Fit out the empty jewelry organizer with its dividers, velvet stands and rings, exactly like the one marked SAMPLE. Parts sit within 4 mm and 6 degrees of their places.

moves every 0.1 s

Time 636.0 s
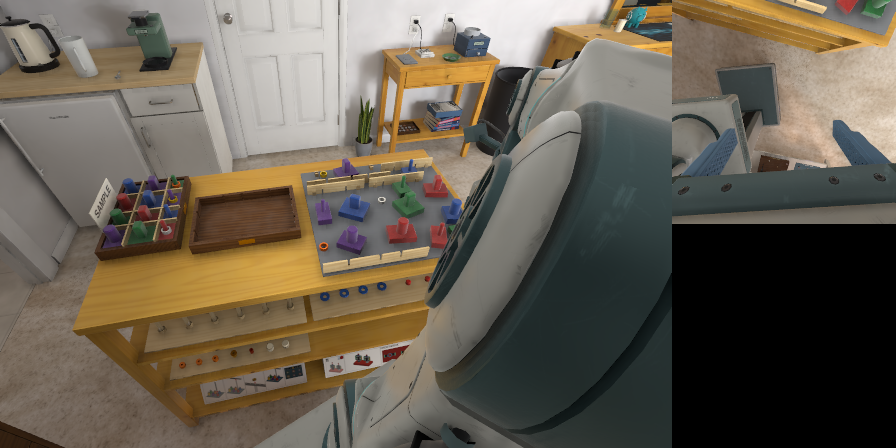C545 R561599340501600500586499551110e521522263

hold
B504500496
B516500484
B531499467
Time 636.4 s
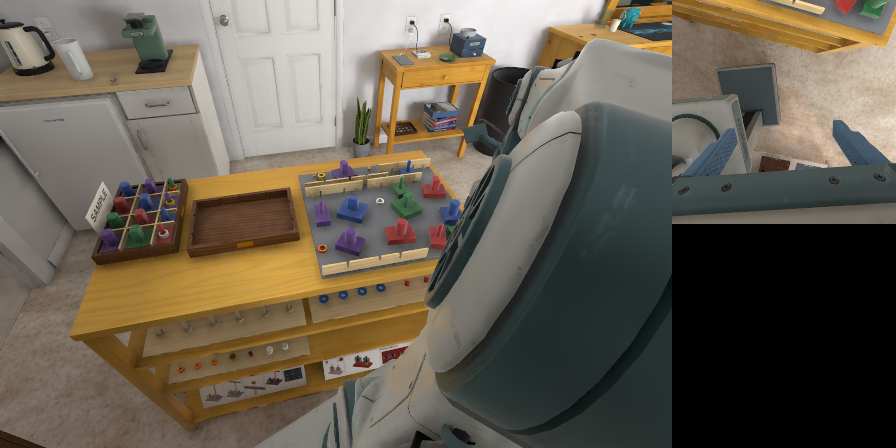C545 R560599340500600501586499551110e521522263

B546498450
B557497440
R501500500 B563496435
B564496435
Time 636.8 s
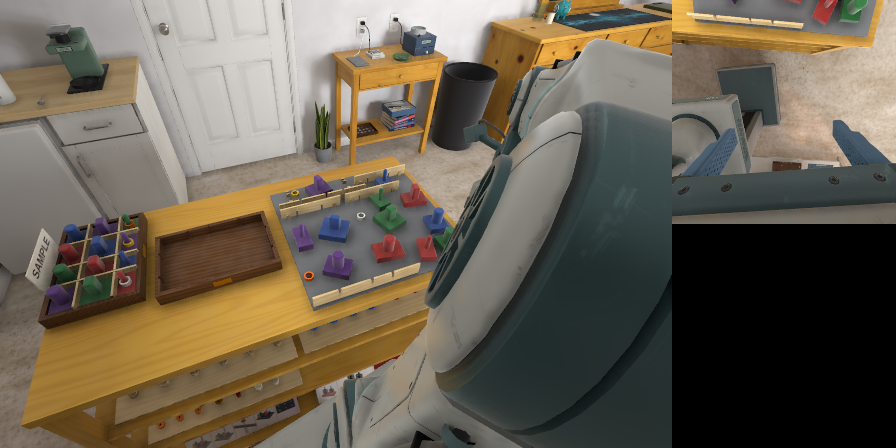C545 R561599340501600500586499551110e523522260

B559497439
B550498451
B537498462
B521499478
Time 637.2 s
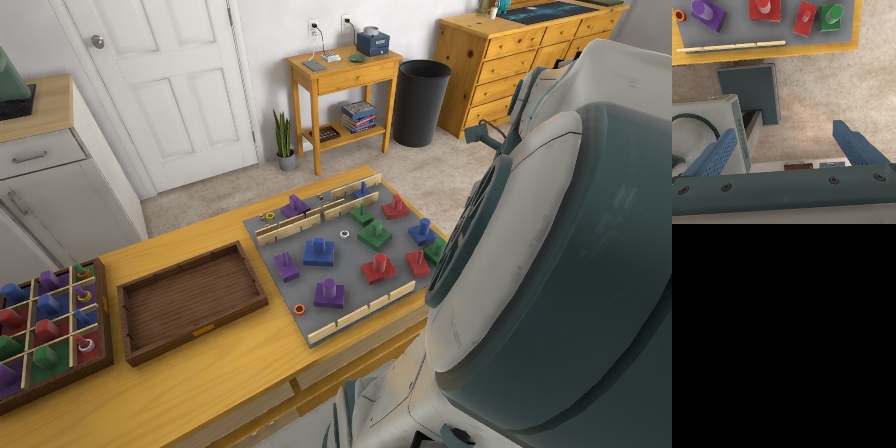C545 R561599339501600500586499551110e522522261

R500500499
hold
hold
hold
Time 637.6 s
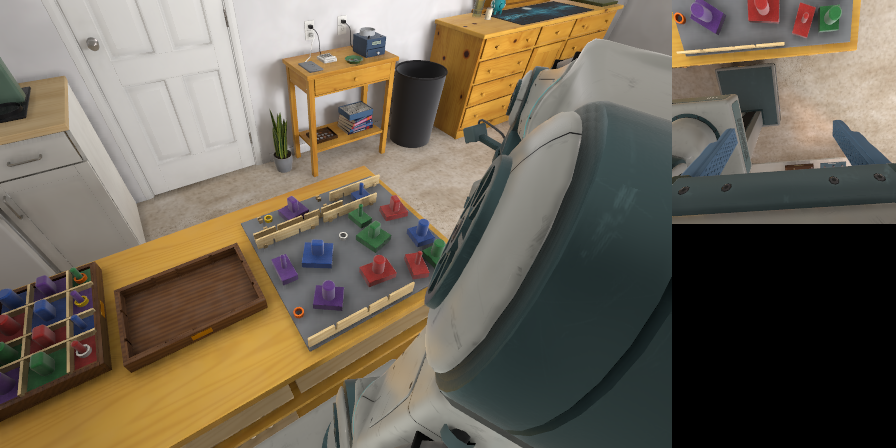C545 R560599340501600500586499551110e521522263

hold
hold
R492505508500503500460
R482512518500506500460
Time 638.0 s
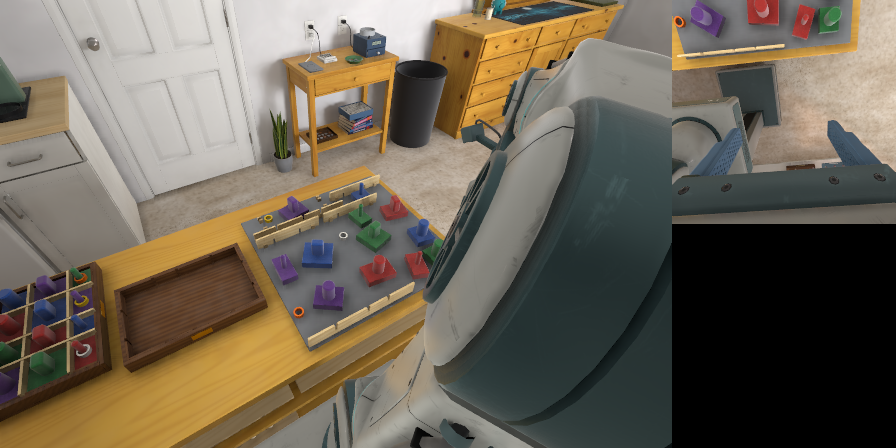C545 R559600342501600500587499548083e521522264

R469520531500511500460
R461525539500515500460
R456529543500520500460
R455530545500522500484
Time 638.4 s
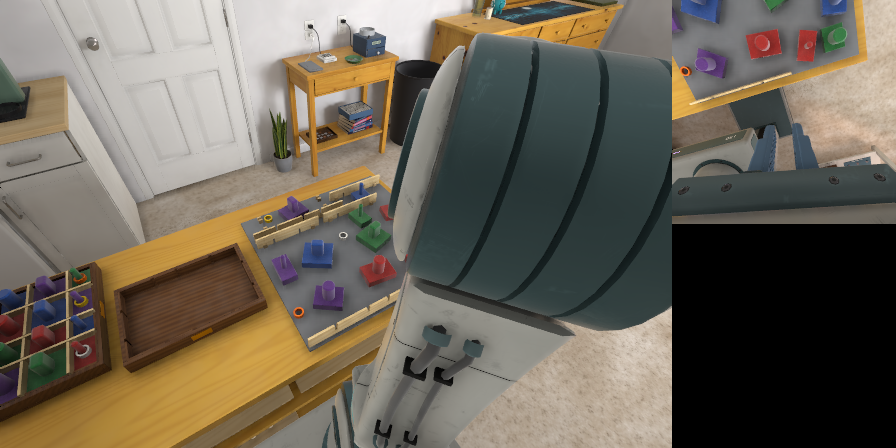C545 R543610357501600500596499528014e519520276

R455529545500525500500
R455528545500527500500
R455528545501528500500
R455528545501529501500
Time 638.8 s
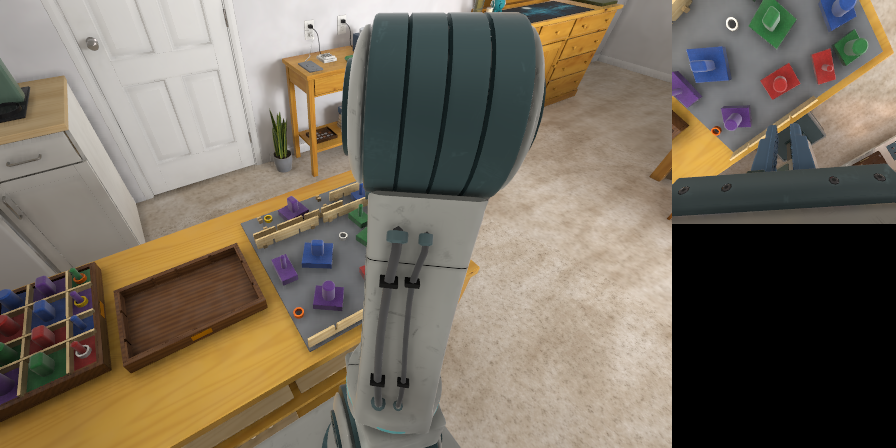C545 R525622375501600499600499492014e513522296

R455529545501529501500
R455529546501530500500
R455528546501530500500
R455528546501529500500
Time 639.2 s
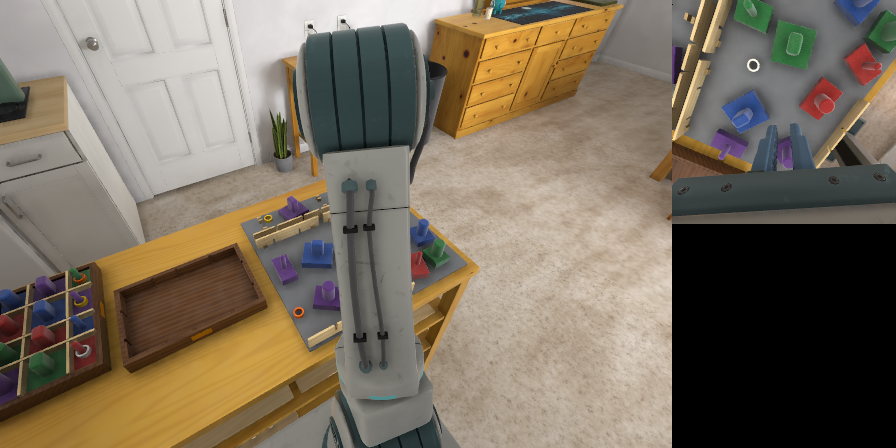C545 R507633393501600500588499453014e504529315

R455528546500528501500
R455528547500527500500
R455527547501525500500
R455527546501523500500
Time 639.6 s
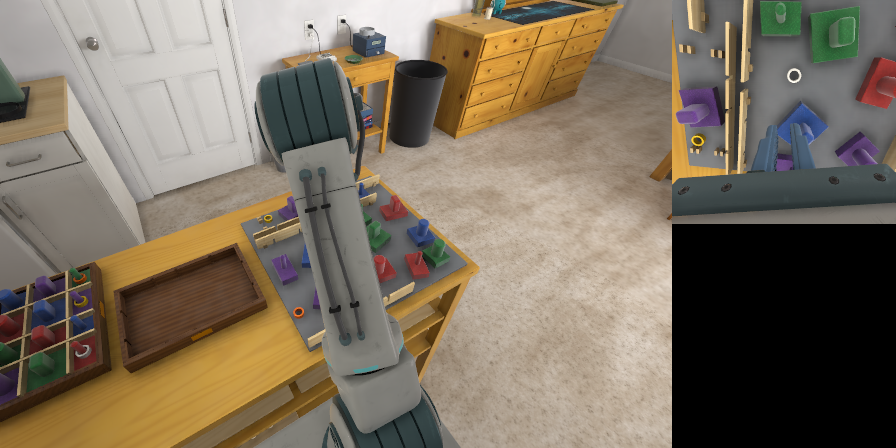C545 R489645411501600499566499425014e492541332

R459524542501519500500
R464521537501515500500
R474515528501509501500
R484509518501505501500
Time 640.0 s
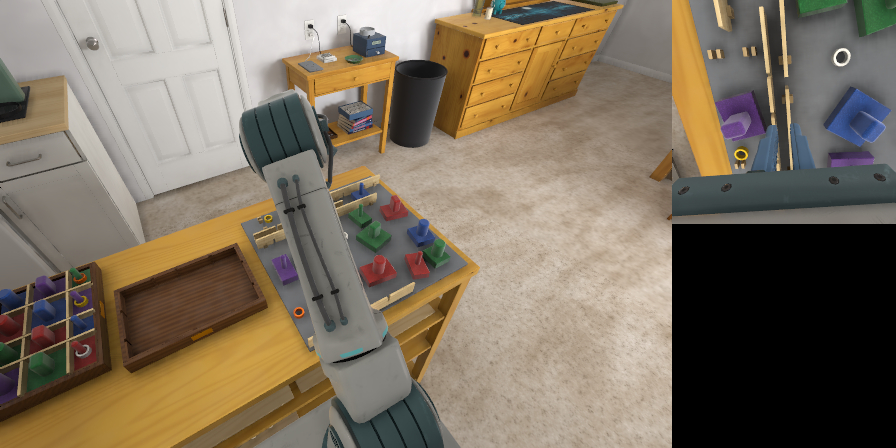C545 R476653424500600499552499414014e483555344

R493503509
R498500503501501500500
R500500501
hold
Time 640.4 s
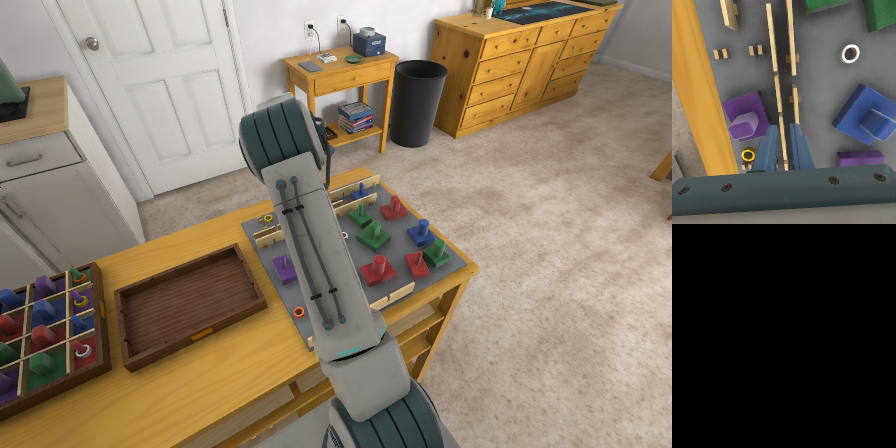C545 R475653426500600500550500414014e482558346

hold
R498512500
R496525500
R495537501
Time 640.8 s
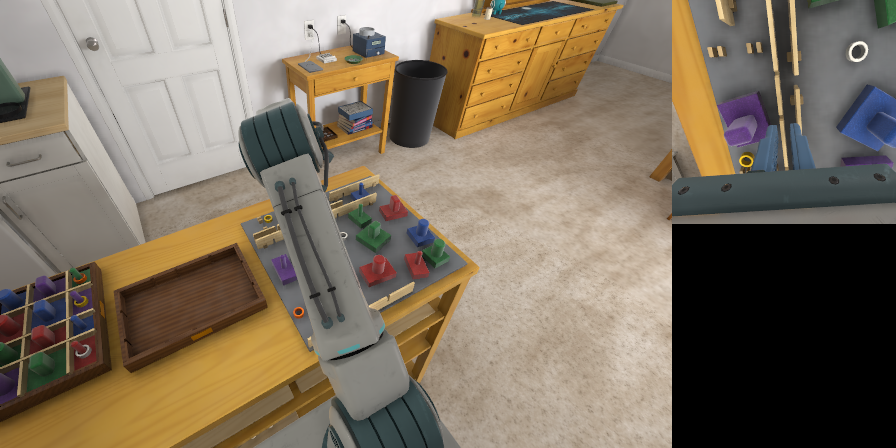C545 R474659426500600500550500414014e481560347

R496536501
R499529500
R500519500
R500509500
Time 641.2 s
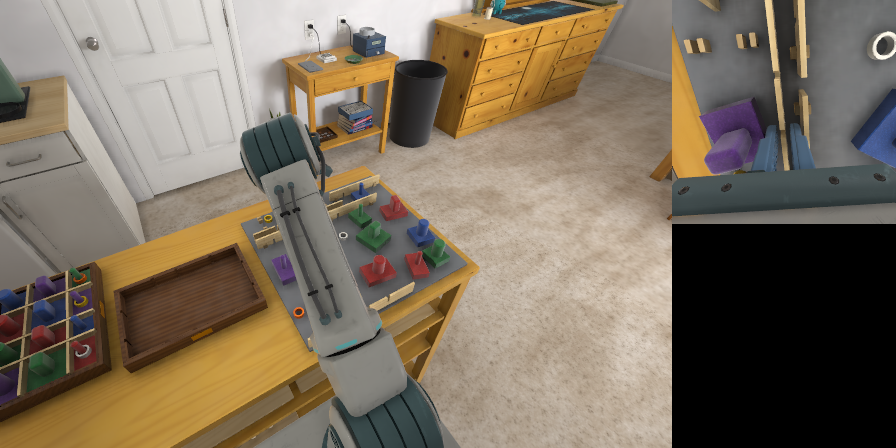C545 R473670426500600500550500414014e480565350

hold
hold
hold
R501500500500500500486
hold
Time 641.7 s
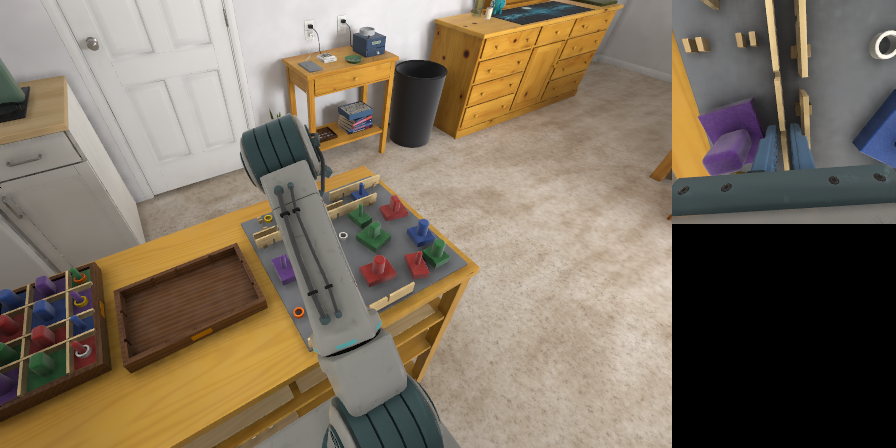C545 R473670426500600500550500414004e479566351

hold
hold
R500498500
R499487500
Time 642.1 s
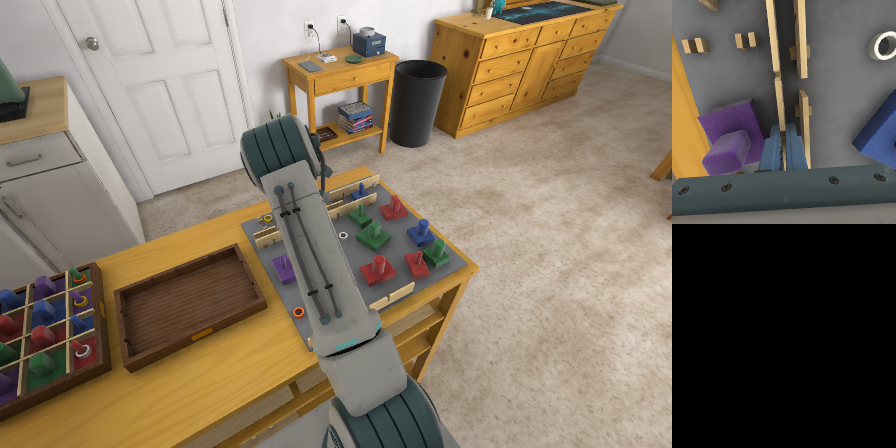C545 R474670426500600500550500414004e480566351

R498473499500498500500
R489458491500491500500
R480453481500481500500
R470462473500471500500
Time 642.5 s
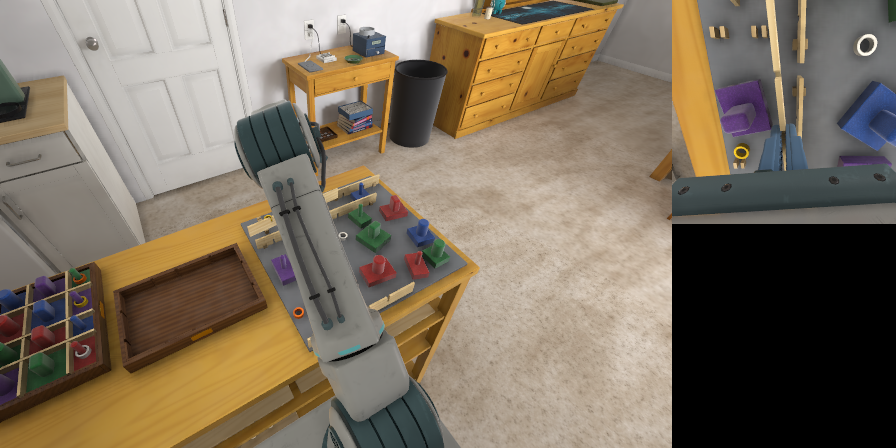C545 R470656422500600500560500420004e480557344

R468478470500464499500
R468492471500460499500
R470497473500459500500
R473499475500460500500
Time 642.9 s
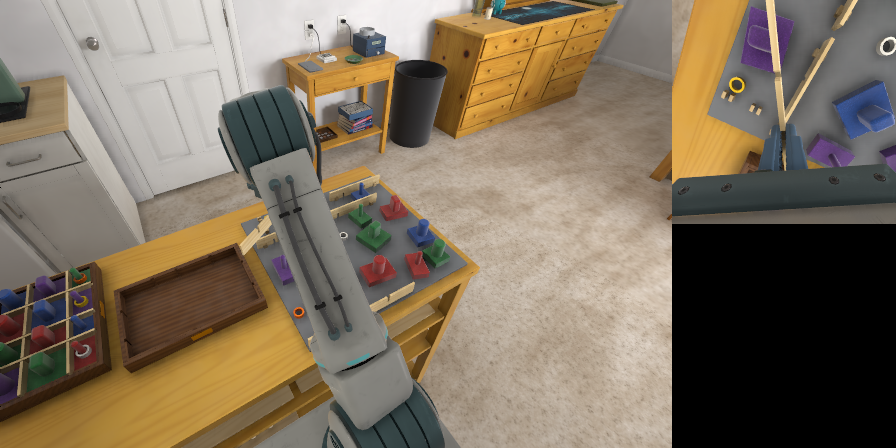C545 R457650411501600501592500462004e479549336

R474499477500460500500
R475500477500460500500
R476500478500460501500
R477500478500460501500
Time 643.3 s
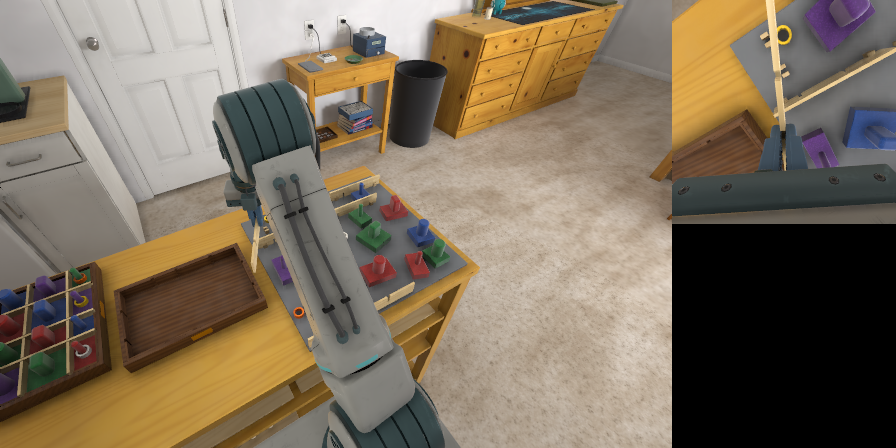C545 R448650403500600501600499509004e480546333

R477499479501460501500
R476500478501459501500
R476500479500459500500
R477500479500460500500
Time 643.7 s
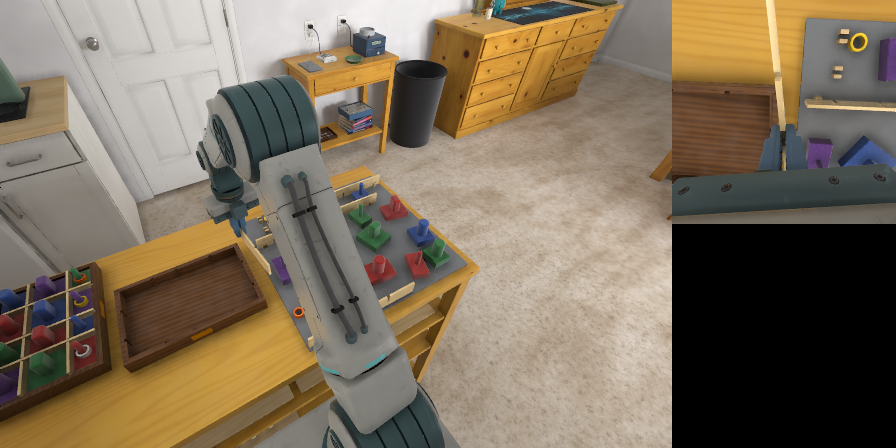C545 R438650394498600502575500567004e480544331

R476499479500460501500
R476499477500460501500
R475500477500460501500
R474501475500460501500
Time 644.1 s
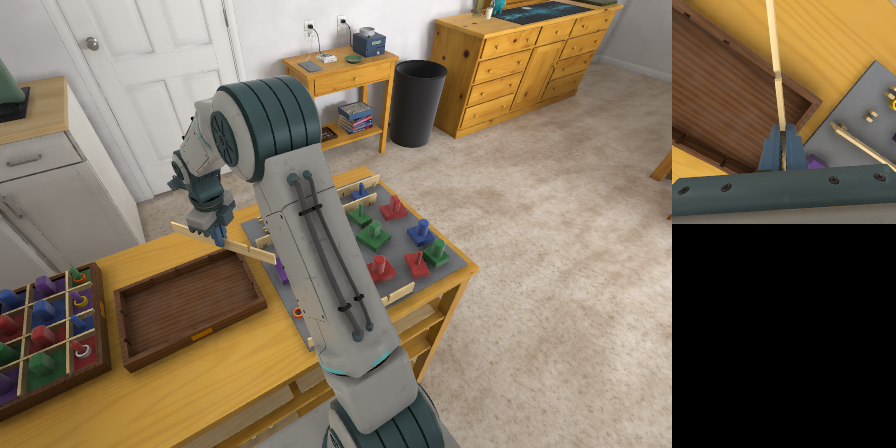C545 R428650385497600501528500596004e480544330

R472500474500459501500
R470499472500459501500
R468501471500461501500
R469510471500466501500
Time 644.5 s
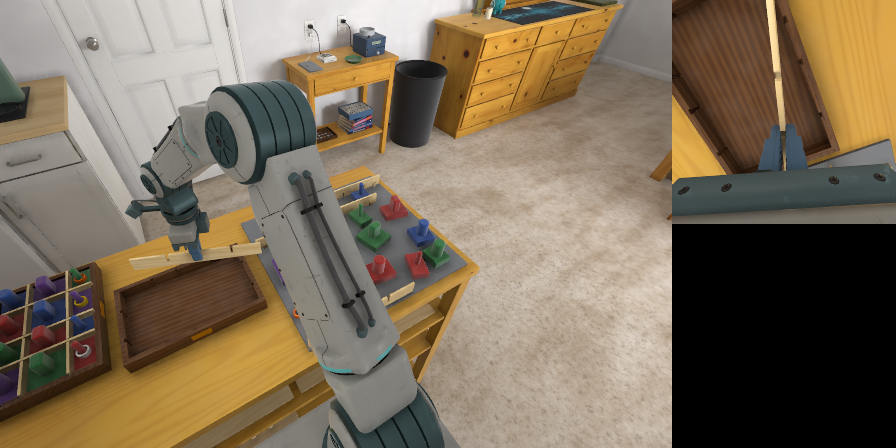C545 R416650374496600499473500596004e478545330

R473518474500473501500
R483522484500484500500
R492518493500493500500
R499511499
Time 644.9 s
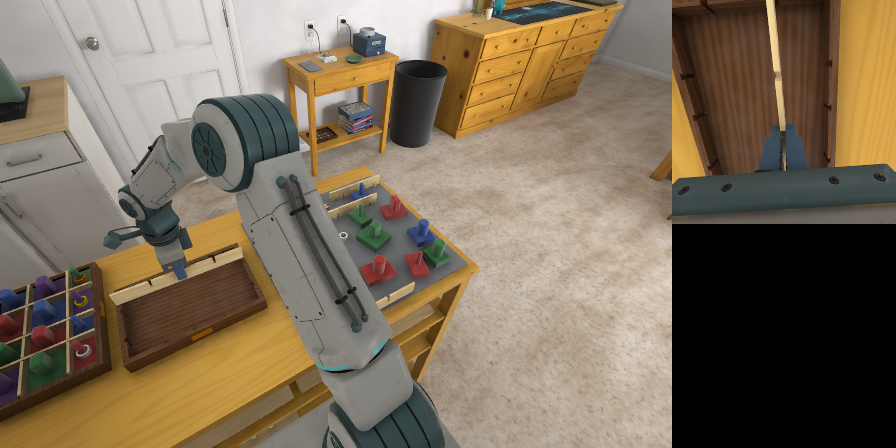C545 R408658367497600498449500586004e474549332

hold
hold
hold
hold
R498500500
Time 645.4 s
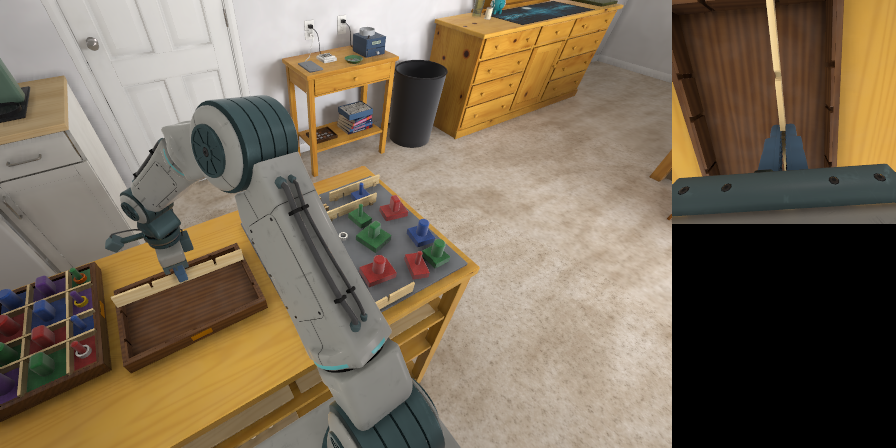C545 R408659367497600498449500586004e473550332

R495501500500501500500
R494503500
R497503500
R499503500
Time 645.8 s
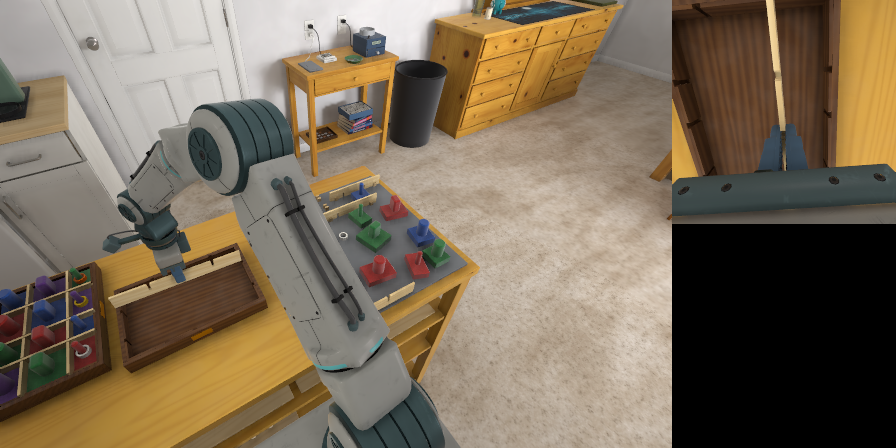C545 R407660367497600498449500586004e472551333

R500503500500500501500
R500505500
R501506500
R502506500
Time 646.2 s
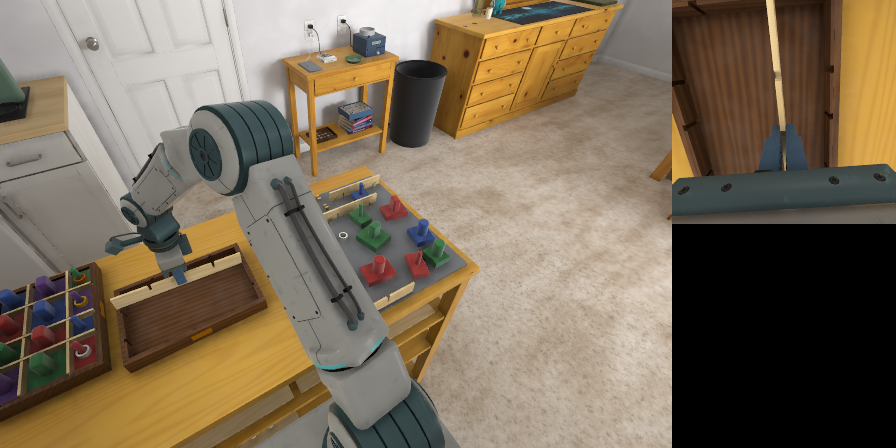C545 R407662367496600498449500586004e472551333

R502505501
R502505501
R501505501
R500505500500500499500
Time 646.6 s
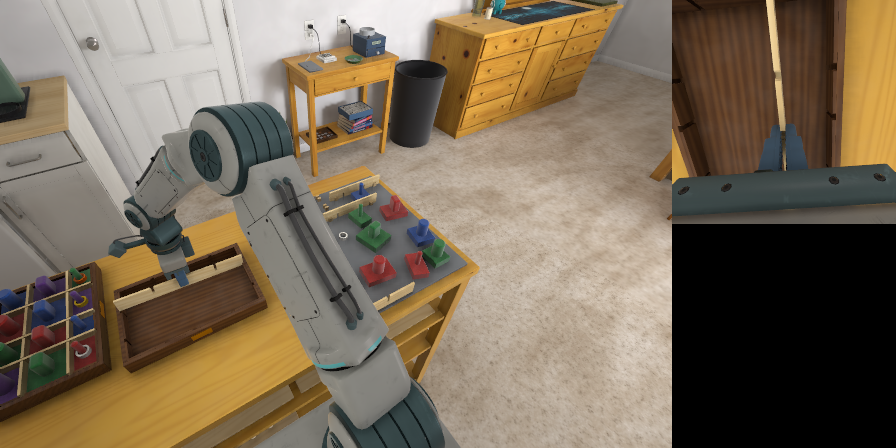C545 R407664367496600498449500586004e471552334

R500506500
R500506500501500498500
R500506500502500498500
R499505500502500498500
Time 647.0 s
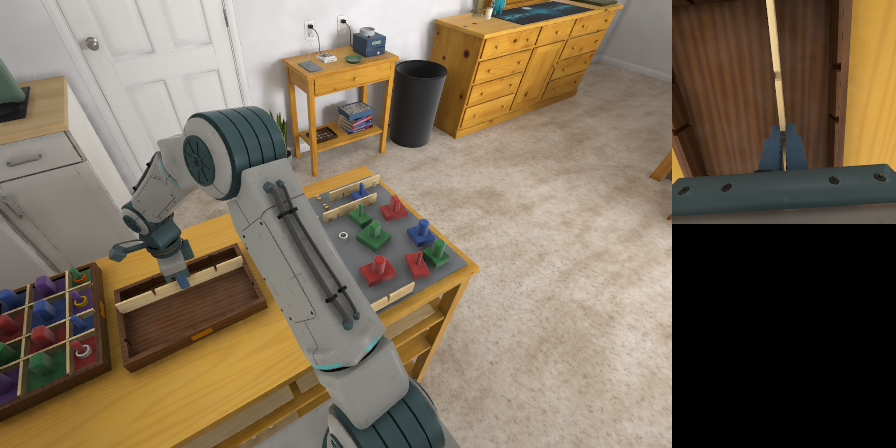C545 R407666367499600500449500586004e469553334

R499506500
R499506500500500499500
R500506500
R500505500
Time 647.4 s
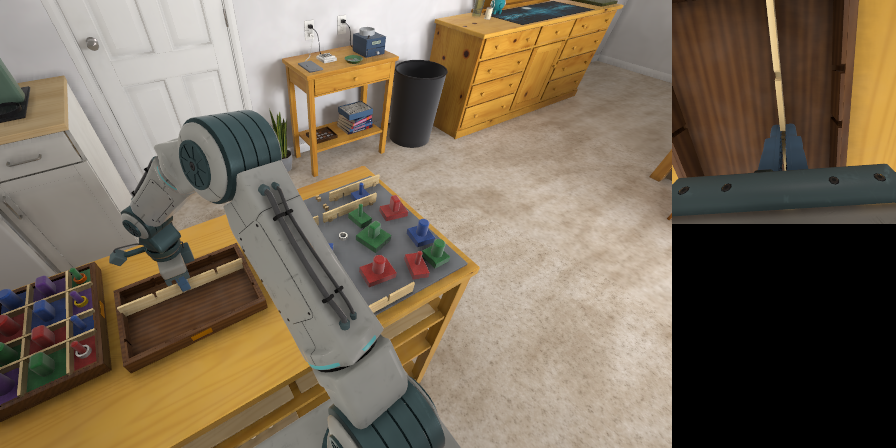C545 R407669367500600500449500586004e468555334

R500505500
R500505500
hold
hold
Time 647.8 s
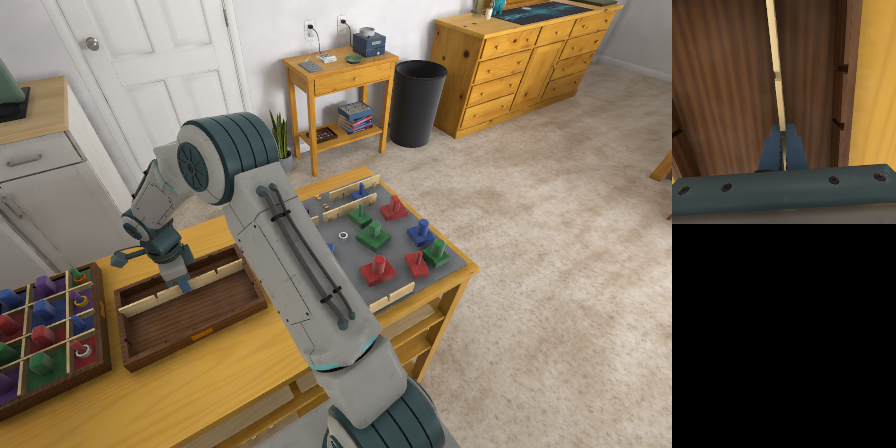C545 R407670367500600500449500586004e467556334

R500502500499500501511
hold
hold
hold
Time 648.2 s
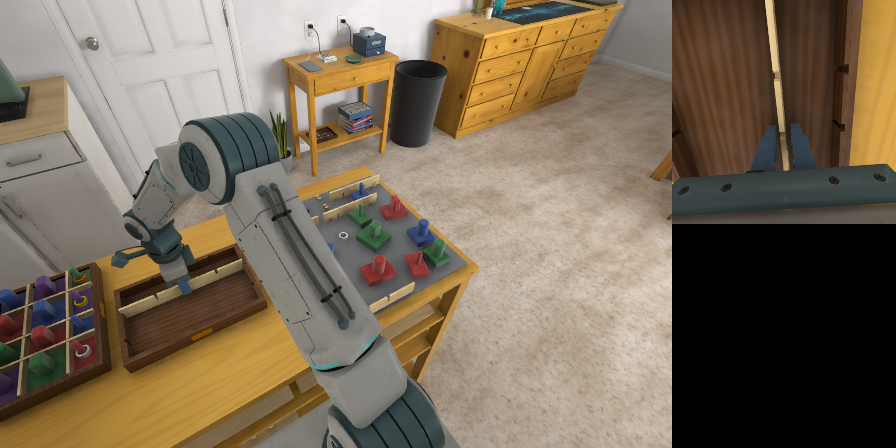C545 R407670367500600500449500586015e467556335

hold
R500491500
R501479500
R512465499501506500500
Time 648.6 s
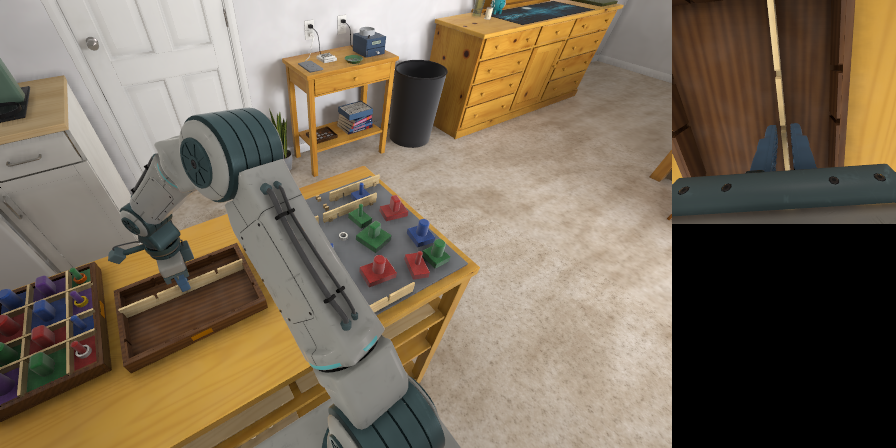C545 R407665367500600500450500586015e468554334

R528459498501513499500
R546466496500523499500
R557480495500532498500
R560493495500538498500
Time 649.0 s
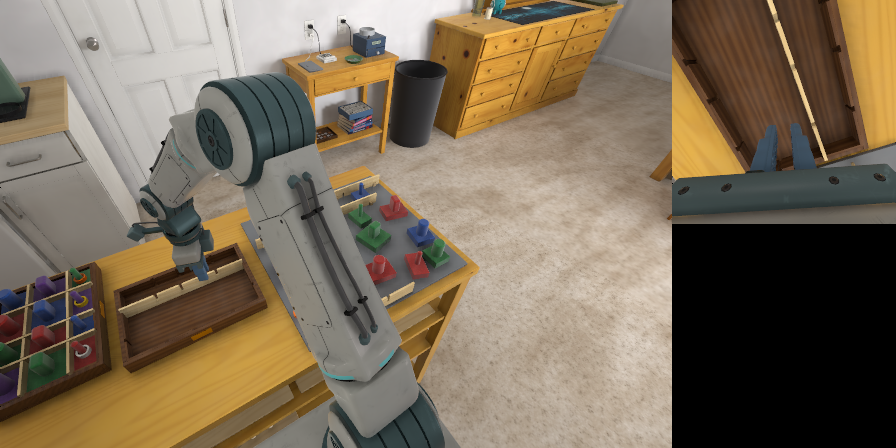C545 R426654365501600501482500598015e479541325

R556498494500540498500
R552500494499540498500
R549500495499540498500
R546500496499540498500
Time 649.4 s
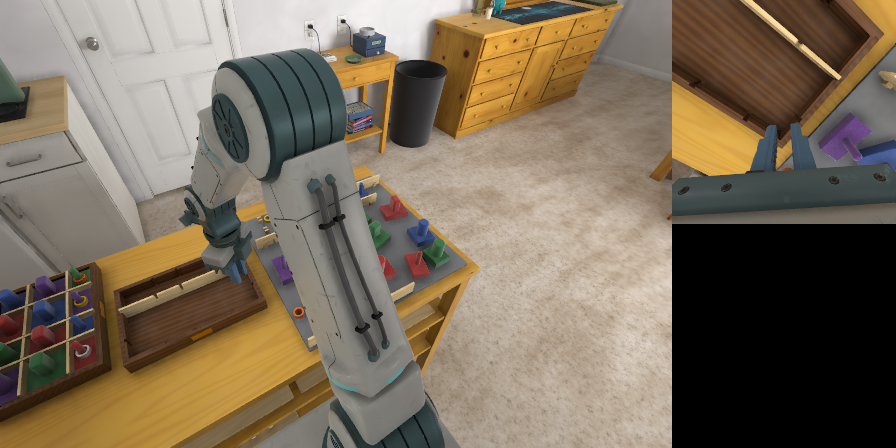C545 R446654363503600499537500593015e487534318

R545500495499540498500
R544500495499540498500
R543500495498540498500
R542500495498539498500
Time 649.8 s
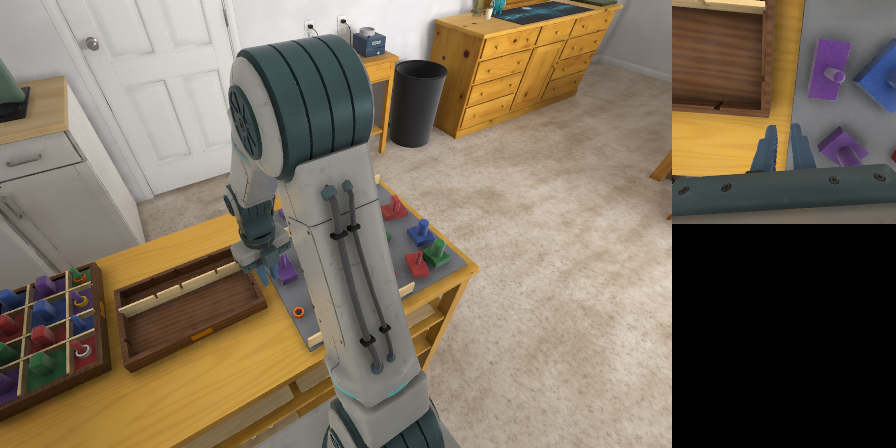C545 R464654361503600495581501559015e492530314

R542500495498539498500
R542499495498540499500
R542499496498540499500
R543500496498540499500
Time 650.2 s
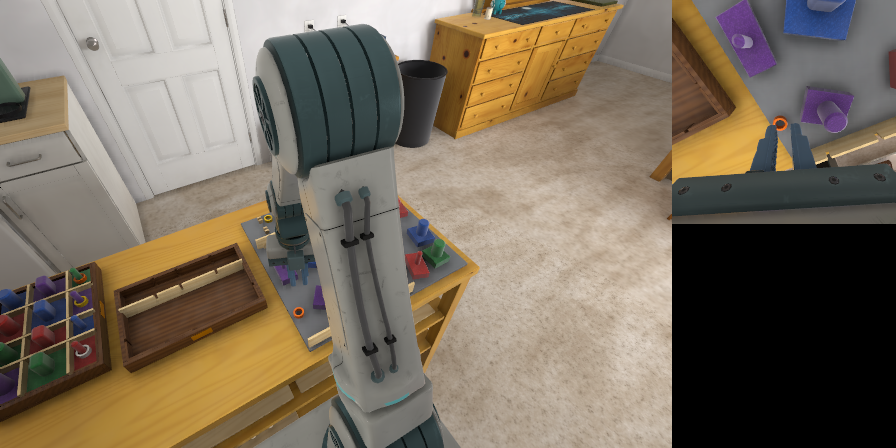C545 R480654359500600492600500508015e497528310

R543500496499539499500
R545500495499539500500
R547500495499539500500
R550500495498540501500
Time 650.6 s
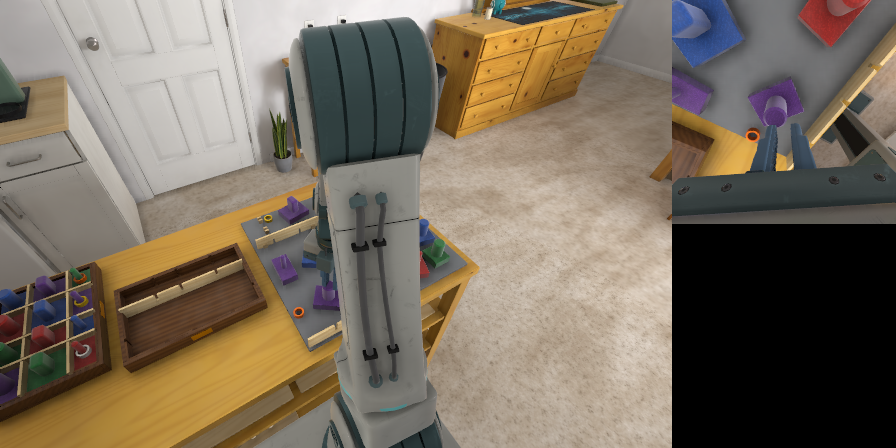C545 R499654357495599491589500455015e503526308

R553500495498540501500
R554500495499536501500
R552501496499531500500
R541502497499522500500
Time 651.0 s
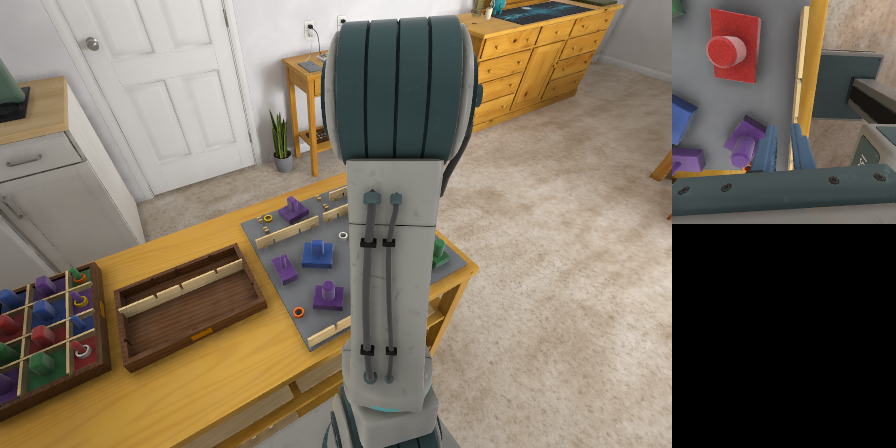C545 R520654356490599493558500419015e510526308

R528503498499514500500
R514502499
R505500499500502499500
hold
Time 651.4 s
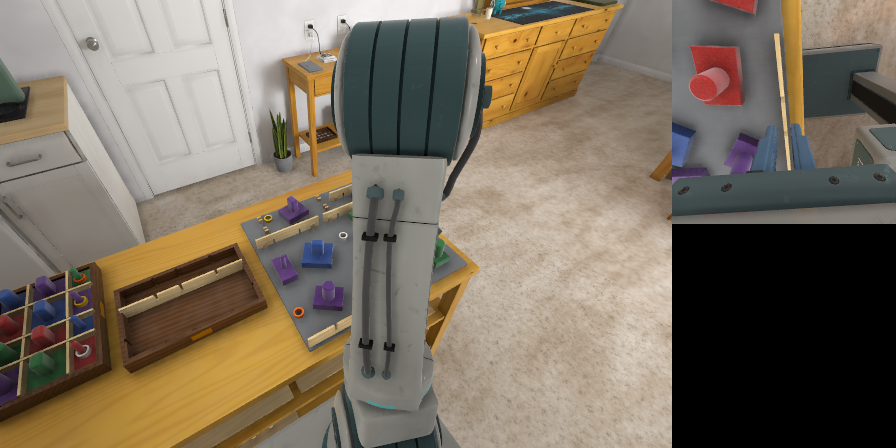C545 R525654355489599493551500414015e512526309

R499500500
hold
hold
R501512500500500500503
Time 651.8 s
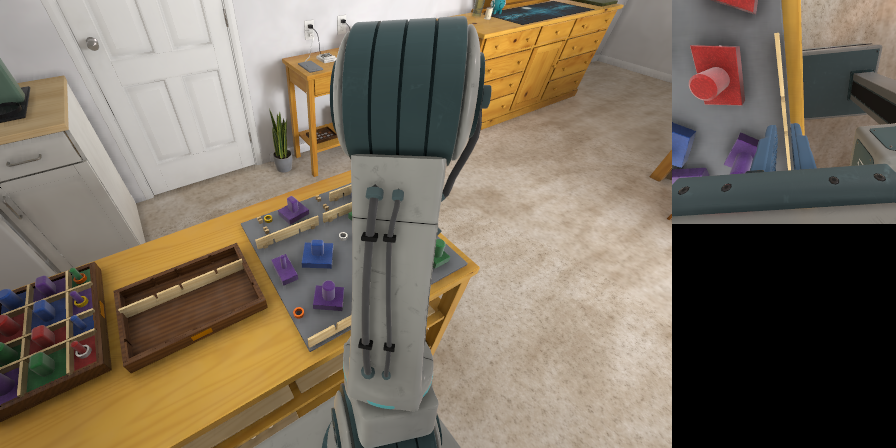C545 R525655355490599494551500414015e512526309

R502524500
R502533500
R501532500
R501526499
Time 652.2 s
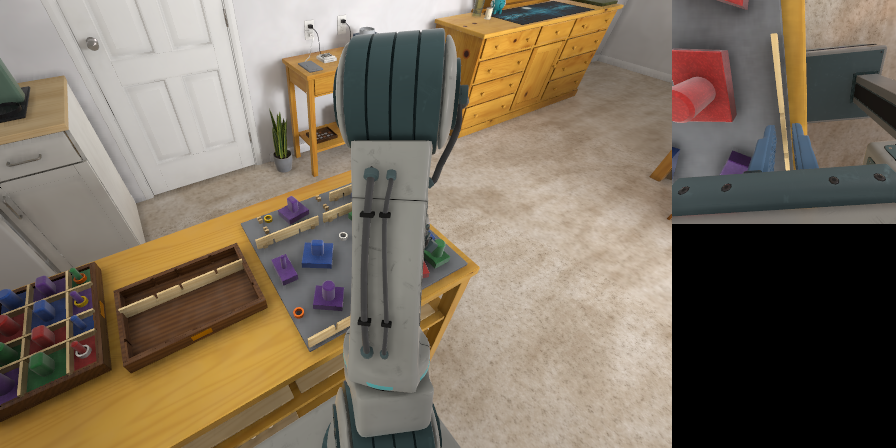C545 R526667355489599493551500414018e512531320

R500517500
R500508500
hold
hold
hold
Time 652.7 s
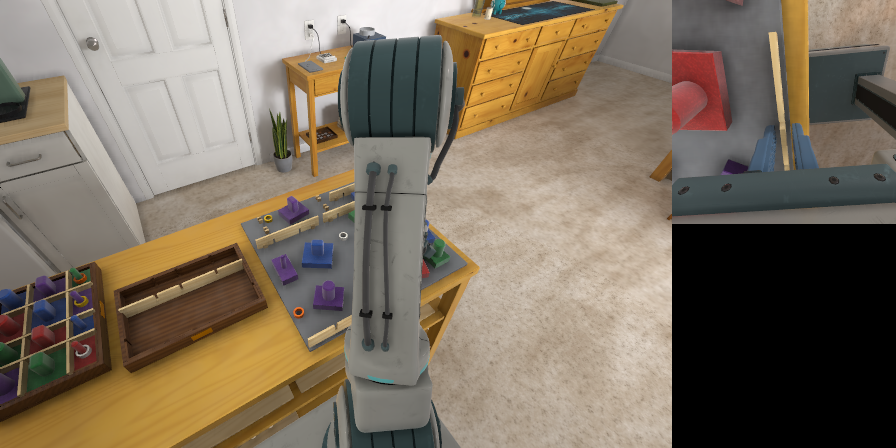C545 R526670355489599494551500414018e513533325

R500500500500500500482
hold
hold
hold
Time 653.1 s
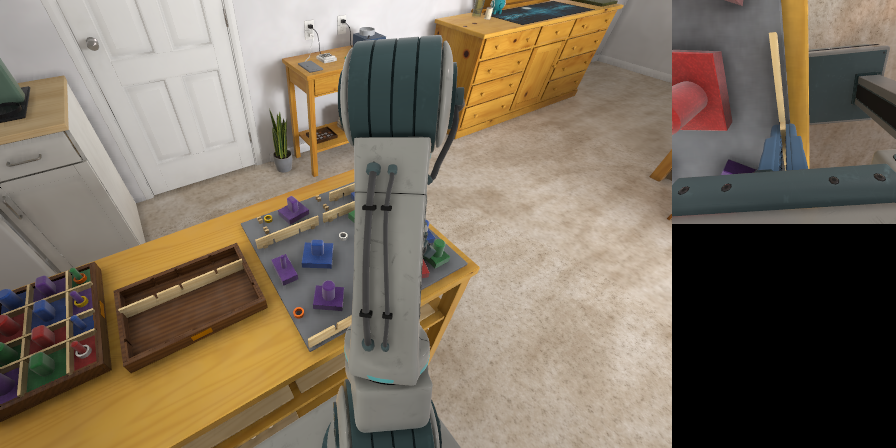C545 R526670355489599494551500414004e513533325

R500494500
R500483500
R494468500501497500500
R482455498500492500500
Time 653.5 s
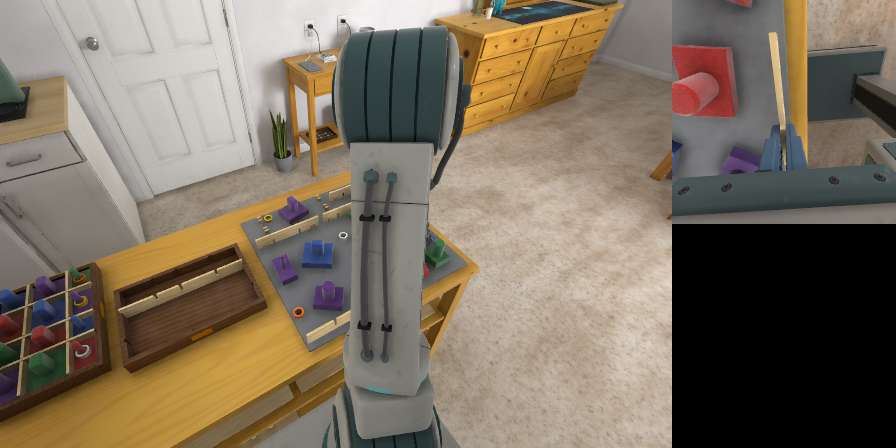C545 R524662355490599494553501415004e512530318

R466456496500484500500
R452468494499474500500
R445484494499466501500
R445494494499462501500
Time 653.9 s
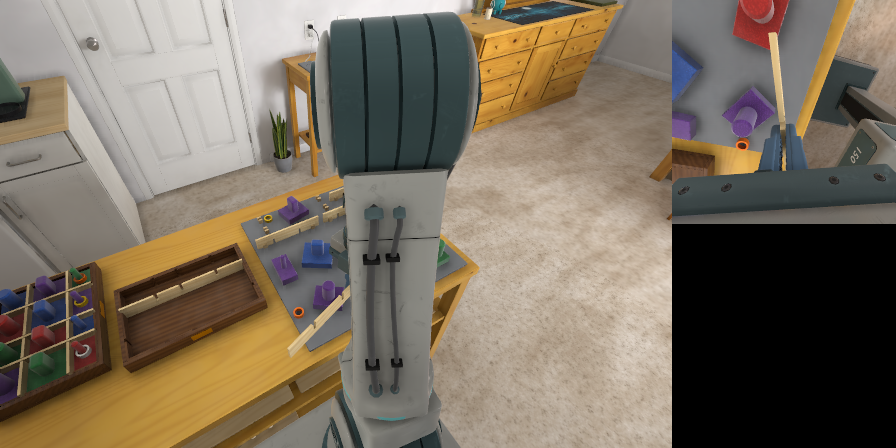C545 R506650353493599490580500440004e508524303

R448499494500461501500
R452500494500461501500
R455500495499462501500
R457500496499462500500
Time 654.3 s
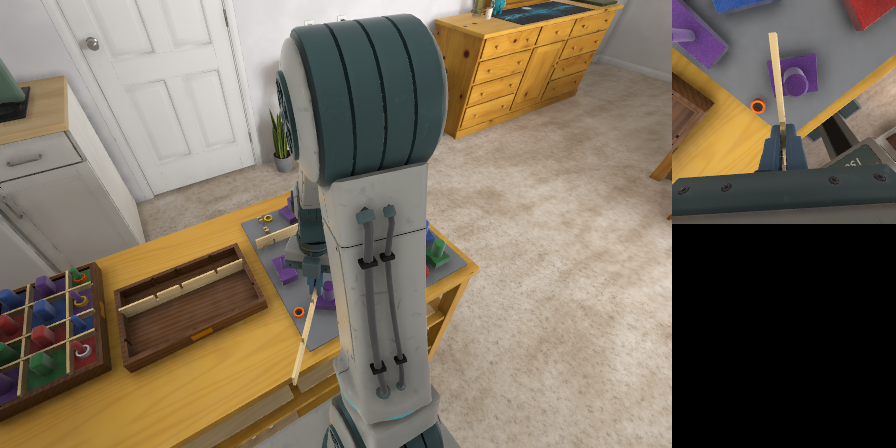C545 R486650351499599487599500490004e503525303

R458500496499461500500
R459500496500461500500
R460500496500461501500
R461500496499462500500
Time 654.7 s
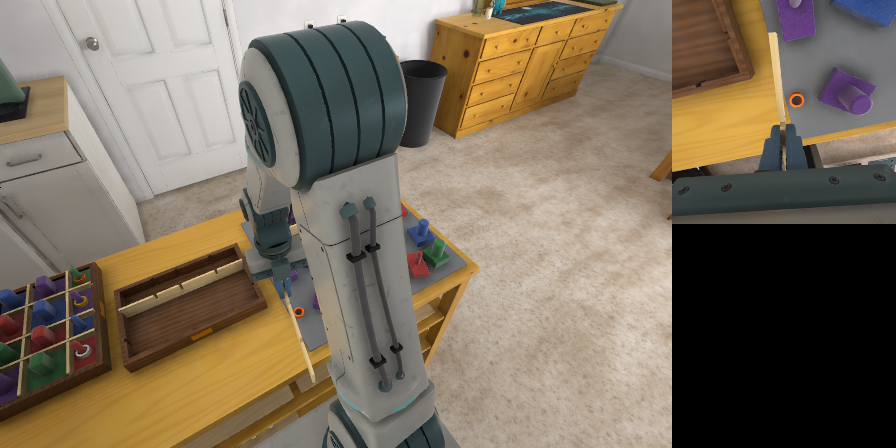C545 R470650349506599488590500543004e497526305

R460499497499462500500
R460500497499462500500
R460500497500462500500
R459500497500461500500
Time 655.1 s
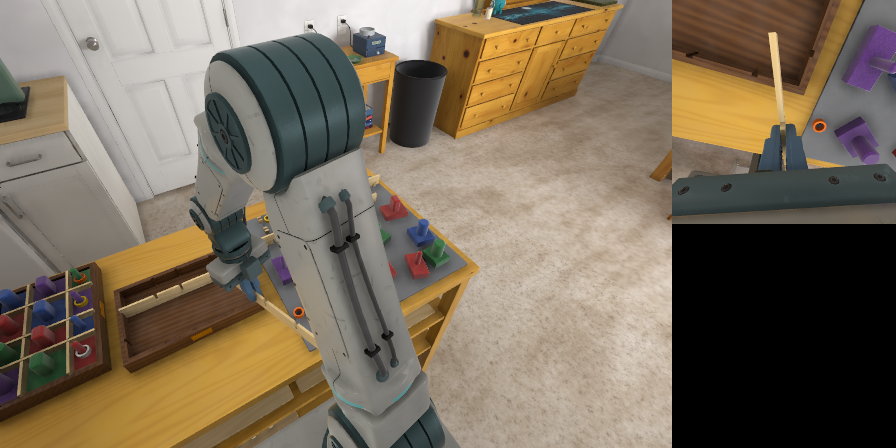C545 R454650348513599492556500583004e490529308

R457500497500461500500
R456500497500462500500
R454500497500462500500
R451500497500462500500
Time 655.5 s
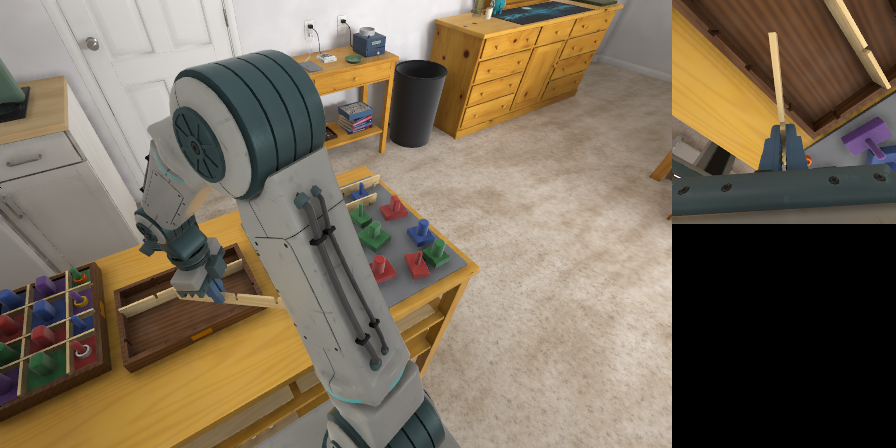C545 R436650347516599499505500600004e482532310

R446500496500462500500
R441500496500462500500
R444506496500467500500
R454517496500475500500
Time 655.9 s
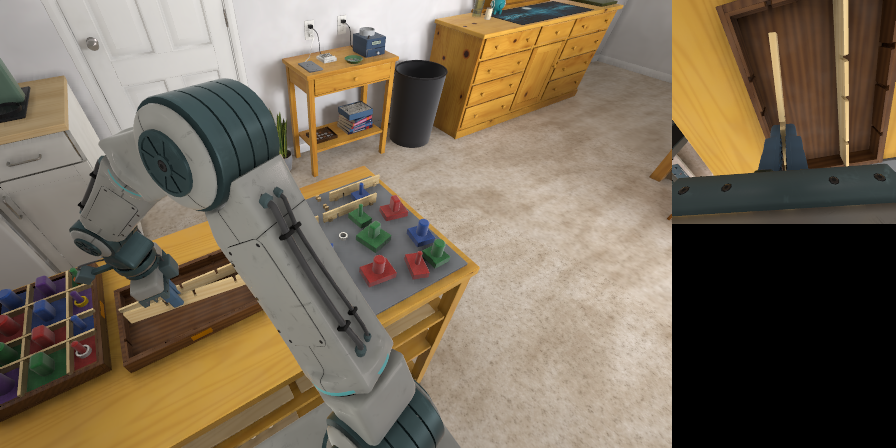C545 R414652345515599507458500591004e471539314

R470523498501485500500
R486521499
R496514500
hold
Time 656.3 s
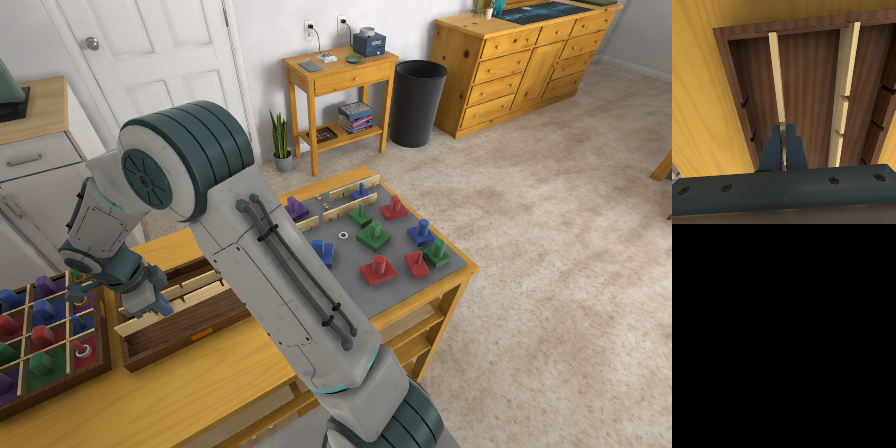C545 R408659345514599509450499587004e464545317

hold
hold
R501501500
R500503499499499500500
R499504498
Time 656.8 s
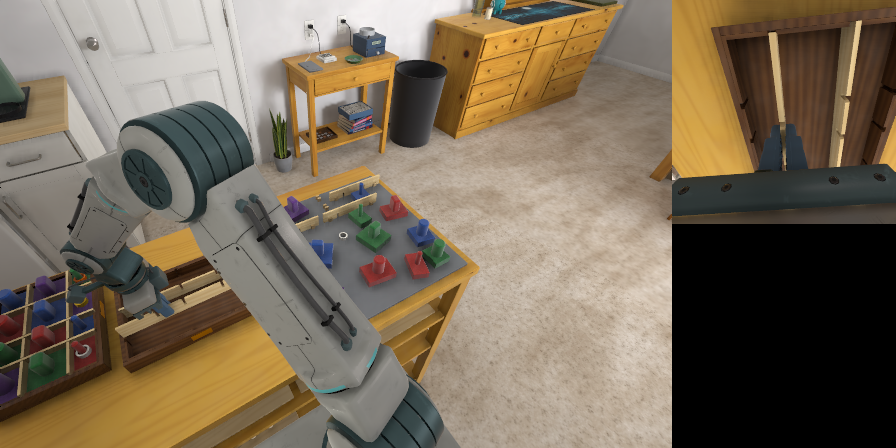C545 R408660345514599509450500586004e464545317

R499505498
R500506499
R500506499
R500505499
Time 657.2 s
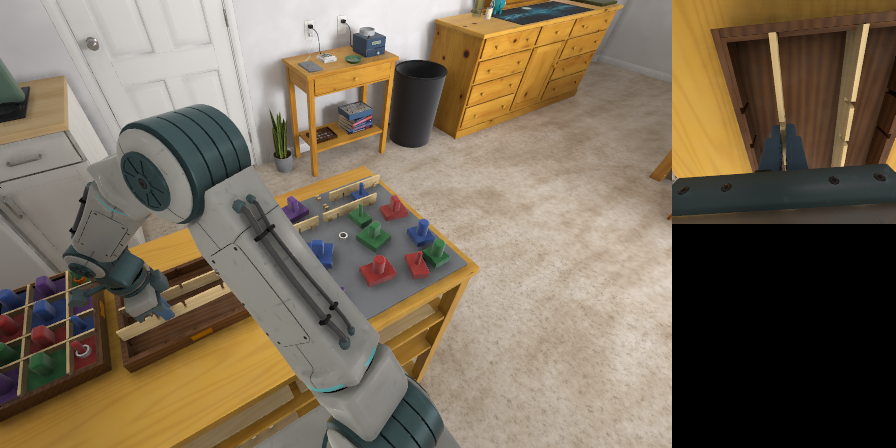C545 R407662344514599508449500586004e463546318

R499505499
R499505499e495502498
R498505499e495502498
R498505499e497502499
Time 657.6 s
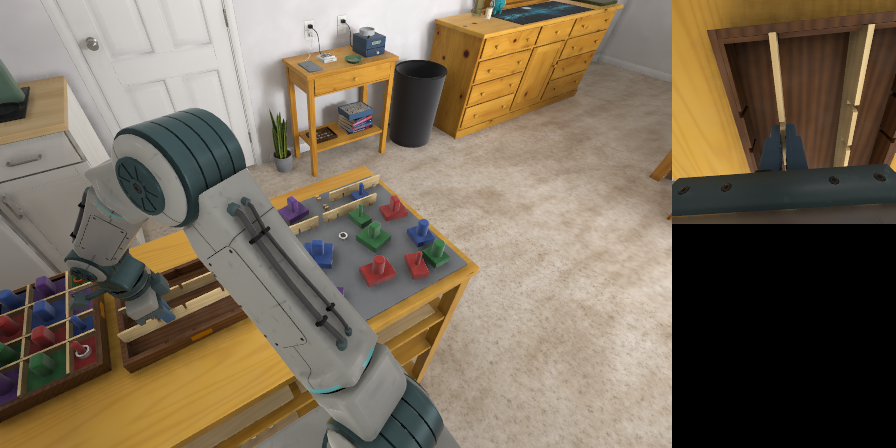C545 R407664344514599508449500586004e461547317

R499506499499499501500e499503502
R499506499499499502500
R499505499498500502500
R499504500498500503500
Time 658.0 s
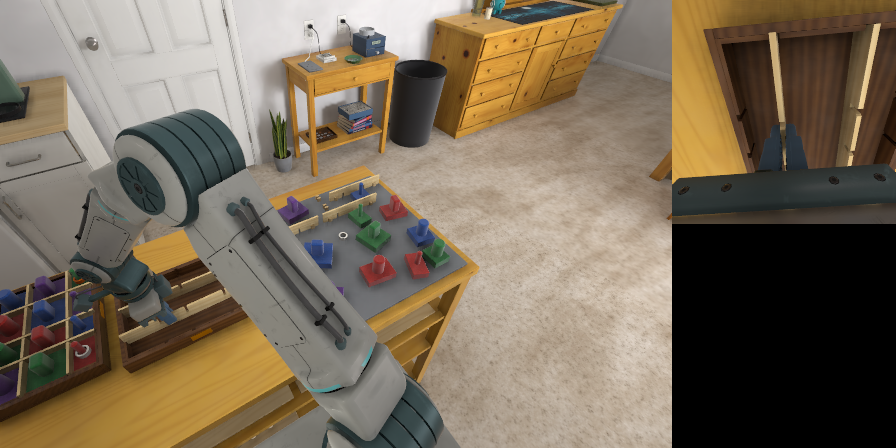C545 R407666344512599507449500586004e461548318

R500505500
R500505500
R500506499
R500506500
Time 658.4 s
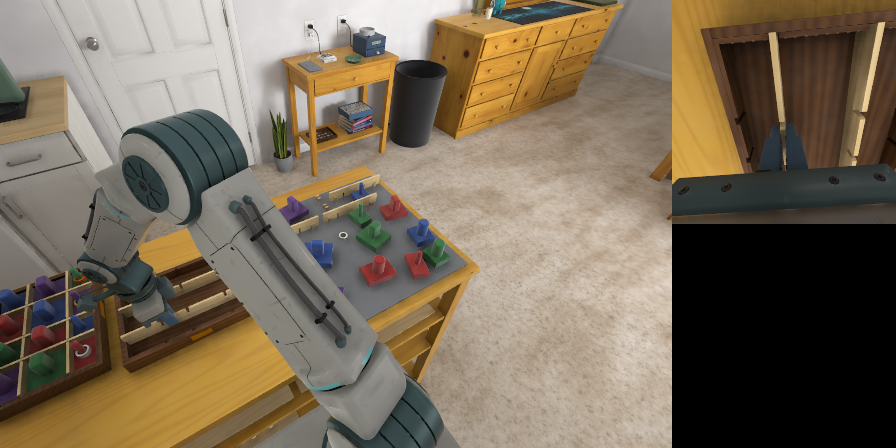C545 R407668344510599506449500586004e461548319

R500506500
R500506500
hold
R500503500
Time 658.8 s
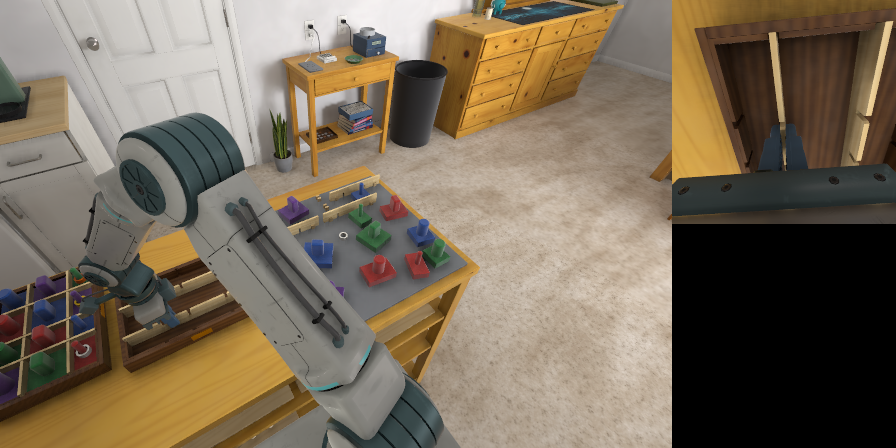C545 R407670344511599506449500586004e460549320

hold
hold
R500500500500500500500
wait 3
R500500500500500500511
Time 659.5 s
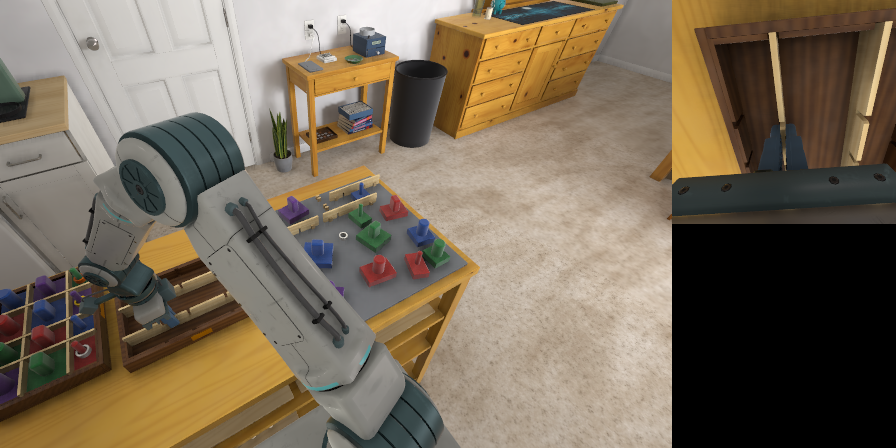C545 R407670344511599506449500586004e460549319

hold
hold
hold
R500499500
R500491500500500501500
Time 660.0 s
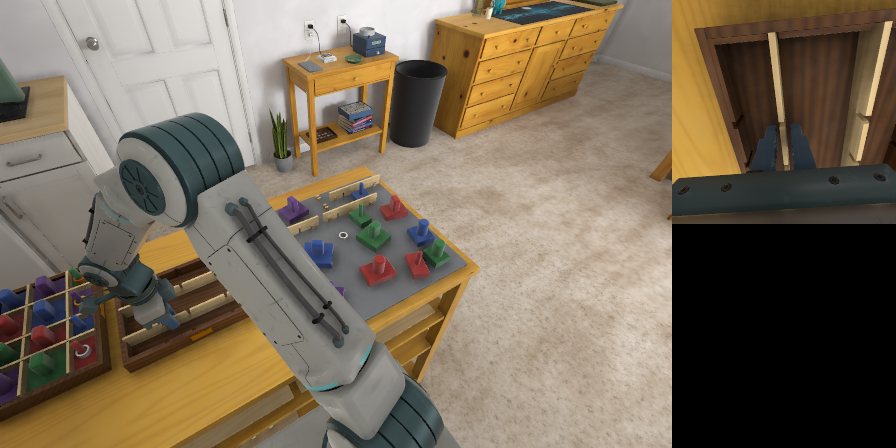C545 R407670344511599506449500586015e460549319

R501480501499501501500
R509467510499508501500
R517460522500518501500
R524468530500528501500
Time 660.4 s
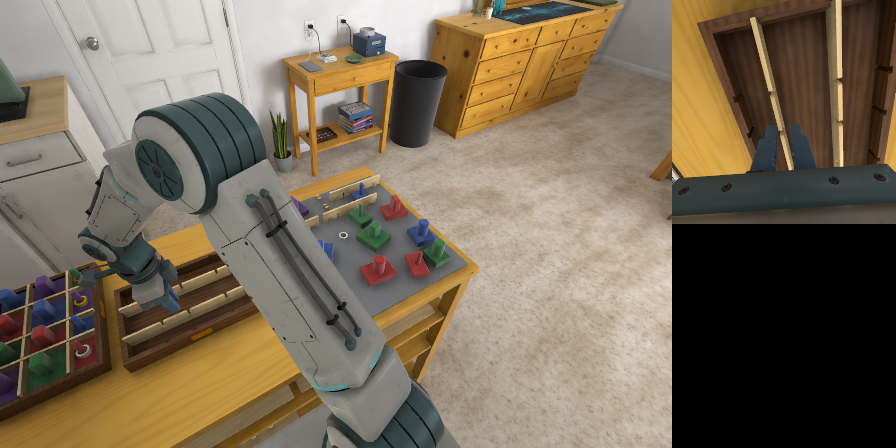C545 R412656349510599504463500593015e467544318

R526482532499535501500
R525494531499539501500
R523498530500540501500
R521500527500539501500
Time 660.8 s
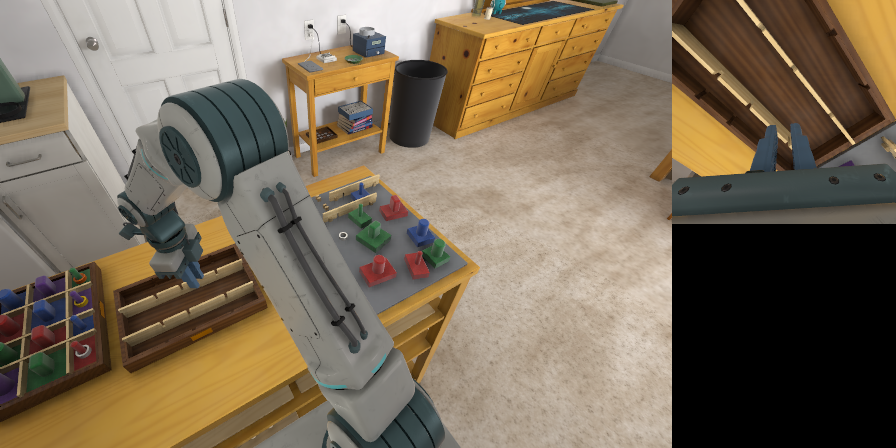C545 R421653361509600498516500599015e472541320

R520501526500539501500
R519501525500539500500
R519500524501539500500
R518500523501539501500
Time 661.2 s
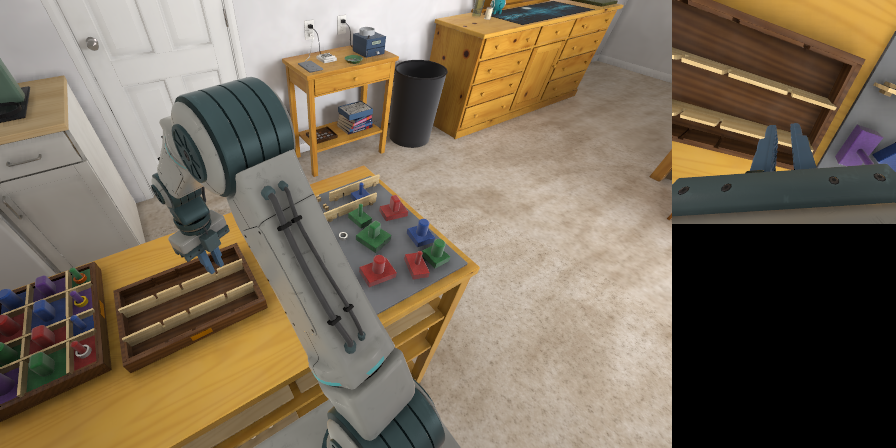C545 R429654371506600495564500577015e474542323

R518500523501539501500
R518500524501539501500
R518500524502538500500
R518500524502539500500
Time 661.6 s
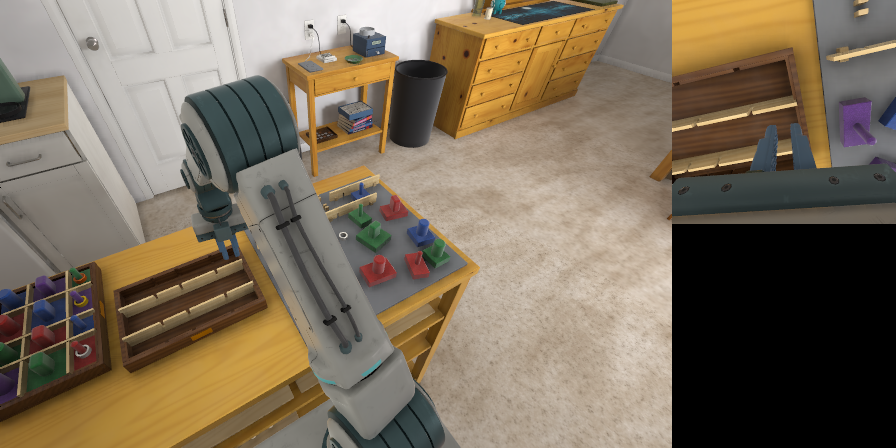C545 R436654379502600494592500539015e475543325

R518500523502539500500
R519500524501539500500
R519500525501538500500
R520500527501539499500
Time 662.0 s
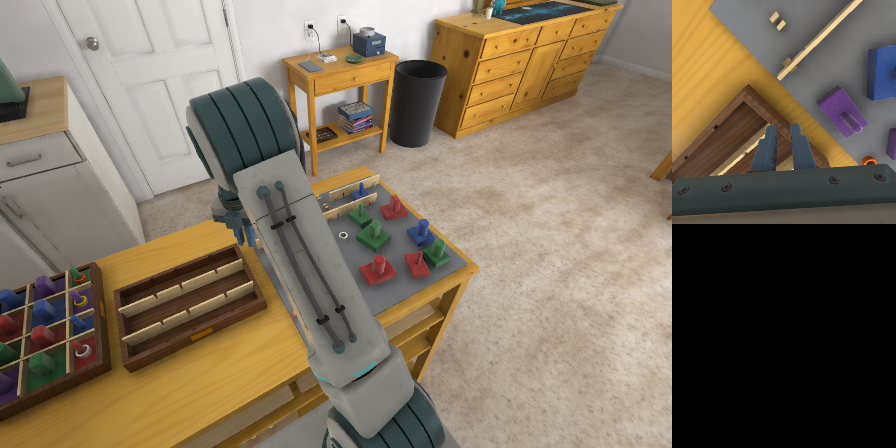C545 R444654390499600496598500479015e475544327

R521501528502539499500
R522500529502539499500
R524501530502538499500
R525501532501535499500
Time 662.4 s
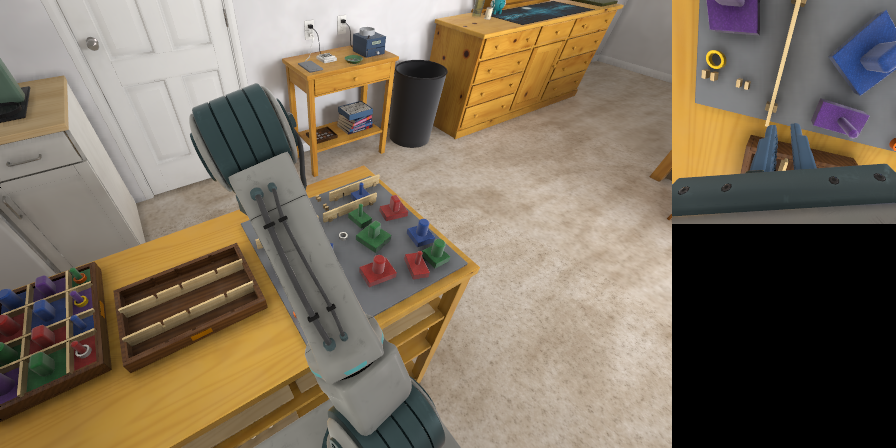C545 R453654402499600499573500432015e474547330

R524502530501531499500
R519502524501523499500
R513503516500514499500
R507503509500506499500
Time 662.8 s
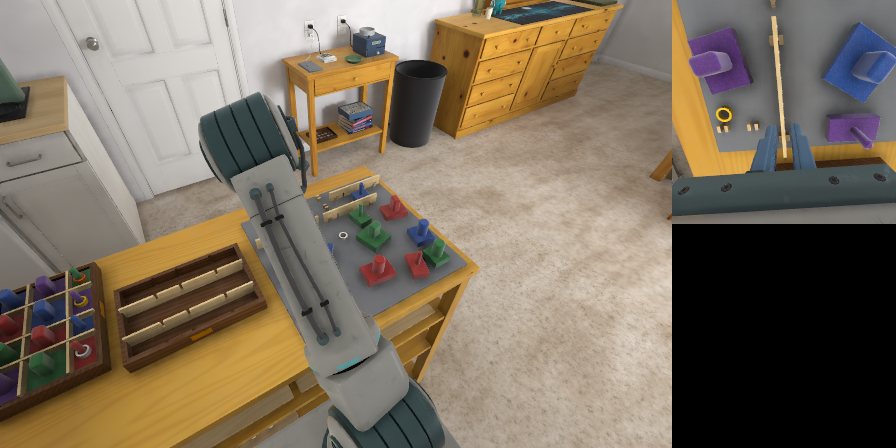C545 R460655411500600499551499414015e474552336

hold
hold
hold
hold
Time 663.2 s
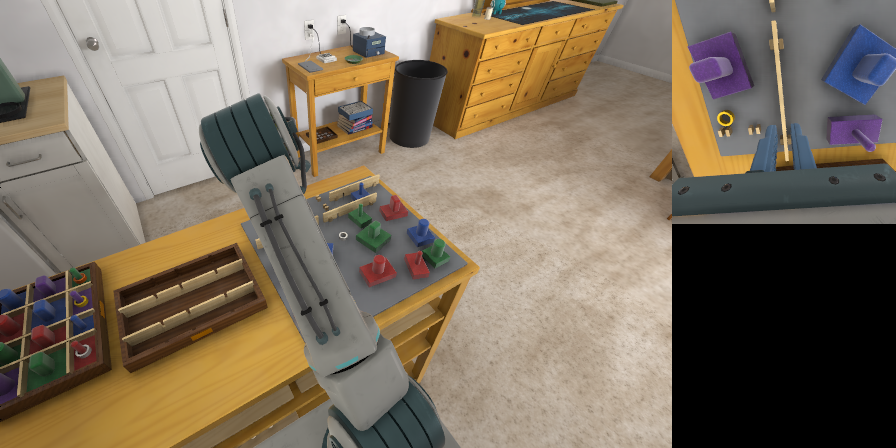C545 R460655411500600499551499414015e474553336

R499511500500500501503
R499522500501500501500
R500532500
R500531500
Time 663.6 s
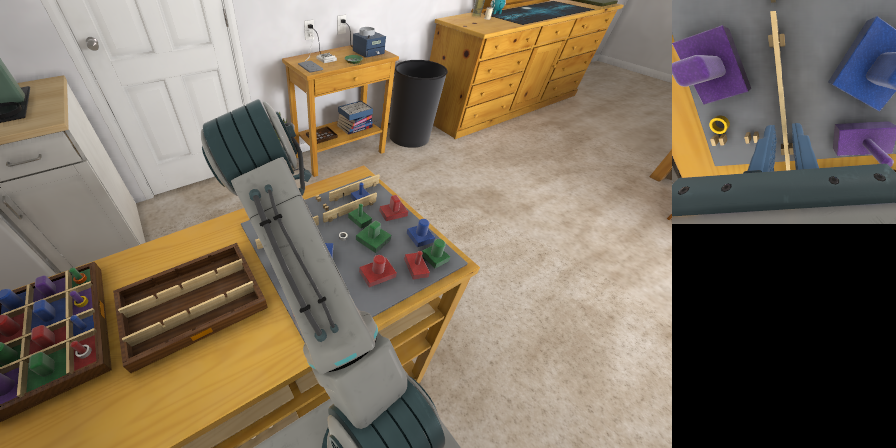C545 R460664411500600500551500414018e473555338

R500525500
R500517500
R500508500
hold
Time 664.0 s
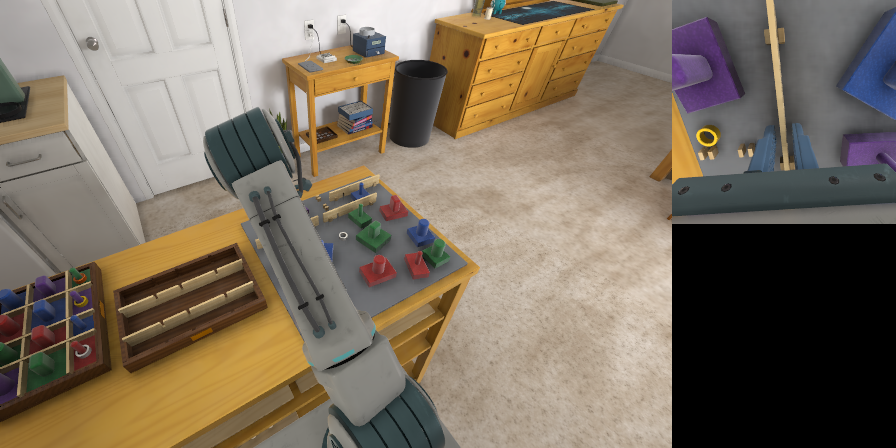C545 R460670411499600500551500414018e472559341

hold
R500500500500500500482
hold
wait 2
R500498500
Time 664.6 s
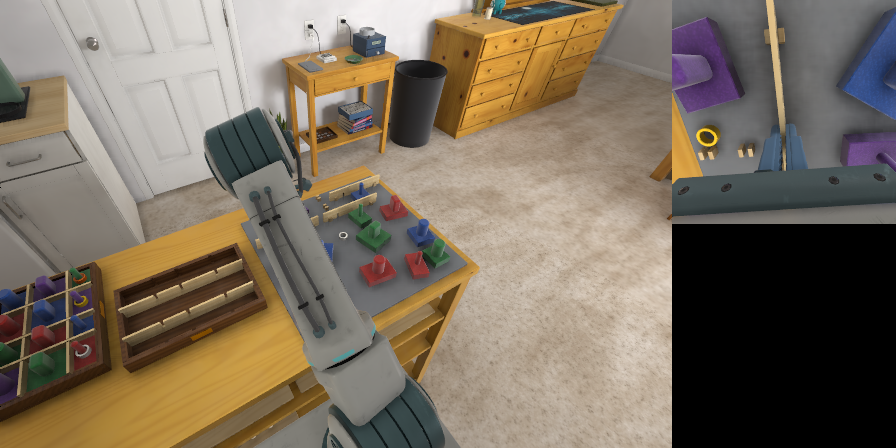C545 R460670411499600500551500414004e472559341

R500488500
R499475499
R494458494500498500500
R487450486500494500500
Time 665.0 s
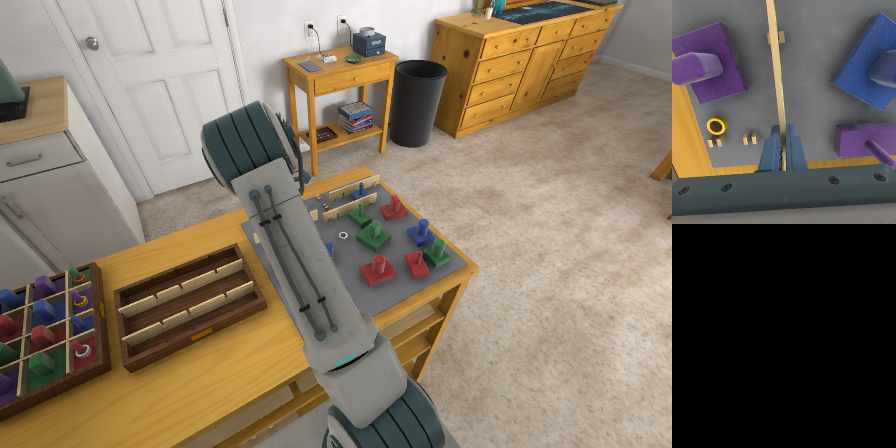C545 R459661410499600500552501414004e473554337

R475459472500486500500
R464476460499478500500
R456491453499470499500
R455497452500465499500
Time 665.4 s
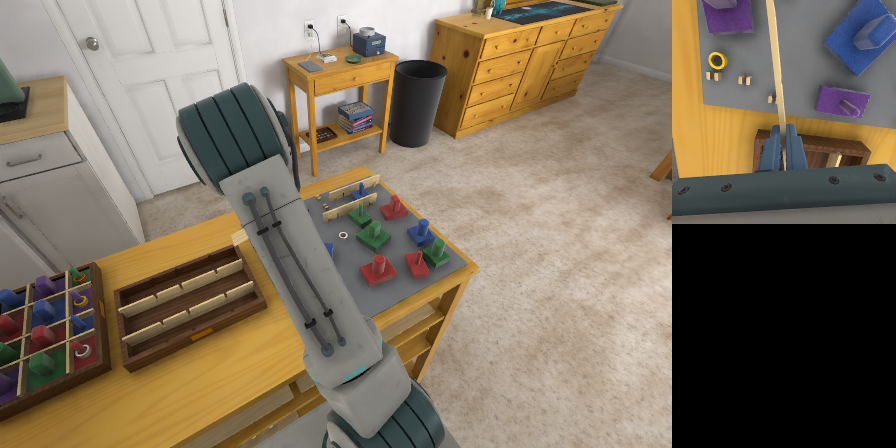C545 R447650397500600500573500431004e472545326

R456500451500463500500
R457500452500462500500
R458500454499461500500
R458500454499461500500
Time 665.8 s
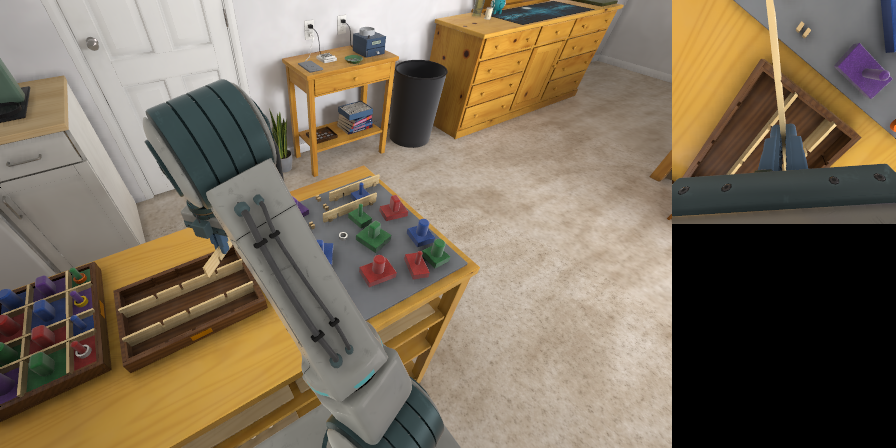C545 R429650378500600500597500478004e470541317

R458500454499462500500
R457500452500463501500
R456500452500465501500
R457502453500470500500
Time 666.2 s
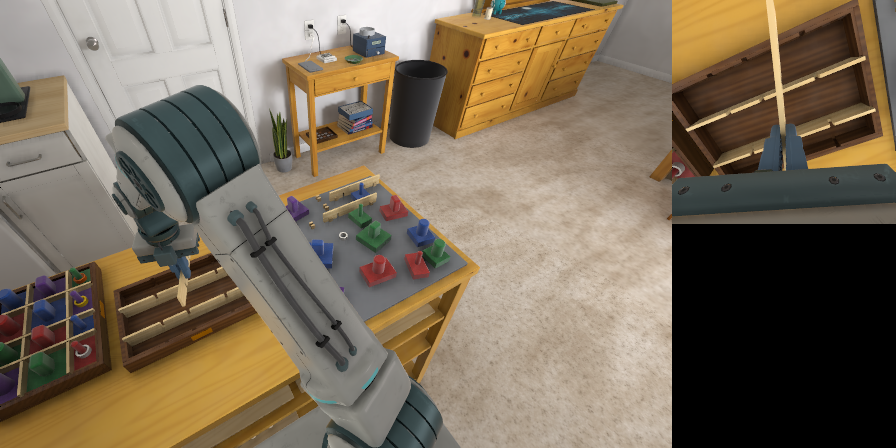C545 R412650359500600500596500529004e467540311

R464511461500478500500
R473522471500486500500
R486524484500493501500
R494519494500497501500
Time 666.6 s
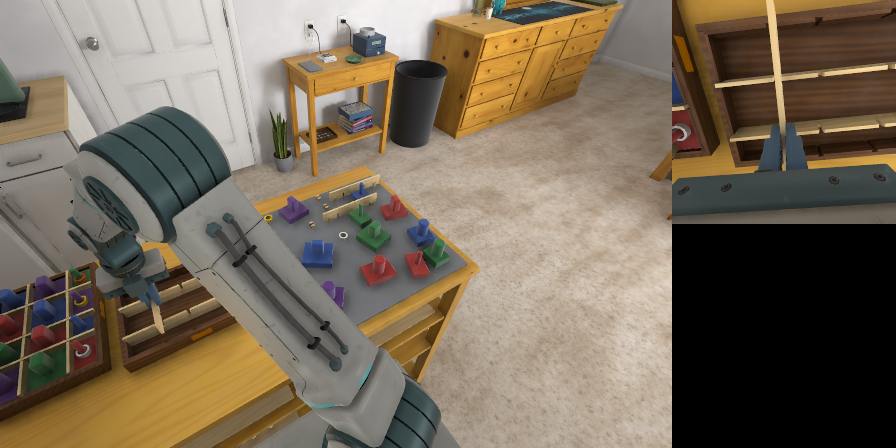C545 R400656346500600500587500550004e460544309

R500510499
hold
R500500500
hold
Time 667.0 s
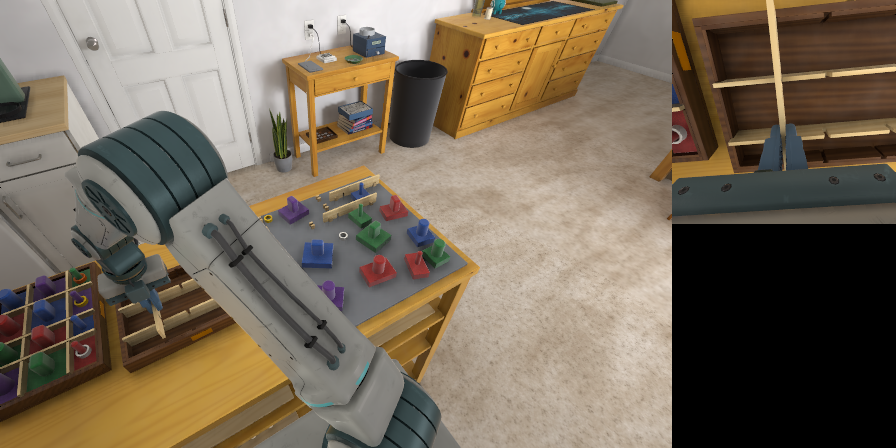C545 R400659346500600500586500550004e459545310

hold
R500501500500500499500
R500503500
R500505500500499499500
R500506500
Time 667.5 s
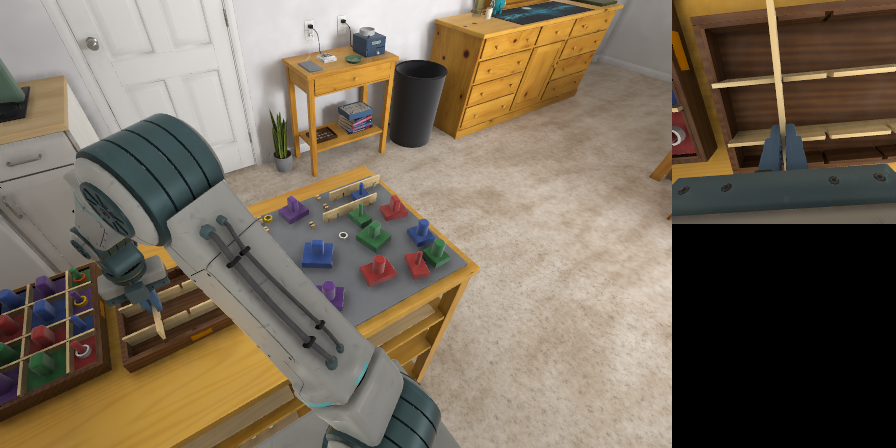C545 R400660346501600500586499551004e458546310

R500505500
R500505500
R500505500
R501506500
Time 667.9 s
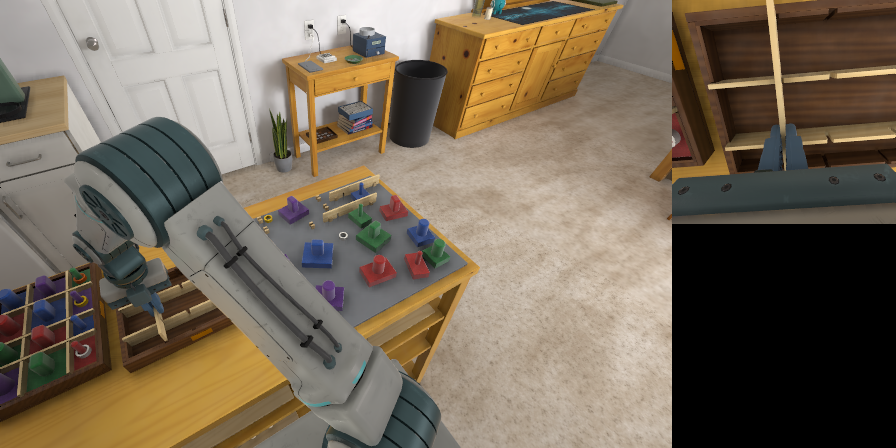C545 R400662346501600500586499551004e457547311

R500506500
R500506500
R500506500
R500506500
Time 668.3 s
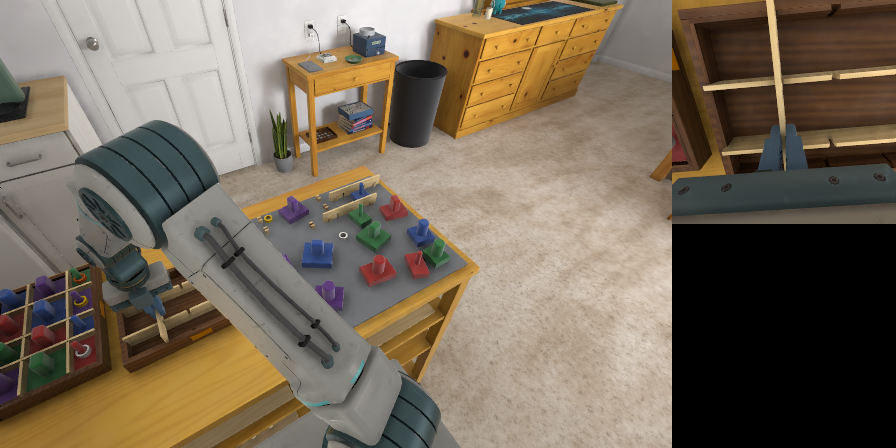C545 R400665346501600500586499551004e456548311

R500505500
R500505500
R500505500
R500506500
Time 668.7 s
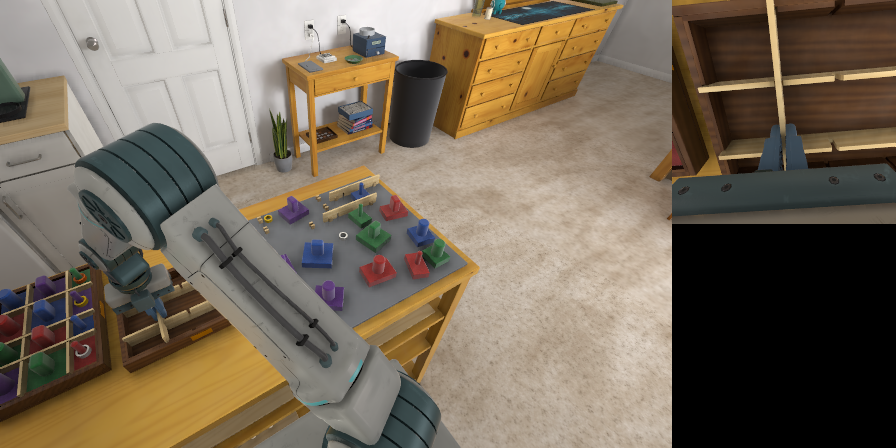C545 R400667346501600500586499551004e455549312

R500506500
R500506500
R500506500
R500506500
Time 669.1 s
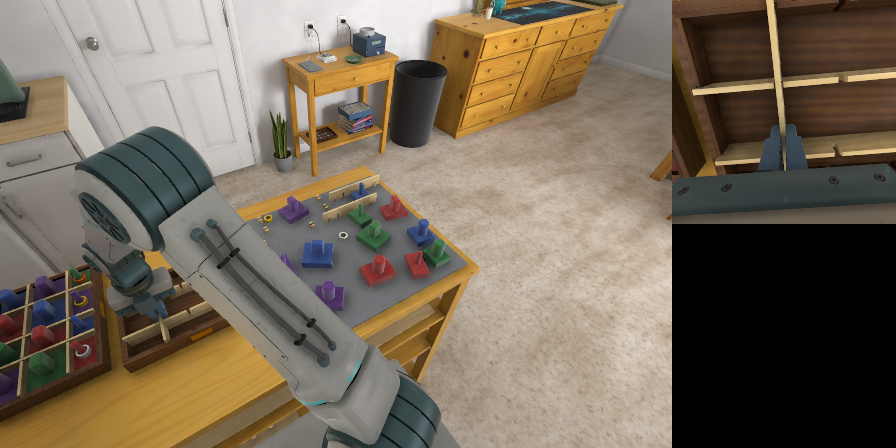C545 R400669346501600500586499551004e454550312

R500504500
R500503500
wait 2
R500500500
hold
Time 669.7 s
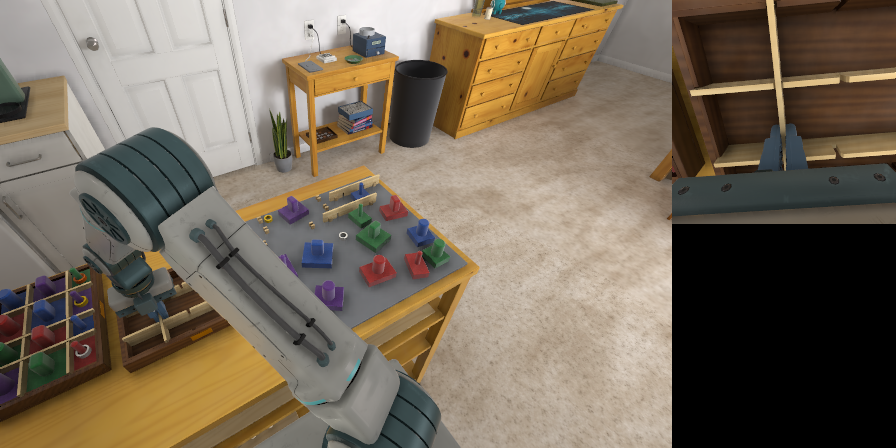C545 R400670346501600500586499551004e454550312

hold
hold
R500500500500500500511
hold
hold
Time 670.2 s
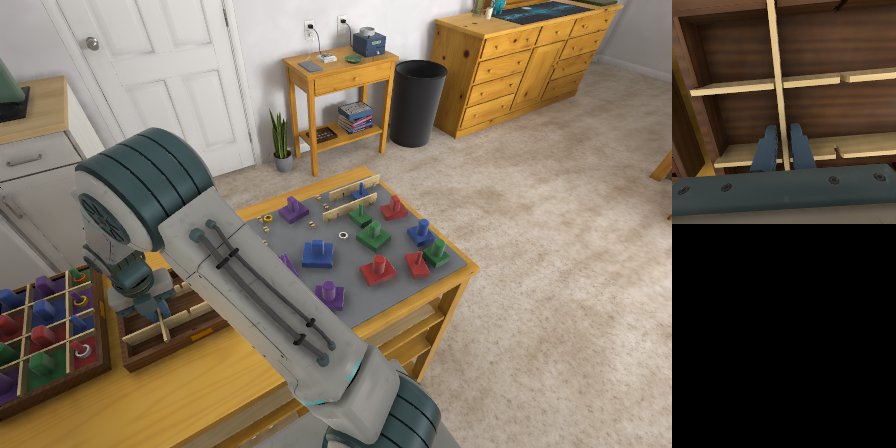C545 R400670346501600500586499551015e454550312

hold
R500496500
R500486500
R503473503
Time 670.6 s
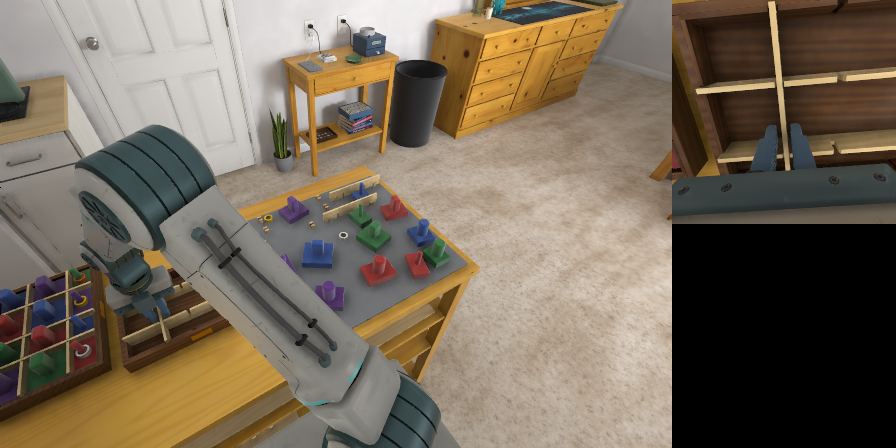C545 R400666346501600500586499551015e455549312

R511461510500502500500
R523459521500506500500
R537472532499511500500
R546488540499515500500
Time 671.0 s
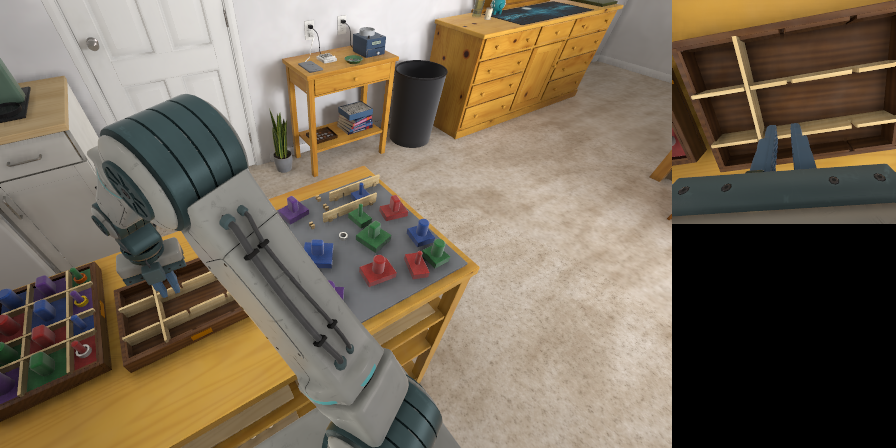C545 R408654353501600500590499544015e464542311

R550498545500519500500
R551500545500521500500
R551499544500523500500
R550500544500524500500
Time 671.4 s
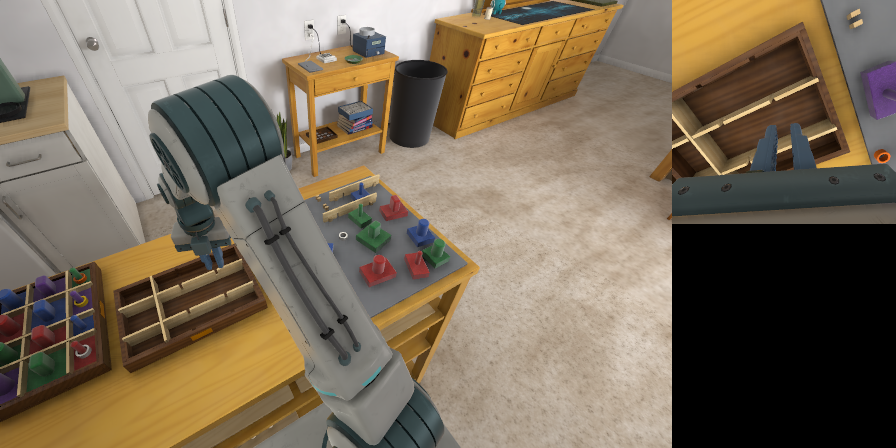C545 R428653371500600499598500518015e472540317

R550500545501525499500
R550500545501526499500
R551500545500527500500
R551500544500527500500
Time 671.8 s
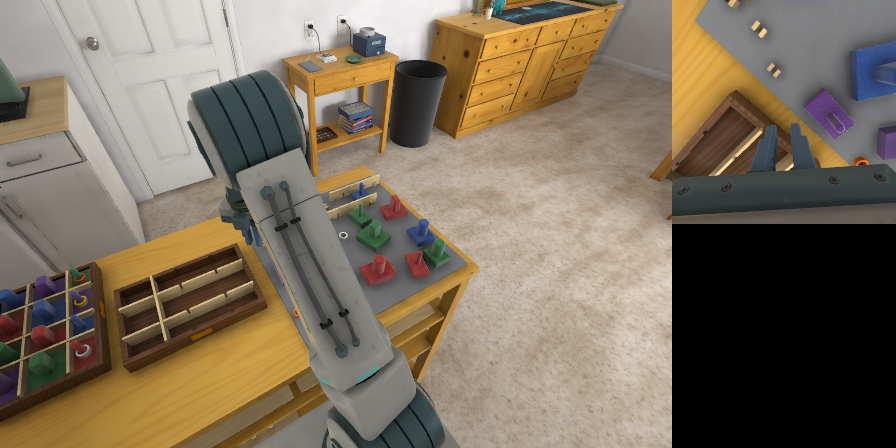C545 R451653391500600499597500477015e477541324

R551500545500527500500
R550499545501526499500
R550500545500526499500
R550500544500525500500
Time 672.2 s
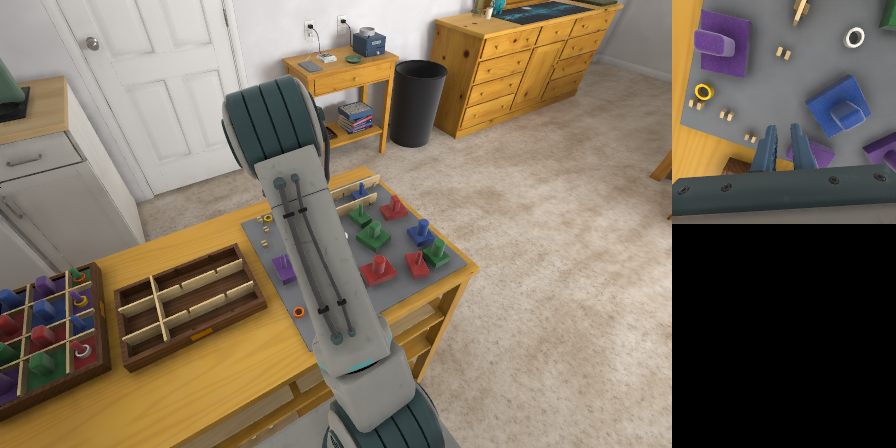C545 R471653409501600499583499444015e482546334

R551500545501524500500
R551500545501523500500
R550500545500521500500
R548501543500518500500
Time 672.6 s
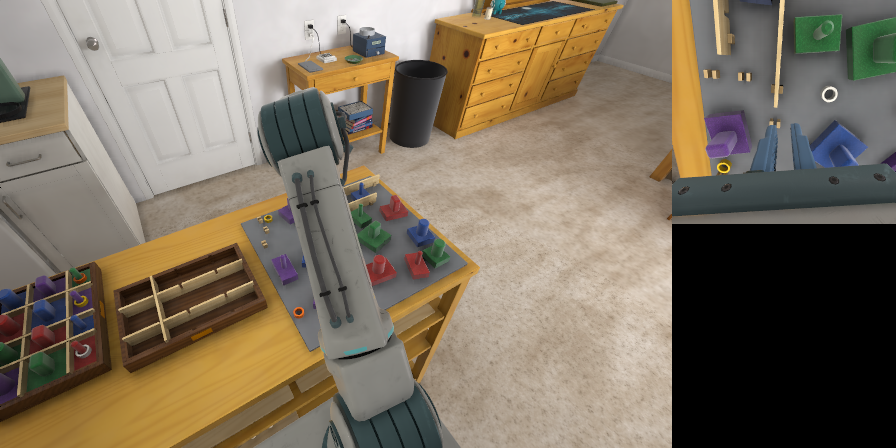C545 R491653426500600499562499422015e488555346

R545501539501514500500
R536502531501511500500
R524503522501507500500
R513504513500504500500
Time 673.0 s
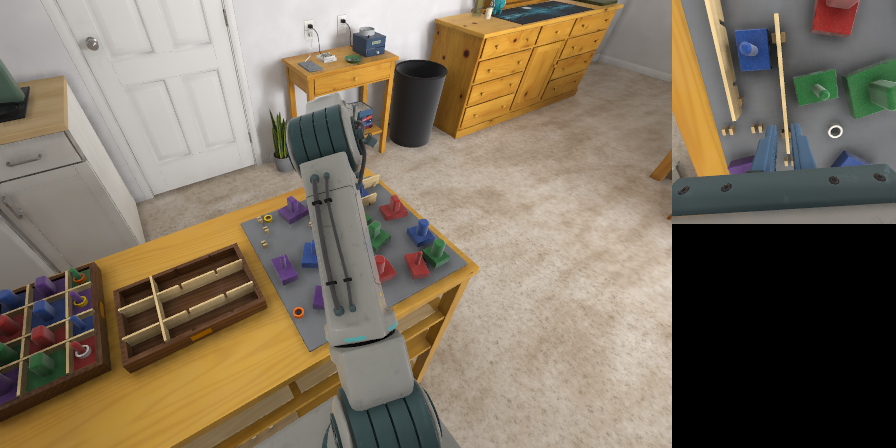C545 R504654438500600500551500414015e495564355

R506503505
R502501501
hold
hold
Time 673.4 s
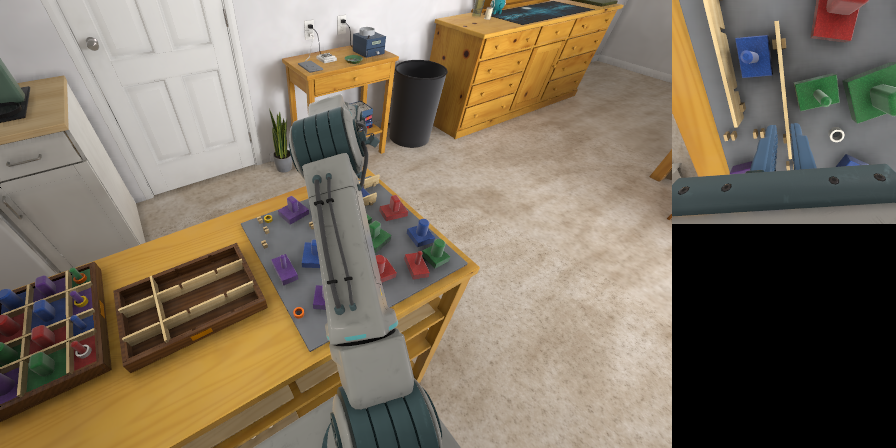C545 R505654438500600500550499413015e496565356

R500512499501499500500
R501524498
R501534498
R501533499
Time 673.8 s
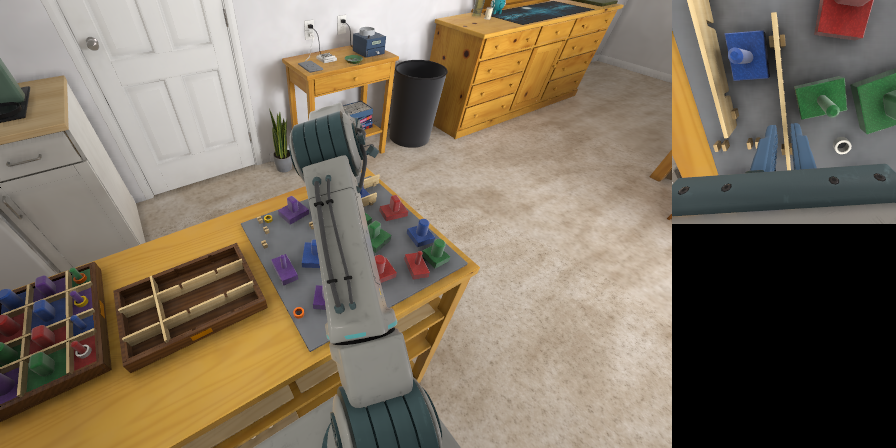C545 R505664438500600500551500414015e496568358

R500526499
R500518499
R500508500
hold
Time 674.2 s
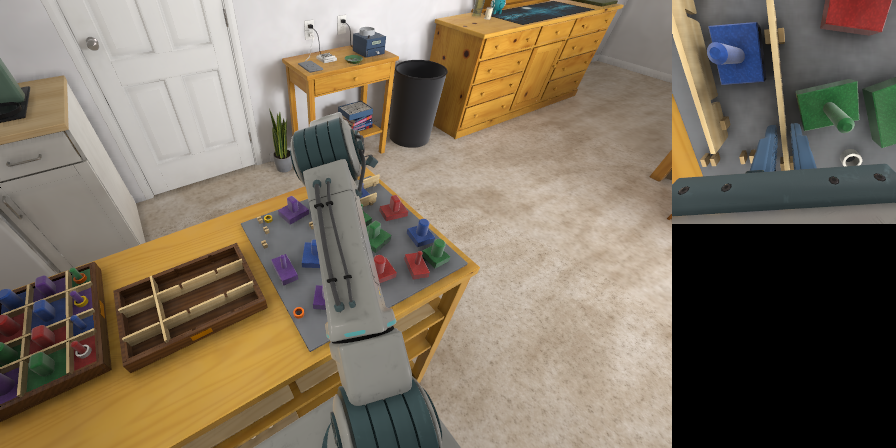C545 R505670438500600500551500414015e496571360

hold
R500500500
hold
R500500500500500500485
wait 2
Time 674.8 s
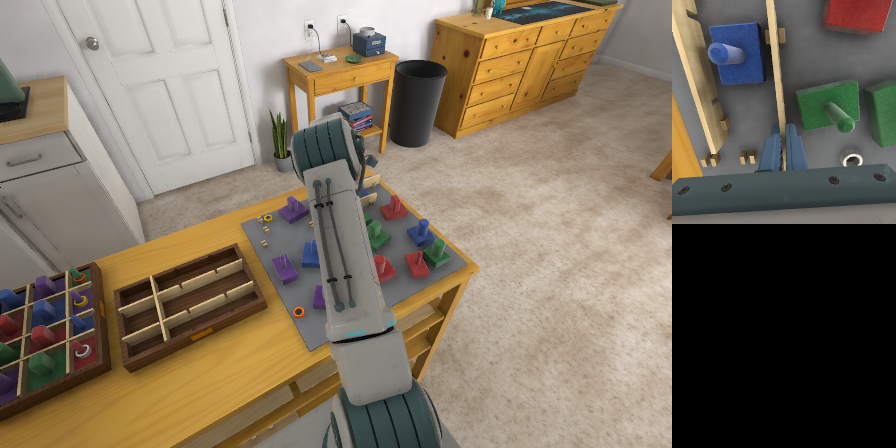C545 R505670438500600500551500414004e496571360

hold
R500493500
R500481500
R495465496500498500500
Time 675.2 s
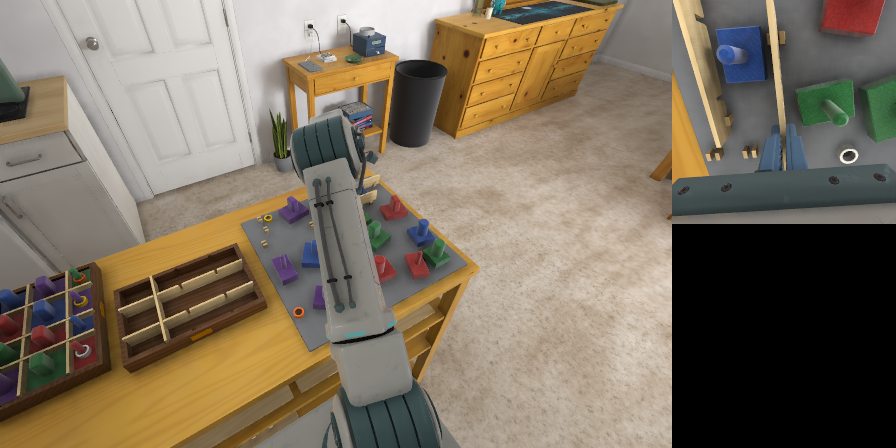C545 R505666438500600500551500414004e496570359

R486452487500496500500
R473455475500491500500
R460470463500486500500
R451487456499481500500
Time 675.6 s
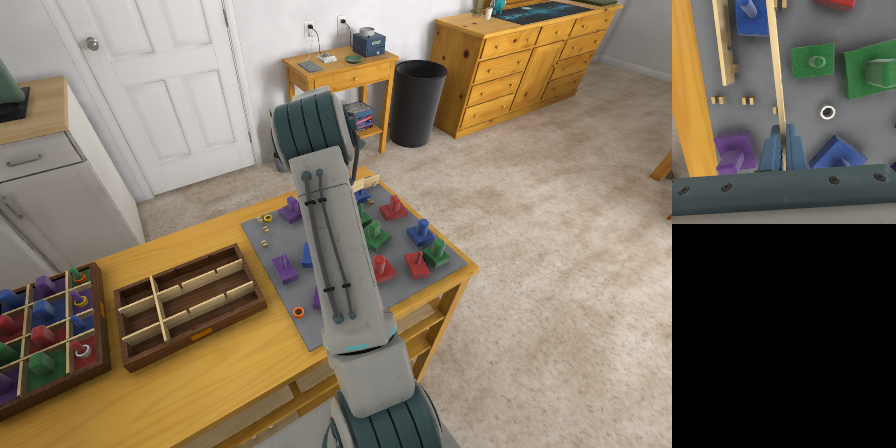C545 R493651427500600501563501422004e492556348

R448495453499478500500
R448499452499475500500
R449500452500473500500
R449500453500471500500
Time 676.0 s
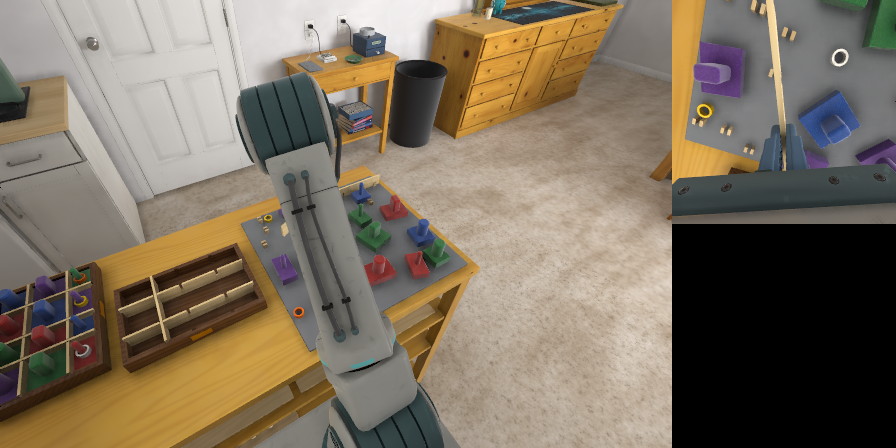C545 R473650408500600501586500448004e485546335

R449499453500470500500
R449500453499469500500
R449500453499469500500
R449500453499469500500
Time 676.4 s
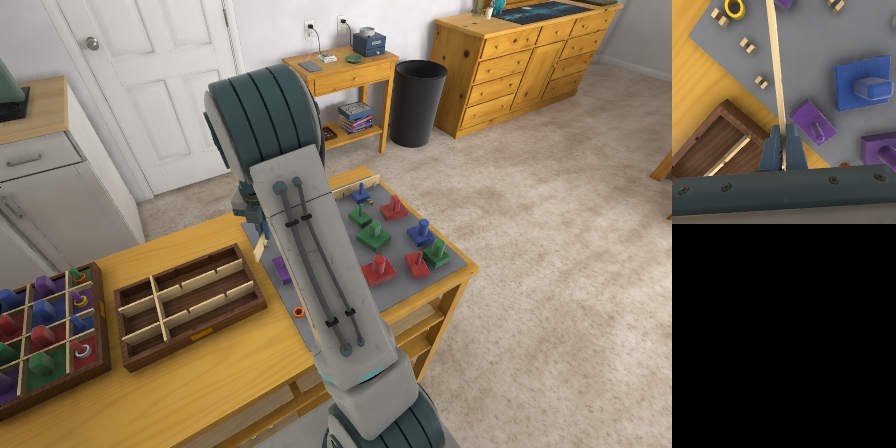C545 R452650389500600500599500489004e481540325

R449499453500470500500
R449500453500472500500
R449500453500473500500
R449500453499475500500
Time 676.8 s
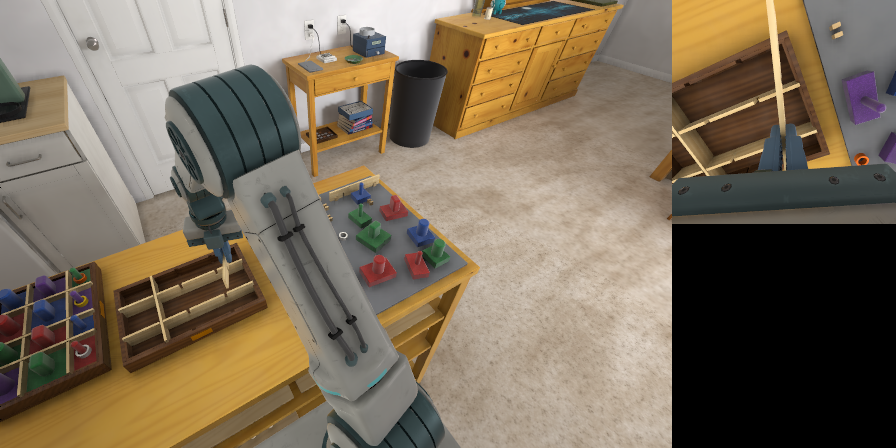C545 R432650371500600500596500528004e476538317

R449500453499477500500
R453505458500482500500
R461516464500487500500
R474522476500492501500
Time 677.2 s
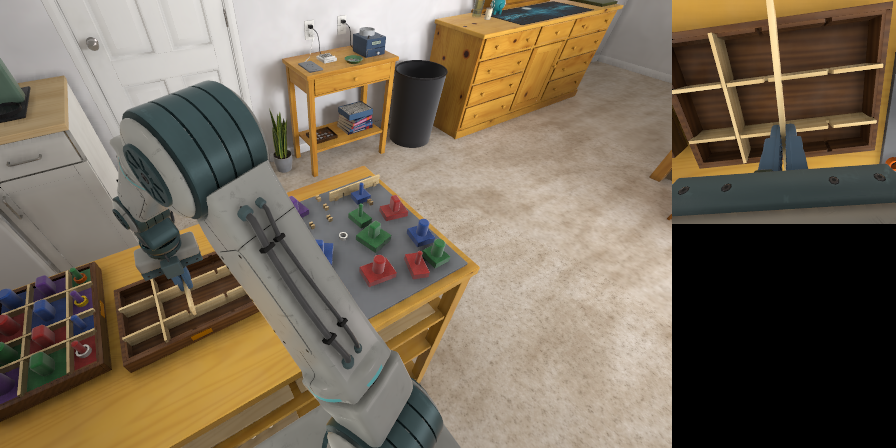C545 R416653356501600500588499548004e469539313

R487521489500496501500
R497514497
R500507500
hold
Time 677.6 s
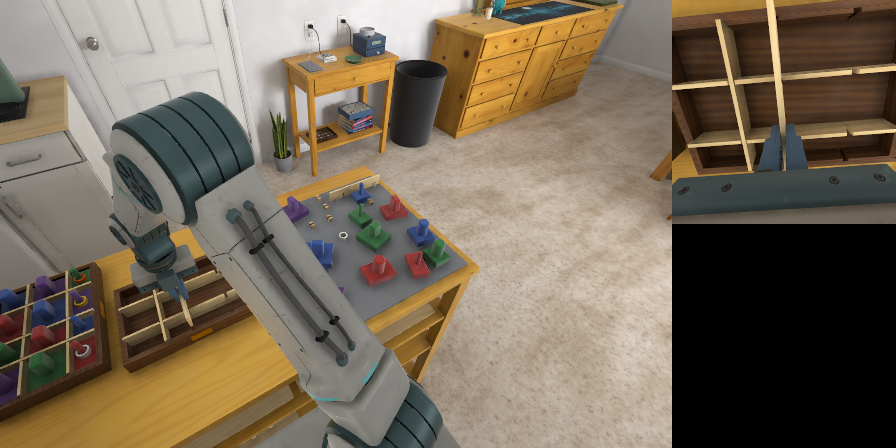C545 R412659353500600500586500551004e465542313

hold
R501500500
hold
R500502501
R500503501
R500505501
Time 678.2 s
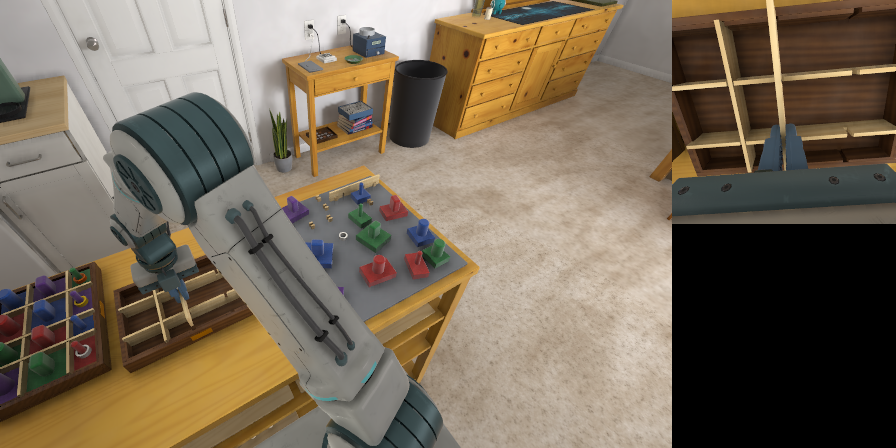C545 R412660353500600500586500551004e465543314

R500505500
R500505500
R500505500
R501506500
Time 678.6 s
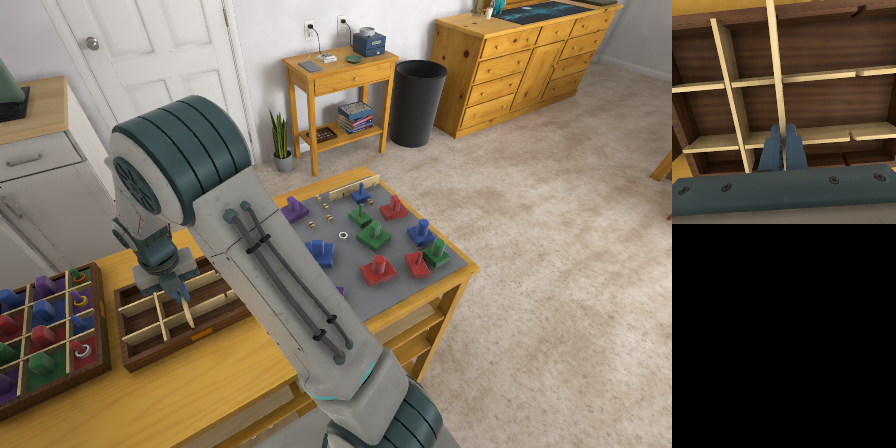C545 R412662353500600500586500551004e464543314

R501506500
R500506500
R500505500
R500505500
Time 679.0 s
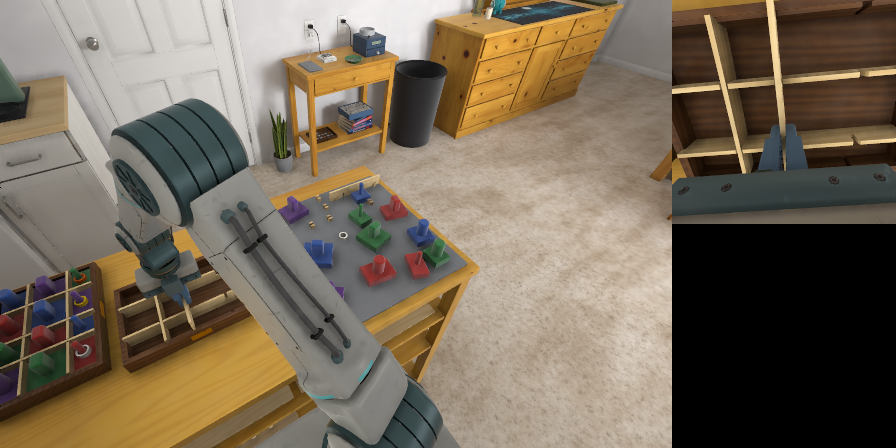C545 R412665353500600500586500551004e463545315

R501505500
R500506500
R500506500
R500506500
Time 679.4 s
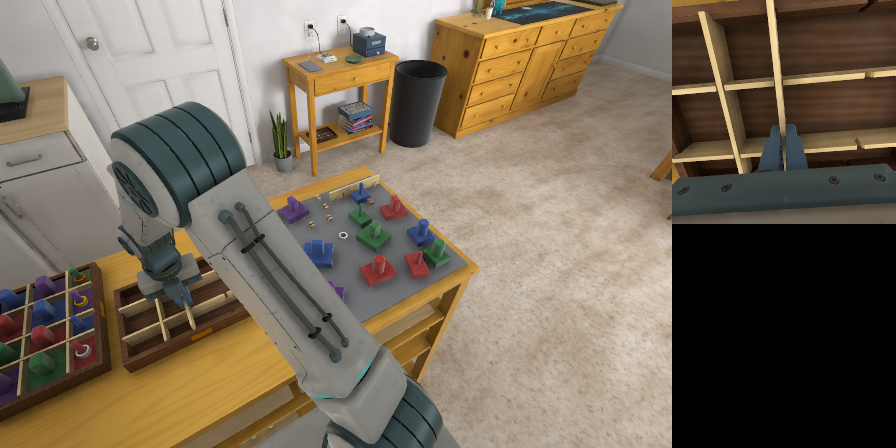C545 R412667353500600500586500551004e462546316

R500506500
R500506500
R500505500
R501505500
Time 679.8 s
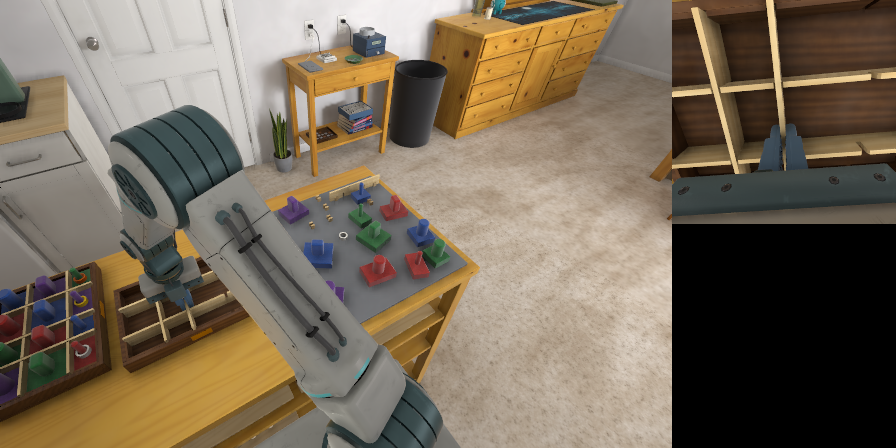C545 R412669353500600500586500551004e461547316

R501505500
hold
hold
R500500500
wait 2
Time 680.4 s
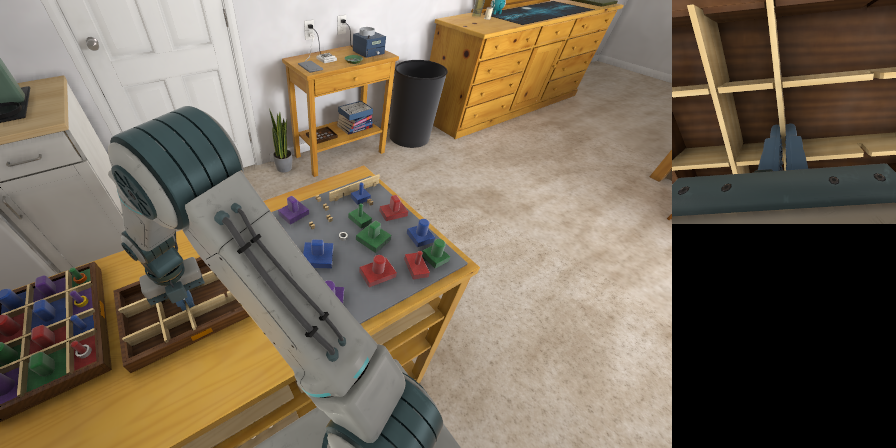C545 R412670353500600500586500551004e461547317

hold
R500500500500500500511
hold
R500499500
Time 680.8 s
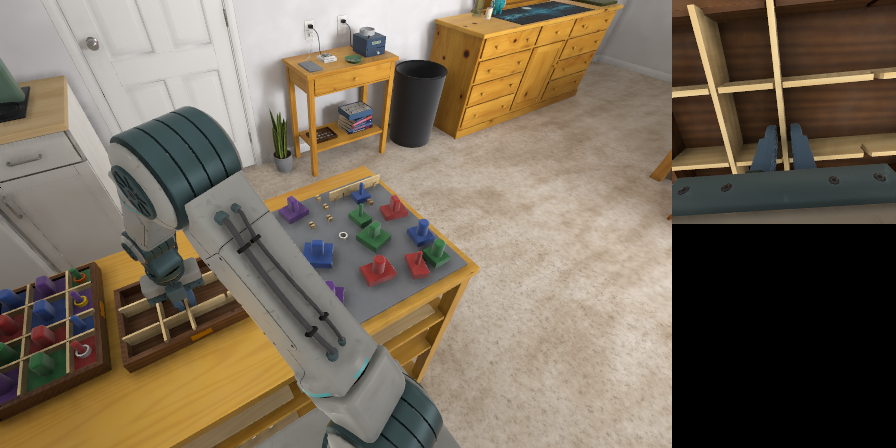C545 R412670353500600500586500551015e461547317

R500491500499500500500
R500479501
R507465508500501500500
R515457518501504501500
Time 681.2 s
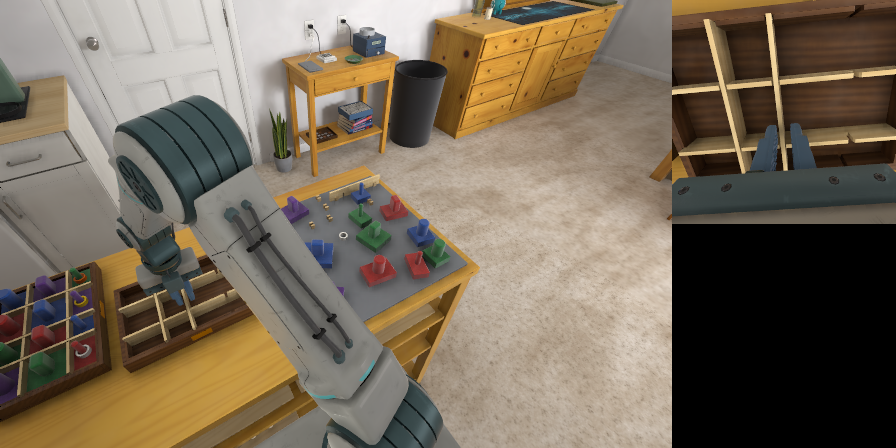C545 R414660355500600500587500550015e464544315

R527465532502509501500
R537482544502513501500
R543496551503517501500
R545500553504519501500
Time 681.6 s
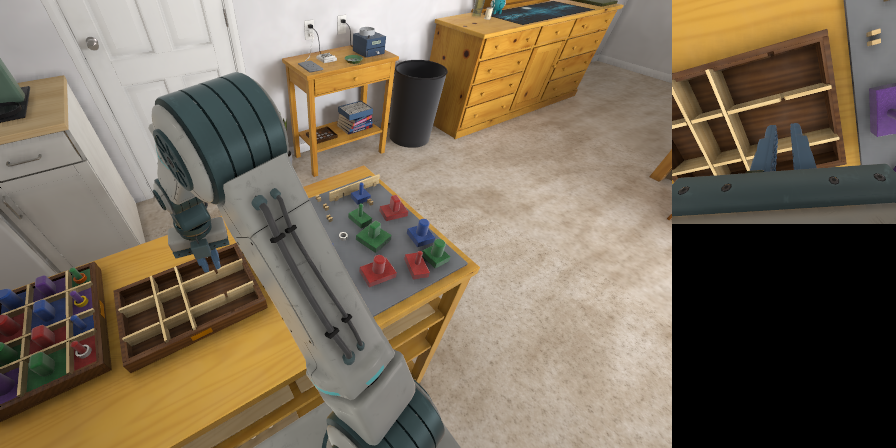C545 R428653372498600504595500532015e473539317

R545500552505521501500
R545500553506523501500
R545500553506525500500
R546500553506526500500
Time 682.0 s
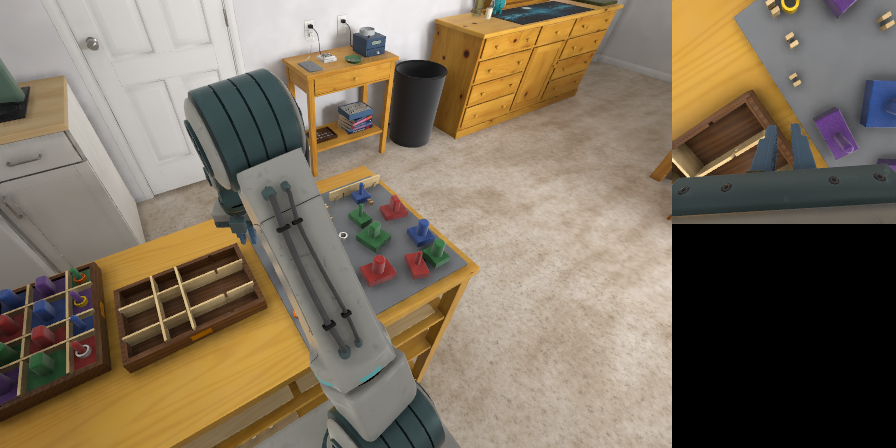C545 R447653393500599512600500501015e477541323

R546500553506526499500
R546500553507526499500
R546500553507527498500
R546500552507527498500
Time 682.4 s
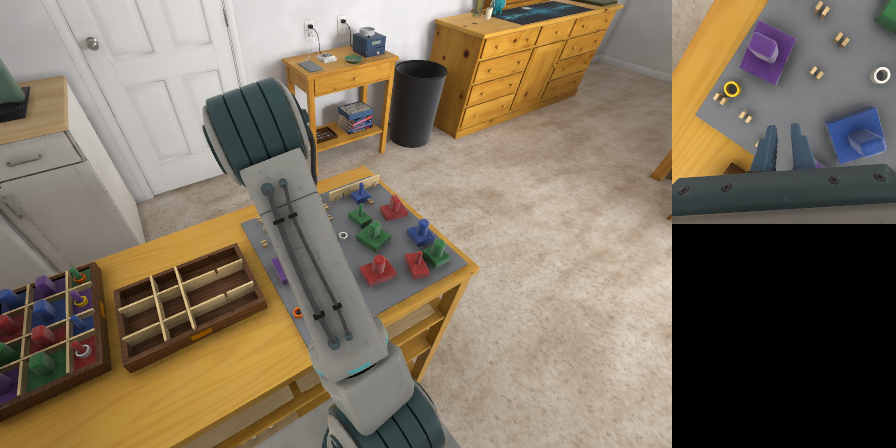C545 R465653415507598519593500464015e478546331

R547500552506526497500
R547500552505525497500
R547500552505525496500
R547500552505523496500
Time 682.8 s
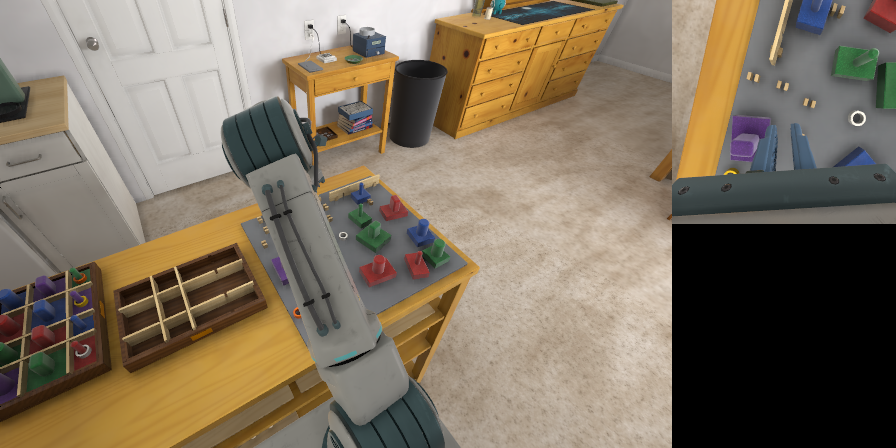C545 R482653433517596521578500438015e477556342

R547500551504521496500
R547499551504520496500
R543500547503517497500
R538501542502513498500
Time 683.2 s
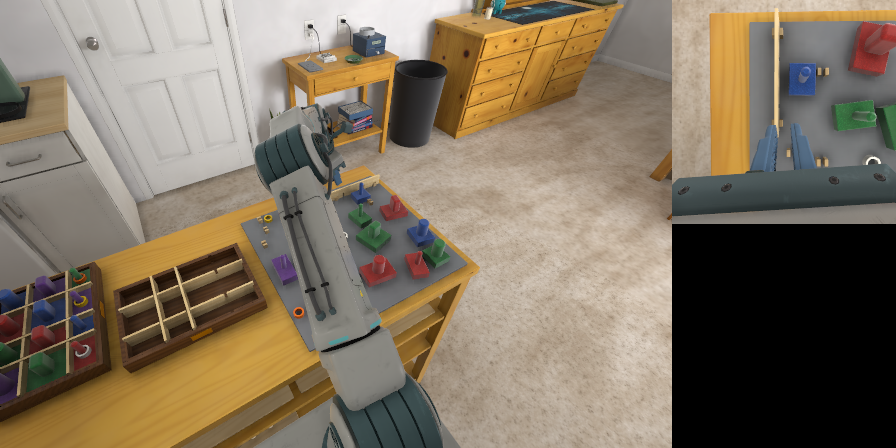C545 R502653454528594519556499417015e483573356

R529502531502508498500
R519503520501505499500
R508502510
hold
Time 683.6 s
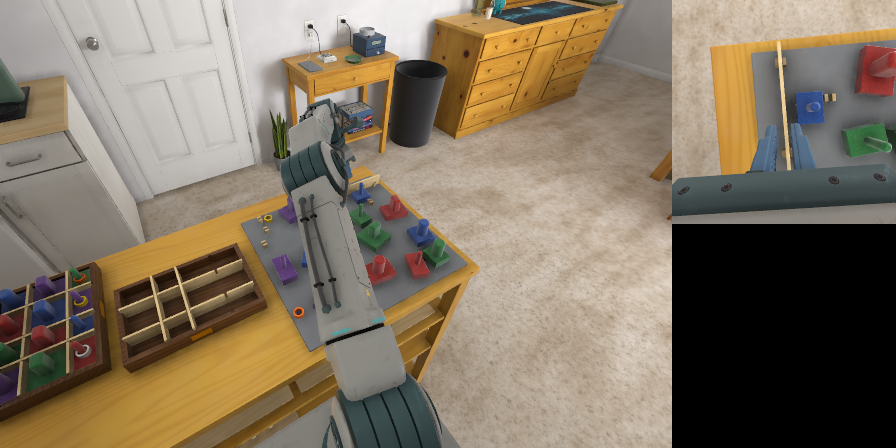C545 R508654461531594517551499414015e490585364

hold
hold
hold
hold
R504507502501500499500
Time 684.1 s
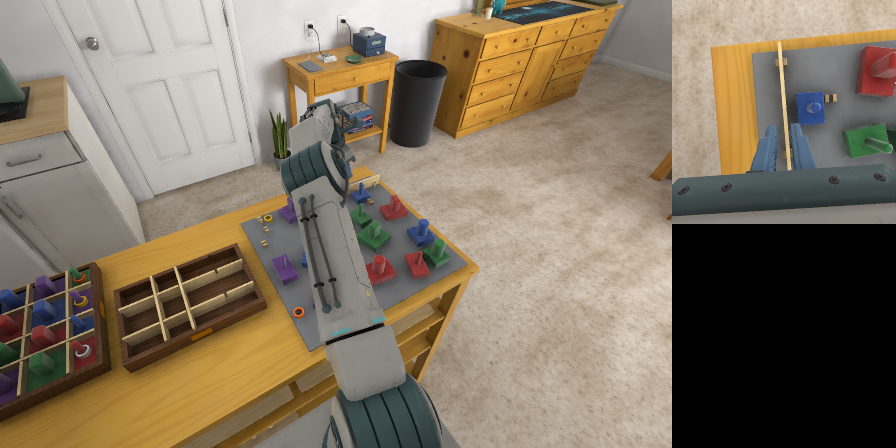C545 R508654462530594518551500414015e490585364

R508515505
R513524507
R513527508
R509527504
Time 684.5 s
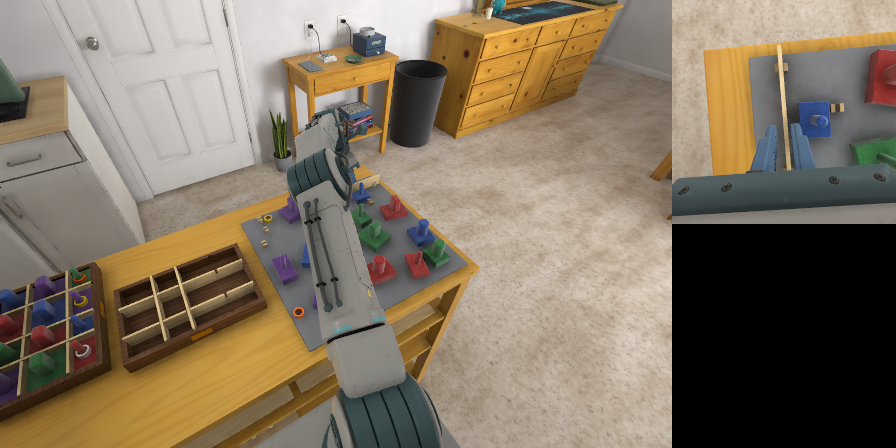C545 R512662464531593518551500414015e492590367

R504524501
R500518500
R499512500
R499505501
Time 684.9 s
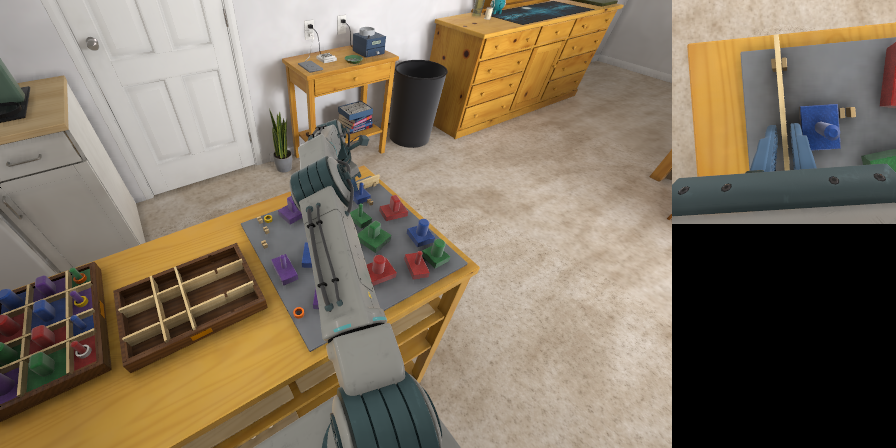C545 R513670464531593518551500414015e493595368

R500501500
hold
hold
hold
R500500500500500500485
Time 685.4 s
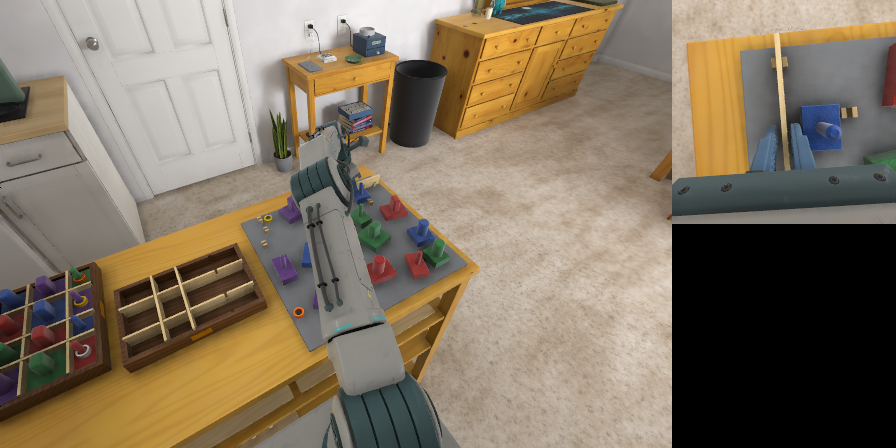C545 R513670464531593518551500414015e493595368

hold
hold
hold
R500493500
R500481500
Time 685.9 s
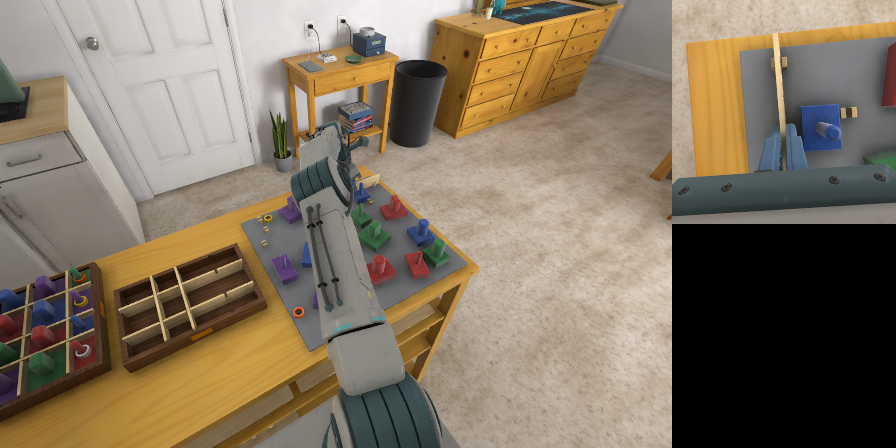C545 R513670464531593518551500414004e493595368

R500463500
R499446500
R492446492500498500500
R480462476500493500500
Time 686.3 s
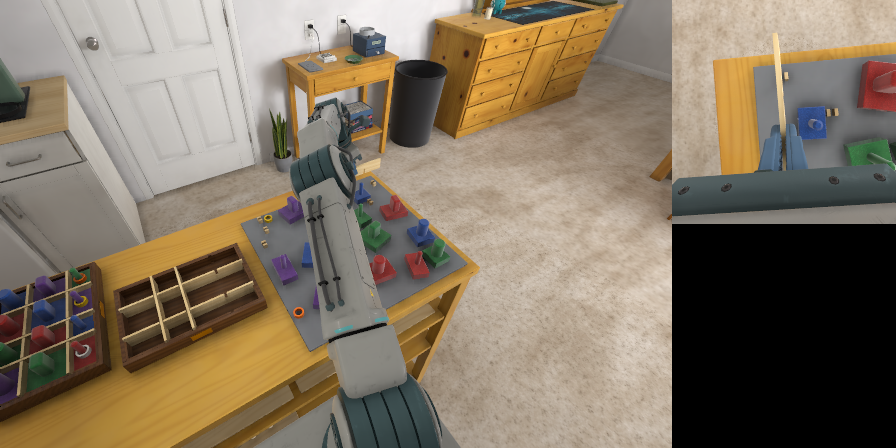C545 R513652463531593519552500414004e493585365

R468481462500488500500
R459492453500484500500
R456497449500480500500
R455500448499477500500
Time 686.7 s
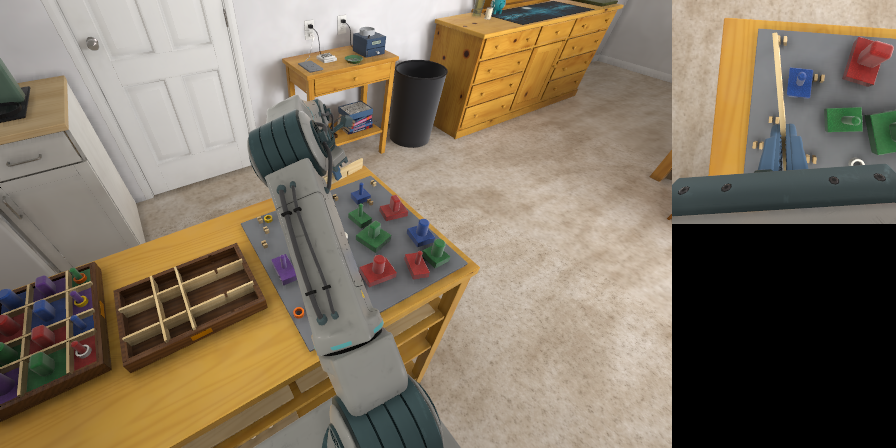C545 R498647447526593526568501427004e481562349

R454500447499475500500
R455501448499473500500
R454500448500471500500
R454500448500471500500
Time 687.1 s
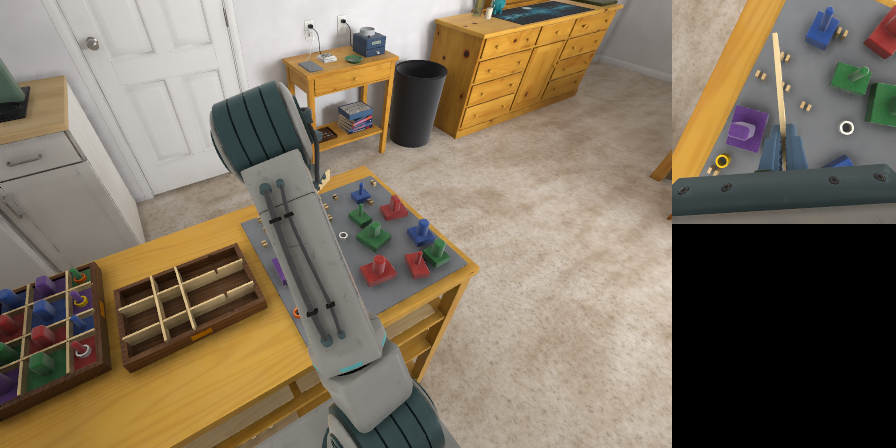C545 R480647426515593533590501457004e479546332

R454500448499470500500
R454500448499470500500
R454500448499470500500
R453500447500471500500
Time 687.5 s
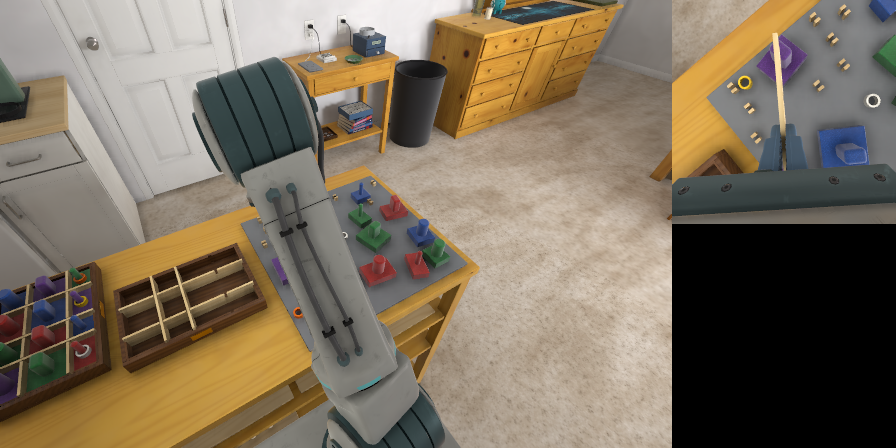C545 R461647406501593537600500497004e481537319

R454500447500473500500
R454500447499475500500
R455500446499476500500
R454501447499478500500
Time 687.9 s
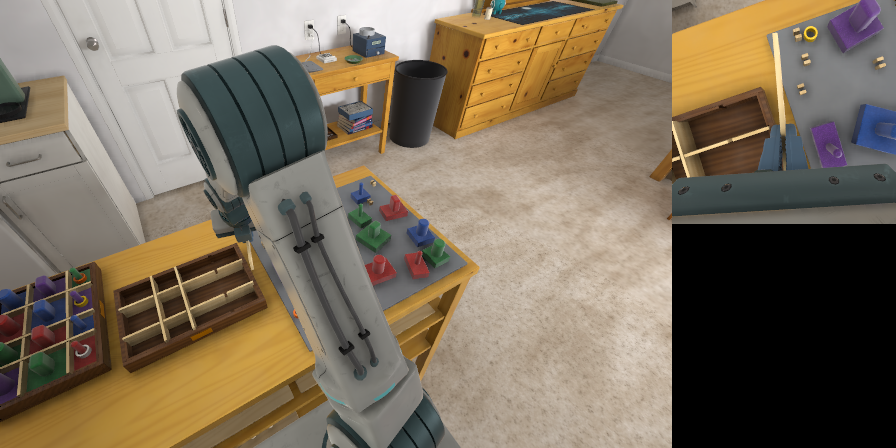C545 R443647385488593534595500533004e483532310

R458506451500482500500
R468520462500488500500
R480531476500493500500
R491530489
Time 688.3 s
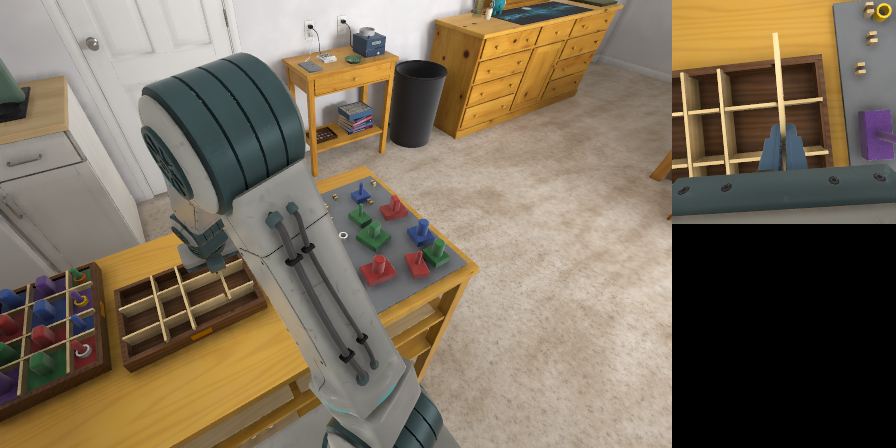C545 R429654369482593532587499550004e477533306

R497520497
R501509500
hold
hold
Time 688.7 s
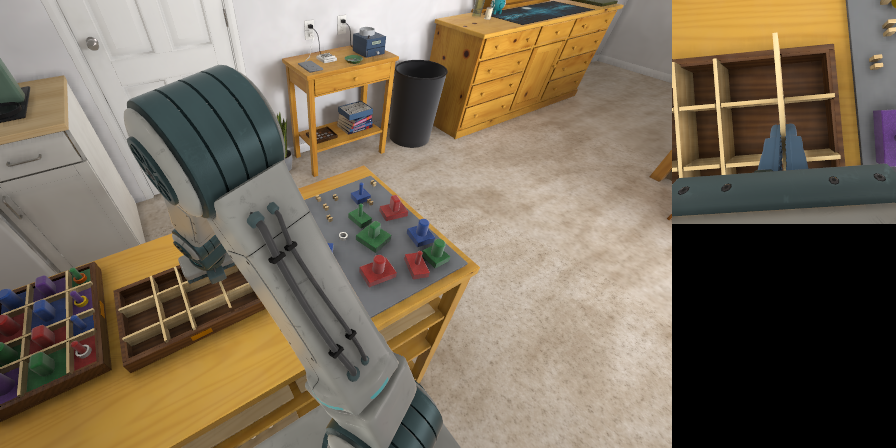C545 R428659368482593532586500550004e474535308

hold
R500500500
R500502500499499500500
R500504500
R501506500
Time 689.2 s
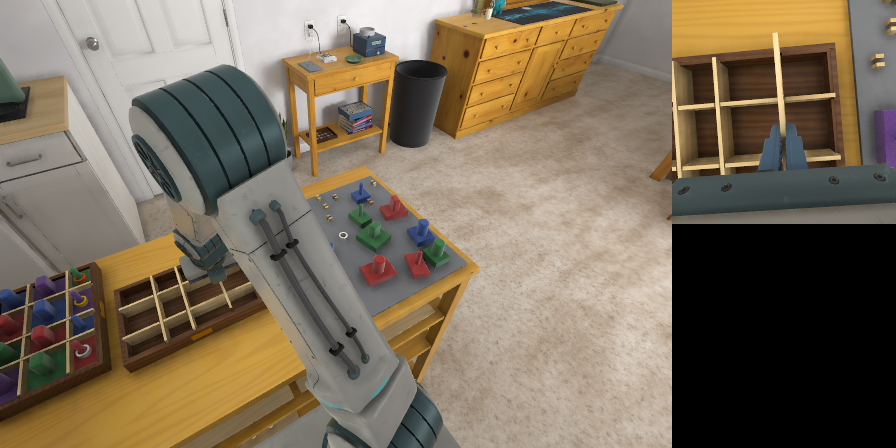C545 R428660368482593531586500551004e474535309

R500506500
R500506500
R500505500
R501505500
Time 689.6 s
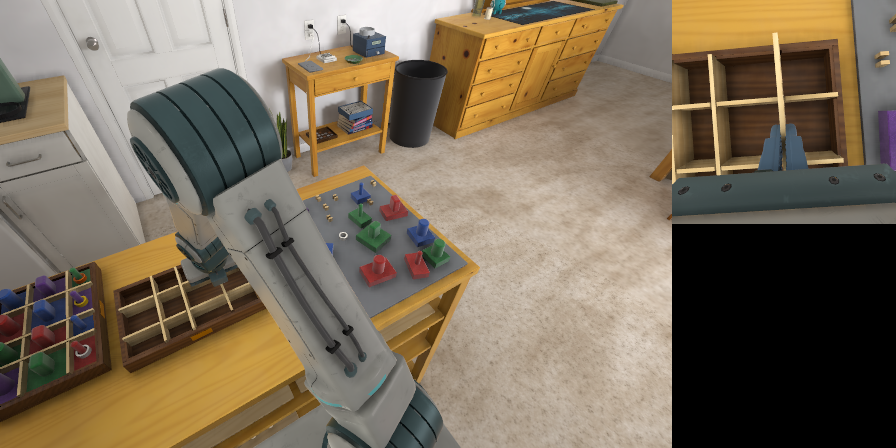C545 R428662368482593531586500551004e473536310

R500505500
R500506500
R500506500
R500506499
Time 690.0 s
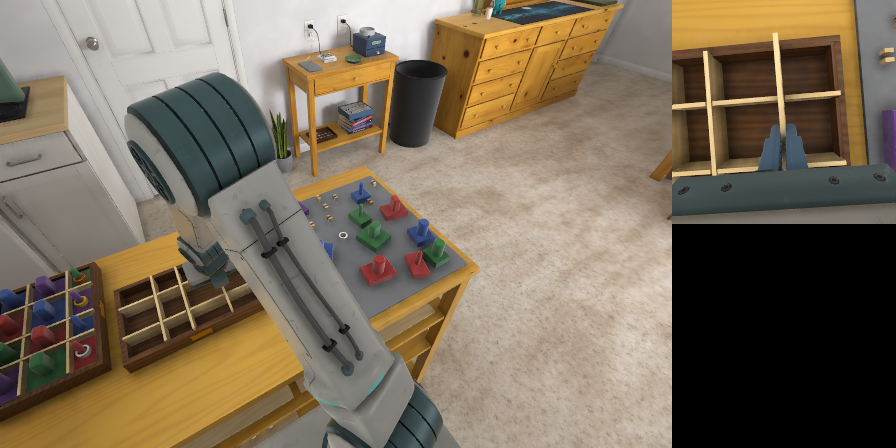C545 R429665368482593531586500551004e471537311

R500505500
R500506500
R500506500
R500506500
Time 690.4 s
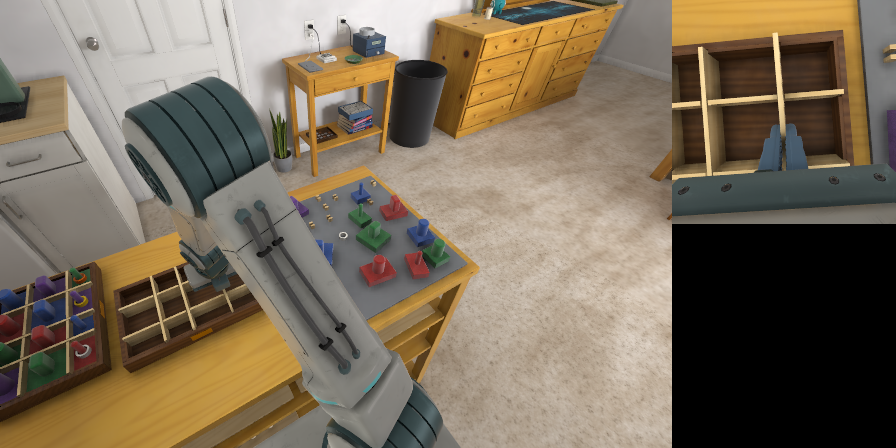C545 R428667368482593531586500551004e470539312

R500505500
R500505500
R500505500
R500506500
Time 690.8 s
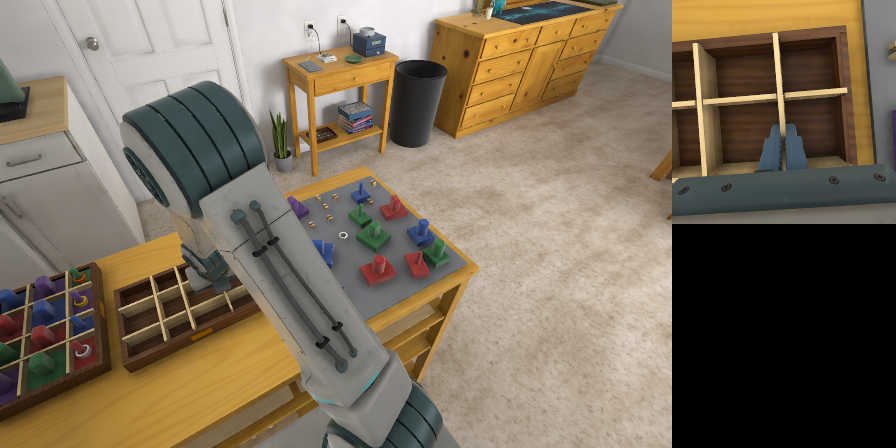C545 R428669368482593531586500551004e468540313

R500505500
hold
hold
R500500500500500500500
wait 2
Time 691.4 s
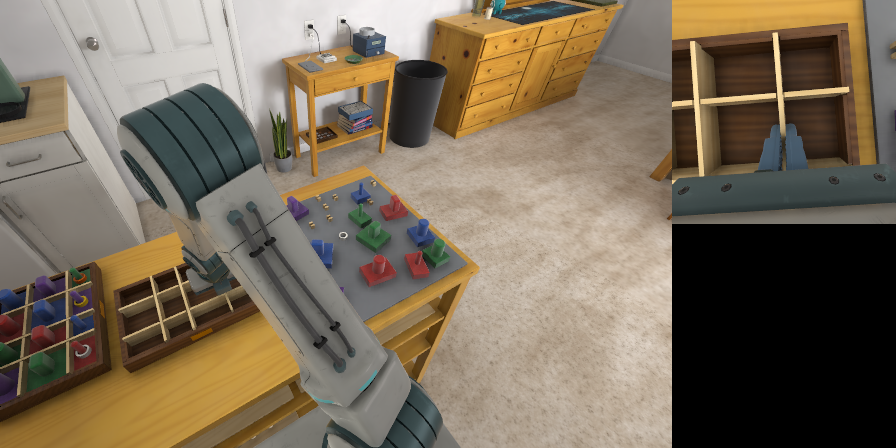C545 R428670368482593531586500551004e468540313

hold
R500500500500500500511
hold
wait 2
R500498500
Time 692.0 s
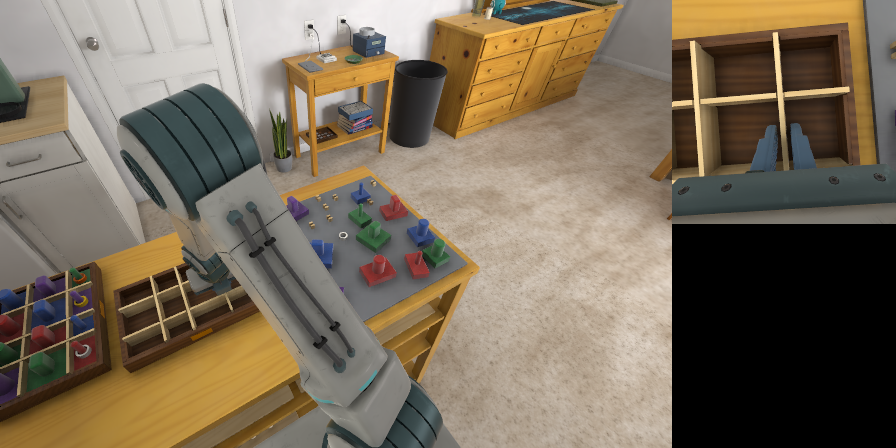C545 R428670368482593531586500551015e468540313

R500491500
R500481500
R501467500
R500455500
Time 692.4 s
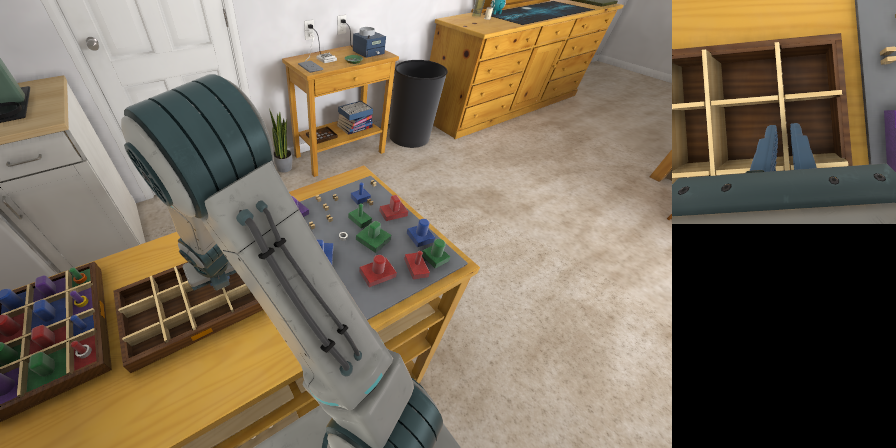C545 R429663368482593531586500551015e472537310

R500448500
R500447500
R500448500499500500500
R500449501
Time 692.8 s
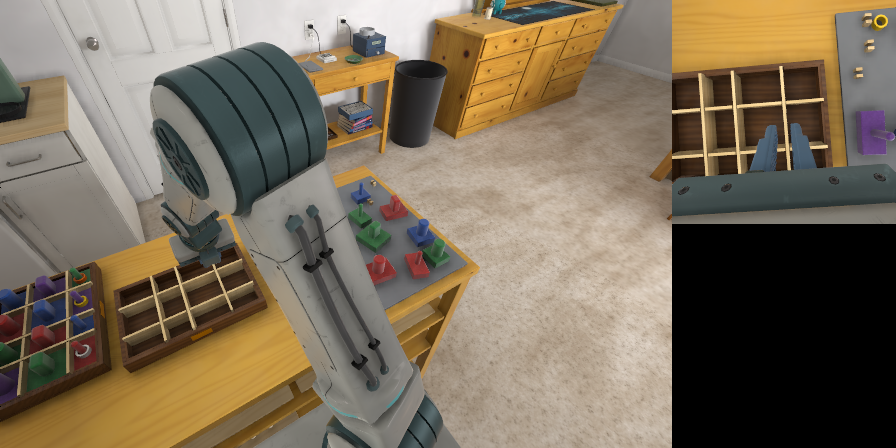C545 R428642368481593531586500551015e484528302

R500453501
R499459501
R499470500
R500481500
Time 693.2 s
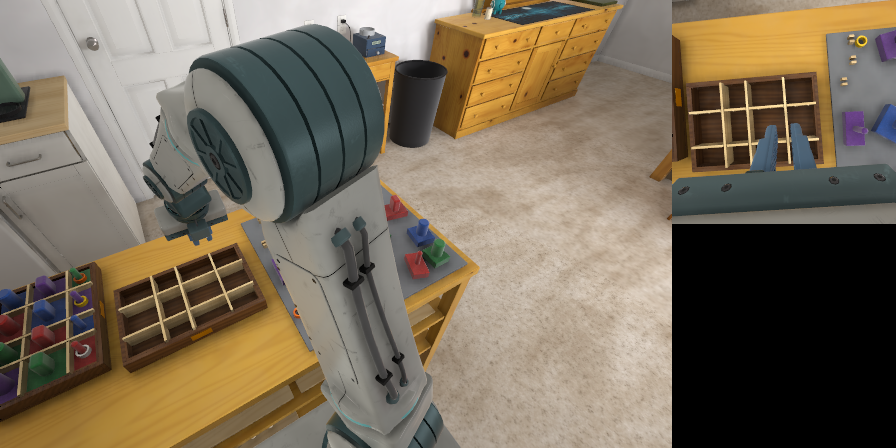C545 R429625368481593531586500551015e492525296

R500491500
hold
hold
hold
R504500501500500499500
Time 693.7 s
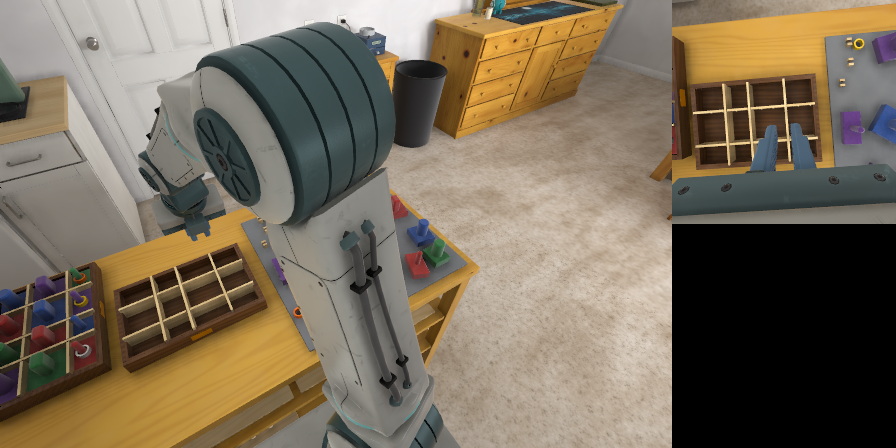C545 R429623368481593530586500551015e493524295

R514501504499501498500
R527501506498501497500
R541501508496502496500
R553501507495503494500
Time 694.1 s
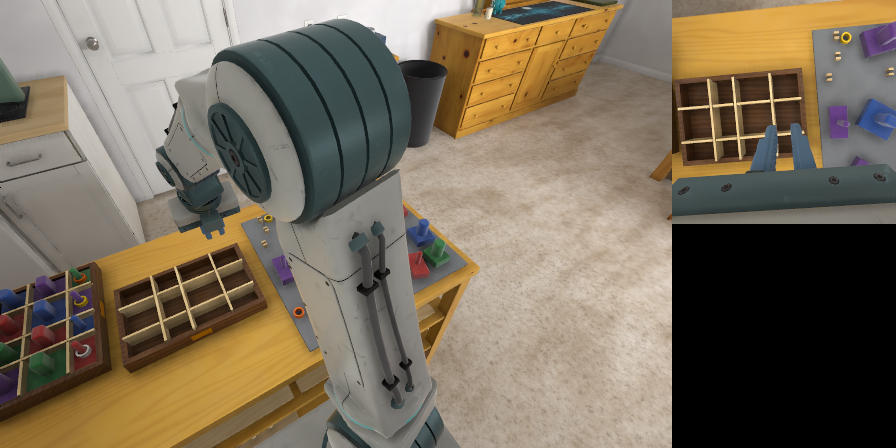C545 R438623370485595528587498550015e496524295

R563501505493504493500
R568501501492504493500e523496496
R570501496491504494500e524496495
R569501491490503495500
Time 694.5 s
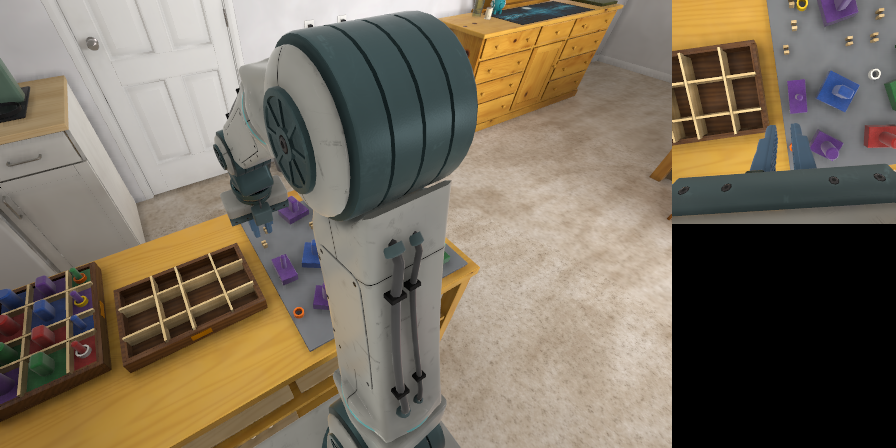C545 R461624371494598520589496546015e505522293

R564500485490503496500
R556499483490503497500
R547499482491502498500
R537500483492502499500
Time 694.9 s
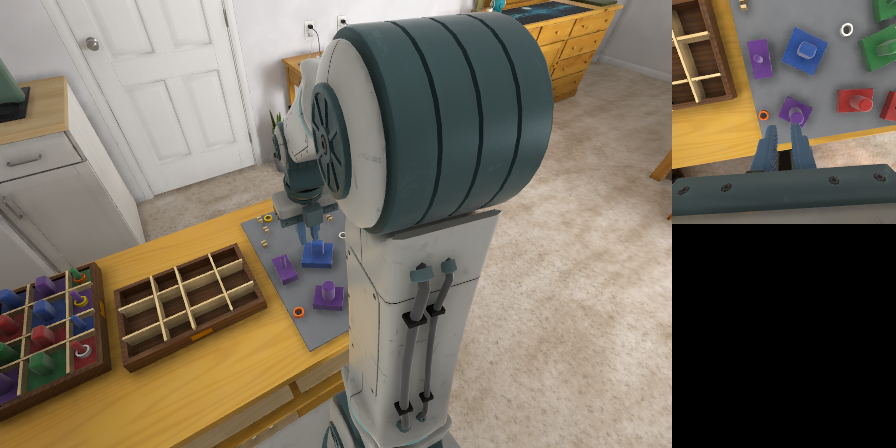C545 R487624365499600506590498543015e510521288

R527499486494501499500
R516500491
R507500497
hold
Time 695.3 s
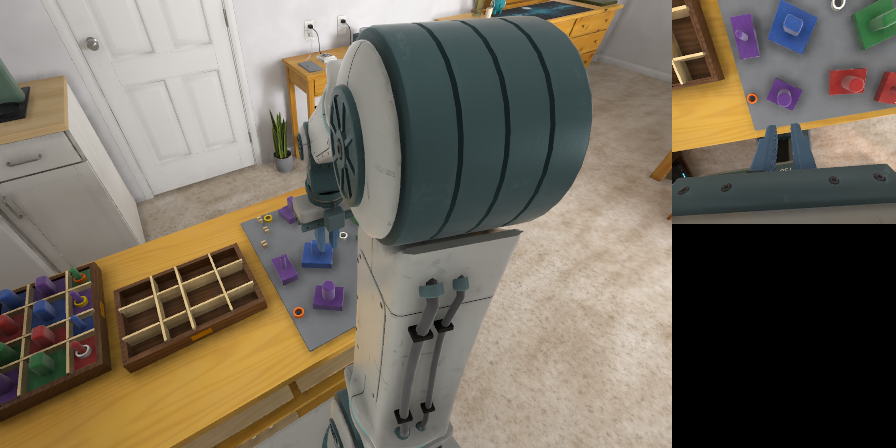C545 R495624360500600500591500542015e512521286

R500499500
hold
R500500500
R500504500500501500533
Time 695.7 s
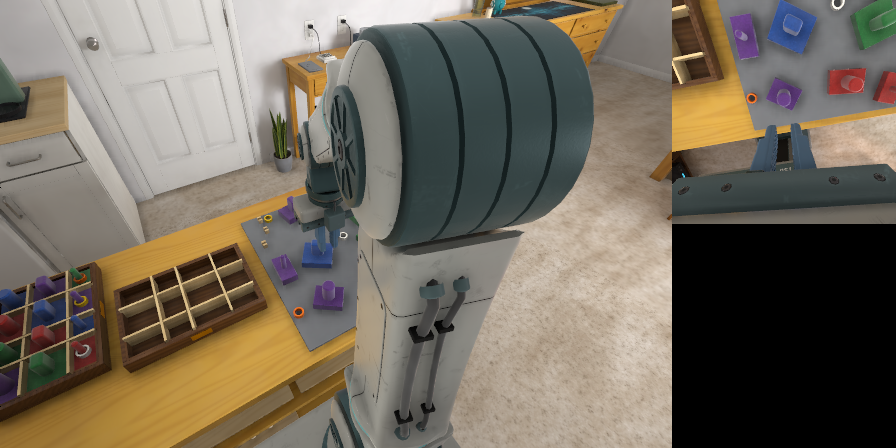C545 R495624360500600500591500542016e512521286

R500515500
R500529500
R500546499
R500555499
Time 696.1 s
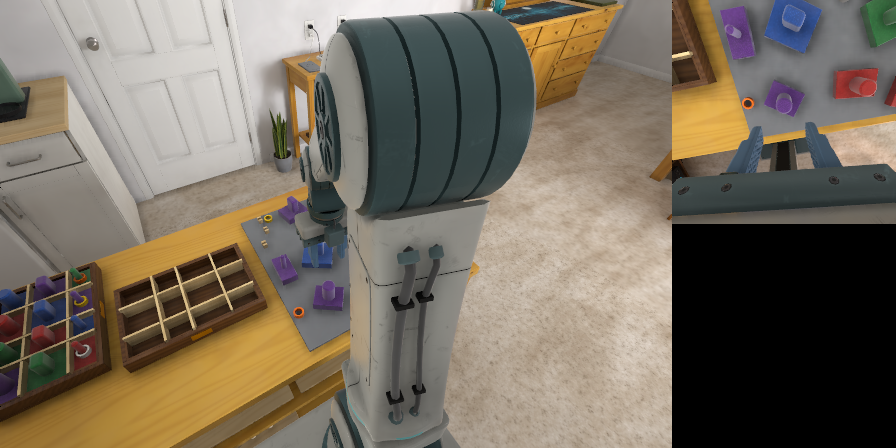C545 R495637360500600500591500541048e510522292

R500555499
R500545500
R501530499500500501500
R501517499
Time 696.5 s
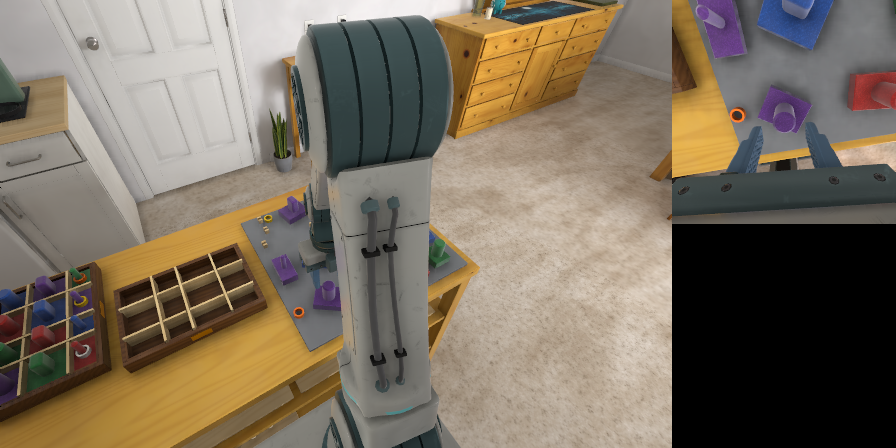C545 R495654360500600500591500541048e505525306

R500507499
hold
hold
hold
R501510502500500499500
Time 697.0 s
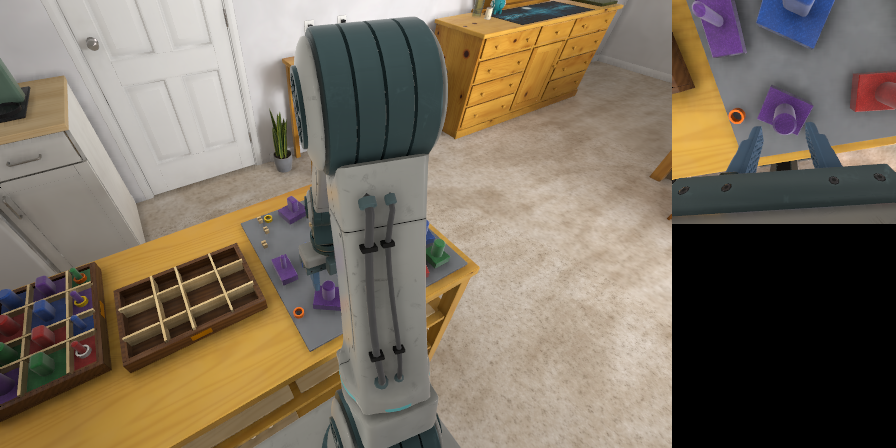C545 R495655360499600500591501541048e504526308

R501520503
R500523503
R500517501
R501509499
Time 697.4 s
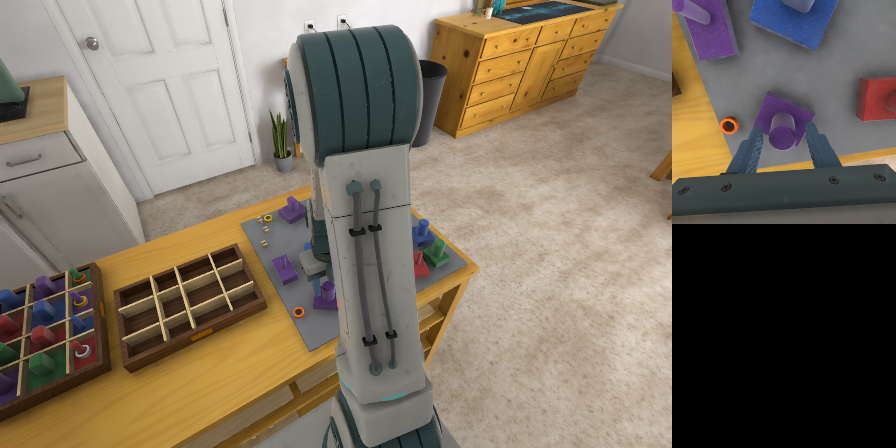C545 R495662361500600500591500541048e502529315

hold
R500500500
hold
hold
R500500500500500500475
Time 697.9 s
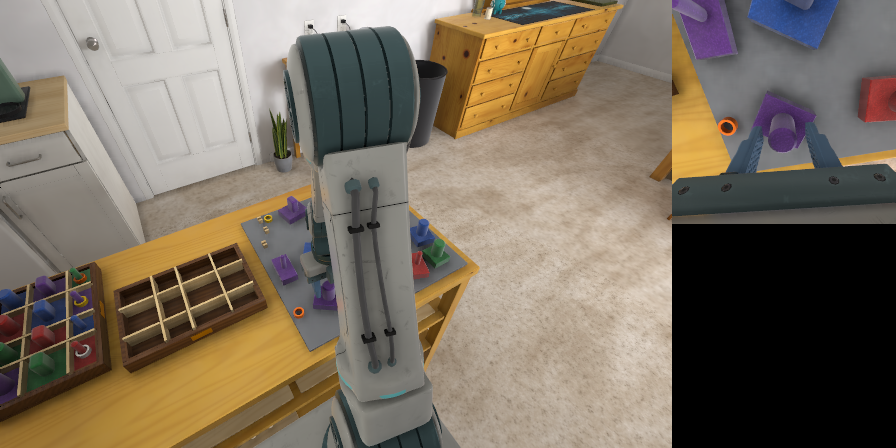C545 R495663361500600500591500541048e502529316

hold
hold
hold
R500494500
R500483500500500500493
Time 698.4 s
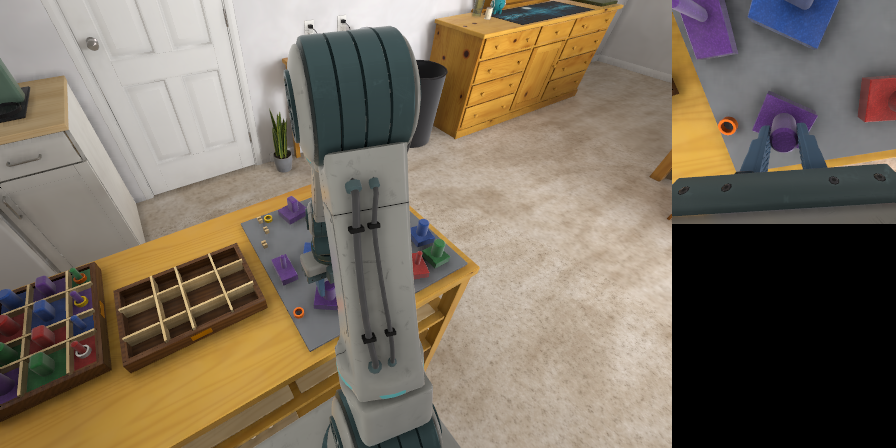C545 R495663361500600500591500541029e502529315

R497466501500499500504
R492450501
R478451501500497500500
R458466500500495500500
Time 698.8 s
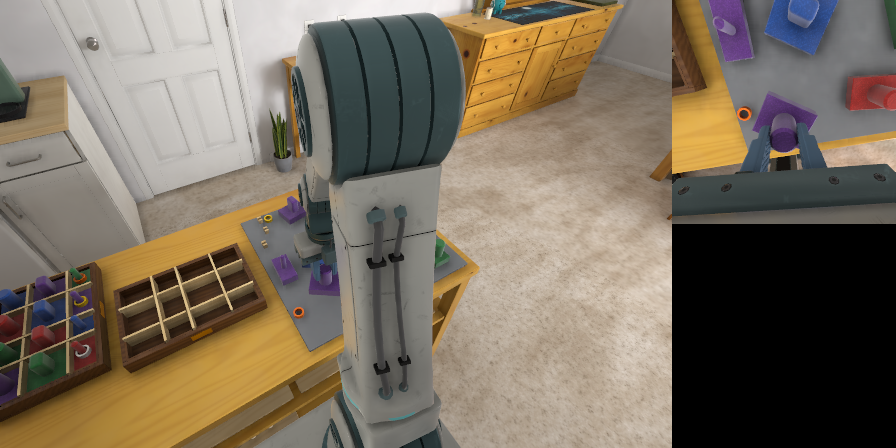C545 R492646361500600500590500543029e505524302

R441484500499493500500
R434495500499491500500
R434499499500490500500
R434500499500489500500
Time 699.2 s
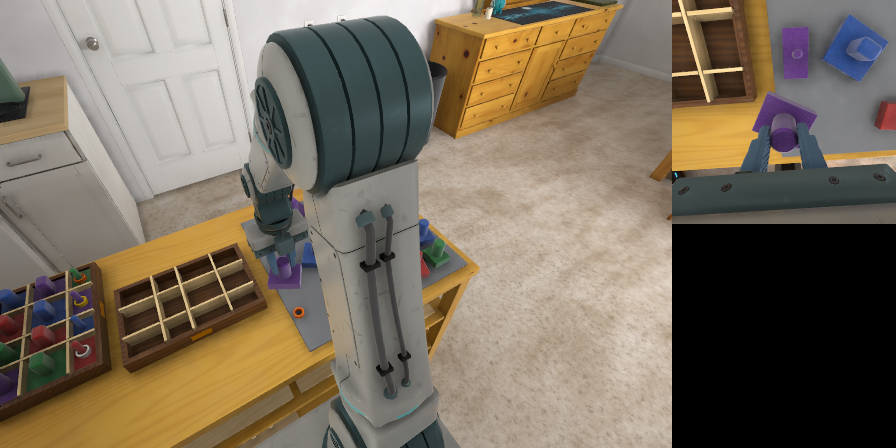C545 R467642361501600500585500553029e499525303

R433500499500488501500
R432501500500487501500
R433501500500487501500
R433500500500487500500
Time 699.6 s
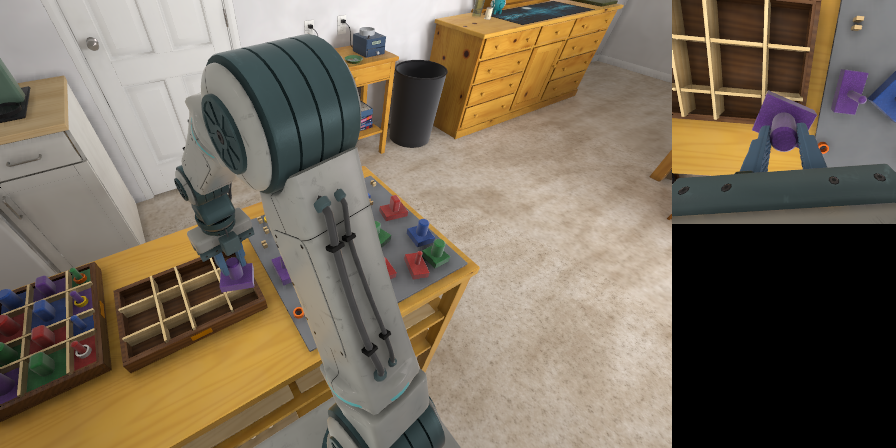C545 R444642361501600500576500565029e487530309

R433500499500487501500
R433500499500487501500
R434500500500488501500
R434500500500489500500
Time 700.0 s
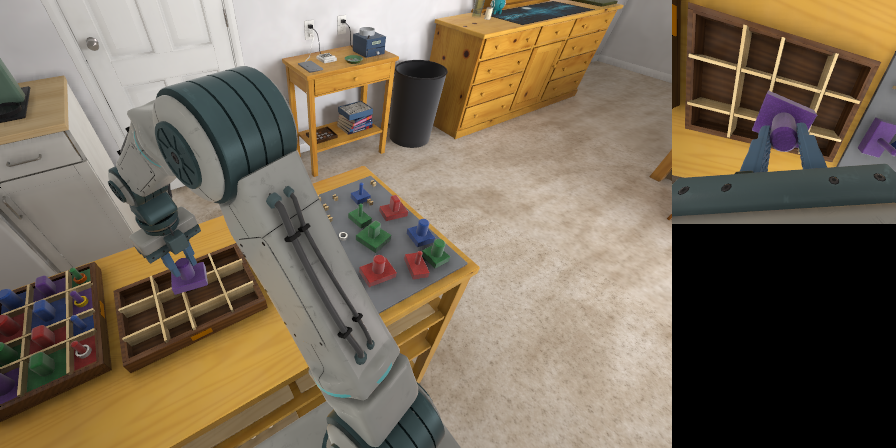C545 R414642360501600499562500579029e474538315

R433500500501490501500
R433501500501490501500
R441508499500492501500
R455521499500495500500
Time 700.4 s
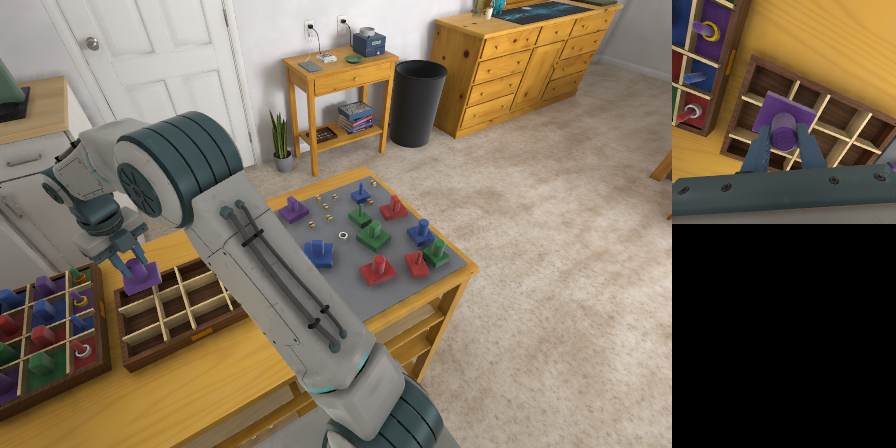C545 R388643360501600500551500586029e458551319

R472527500
R487524501500499501500
R497514501
R501506500
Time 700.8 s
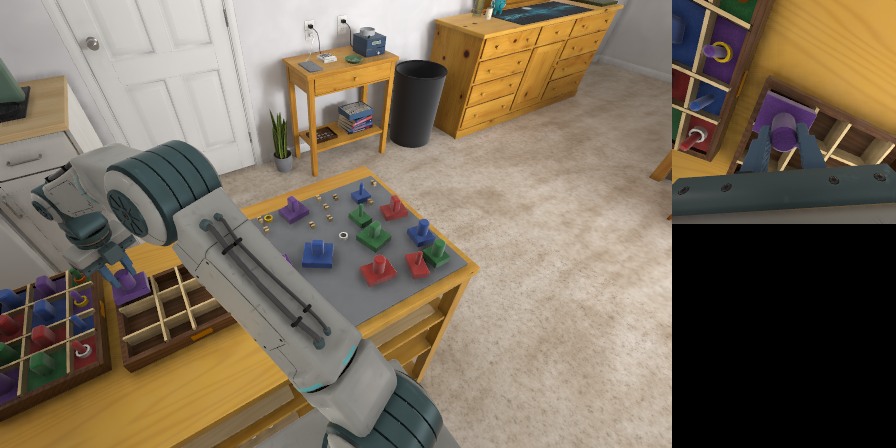C545 R380652360500600499549500587029e452559322

hold
R501500500
hold
hold
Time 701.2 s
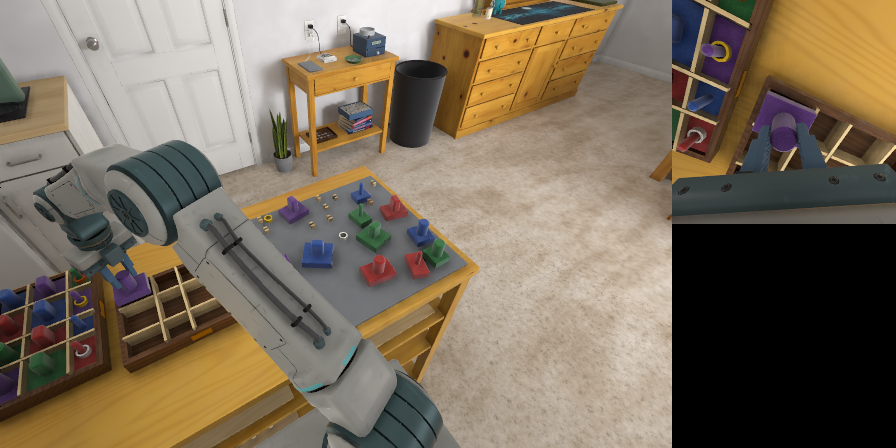C545 R380652360500600500549500587029e452559322

hold
R501499500501501500500
R502499500502502500500
R502502500
R501507500
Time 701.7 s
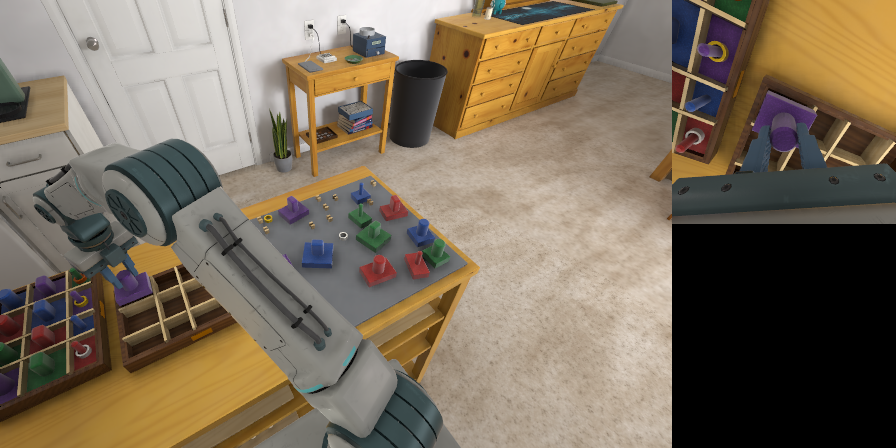C545 R381652360500600501550499586029e452558321

R500513500
R500516500
R500516499
R500515500
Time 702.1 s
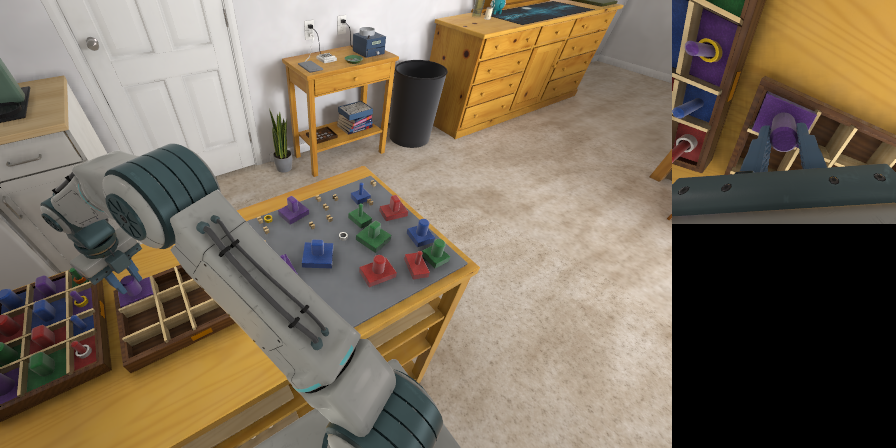C545 R381658360500600501550499586029e450560322

R500512500
R500509500
R500505500
R501502500
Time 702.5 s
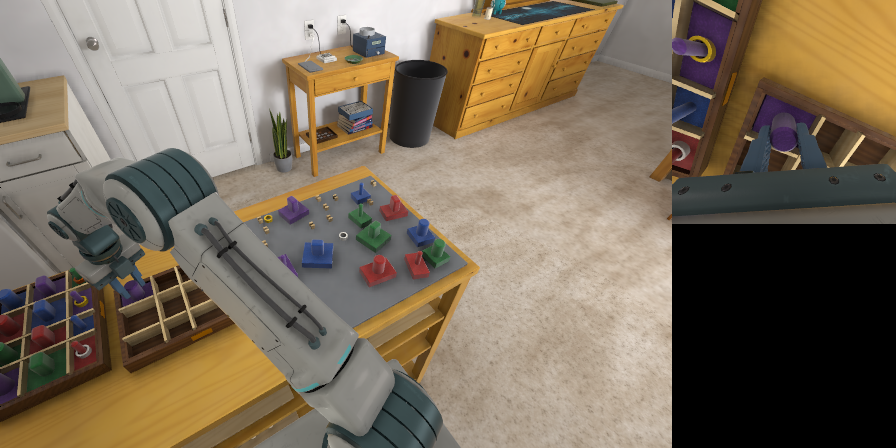C545 R381662360500600501550499586029e449562322

hold
hold
R500501500500500500519
hold
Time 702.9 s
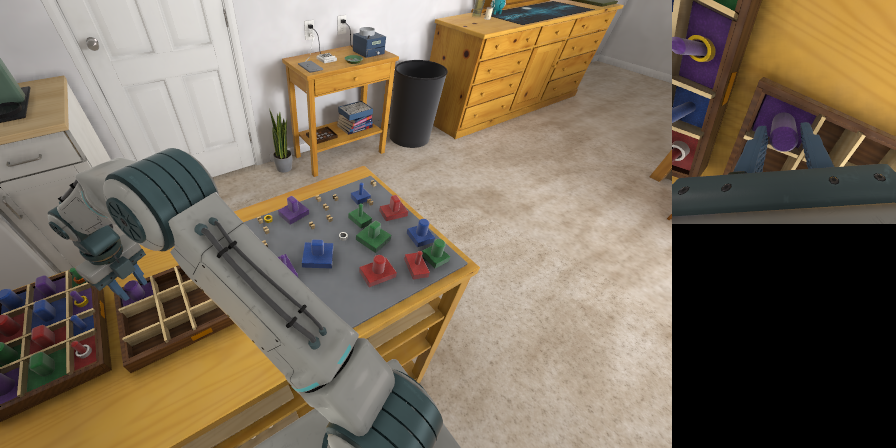C545 R381662360500600501550499586037e449562322

hold
hold
R500493500
R500482500
R508471501
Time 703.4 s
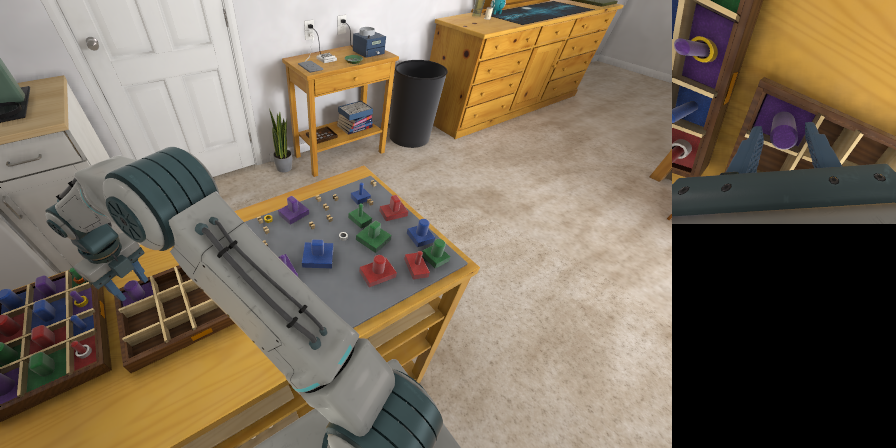C545 R381660360500600501550499586048e450561322

R522466504500501500500
R539472507500502500500
R554485510500503500500
R563496511500504500500
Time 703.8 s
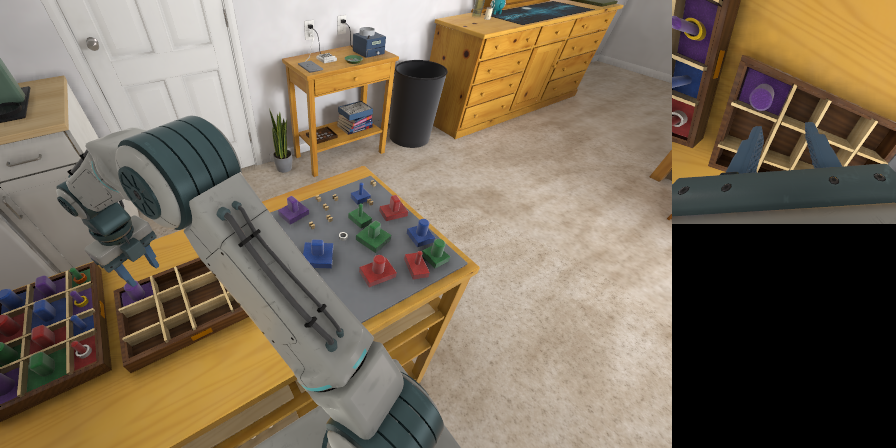C545 R394649363500600502552499585048e461549320

R566499513500504500500
R566499512499504500500
R566499512499505499500
R566500512500505499500
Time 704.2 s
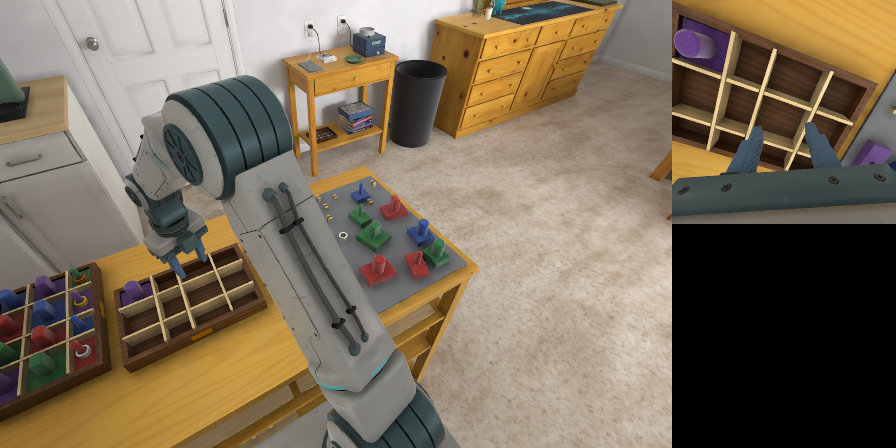C545 R420649367499600501557500582048e475540320

R565500512500505499500
R565500512500506500500
R565499512500506500500
R566499512500506500500
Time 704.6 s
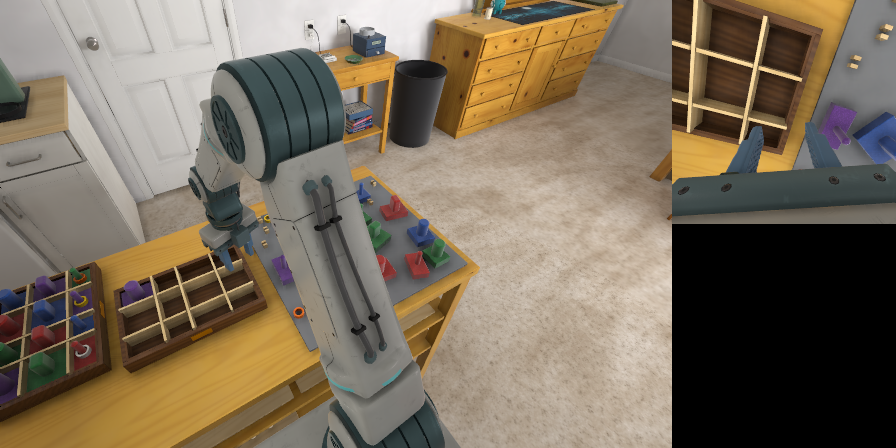C545 R446649372499600501564499577048e488533318

R565499512499506499500
R565500512499506499500
R565500512500506500500
R565500512500507500500
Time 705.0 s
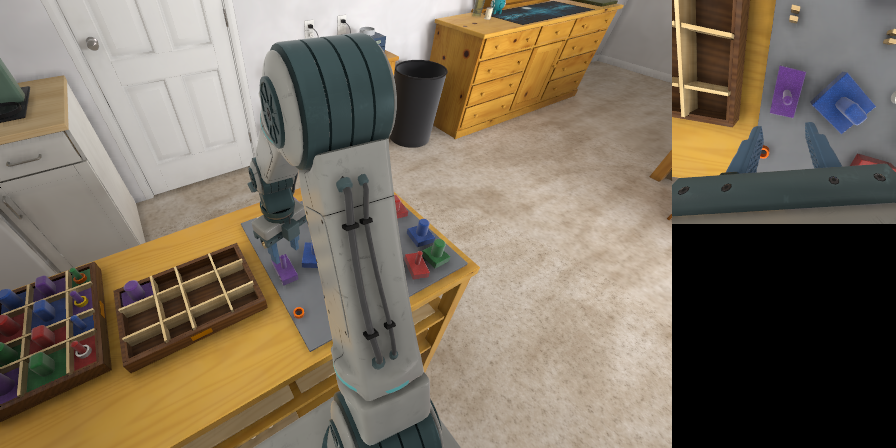C545 R473649377500600501570500572048e499530317

R565500512500507500500
R565500512500506499500
R565499512500506499500
R565499512500506500500
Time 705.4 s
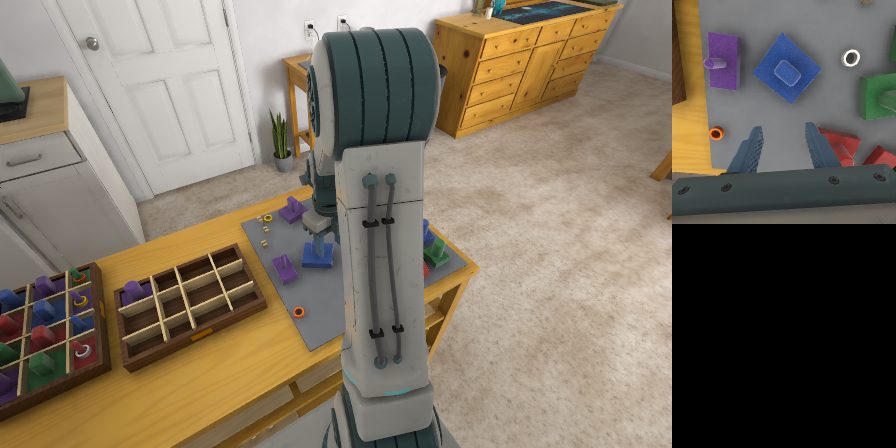C545 R499649382500600501576499565048e507530318

R564500513500506500500
R565500513500505500500
R565500513500505499500
R565500512500505499500
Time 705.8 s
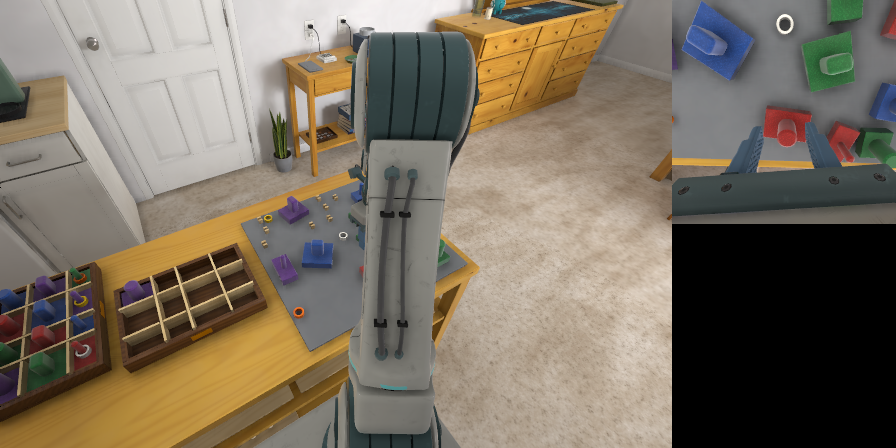C545 R525649387500600501580500559048e516531321

R565500512500505500500
R565500512500505500500
R565500513500504500500
R560503512500503499500
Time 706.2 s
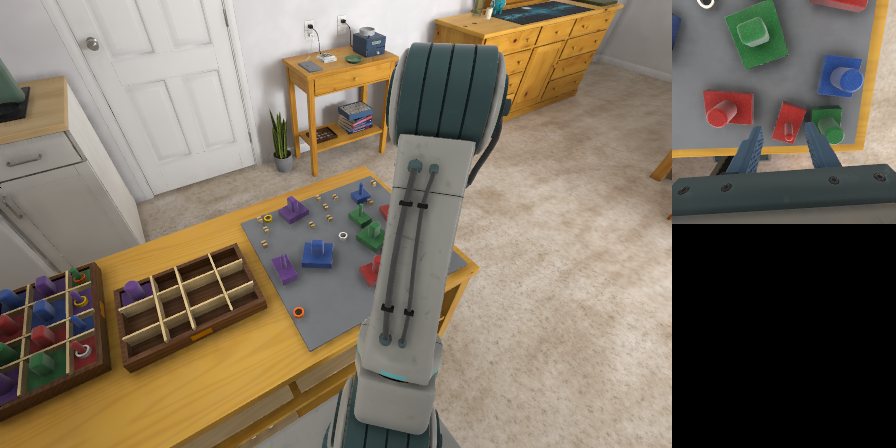C545 R551649391500600500584500554048e526535327

R552508510500503500500
R537513507
R520515504
R507512502
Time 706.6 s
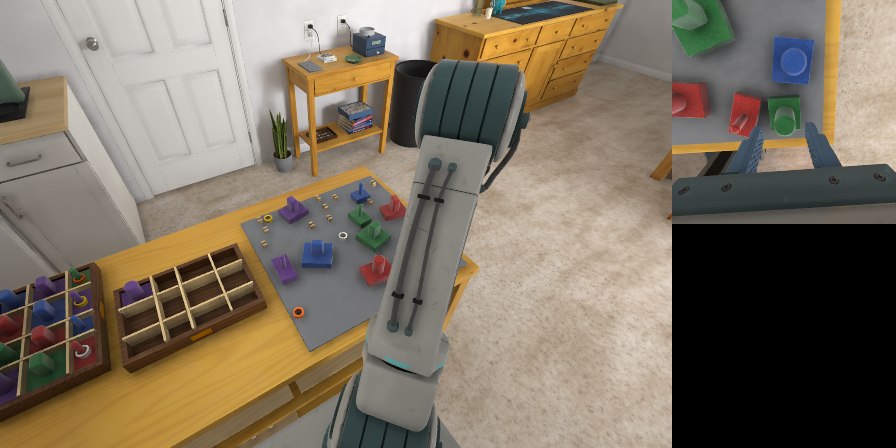C545 R567653394499600500585501552048e534541333

R501506500
hold
hold
hold
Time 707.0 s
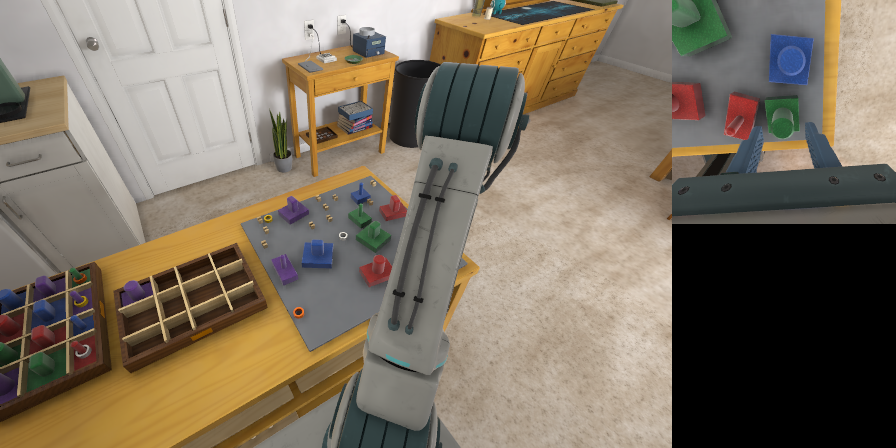C545 R568655394500600500585500552048e535541333

R499506498
R499513497500501499500
R499519497
R500519499
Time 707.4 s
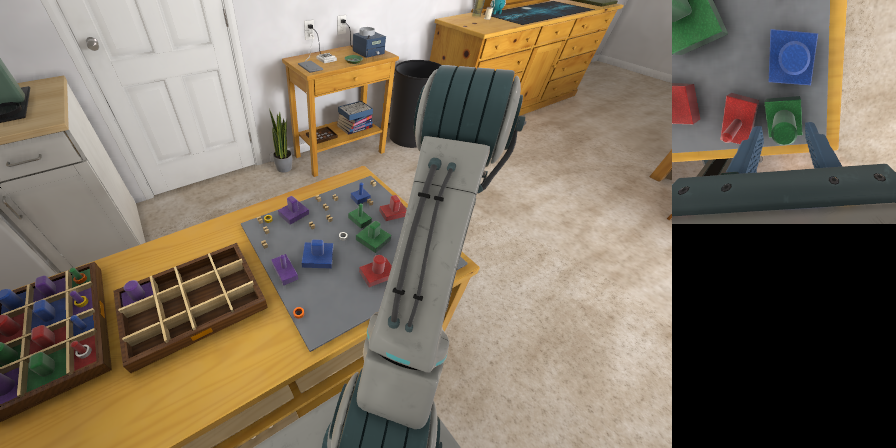C545 R567660394501600500586499551048e535543335

R500515499
R500510500
R500505500
hold
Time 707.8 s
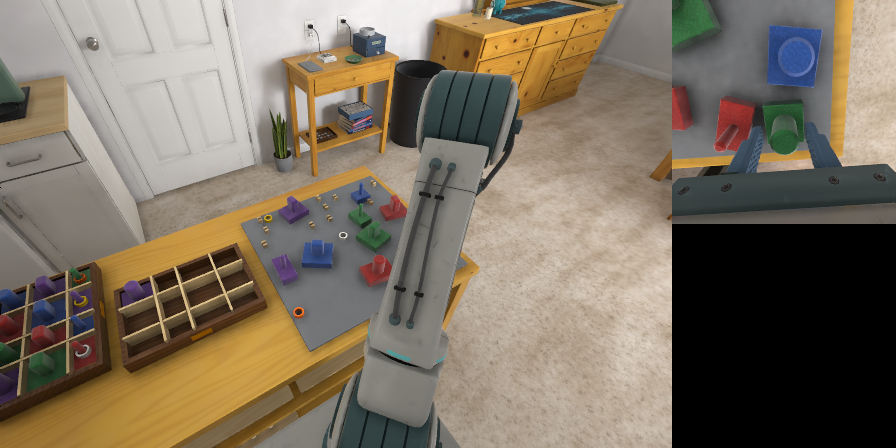C545 R567664393501600500586499551048e536545337

R500500500
hold
hold
R500500500500500500475
hold
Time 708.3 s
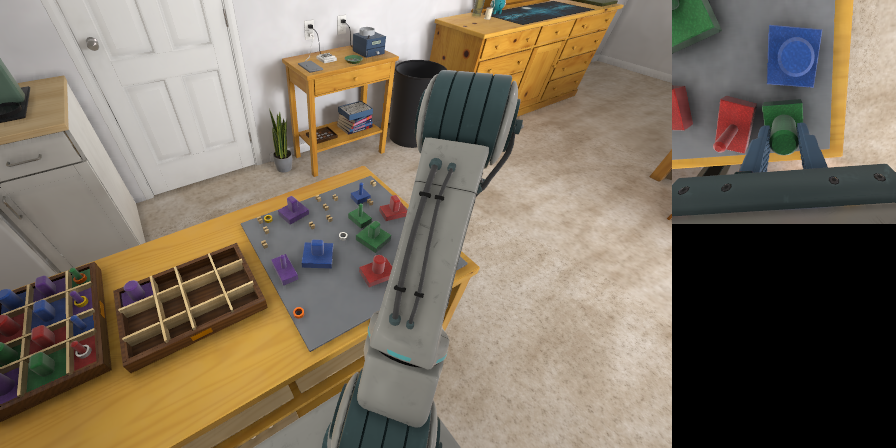C545 R567664394501600500586499551029e536545337

hold
hold
R500493500500500500493
R500482500500500500504
R497466500
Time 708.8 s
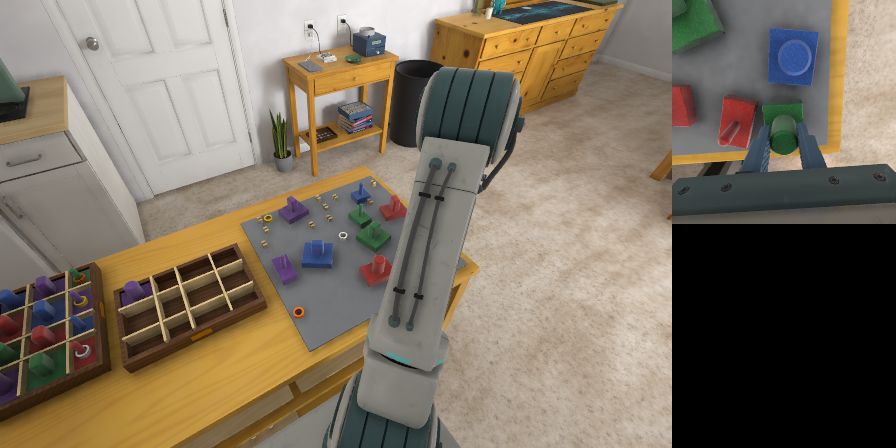C545 R567659393501600500586499551029e535543336

R490452498
R475452496
R456466493
R442484491
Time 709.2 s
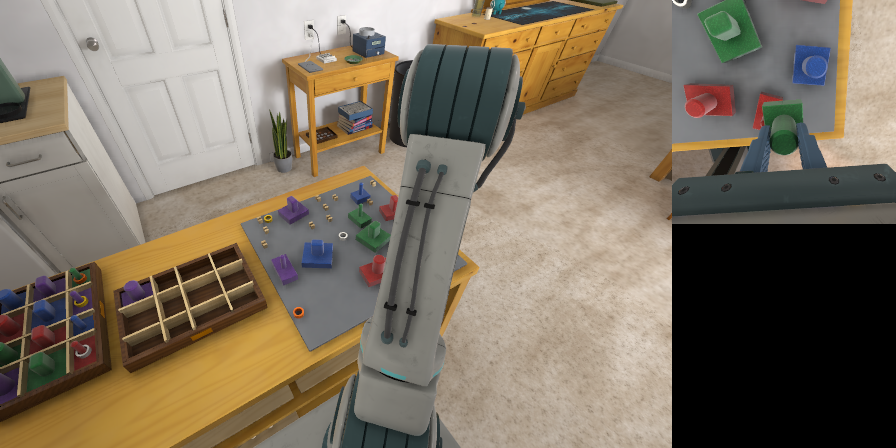C545 R555643392501600501586499551029e528535326

R436494490
R435498490
R434500490
R434500490
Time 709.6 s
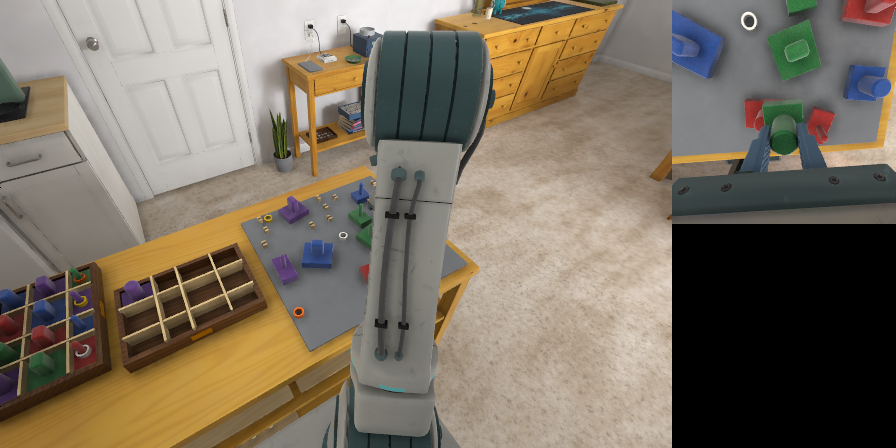C545 R529643388501600500586499551029e518530319

R435500491
R435499491
R435500490
R435500490
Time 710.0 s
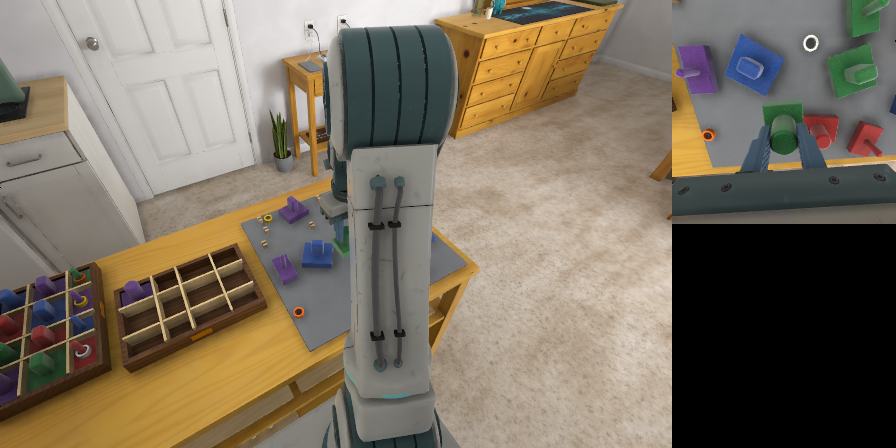C545 R506642385501600500586499551029e509529316

R435500490
R435500491
R435500491
R435500490
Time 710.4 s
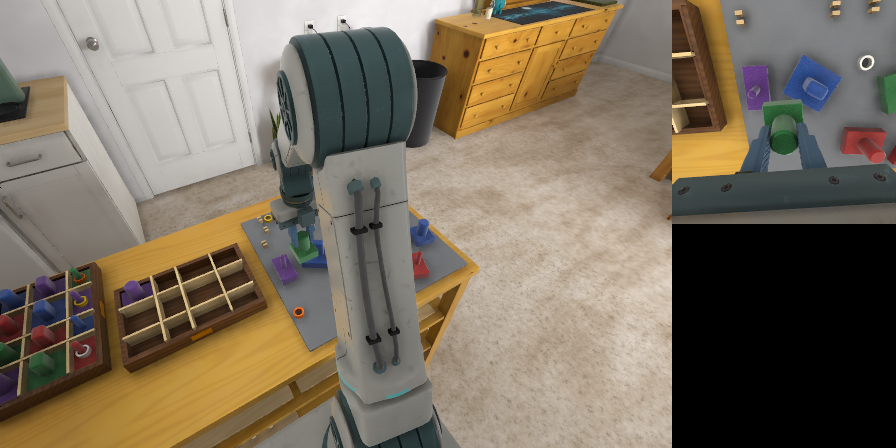C545 R477643380501600500586499551029e501529315

R435500490
R435500491
R435499491
R435500491
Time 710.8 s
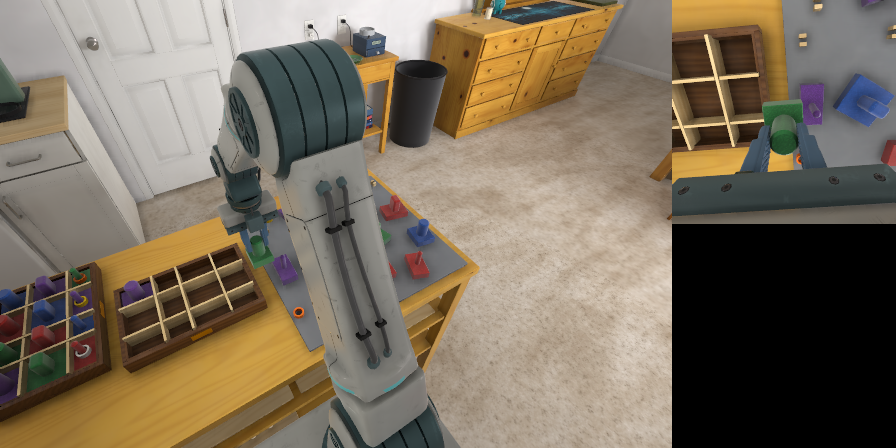C545 R450642377501600500586499551029e491532316

R435500491
R434500491
R434499491
R435500490
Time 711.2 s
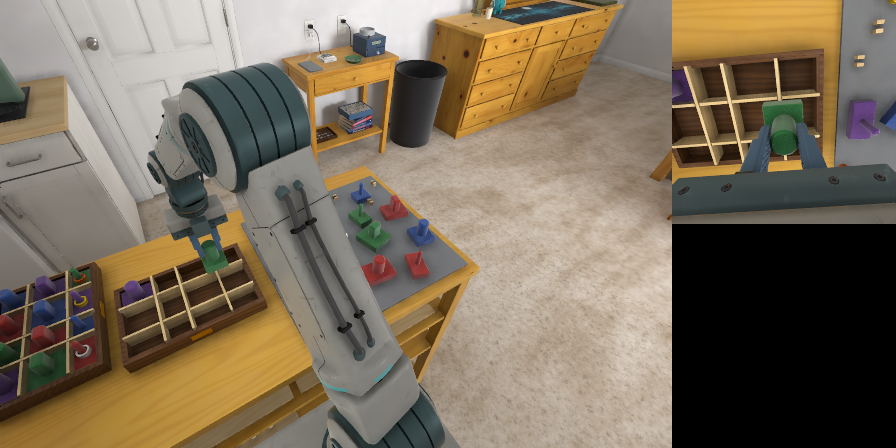C545 R424642373501600500586499551029e479537319

R435500491
R438501491
R445502493
R458504494
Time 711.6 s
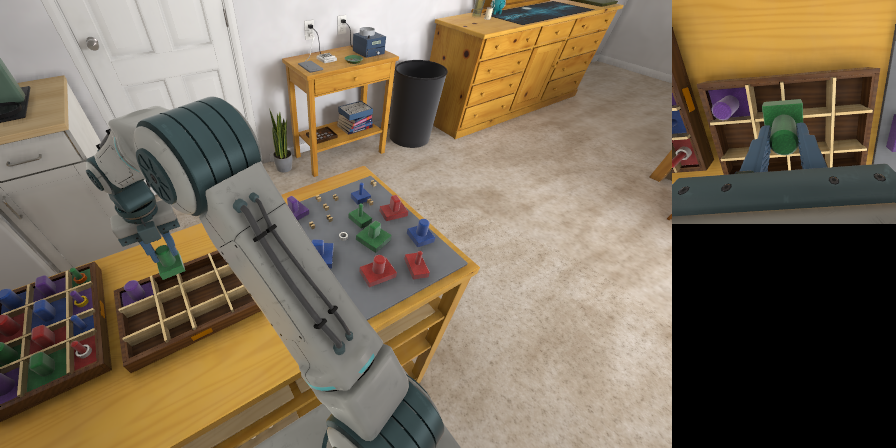C545 R401643370501600500586499551029e465546320

R473505496
R486505498
R495502500
hold
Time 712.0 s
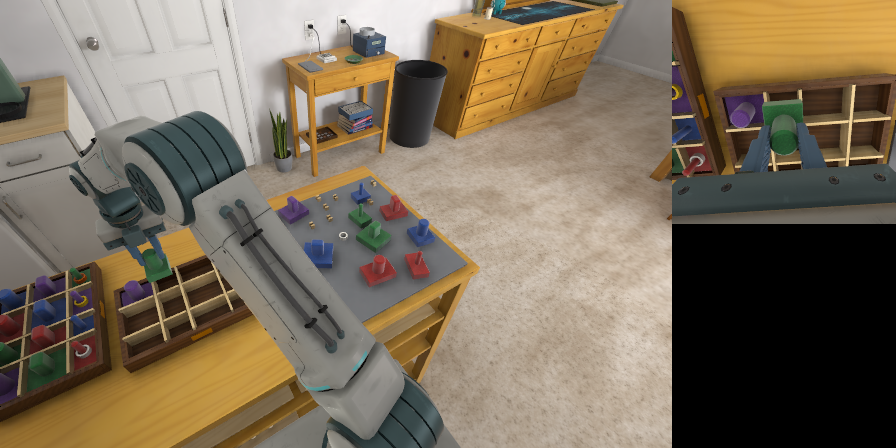C545 R395645369500600500586500551029e460550321

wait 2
R500500500
R500501500
R500509500500500501500
R500517500
R500521500
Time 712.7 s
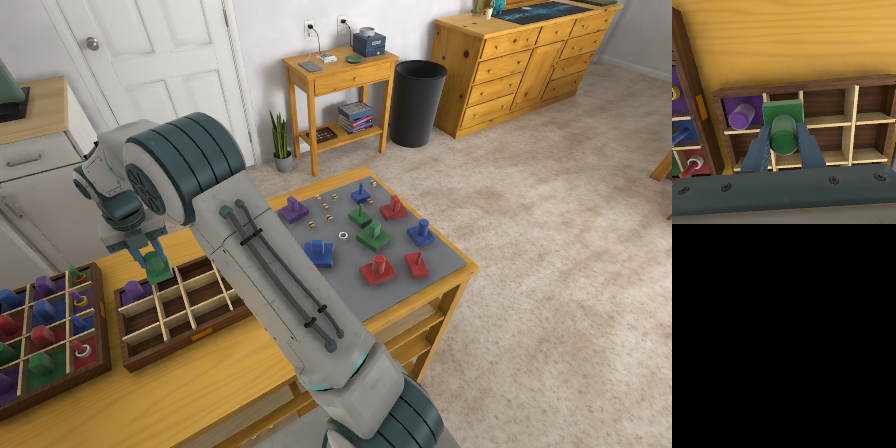C545 R395648369499600500586500551029e460551322

R500518500
R500515500
R500512500
R500513500
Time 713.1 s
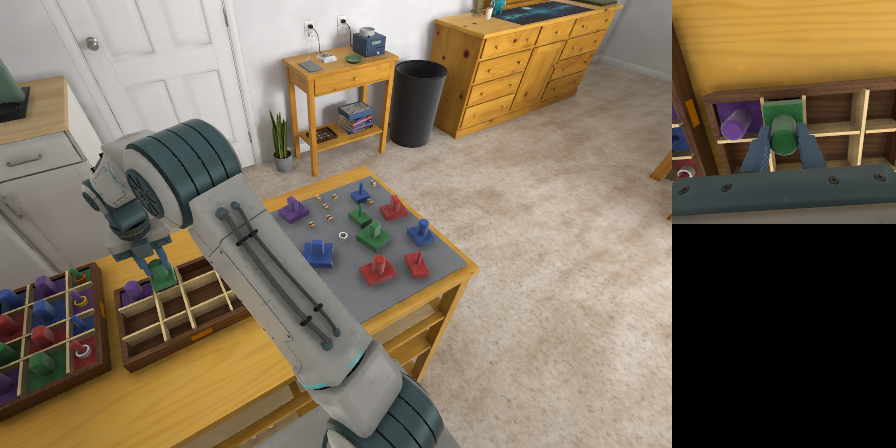C545 R395654369499600500586500551029e458554323

R500515500
R501517500
R500515500
R500511500
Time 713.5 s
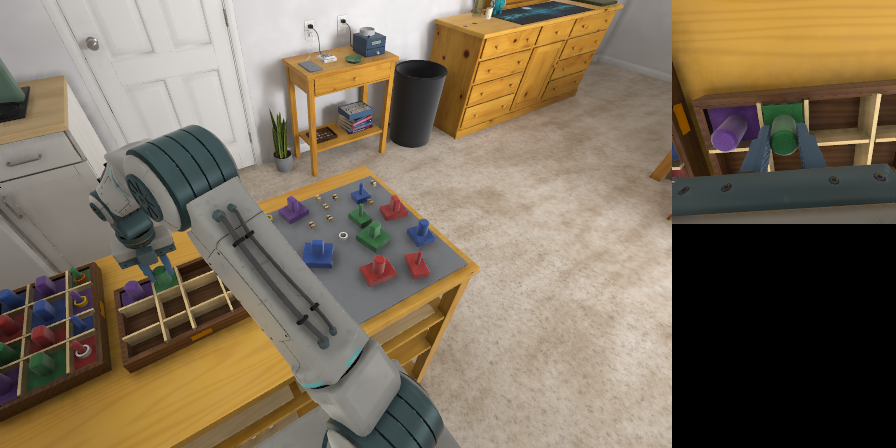C545 R395661369499600500586500551029e457556324

R500508500
R500506500
hold
hold
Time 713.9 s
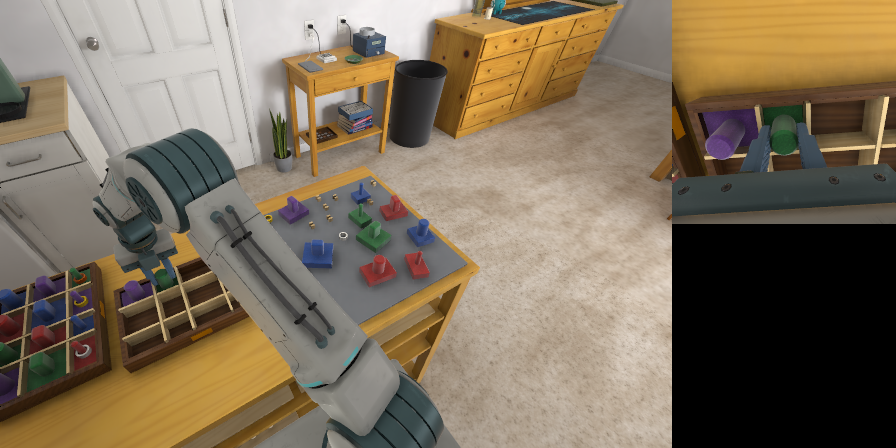C545 R395663369499600500586500551029e456557325

hold
R500500500500500500519
hold
hold
hold
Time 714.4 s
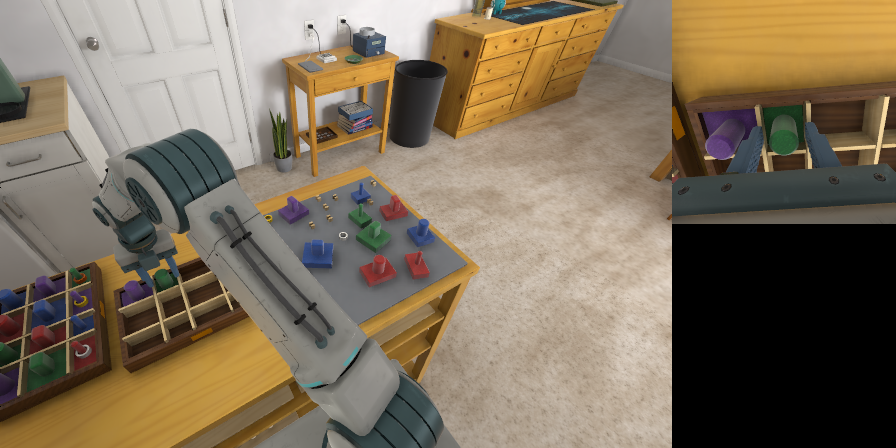C545 R395663369499600500586500551048e456557325

R501493500
R501481500
R510472501
R528470502500501500500
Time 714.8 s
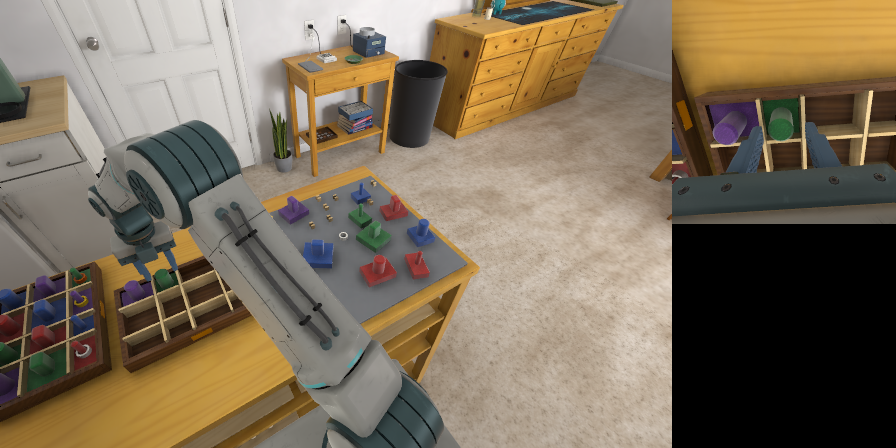C545 R397656369499600501586500551048e458554324

R547477504
R561488505500502500500
R567497505
R569500505500502500500
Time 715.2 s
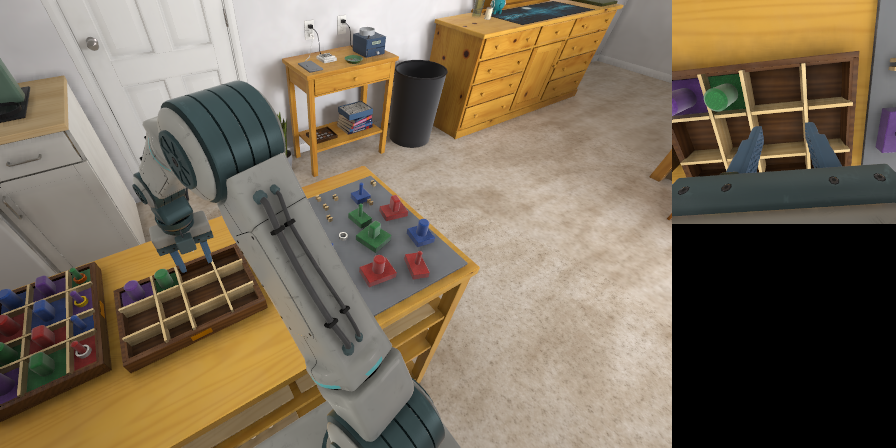C545 R421651371499600501587500549048e472542321

R569499505
R570500505499502500500
R569500505499502499500
R569500505499503499500
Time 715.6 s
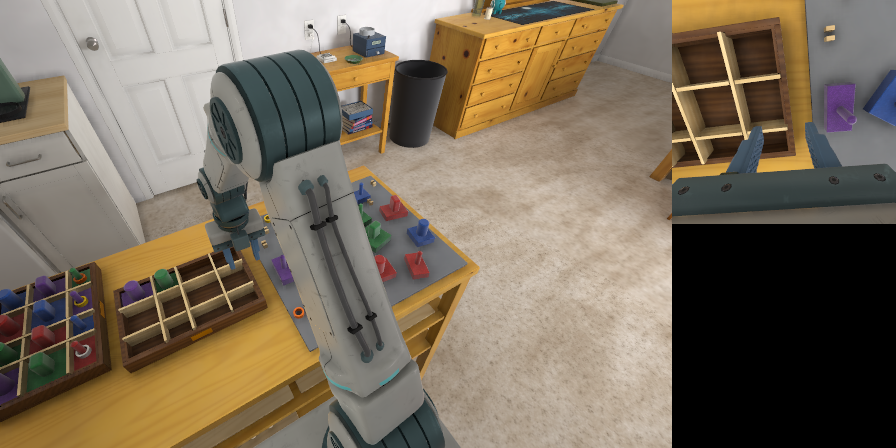C545 R449651373499600500588501547048e486535319

R568500505
R568500505500502500500
R568500506500502500500
R569500505500503499500
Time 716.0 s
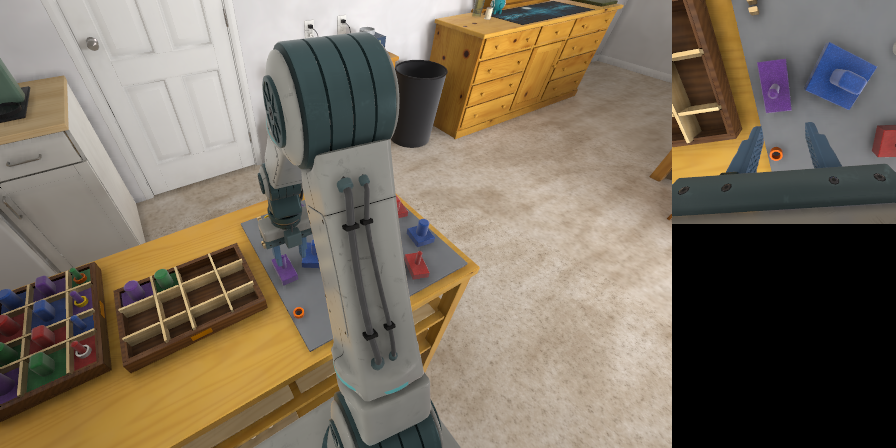C545 R476651375499600500590501544048e498531317

R569500505
R568500505500502499500
R568500505500502500500
R568500506500502500500
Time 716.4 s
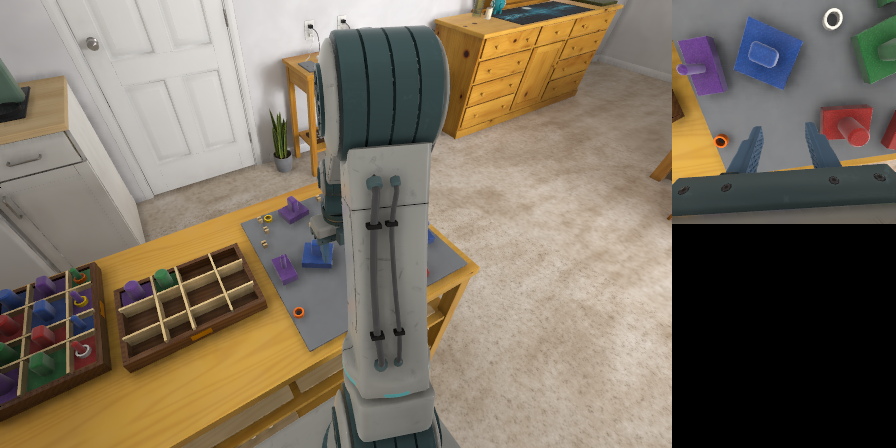C545 R504651377499600500591501542048e508529316

R565502505
R558505505500502499500
R544508503
R528511503
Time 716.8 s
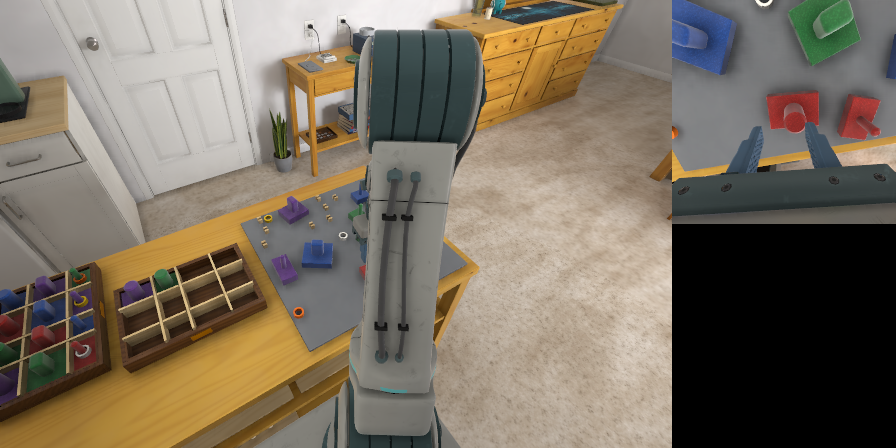C545 R525654378499600500592501540048e516530319

R513509502
R504505501
hold
hold
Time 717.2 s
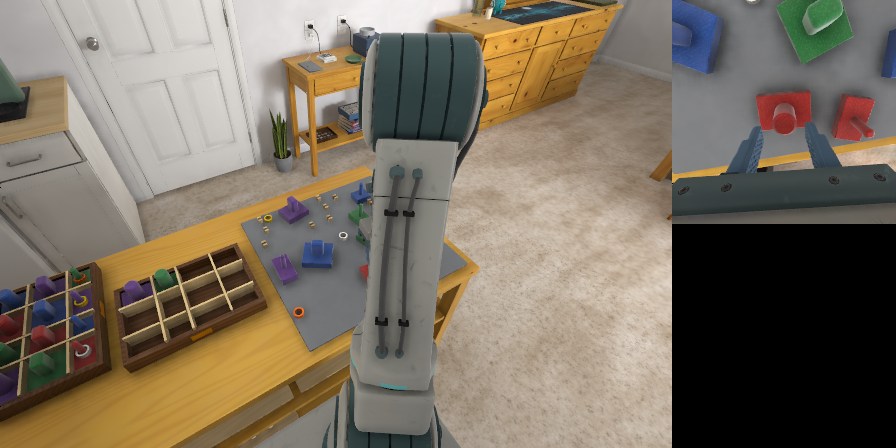C545 R527656379500600500592500540048e517531321

hold
R499510502
R499519504
R499522504
R500516502
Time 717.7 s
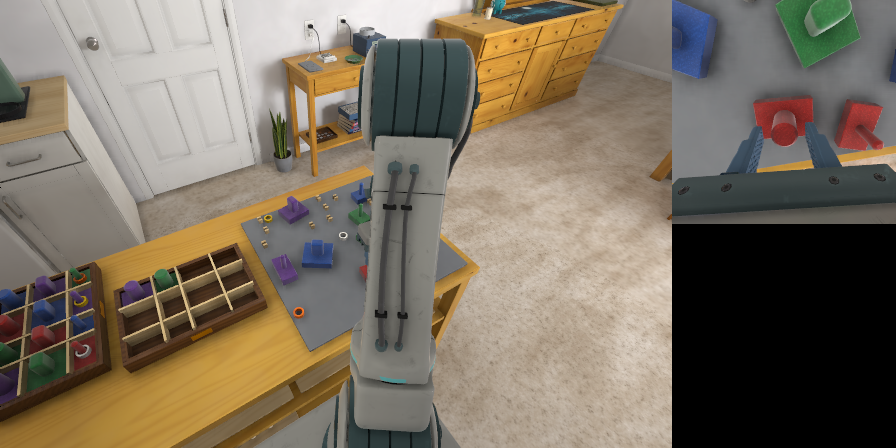C545 R527660380500600500592500540048e517534326

R500509499
R500503499500499500500
hold
hold
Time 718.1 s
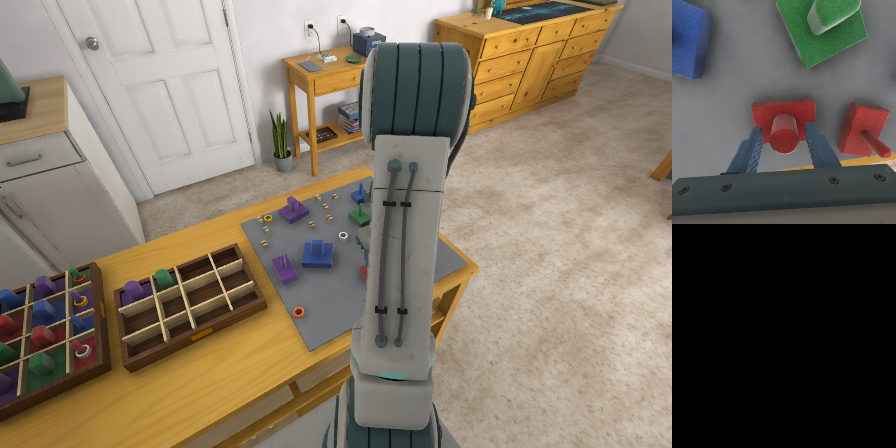C545 R527664380500600500591500540048e518535327

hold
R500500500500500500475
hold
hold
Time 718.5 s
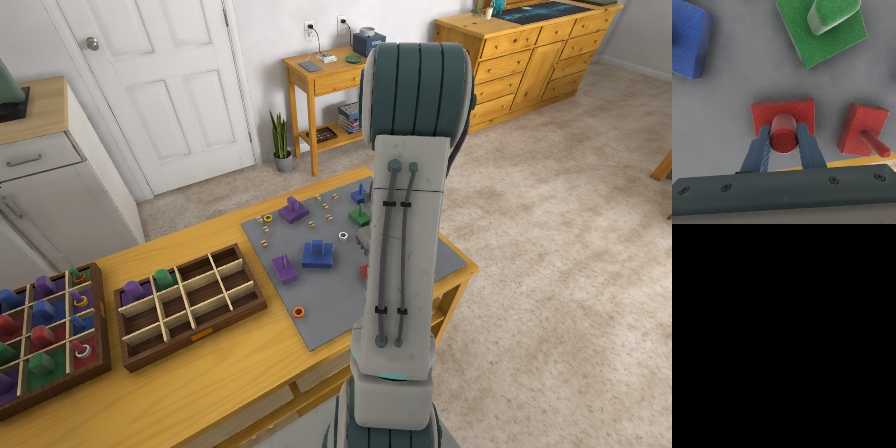C545 R527664380500600500591500541029e518535327

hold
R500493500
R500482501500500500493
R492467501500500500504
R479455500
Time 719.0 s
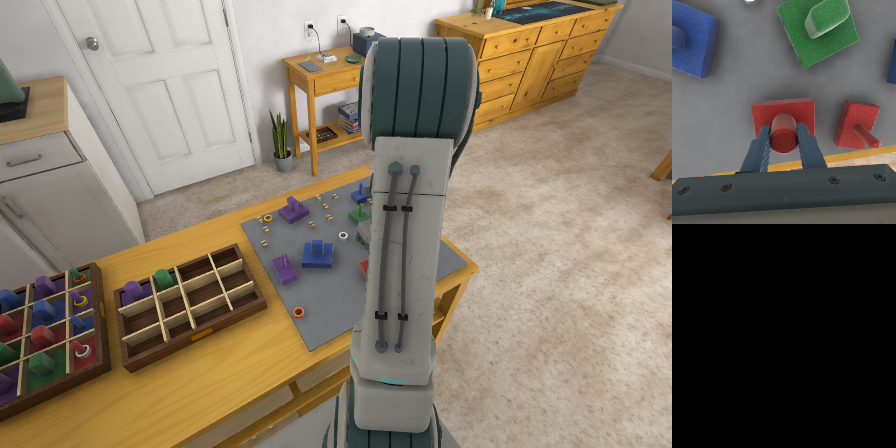C545 R526657380500600500591500541029e517532323

R461456499
R446469499500499500500
R437485499499498500490
R433495499499498500493
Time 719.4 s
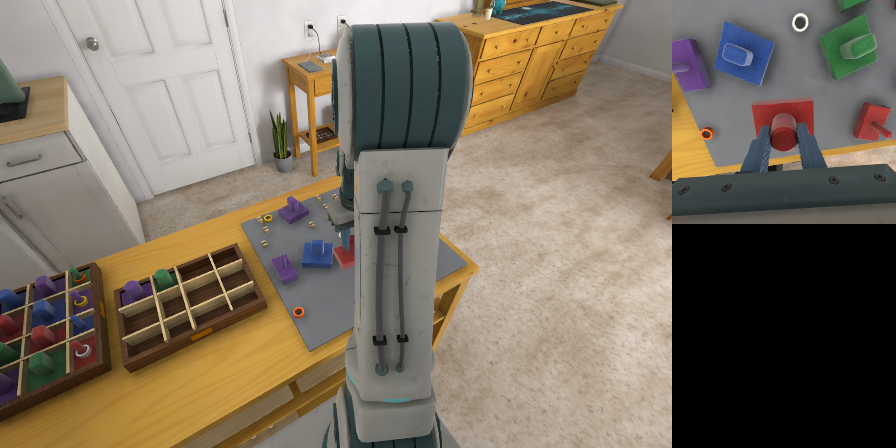C545 R507644380500600500591500542029e510527313

R432499499500498500500
R432500499500498500500
R432500499500498500500
R432500499500498501500
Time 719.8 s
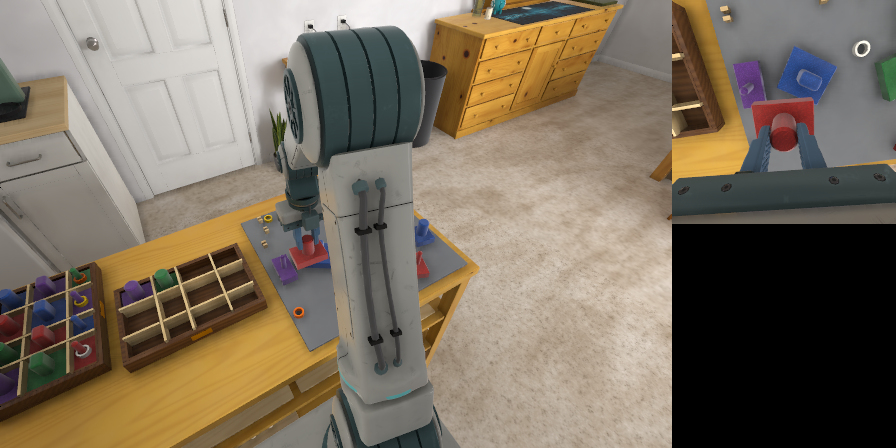C545 R479644380501600500590500544029e501529315

R432500499500497501500
R432500499500497500500
R432500499500497500500
R432500499
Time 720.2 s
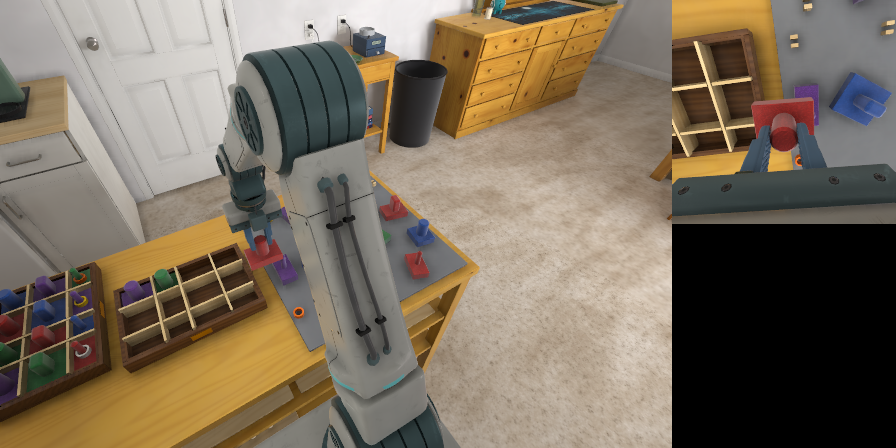C545 R452644379501600500588500547029e490533319

R432500499500498501500
R432500499500498501500
R435501499500498500500
R442501499
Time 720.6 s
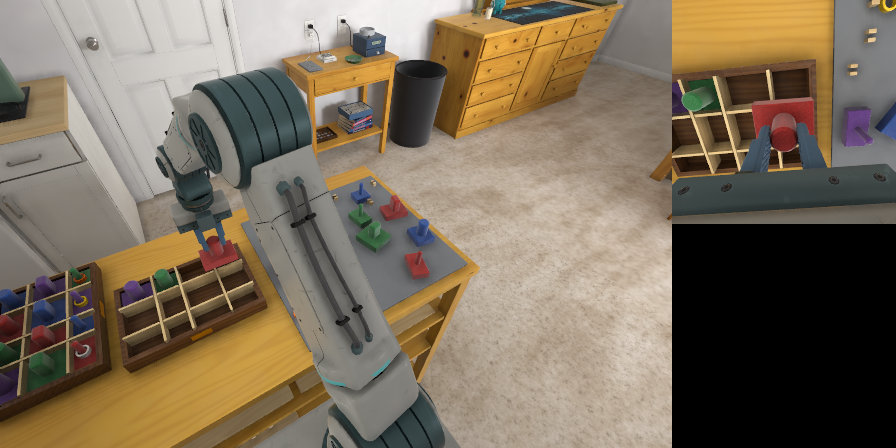C545 R425644379500600499587500549029e477541323

R454502500501499500500
R469503500
R484503500
hold
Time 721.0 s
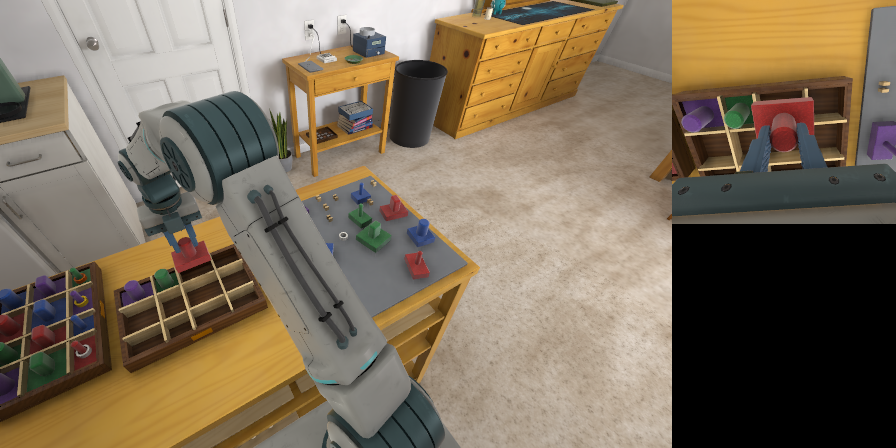C545 R411645378501600500587499550029e469547325

R499500500
hold
hold
R500508499500499501500
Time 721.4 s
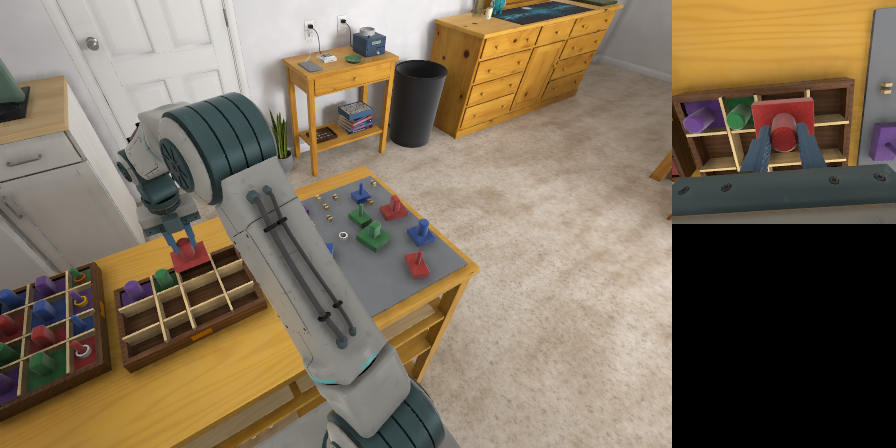C545 R411645378500600500587500550029e469547325

R500515499
R500519499500499501500
R500516499
R501513499
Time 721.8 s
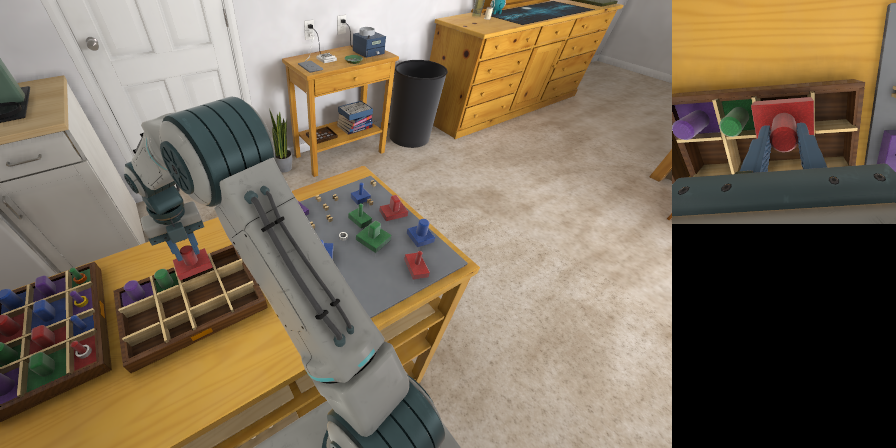C545 R410652378499600500586501551029e468549326

R500512500
R500513501
R500516500
R500516500
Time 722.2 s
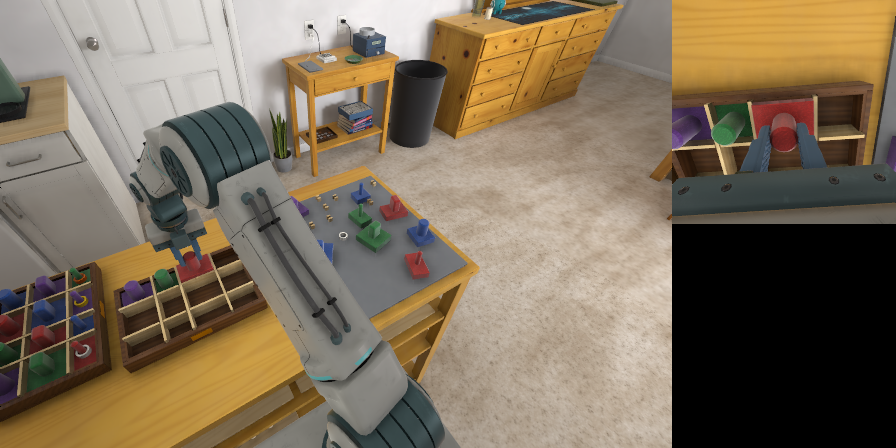C545 R410658378499600500586501551029e466551328

R500515500
R500511500
R500509500
R500505500
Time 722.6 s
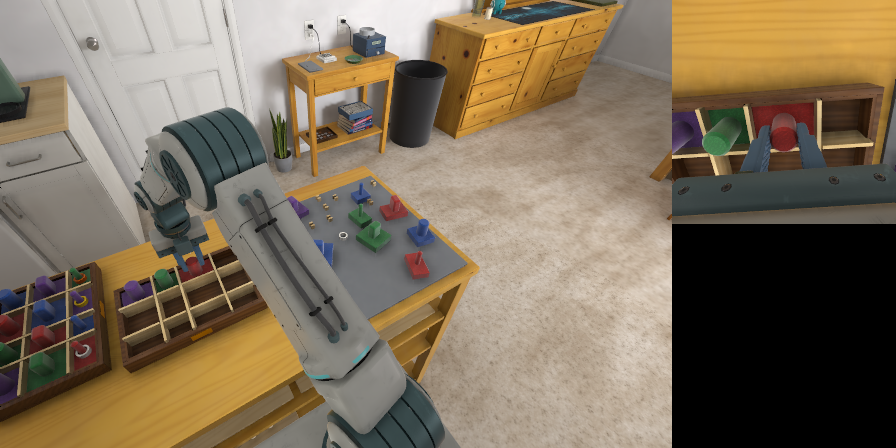C545 R410662378499600500586501551029e465553329

R500503500
hold
hold
R500500500500500500500
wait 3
R500500500500500500519
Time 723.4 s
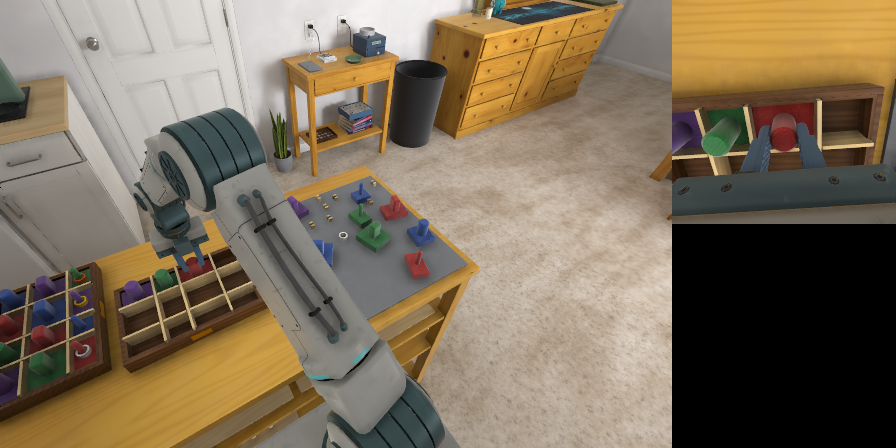C545 R410662378499600501586500551029e464553329

hold
hold
hold
R500495500
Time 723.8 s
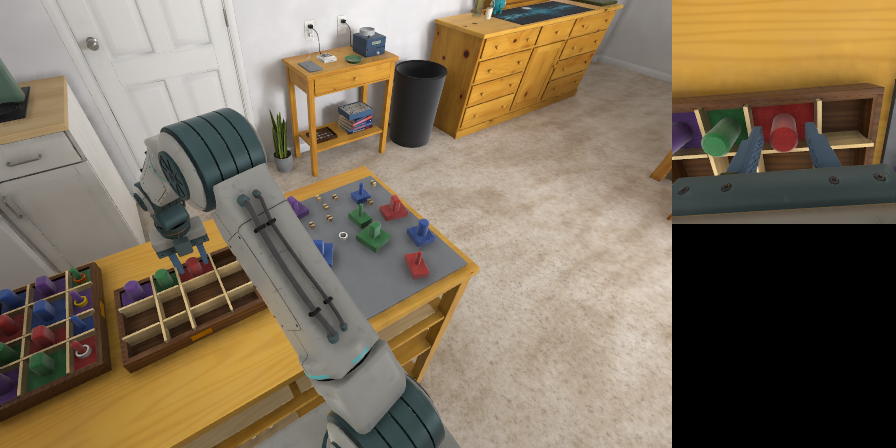C545 R410662378499600501586500551048e464553329

R500485500
R505472501
R515462504500501500500
R531463508499503500500
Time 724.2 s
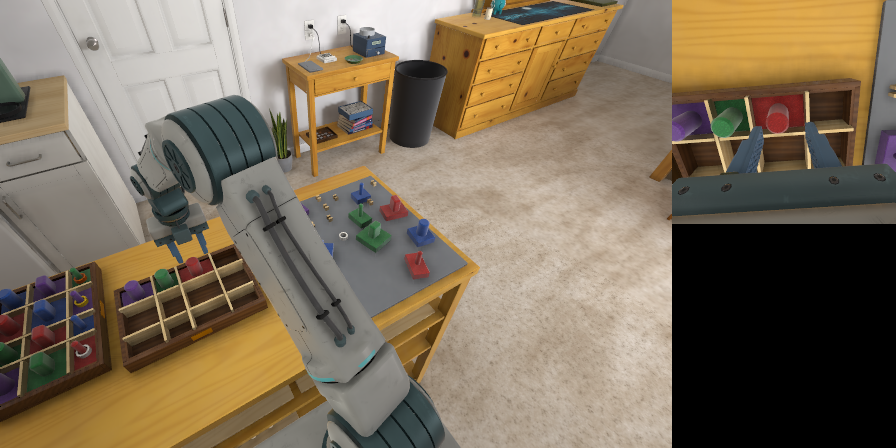C545 R414651379499600501586500550048e468548327

R549477512499506500500
R562492515500509500500
R568499516500511500500
R568500516500512500500
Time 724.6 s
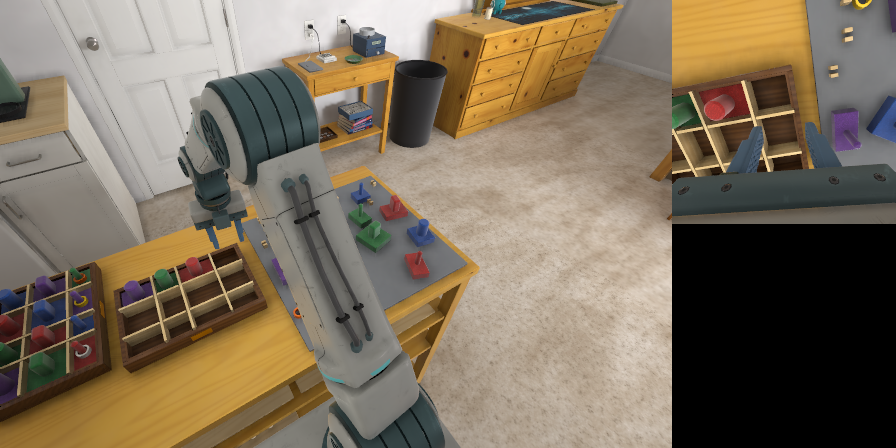C545 R435647384499600501591501541048e481540325

R568500516500512500500
R568500516500513499500
R568500516499514499500
R567500517499515500500
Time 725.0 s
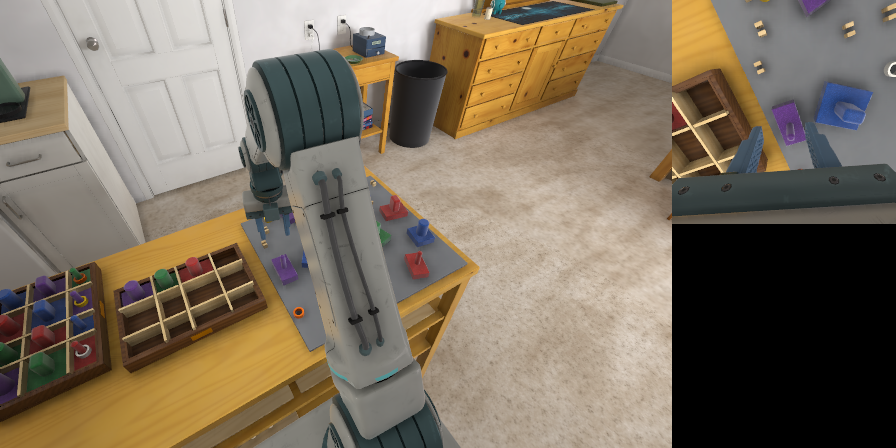C545 R465647391499600500598501522048e492536325

R568501517500515500500
R568500516500515500500
R568500515500515499500
R567500516500515499500
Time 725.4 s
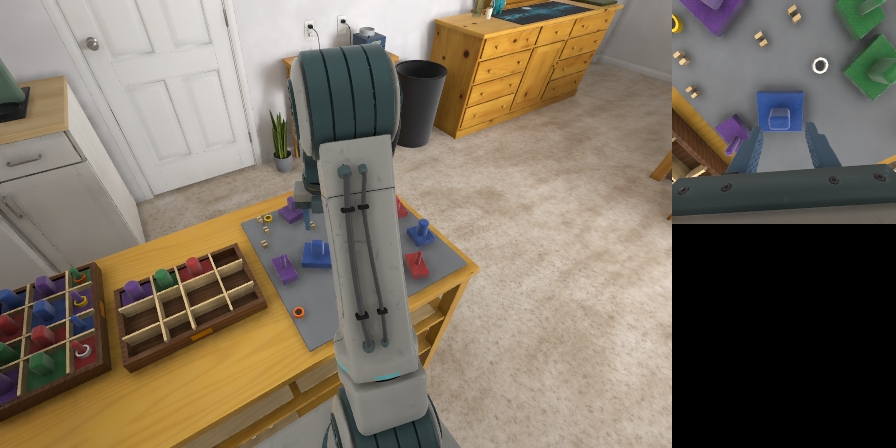C545 R489647397499600500600501504048e501535327

R567501517500515499500
R567501517499515500500
R568501517499515500500
R568500517500514500500
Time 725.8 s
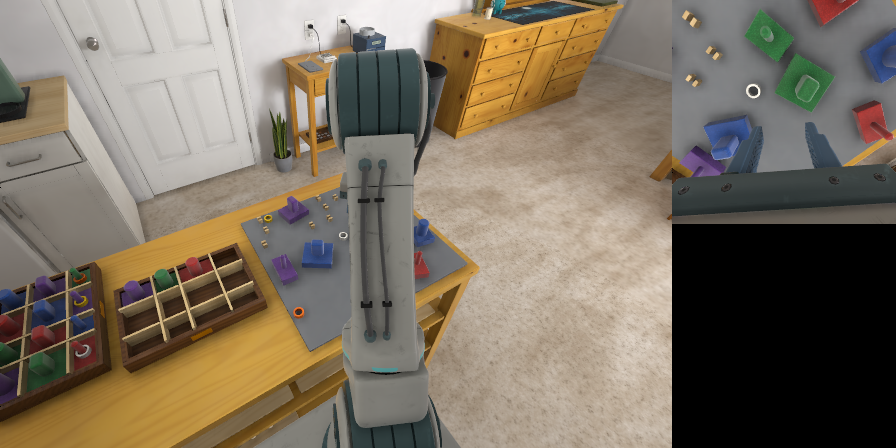C545 R520647404499600499598500480048e510538332

R568500516500512500500
R567500516500511500500
R568501516500511499500
R563504516501510499500
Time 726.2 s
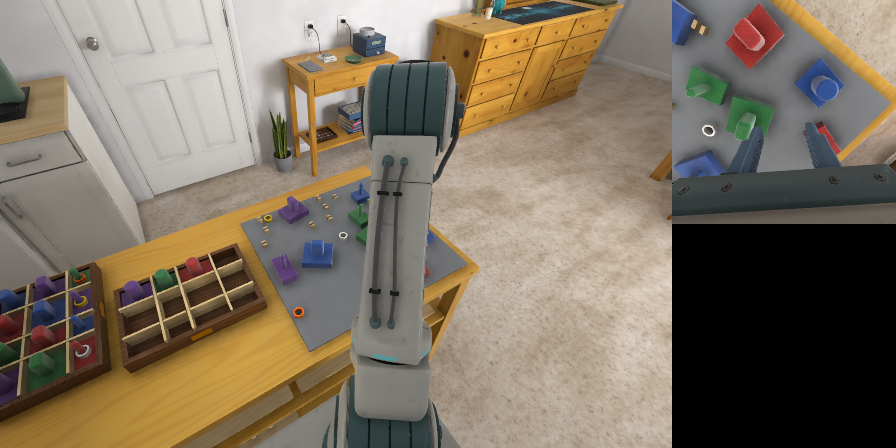C545 R547647410500600499594500465048e520543338

R554513513501507500500
R540520509500504500500
R522521505
R507516502
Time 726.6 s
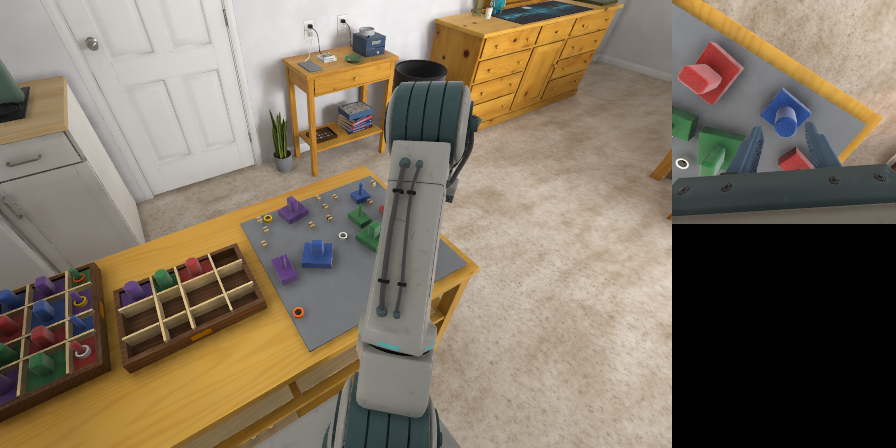C545 R560655413499600499592500461048e528550345

R500508500
hold
hold
R500509498500501499500
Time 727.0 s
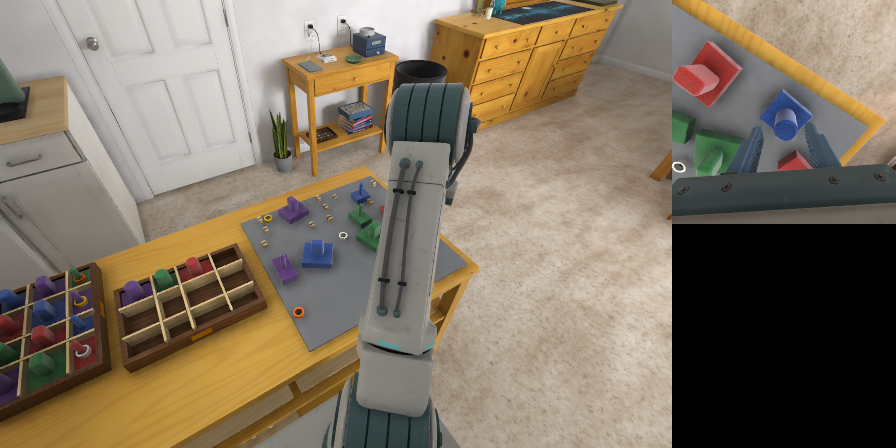C545 R561656414500600500592500461048e528551346

R501519497501502499500
R501522497
R500516498
R500508500
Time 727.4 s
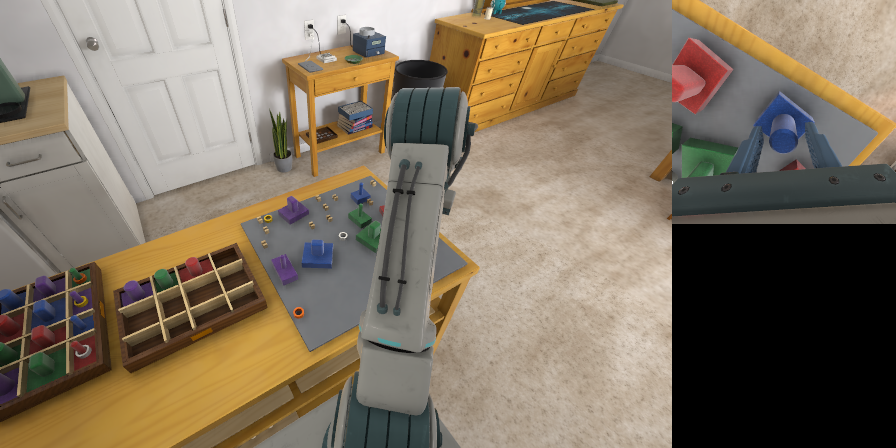C545 R561663413500600500591500459048e529553348

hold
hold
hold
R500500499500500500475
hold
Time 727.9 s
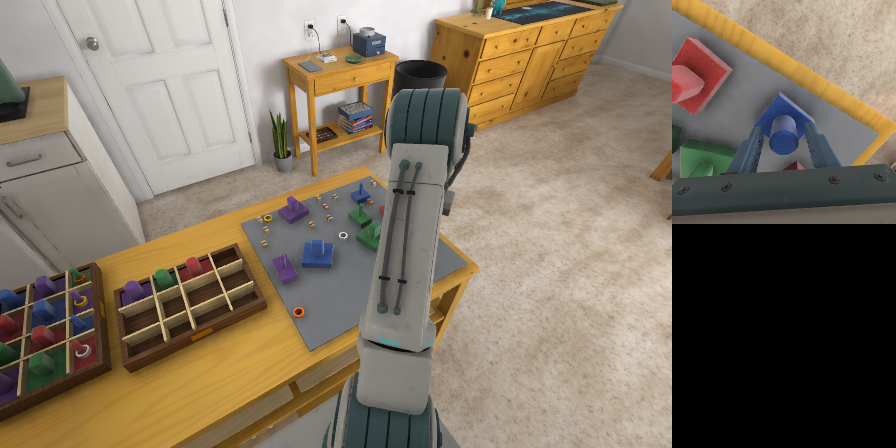C545 R561664413500600500591500459048e529554348

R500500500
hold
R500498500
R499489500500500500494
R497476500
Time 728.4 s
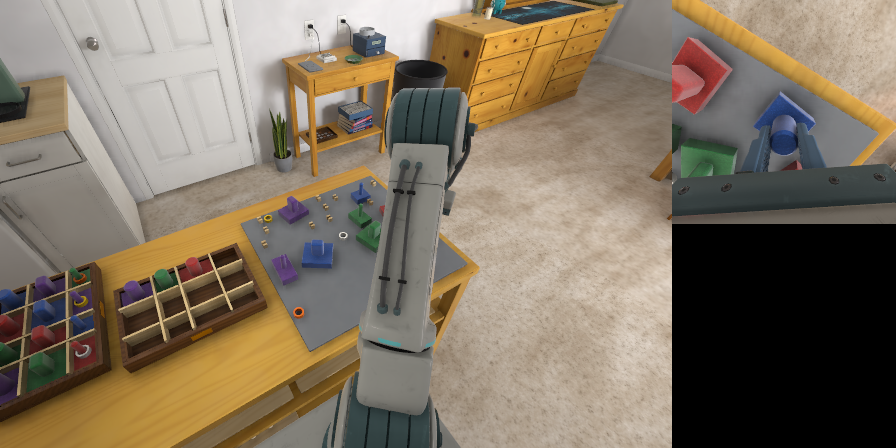C545 R561663413500600500591500459028e529553348

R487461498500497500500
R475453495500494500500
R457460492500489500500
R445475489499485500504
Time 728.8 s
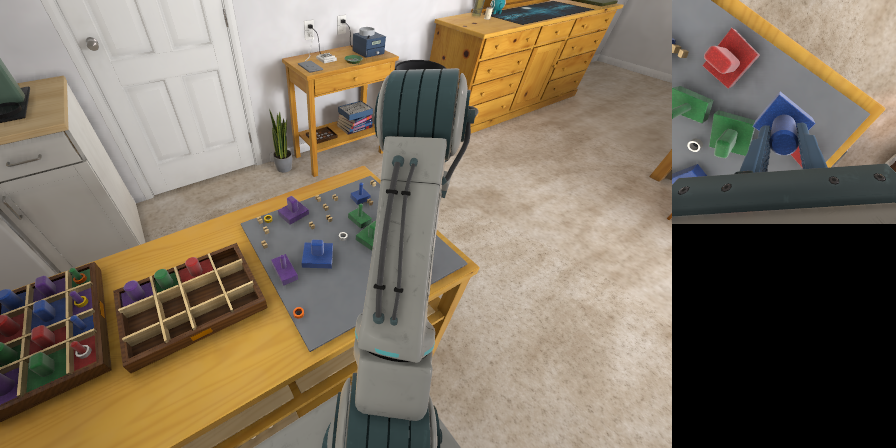C545 R552646411500600501594500466029e523544339

R437490489499481500500
R436496488500478500504
R436499488500476501500
R436500487500474501500
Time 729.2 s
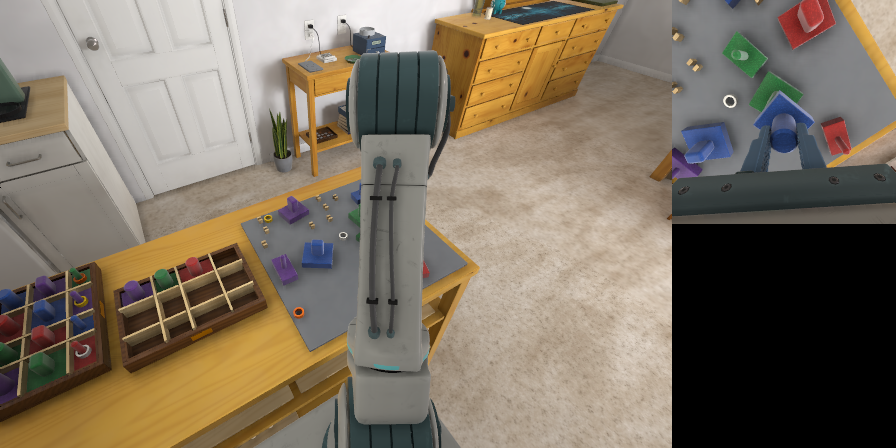C545 R526644406500600501600500495028e514538332

R436500488499473500500
R435500488500472500500
R435499488500471500500
R436500487500470501500
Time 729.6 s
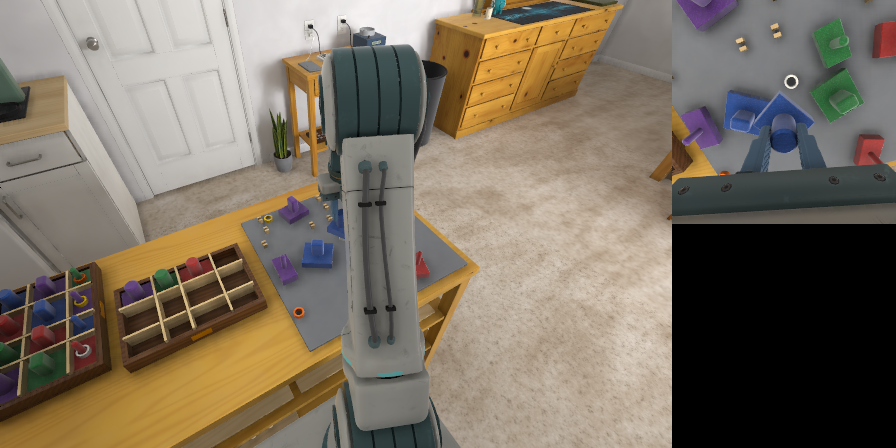C545 R501644402500600500595500533028e507536329

R436499488500470501500
R436500488500470500500
R435500488500471500500
R435500488500472500500
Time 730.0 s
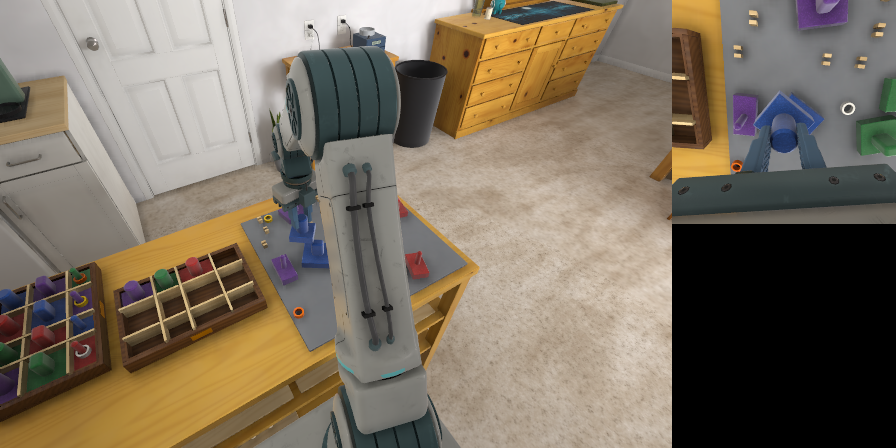C545 R478644397500600500577500564028e500536328

R436500488500474501500
R436500488500475501500
R436500488500477500500
R437500488500479500500
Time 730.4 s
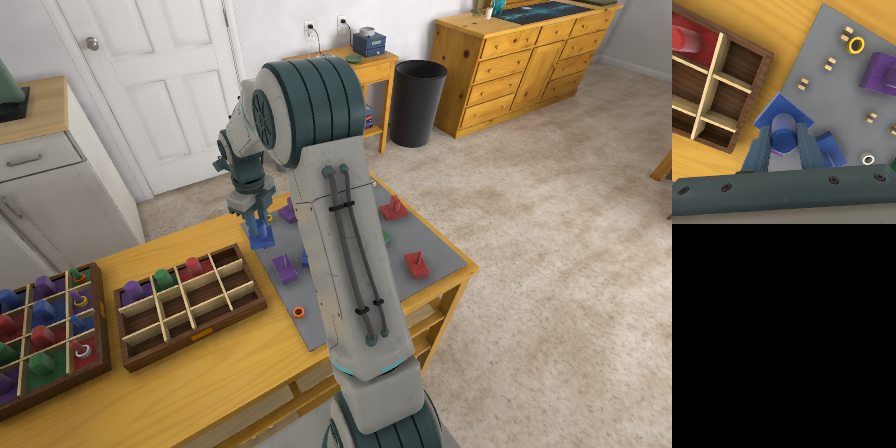C545 R449644392500600500546500589028e491539329

R443500489500483500500
R451501491500487501500
R465502494500491501500
R478503496500495500500
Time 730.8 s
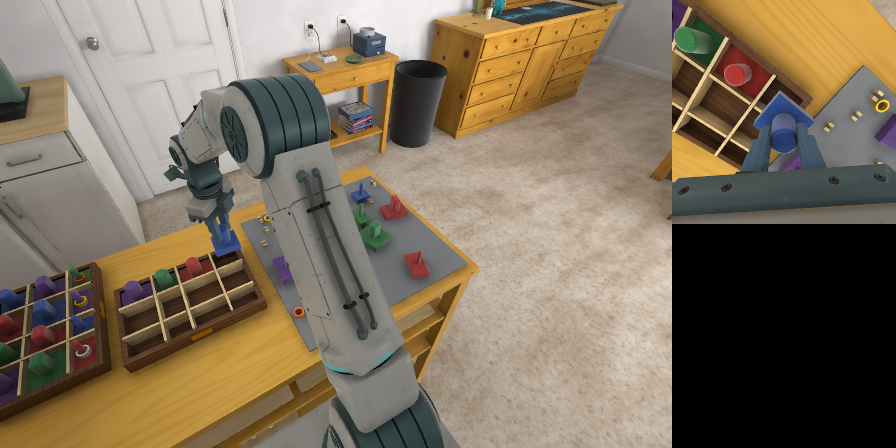C545 R429644388500600500527500596028e482544331

R491502498500498500500
hold
hold
hold
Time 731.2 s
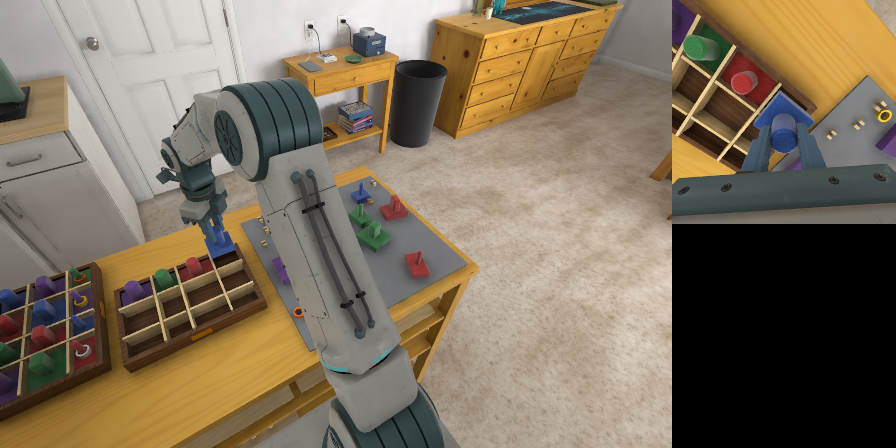C545 R427645388500600500525500597028e481545332

hold
R501508500500500499500
R502516499
R502520499
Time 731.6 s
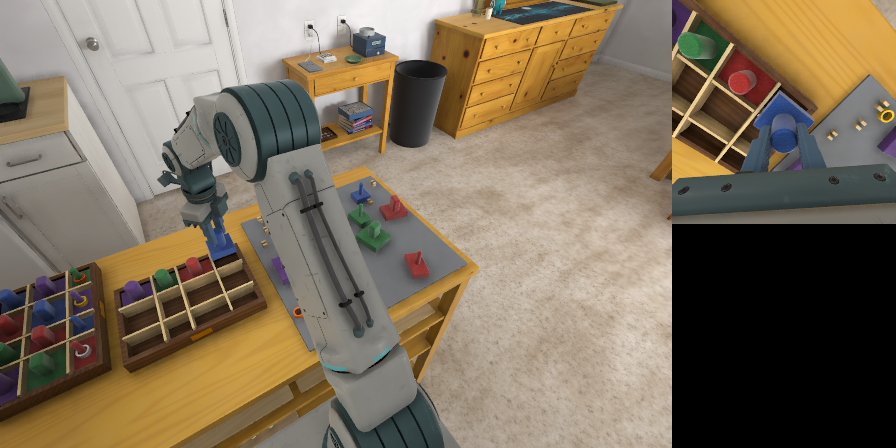C545 R427648388501600500525500597028e480546333

R501516500
R501513500
R500512500
R500514500
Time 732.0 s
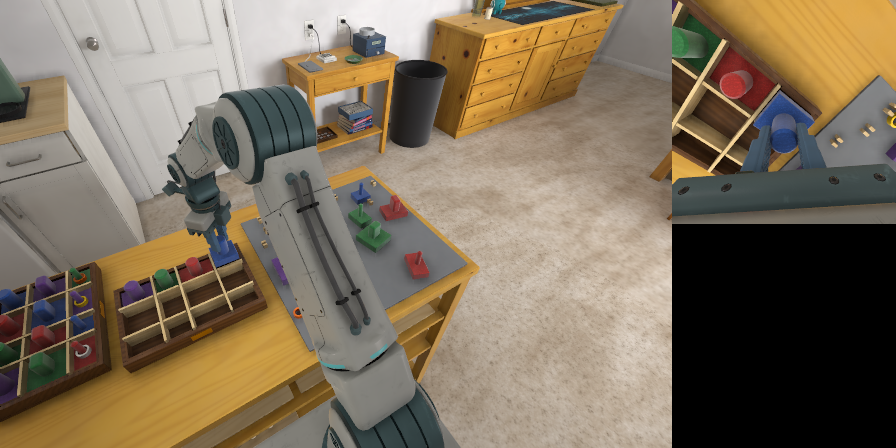C545 R427654388501600500525500597028e479548334

R500515500
R500516500
R500515500
R500512500
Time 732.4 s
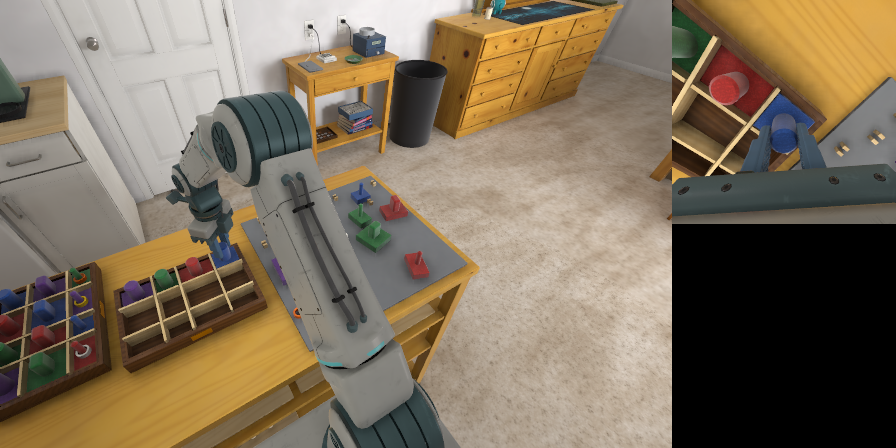C545 R427659388501600500525500597028e477551336

R500508500
R500505499
hold
R500501500
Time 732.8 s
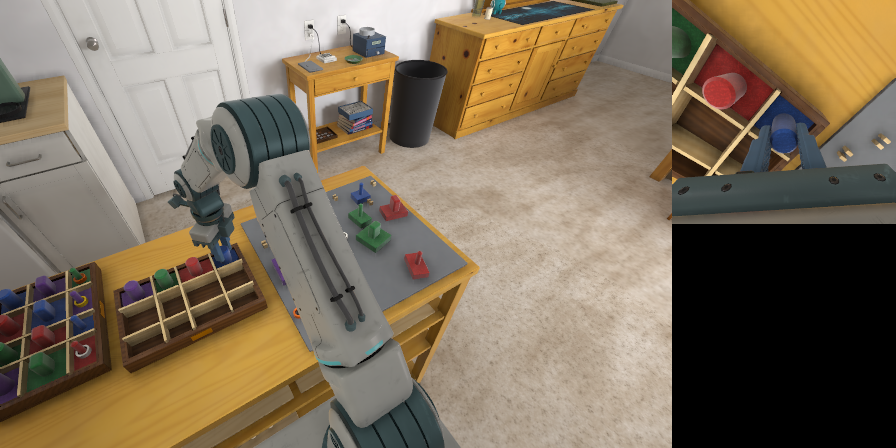C545 R427662388501600500525500597028e477552337

hold
hold
R500501500500500500521
hold
hold
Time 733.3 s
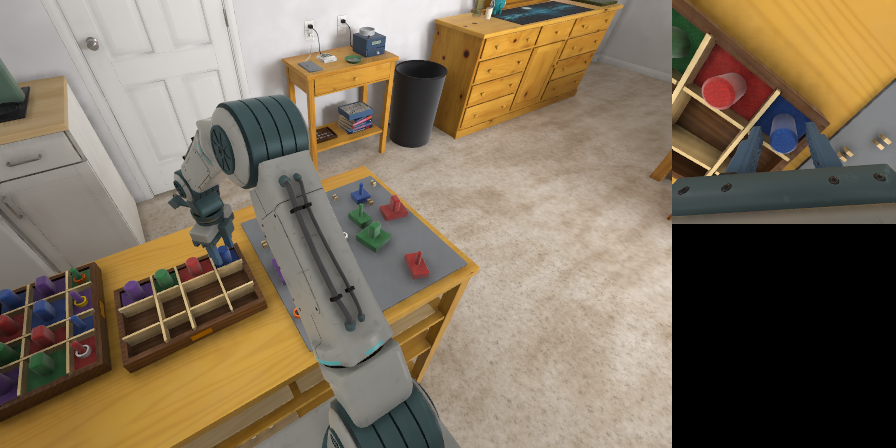C545 R427663388501600500525500597049e476552337

hold
R500493500
R500481500
R509470502
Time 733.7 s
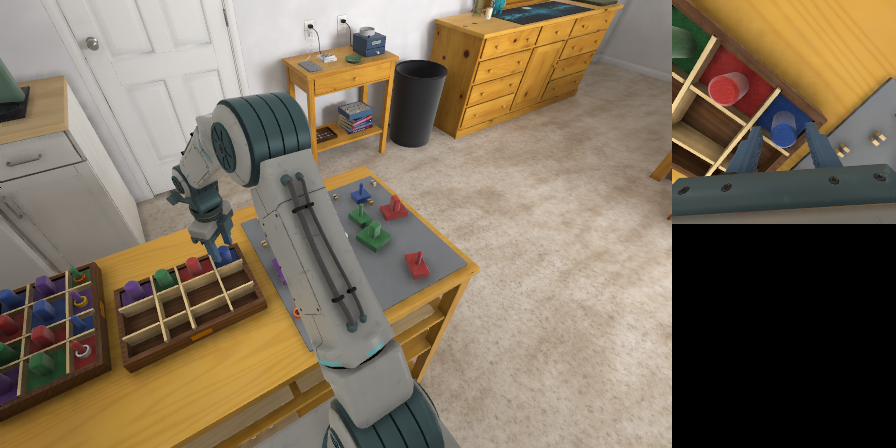C545 R427658388501600500525500597049e477550336

R525466506500502500500
R544473510500504500500
R557486514500507500500
R565496515500509500500
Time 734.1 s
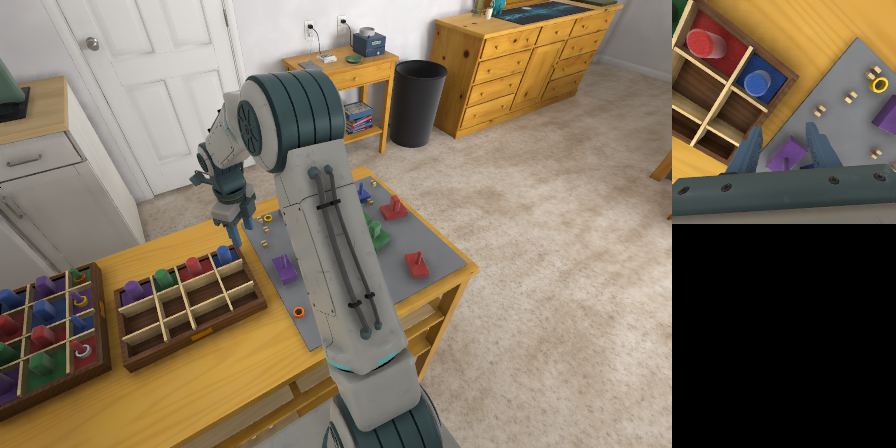C545 R445649392501600500532499595049e487543333

R567500516500510500500
R568500515500511500500
R567500515500512500500
R567500516499512500500
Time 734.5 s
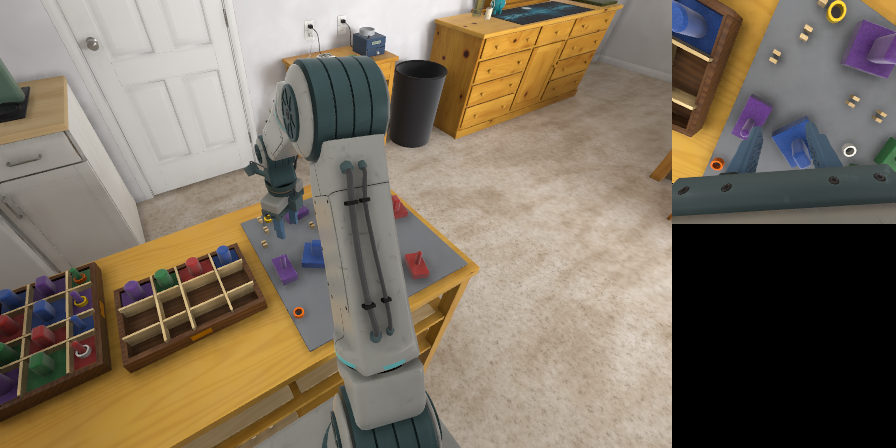C545 R472649398500600500546500589049e499539332

R567500516499512500500
R568500516500512500500
R567500515500511500500
R567500516500511500500
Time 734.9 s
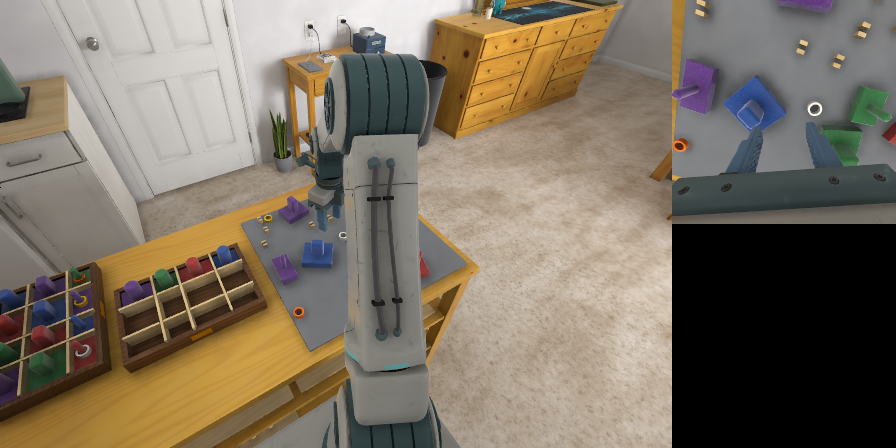C545 R499649404500600500559500580049e509539334

R567500516500510500500
R563503515500508500500
R556508512500506499500
R540512510500504499500
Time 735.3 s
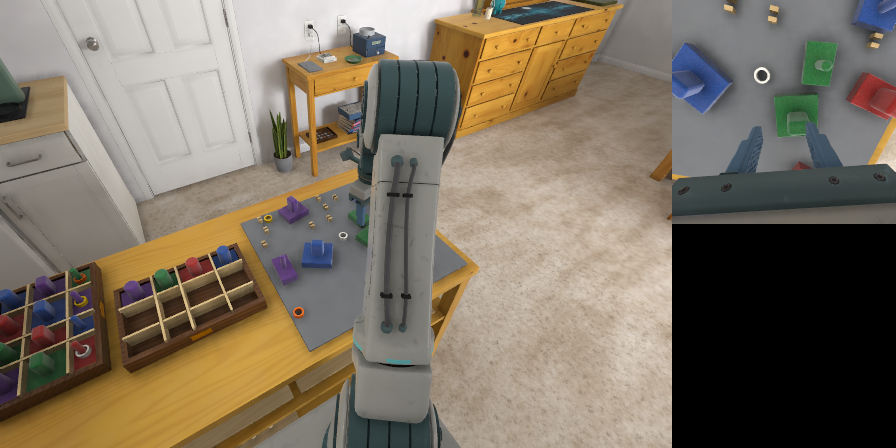C545 R523651410500600499568500574049e519542337

R522515506
R508513502501501500500
hold
hold
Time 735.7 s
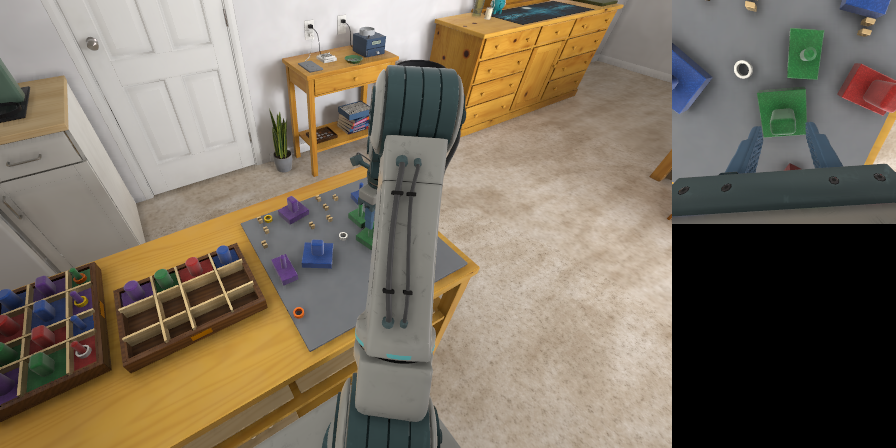C545 R527655411500600500569500573049e522544340

hold
hold
R500511500
R499520500500501500500
R499524500
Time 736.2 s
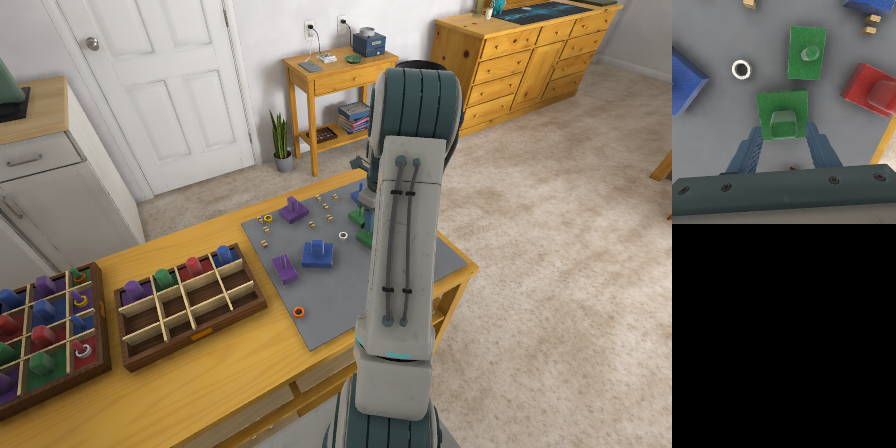C545 R527659411500600500569500572049e522546342

R499517501
R500509500
hold
hold
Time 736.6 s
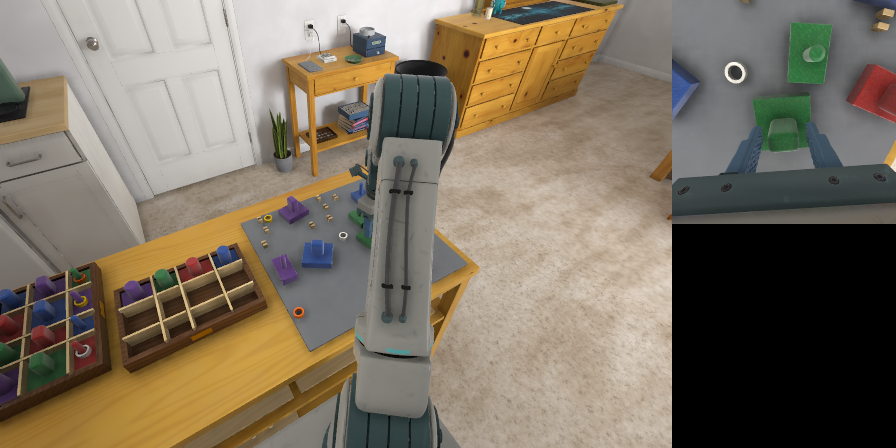C545 R527664411500600500569500572049e522548344

R500500500
hold
R500500500499500500475
hold
R500500500500500500500
hold
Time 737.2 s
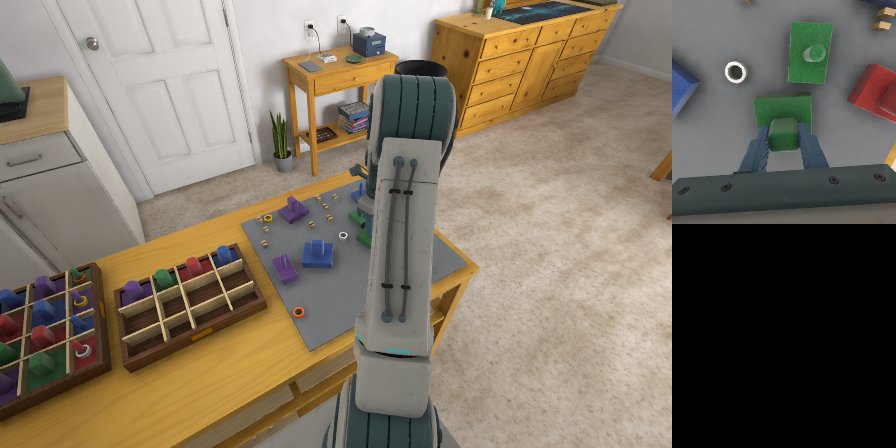C545 R527664411500600499569500572031e522548344

R500494500
R500483500
R493468497500500500490
R482455492
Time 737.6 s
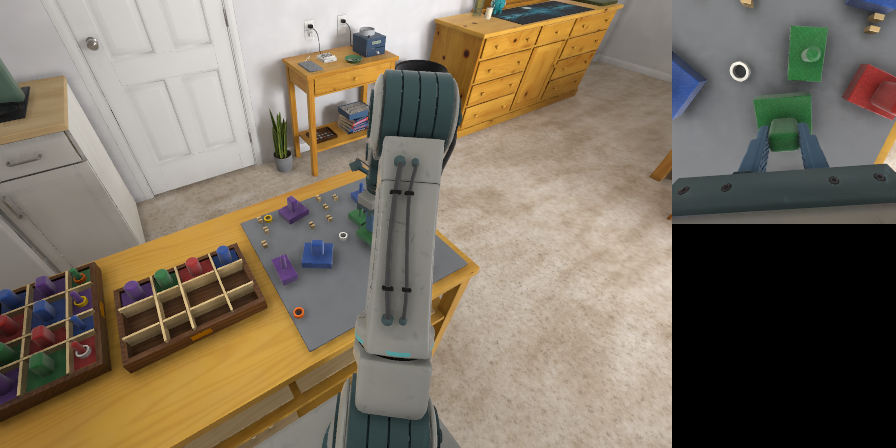C545 R526658410500600500569500572031e521545341

R467455485500501500500
R455467478500502500500
R446483473500503500500
R442494472499503500500
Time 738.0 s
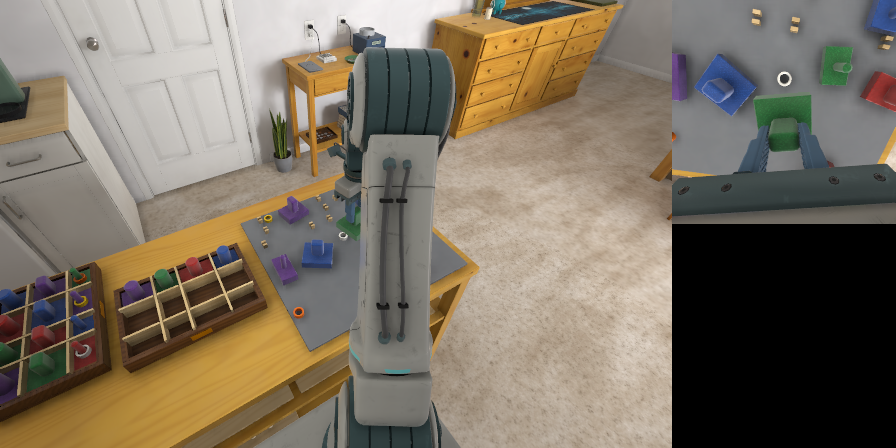C545 R510644403500600500571500570031e514536330

R440498471499503500500
R440500471499503500500
R441500470500504500500
R441500471500504500500
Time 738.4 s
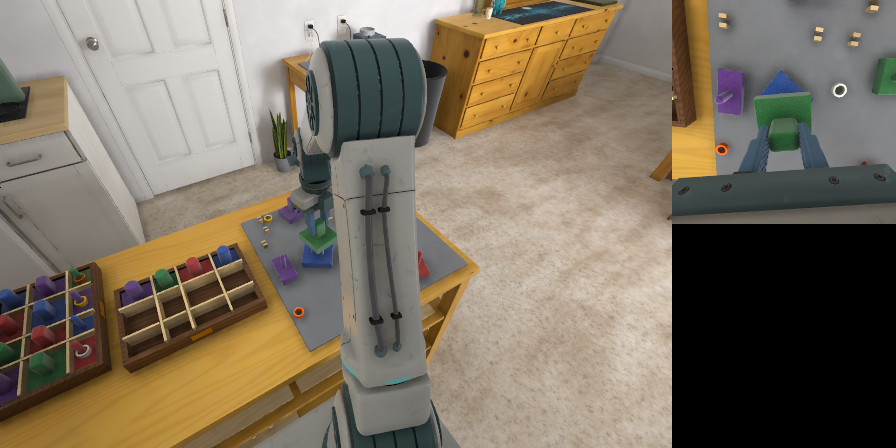C545 R486644391500600500574500567031e504533323

R441499471500504500500
R440499471500504500500
R441499471500504501500
R441500471500504501500
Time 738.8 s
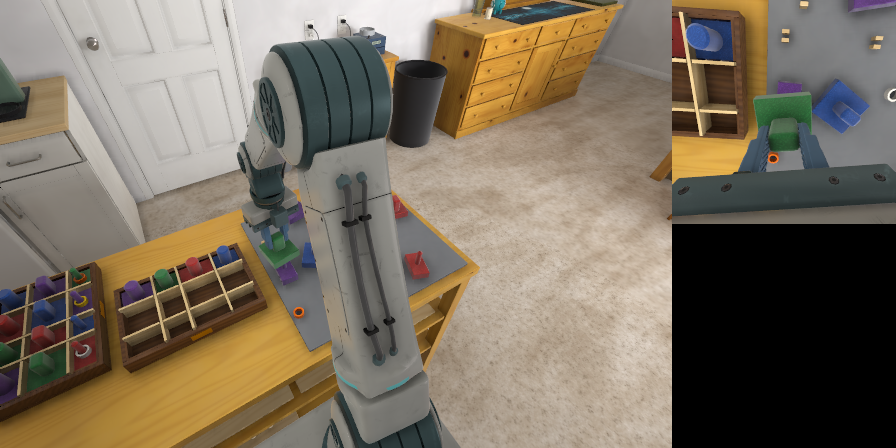C545 R462644380500600500578500562031e496532318

R441500472499504500500
R440500472499504500500
R440500472500504500500
R441499471500504500500
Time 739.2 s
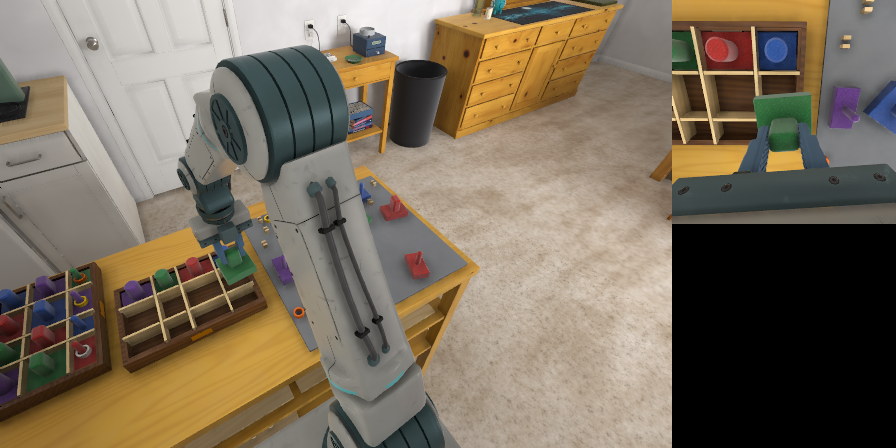C545 R441644370500600499581500558031e486533316

R441499471500504500500
R441499472500503501500
R441500472500503501500
R441500471500503500500e471514498
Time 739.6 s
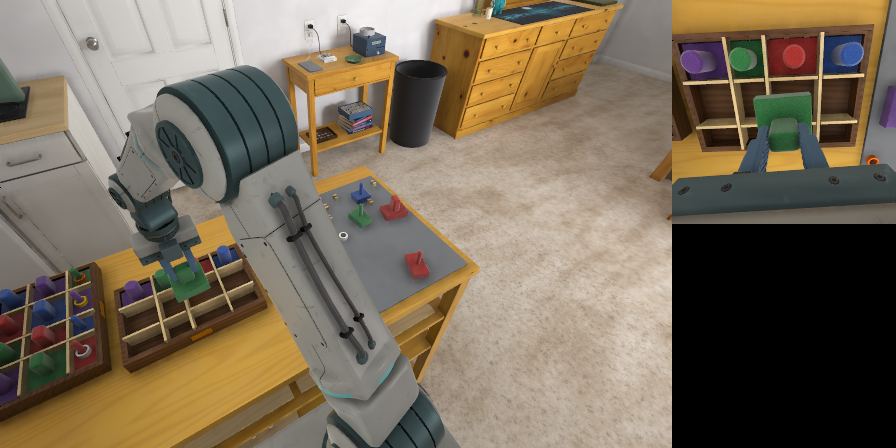C545 R414643357500600500584500554031e474537314

R443500473500503500500
R449501476
R461501481500501501500
R474502487500501501500
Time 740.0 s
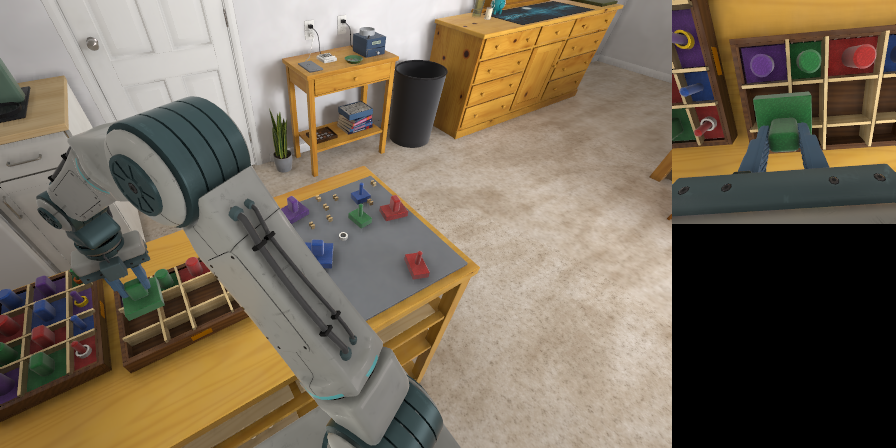C545 R394644347500600500586500551031e463543313

R486501494
R495501498
hold
hold
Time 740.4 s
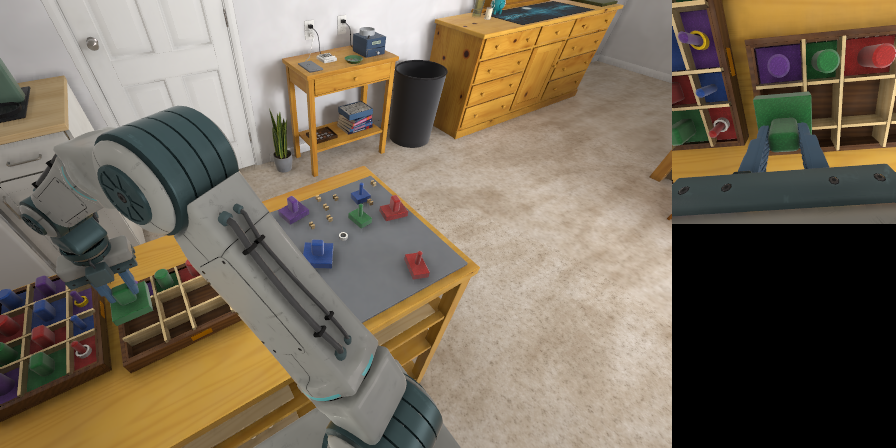C545 R390644345500600500586500551031e461545312

hold
R499508500
R499517499501500499500
R499521499
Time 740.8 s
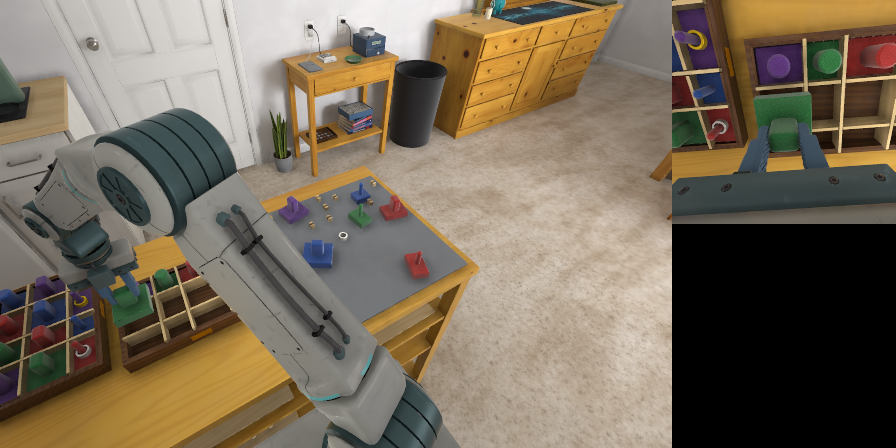C545 R390647345500600500586500551031e460546313

R500518499
R500513500
R501512500
R500513500
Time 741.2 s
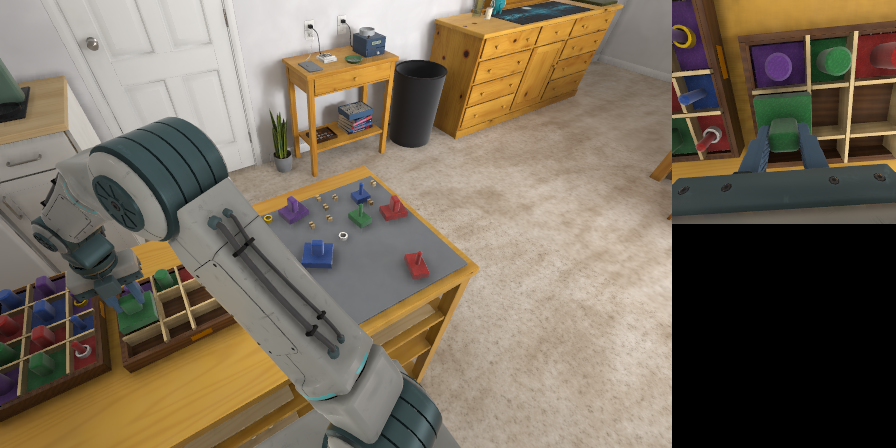C545 R390654345501600500586499551031e457548314

R500515500
R500516500
R501515500
R501512500
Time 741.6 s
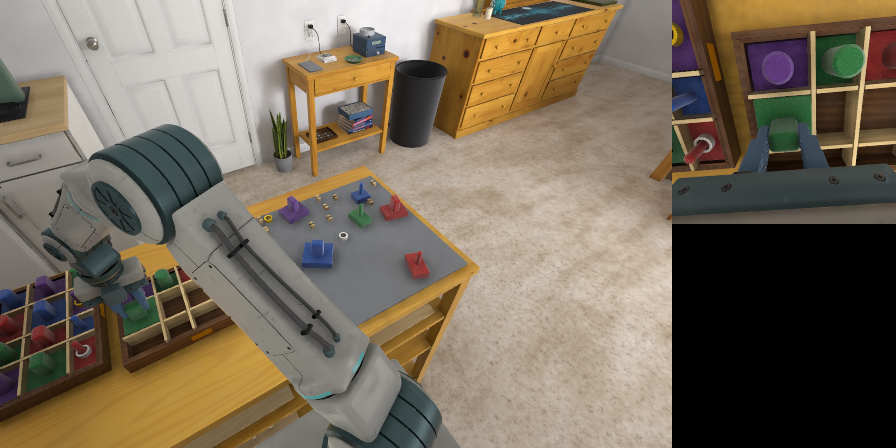C545 R390660345500600500586499551031e455551315

R501508500
R500505500
R500503500
hold
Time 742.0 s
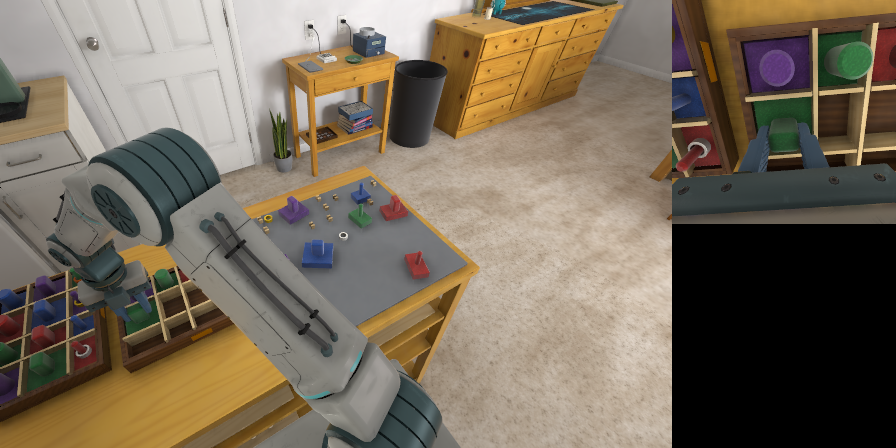C545 R390663345501600500586499551031e454552315

hold
hold
R500500500500500500510
hold
hold
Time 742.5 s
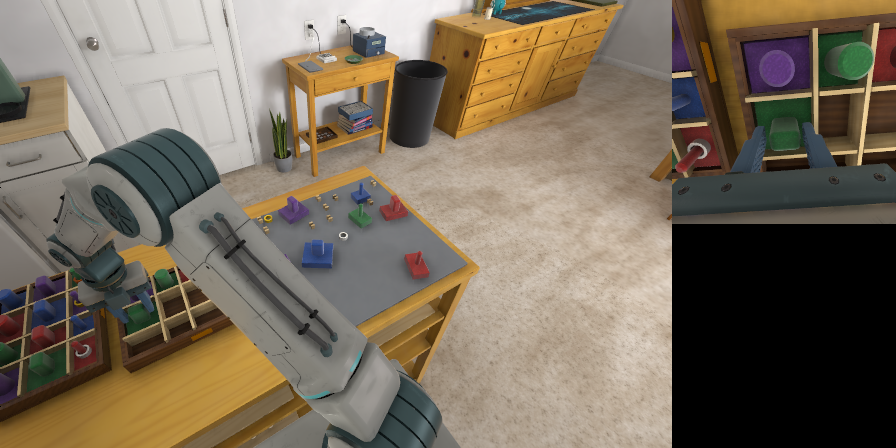C545 R390663345501600500586499551041e454552315

hold
R500493500
R500481500
R506467503
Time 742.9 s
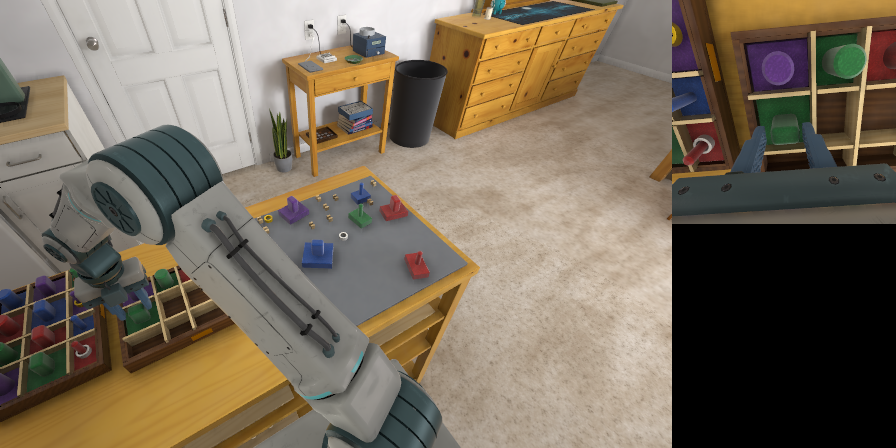C545 R390658345501600500586499551041e455551315

R515459509
R531465519500501500500
R545481528
R556495534499502500500
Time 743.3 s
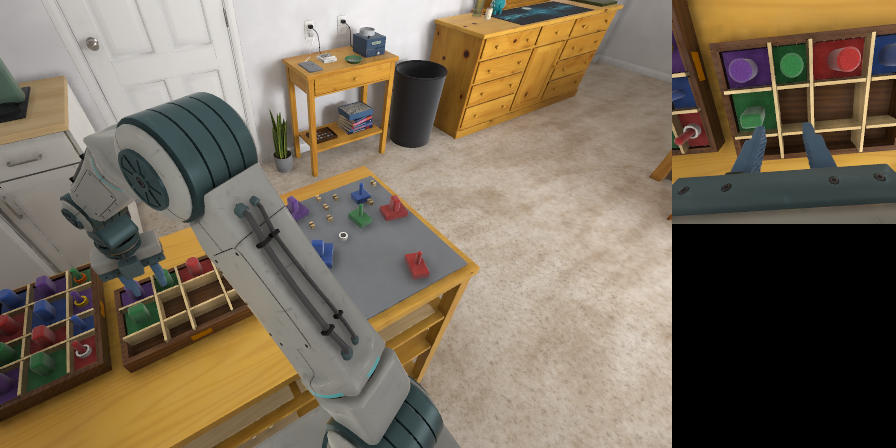C545 R403647353500600501587500550041e466542314

R560499536499502500500
R560499536500502500500
R559500536500502500500
R559500536500503500500
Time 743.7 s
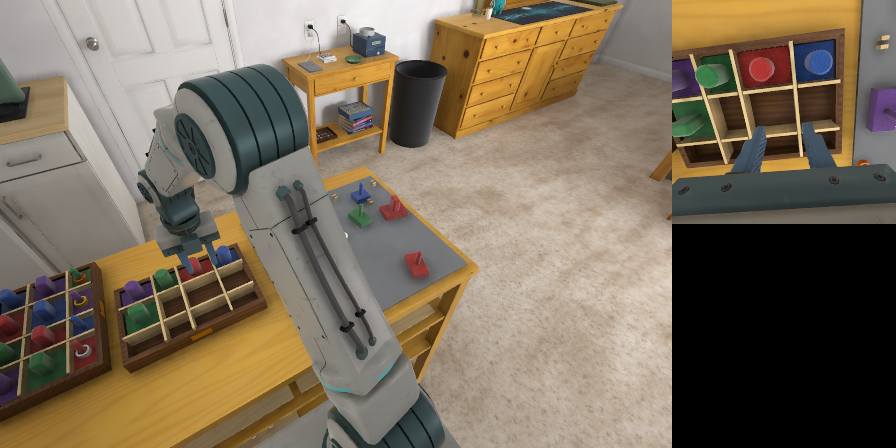C545 R427647368500600500588500547041e478537318

R560500536500503499500
R559499536500503499500
R558500536500503500500
R559500537500503500500
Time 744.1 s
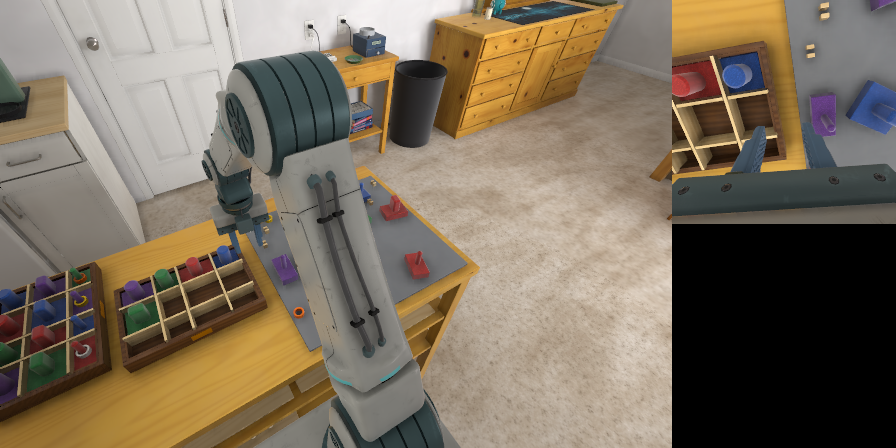C545 R448647380500600500590500544041e488536322

R560500536500503500500
R559500536500503500500
R558500536500503500500
R559500536501503500500
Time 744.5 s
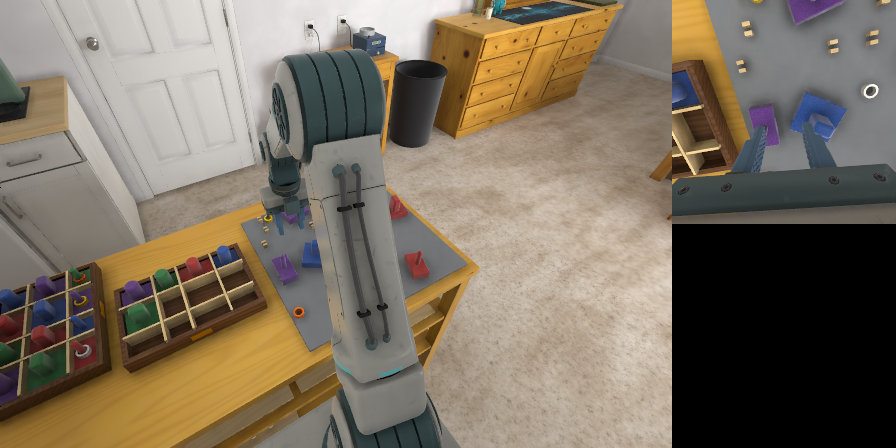C545 R474647396500600500592500540041e497537328

R559500536501503499500
R559500536500502499500
R559500537500502500500
R559500537500503500500
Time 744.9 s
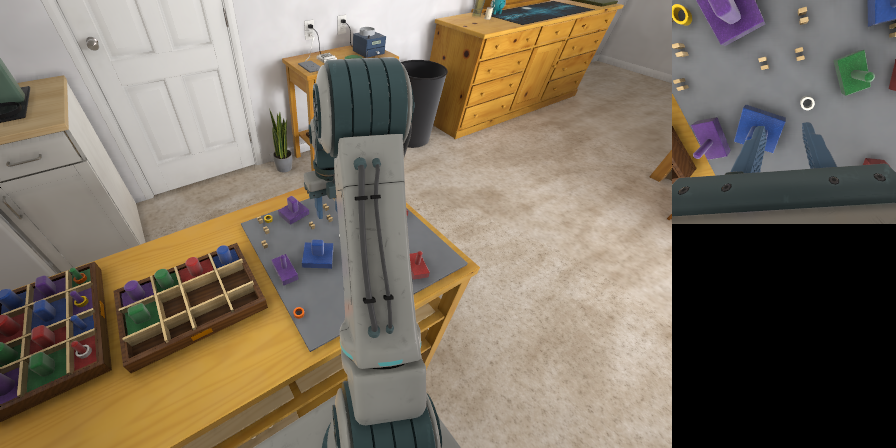C545 R498647411500600500593500537041e506541335

R559500536500503500500
R558500536500503500500
R559500536
R560500536501502500500
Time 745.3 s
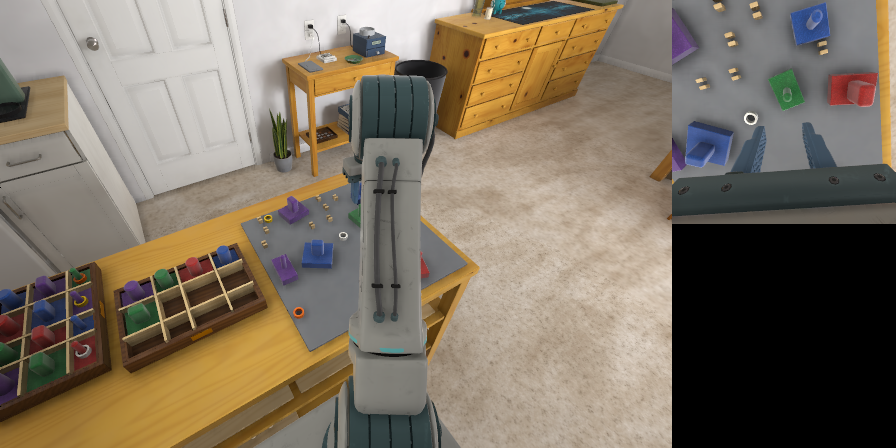C545 R522647425500600499594500534041e516548345

R560500536501502500500
R554505534
R545515528500501500500
R530521519
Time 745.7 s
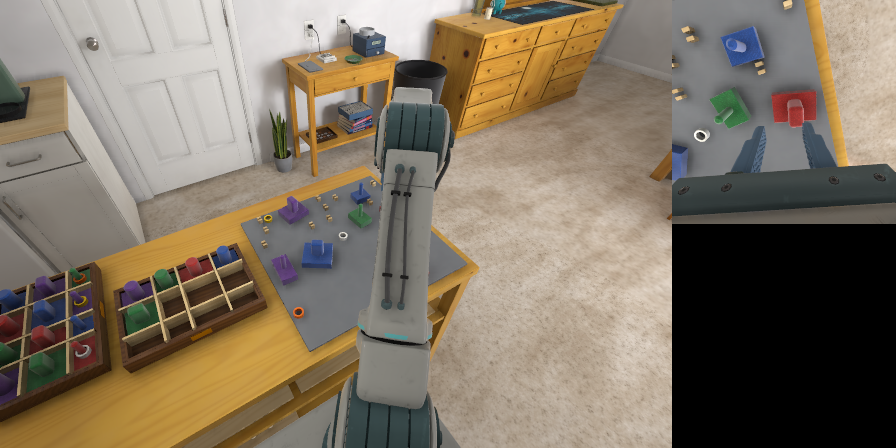C545 R542650437500600499595501532041e526561355

R516521510
R504514504
R500507500
hold
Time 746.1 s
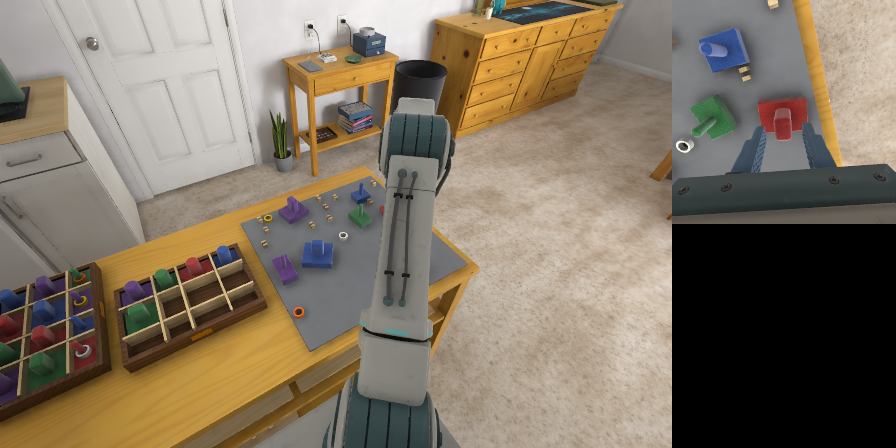C545 R545655439500600500595500532041e528567358

hold
hold
R499506499500501499500
R499513498
R499519498
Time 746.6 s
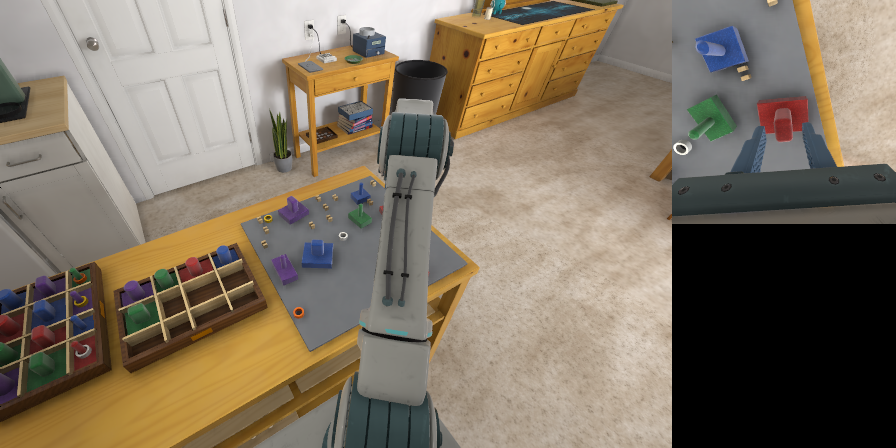C545 R544657439501600500595500531041e528567358

R500519499501500500500
R500515499
R500510499
hold
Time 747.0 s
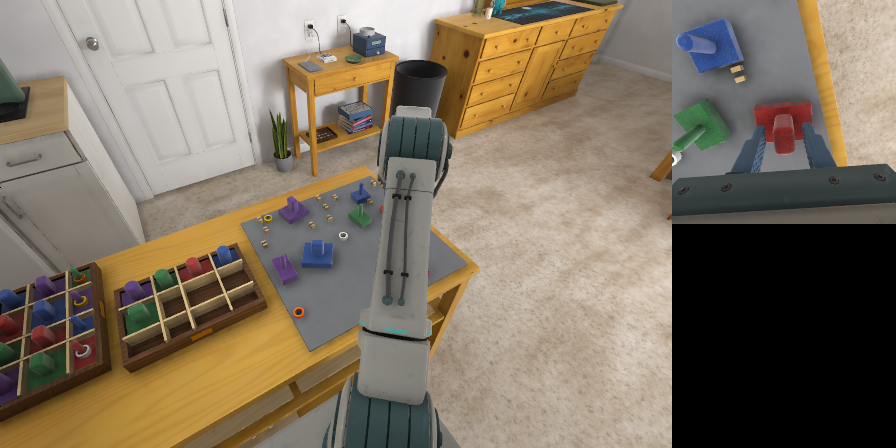C545 R544664438501600501595499531041e528569359

hold
hold
R500500500500500500474
hold
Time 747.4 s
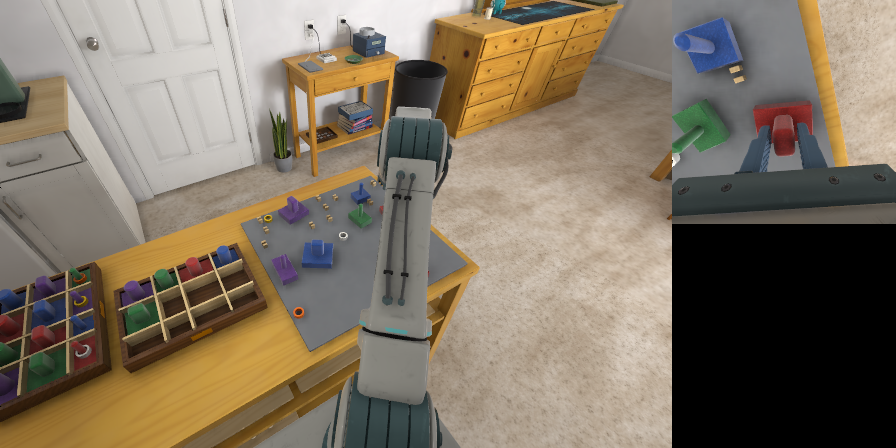C545 R544664438501600501595499531021e528569359

hold
hold
R500498500
R500488500500500500493
R497475499
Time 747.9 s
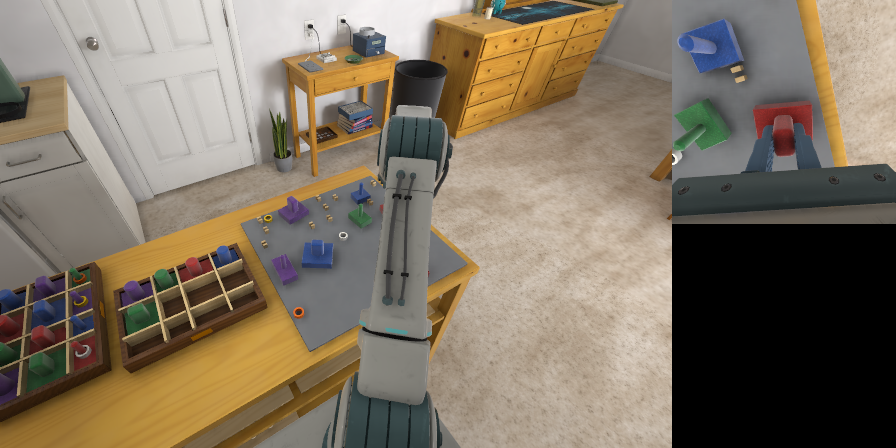C545 R544661438501600500595499531021e528568359

R488460493500498500500
R477453486500495500500
R462460477500491500500
R452475471499487500500
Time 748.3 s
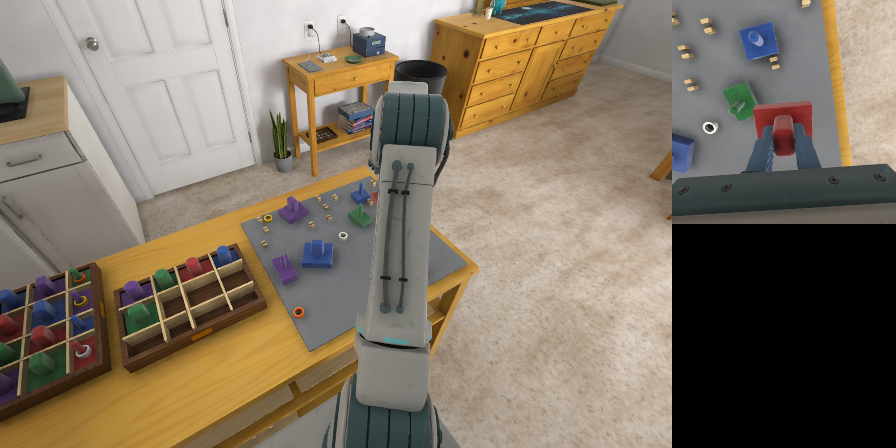C545 R536647433501600501593499537021e524556351

R445490467499484500500
R444496466499482500500
R443499465500481500500
R444499465500479500500
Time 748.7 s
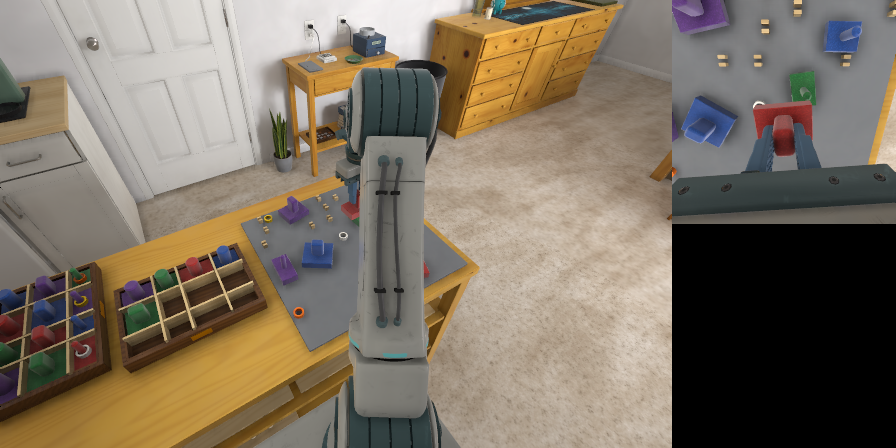C545 R511644418501600501580499561021e515545341

R443500465499478501500e487483480
R444499466499477501500
R444499466499476500500
R444499466500475500500
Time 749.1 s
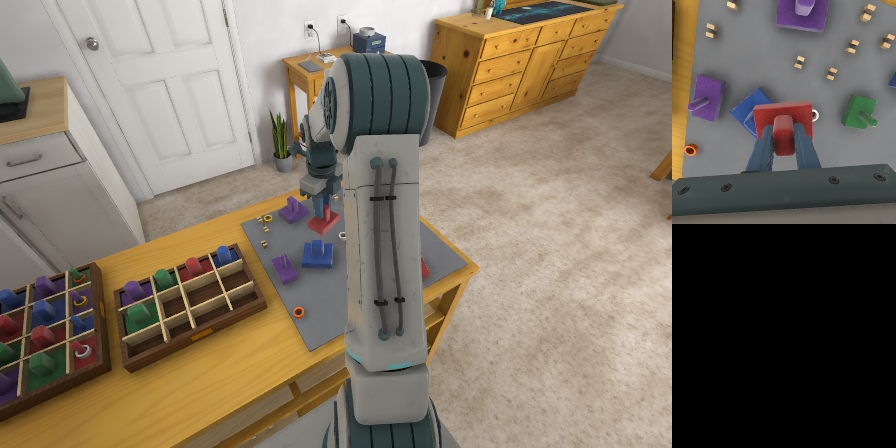C545 R488644405500600500556500583021e509539334

R444500465500474500500
R445500465500474501500
R444500465499475501500
R443499466499475500500
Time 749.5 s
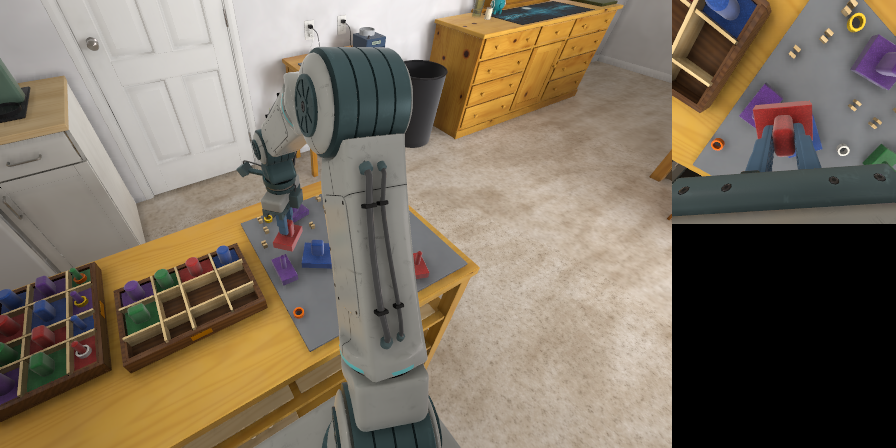C545 R466644391500600500524500597021e503536328

R443499466500475500500
R444500466500475500500
R444500466500476501500
R444500466500477500500
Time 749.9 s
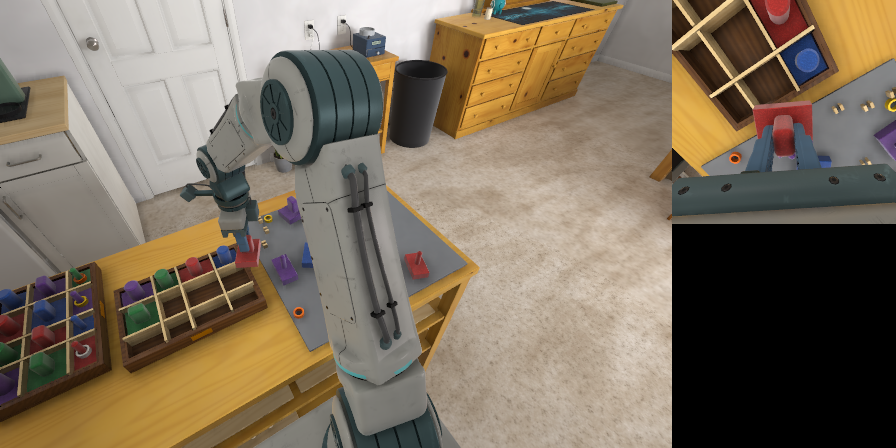C545 R443644378500600500490500599021e495536326

R444499466500478500500
R444499466500479500500
R444500466499481501500
R445500467499483501500
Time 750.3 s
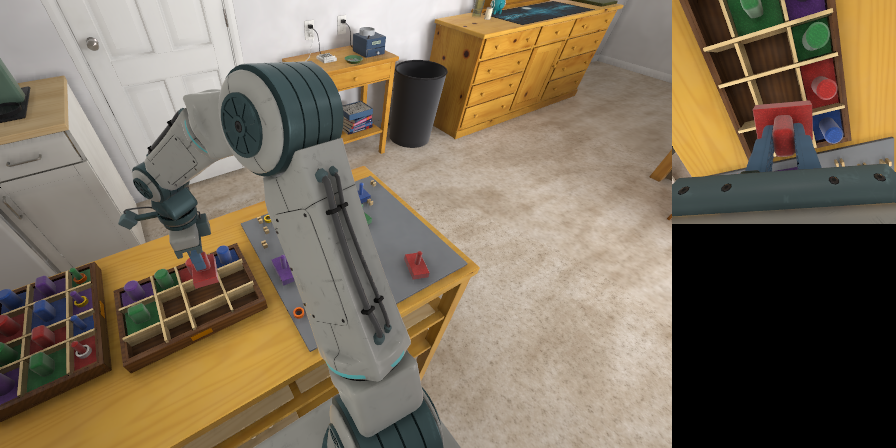C545 R421644364500600500462500593021e486538325

R450500469500486500500
R457500474500489500500
R469501481500493500500
R481502488500496501500
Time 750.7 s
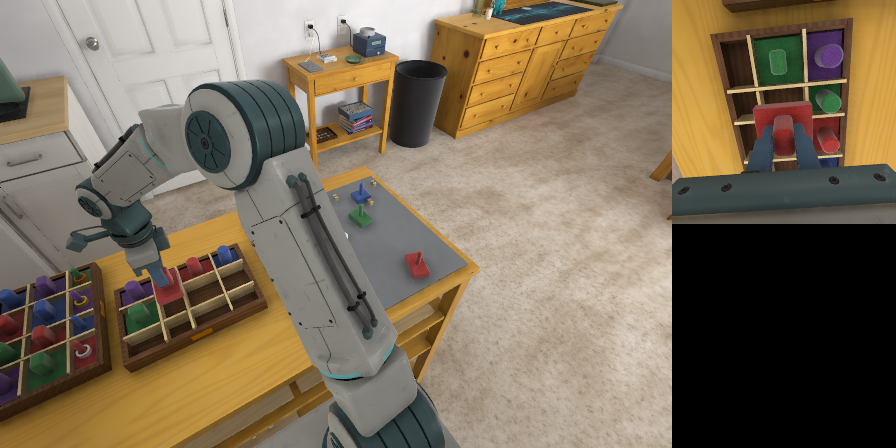C545 R405644355501600500450501587021e477542325

R491501495
hold
hold
hold
hold
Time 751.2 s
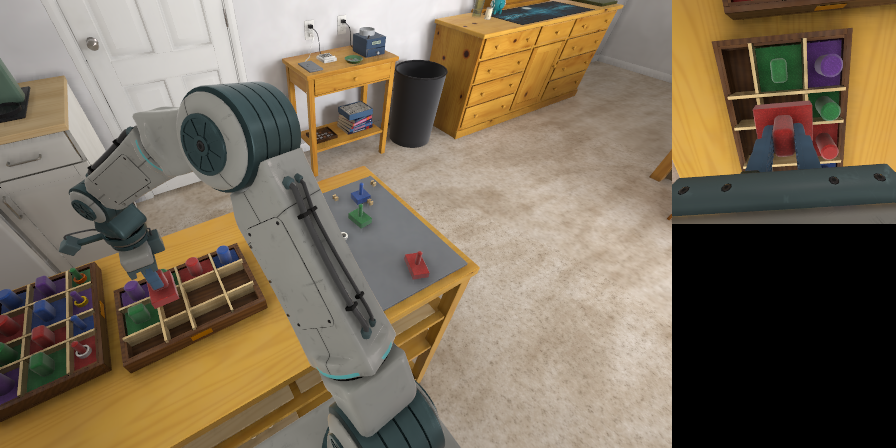C545 R404644354500600500449500586021e475543325

R501509500500501499500
R502519499
R501524499
R500520499
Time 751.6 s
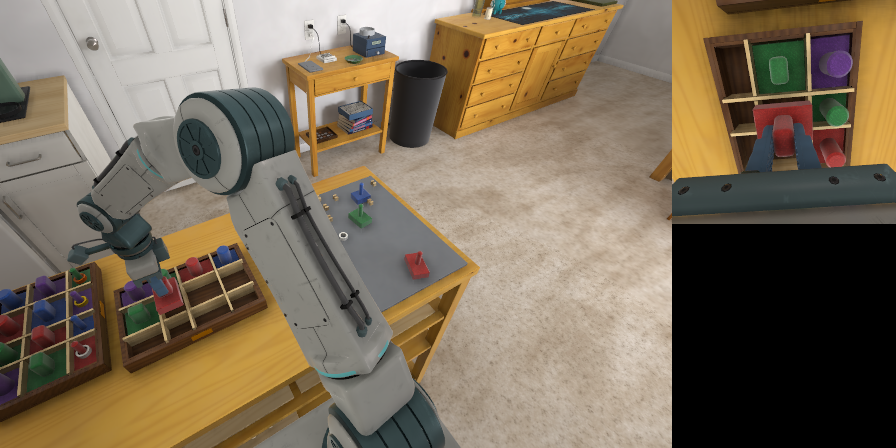C545 R404650353501600500450501587021e473545326

R500515500
R501513500
R501513501
R501515500
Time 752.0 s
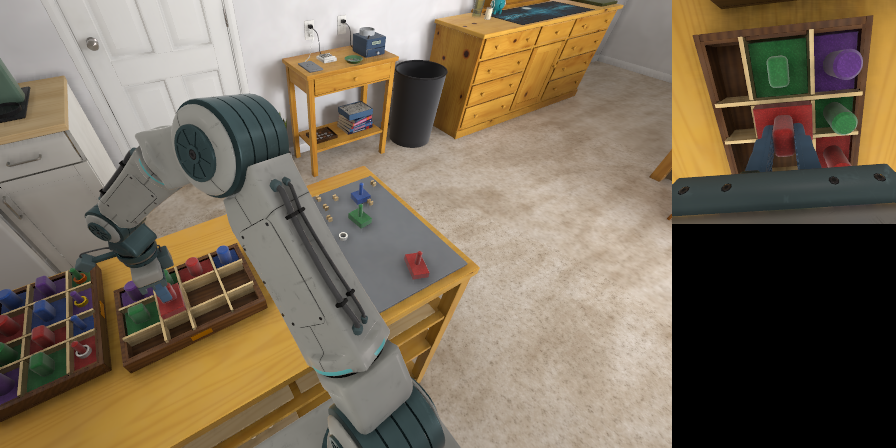C545 R404657354500600500450500587021e471547328

R500516500
R500515500
R500511500
R500509500
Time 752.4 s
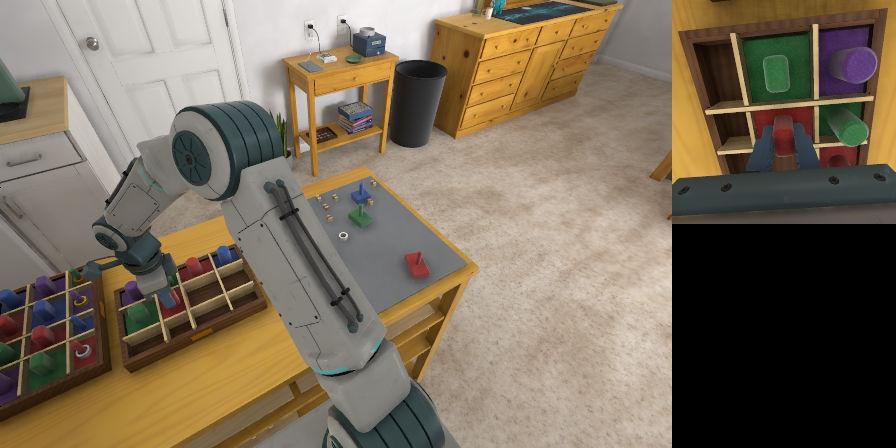C545 R404663354501600500450500587021e469550329

R500505500
R500503500
hold
hold
R500500500500500500511
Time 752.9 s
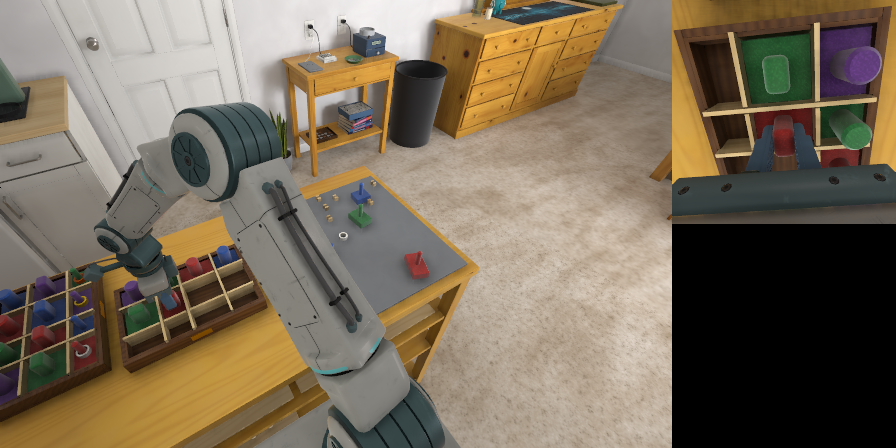C545 R404664354500600500450500587027e469550330

hold
hold
hold
R500493500
R500481500
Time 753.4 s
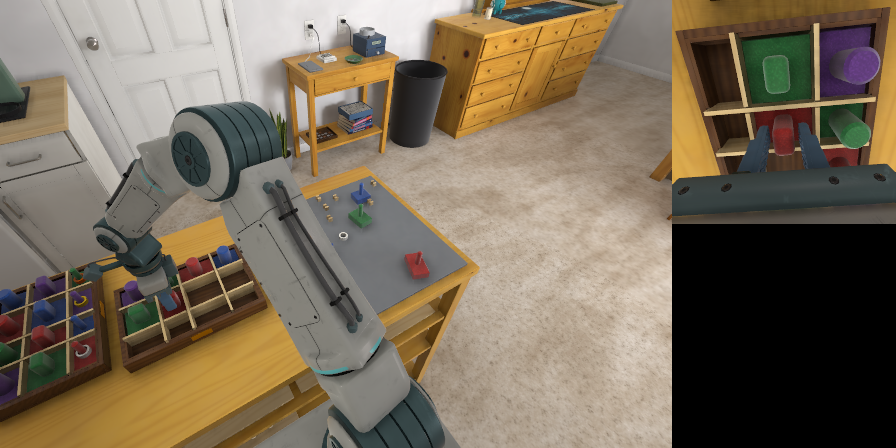C545 R404662353500600500450500587032e469550329

R511473505500505500500
R531475514500515500500
R549483523500526500500
R557492527500534499500
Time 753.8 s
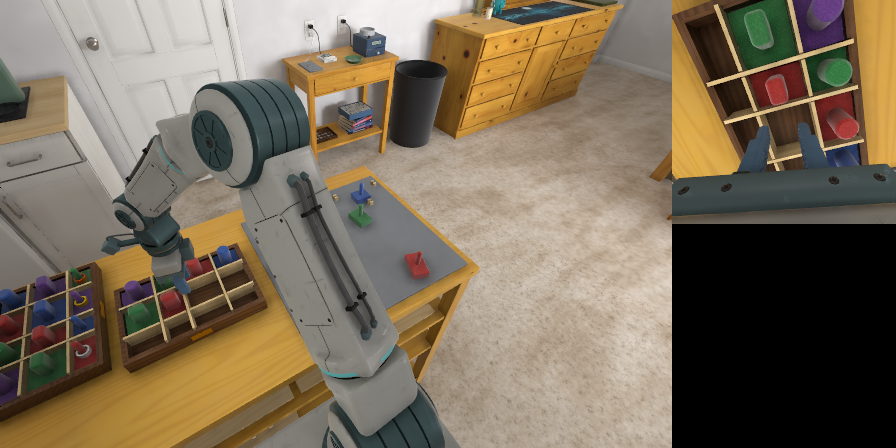C545 R417653360500600500472500596032e477543326

R556498527500539499500
R553500525500541499500
R550499524500541500500
R548499523500541500500
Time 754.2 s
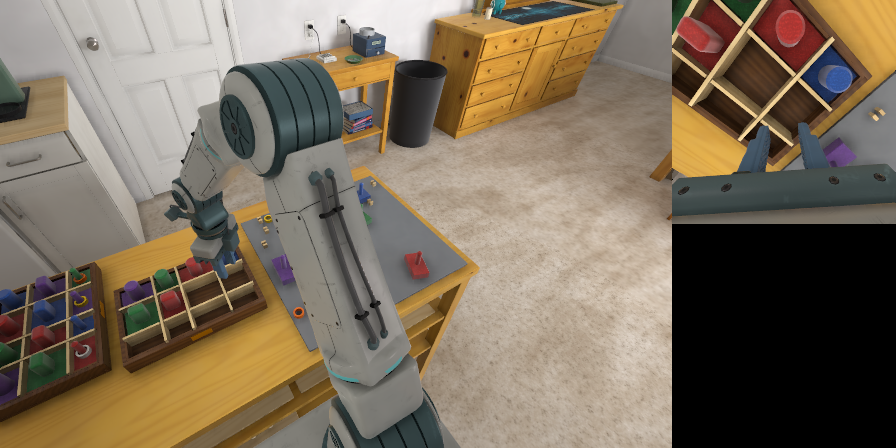C545 R438653370500600500528500596032e486537324

R546500522500541500500
R546500522500540499500
R546500522500540499500
R547500523500541500500
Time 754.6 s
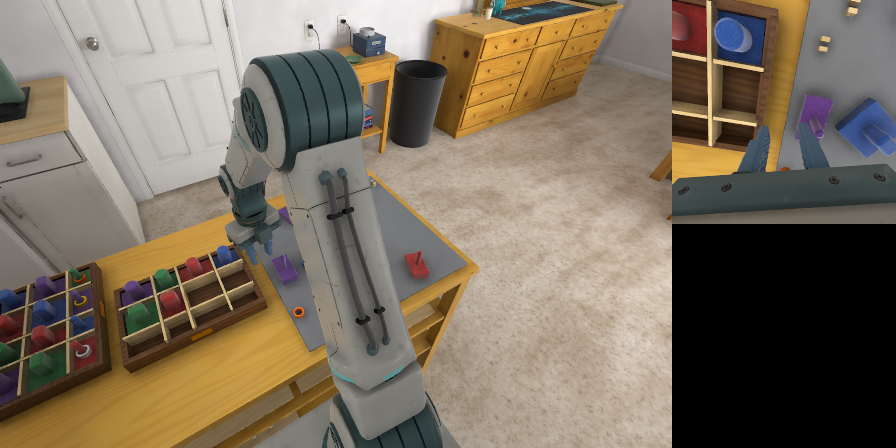C545 R457653378500600500575500566032e491536323

R550500523500541500500
R554500525500541500500
R554501526500537499500
R552502525500532499500
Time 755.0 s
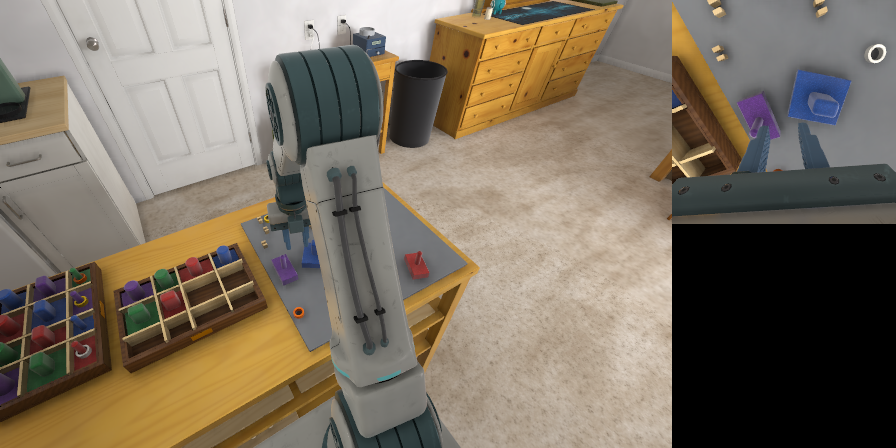C545 R478653388500600500598500518032e496535325

R542503520500523499500
R528505514501514500500
R515505508501507500500
hold
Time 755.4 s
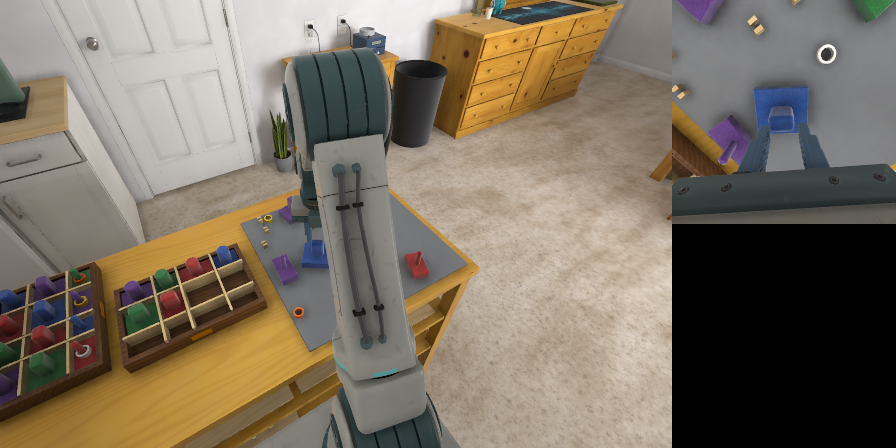C545 R488655393500600500600500499032e499537329

hold
hold
hold
hold
R500500500500500500517
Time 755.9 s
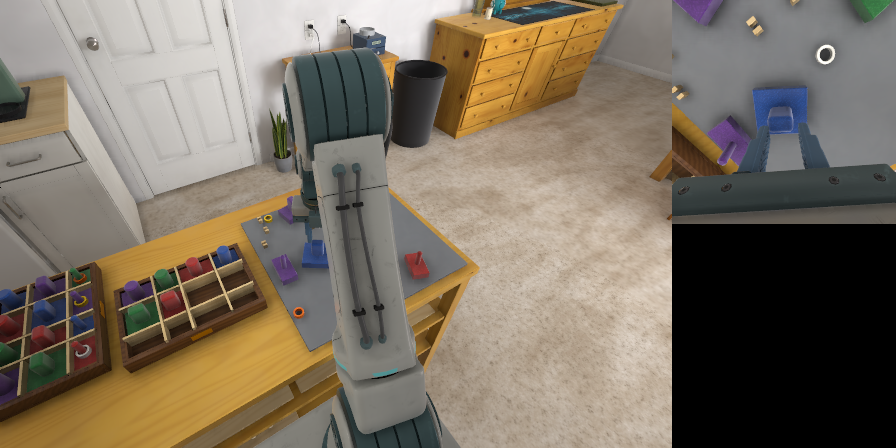C545 R488655393500600500600500499032e499537329

hold
hold
hold
R499503501500501500500
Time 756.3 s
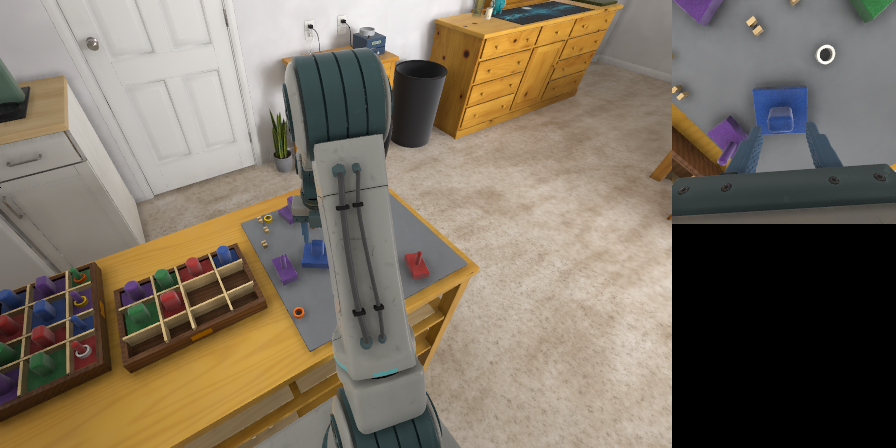C545 R488655393500600500600500499049e499537329

R498508503499503500500
R497514503499503500500
R498519502
R499518500
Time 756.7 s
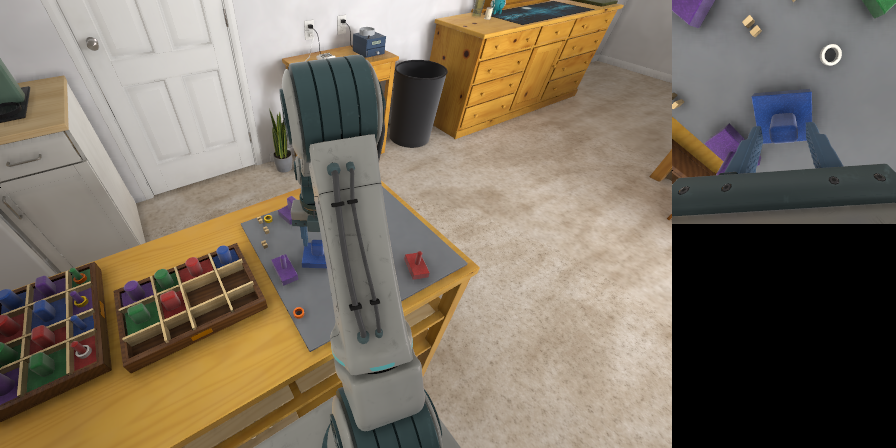C545 R487661394500600499600500496049e498540333

R500514500
R500507500
R500503500
hold
hold
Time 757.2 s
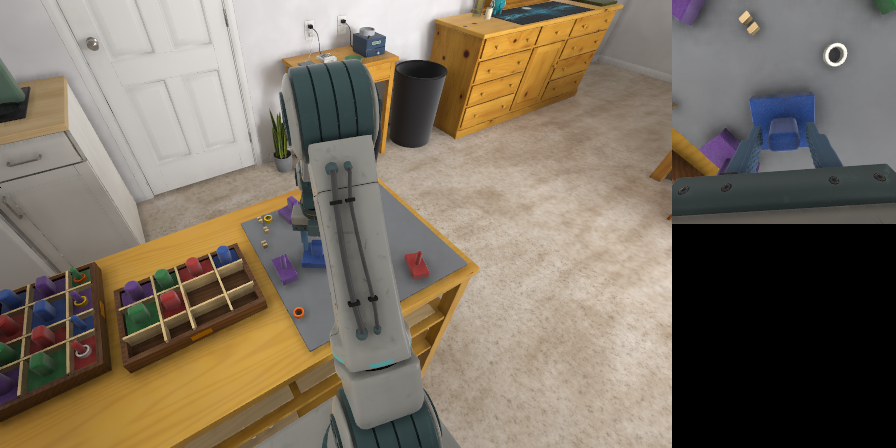C545 R487664394500600499600500496049e497541335

hold
R501500500500500500475
hold
hold
hold
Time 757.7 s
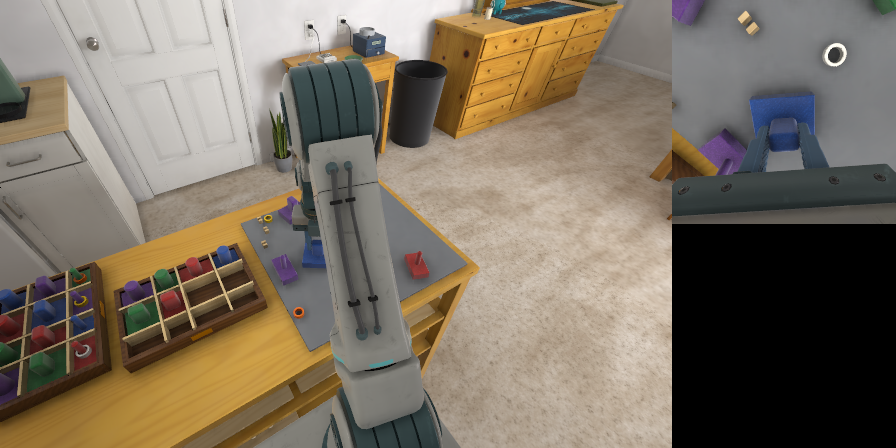C545 R487664394500600499600500496031e497541335

R500493500
R500481500
R494464498501499500490
R485451493501498500500
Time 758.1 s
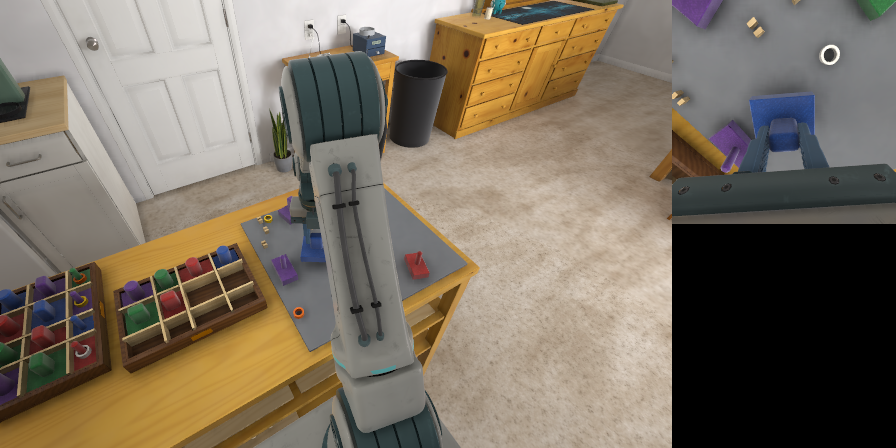C545 R486655394500600500600500497031e498538330

R469453485500495500500
R453469478499491500500
R442487473499487500500
R438496471500484500500
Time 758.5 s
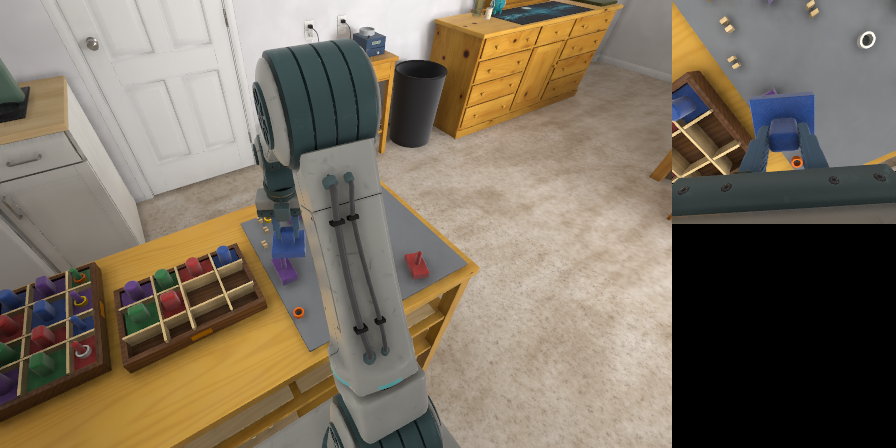C545 R467644385500600500599500511031e495533320

R438499470500482500500e485500492
R437499470500481500500
R437500471500482501500
R437500471500483501500
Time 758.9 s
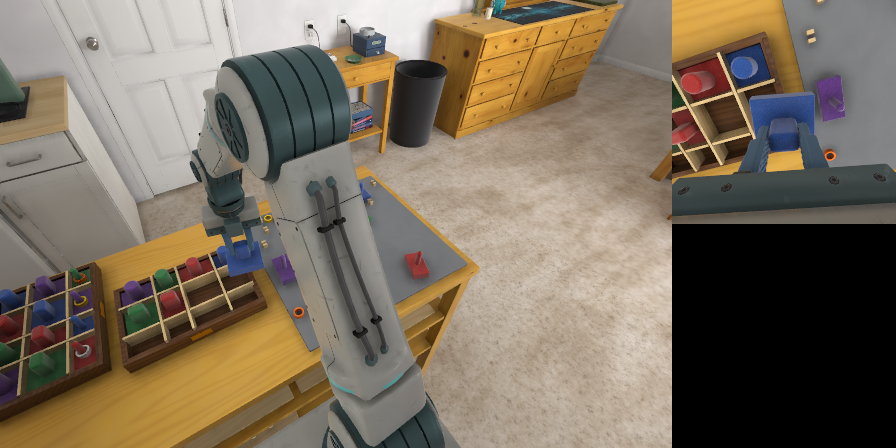C545 R442643373500600500594500535031e488533317

R441501471500485500500
R446501474500488500500
R457503480500491501500
R472504487500495501500
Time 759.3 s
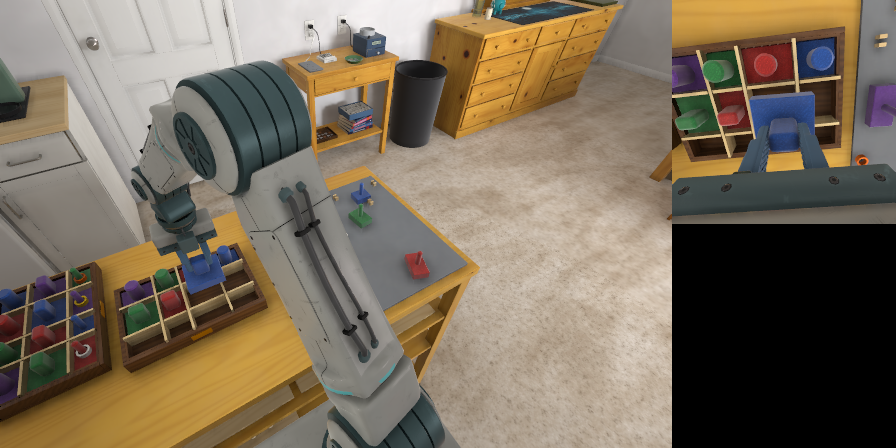C545 R424644364500600500587500548031e479536316

R486504494
R494502497500499500500
hold
hold
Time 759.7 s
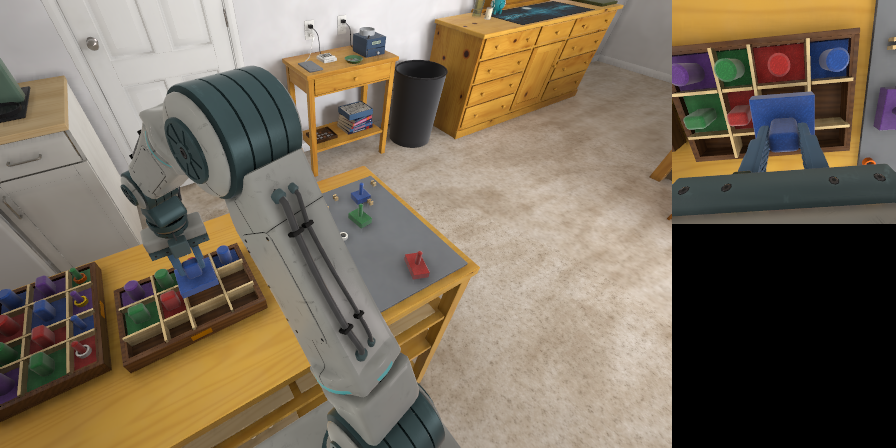C545 R420645362500600500586500550031e477537316

hold
hold
R500508501
R500517502499499499500
R500521502
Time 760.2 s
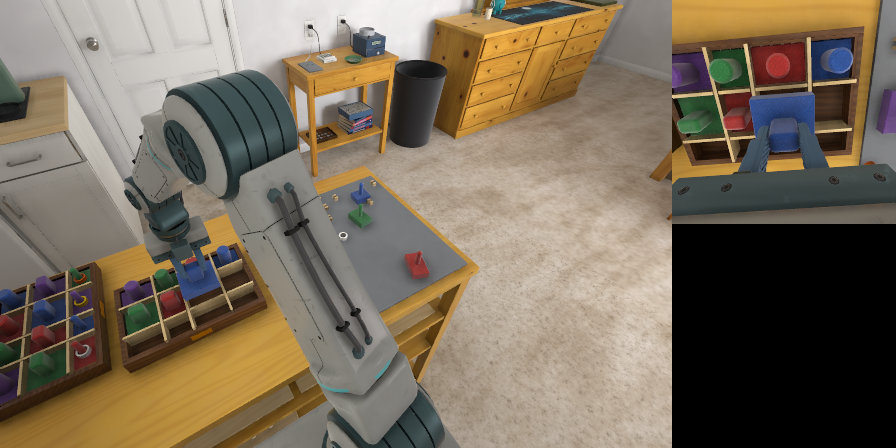C545 R419649363501600499586499551031e475539318

R500518501
R500514499
R500513499
R500513500
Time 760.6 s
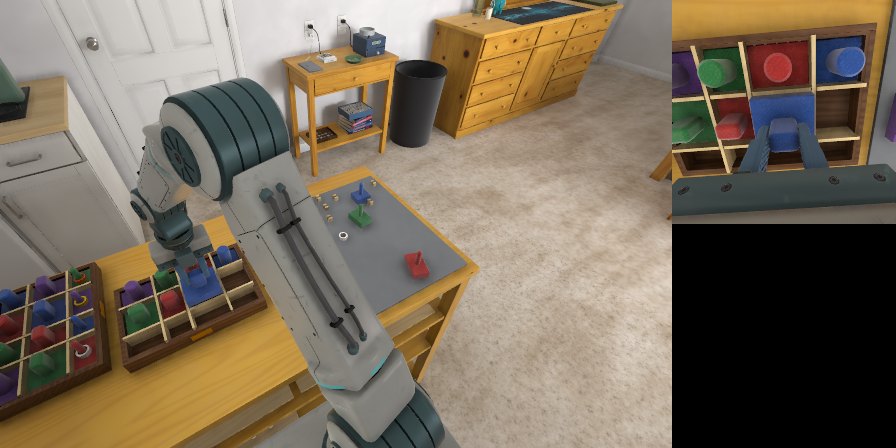C545 R419655363501600499586499551031e473541320

R501515500
R500516500
R500515500
R500512500
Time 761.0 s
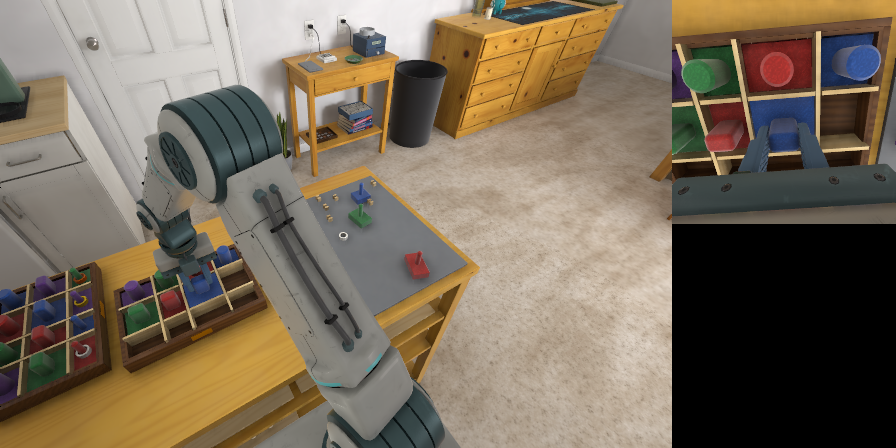C545 R419661363501600499586500551031e471544322

R501509500
R500505500
R500502500
hold
hold
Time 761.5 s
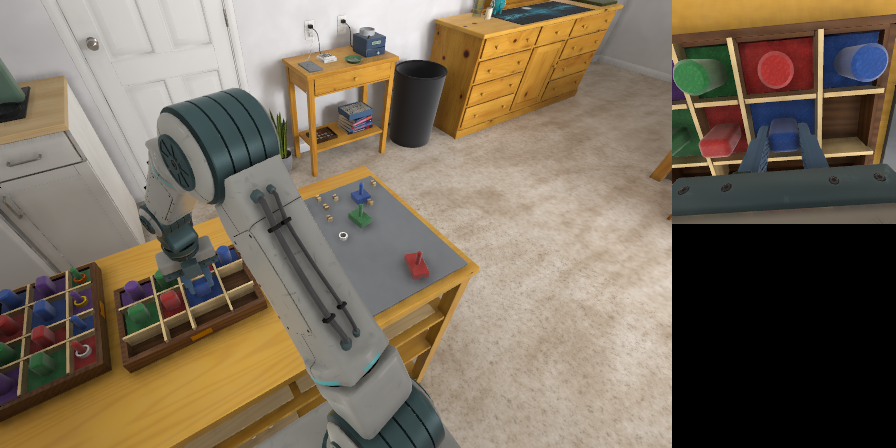C545 R419663363501600499586500551031e470545323

R500501500500500500510
hold
hold
hold
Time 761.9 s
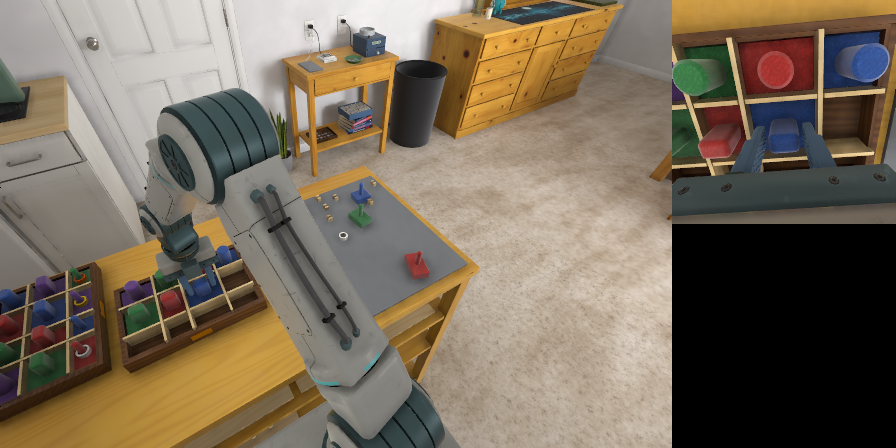C545 R419664363501600499586500551041e470545323

R500493500
R500483500
R502468503
R505456508
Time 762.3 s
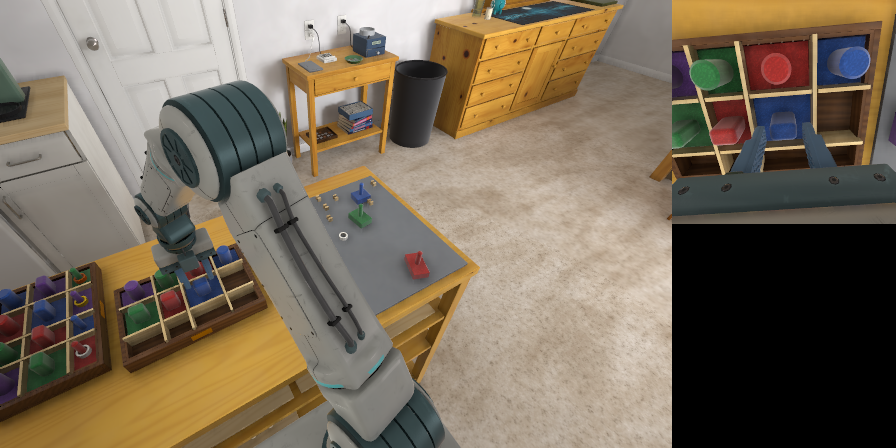C545 R420655364501600500586500551041e472542321

R513459521500499500500
R524476538500498500500
R532493551500497500500
R535500556500497500500
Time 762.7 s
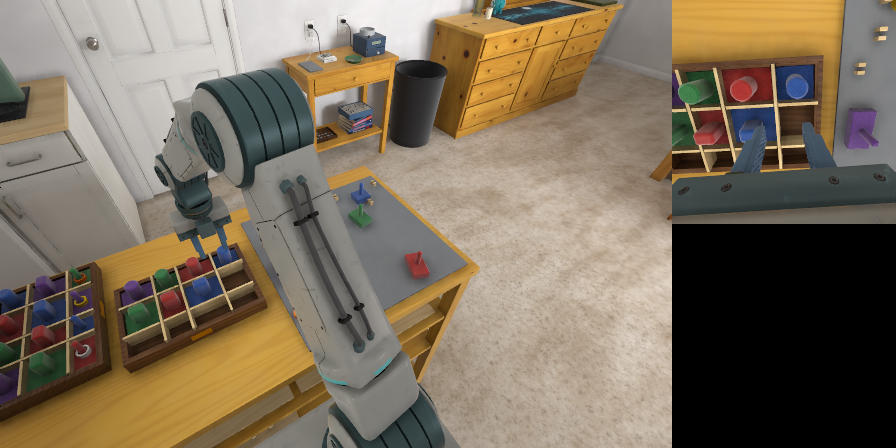C545 R429646379501600500584500554041e479540323

R535501555500496500500
R535500555500495500500
R535500556500495501500
R536500556500496501500
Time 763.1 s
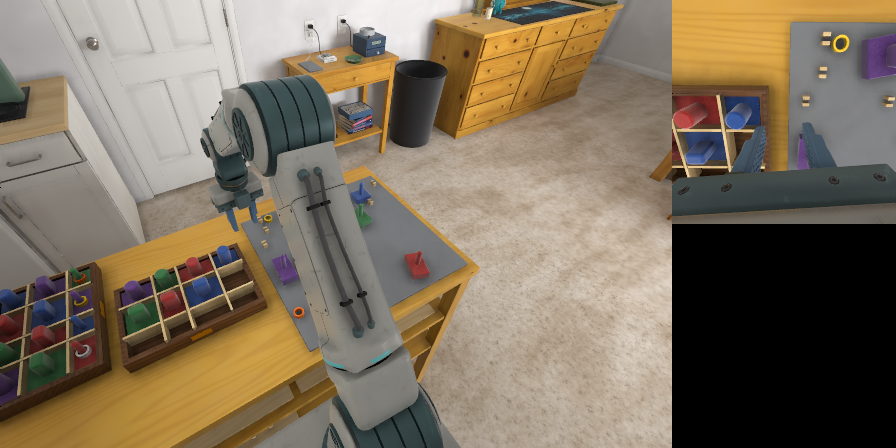C545 R444646401500600499581501559041e485545334

R535501555501496500500
R535501556501495500500
R534500556501495500500
R535500556500496500500
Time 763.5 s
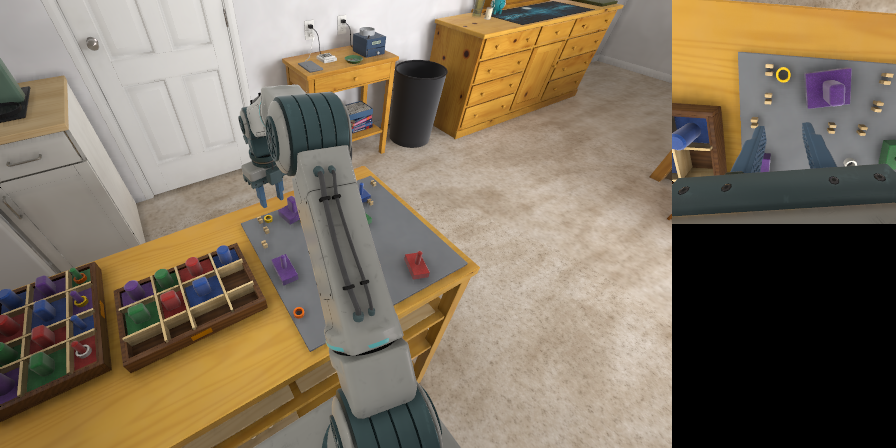C545 R456646420500600500577500564041e490555346

R531506549501497500500
R525516540
R517522526
R508521513
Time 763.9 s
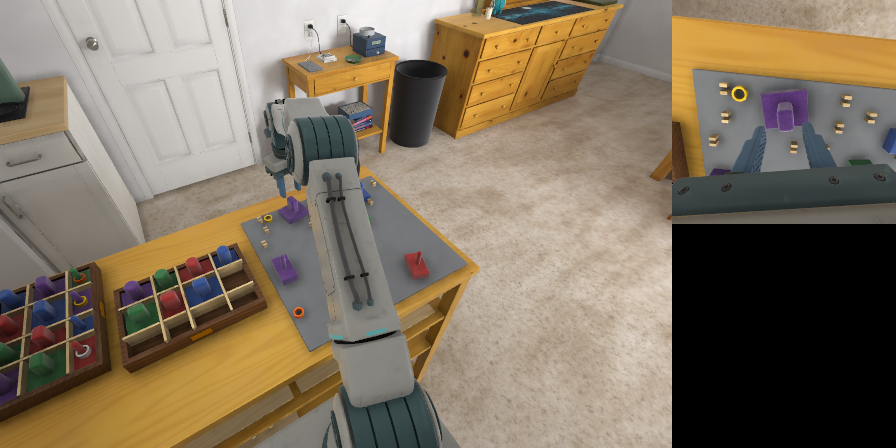C545 R467653437500600500575500566041e494567357

R502514504
hold
hold
hold
R499510499500499501500
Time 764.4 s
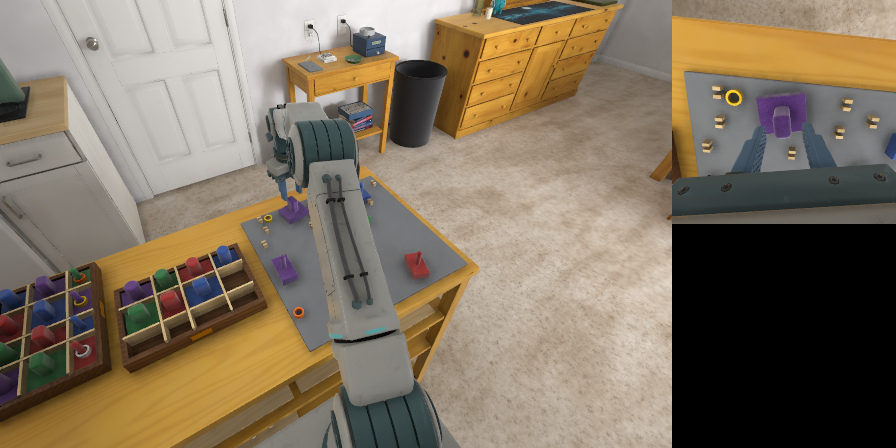C545 R467655438500600500576500566041e494569358

R498520498499498501500
R499524498
R499518499500499500500
R500509499
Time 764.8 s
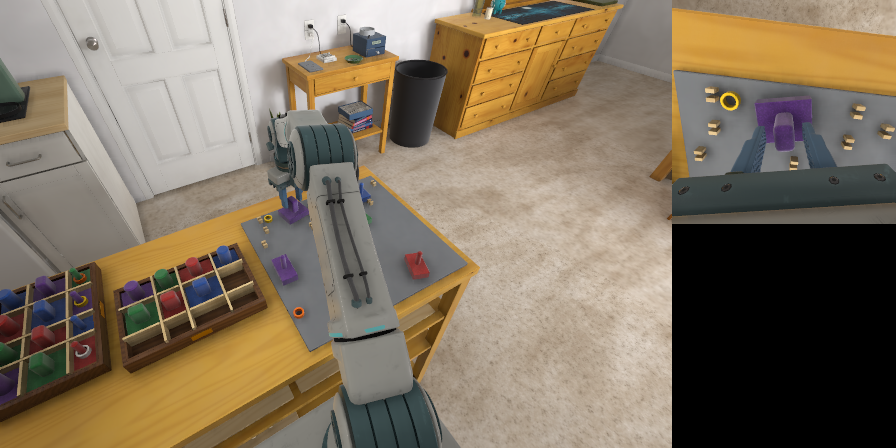C545 R467662437499600499574501567041e494572359

hold
hold
R500500500500500500474
hold
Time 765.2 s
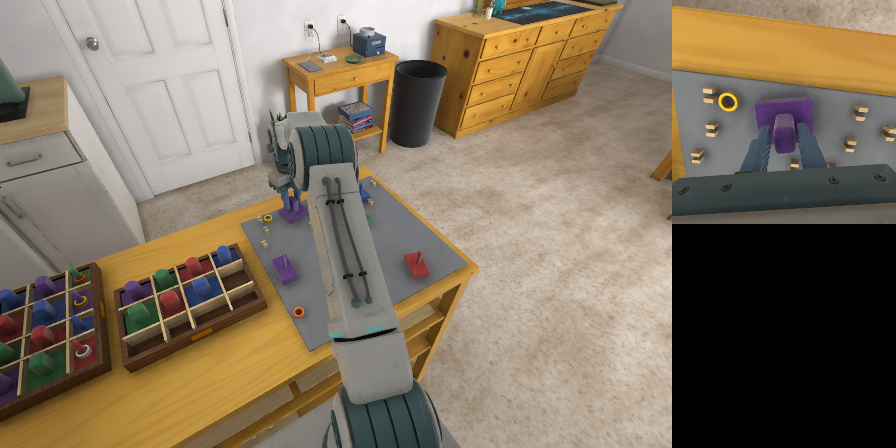C545 R467663437500600500574501567022e493572360

hold
hold
R500498500
R500488500500500500493
R499474497500499500500
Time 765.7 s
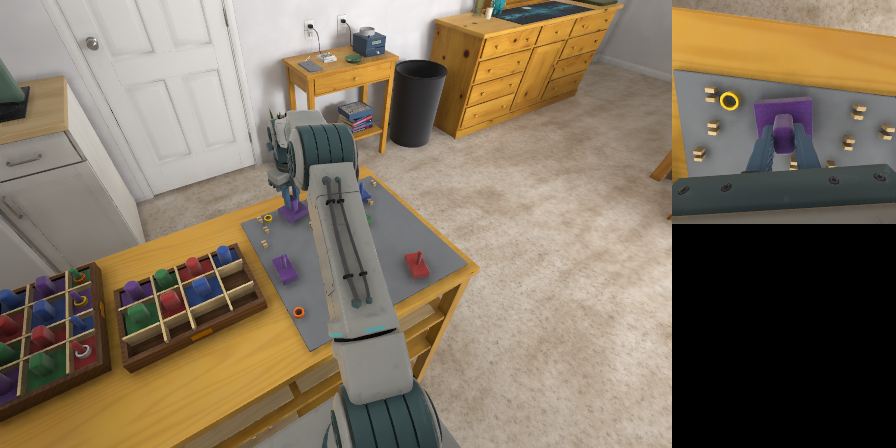C545 R467662437500600500574501567021e494572359

R494459486500495500500
R487452473500489500500
R479461457500479500500
R474476446500470500500
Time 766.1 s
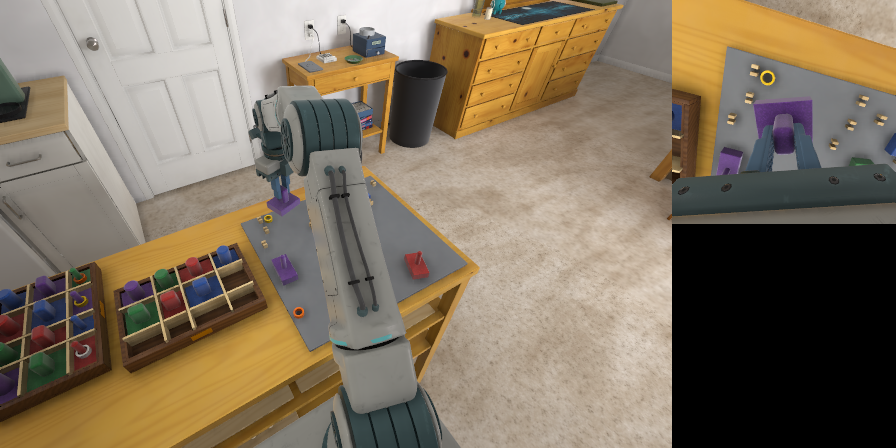C545 R462646428499600500563500577021e494558351

R473491441500463499500
R473496443500461499500
R474500445499460500500
R475500446499460500500
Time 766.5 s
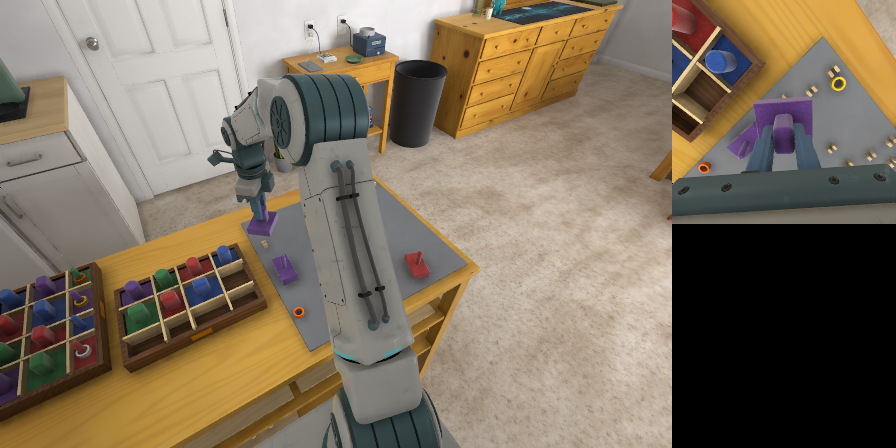C545 R450644403500600500509500600021e494546339

R474500444500460500500
R473499443500462500500
R474500445500467500500
R478501452499474500500
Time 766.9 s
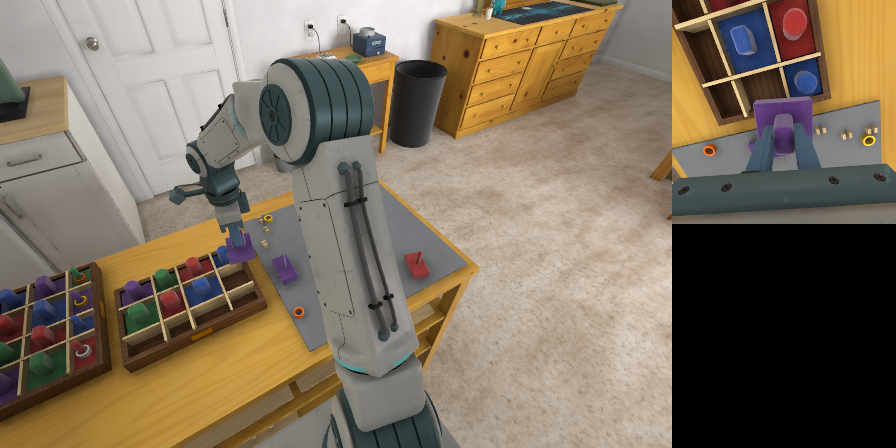C545 R441644383500600501465500594021e494539330

R484503465499483500500
R490503478500491500500
R495503490
R499501497500499500500
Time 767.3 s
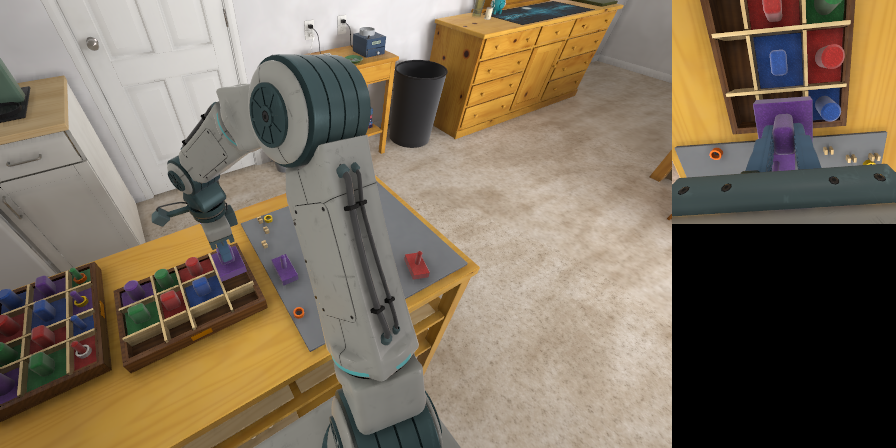C545 R436645372501600501450500586021e493537327

hold
R500500501499500500504
R500500500
hold
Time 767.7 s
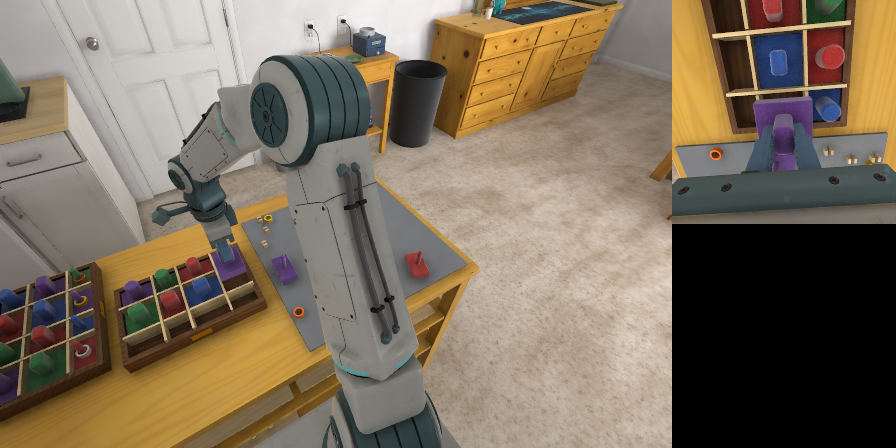C545 R436645373501600500449501586021e493537327

hold
hold
R501508499
R501517499500499501500
R501521499
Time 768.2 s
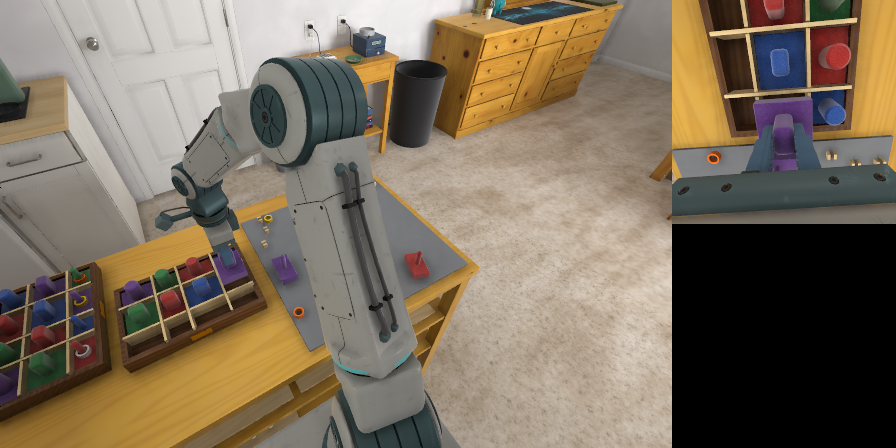C545 R436648372500600500449501586021e492538328

R500518500
R500514500
R500513500e499506508
R500513500
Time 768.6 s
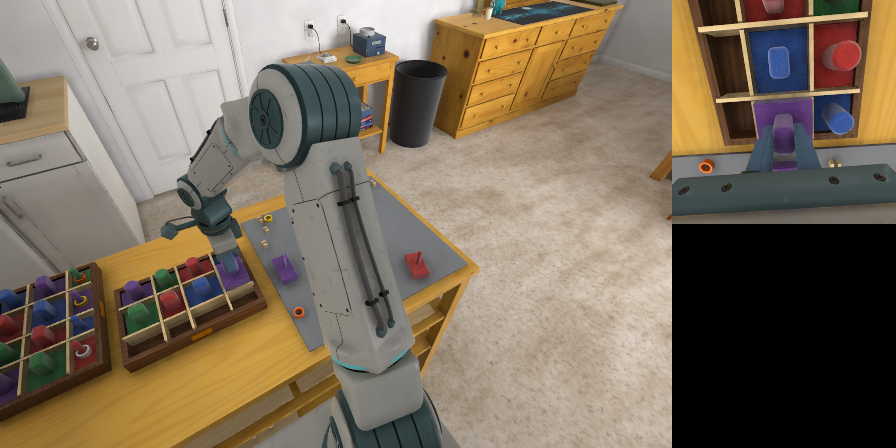C545 R436655372500600500449500586021e491541331

R500515500
R500516500
R500515500
R500512500
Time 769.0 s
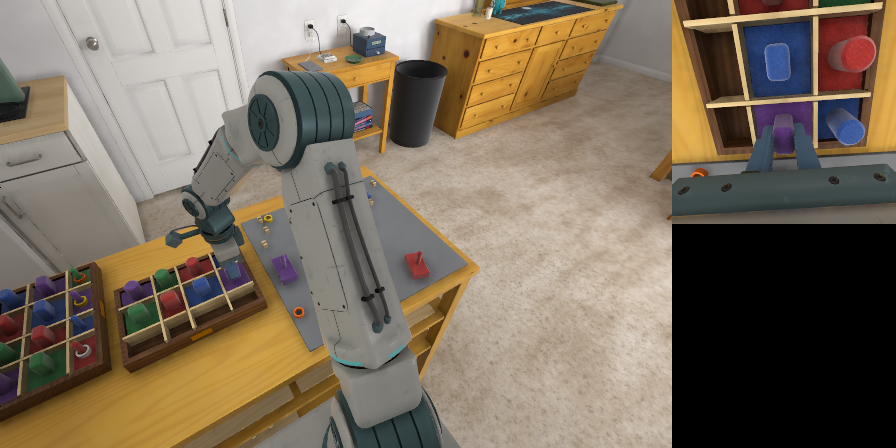C545 R436662372500600500449500586021e489543334

R500508499
R500505500
hold
R500502500
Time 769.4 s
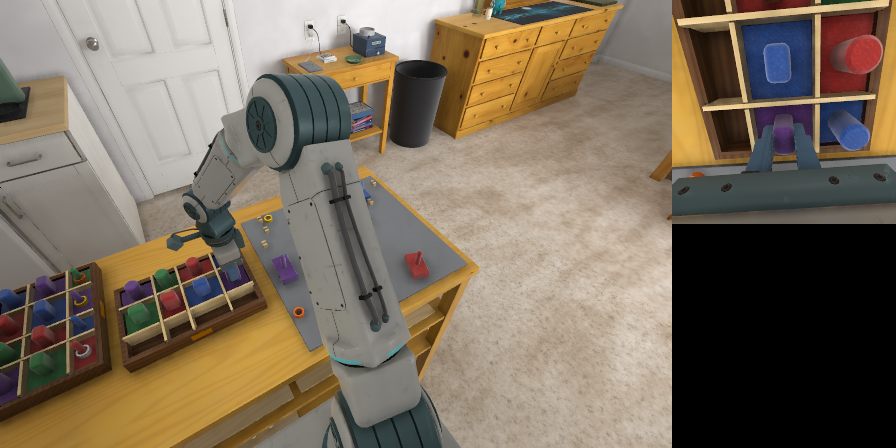C545 R436663372500600500449500586021e489544335

hold
hold
R500500500
hold
hold
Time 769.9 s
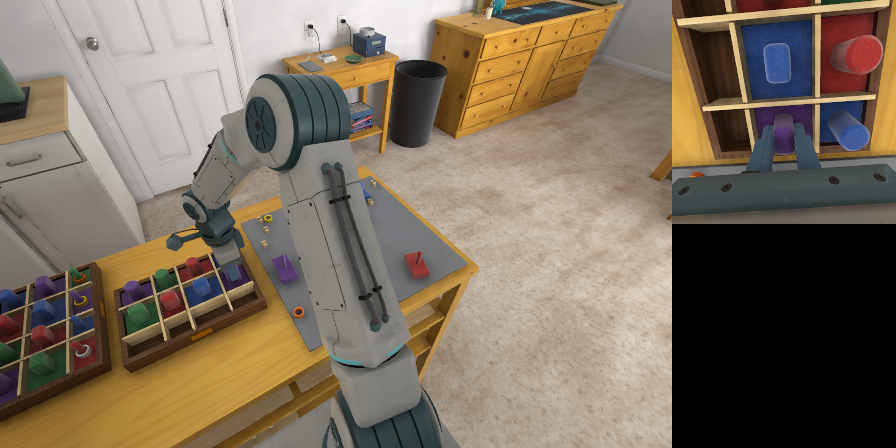C545 R436663372500600500449500586021e488544335

hold
R500500500500500500511
hold
hold
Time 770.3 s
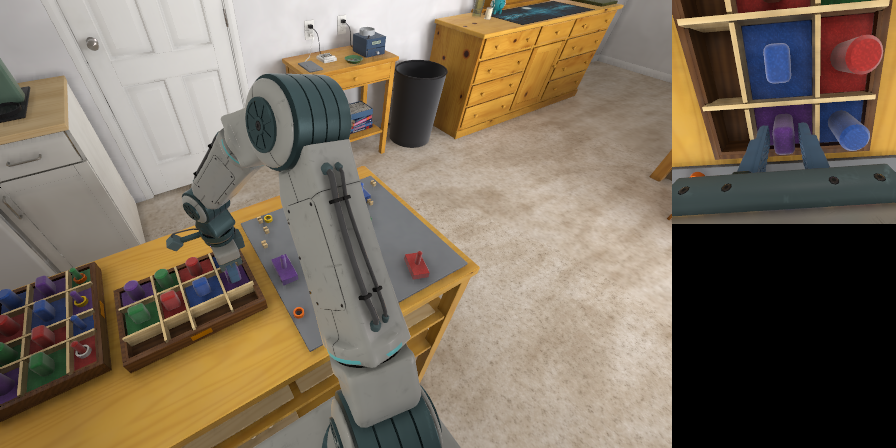C545 R436663372500600500449500586032e488544335

hold
R500496500
R500487500
R504475500500501500500
R513464502500502500500
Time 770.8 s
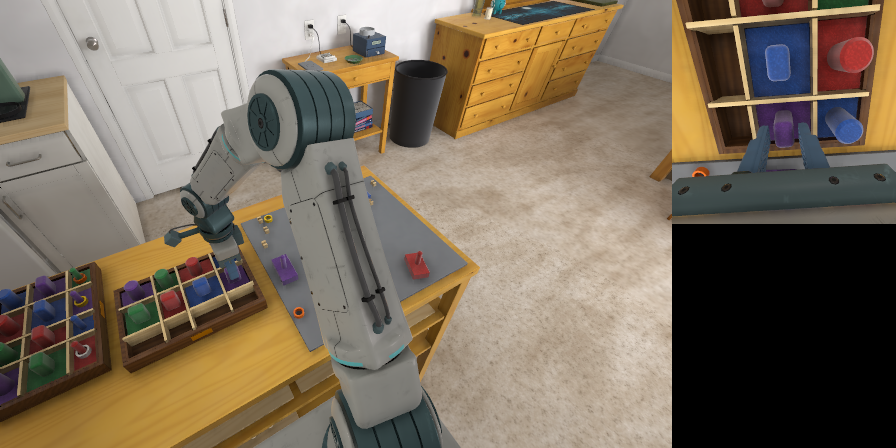C545 R436658372500600500449500586032e490542333

R528465503500504500500
R546478505500507500500
R558492506500510500500
R564499508500512500500
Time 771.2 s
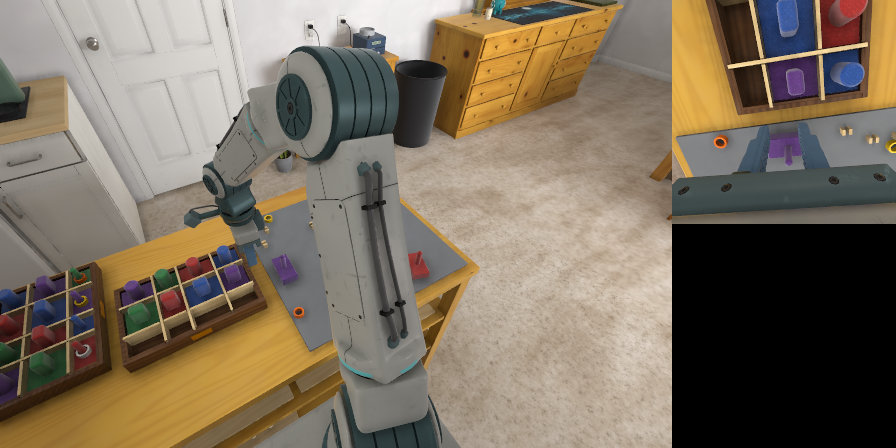C545 R452649374500600500457500590032e501535325

R564500508500514500500
R564501507500515500500
R564501507500516500500
R564500507500516499500
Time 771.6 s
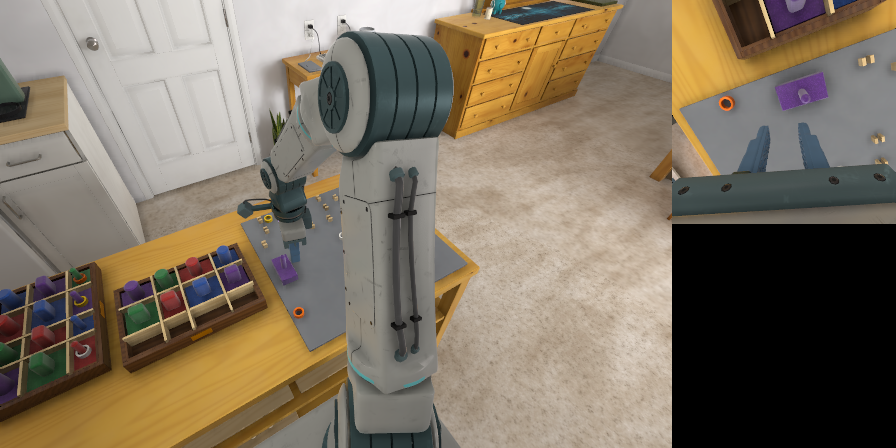C545 R478649377499600500476499597032e511531320

R564500507500517499500
R564500507500517500500
R564500508500518500500
R564500508500517500500
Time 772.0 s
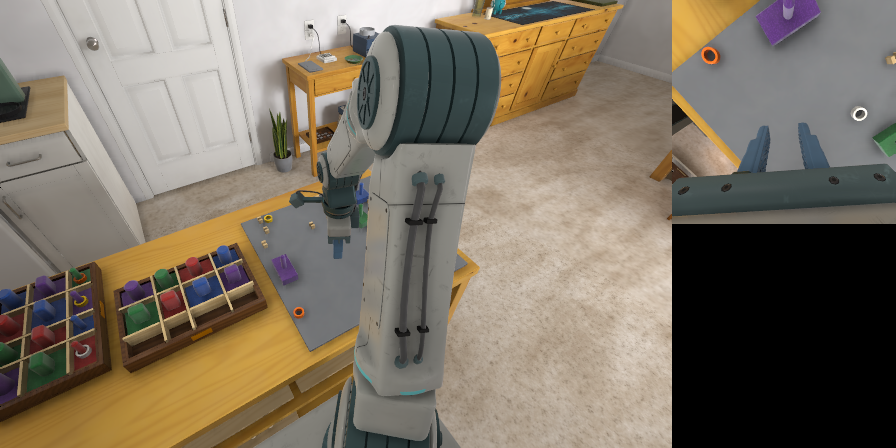C545 R500649379499600500496500600032e518529317

R564500508500516500500
R564500508500515500500
R564500508500515499500
R563501507500514499500
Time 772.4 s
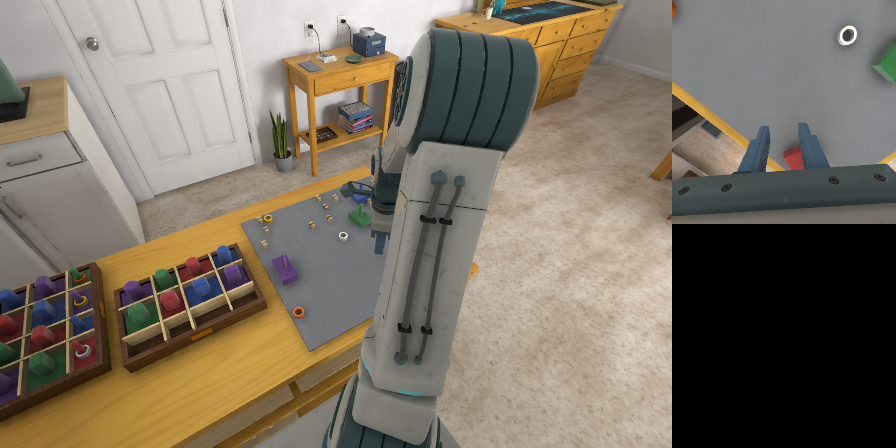C545 R529649383499600500521500598032e526530318

R560503507500511499500
R553507506500508500500
R539512505500506500500
R522515503
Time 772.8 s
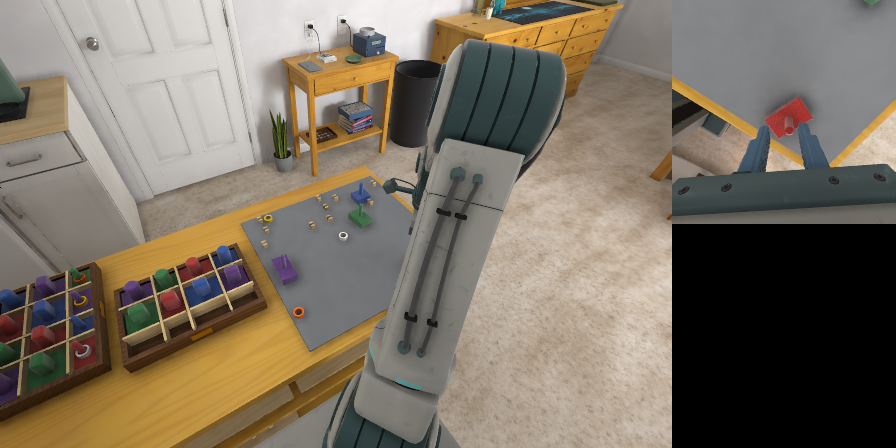C545 R550652385499600500533500594032e534534321

R508513501
hold
R500502500
hold
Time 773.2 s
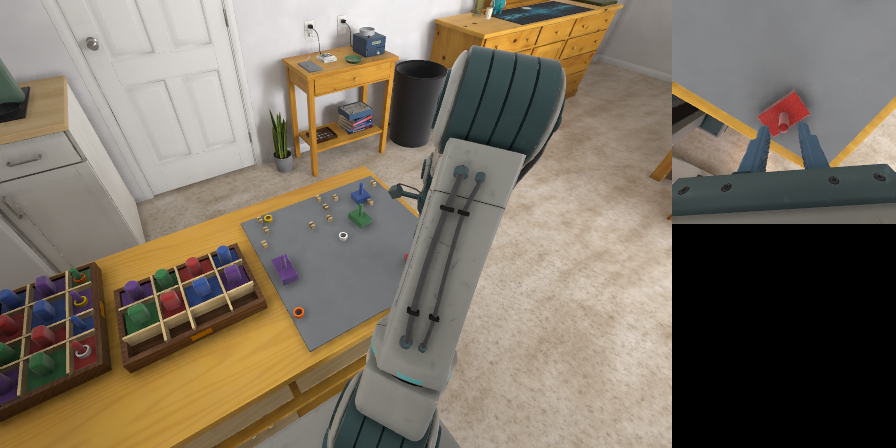C545 R553655385500600500534500594032e536535324

hold
R500510499
R501520499
R501523499499500500500
R501517500
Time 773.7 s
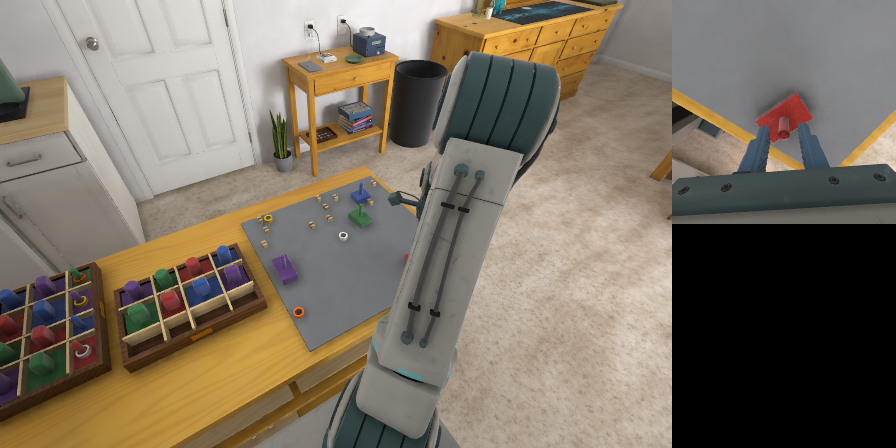C545 R553661385500600500534500594032e538538327

R500509500
hold
R500500500
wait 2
R500500500500500500476
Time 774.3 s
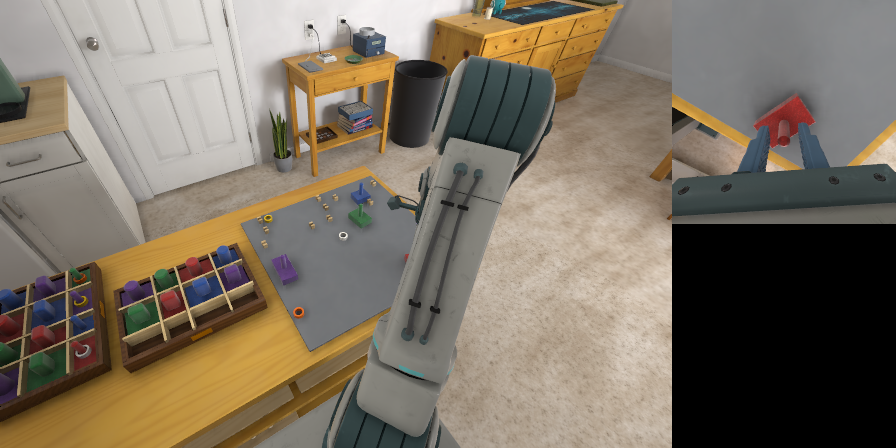C545 R553663385500600500534500594032e538539329

hold
hold
hold
R500493500
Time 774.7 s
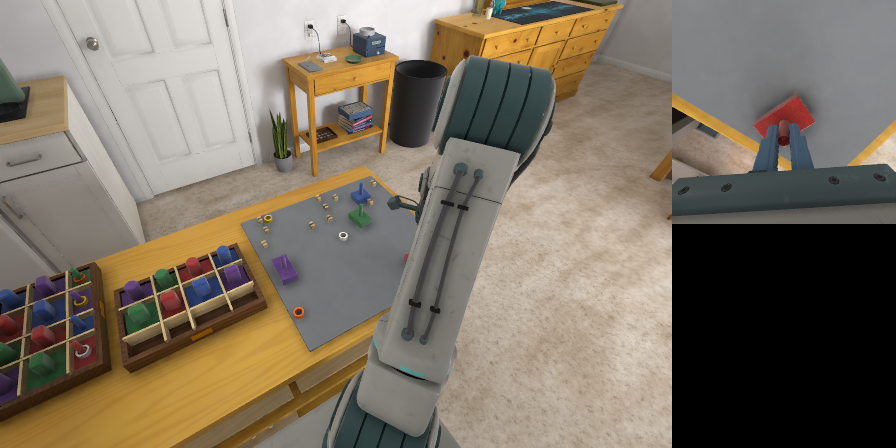C545 R553663385500600500534500594012e538539329

R499482500500500500496
R493468498
R482456493500502500500
R466456488500505500500
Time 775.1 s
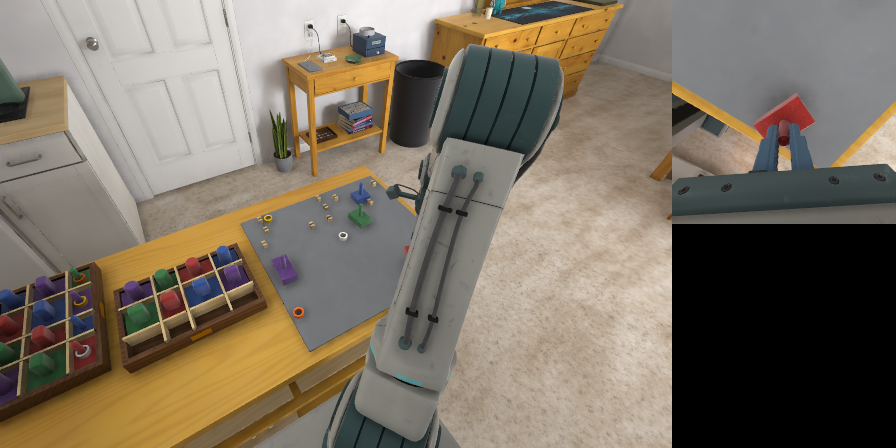C545 R550652384500600500535500594012e534534321

R452468483500508500500
R442484480499509500500
R439495478499511500500
R438499478499513500500
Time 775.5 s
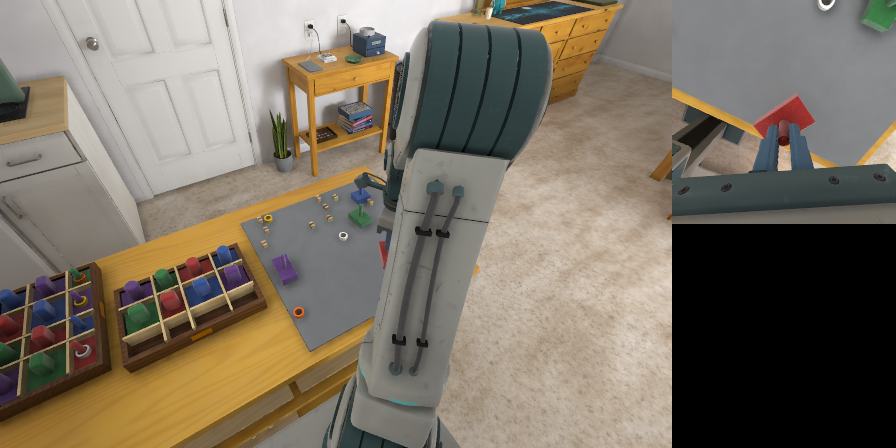C545 R529643377500600500546500589012e523527311

R438500477500514500500
R438500478500515500500
R438500478500515500500
R438500478500516500500
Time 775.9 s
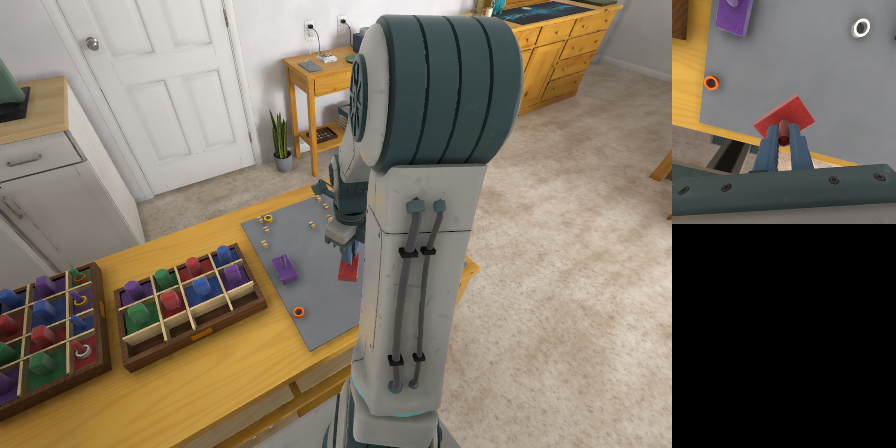C545 R504644368501600500563499578012e514524305

R438500478500517501500
R439500478500518501500
R438500479500518500500
R438501479499517500500
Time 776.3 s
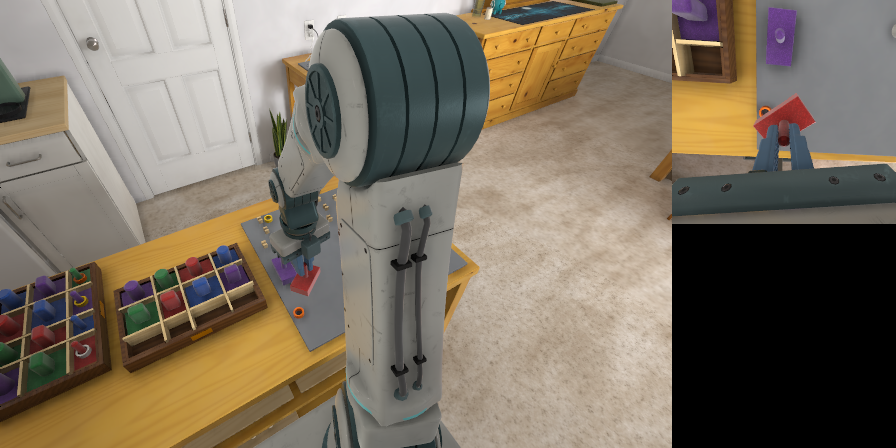C545 R479644359501600501580499560012e507524302

R438501478499517500500
R438500478500518501500
R438500478500518501500
R438500479500517501500
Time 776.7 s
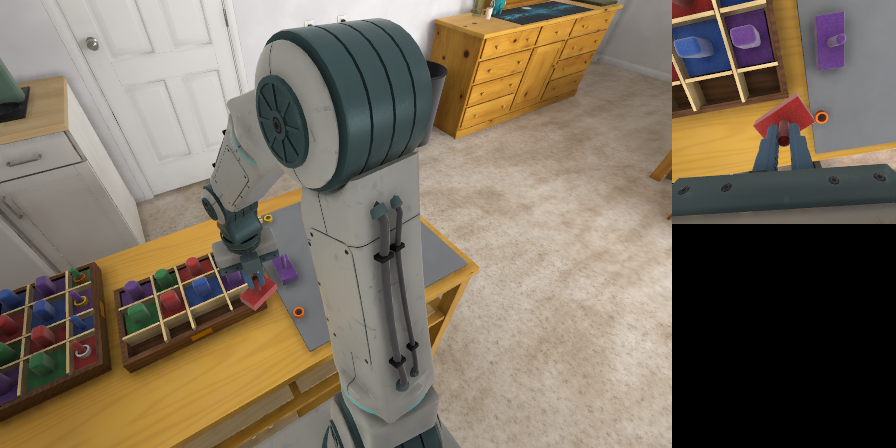C545 R454644351500600500592499540012e499525304

R438500479500516500500e475508510
R438500479500515500500
R438500478500514500500
R438500478500513501500
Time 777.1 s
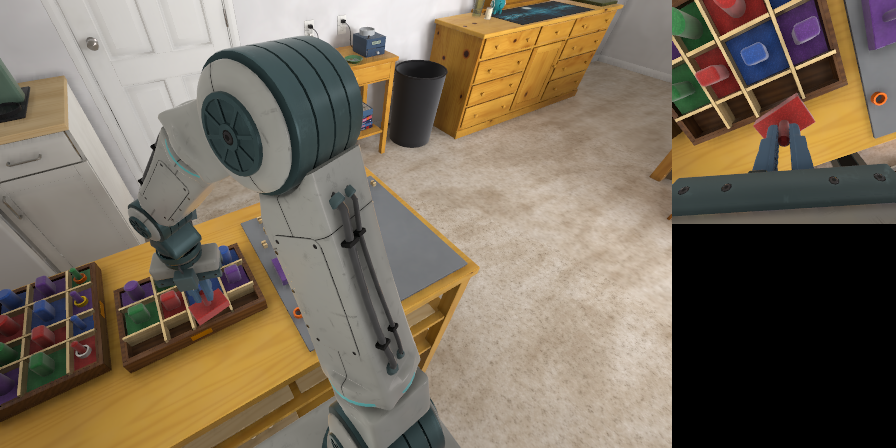C545 R429644342501600500598499520012e487529308

R438500478500513501500
R441501480500511500500
R447502482500509500500
R459503486500506500500
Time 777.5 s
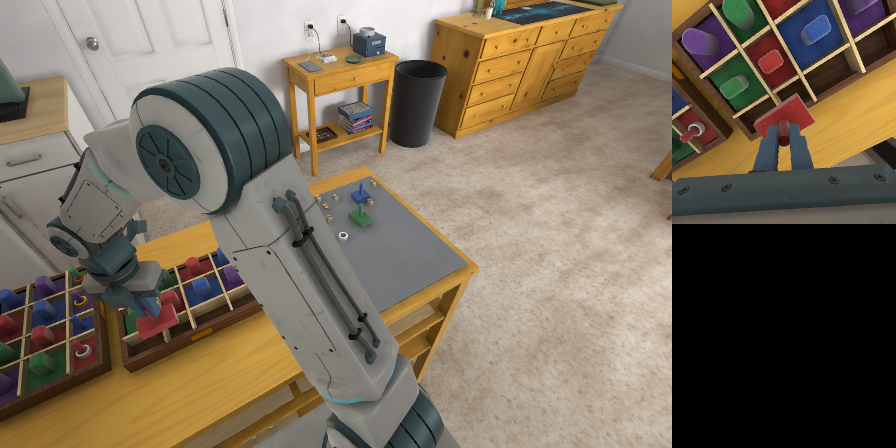C545 R405644334501600500600499504012e473536309

R473504491500504501500
R486503495
hold
hold
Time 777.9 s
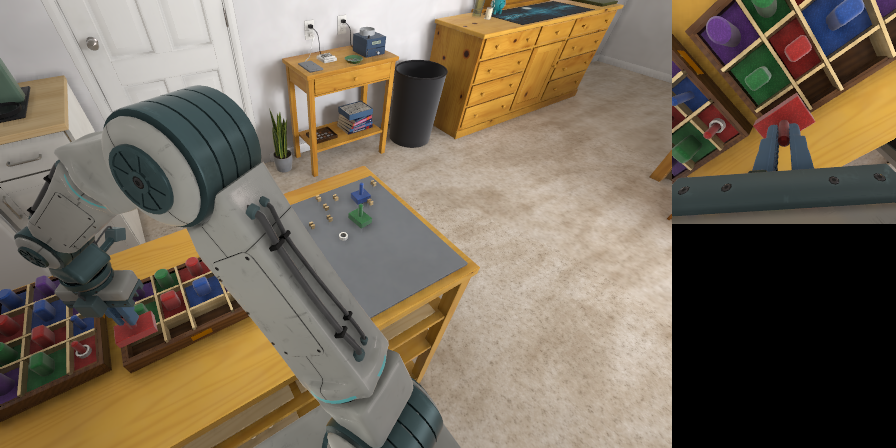C545 R398646331500600500600500501012e468538309

hold
hold
R500508501501500500500
R499516501
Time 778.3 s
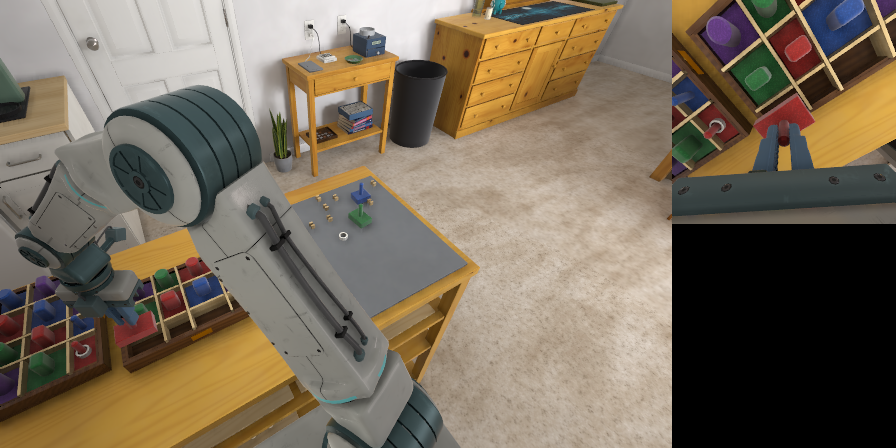C545 R398646331500600500600500501012e468539309

R499519500
R500516500
R501513500
R500512500
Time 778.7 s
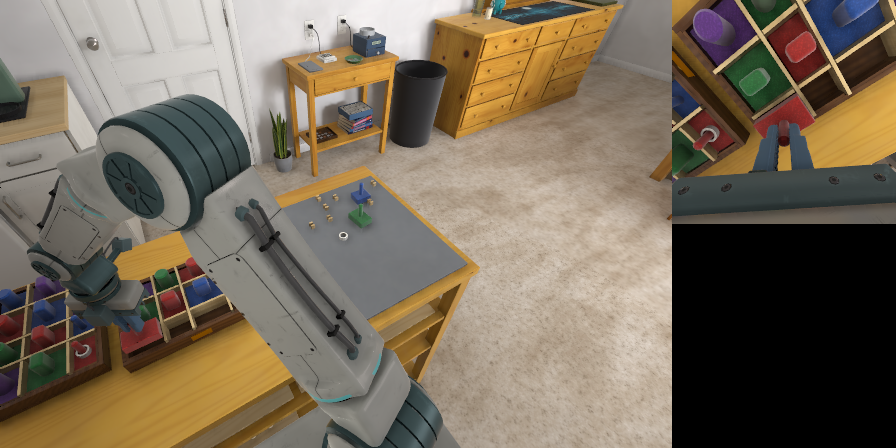C545 R398653331500600501600500501012e465541310

R500513500
R500515500
R501516500
R501515500
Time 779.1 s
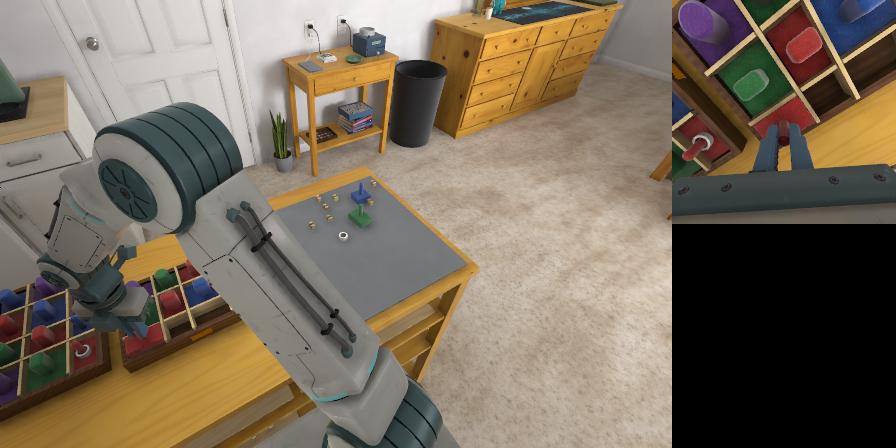C545 R398659331500600501600500501012e462543311

R500512500
R500509500
R500505500
R500503500
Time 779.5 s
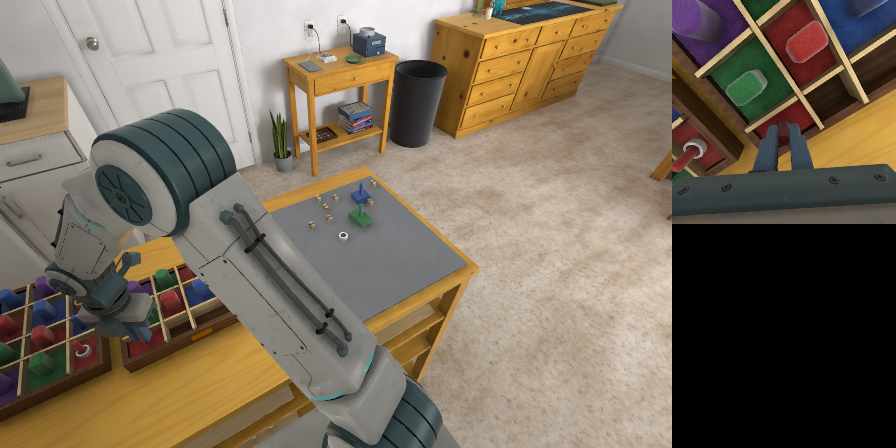C545 R398663331500600501600500501012e460545312

hold
hold
R500500500
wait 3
R500500500500500500519
hold
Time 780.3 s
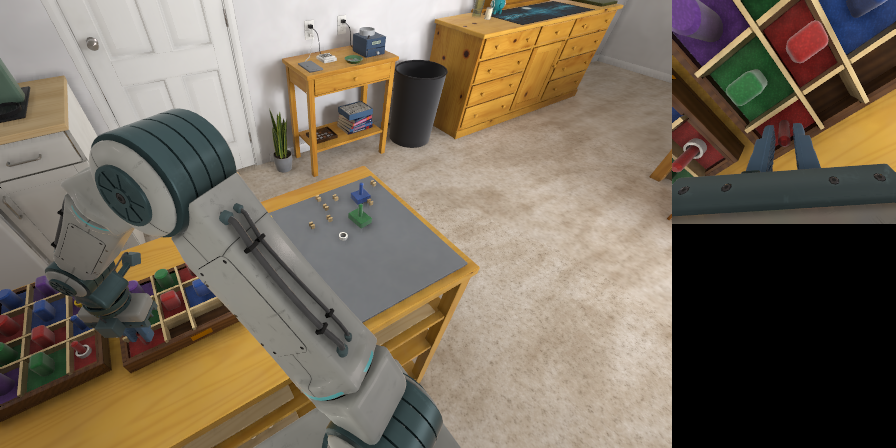C545 R397663331500600501600500501031e460545312

hold
hold
R500496500
R500486501
R503474504
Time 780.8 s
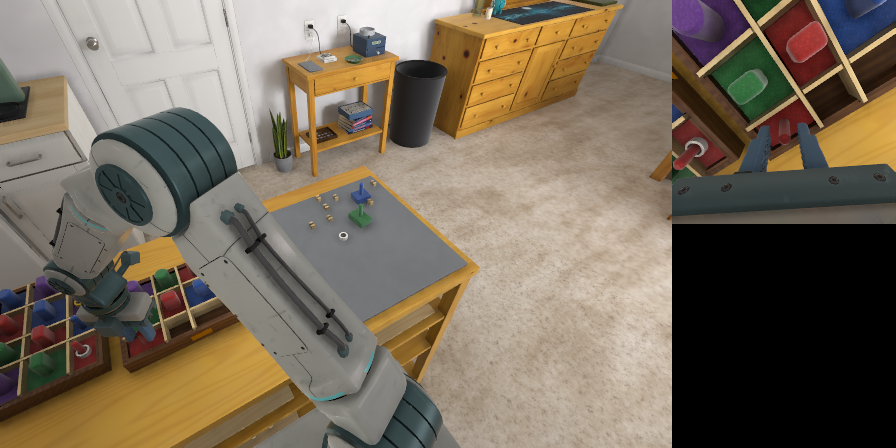C545 R398661331500600501600500501031e461544312

R511464511
R522466522
R534479534501499500500
R543493543
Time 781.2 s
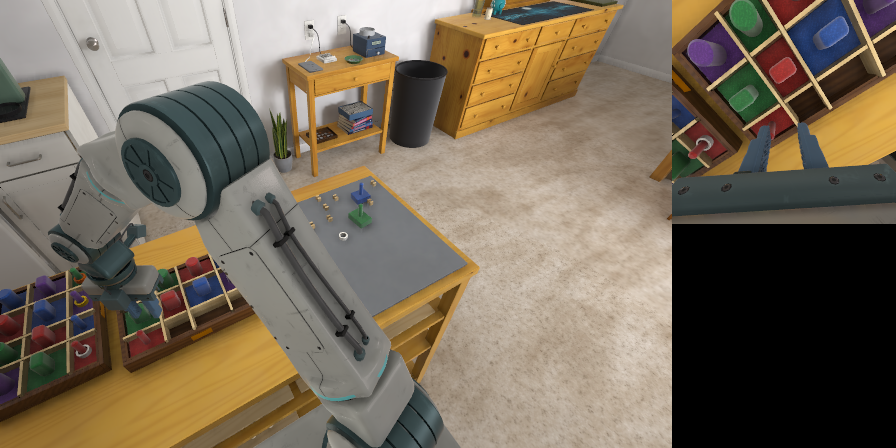C545 R403649337500600501600500501031e471538311

R547499547501498499500
R547499548501498500500
R546500548501497500500
R546500547501497500500
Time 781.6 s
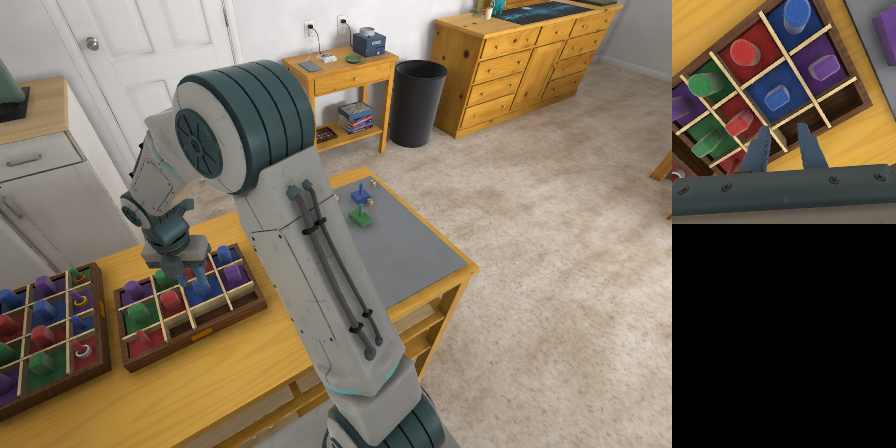C545 R424649358500600503600500504031e481535316

R546500547502497500500
R546499547502498500500
R546499548502498500500
R546500548502497500500e523504519
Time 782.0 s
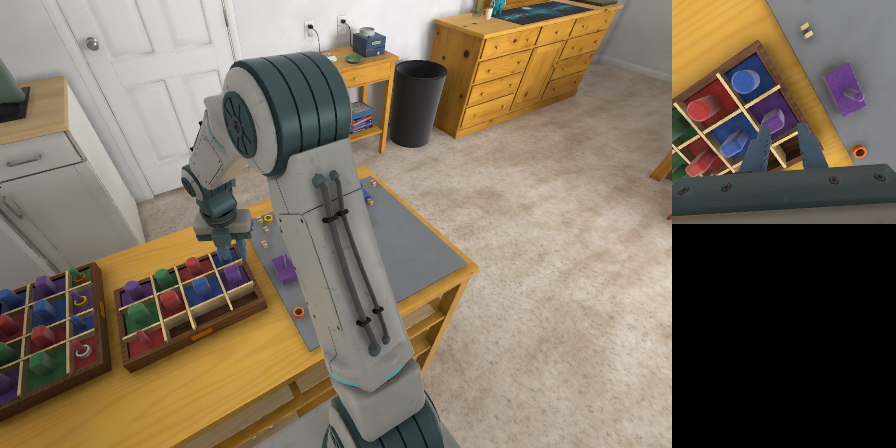C545 R442648377500600505600500508031e489535322

R547500548502497500500
R547500548502497500500
R546500548501497500500
R545500547502497500500
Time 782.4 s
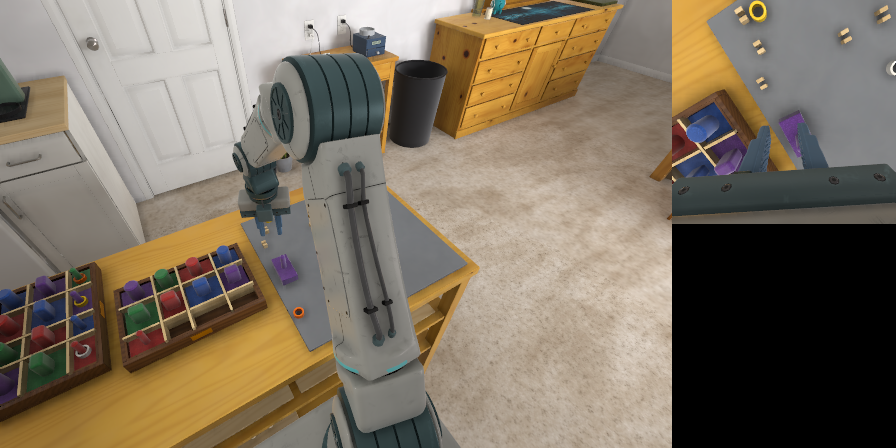C545 R461648396499600507599500512031e498538330

R546500547502497500500
R546499547502497500500
R546500548502497500500
R546500548
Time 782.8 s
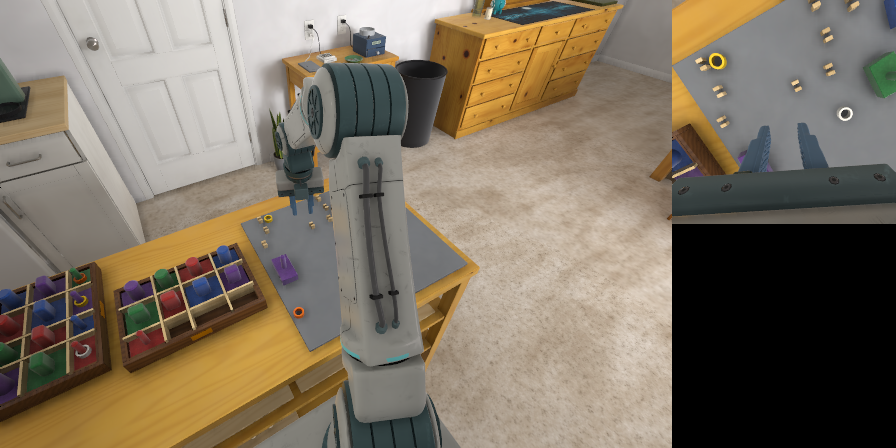C545 R480648415499600509599500516031e506543339

R546500548502498500500
R546500548502498501500
R546500548502497501500
R547500548
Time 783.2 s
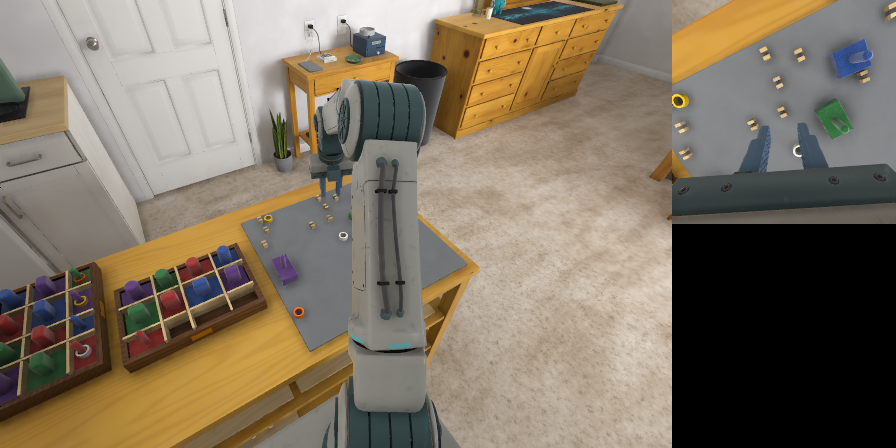C545 R498648434498599511598500520031e515553349

R546500548501498500500
R544502546501498500500
R539507540
R529511531502499500500
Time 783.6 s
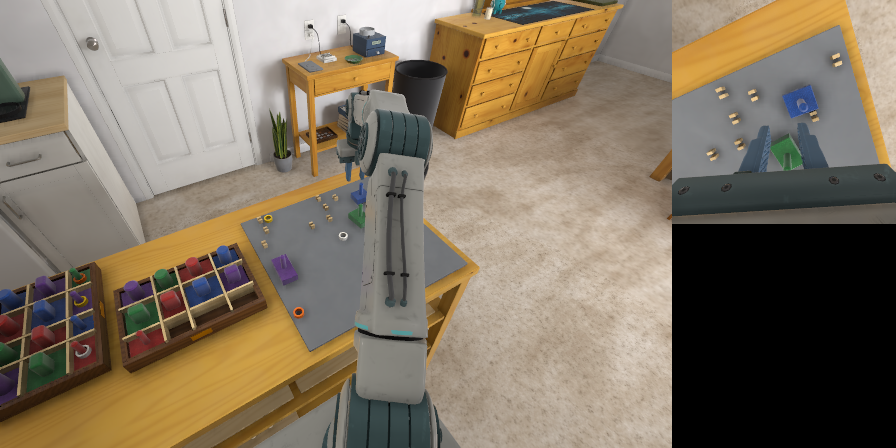C545 R516649451497599511598500522031e522569360

R517514518
R506512507
R501507501
hold
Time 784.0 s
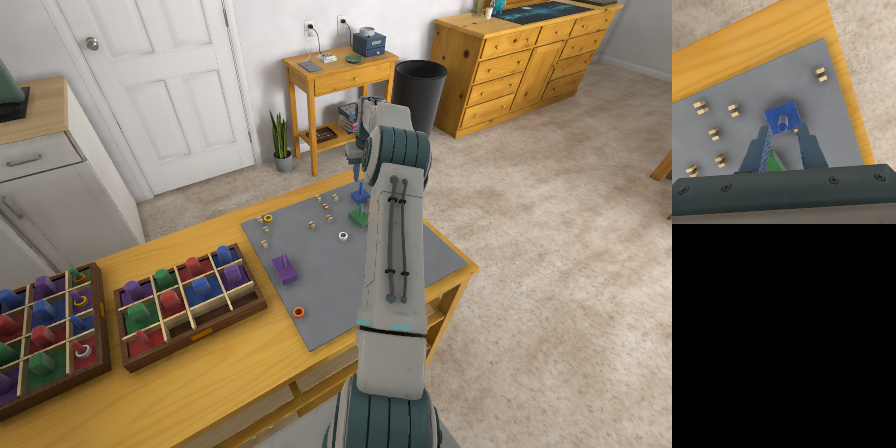C545 R520654456497599512597500523031e523575363

R500500500
hold
hold
R499505500499499500500
R498512500499497500500
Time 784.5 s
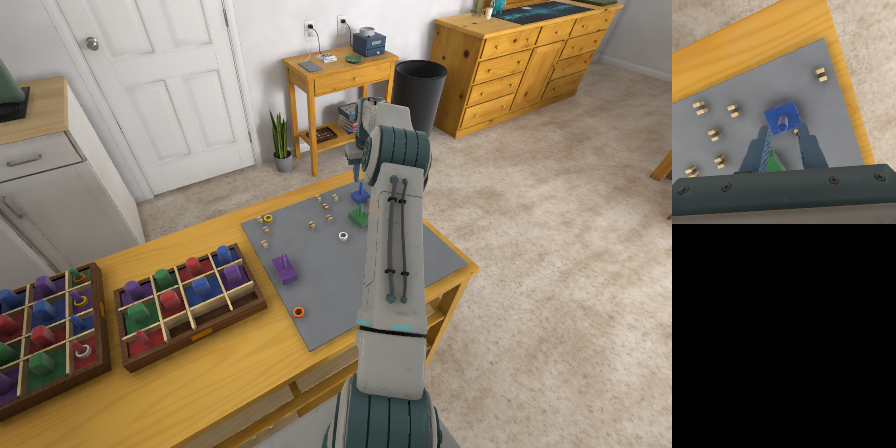C545 R520654456497599512597500523031e523576363

R498519500
R499521500
R500517499
R500511500
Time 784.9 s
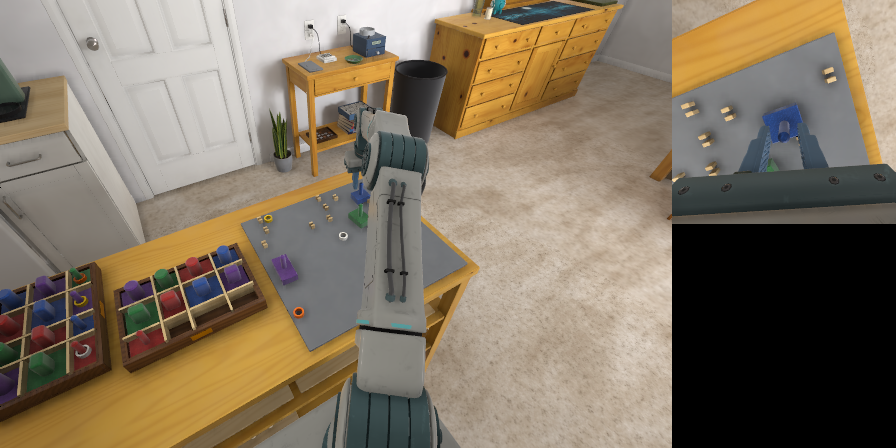C545 R520662456497599511597500525031e523579365

R500505500
hold
R500501500
hold
hold
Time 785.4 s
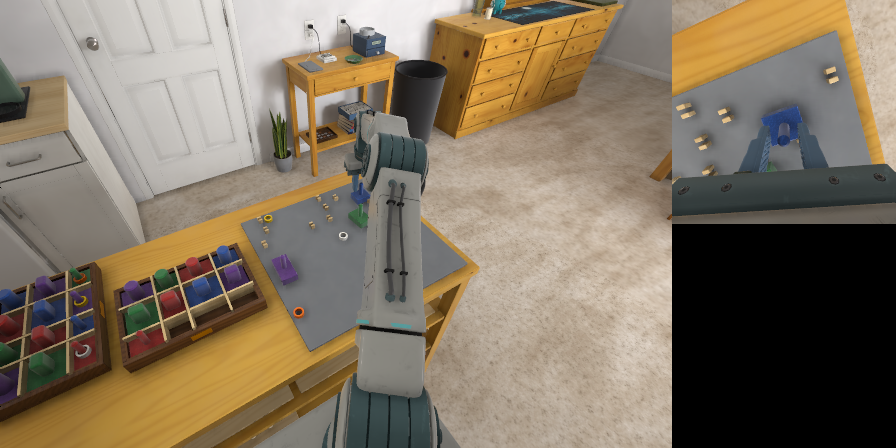C545 R520663456497599512597500525031e523580365

R500500500500500500477
hold
hold
hold
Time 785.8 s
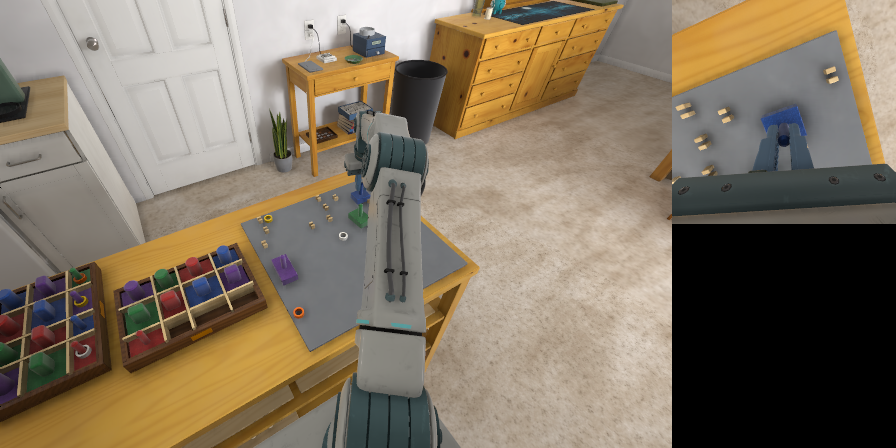C545 R520663456497599512597500525011e523580365

R500495500
R500483499e503493497
R496468495e502482492
R487455486
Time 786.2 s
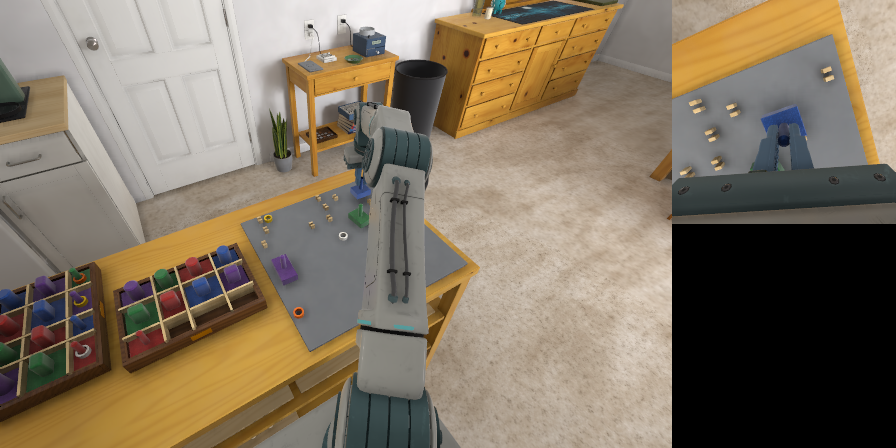C545 R519655455497599512597500525011e524576363

R476454474
R464466461
R457482453
R453493449
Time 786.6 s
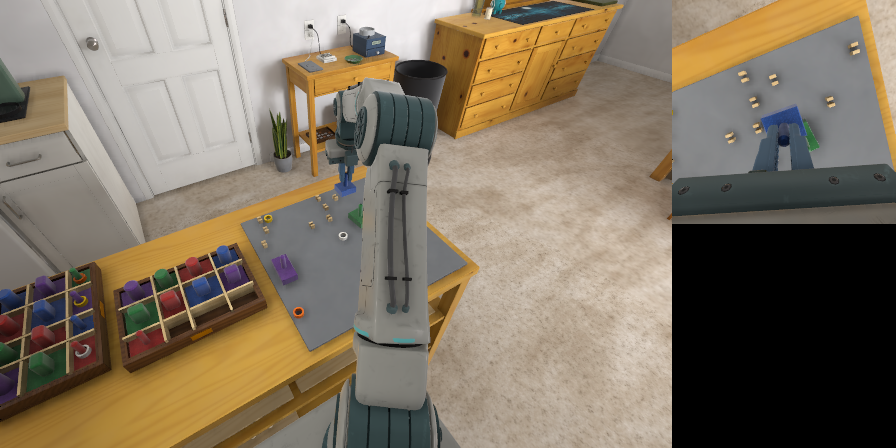C545 R505643440497599512597500525011e519557352

R454498449
R454500448
R454500449
R453499449
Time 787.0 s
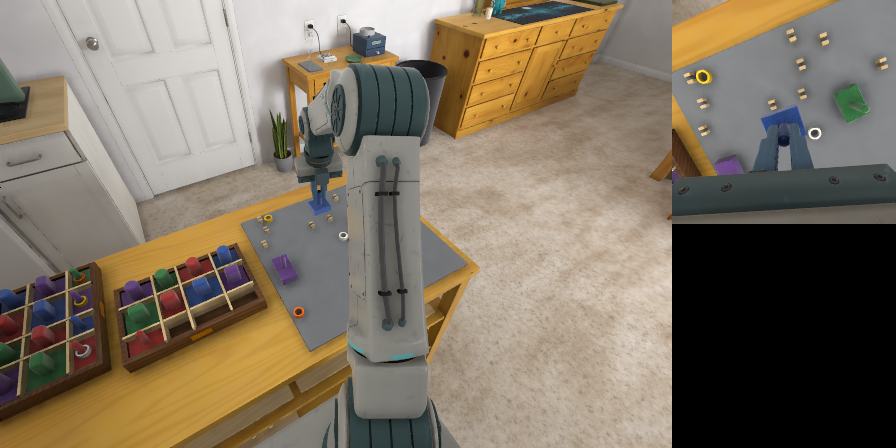C545 R486643420497599512597500525011e511544340

R454499449
R454500449499499500500
R454500449e484484475
R453500449e484486476
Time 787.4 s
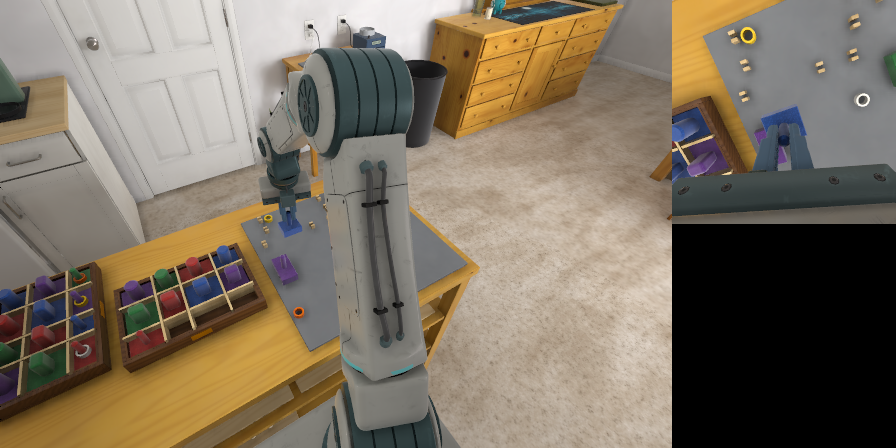C545 R467643399497599512597500526011e504536329

R454500450500500500500e483488476
R454500450e482490477
R454500450
R454499449
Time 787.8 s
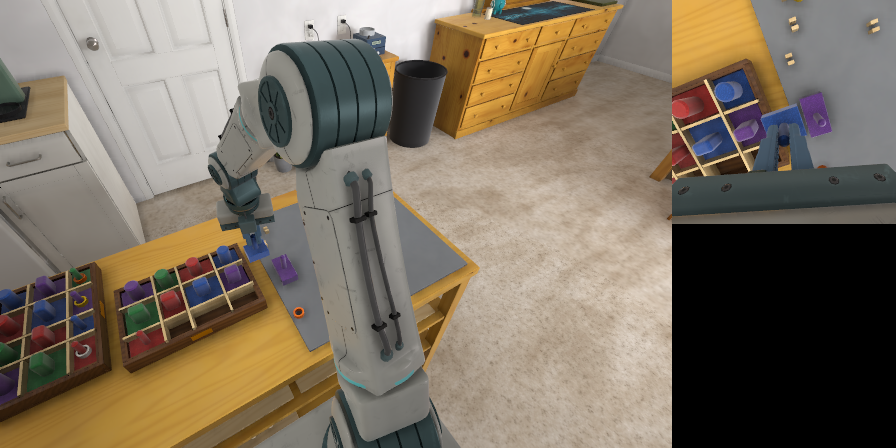C545 R448644379497599512597500526011e496532320

R453500449
R453500450500499500500
R454500450
R454499450
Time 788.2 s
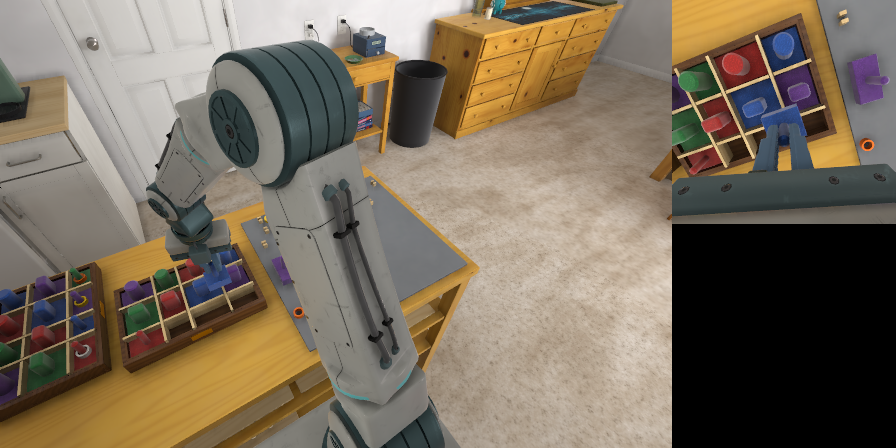C545 R430643359497599512596500526011e489531312

R455500451
R459501456
R466502463
R477503475
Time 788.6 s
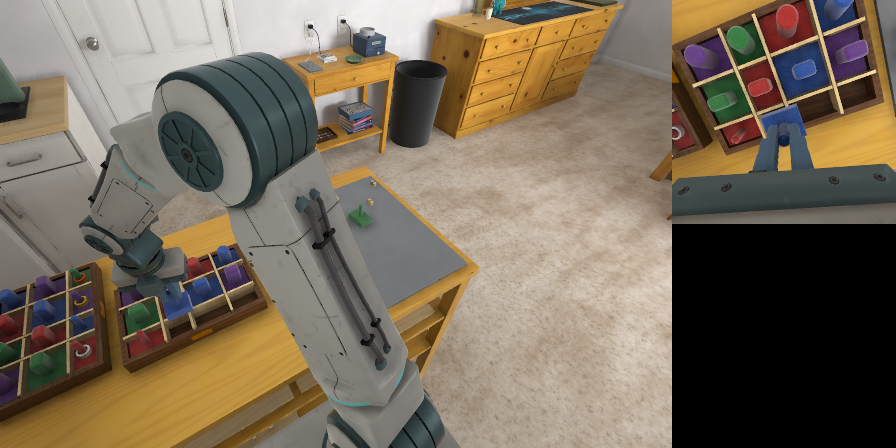C545 R414644342497599512596500526011e481532307

R487504486
R495502495
hold
hold
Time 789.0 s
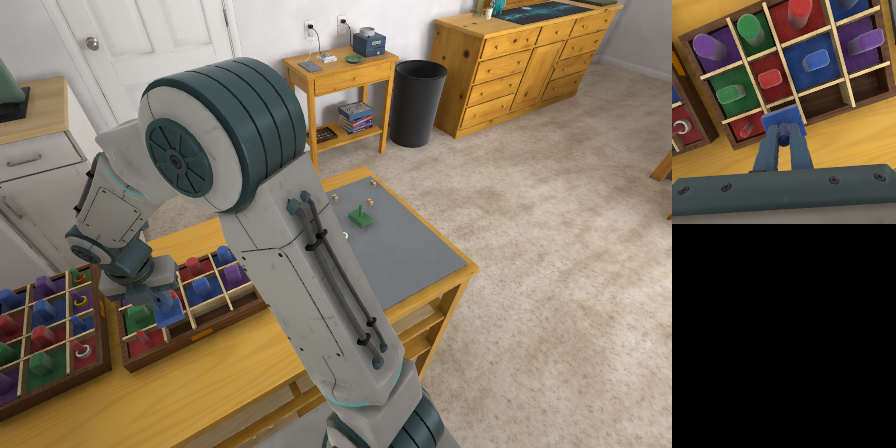C545 R412645340497599512596500526011e478532307

hold
R500509501
R500518501500499499500
R500522501
R500518501
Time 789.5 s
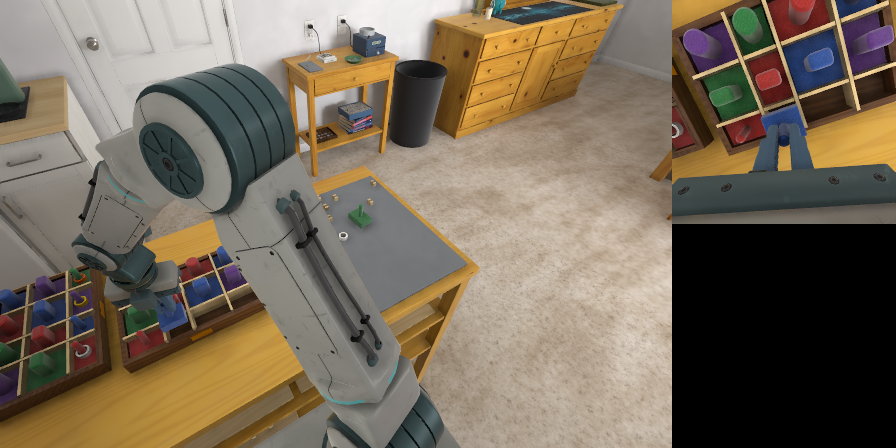C545 R412650340497599512596499527011e476534308

R501514500
R501513500
R500514500e495506507
R500515500
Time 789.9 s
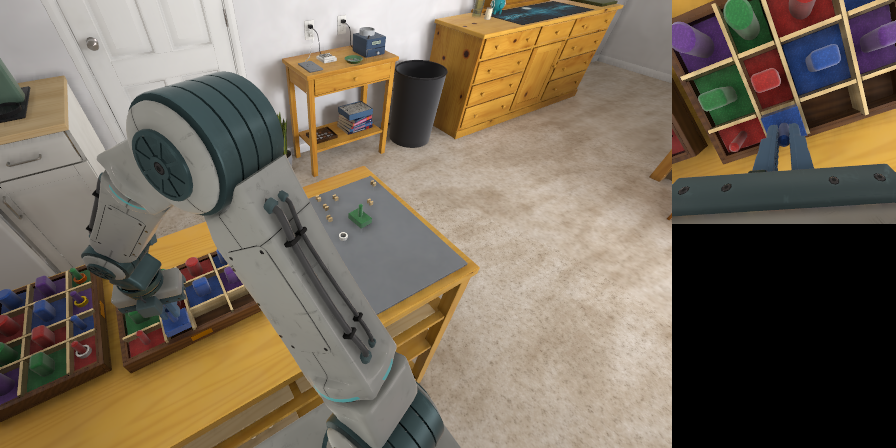C545 R412656340497599512596499527011e473536311

R500516500
R500515500
R500512500
R501509500
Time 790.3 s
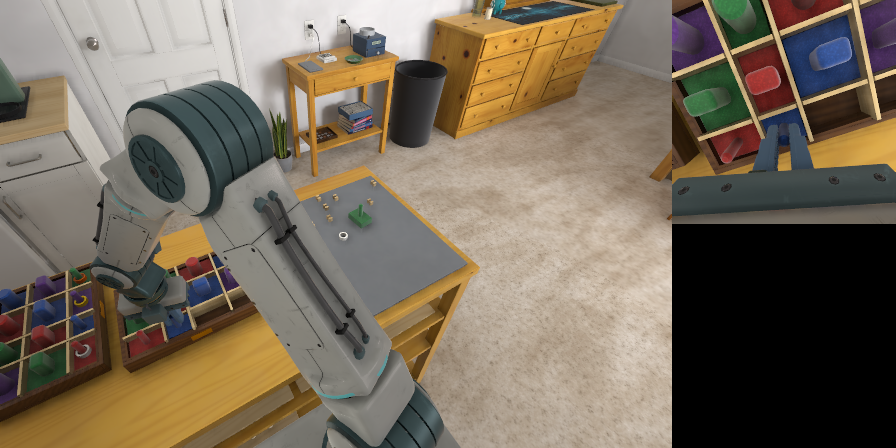C545 R412662340497599512596499527011e470539313

R500505500
R500503500
hold
hold
R500500500
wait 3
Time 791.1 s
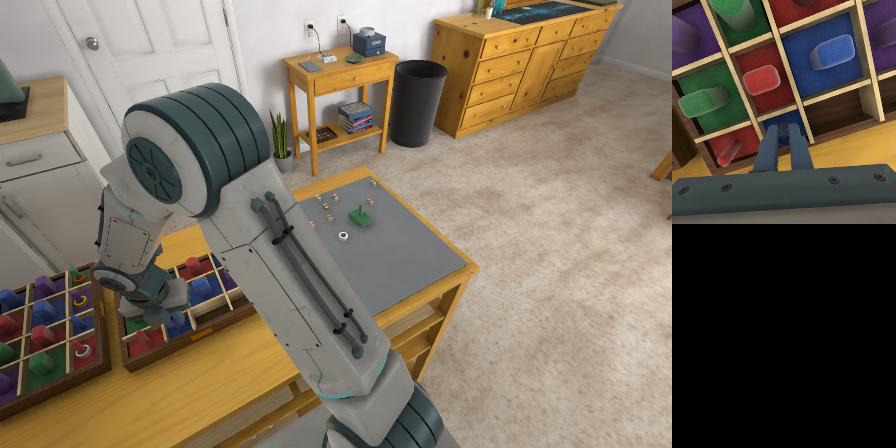C545 R412663340497599512596499527011e469539313

R500500500500500500512
hold
hold
hold
R500496500
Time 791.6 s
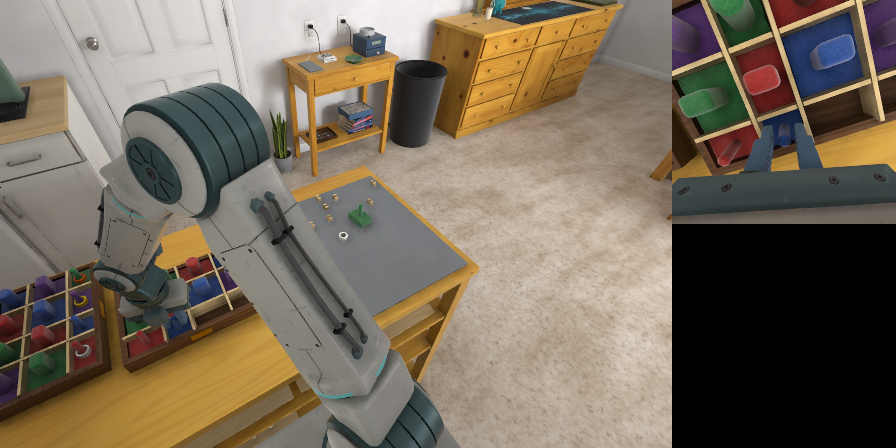C545 R412663340497599512596499527023e469539313

R500485500
R503473503
R512463510500501500500
R524465519499503500500
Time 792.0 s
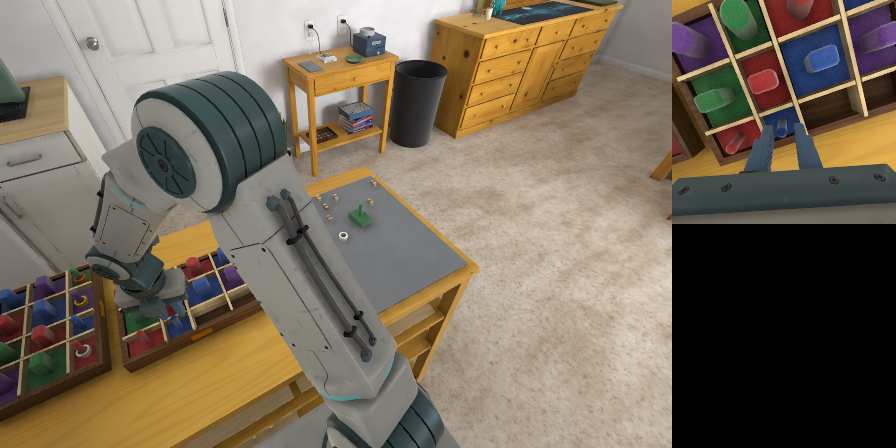C545 R413656341497599512596499527023e475535310

R538478529498505500500
R548493536497507499500
R553500540496509499500
R553500541496510499500
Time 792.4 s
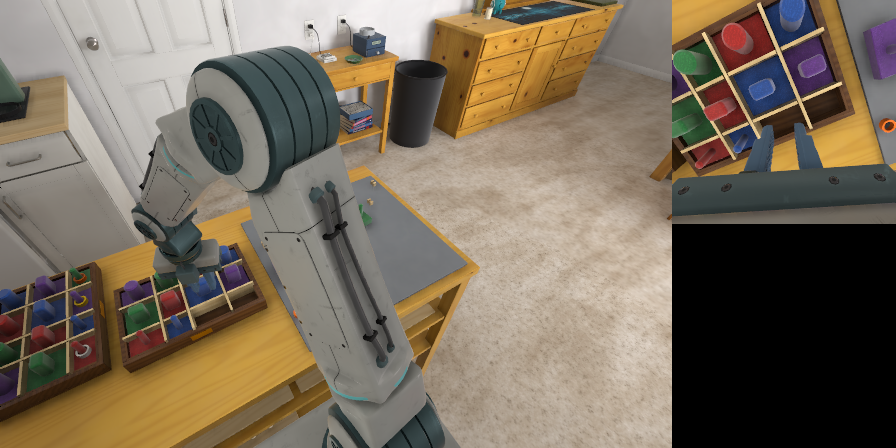C545 R431648355499600509598500518023e486531312

R553500541496510499500
R553500540496510499500
R552500540496510500500
R550502539496509500500
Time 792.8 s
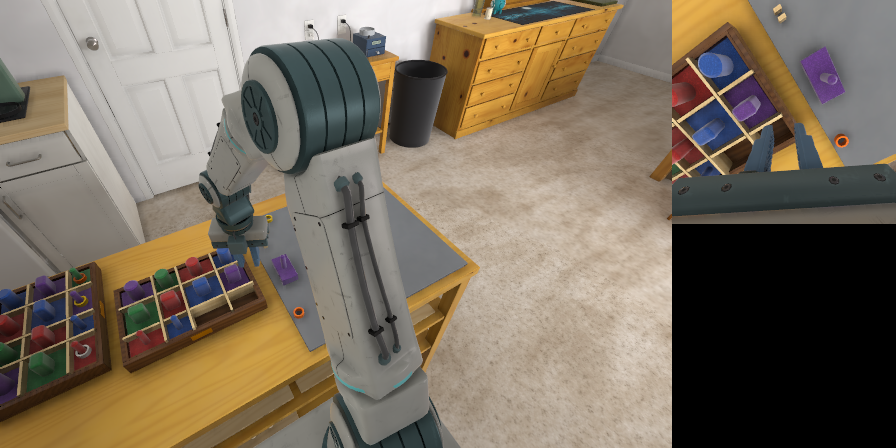C545 R452648371500600503600500504023e495532318

R544508534497506500500
R533513526498504500500e512509520
R518515514e507508516
R507513506
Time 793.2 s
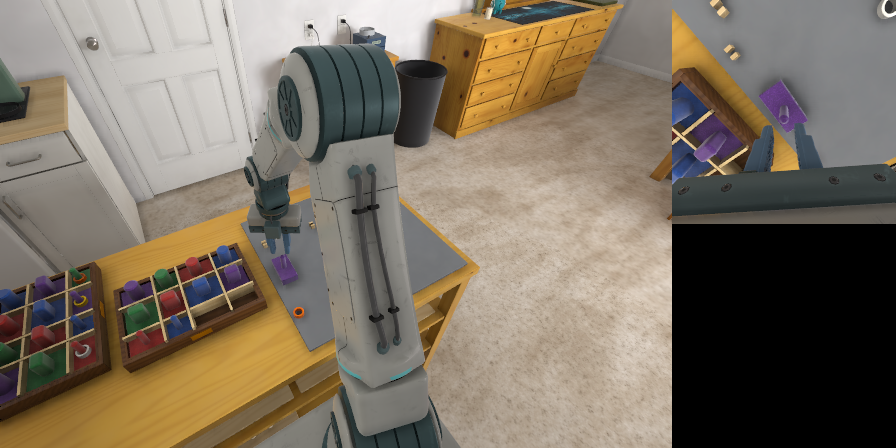C545 R466652382500600499600500498023e500535325

R501508501
hold
hold
hold
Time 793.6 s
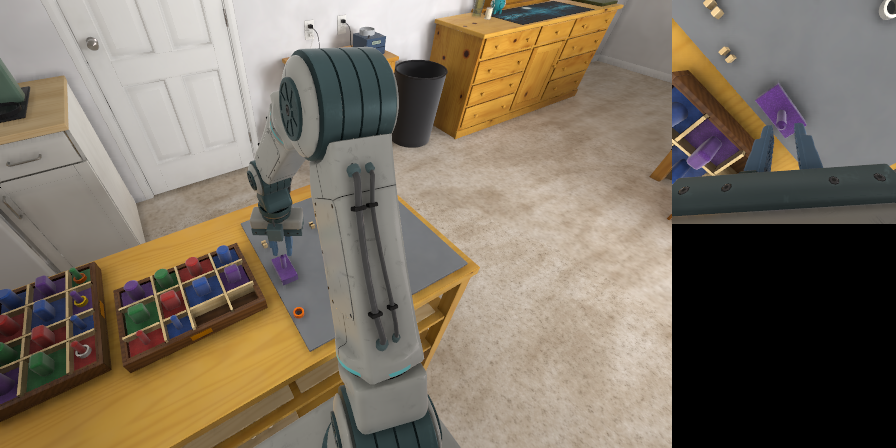C545 R467654382500600500600500498023e499536327

R498510500501501499508
R497520501
R497524501
R499518501
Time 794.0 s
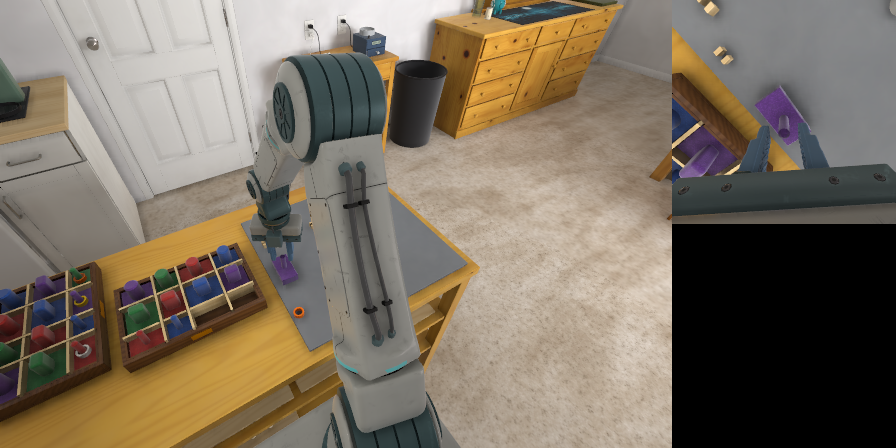C545 R466661382501600500600499497031e497538330

R500510500
hold
R500500500
hold
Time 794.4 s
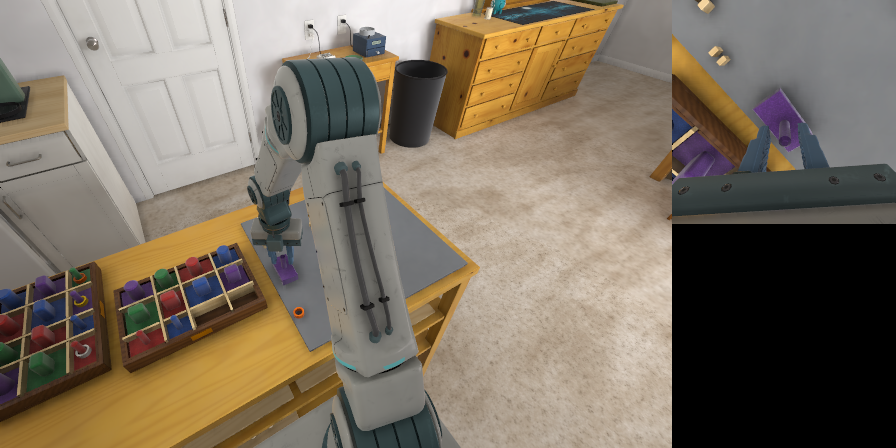C545 R466663382501600500600499497031e496539331

hold
R500500500500500500477
hold
hold
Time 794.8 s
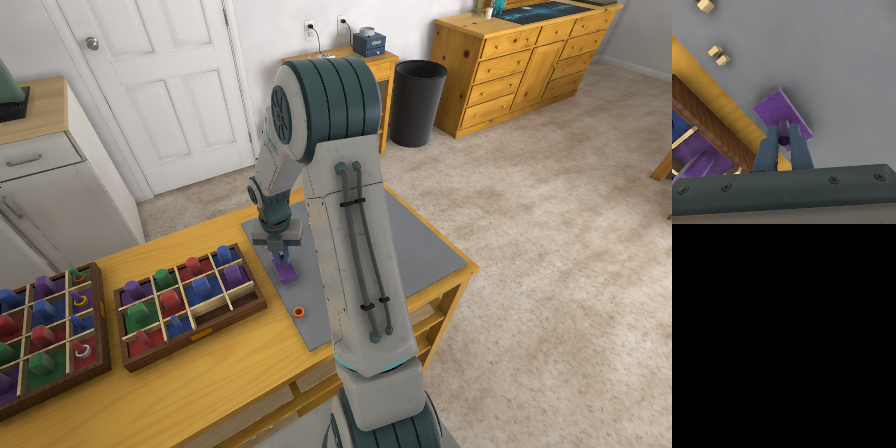C545 R466663382501600500600499497012e496539331

hold
R500493500
R499480500500500500496
R493465494500494501500
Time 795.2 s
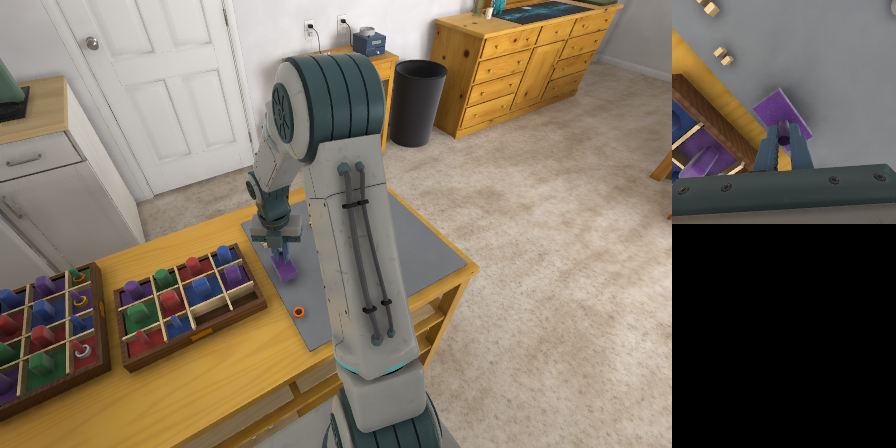C545 R465658382501600501600499497012e497538329

R483454485500485501500
R474457477500475500500
R469471473500466500500
R469487472499460500500
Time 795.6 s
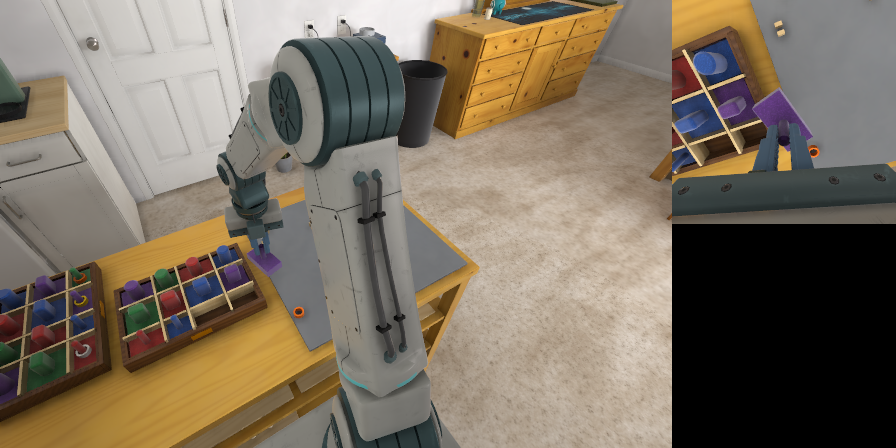C545 R457644375500600501596500527012e499531319

R470495473499459500500
R472498475500459500500
R472499476500459500500
R472500476500459501500
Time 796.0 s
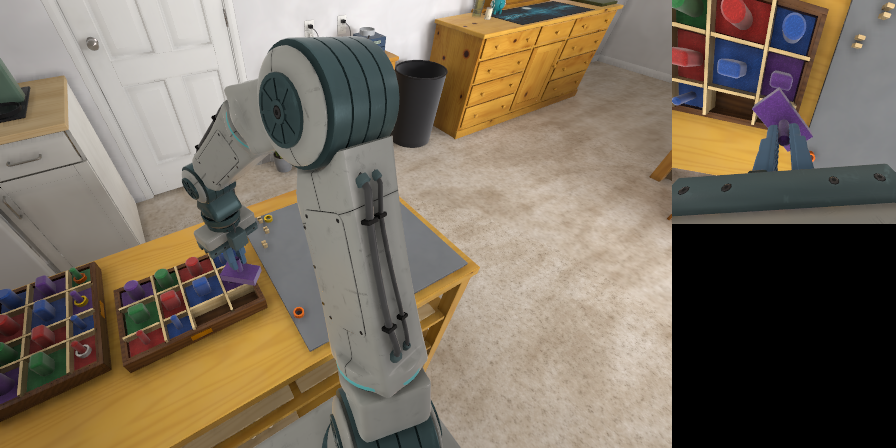C545 R444643363500600500560500580012e497531317

R471500475499459501500
R471500473499461500500e495504506
R470501473500464500500
R473502477500472501500
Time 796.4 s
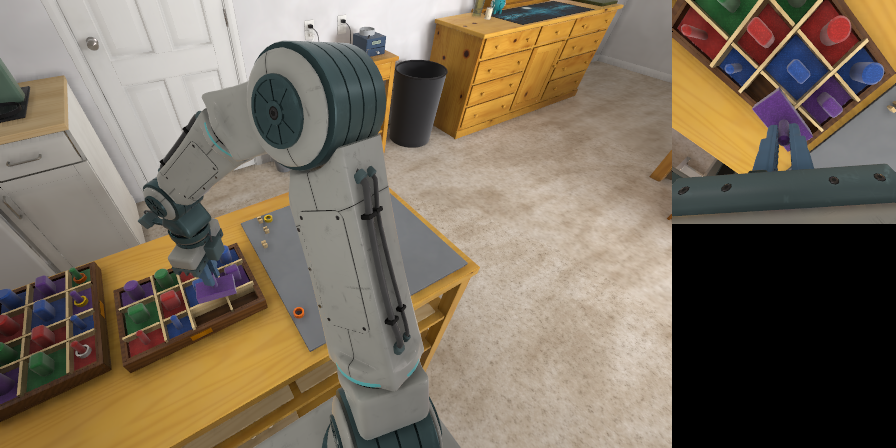C545 R433643354500600500518500598012e495532319

R480503482500481501500
R488503489500490500500
R495502495
hold
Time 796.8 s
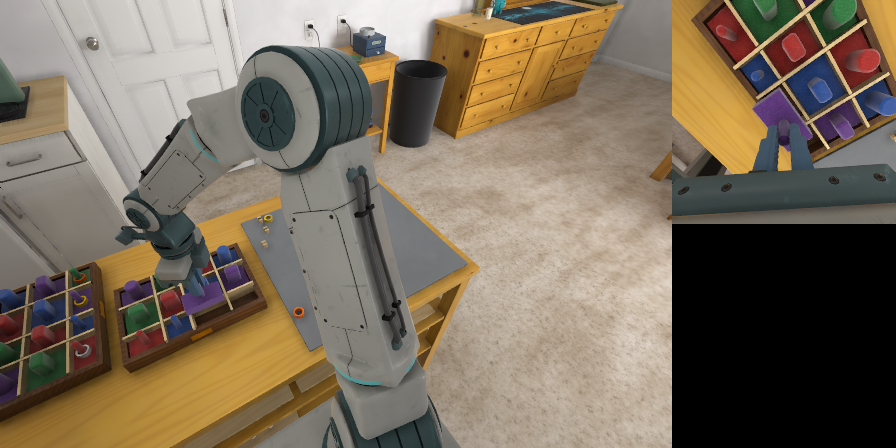C545 R427644349500600500499500600012e492533320

hold
hold
hold
R501509501
R501518501500500499500
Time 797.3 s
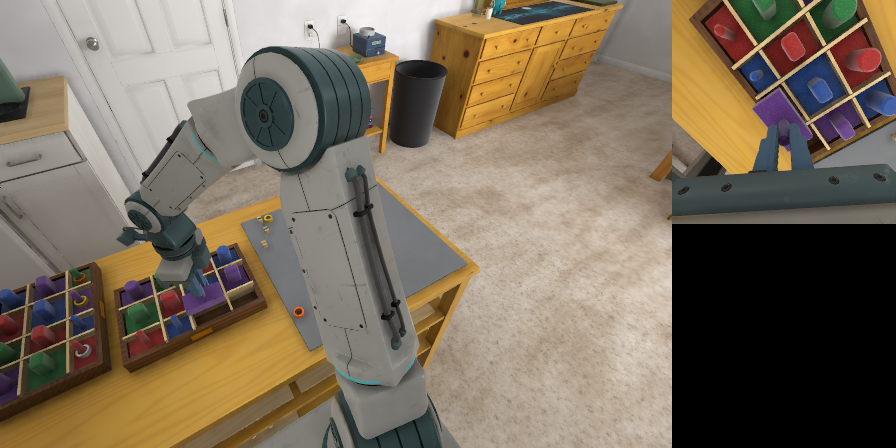C545 R427646349500600500500500600012e492534320

R500522501
R499519500
R500515500
R501513500
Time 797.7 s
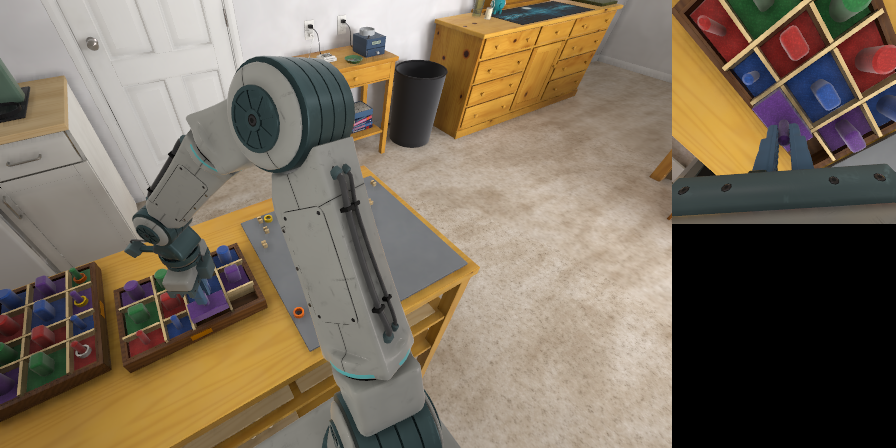C545 R427654349501600500500500600012e489537324

R500513500
R500516499
R500516499
R501515500
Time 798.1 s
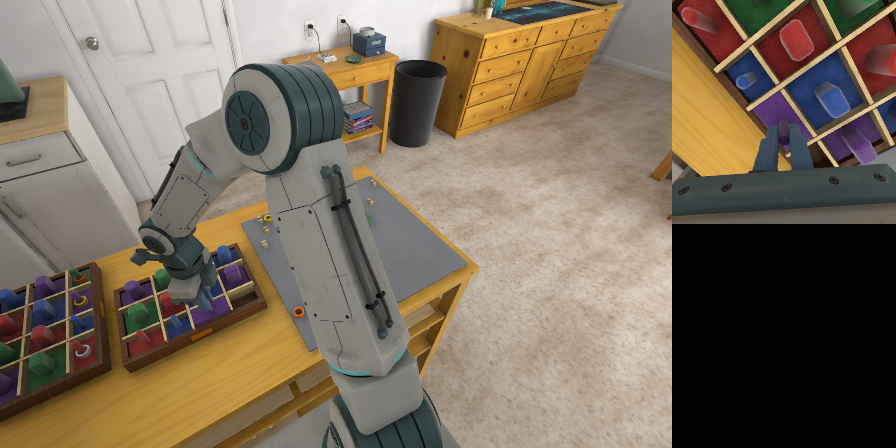C545 R427660349501600500500500600012e486539327

R501512500
R500509500
R500505500
hold
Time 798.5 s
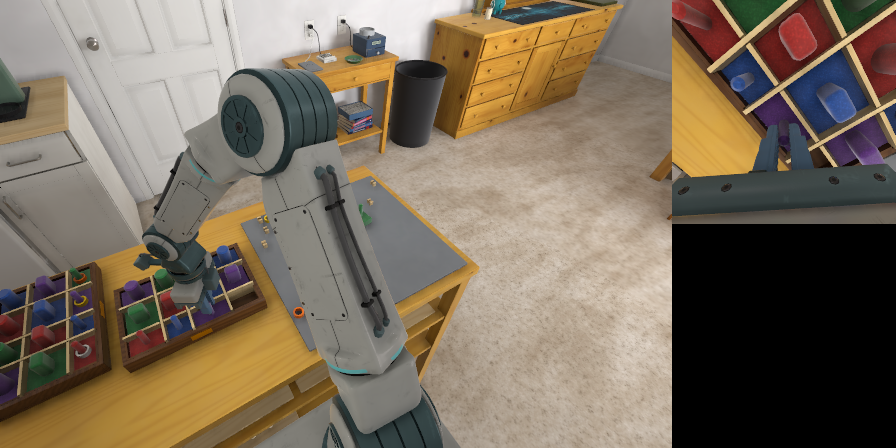C545 R427663349501600500500500600012e484541328

hold
R500500500
hold
hold
hold
R500500500500500500519
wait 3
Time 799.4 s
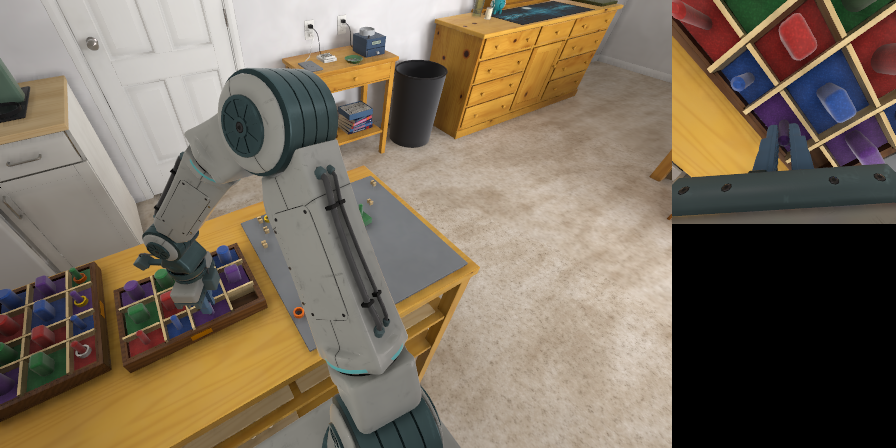C545 R428663349501600500500500600017e485540328

hold
hold
R500496500
R500486500
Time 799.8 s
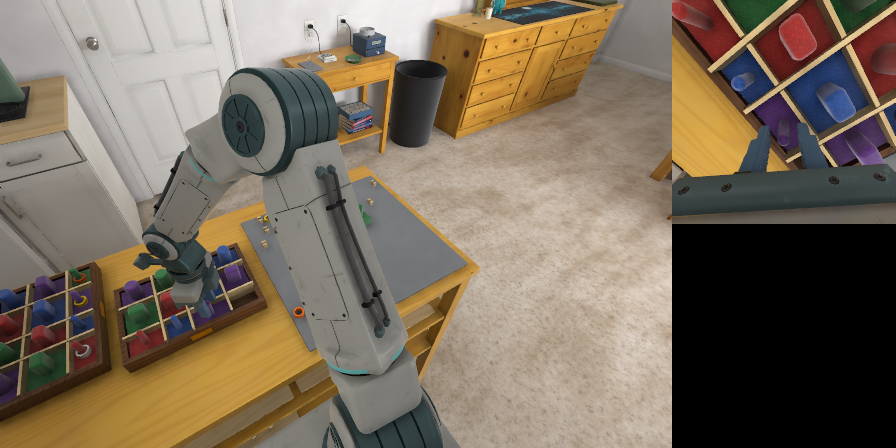C545 R428662349501600500500500600031e485540328

R502472503
R507459508500502500500
R518458517500505500500
R533473530500511500500
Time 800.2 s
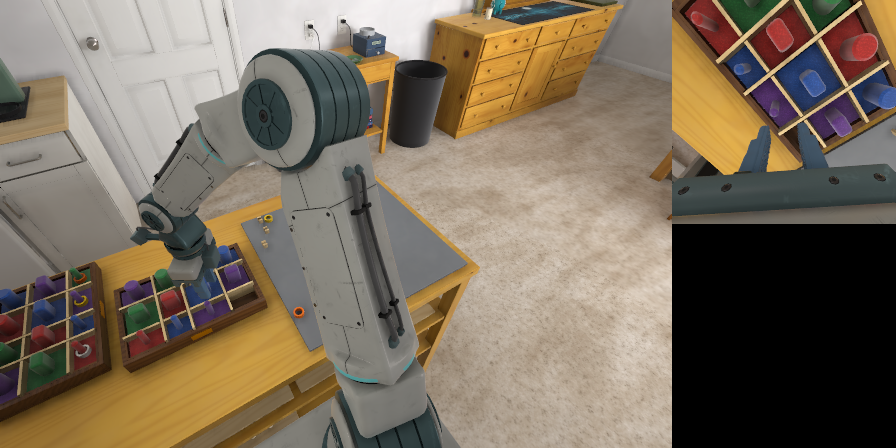C545 R432647353500600500504500600031e492534322

R545490541500516500500
R550500547500520500500
R550501548500522500500
R550500547500524500500
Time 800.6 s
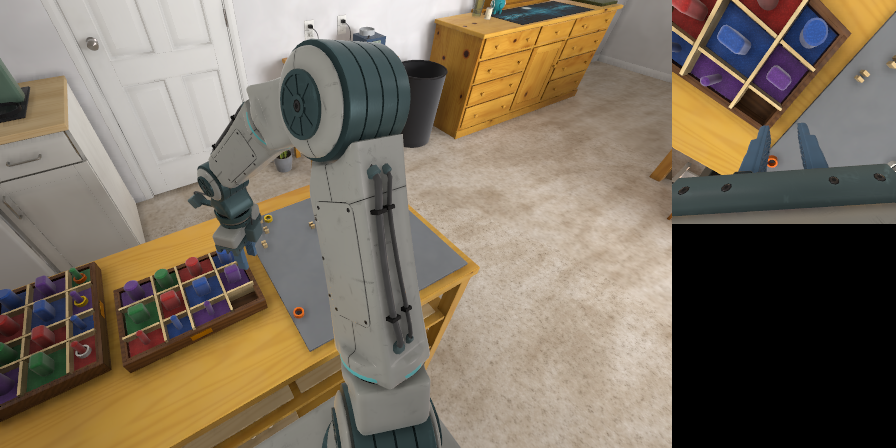C545 R452646372500600500531500595031e501533323

R550500547500526500500
R550500546500527500500
R549500546500528500500
R549500547500529499500e516510518
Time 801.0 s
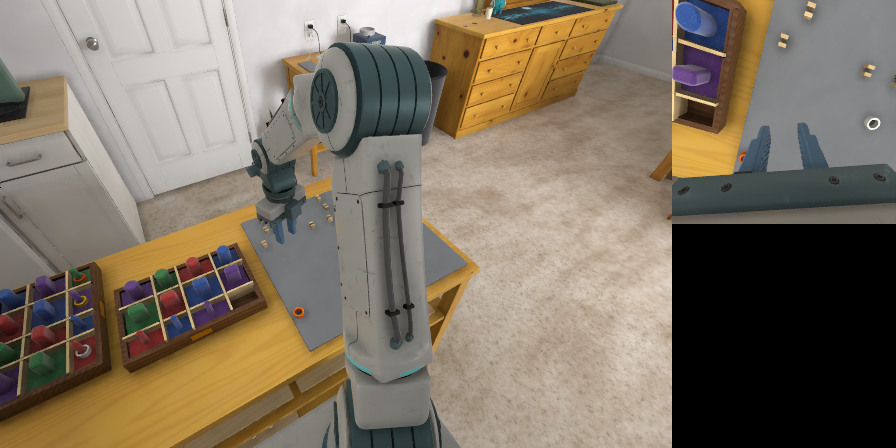C545 R469646388500600500560500580031e507535328

R550500548500529499500
R550501547500528500500
R550501547500527500500
R550500547501525500500
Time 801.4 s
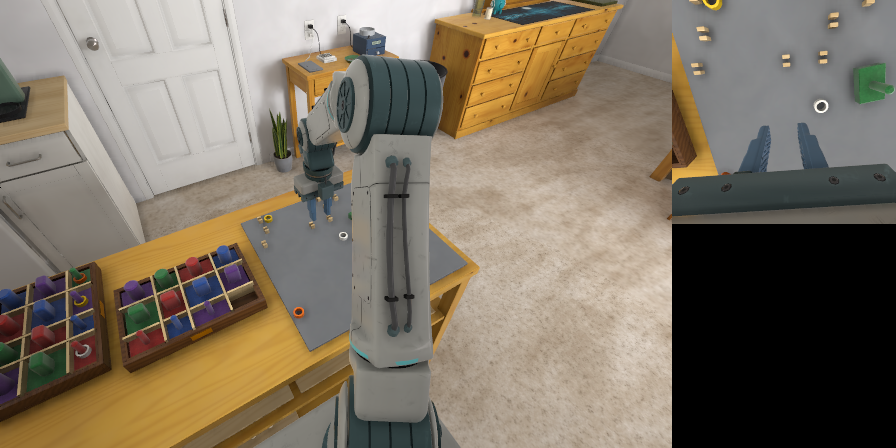C545 R492646409500600499589500547031e513541336

R550500547501523500500
R550500547500521500500
R547504544500518500500
R540513538500514499500
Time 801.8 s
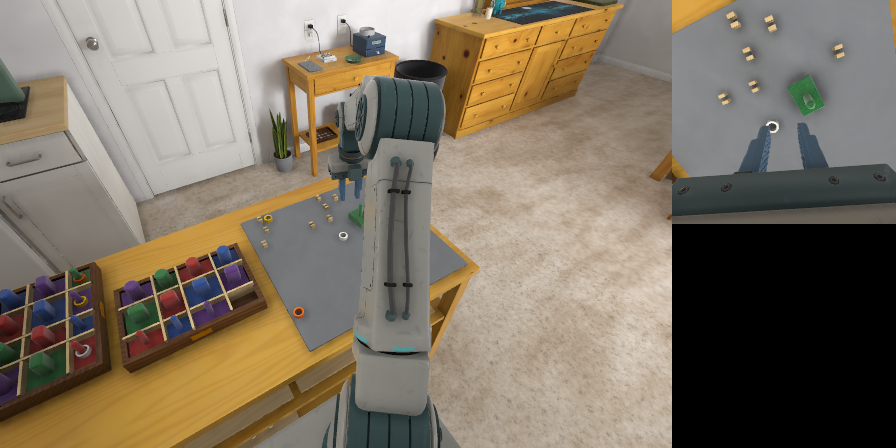C545 R511647427500600499598501520031e519550346

R529520526501509499500
R514522514501504500500
R505516505
R500508500
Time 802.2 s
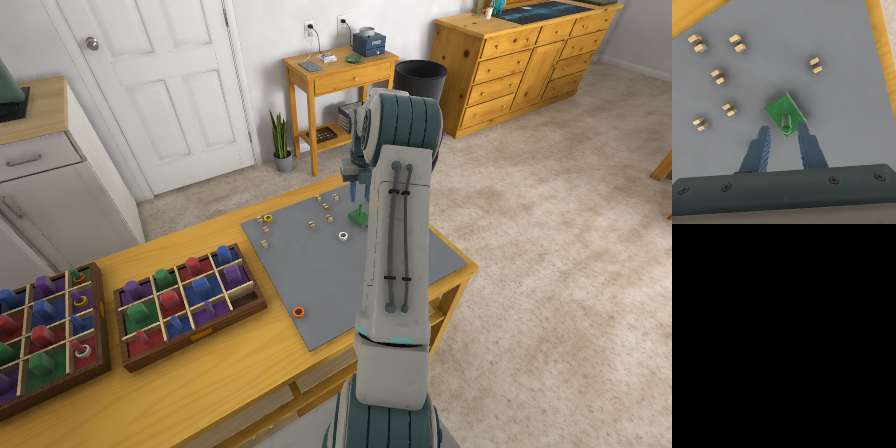C545 R517654432500600500599500515031e521558353

R500502500
hold
hold
R501506497500501499500
R503511495
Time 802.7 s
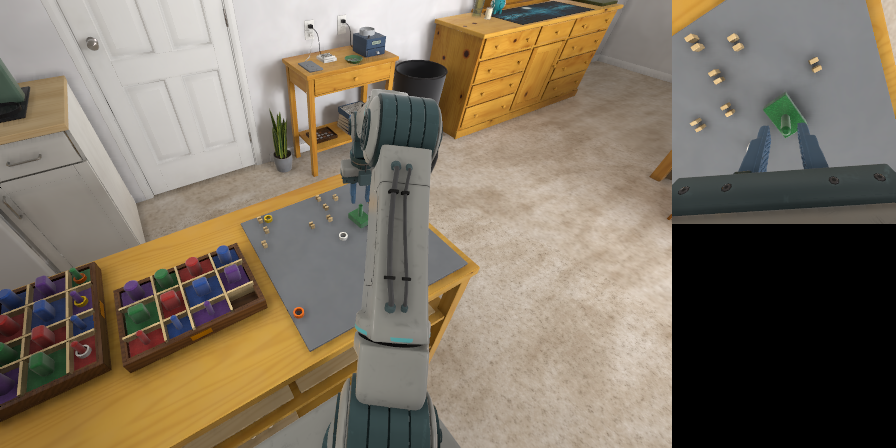C545 R517656431501600500599500514031e521558353

R502517495
R502518498
R500516499
R500511500
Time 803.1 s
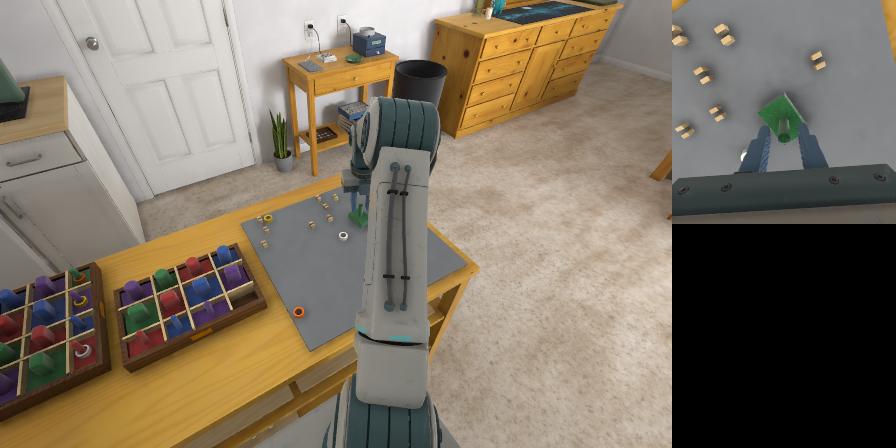C545 R518662430501600500599499514031e521560354

hold
hold
hold
R500500500500501500477
hold
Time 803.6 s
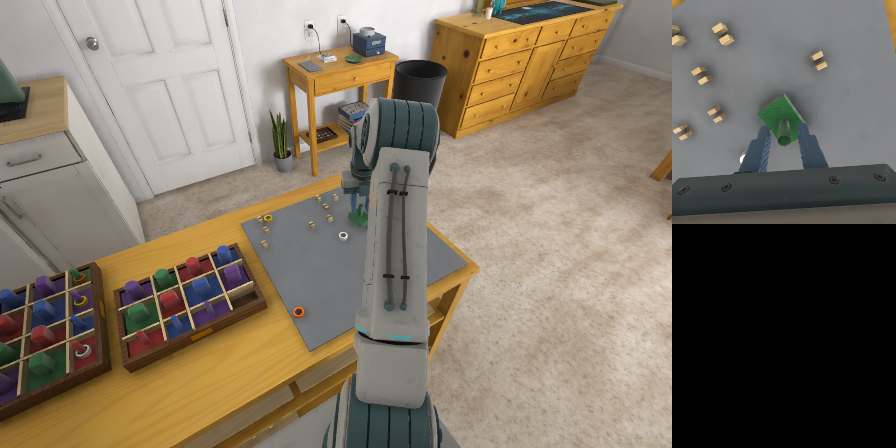C545 R518663431501600500599499514028e521560354

R500500500500500500500
hold
R500497500
R500487500
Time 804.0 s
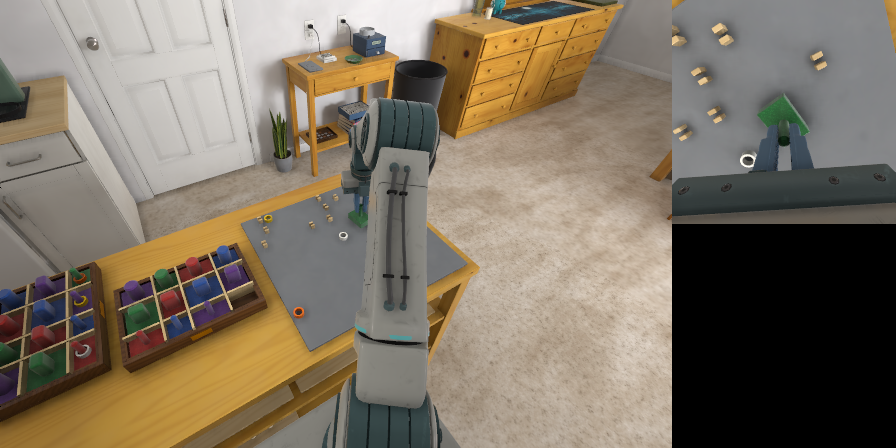C545 R518663431501600500599499514012e521560354

R498474498500499500500
R489459490500496500500
R478453479500492500500
R465461466500486500500e492465468
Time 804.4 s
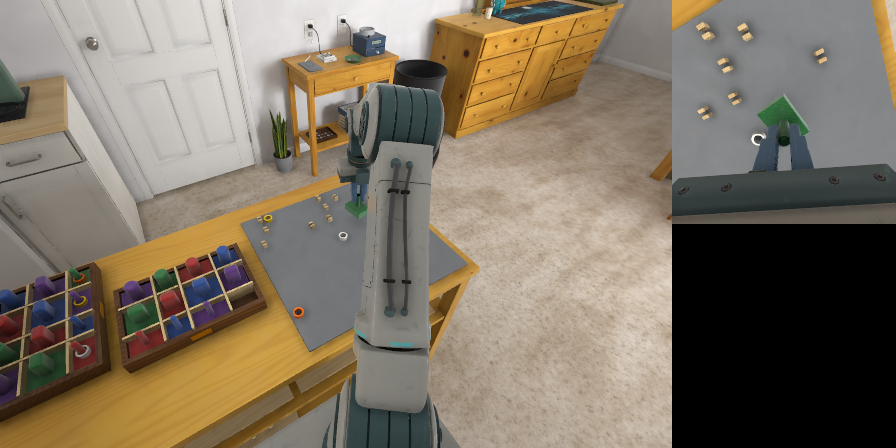C545 R514649427501600500598499519012e520552347

R457477457500481500500
R453491453499475500500
R451497452499471500500
R450500451499469501500
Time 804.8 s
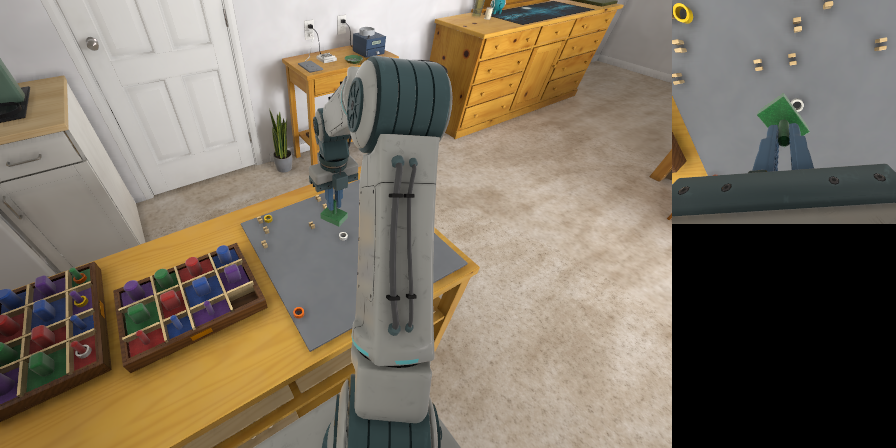C545 R496643409501600500587499549012e515540335

R451500452500468501500
R451500452500467500500
R451500452500466500500
R451500452499466500500
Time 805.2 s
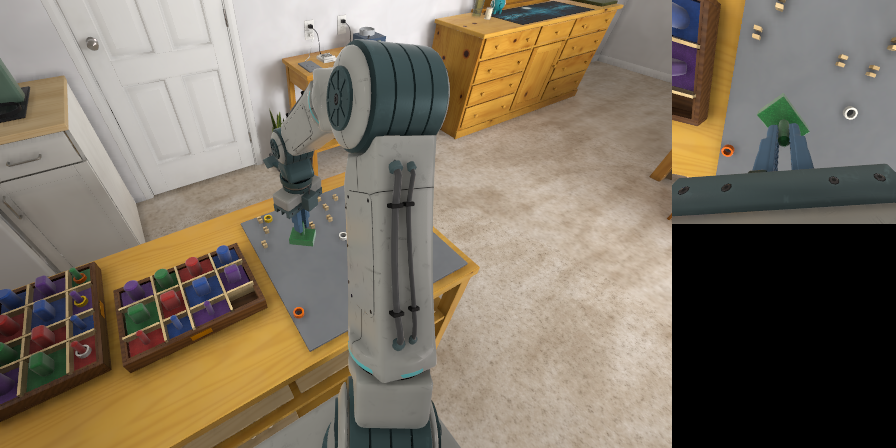C545 R476643390500600501557499582012e510534326

R452499452499468500500
R451500452499470500500
R451500453500473501500
R456501457500478501500e489497493
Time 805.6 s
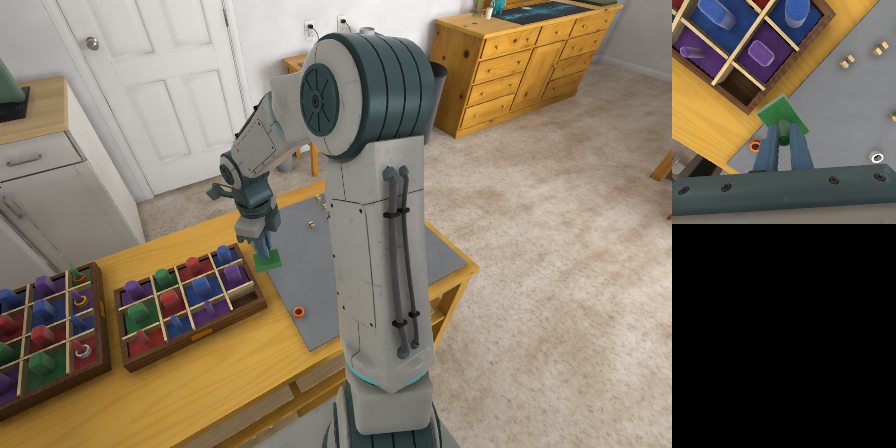C545 R456643371500600500518500598012e505531320

R462501462500483500500
R473503473499489500500
R482504483499494500500
R493503493
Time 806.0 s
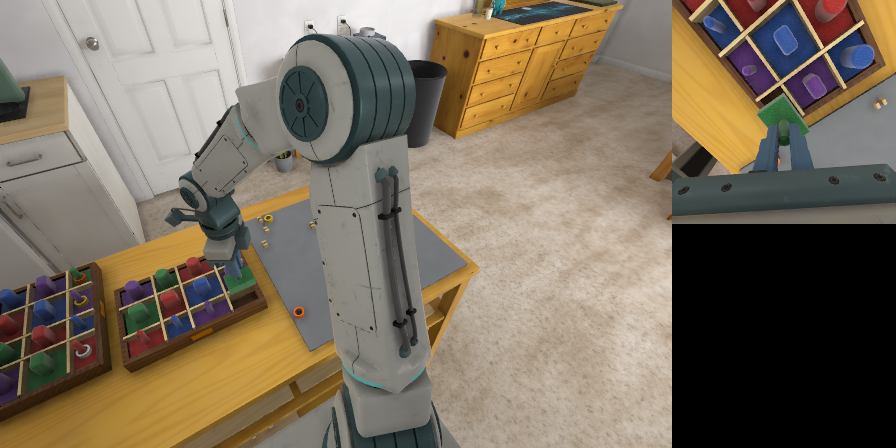C545 R445644360500600500501500600012e501531320

R498501498
hold
R500500500
hold
R500505500
R501514499501500500500
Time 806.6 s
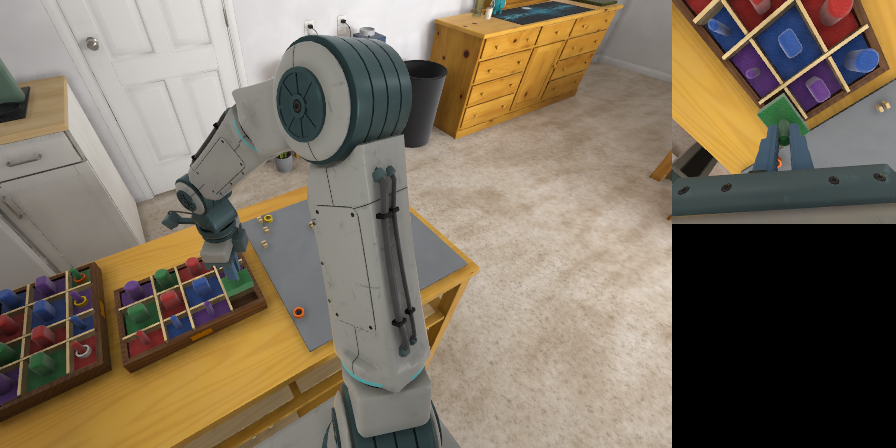C545 R444645359500600500500500600012e500532320

R501520499
R501520499
R501516500
R500513500
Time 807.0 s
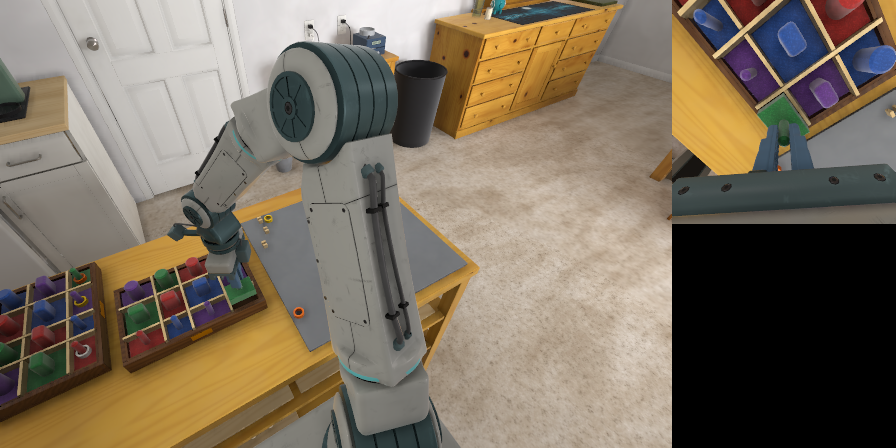C545 R444653359500600501500499600012e498534323

R500513500
R500515500
R500516500
R500515500
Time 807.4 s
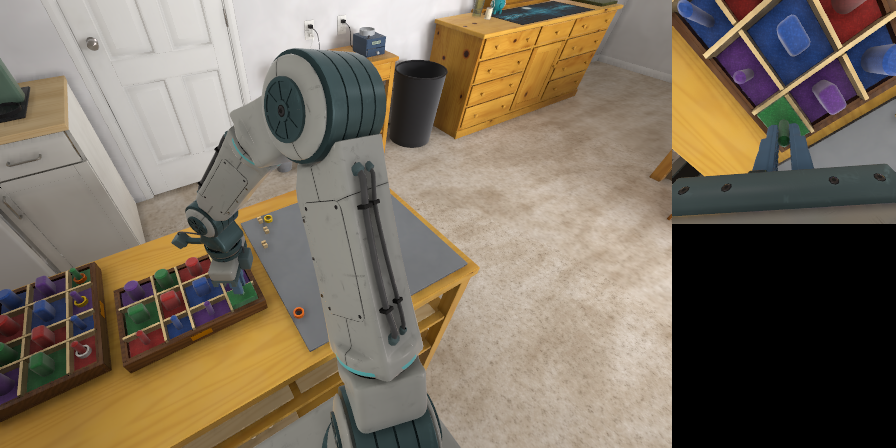C545 R444659359500600501500499600012e496536327

R500513500
R500510500
R500507500
R500504500
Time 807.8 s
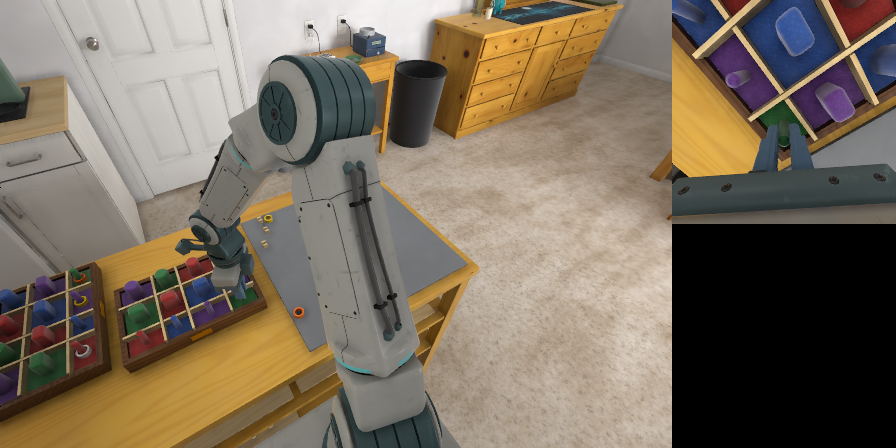C545 R444663359500600501500499600012e494538329

hold
hold
R500500500
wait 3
R500500500500500500531
hold
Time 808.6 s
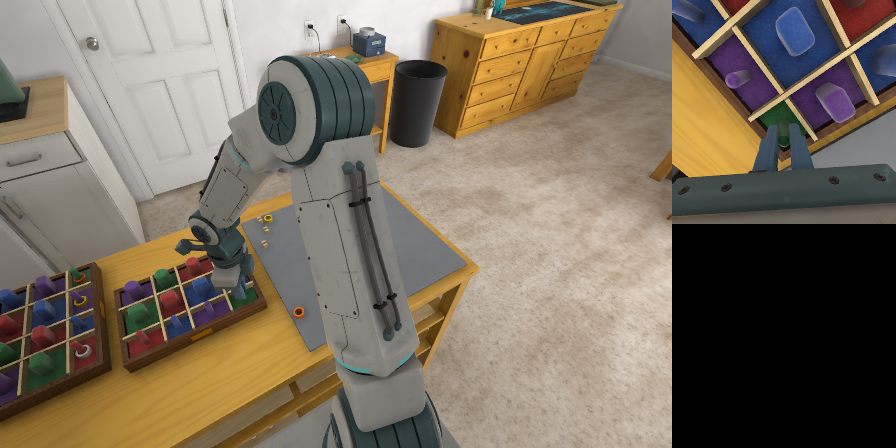C545 R444663359500600501500499600023e494538329

hold
hold
R500496500
R500486500
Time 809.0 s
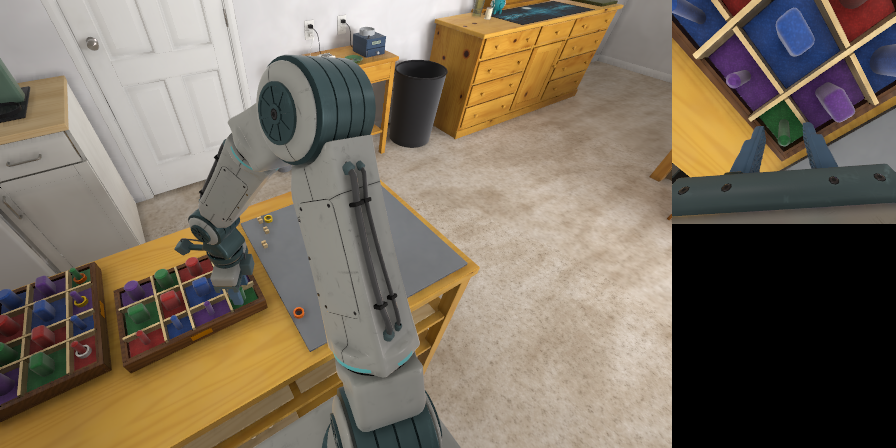C545 R444662359500600501500499600043e494538329

R505475504500501500500
R516469514500504500500
R529472526500509500500
R541484537500516501500
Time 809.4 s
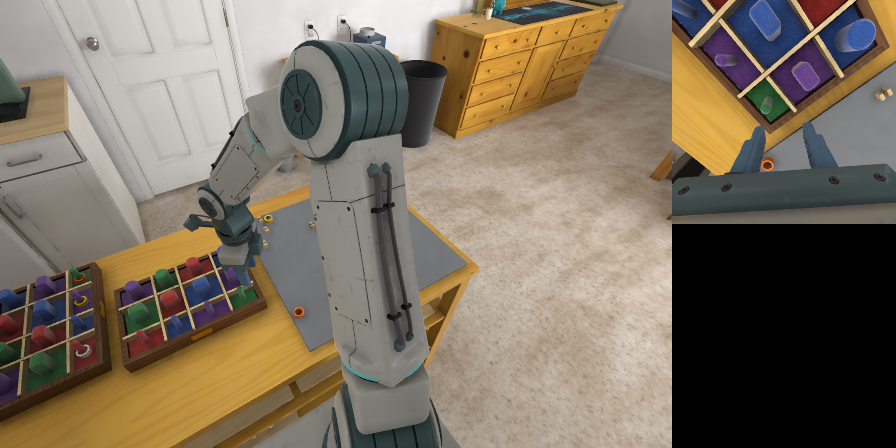C545 R451651365500600501508499600043e501533324

R547495543500521501500
R550500546500524500500
R550500546499526500500
R550500545499527500500
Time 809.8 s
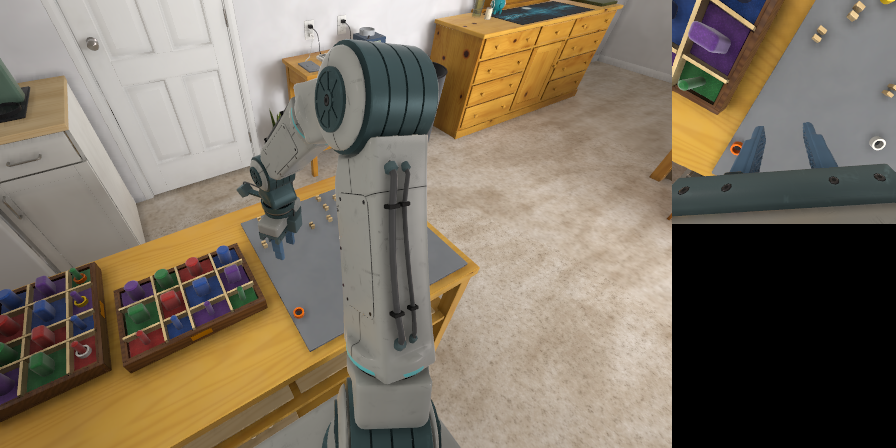C545 R472651383500600500541500591043e508534327

R550500545500528500500
R550500546501527500500
R549501545500526500500
R550501546500523500500
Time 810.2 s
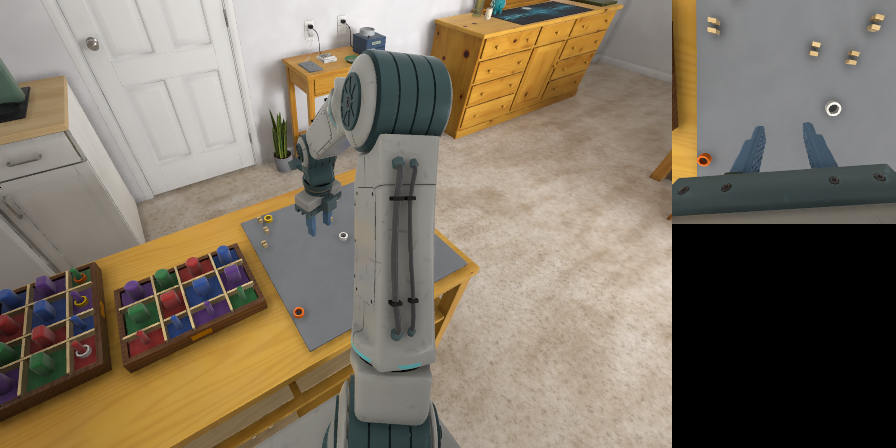C545 R492651401499600500571501570043e514539333

R546506542500519500500e517518523
R536519532501513500500e515521524
R523529520500507499500e510521523
R510527510500503499500e503516517
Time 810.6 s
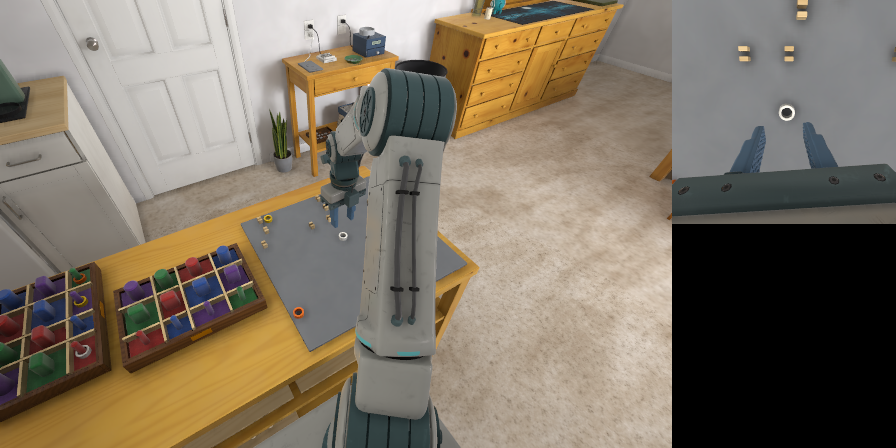C545 R505659413500600500582500558043e520547343

R502517504
R500508500501500500500
hold
hold
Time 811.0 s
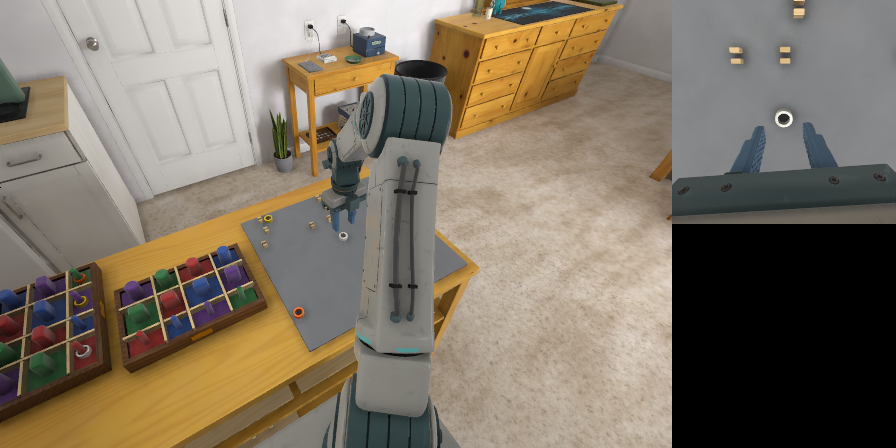C545 R505662413500600500582500557043e520549345

hold
R500509500
R500518500
R500526499500501500500
R500525499500501500500
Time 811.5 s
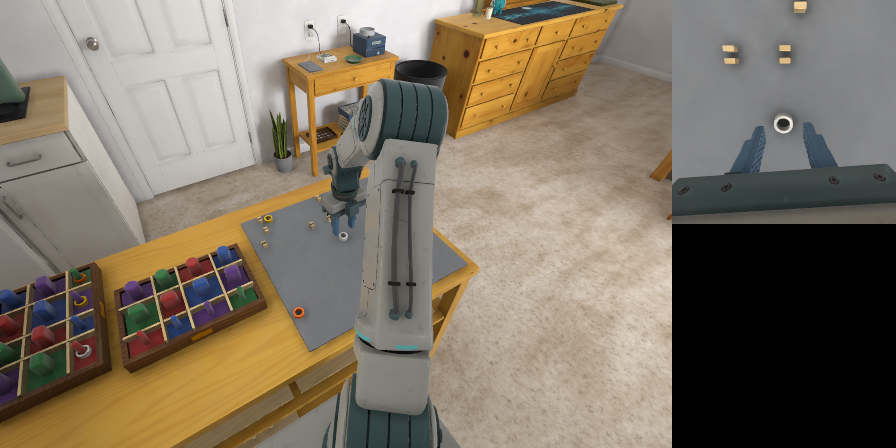C545 R505668413500600500582500557043e520552348

R500520499
R500513500
hold
hold
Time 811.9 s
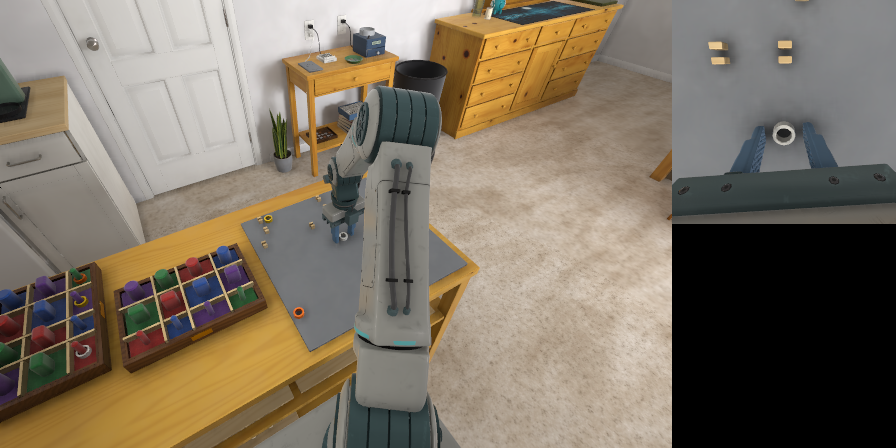C545 R505674413500600500582500557043e520555350

hold
hold
R500500500500500500473
hold
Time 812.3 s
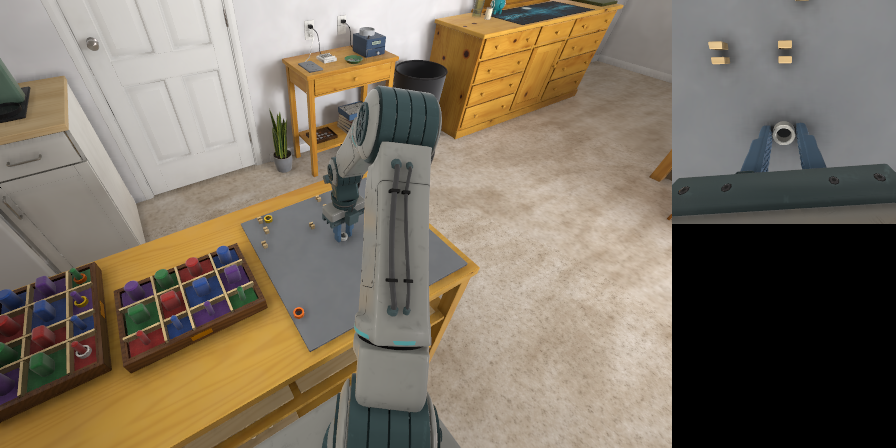C545 R505674413500600500582500557023e520555350

hold
hold
R500498500
R499489500
R498477499500500500490
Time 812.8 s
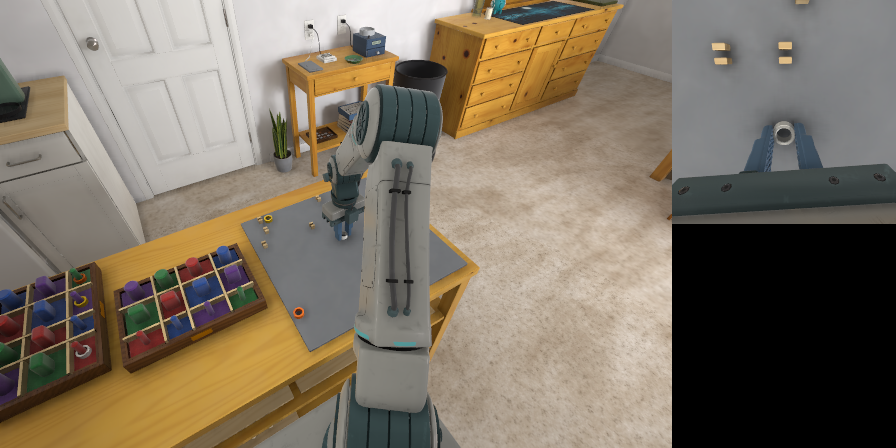C545 R505671413500600500582500557023e520554349

R490462492
R480454484
R466460474499499500500
R456475467499498500500
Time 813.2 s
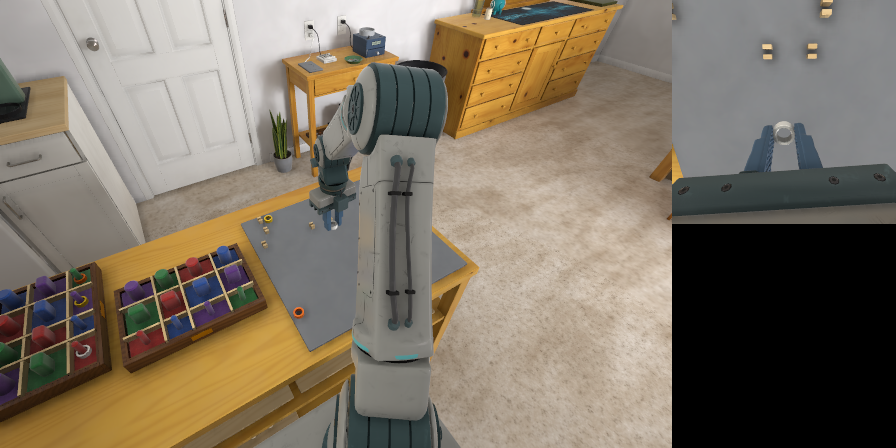C545 R495655406500600500582500557023e516544340

R451489463
R449496461500498500500
R449499460500498500500
R449500460500498500500
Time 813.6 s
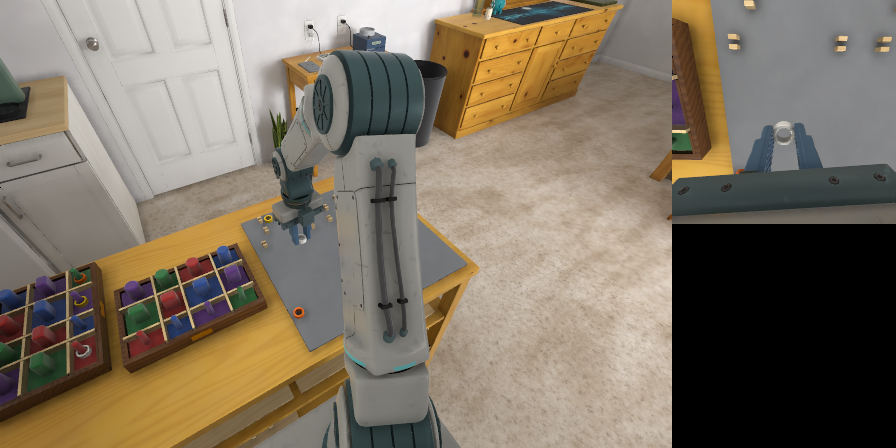C545 R475654390500600500580500559023e507538332

R449500460499498500500
R449500460499498500500
R449500461499498500500
R449500461500498500500e479498489
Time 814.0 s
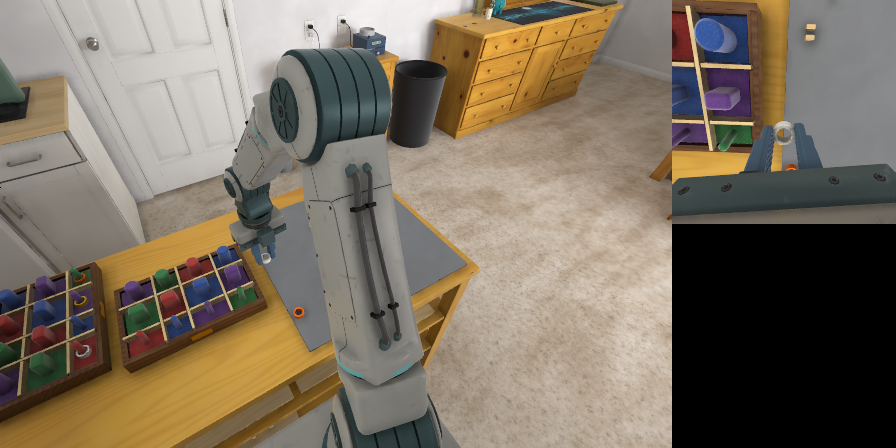C545 R454654375500600500579500561023e498535326

R449500461500497500500e479500490
R449500460500497500500e478501490
R449499461
R449500461500498500500
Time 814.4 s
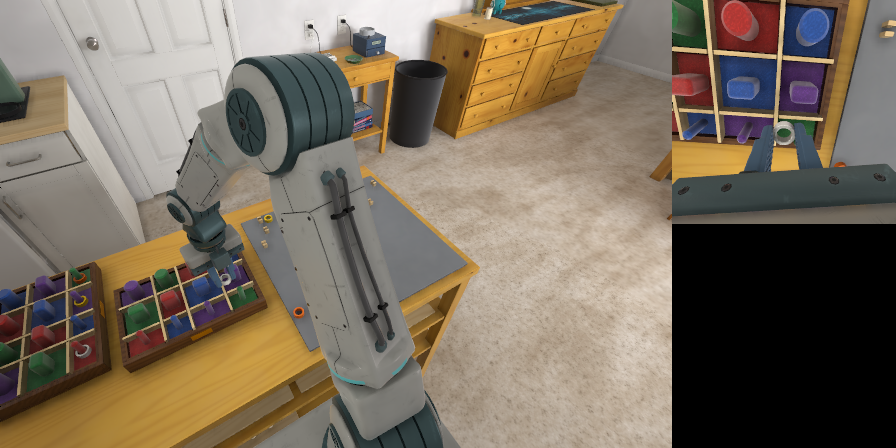C545 R434653359500600500577500564023e489535322

R449500461500498500500
R449500461499497501500
R449500461
R450500462500498500500
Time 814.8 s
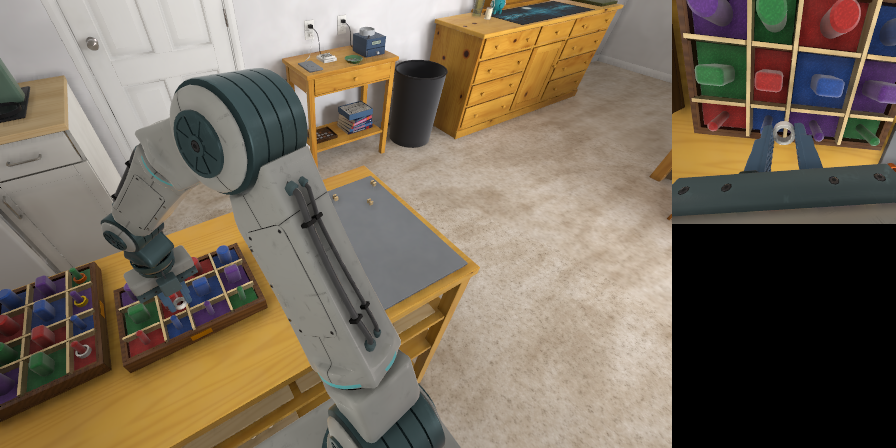C545 R413653343500600499575500566023e477538318

R454501465
R461501470500499500500
R473501479
R483501487
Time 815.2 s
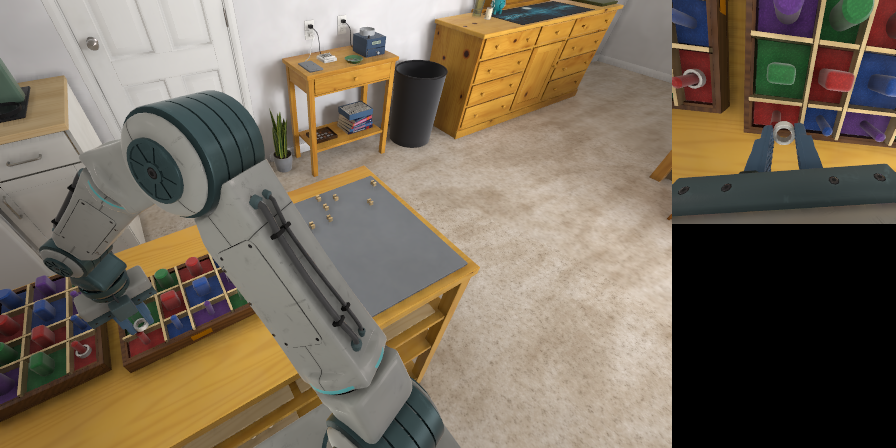C545 R399654333500600500574500567023e467542315

R492501494
hold
hold
hold
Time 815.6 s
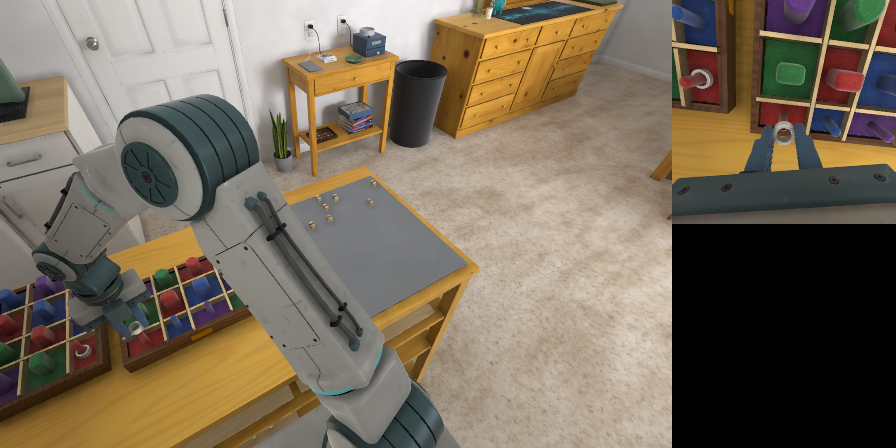C545 R398654332500600500574500567023e466542314

hold
R500502500
R500504499501500500500
R500507499
R500510499
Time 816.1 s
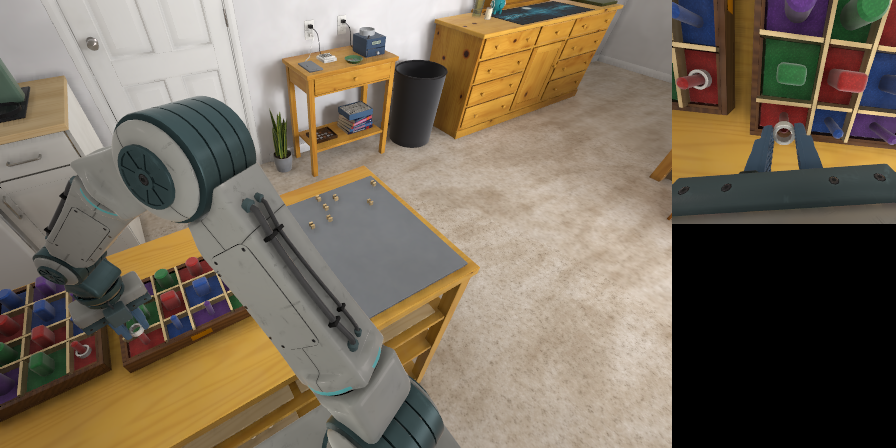C545 R398656331500600500574500567023e465543314

R501514500
R501517500
R500518500
R500518500
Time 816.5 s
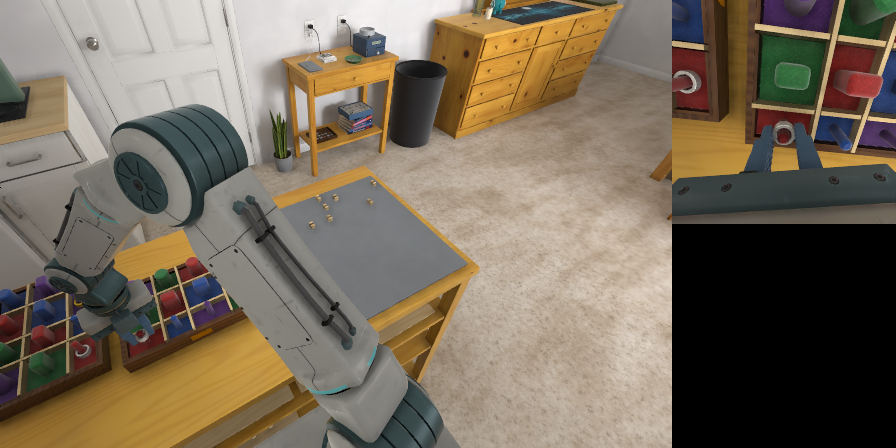C545 R398663331500600500574500567023e462545316

R500516500
R500512500500500501500
R500507500
R501504500
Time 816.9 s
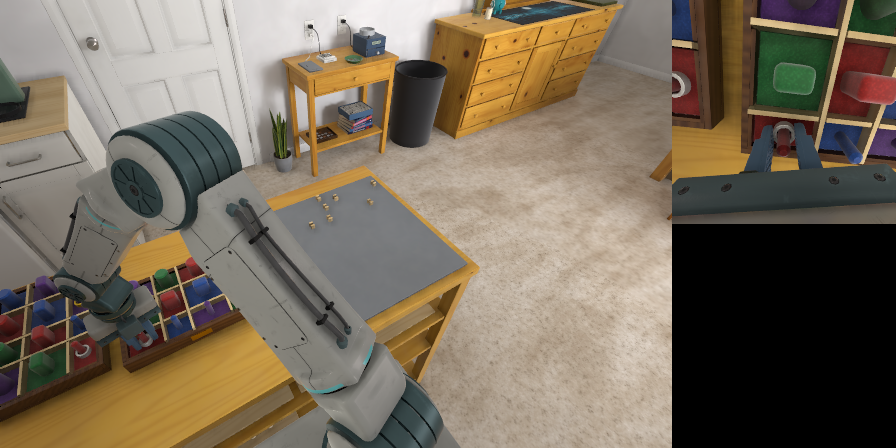C545 R398667331500600500574500567023e460548317

R500502500
hold
hold
hold
R500500500500500500510
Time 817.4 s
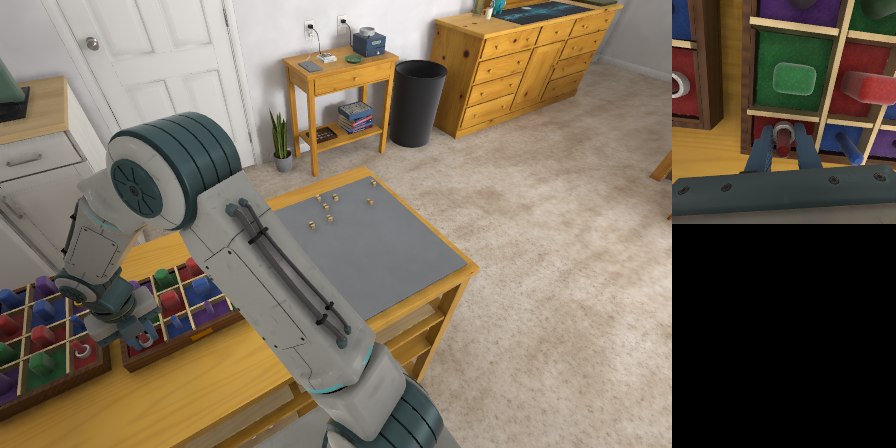C545 R398667331499600500574500567024e460548317

R500500500500500500506
hold
hold
R500494500
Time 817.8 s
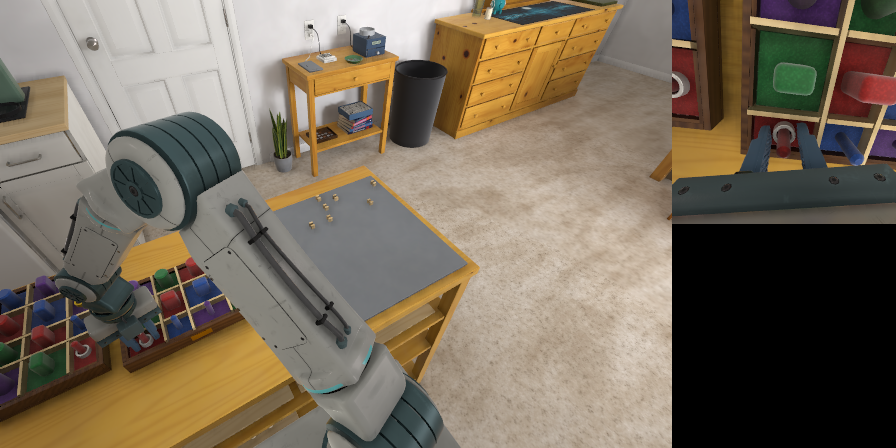C545 R398667331500600500574500567029e460548317

R500483500
R502469503500499500500
R505457509500498500500
R511460523500494500500
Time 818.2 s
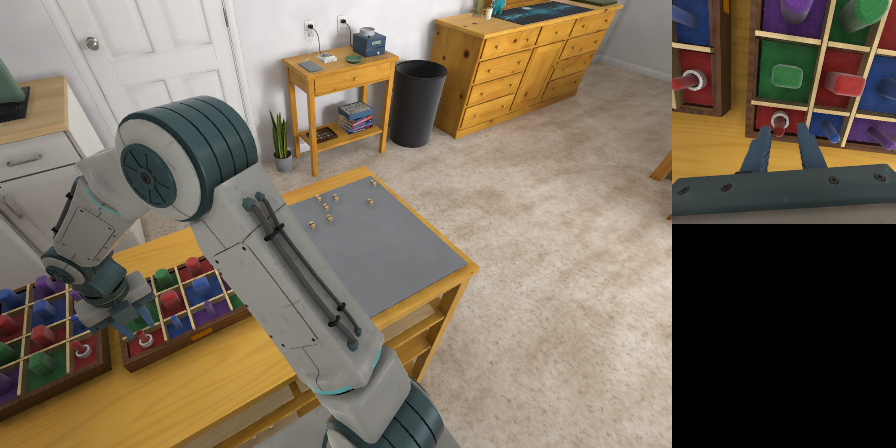C545 R399654334499600501573500569029e465543315

R519476540500488500500
R527493553500483499500e523501527
R529500559500479500500e523505532
R529500559500476500500
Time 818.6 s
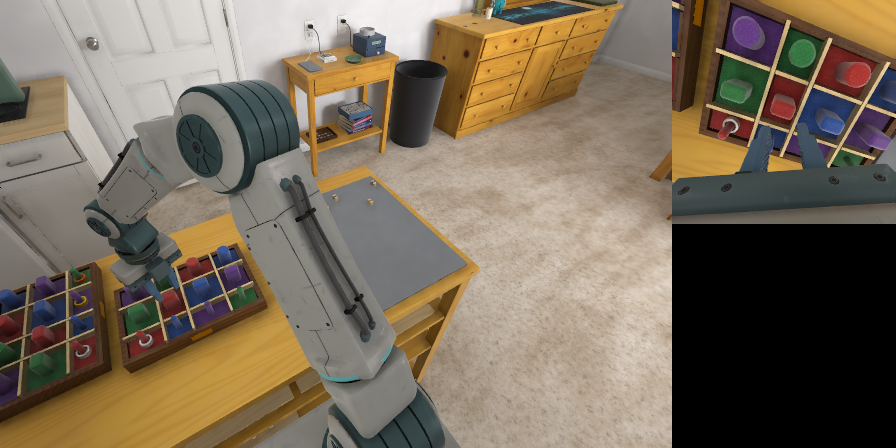C545 R409651354499600500554500584029e475542323

R529500558500474500500
R528500558500472500500
R529500558500471500500
R529500558500471500500
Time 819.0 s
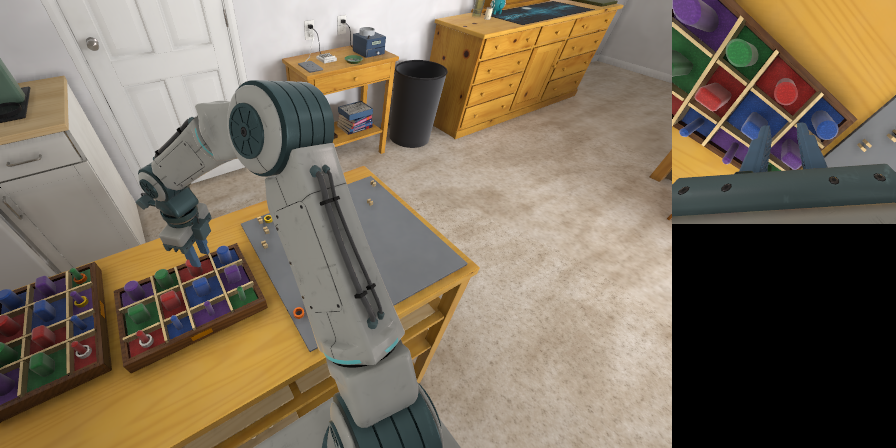C545 R421651377500600500518500598029e484546335

R529500558500470500500
R529500558500470500500
R529500558501471500500
R528500558501473500500
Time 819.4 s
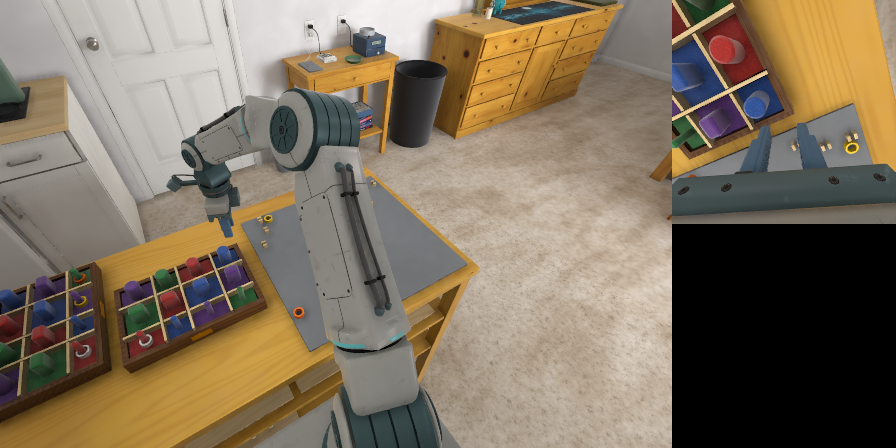C545 R431651398500600500483500599029e492554346

R528500559501474501500
R528501559500476501500
R529501558500479500500
R525509550501484500500
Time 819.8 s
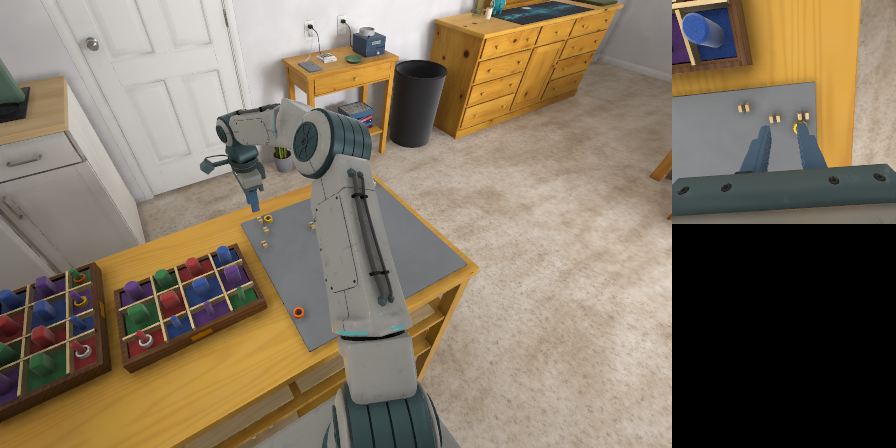C545 R444651424500600500449500586029e497566357

R518523537501489500500
R510529521501494500500
R503525509
R500514503
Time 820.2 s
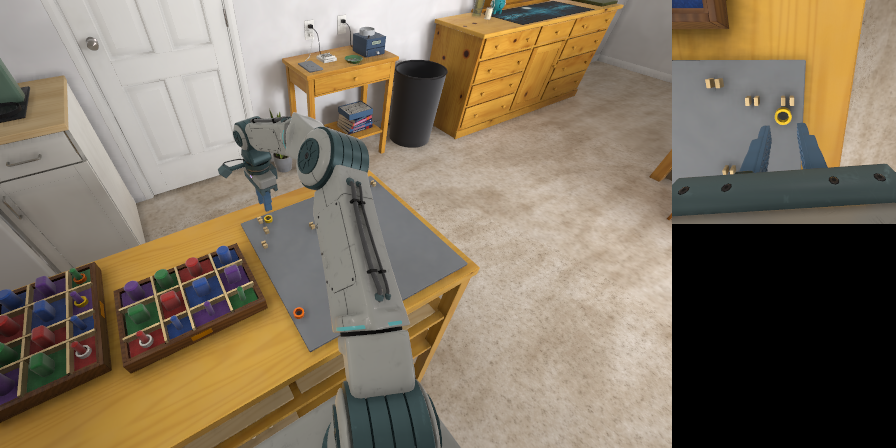C545 R448661431500600500443500582029e498576363

R500507500
hold
hold
hold
R500508499500500500514
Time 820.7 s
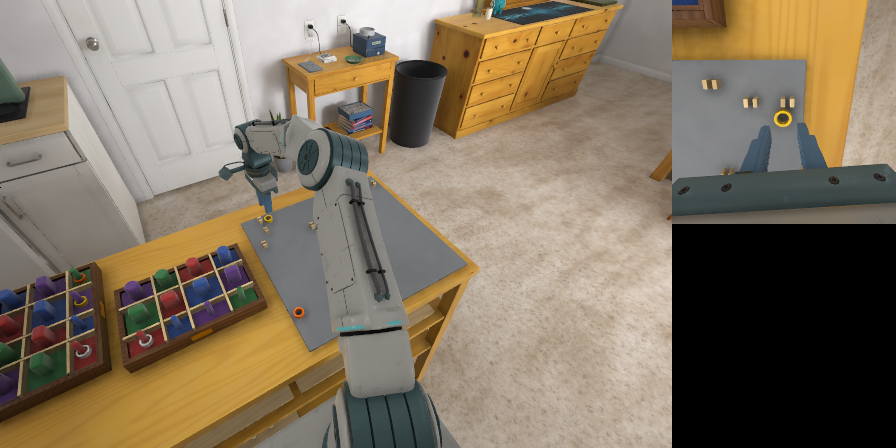C545 R448662432500600500443500582029e497577363

R500517499
R501525499
R501526500
R501521500e502513506
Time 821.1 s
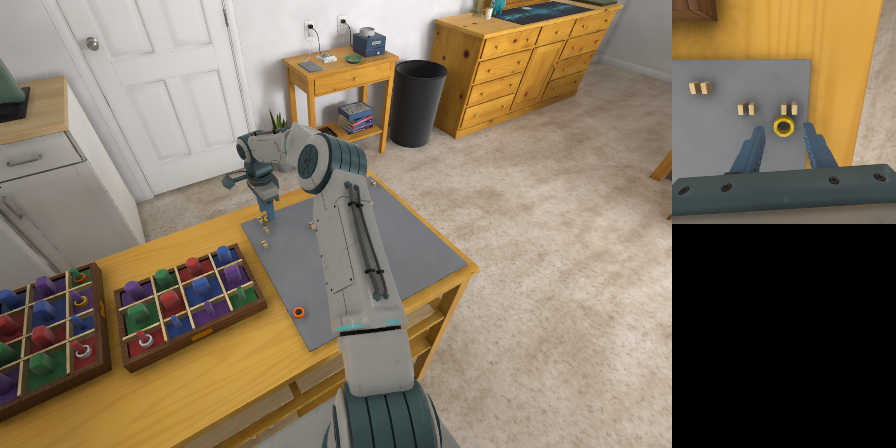C545 R448670431500600500443500582043e497581364

R500513499
R500506500
hold
hold
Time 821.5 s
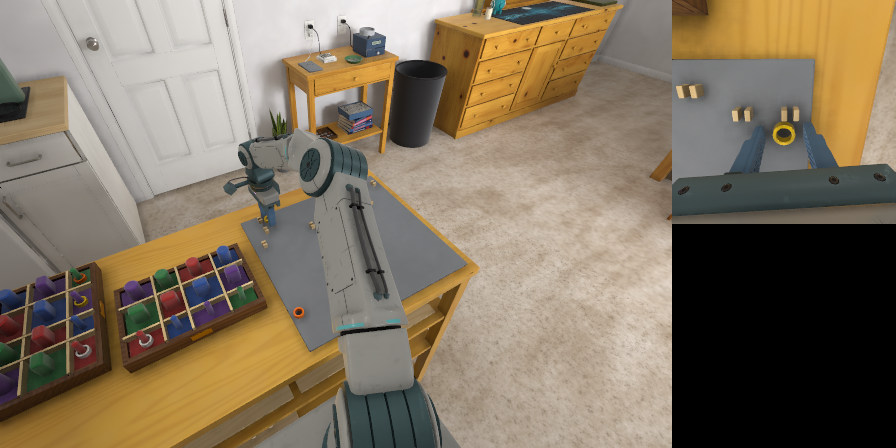C545 R449674431500600500443500582043e498583365

hold
hold
R500500499499500500473
hold
R500500500
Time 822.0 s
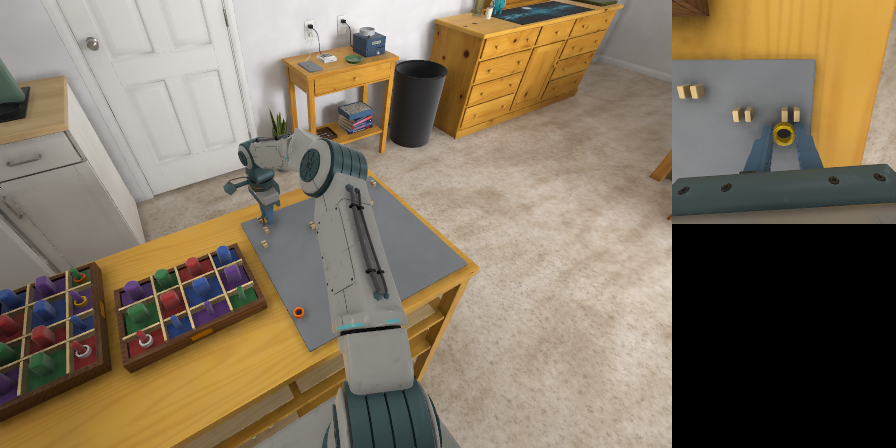C545 R448674431500600500443500582024e498583365

hold
R500493500
R500482499
R498467493501502500490
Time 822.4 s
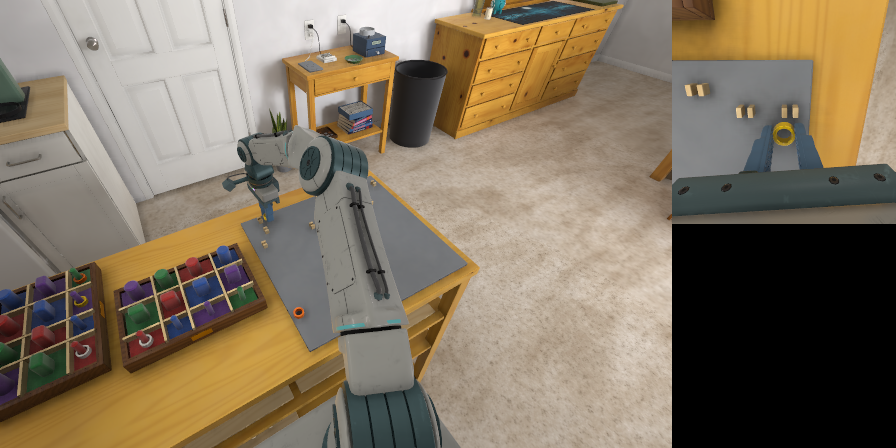C545 R448669431500600500443500582024e498582365

R496455481500505500500
R492456465500510500500
R488467450499517500500
R485483440499523499500
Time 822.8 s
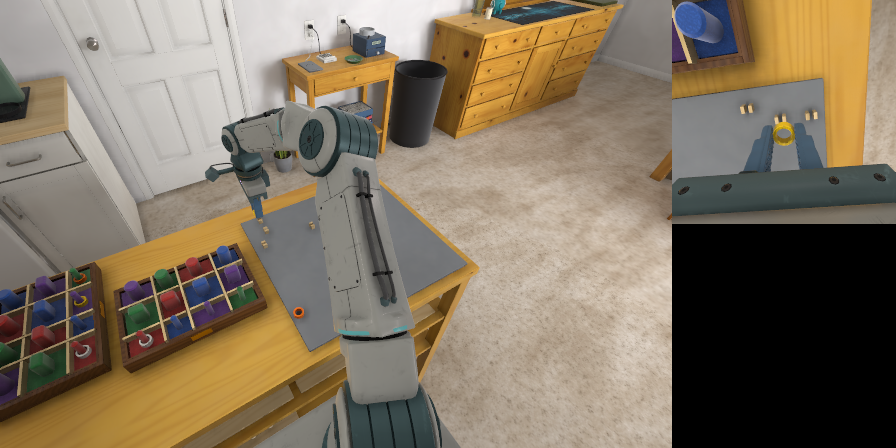C545 R444654416500600500458500591024e500565357

R484493436499527499500
R485498435499530499500
R485499435499533500500
R485499436499534500500
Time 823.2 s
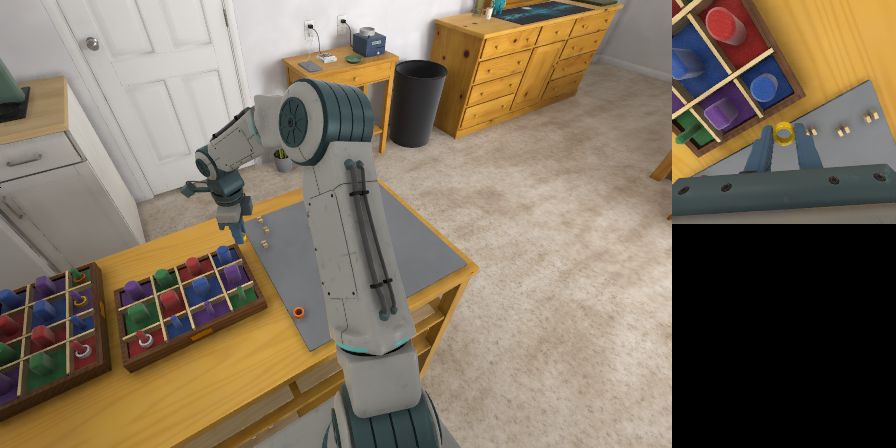C545 R438653390500600500499500600024e496550344

R484500436499533500500
R484500436499531499500
R484500436499530499500
R486499439500526500500
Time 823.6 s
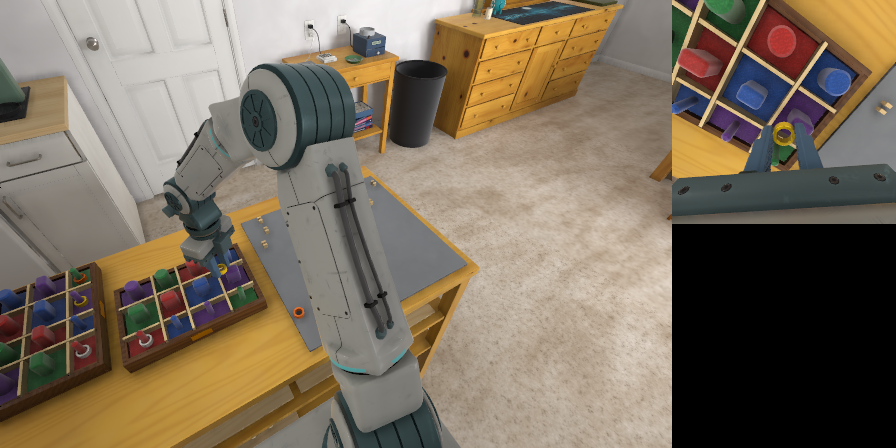C545 R431653365500600499541501591024e489540329

R487499446500521500500
R490500458500514500500
R493502472499508500500
R497502484499504500500
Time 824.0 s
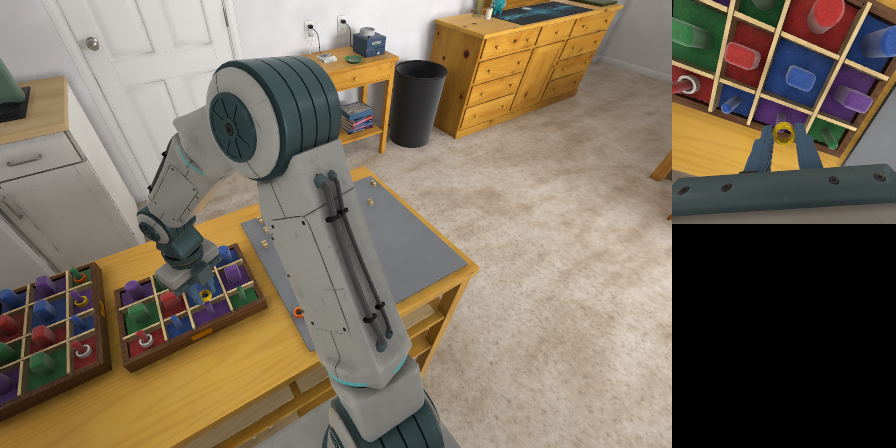C545 R428654350500600500556501583024e486535320

hold
hold
hold
R500503501
R500507501
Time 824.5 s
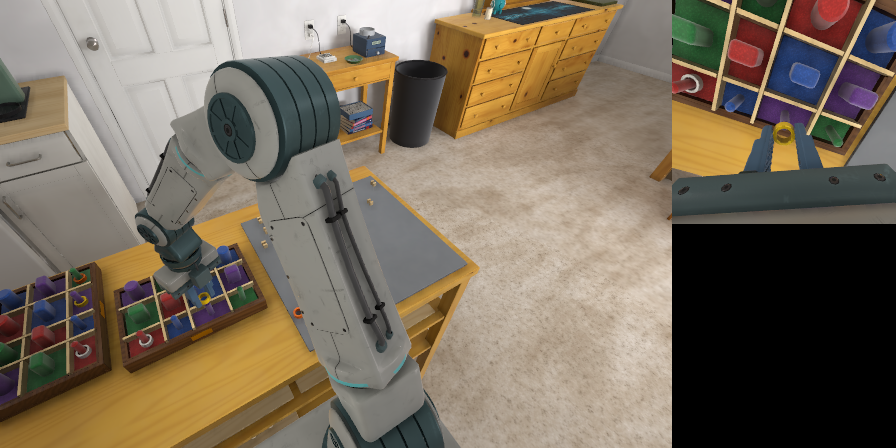C545 R427654349500600499557501582024e485535319

R500509501501500500500
R501510500e497504506
R500513500
R500517500
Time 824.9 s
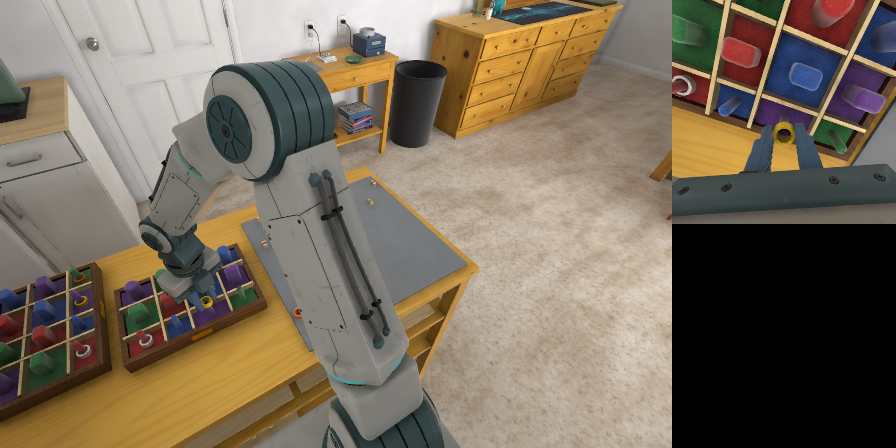C545 R428658349500600500557500582024e483537322

R500519501
R500519500
R500515500
R500511500
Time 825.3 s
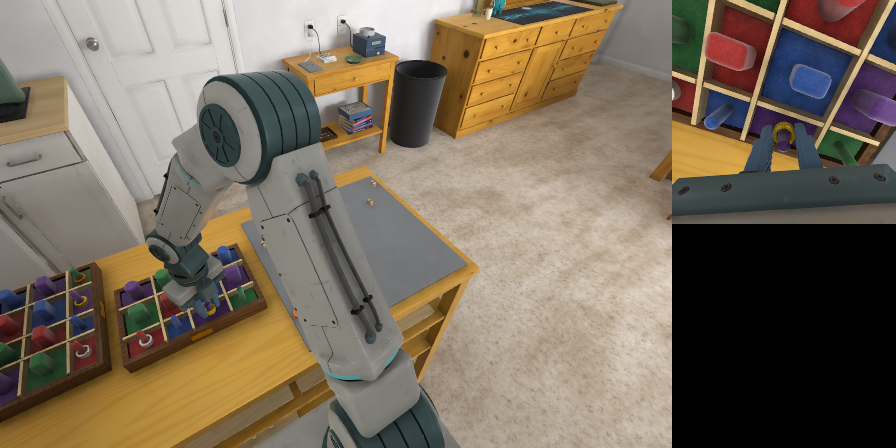C545 R427666349500600500557500582024e480540325

R500507500
R501505500
hold
hold
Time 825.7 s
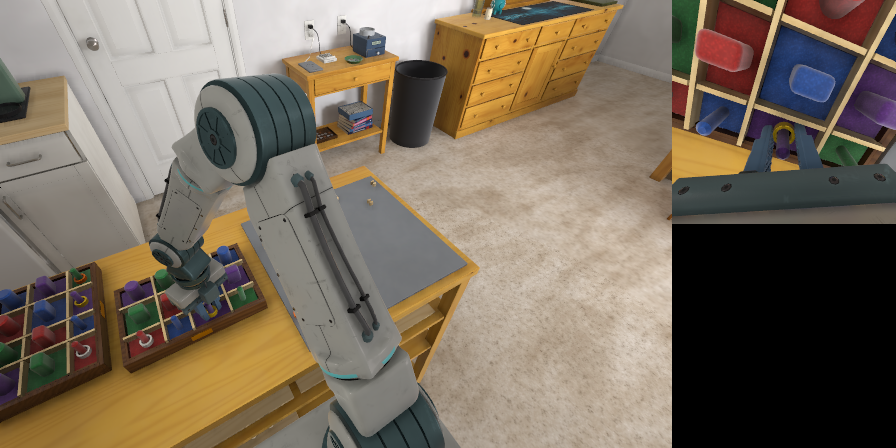C545 R428668349500600500557500582024e479541326

R500500499
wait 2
R500500500500500500510
R500500500500500500505
hold
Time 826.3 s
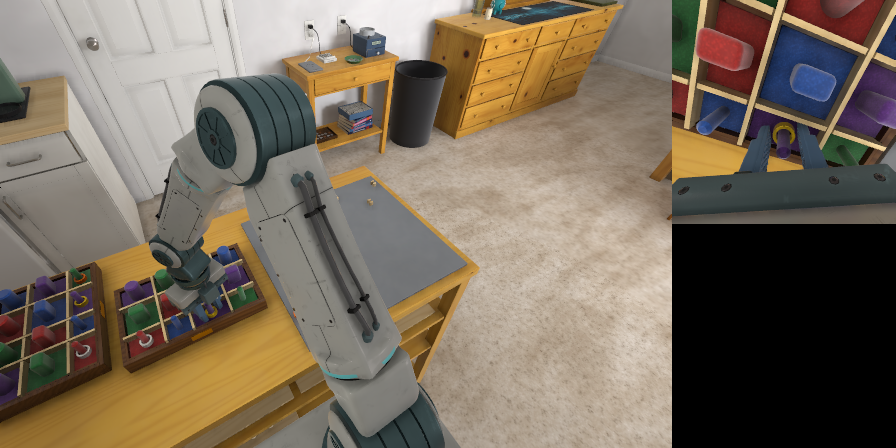C545 R428668349500600500557500582029e479541326

hold
R500494500
R500482500
R504468501500501500500
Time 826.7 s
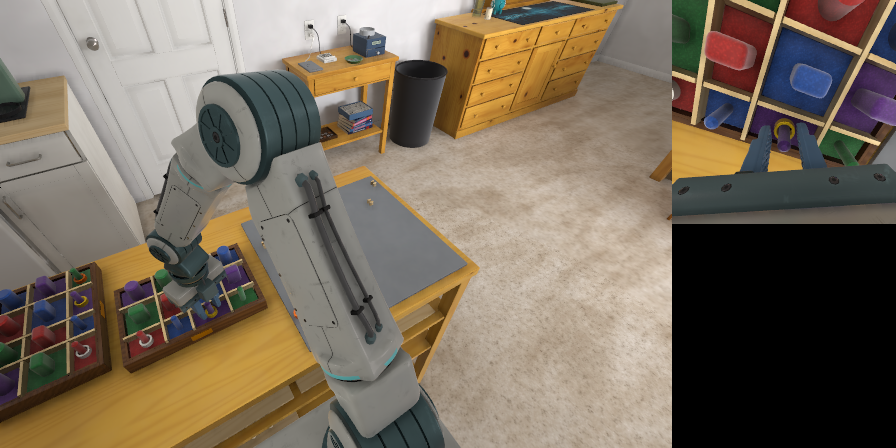C545 R428663349500600500557500582029e480540324

R512457502
R529461502499505498500
R548477502498509497500
R562493503496513496500
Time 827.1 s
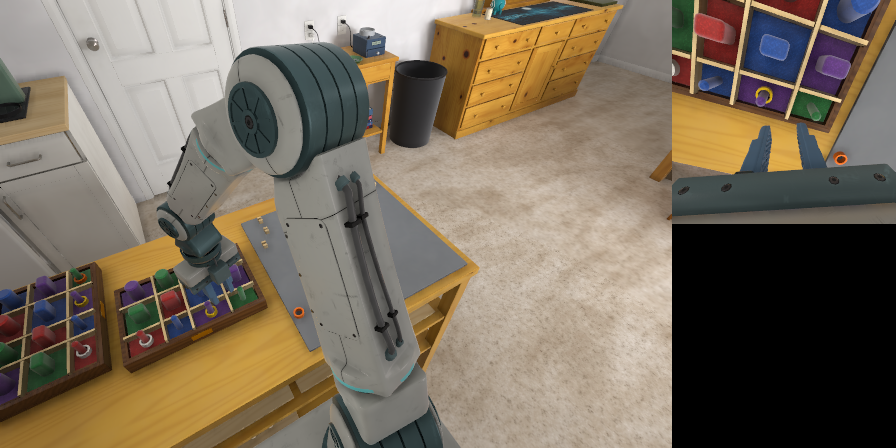C545 R441651350502600499564500577029e491532316

R568499504496516496500
R568500504496516496500
R568500503496515496500
R559508503496513496500
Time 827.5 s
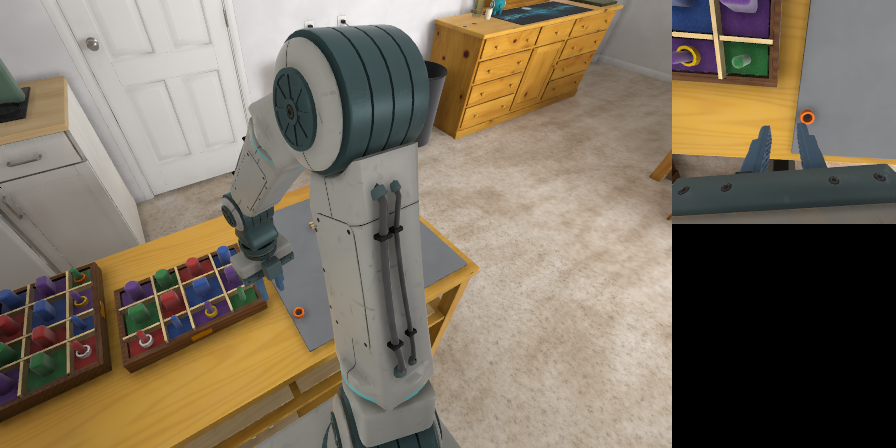C545 R468651351506600492578500562029e502527311

R545521502497509497500
R527529501
R512525500
R503515500501500500500
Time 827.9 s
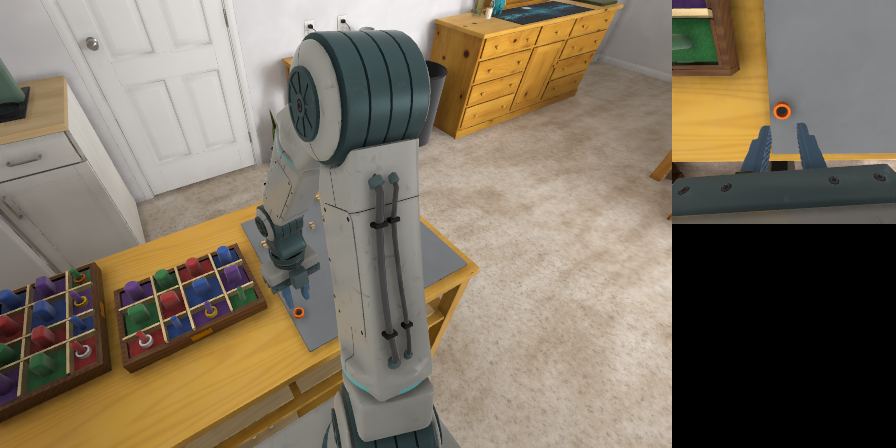C545 R478661351507599490582500557029e503529316

hold
hold
hold
R500509500499501500514
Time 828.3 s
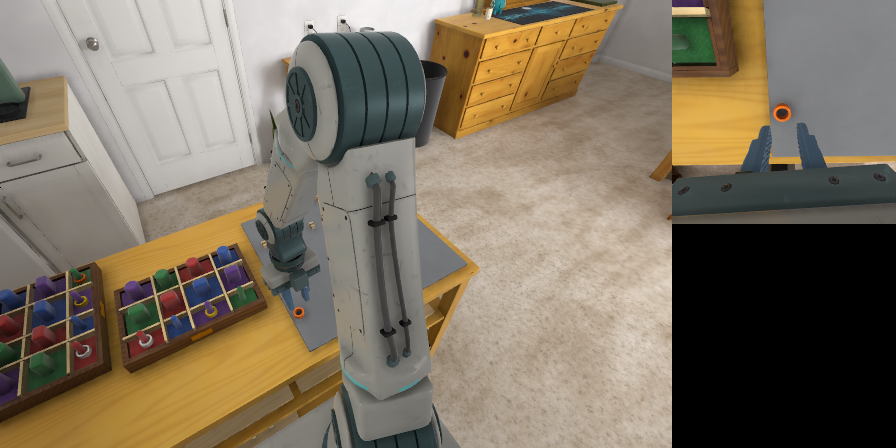C545 R478662352507599490582500557030e503530318

R499518500
R499525501
R498525501
R499520500
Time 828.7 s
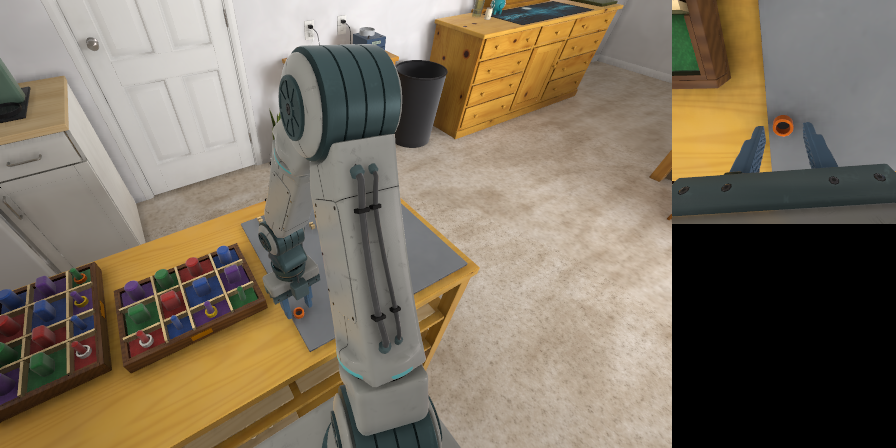C545 R477671352507599489582500557043e500534325

R500513500e497508511
R500506500e501504505
Re501501502
hold
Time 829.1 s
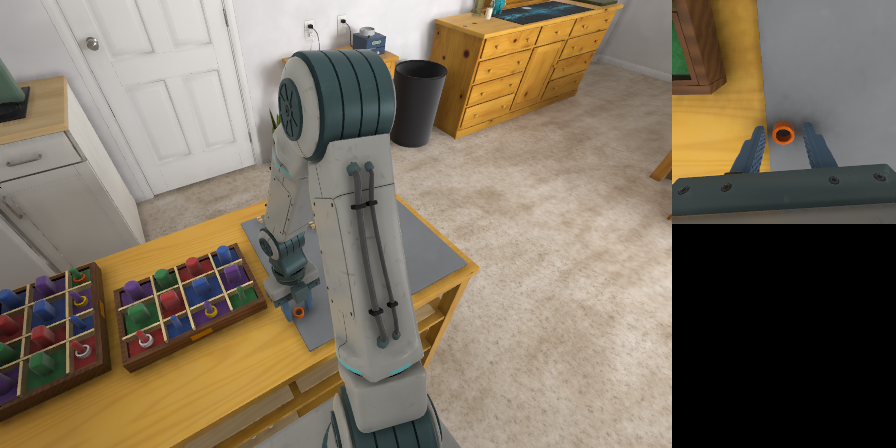C545 R477674352507599489582500557043e499536328

hold
hold
R501500500500500500473
hold
hold
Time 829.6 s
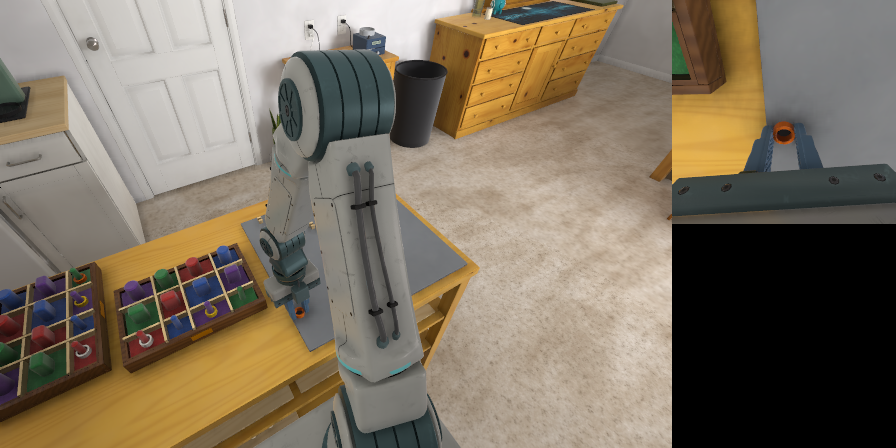C545 R478674352507599490582500557023e499536328

hold
R499493500
R499481500
R491467502500499500490
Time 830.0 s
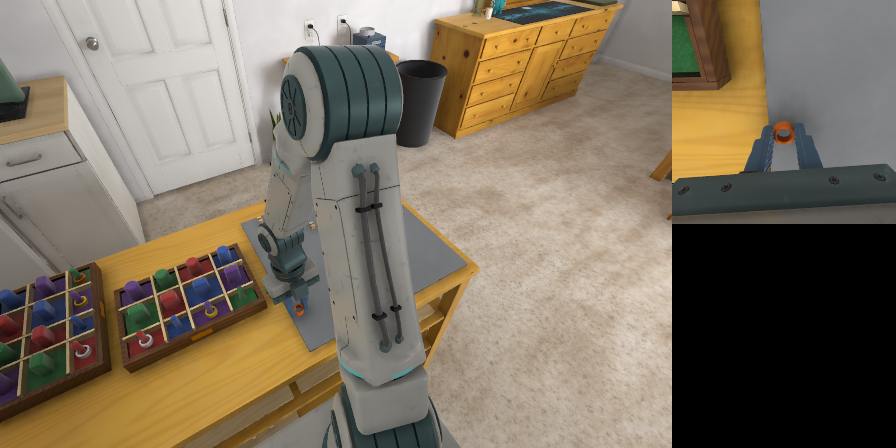C545 R477671352507599490582500557023e500535325

R480455504500498500500
R463457508500496500500
R448470511500493500500
R441486512500492499500
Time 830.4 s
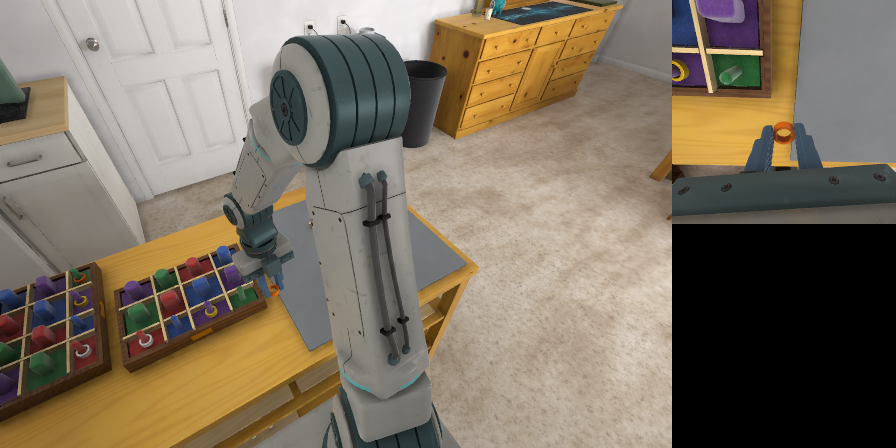C545 R461654355508599490578500562023e499530318

R442496512500492500500
R455500509500495500500
R470502506500497501500
R483502503
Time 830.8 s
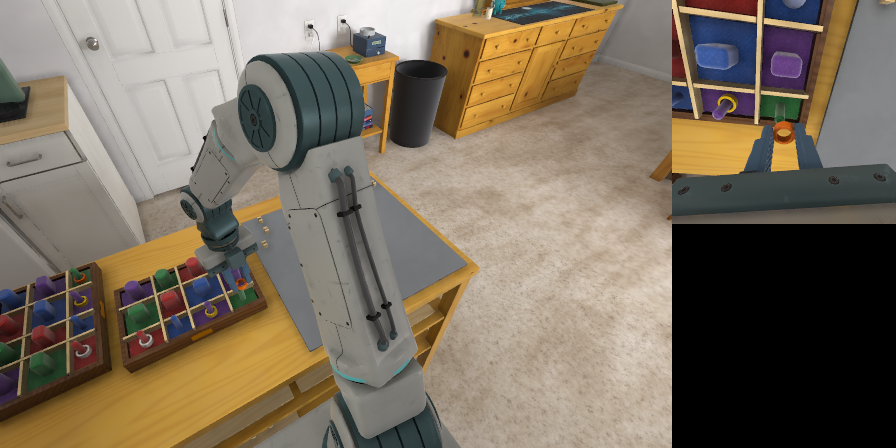C545 R445654358509599491574500567023e491535323

hold
hold
hold
hold
R500503501
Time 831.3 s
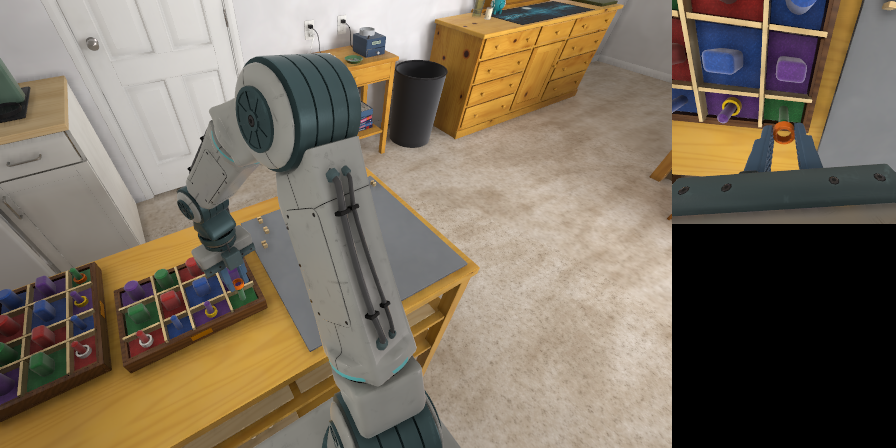C545 R444654358508599491574500567023e490536324

R500506501
R500508501
R500509500
R500513500
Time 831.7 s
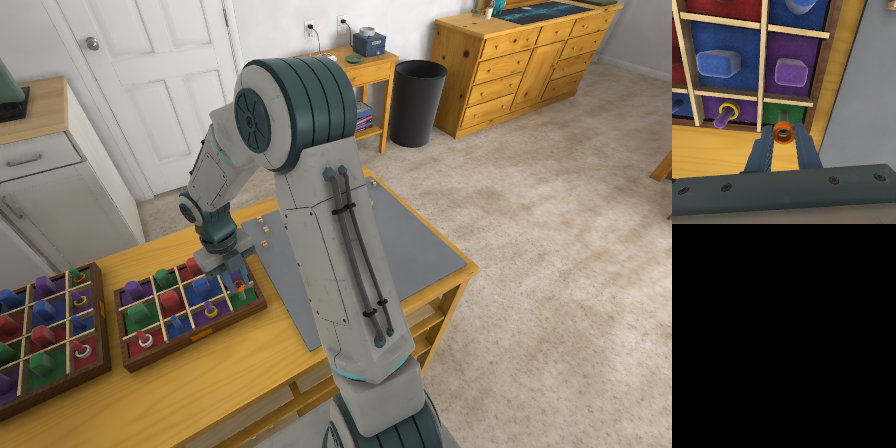C545 R444657359508599491574500567023e489537325

R501517500
R501519501
R500518500
R500515500
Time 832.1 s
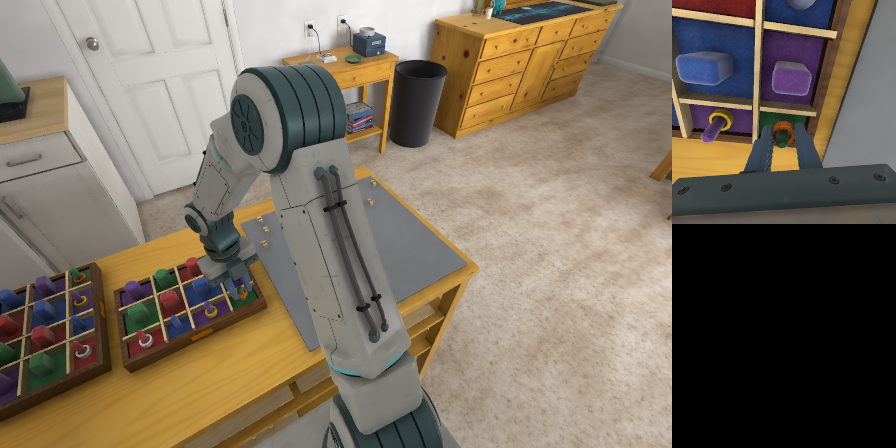C545 R444664359508599491574500567023e487540329

R500512500
R500507500
R500505500
hold
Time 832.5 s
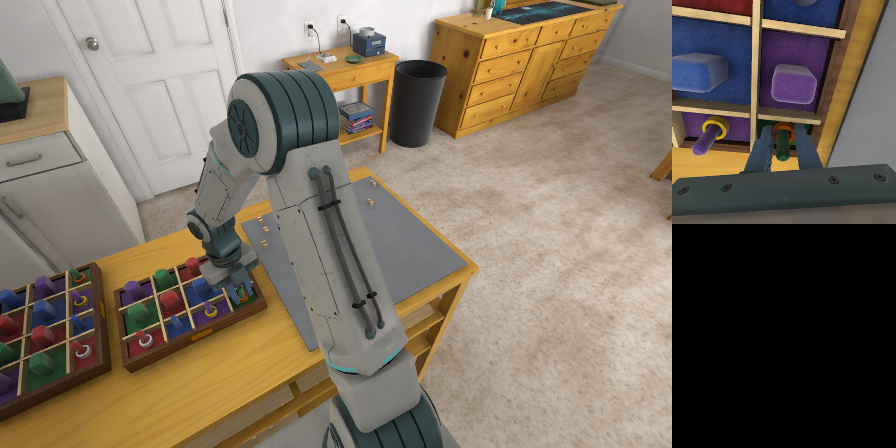C545 R444668359508599491574500567023e485542331

hold
R500501500500500500510
R500501500500500500506
hold
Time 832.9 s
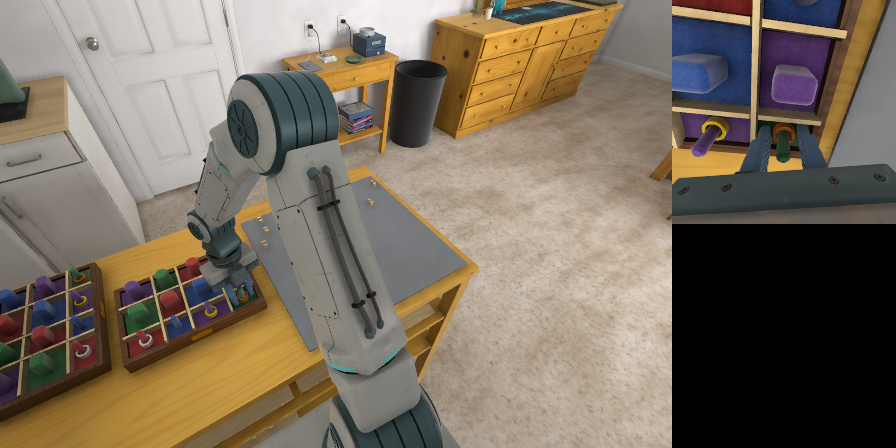C545 R444668359508599491574500567029e485542331

hold
R500498500
R500491500
R500481500
R501471500
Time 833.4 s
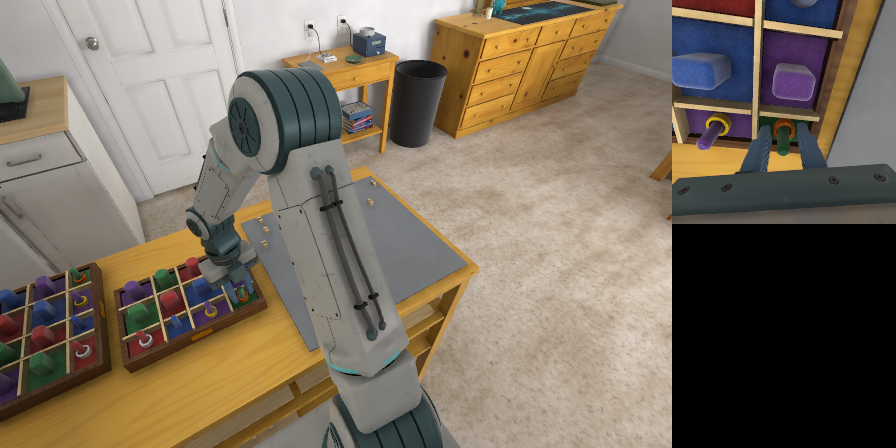C545 R444664359508599491574500567029e486540329

R500467500
R500473500
R500482500
R500492500
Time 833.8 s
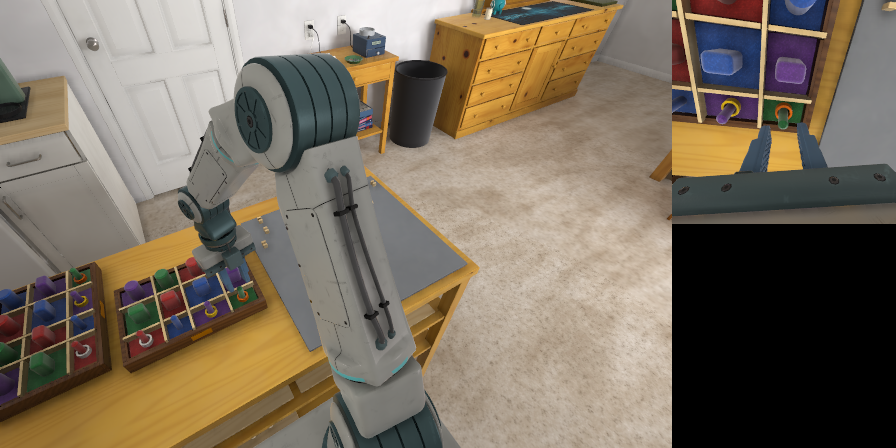C545 R444654359508599491574500567029e490536323

hold
R500500500
hold
hold
R500490500500500500540
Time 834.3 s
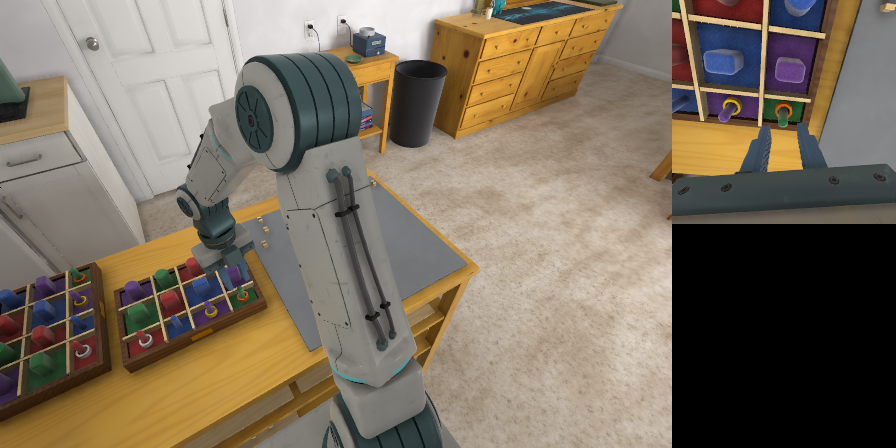C545 R444653359508599491574500567029e490536323

R500478500500500500540
R501460499501500500540
R503448497501500500540
R505441493501500501500
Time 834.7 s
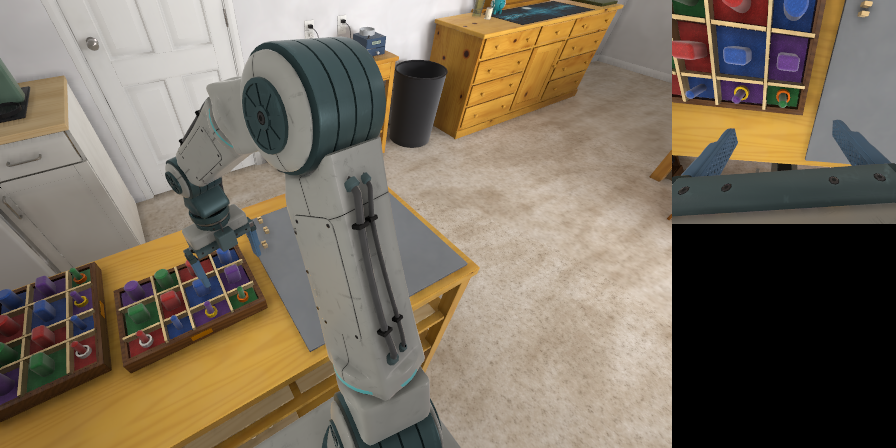C545 R445636358508599492574500567109e494531315

R510444489502500502500
R516460482504500504500
R520477477506500506500
R518492480505500505500
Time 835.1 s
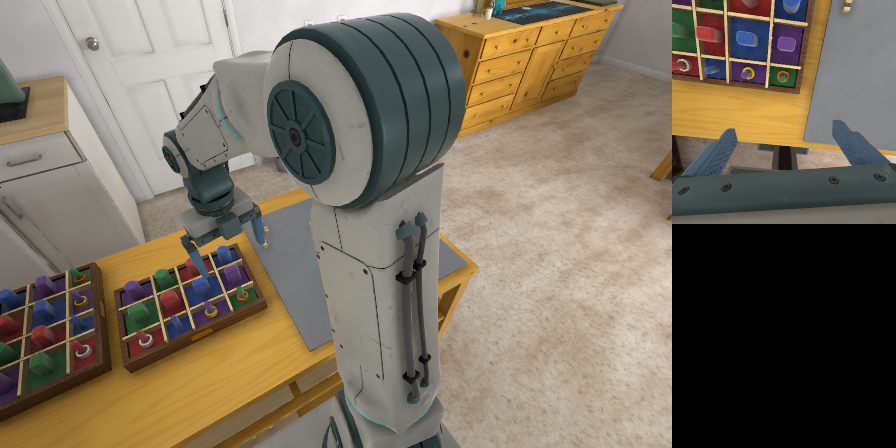C545 R451622351501600498574500567109e503523297

R512497487503500503500
R506501494
hold
hold
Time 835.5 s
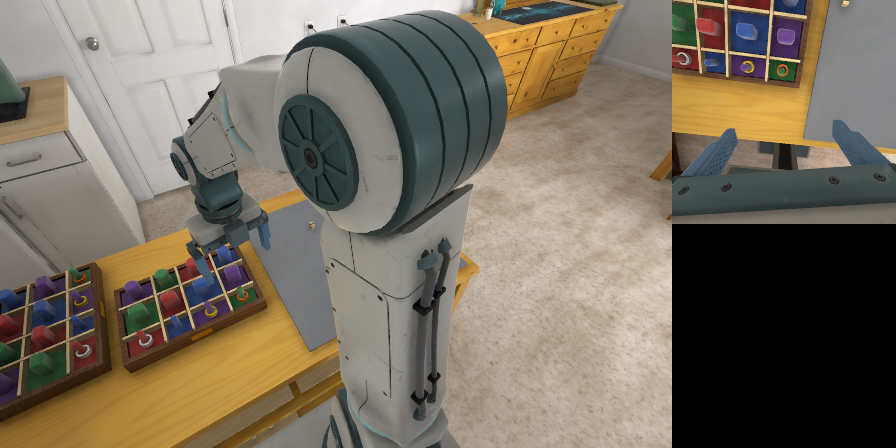C545 R453622348500600500574500567109e506522290

hold
hold
hold
hold
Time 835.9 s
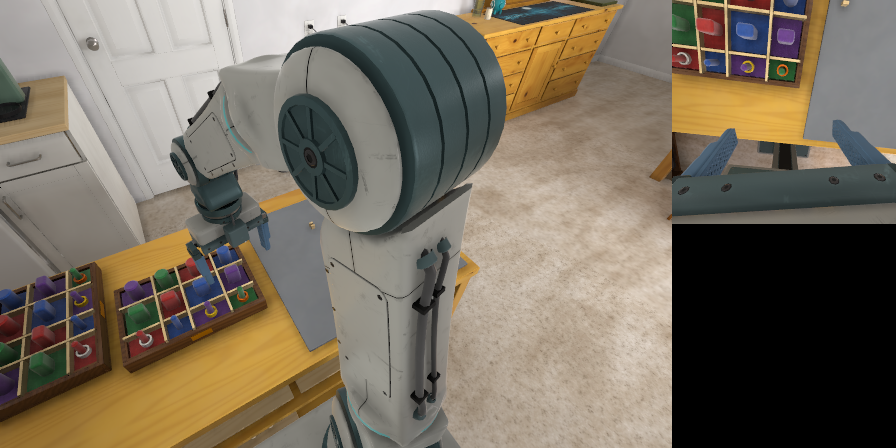C545 R453622348500600500574500567109e506522291

hold
hold
hold
hold
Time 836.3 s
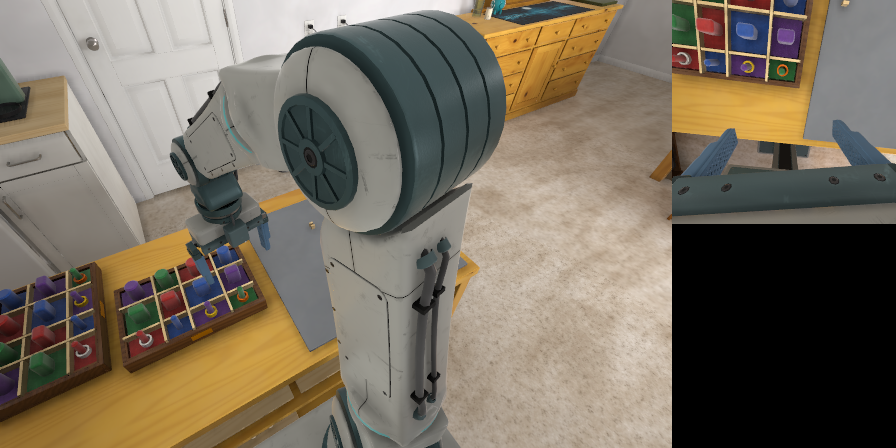C545 R453622348500600500574500567109e506522291

done
